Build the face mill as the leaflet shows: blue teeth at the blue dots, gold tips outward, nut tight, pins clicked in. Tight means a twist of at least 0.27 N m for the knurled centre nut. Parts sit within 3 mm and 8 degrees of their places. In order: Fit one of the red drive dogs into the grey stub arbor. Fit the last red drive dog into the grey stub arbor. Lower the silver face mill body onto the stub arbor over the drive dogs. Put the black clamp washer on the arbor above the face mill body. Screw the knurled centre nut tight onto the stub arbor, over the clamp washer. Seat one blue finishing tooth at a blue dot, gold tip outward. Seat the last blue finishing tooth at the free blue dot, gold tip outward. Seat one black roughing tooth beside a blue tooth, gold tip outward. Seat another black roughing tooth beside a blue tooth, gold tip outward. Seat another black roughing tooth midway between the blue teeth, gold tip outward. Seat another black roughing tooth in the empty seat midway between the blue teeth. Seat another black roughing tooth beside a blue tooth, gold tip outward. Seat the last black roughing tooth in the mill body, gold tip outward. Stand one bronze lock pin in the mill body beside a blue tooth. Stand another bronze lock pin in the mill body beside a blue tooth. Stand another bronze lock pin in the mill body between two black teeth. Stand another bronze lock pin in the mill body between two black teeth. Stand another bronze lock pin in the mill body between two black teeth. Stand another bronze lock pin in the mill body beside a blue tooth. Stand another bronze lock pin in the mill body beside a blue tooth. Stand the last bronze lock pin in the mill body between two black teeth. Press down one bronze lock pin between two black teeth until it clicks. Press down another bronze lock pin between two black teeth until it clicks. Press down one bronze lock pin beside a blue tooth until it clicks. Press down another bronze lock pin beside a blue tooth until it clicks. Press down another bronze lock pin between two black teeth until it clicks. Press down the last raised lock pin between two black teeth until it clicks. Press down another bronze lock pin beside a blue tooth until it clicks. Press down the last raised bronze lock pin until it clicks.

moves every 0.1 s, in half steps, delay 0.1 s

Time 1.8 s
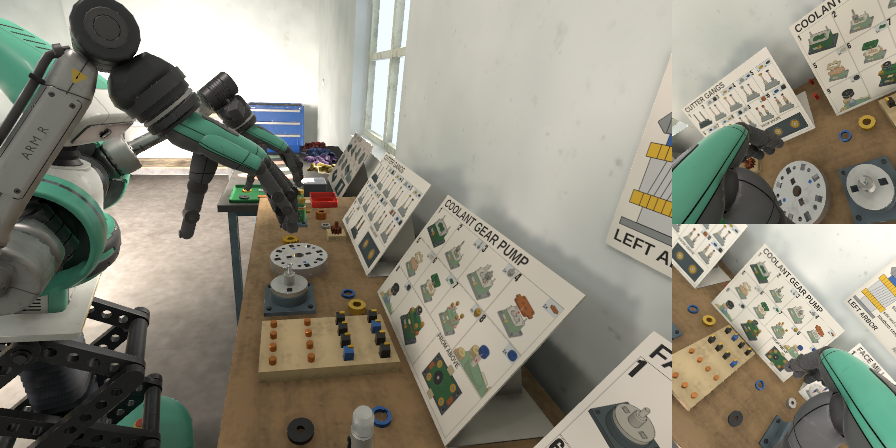C522 R472541354500600500592500539096t515488623i521606624m504606625r487607622l472604602e411558309 L468558451499600500408499461096t515512623i521394624m504394625r487393622l472396602e401530512

hold
Lm500502500
Li498500500m500519499r500511501l500502501
Li496500500m500544485r500542494l502524507
Li495500500m502555462r502564467l506554496
Lm502541456r503551448l507561468
Li498500500m502518469r502524456l504538454
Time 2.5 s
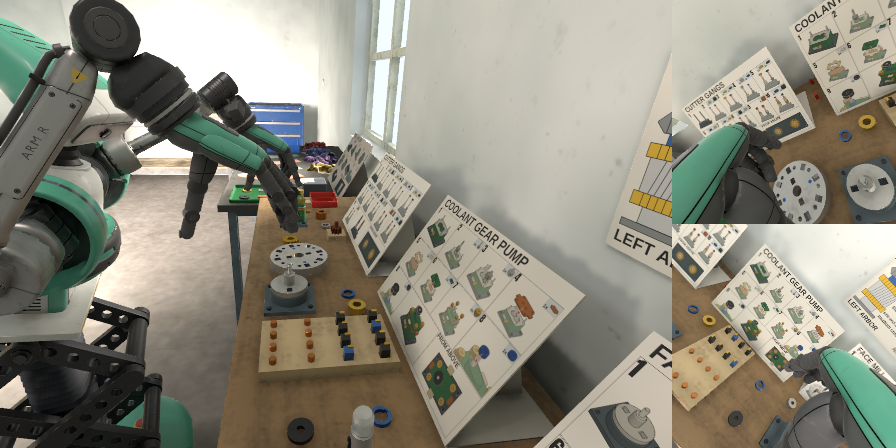C522 R472541354500600500592500539096t515488623i521606624m504606625r487607622l472604602e411558309 L468558451499600500408499461076t515512623i517395624m505447600r488450603l476437606e401530512

Lr501504479l502511463
Lm500501493l500500484
Lr500499495l501500495
Rm500498500 Ll500500498
Ri498500500m500481499r500489501l500498501 Lr500500498
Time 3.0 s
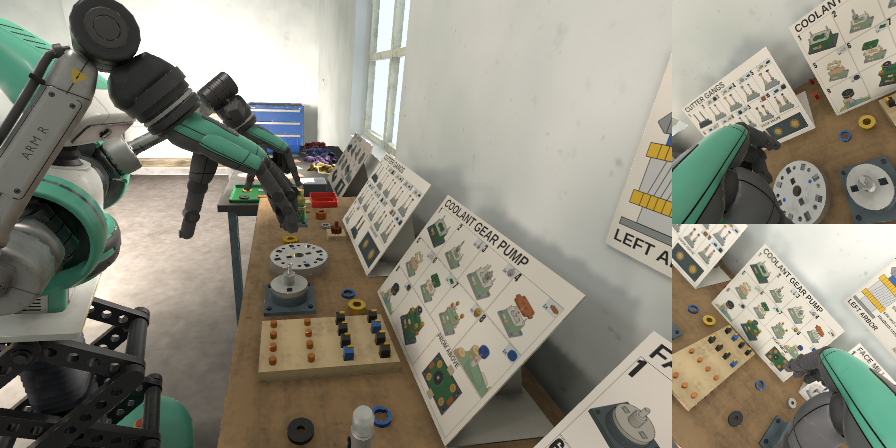C522 R472541354500600500592500539096t515488623i521606624m504606625r487607622l472604602e411558309 L468558451499600500408499461072t515512623i515394624m506456575r490460567l479461560e401530512

Ri496500500m500456485r500458494l502476507 Lr500500499
Ri495500500m502445462r502437467l506446496
Rm502458456r503449447l507439468
Ri498500500m502482469r502476456l505461455
Rl501489465
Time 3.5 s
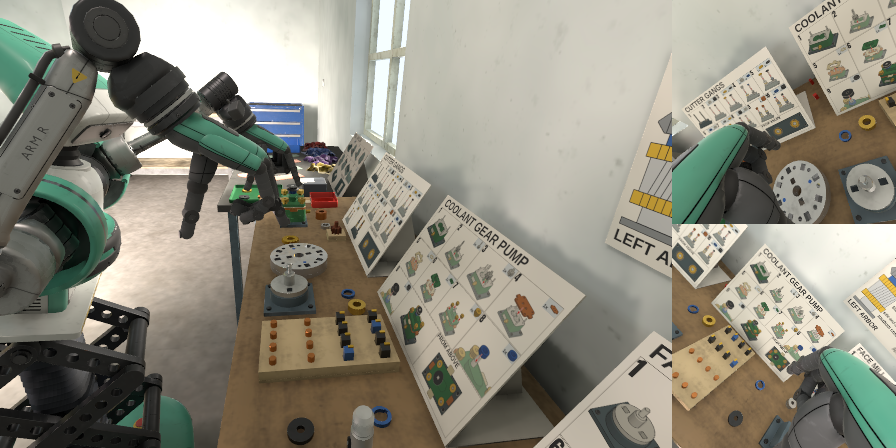C522 R472541354500600500592500539072t515488623i516604624m506544582r490540574l479538577e411558309 L468558451499600500408499461072t515512623i515394624m506457575r490460566l478461560e401530512

Rm500499494r500500496l500501483
Rm500500495r500500498
Rr500501496l501500497 L487500508500504500500
Rr500500498 L464500522500510500500
Rr500500498 L438500540500520500500
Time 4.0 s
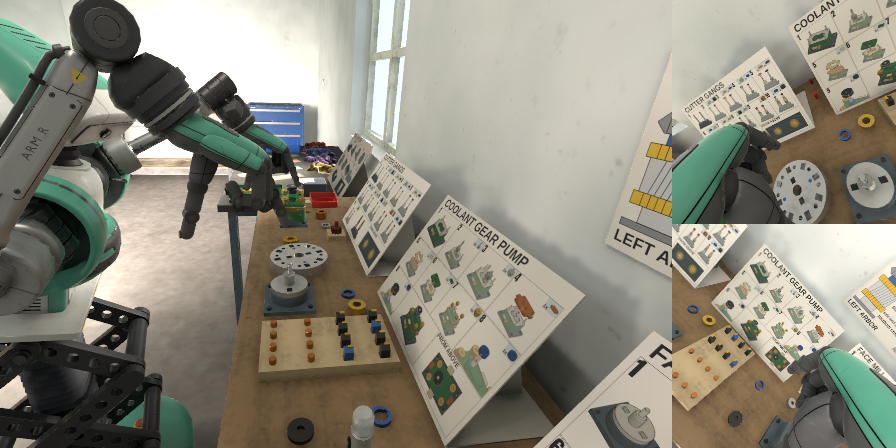C522 R472541353500600500592500539072t515488623i516605624m506544574r490540567l479539560e411558309 L465558452499600500407499464072t515512623i515394624m506457575r490460566l478461560e399531515

Rr500500499 L418498554500532500500
L405498564500540500500
L399498566500548500500e413534601
R498498500 L397500567500552502500
L395500567500554502500
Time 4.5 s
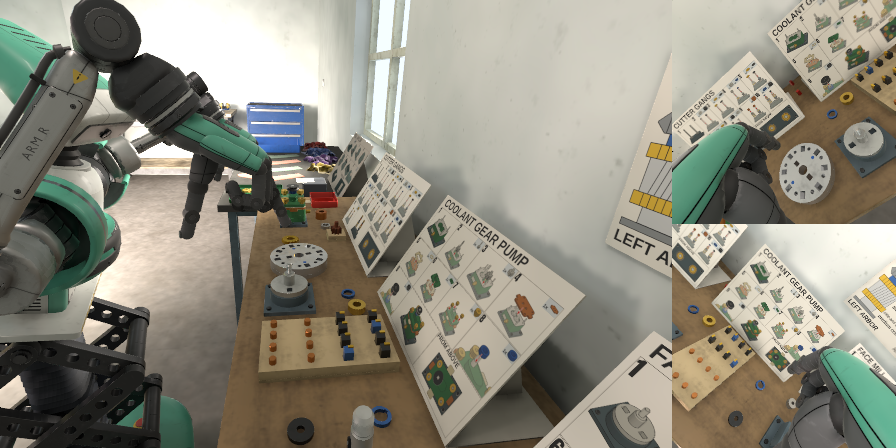C522 R472541354500600500592500539072t515488623i516605624m506544574r490540567l479539560e411559309 L442558467500600500400500498072t515512623i515394624m506457575r490460566l478461560e381539539

L395502569500554502500
L395502569500552502500
L399502564500548502500
L408502559500540502500e375532529
L425506547500530502500e389524515
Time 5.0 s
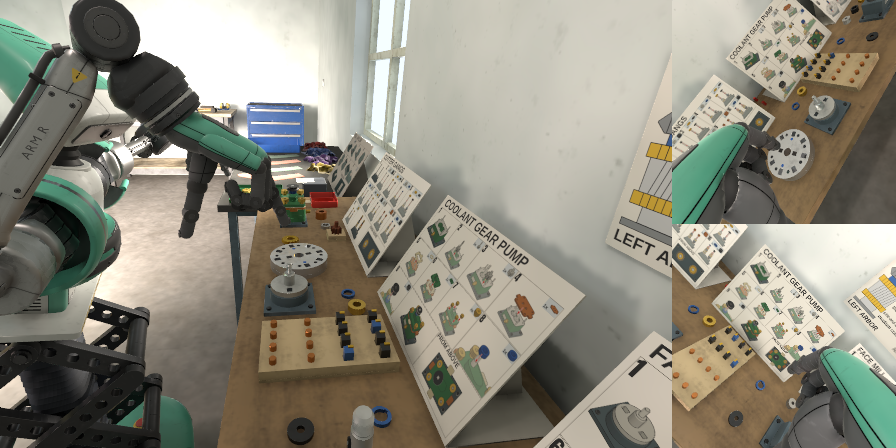C522 R472541354500600500592500539072t515488623i516605624m506544574r490540567l479539560e411558309 L417559483500600500408500539072t515512623i515394624m506457575r490460566l478461560e350551552

L444508535500520502500
L466508520500512502500
L487504510
hold
hold
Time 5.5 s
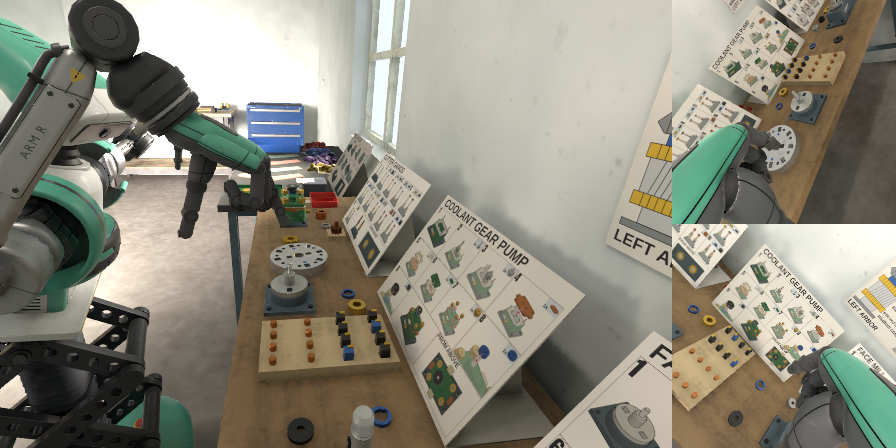C522 R472541354500600500592500539072t515488623i516605624m506544574r490540567l479539560e410558309 L409560488500600500412500548072t515512623i515394624m506457575r490460566l478461560e338554553

L500498500
hold
hold
hold
L500498502
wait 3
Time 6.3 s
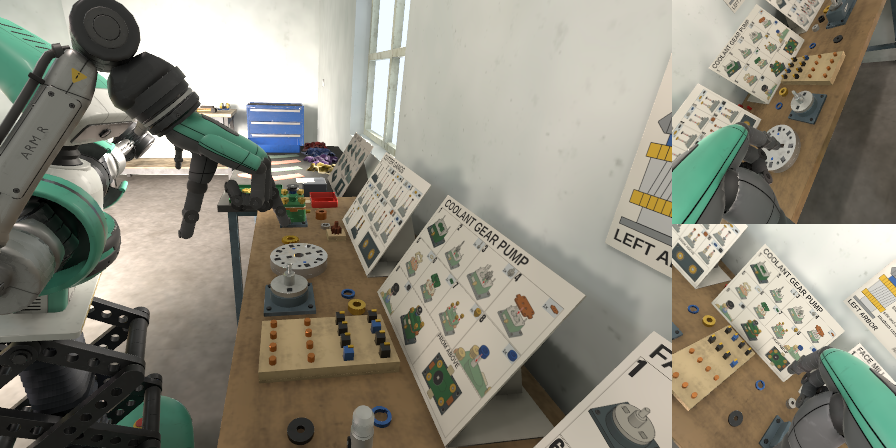C522 R472541354500600500592500539072t515488623i516605624m506544574r490540567l479539560e410558309 L409560488500600500412500548072t515512623i515394624m506457575r490460566l478461560e338554553

R500496500 L498496498
R498486498e502492502 L498486498500502498500e502496498
R496472498e500478500 L498472498e504486498
R496458498500500498500e500464498 L496458500e510478497
R496454500e500458500 L496454498e511474495
R498458500e498460498 L498458498e510472497
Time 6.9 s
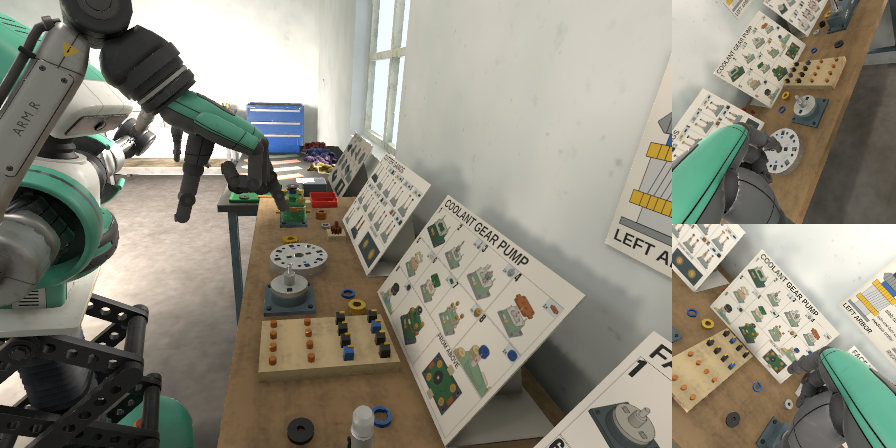C522 R471533353501600500592499539072t515488623i516605624m506544574r490540567l479539560e411552310 L408552488501600500413501549072t515512623i515394624m506457575r490460566l478461560e340550553

R500466500e494462497 L500464500e503470496
R502468500e492462497 L502466500e500470496
R500466500e492462497 L500466500e500470496
R500468500e492462497 L498468500e498470496
R500466500502500500500e492462497 L500468500e500472496
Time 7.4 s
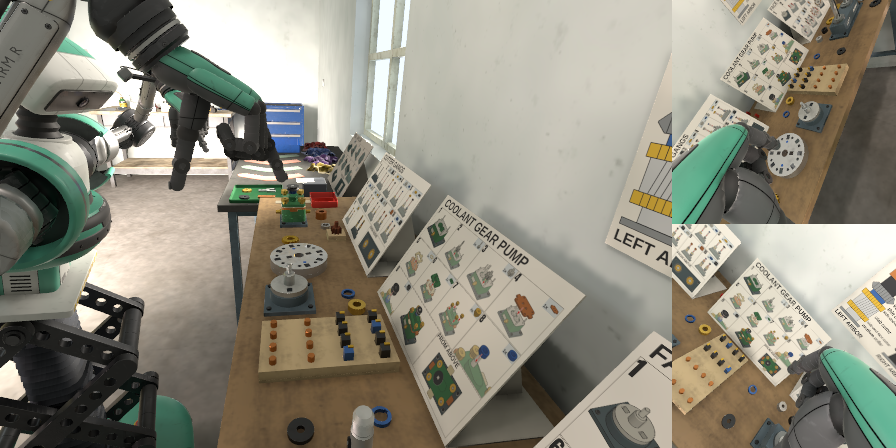C522 R471525353501600500592500539072t515488623i516605624m506544574r490540567l479539560e410542309 L408543488500600500413500549072t515512623i515394624m506457575r490460566l478461560e340542552

R500468500e492464497 L500468500e498470496
R500468500e492464497 L500468500e498470496
R500468500e494462497 L500466500e500472496
R500466500e494460497 L500466500e500470496
R500464500e494460497 L500464500e500468496
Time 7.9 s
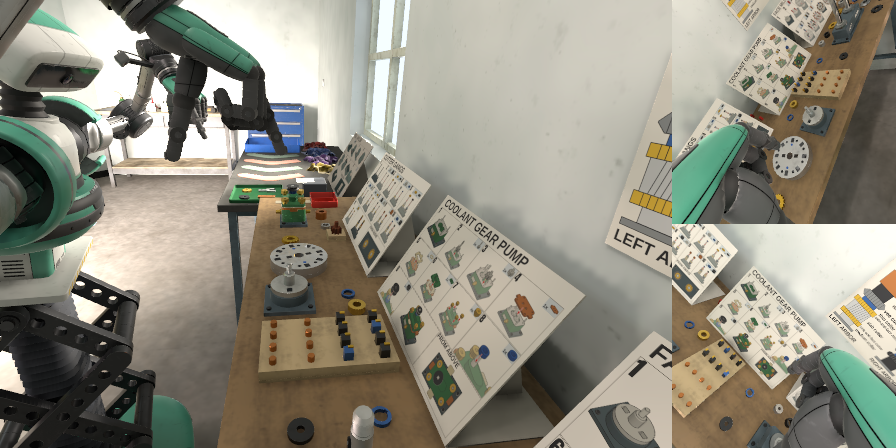C522 R471516353500600501592499539072t515488623i516605624m506544574r490540567l479539560e408533308 L408535488500600500413500549072t515512623i515394624m506457575r490460566l478461560e340535550

R500464500e496458498 L500464500e500468496
R500462502e496458498 L500462500e502468496
R502464502e494458499 L502464500e502468496
R502464502e494456499 L502462500e502466496
R500462500e494456499 L500462500e500466496
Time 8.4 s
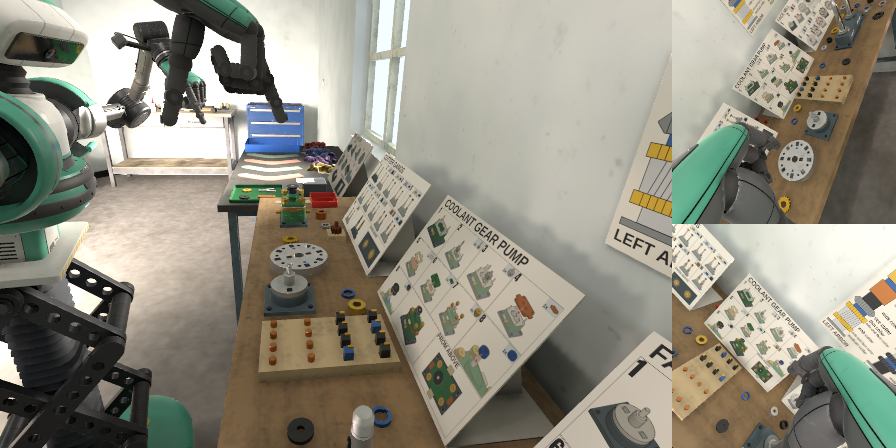C522 R472507354500600501592499539072t515488623i516605624m506544574r490540567l479539560e407522308 L408525488500600500413500549072t515512623i515394624m506457575r490460566l478461560e340527549

R500460500e496454498 L500460500e502466496
R500460500e496454498 L500460500e503466496
R502460502e496454498 L502460500e505466495
R502464502498500502500e494454499 L502464502e502468496
R502472502e489458495 L502472502e496470497
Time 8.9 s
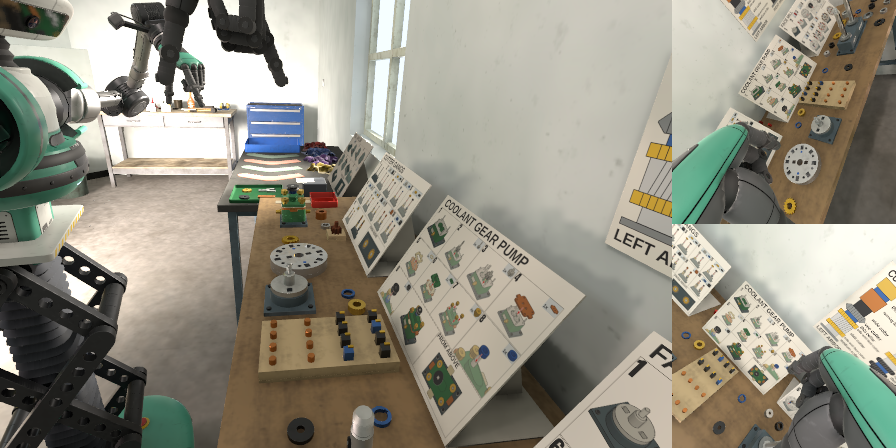C522 R472497354500600500592500539072t515488623i516605624m506544574r490540567l479539560e406511308 L409516488500600500413500549072t515512623i515394624m506457575r490460566l478461560e341518548

R502484500 L500484502e500486496
R500496500
hold
L502498500
hold
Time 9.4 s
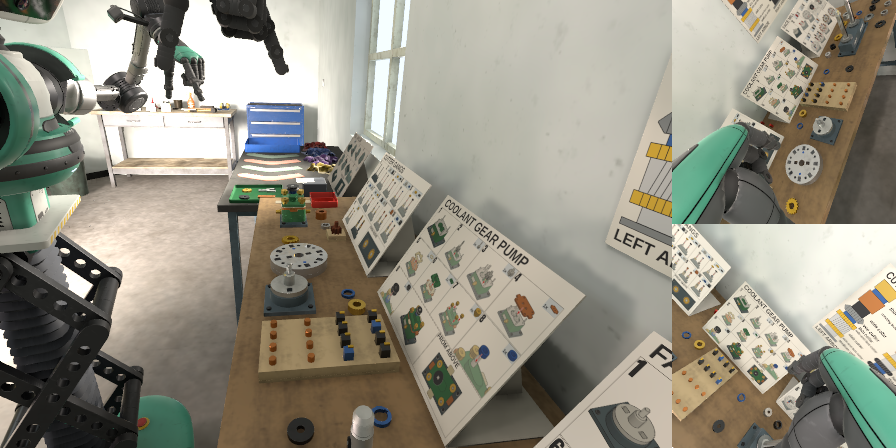C522 R472496354499600500592501539072t515488623i516605624m506544574r490540567l479539560e404507307 L409514488500600500413500549072t515512623i515394624m506457575r490460566l478461560e341517548

hold
hold
B503499502
R500498500 B510497505
B519494510
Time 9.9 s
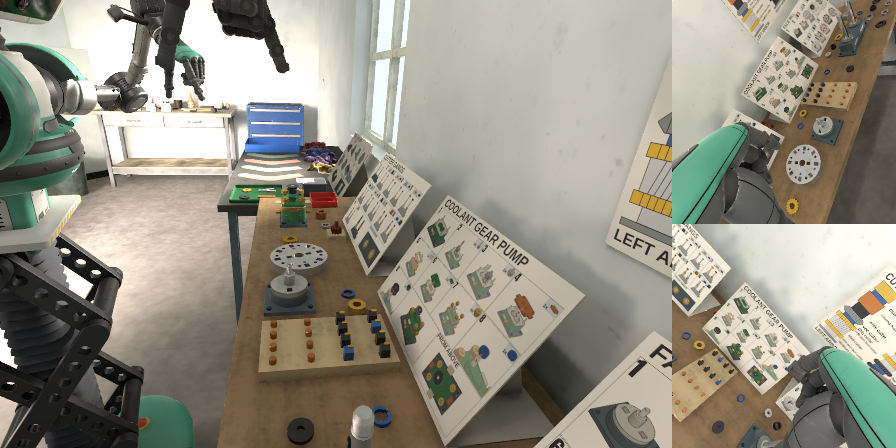C522 R473495355500600500592500539072t515488623i516605624m506544574r490540567l479539560e407507308 L409513489501600500412501548072t515512623i515394624m506457575r490460566l478461560e342517548

B527492514
B533490518
B538488520
B542487522
B544487523
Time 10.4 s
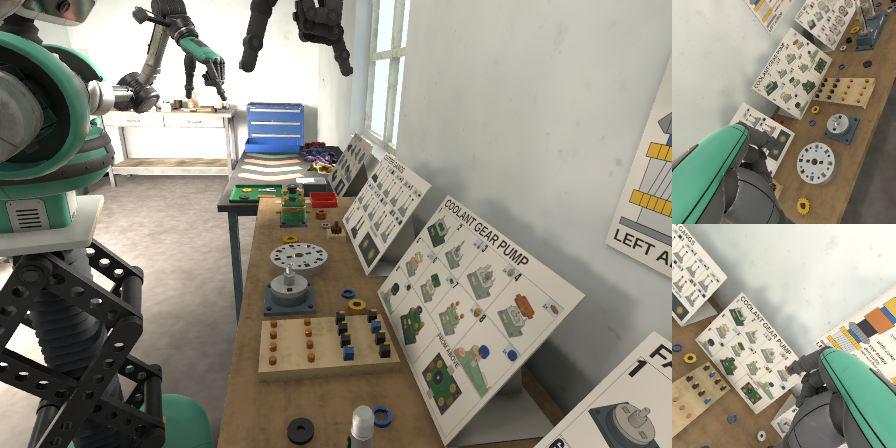C522 R496495365499600500589500545072t515488623i516605624m506544574r490540567l479539560e431507313 L423514494500600500410500543072t515512623i515394624m506457575r490460566l478461560e352517549

B544487524
B542488523
B539489521
B533490518
B527491514
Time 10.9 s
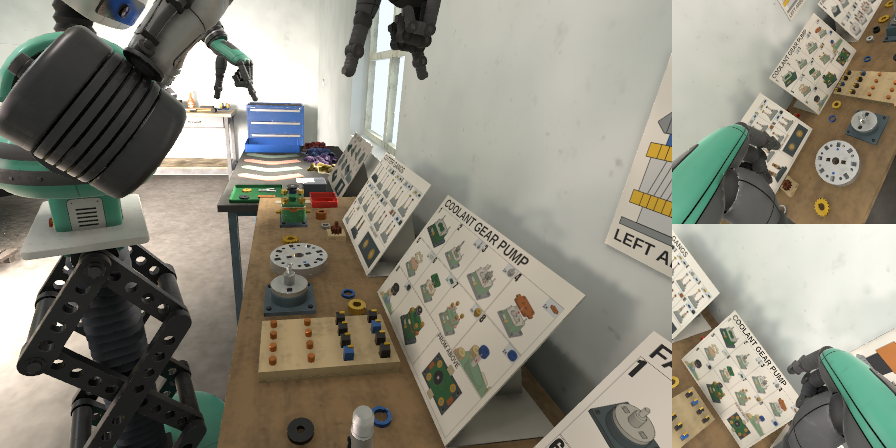C522 R521496379499600500586501552072t515488623i516605624m506544574r490540567l479539560e460507323 L439514503500600500407500536072t515512623i515394624m506457575r490460566l478461560e363517552

B519494510
L492496497500500500500 B511497506
hold
L492498499
hold
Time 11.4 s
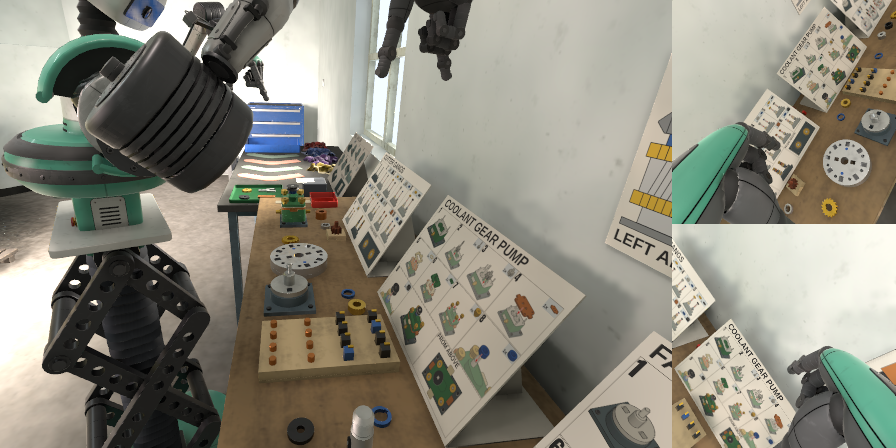C522 R527495383499600500585501553072t515488623i516605624m506544574r490540567l479539560e468507326 L442514505500600500406500534072t515512623i515394624m506457575r490460566l478461560e366517552

hold
hold
hold
hold
hold
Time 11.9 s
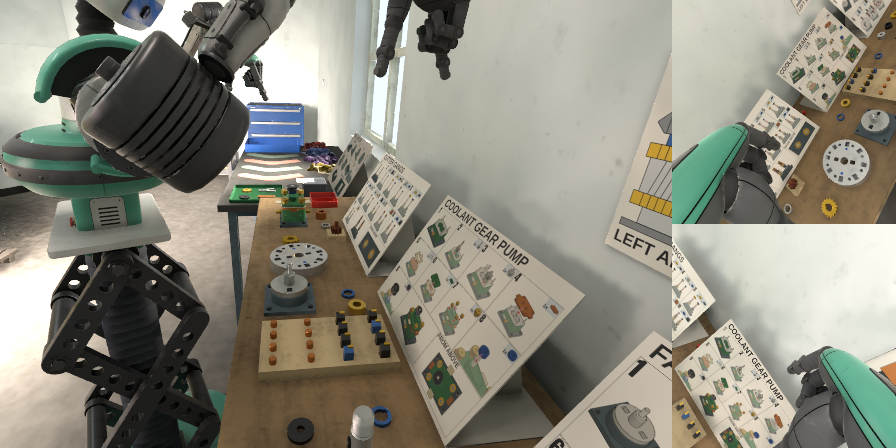C522 R527495383499600500585501553072t515488623i516605624m506544574r490540567l479539560e468507326 L443514505500600500406500534072t515512623i515394624m506457575r490460566l478461560e366517552

hold
hold
R500472500
R502442500
R502406502e539452540
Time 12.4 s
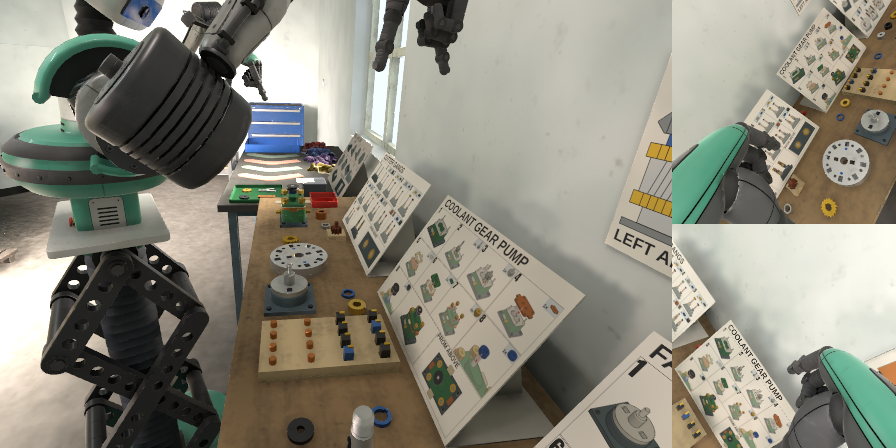C522 R527492383499600500585500553072t515488623i516605624m506544574r490540567l479539560e468507326 L442514505500600500406500534072t515512623i515394624m506457575r490460566l478461560e366517552

R500386502e536428546
R498370502500500500500e524408550
R498370502e508396551
R498376500e494392553
R498388500e482396552
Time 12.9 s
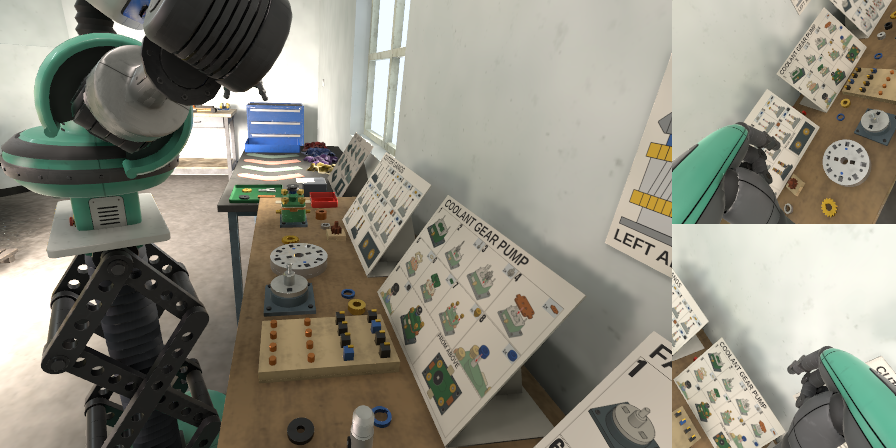C522 R527459383499600500585501553072t515488623i516605624m506544574r490540567l479539560e475482341 L442514505500600500406500534072t515512623i515394624m506457575r490460566l478461560e366517552

R500412500e477416545
R500436500e480438537
R502466498e488468520
Re495488507
R502500500
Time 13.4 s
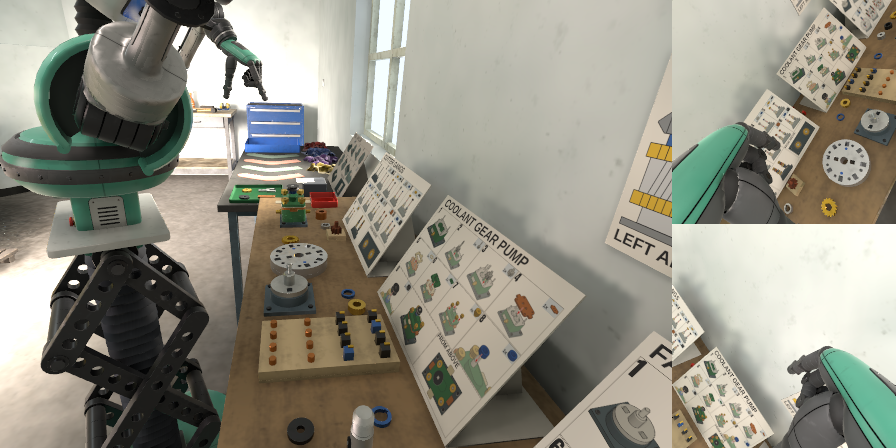C522 R527445383499600500585501553072t515488623i516605624m506544574r490540567l479539560e471468348 L442514505500600500406500534072t515512623i515394624m506457575r490460566l478461560e366517552

hold
hold
hold
hold
R500498500
hold
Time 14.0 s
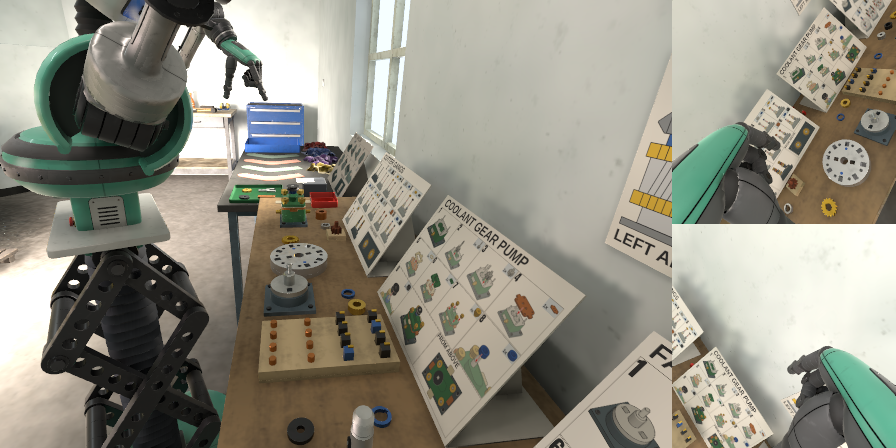C522 R527445383499600500585501553072t515488623i516605624m506544574r490540567l479539560e471469348 L442514505500600500406500534072t515512623i515394624m506457575r490460566l478461560e366517552

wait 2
R500502500
R505510495498498500500
R512528486496496500500
R521552475492494503500e501528472
R528582466489490505500e497542458
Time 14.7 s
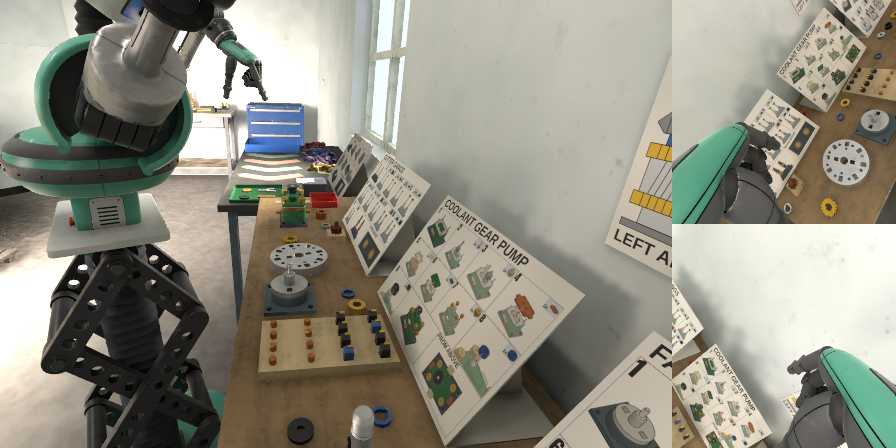C522 R529450381499600497584503555072t515488623i516605624m506544574r490540567l479539560e471472345 L442514505500600500406500534072t515512623i515394624m506457575r490460566l478461560e366517552

R534610464487484508500e496556450
R532640468487478512500e498572446
R527666477490470515500e495584444
R515694492494462521500e498598448
R498712514499456524500e492610453
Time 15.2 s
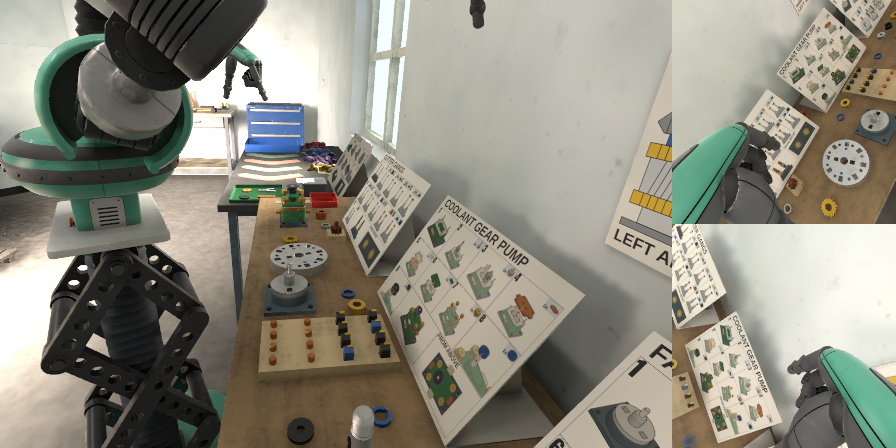C522 R536482373492599486571516568072t515488623i515605624m506544574r490540567l479539560e471485335 L442514505500600500406500534072t515512623i515394624m506457575r490460566l478461560e366517552

R492724533502452518500e494618463
R490724550505452505500e487622471
R482714565508454497500e482622482
R463694581511454495500e479618490
R447666595517454492500e478610501
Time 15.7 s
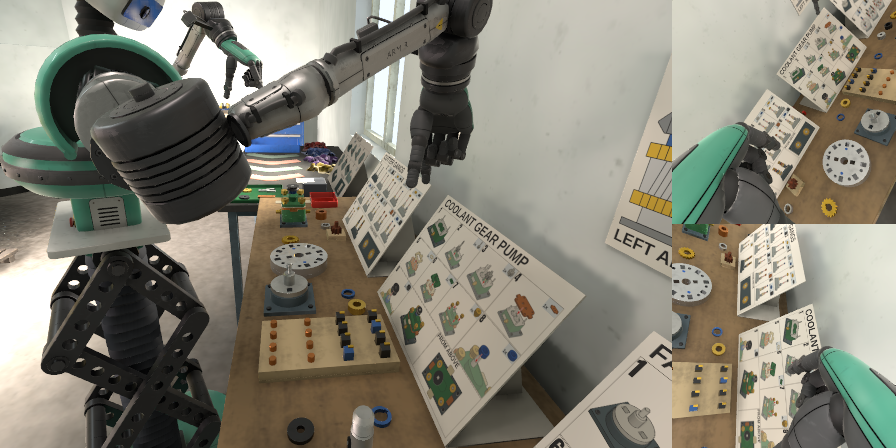C522 R531542387490598484533518593072t515488623i515605624m506544574r490540567l479539560e468520326 L442514505500600500406500534072t515512623i515394624m506457575r490460566l478461560e366517552

R439632598519456490500e477598507
R436600592521462489500e477584511
R443570577519470492500e479568511
R456546558515480494500e483548508
R476524533510488497500e491528505
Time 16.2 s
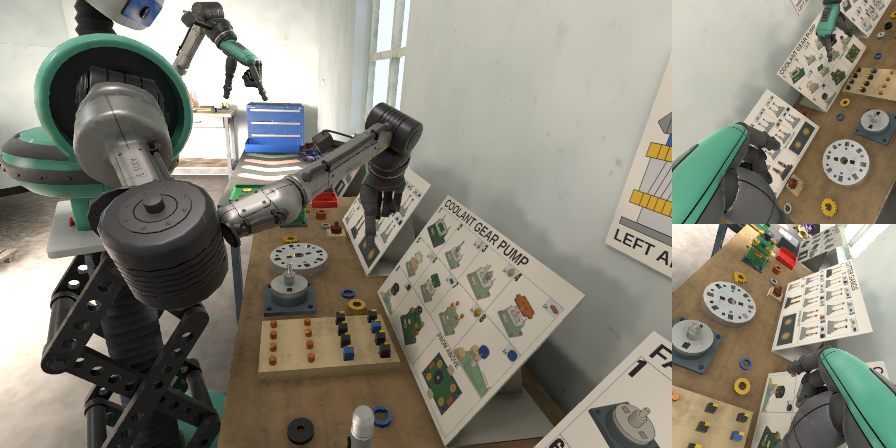C522 R517566408499600498504502600072t515488623i515605624m506544574r490540567l479539560e463538328 L442514505500600500406500534072t515512623i515394624m506457575r490460566l478461560e366517552

R490508513
R498500502502500500500
hold
hold
R500500500
R504506514502506498500t500505501i500495501
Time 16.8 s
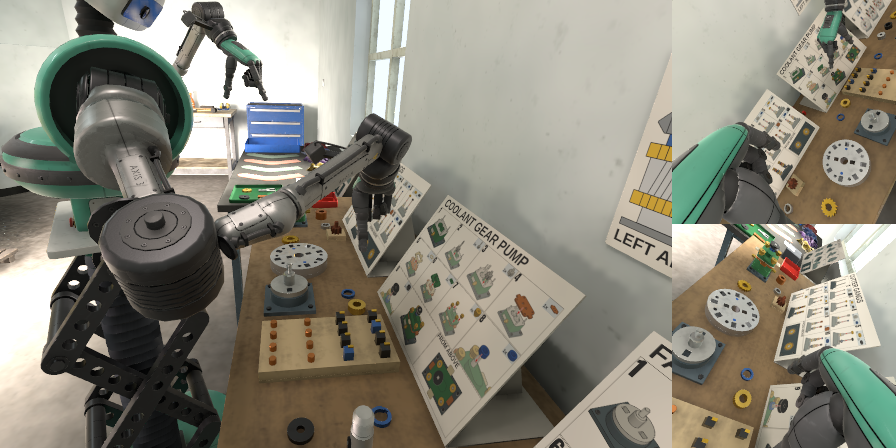C522 R516567410500600500502500600072t515488623i515605624m506544574r490540567l479539560e462540328 L442514505500600500406500534072t515512623i515394624m506457575r490460566l478461560e366517552

R510518537503514496500t500511501i500490501
R516532567505530489500t500512501i500489501
R523544592504546485500t500513500i500487500
R524550604506558479500t500512500i500487500e528522533
R523552606507562475500t500513500i500487500e525564557
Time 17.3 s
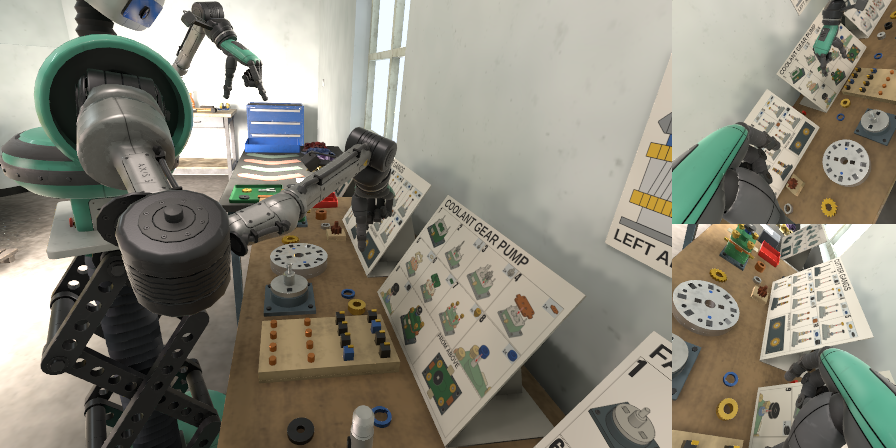C522 R519575424507600501526497597049t515503624i516590625m506544574r490540567l479539560e467540332 L442514505500600500406500534072t515512623i515394624m506457575r490460566l478461560e366517552

R521554608507564473500t500514500i500487500e512606587
R521560606503566473500t500512500i500487500
R520564604501568472500t500510500i500488500
R517574593497562474500t500508500i500494500
R513580575495554476500t500507500i500496500
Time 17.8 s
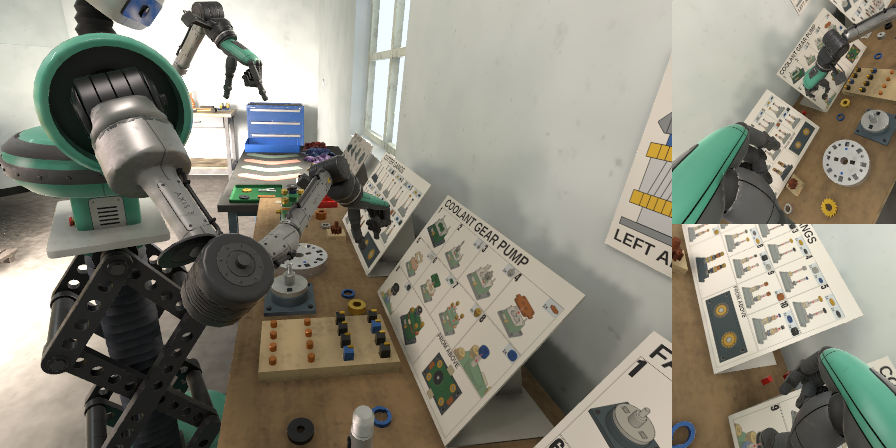C522 R526590449527596494571485568021t515521624i516570625m506544574r490540567l479539560e467567360 L442514505500600500406500534072t515512623i515394624m506457575r490460566l478461560e366517552

R506572548496538482500t500503500i499497500
R501558522497526488500i499499500
R500532504t501508498i501491498m500500499r500501498l500500499
R500514500t500502500i500498500m500500501r500500499l500500499
R500502500500500498500t500506499i501494499m500500499r500500499
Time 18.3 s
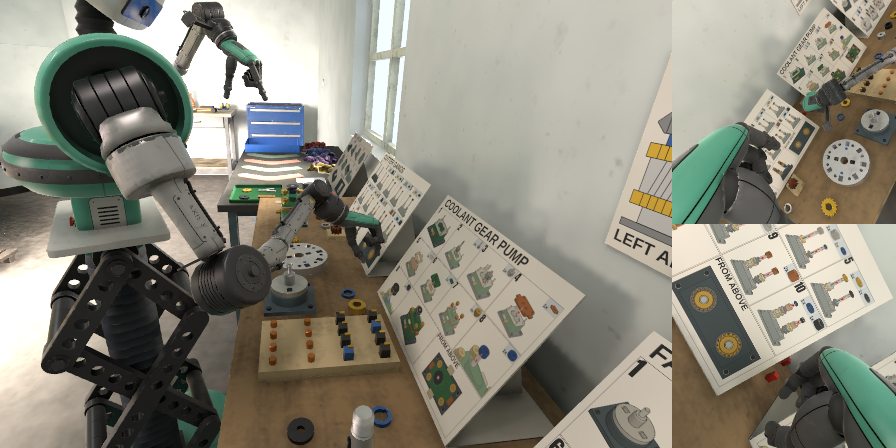C522 R527604457533593483585479549010t516529624i516564625m506543574r490540566l479539559e463574373 L442514505500600500406500534072t515512623i515394624m506457575r490460566l478461560e366517552

Rt501513497i502488497m500500497r500500497l500500498
Rt499498501i499502501m500500501r500500501l500500501
R512502501502500500500t499494501m500500502r500500501
R530510502504500498500i498509502m500500502
R547516503505500495500
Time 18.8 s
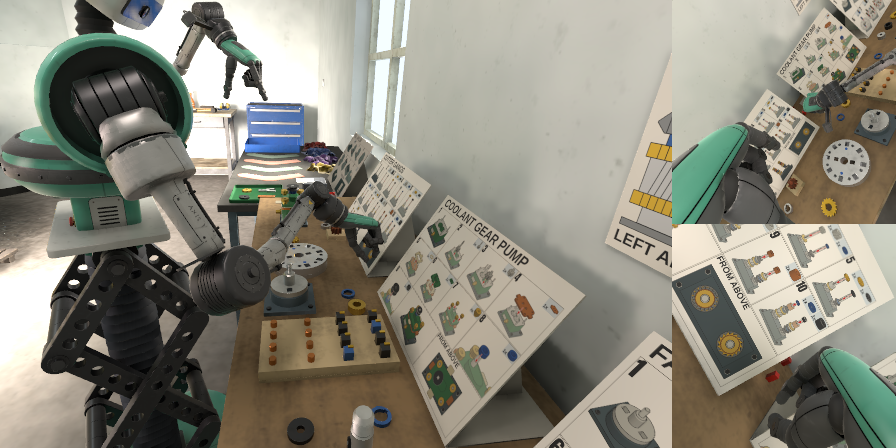C522 R529605458534593484584478549010t515529624i515564626m506543574r490540566l478539560e463574373 L442514505500600500406500534072t515512623i515394624m506457575r490460566l478461560e366517552

R551518504509500495500
R549516506511498495500i500501500
R547516506511496495500
R537512504509496495500
hold
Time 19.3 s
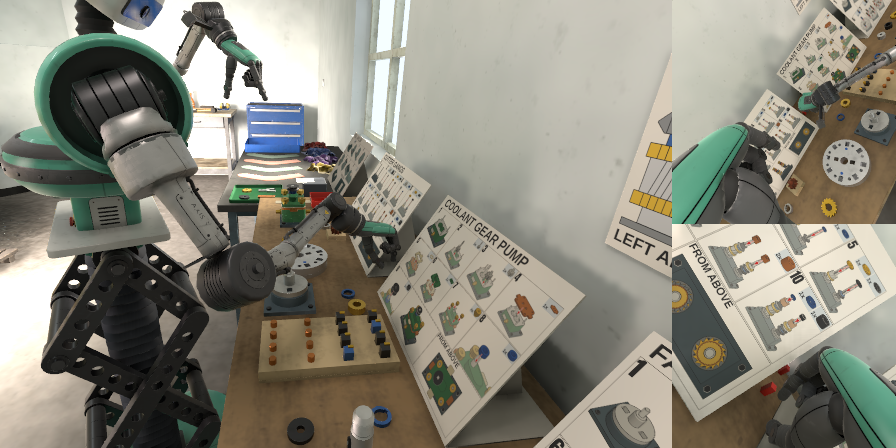C522 R541609459538592491583471548013t515527624i515566625m506544574r490540566l478539560e465573375 L442514505500600500406500534072t515512623i515394624m506457575r490460566l478461560e366517552

hold
hold
hold
R504502503504500500500
R509504505506498499500
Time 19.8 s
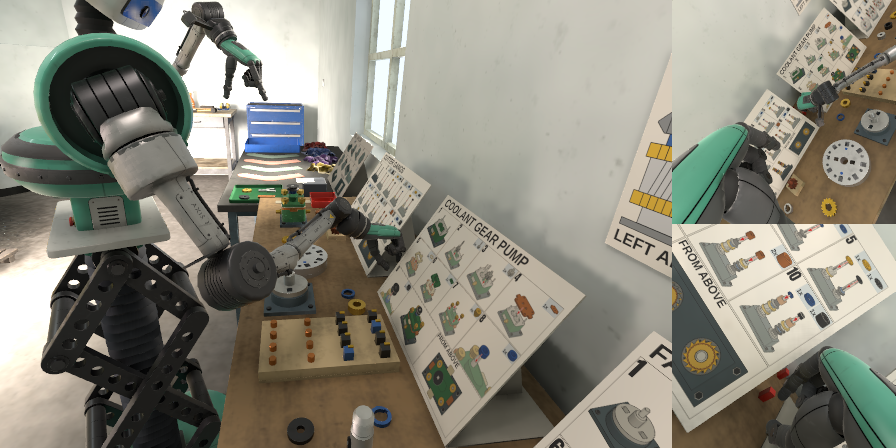C522 R543610460539592494582469548013t515527624i515566625m506543574r490540566l478539560e465573375 L442514505500600500406500534072t515512623i515394624m506457575r490460566l478461560e366517552

R512504503506496499500
R512502499506496497500
R511502495
R509504491502498500500
hold
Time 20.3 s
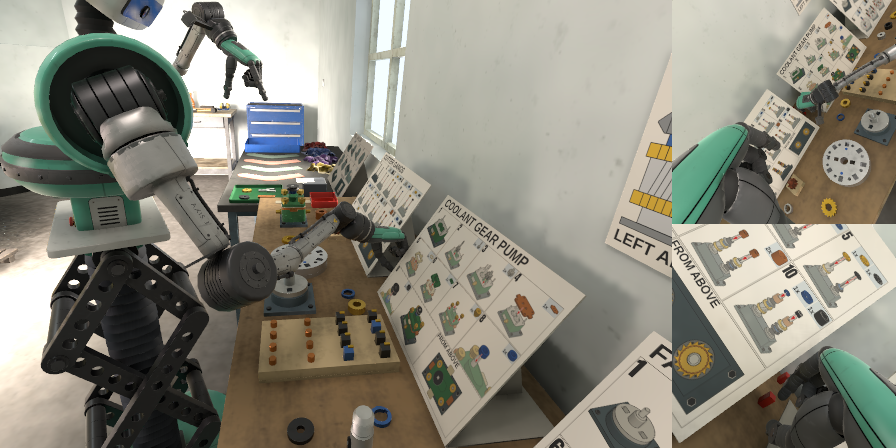C522 R546611460540592498581466548013t515527624i515566625m506543574r490540566l478539560e465573373 L442514505500600500406500534072t515512623i515394624m506457575r490460566l478461560e366517552

hold
hold
Rl501500500
hold
R500500498
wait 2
R501500492
R502500484e504494481
R503500477l500500499
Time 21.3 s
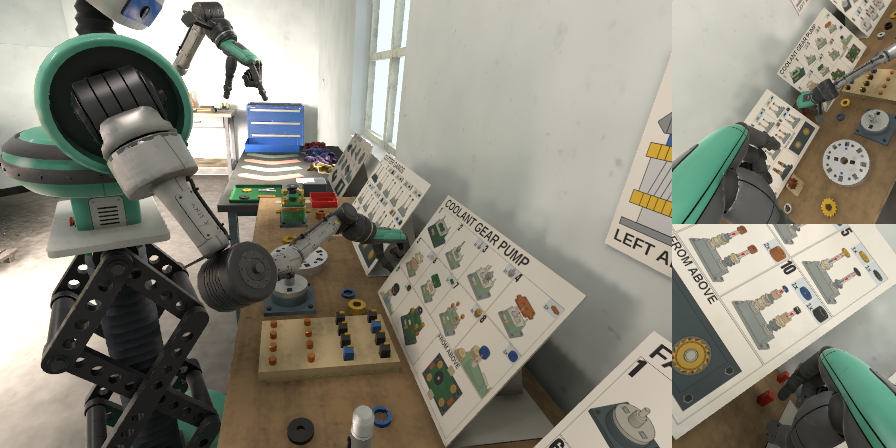C522 R546611458540592498580466549013t515527624i515566625m506543574r490540566l479539560e465572372 L442514505500600500406500534072t515512623i515394624m506457575r490460566l478461560e366517552

R503500477
R503502477
R503502477
R504502479
R504500481
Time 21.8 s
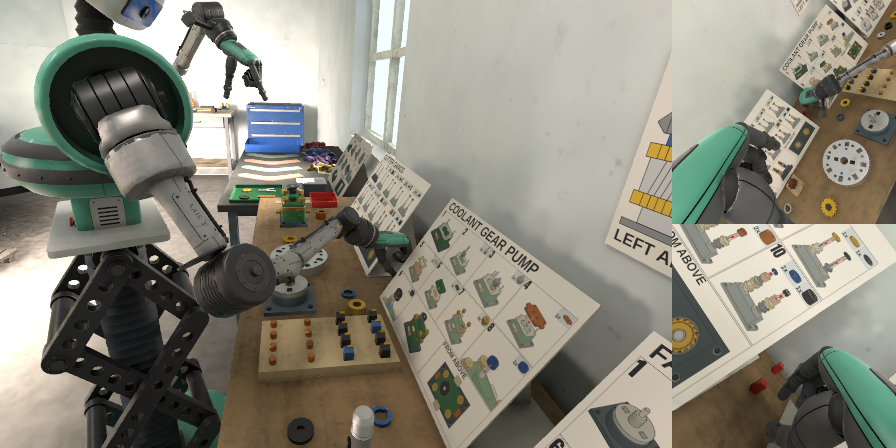C522 R547611453540592499580466549013t515527624i515566625m506543574r490540566l479539559e465571367 L442514505500600500406500534072t515512623i515394624m506457575r490460566l478461560e366517552

R505500487l500500501
R501500494
hold
hold
R512498519497502510500
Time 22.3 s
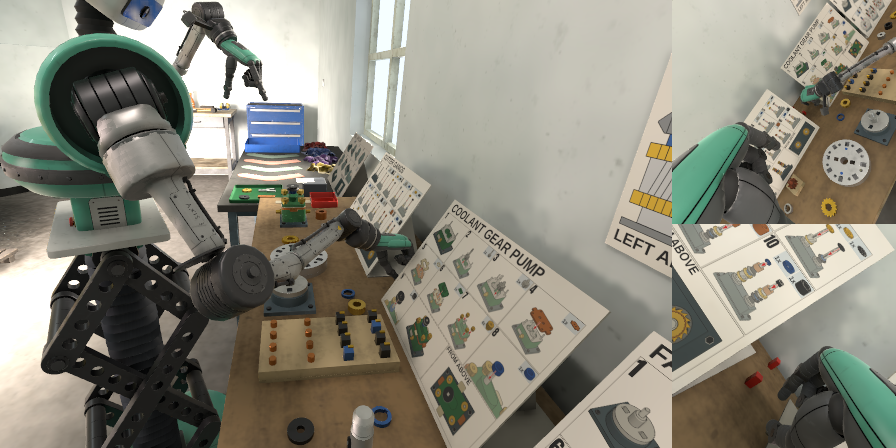C522 R547611451540592499580466549013t515527624i515566625m506543574r490540566l479539560e465571366 L442514505500600500406500534072t515512623i515394624m506457575r490460566l478461560e366517552

R527496539495504523500
R544496549492506533500
R550502544488506538500
R551510536490504533500
R544520527493502525500
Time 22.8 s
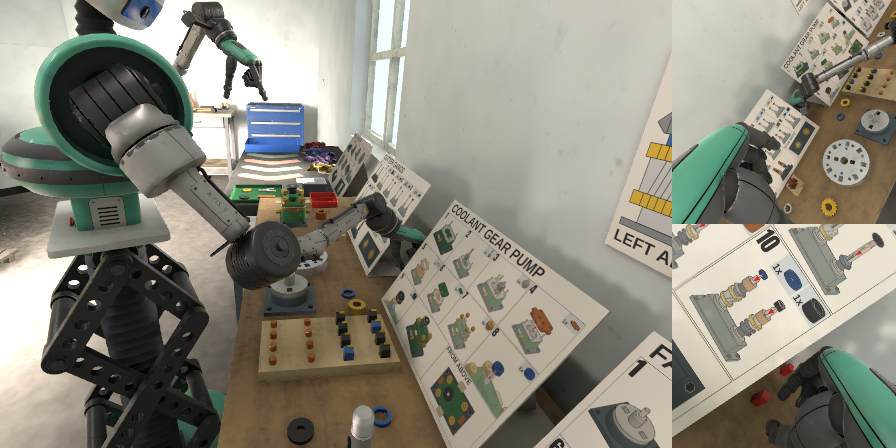C522 R556612460515598490588492547013t515527624i515566625m506543574r490540566l479539560e476565386 L442514505500600500406500534072t515512623i515394624m506457575r490460566l478461560e366517552

R528534515496502515500
R511540505t500502500i500497500
R500530500t500504500i500495500
R498514498t500504500i500495500
R500504500t500504500i500495500
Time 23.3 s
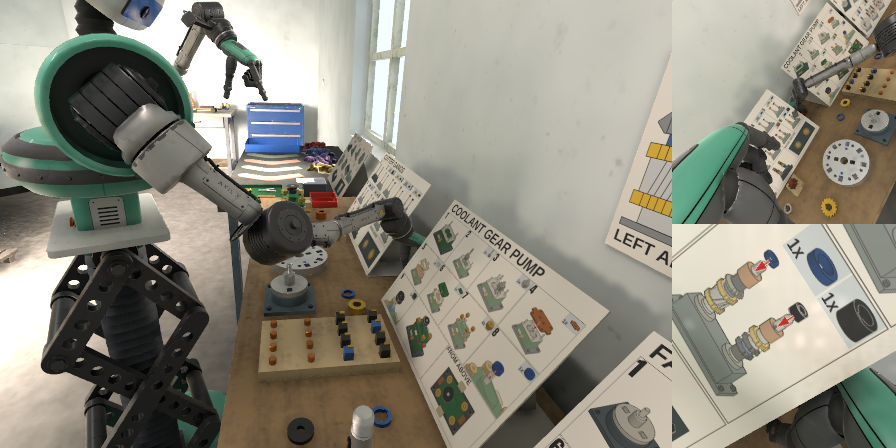C522 R560619462508599488589499546008t515530624i515562626m506543574r490540566l479539560e478563393 L442514505500600500406500534072t515512623i515394624m506457575r490460566l478461560e366517552

Rt500504500i500495500
R500500500i501494500
Rt500504500i501494500
R500496498t500501500i500497499
Rt501507498i501493497m500500498r500500499l500500499
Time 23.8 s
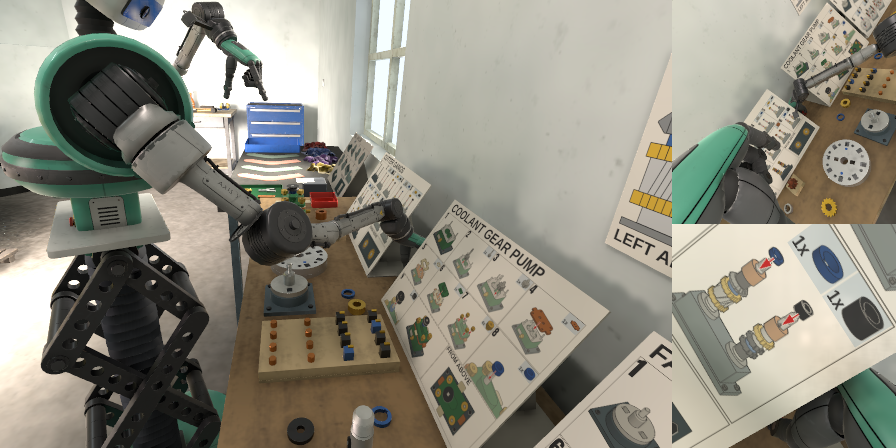C522 R560620462508599488589498546003t515533625i516557626m506543574r490540566l479539560e478563393 L442514505500600500406500534072t515512623i515394624m506457575r490460566l478461560e366517552

Rt501513496i502488495m500500497r500500497l501500497
Rt502515495i503487495m500500497
Rt502515495i503486495m500500497r500500497l501500497
Ri502486495m500500497r500500497l501500497
Rm500500497
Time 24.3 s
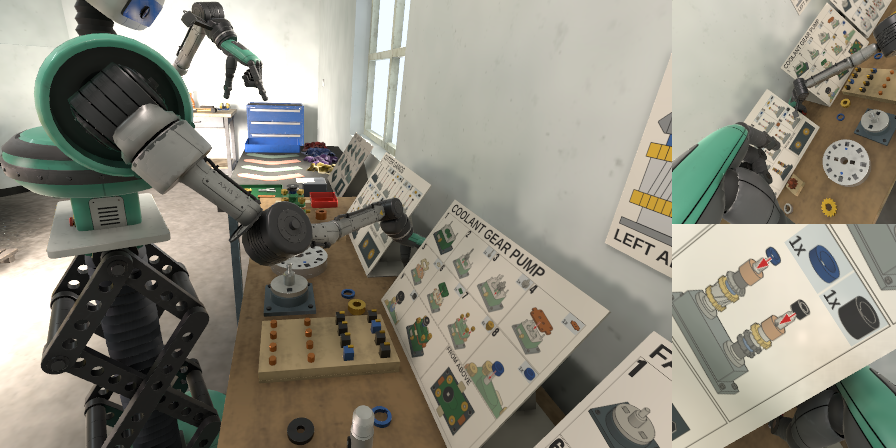C522 R560619462508599488589498546000t515535624i517556626m506544570r490540562l479539556e478563393 L442514505500600500406500534072t515512623i515394624m506457575r490460566l478461560e366517552

R498488498m500500497r500500497l500500498
R495468495m500500497r500501497l500500498
R482452484
R461446474m500500497r500501498l500501498
R438452471e488512433
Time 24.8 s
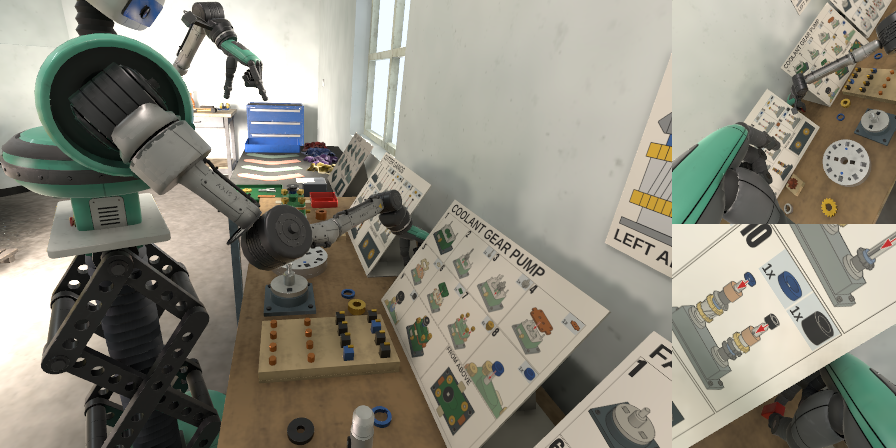C522 R556612459509599488589498546000t515535624i516556626m506544566r490540558l479540553e477564387 L442514505500600500406500534072t515512623i515394624m506457575r490460566l478461560e366517552

R426458473
R419466475m500501498r500501499l500501499
R415472478
R413476480
R413478480r499501499l500501499
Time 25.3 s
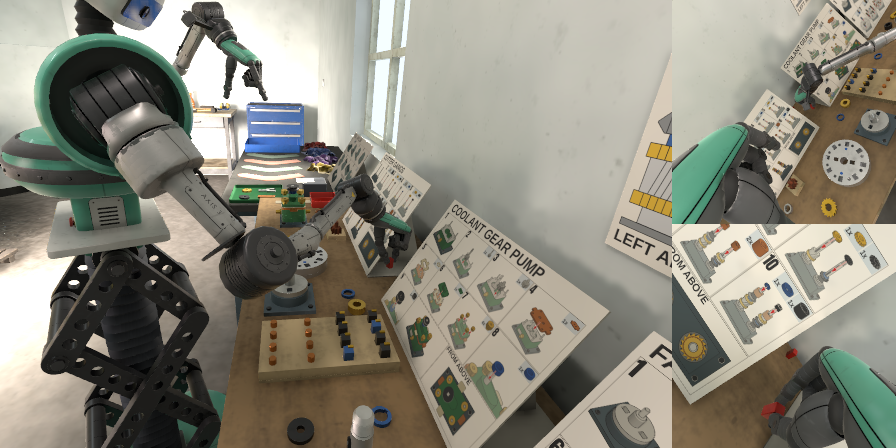C522 R536603453509599488589497546001t515535624i516556626m506545563r490541557l478541551e472567372 L442514505500600500406500534072t515512623i515394624m506457575r490460566l478461560e366517552

R406482475500506502500
R395492464500512502500
R386500457498518502500
R381502452496524502500e455512457
R381502452498526502500e453512461
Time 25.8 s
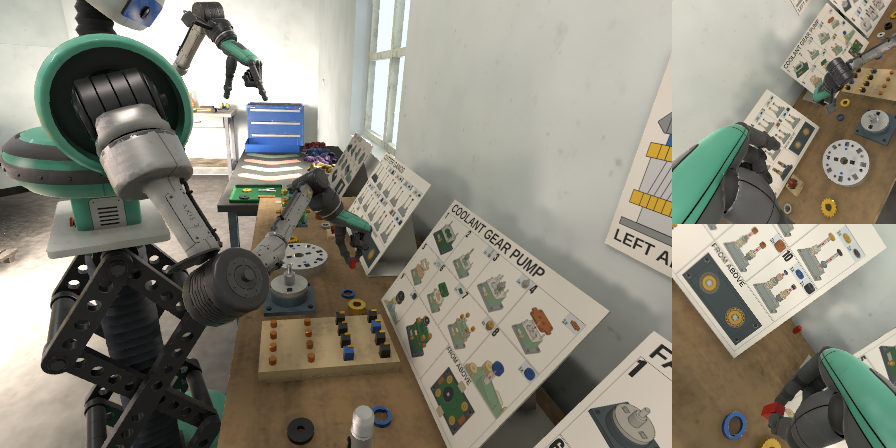C522 R510601444507599487593498536001t515535624i516556626m506545563r490542556l478542551e462571360 L442514505500600500406500534072t515512623i515394624m506457575r490460566l478461560e366517552

R381504452498528502500e450512466
R386508453498526502500e448512470
R392512456496524502500e451510474
R411520464496518502500
R439526475498512502500
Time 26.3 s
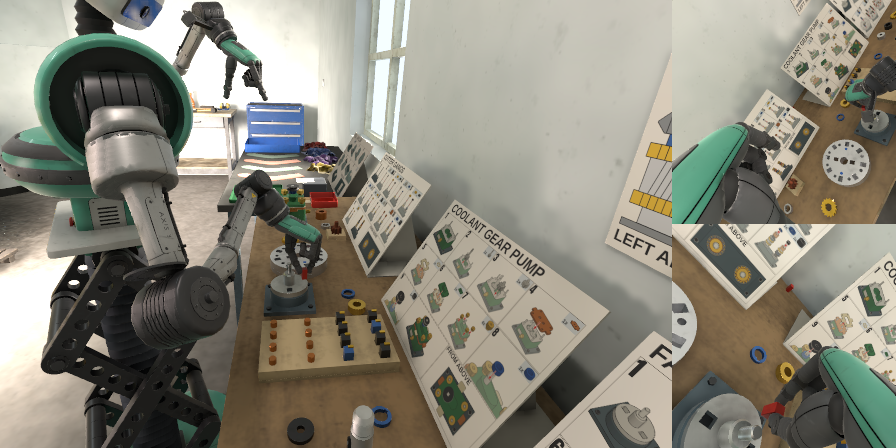C522 R483603432504599485599499516001t515535624i516556626m506545563r490542556l478542551e450573352 L442514505500600500406500534072t515512623i515394624m506457575r490460566l478461560e366517552

R466524486
R487514493
R496504498498502500500
hold
hold
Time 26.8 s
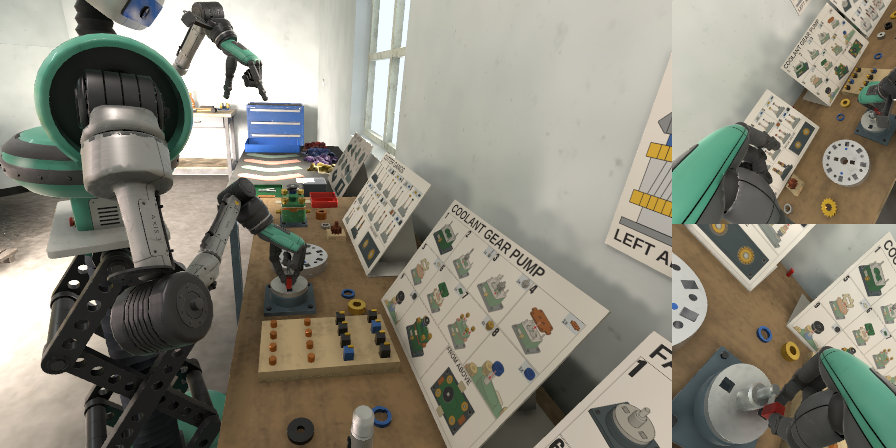C522 R478606430503599485599499513001t515535624i516556626m506545563r490542556l478542551e447573350 L442514505500600500406500534072t515512623i515394624m506457575r490460566l478461560e366517552

R502502498502506498500
R502504498505510493500
R502506498503508494500
R500506500
R500510500
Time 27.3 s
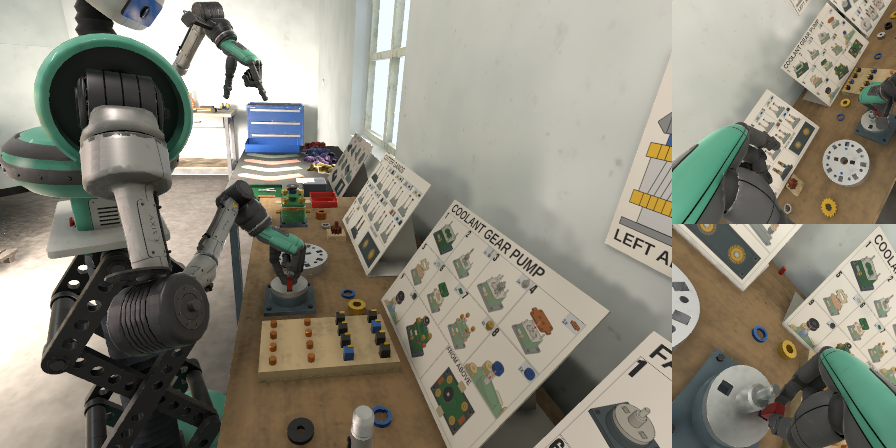C522 R479607430506599486600495508001t515535624i516556626m506545563r490542556l478542551e446573350 L442514505500600500406500534072t515512623i515394624m506457575r490460566l478461560e366517552

R500512500
R500510500
hold
hold
hold
R500504500
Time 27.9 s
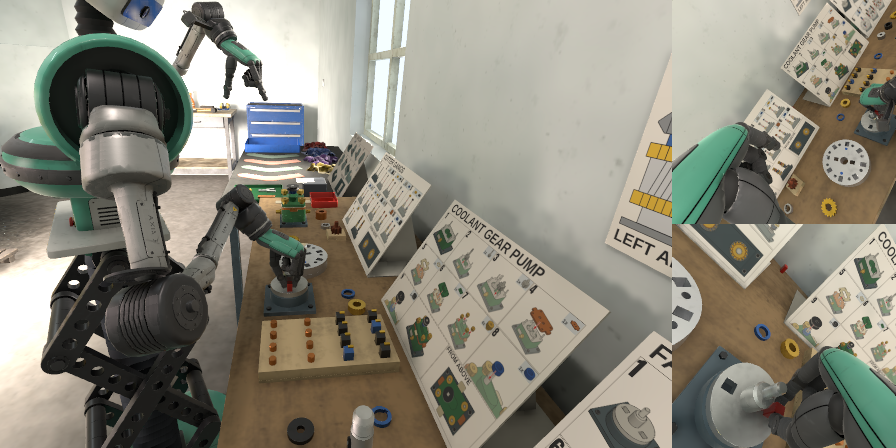C522 R479609430506599486600495508001t515535624i516556626m506545563r490542556l478542551e445573350 L442514505500600500406500534072t515512623i515394624m506457575r490460566l478461560e366517552

R500510500t502510497i502489496r500501500
Rt501504499i501496499
Rt500499500i500501500r500499500
Rt500499500r500499500
R500494500t500498500i500502500
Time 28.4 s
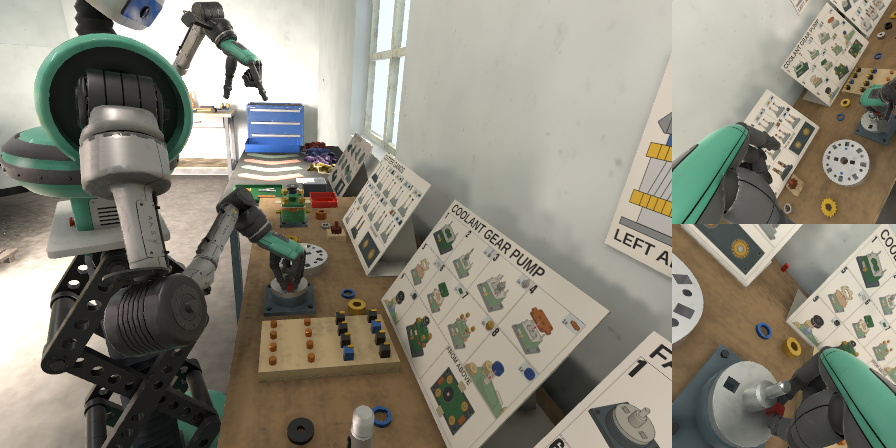C522 R479611430506599486600495508004t515533624i516558626m506545563r490542556l478542551e445574350 L442514505500600500406500534072t515512623i515394624m506457575r490460566l478461560e366517552

R500478500t500498500i499502500
R504460502
R532450512500496496500t500494500i499508500m500499503r500499502l500499502
R564450527497488492500t500496500m500500504r500499503l500499503e545498527
R595466539497478488500m500498505r500499507l501498506e560490527
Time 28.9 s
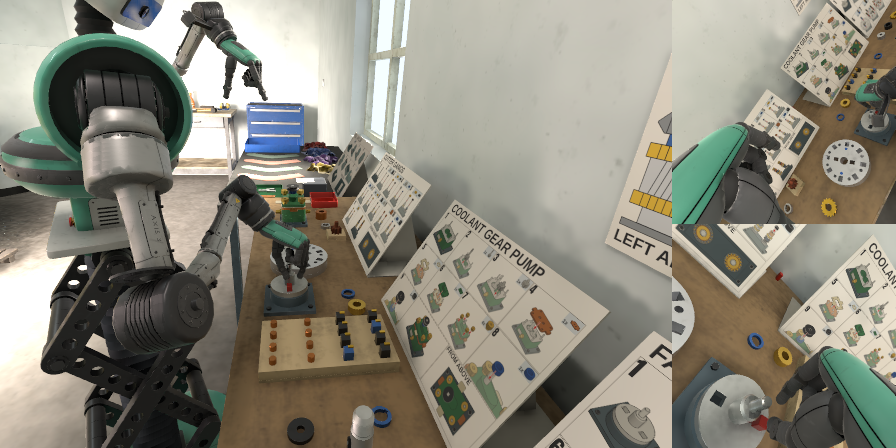C522 R485602433509599486599493512012t515528624i515565626m506544565r490541558l478541552e449574353 L442514505500600500406500534072t515512623i515394624m506457575r490460566l478461560e366517552

R614484547496472486500m500499506l501499503e561486523
R623498552496468484500m500501504r500500504e555482520
R625500552498466480500m500501504r500500502l500500502e550478516
R625502552500464480500i500499499m500500502r500500502
R623506550502464480500m500500502r500500502
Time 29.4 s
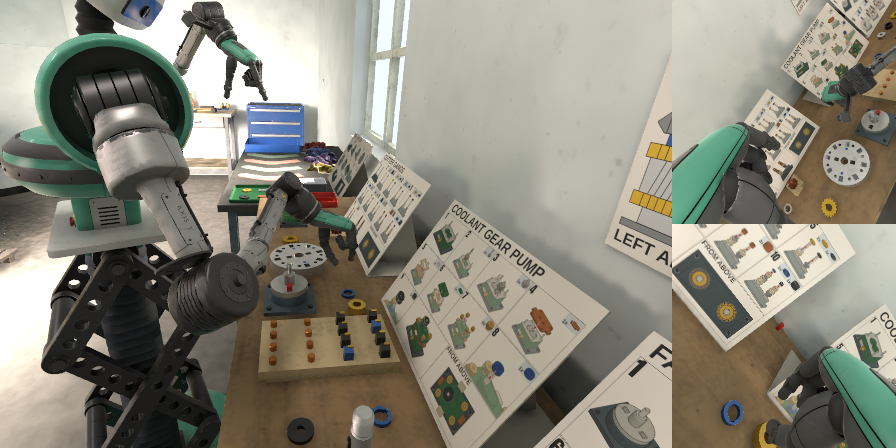C522 R515600446526596487590481538013t515527624i515567626m506544572r490540564l478540557e463569359 L442514505500600500406500534072t515512623i515394624m506457575r490460566l478461560e366517552

R618510546502468482500m500500502r500500502l500500502
R608518542504474483500
R580528531503480488500
R549532518503486492500
R521524508l501499501
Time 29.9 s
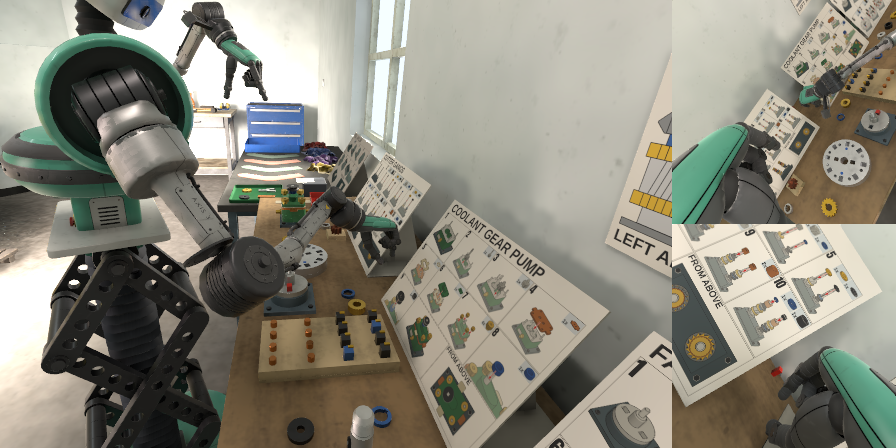C522 R539604455538592494578471555013t515527624i515566625m507544574r490540566l478540559e470567365 L442514505500600500406500534072t515512623i515394624m506457575r490460566l478461560e366517552

hold
hold
R498500500
hold
R512504503
R538508501
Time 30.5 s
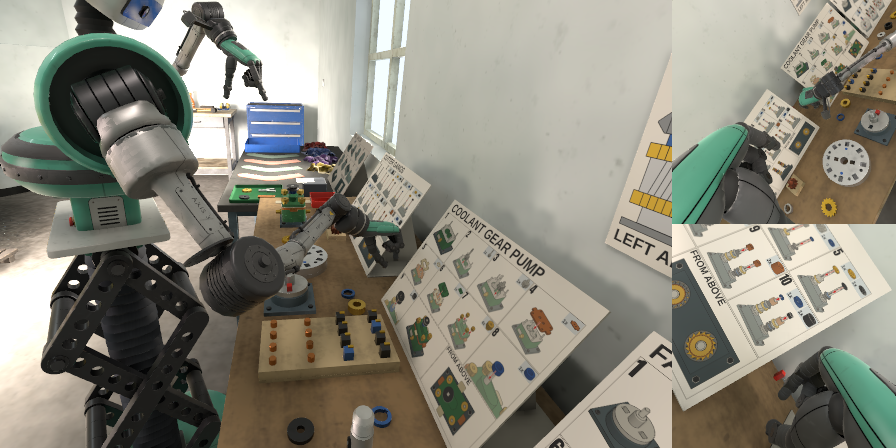C522 R540606456539592496577470556013t515527624i515566625m507544574r490540566l479539560e470567365 L442514505500600500406500534072t515512623i515394624m506457575r490460566l478461560e366517552

R559510505
R567512506
R566512510e526488533
R566512512502498498500
R566512514
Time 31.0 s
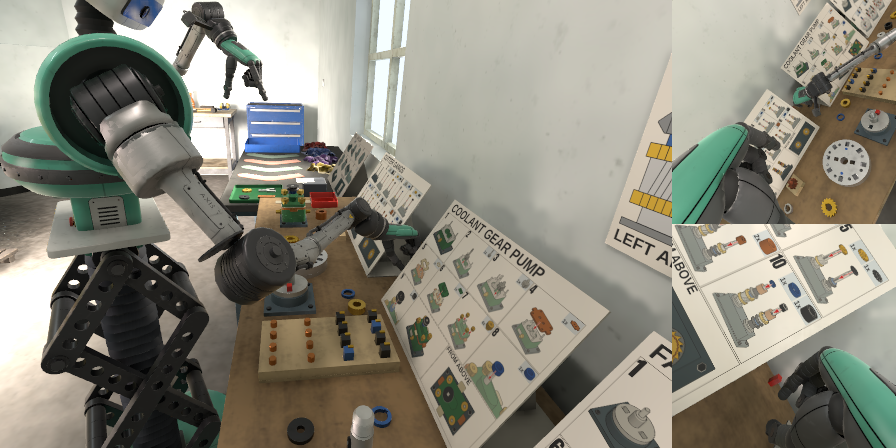C522 R555609458539592496577470556013t515527624i515566625m507544574r490540566l479539560e475565373 L442514505500600500406500534072t515512623i515394624m506457575r490460566l478461560e366517552

R566514514
R566514514
R564516517
R563514519
R556514517
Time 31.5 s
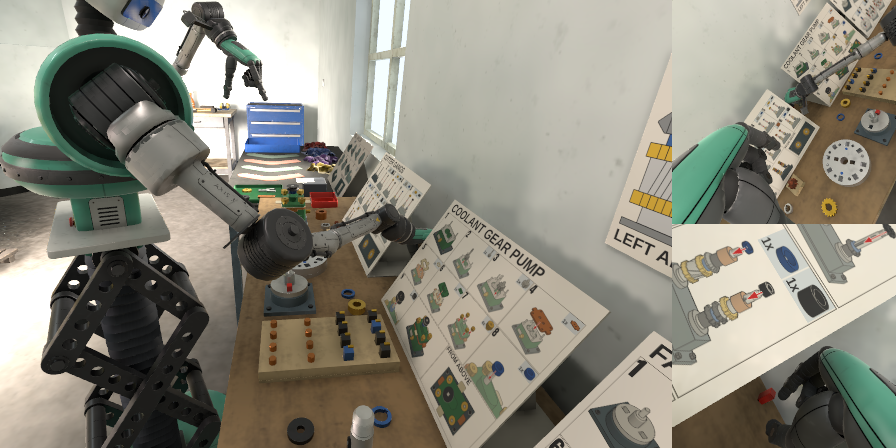C522 R572613462539592497577469556013t515527624i515566625m507544574r490540566l479539560e480561387 L442514505500600500406500534072t515512623i515394624m506457575r490460566l478461560e366517552

R542510513
R521504506
hold
hold
hold
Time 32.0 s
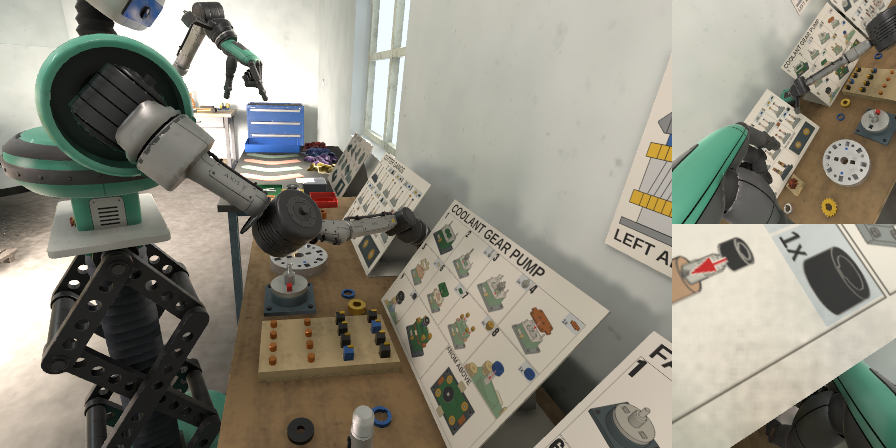C522 R579614464540592497577469556013t515527624i515566625m507544574r490540566l479539560e482558394 L442514505500600500406500534072t515512623i515394624m506457575r490460566l478461560e366517552

R508510501
R515520504
R511528505
R504530502t500502500i500499500
R500522500t500504500i500496500
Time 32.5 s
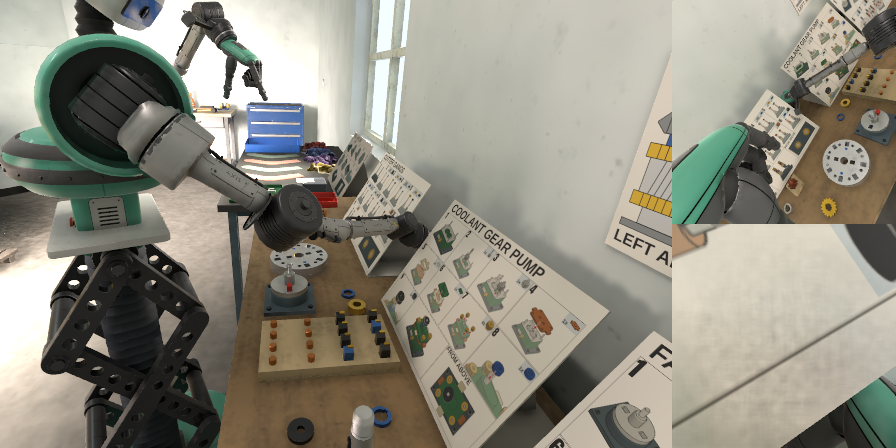C522 R581618465540592497577469556013t515527624i515566625m507544574r490540566l479539560e482557400 L442514505500600500406500534072t515512623i515394624m506457575r490460566l478461560e366517552

R498510500t500504500
R500502500t500504500i500496500
Rt500504500i500496500
Ri500496500
Rt500504500i500496500
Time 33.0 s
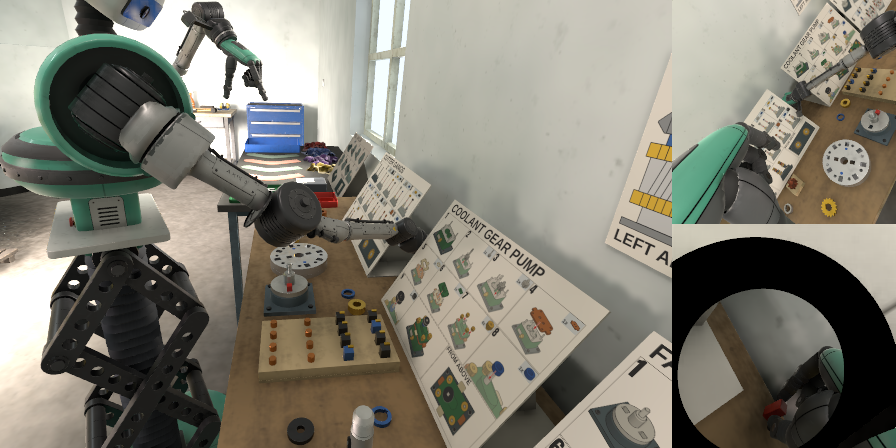C522 R581621465540592497577469556005t515533624i515561625m507544574r490540566l479539560e482557401 L442514505500600500406500534072t515512623i515394624m506457575r490460566l478461560e366517552

R500498498t501504499i501496499r500500499l500500499
R500496498t501509497i501491497m500500497r500500497l500500498
Rt501513495i502487495l501500497
Rm500500497r500500497
Rt501514496i502487496m500500497r500500497l501501497
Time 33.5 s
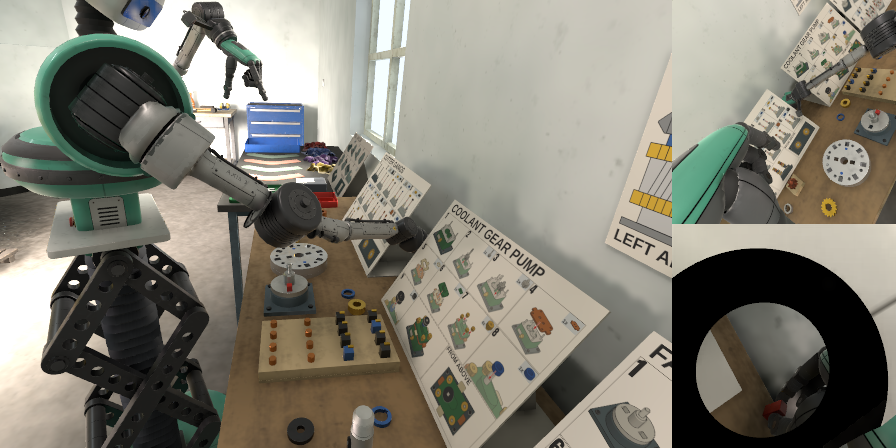C522 R581620464540592497577469556002t515534624i516559625m507544571r490540564l479539557e482557400 L442514505500600500406500534072t515512623i515394624m506457575r490460566l478461560e366517552

Ri502488496m500500497r500500497
Rm500500497r500500497l500500498
R496492500m500500497r500500497l500500498
R492476497
R477466491t502514495m500500497r500501497l500501498
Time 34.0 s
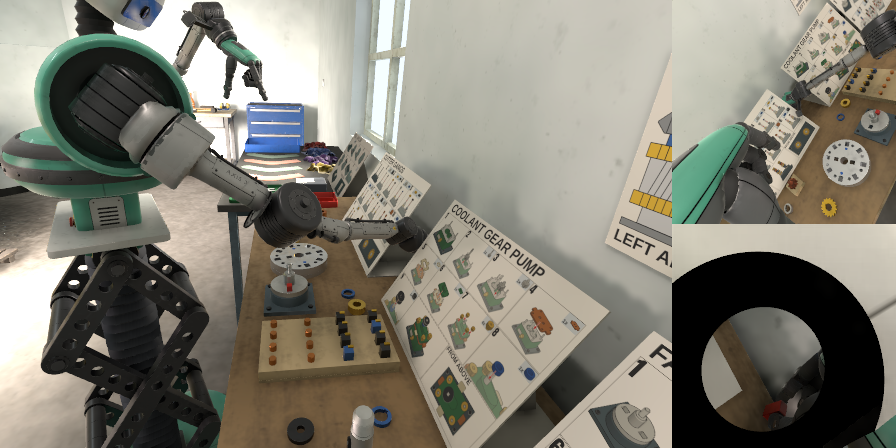C522 R580619465540592497577469556002t515534624i516558625m507544567r490540559l479540554e482558398 L442514505500600500406500534072t515512623i515394624m506457575r490460566l478461560e366517552

R452462484
R427468478m500500497l500501498e479530408
R417472476e475526410
R413478476500500500500m500501498r499501499l500501499e472520421
R411482478
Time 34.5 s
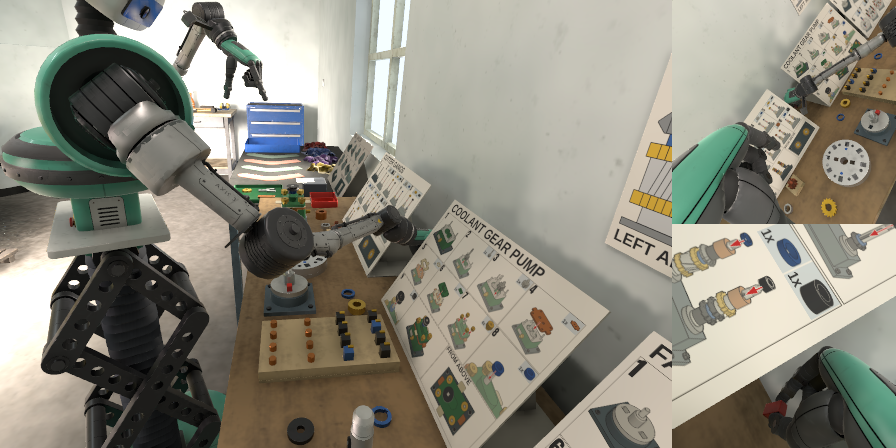C522 R565611460540591497576468556002t515535624i516559625m507544563r490541557l478541551e477564377 L442514505500600500406500534072t515512623i515394624m506457575r490460566l478461560e366517552

R409484481
R409484483r500502499
R410484485
R410486487
R409488493498502504500e478506468
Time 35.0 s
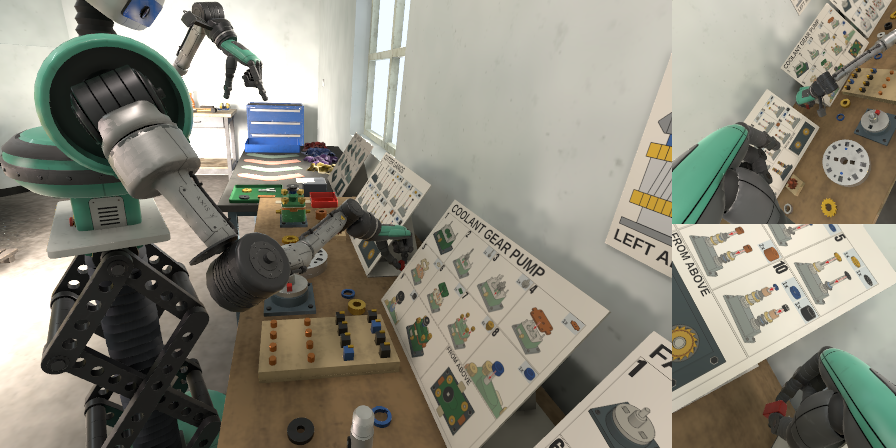C522 R543607455540591497576468556002t515535624i516559625m507545563r490543556l478542551e469567363 L442514505500600500406500534072t515512623i515394624m506457575r490460566l478461560e366517552

R410488507497502506500
R414494520491504513500
R416498536490504517500
R421508544488506520500
R427524549486506522500
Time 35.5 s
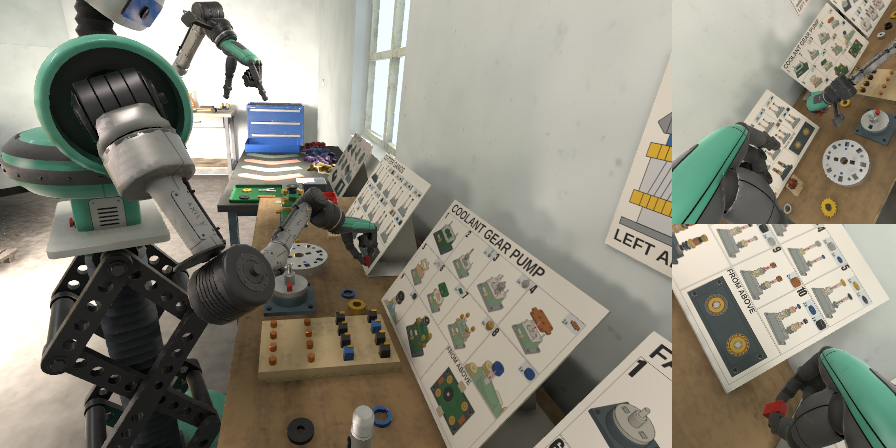C522 R520605458532594492580478556002t515535624i516559625m507545563r490543556l478542551e465572367 L442514505500600500406500534072t515512623i515394624m506457575r490460566l478461560e366517552

R445536543488506520500
R463548531491504513500
R482542516495502507500
R493524505
hold
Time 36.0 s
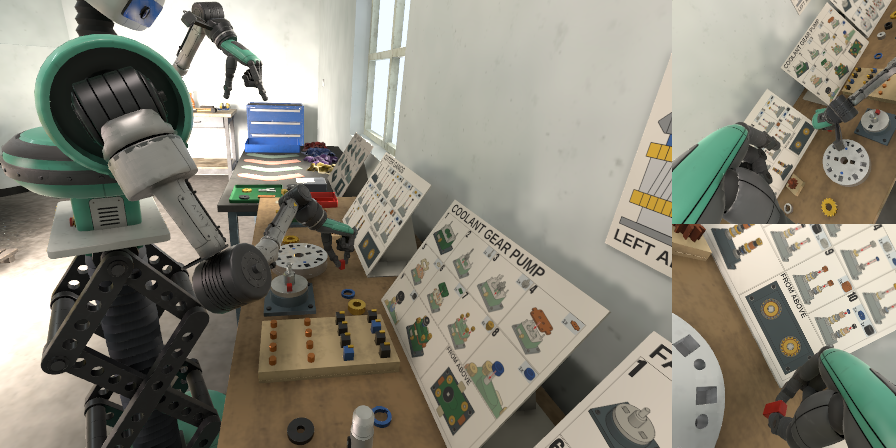C522 R509615466520596483584492554002t515535624i516559625m507545563r490543556l478542551e462576377 L442514505500600500406500534072t515512623i515394624m506457575r490460566l478461560e366517552

hold
hold
R500512500502500500500
R500524500504500498500
R498526500
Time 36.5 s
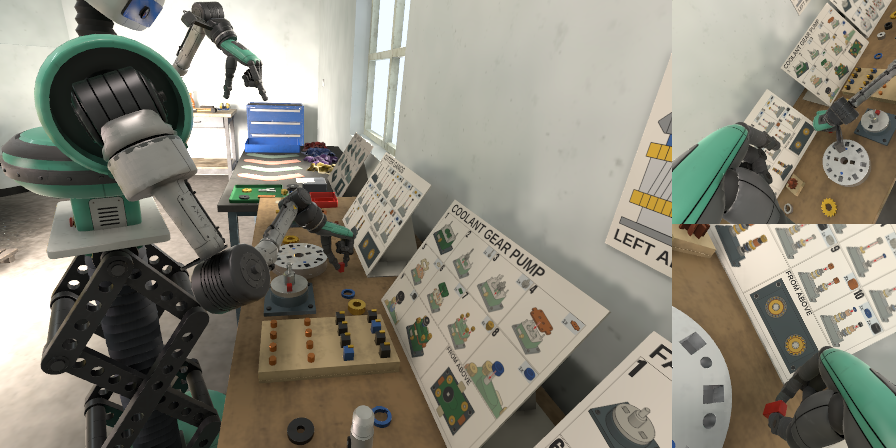C522 R509617466521597484584491553002t515535624i516559625m507545563r490543556l478542551e461576376 L442514505500600500406500534072t515512623i515394624m506457575r490460566l478461560e366517552

R498520500t501510497i501491497e500498498
R500510500t500503499i500497499
Rt500499500i500501500
R500498500t500499500i500501500
R500496500t500498500i500502500
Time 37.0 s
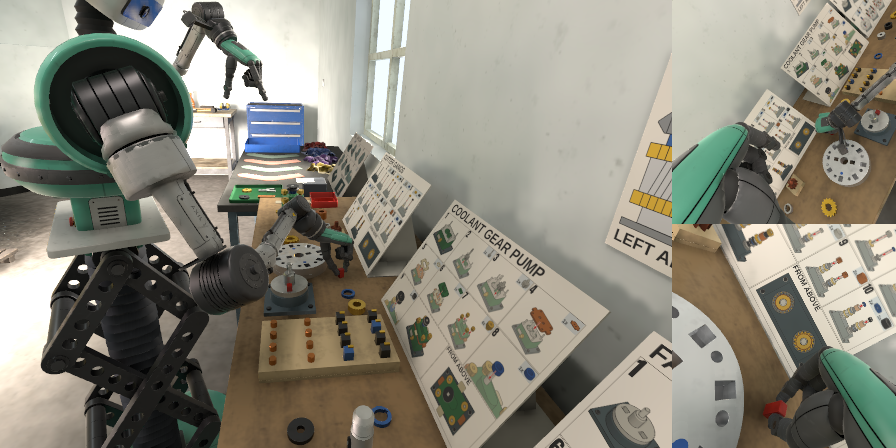C522 R509620466521596485584490553005t515533624i516560625m507545563r490543556l478542551e461576376 L442514505500600500406500534072t515512623i515394624m506457575r490460566l478461560e366517552

Rt500498500i500502500
R500494498t500494500i499505500m500500502r500499501l500499501
R500482498i499505500r500499502l501498503
R500470500m500499507r500498506l501498505
R500458500i500502500m500497506r500499504
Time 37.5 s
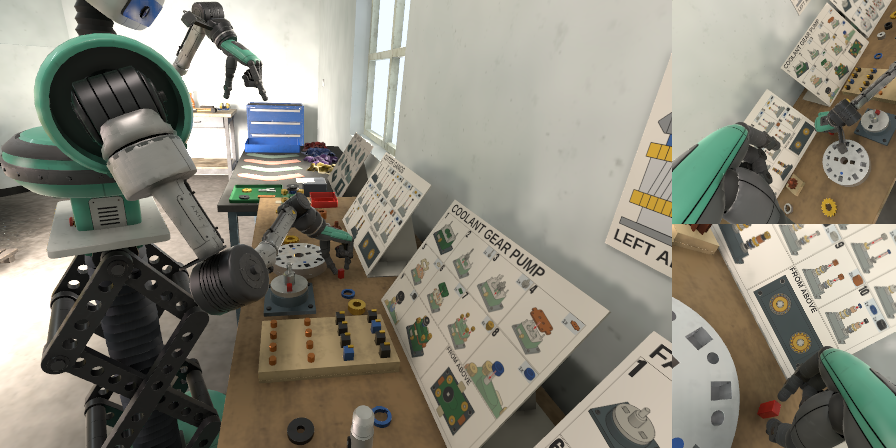C522 R509617466522596485584490554014t515527624i515566625m507545565r490542558l479540554e462575376 L442514505500600500406500534072t515512623i515394624m506457575r490460566l478461560e366517552

R500456500t500499500m499499507r500497504
R500470500m499500505r500499505l500500502
R500486500
Rm500500502l500500502
Rl500500502
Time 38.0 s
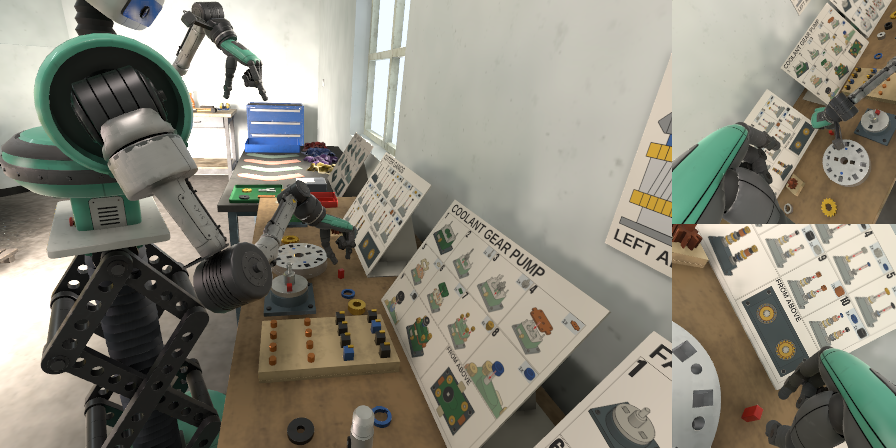C522 R509611466521596485584490554014t515527624i515567625m506543573r490540565l478539558e463575376 L442514505500600500406500534072t515512623i515394624m506457575r490460566l478461560e366517552

Rm500500501r500500501
R500500500500490502500t500502500i500498500
R502500500502474504500t501506499i501493499m500500499r500500499l501500500
R502500498503454506500t500502500i500498500m500501500r500501500l501500501
R502500496503438510500t501506499i501494499m500500499r500500499l501500499
R503500496503428512500t500498501i499502501m500500501r500500501l500500501
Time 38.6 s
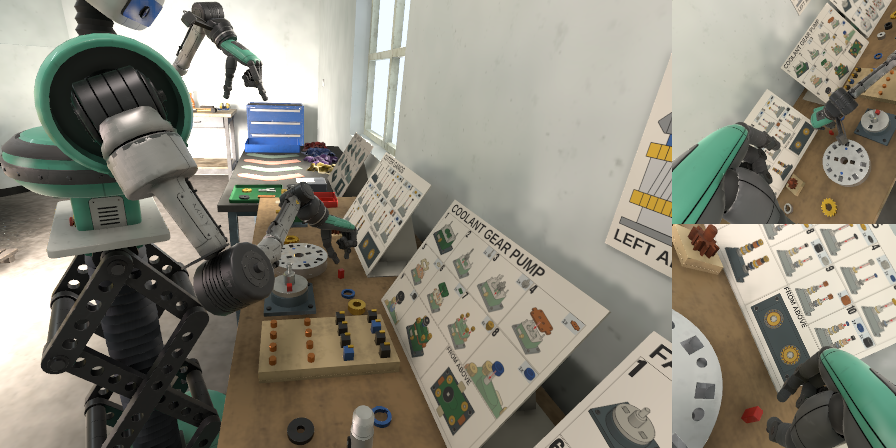C522 R509611466521597490570492571009t515530624i516563625m506543573r490540566l479539559e466571368 L442514505500600500406500534072t515512623i515394624m506457575r490460566l478461560e366517552

R503498496504422514500i499502500m500500501
R502500498502420516500l500500501
R504498498500420516500
R506498499500420514500
R506498499498422514500
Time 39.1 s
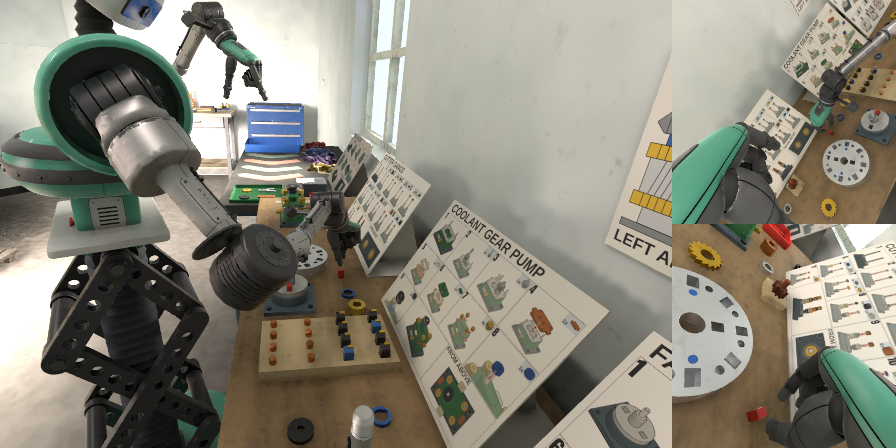C522 R510611466512599501512497599011t515529625i515565625m506544574r490540567l479539560e478558362 L442514505500600500406500534072t515512623i515394624m506457575r490460566l478461560e366517552

R504498502496422515500
R502498502493426513500
R500498502495436509500
R498498502495450507500
R498500502497468504500
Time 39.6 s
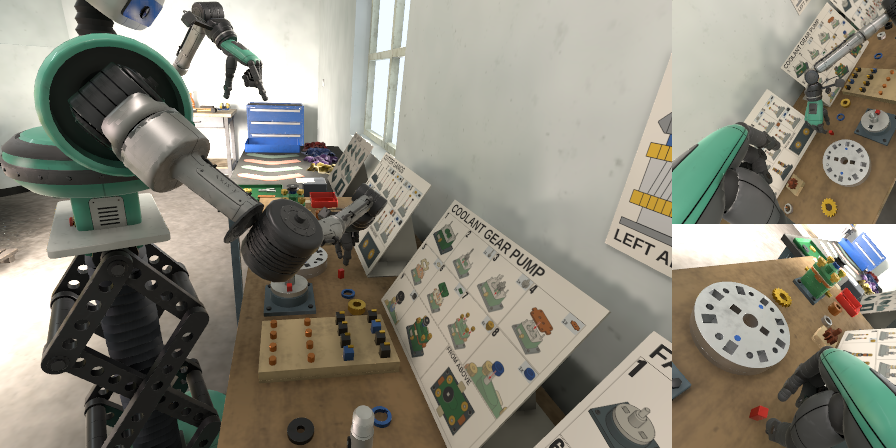C522 R510611466502600501452500588011t515528625i515565625m506544574r490540567l479539560e484555374 L442514505500600500406500534072t515512623i515394624m506457575r490460566l478461560e366517552

R500500500
hold
hold
hold
R498522502
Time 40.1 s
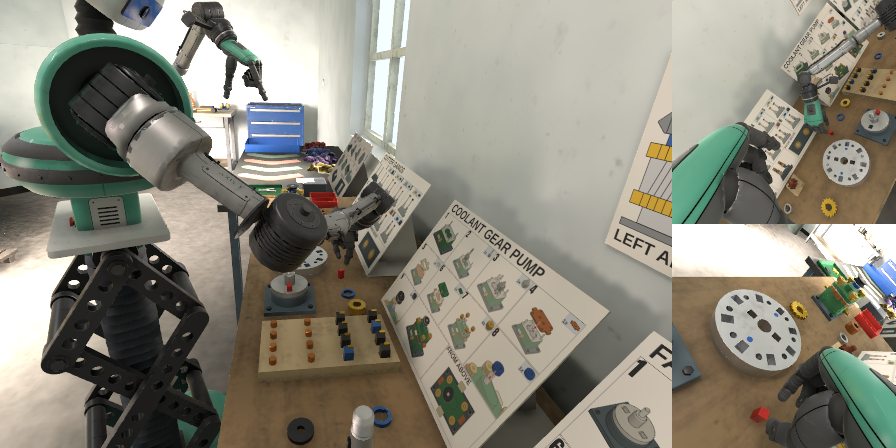C522 R510611466500600500444500583011t515528625i515565625m506544574r490540567l479539560e485554376 L442514505500600500406500534072t515512623i515394624m506457575r490460566l478461560e366517552

R496542502498502500500
R496550502
R498540502t500504500i500498501
R500524500t500506500i501496501
R500510500t500506500i501495500
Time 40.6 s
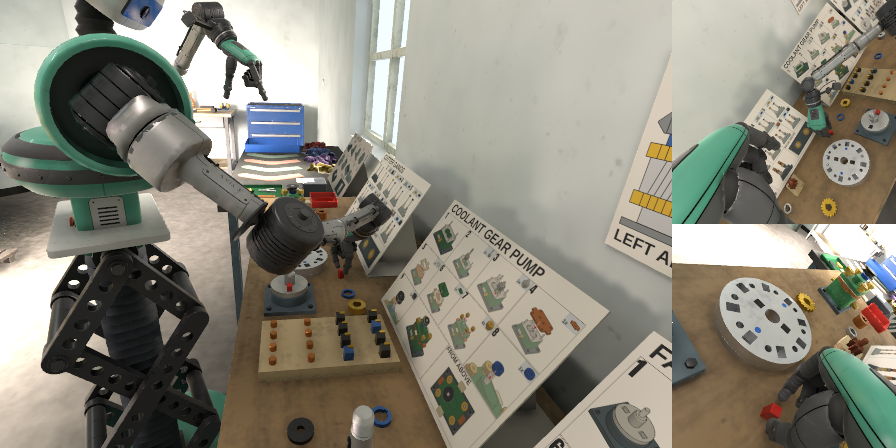C522 R510620466500600499445500583009t515530625i515564626m506544574r490540567l479539560e483557379 L442514505500600500406500534072t515512623i515394624m506457575r490460566l478461560e366517552

Rt500506500i501493500
Rt500505500i501493500
R500496498t500501500i500495500
R500492498t500506498i500494498m500500499r500500499l500500499
R500476500t501512495i501489495m500500497r500500497l500500497
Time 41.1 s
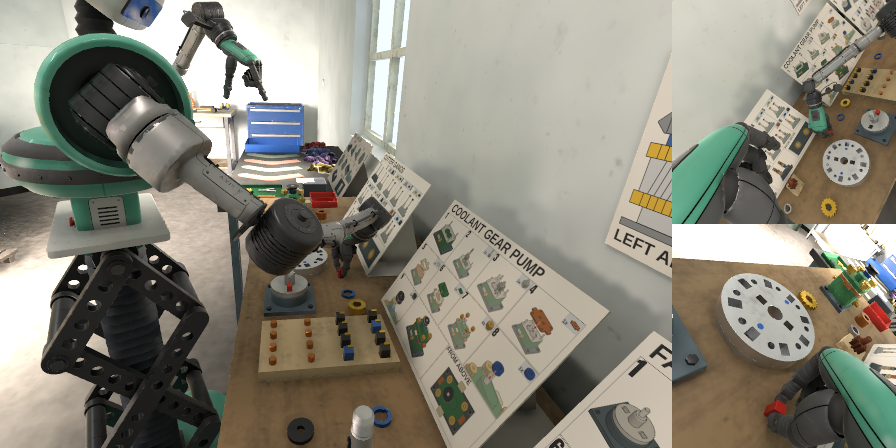C522 R510620466500600499445501583002t515534625i516558627m506544574r490540567l479539560e483557379 L442514505500600500406500534072t515512623i515394624m506457575r490460566l478461560e366517552

R496454498500496500500t502517494i503486494l501500497
R480436488500478500500m500500497r500500497
R461430474500456502500i502485495m500500497r500500497l501501498
R439448463500436502500m500500497r500500497l501500498
R426472454500424502500m500500497r500500497l500500498
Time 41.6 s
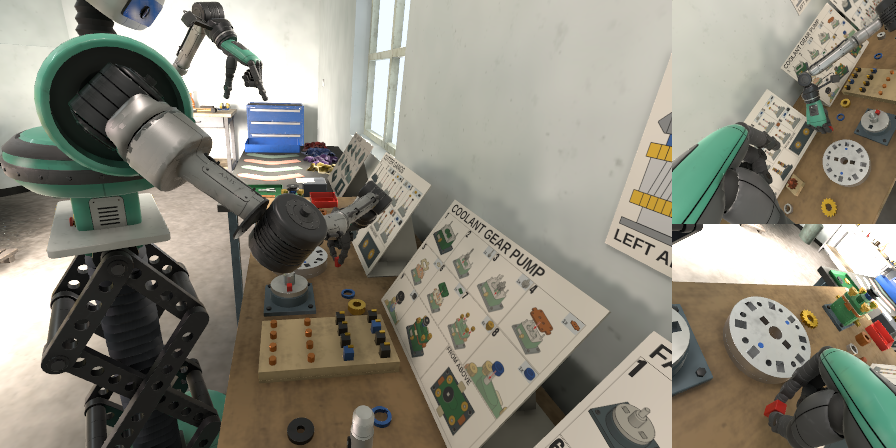C522 R504607463500600500429500571000t515536624i516558626m506544570r490540562l479540556e485553375 L442514505500600500406500534072t515512623i515394624m506457575r490460566l478461560e366517552

R420490451500418500500i503485494m500500497r500500497l500500498
R422494451498418500500e506492497
R422498451498422502500m500500497r500501497l500501498
R426498452498430502500
R435498459498446502500m500500497l500501498
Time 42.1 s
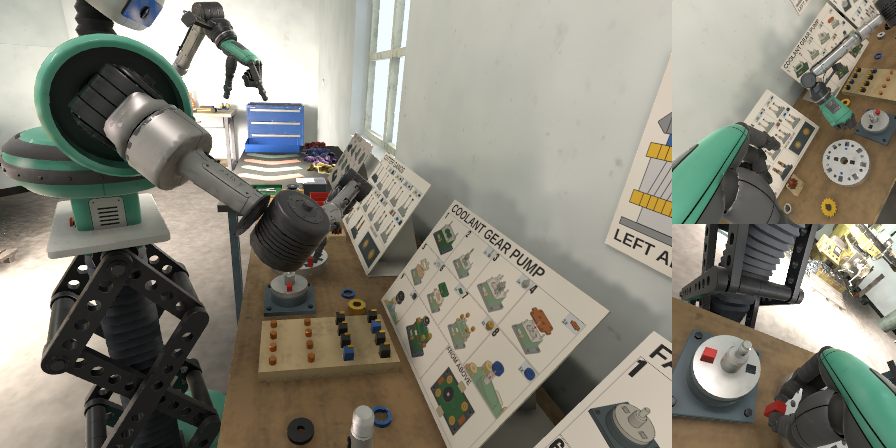C522 R485605451501600500401501511000t515536624i517557626m506544566r490540558l479540553e486552373 L442514505500600500406500534072t515512623i515394624m506457575r490460566l478461560e366517552

R450500470498462502500m500501498r499501499
R472500481498480502500
hold
Rr500501499l500501499
hold
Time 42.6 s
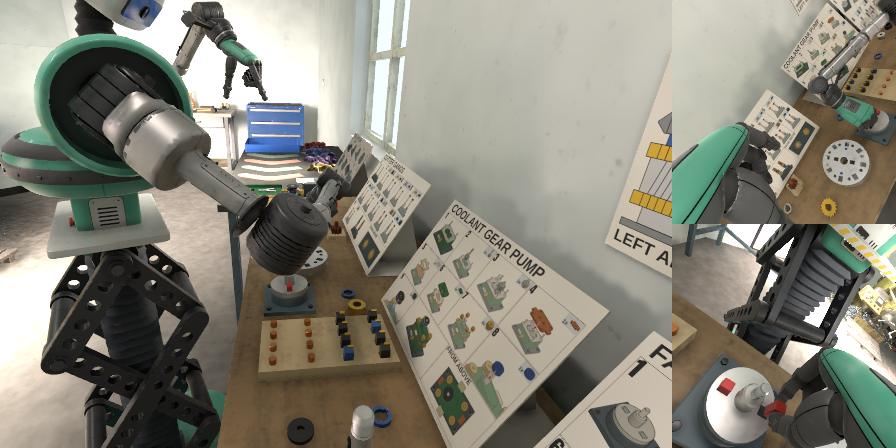C522 R477605445500600500401500488000t515536624i517557626m506545563r490541557l478541551e485553372 L442514505500600500406500534072t515512623i515394624m506457575r490460566l478461560e366517552

hold
R500510498501504508500
R500518498502510514500
R500516498501508512500
R500510498
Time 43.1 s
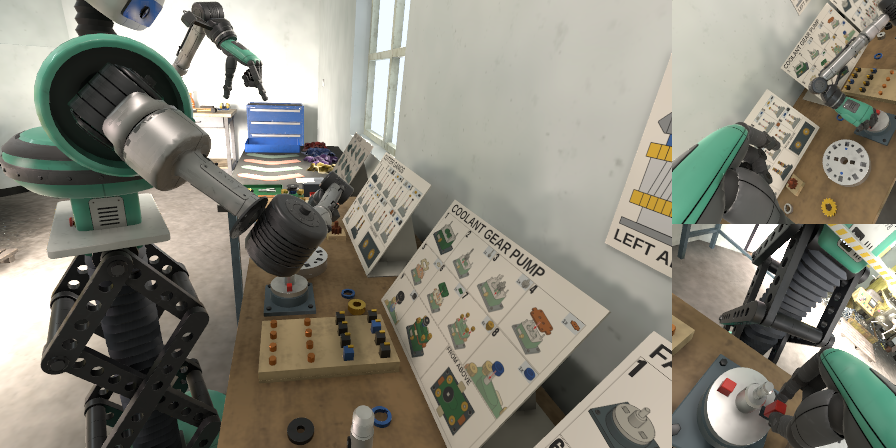C522 R477607445494600500401494492000t515536624i517557626m506545563r490542556l478542551e484554371 L442514505500600500406500534072t515512623i515394624m506457575r490460566l478461560e366517552

R500510500
R500512500
R500508500
hold
hold
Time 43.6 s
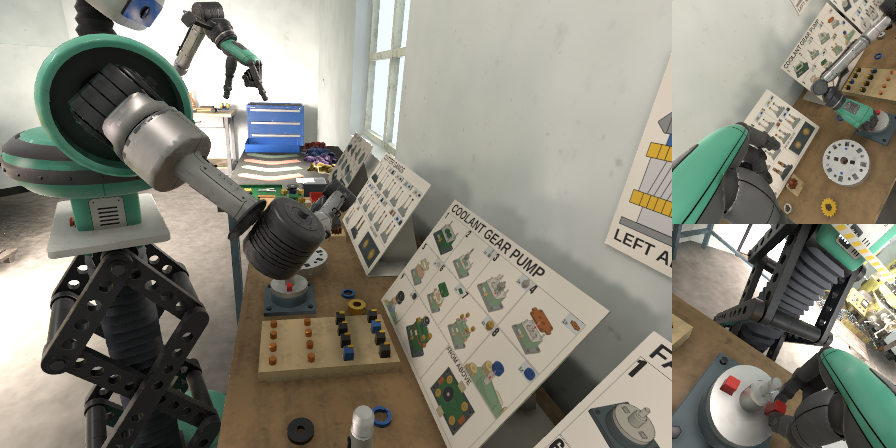C522 R477609445493600500401493492000t515536624i517557626m506545563r490542556l478542551e484555372 L442514505500600500406500534072t515512623i515394624m506457575r490460566l478461560e366517552

hold
R498506500 L518524498500508500500t500495501i500505501
R498512500t502512496i501489496r500501500 L538550497500518500500t500489502i500511502
R500510500t501504499i500496499 L558580497500532500500t500488501i500511501
Rt500499500i500501500r500499500 L572596495500542500500t500487500i500513500
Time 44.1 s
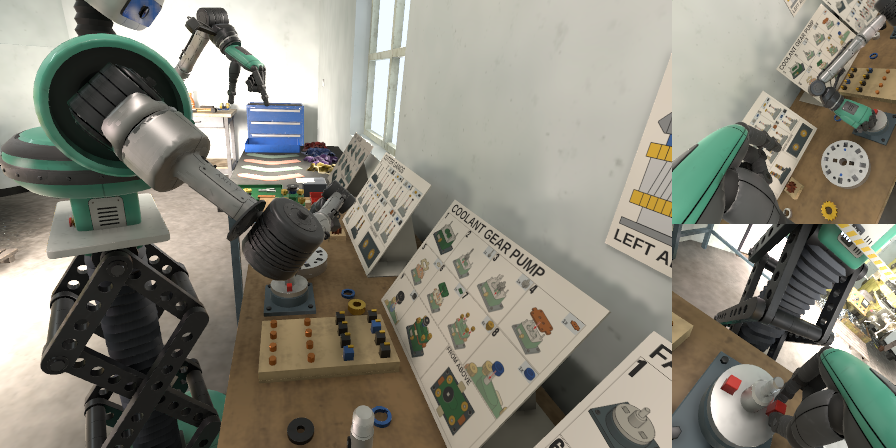C522 R477610445493600501401493492000t515536624i516558626m506545563r490543556l478542551e484555372 L447520505500600500409500542060t515505625i515403625m506457575r490460566l478461560e369521552

R500502500t500498500r500499500 L578608493500552500500t500490500i500511500
R500498500t500497500i501501499 L580612493500558498500t500489500i500512500
R500482500t500496500i500501499 L578614495502562498500t500487500i500513500
R500466500500504500500 L576616495502564498500t500489500i500512500
R499464510500520500500t500499500m500500501r500500501l500500501 L572618493502568498500t500490500i500512500
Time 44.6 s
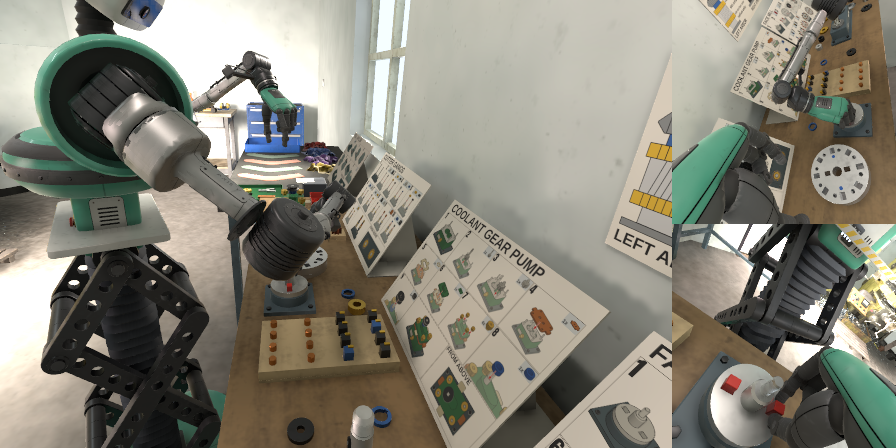C522 R477608445493600501401493492005t515533624i517560625m506545563r490542556l478542551e484554371 L466548503499600500439500579032t515486625i516422625m506457575r490460566l478461560e384536547

R496474519500540500500m500498504r500500503l500498503 L568622494500568498500t500491500i500512500
R493488527500560498500i499500500m500499504r500499503l501497504 L560624495502568498500t500491500i500512500
R493500529500574498500m500499507r500499507l500499504e487498457 L552626496502566498500t500490500i500505500e577520451
R494506531500580498500l500500503 L542628497502562498500t500496500
R493506529500582498500m500501504l500500502 L534630498502558498500t500490497i501512496m500500498r500500499l501500499
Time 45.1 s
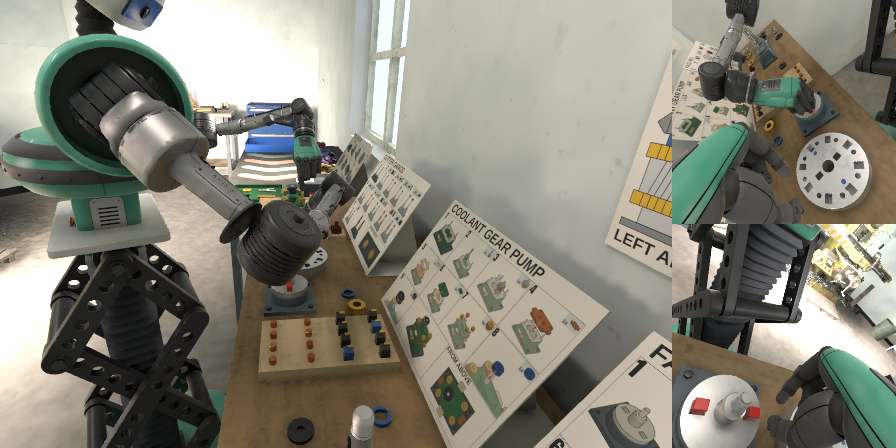C522 R475605451495600502407495537005t515532624i516561625m507543569r490541562l478540555e482554363 L481580502499600499493501600011t515472625i516437626m506457575r490460566l478461560e404543534

R493506527500582498500m500500502r500500502l501500502 L522628499502552498500t500498500i500503500m500500499r500499500l501500500
R493506527500582498500m500500502r500500502 L512618501502544498500t500496499i500503499
R493506527500582498500m500500502l500500502 L506592501502532498500t501486496i502511496m500500498r500500498l500500498
R493508527498582498500m500500502l500500502 L502566500502520500500t500501500i500498500m500500501r500501500l499500500
R493508527498582498500 L500534500502510500500t501493498i501506498m500500499r500500499l500500499
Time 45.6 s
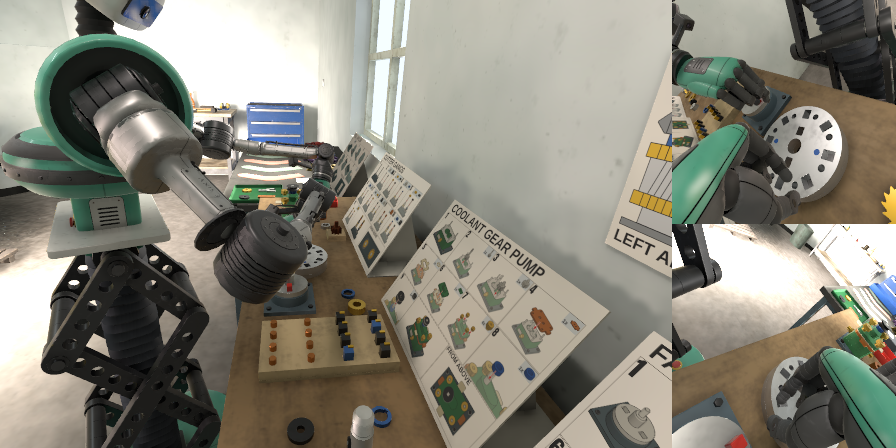C522 R474606458499600502454497589005t515532624i516561625m507544573r490541566l478540558e477554354 L485608502500600499531501595000t516461622i517448622m506457572r490460565l479461559e416547521

R491508529498582498500 Lt499506502i498491503m500500502r500500501l500500501
R491510529500580498500l500499501
R493514529500574498500
R496516521500560500500
R497516512498544500500l501500500
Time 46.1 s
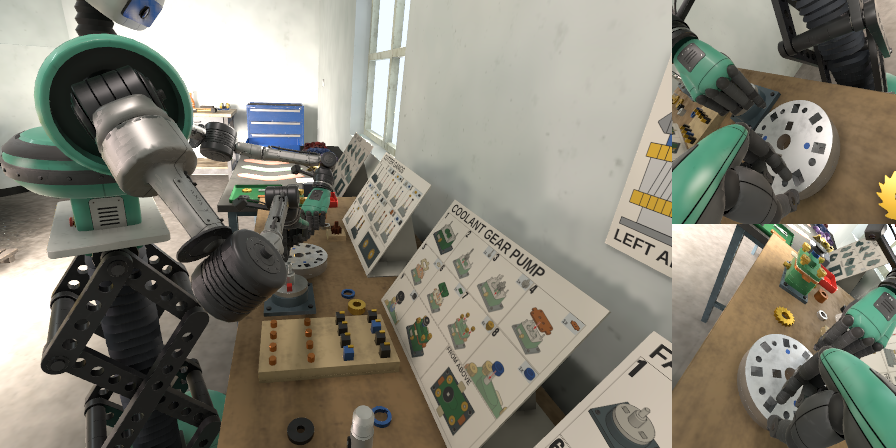C522 R472609465500600501519499598005t515532624i516561625m507543574r490541566l478539560e469564356 L485611502500600500533500594003t515467624i516440625m506456575r490460566l478461559e417547520

R498512504498524498500
hold
hold
hold
hold
hold
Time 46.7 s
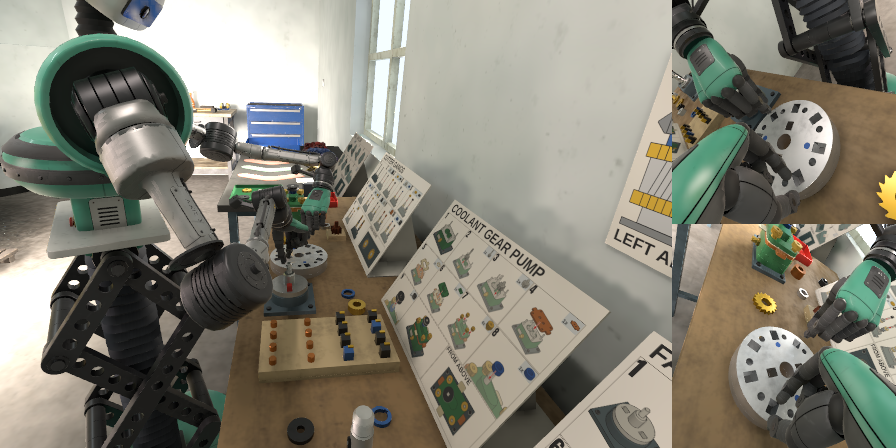C522 R472611465500600500533500594005t515532624i516561625m507543574r490541566l479539560e466567358 L485611502500600500533500594004t515467624i515439625m506456575r490460566l478461559e417547520

L502500500
hold
L502500500
hold
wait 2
R502520496500502500500 L497522494
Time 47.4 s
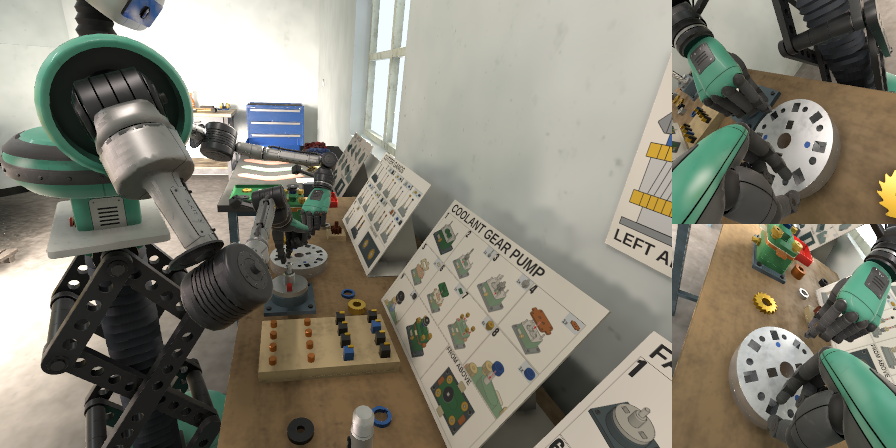C522 R472611465500600500533500594005t515532624i516561625m507543574r490541566l479539560e466567358 L485611502500600500533500594004t515467624i515439625m506456575r490460566l478461559e417547520

R503538494 L495542493500500498500
R503542494500502500500 L495548493
R502532498 L500536496
R500518500 L500520500
hold
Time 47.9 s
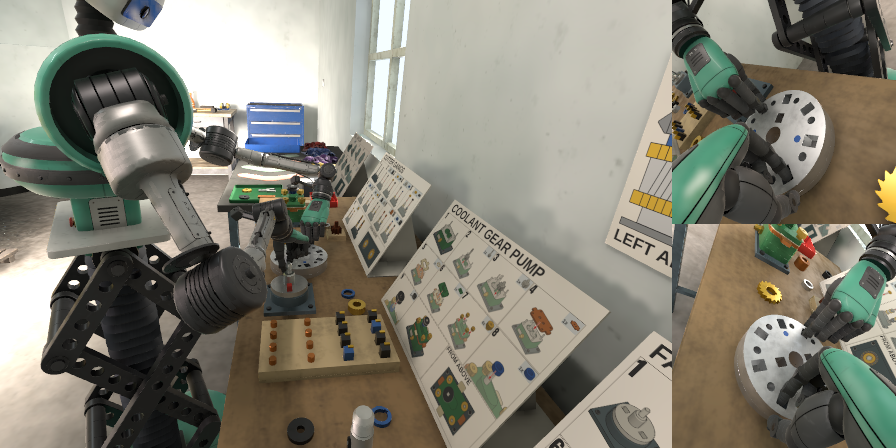C522 R473619464500600500534500594004t515532624i516558624m507543574r490541566l479539560e464568357 L485620501500600500533500594003t515467624i516441625m506456575r490460566l478461559e418550517

R500502500i499504501
Rt500502500i500502501 Lt500498501i500500501
Rt500505500i500499501 Lt500496501i500503501
Lt500495500
Rt499505500i500497501 Lt500494500i500506500
Rt500504500i501496500 Lt500494499i501507499
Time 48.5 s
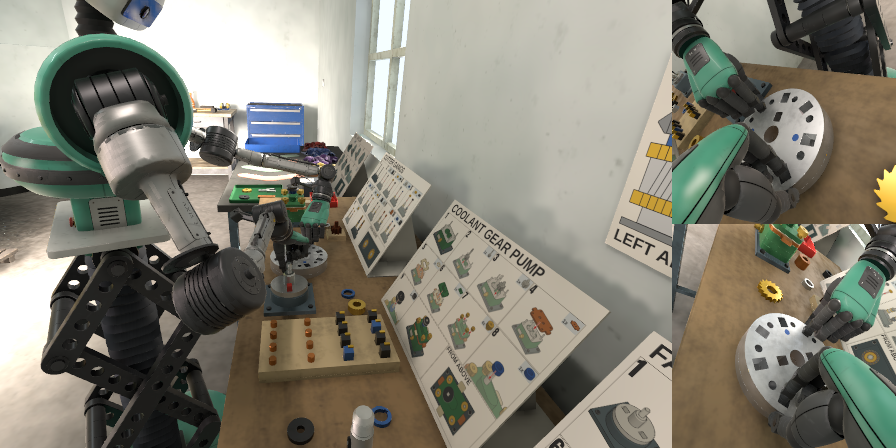C522 R473619464500600500534500594000t515536624i516557626m507543574r490541566l479539560e464568357 L485620501500600500533500594000t515463625i516443626m506457574r490460566l478461559e418550517

Rt500499500i501494500 Lt501491497i502510496m500500499
Rt502514495i503485494m500500499r500500499l500500499 Lt503477490i505524488m500500497r500499498l501500498
Rt503528487i505472485m500500497r500500497l500500497 Lt505464480i508535478r500500497
Rt505539478i508463475 Lt505462478i508538476m500500497l501500497
Rt504535481i506467479m500500497r500500497l501500497 Lm500500497r500500497
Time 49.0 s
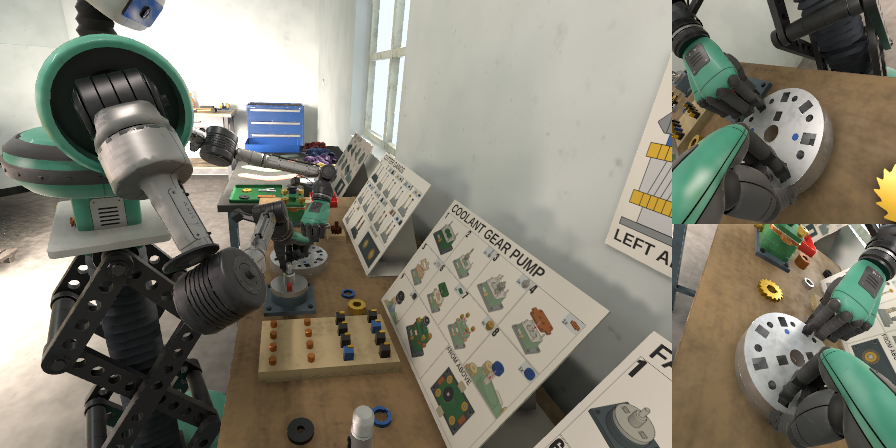C522 R473620464500600500534500594000t516538624i517554625m507543572r490541563l479539557e464568357 L485621501500600500533500594000t515460624i516445626m506456571r490460563l479461557e418550517

Rt505536481i507466479m500500497r500500497l501501498 Lm500500497r500500497l501500497
Rt505534482m500500497l501501498 Li508538476m500500497r500500497
Rt504531485i506469483m500500497r500500497l500500498 Lm500500497r500500497l500500498
Rt503524490i505477489m500500497l500500498 Lm500500497r500500497l500500498
Rt502518493i503483492m500500497r500501497l500500498
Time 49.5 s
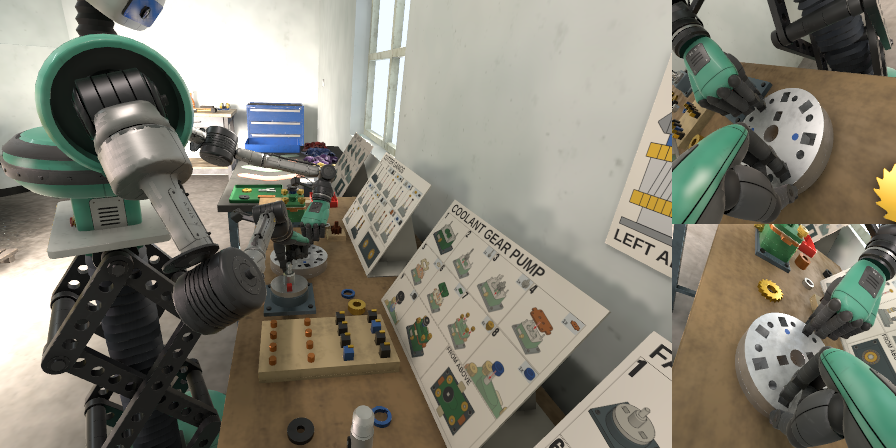C522 R473620464500600500534500594000t515539624i516554625m507544567r490540559l479540554e464568357 L485621501500600500533500594000t515460624i516445626m506456567r490460559l479461554e418550517

Rm500500497l500501498 Lm500500497r500499498l500499498
Rm500500497r499501498l500501498 L498496498
hold
Rm500501498r499501498l500501499 Lm500499498r499499499l500499499
hold
Rr500501499
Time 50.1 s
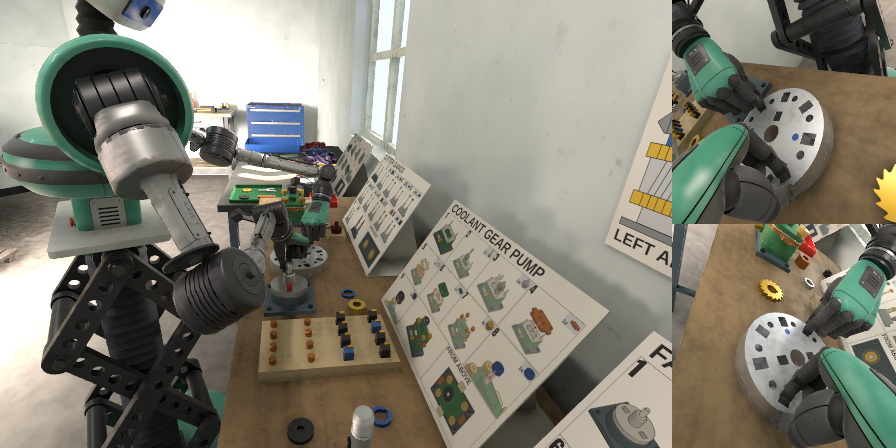C522 R473620464500600500534500594000t515538624i516555625m507545563r490542556l478542551e464568357 L485621501500600500533500594000t515460624i516445626m506455563r490459557l478459551e418550517

Lr500498499l500499500
R500492500r500501500 L500490498
R500482500 L498480498
R500466500502500500500t503520492i504480491 L500464498
R498450502t503524490i504477489 L498450500e493484523
R498448500t503528487i505473486 L498448498e496484521
R498466500t504532484i506470483 L498466498e497490512
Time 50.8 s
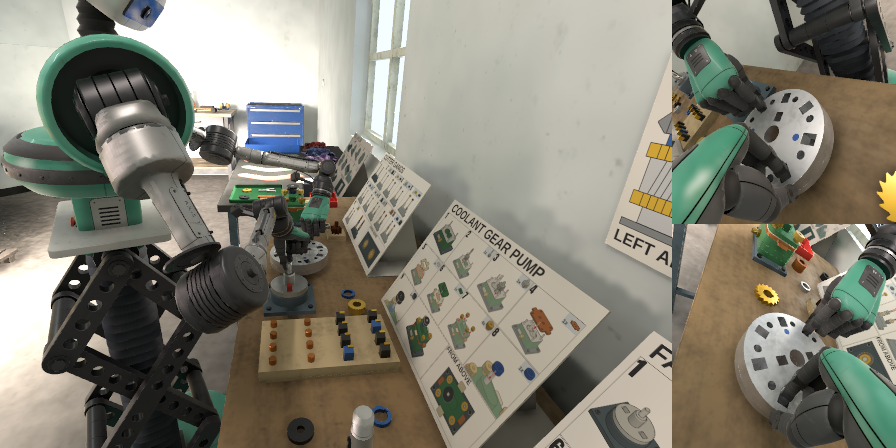C522 R473614465500600501534499594000t516538624i517554625m507545563r490543556l478542551e465566356 L485614501500600500533500594000t515460624i516445626m506455563r490457556l478458551e416548520

Rt505535482i507467481 Le500498504
Rt505538478i507464477
hold
R498492500i508465478
hold
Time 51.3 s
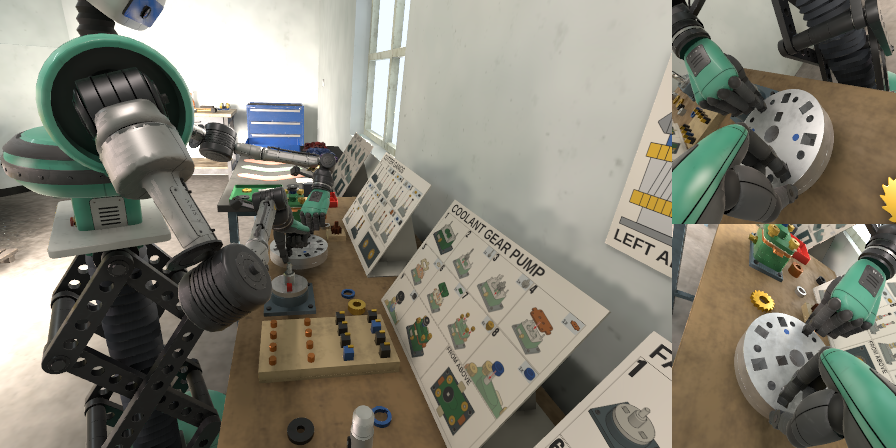C522 R473612464500600500534500594000t516538624i517554625m507545563r490543556l478542551e466566356 L485612501500600500533500594000t515460624i516445626m506455563r490457556l478458551e416548521

R500488500500496500500 L496488498500496500500
R508478497500488500500 L490478499500488500500
R517468492500476500500 L484468498500478500500
R525460487500466500500 L477462495500468500500
R528460485500460500500 L475460489500462500500
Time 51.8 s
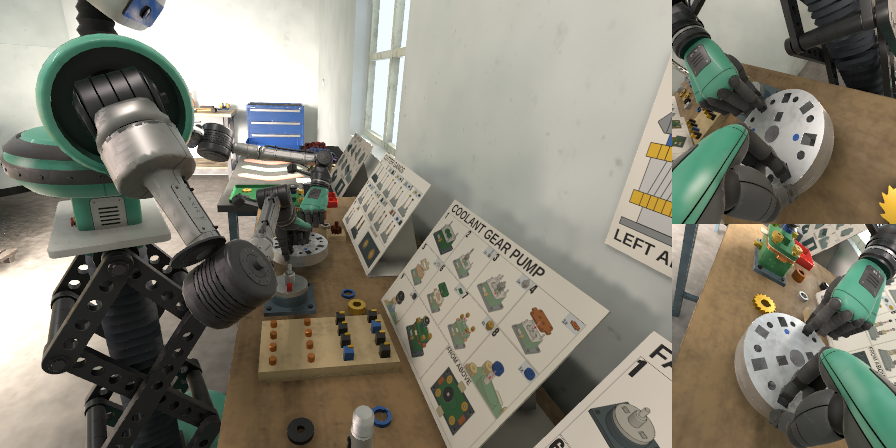C522 R475608463500600500524500597000t516538624i516553625m507545563r490543556l478542551e470561354 L483609501500600500523500597000t515461624i516446626m506455563r490457556l478458551e409549526

R532462482500458500500 L474462483500458500500
R536464482500456500500 L475466477498456500500
R536464482500456500500 L475468473498456500500
R536466482500458500500 L476468469498458500500
R532468482500460500500 L478468466498462498500
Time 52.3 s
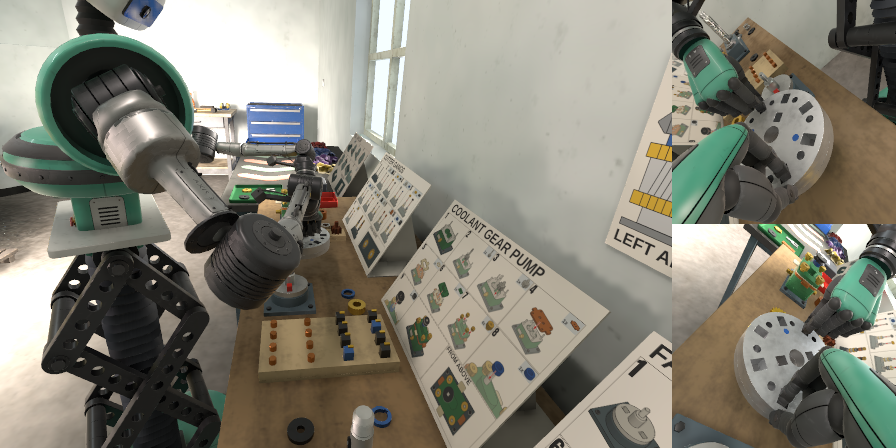C522 R484600459500600500487500599000t516538624i516553625m507545563r490543556l478542551e478552352 L477601497500600501486499599000t515461624i516446625m506455563r490457556l478458551e395552534

R526470485502466500500 L484470468498468498500e466500516
R519474490502476502500 L489476473498476500500e479496513
R509480493500486502500 L494482481498486500500
hold
R498490500500498500500
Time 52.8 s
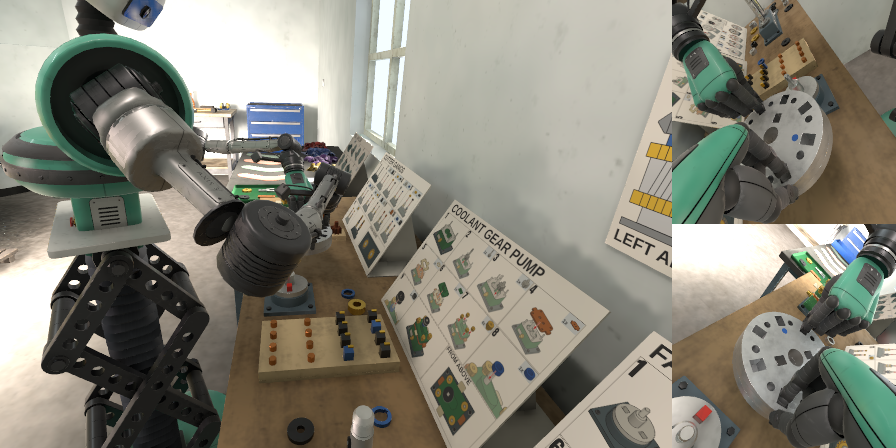C522 R489596456500600500466500594000t515538624i517553625m507545563r490543556l478542551e480549353 L474597491500600500465500594000t515461624i516446625m506455563r490457556l478458551e389552537

hold
hold
R498490500 L500488496
R498478500e496490502 L502476496e501492490
R498458502e493476505 L502458496502500498500e500480484
R496442502e491462505 L500442496e500468480
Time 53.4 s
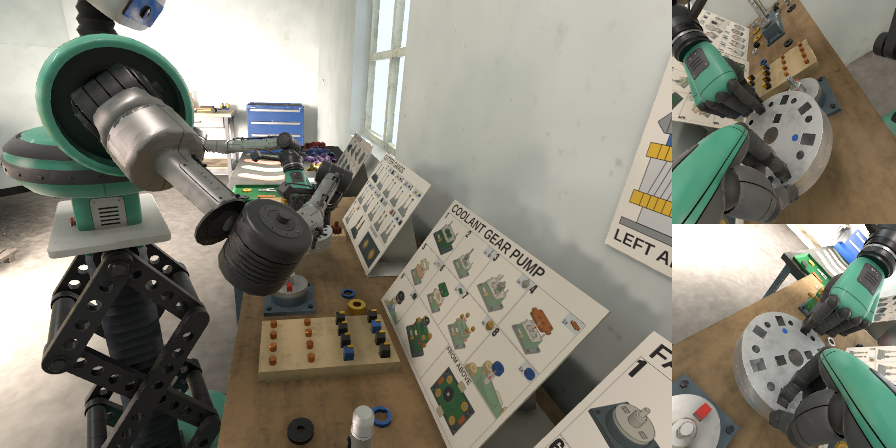C522 R489594456500600500466500594000t515538624i517553625m507545563r490543556l478542551e479547353 L475594491500600500465500594000t515461624i516446625m506455563r490457556l478458551e389551535

R494436501e493458505 L498436496e502464484
R496440500e495460505 L500440496e504464485
R496448500e495462505 L500450496e505464487
R498454500e495464505 L502454496e503464488
R496454502e495464505 L502456496e503464488
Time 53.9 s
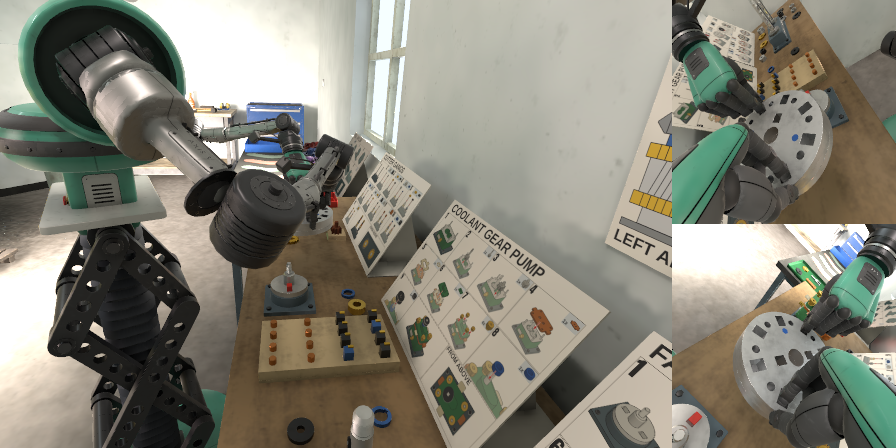C522 R489580456500600500466500594000t515538624i517553625m507545563r490543556l478542551e478537354 L474581491500600501464499593000t515461624i516446625m506455563r490457556l478458551e389542532

R496460500e493466505 L500460496e502466486
R496474500t506539478i507467479e493474505 L498474496e500476486
Re495490505 L500486496e501492488
Le503502494
hold
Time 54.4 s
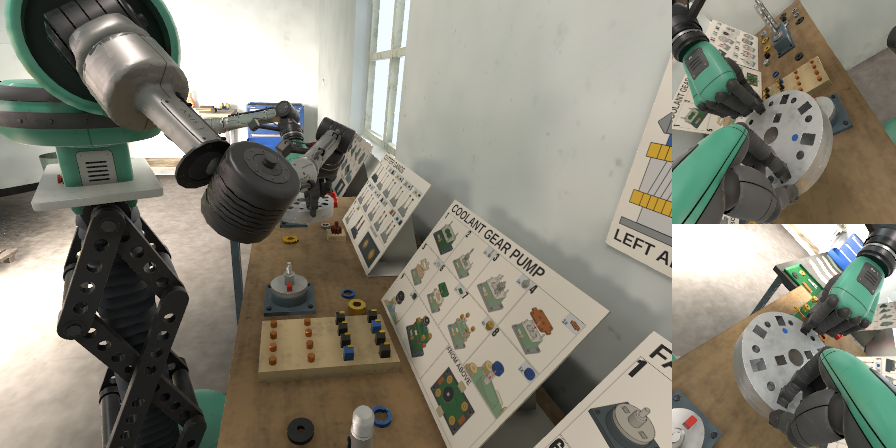C522 R489574456500600500466500594000t515538624i517553625m507545563r490543556l478542551e476532354 L474575491501600501464500593000t515461624i516446625m506455563r490457556l478458551e388537529

hold
hold
B499500499
B491497489
B478493472
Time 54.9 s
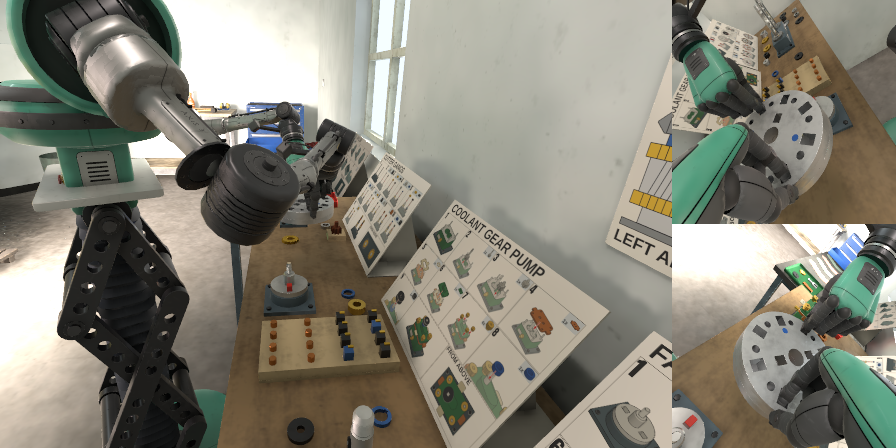C522 R490575455500600500466500594000t516538624i517553625m507545563r490543556l478542551e474533353 L475576491500600501465499594000t515461624i516446625m506455563r490457556l478458551e388538529

R491490495 B465490457
B461490451
B465491457
B479494473
hold
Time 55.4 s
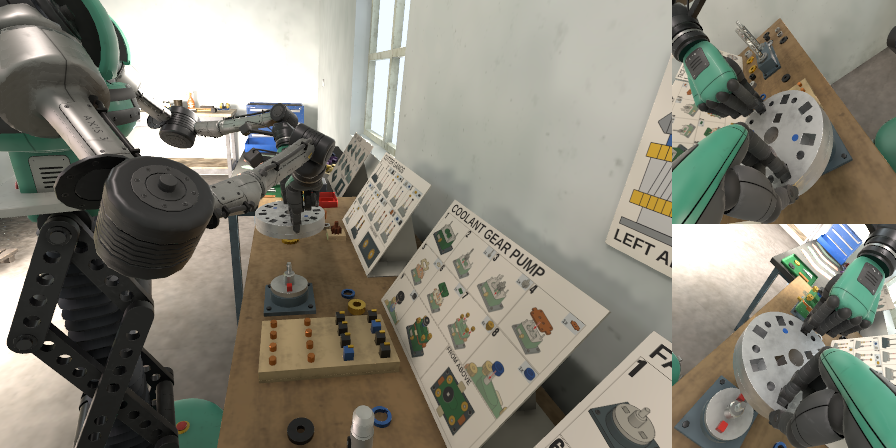C522 R479574427500600501479499598000t516538624i517553625m507545563r490543556l478542551e451532330 L469574465501600501478499598000t515461624i516446625m506455563r490457556l478458551e390538516

hold
hold
Rt506540477
hold
hold
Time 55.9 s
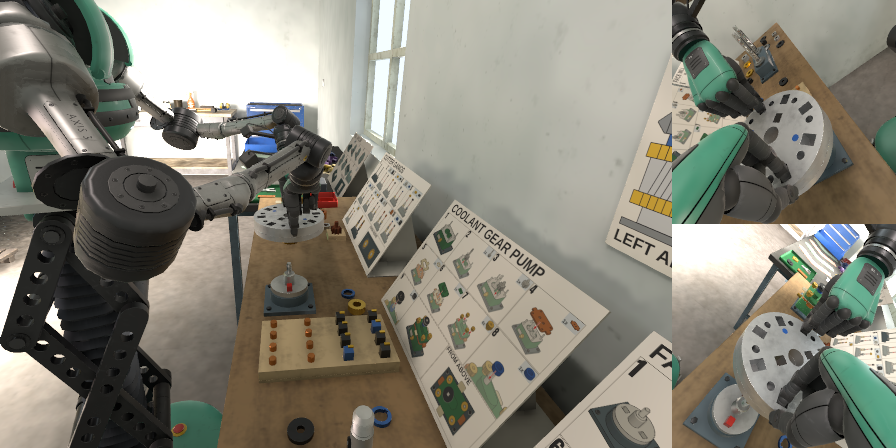C522 R481575430499600500480500598000t516538624i517553625m507545563r490543556l478542551e451533331 L472576467500600500479500598000t515461624i516446625m506455563r490457556l478458551e391538517

hold
hold
hold
hold
R503498496500492500500 L494500487500492500500
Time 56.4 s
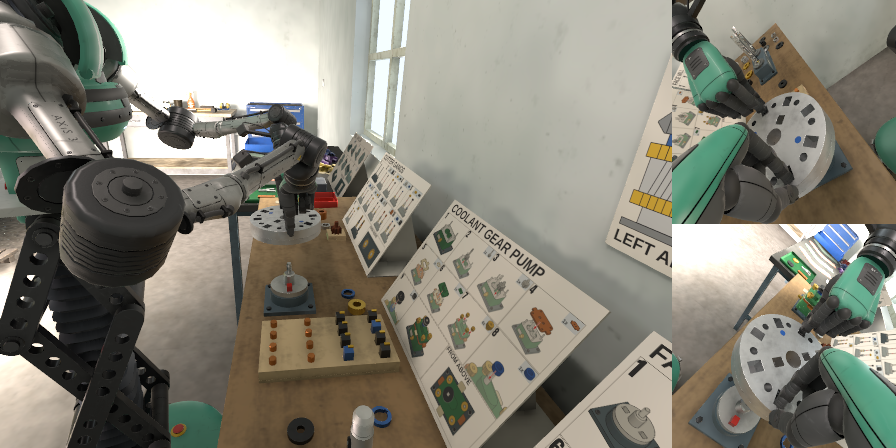C522 R480575429500600500480500598000t516538624i517553625m507545563r490543556l478542551e451533330 L471576466500600500479500598000t515462624i517446625m506455563r490457556l478458551e391538516

R509504487500482500500 L487504473500482500500
R516512484500470500500 L480512466498472500500t506461478i508536477
R522516485500462500500 L480516464498464500500
R527518491500458500500 L479518462498460500500
R528518495500456502500 L479518460500458500500
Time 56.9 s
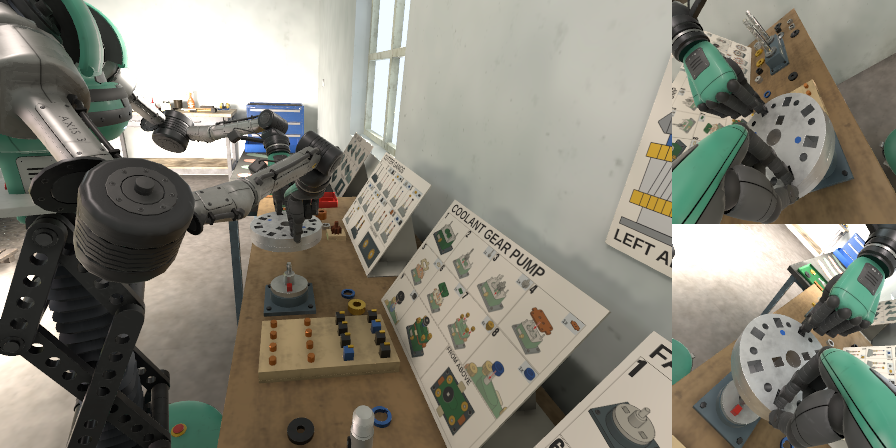C522 R484578425500600500460500591000t516538624i517553625m507545563r490543556l478542551e454533335 L467579460500600500458500591000t515462624i516447625m506455562r490457556l478458551e384542516

R524518497500456502500 L479518460500456500500
R520520500500456500500 L479520458498456498500
R517522504498458500500 L481522462498460498500
R513522509498462500500 L482522466500464498500
R509518509500472500500 L489518477500472498500
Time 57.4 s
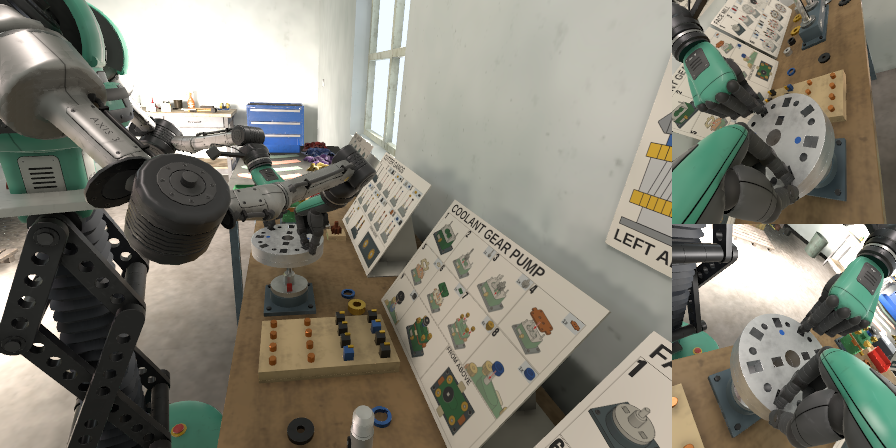C522 R491585425499600500430500571000t516538624i517553625m507545563r490543556l478542551e460534348 L462586451499600500429499570000t516462624i516447625m506455562r490457556l478458551e376548512

R503514508500480500500 L494512485500482498500
R498504504 L497504492500490498500
R496498502
hold
Rt507540477i507467480
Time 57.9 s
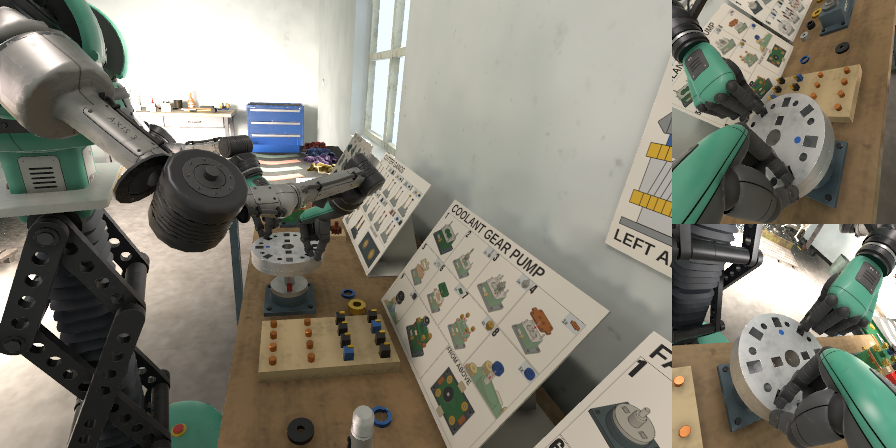C522 R493589426499600499422500563000t515538624i517553625m507545563r490543556l478542551e461534352 L461589449499600500421499561000t516462624i516447625m506455562r490457556l478458551e373550510

hold
R496498500500502498500 L504500500498504498500
R494508501498506496500 L506512503498508496500
R494520499498506496500 L507526505498508496500
R494532499 L504534502
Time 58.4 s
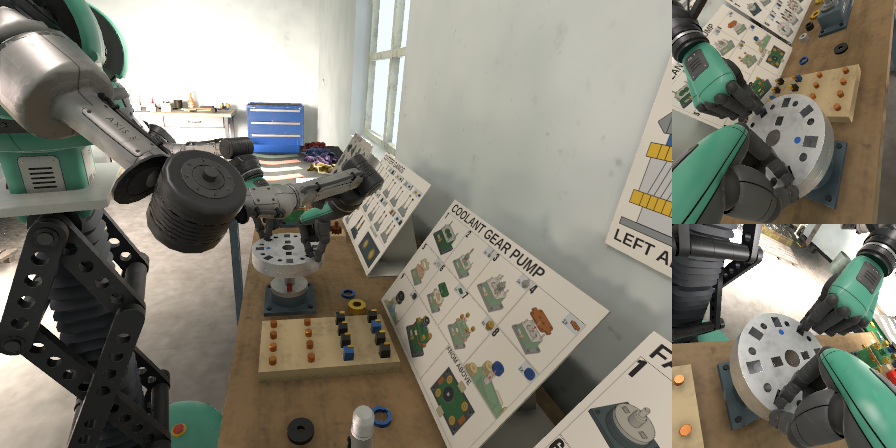C522 R493590426501600499424502565000t516538624i517553625m507545563r490543556l478542551e460535351 L462592449500600499423501563000t516462624i516447625m506455562r490457556l478458551e373550511

R494528501 L502528500500502498500
R494514501 L500512498
hold
hold
hold
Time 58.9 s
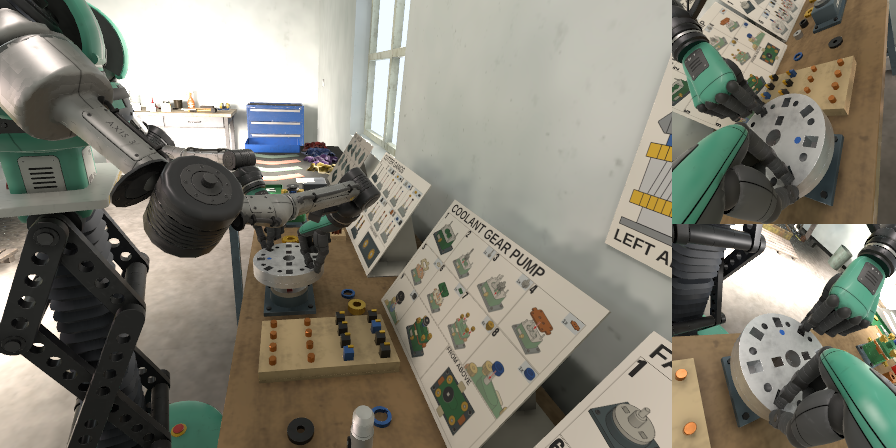C522 R493596426501600498424502565000t516538624i517553625m507545563r490543556l478542551e459536352 L462597450501600499423501564000t516462624i516447625m506455562r490457556l478458551e372550510

R494498503 L500498498
R494502503 L500502500
R494506503 L500506500
R494508503498500502500 L502506498
R494510503 L502508498
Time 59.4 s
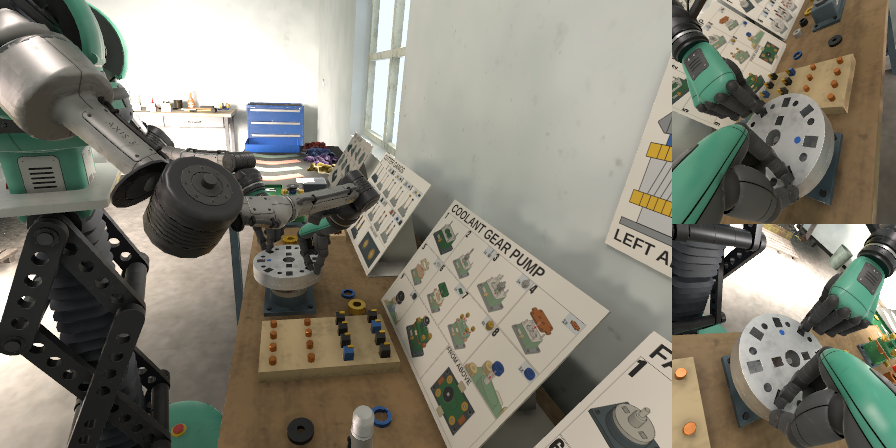C522 R493598426501600498424502565000t516538624i517553625m507545563r490543556l478542551e459537353 L462600450501600499423501564000t516462624i516447625m506455562r490457556l478458551e372551510

R496508500 L502506498
L500502498
R494498501
L500494498
Rt508540476i507468480
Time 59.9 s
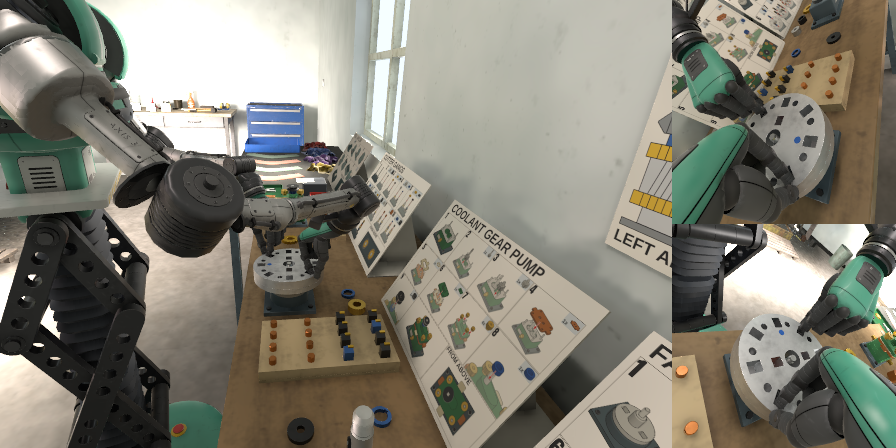C522 R493600426501600498424502565000t516538624i517553625m507545563r490543556l478542551e459537354 L462601450501600499423501564000t516462624i516447625m506455562r490457556l478458551e371551509

hold
R494498501 L502496498
R494502501 L502502498
R494508501 L500506498
R494510503 L500508496
R494514501 L502510496
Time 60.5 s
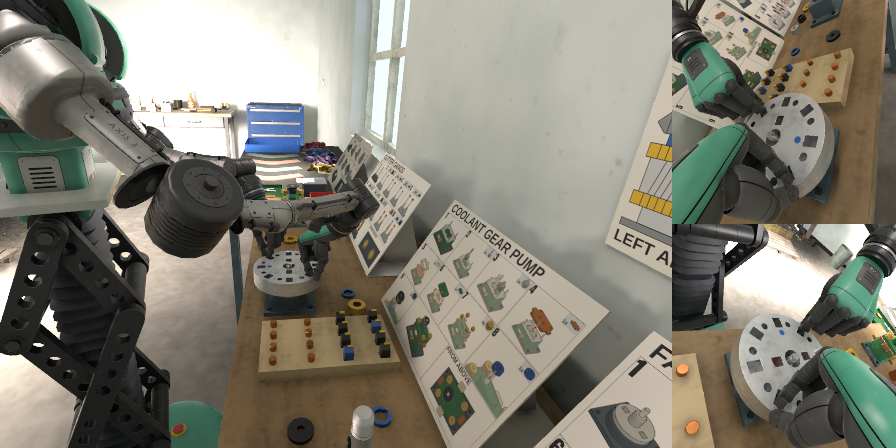C522 R493602426501600498424502565000t516538624i517553625m507545563r490543556l478542551e459538355 L462604450501600499423501564000t516462624i516447625m506455562r490457556l478458551e371551509

R494516501 L502516498
R494514501 L502512498
L500504498
L500498498
hold
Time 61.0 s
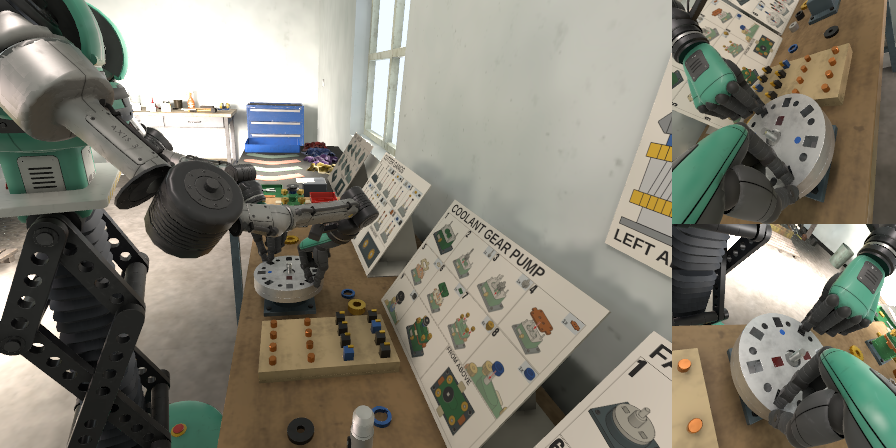C522 R493605426501600498424502565000t516538624i517553625m507545563r490543556l478542551e458538356 L462607450501600499423501564000t516462624i516447625m506455562r490457556l478458551e371552508

hold
R494502503t503522491i503483492 L500502498t502479491i504519491
R494500503t499500500i500499500 Lt500499500i500501500
Rt500499500i500501500 L500500498t500501500i500499500
R494498501t500500499i499502500 Lt500501500i500498500
Rt500500499i499503500 L500498500t501501499i500498499
R498494498500500500500t500500499i499504500 L498496500t501501499i500497500
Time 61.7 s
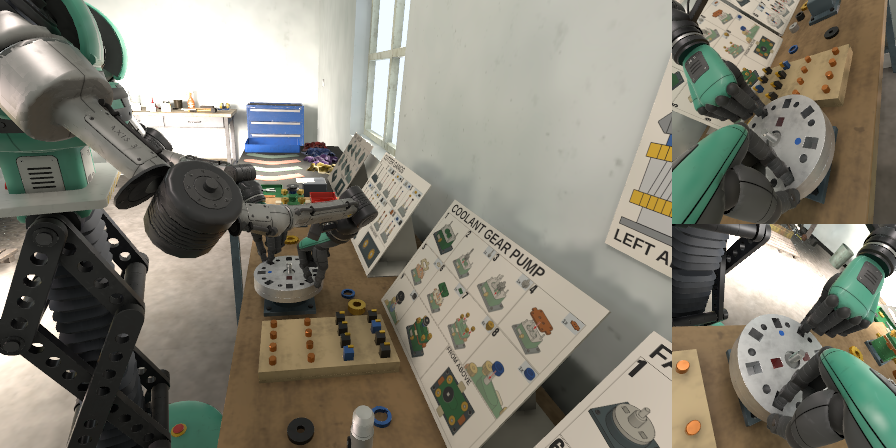C522 R492605427501600498424502565002t516533625i517554625m507545563r490543556l478542551e458539356 L462606449501600499423502564001t515466625i516445625m506455562r490457556l478458551e371552508

R498480498t500499499i499505500m500499504r500498503l500500502 L498480500t500503499i499495500m500501504r500501504l501502502
R500460500i499505500r500497504l500499503 L498462500r500501503l501502503
R500446500t499500500m500499508r500498506l501497504 L500446502t499501500i499497500m500501508r500502507l501502506
R500444498l501498505 L500444500i500498500m500500505r500500504
R500464498l500500503 L500462500m500500503r500499504l500501503
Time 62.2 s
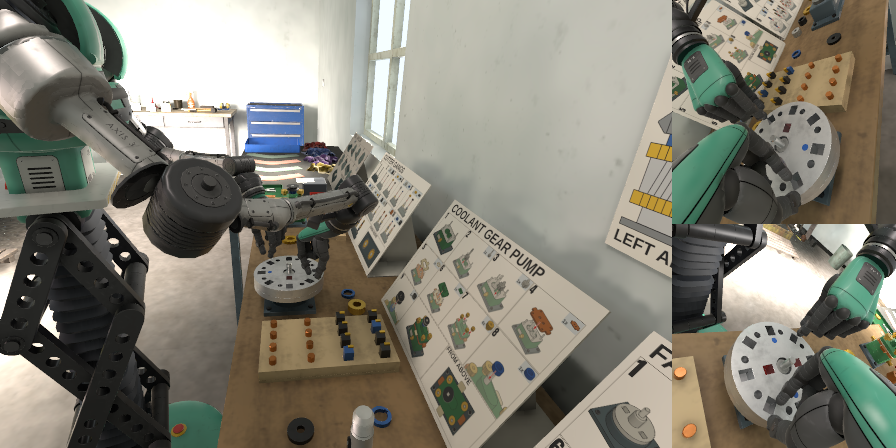C522 R492597427501600498424502565005t515532624i516560625m507543569r490540561l479539555e459536353 L462598450501600499423502564005t515468624i516440625m506457569r490459561l479461556e372550510

Rm499500502r500500502l500500503 Lm500500502r500500502l500500502
R500498500m499500502r500500502 Lm500500502l500500502
Rm500500502r500500502 Lm500500502r500501501
Rm500500502r500500502l501500501 Lm500500502r500501501
Lm500500502r500501501
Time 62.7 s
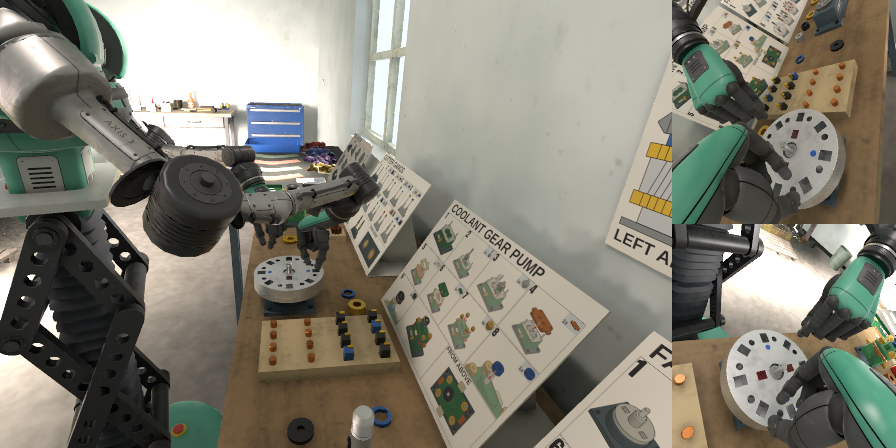C522 R492593426501600498424502565005t515532624i516561625m506543574r490540565l479539559e459536352 L462595450501600499423502564005t515468624i516439625m506457573r490459565l479461559e372550510

Lr500501501
L498500498
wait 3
Rt500499501i500503501
Rt500490502i499514503
Rt500474502i499529502
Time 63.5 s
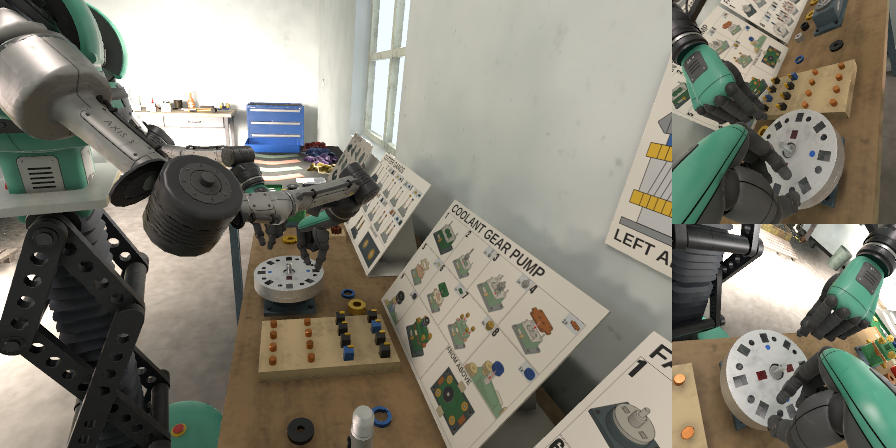C522 R492593426501600498424502565010t515530625i515565626m506543574r490540566l479539559e459536352 L462595449501600499423502564005t515468624i516439625m506457574r490460566l479461559e372550510

Rt500463499i499537498
Rt500466497i500531496 L500500500
hold
hold
Rt500497499
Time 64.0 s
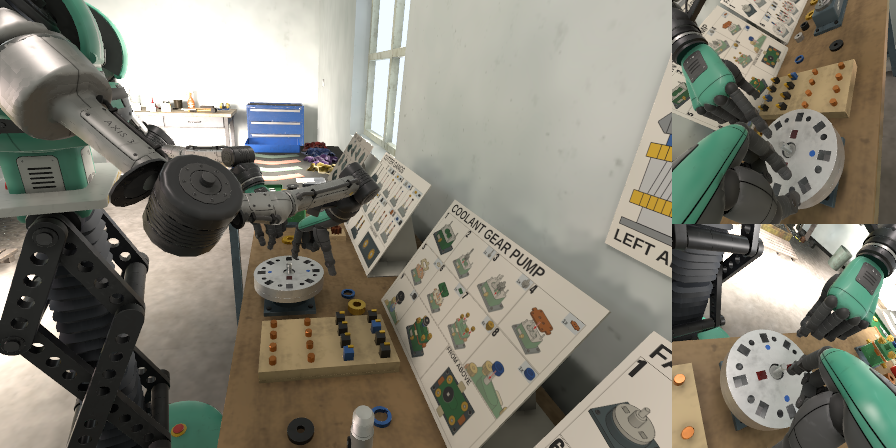C522 R492593426501600498424502565071t515489623i515605624m506543574r490540566l479539559e459536352 L462595449501600499423502564005t515468624i516439625m506457574r490460566l479461559e372550510

hold
hold
R500504470500510500500t500508502i500491502 L497474508498494500500
R500512436500520500500t500514502i500485502 L490448519498488500500
R498520400500536500500t500515500i500484498e461488396 L479432545500482500500
R498524379502548500500t500511496i500489493 L466432569502476502500
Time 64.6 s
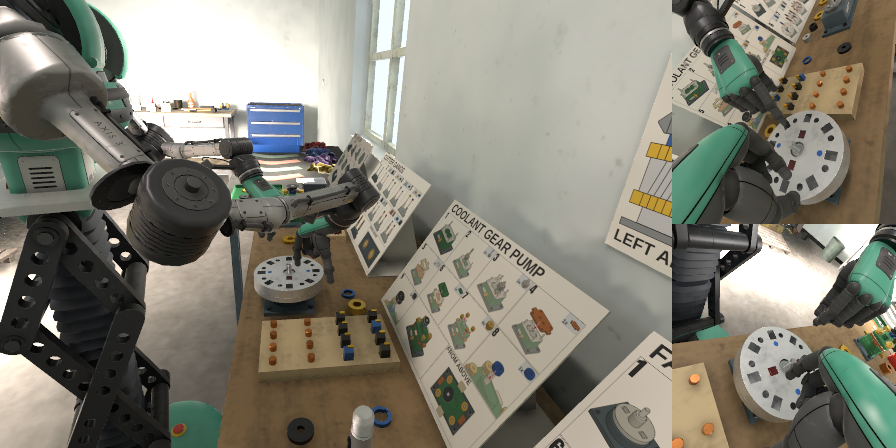C522 R492596416501600498433502574052t515501625i515591625m506543574r490540566l479539559e456535341 L460587454501600498419502559005t515468624i516439625m506457574r490460566l479461559e370548514

R498528363502560500500t500508491i500490485 L457438594500468502500
R498530361502566500500t501510485i500496493 L452446606500464502500
R498530361502570500500i501496492 L449456613500462502500
R498530361500572500500t500504493i500499497 L449462613500460502500
R498534361500572500500t500503501i501494496e455408423 L449466615500458502500
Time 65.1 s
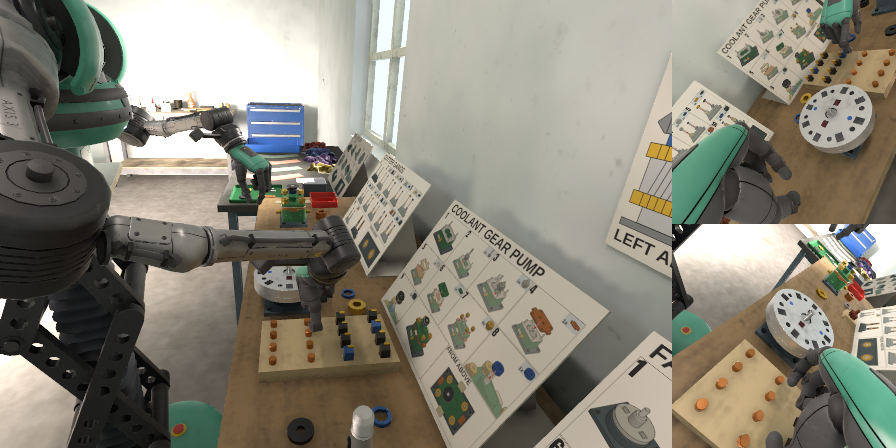C522 R492603381500600499485501599033t516514609i515580611m506543574r490540566l479539559e439522311 L448574479501600499405502531005t515468624i516439625m506457574r490460566l479461559e350535527

R499536369500566500500t500500499i500499498 L451468611500460502500
R498532402500548498500t500503499i500497500 L462476585500468502500
R499526438500528498500t500507498i501495500m500500497r500500497l500500498 L475484557500478502500
R499522460500518500500t500499499i500501500m500501500r500500501l500500501 L483490542500484502500
R502520464500516500500i500503499m500500501r500500501l500500501 L485490542500486502500e482436514
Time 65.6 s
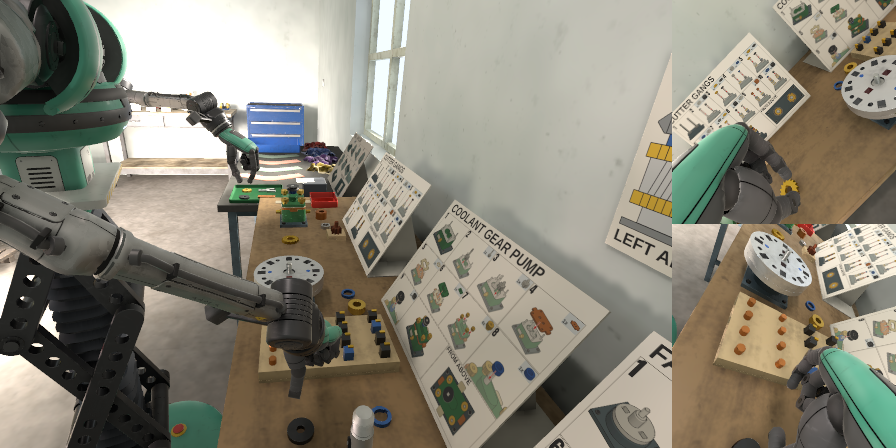C522 R492610359500600500523500597026t516519609i516575610m506543572r490540564l479539558e434509303 L439568499501600499400501506005t515468624i516439625m506457574r490460566l479461559e337513535

R500518464500516500500m500500502 L483490540500486502500e483434512
R498520464500514500500 L481488541500484500500e474460499
R497526472500512500500 L476486551500480500500e451518476
R498530482500512500500 L470482568500476500500
R498530486500510500500 L464480583500472502500
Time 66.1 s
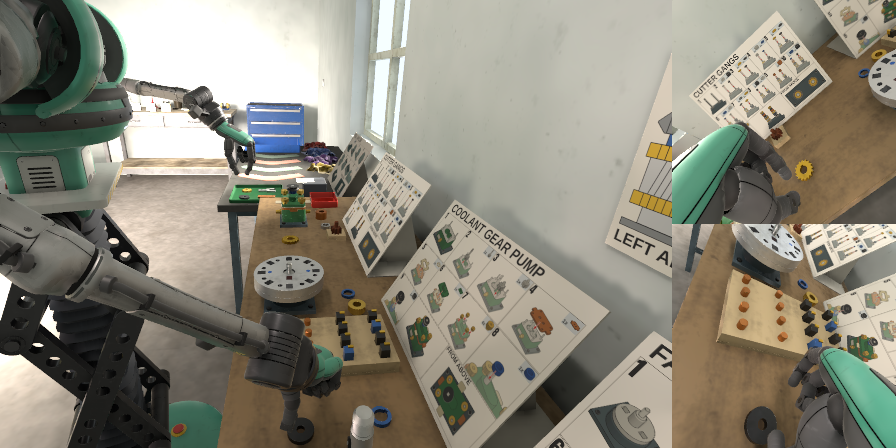C522 R492616352499600500535500594032t516515608i516579609m506543574r490540566l479539560e432511303 L434565511501600499400501491005t515468624i516439625m506457574r490460566l479461559e327510531

R499518492500506500500 L457476598502470502500
L452474608502468502500
L452474606500470502500
L457478596500474502500e474514471
L467482574500482502500
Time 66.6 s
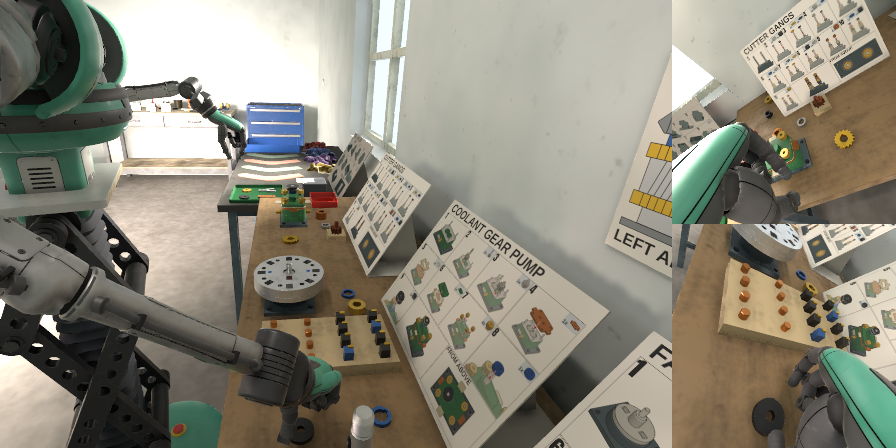C522 R492619351499600500537500593032t516515608i516579609m506543574r490540566l479539560e431513303 L422559536500600499406500466005t515468624i516439625m506457574r490460566l479461559e315520519

L478488553500488502500
L489492527
hold
hold
hold
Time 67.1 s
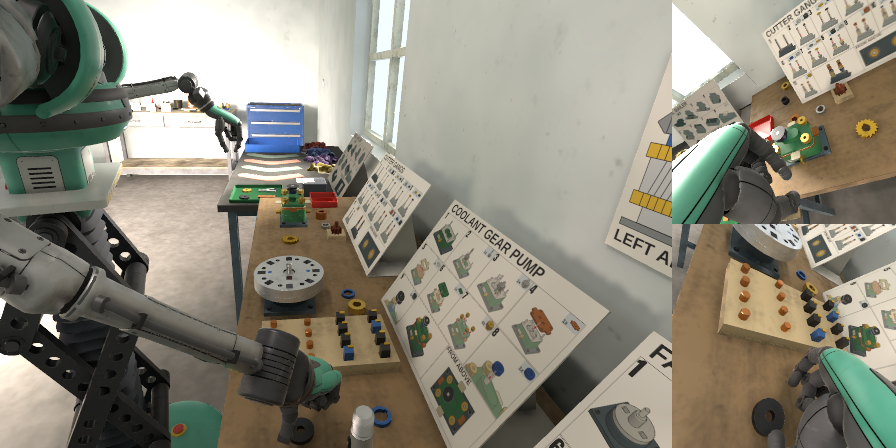C522 R492619351499600500537500593032t516515608i516579609m506543574r490540566l479539560e431513303 L419557543500600499408499461005t515468624i516439625m506457574r490460566l479461559e314521518

hold
R500522496500502498500
R501544494
R500550496
R500536500
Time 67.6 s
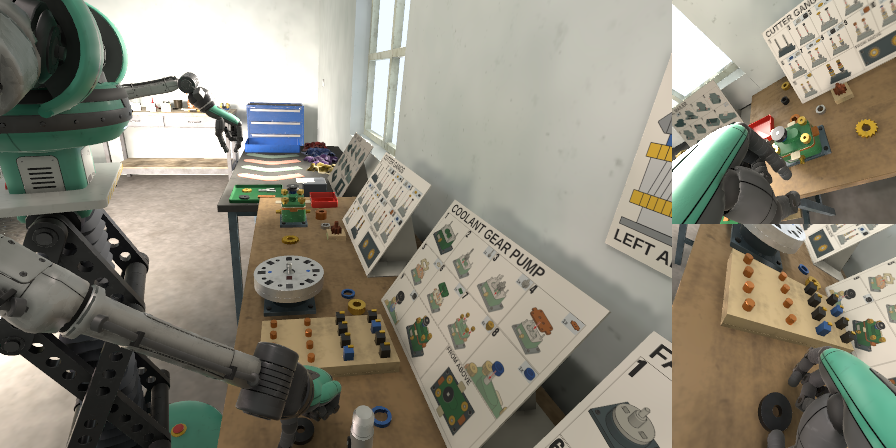C522 R492625350500600500538500593032t516514608i516579609m506543574r490540566l479539560e429520305 L419557543500600499408499461005t515468624i516439625m506457574r490460566l479461559e315521518

R498520500
hold
hold
Rt500503499i500498499
Rt501505498i501496499
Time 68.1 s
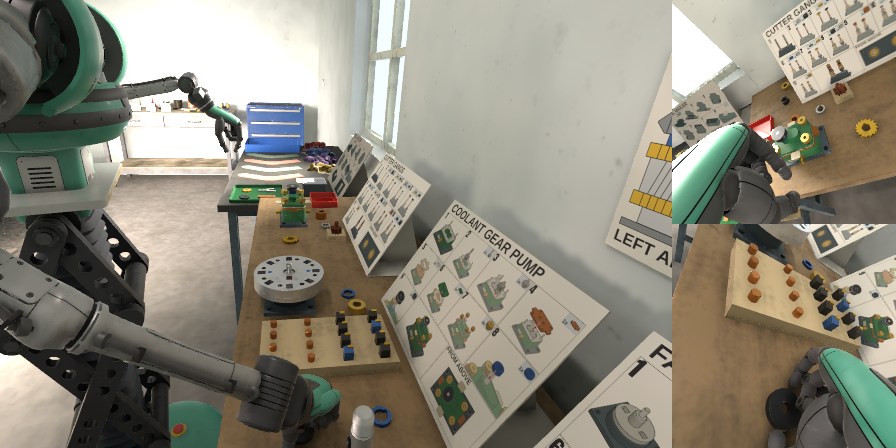C522 R492627350501600500538500592031t516515608i516578608m506543574r490540566l479539560e429522306 L419557543500600499408499461005t515468624i516439625m506457574r490460566l479461559e315521518

hold
Rt501505499i501495500
R500500500t500504500i500495500
Rt500503500i500495500
Rt500499500i500499500
Rt500502499i500498499m500500498r500500498l500500498
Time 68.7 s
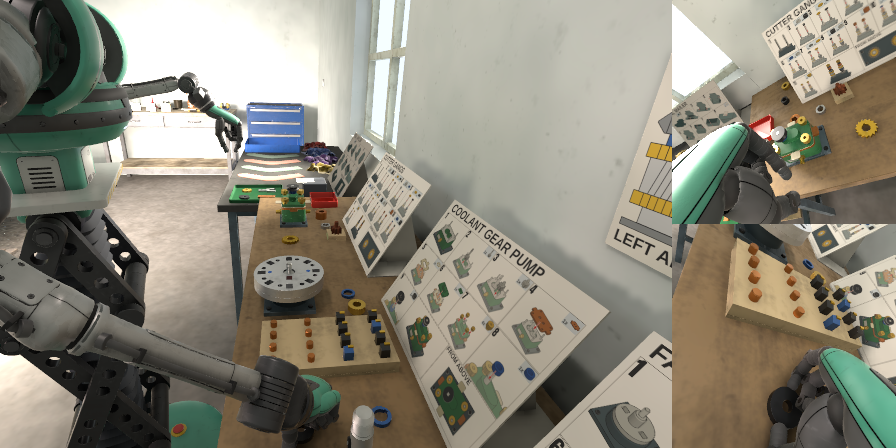C522 R492628350500600500538500593024t516520606i517573607m506543574r490540566l479539560e429522306 L419557543500600499408499461005t515468624i516439625m506457574r490460566l479461559e315521518

Rt500503499i500497499m500500497r500500497l501500497
Rm500500497
Rt501505499i501495499m500500497r500500497l501501497
Rm500500497r500500497
Rm500500497l500500498
Rm500500497r500500497l500500498
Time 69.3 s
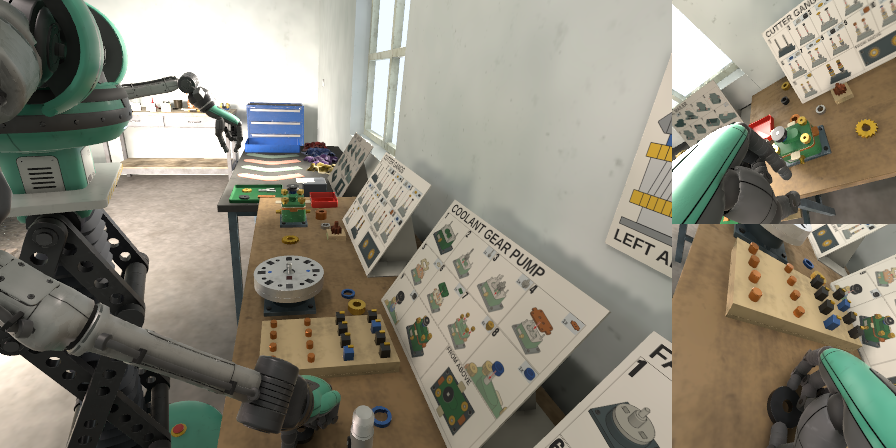C522 R492628350500600500538500593022t517521606i517572607m506543569r490540561l479540555e429522306 L419557543500600499408499461005t515468624i516439625m506457574r490460566l479461559e315521518

hold
Rt500504499m500500497r500501497l500501498
R498500498
Rm500500497r500501498l500501498
hold
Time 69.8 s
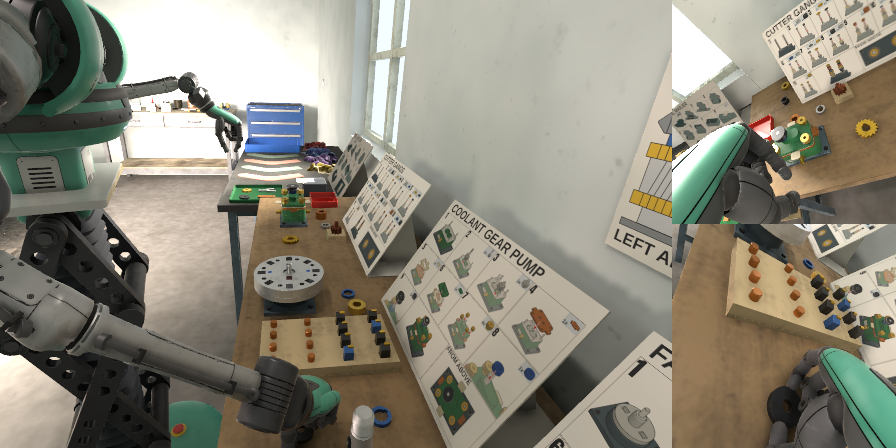C522 R492628350500600500538500593022t517521606i517572607m506544564r490541557l478541552e429522306 L419557543500600499408499461005t515468624i516439625m506457574r490460566l479461559e315521518

hold
R500492500m500501499r500501499l500501499 L500500500
R500486500
R502480500
R502478500r499501499
R502468500
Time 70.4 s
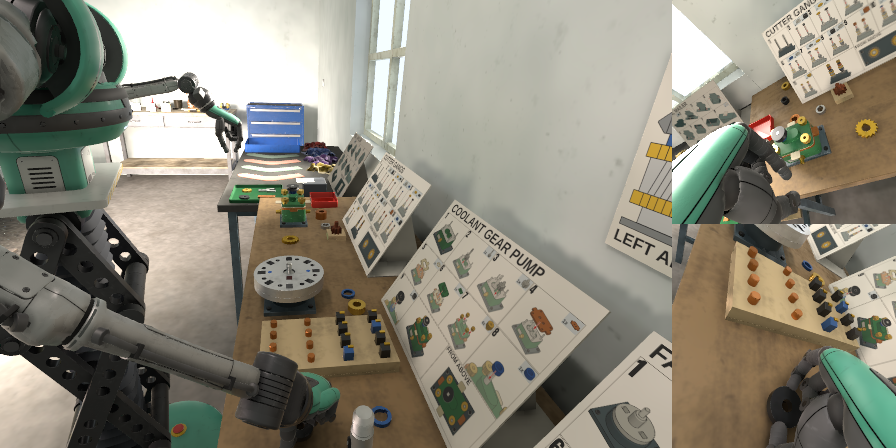C522 R492625350501600500538500593023t517521606i517572607m506544563r490542556l478542551e429519305 L419557543500600499408499461005t515468624i516439625m506457574r490460566l479461559e315521518

R499456506e514450486
R496444531
R489442564
R486450598
R482462619
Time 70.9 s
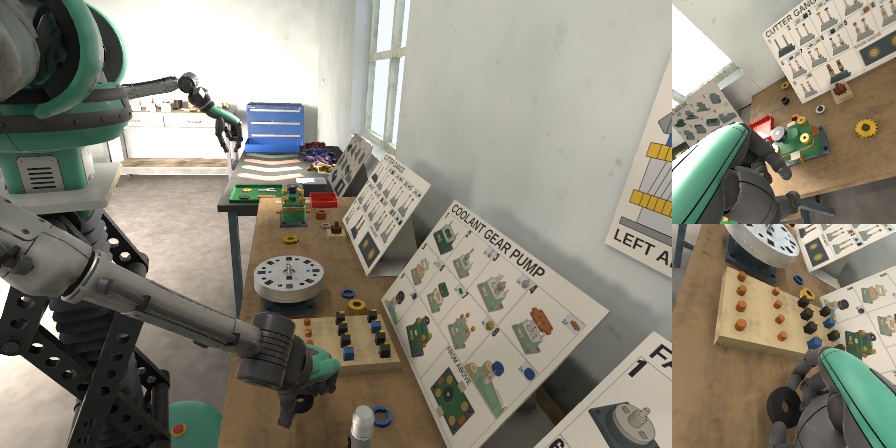C522 R490613358500600500538500593023t517521606i517572607m506544563r490543556l478542551e434506303 L419557542500600499408499461005t515468624i516439625m506457574r490460566l479461559e315521518

R481470629502498500500
R479474629
R479478629
R481480629
R481480627
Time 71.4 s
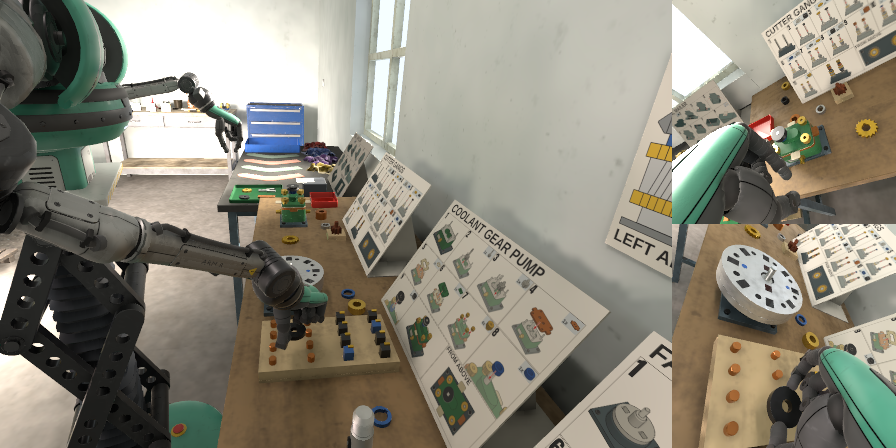C522 R485607386500600500537500593023t517521606i517572607m506544563r490543556l478542551e436515306 L419557543500600499408499461005t515468624i516439625m506457574r490460566l479461559e315521518

R481480627
R479480629
R481482627
R482482619
R483486607
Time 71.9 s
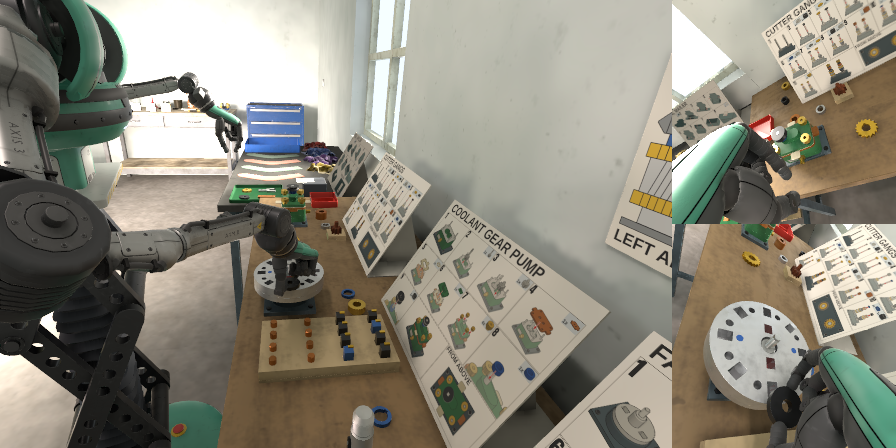C522 R480602422500600500537500593023t517521606i517572607m506544563r490543556l478542551e438541326 L419557543500600499408499461005t515468624i516439625m506457574r490460566l479461559e315521518

R486488584
R489490560
R496494531
R497498510
hold
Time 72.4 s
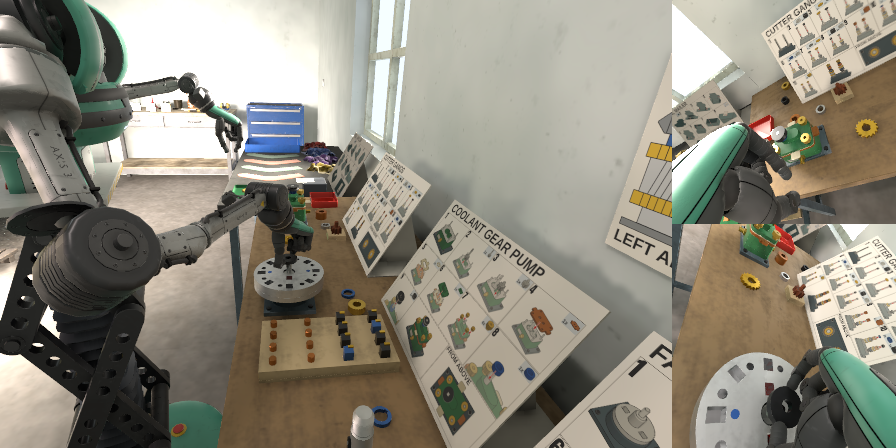C522 R477600438500600500537500593023t517521606i517572607m506544563r490543556l478542551e439547337 L419557543500600499408499461005t515468624i516439625m506457574r490460566l479461559e315521518

hold
hold
R502502498
R505504495500500498500
R505510495
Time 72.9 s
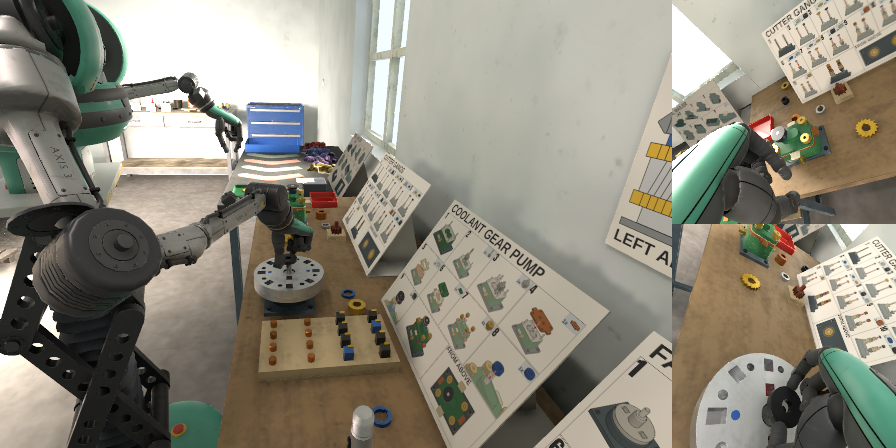C522 R477601437501600500537500593023t517521606i517572607m506544563r490543556l478542551e439547336 L419557543500600499408499461005t515468624i516439625m506457574r490460566l479461559e315521518

R502514498
R498526500
R500536500
R500528500
hold
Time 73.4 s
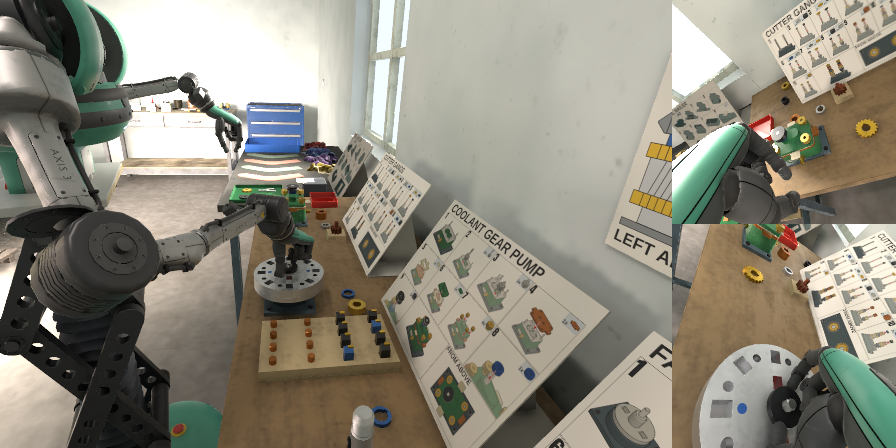C522 R478607437501600500537500593023t517521606i517572607m506544563r490543556l478542551e438548337 L419557543500600499408499461005t515468624i516439625m506457574r490460566l479461559e315521518

hold
hold
Rt500502500i500497500
R500498500t499500500i500499500
R500496500t500499500i500501500
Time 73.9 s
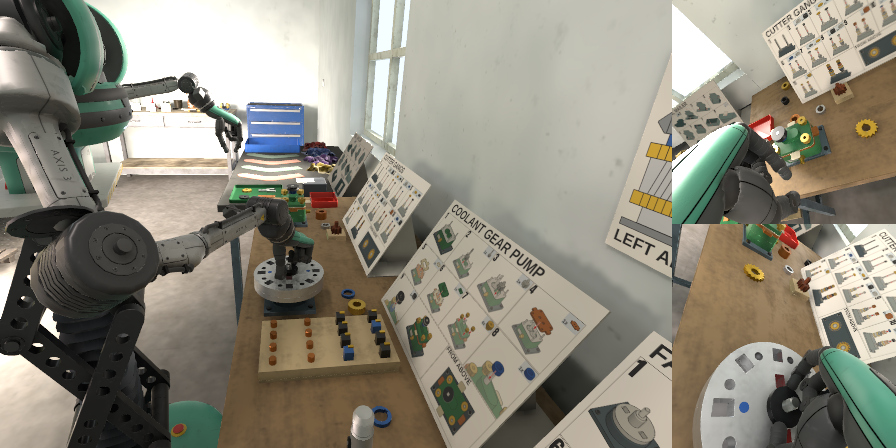C522 R478607437501600500537500593023t517521607i517573608m506544563r490543556l478542551e438548337 L419557543500600499408499461005t515468624i516439625m506457574r490460566l479461559e315521518

Rt500498500i500502500
R500496500t500497500i500502500
R500492500t498497500i500503499
R500478500t499493504i499506504m500499504r500500503l500498503
R500460500i499506504m500500506r500499503l500499503
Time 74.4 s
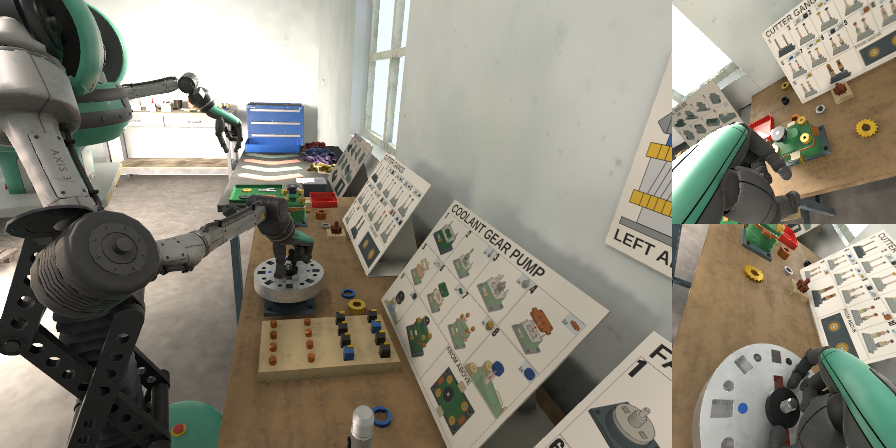C522 R478605437501600500537500593030t515516607i516577608m506544564r490542556l478542551e438548337 L419557543500600499408499461005t515468624i516439625m506457574r490460566l479461559e315521518

R502446500m500500507r500498507l501498506
R500444500m500500506r500499504l501500504
R500464500m500499505l500500503
R500486500r500500502l500500502
Rm500500502
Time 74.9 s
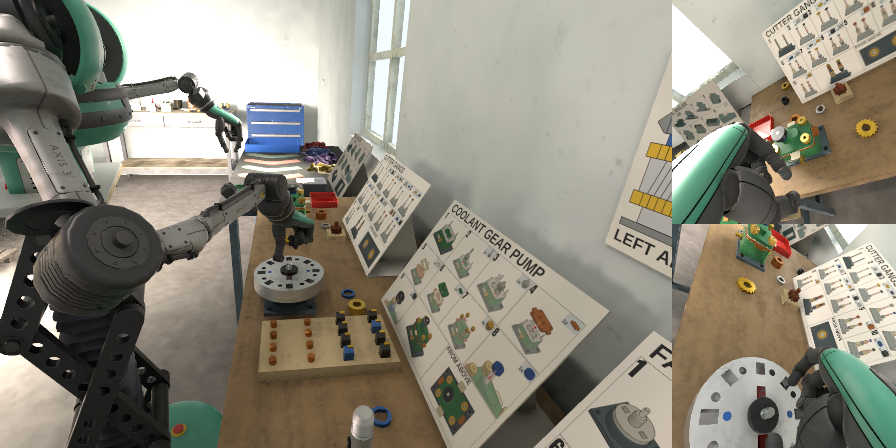C522 R478595437501600500537500593036t516512611i516581612m506543573r490541562l478540557e440546335 L419557543500600499408499461005t515468624i516439625m506457574r490460566l479461559e315521518

R500498500r500500502
Rr500500502l501500501
Rt500500501i500501502m500500501
Rt500496507i500507508m499501512
Rt502488512i503516513m498514535
Rt498481511i504520510m499537547
Rt498482506i507515504m501557537r500499501l500499501
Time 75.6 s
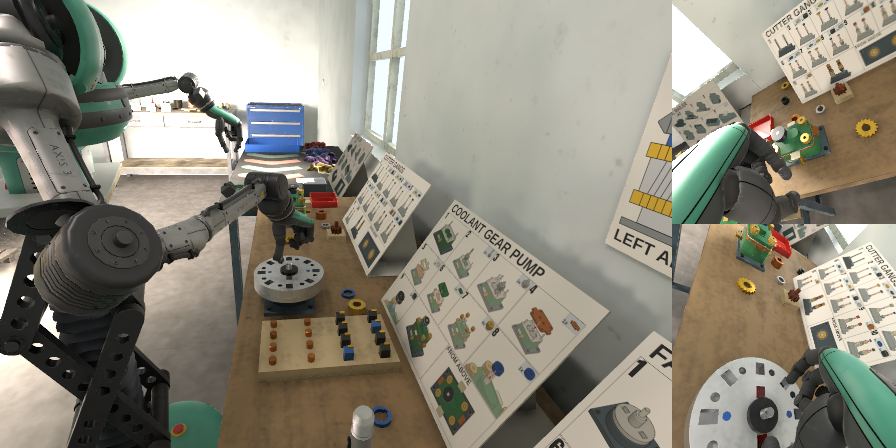C522 R478595437501600500537500593053t517504620i517595623m505549599r490541565l479540559e440546335 L419557543500600499408499461005t515468624i516439625m506457574r490460566l479461559e315521518

Rt501489501i506506500m502544516
Rt501495500i504502500m502527502
Rt500497499m500512499
Rm500507500
R502500498500502500500t499502501i500498501m500497500
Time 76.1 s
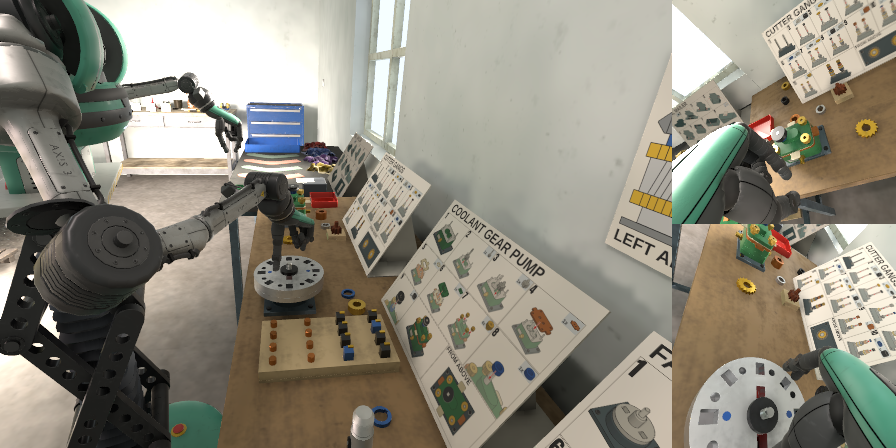C522 R478595437501600500537500593096t515488623i524604625m506605625r490540566l478539560e440546335 L419557543500600499408499461005t515468624i516439625m506457574r490460566l479461559e315521518

R512502478500504500500t500508502i500492501m500489500
R525504455500508498500t500513501i500489500m500488500
R539508425498514496500t500513501i500489500m500488500
R549512406497520494500t500510500i500491499m500488500
R556512393495526493500t500510500i500489500m500488500
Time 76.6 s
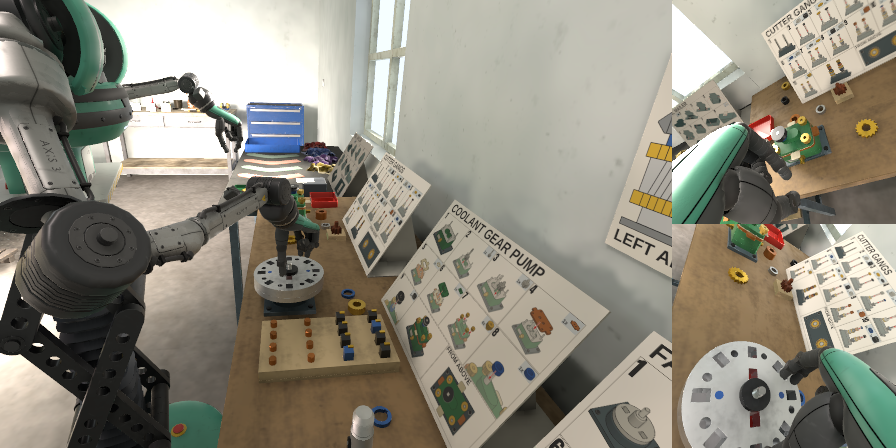C522 R484596427503600499544500590075t515502625i523591626m506591625r490540566l478539560e438541326 L419557543500600499408499461005t515468624i516439625m506457574r490460566l479461559e315521518

R557512388495530493500t500510500i500489500m500488500
R559512388493532491500t500510500i500490500m500495500
R559514388493534491500t500508500i500495500m500495500
R559514390491534491500t500502500i500497500
R559514388491536491500t500503500
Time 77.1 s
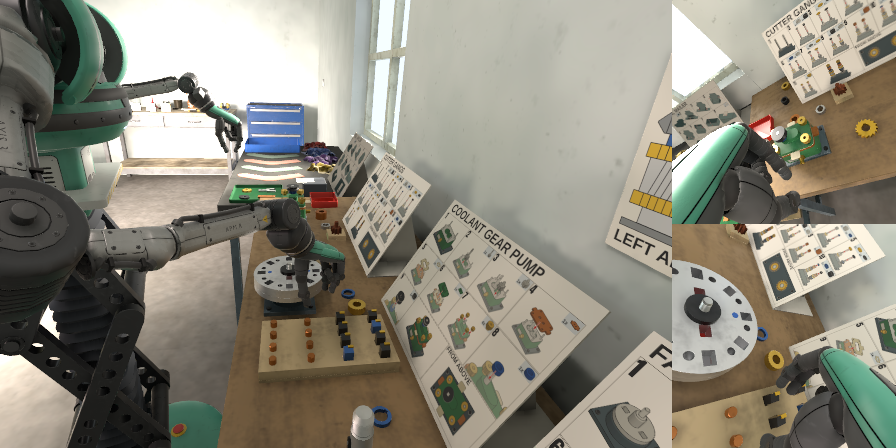C522 R497599402509599494564499577049t515514625i523578625m506579625r490540566l478539560e434533316 L419557543500600499408499461005t515468624i516439625m506457574r490460566l479461559e315521518

R561514388489536493500t500502499i500497499m500498499r500500499l500500499
R559514388489536493500t500501500i500499500m500499500r500501500l501500500
R559514390489536493500t500501500
R559514390489536493500m500501500
R561516390487536495500
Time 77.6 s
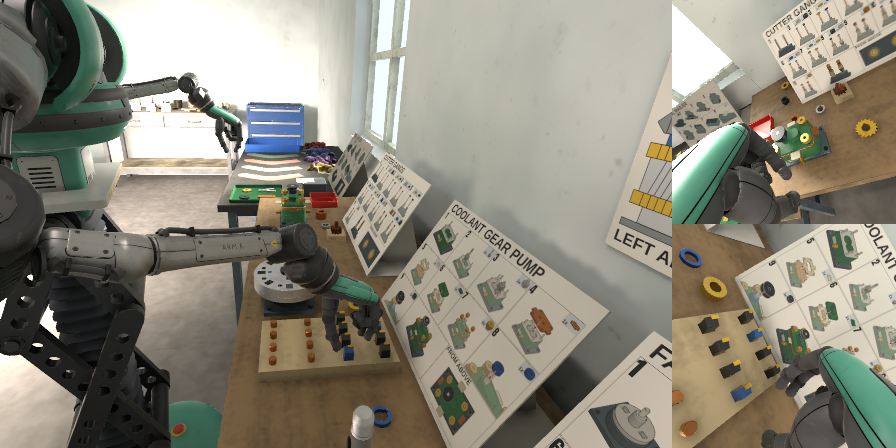C522 R513602373511598483585500553044t515517625i523576625m506576625r490540566l479539560e432528311 L419557543500600499408499461005t515468624i516439625m506457574r490460566l479461559e315521518

R561516390487534495500
R560518392489532495500
R560520392489530495500
R554526399490526497500
R550528411492522499500
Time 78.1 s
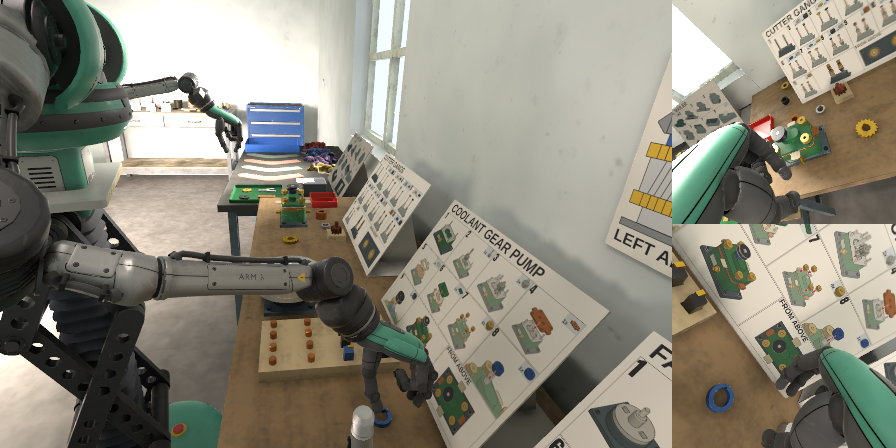C522 R530607343508595470597500524044t515517625i523576625m506577625r490541566l479539560e434531314 L419557543500600499408499461005t515468624i516439625m506457574r490460566l479461559e315521518

R537534435494516499500
R524534461496510498500
R510524483
hold
hold
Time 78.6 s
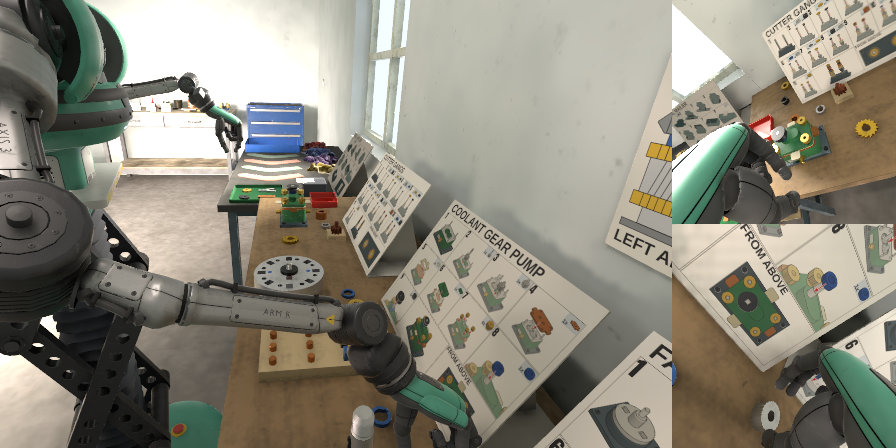C522 R537614330505594466599500514044t515517625i523576625m506577625r490541566l479539560e437535319 L419557543500600499408499461005t515468624i516439625m506457574r490460566l479461559e315521518

hold
hold
R504514485500502500500
R507528473
R505536477
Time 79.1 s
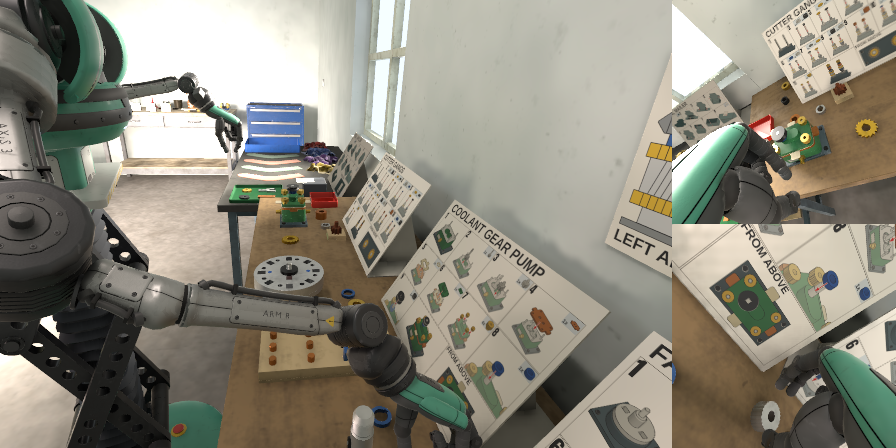C522 R538616328505594466599500513044t515517625i523576625m506577625r490541566l479539560e437536320 L419557543500600499408499461005t515468624i516439625m506457574r490460566l479461559e315521518

R501534490t500503500i500497500m500498500
R500524498t500506500i500495500m500496500
Ri500495500m500496500
R500502500t500505500i500495500m500496500
Rt500505500i500495500m500496500
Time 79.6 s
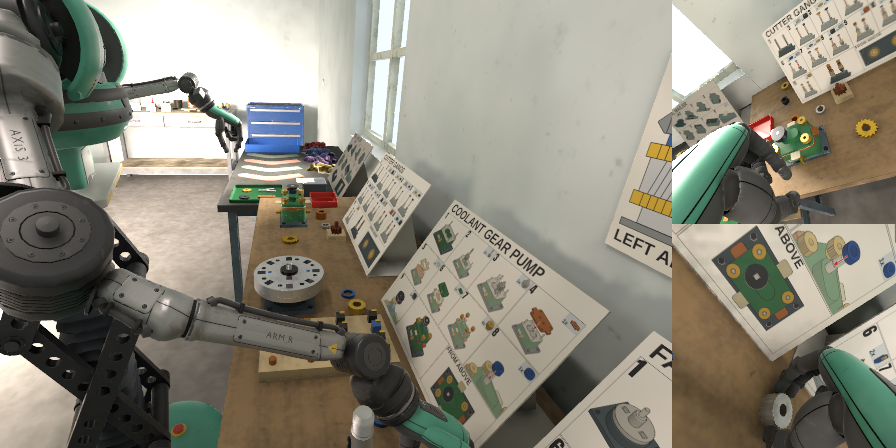C522 R538622326505594466599500513035t515522625i523571625m506573625r490541566l479539560e438538323 L419557543500600499408499461005t515468624i516439625m506457574r490460566l479461559e315521518

Rt500505500i500495500m500496501
Rt500500499i500499500m500496501
R500498500t500499499m500495500
R500494500t500506499i500496499m500498499
R500476500t501515497i499493498m500496498r500500498l500500498
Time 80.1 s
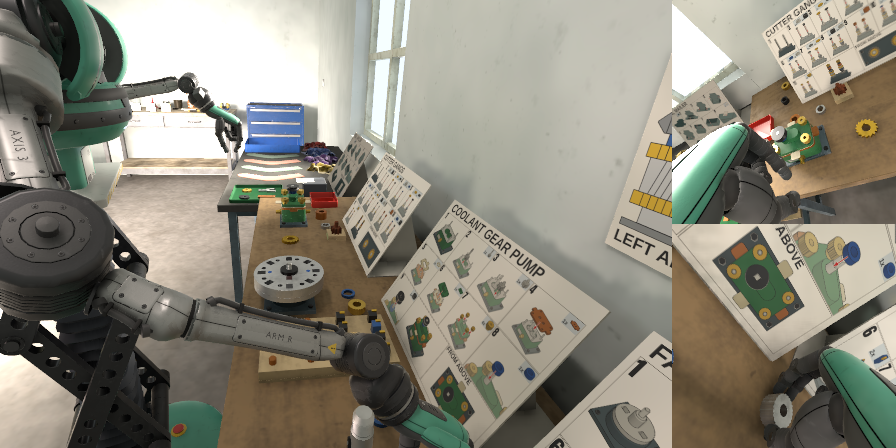C522 R538622326505594466599500513032t515522624i524569626m506568626r490541566l479539560e438538323 L419557543500600499408499461005t515468624i516439625m506457574r490460566l479461559e315521518

R498454502500498500500t502523495i499490498m500493497r500500497l500500497
R488436522500488500500t502523494i499489497m500491496
R474432549500476500500m500490496r500500497l501500497
R455444580500462500500t501520494i498488497r500500497
R444460601500454502500i498489497l501501498
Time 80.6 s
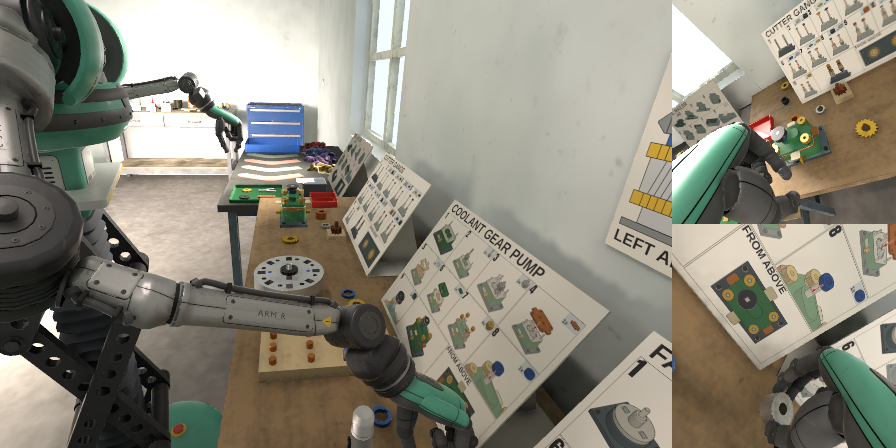C522 R535609333509594466597499524027t515526625i524567625m506569625r490540562l479539556e434529313 L419557542500600499408499461005t515468624i516439625m506457574r490460566l479461559e315521518

R437474612500446502500r500500497l500500498e492452467
R437478614502440502500
R437482612502436502500r500501497l500500498
R437484614502434502500
R437484614500430500500
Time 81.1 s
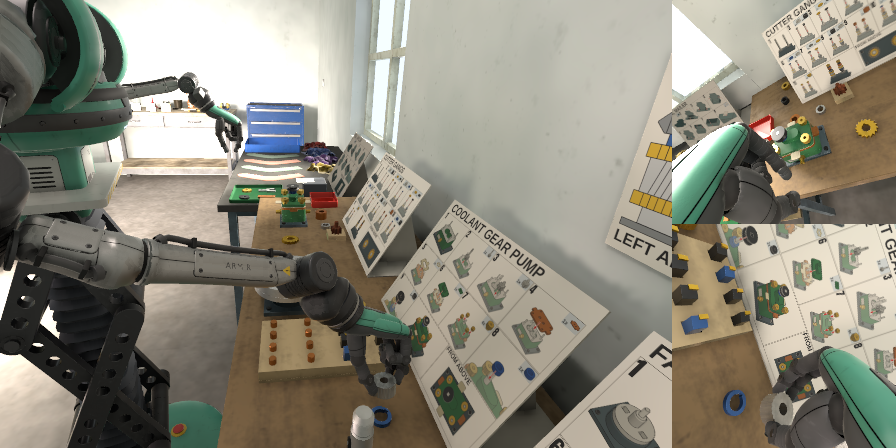C522 R519603360523594474574500568027t515526624i524567625m507569625r490541558l479539553e434519307 L419557543500600499408499461005t515468624i516439625m506457574r490460566l479461559e315520518

R439484614502428500500r500501498l500501499
R439484612502428502500
R439484612502428502500
R439484612500428500500r499501499l500501499
R439484614502428500500
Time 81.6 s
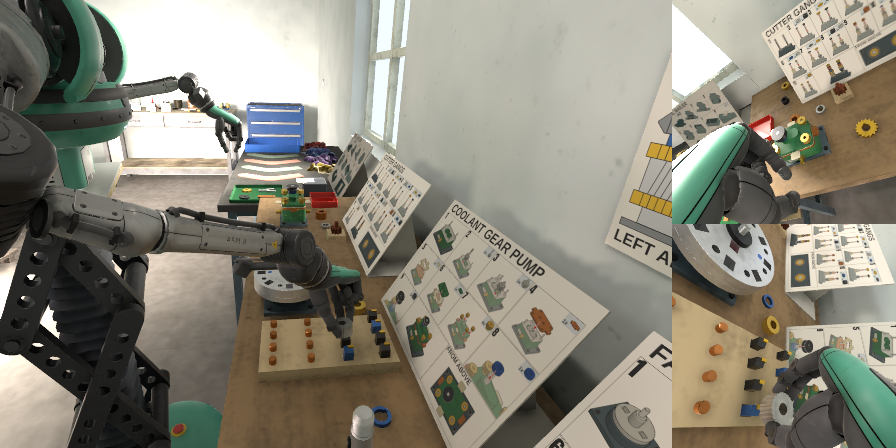C522 R504600389534594492521501598027t515526624i524567625m507569625r490542557l478541552e440517309 L419557543500600499408499461005t515468624i516439625m506457574r490460566l479461559e315520518

R441484614502430502500
R441484614502432502500
R441486616502436500500
R441486616502442500500
R446486607500450500500
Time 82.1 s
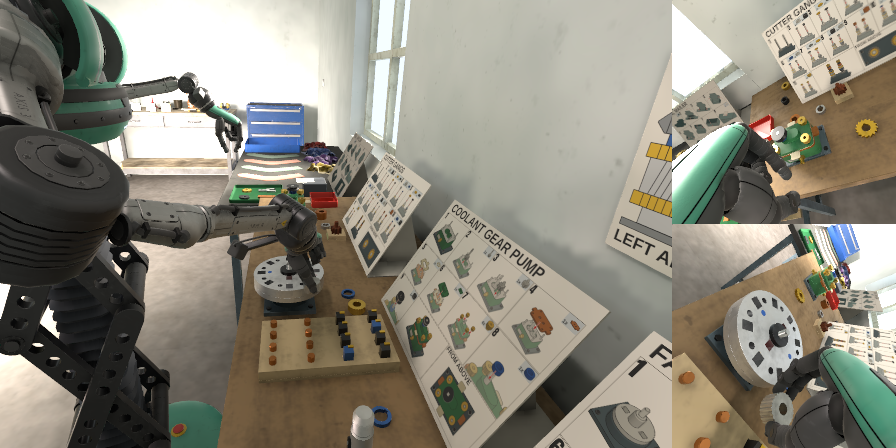C522 R488597417532594512464500593027t515526624i524567625m507569625r489543556l478541551e447528321 L419557543500600499408499461005t515468624i516439625m506457574r490460566l479461559e315520518

R449488597500458502500
R461490575500470502500
R472492554500480500500
R485496526
R495496509502496500500
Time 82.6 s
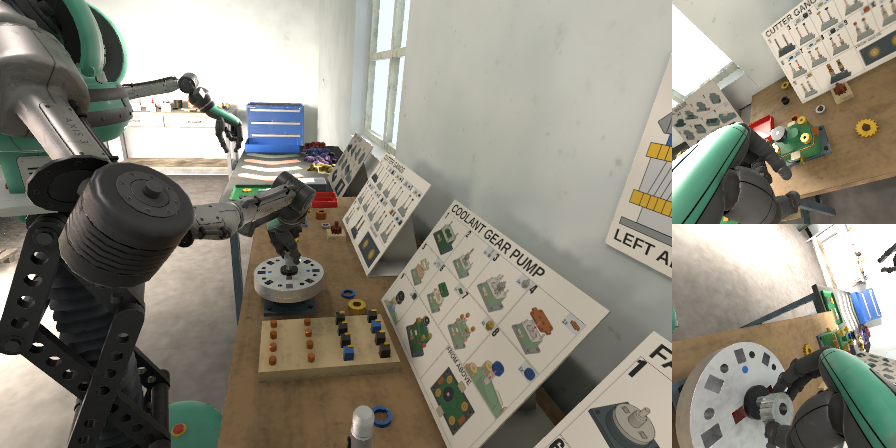C522 R478595437527594520439501579027t515526624i524567625m507569625r489543556l478541551e452535334 L419557543500600499408499461005t515468624i516439625m506457574r490460566l479461559e315520518

hold
hold
hold
R500504498493502511500
R498506496488502522500
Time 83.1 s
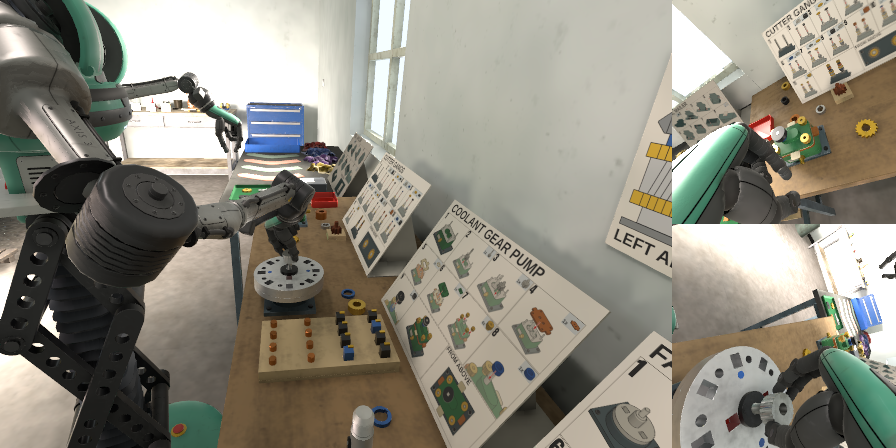C522 R478594437527594521438500579027t515526624i524567625m507569625r489543556l478541551e452535335 L419557543500600499408499461005t515468624i516439625m506457574r490460566l479461559e315520518

R498508498490500517500
R500512500
R500516500498500502500
R498514500
R498508500500500500500
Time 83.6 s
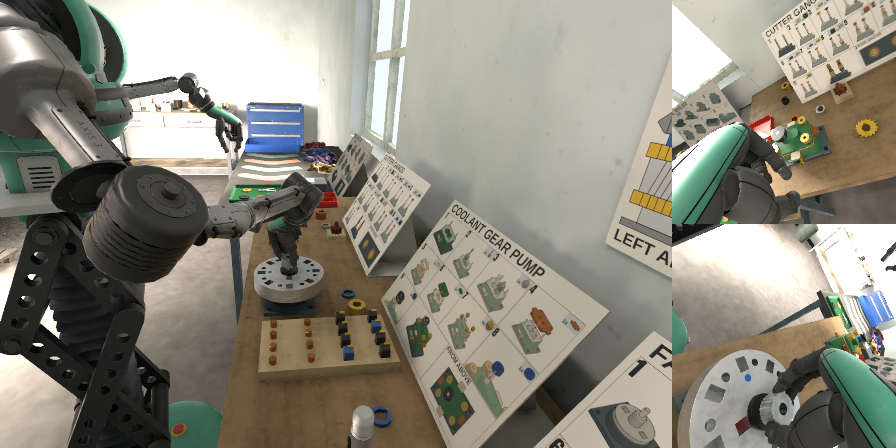C522 R477598437517597515439498579027t515526624i524567625m507569625r489543556l478541551e453536338 L419557543500600499408499461005t515468624i516439625m506457574r490460566l479461559e315520518

hold
hold
R498504504495500507500t501516496i499492498m500493497
R497504508490500513500t500505499i500497499m500497499
R496504515486498518500t500499500i500501500m500501500
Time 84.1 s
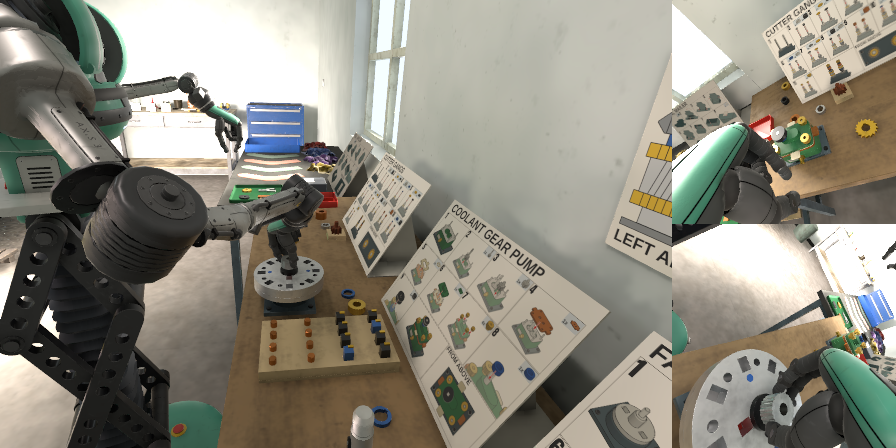C522 R477598437515598513439499579027t515525625i524567625m507568625r489543556l478541551e454537340 L419557542500600499408499461005t515468624i516439625m506457574r490460566l479461559e315520518

R492502517484498518500i500502500m500502501
R480502517484500518500t500501500i500504501m500504501
R465500514486500516500t500503499i500504500m500504500
R456500519491500511500t501502499i500506500m500506500r500499501l500499501
R457500527t503505499i500508500m500507500r501497503l501498503
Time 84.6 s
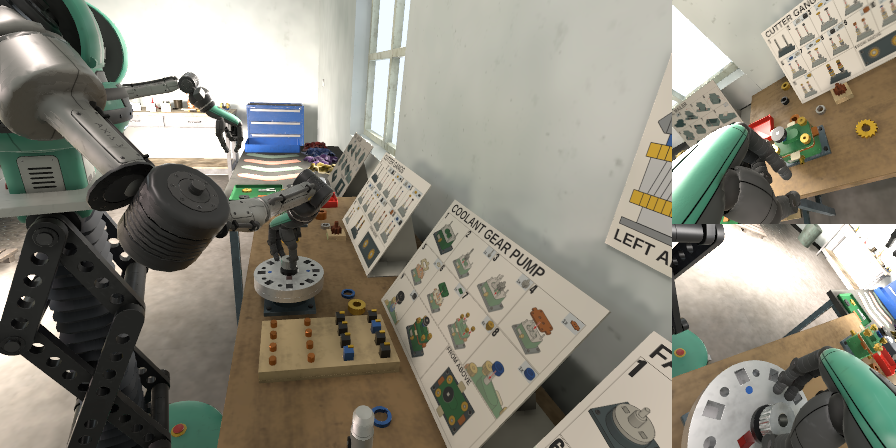C522 R473598439501600500439501579046t513510625i524570625m507572625r489543556l478541551e456538347 L419557542499600499408499461005t515468624i516439625m506457574r490460566l479461559e315520518

R470500540t501509499m500505500r500498506l501498505
R489498546t497512499l501499503
R511498543t495510499r500500503l500500502
R530500531500498500500t492506499r500500502l500500502
R540502511t493501499r500500502
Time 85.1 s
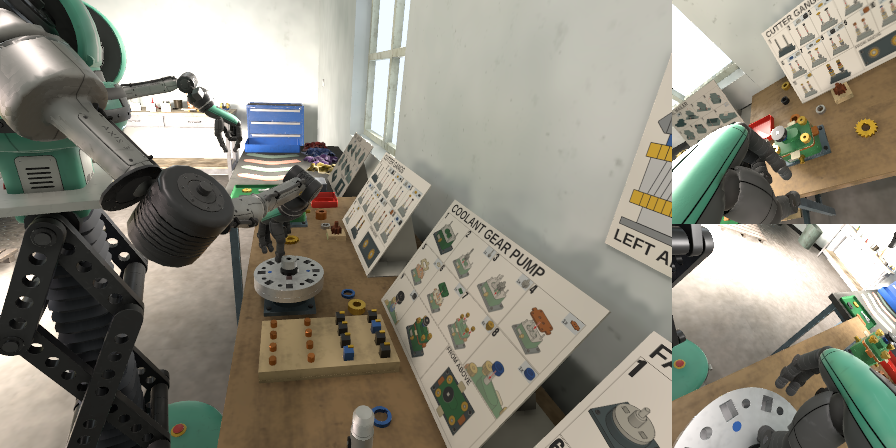C522 R469598448500600500439500579042t519521624i524577626m507578625r490540562l478539556e457539355 L418557543500600499408499461005t515468624i516439625m506457574r490460566l479461559e314520518

R541502493t494498500i499500500r500500502
R531500476t498496501r500500502l501500502
R522500463t500493502r500500502
R505502457t502491502r500500502
R489502459t505492501l500500501
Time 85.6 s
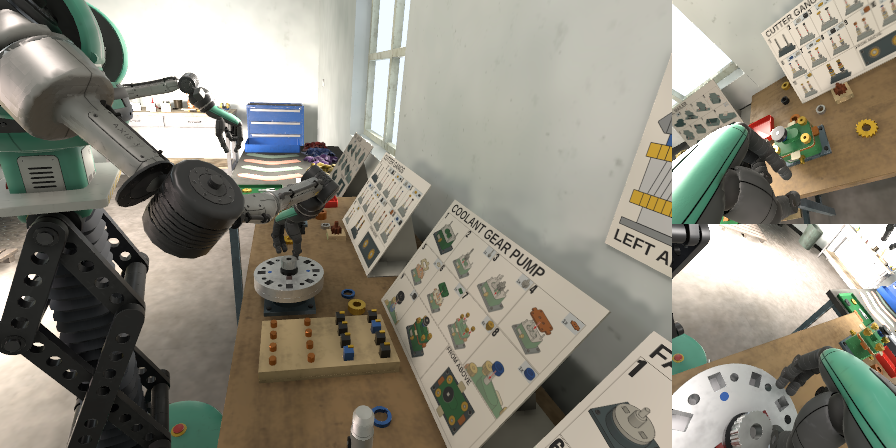C522 R477598445500600500439500579042t509521624i523577626m507578625r490540565l479539559e458538353 L419557543500600499408499461005t515468624i516439625m506457574r490460566l479461559e315520518

R470502469t508494501
R460500485t510498500
R456500505t509502500
R460500523t507507500
R472500538t504510500
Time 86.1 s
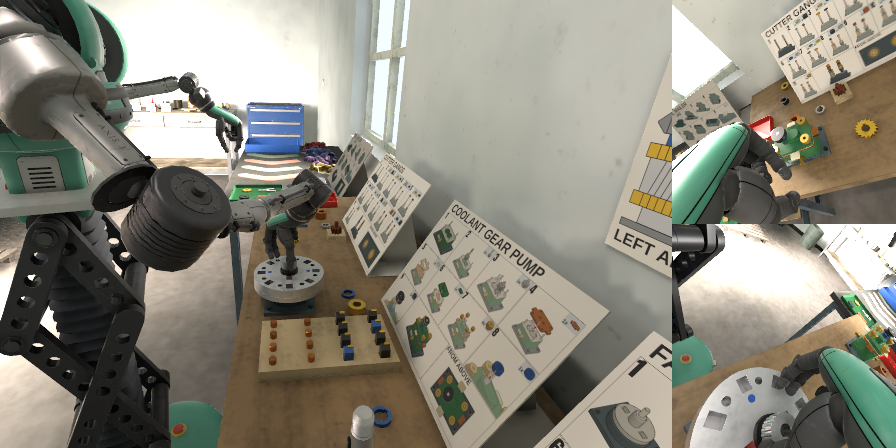C522 R471599440500600500439500579056t517507624i523577626m507578625r490540566l479539559e456539348 L419557542500600499408499461005t515468624i516439625m506457574r490460566l479461559e315520518

R489500544t500512500
R511498541t496511500
R526498531
R538500512t492502500
R541502493t492498500
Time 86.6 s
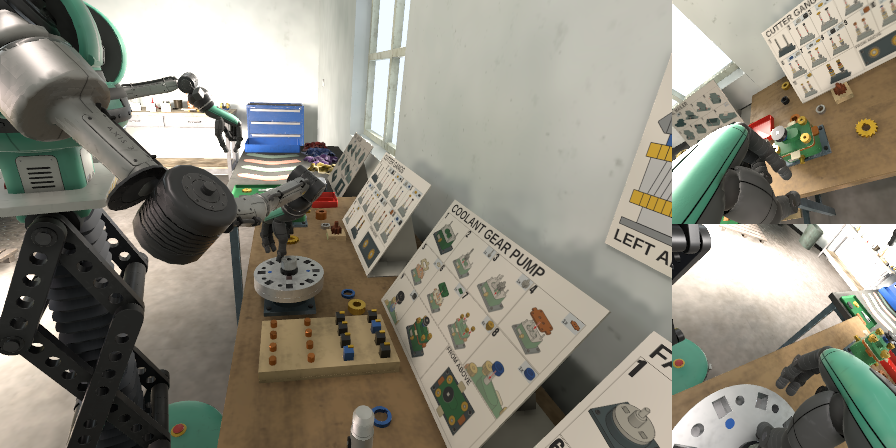C522 R470599449500600500439500579040t521523624i523577626m507578625r490540566l479539559e457540356 L419557543500600499408499461005t515468624i516439625m506457574r490460566l479461559e314520518

R537502475t492495500
R526502463t494491500
R507502457t498488501
R489502457t502488501
R470502469t506491501
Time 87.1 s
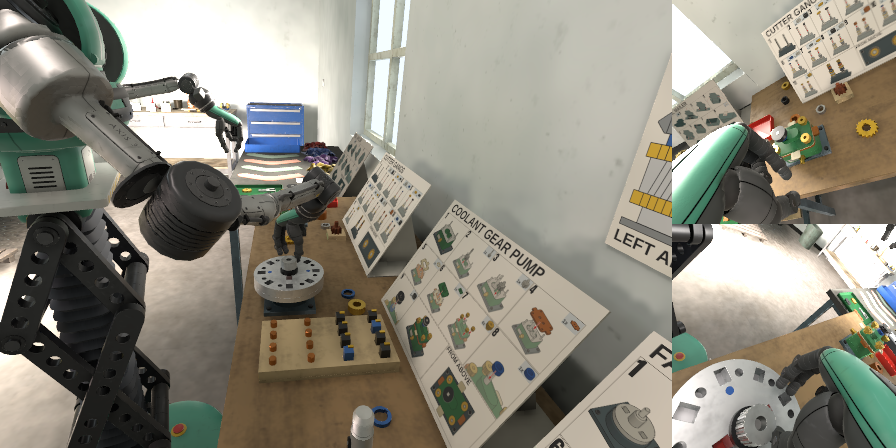C522 R477599443500600500439500579045t507518623i523577626m507578625r490540566l479539559e457538351 L419557543499600499408499461005t515468624i516439625m506457574r490460566l479461559e315520518

R460500485t509496501
R456500505t509501500
R460500523t508506500
R472500538t505509500
R489500544t501512500
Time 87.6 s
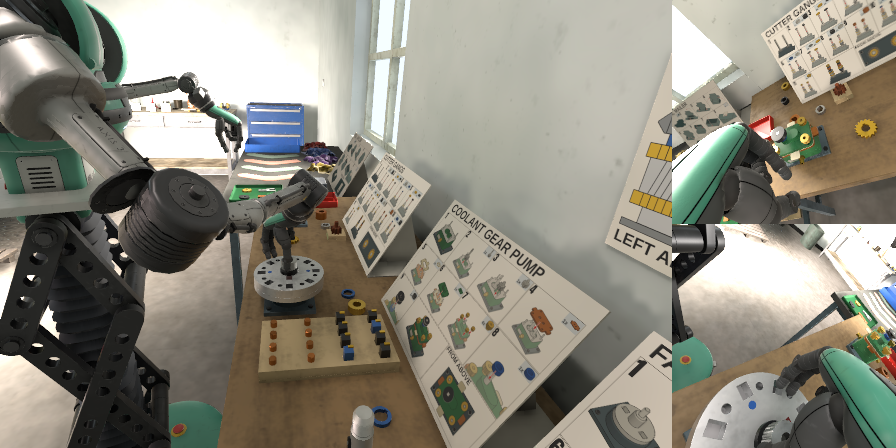C522 R470599441500600500439500579058t518505624i523577626m507578625r490540566l479539559e455539348 L419557542500600499408499461005t515468624i516439625m506457574r490460566l479461559e315520518

R509498541t496513500
R526498533t494510500
R540500513t492505500
R544502495t491500500e513488509
R535502476t491496500
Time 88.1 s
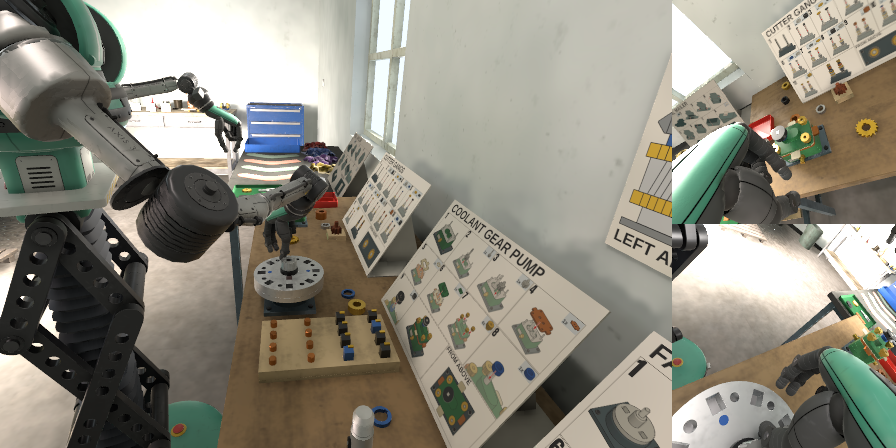C522 R472599449500600500439500579038t520525624i523577626m507578625r490540566l479539559e458539357 L419557543500600499408499461005t515468624i516439625m506457574r490460566l479461559e314520518

R526502463t493492501
R507502457t497490501
R491502457t501489501
R472502469t505491501
R460502485t509495501
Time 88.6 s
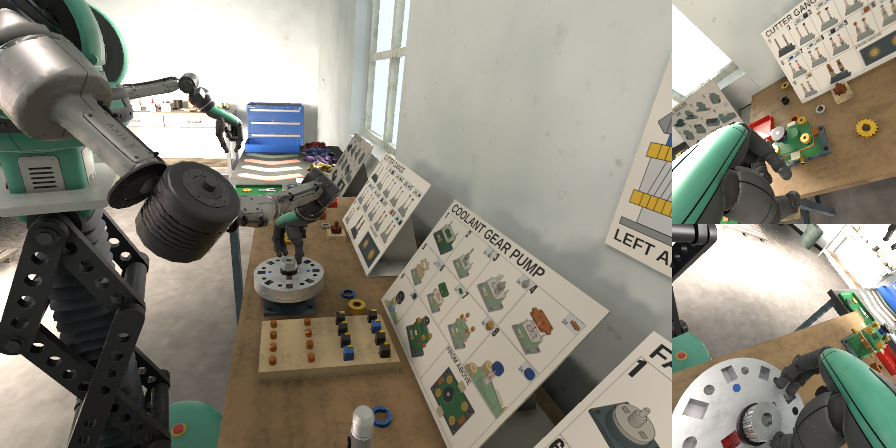C522 R476599441500600500439500579048t506515624i523577626m507578625r490540566l479539559e457538350 L419557543499600499408499461005t515468624i516439625m506457574r490460566l479461559e315521518

R456500505t510499501
R458500523t509505501
R472500538t506510500
R487498544t502513500
R509498541t497514499
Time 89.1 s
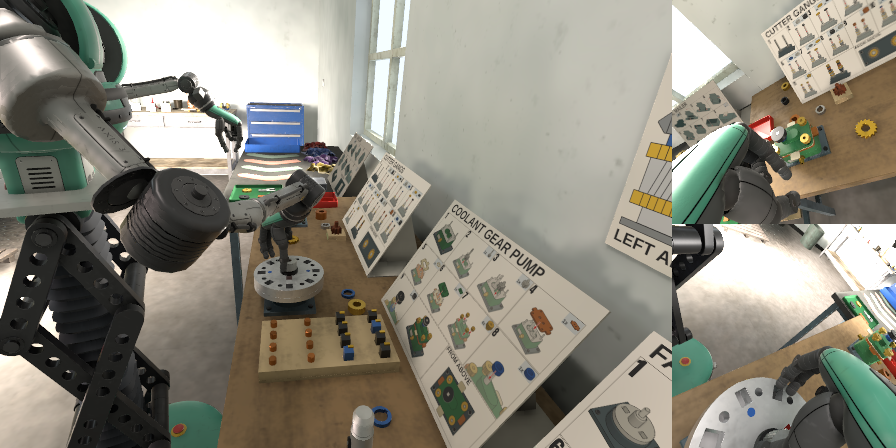C522 R468600443500600499439500579055t523508625i523577626m507578625r490540566l479539559e456540351 L419557542500600499408499461005t515468624i516439625m506457574r490460566l479461559e315521518

R528498535t494511499
R547500523t492505500
R556502510t491500500
R550502482t492496500
R533500456t497495500
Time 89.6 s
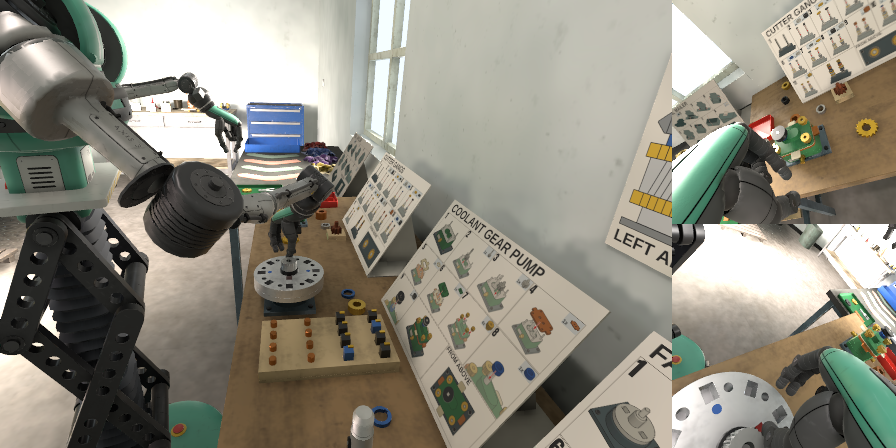C522 R477600449500600500439500579041t516522624i523577626m507578625r490540566l479539559e458539359 L419557543500600499408499461005t515468624i516439625m506457574r490460566l479461559e315521518

R507500439t500495501
R485500441
R481500462
hold
hold
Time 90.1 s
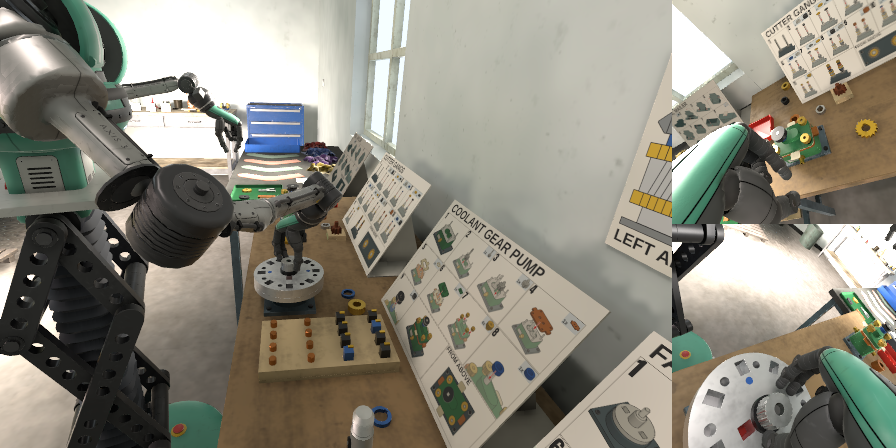C522 R477600437500600500439500579046t514517625i523577626m507578625r490540566l479539559e456538348 L419557542500600499408499461005t515468624i516439625m506457574r490460566l479461559e315521518

hold
hold
R498500502
R497500504
R493500507
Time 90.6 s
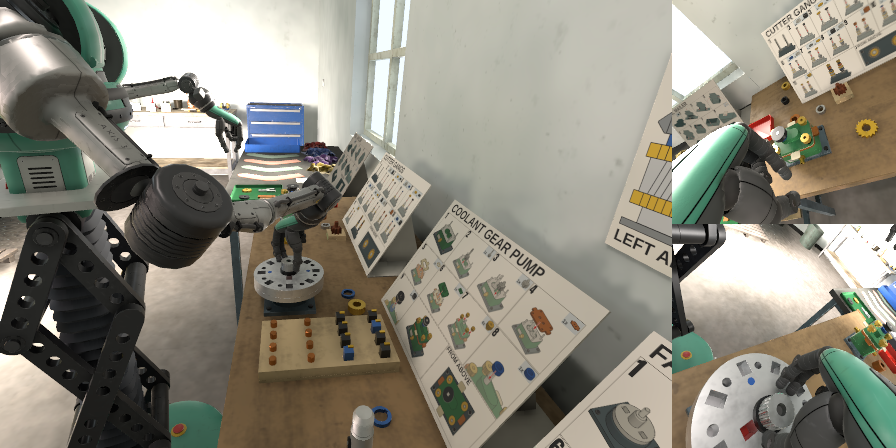C522 R477600438500600500439500579046t514517625i523577626m507578625r490540566l479539559e457538349 L419557543500600499408499461005t515468624i516439625m506457574r490460566l479461559e315521518

R491500509
R477500507
R464500506
R457500513t502504499
R461500525t503508499
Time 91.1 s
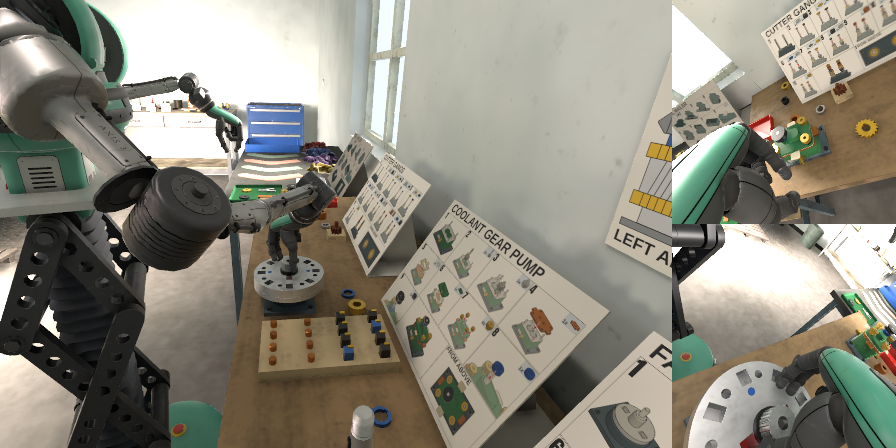C522 R473600439500600500439500579054t513508625i523577626m507578625r490540566l479539559e455539348 L419557542499600499408499461005t515468624i516439625m506457574r490460566l479461559e315521518

R472498538t502512499
R490498548t498514499e508502533
R510498553t494512499
R526500551t492507500
R543502525t495500500
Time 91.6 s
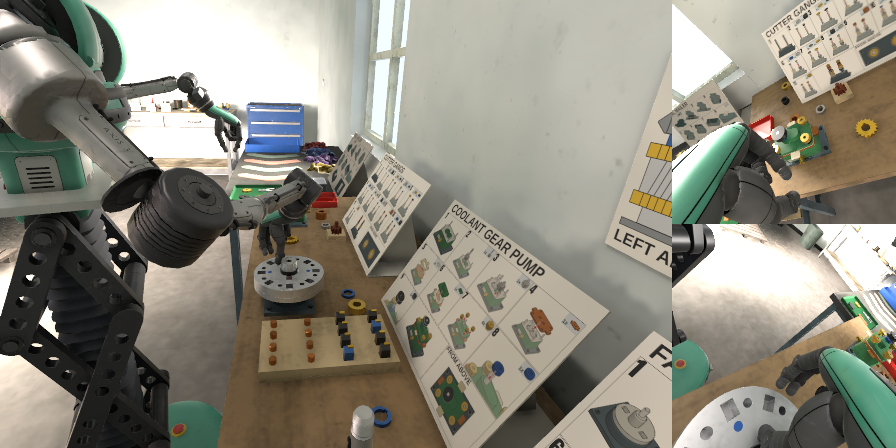C522 R469600449500600500439500579042t516521623i523577626m507578625r490540566l479539559e457540357 L419557543500600499408499461005t515468624i516439625m506457574r490460566l479461559e314520518

R554500496t499496501
R550498464t501494501
R534498446
R509500439
R487500443
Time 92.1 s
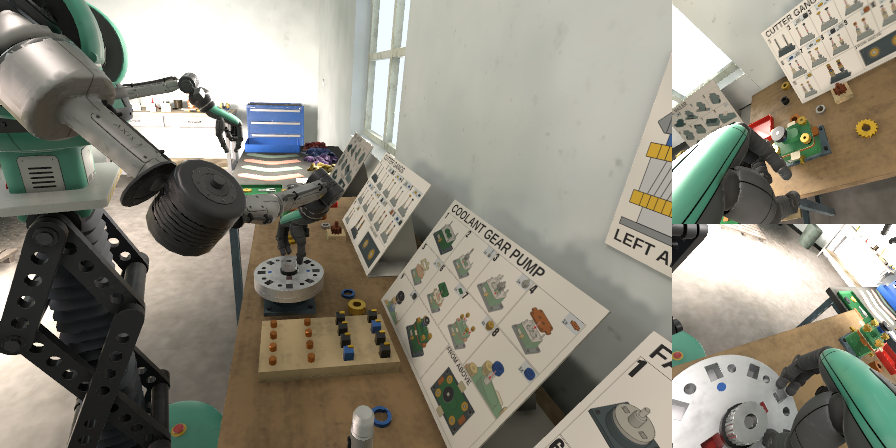C522 R480600444500600500439500579046t515517625i523577626m507578625r490540566l479539559e458538354 L419557543500600499408499461005t515468624i516439625m506457574r490460566l479461559e315520518

R484500464
hold
hold
hold
R500500500
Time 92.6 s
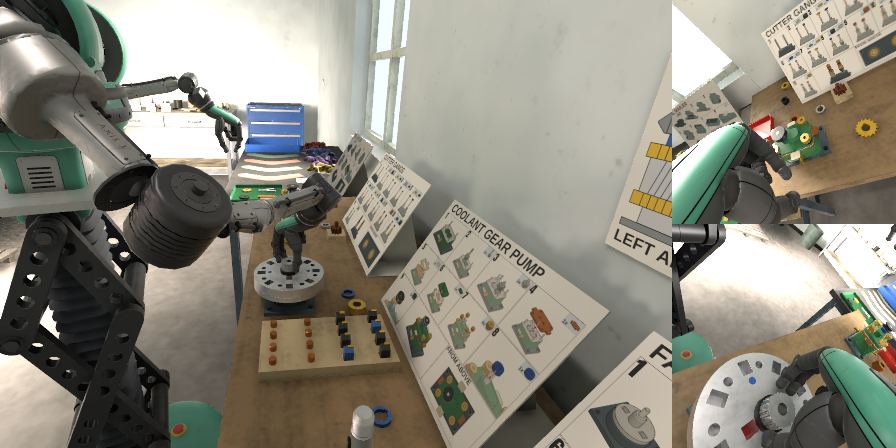C522 R477600438500600500439500579046t515517625i523577626m507578625r490540566l479539559e457538349 L419557543500600499408499461005t515468624i516439625m506457574r490460566l479461559e315520518

R500500498500498500500
R500500498500486500500
R500498500500472500500
R500498502500460500500
R500500500500456500500
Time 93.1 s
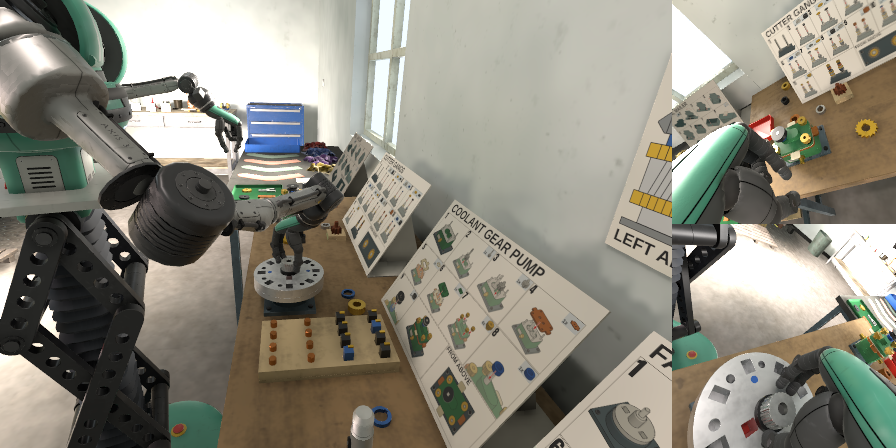C522 R477600437500600500429500571046t515517625i523577626m507578625r490540566l479539559e458538353 L419557542500600499408499461005t515468624i516439625m506457574r490460566l479461559e315520518

R500500500500460500500
R500498500500468500500t500504500i500497500m500497500
R500498500498482500500t500506500i500495500m500495500
R500498500i500495500m500495500
R500498498t500505500i500495500m500495500
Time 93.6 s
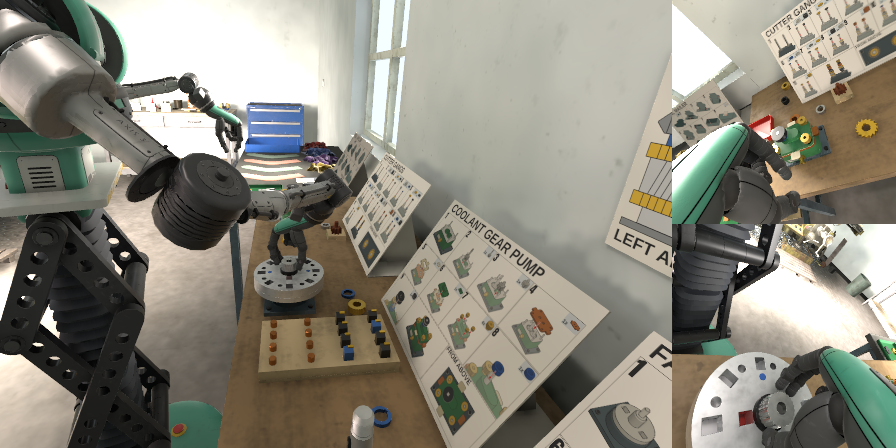C522 R477600438500600500413500549039t515521625i523574626m507574625r490540566l479539559e460537359 L419557543500600499408499461005t515468624i516439625m506457574r490460566l479461559e315520518

R500496498500500500500t500500499i500495500m500495500
R500498500t500499500i500494500m500495500
Ri500494500m500495500
R500502500i500499500m500495500
R500502500500504500500m500495500
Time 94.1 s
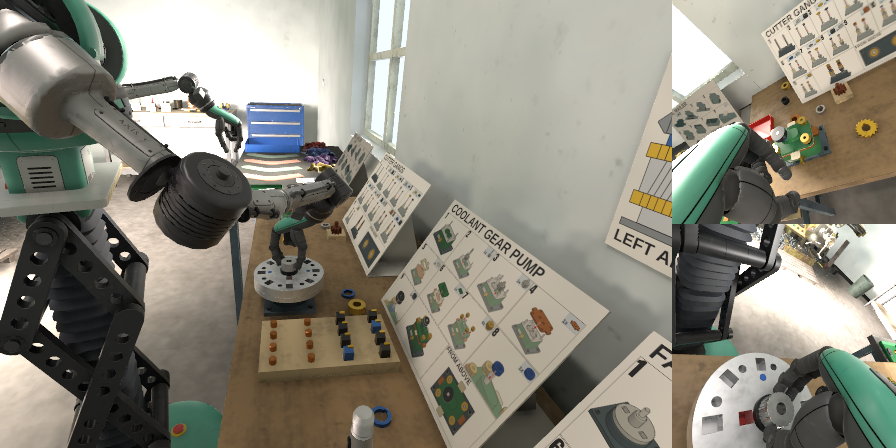C522 R477600438500600500413500549032t515521625i524567626m507567625r490540566l479539559e460537359 L419557543500600499408499461005t515468624i516439625m506457574r490460566l479461559e314520518

R500504500500520500500t501516497i499491498m499494498r500500499l500500499
R502502498500538500500t503528492i498485496m499489495r500500497l501500497
R502502498500560500500e483504444
R502500498500574500500t503529491i498485495m500487494r500500497l501501497
R500500498500582500500t503530490i498484495m500486494r500500497l501501497
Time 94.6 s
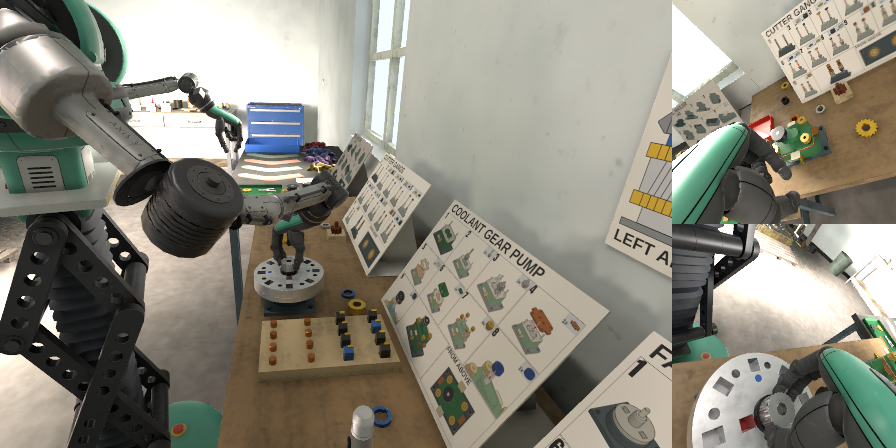C522 R477600438500600499427500568028t515523624i523566626m506565625r490540564l479539557e458537353 L419557543500600499408499461005t515468624i516439625m506457574r490460566l479461559e314520518

R500500498502584500500t504533488i498482494m499484493
R500500498502586498500t505537486i497481493m499482492r500500497l500500498
R500500498500586498500t506538484i497480492m499481491r500501497l500500498
R500500500500586500500l500500498
R500500500500586500500r500501498l500501498
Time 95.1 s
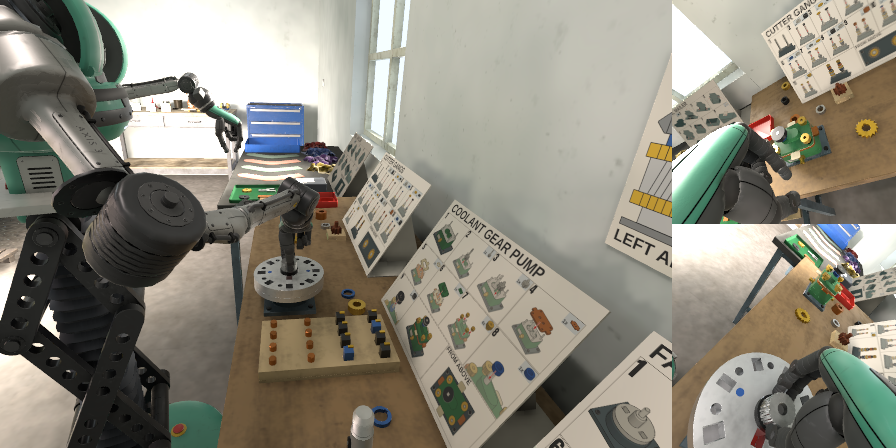C522 R477600438500600499498501600027t514524624i524565625m507566625r490540559l479540553e449539336 L419557543500600499408499461005t515468624i516439625m506457574r490460566l479461559e315521518

R498500498500586500500
R498500498500586500500r500501498
R498500500500586498500
R496498500500586498500l500501499
R496498500500586498500r499501499
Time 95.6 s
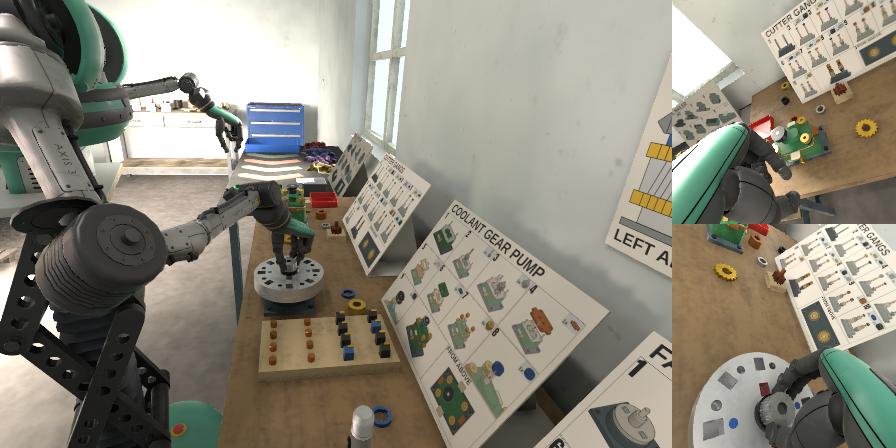C522 R478600437500600500566500575026t514525624i524565625m507566625r490542557l479541551e436550338 L419557543500600499408499461005t515468624i516439625m506457574r490460566l479461559e315521518

R496498500498586500500
R496498500498586500500
R496498500498586500500
R496498500498586500500
R496498500498586500500t509537484r500501500
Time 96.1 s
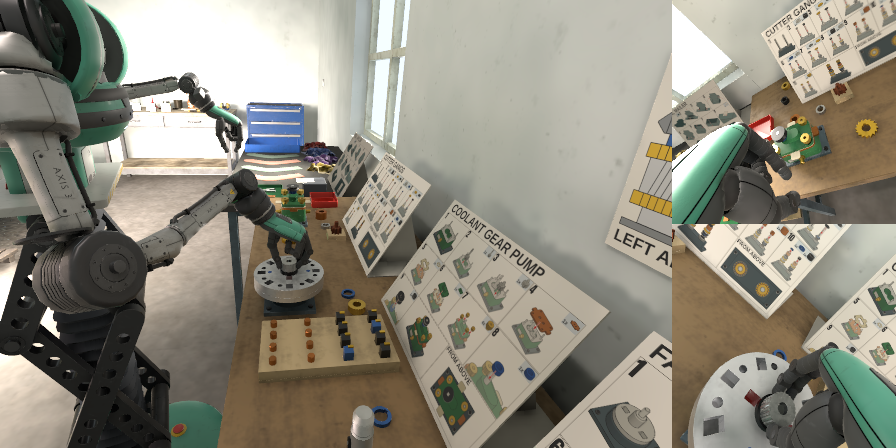C522 R478600437500600500599500511026t512525624i524565625m507567625r490542556l478542551e423560356 L419557543499600499408499461005t515468624i516439625m506457574r490460566l479461559e315521518

R496498500498586500500e477514593
R496498498498586500500t514537485m497478490
R496498498498584500500
R494498499498580500500t519536485i495481493m498477489
R494498503498564500500i496480493m501482492e506490566
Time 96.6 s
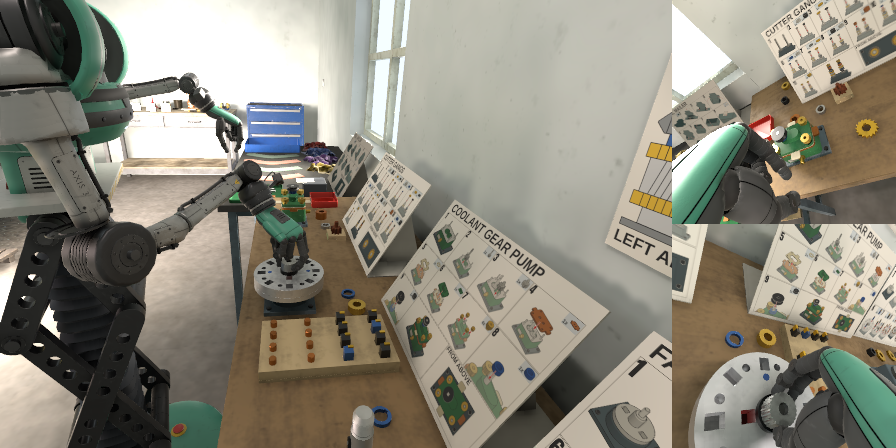C522 R478601437501600500582500443022t506527623i525564625m504564624r490543556l478542551e418562377 L419557542499600499408499461005t515468624i516439625m506457574r490460566l479461559e315521518

R495498505498548502500t521535485i496479492e519488542
R497496506500528502500
Rt523534485i493477490m499482491
hold
Rt525534484
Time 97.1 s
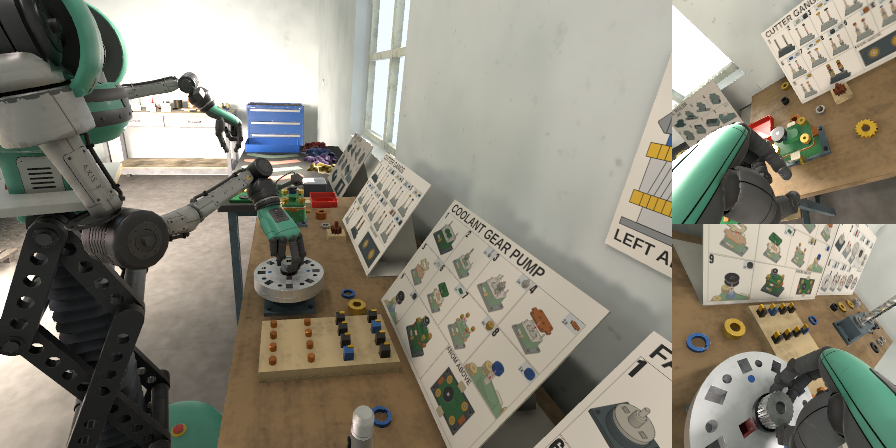C522 R478601437501600500564499423021t505529622i526565625m505564624r490543556l478542551e420561382 L419557542500600499408499461005t515468624i516439625m506457574r490460566l479461559e315521518

hold
Rt514518495i498487496m501492496
R499496506t499500500i500499500m501501500e512496503
R499494506t499499500i501500500m501502500e518496500
R501494506t500498500i499501500m500502500e516496500
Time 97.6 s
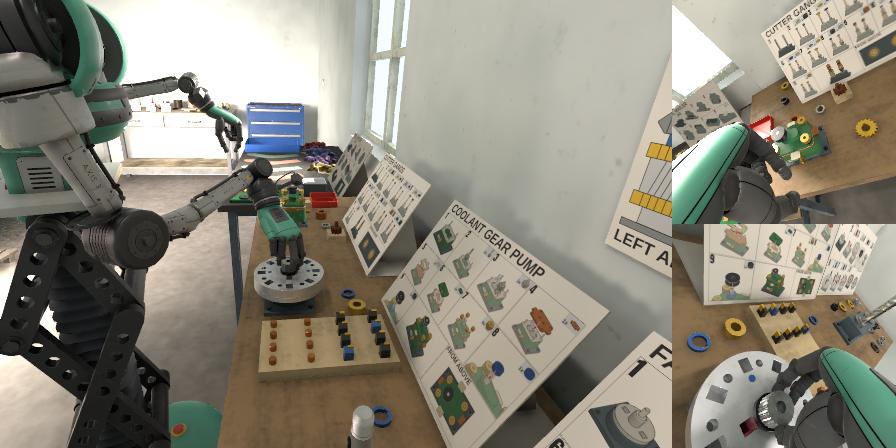C522 R477600437501600500563499423023t504528622i526567626m504565624r490543556l478542551e422560382 L419557542500600499408499461005t515468624i516439625m506457574r490460566l479461559e314521518

Rt501498500i499501500m500501500e510498501
Rt501497500i499501500m500501500
R498498502500490500500t505490501i499507499m501508500r500498503l500499503
R498500502500472500500t508489502i499511499m501513500r500497504
R500500500500452502500t508492501i499509499m503512499r500498507l501498506
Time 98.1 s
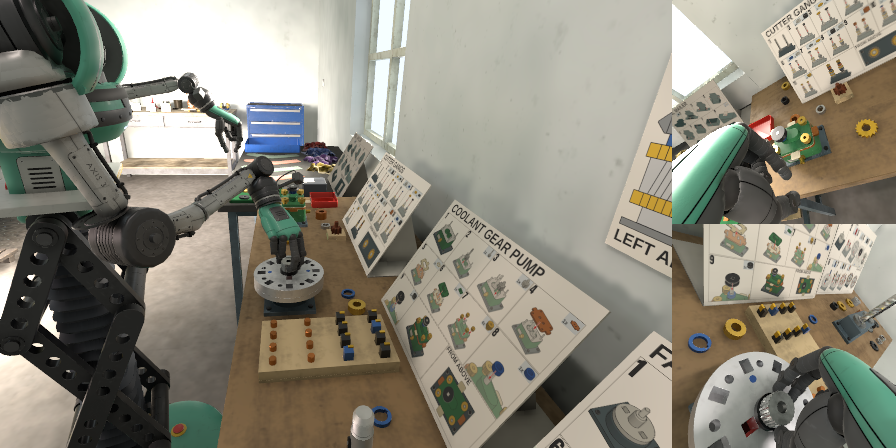C522 R477600438501600500566500425036t507521623i525573625m504572625r490542558l478541552e423561379 L419557543500600499408499461005t515468624i516439625m506457574r490460566l479461559e315521518

R502500500500434502500t506497501i499503500m502504500l500499504
R500500498500422500500i500499500m501498500r500500504l500500503
R500500498500418500500l500500502
R500500498500418500500t501500500i500499500r500500502
R500500500502418500500r500500502
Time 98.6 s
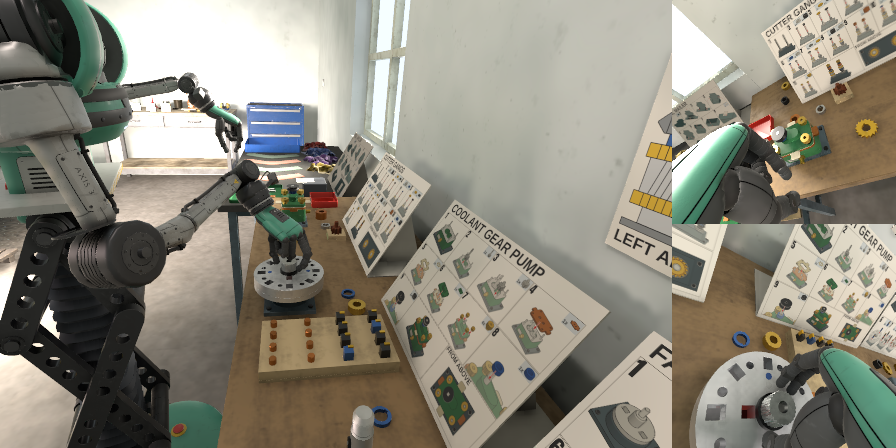C522 R478600438500600499597500477047t514516624i524578625m506578625r490540564l478540558e427560360 L419557543500600499408499461005t515468624i516439625m506457574r490460566l479461559e315521518

R500500500502416500500l501500501
R500500500502416500500
R502500498502416500500
R502498498502418502500l500499501
R502498500502420502500
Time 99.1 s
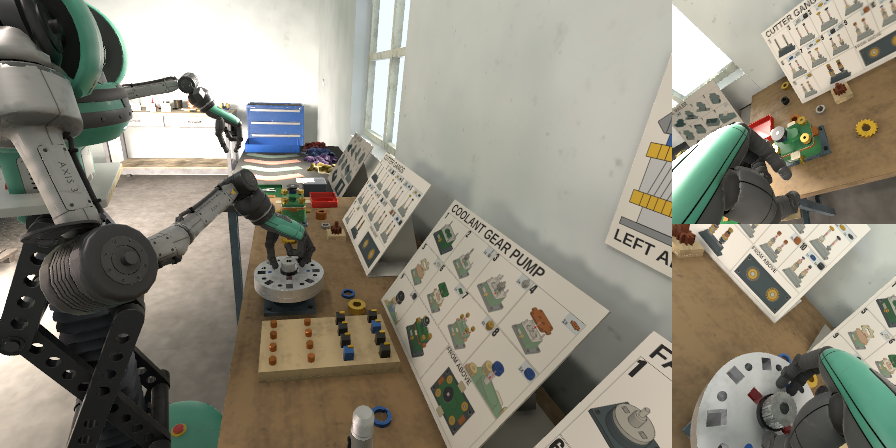C522 R477600437500600499588500548047t515516624i524578625m506577625r490540566l479540559e435552341 L419557543500600499408499461005t515468624i516439625m506457574r490460566l479461559e315521518

R502498500502422500500
R502500500502432500500
R504498500502448502500
R502498500500468502500t500505500i500496500m500496500
R502498500500484500500
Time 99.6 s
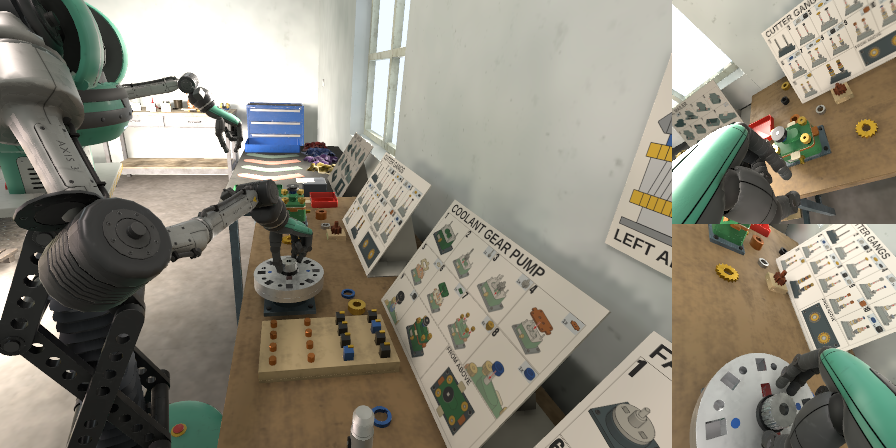C522 R477600437500600500548500588047t515516624i524578625m506577625r490540566l478539560e444542335 L419557543500600499408499461005t515468624i516439625m506457574r490460566l479461559e315521518

R500498500i500496500m500496500
R502496500t500504500i500496500m500496500
Ri500496500m500496500
R500500500t500504500i500496500m500496500
R500502500t500499500i500496500m500496500
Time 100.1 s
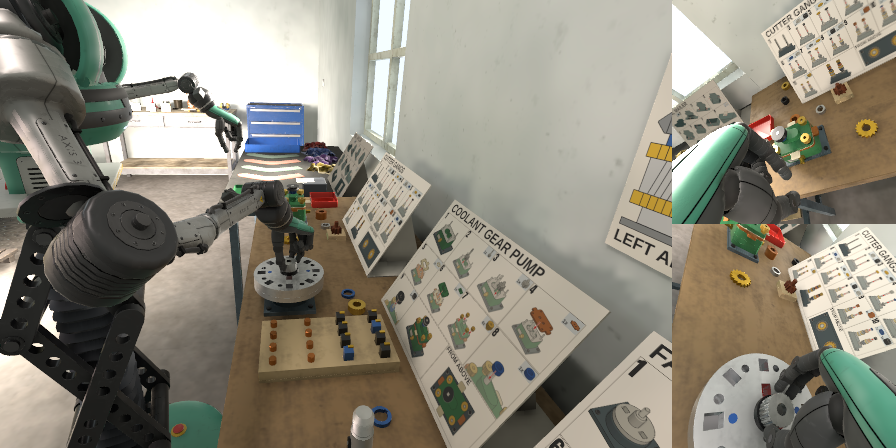C522 R477600438500600500544500590034t515522624i524571625m506570625r490540566l478539560e445542335 L419557543500600499408499461005t515468624i516439625m506457574r490460566l479461559e315521518

R500502500i500496500m500496500
R500502500500510502500i500496500m500496500
R500502500500528502500i500496500m500501500e487512506
R498502498500548500500t501512498i499496499m500496499r500500499l501500499
R498500500500566498500t502524494i499491497m500490496r500500497l501500497
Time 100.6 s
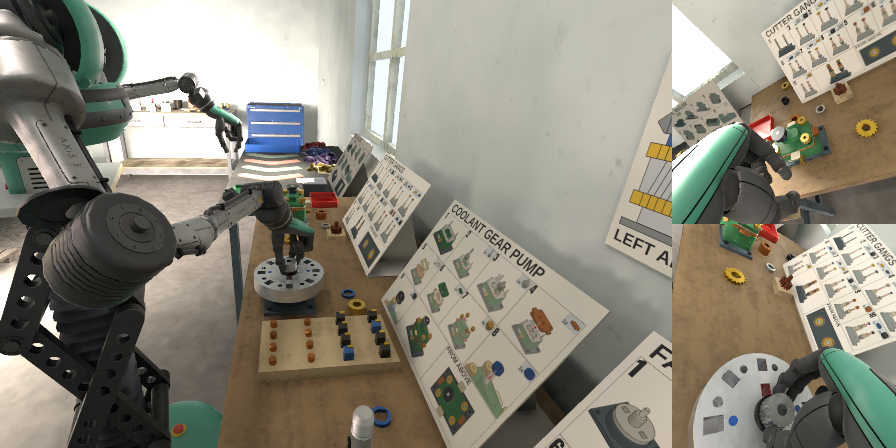C522 R478600438499600500555500584032t515521624i524566625m506568625r490540566l478539560e442544336 L419557543500600499408499461005t515468624i516439625m506457574r490460566l479461559e315520518

R500500500500576500500t504535488i498485494m500484493
R502500498498582500500t505537485i497482493m499481491r500500497l501500497
R502500498498580498500m499480491r500500497l501501497e461544559
R503500496498578498500t511535486i497485495m498478491
R503498492498568498500t516534486m498477490r500500497l500500498
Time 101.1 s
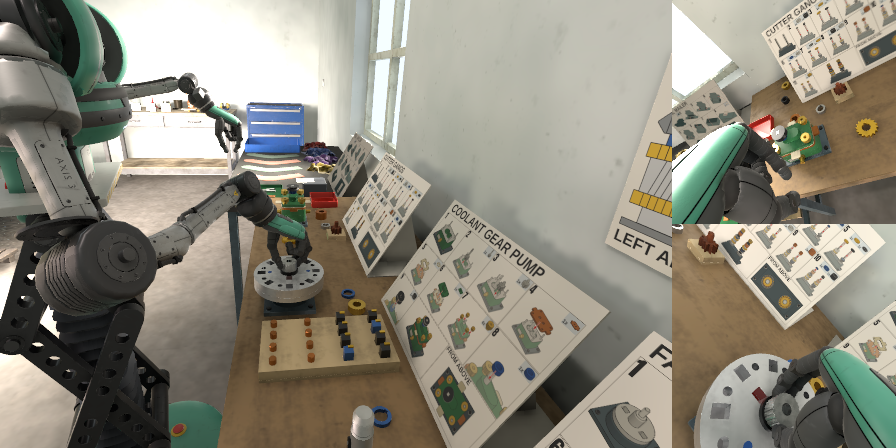C522 R477600439500600501594500534024t505527623i524562624m508569625r490540562l479539555e431556348 L419557543500600499408499461005t515468624i516439625m506457574r490460566l479461559e314520518

R503498490498554500500t520535486r500501497l500500498
R503500488498536500500t522535486i497489496m497475489l500500498
Rt524534486i497490496m496474488r500501497l500501498
Rt525535485
Rt526535485r500501498l500501499
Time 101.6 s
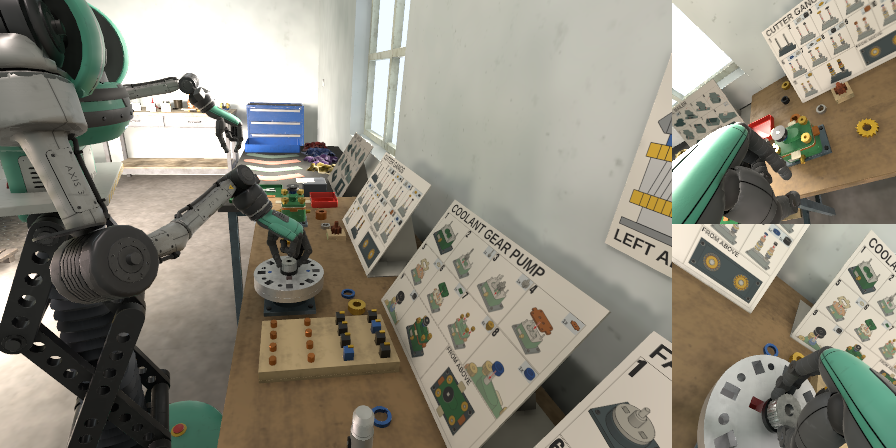C522 R477600439500600501600500503022t502528622i524560624m510570625r490541558l479540552e428559355 L419557543500600499408499461005t515468624i516439625m506457574r490460566l479461559e314520518

hold
Rt517527491i498492496m496479491
R501498492t507510498i499497499m498493498
R502498496t499500500i499500500m501500500r500499501
R502496496t499499500i500501500m500501500
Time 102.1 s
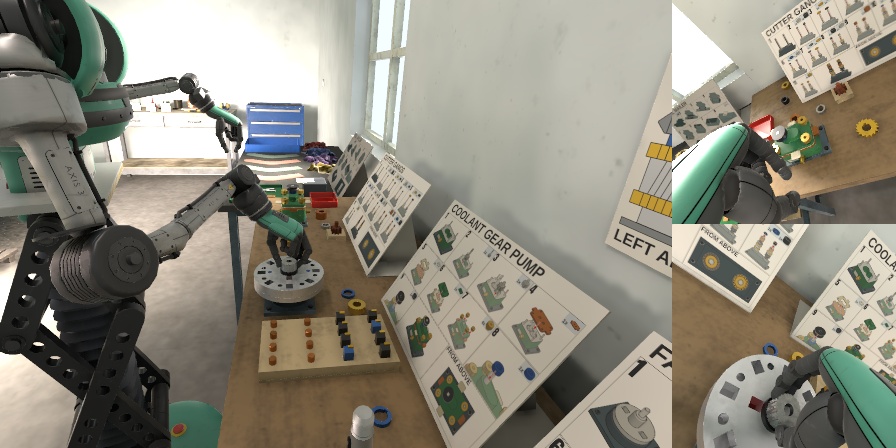C522 R477600439500600501600500503024t503527622i525561624m509571626r490542557l478541551e427559356 L419557543500600499408499461005t515468624i516439625m506457574r490460566l479461559e315520518

R502496496498504500500t500498500i500502500m500501500
R500496496t500498500i500502500m500501500
R500494496t502494500i499506500m500504499r500500501l500499501
R500482498t507490501i499513500m499510499r500500503
R500466498t509492501i498514500m497508499r500499504l500499505
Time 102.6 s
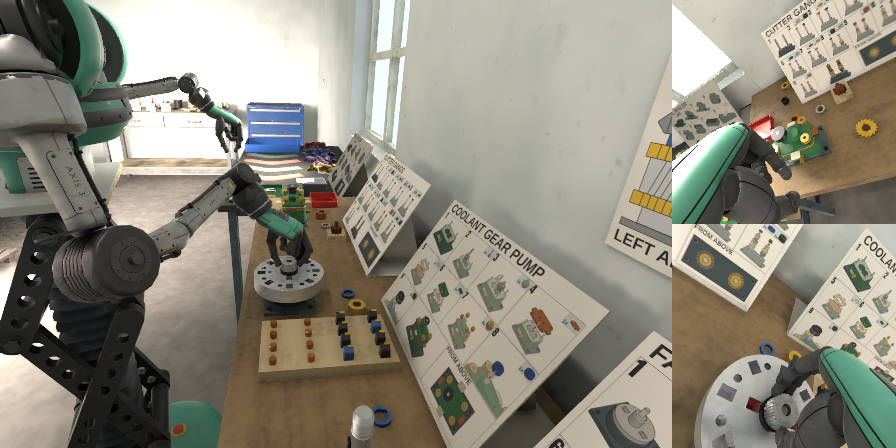C522 R477599439500600500600500500035t504522623i525568625m510575625r490541558l478540552e428559356 L419557543500600499408499461005t515468624i516439625m506457574r490460566l479461559e315520518

R500452502t508496501i499509501m497502500
R500450502t505499501i499502501m498497500r499501504e517496504
R500466502t503500501r500501504
R500486500m500498500l501500502
Rr500500502
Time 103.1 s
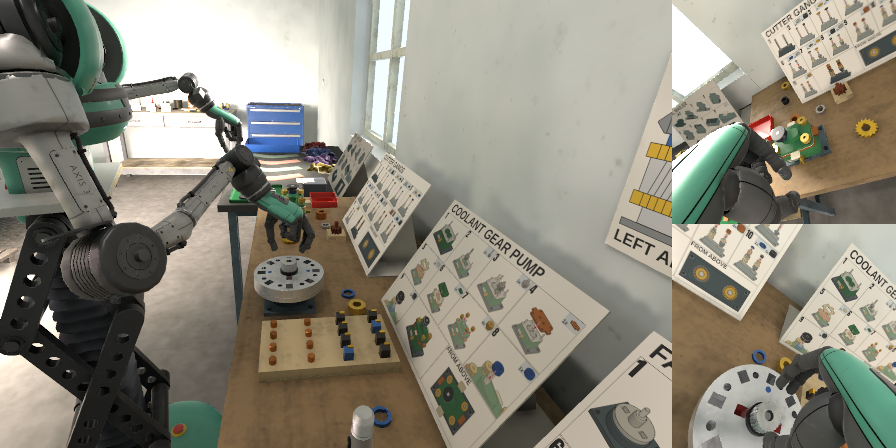C522 R477590439500600500600500501048t514516624i524578626m507578625r490541564l478540557e430558357 L419557543500600499408499461005t515468624i516439625m506457574r490460566l479461559e315521518

Rt501500500
Rr500499501l500500502
Ri500501500m499499500
Rt500494501i498508501m499490497l500500501
Rt500484501i495519501m498472478
Rt500476499i493523499m499470463
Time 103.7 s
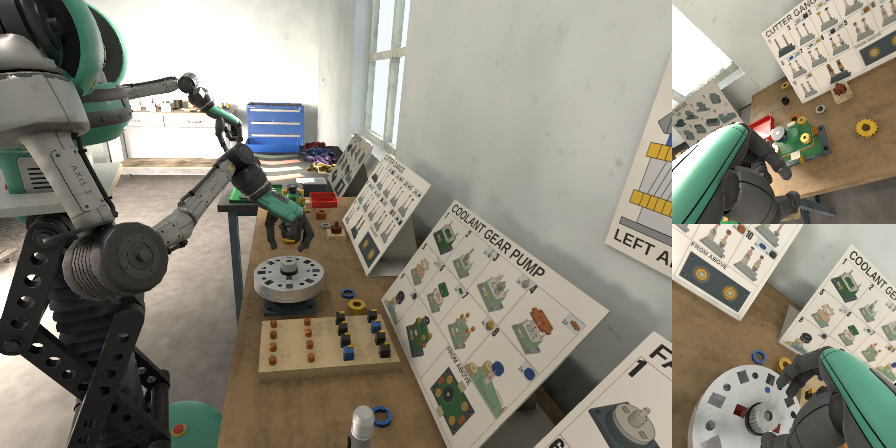C522 R477589439500600500600500501052t514510626i521587627m505565619r490540566l479539560e430558357 L419557543500600499408499461005t515468624i516439625m506457574r490460566l479461559e315521518

Rt501478498i494519497m501479458
Rm501492475
Rm501499488
Rm501499494
hold
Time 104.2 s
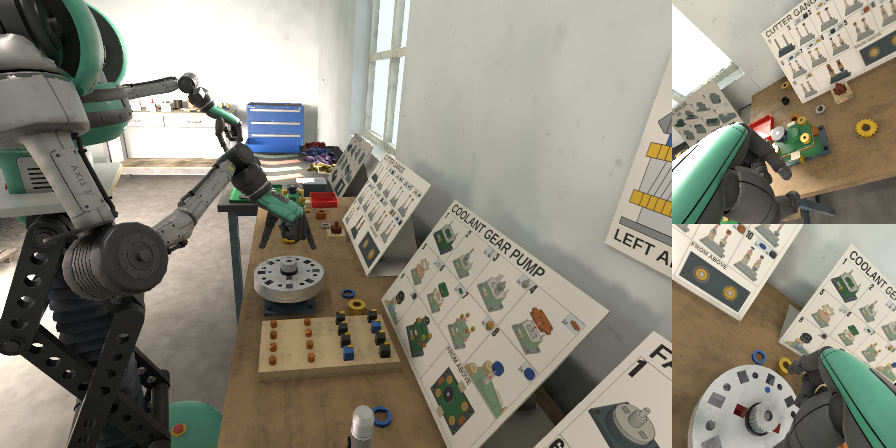C522 R477589439500600500600500501072t516488623i516605624m506544577r490540566l479539560e430558357 L419557543500600499408499461005t515468624i516439625m506457574r490460566l479461559e315521518

R513502490t499507501i499495501
R535506474500498500500t499513501i499489501m500500499
R561514454500496500500t500516501i500488501
R583520438500494500500t500513500i500488500
R598524426500494500500t500513500i500487500
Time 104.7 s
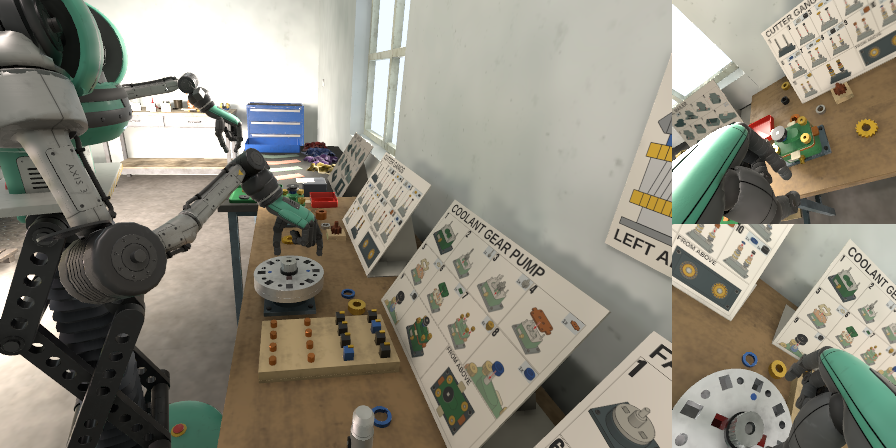C522 R488592431500600499600500503049t515504624i515592625m506543574r490540566l479539560e433556351 L419557543500600499408499461005t515468624i516439625m506457574r490460566l479461559e315521518

R605526421500492500500t500514500i500487500
R607526421502492500500t500514500i500487500e528468450
R606528423502492500500t500511500i500488500e529466458
R602532425500492500500t500509500i500488500
R594538430500492498500t501500500i500497500
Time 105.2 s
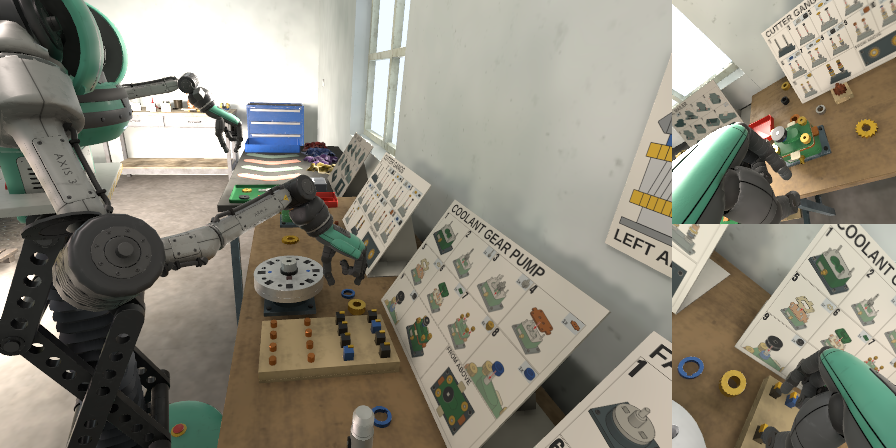C522 R515599412499600500599501510021t515522624i515572625m506543574r490540566l479539560e440549341 L419557543500600499408499461005t515468624i516439625m506457574r490460566l479461559e314520518

R574542443t501514497i502485497m500500498r500501498l500500498
R546544464t500501500i500498500m500500501r500501500l500499500
R522534483500498500500i500501500m500500501
R507518495t501510498i501490498m500500499r500500499l501500500
Rt500500501i499501501m500501500r500499500l501500500
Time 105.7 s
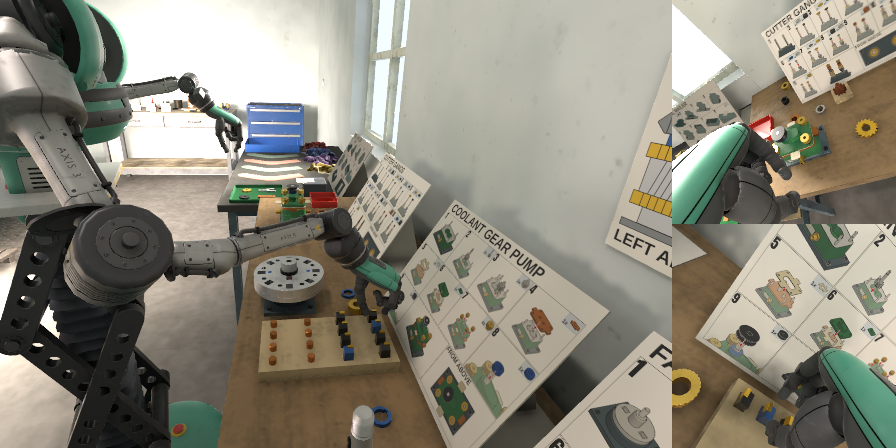C522 R526608404499600500599501513014t515526624i516567625m507543574r490541566l478538559e442547340 L419557543500600499408499461005t515468624i516439625m506457574r490460566l479461559e315520518

Rt500507499i500494499m500500499r500500499l500501499
Rt499494501i499507501m500500501r500500501l500500501
R500502500
R502516498502500498500
R505532495
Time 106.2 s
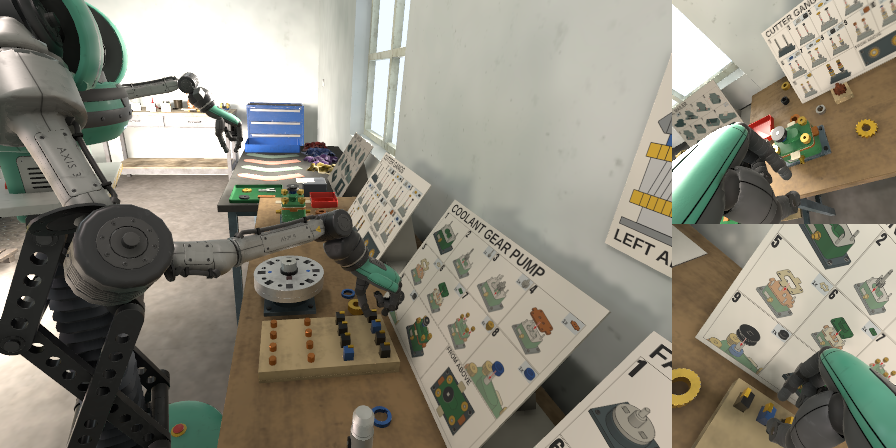C522 R526609404500600500599500513013t515528624i515566625m507543574r490540566l479539560e442547341 L419557543500600499408499461005t515468624i516439625m506457574r490460566l479461559e315520518

R503538496
R502534498t500503500i500499500
R500522498t500504500i500497500
Rt500504500
Rt500504500i500497500
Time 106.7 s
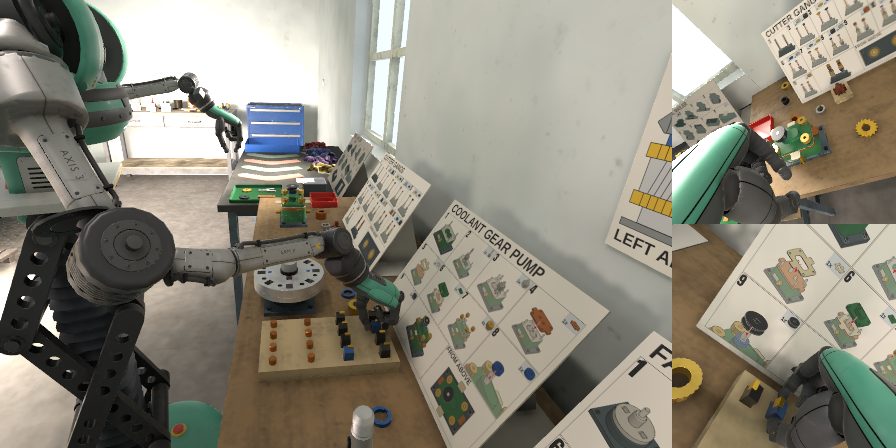C522 R527616403500600500599500513009t515530624i515564625m507543574r490541566l479539560e441549343 L419557543500600499408499461005t515468624i516439625m506457574r490460566l479461559e315520518

Ri500497500
R500496500t500503500i500497500
R500492500t500499500i499500500
R500470500t501505499i501495499m500500499r500500499l500500499
R497448504t501510497i501491497m500500497r500500497l500500497
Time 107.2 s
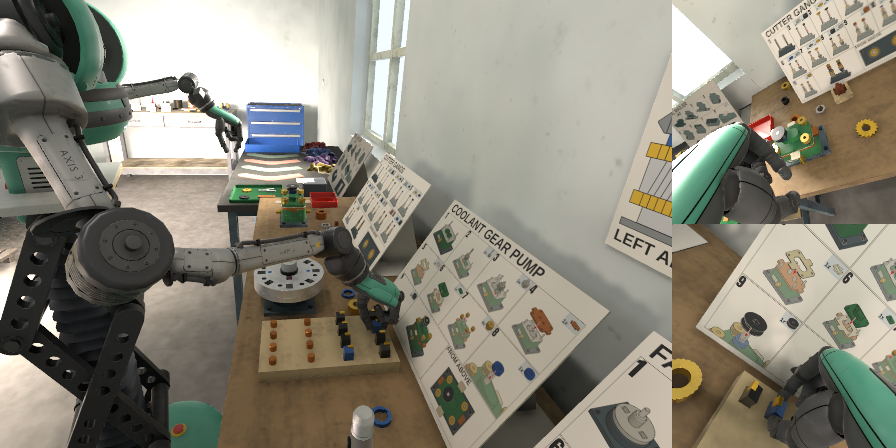C522 R527614403501600500599499513007t515531624i515563625m507543574r490541566l479539560e441548342 L419557543500600499408499461005t515468624i516439625m506457574r490460566l479461559e315520518

R475436527t501506498i501495498l501500497
R452438554t500504499i500497499m500500497r500500497e498502498
R431450577t500502500i500498500m500500497r500500497l501501497e494512515
R422462588t499498502i499503502m499500503r500500503l500500503e490520531
R415472595500502502500t499498502i499502502e487526544
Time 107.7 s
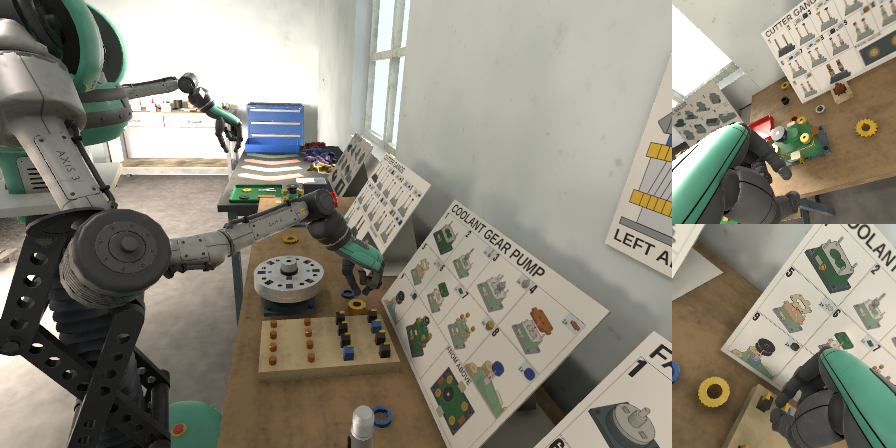C522 R514600416501600500599499513000t516539623i516556624m506543570r491540562l479539556e440550343 L419557543500600499408499461005t515468624i516439625m506457574r490460566l479461559e315521518

R417474595t500500502i500501502m500500504
R424478586t500503501i500497501
R441482565t500505500i501495500
R470492534t500505500i501494500
Rt500505498i501495498
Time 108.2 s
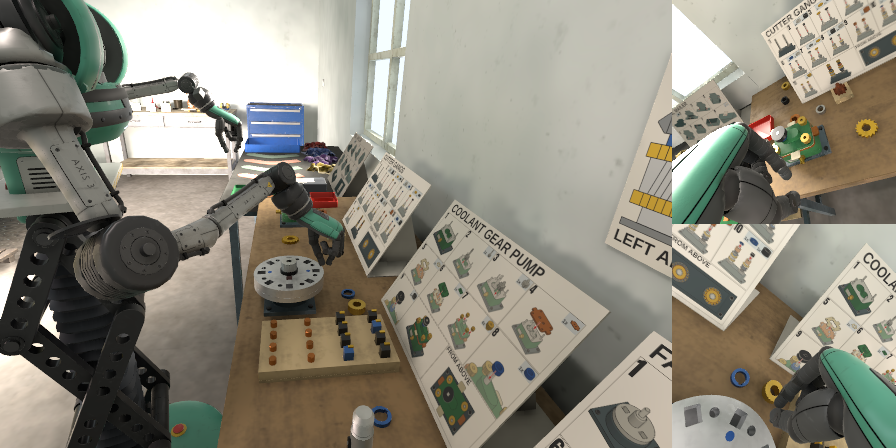C522 R498595434500600501599499512000t515541625i516554626m506543574r491540566l479539560e437555353 L419557543500600499408499461005t515468624i516439625m506457574r490460566l479461559e315521518

Rt501510496i502490496m500500498r500500498l500500498
R505500493t501511496i502490496m500500497
R519504478t500502499i500497499m500500498
R537508457t500490500i498508500m500500501r500500501l500500501
R557514435t500483500i498514500m500500503
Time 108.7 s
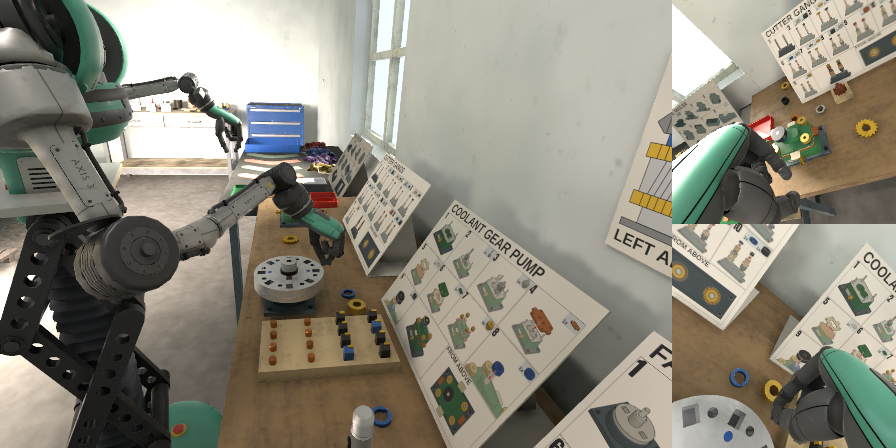C522 R501596430500600500599500512000t515541624i517554625m506543572r491540564l479539558e437554351 L419557543500600499408499461005t515468624i516439625m506457574r490460566l479461559e315521518

R571518419t500486500
R578520410
R578522410
R573524417e516476468
R562526430e517478478
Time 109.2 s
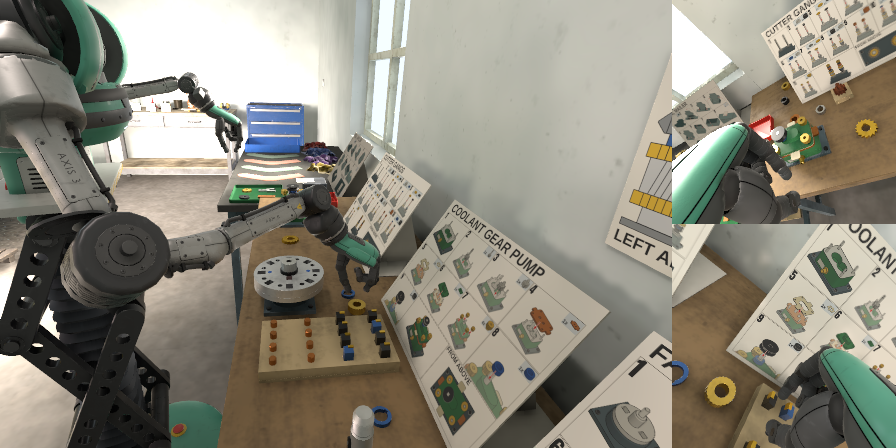C522 R520602410500600501599500512014t515527624i515567625m507544574r491540565l479539559e440549341 L419557542500600499408499461005t515468624i516439625m506457574r490460566l479461559e315521518

R544528450
R527526471
R510516487
hold
hold
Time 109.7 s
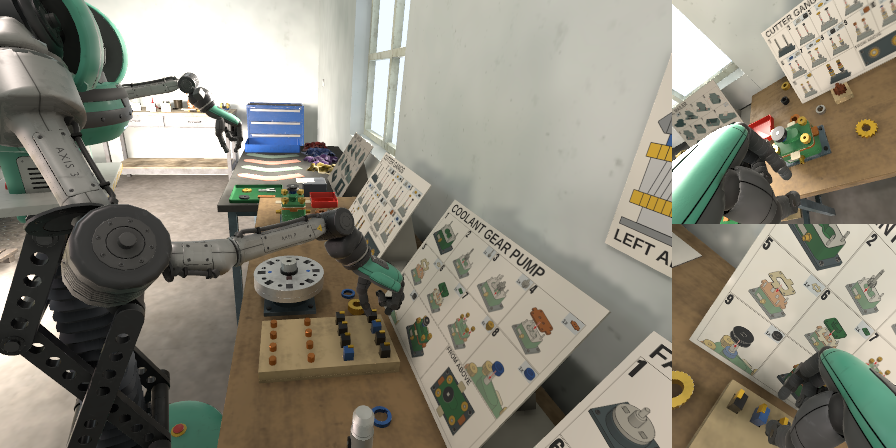C522 R527607402500600501599500512014t515527624i515567625m507544574r491540565l479539559e442547339 L419557543500600499408499461005t515468624i516439625m506457574r490460566l479461559e315521518

hold
R500520502498496500500
R502540504498492500500
R500548502
R500540502t500502500i500497500
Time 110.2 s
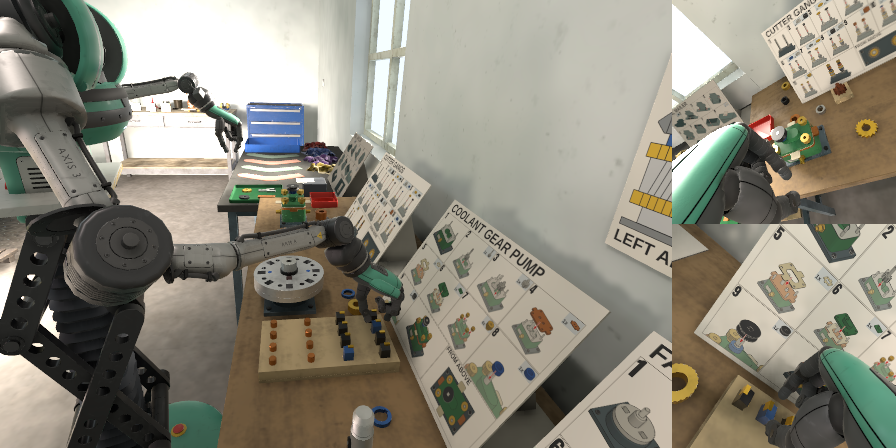C522 R527613403500600500599500516014t515527624i515567625m507544574r491540565l479539559e442548341 L419557543500600499408499461005t515468624i516439625m506457574r490460566l479461559e315521518

R498526500t500504500i500495500
Rt500504500i500495500
Rt500504500i500495500
R500498500t500503500i501495500
R500496500t500501501i500499500
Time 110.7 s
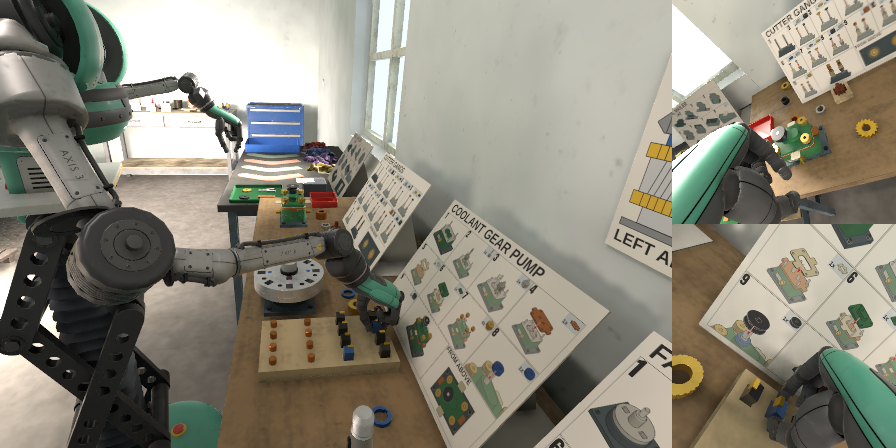C522 R527616403500600500599500516007t515531624i515562626m507544574r491540565l479539559e441549342 L419557543500600499408499461005t515468624i516439625m506457574r490460566l479461559e315521518

R500492500t500503499i500495498m500500499
R500470500t501509497i501491496m500500497r499500498l500501498
R497446504t501513496i502487496r499500497l501500497
R477434527t501513496m500500497l501501497
R452438554500502500500t501513496i502488496m500500497r500500497l501501498
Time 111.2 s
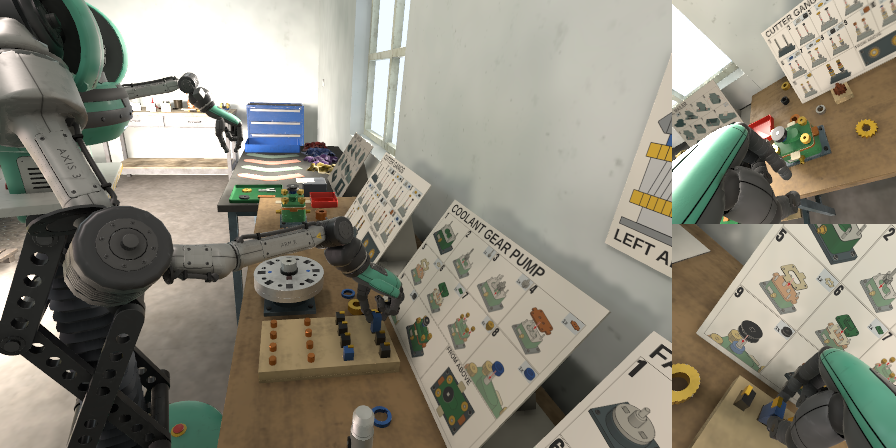C522 R525607405500600500599500516006t515531624i516560625m507544572r490540563l479539557e441547340 L419557543500600499408499461005t515468624i516439625m506457574r490460566l479461559e315521518

R431450579m500500497r500500497l501500498
R420462590500504502500m500500497l500500498e490520531
R415472595498504502500m500500497r500501497l500500498e491524543
R417474595e490524552
R422478588500502500500m500500497r500501497l500501498e488524554
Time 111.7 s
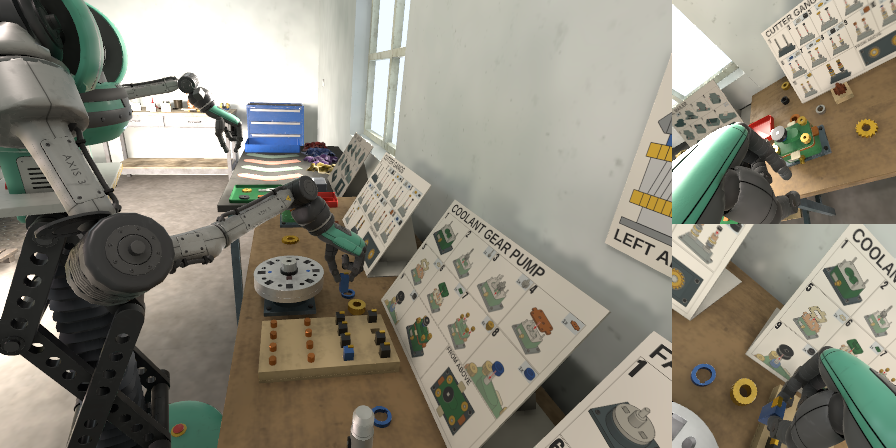C522 R506598426500600499599500513005t515532624i516560625m507544567r490541559l479540554e438553348 L419557543500600499408499461005t515468624i516439625m506457574r490460566l479461559e315521518

R431478577500502500500
R445484561m500500497r500501498l500501498
R461488543500502502500
R481494522
Rm500501499r500501499l500501499
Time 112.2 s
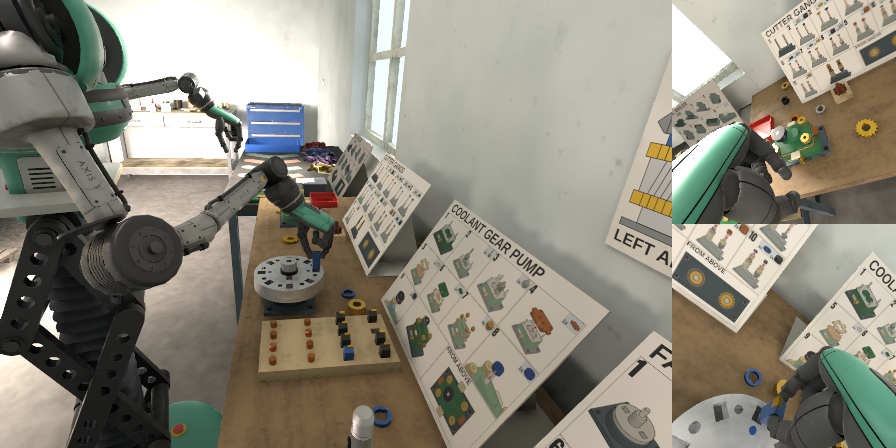C522 R493594439500600500599500511005t515532624i516560625m507544564r490542557l478541551e436556358 L419557543500600499408499461005t515468624i516439625m506457574r490460566l479461559e315521518

R500500500
hold
hold
R502508498503504496500
R503514494509510493500
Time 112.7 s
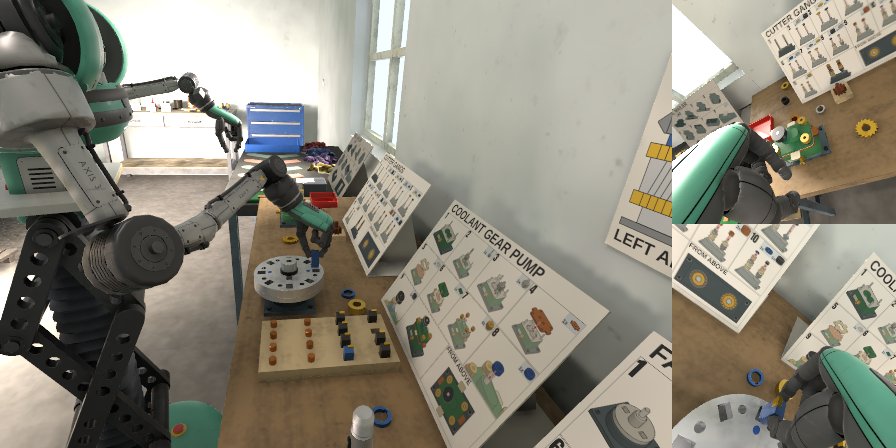C522 R493595439501600500599499510006t515532624i516560625m507545563r490543556l478542551e435556358 L419557543500600499408499461005t515468624i516439625m506457574r490460566l479461559e315521518

R501514494
R502508496
R502508500
R500512500
hold
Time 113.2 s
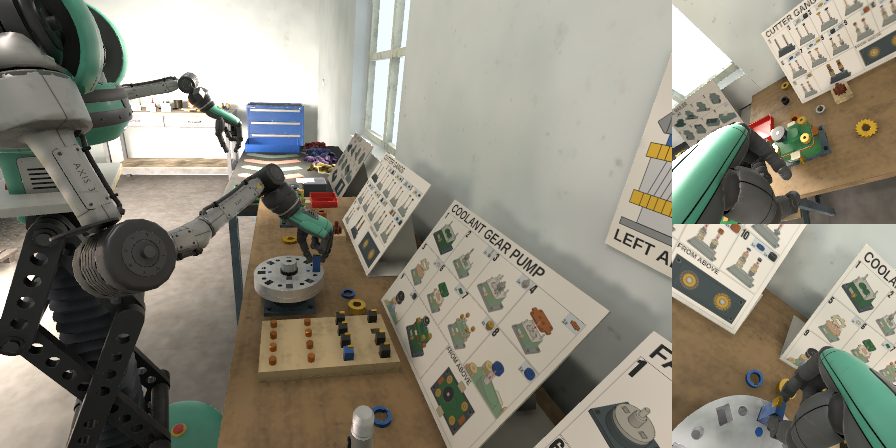C522 R494598439503600504600497507006t515532624i516560625m507545563r490543556l478542551e434557357 L419557543500600499408499461005t515468624i516439625m506457574r490460566l479461559e315521518

hold
R500500500
hold
hold
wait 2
R500498502
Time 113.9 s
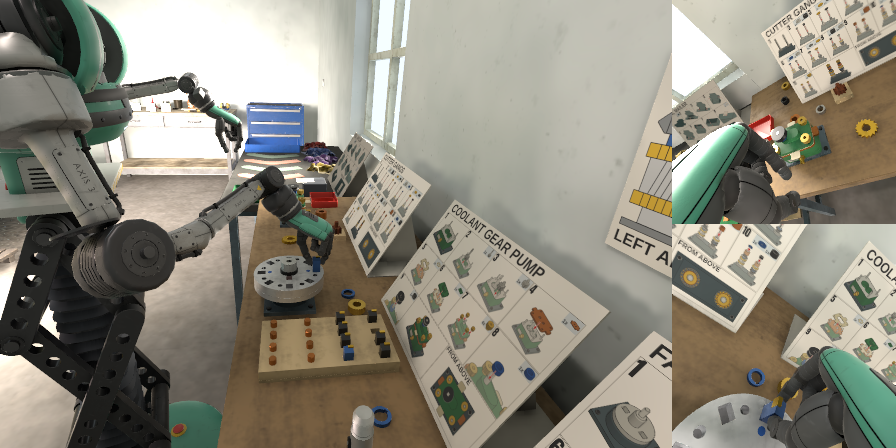C522 R494599439503600504600497507006t515532624i516560625m507545563r490543556l478542551e433557357 L419557543500600499408499461005t515468624i516439625m506457574r490460566l479461559e315521518

hold
hold
hold
R500512500
R500524500t501510497i501491497
R500520500t500503499i500497499
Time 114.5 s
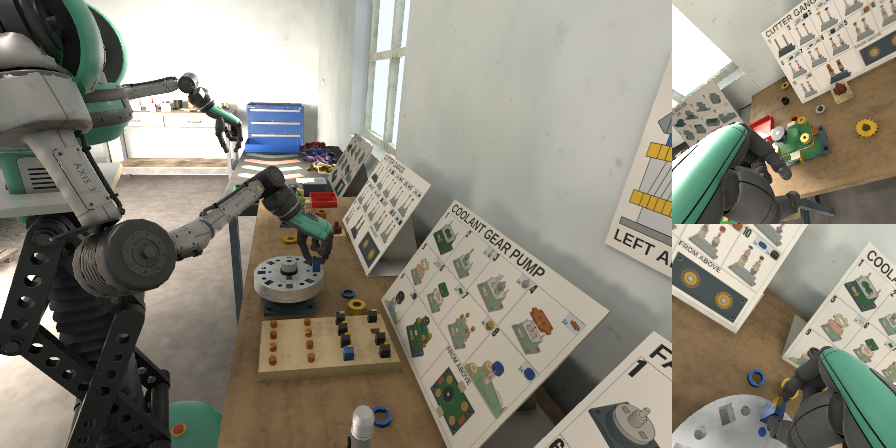C522 R494600439503600504600497507006t515532624i516560625m507545563r490543556l478542551e433557357 L419557543500600499408499461005t515468624i516439625m506457574r490460566l479461559e315521518

Rt500499500i500501500
Rt500499500i500501500
R500494498t500498500i500502500
R500480498t500498500i500502500
R503464492t500496500i499503500
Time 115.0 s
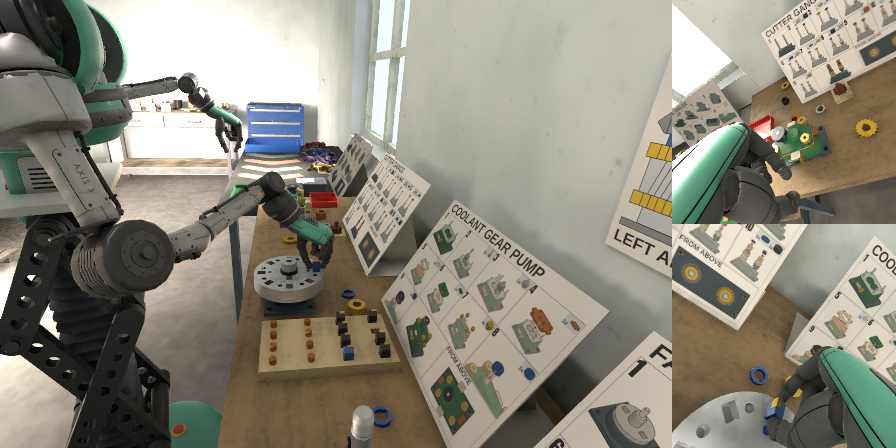C522 R494600439503600504600497507010t515529624i516562625m507545563r490543556l478542551e433557357 L419557543500600499408499461005t515468624i516439625m506457574r490460566l479461559e315521518

R514462462t500498500i499504500m500499503r500499502l501499502
R523468425m500498504r500499504l500499503e508480435
R532482394498498502500i500503500m499499508r500497505l500499503
R538490379498496502500r500499506l501498505
R539500372496496502500l500499503
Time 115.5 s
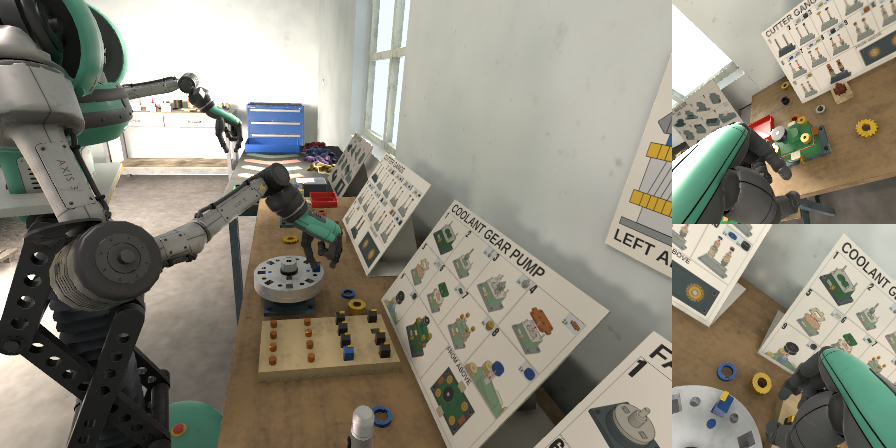C522 R500594420502600503600498508014t515527624i515568625m506543570r490540561l478540554e434552341 L419557543500600499408499461005t515468624i516439625m506457574r490460566l479461559e315521518

R537506373496496502500m500500502r500500504l500500503
R538512377m500500502l500500502e491444410
R536522381498496502500m500500502r500500502
R532540395m500500502l501499502
R524556417498498500500
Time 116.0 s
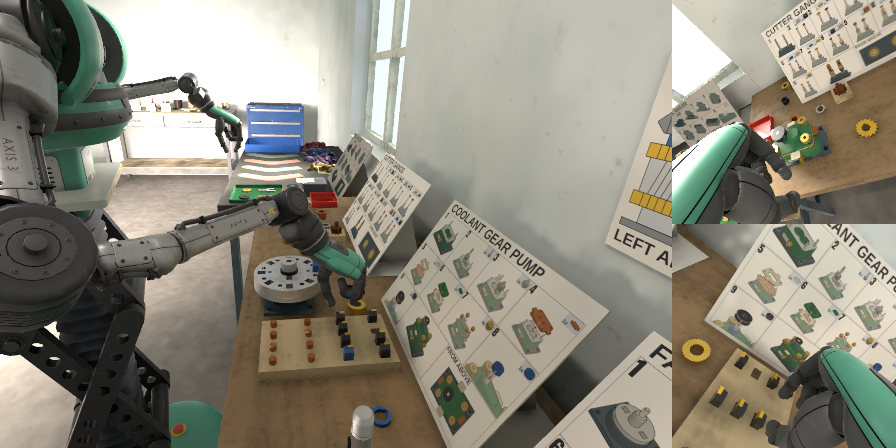C522 R509598390500600501599500512014t515527624i515568625m506543573r490540565l478540558e432539320 L419557543500600499408499461005t515468624i516439625m506457574r490460566l479461559e315521518

R514560450498498500500
R507552477
R502532496
hold
hold
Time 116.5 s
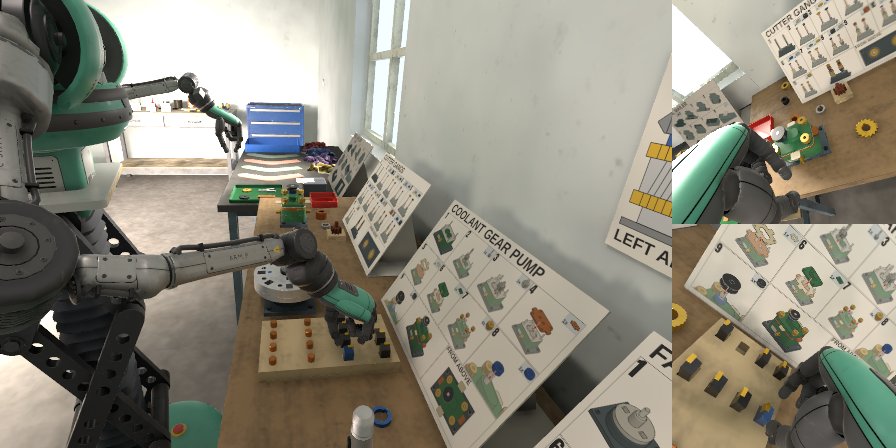C522 R512609383500600500599500512014t515527624i515568625m506543574r490541566l479539559e430540319 L419557543500600499408499461005t515468624i516439625m506457574r490460566l479461559e315521518

hold
R500514500498500500500
R500530502498498500500
R498536502
R500530500t500502500i500497500
R498518500t500504500i500495500
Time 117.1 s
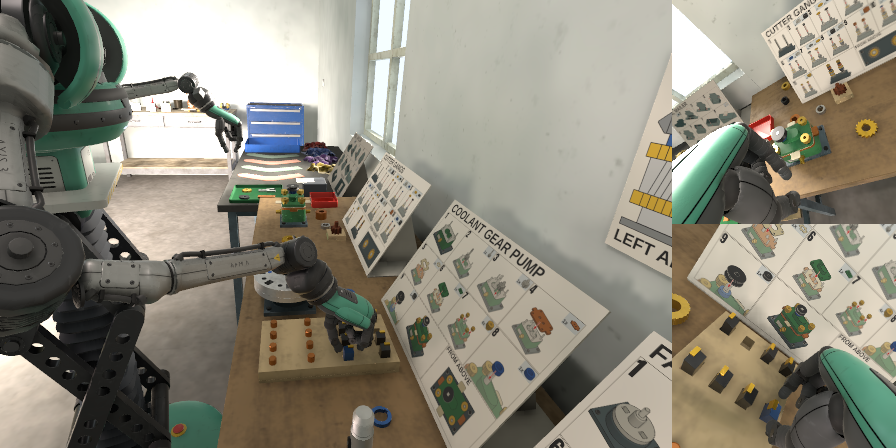C522 R512613383500600499599500513014t515527624i515568625m506543574r490541566l479539559e430542321 L419557543500600499408499461005t515468624i516439625m506457574r490460566l479461559e315521518

R500508500i500495500
Rt500504500i500495500
R500498500t500503500i500495500
R500496500t500503500i501494500
R500492500i501496499
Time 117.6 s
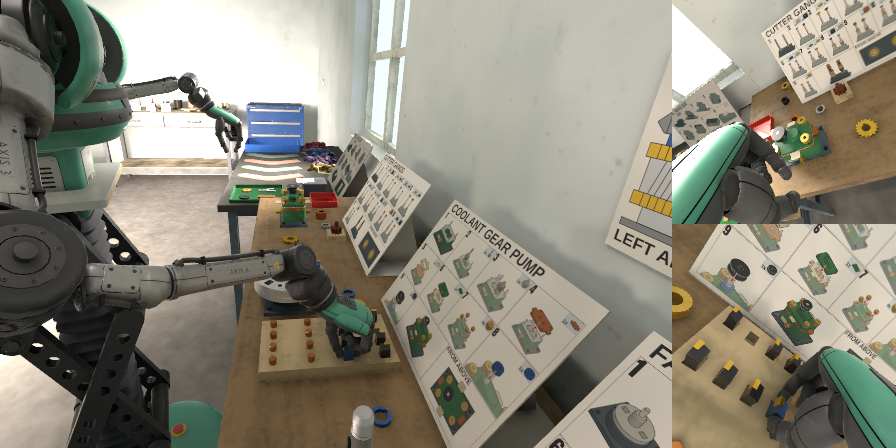C522 R511616384500600499599500513007t515531624i515562626m506543574r490541566l479539559e429543322 L419557543500600499408499461005t515468624i516439625m506457574r490460566l479461559e315521518

R500468500500498500500t501507498i501492497m500500498r500500498l500500499
R500440500500490500500t502512496i502489495m500500497r500500497l500500497
R493420509500464500500t502514496i502488496m500500497l501500497
R482416520500436500500t502514496i502488496m500500497r500500497
R470428534500420502500t501513496m500500497r500500497l501501498
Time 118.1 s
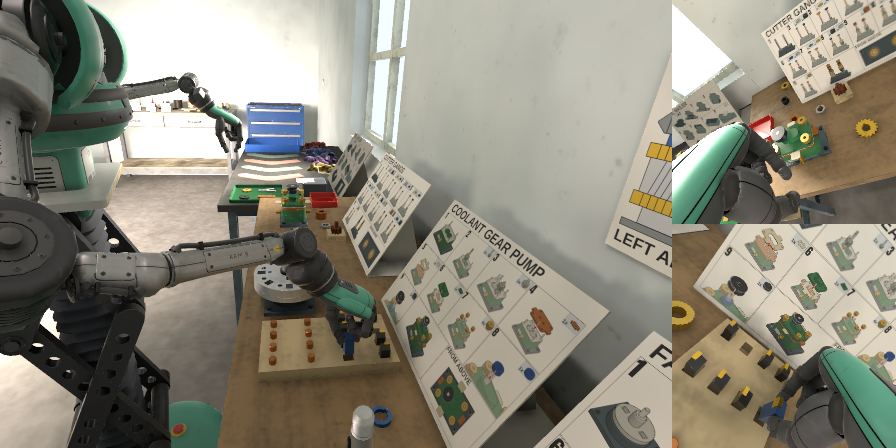C522 R510604385501600499596500529005t515532624i516560625m506543571r490540563l479539556e433532314 L419557543500600499408499461005t515468624i516439625m506457574r490460566l479461559e315521518

R459446545500416502500m500500497l500500498
R454464552502414502500m500500497r500500497l500500498
R452476554502412502500m500500497l500500498
R456484552502412502500m500500497r500501497l500501498
R456488552502414502500
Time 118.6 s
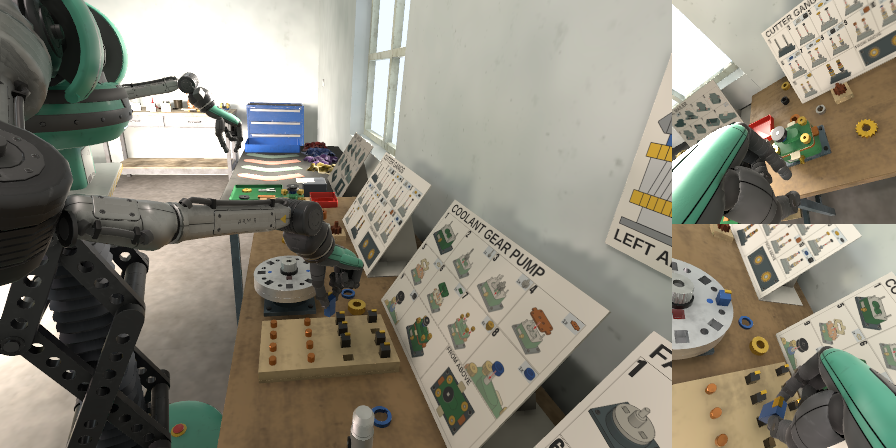C522 R499593396500600499552501586005t515532624i516560625m506544566r491540559l479540553e441520311 L419557543500600499408499461005t515468624i516439625m506457574r490460566l479461559e315521518

R456490552502414502500m500501497l500501498
R454492550500412502500r499501498
R454494550500412502500
R454496552500412502500
R456496552500412502500
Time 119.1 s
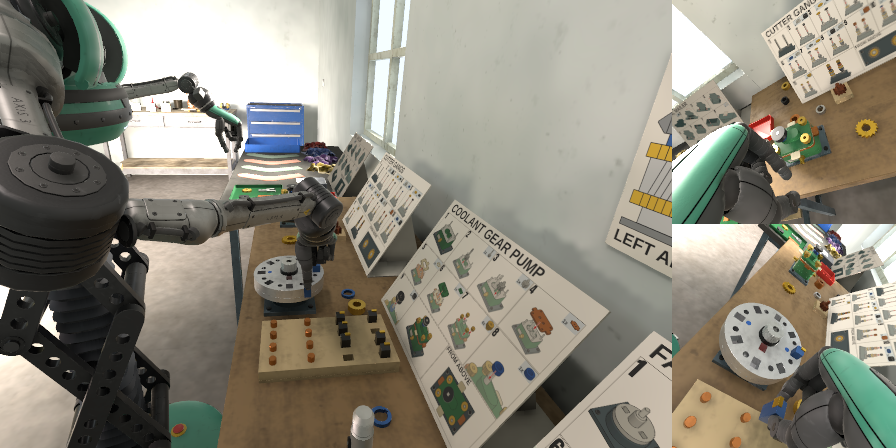C522 R488592408500600499479501598005t515532624i516560625m506545563r490542556l478541551e447529322 L419557542500600499408499461005t515468624i516439625m506457574r490460566l479461559e315521518

R456496552500414502500
R454498552500414502500
R450500554500414502500
R448500557500414500500
R447500559500414500500
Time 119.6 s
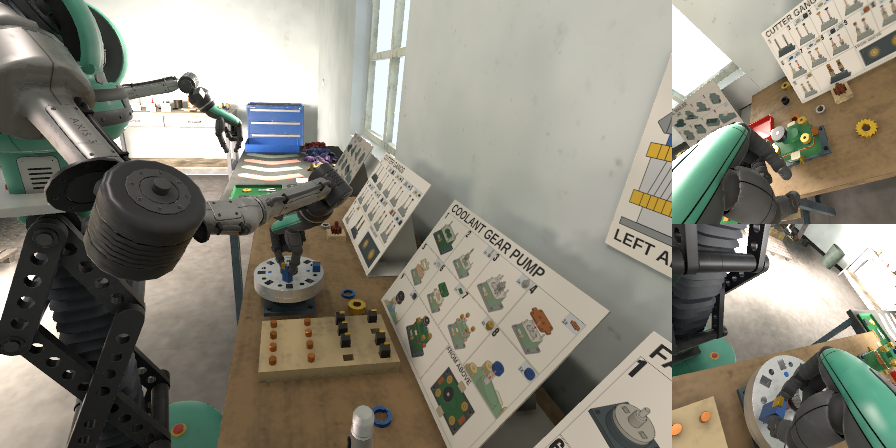C522 R476592420500600500418500557005t515532624i516560625m506545563r490542556l478541551e456536342 L419557543500600499408499461005t515468624i516439625m506457574r490460566l479461559e315521518

R445502559500418500500
R445506559498424500500
R454512550498438500500
R466514536500454500500
R482510518500476500500
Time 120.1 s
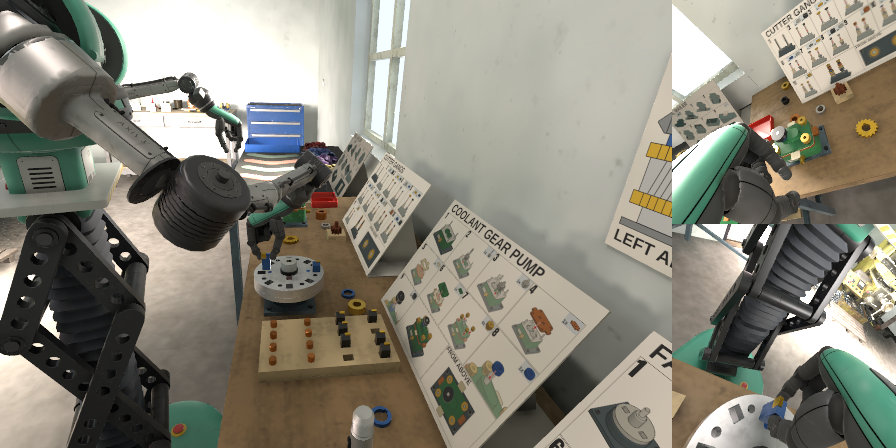C522 R464594434500600499400500496005t515532624i516560625m506545563r490542556l478541551e460538364 L419557543500600499408499461005t515468624i516439625m506457574r490460566l479461559e315521518

R493504505
hold
hold
Rt503513496r500501500l500501500
R500502500500504500500
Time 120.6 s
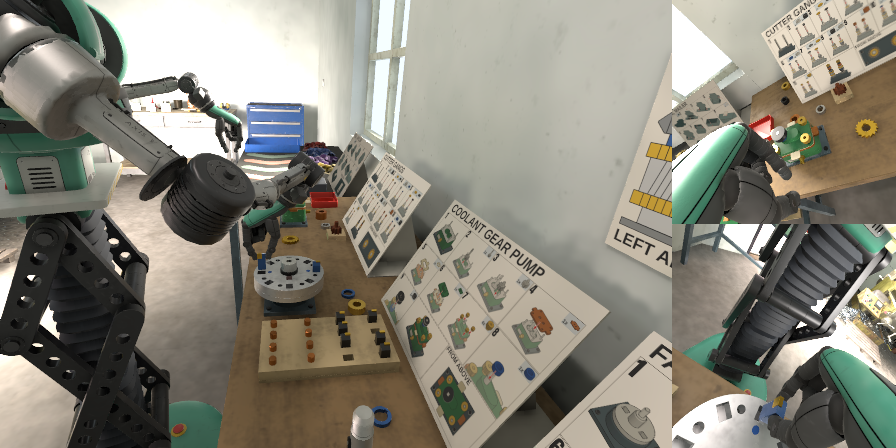C522 R462595435500600499401500489005t515532624i516560625m506545563r490542556l478541551e460538365 L419557542500600499408499461005t515468624i516439625m506457574r490460566l479461559e315521518

R498510500498508500500
R498512500498510500500
R498510500
R500508500
R500512500
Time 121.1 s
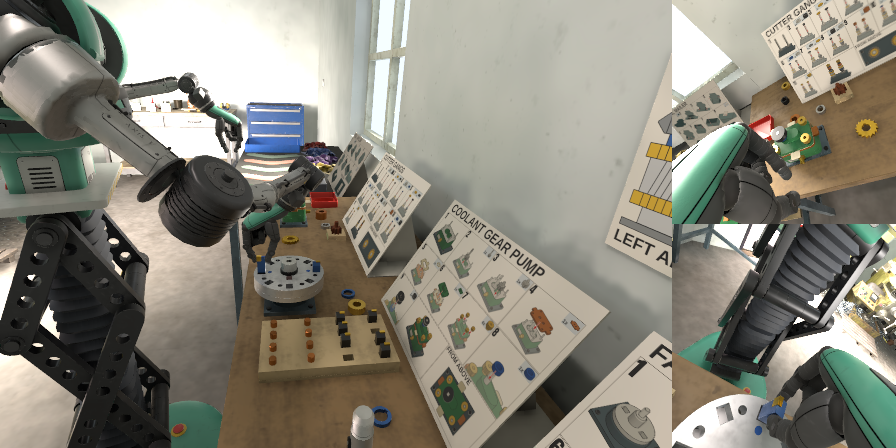C522 R462597435500600498400500494005t516532624i516560625m506545563r490543556l478542551e459539365 L419557543500600499408499461005t515468624i516439625m506457574r490460566l479461559e315521518

R498510500
hold
hold
R500500498
hold
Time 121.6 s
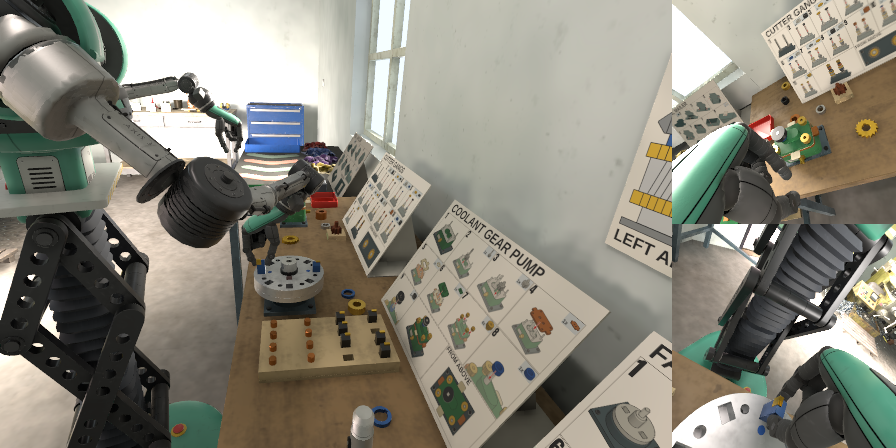C522 R462599436500600498400500494005t516532624i516560625m506545563r490543556l478542551e459539365 L419557543500600499408499461005t515468624i516439625m506457574r490460566l479461559e315521518

hold
hold
R500512500
R500524500t500510497i501491497
R500520500t500503499i500497499
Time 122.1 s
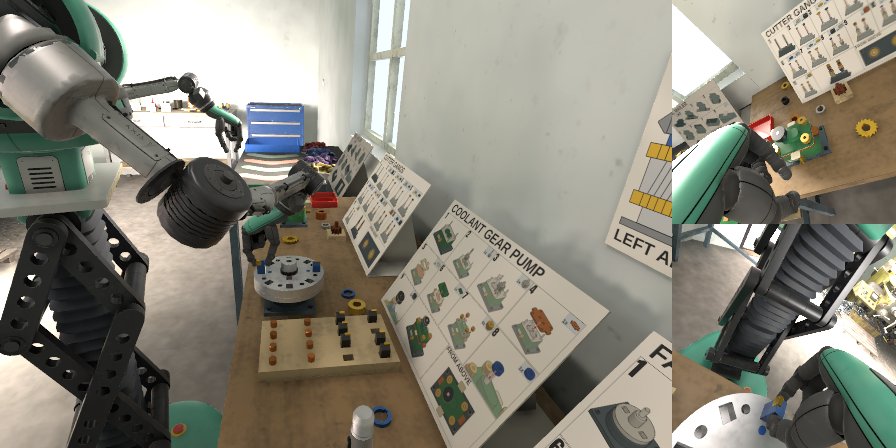C522 R462600435500600499400500494005t516532624i516560625m506545563r490543556l478542551e458540366 L419557543500600499408499461005t515468624i516439625m506457574r490460566l479461559e315521518

Rt500499500i500501500
R500496500t501499500i500501500
R500492500
R502478500500502500500
R509464495500508500500t500499500i500501500
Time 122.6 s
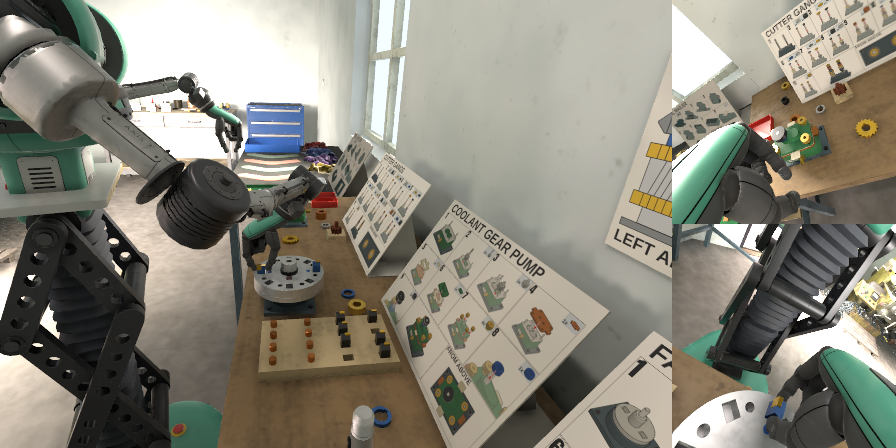C522 R462601435500600498400500494008t516530624i515562625m506545563r490543556l478542551e458540365 L419557543500600499408499461005t515468624i516439625m506457574r490460566l479461559e315521518

R542460477500528500500
R575470455500554500500
R596484442500572500500i500501500m500500503r500499502l501498502e503480425
R600496440500582500500i500501500m500499504r500498506l501498503
R596502444502586500500t499499500m500499508l501498506
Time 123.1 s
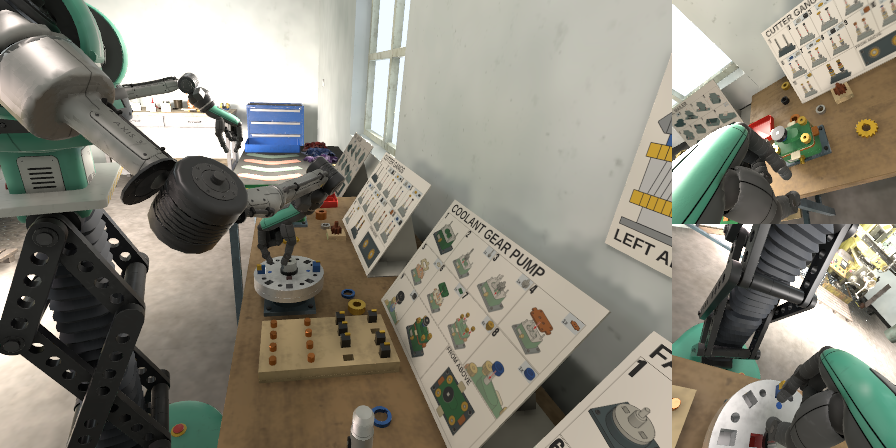C522 R477594427500600498406500533010t516530624i516564625m507544564r490542557l478541552e460536351 L419557543500600499408499461005t515468624i516439625m506457574r490460566l479461559e315521518

R590506447502586500500i499501500
R590512447502584500500r500500502l500499503
R590520447500584498500m500500502r500500502l500500502
R583540452500580498500m500500502r500500502l500500502
R571558457500574498500m500500502r500500502
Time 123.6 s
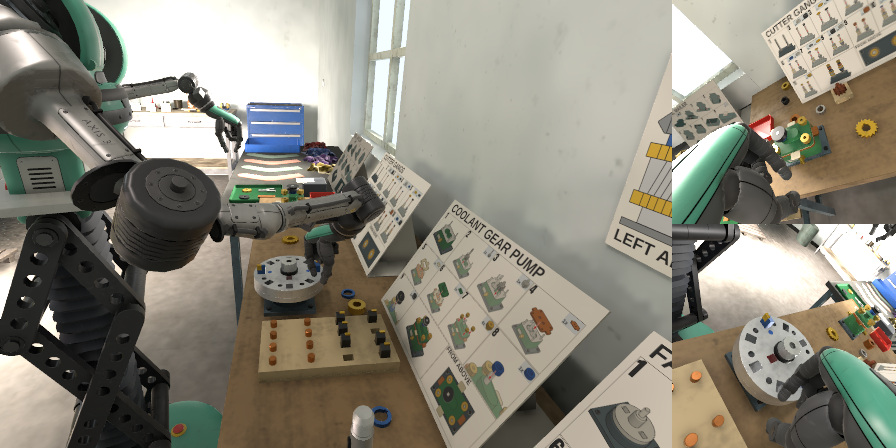C522 R500597414499600499453500588011t515529624i515565626m507543572r490540563l479539558e455535339 L419557543500600499408499461005t515468624i516439625m506457574r490460566l479461559e315521518

R543564473502556498500m500500502r500500502
R521556487502536498500
R504534498500518498500
hold
R498502502
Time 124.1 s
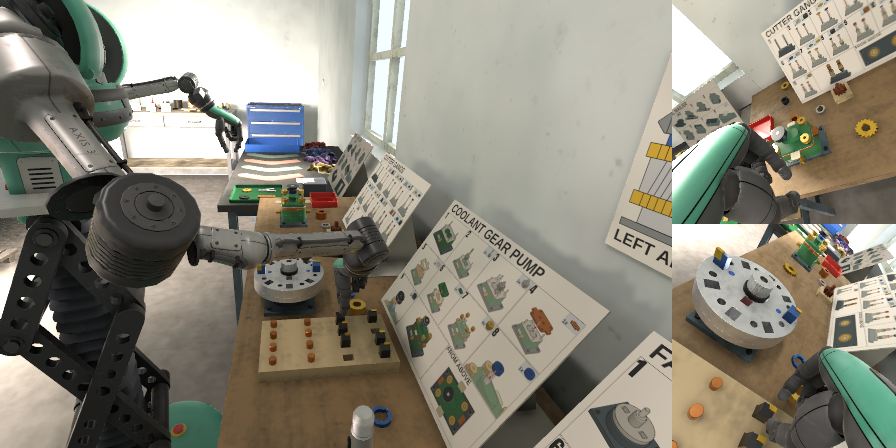C522 R509609409499600500488500599011t515529624i515565626m507543574r490540566l479539559e451538337 L419557543500600499408499461005t515468624i516439625m506457574r490460566l479461559e315521518

hold
hold
hold
R496514502
R496530502500500498500
R496536502
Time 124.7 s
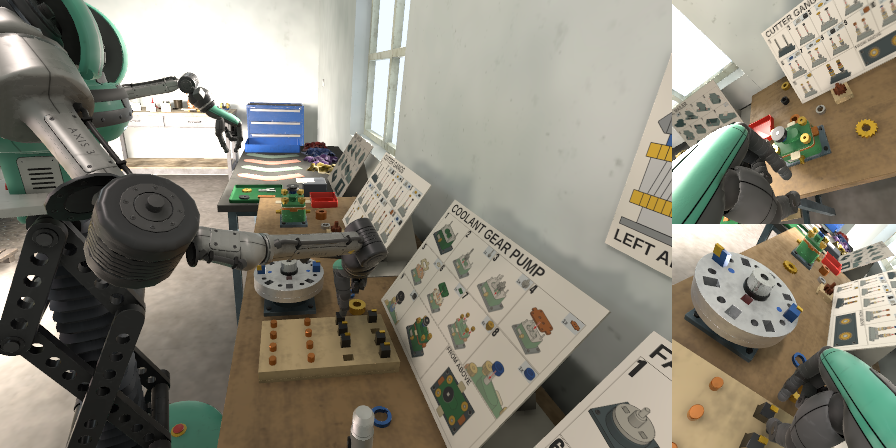C522 R508611409500600500488500599011t515529624i515565626m507543574r490540566l479539559e451539339 L419557543500600499408499461005t515468624i516439625m506457574r490460566l479461559e315521518

R500528500t500502500i501497500
R498518500t500504500i501494500
R500508500
Rt500504500i500494500
R500498500t500499500i500494500
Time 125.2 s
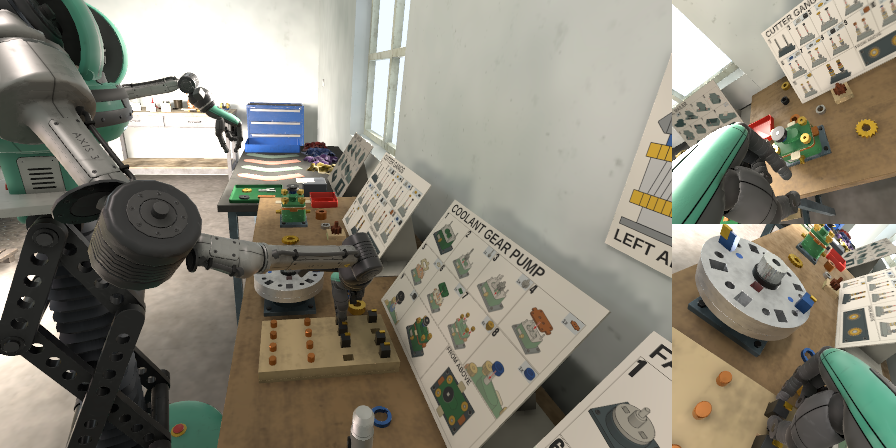C522 R508616410500600500488500599005t515532624i516560626m507543574r490540566l479539559e451541340 L419557543500600499408499461005t515468624i516439625m506457574r490460566l479461559e315521518

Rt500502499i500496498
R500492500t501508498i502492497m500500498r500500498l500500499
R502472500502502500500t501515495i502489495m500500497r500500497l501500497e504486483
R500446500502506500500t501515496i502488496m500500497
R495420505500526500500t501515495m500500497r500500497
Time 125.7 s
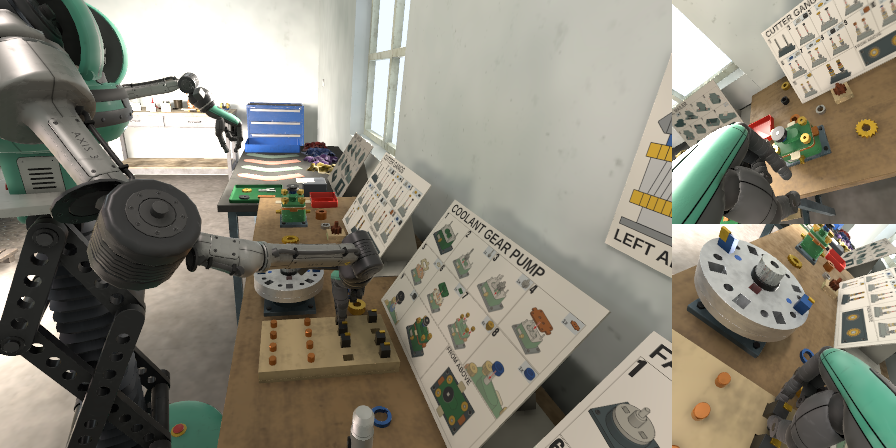C522 R508613410500600500489500599003t515533624i516557625m507543572r490540563l479539557e451538337 L419557543500600499408499461005t515468624i516439625m506457574r490460566l479461559e315521518

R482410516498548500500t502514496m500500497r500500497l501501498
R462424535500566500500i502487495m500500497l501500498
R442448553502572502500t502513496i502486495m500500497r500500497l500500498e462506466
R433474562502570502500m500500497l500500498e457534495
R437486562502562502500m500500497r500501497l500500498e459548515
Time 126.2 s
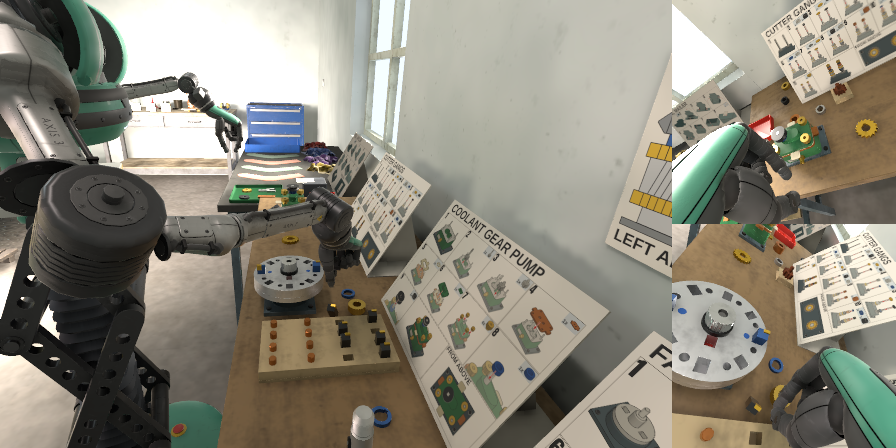C522 R499596417500600500535500594000t516540622i517551623m507543567r490540560l479539554e444537327 L419557542500600499408499461005t515468624i516439625m506457574r490460566l479461559e315521518

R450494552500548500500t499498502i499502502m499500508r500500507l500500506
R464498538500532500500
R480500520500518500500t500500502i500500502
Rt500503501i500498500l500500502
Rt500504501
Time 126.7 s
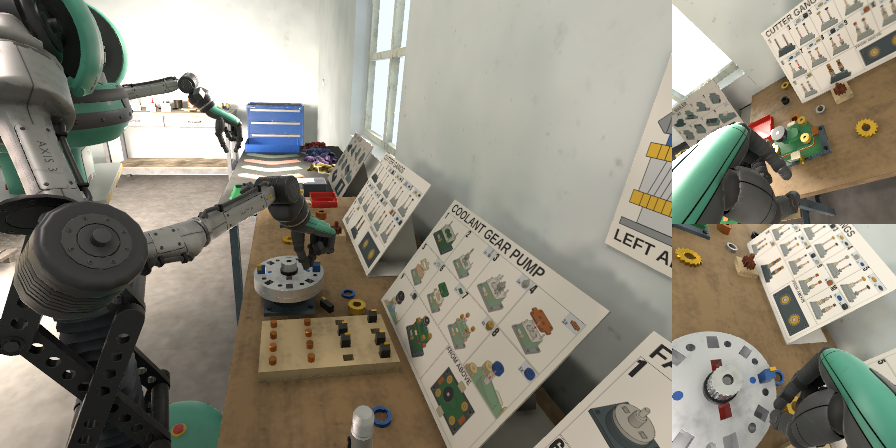C522 R489594427500600500562500578000t515539624i516553626m506543574r490540566l479539559e439544331 L419557543500600499408499461005t515468624i516439625m506457574r490460566l479461559e315521518

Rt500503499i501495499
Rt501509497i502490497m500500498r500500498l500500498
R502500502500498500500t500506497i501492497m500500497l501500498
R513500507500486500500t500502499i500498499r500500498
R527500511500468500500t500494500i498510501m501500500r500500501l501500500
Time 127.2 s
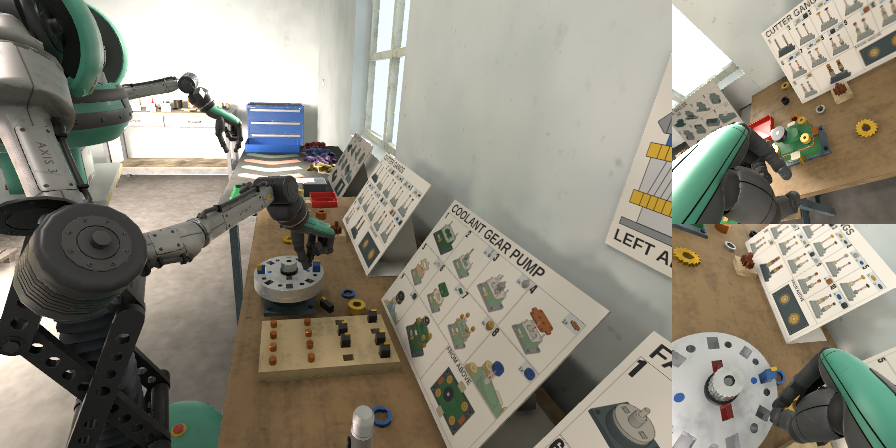C522 R490595427500600500561500579000t515539625i517550625m506544572r490540564l479539558e440544331 L419557543500600499408499461005t515468624i516439625m506457574r490460566l479461559e315521518

R540500515500450500500t500489500i498515501m500500502l500500501
R546500517500436500500t500489499i498515500l500500502
R551498518500428500500t500492500i499512499
R551498518500426500500t500496500
R547498521500428502500i500504500
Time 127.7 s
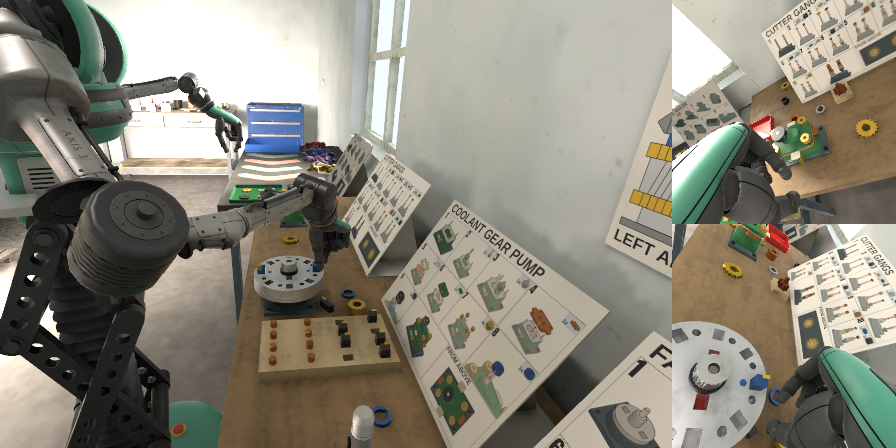C522 R500595431500600499516501599012t515527624i515565625m506544574r490540566l479539560e453538340 L419557543500600499408499461005t515468624i516439625m506457574r490460566l479461559e315521518

R543498519502432502500
R536498518502446500500
R532498512502460498500
R519498508500478498500
hold
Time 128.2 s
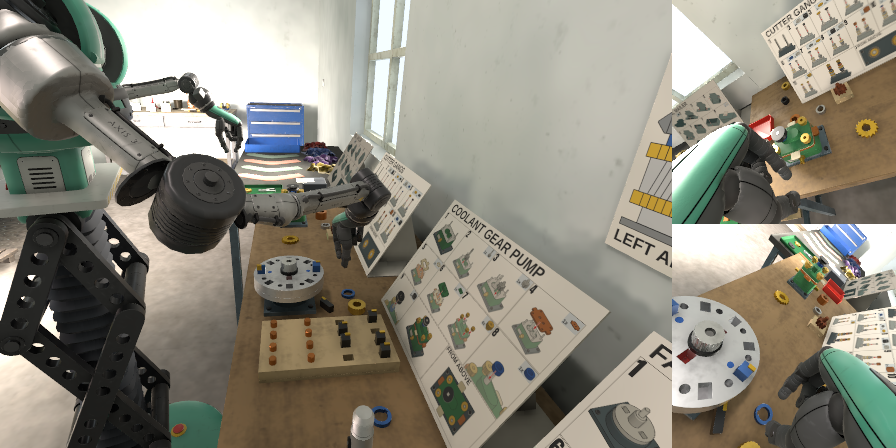C522 R510594435500600501469499595015t515526625i515567625m506544574r490540566l479539560e461535357 L419557543500600499408499461005t515468624i516439625m506457574r490460566l479461559e315521518

hold
R500500498500500500500
hold
hold
R493510493500516500500t500502500i499499500
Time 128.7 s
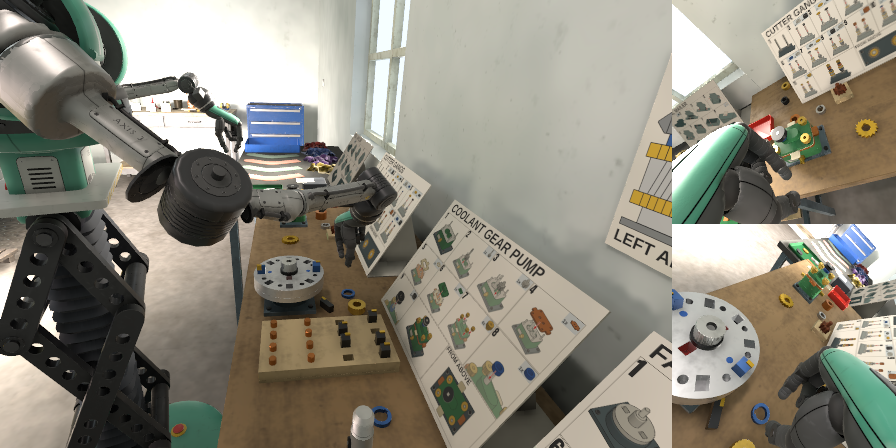C522 R510594435500600500468500595015t515526625i515567625m506544574r490540566l479539560e461535357 L419557543500600499408499461005t515468624i516439625m506457574r490460566l479461559e315521518

R484520486500536500500
R477530477500554500500t500501500i500499500
R477530477500564500500
R477534477500572500500
R478534481500574498500
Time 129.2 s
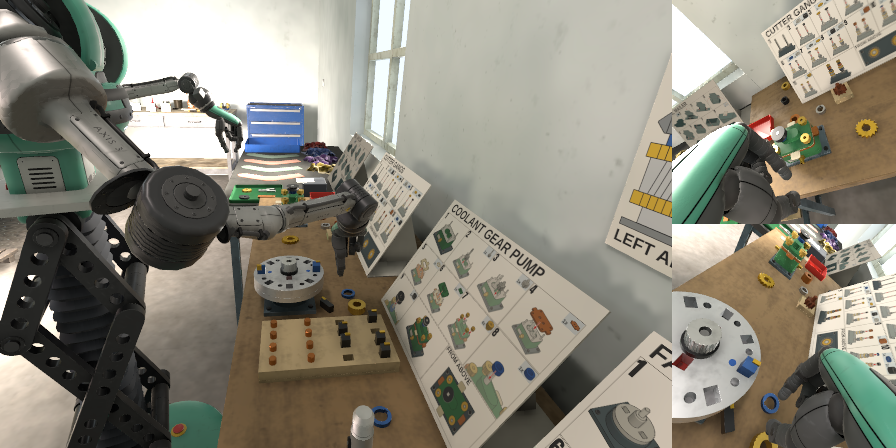C522 R506600431500600500506500600013t515528625i515566625m506544574r490540566l479539560e453540343 L419557542500600499408499461005t515468624i516439625m506457574r490460566l479461559e315521518

R480536484500572500500
R485536490502564500500
R493534493502552500500
R496530497500538500500
R500518498498522500500
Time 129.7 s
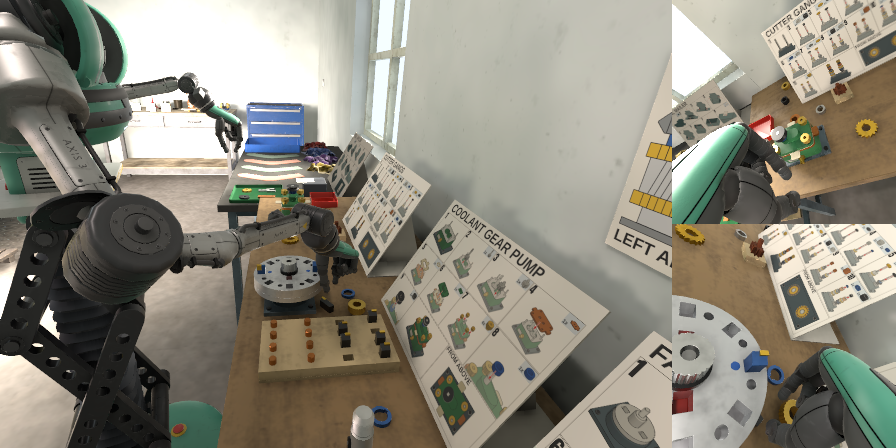C522 R502609428500600501557500582013t515528625i515566625m506544574r490540566l479539560e443546339 L419557543500600499408499461005t515468624i516439625m506457574r490460566l479461559e315521518

hold
hold
hold
R502522504487498510500
R505542505476498519500
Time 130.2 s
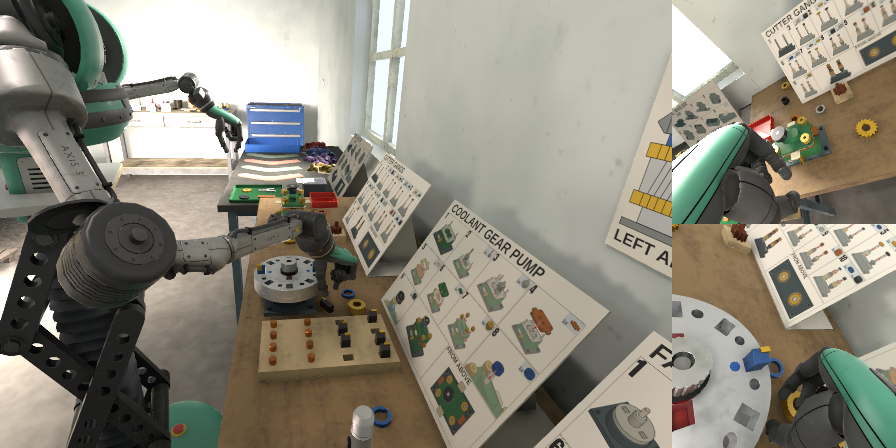C522 R502611428499600499562501578013t515528625i515566625m506544574r490540566l479539560e443547341 L419557543500600499408499461005t515468624i516439625m506457574r490460566l479461559e315521518

R505548507476498519500
R504540503483500512500
R502534502
R498528500
R498520498
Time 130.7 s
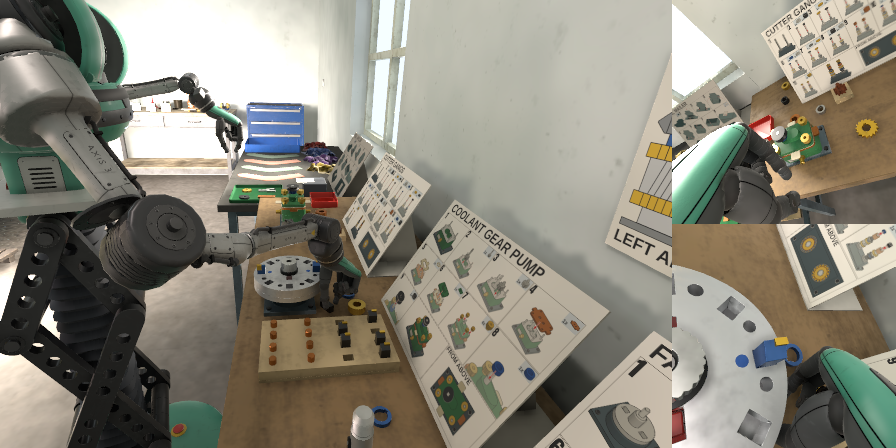C522 R503622428488598485561520577013t515528625i515566625m506544574r490540566l479539560e447548351 L419557543500600499408499461005t515468624i516439625m506457574r490460566l479461559e315521518

Rt500503500i500498500
Rt500505500i500497501
Rt500505500
R496510497t500506500i500496500
Rt500505500i500494500
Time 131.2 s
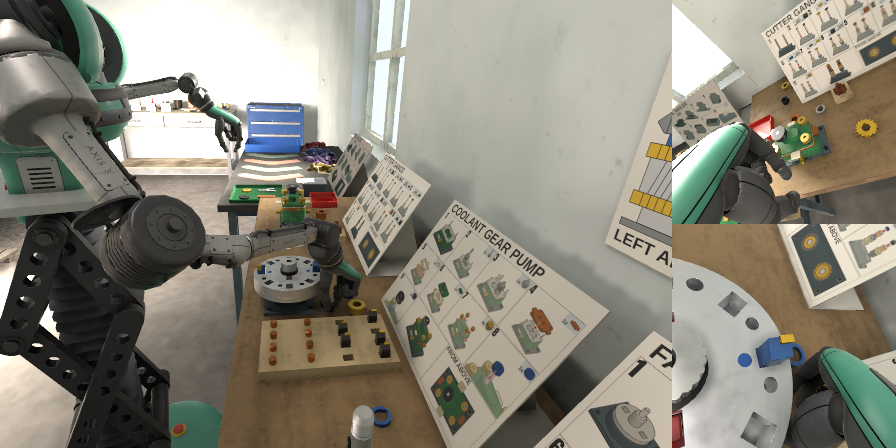C522 R504622429489598486561518577007t515531625i515563626m506543574r490540566l479539560e447548351 L419557543500600499408499461005t515468624i516439625m506457574r490460566l479461559e315521518

Rt500505500i501494500
Rt501504499i501497499
Rt501511496i502490496m500500498r500500498l500500498
Rt502518493i503483493m500500497r500500497
Rt502520492i503480492l501500497
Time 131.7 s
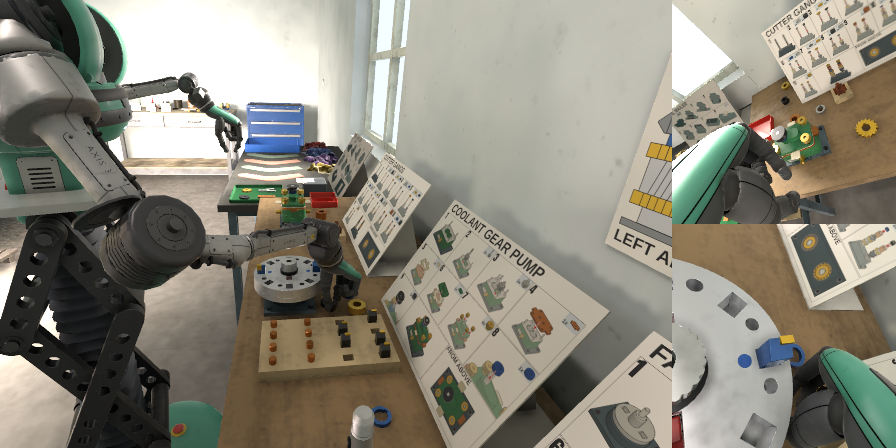C522 R504623429489598486561518577002t515535624i516560625m506544573r490540565l479539559e447548351 L419557543500600499408499461005t515468624i516439625m506457574r490460566l479461559e315521518

R495508495m500500497r500500497l501500497
R497500494m500500497r500500497
R501490492m500500497l500500498
R513478490m500500497r500500497l500500498
R525468491
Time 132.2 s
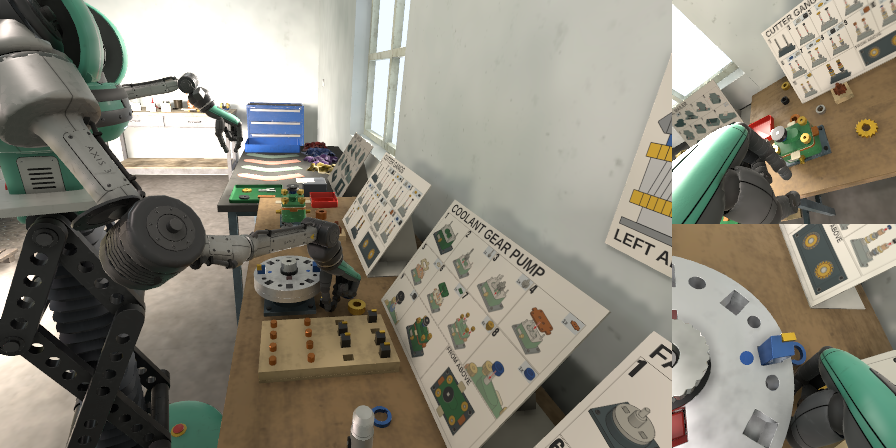C522 R503622428488598485561519577001t515536624i516560625m506544569r491540561l479539555e447548350 L419557543500600499408499461005t515468624i516439625m506457574r490460566l479461559e315521518

R527462491m500500497r500501497l500501498
R523460491
R513472494m500500497l500501498
Rm500500497r499501499
hold
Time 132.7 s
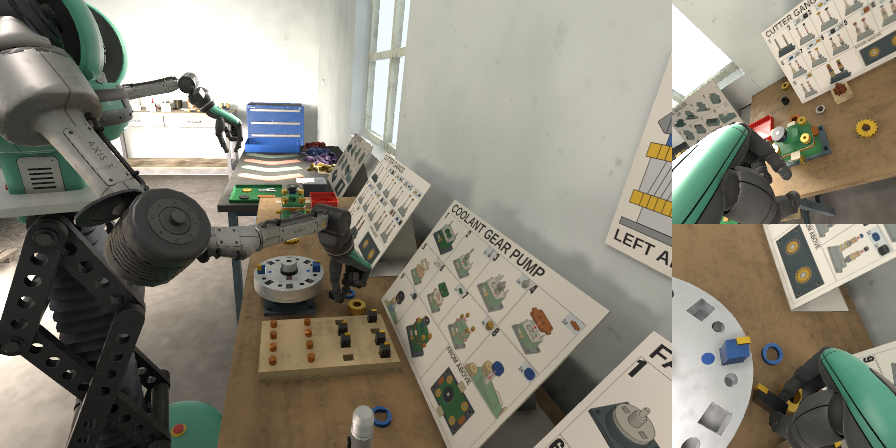C522 R509614426488598485561519577001t515536624i516560625m506544565r491541557l479540552e450545349 L419557543500600499408499461005t515468624i516439625m506457574r490460566l479461559e315521518

hold
R496486484500482500500m500501499r500501499l500501499
R490476467500462500500
R487476445498444500500
R482488434498432502500
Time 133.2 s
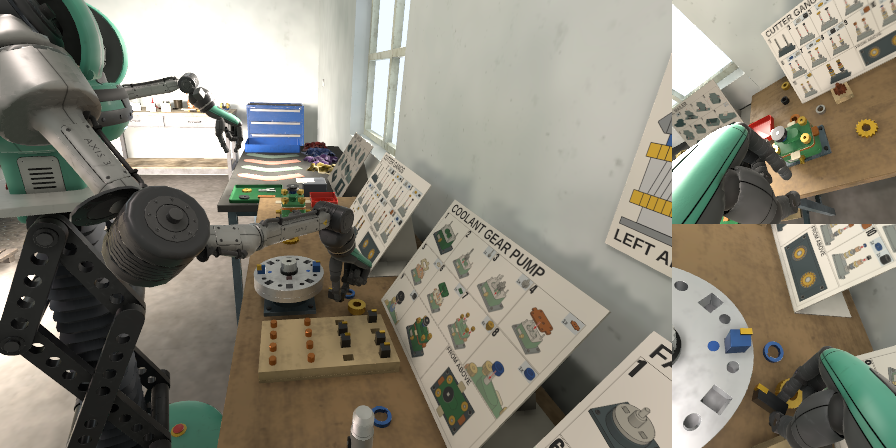C522 R507611422491598483547519586001t515536624i516560625m506545562r490542556l478542551e450542343 L419557543500600499408499461005t515468624i516439625m506457574r490460566l479461559e315521518

R481494428500428502500
R482498432500430502500
R485498439500444500500
R488498451500458502500
R492498471500478502500
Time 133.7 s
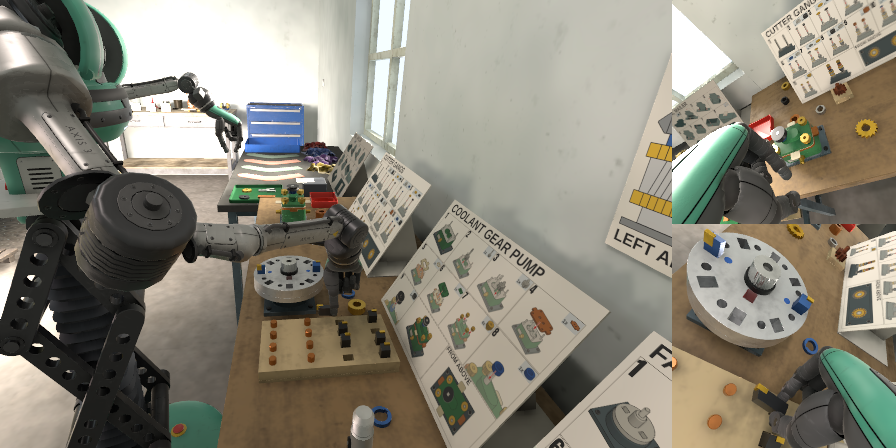C522 R504610406502598480495520598001t515536624i516560625m506545562r490542556l478542551e451536334 L419557543500600499408499461005t515468624i516439625m506457574r490460566l479461559e315521518

hold
hold
R500500500
hold
R500508500
R498522498
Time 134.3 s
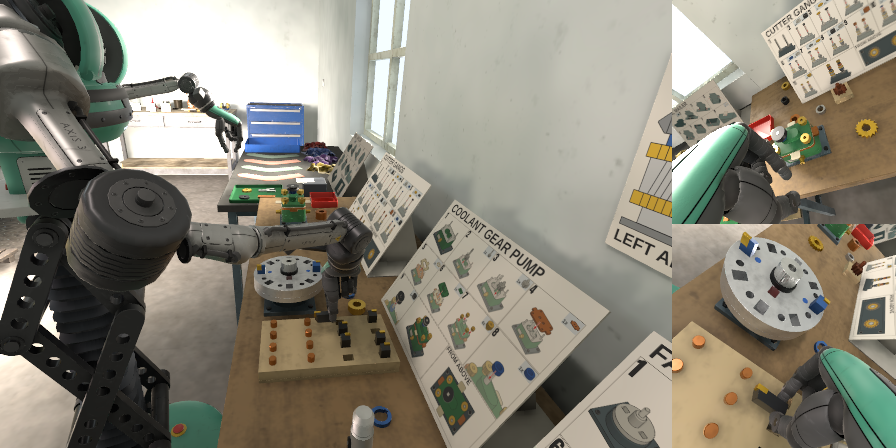C522 R503610403503598480489520597001t515536624i516560625m506545562r490542556l478542551e451536334 L419557543500600499408499461005t515468624i516439625m506457574r490460566l479461559e315521518

R498530498
R500528500
R500518500
hold
hold
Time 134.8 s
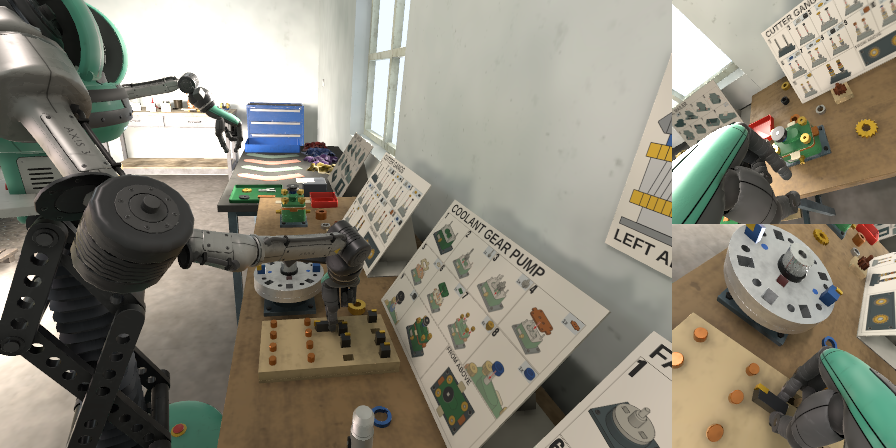C522 R503616403502598480489520597001t515536624i516560625m506545562r490542556l478542551e450538335 L419557543500600499408499461005t515468624i516439625m506457574r490460566l479461559e315521518

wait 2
R500500500t502514495i503485494r500501500
Rt501505499i501495499
R500498500t500499500i500501500r500499500
R500496500t500499500r500499500
Rt500499500i499502500
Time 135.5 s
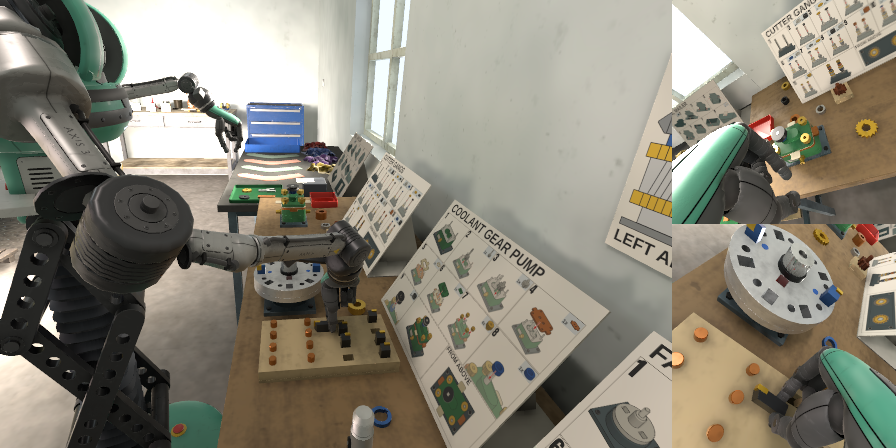C522 R503616403502598480489520597004t515535624i516561626m506545562r490542556l478542551e450538335 L419557543500600499408499461005t515468624i516439625m506457574r490460566l479461559e315521518

R500494500t500498500i499502500
R500480500t500494500i499505500m500500502r500500501l500499501
R500464500t500492500i500506500r500498503
R502452500i500504500m500499507r500499506l501498505
R500450500m500497506r500499504l501499504
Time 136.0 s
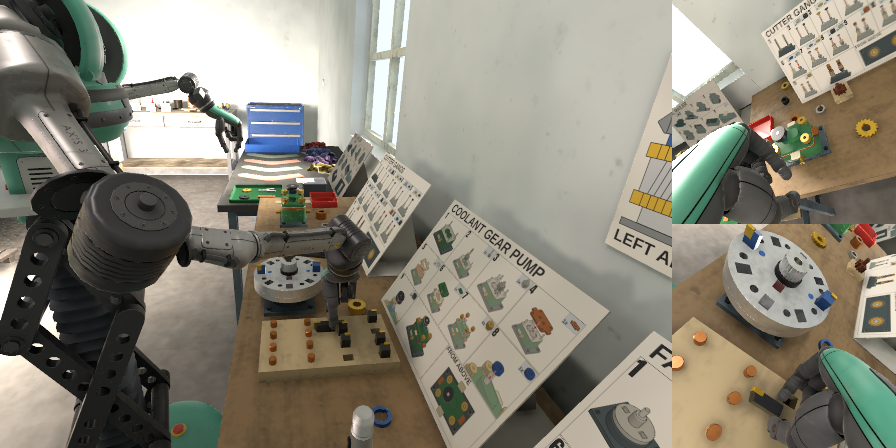C522 R503611403503598480489520597014t515528624i515567626m506545564r490541558l478541552e450536333 L419557543500600499408499461005t515468624i516439625m506457574r490460566l479461559e315521518

R500466500m500499507r500500503
Rm500501504r500500502l500500503
Rm500501504l500500503
Rr500500502
Rr500500502l500500502
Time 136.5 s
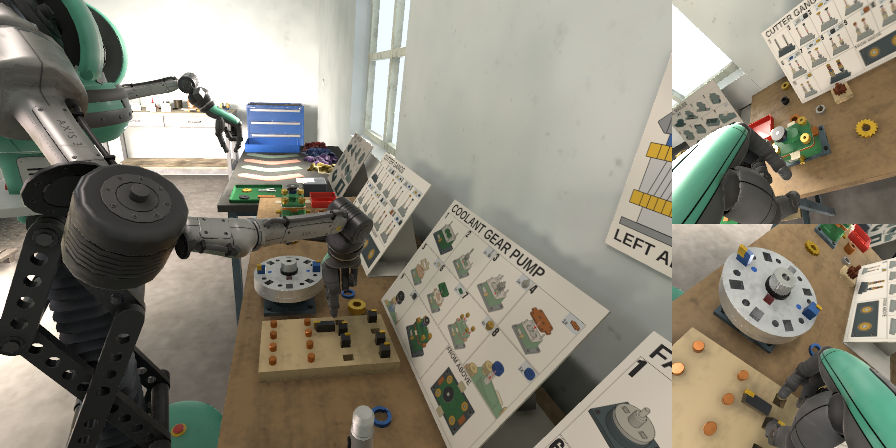C522 R503605403503598480489520597016t515526624i515568626m506544573r490540563l479539558e451535332 L419557543500600499408499461005t515468624i516439625m506457574r490460566l479461559e315521518

R492498499506500501500t501501500i500499500m500500501r500500502
R479496496518502502500r500500502
R471496493527506503500
R469498492529506503500
R477500495520504502500
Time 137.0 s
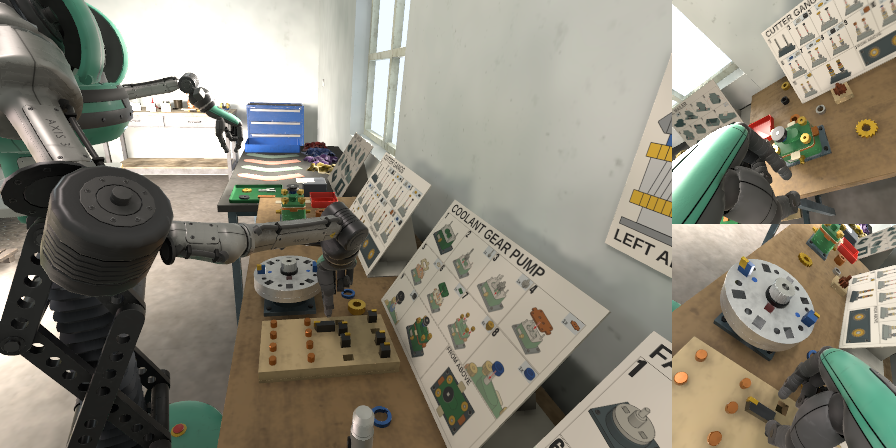C522 R499605403501600493491507599014t515527624i515568626m506543574r490540566l478539559e446534325 L419557543500600499408499461005t515468624i516439625m506457574r490460566l479461559e315521518

R488500497510502501500
hold
hold
hold
R498506500502500484500
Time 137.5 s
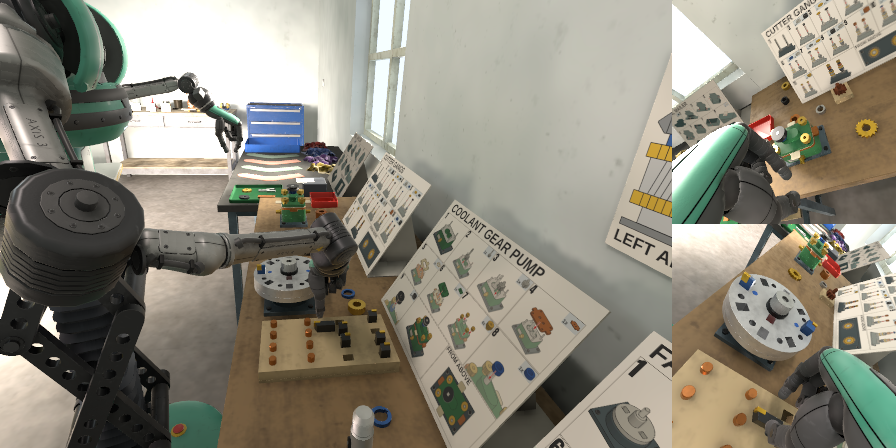C522 R497605403500600500492500600014t515527624i515568626m506543574r490540566l478539559e444534323 L419557543500600499408499461005t515468624i516439625m506457574r490460566l479461559e315521518

R496512498502498466500
R490518497504498447500
R490520497505496437500
R488520499506496435500
R490518501507496439500
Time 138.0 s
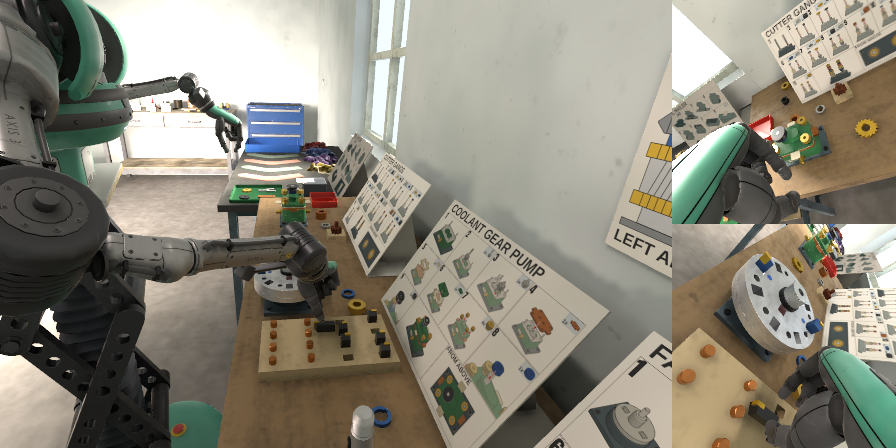C522 R497608402537593503490501600014t515527624i515568626m506543574r490540566l478539559e436531315 L419557543500600499408499461005t515468624i516439625m506457574r490460566l479461559e315521518

R492516501506496449500
R494514499505498461500
R498510498
R498504498501500492500
R502500500
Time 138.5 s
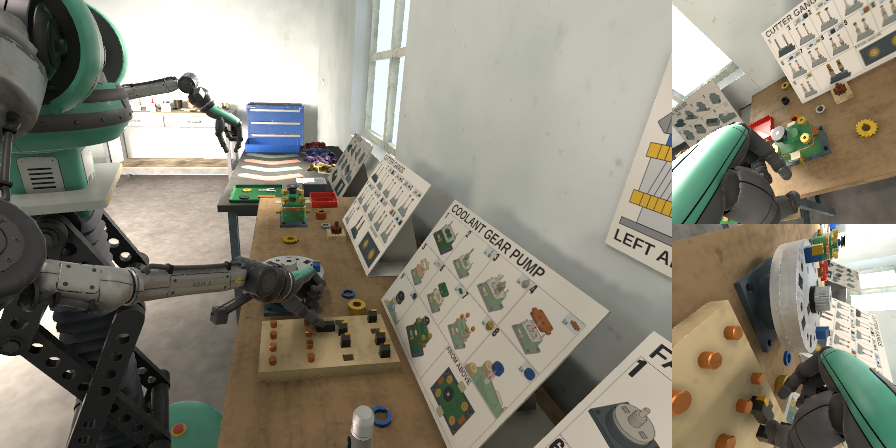C522 R496611403565576508489499599014t515527624i515568626m506543574r490540566l478539559e426536314 L419557543500600499408499461005t515468624i516439625m506457574r490460566l479461559e315521518

hold
hold
hold
R500514500498498500500
R502530502
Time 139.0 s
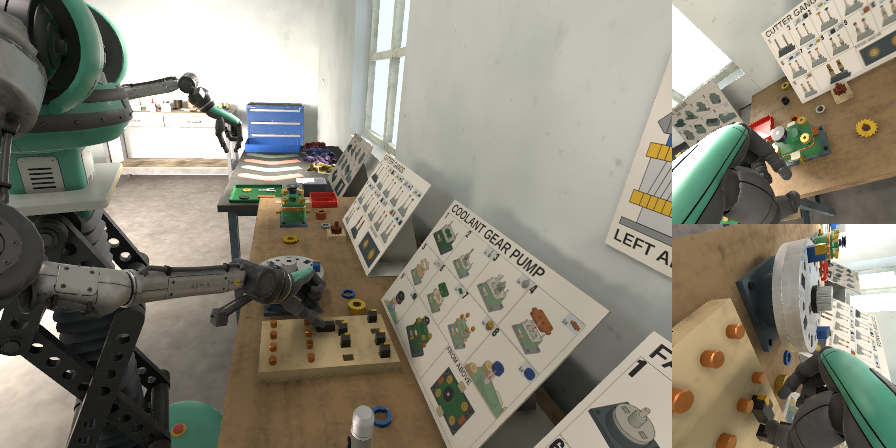C522 R496612403565575508488500599014t515527624i515568626m506543574r490540566l478539559e426537314 L419557543500600499408499461005t515468624i516439625m506457574r490460566l479461559e315521518

R502534500
R500526500
R498514500
R500506500
hold
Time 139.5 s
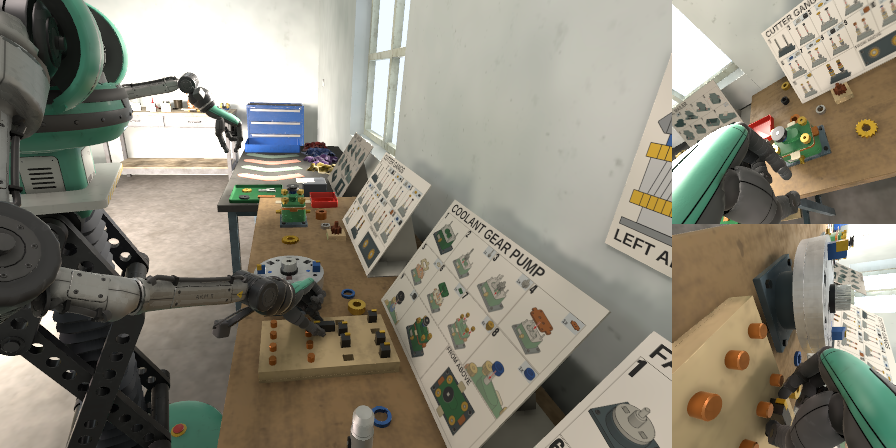C522 R497617403566575508488500599014t515526624i515567626m506543574r490540566l478539559e427538316 L419557543500600499408499461005t515468624i516439625m506457574r490460566l479461559e315521518

hold
Rt500502500i500497500
Rt500505500i500494500
hold
Rt501505500i501493500
Rt500504500i501492499
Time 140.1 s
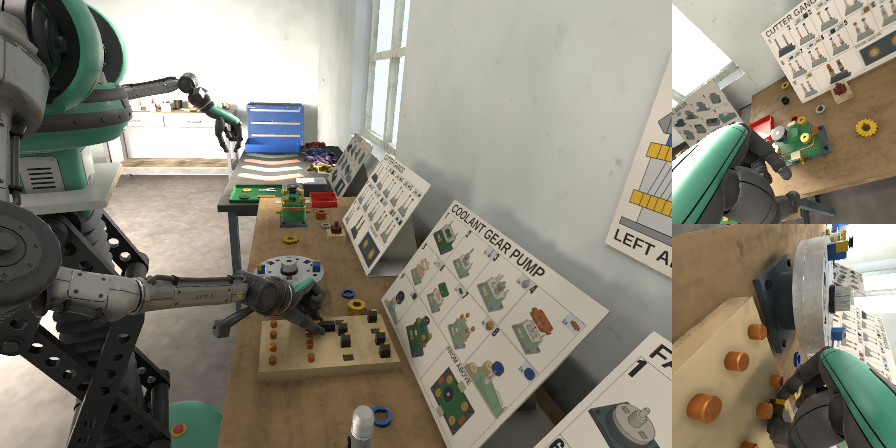C522 R497617403566575509487500599008t515531624i515564626m506543574r490540566l478539559e427538316 L419557543500600499408499461005t515468624i516439625m506457574r490460566l479461559e315521518

Rt500504500i501491499
Rt500504500i501491499
Rt500499500i501493499
Rt500505498i501492497
Rt501511496i502487495m500500497r500500497l501500498
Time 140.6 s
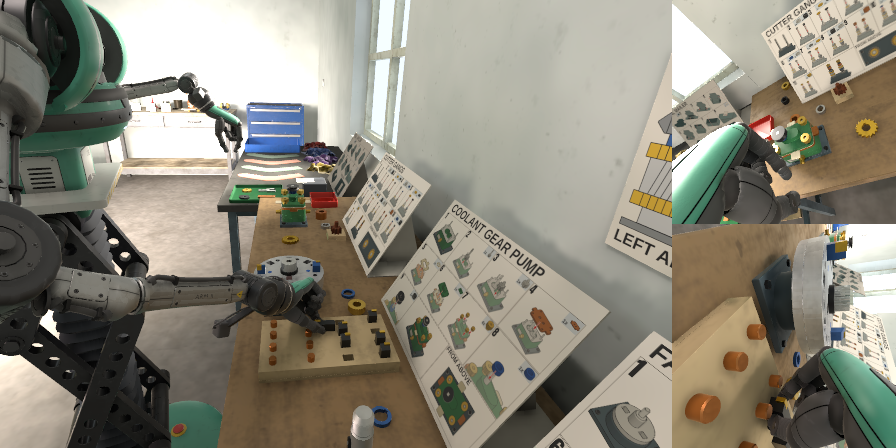C522 R497617403566575509487499599004t515532625i515559626m506544574r490540566l478539559e427538316 L419557543500600499408499461005t515468624i516439625m506457574r490460566l479461559e315521518

Rt502516495i503484494
R500494498m500500497l501500497
R500482496m500500497r500500497
R502464498498500500500t501511497i502487496m500500497l500500498
R500456500t501507498i501492497m500500497r500500497l500500498
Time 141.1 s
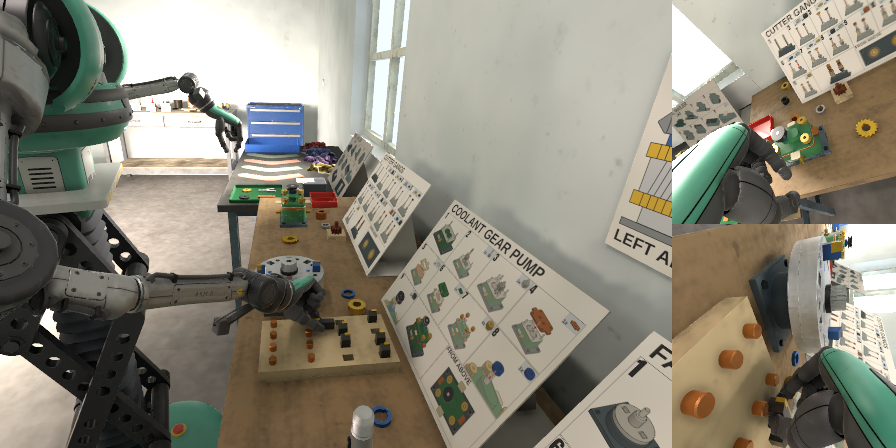C522 R497614402565575508488500599002t515534624i516558626m506544569r491540562l479540556e427537315 L419557543500600499408499461005t515468624i516439625m506457574r490460566l479461559e315521518

R500466502i501493498m500500497r500500497l500500498
Rt501509497i501492497m500500497l500501498
Rt501511497i501490497m500500497r499501498l500501498
Rt501512496i501488496m500500497r499501498l500501498
Rt502513496i502487495l500501498
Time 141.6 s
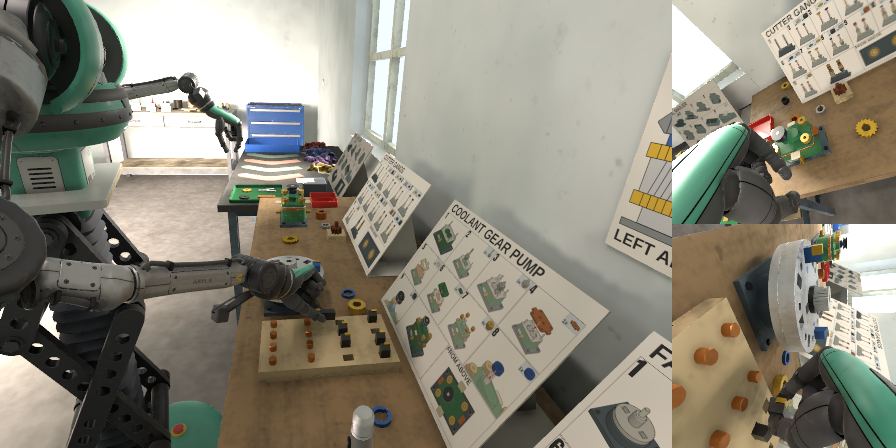C522 R497610403565575508488501599003t515534624i516558626m507544565r490541558l479541553e426536314 L419557543500600499408499461005t515468624i516439625m506457574r490460566l479461559e315521518

R500490500501504506500t502514495i503486494m500501498r500501498
R502478502498510518500i502486495l500501499
R505462505498518532500t502515495r500502499
R505452511499526546500e524502513
R506452519501534558500
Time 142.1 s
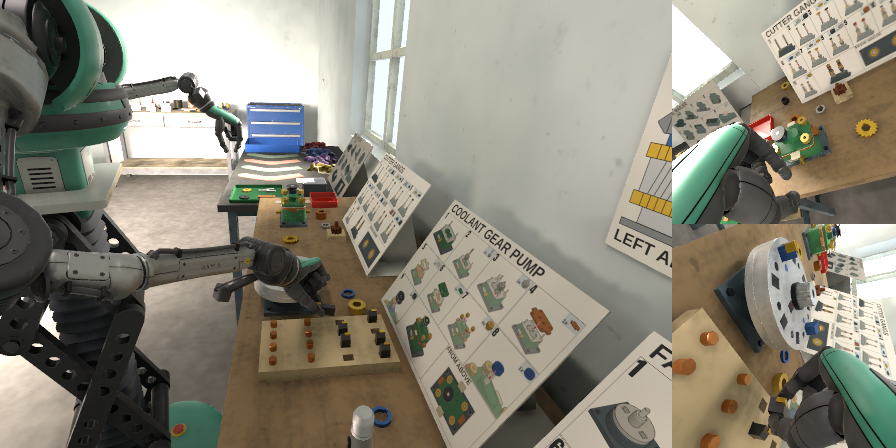C522 R497604403549587500499500600003t515534624i516558626m507545563r490542556l478542551e429535314 L419557543500600499408499461005t515468624i516439625m506457574r490460566l479461559e315521518

R505456528504536566500
R504466534508536568500
R500474536514536567500
R499484538518538566500
R499490538522538566500
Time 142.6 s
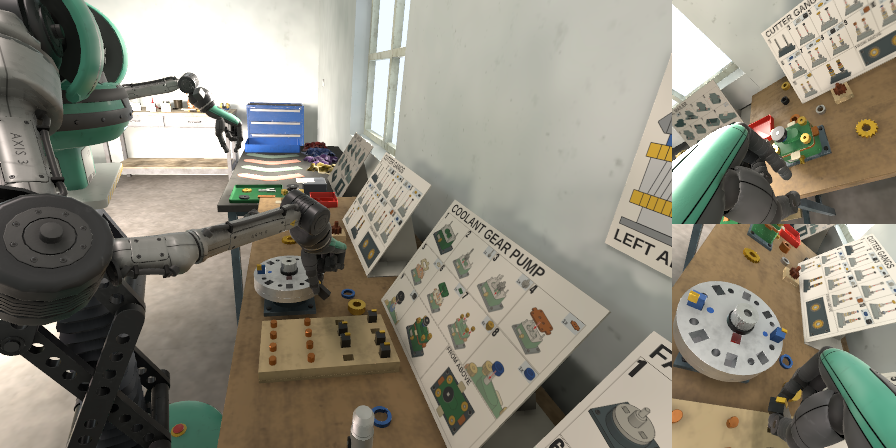C522 R495597412493600501530501595003t515534624i516558626m507545563r490543556l478542551e437541326 L419557543500600499408499461005t515468624i516439625m506457574r490460566l479461559e315521518

R499496538526538563500
R497500539529538561500
R495502539529536555500
R494502537528530545500
R494502533524524533500
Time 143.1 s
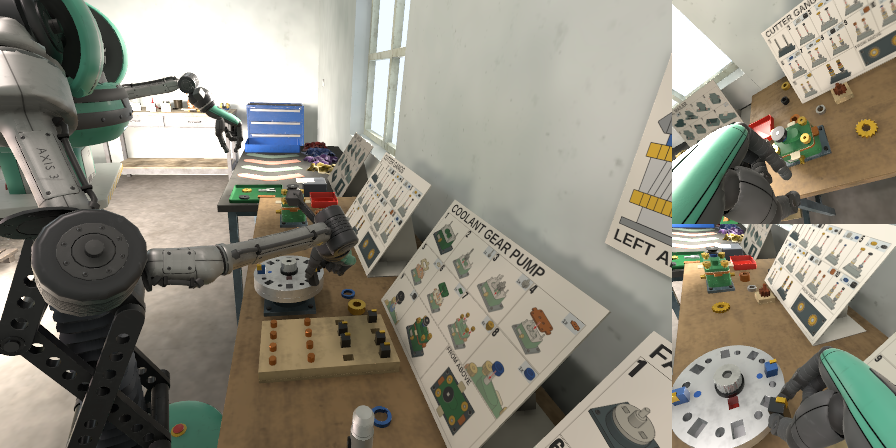C522 R492596423450581532557503582003t515534624i516558626m507545563r490543556l478542551e438548336 L419557543500600499408499461005t515468624i516439625m506457574r490460566l479461559e315521518

R495504525519518524500
R496502517512512515500
hold
R498500502
R500500500500500500500
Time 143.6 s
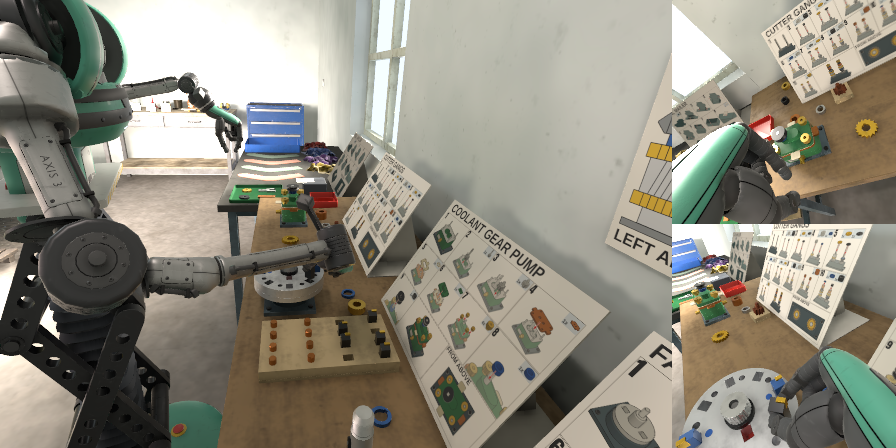C522 R491596427444570544564503577003t515534624i516558626m507545563r490543556l478542551e436550339 L419557543500600499408499461005t515468624i516439625m506457574r490460566l479461559e315521518

hold
R500500500
R500506502502500502500
R498512502504500503500
R500512500504500503500
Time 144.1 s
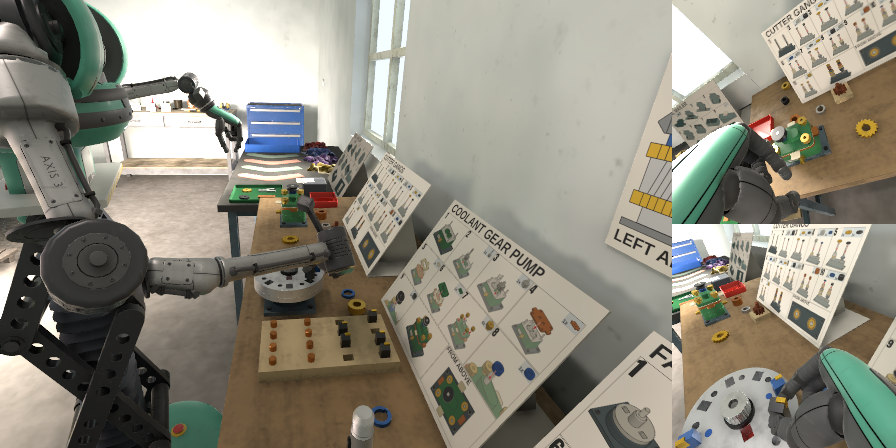C522 R491597427443569545564502577003t515534624i516558626m507545563r490543556l478542551e436551340 L419557543500600499408499461005t515468624i516439625m506457574r490460566l479461559e315521518

R500508498
R500510500
R500512500
R500510500
hold
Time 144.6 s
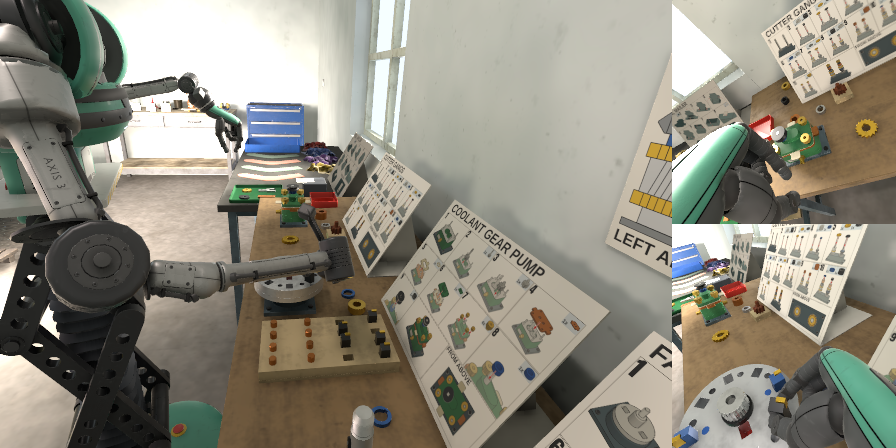C522 R491600427443568546564502577003t515534624i516558626m507545563r490543556l478542551e436551341 L419557543500600499408499461005t515468624i516439625m506457574r490460566l479461559e315521518

hold
hold
R500512500
R498524500t502511497i502489496
R498520500t501504499i501496499
R500506500t500499500i500501500
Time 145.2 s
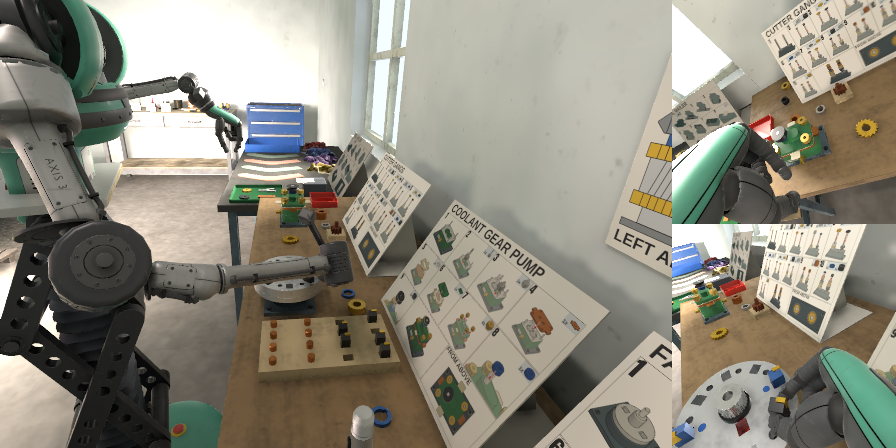C522 R491603427443568546564502577003t515534624i516558626m507545563r490543556l478542551e435552342 L419557543500600499408499461005t515468624i516439625m506457574r490460566l479461559e315521518

Rt500499500
R498496500t499498500i499502500
R500482500t500498500i499503500
R503466496498502498500t500495500i499507500m500500502r500499501l500499501
R519460470486516488500t500495500i499507500m500501504r500497503l500500503
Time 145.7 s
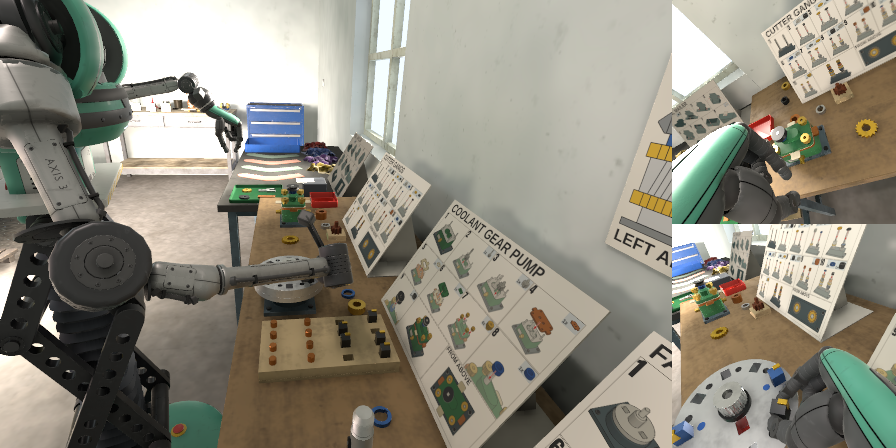C522 R491602427443568546564502577007t515531624i515561626m507545563r490543556l478542551e435552342 L419557543500600499408499461005t515468624i516439625m506457574r490460566l479461559e315521518

R532464444475532475500i500505500m500499507r500498506l501498505
R540474427464544466500m500499504r500500505l500499503
R540488427458550465500m500498505r500500503l501498505
R540502431452552467500m500499504r500500502e472488465
R541516439448550472500r500500502l501499503
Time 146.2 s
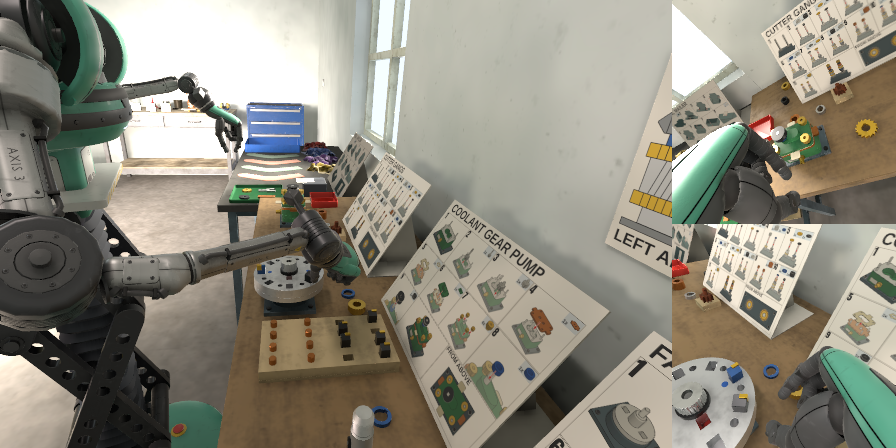C522 R500596412476590537586502552014t515527624i515568626m507543570r490541562l478539557e429544324 L419557542500600499408499461005t515468624i516439625m506457574r490460566l479461559e315521518

R536536449449548478500m499500502r500500502
R528554460452546484500m499501502r500500502l500500501
R516560478461536491500r500500502
R507550493471524493500
R502532500483512496500
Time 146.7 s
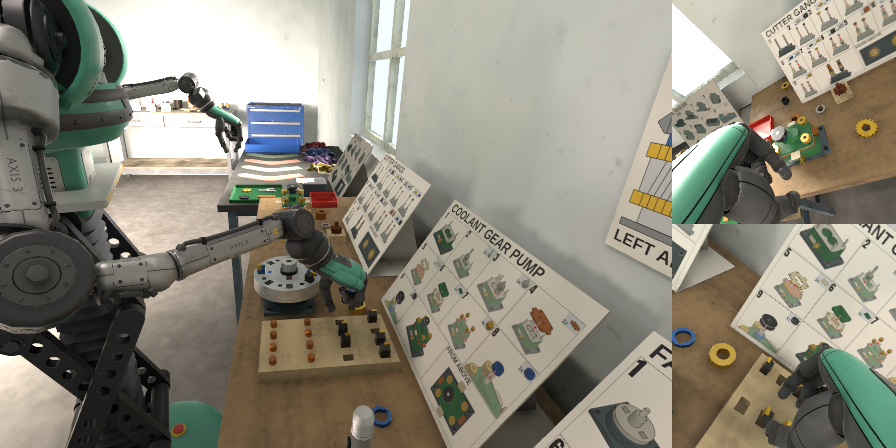C522 R509606401498600505599501516015t515526624i515568626m506544574r490540565l479539560e425553334 L419557543500600499408499461005t515468624i516439625m506457574r490460566l479461559e315521518

R500514500
hold
hold
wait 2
R498502500
hold
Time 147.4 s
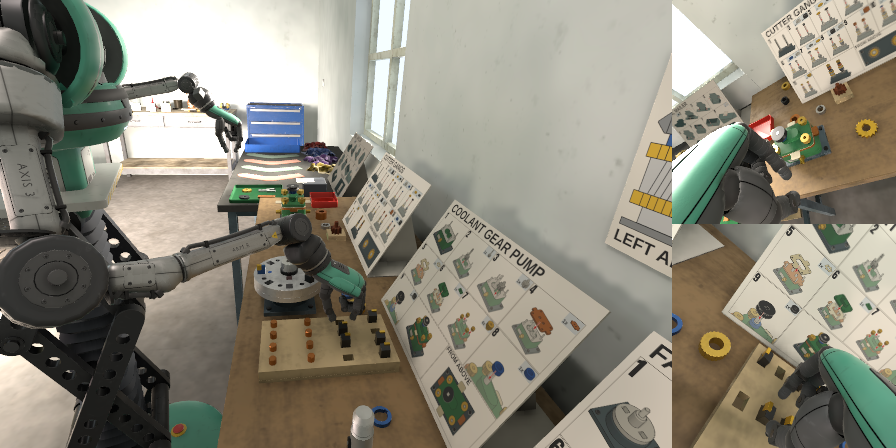C522 R509609401500600500599500513015t515526624i515568626m506544574r490540566l479539560e425554336 L419557543500600499408499461005t515468624i516439625m506457574r490460566l479461559e315521518

hold
hold
R502524498
R504546498t501502500i500496499
R504540500t500504500i500494499
R502516500t500504500i500494500
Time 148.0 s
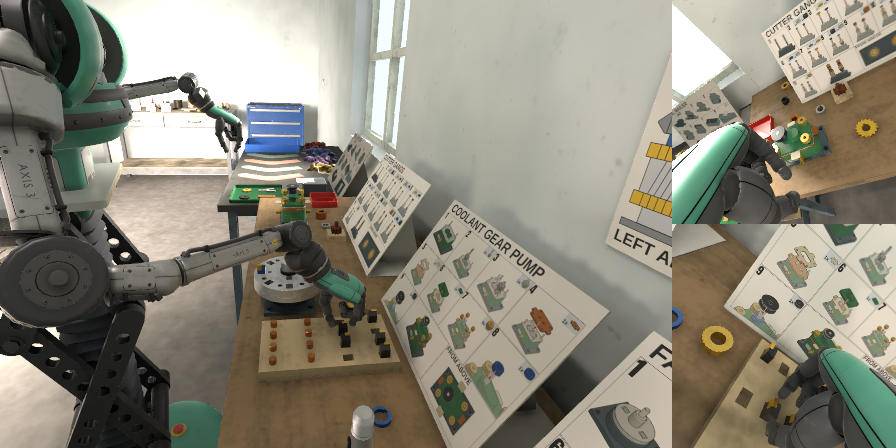C522 R509615401500600500599500513013t515527624i515566625m506544574r490540566l479539560e425555338 L419557543500600499408499461005t515468624i516439625m506457574r490460566l479461559e315521518

R502500500500500500500t500504500
Rt500504500i500496500
R500496500t500501500i500499500
R498492500t501504499i501494498m500500499
R500470500t501508498i502490497m500500497r500500497l500500498
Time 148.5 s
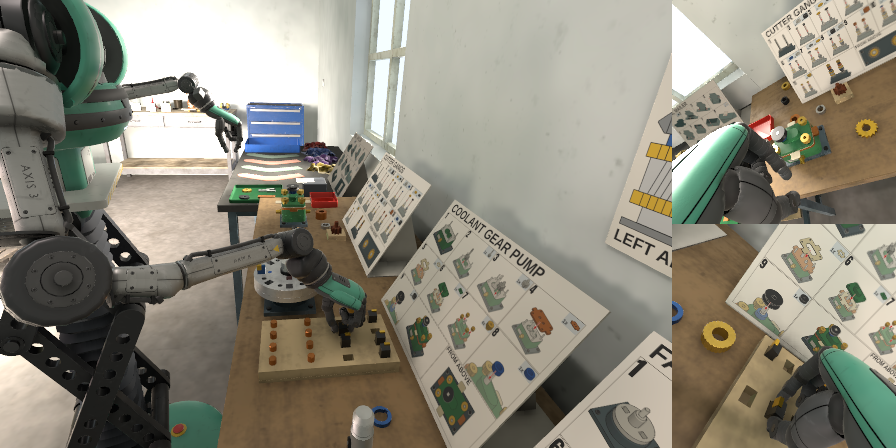C522 R509616401500600500599500513008t515531625i515562626m506544574r490540566l479539560e425555338 L419557543500600499408499461005t515468624i516439625m506457574r490460566l479461559e315521518

R500442502500496500500t501512496i502487495l501500497
R497410510500486500500i502488496m500500497r500500497
R491394523500476500500t501513496i502488496m500500497r500500497l501501497
R478400553500466500500m500500497r500500497
R466420585500458502500t501513496m500500497l500500498
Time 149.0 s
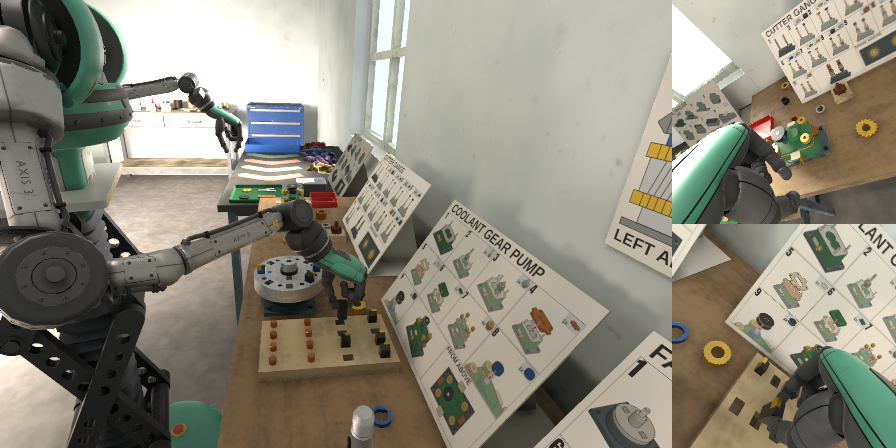C522 R508597404500600500597500524006t515532624i517559625m506544570r490540562l479540556e429551333 L419557543500600499408499461005t515468624i516439625m506457574r490460566l479461559e315521518

R457448610500452502500i501488496m500500497r500500497l500500498e540498528
R452468619500450502500
R448486623500450500500m500500497r500501497l500501498
R448496621502452500500
R451508615502458500500m500500497l500501498
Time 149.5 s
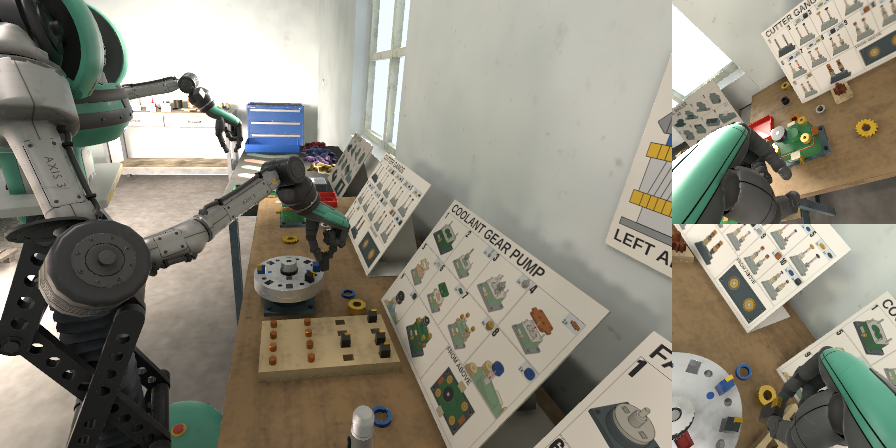C522 R496588431500600499579501561006t515532624i516560625m506544566r490541558l479540553e437552344 L419557543500600499408499461005t515468624i516439625m506457574r490460566l479461559e315521518

R457518600502466502500r499501499
R468528572502476500500
R483532542502484500500
R492524517m500501499r500502499l500501499
hold
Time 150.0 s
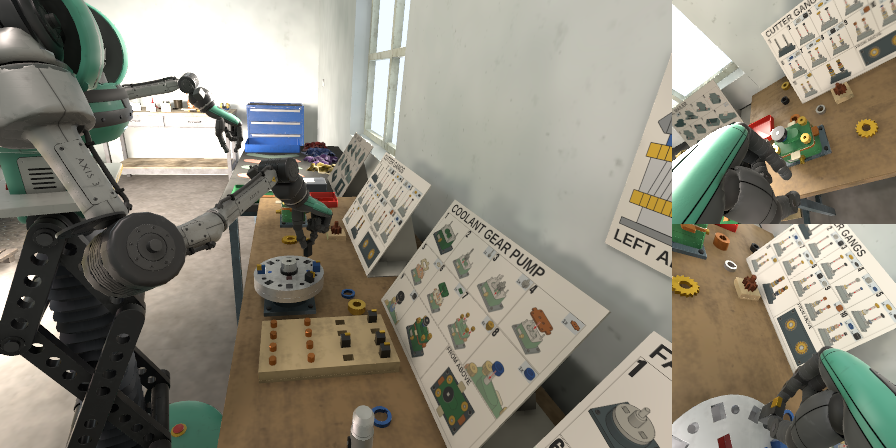C522 R488593450500600500563501578006t515532624i516560625m506544563r490542556l478541551e439554354 L419557543500600499408499461005t515468624i516439625m506457574r490460566l479461559e315521518

hold
R502500498500500500500
hold
hold
R500498500
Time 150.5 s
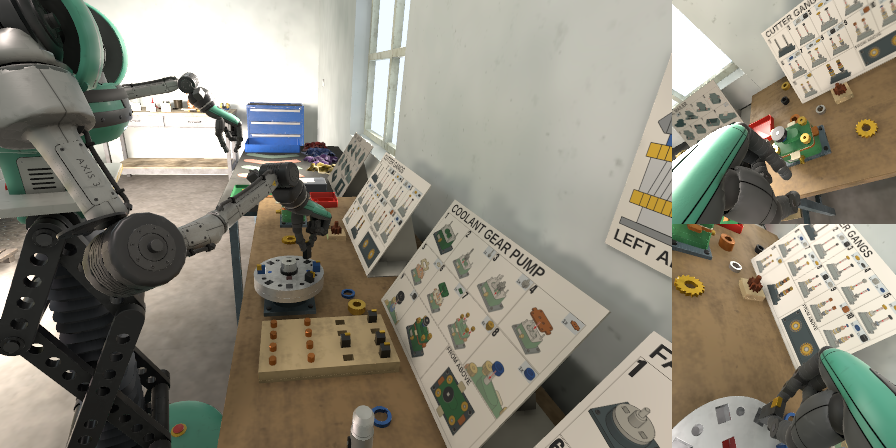C522 R488594450499600500562500578006t515532624i516560625m506545563r490543556l478542550e439554354 L419557543500600499408499461005t515468624i516439625m506457574r490460566l479461559e315521518

hold
R500496500
hold
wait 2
R502508498504506503500
R502516496509512505500
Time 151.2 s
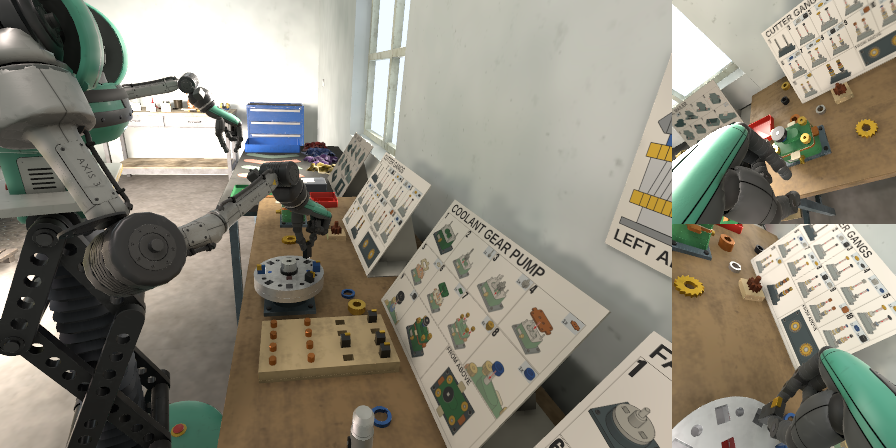C522 R488594450499600500563500578006t515532624i516560625m506545563r490543556l478542550e438554354 L419557543500600499408499461005t515468624i516439625m506457574r490460566l479461559e315521518

R502516496
R500508498
R500508500
R500512500
R500510500
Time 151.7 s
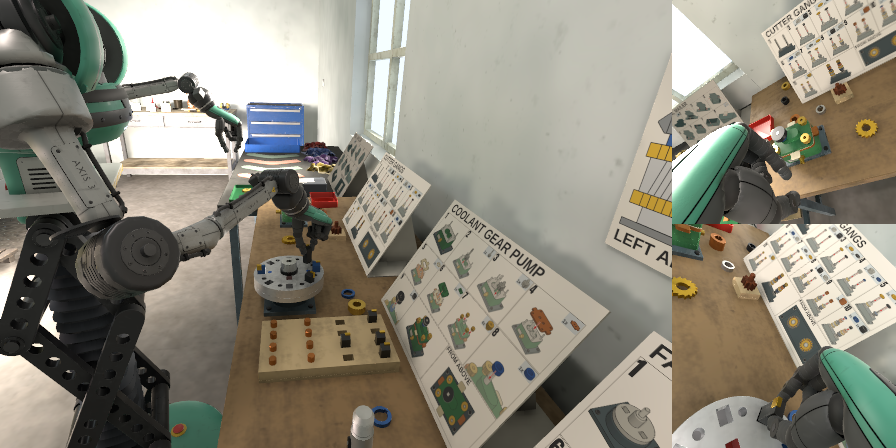C522 R488597450497600504566499575006t515532624i516560625m506545563r490543556l478542550e437555353 L419557543500600499408499461005t515468624i516439625m506457574r490460566l479461559e315521518

hold
hold
hold
R500512500
R500524500t502510497i502491497
R498520500t500503499i500497499
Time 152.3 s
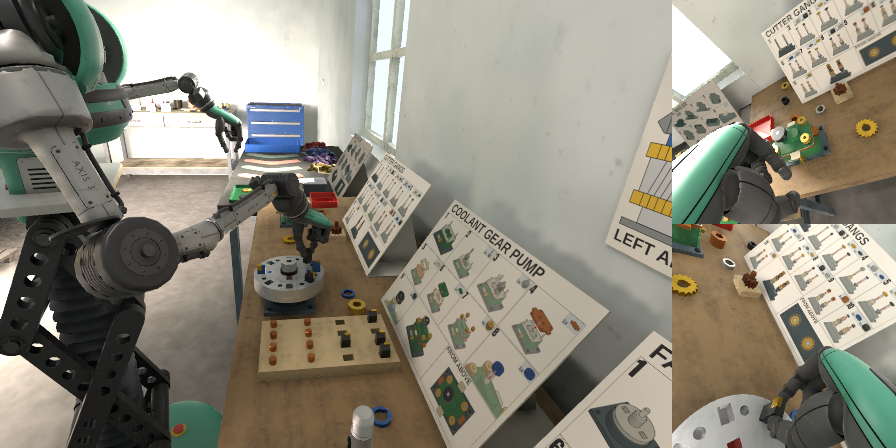C522 R488600450497600504566499575006t515532624i516560625m506545563r490544556l478542550e436555354 L419557543500600499408499461005t515468624i516439625m506457574r490460566l479461559e315521518

Rt500499500i500501500
R500496500t500499500
R500494500t500498500i500502500
R500480500t500498500i500502500
R505468495500502500500t500496500i499503500
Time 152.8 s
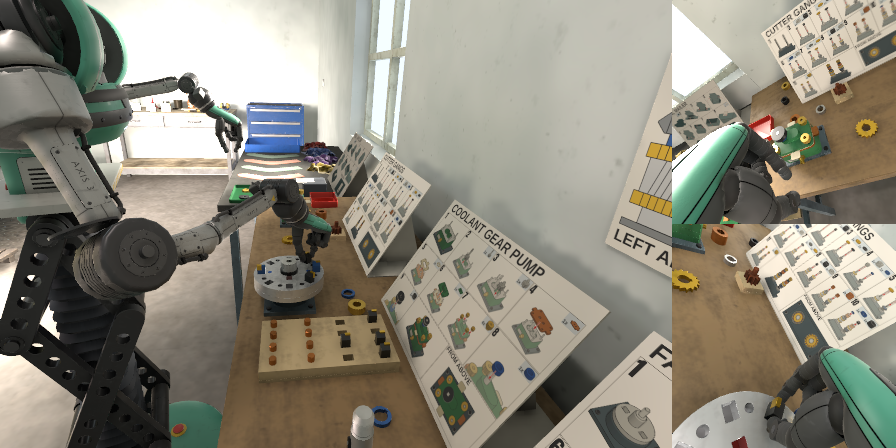C522 R488601450497600504566499575010t515530624i516562625m506545563r490544556l478542550e436556354 L419557543500600499408499461005t515468624i516439625m506457574r490460566l479461559e315521518

R525462473500510500500t500498500i499504500m500500502r500499501l500499501
R550468448500520500500m500501504r500499502l501497503
R570478425498532500500m500499505r500499505l500499504
R580490414498540500500t500499500i500501500m500498507r500497505l501498504
R586500409496544498500m500499505r500498506l501499505
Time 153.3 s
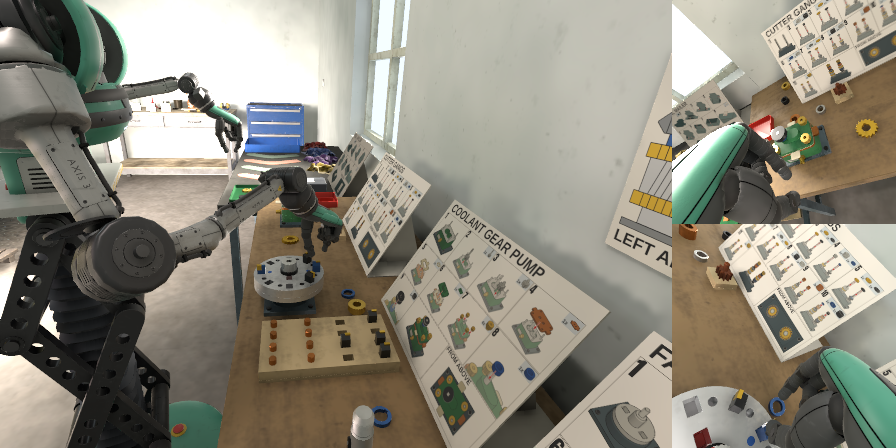C522 R499593439498600504578499563014t515527624i515567625m506545567r490542559l478540554e437553348 L419557543500600499408499461005t515468624i516439625m506457574r490460566l479461559e315521518

R586508409496546498500m500501504r500499505
R584516413496548498500m500500502l500500503
R581526416496546498500m500500502r500500502
R568544429496540498500m500500502l500500501e507498507
R550560446496532498500m500500502r500500501
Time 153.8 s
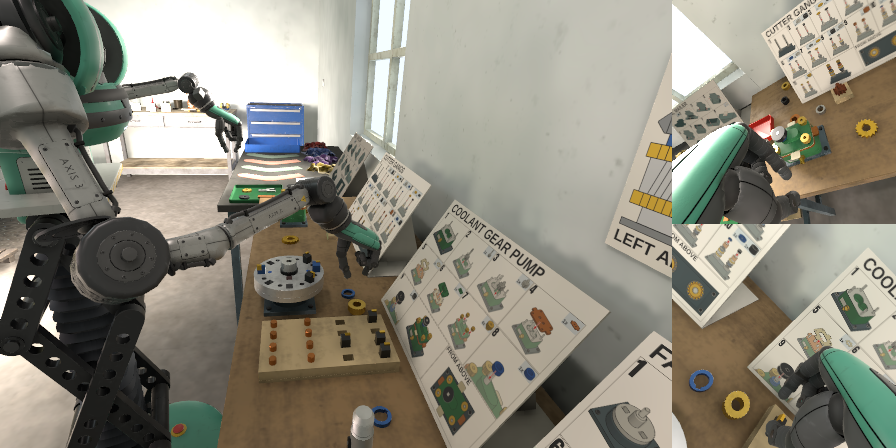C522 R520597417500600501596500528015t515526624i515567625m506544572r490540565l478539559e438553348 L419557543500600499408499461005t515468624i516439625m506457574r490460566l479461559e315521518

R529560470498522498500
R513550488498514498500l500500501
R502530498
R498512500500504500500
R498500500
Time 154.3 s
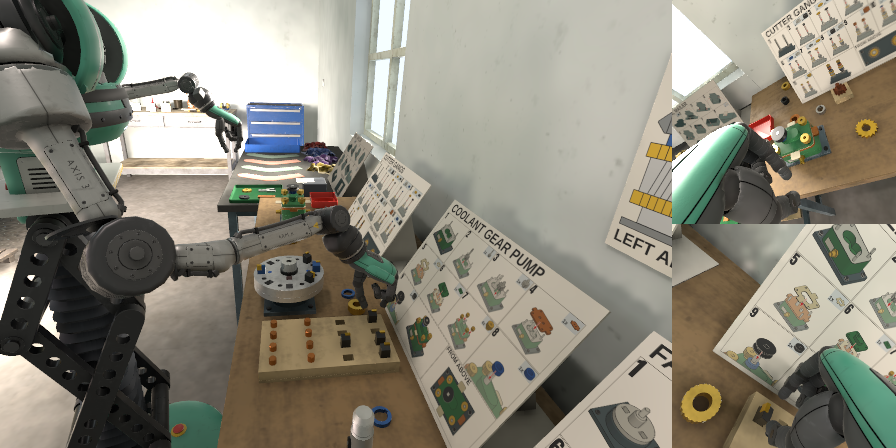C522 R526609411500600500599500513015t515526624i515567625m506544574r490540566l478539560e438554351 L419557543500600499408499461005t515468624i516439625m506457574r490460566l479461559e315521518

R500498502500500500500
hold
R500508502
R500522502500498500500
R500532502
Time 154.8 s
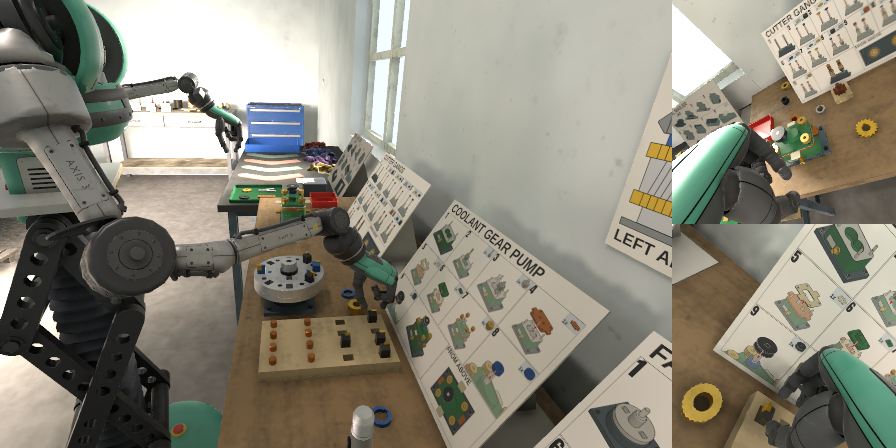C522 R526611412500600500599500513015t515526624i515567625m506544574r490540566l478539560e438554351 L419557543500600499408499461005t515468624i516439625m506457574r490460566l479461559e315521518

R500532500
R500524500t500504501i500495500
R500514500
R500504500t500504500i500494500
R500498500t500506500i501494500
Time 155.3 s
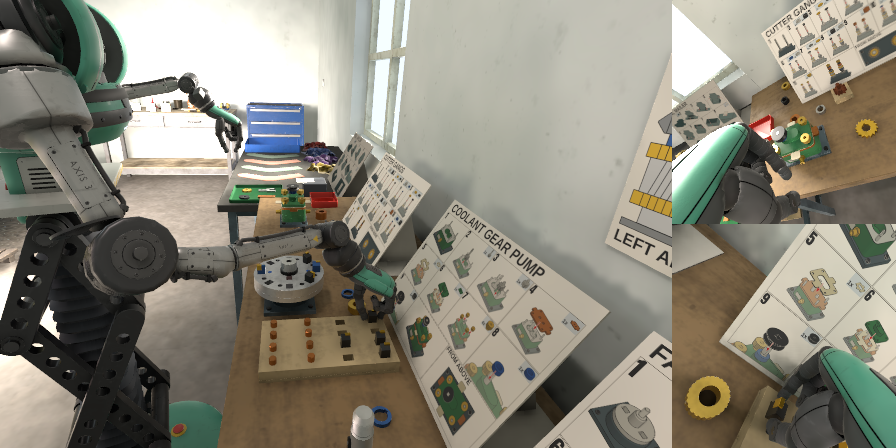C522 R526616412500600500599500514009t515530625i515563626m506544574r490540566l478539560e437554353 L419557543500600499408499461005t515468624i516439625m506457574r490460566l479461559e315521518

Rt500506500i501494500
R500496500t500503499i500497499
R500482500t501508497i501492497m500500499r500500498l501501498
R500456500500498500500t502513495i502487495m500500497r500500497
R496426502500488500500t502515495i503486495l501501497
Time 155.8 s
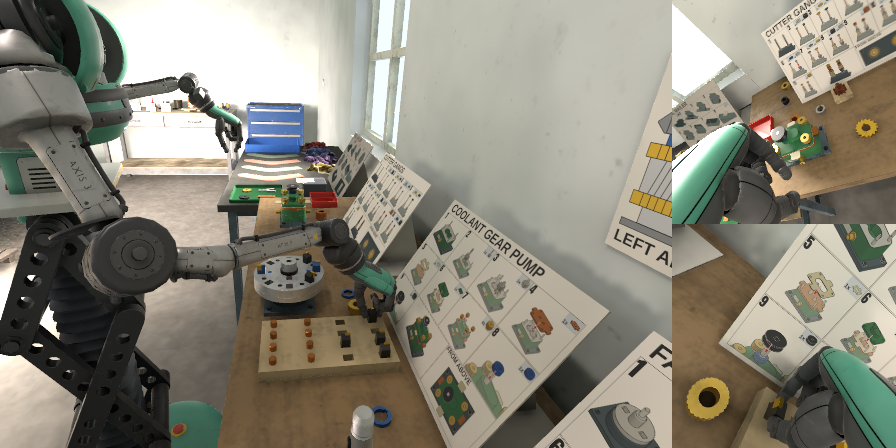C522 R526614412500600500599500514006t515531624i516560625m506544574r490540565l479539559e437554353 L419557543500600499408499461005t515468624i516439625m506457574r490460566l479461559e315521518

R487402512500468500500i503486495m500500497r500500497
R467400528500448500500i502486495m500500497r500500497l500500498
R443412549500434500500m500500497r500500497l500500498
R421438568500426500500m500500497r500500497l500500498
R412460577500420502500
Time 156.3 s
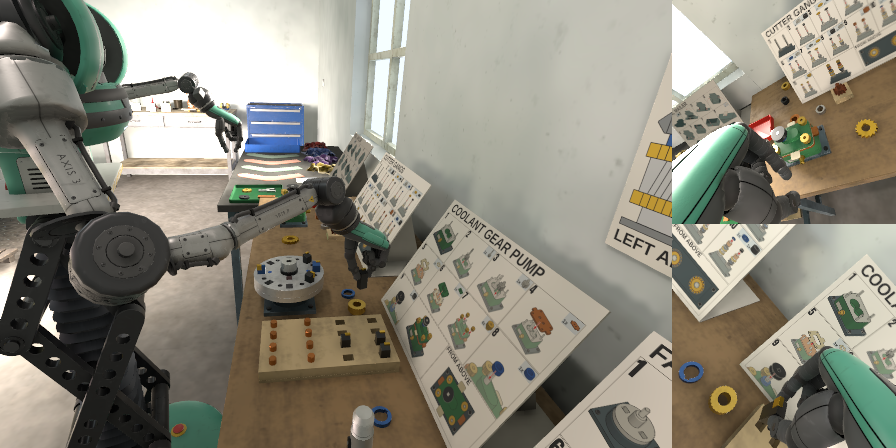C522 R515591420501600500584499555005t515532624i516560625m507544568r490540560l479540555e440549342 L419557542500600499408499461005t515468624i516439625m506457574r490460566l479461559e315521518

R409476579500418502500m500500497r500501497l500501498
R407486580500418502500
R405494582500420502500
R403502584500420502500m500500497r500501498l500501498
R405508582502424502500
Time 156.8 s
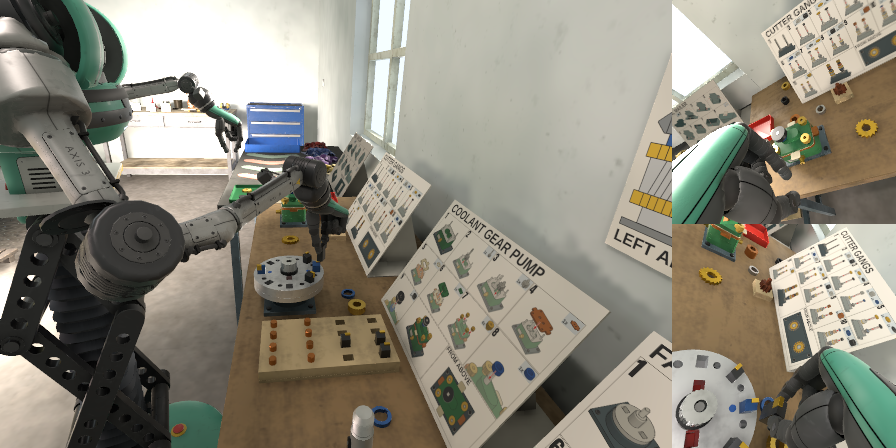C522 R491588440501600499529501596005t515532624i516560625m507544565r490541557l478541552e445547344 L419557543500600499408499461005t515468624i516439625m506457574r490460566l479461559e315521518

R412514577502434502500
R429522561502450502500m500501499r499501499
R453530542500466502500
R474528521500480502500
R491516507
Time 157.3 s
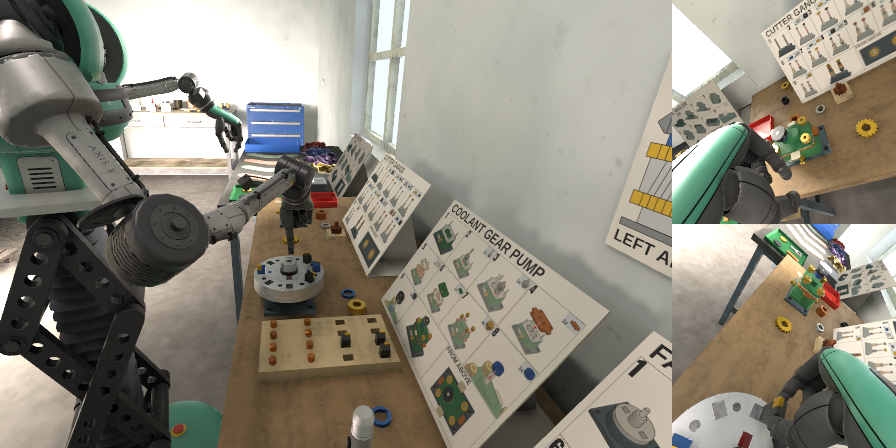C522 R476594453500600499489501599006t515532624i516560625m507545563r490543556l478542551e447548354 L419557543500600499408499461005t515468624i516439625m506457574r490460566l479461559e315521518

R498504500502498500500
hold
hold
R500506500504508503500
R500512500507514505500
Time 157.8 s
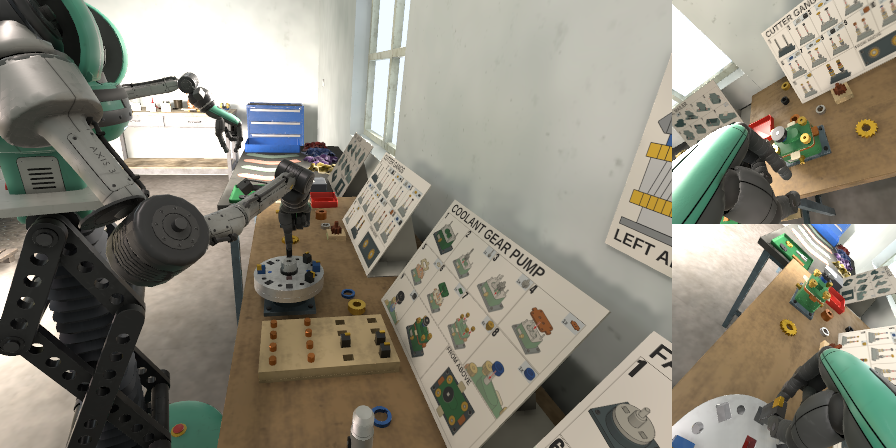C522 R476595453500600501490499599006t515532624i516560625m507545563r490543556l478542551e447549353 L419557543500600499408499461005t515468624i516439625m506457574r490460566l479461559e315521518

R500512498504512503500
R500506498
R500508500
R500512500
hold
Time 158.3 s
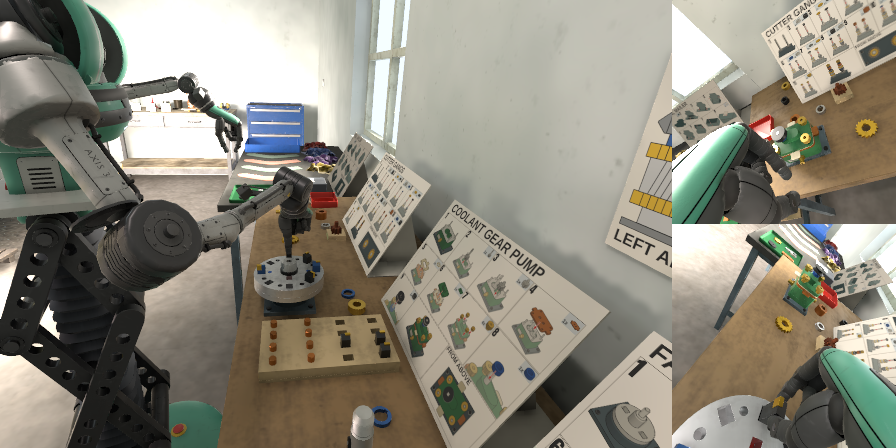C522 R476598453498600503495497600006t515532624i516560625m507545563r490543556l478542551e445550352 L419557543500600499408499461005t515468624i516439625m506457574r490460566l479461559e315521518

R500504500
hold
hold
hold
R500512500
R500524500t502511497i502489497
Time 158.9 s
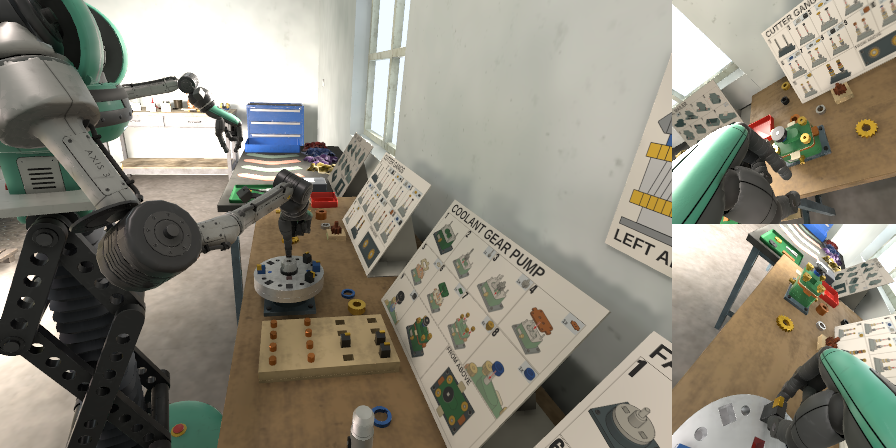C522 R476599453498600503495497600006t515532624i516560625m507545563r490543556l478542551e444550353 L419557543500600499408499461005t515468624i516439625m506457574r490460566l479461559e315521518

R498520498t501504499i501496499
Rt500499500i500501500
R500496500t500498500
R500492500t500501500i500499500
R500478500t500501500i500499500
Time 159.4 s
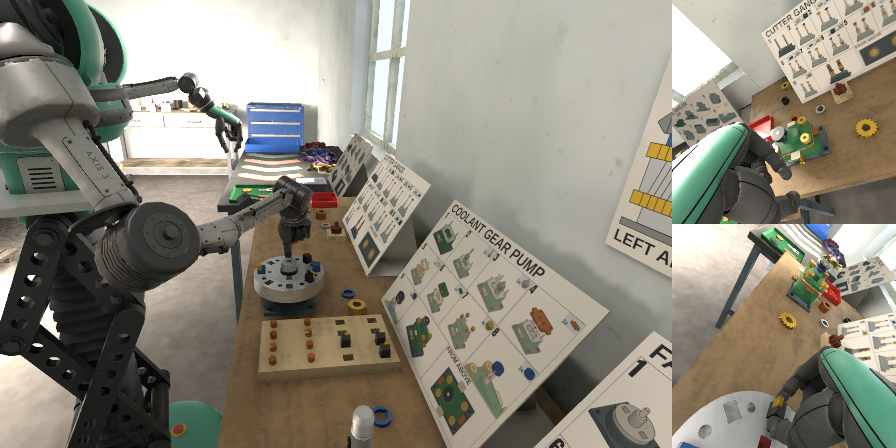C522 R476602453498600503495497600009t515530624i516562626m507545563r490543556l478542551e444551353 L419557543500600499408499461005t515468624i516439625m506457574r490460566l479461559e315521518

R503462494t500498500i499502500
R518450468i499502499
R537450435t500499500i500503500m500500501r500500501l500500501
R553466405498498500500i500502500m500498504r500500503l501498503
R561482390498496500500m500497506r501497505l500499503
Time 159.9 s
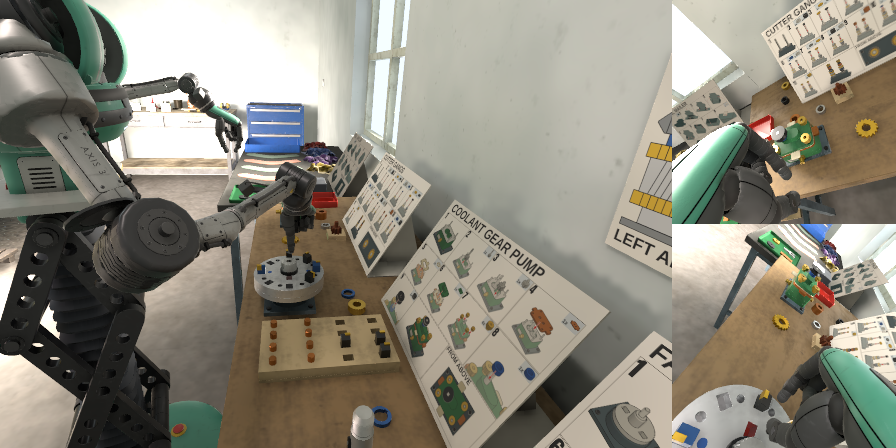C522 R480592445499600503495497600011t515529624i515564626m507545563r490542556l478542552e446546344 L419557543500600499408499461005t515468624i516439625m506457574r490460566l479461559e315521518

R564494382498494500500m500499505r500498506l501498505
R564500382r500499503
R563504384498496500500m500500502r500500502l500500503
R563512384496496500500m499500502r500500502l500500502
R563520384496496498500
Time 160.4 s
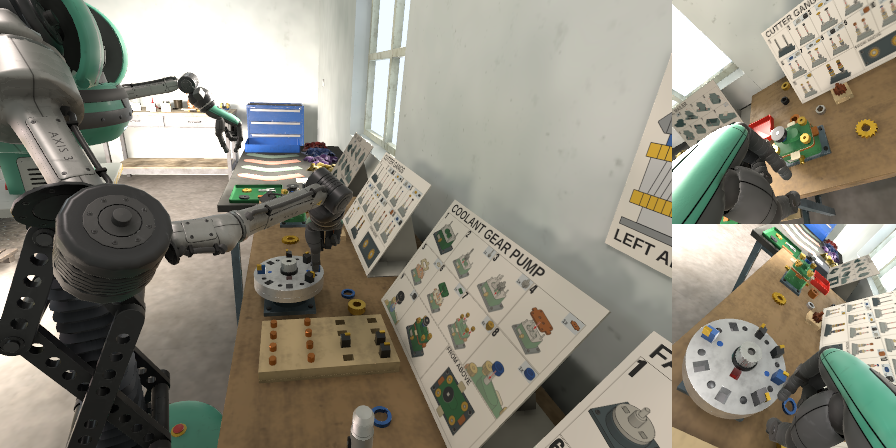C522 R497591416499600502491498600010t515529624i515565626m507543569r490540562l478540557e446537329 L419557543500600499408499461005t515468624i516439625m506457574r490460566l479461559e315521518

R559534388498496498500m500500502r500500502
R549554408498496498500m500500502r500500502l501500501
R538572431498496500500m500500502r500500502
R522570461m500500502
R508556483m500500502
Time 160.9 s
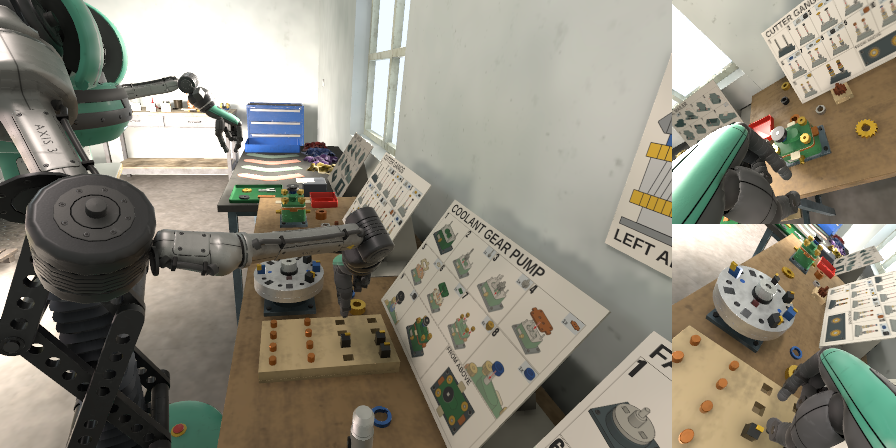C522 R510603393499600501488499599010t515529624i515565626m506543572r490540566l479539559e446537329 L419557542500600499408499461005t515468624i516439625m506457574r490460566l479461559e315521518

R500532498498500498500
R498514500m500501502
Rm500501501
hold
R500498500
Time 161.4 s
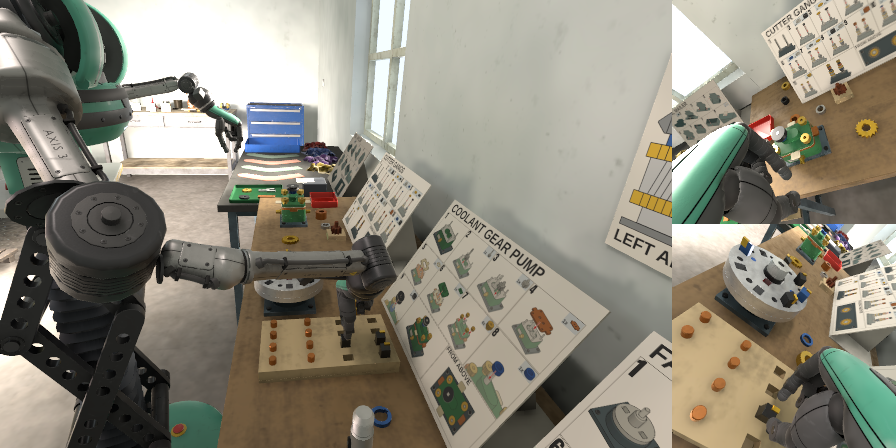C522 R510609392500600500488500599011t515529624i515565626m506544574r490540566l479539559e446538331 L419557543500600499408499461005t515468624i516439625m506457574r490460566l479461559e315521518

R502506502
R502522504500498500500
R500532504
R500532502
R500522500t500505500i500494500
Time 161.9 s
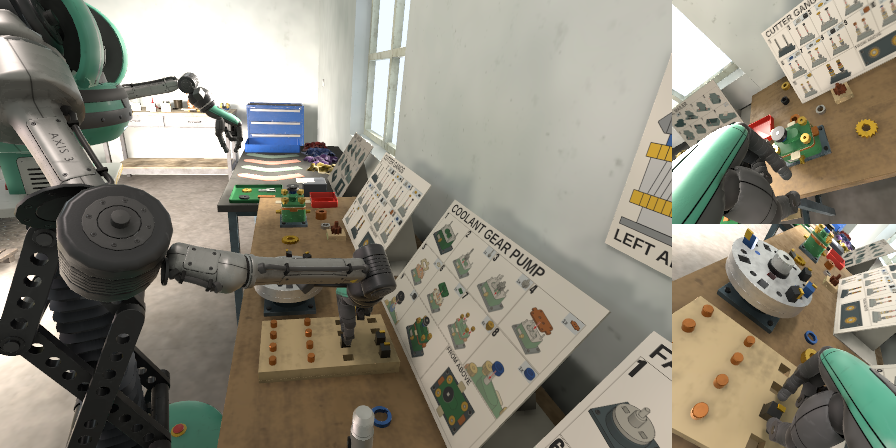C522 R510614392500600500487500599011t515529624i515565626m506544574r490540566l479539559e446540334 L419557543500600499408499461005t515468624i516439625m506457574r490460566l479461559e315521518

R500512500
Rt500505500i500494500
R500500500t500505500i501494500
R500498500t501503499i501495499
R500498500t501509497i502491496m500500498r500500498l500500499
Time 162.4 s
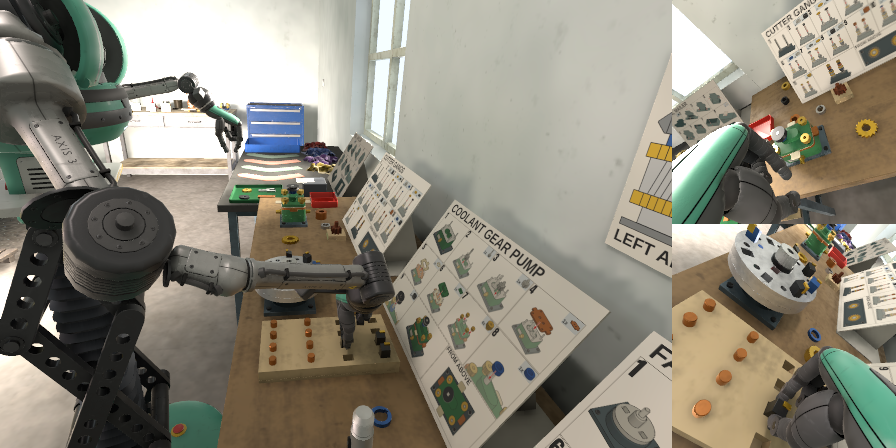C522 R510615392500600500487500599004t515533625i516559627m506544574r490540566l479539559e446541335 L419557543500600499408499461005t515468624i516439625m506457574r490460566l479461559e315521518

R500482500t501514495i502486494m500500497r500500497l500500497
R500454500500504500500t501515495m500500497
R489436511500522500500t501515495i502486495m500500497r500500497
R469438528500550500500m500500497r500500497l501501498
R451452544500570500500m500500497l501501498
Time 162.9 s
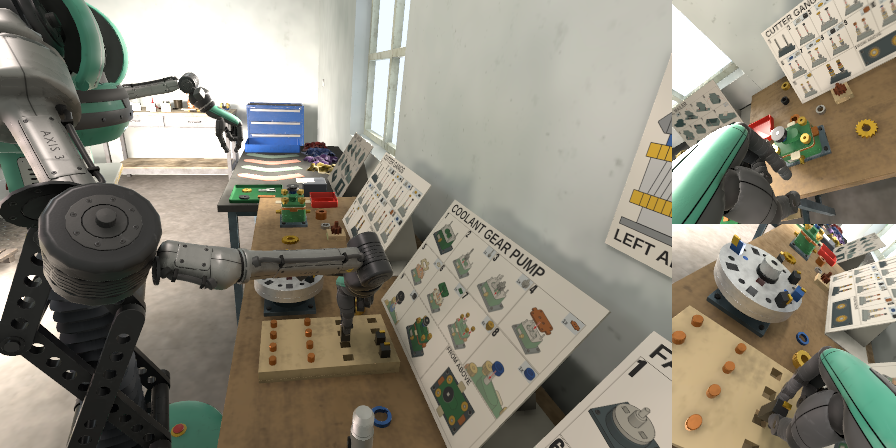C522 R508606395500600499503501600002t515534624i516558625m507544570r490540562l479540556e443538326 L419557543499600499408499461005t515468624i516439625m506457574r490460566l479461559e315521518

R446464551500578500500m500500497r500500497l500501498e446494450
R446474553502582500500e441516477
R446478553502584500500m500500497r500501497l500500498e434542502
R448480553502584500500e427562529
R450484550500586500500t502514495m500500497l500501498
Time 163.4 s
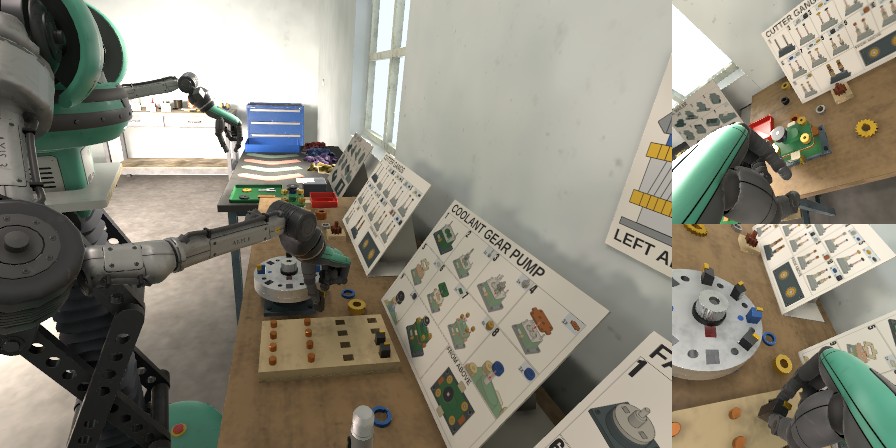C522 R494599407500600500566500575002t515534624i516558625m507544566r490541558l479541553e427543322 L419557543500600499408499461005t515468624i516439625m506457574r490460566l479461559e315521518

R448484551500586500500
R446482553498582500500m500501498r499501499
R446484551498572500500
R453486546498556500500
R466492534498538500500m500500499r500501499l500500499
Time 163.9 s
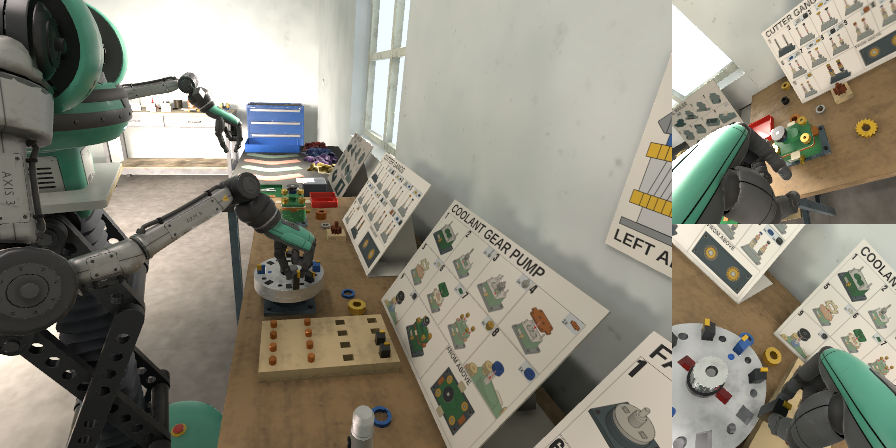C522 R481595419500600501598499519003t515534624i516558625m507545563r490542557l478542552e410560343 L419557543500600499408499461005t515468624i516439625m506457574r490460566l479461559e315521518

R484496518
hold
hold
hold
hold
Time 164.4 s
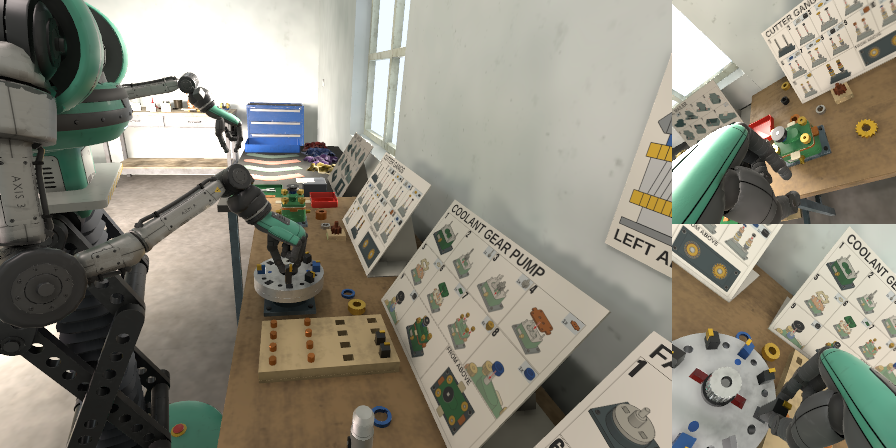C522 R479594421500600500599500512003t515534624i516558625m507545563r490542556l478542551e409561347 L419557542500600499408499461005t515468624i516439625m506457574r490460566l479461559e315521518

R498500500
hold
hold
R500500500
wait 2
R502504502500506498500
R504510502500510498500
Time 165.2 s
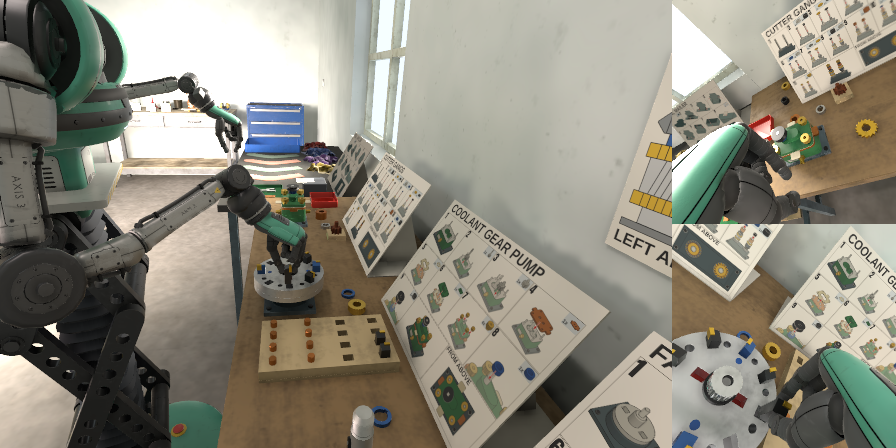C522 R479595421500600500599500512003t515534624i516558625m507545563r490542556l478542551e409561348 L419557543500600499408499461005t515468624i516439625m506457574r490460566l479461559e315521518

R502512502
R502508500
R500508500
R500512500
R498510500
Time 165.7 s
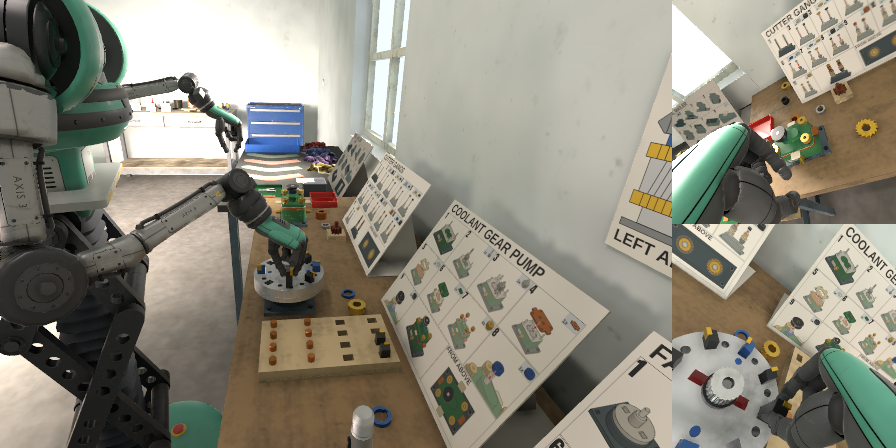C522 R480597422501600500600499508003t515534624i516559625m507545563r490542556l478542551e408562349 L419557543500600499408499461005t515468624i516439625m506457574r490460566l479461559e315521518

hold
hold
hold
R500512500
R500524500t502511497i502489497
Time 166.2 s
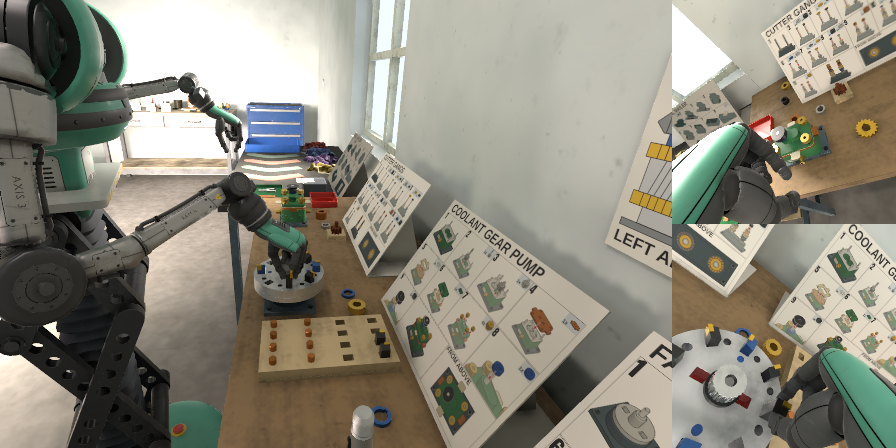C522 R480598422501600500600499508003t515534624i516559625m507545563r490542556l478542551e408561348 L419557543500600499408499461005t515468624i516439625m506457574r490460566l479461559e315521518

R500520500t501504499i501496499
Rt500499500i500501500
R500498500t500499500
R498494500t500498500i499502500
R500480500t500498500
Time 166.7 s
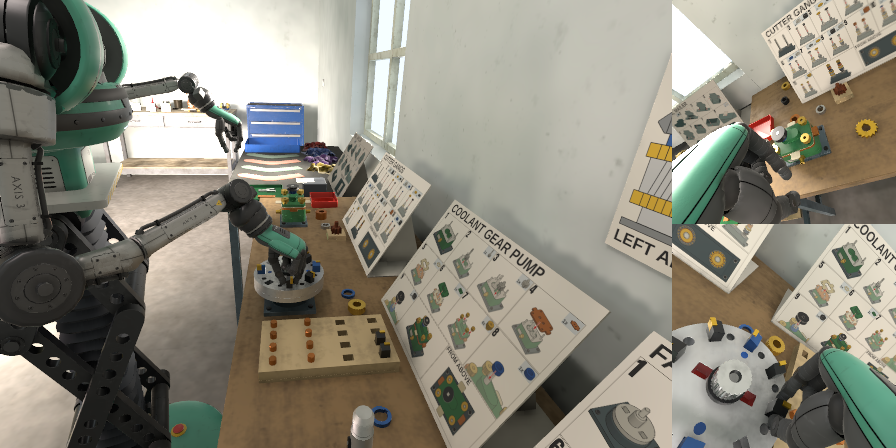C522 R480602422501600500600499508006t515532624i516561626m507545563r490542556l478542551e407562348 L419557543500600499408499461005t515468624i516439625m506457574r490460566l479461559e315521518

R506466497
R532462480t500495500i500505499m500499503r500499502l500499502
R564468462m500499504r500499504l500499503e540492483
R590480445500498500500i500505500m500499508r500497505l501498506
R603492437r500499506l501499504
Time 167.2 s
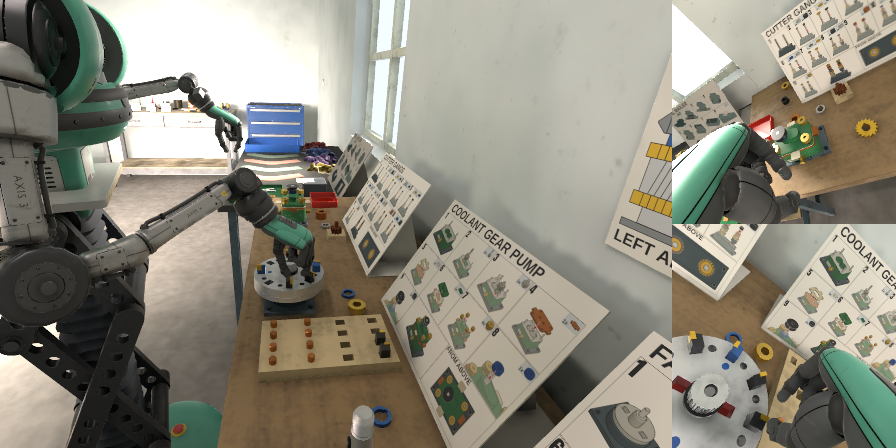C522 R488594417501600500600499508013t515527624i515566625m507544566r490541559l478541553e414560346 L419557543500600499408499461005t515468624i516439625m506457574r490460566l479461559e315521518

R609500435500496502500l500500503
R609504435m499500502r500501503l500500502
R607512435500496500500m499500502r500500502
R601524438m500500502r500500502
R586542447m500500502r500500502l501500501
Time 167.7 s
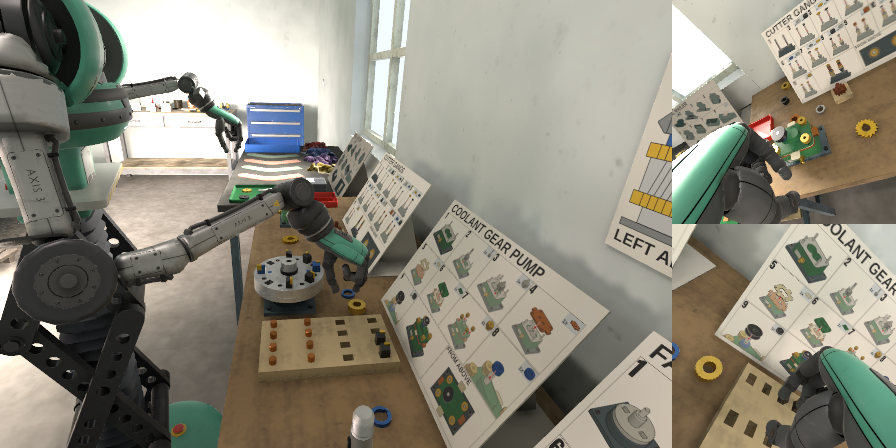C522 R515596401500600500599500511014t515527624i515568626m506543572r490540565l478540558e428556343 L419557543500600499408499461005t515468624i516439625m506457574r490460566l479461559e315521518

R566558460500498500500m500500502
R538562477
R515552490l500499501
R502532500
hold
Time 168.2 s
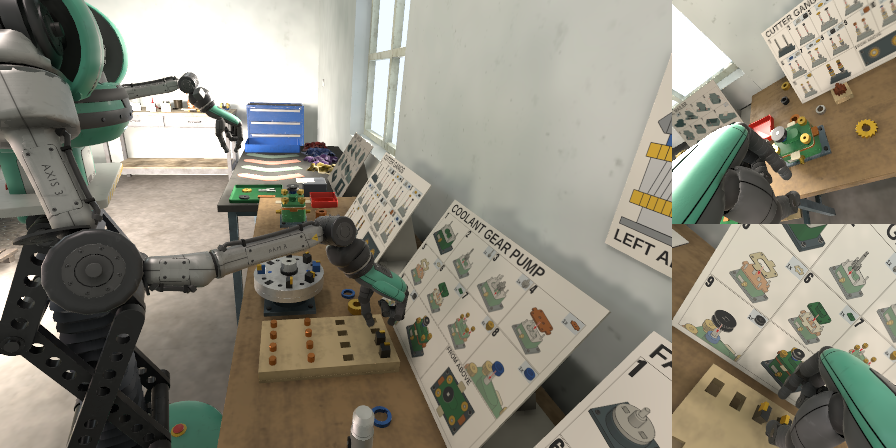C522 R527608394499600500599501512014t515527624i515568626m506543574r490540566l479539559e432555345 L419557543500600499408499461005t515468624i516439625m506457574r490460566l479461559e315521518

hold
R498500500
hold
R500508500
R504522502502498500500
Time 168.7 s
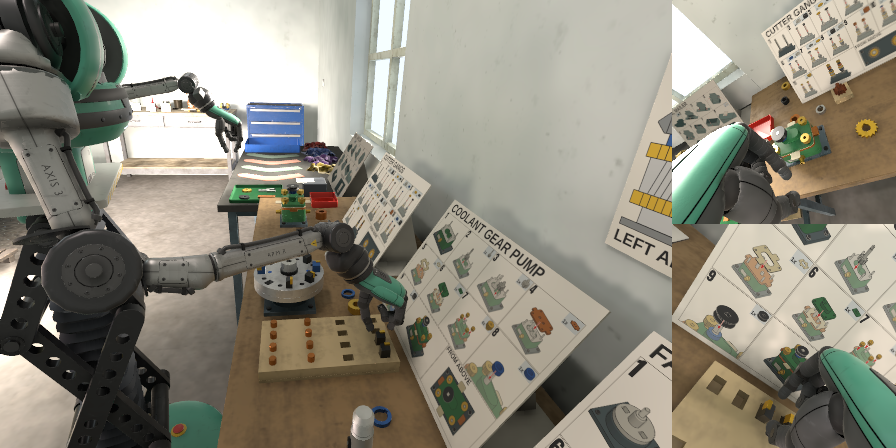C522 R527609394500600500599500512014t515527624i515568626m506543574r490540566l478539560e431555345 L419557543500600499408499461005t515468624i516439625m506457574r490460566l479461559e315521518

R504532502
R502532500
R500524500t501504500i500494500
hold
R500502500t500504500i500494500
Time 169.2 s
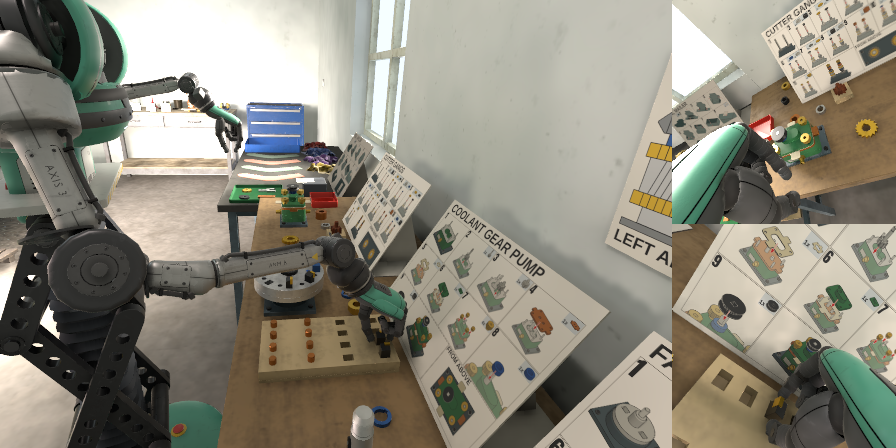C522 R528616394500600501599500513009t515529624i515564626m506543574r490540566l478539560e432555347 L419557543500600499408499461005t515468624i516439625m506457574r490460566l479461559e315521518

Rt500504500i501494500
R500498500i500498499
Rt500502499i500495498
R500482500500498500500t501507498i501491497m500500498r500500498l500501498
R500454500500496500500t501513496i502486496m500500497r500500497l501500497
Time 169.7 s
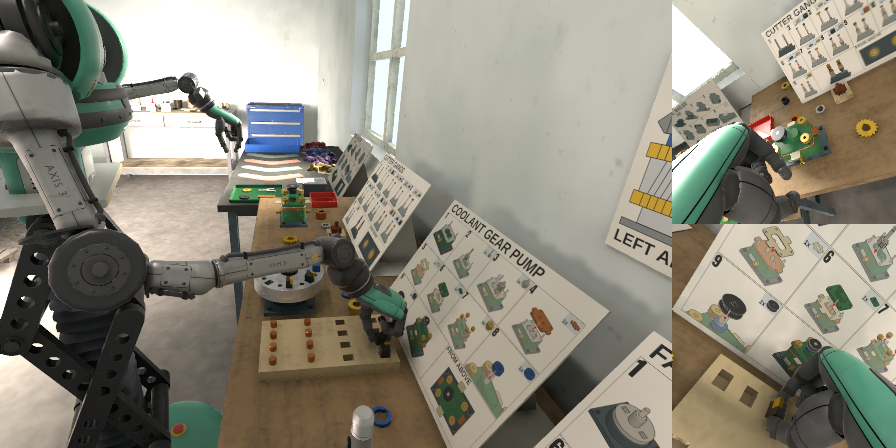C522 R528615394500600501599500513007t515531624i516560625m506543574r490540566l478539559e432555346 L419557543500600499408499461005t515468624i516439625m506457574r490460566l479461559e315521518

R496420502500482500500t501514496i502486496m500500497l501501497
R487394510500460500500t501515496m500500497r500500497l501501497
R469388526500438500500m500500497r500500497
R447400547500424500500m500500497l500500498
R429426563500416500500i502486495m500500497r500500497l500500498
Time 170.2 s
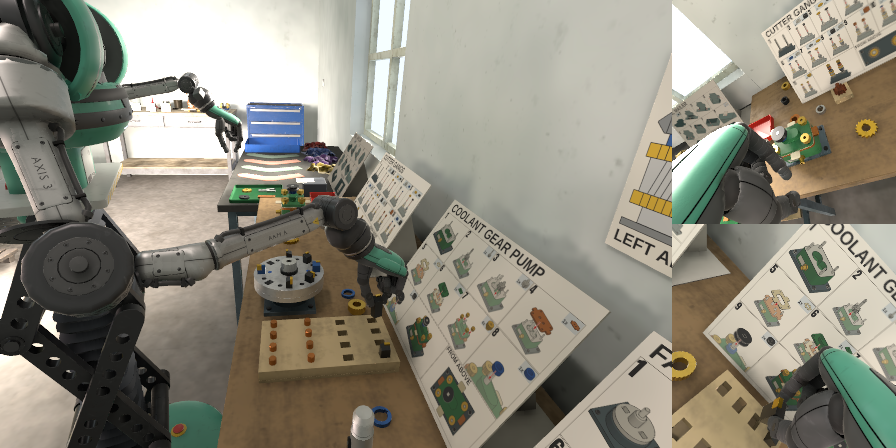C522 R522592399501600500587499549005t515532624i516560626m506544569r490540561l479540555e435549334 L419557542500600499408499461005t515468624i516439625m506457574r490460566l479461559e315521518

R420450570502414502500
R418468572502414502500t502514496m500500497r500501497l500501498
R420478572502414502500
R420486570500414502500m500500497r500501498l500501498
R420490570500414502500
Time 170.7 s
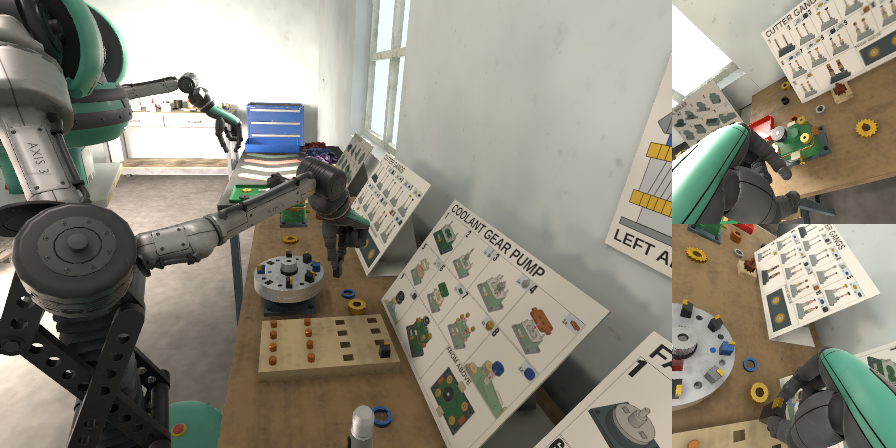C522 R501583416501600500531500595005t515532624i516559626m506544565r490541558l478541552e440543331 L419557543500600499408499461005t515468624i516439625m506457574r490460566l479461559e315521518

R418496572502414502500
R416500574502414502500m500501498r499501499
R412504577502414502500
R409506581500414500500
R409516581500418500500
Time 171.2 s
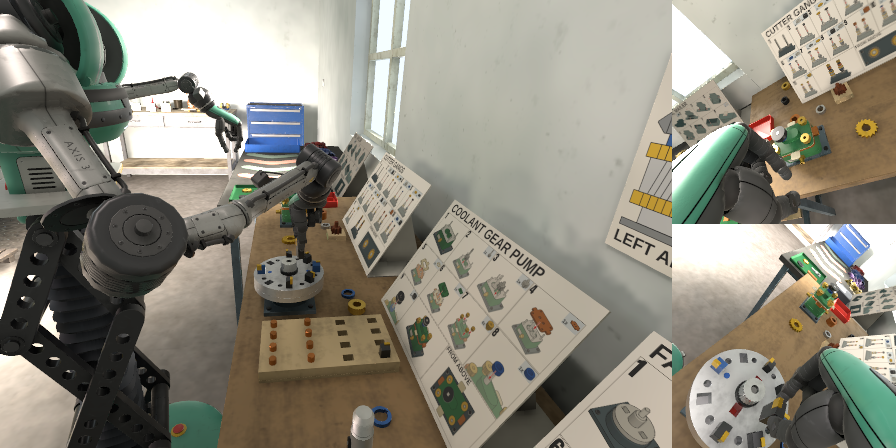C522 R480584435500600500459500591006t515532624i516559626m507545563r490542556l478541551e448545345 L419557543500600499408499461005t515468624i516439625m506457574r490460566l479461559e315521518

R414530577500426500500
R432542558500440502500
R458546535500458502500
R482536514500476500500
R494520503
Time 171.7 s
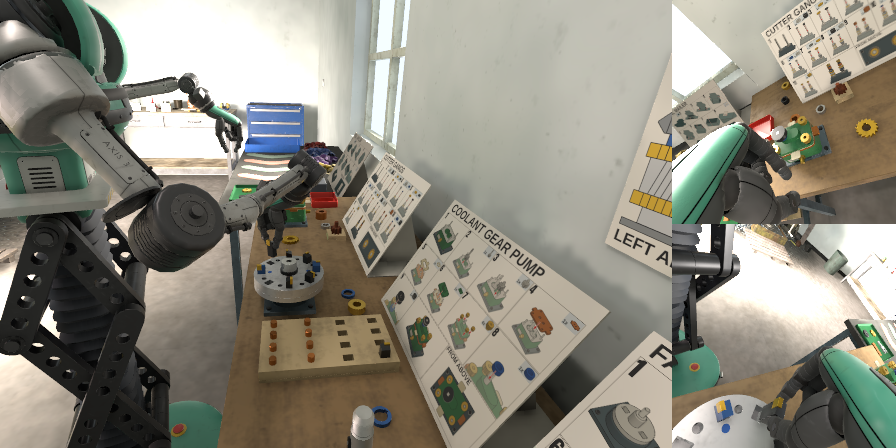C522 R465594447500600500422500563006t515532624i516559626m507545563r490542556l478541551e450547361 L419557543500600499408499461005t515468624i516439625m506457574r490460566l479461559e315521518

R500504500502498500500
hold
R500498500
R500500500500502500500
R498506500496510502500
R498510500495516505500
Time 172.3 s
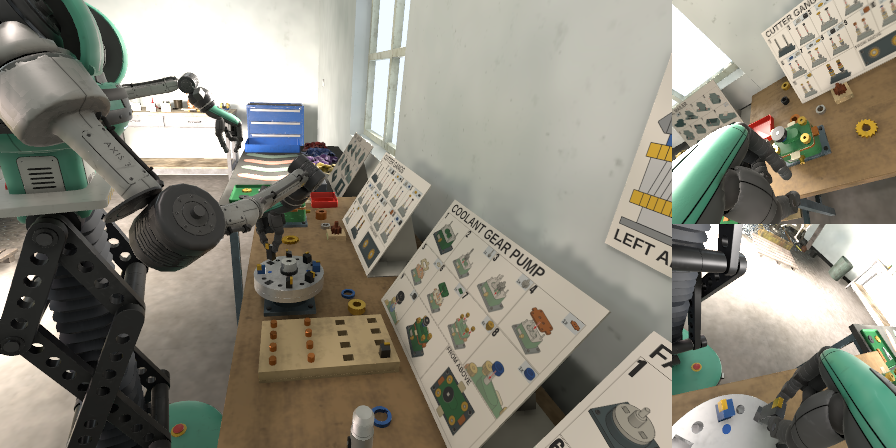C522 R465594447500600500422500563006t515532624i516559626m507545563r490542556l478541551e450547361 L419557543500600499408499461005t515468624i516439625m506457574r490460566l479461559e315521518

R498510500497514504500
R500508500498506502500
R500510500
R500512502
hold
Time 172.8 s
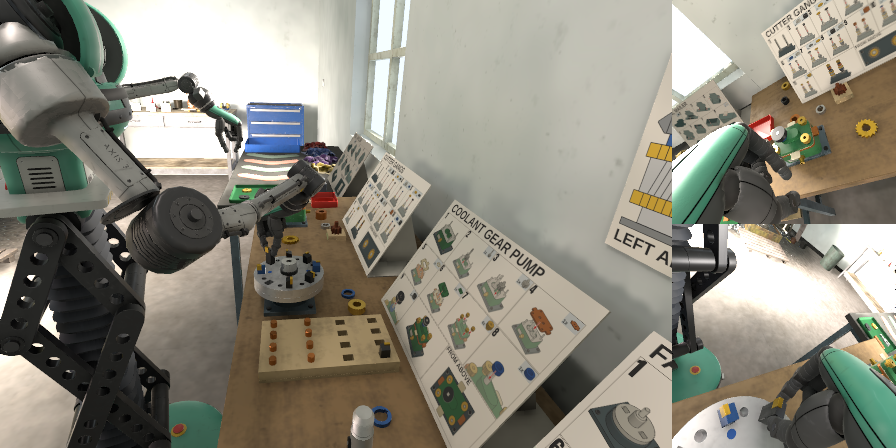C522 R465597447497600498427500568006t515532624i516559626m507545563r490542556l478541551e449548361 L419557543500600499408499461005t515468624i516439625m506457574r490460566l479461559e315521518

R500502500
hold
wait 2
R500514500
R500524500t502511497i502490497r500501499
R498520500t501504499i501497499
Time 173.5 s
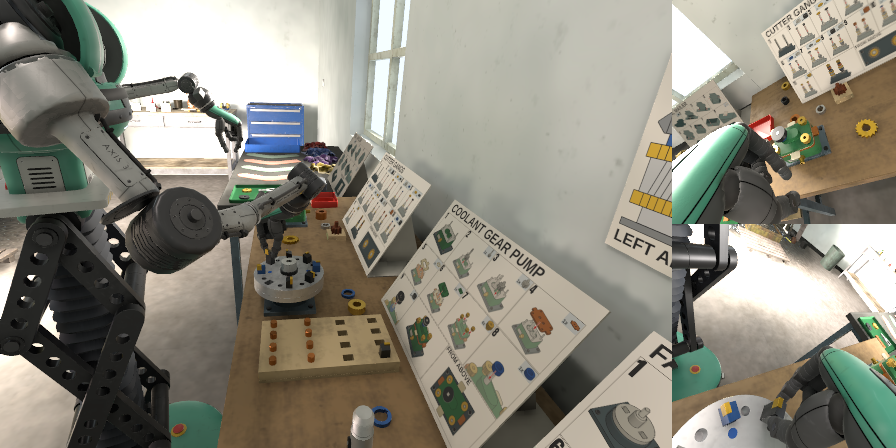C522 R465600447497600498427500568006t515532624i516559626m507545563r490542556l478541551e449549361 L419557543500600499408499461005t515468624i516439625m506457574r490460566l479461559e315521518

Rt500499500i500501500r500499500
R500498500r500499500
R500494498
R500478498t500499500i500500499
R503462496500506500500t500497500i499503500
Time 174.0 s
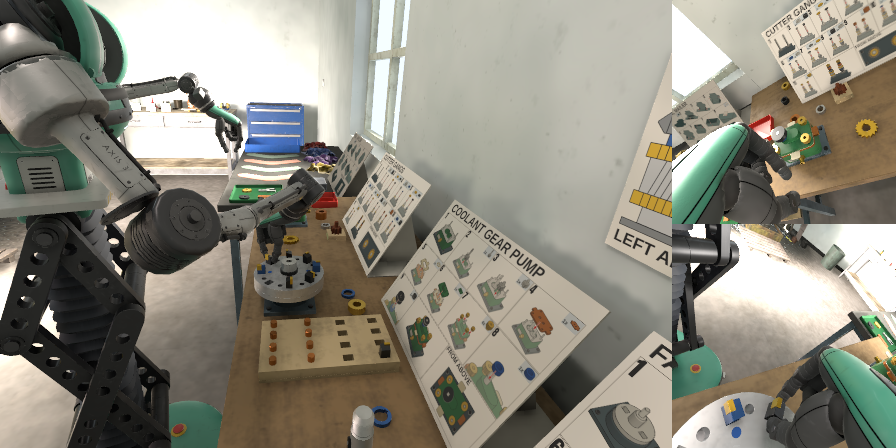C522 R465601447497600498427500568009t515530624i516561626m507545563r490542556l478541551e449549361 L419557543500600499408499461005t515468624i516439625m506457574r490460566l479461559e315521518

R522452481500528500500t500497500i499503500
R540456461500554500500t500499500i499504500m500500502r500500502l500499501
R552470445500572500500t500501500i500502500r500499504l501498503
R555482439500580500500m500499507l501498505
R557490441500584500500m500499504r500499506
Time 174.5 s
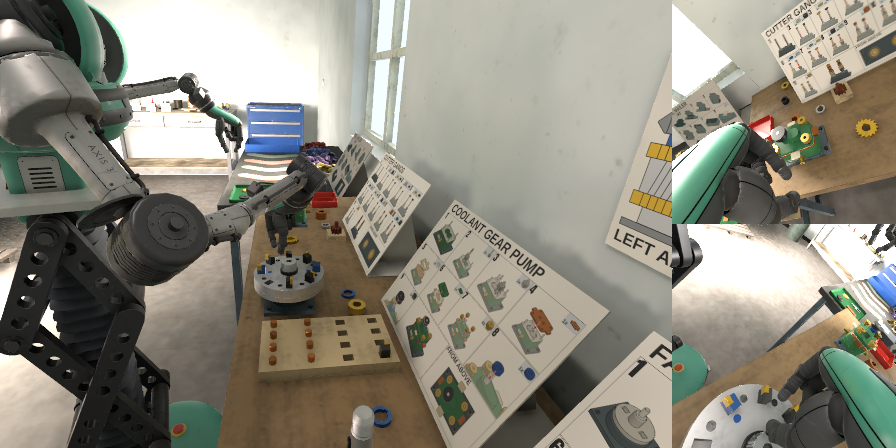C522 R473591440497600499458500591013t515528624i515566626m507545564r490541559l478540553e445547346 L419557543500600499408499461005t515468624i516439625m506457574r490460566l479461559e315521518

R554494445500584498500i500499500m500499507
R550496448500582498500m500500505r500500504l500500502e453502445
R548498450500582498500m500500505r500500502l500500502
R549500452500584500500r500500502
R547500452500584498500l500500502
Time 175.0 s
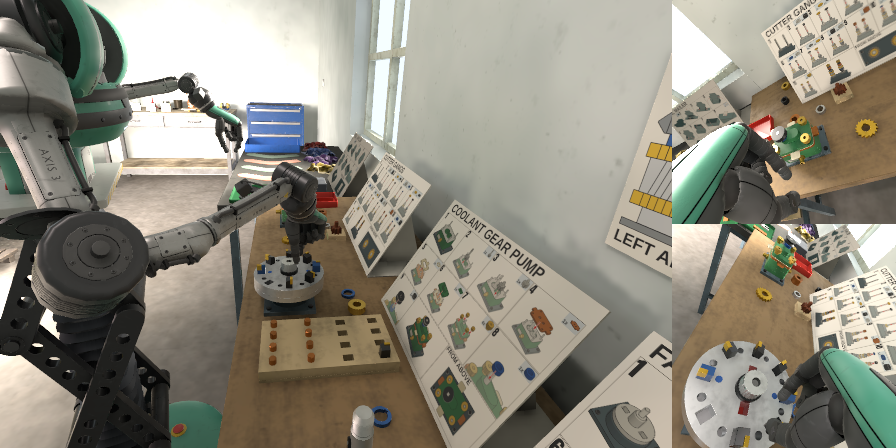C522 R485590427497600501522500598011t515529624i515565626m507543573r490540565l479539557e437547334 L419557543500600499408499461005t515468624i516439625m506457574r490460566l479461559e315521518

R545500454498582498500
R543502455498582498500
R543502457498584500500
R543504457498584500500
R543504457498584498500
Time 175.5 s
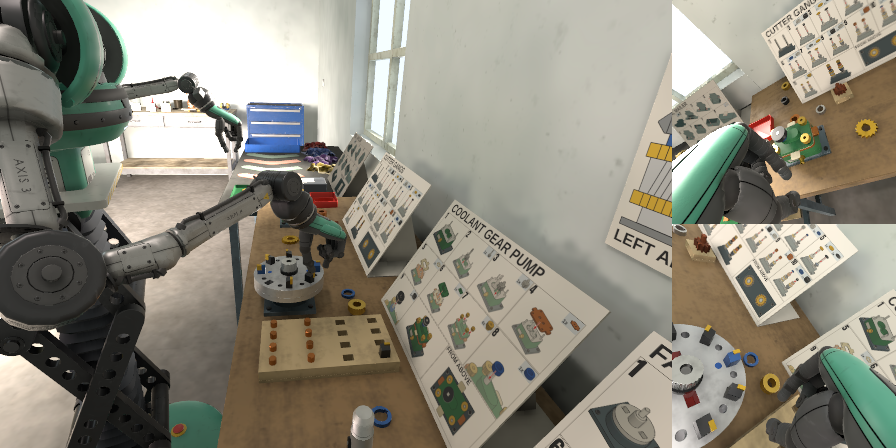C522 R498590415499600503585500552011t515529624i515565626m507543574r490540566l478539559e425554336 L419557543500600499408499461005t515468624i516439625m506457574r490460566l479461559e315521518

R543506457496584498500
R543506457496584500500
R543506457496584500500
R543508457496584500500
R545510456496584500500
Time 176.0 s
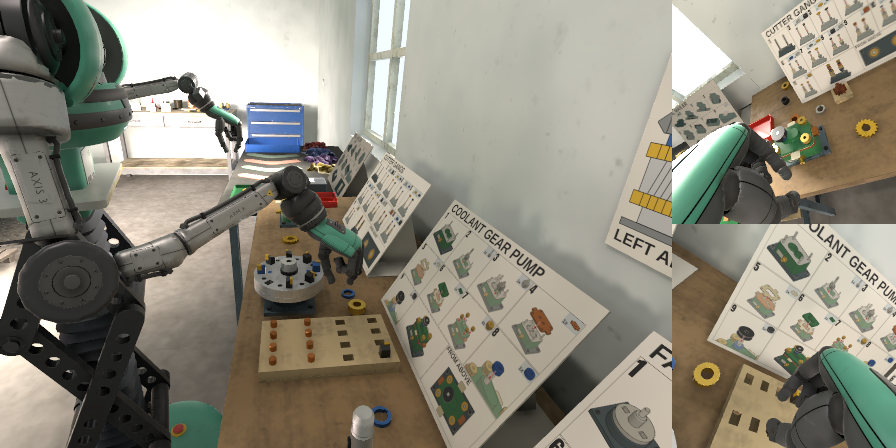C522 R509591403501600502598500482011t515529624i515565626m507543574r490540566l478539559e423560352 L419557543500600499408499461005t515468624i516439625m506457574r490460566l479461559e315521518

R547512456498584502500
R547516456498582502500e551490560
R549524454498582502500e566478547
R549532454496582502500e577468535
R543544457498580500500e572464544
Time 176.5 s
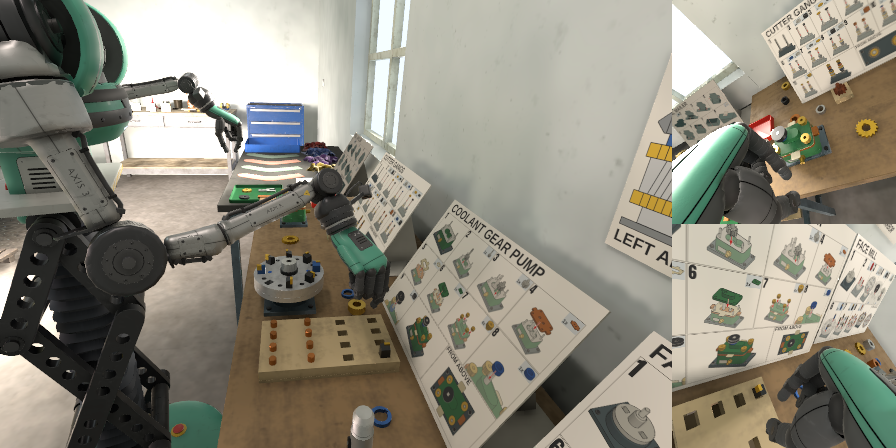C522 R521594393500600501567501426011t515529624i515565626m507543574r490540566l478539559e432558364 L419557543500600499408499461005t515468624i516439625m506457574r490460566l479461559e315521518

R536556463498574500500e563464553
R522558479498560500500
R509548493498542500500
R500528500500522500500
R500510500500508500500
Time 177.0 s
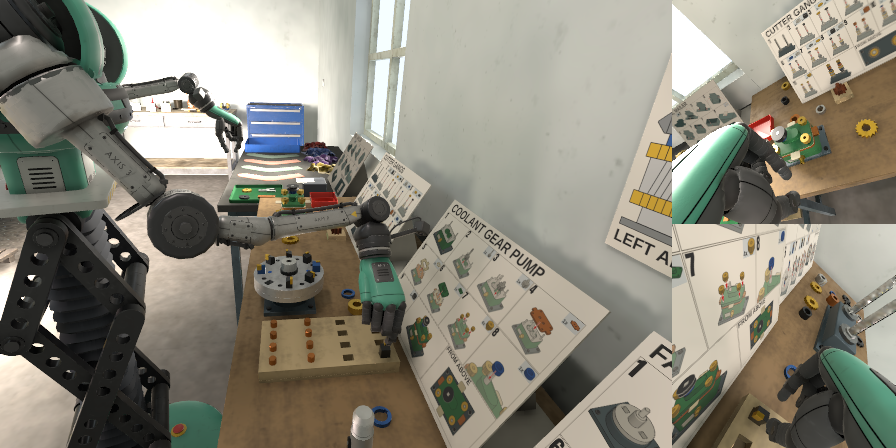C522 R528608385500600500513500401011t515529624i515565626m507543574r490540566l478539559e447549377 L419557543500600499408499461005t515468624i516439625m506457574r490460566l479461559e315521518

hold
R500500500500500500500
R498500500
R500508500
R502522500
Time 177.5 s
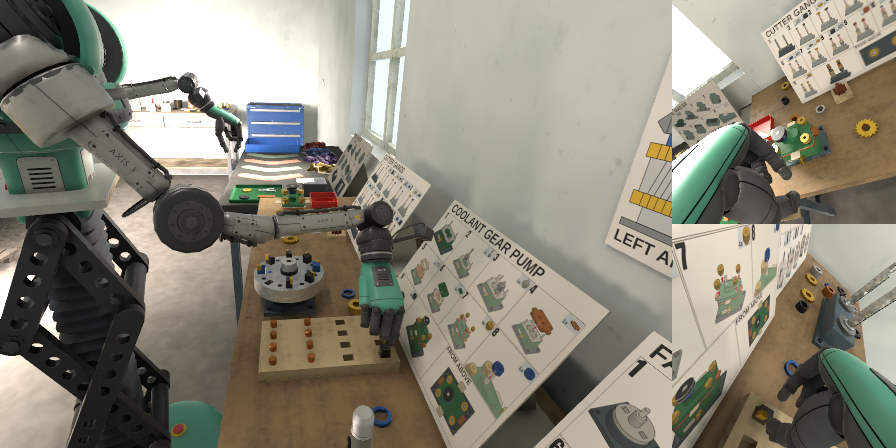C522 R528609385500600500512500401011t515529624i515565626m507543574r490540566l478539559e447549377 L419557543500600499408499461005t515468624i516439625m506457574r490460566l479461559e315521518

R502534500500498500500
R502534502
R500524502t500505500i500494500
R500512500
Rt500505500i501494500
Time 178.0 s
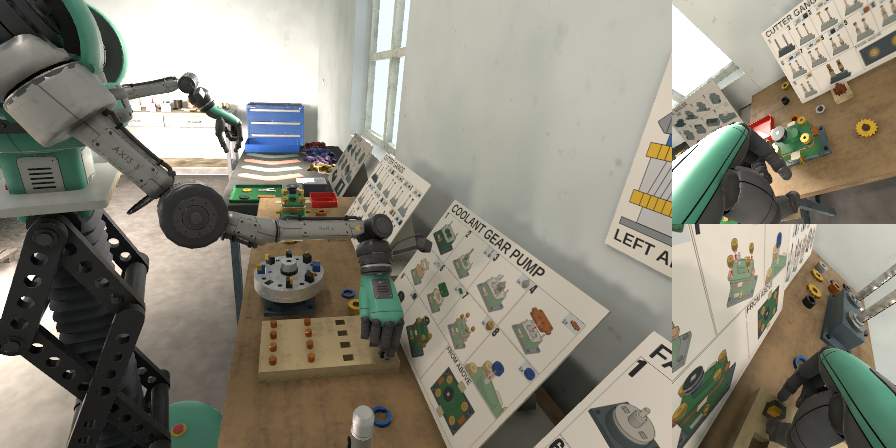C522 R529616385500600500512500401007t515531625i515562626m507544574r490540566l478539559e448548379 L419557543500600499408499461005t515468624i516439625m506457574r490460566l479461559e315521518

Rt500505500i501493500
R500498500t500503499i501496499
R500498500t501509497i502491496m500500498r500500498l501500499
R500482500t501514495i502487494m500500497r500500497l501500497
R500456500500496500500t502515495i502486495m500500497
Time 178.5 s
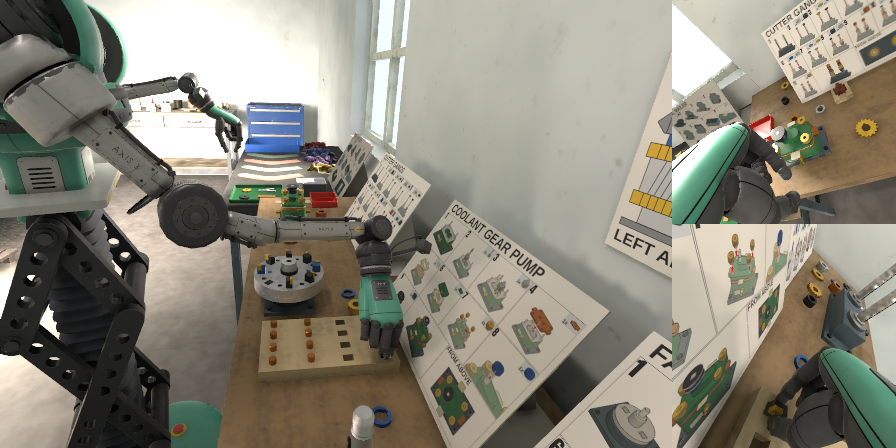C522 R529616385500600500512500401003t515533624i516558625m507544573r490540565l479539559e448548378 L419557543500600499408499461005t515468624i516439625m506457574r490460566l479461559e315521518

R498432500502480500500i502486495m500500497r500500497l501500497
R494420503502452500500m500500497r500500497l501501498
R483424508500430500500m500500497l501501498
R472434515500420500500m500500497r500500497l500500498e448530418
R462448523500416500500e449522413
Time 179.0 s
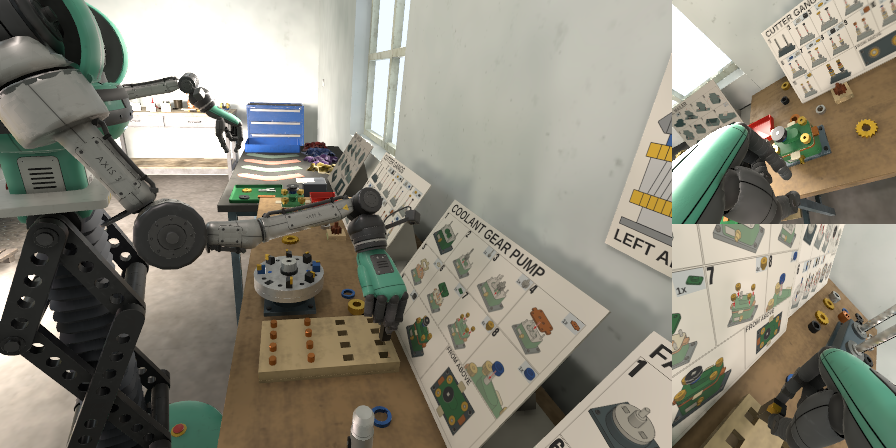C522 R527599386500600500546500411002t515534624i516558625m507544568r490540561l479540555e438555365 L419557543500600499408499461005t515468624i516439625m506457574r490460566l479461559e315521518

R457460527500414500500m500500497r500501497l500500498e451512413
R453470532500414500500e454504417
R453476532500416500500m500500497r500501498l500501498e460494416
R453484530502416500500e466486417
R453488530502416500500e474478418
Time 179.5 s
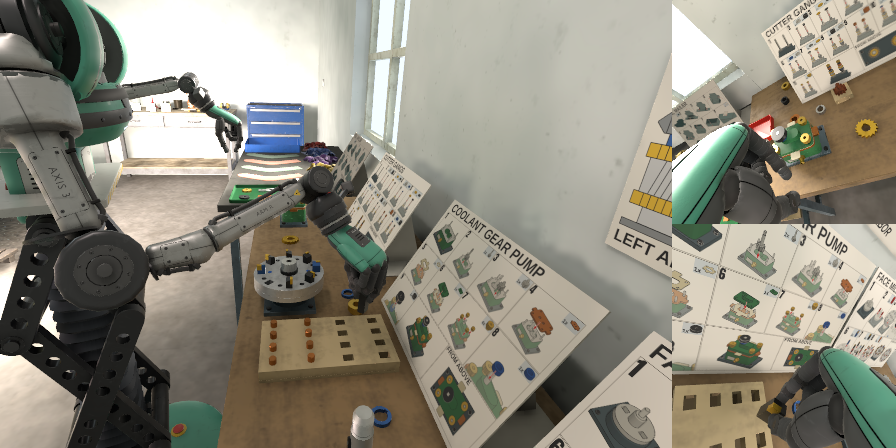C522 R515590394500600499594499465002t515534624i516558625m507544564r490541557l479540552e428556343 L419557543500600499408499461005t515468624i516439625m506457574r490460566l479461559e315521518

R455490530502416500500m500501499r500501499l500501499e482470420
R455492530500416500500
R457494529502416502500
R457494529502416502500r499502499
R457496529502416502500
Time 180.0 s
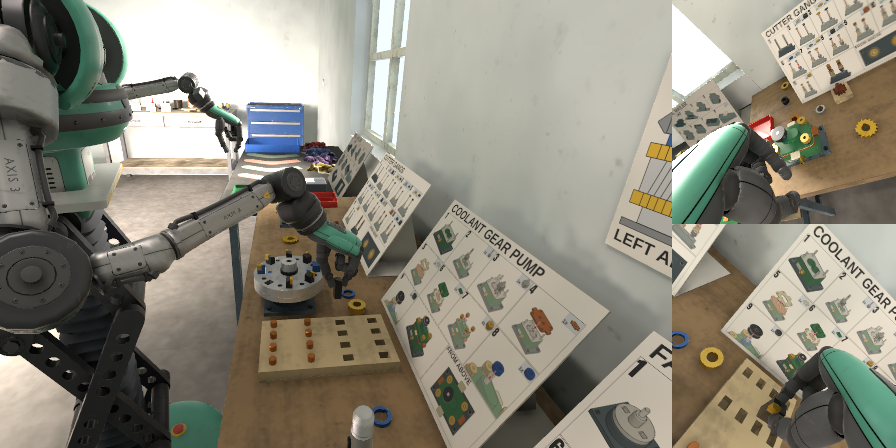C522 R503588401500600499593500537003t515534624i516558625m507545563r490542556l478541551e427547325 L419557543500600499408499461005t515468624i516439625m506457574r490460566l479461559e315521518

R455496530502414500500
R457498529502416500500
R457498529502416502500
R457498529502416502500
R457498531502416502500
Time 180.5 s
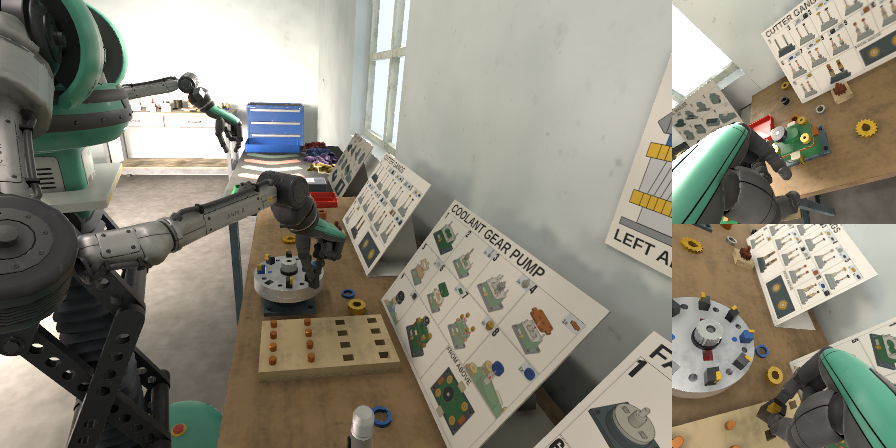C522 R491588409500600499544501590003t515534624i516558625m507545563r490543556l478541551e435536318 L419557543500600499408499461005t515468624i516439625m506457574r490460566l479461559e315521518

R455500531502416502500
R452502534502416502500
R450502536500416500500
R446504539500416500500
R444508539500418502500
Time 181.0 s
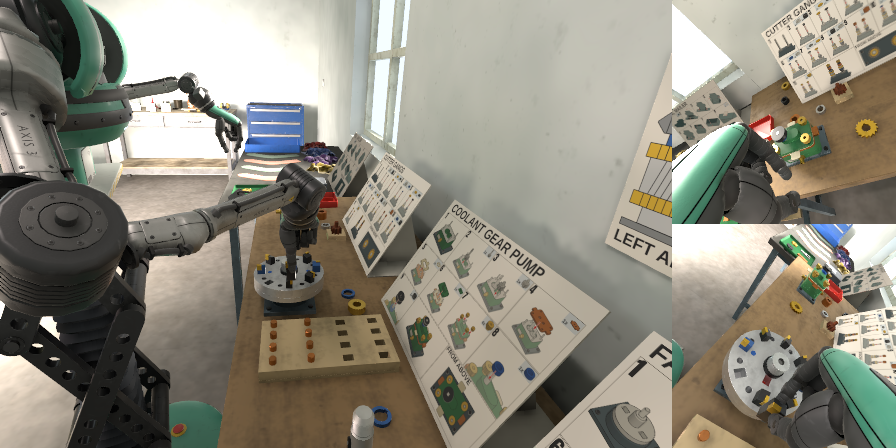C522 R479588417501600500472501596003t515534624i516558625m507545563r490543556l478541551e443538327 L419557543500600499408499461005t515468624i516439625m506457574r490460566l479461559e315521518

R444514539500422502500
R454520534500432502500
R467526524500448500500
R481524512500466500500
hold
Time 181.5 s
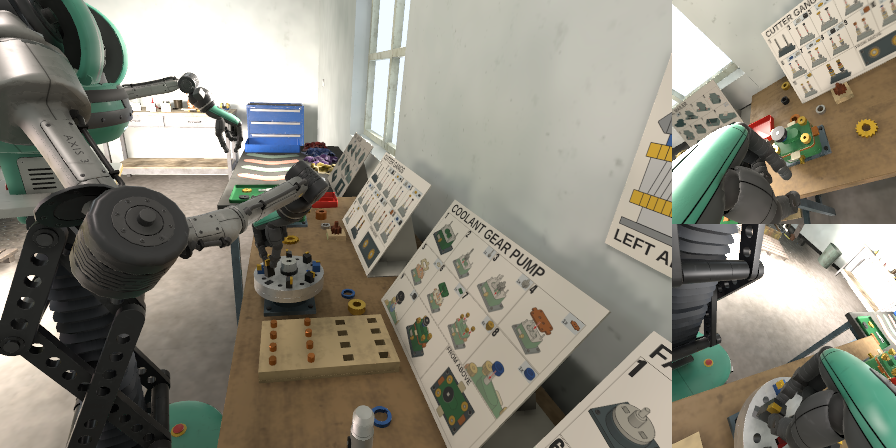C522 R467593424501600500424500565003t515534624i516558625m507545563r490543556l478541551e448542340 L419557543500600499408499461005t515468624i516439625m506457574r490460566l479461559e315521518

R498502500
hold
R500500500
R502502500500498502500
R506508503497492506500
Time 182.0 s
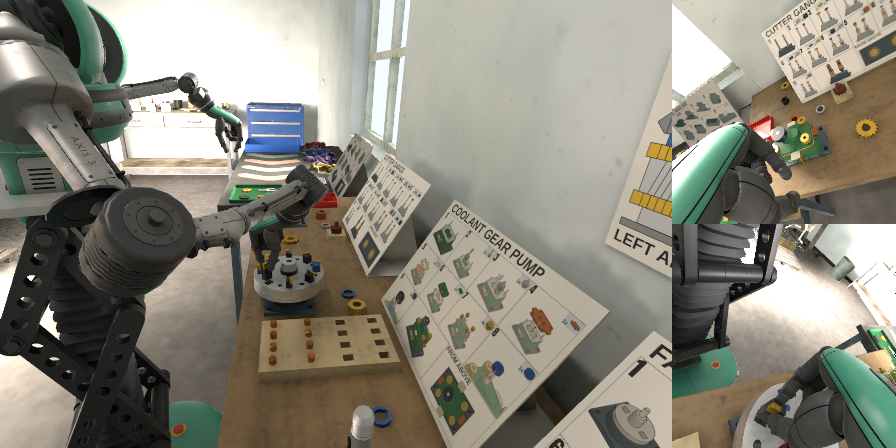C522 R467594425500600500422500562003t515534624i516558625m507545563r490543556l478541551e449542340 L419557543500600499408499461005t515468624i516439625m506457574r490460566l479461559e315521518

R509514507495486513500
R507512505
R504508502498494504500
R500508500
R500510500
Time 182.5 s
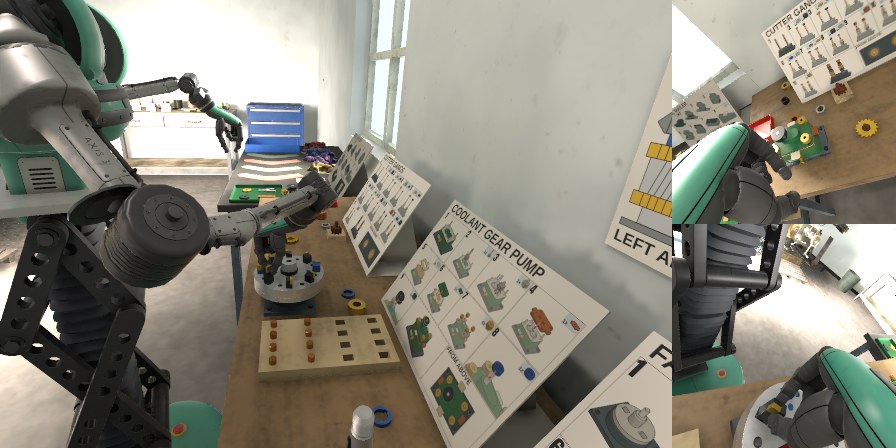C522 R468597425494600498417496556003t515534624i516558625m507545563r490543556l478541551e451543346 L419557543500600499408499461005t515468624i516439625m506457574r490460566l479461559e315521518

R498508498
hold
R500500500
hold
hold
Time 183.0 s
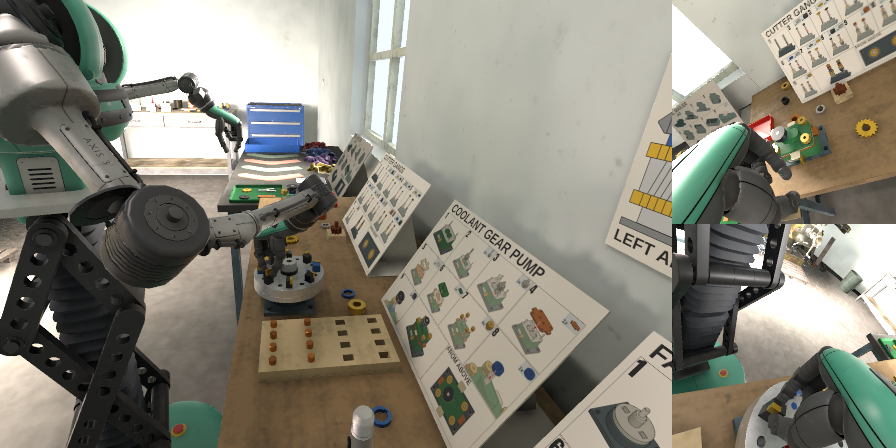C522 R468599425494600498417497556003t515534624i516558625m507545563r490543556l478541551e450544346 L419557543500600499408499461005t515468624i516439625m506457574r490460566l479461559e315521518

R500512500
R500524500t502510497i501490497
R500520500t501504499i501496499
R500506500t500499500i500501500
R500498500t500499500i500501500
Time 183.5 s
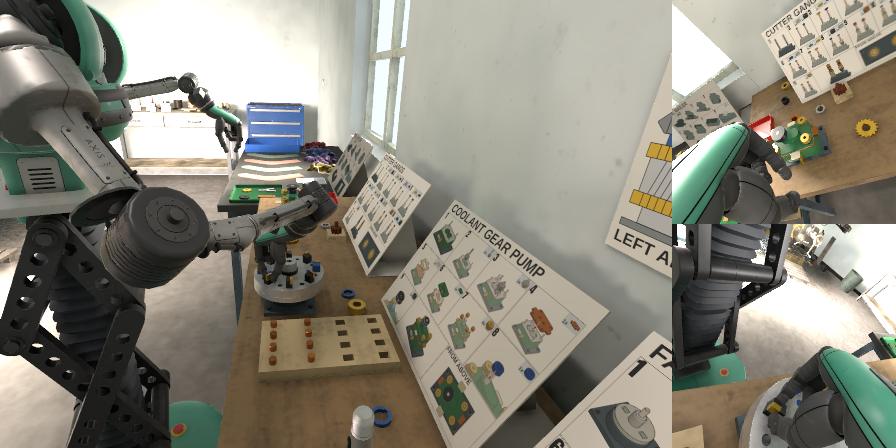C522 R468602425494600498417496556004t516534624i516559626m507545563r490543556l478541551e450544347 L419557543500600499408499461005t515468624i516439625m506457574r490460566l479461559e315521518

R500494500t500498500i500502500
R500482500t500498500i500502500
R503468496t500496500i500504500
R521462475500498500500
R542466451500494498500t500499500i499503500m500499505r500498504l500499504
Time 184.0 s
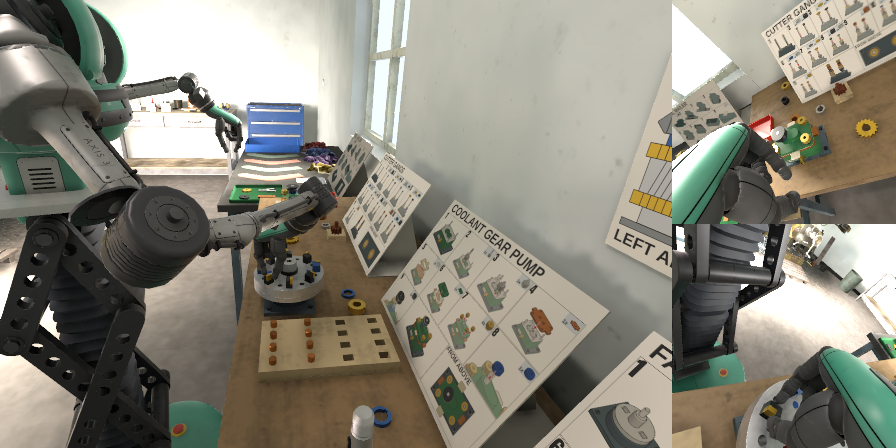C522 R469598425494600498417497556010t515530624i516563626m507545563r490543556l478541551e451543345 L419557543500600499408499461005t515468624i516439625m506457574r490460566l479461559e315521518

R562480426502488496500m500499504r500499504l500499503
R572496413502486496500m499499507r500498507l501498506
R576516408502484498500r500499504l501499503
R570532415502484496500m500501504r500500503
R553556435502484496500m500501503r500500502l500500502
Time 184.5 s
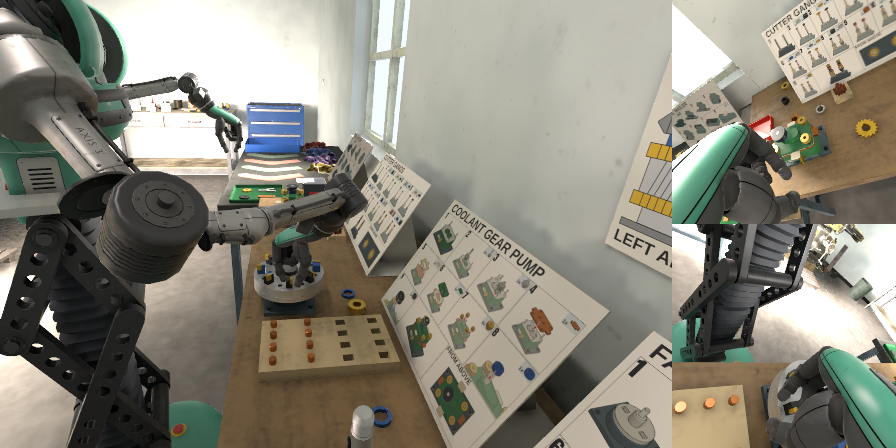C522 R485596406497600499412498547010t515529624i515565626m506543570r490541562l479539556e454537340 L419557542500600499408499461005t515468624i516439625m506457574r490460566l479461559e315521518

R533570458500488496500m500500502r500500502l501499502
R516568480500492498500m500500502r500500502l500500502
R505552493500494498500m500500502r500500502l500500502
R502528498m500500502
Rr500499501
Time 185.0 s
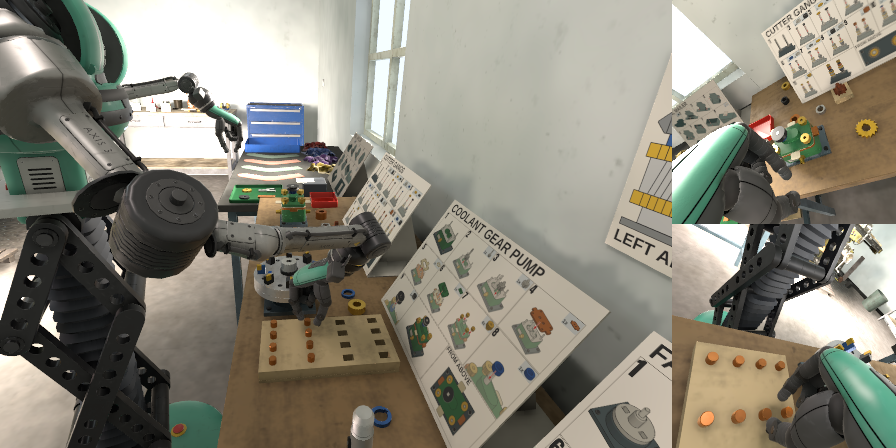C522 R492611398499600500408499539011t515529624i515565626m506544573r490541565l478539559e454539344 L419557543500600499408499461005t515468624i516439625m506457574r490460566l479461559e315521518

R500500500
hold
hold
R498520502
R497538504502500498500t500503500i501496500
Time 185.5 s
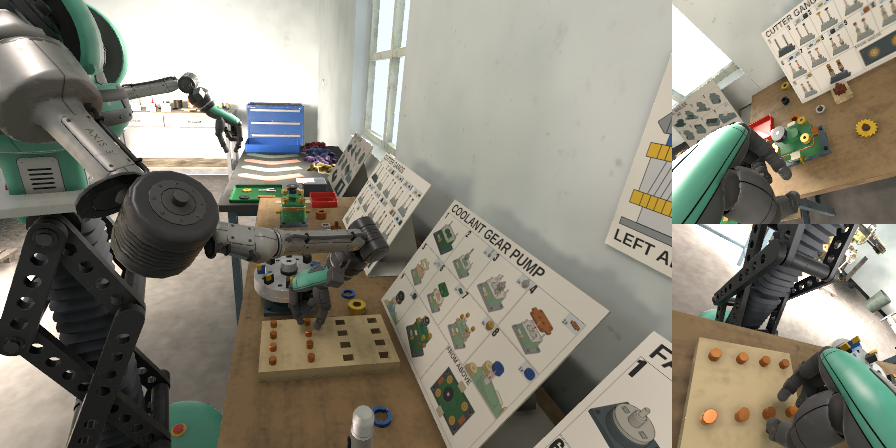C522 R492611398500600500408500539011t515529624i515565626m506544574r490540566l478539560e454539345 L419557543500600499408499461005t515468624i516439625m506457574r490460566l479461559e315521518

R497534504t500505500i501493500
hold
Rt499505500i500493500
Rt499500500i501492499
R502502498t500502500i500496499
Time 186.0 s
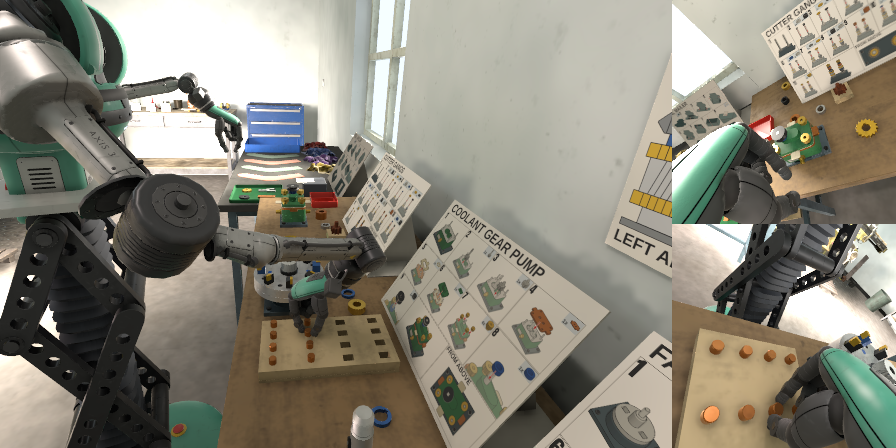C522 R491616399500600501408500539004t515533625i516559627m506544574r490540566l478539560e454540346 L419557543500600499408499461005t515468624i516439625m506457574r490460566l479461559e315521518

R502496498t501508498i501492497m500500499r500500499l501500499
R502472498t502515495i502488495m500500497r500500497l501500497
R500444502500498500500t502517494i503485494
R501414508500494500500t502513495i502488495m500500497r500500497l501500497
R500398520500492500500t501511496i501489496m500500497r500500497l501501497
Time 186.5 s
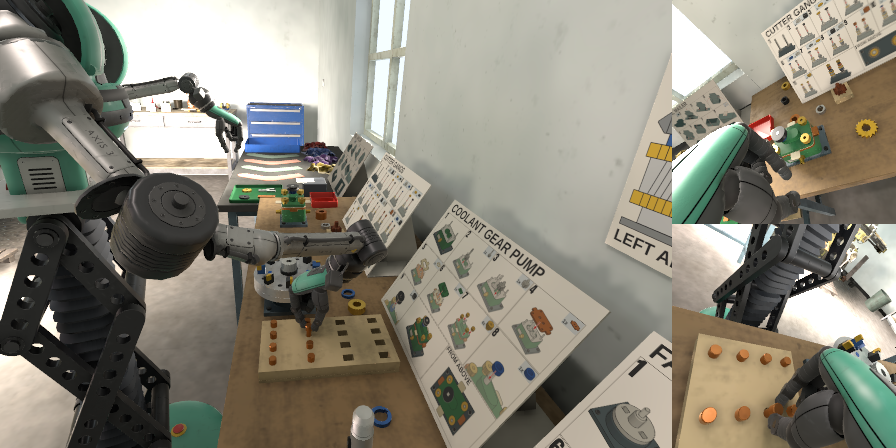C522 R492609399501600501408500538002t515534624i516558626m506544572r490540563l479539557e454538343 L419557543500600499408499461005t515468624i516439625m506457574r490460566l479461559e315521518

R502402550500488500500t502512496i502487495m500500497
R503418580498486502500t502514496i503486495m500500497r500500497l500500498
R505448606498486502500m500500497r500501497l500500498
R506474616498486500500t501510497i501490497m500500497l500500498
R503500610500488500500t501506498i500493498m500500497r500501498l500501498
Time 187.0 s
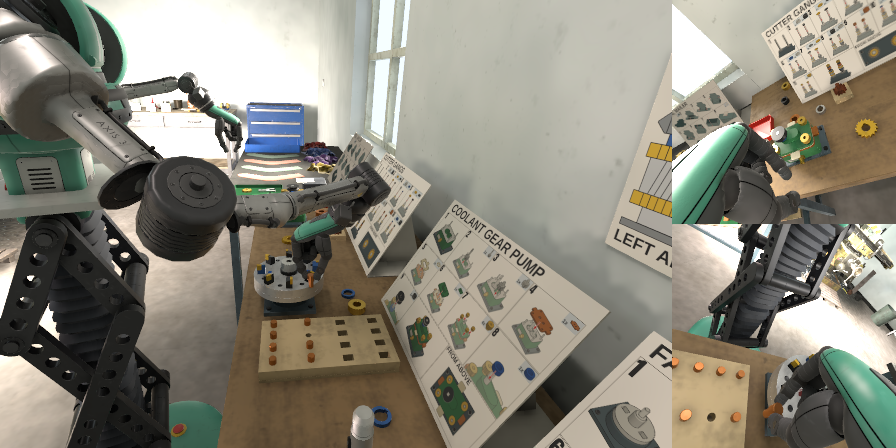C522 R492590416500600500404500528002t515534624i517558626m507544567r490540559l479540553e461536357 L419557542500600499408499461005t515468624i516439625m506457574r490460566l479461559e315521518

R501516595500490500500t501508498i500492497m500500497r500501498
R502530564500494500500t502510497i501490496m500501498l500501499
R500534536502496498500t502511497i501489496m500501498r500501499l500501499
R501524512502498498500t502513496i502488496r500501499
Rt502515495i502487495
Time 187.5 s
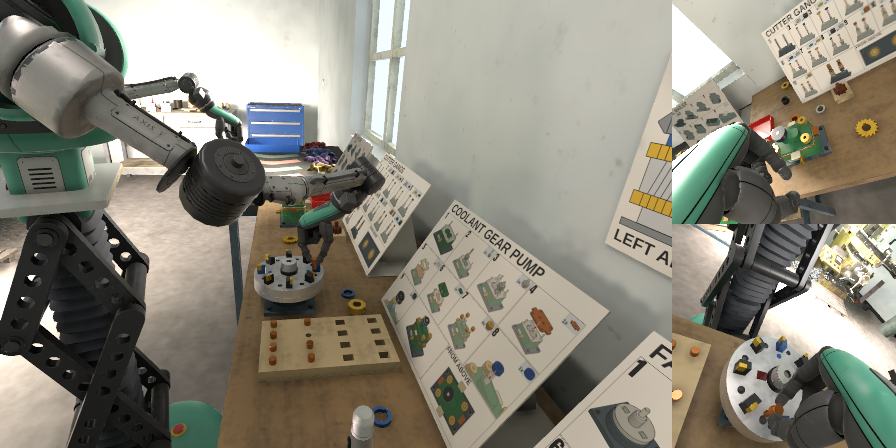C522 R492595434500600500402500522003t515534624i516557625m507545563r490542557l478541551e462535373 L419557543500600499408499461005t515468624i516439625m506457574r490460566l479461559e315521518

Rt502510497i502491497r499501499
Rt502507498i501494498
Rm500499501r500500501l500500501
R500504502
R502512502502500504500t501507498i501493498m500500502
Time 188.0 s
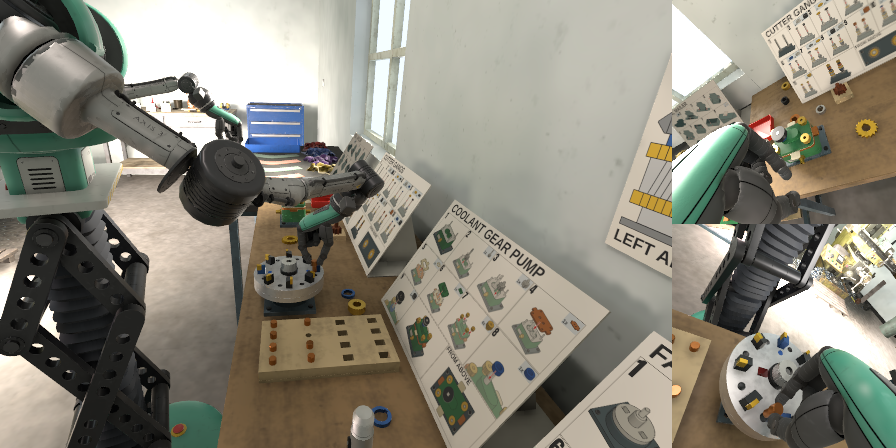C522 R493596434500600500402500522003t516534624i516558626m507545563r490542557l478541551e462535373 L419557543500600499408499461005t515468624i516439625m506457574r490460566l479461559e315521518

R502516504
R502516502
R500516502
R500520498
R500518500
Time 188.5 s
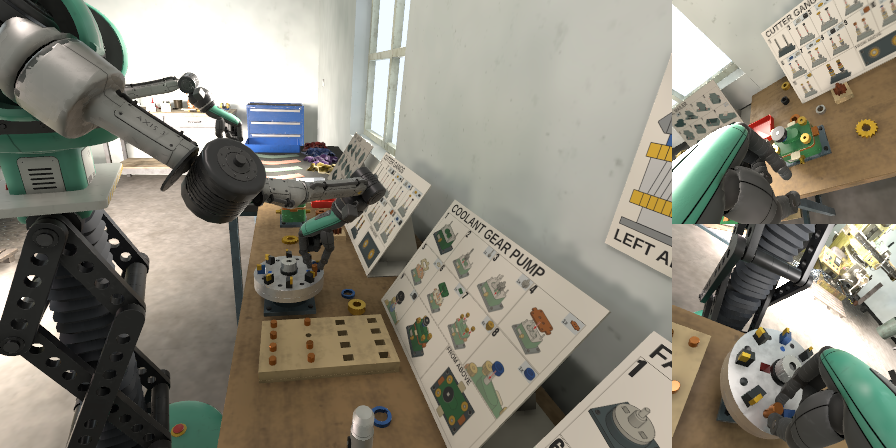C522 R493600435499600501402498522003t516534624i516559626m507545565r490542557l478541552e462535376 L419557543500600499408499461005t515468624i516439625m506457574r490460566l479461559e315521518

Ri501491497r500500501
Rt501508498i502490497m500500499r499500500
R500504498t501510498i502489497
Rt501511497i502488496m500500498r500501499l501500499
Rt501509497i501491497m500500499l500500499
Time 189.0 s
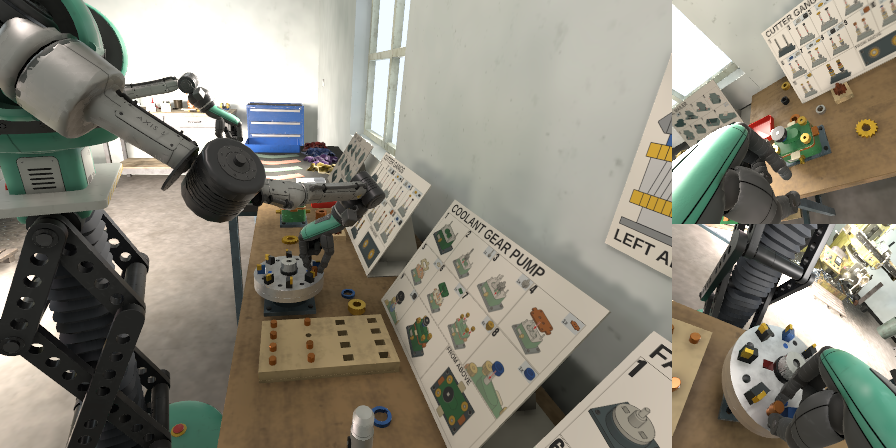C522 R493601435499600501402498522002t516534624i516557626m507545564r489542557l478541552e462535377 L419557543500600499408499461005t515468624i516439625m506457574r490460566l479461559e315521518

R500502498t500503499i500497499m500500501r501500500l500501500
Rt500499500i500501500m500500501r500499501l500500501
R500500498t500499500i500502500
R500496498t500498500i500502500
R500480498t501498500i500502500
R497464494500498500500t501496500i500504500
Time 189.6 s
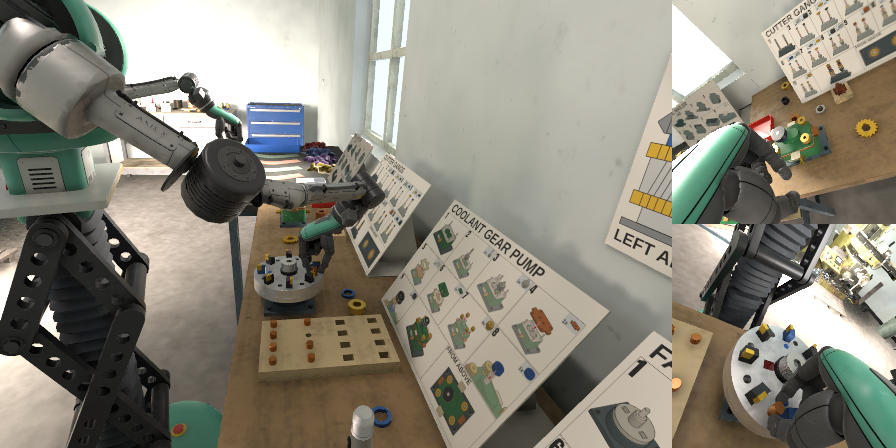C522 R493600434499600501402499522006t515532624i516560626m507545564r490542558l478541552e462535376 L419557543500600499408499461005t515468624i516439625m506457574r490460566l479461559e315521518

R482460464500494500500t500497500i499504500m500500501
R463468430500488500500i499504500m500500502r500499504l500500502e493510408
R450482399500480500500m500497505l501498505e485510387
R442496388498474500500m500499504e484492381
R440514382498472500500r500500502l500500503e478486386
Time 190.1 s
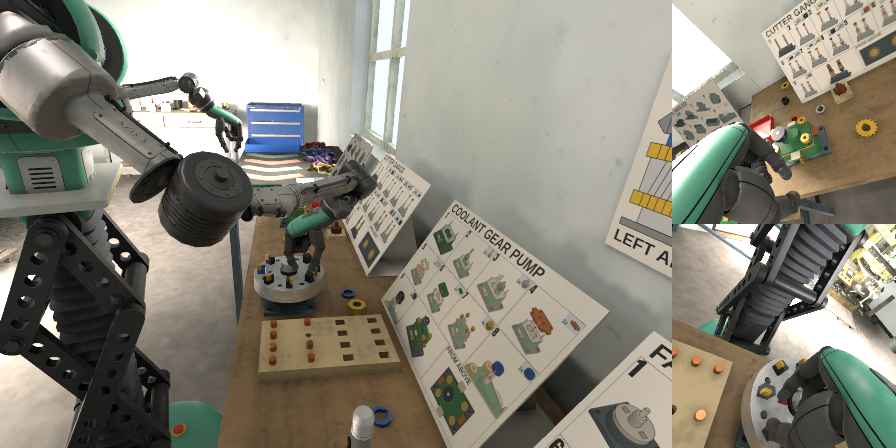C522 R484594417500600501400500509011t515529624i515565626m507543569r490541562l479540556e460536354 L419557543500600499408499461005t515468624i516439625m506457574r490460566l479461559e315521518

R440530388498474502500m500500502r500500502l500500502
R451554411498476502500m499500502r500500502
R466574436498480502500m499500502r500500502l501499502
R482572464500484500500m500500502r500500502
R492558483500490500500m500500502
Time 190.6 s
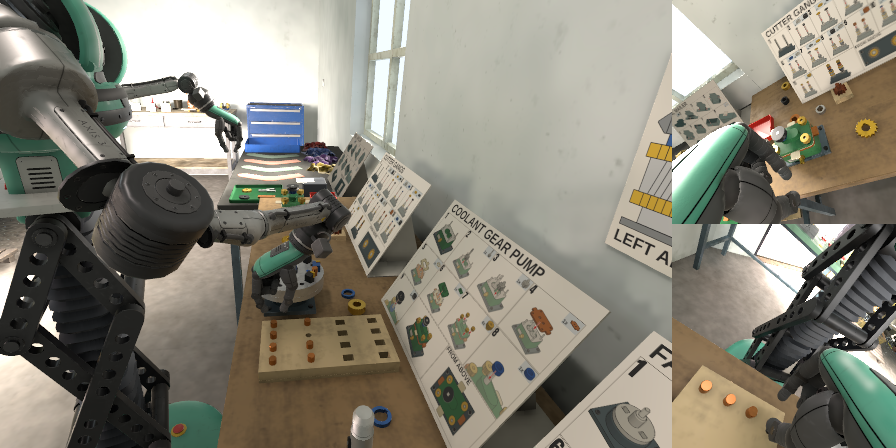C522 R474607397500600500401500490011t515529624i515565626m506543571r490541565l479539559e454536339 L419557543500600499408499461005t515468624i516439625m506457574r490460566l479461559e315521518

R498530496m500500502r500499501
R498512500m500500502
hold
hold
Rm500501501
R502510500
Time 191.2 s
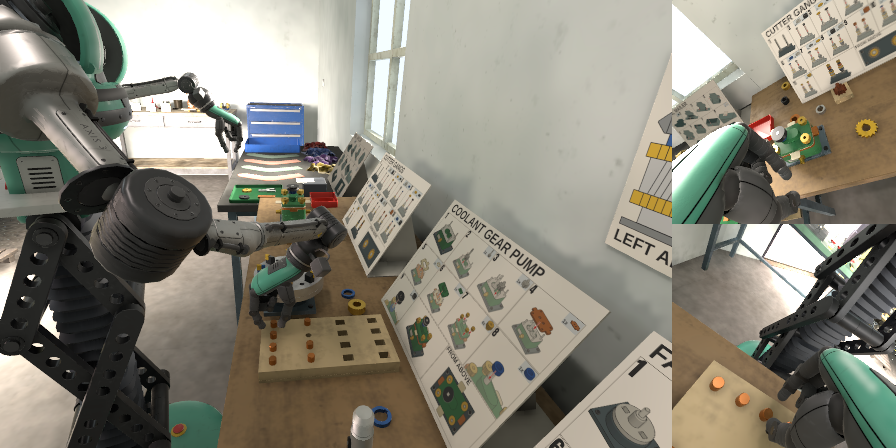C522 R474611396500600500401500488011t515529624i515565626m507543574r490540566l479539559e453537340 L419557543500600499408499461005t515468624i516439625m506457574r490460566l479461559e315521518

R502530498
R502536498t500505500i501493500
R502522498
Ri501493500
Rt500504500i501493499
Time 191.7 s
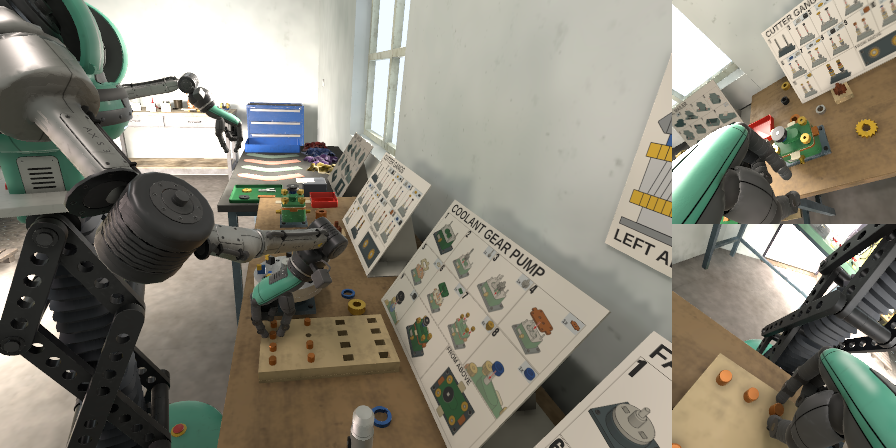C522 R474616396500600500401500488005t515533624i516560626m506544574r490540566l479539559e453539342 L419557543500600499408499461005t515468624i516439625m506457574r490460566l479461559e315521518

R500500500t499499500
Rt500505499i501493498m500500499
R502482500t501511496i502489496m500500497r500500497l500500498
R502450502500502500500t502516495i502486495
R499414512500506500500i502486495m500500497r500500497l501500497
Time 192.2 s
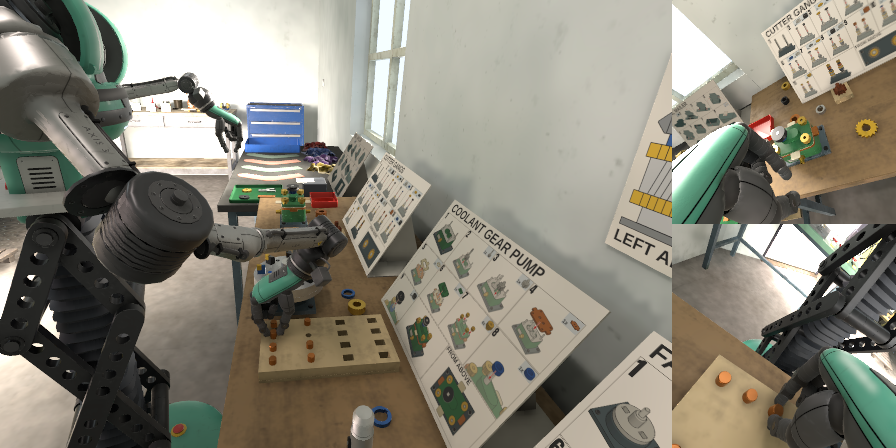C522 R474612396500600500401500488003t515533624i517557626m507544572r490540564l479539558e453538340 L419557543500600499408499461005t515468624i516439625m506457574r490460566l479461559e315521518

R493390525500514500500m500500497r500500497
R484394554500520500500i502485494m500500497r500500497l501501498
R476416589500522500500m500500497r500500497l500500498
R470446618498524502500
R465470633500526502500i502486495m500500497r500501497l500500498e517522578
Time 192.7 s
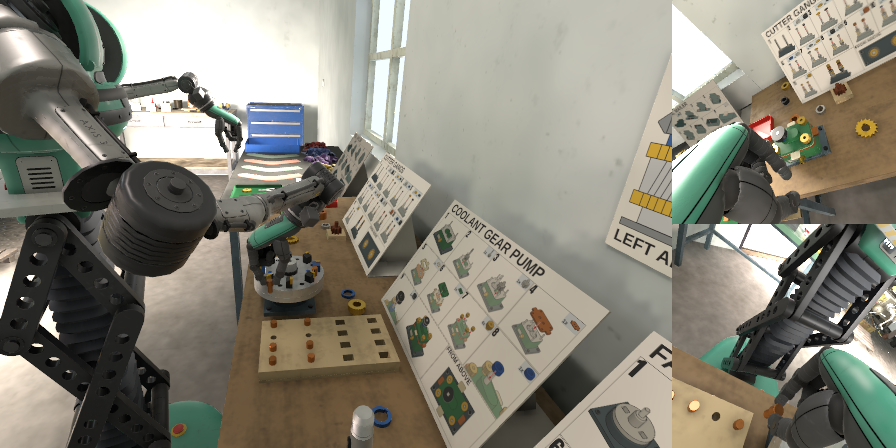C522 R470590412500600500400500504002t515533624i516557626m507544568r490540560l479539555e456536344 L419557542500600499408499461005t515468624i516439625m506457574r490460566l479461559e315521518

R465492631500524500500
R466508623500520500500m500500497l500501498
R471522598502516500500
R482534565502512500500t502515495m500500497r499501499l500501498
R492534531
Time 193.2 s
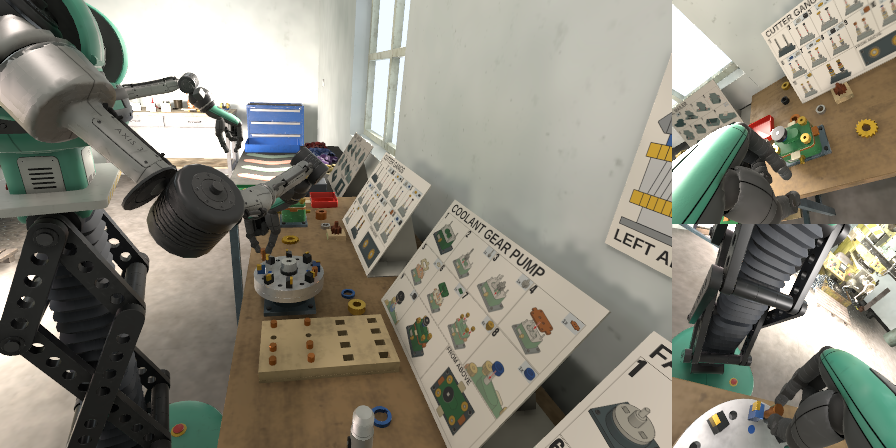C522 R462592438500600499402500520003t515534624i516557626m507544565r490541558l479540552e457541360 L419557543500600499408499461005t515468624i516439625m506457574r490460566l479461559e315521518

R497520510
Rm500501499r500501499l500501499
hold
hold
R502508498
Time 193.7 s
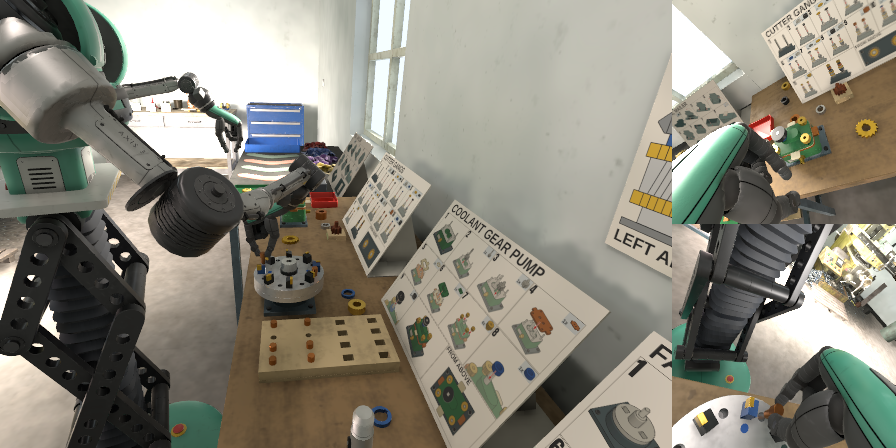C522 R462595441500600500402500521003t515534624i516557626m507545562r490542556l478542551e456542364 L419557543500600499408499461005t515468624i516439625m506457574r490460566l479461559e315521518

R502518498502500500500
R502520498
R500516500
R500518500
R500520500
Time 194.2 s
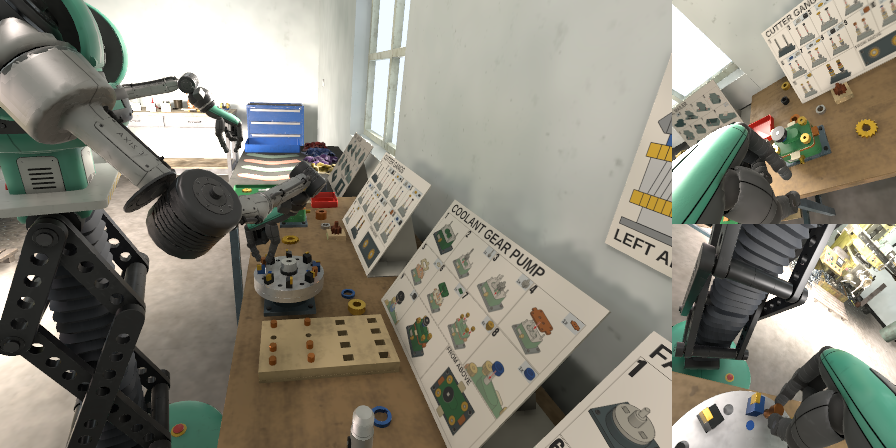C522 R462600441500600501402500521003t515534624i516557626m507545562r490542556l478542551e455543364 L419557543500600499408499461005t515468624i516439625m506457574r490460566l479461559e315521518

R500516498
hold
hold
hold
R502502500t501507498i501493498
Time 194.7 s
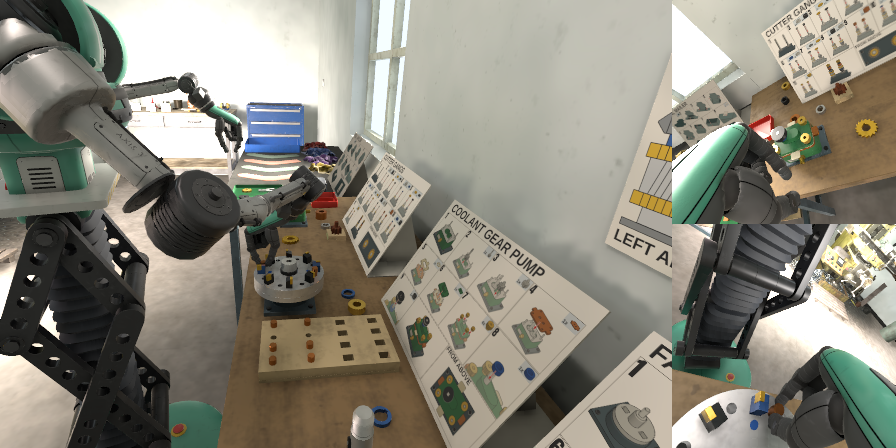C522 R462601441500600501402500521003t515534624i516557626m507545562r490542556l478542551e455544364 L419557543500600499408499461005t515468624i516439625m506457574r490460566l479461559e315521518

Rt501500500i500499500
R500500500t500499500i500501500
R500496500t500498500i500501500
R502478498t500498500i500502500
R505460493500502502500t500498500i500503500
R522448463500504502500t500496500i499506499m500499504r500500503l500499503
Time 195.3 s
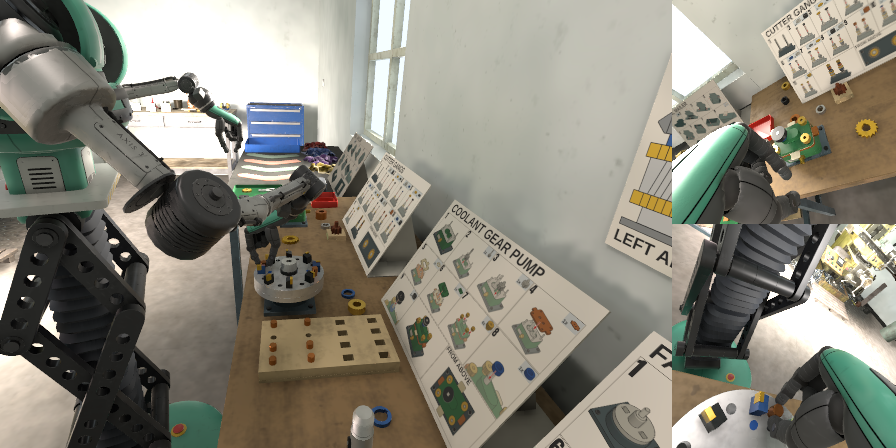C522 R462599440500600501402500521007t515531624i516560626m507545562r490542556l478542551e456543363 L419557543500600499408499461005t515468624i516439625m506457574r490460566l479461559e315521518

R540450429500506500500t500498500r500499504
R558466396500508500500i499503500m500499508r500497504l501498506
R565484384500510500500i500501500m500500505r500499505l501499503
R570500375498512500500
R570508377498512500500m499500502r500500504l500500502
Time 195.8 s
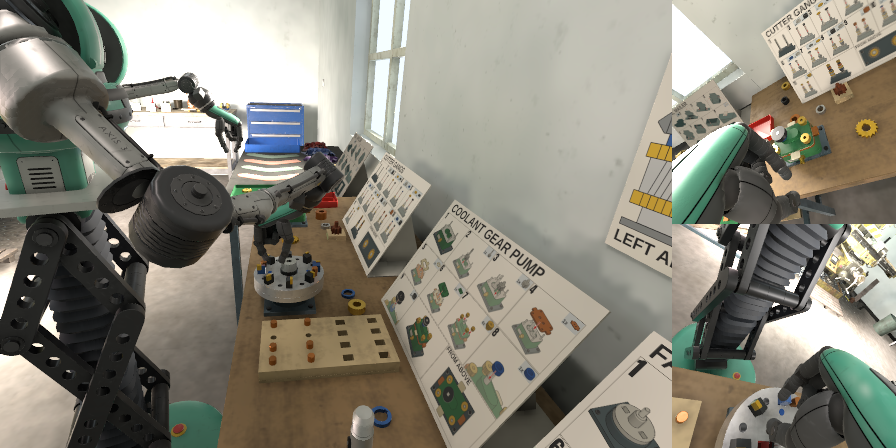C522 R474590419500600501404500528011t515529624i515565626m507544570r490540562l479540556e456537344 L419557542500600499408499461005t515468624i516439625m506457574r490460566l479461559e315521518

R568524379498512500500m499500502r500500502
R563538388498512500500r500500502
R551566407498510500500m500500502l500500502
R538582433500508498500m500500502r500500501
R520582463m500500502r500500501
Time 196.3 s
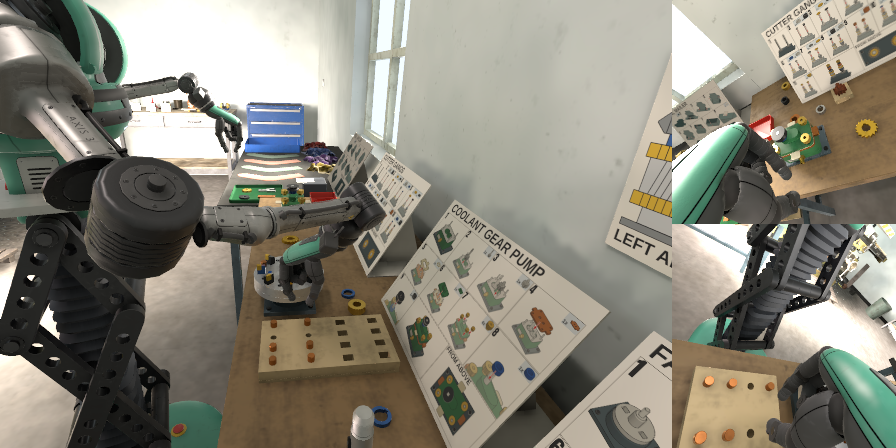C522 R490600392500600501407499537011t515529624i515565625m506544572r490540565l478540559e454534335 L419557543500600499408499461005t515468624i516439625m506457574r490460566l479461559e315521518

R508564485498504498500l501499501
R500536498m500500501
hold
hold
hold
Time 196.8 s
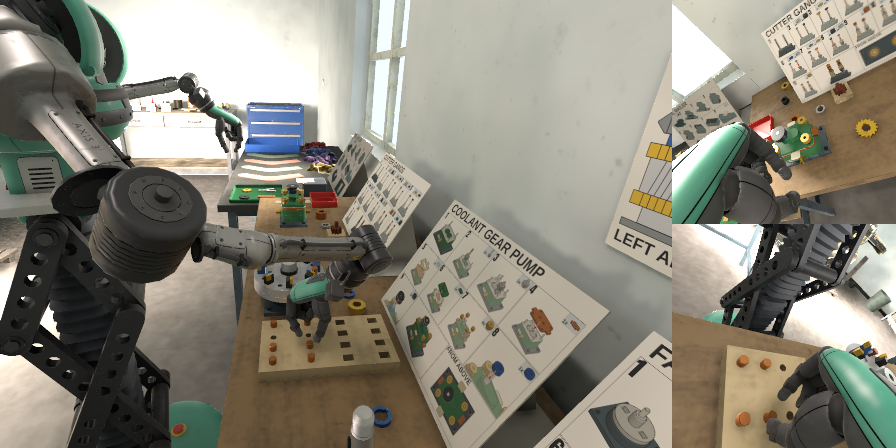C522 R492611389500600500408500540011t515529624i515565625m506543574r490540566l479539560e453536337 L419557543500600499408499461005t515468624i516439625m506457574r490460566l479461559e315521518

hold
R504520503500498500500
R507538507t500503500i500497500
R505532507t500505500i500495500
R504514503
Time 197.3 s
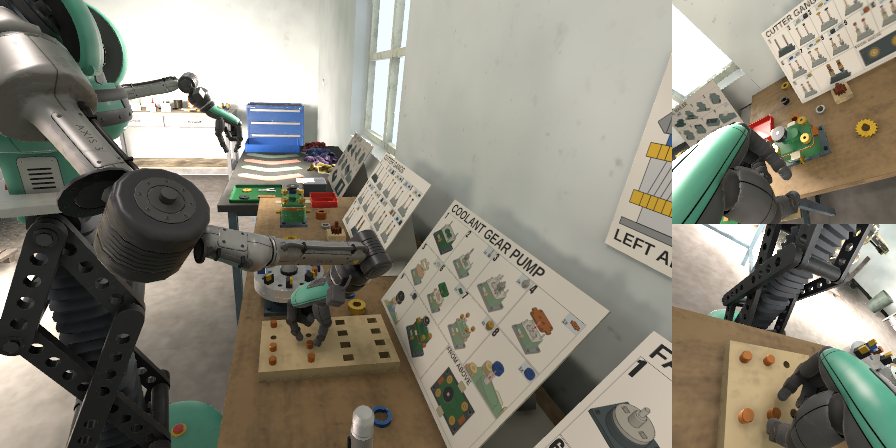C522 R492615389500600500408500539010t515529624i515565625m506543574r490540566l479539560e454538340 L419557542500600499408499461005t515468624i516439625m506457574r490460566l479461559e315521518

R502502500t500504500i500495500
R500500498t500504500i500494500
Rt500504500i501494500
R500494500t500501499i500497499
R500474502500502500500t501507498i501492497m500500499r500500499l500501499e504486483
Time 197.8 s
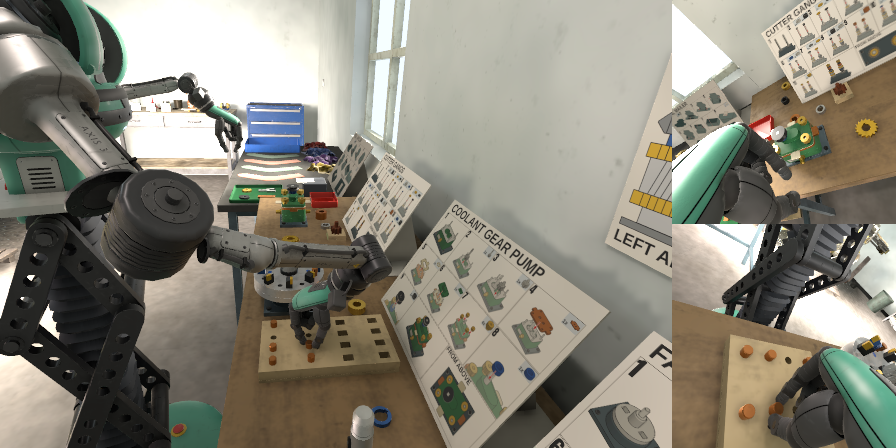C522 R493616390500600500408500539003t515534625i515560627m506544574r490540566l479539560e454538341 L419557543500600499408499461005t515468624i516439625m506457574r490460566l479461559e315521518

R499450510500508500500t501512496i502488495m500500497r500500497l500500497
R494436537502522500500t502516495i503486495l501500497
R484438568502538502500t501511497i501491497m500500497r500500497l501500497
R479446593500552502500t501507498i501495499m500500497r500500497l501501497
R478456605500558502500t501508498i500493498m500500497r500500497
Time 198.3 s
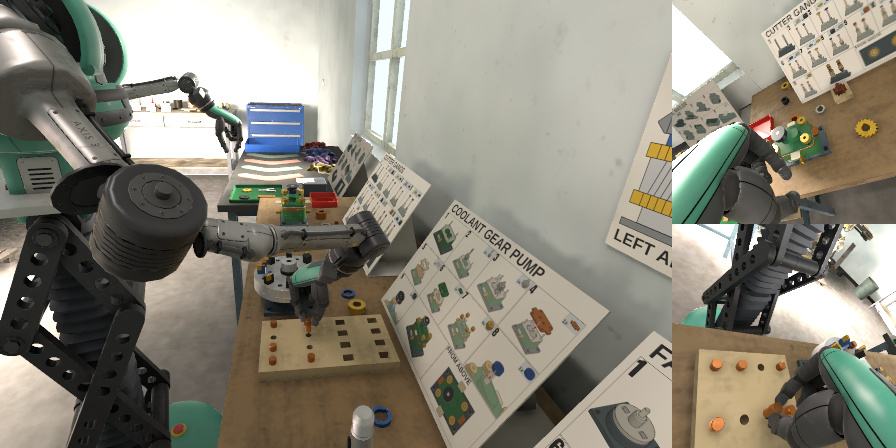C522 R491604399500600500417500555002t515534624i516558625m506544571r490540563l479539556e453536337 L419557542500600499408499461005t515468624i516439625m506457574r490460566l479461559e315521518

R480464603500554500500t501510497i501491497m500500497r500500497l500500498
R483472593502544500500t501511496i501489496m500500497r500500497l500500498
R486478572502532500500t501512496i502488496m500500497l500500498
R490486550502520500500t501513495i502487495m500500497r500501498l500501498
R495492525t502514495m500500497r500501498
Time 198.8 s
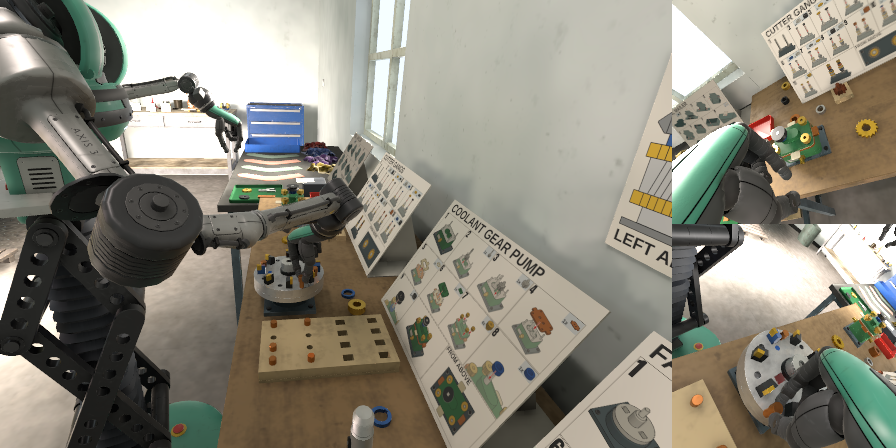C522 R486596421500600500444500583002t515535624i516558626m506544566r490540559l479540553e452539339 L419557543500600499408499461005t515468624i516439625m506457574r490460566l479461559e315521518

R497496510t501510497i501491497m500500497l500501499
Rt501506498i501495498m500501498r499501499l500501499
Rm500501500r499502500l500501500
R500500500500502500500t501506499i501494498m500500501
hold
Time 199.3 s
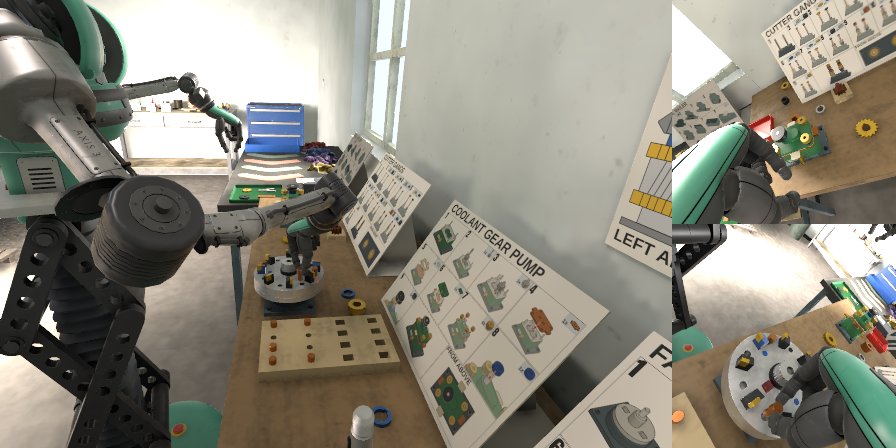C522 R486596424500600500445500584003t515535624i516559625m506545563r490542557l478542552e452539340 L419557543500600499408499461005t515468624i516439625m506457574r490460566l479461559e315521518

R500500498500500500500
hold
R500502500
R504508503
R507514505498500502500
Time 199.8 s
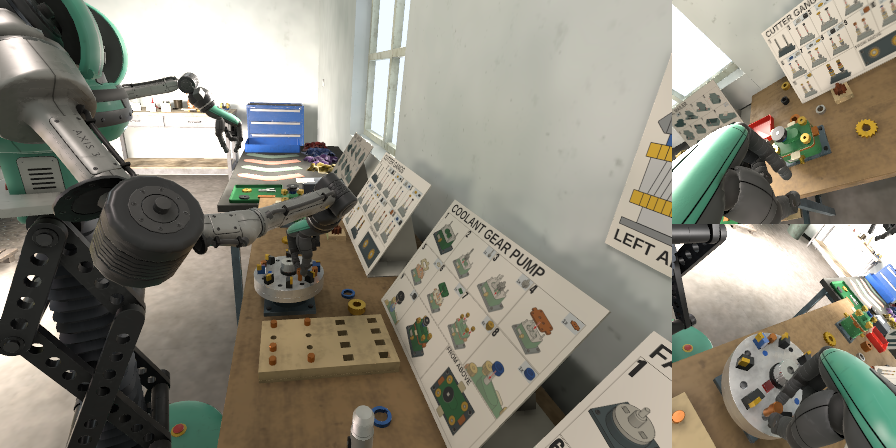C522 R486596424500600500446500584002t515535624i516559625m506544564r490543557l478542552e452540340 L419557543500600499408499461005t515468624i516439625m506457574r490460566l479461559e315521518

R506516503
R504516502
R500518500
R498520500
R500516498
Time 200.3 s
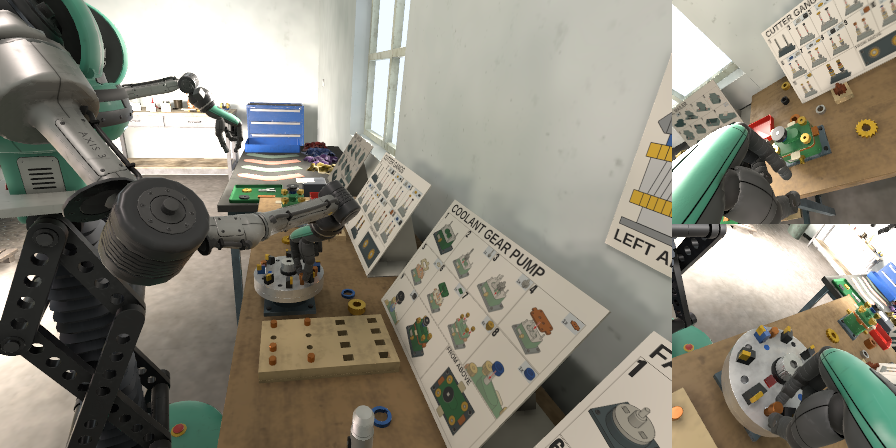C522 R487600424499600500446500584002t515535624i516559625m506544564r490543557l478542552e452541343 L419557543500600499408499461005t515468624i516439625m506457574r490460566l479461559e315521518

Rt501507498i501493498m500500501
R500504498t501509497i501492498m500501500
Rt502510497i502490497m500500499r500500499
Rt502511496i502489496l500500499
Rt501505498i501494498
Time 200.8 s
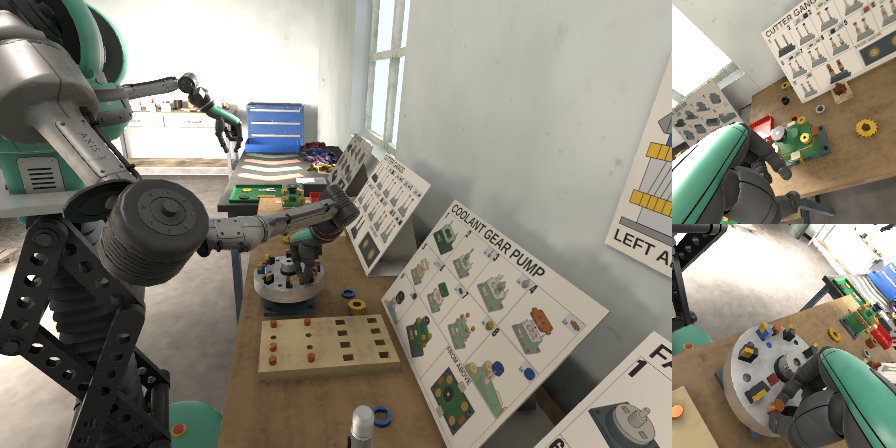C522 R487601424499600500446500584001t515536624i516558625m507545564r490543557l478542552e452541343 L419557543500600499408499461005t515468624i516439625m506457574r490460566l479461559e315521518

Rt500499500i499500500m500500501r500500501l500500501
R500500498i500501500r500500501l500500501
Rt500498500i500502500
R500490498t500498500i500502500
R500474500t500497500i499503500
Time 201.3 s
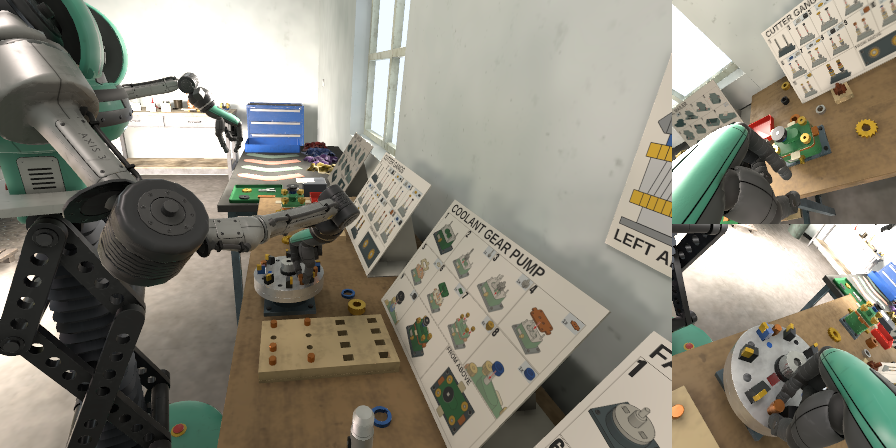C522 R487601424499600500446500584005t515533624i516561625m507545564r490542558l478542552e452541343 L419557543500600499408499461005t515468624i516439625m506457574r490460566l479461559e315521518

R494462483500494500500t500496500i499504500
R484460450500484500500m500500502r500500502l500500501
R472472415500470500500m500499505r500498503l500500503
R465488393500460500500m500500504r500498504l501498505
R462508384500454500500m500499507r500499503l501499503
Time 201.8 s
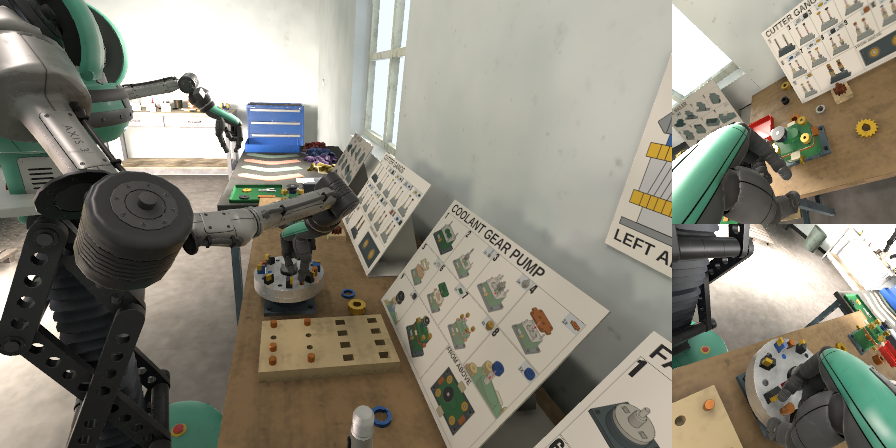C522 R482594410500600500432500573010t515529624i515565625m507544568r490541561l478541555e450535331 L419557543500600499408499461005t515468624i516439625m506457574r490460566l479461559e315521518

R462524382500450500500
R466546399500452502500r500500502l500500502
R475566428500460502500m499500502r500500502
R485574457498468502500r500500502
R492562481498478500500r500500502
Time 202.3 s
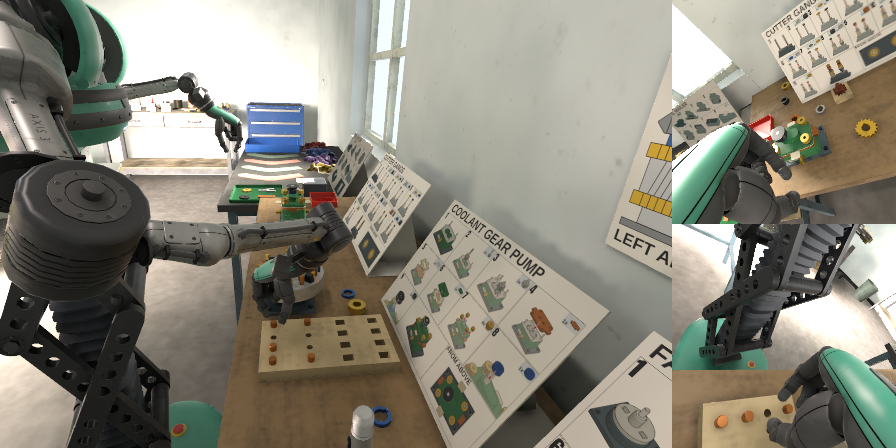C522 R475606388500600500410500544010t515529624i515565625m506543574r490541564l478540558e446533324 L419557542500600499408499461005t515468624i516439625m506457574r490460566l479461559e315521518

R497542492500488500500r500500502l501499501
R500520498500496500500
hold
hold
hold
R500518502
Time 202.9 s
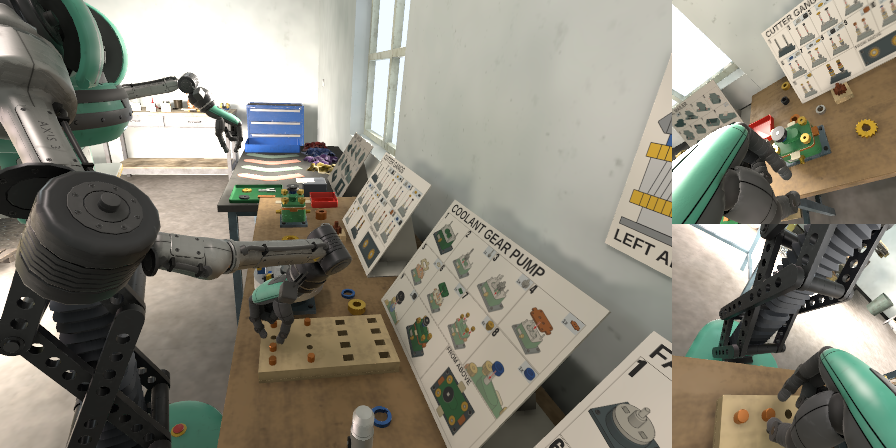C522 R475611387500600500408500539010t515529624i515565625m506543574r490540566l479539559e446535326 L419557543500600499408499461005t515468624i516439625m506457574r490460566l479461559e315521518

R500536504t500502500i500497500
R500532504t500504500i500495500
R502514500500500498500i500495500
Rt500504500i501494500
R500500498t500503500i501494500
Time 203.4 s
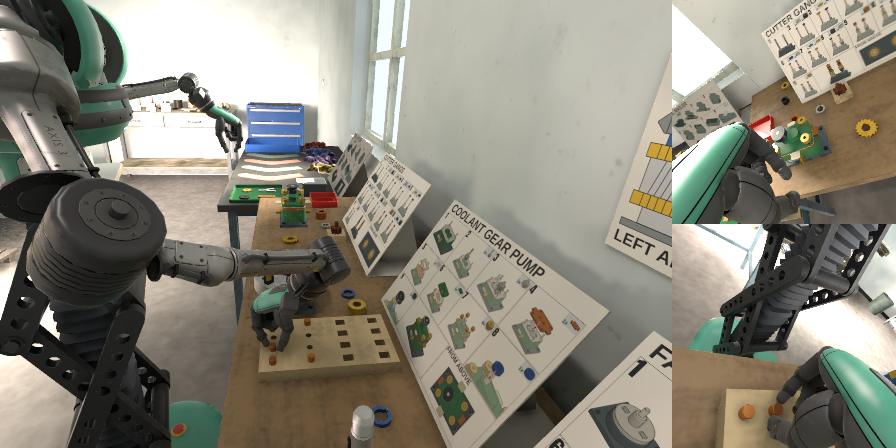C522 R475616388500600500408500539005t515533624i515561626m506543574r490540566l479539559e445537328 L419557543500600499408499461005t515468624i516439625m506457574r490460566l479461559e315521518

R500498498t500501501i501493500
R502494498t501503499i501495498
R502472500500502500500t501509497i501491496m500500498r500500498l500500499e505482487
R500444504500504500500t502515494i502488494m501500497r500500497l500500497
R498414514500510500500t501511497i501492497l501500497
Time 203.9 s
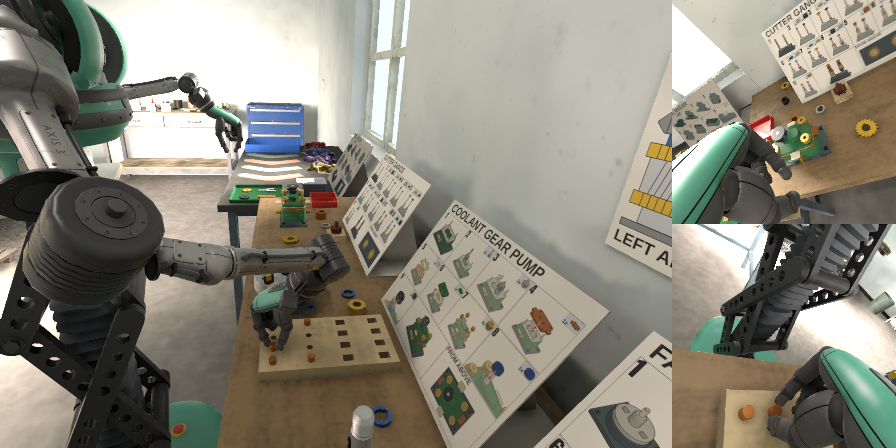C522 R475613388501600500408501540003t515533624i516557625m506543573r490540565l479539559e446534326 L419557543500600499408499461005t515468624i516439625m506457574r490460566l479461559e315521518

R496402531500516500500t501508498i501493498m500500497r500500497
R495408561500524502500t501509497i502491497m500500497r500500497l501501498
R492426588500528502500t501510497i502489496m500500497l500500498
R489450610500530502500t501512496i502488495m500500497r500500497l500500498
R490468618500530500500t501507498i501492498m500500497l500500498
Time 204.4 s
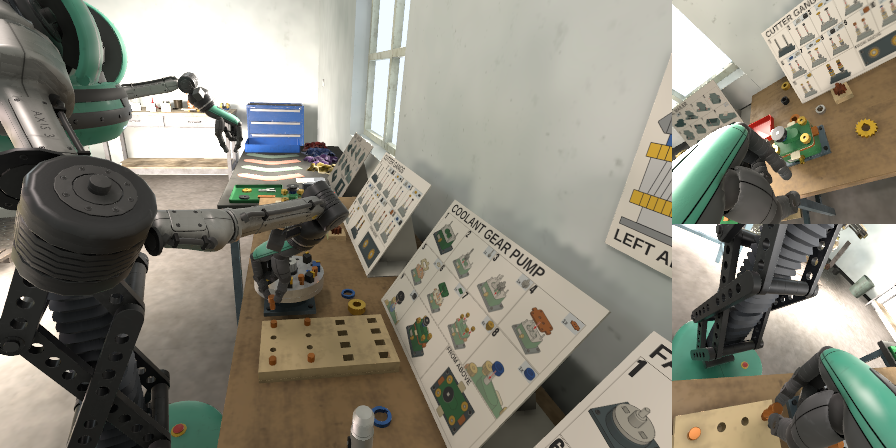C522 R474592401500600500417501555002t515534624i516557625m507543569r490540561l479540555e448532327 L419557542500600499408499461005t515468624i516439625m506457574r490460566l479461559e315521518

R489484624502532500500t501506498i501494498m500500497r500501497l500501498
R489492624502532500500t501508498i501493498m500500497l500501498
R489498624502530500500t501509498i501491497m500500497
R488504620500528500500t501511497i501490497m500501498r500501499l500501499
R487512612500526498500t501512496i502488496m500501498l500501499
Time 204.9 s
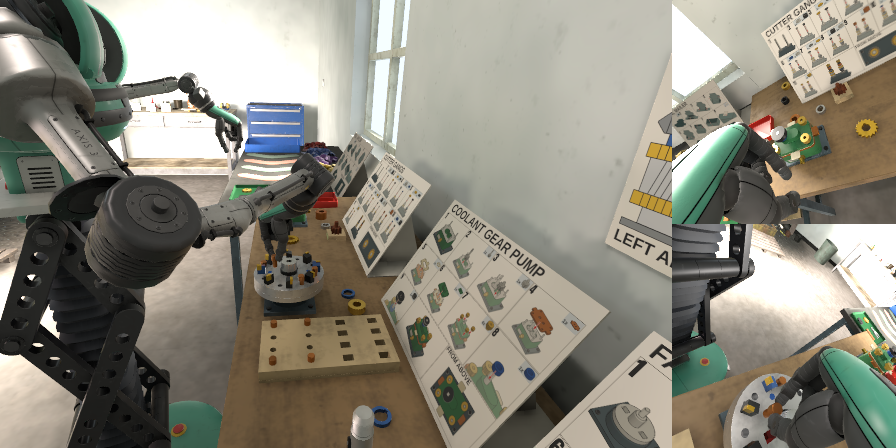C522 R471589432500600500434500575002t515534624i516558625m507544564r490541557l478541552e452541345 L419557543500600499408499461005t515468624i516439625m506457574r490460566l479461559e315521518

R490520598502522498500t501513495i502486495r500501499
R492528569502514498500r499501499
R497532541502510500500
R500524516
hold
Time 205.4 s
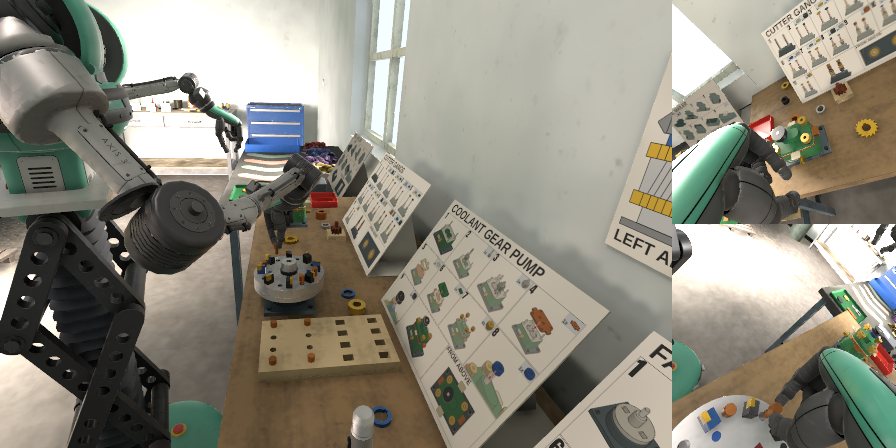C522 R469594451500600499445500584002t515535623i516557626m507545563r490542556l478542551e451545356 L419557543500600499408499461005t515468624i516439625m506457574r490460566l479461559e315521518

Rt501508498i501491497r500501499
Rt501505499i501494498r500501500
Rm500500501r500500501l501500501
R502504500500500502500i501495498m500500502
R506514499503500508500
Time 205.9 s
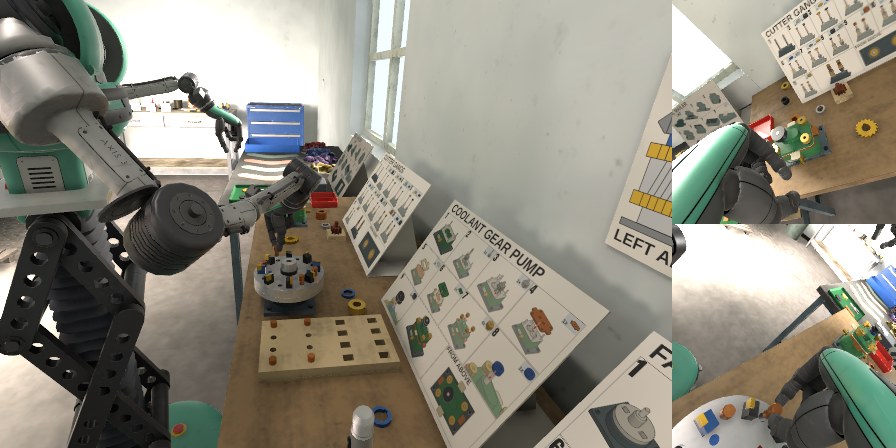C522 R469595451500600500446500584003t515533624i516558625m507545563r490543557l478542551e451546357 L419557543500600499408499461005t515468624i516439625m506457574r490460566l479461559e315521518

R508520499505500509500
R504520498503500508500
R500518498
R500520500
R500518500
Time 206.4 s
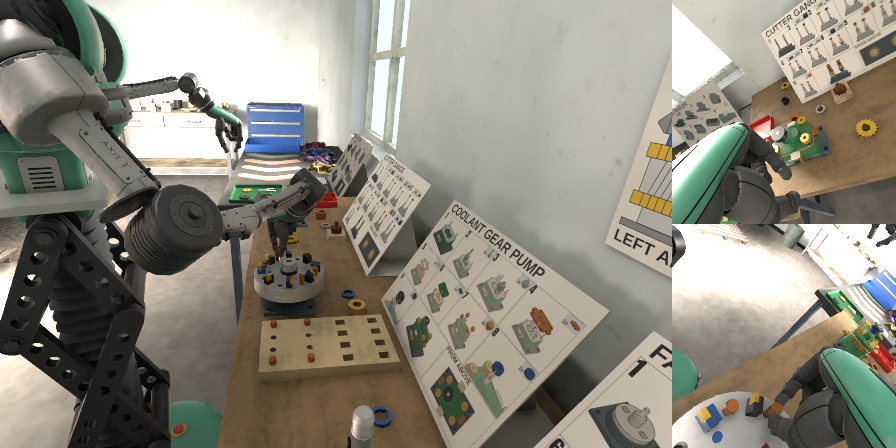C522 R469600451494600502446495584003t515534624i516558625m507545565r490542557l479542552e450547358 L419557543500600499408499461005t515468624i516439625m506457574r490460566l479461559e315521518

Ri501494498r500500501l500499501
Rt501507498i501493498r501500500
Rt501509498i501491498m500500499r500500499l500500499
Rt501510497i501490497
Rt501508498i501492498
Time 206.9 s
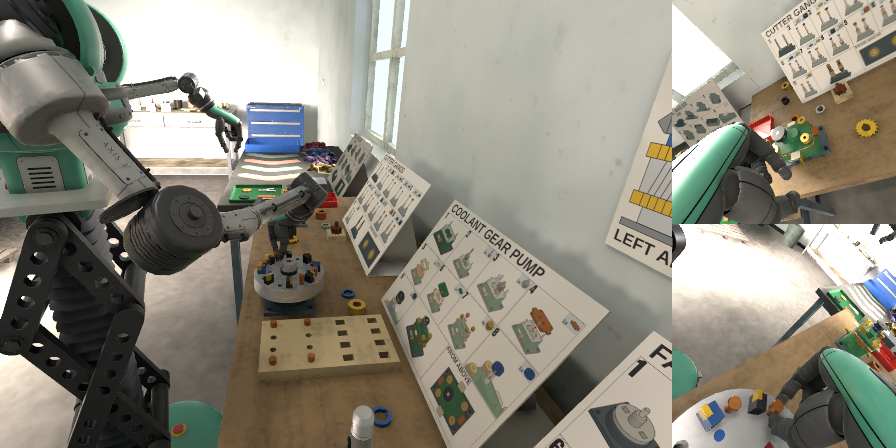C522 R470601451494600502446495584002t515535624i516557625m507545564r490542557l478541552e450547359 L419557543500600499408499461005t515468624i516439625m506457574r490460566l479461559e315521518

Rt501502499i501497499r500500501l500500501
Rt500499500i500501500m500500501
R500502498t500498500i500502500
R500496498t500498500i500502500
R500478498t501497500i500502500
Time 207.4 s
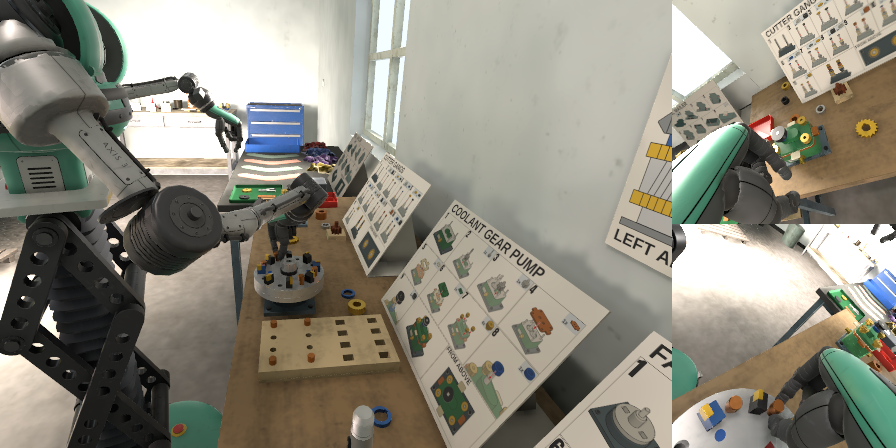C522 R469601451494600502446495584005t515533624i516559626m507545565r490542558l478541552e450547358 L419557543500600499408499461005t515468624i516439625m506457574r490460566l479461559e315521518

R499460492t500497500i499503499
R503448459500498498500t500499500l500499501
R507450421t500499500i499504500m500500502r500500502
R511466386500498498500m500497505l501498505e494470398
R511482370500498498500t500499501m500498505r500497504
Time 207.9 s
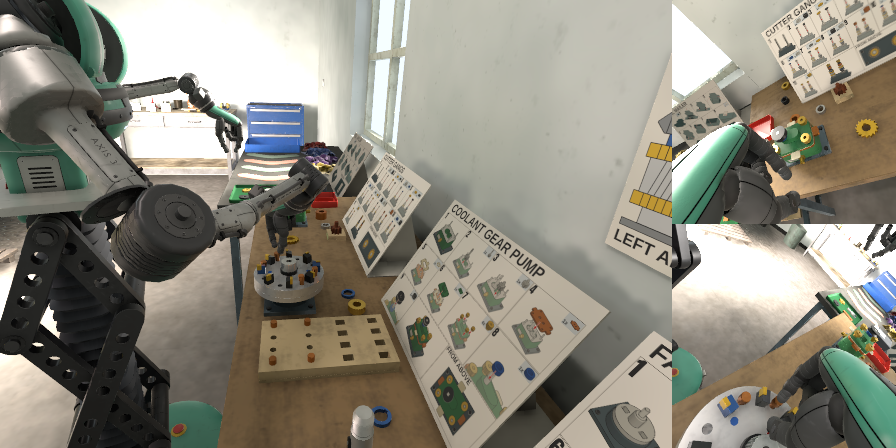C522 R471591437496600502445496583009t515530624i515564625m507544567r490542559l478540554e450543345 L419557543500600499408499461005t515468624i516439625m506457574r490460566l479461559e315521518

R511496360498496498500m500500503r500498504l500500503
R511500360498494498500m500500502r500500502l500500502
R512508362m499500502r500500502
R510514362498496498500r500500502
R510526364498496498500m500500502l501500501
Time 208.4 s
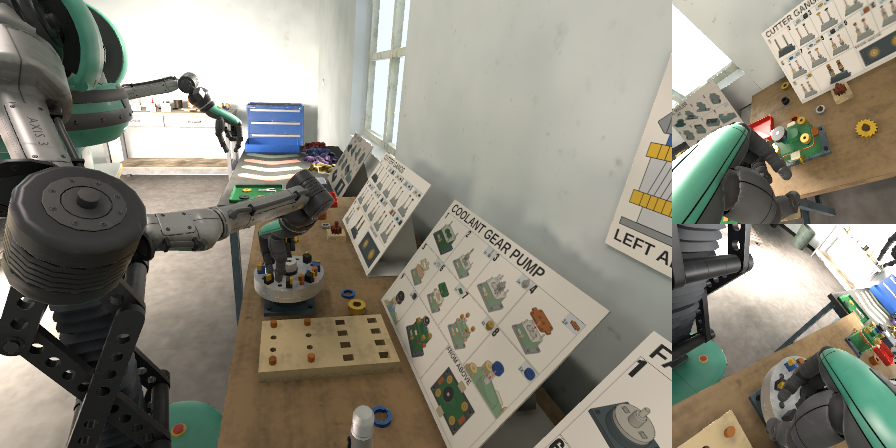C522 R474592403499600501442498582010t515529625i515565625m506542571r490540564l478539558e443530319 L419557543500600499408499461005t515468624i516439625m506457574r490460566l479461559e315521518

R511540370498496498500m500500502r500500502
R509564392498496498500
R507580421498496498500m500501502
R503578457r500500501
R500562482
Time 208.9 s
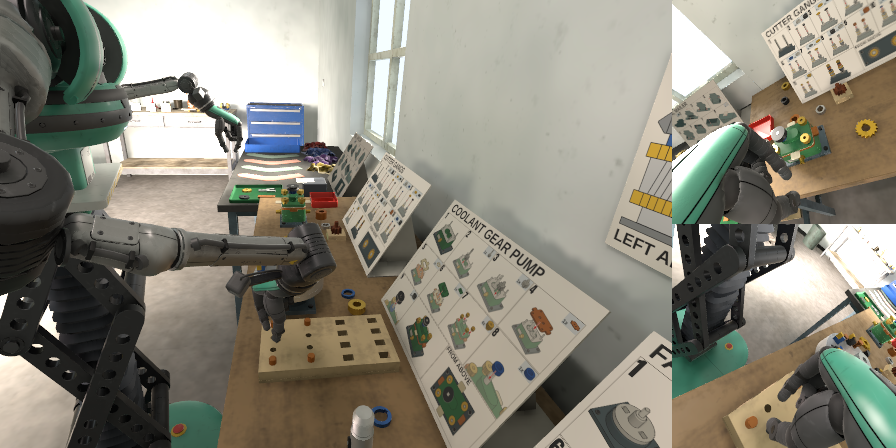C522 R476607379500600501440499580010t515529625i515565625m507543574r490540566l479539559e437525312 L419557542500600499408499461005t515468624i516439625m506457574r490460566l479461559e315521518

R500534496
hold
hold
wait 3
R502498500
hold
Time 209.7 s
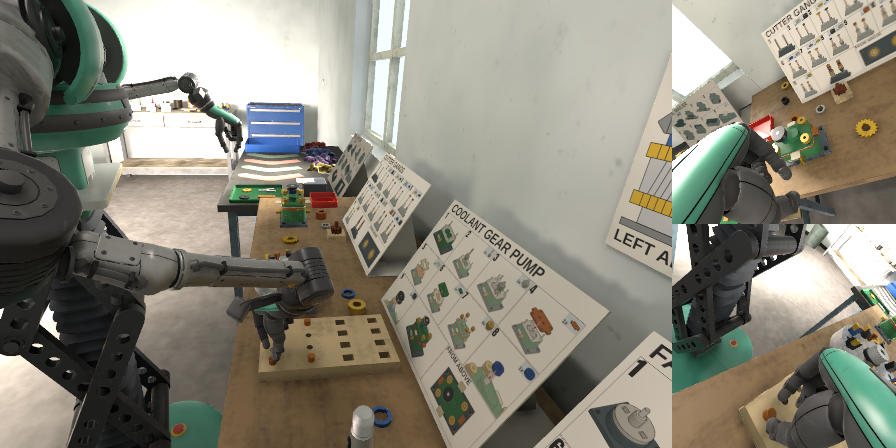C522 R476611378500600500440500580010t515529625i515565625m507543574r490540566l479539559e437527313 L419557543500600499408499461005t515468624i516439625m506457574r490460566l479461559e315521518

R502500500
hold
R500500500
hold
R500510502
R500532504
R501538506500498500500t500506499i500495500
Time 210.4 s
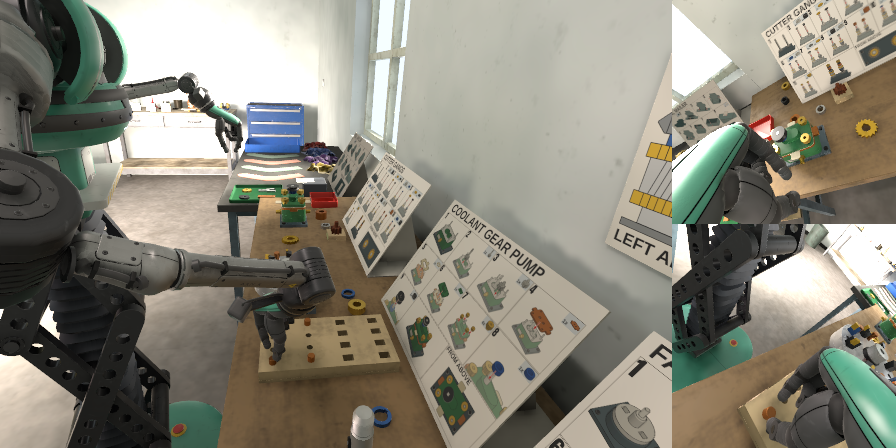C522 R476613379500600500440500580010t515529625i515565625m507543574r490540566l479539559e437529314 L419557543500600499408499461005t515468624i516439625m506457574r490460566l479461559e315521518

R500524502
Rt500506500i501495500
R500502498t500499500i501494500
Ri501494500
R500500498i501493500
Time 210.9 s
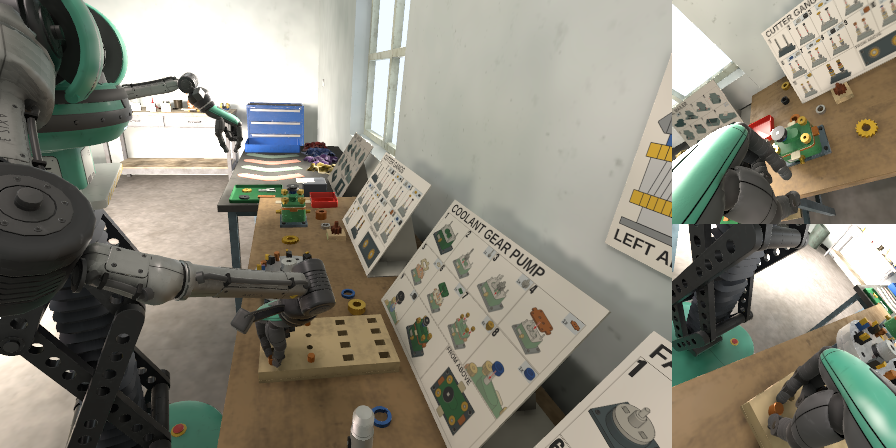C522 R477616379500600500439500579004t515533625i516560626m507543574r490540566l479539559e437531316 L419557543500600499408499461005t515468624i516439625m506457574r490460566l479461559e315521518

R500484500500504500500t500502500i500496499
R501456506500508500500t501509498i501492497m500500499r500500499
R500436532500524500500t502515496i502489495m500500497r500500497l500500497
R497434573500544500500t501510497i501493497e502470482
R493444608500564500500t501508498i501494498m500500497r500500497
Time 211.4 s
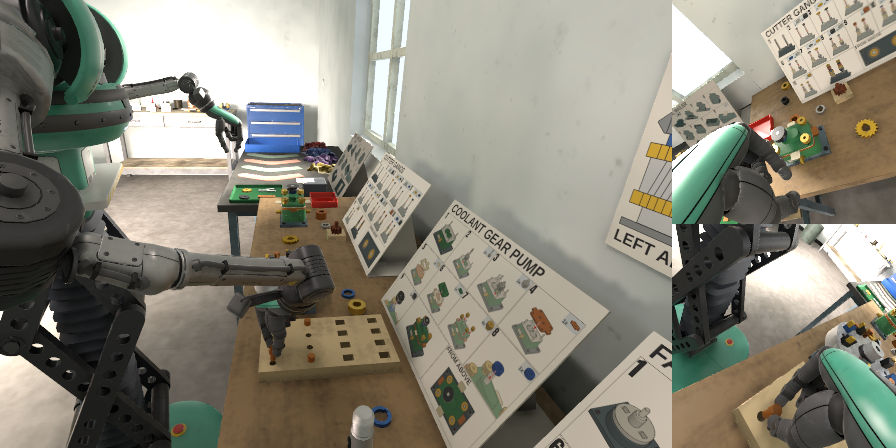C522 R476608383500600500449500586002t515533624i516557626m507543572r490540564l479539558e437526312 L419557542500600499408499461005t515468624i516439625m506457574r490460566l479461559e315521518

R491456626500576500500t500508498i501492498m500500497r500500497l501501498
R491464628502578500500t501509498i502490497m500500497r500500497l501501498
R492466622502570498500t501511497i502488496m500500497r500500497l501501498
R494472603502556498500t501512496i502488495m500500497r500500497l500500498
R498478581504540498500t501514496i502487495m500500497l500500498
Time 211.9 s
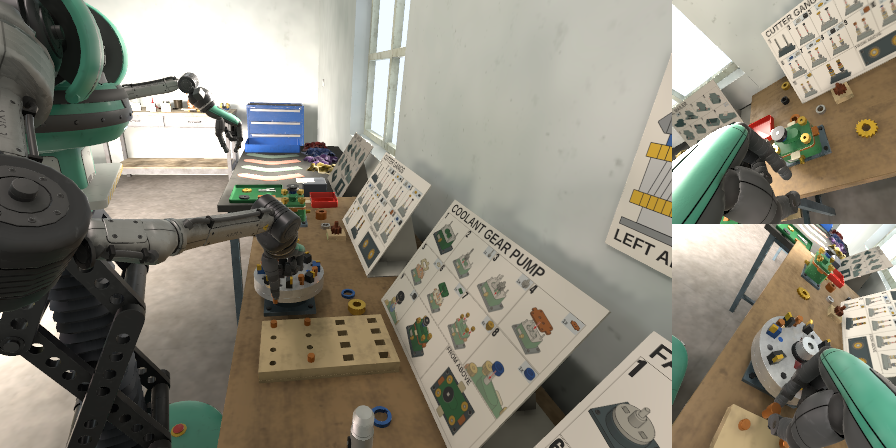C522 R474598413500600499507501600002t515534624i516556626m507544568r490540560l479540554e437533318 L419557543500600499408499461005t515468624i516439625m506457574r490460566l479461559e315521518

R498488551502524500500t501515495i502487495m500500497r500501498l500500498
R499494522t502512496i502489496m500500497r500501498l500501498
Rt501508498i501493498m500501498
Rt501506498i501494498r499501499
Rm500501500r499502500
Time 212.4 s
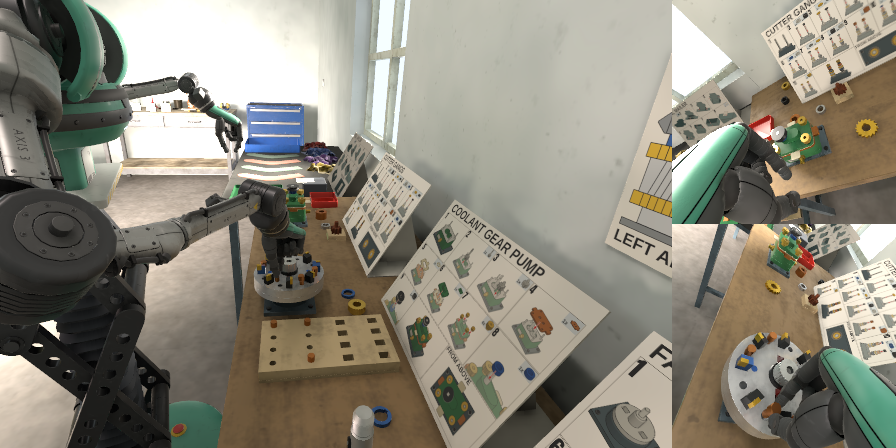C522 R474596422500600500521500598002t515534624i516557626m507544564r491541557l479541551e437538322 L419557543500600499408499461005t515468624i516439625m506457574r490460566l479461559e315521518

Rm500500501l500500501
Rr500501501
hold
R498500500
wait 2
R500500500
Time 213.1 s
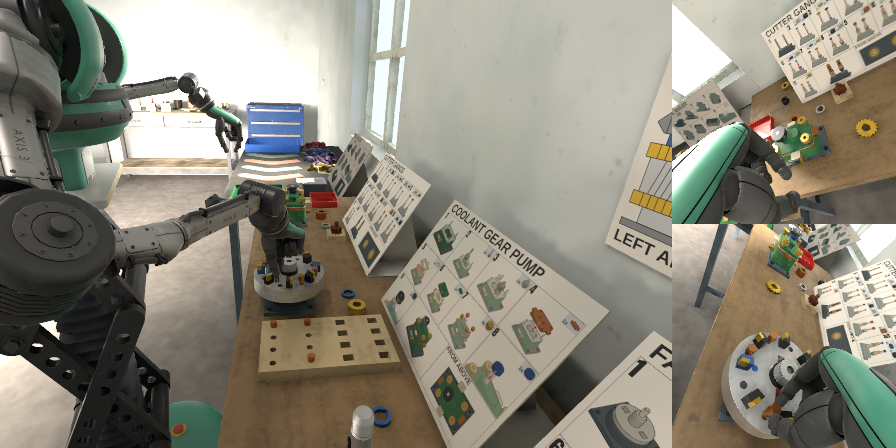C522 R473596422500600500521500598002t515534624i516557626m507545565r490543558l478541552e437538322 L419557543500600499408499461005t515468624i516439625m506457574r490460566l479461559e315521518

hold
R502502500
R508508499503500506500
R514514500507500509500
R512516501507500509500
R506514501
R500518500
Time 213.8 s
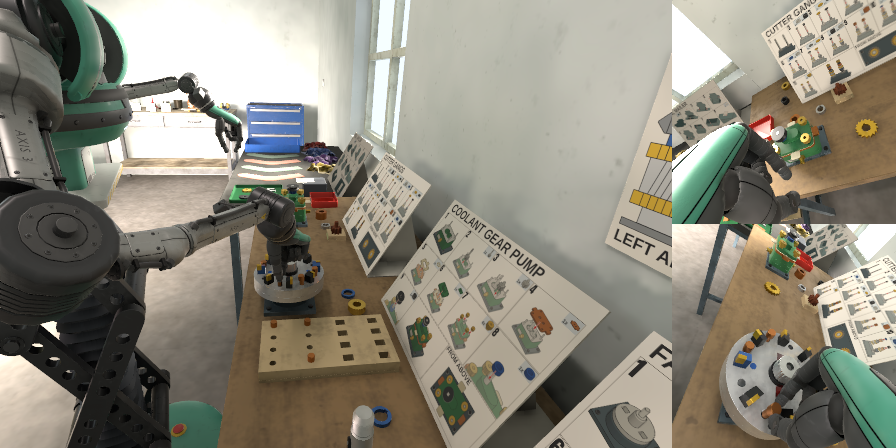C522 R475599422495600504521498598002t515534624i516557626m507545565r490543558l478541552e437538323 L419557543500600499408499461005t515468624i516439625m506457574r490460566l479461559e315521518

R498520500
R500516498
Rt502508498i501493498
Rt502509497i501492497m500500499r500500499
Rt502510497i502490497l500500499
Rt502512497i502489496r500500498
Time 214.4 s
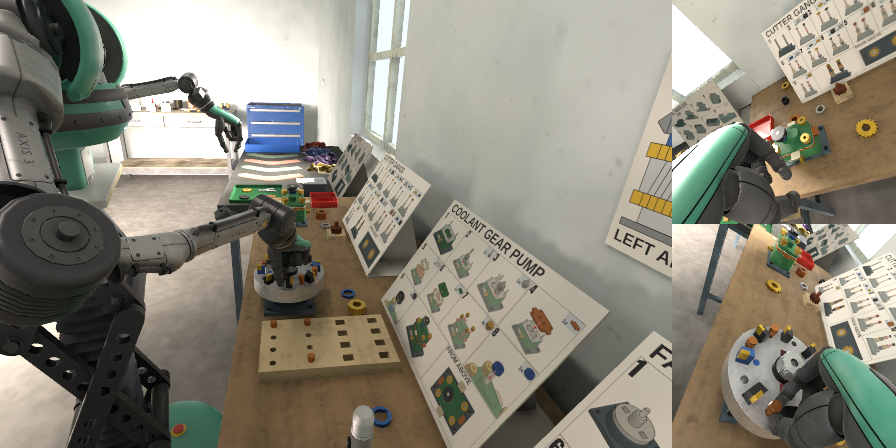C522 R476601422495600504521497598000t515535624i516556625m507545564r490542557l478541552e437539323 L419557543500600499408499461005t515468624i516439625m506457574r490460566l479461559e315521518

R498502500t501506499i501495499r500500499
Rt500499500i499500500m500500501r500500501l500500501
R498500500i499501500
Rt501498500i500502500
R498490500t501498500i500502500
R498474500t501497500i500503500
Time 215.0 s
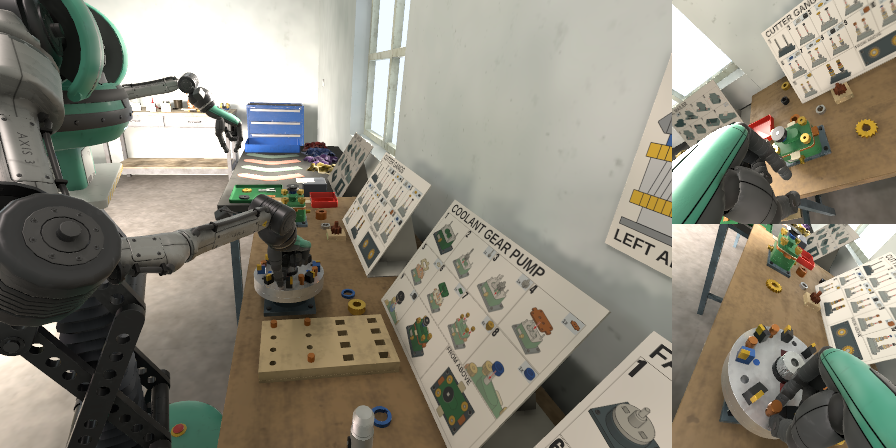C522 R475601422495600504521498598004t515532624i516558626m507545565r490542558l478541552e437539323 L419557543500600499408499461005t515468624i516439625m506457574r490460566l479461559e315521518

R512462486500510498500t500495500i499506500m500499503r500500502l500500502
R536460463498530498500m500499505
R554480445498550498500t500498501m499500504r500497504l501498504
R565512434496564497500m499501504r500498504l501499503
R557546441496568497500m500501503r500499504
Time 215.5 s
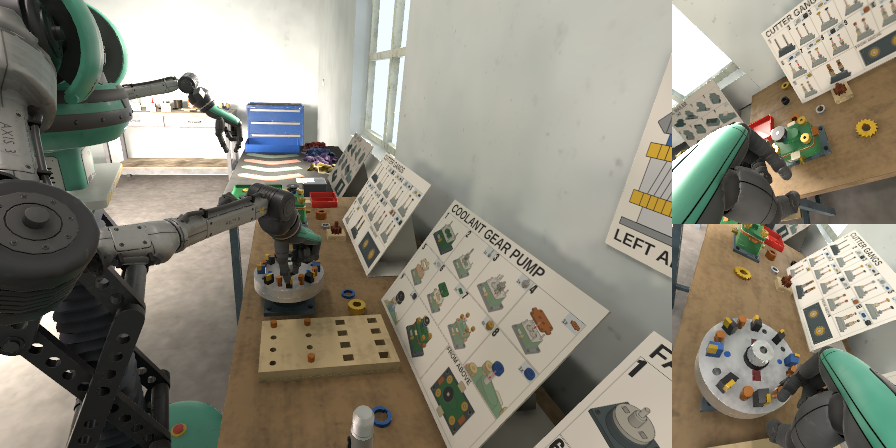C522 R485596413498600503549499587012t515528625i515564626m506544570r490540562l478540556e434535317 L419557543500600499408499461005t515468624i516439625m506457574r490460566l479461559e315521518

R538570461496564497500m500500502r500501503l500500502
R518576482496552497500m500500502r500500502
R505566493496536498500r500500502
R502544498496522498500m500500502l500500501
hold
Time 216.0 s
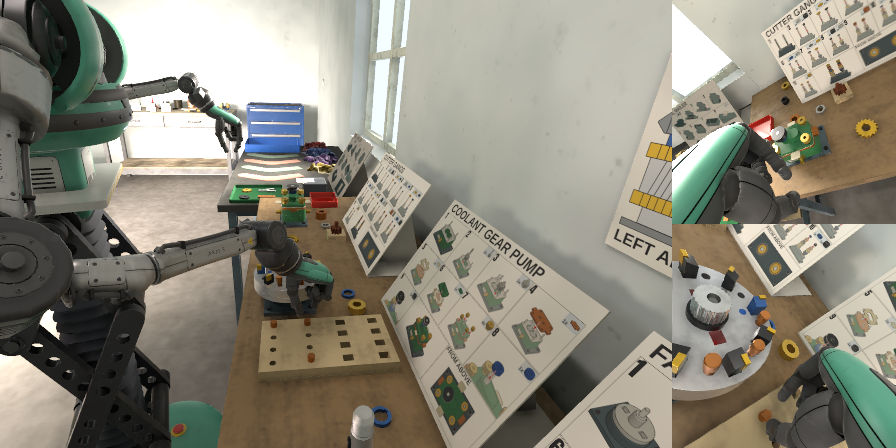C522 R490611407500600501579500561012t515528625i515565626m506544573r490540566l478540558e424546323 L419557543500600499408499461005t515468624i516439625m506457574r490460566l479461559e315521518

hold
R498500500m500499501
Rl501499501
R500504502
R502520500
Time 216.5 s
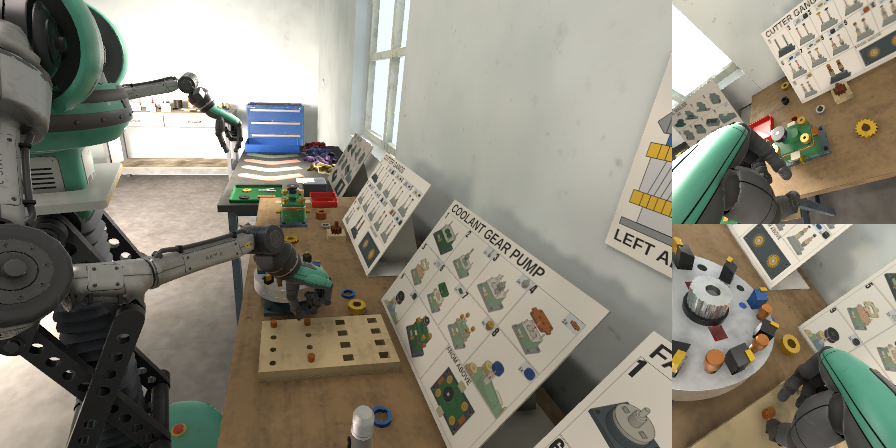C522 R490612407500600500580500560011t515528625i515565626m506543574r490541566l479539560e424546324 L419557543500600499408499461005t515468624i516439625m506457574r490460566l479461559e315521518

R502536500t500505500i500496500
R500532500t501507500i501494500
R500514500t500507500i501493500
Rt500507500i501493500
Rt500508499i500497500
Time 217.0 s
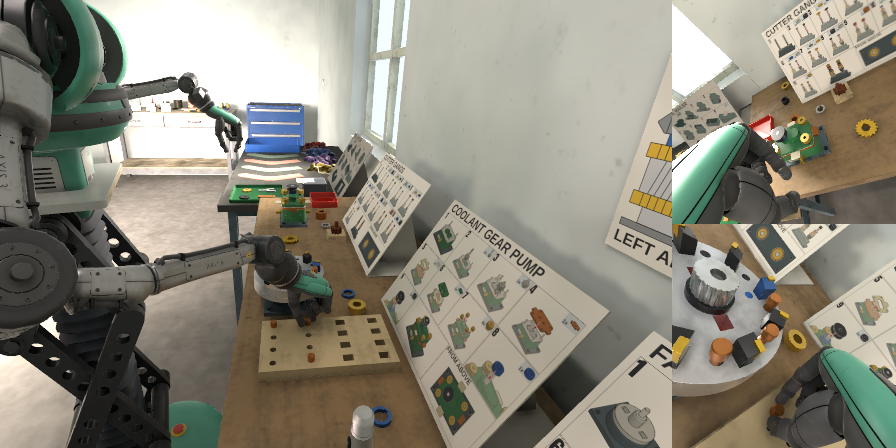C522 R491616407500600500580500561004t515533626i516559626m506543574r490540566l479539560e423548325 L419557543500600499408499461005t515468624i516439625m506457574r490460566l479461559e315521518

R500502500t501507498i501494498
R502496500t502512496i502489496m500500497r500500498l500501498
R502472500t502517494i503484494r500500497l501500497
R502440502t501514495i502486495m500500497l501500497
R499410510500502500500t501509497i501491497m500500497r500500497l501500497
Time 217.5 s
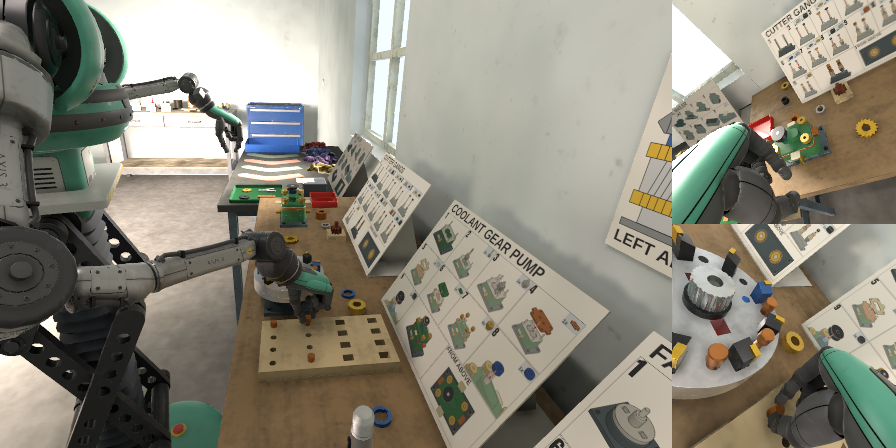C522 R491611407500600500580500561001t515535625i516558626m506543571r490540563l479539557e424546324 L419557543500600499408499461005t515468624i516439625m506457574r490460566l479461559e315521518

R499394524500504500500t501508498m500500497r500500497
R501400556500506500500t501510497i501490496m500500497l500500498
R502422588500506500500t502512496i502489496m500500497r500500497l500500498
R502452615500506502500t502514496i502488496m500500497l500500498
R503476625500506502500t501512496i502489496m500500497r500501497l500501498
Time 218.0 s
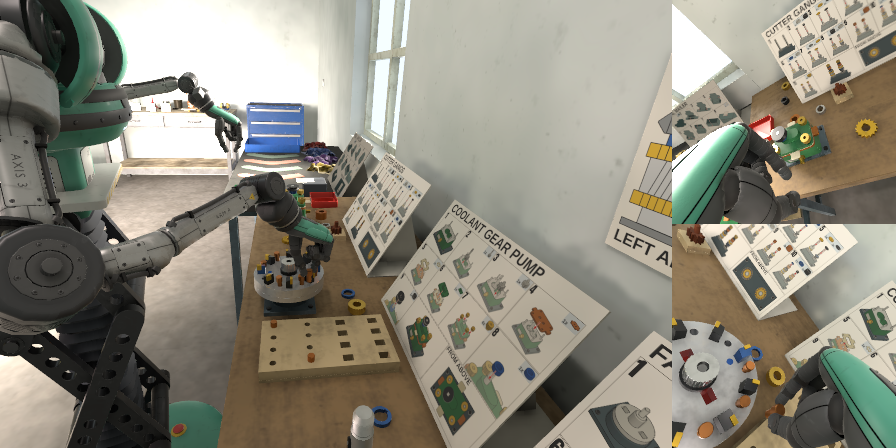C522 R491590423500600500582500557002t515535625i516558626m507544567r490540559l479539554e430551335 L419557542500600499408499461005t515468624i516439625m506457574r490460566l479461559e315521518

R500500621500504500500t501508498i501492498m500500497
R500514605500504498500t501509497i501491497m500501498l500501499
R498528571t501511497i501489496m500501498r499501499l500501499
R499534538t502512496i502487495r499501499
R500526514t502514496l500501499
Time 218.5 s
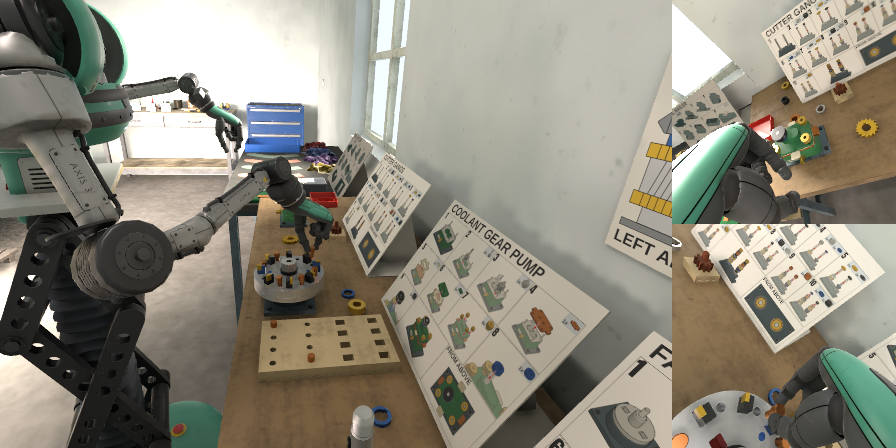C522 R491594446500600500584500554002t515534625i516558626m507545564r490542557l478541552e434557356 L419557543500600499408499461005t515468624i516439625m506457574r490460566l479461559e315521518

Rt502515495i503486495r500501499
Rt501511497i501490497
Rt501508498i501493498
Rm500500501l500500501
R500504500r500500501
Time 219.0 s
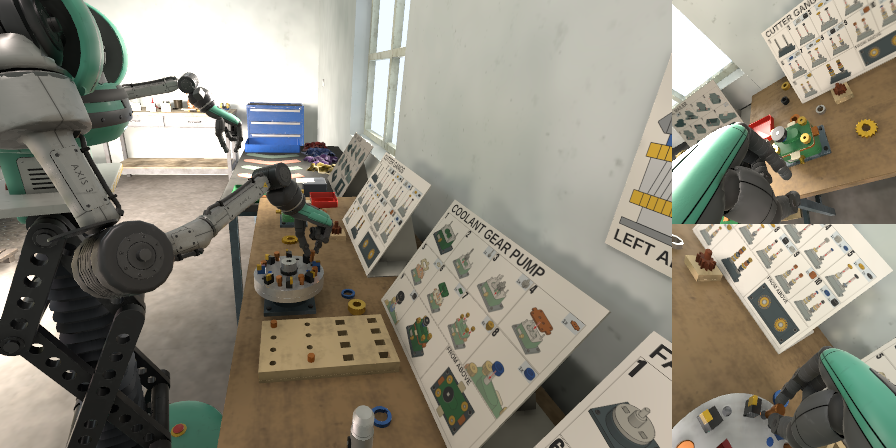C522 R491596446501600500584500554003t515534625i516558626m507545563r490542556l478542551e433557356 L419557543500600499408499461005t515468624i516439625m506457574r490460566l479461559e315521518

R502512500500500496500
R502516500
R500516500
R500518500
R500522500
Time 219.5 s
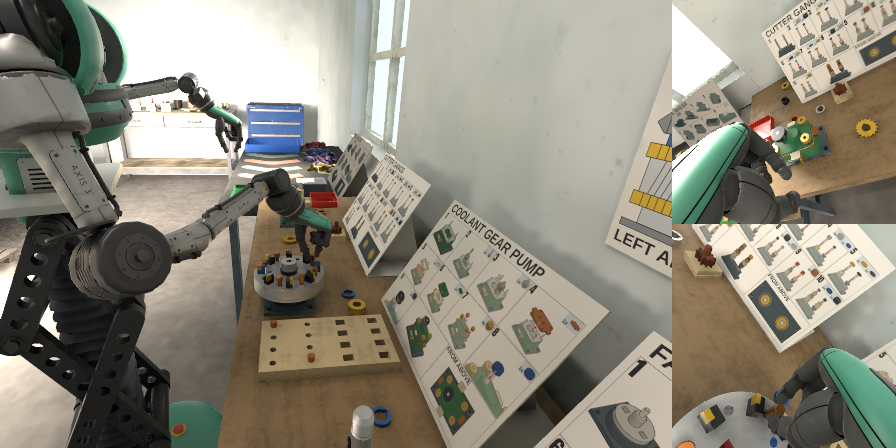C522 R491599446502600500584498554003t515534625i516558626m507545564r490542557l478542552e432558356 L419557543500600499408499461005t515468624i516439625m506457574r490460566l479461559e315521518

R500518500
Ri501491497m500500501l501499501
Rt501509497i501490496l501500500
Rt502511497i502489496m500500499r500500499
Rt502513496i502488496r500501499l500500499
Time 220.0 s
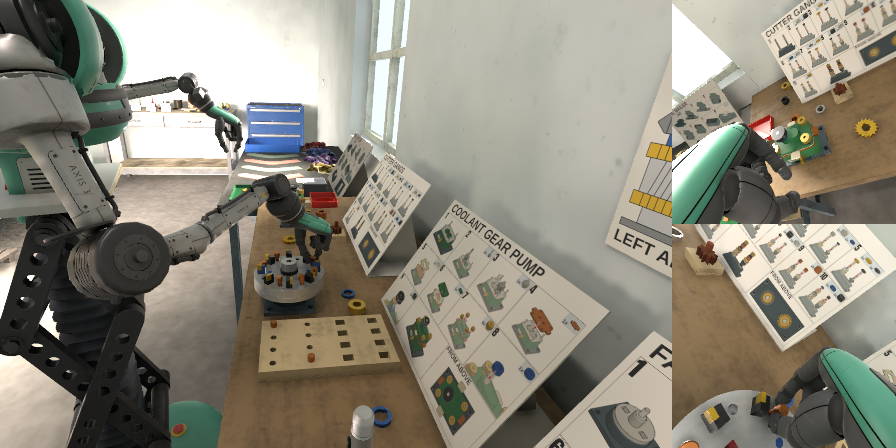C522 R491601447502600500584498554002t515535625i516557625m507545565r490542557l479542552e432558356 L419557543500600499408499461005t515468624i516439625m506457574r490460566l479461559e315521518

Rt501510497i501491497l500500499
Rt500503499i500497499m500500501r500500501l500500501
R500502498t500499500i500501500l500500501
Rt500498500i500501500
R500498498t500498500i499502500
R500482498t500497500i499502500
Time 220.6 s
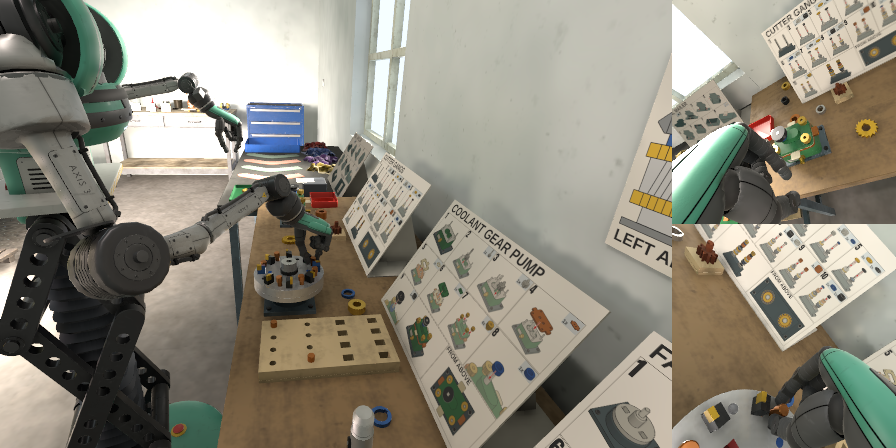C522 R491601446502600500584498554004t515533625i516559626m507545565r490543558l478541553e432558356 L419557543500600499408499461005t515468624i516439625m506457574r490460566l479461559e315521518

R499466494500502498500t500495500i499505500m500500502r500499501l501499501
R491450475500506500500t500496500i499505500m500498504r500500502l501498503
R478446450500514500500t500498500m500500503r500500502l500499502
R464460422500520502500m500500502r500500502
R456480401500526502500m500500502r500497504l500500502
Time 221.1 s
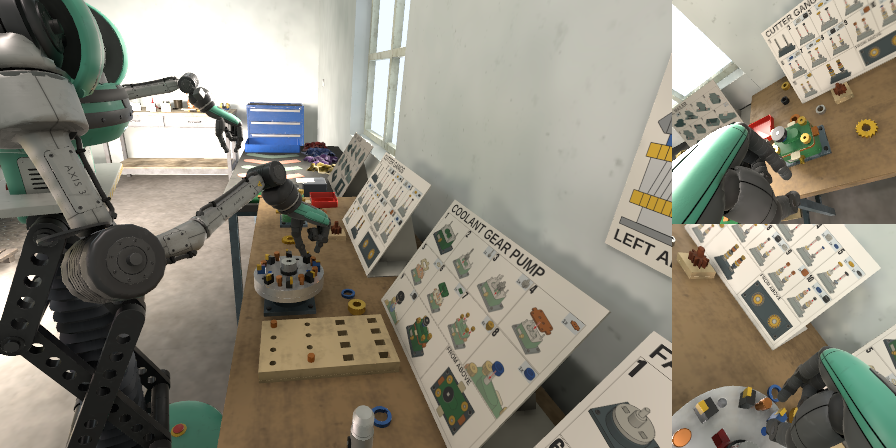C522 R488592440503600500587497549011t515528625i515565626m507544568r490542560l478540555e429557349 L419557543500600499408499461005t515468624i516439625m506457574r490460566l479461559e315521518

R451498389500528502500
R450510387498530502500m499500502r500499505e439476411
R453532393498530504500i500499500m499500502r500500502l500500502
R458552404498530504500m500500502
R467572429500526502500m500500502r500500501l500500502
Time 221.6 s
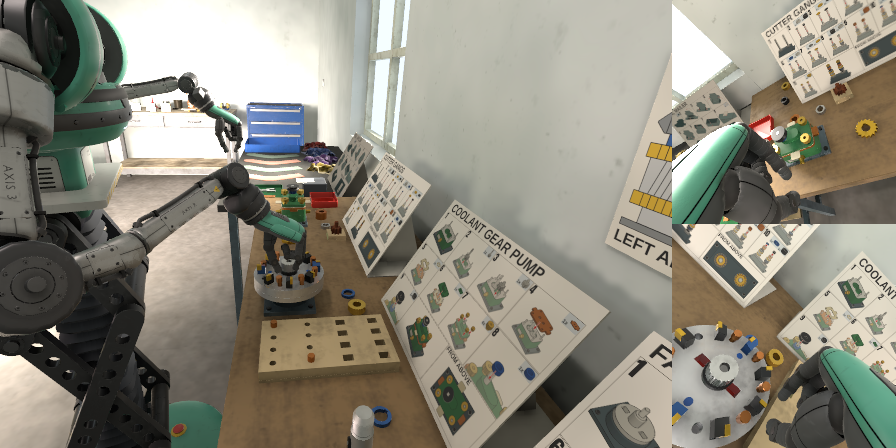C522 R477594413501600500597499526011t515528625i515565626m506543571r490540565l478540557e413552328 L419557542500600499408499461005t515468624i516439625m506457574r490460566l479461559e315521518

R481580456500520500500m500500502
R490572481498514500500m500500502
R495554493498510500500m500500502l501499501
R500530498
R500512500
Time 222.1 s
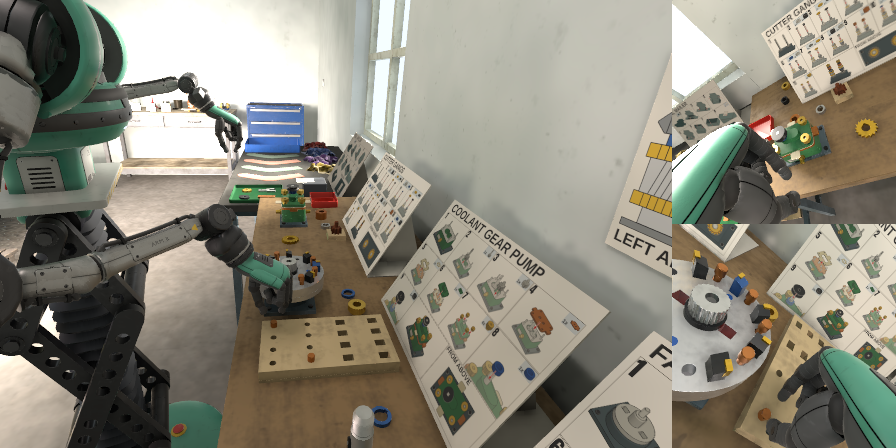C522 R473611405500600500599500512011t515528625i515565626m506543574r490540566l479539559e406552328 L419557543500600499408499461005t515468624i516439625m506457574r490460566l479461559e315521518

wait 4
R500498500
hold
R500498500
hold
hold
R502522500
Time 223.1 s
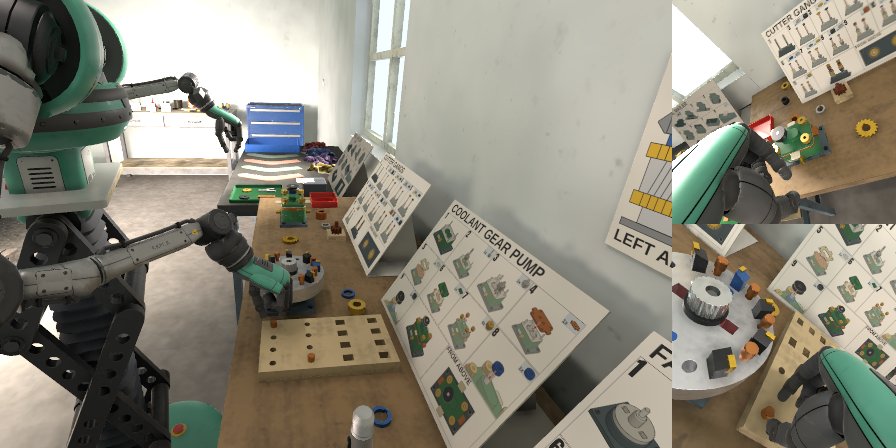C522 R473611405500600500599500512011t515528625i515565626m506543574r490540566l479539560e406552328 L419557543500600499408499461005t515468624i516439625m506457574r490460566l479461559e315521518

R504540500502498502500t500504500i500496500
R502534500t501506500i501494500
R502514500t500506500i501493500
Rt500506500i501493500
R498500498t500501500i501493500
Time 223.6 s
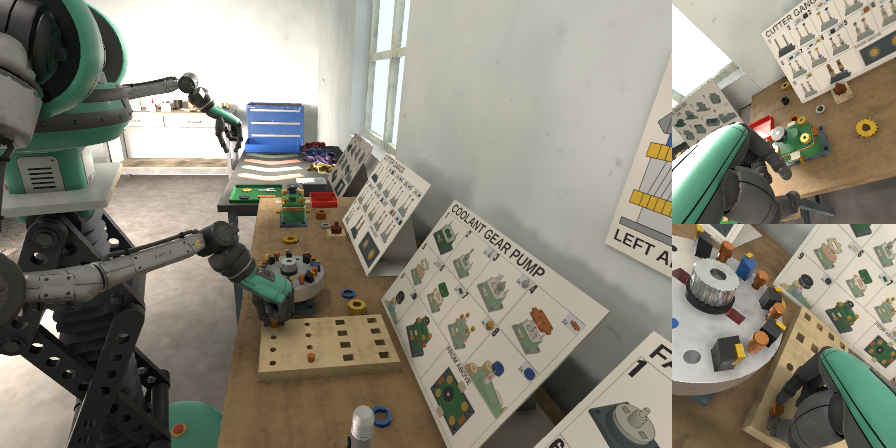C522 R474616405500600501599500513004t515533625i516560626m506543574r490540566l479539560e406553329 L419557543500600499408499461005t515468624i516439625m506457574r490460566l479461559e315521518

Rt501504499i501495499
R500496498t501510497i502490496m500500499r500501498l500500499
R500470500t501516495i502487494m500500497r500500497l500500497e509494491
R500436502t501517494i502485494l501500497
R499404508m500500497r500500497
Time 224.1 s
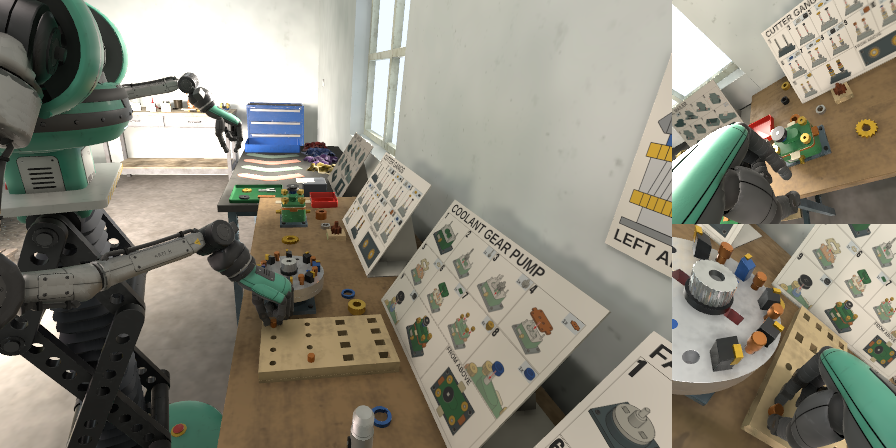C522 R473615405499600501599501513002t515534625i516557626m506543573r490540565l479539559e406552328 L419557543500600499408499461005t515468624i516439625m506457574r490460566l479461559e315521518

R494390521m500500497r500500497l501501497
R484398550m500500497r500500497
R471422582
R463462599498498500500i503484494m500500497r500500497l500500498e518542586
R465496597
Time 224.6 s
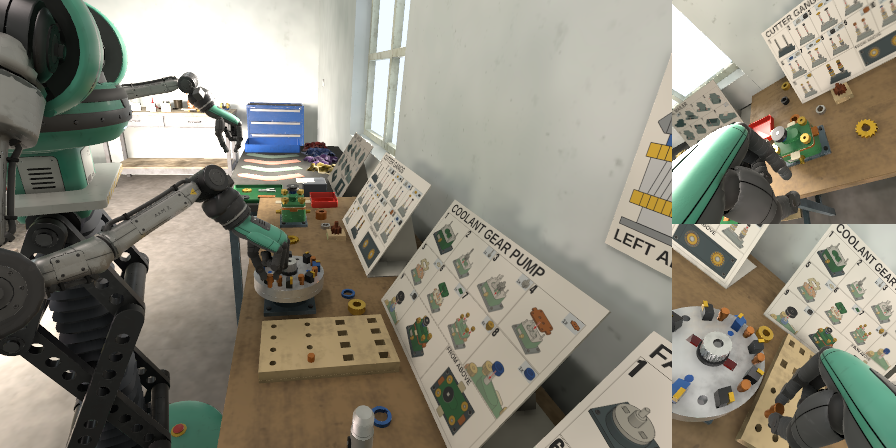C522 R469590416500600501599500513001t515535624i516558626m507544569r491540560l479540554e410558338 L419557542500600499408499461005t515468624i516439625m506457574r490460566l479461559e315521518

R474526570
R484536538m500500497r499501498l500501498
R493526513
R498510502
Rm500501498r500502499l500501499
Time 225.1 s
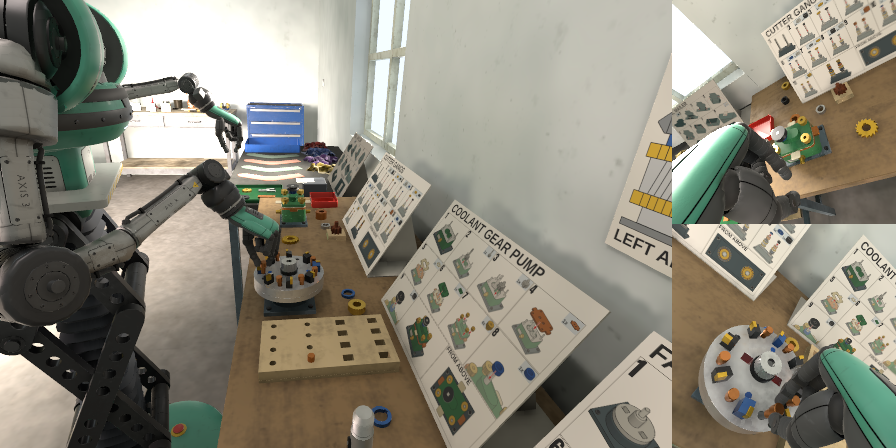C522 R464595429500600500599500514001t515535624i516558626m507544564r490541557l479541552e410561346 L419557543500600499408499461005t515468624i516439625m506457574r490460566l479461559e315521518

hold
hold
R500510500502500496500
R498520500501500494500
R498522500
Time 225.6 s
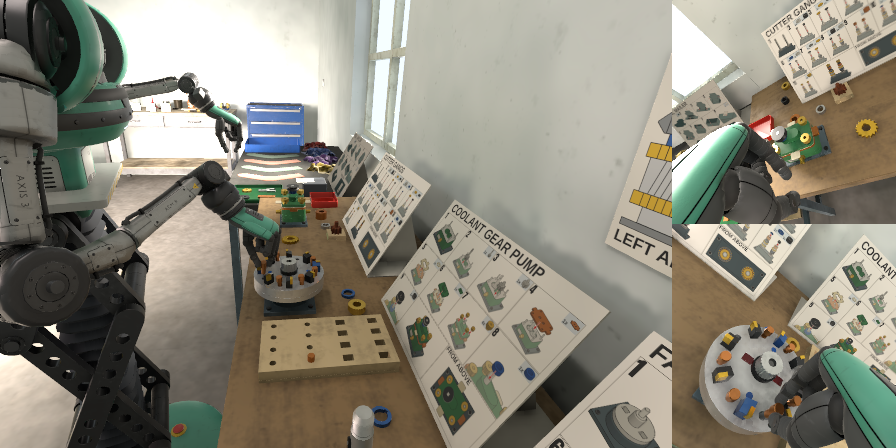C522 R465597429501600500599499514002t515535624i516558626m507545563r490542556l478541551e409560345 L419557543500600499408499461005t515468624i516439625m506457574r490460566l479461559e315521518

R500518500500500498500
R502518500
R500520500
R500516498
hold
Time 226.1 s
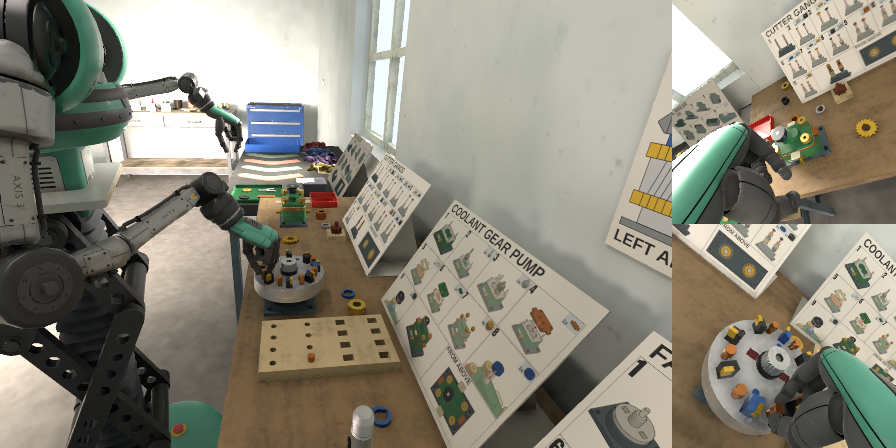C522 R465601429503600500599497514002t515535624i516558626m507545563r490542556l478541551e408560345 L419557543500600499408499461005t515468624i516439625m506457574r490460566l479461559e315521518

hold
R500504500500500500500t502514495r500501499
hold
Rt501508498i501492497
Rt500501500i500501500r500499500
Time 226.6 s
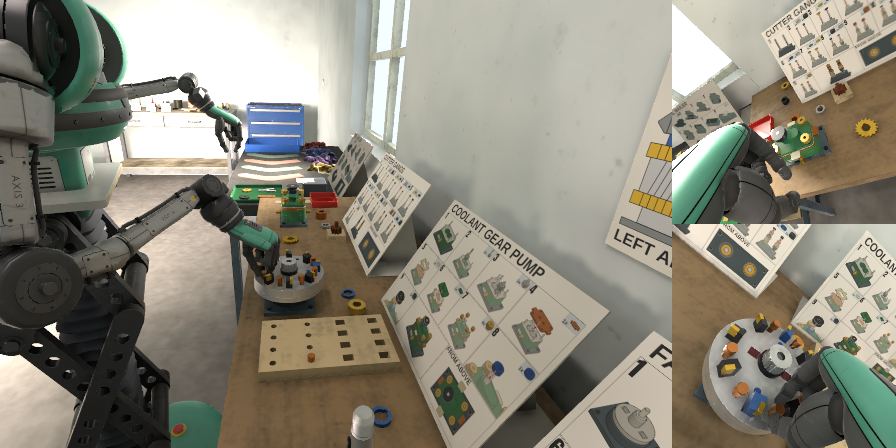C522 R465602429503600501599497514002t515534624i516558626m507545563r490543556l478541551e408560345 L419557543500600499408499461005t515468624i516439625m506457574r490460566l479461559e315521518

R500502500t500499500
R500500500t500499500i500502500
R500490500t500498500i500502500
R500472498t500498500i500503500
R512462480t500495500i499506500m500499504r500498502l501498502
R530464448t500497500i499504500r500499506l500498505e517484458
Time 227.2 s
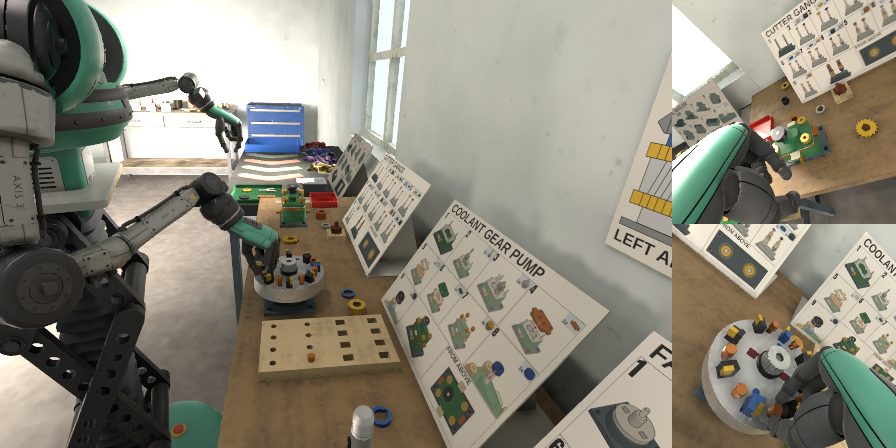C522 R465598429503600501599497514008t515531624i516562626m507545563r490542556l478541551e409560344 L419557543500600499408499461005t515468624i516439625m506457574r490460566l479461559e315521518

R550474415m500499508r500499505l500499504e520470431
R562486396500500502500l500499503e518458417
R567498389r500500502l500500502e514450416
R567506387498502502500m500500502r500500502e512444418
R565512388m500500502l501500502
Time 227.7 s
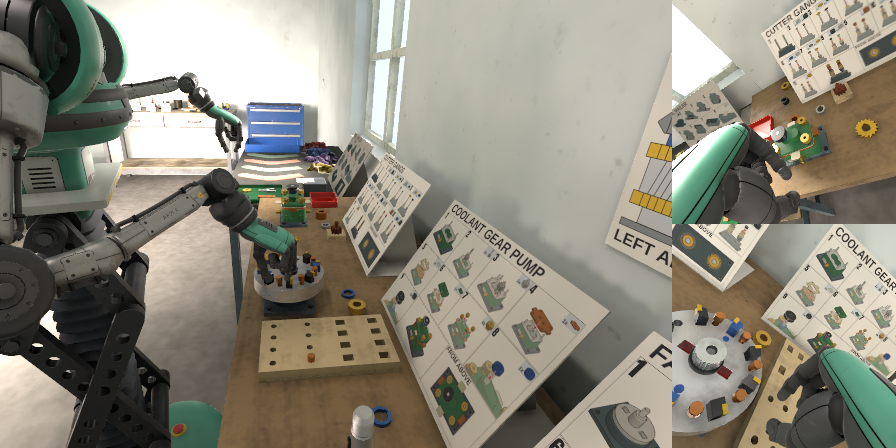C522 R478594406502600501599498514011t515528624i515565626m507543571r490540562l478539556e413550325 L419557542500600499408499461005t515468624i516439625m506457574r490460566l479461559e315521518

R565522389500502502500m500500502r500500502l501500502
R557540403500500502500m499500502r500500502
R547560422r500500502l500500502
R530568450r500500502
R513564474
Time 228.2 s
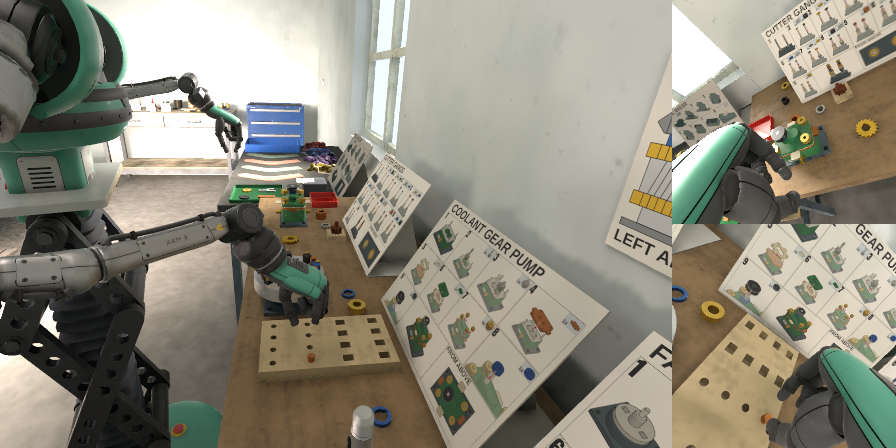C522 R493604383500600501599500513011t515528624i515565626m506543574r490540565l479539559e414541315 L419557542500600499408499461005t515468624i516439625m506457574r490460566l479461559e314521518

R503544494
R500520500
R500504500
hold
hold
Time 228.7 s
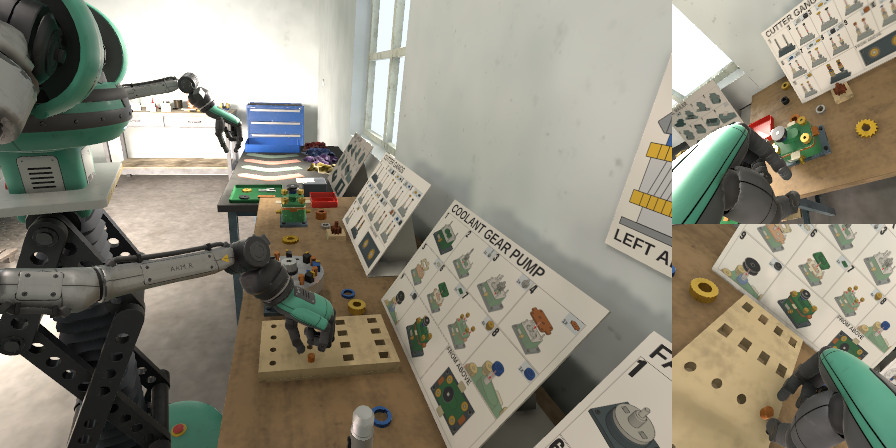C522 R494611381500600500599499513011t515528624i515565626m506543574r490540566l479539559e413542316 L419557543500600499408499461005t515468624i516439625m506457574r490460566l479461559e315521518

R500520504
R501536506500502502500t500503500i500495500
R500532504t500505500i500493500
R502512500t500505500i500492500
Rt500505500i501492500
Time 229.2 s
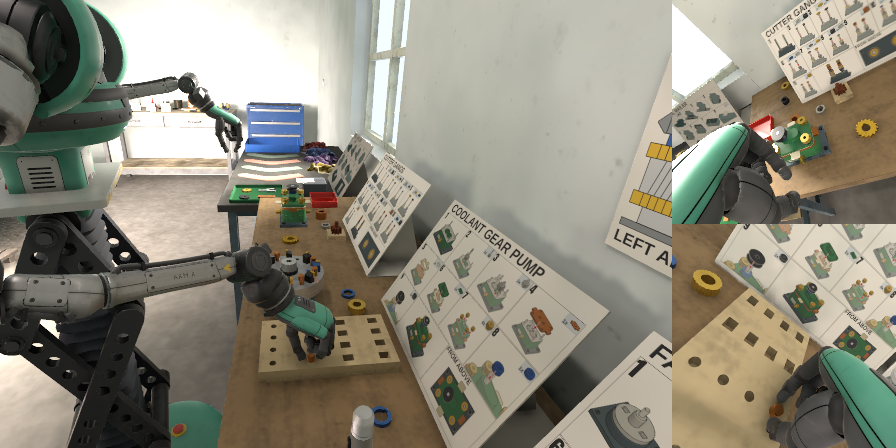C522 R494616381500600501599500512006t515532625i515561626m506543574r490540566l479539559e413545319 L419557543500600499408499461005t515468624i516439625m506457574r490460566l479461559e315521518

R498502498t500503500i501492499
R498500498t500504499i501493498
R498496500t501510496i502488495m501500498r500500498l500500498
R498472500498498500500t502514495i503486494m501500497r500500497l501500497
R500442502500496500500t501510497i501492497e515474474
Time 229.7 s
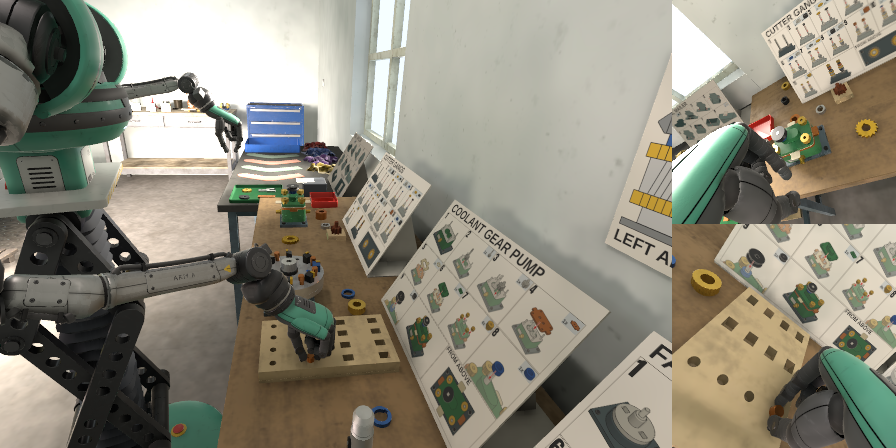C522 R494616381500600500599500512003t515533624i516557626m506543573r490540565l479539558e413544318 L419557543500600499408499461005t515468624i516439625m506457574r490460566l479461559e315521518

R499410510500488500500t501507498i501493498m500500497r500500497l501501497
R497396525500480500500t501508498m500500497r500500497
R494396551500474500500t501509498i502490497m500500497l500500498
R489412578500470502500t501511497i502488496m500500497r499500497l500500498
R486434602500468502500t501512496i502487495m500500497l500500498
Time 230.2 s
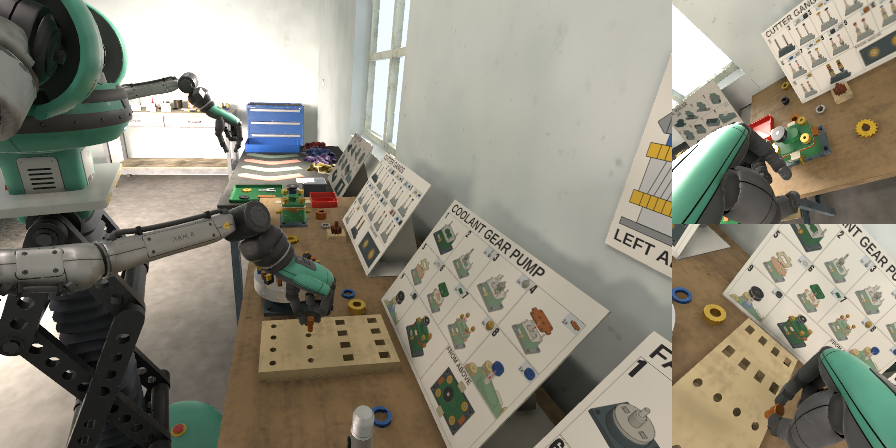C522 R493593388500600500596500527003t515533624i516557626m507543568r491540561l479540555e421537313 L419557542500600499408499461005t515468624i516439625m506457574r490460566l479461559e315521518

R483454615500466500500t501510497i501489496m500500497r500501497l500501498
R480472623500464500500t501509498i501491497m500500497l500501498
R478482623500462500500t501508498i501492498m500501498
R479492625502462500500r499501499
R479498625502464500500t501509497i501490497l500501500
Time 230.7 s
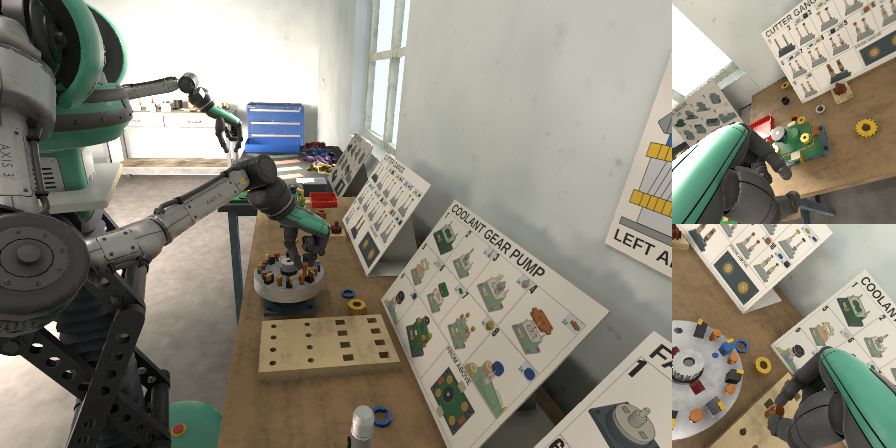C522 R488585417500600499584501555003t515533624i516557626m507544564r490541557l479541552e432547329 L419557543500600499408499461005t515468624i516439625m506457574r490460566l479461559e315521518

R479506625502466502500t502511497i502489496m500501499r499501499
R480514621502468500500t501512496i502487495r500501499
R483528609502474500500t502513496i503486495r500501499l500500499
R485540590502478500500t502515495i503485494
R489546558502484500500
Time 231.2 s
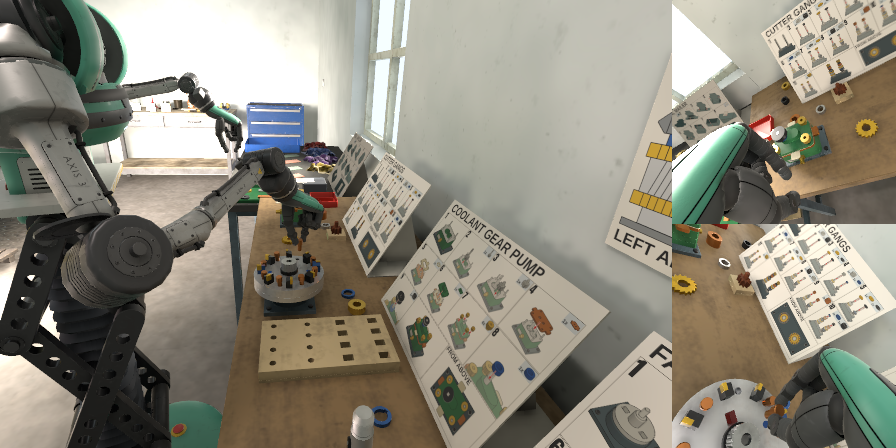C522 R483588447500600499566501575003t515533624i517557626m507545563r490543556l478542551e439553351 L419557543500600499408499461005t515468624i516439625m506457574r490460566l479461559e315521518

R495544527502490500500
R499530506
hold
Rt502510497i501489496m500500499
Rt501506499i500493498
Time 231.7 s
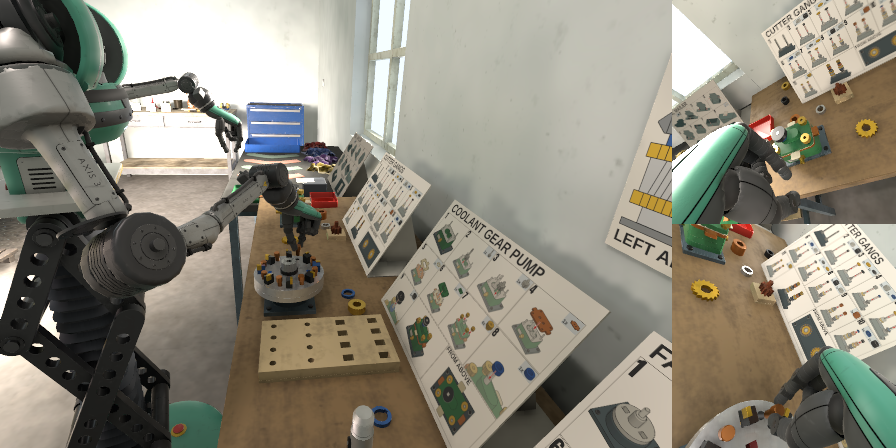C522 R482596453500600500561500579003t515534624i517557626m507545563r490543556l478542551e438554354 L419557542500600499408499461005t515468624i516439625m506457574r490460566l479461559e315521518

Rm500499501r500500501l501500501
R498504500500500498500t501507498
R494512503499500494500m500499502
R494518503
R496518502
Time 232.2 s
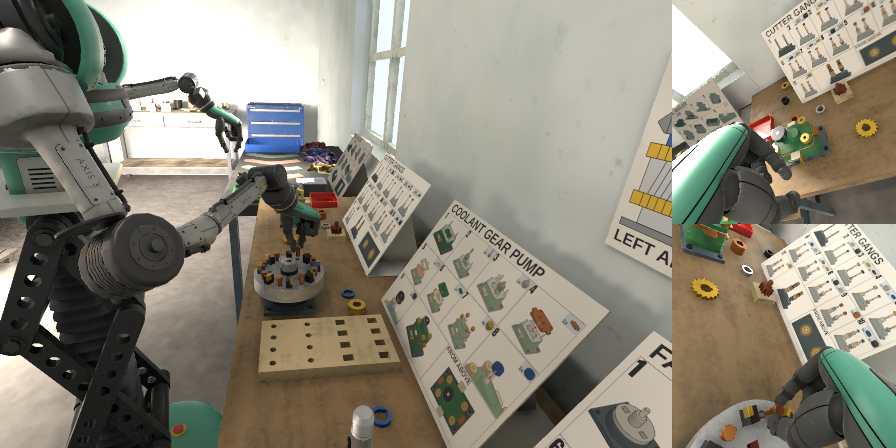C522 R481597453502600500561499579003t516533624i516558626m507544564r490543557l478542552e437555354 L419557543500600499408499461005t515468624i516439625m506457574r490460566l479461559e315521518

R500516500
R500520500
R500518498
R500514498t501508498i501491497
Rt502509497i501489496m500501499
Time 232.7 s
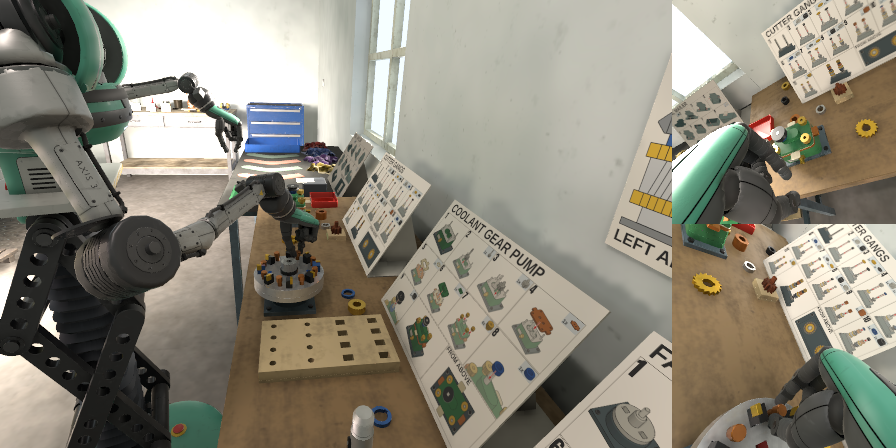C522 R481601453503600500561498579002t515534624i516558626m507544565r490543557l478542552e436555354 L419557543500600499408499461005t515468624i516439625m506457574r490460566l479461559e315521518

Rt502510497i502488496r500500499
Rt502512496i502487495
Rt502510498i502490497
Rt501503499i501497499
R500504498t500499500i500501500r500500501
Rt500498500i499501500
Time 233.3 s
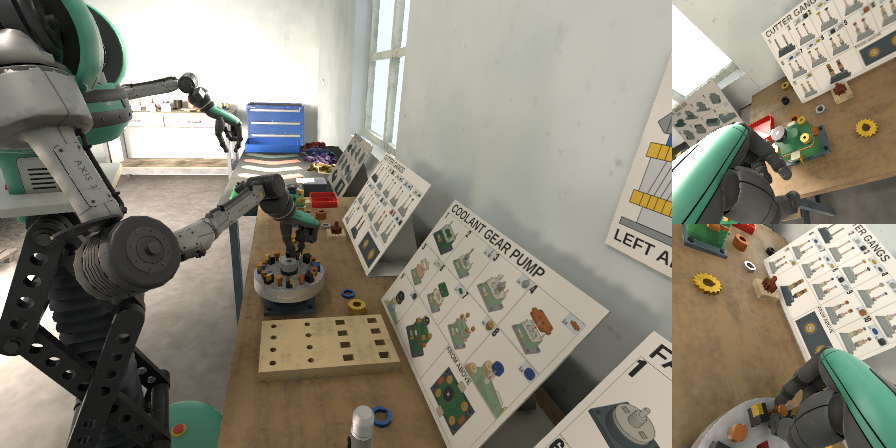C522 R481601453503600500561498579003t515534624i516558626m507545564r490542557l478542552e436555354 L419557543500600499408499461005t515468624i516439625m506457574r490460566l479461559e315521518

R500500498t500498500i499502500
R500484498t500497500i499502500
R500466498t500495500i499506499m500500502r500500501l500499501
R500450500t500495500i499507499m500498504r500498503l500498503
R500448500t501498500i500505499m500499503r500498504l500499502
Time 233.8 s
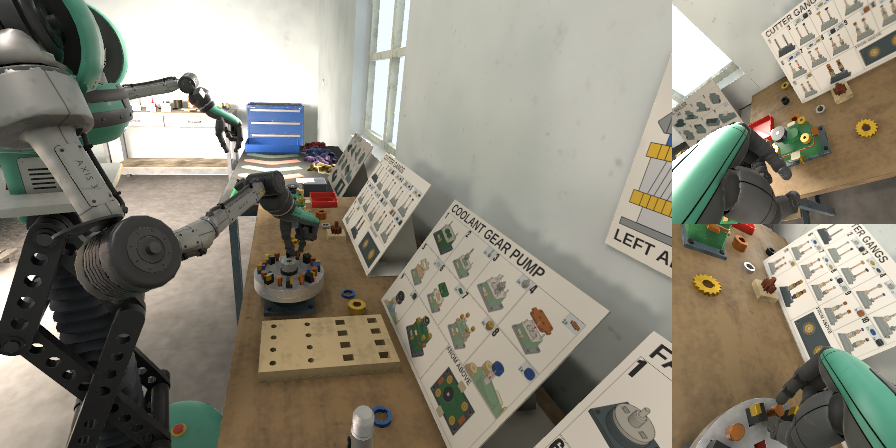C522 R481597453502600500561499579010t514529624i515562626m507545565r490542558l478541552e437555354 L419557543500600499408499461005t515468624i516439625m506457574r490460566l479461559e315521518

R500464500t501501500i500501500m500498505r500499502l501498503
Rr500500502l501499505
Rm499498504r500500502
Rm499500502
Rm500500502r500500502
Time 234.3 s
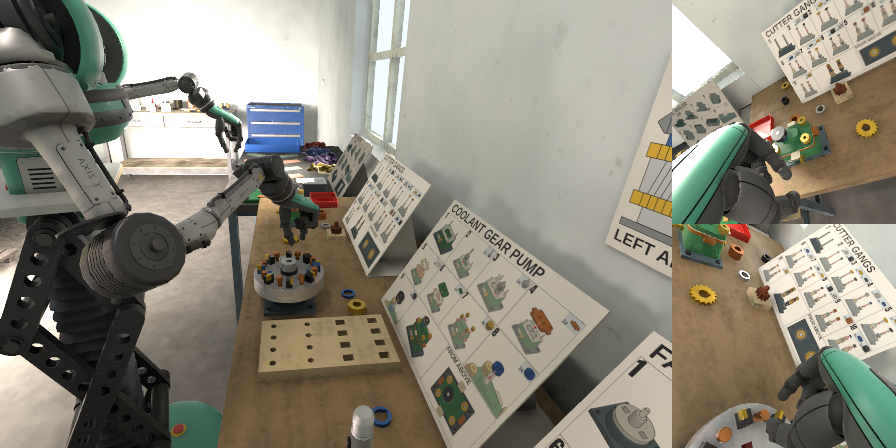C522 R481591453502600500561499579010t515529624i515565625m506542571r490541563l479539559e438554354 L419557543500600499408499461005t515468624i516439625m506457574r490460566l479461559e315521518

Rt504502501i500504501m500500502l500500501
Rt527514497i499523501m499501516r500497505l500500502
Rt546532485i503551492m497530548r499506533l500499513
Rt546549469i508565477m496584546r494546555l493521540
Rt521556458m499603516r494600532l484562538
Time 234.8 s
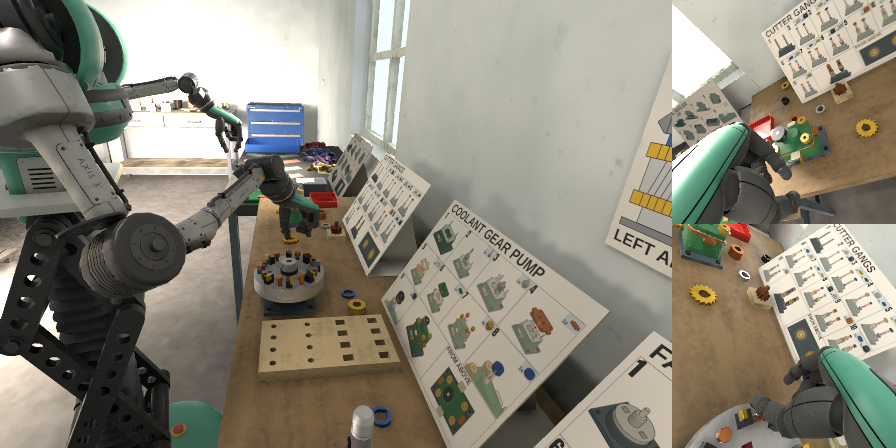C522 R481591453502600500561499579021t562557611i518614619m504571621r489546599l479539577e438554354 L419557543500600499408499461005t515468624i516439625m506457574r490460566l479461559e315521518

Rt495547462i508525483m501577486r495596501l480582510
Rt490525479i505509492m502531482r494559478l486562488
Rt494507496i502500501m501506495l496525485
Rt499492507i495478517m499478513r499496503l499504496
Rt493478513i491445527m499431514r502451520l502479513
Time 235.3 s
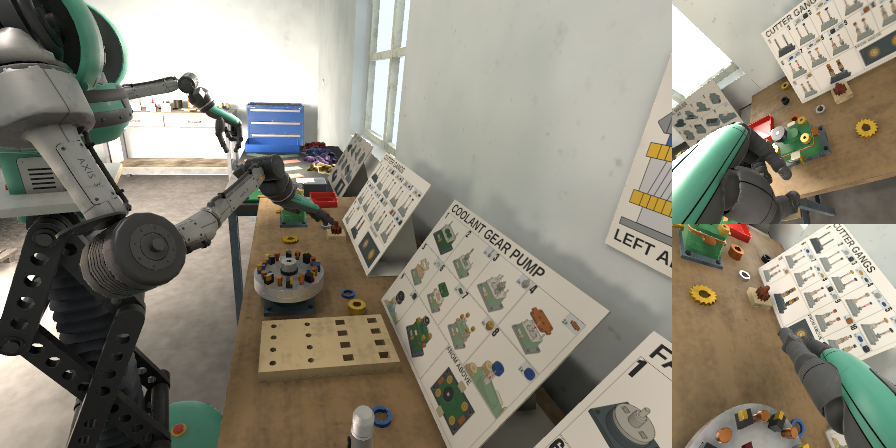C522 R481591453502600500561499579024t560599579i524634607m504642612r482642601l459619589e438554354 L419557543500600499408499461005t515468624i516439625m506457574r490460566l479461559e315521518

Rt482466511i492422519m501404481r506409501l510442512
Rt470458501i497433506m503425454r507411462l517424482
Rt471465493m503466455r505448451l515443462
Rt480477493l510478463
Rt490489497i500498500m500499493l504497484
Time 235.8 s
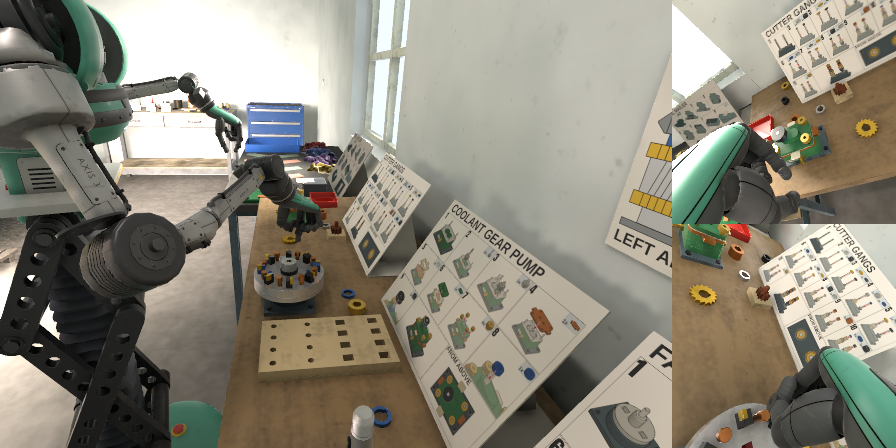C522 R481591453502600500561499579000t526549584i517551625m506544577r490540573l477539567e438554354 L419557543500600499408499461005t515468624i516439625m506457574r490460566l479461559e315521518

Rt497497497i500498500r500500494l501499494
R499500488500508500500t498498498l500500496
R496500466500522502500i500497499m500500499
R492502451500534504500t498499499
R492504449500536504500i500499500r500500499e472504469
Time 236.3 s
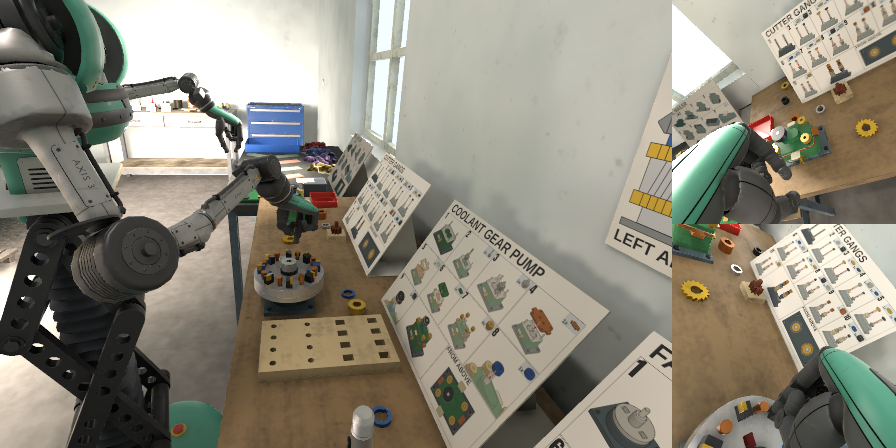C522 R480592448501600500571499571000t522545581i517548625m506544574r490540567l478539560e435555350 L419557543500600499408499461005t515468624i516439625m506457574r490460566l479461559e315521518

R493506461500526502500
R498504480500514500500
hold
hold
hold
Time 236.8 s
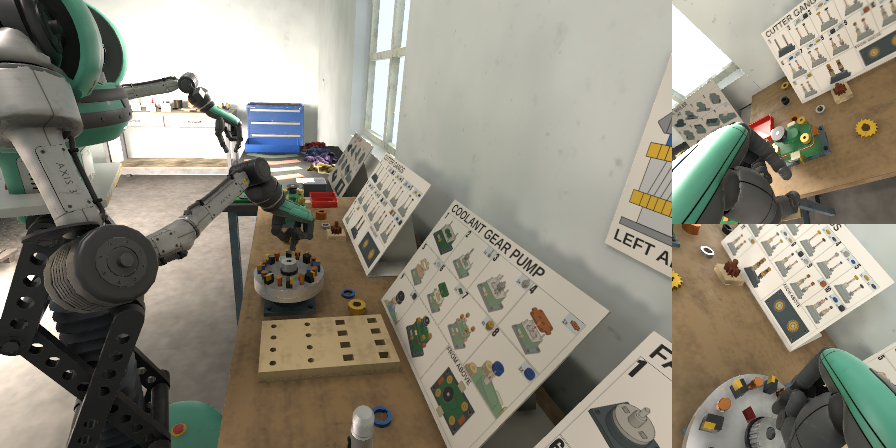C522 R479592442500600500579500561000t521544580i517548624m506544574r490540566l478539560e432555347 L419557543500600499408499461005t515468624i516439625m506457574r490460566l479461559e315521518

R507512539498498502500
R514524571
R514528563
R505530526
R498534500
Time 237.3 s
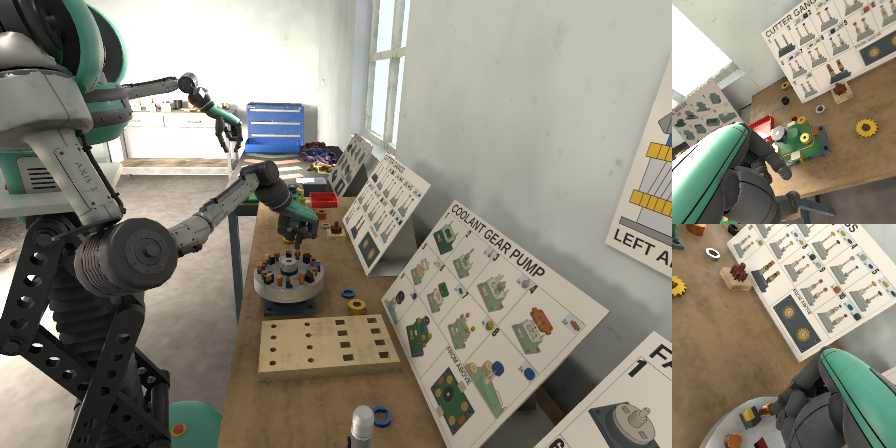C522 R481597452499600499579501562000t521544580i517548624m506544574r490540566l478539560e434557357 L419557543500600499408499461005t515468624i516439625m506457574r490460566l479461559e315521518

R493536489
R493532489
R495524489
R502494496i500501500
R498470498i500501500
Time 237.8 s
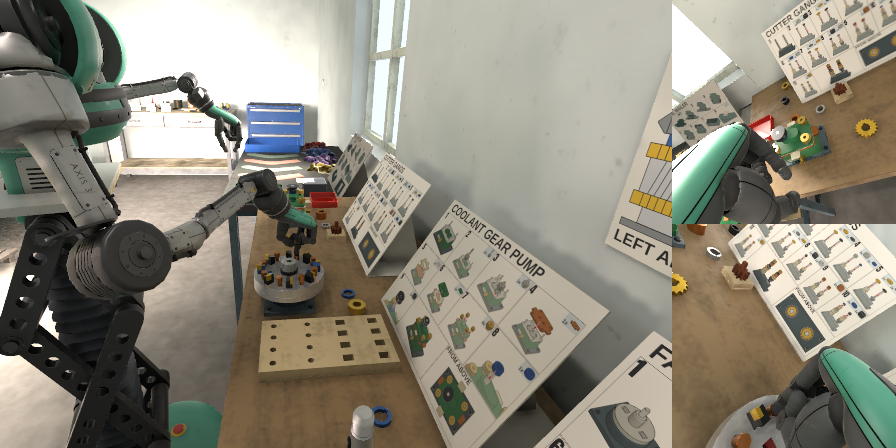C522 R481600452500600500579500562000t521544580i517548624m506544574r490540566l478539560e433557357 L419557543500600499408499461005t515468624i516439625m506457574r490460566l479461559e314521518

R461464497
R420480489i500502501
R428506486i500502501
R465522492
R493534495500500500500
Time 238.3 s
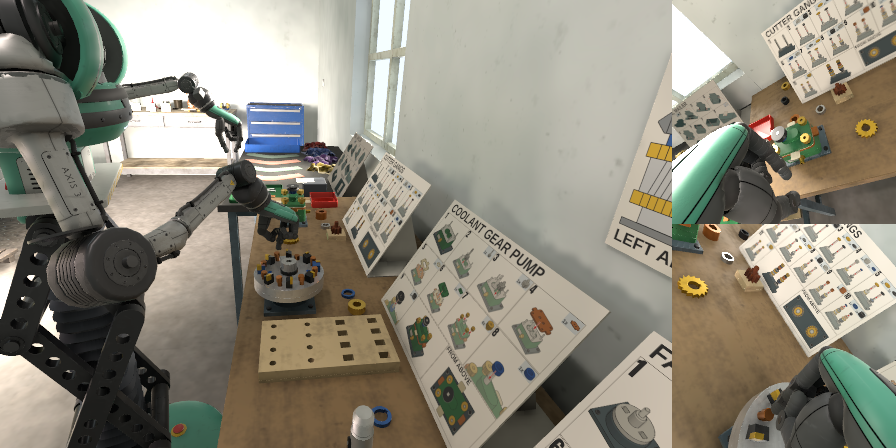C522 R469597450500600500579500562000t521544580i518548625m506544574r490540566l478539560e427559353 L419557542500600499408499461005t515468624i516439625m506457574r490460566l479461559e315521518

R497540494
R495534493
R495522491i499500500
R497494494
R499468492e514496498
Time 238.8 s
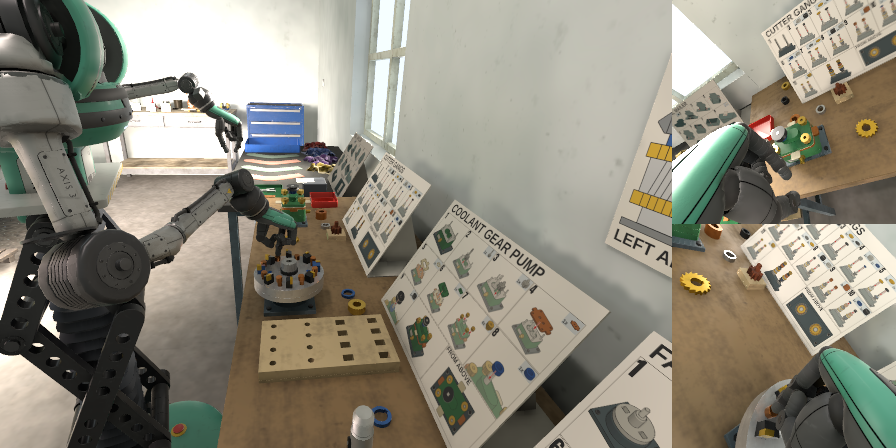C522 R469600450500600500578500562000t521544580i517550625m506544574r490540566l478539560e426559352 L419557543500600499408499461005t515468624i516439625m506457574r490460566l479461559e315521518

R480464464i500498499e500492466
R456482435i500499500e480486430
R459508442
R481522472
R493534493
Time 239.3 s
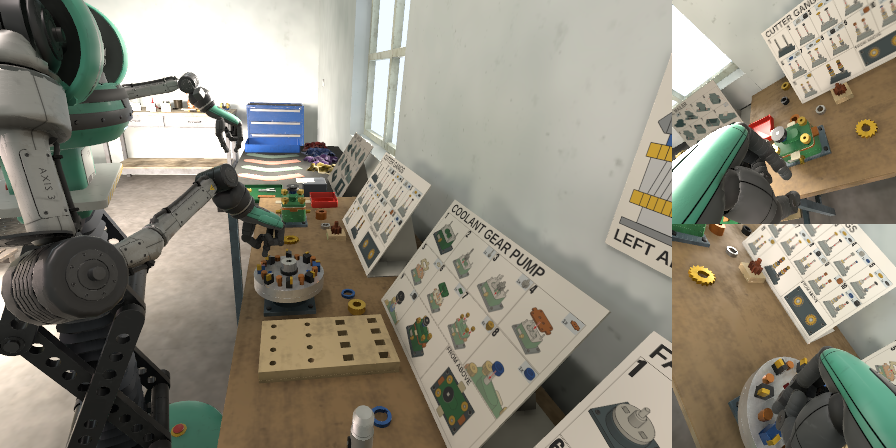C522 R462597440500600500578500562000t521544580i517548625m506544574r490540566l478539560e424557342 L419557542500600499408499461005t515468624i516439625m506457574r490460566l479461559e315521518

R495538495
R495532495
R495522493
R498492498
R503468494
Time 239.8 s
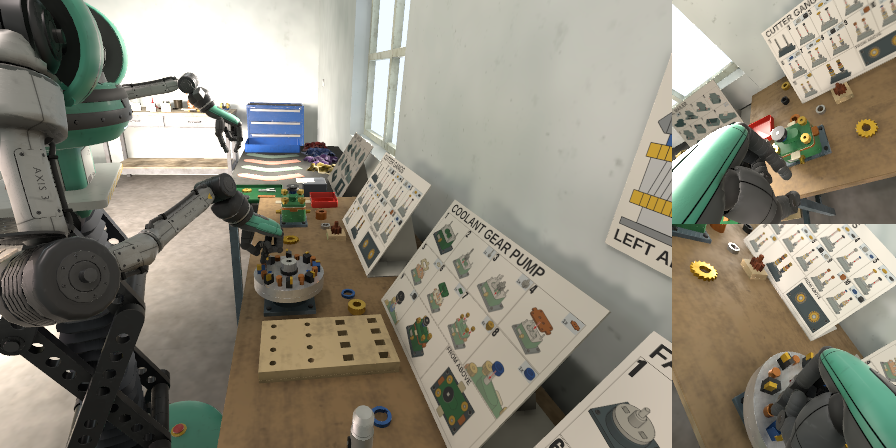C522 R462600440500600500578500562000t521544580i517547624m506544574r490540566l478539560e423557341 L419557543500600499408499461005t515468624i516439625m506457574r490460566l479461559e315521518

R513464458i500501500
R517482421
R510508430
R504522467i500499500
R497534492i500498499
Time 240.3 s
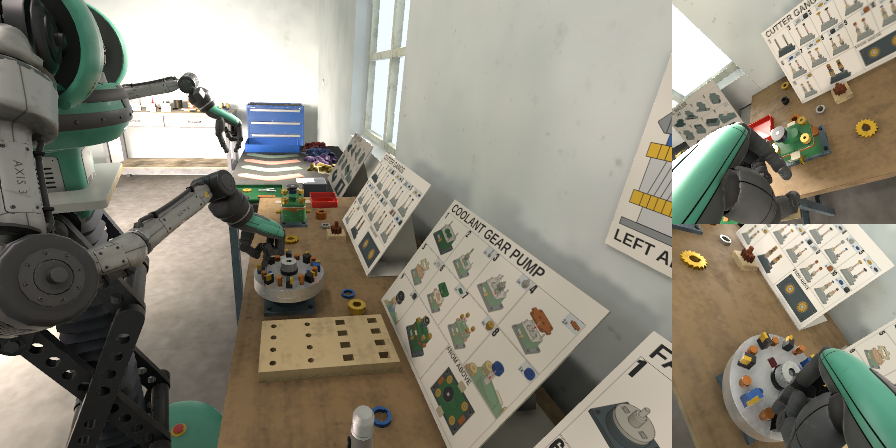C522 R465598428500600500578500562000t521544580i517548624m506544574r490540566l478539560e423551331 L419557542500600499408499461005t515468624i516439625m506457574r490460566l479461559e315521518

R496536497i500499500
R493530495i500499500
R493522493
R496492498i499504501
R508466497i499505502
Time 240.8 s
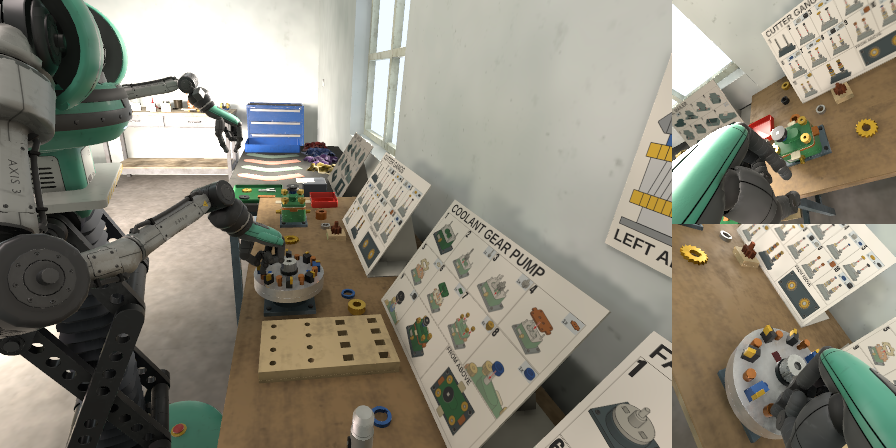C522 R464600428500600500578500562000t521544580i518546624m506544574r490540566l478539560e422551330 L419557543500600499408499461005t515468624i516439625m506457574r490460566l479461559e315521518

R544464479e530480484
R571482455i500501500e536464467
R558508461i500499500
R524520481
R499532492i500499500
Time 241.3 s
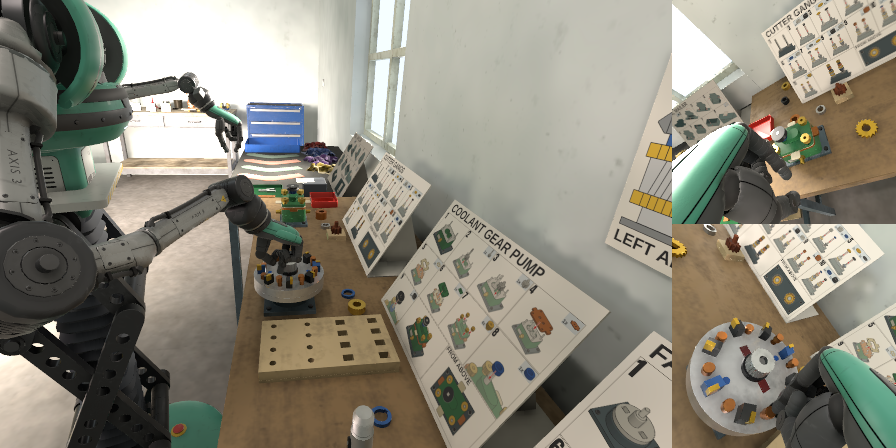C522 R475598421499600500578501562000t521544580i517549625m506544574r490540566l478539560e427547326 L419557542500600499408499461005t515468624i516439625m506457574r490460566l479461559e315521518

R491536493
R491532493
R491522495
R496490498
R507466505
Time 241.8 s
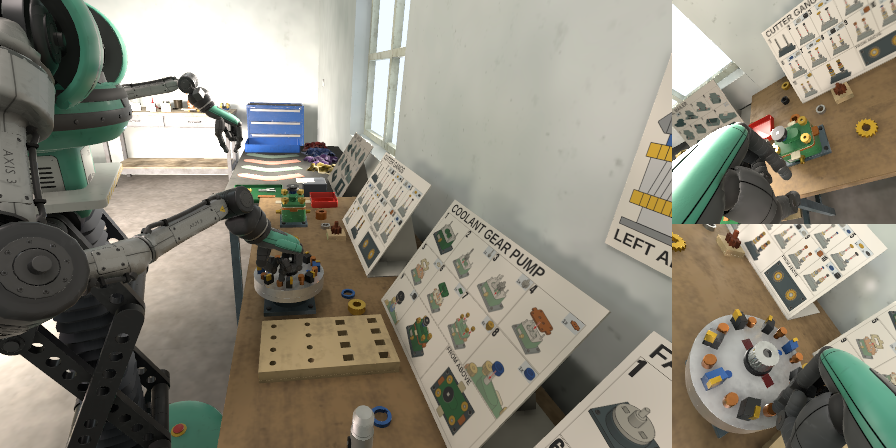C522 R475600421500600500578500562000t521544580i517551626m506544574r490540566l478539560e426547325 L419557543500600499408499461005t515468624i516439625m506457574r490460566l479461559e315521518

R548464512i501495499
R583482518i500499500
R568506514
R531522506
R500534496i500501500
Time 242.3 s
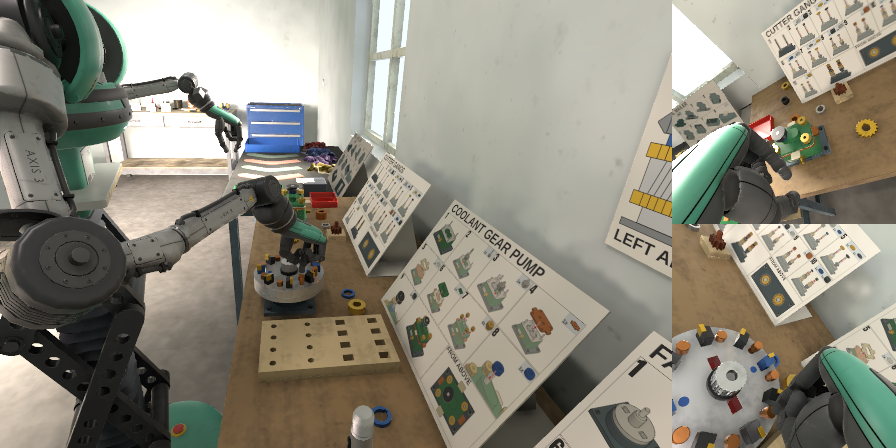C522 R487598424499600500578501562000t521544580i517547624m506544574r490540566l478539560e433548331 L419557543500600499408499461005t515468624i516439625m506457574r490460566l479461559e315521518

R491538491
R489532489
R491522491i500502501
R496494497i499502501
R500468500
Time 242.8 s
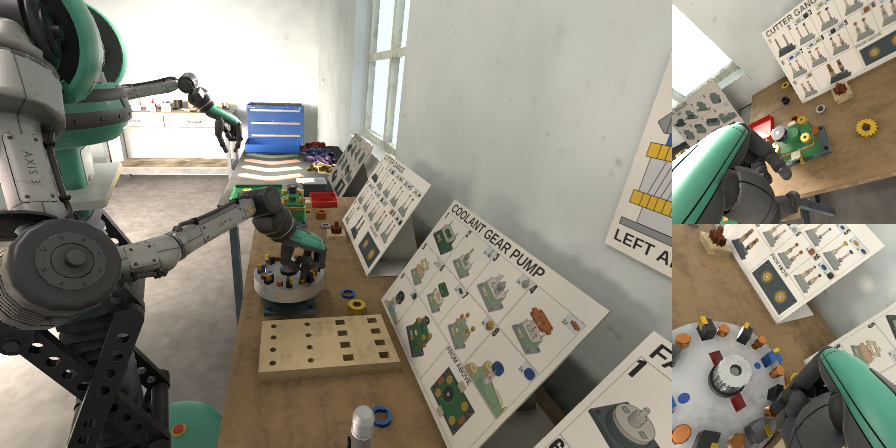C522 R486600424500600500578500562000t521544580i517551625m506544574r490540566l478539560e431548331 L419557543500600499408499461005t515468624i516439625m506457574r490460566l479461559e315521518

R502464502i500498499
hold
hold
hold
Ri500502501
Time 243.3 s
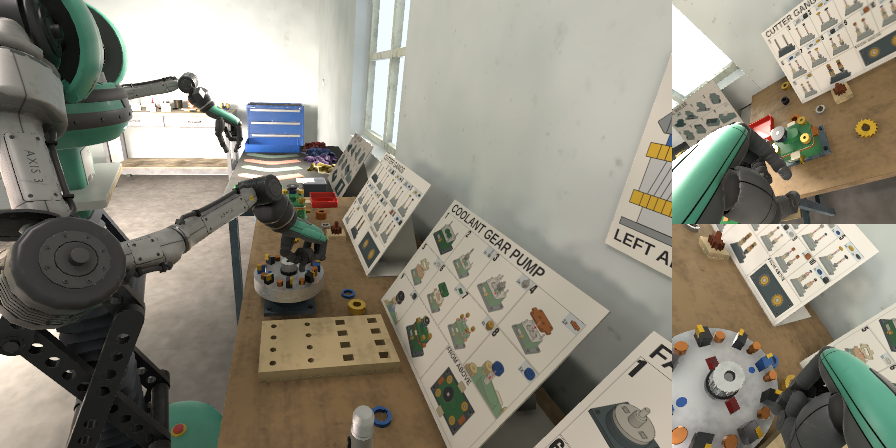C522 R487596424500600500578500562000t521544580i518546624m506544574r490540566l478539560e433547331 L419557543500600499408499461005t515468624i516439625m506457574r490460566l479461559e315521518

R517500520
R541500558
R546504569
R527514543
R505528509
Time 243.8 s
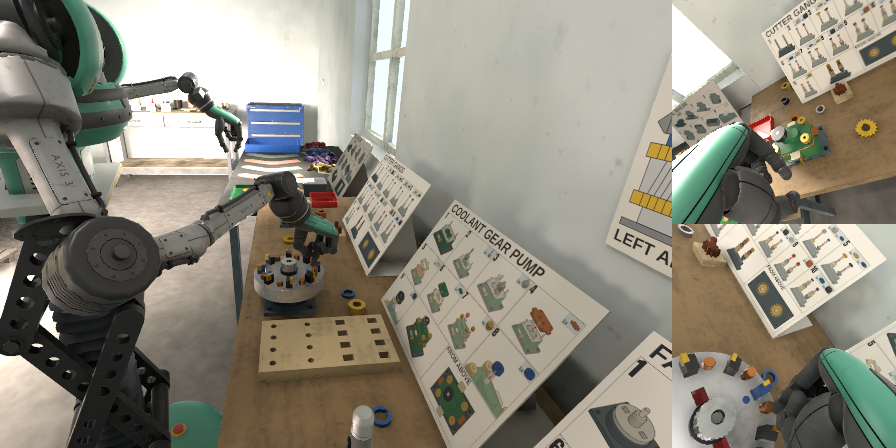C522 R494597434499600499578501562000t521544580i518548625m506544574r490540566l478539560e437551342 L419557543500600499408499461005t515468624i516439625m506457574r490460566l479461559e315521518

R495536493
R493534489
R491530489
R495510493
R502478498i500497499
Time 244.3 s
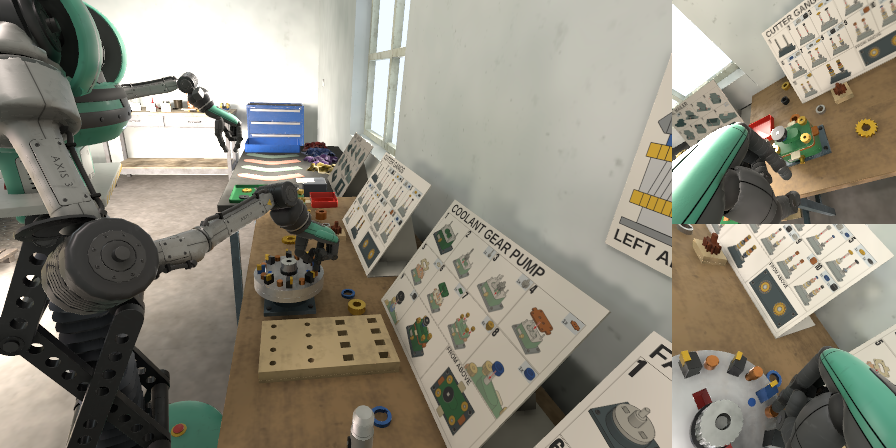C522 R493600434500600501578499562000t521544580i517551626m506544574r490540566l478539560e436552342 L419557543500600499408499461005t515468624i516439625m506457574r490460566l479461559e314521518

R499464526
R490470572i500497499e521510560
R484494583i500499500
R490514552i500501500
R495528513i500501500
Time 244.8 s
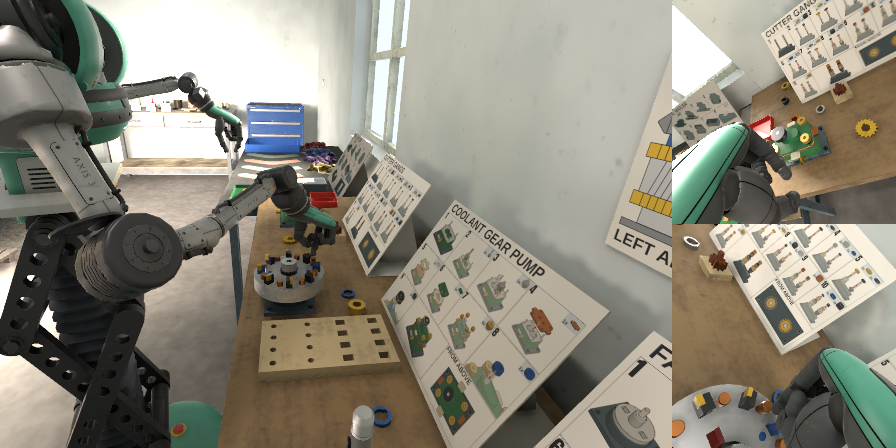C522 R491597446499600500578501562000t521544580i517546624m506544574r490540566l478539560e439553352 L419557543500600499408499461005t515468624i516439625m506457574r490460566l479461559e315521518

R495538493
R492534487
R494530487i499502501
R501508492i499502501
R505480495i499503501
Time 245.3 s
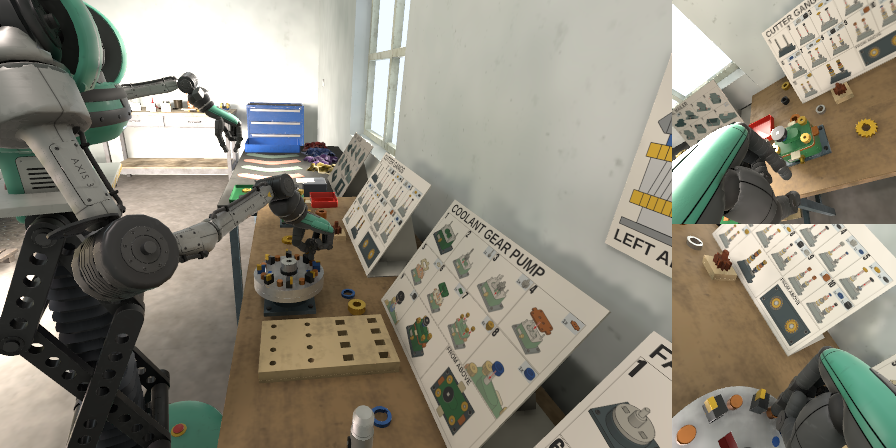C522 R490600446500600501578499562000t521544580i517547624m506544574r490540566l478539560e437554352 L419557543500600499408499461005t515468624i516439625m506457574r490460566l479461559e314521518

R503456494
R494438487i500501500
R476444465
R455450441
R440456421i500502501
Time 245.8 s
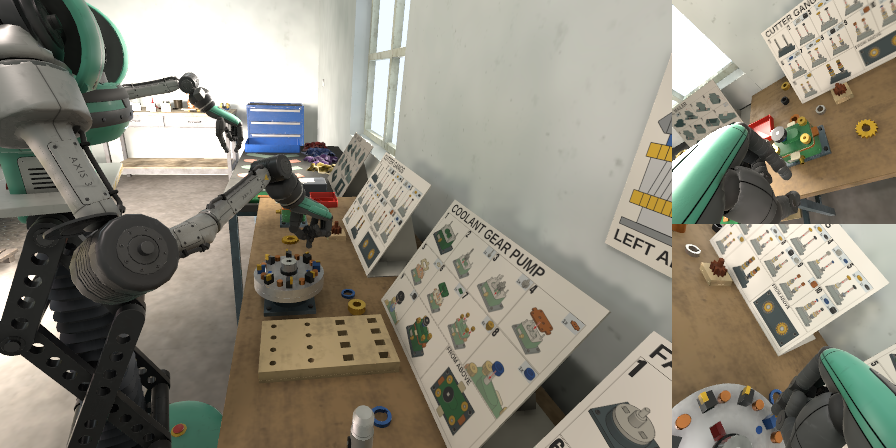C522 R487588439500600500579500562000t521544580i518546624m506544574r490540566l478539560e437552345 L419557543500600499408499461005t515468624i516439625m506457574r490460566l479461559e315521518

R433460411i500502501
R433466411e468456399
R438470417e471448405
R450476431e476448420
R460484450
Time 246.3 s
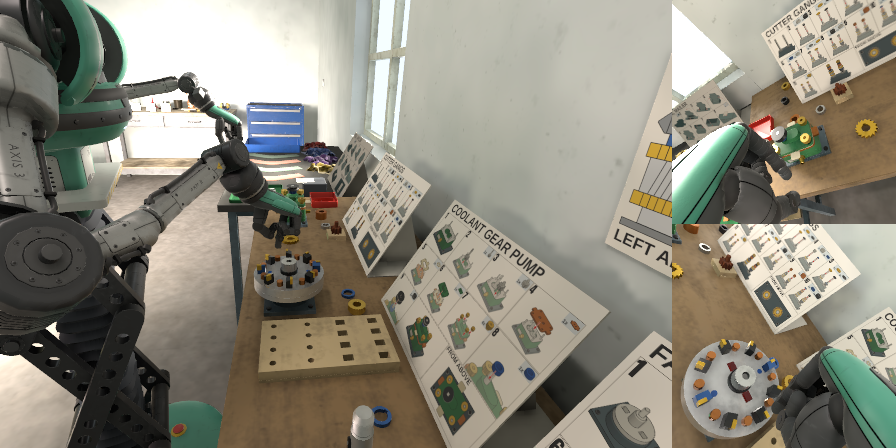C522 R471580418500600500578500562000t521544580i518548625m506544574r490540566l478539560e429542321 L419557542500600499408499461005t515468624i516439625m506457574r490460566l479461559e315521518

R476490469
R488496485
hold
hold
hold
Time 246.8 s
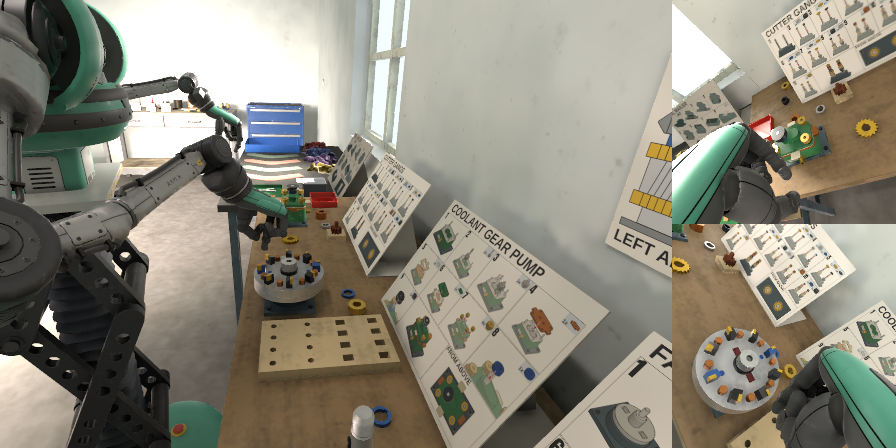C522 R468578414500600500578500562000t521544580i518548625m506544574r490540566l478539560e428538316 L419557543500600499408499461005t515468624i516439625m506457574r490460566l479461559e315521518

hold
hold
R500500498
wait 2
R500500500
hold
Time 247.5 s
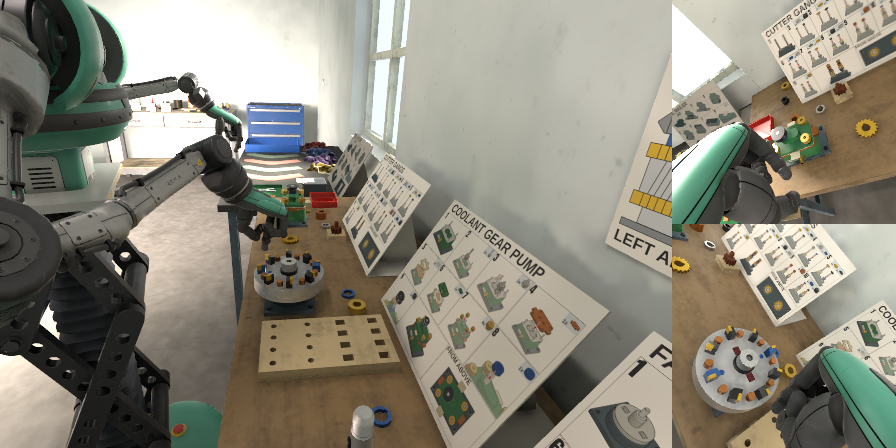C522 R468579414500600500578501562000t521544580i518548625m506544574r490540566l478539560e428537316 L419557543500600499408499461005t515468624i516439625m506457574r490460566l479461559e315521518

hold
hold
hold
hold
hold
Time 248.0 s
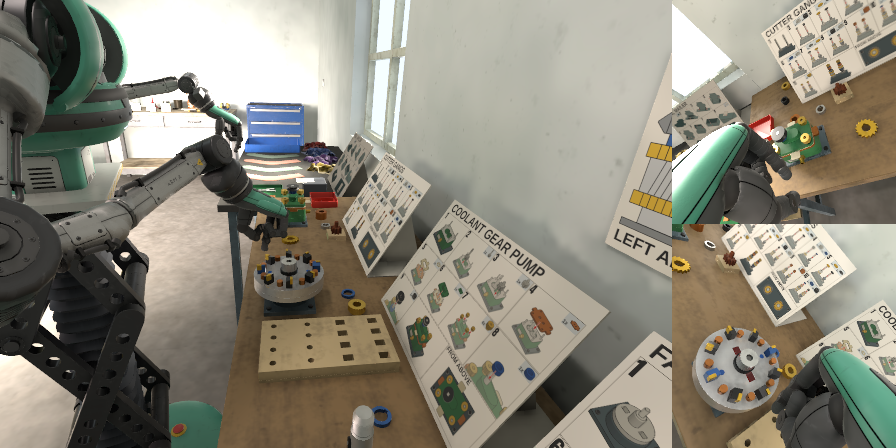C522 R468579414500600500578501562000t521544580i518548625m506544574r490540566l478539560e428537316 L419557543500600499408499461005t515468624i516439625m506457574r490460566l479461559e315521518

done
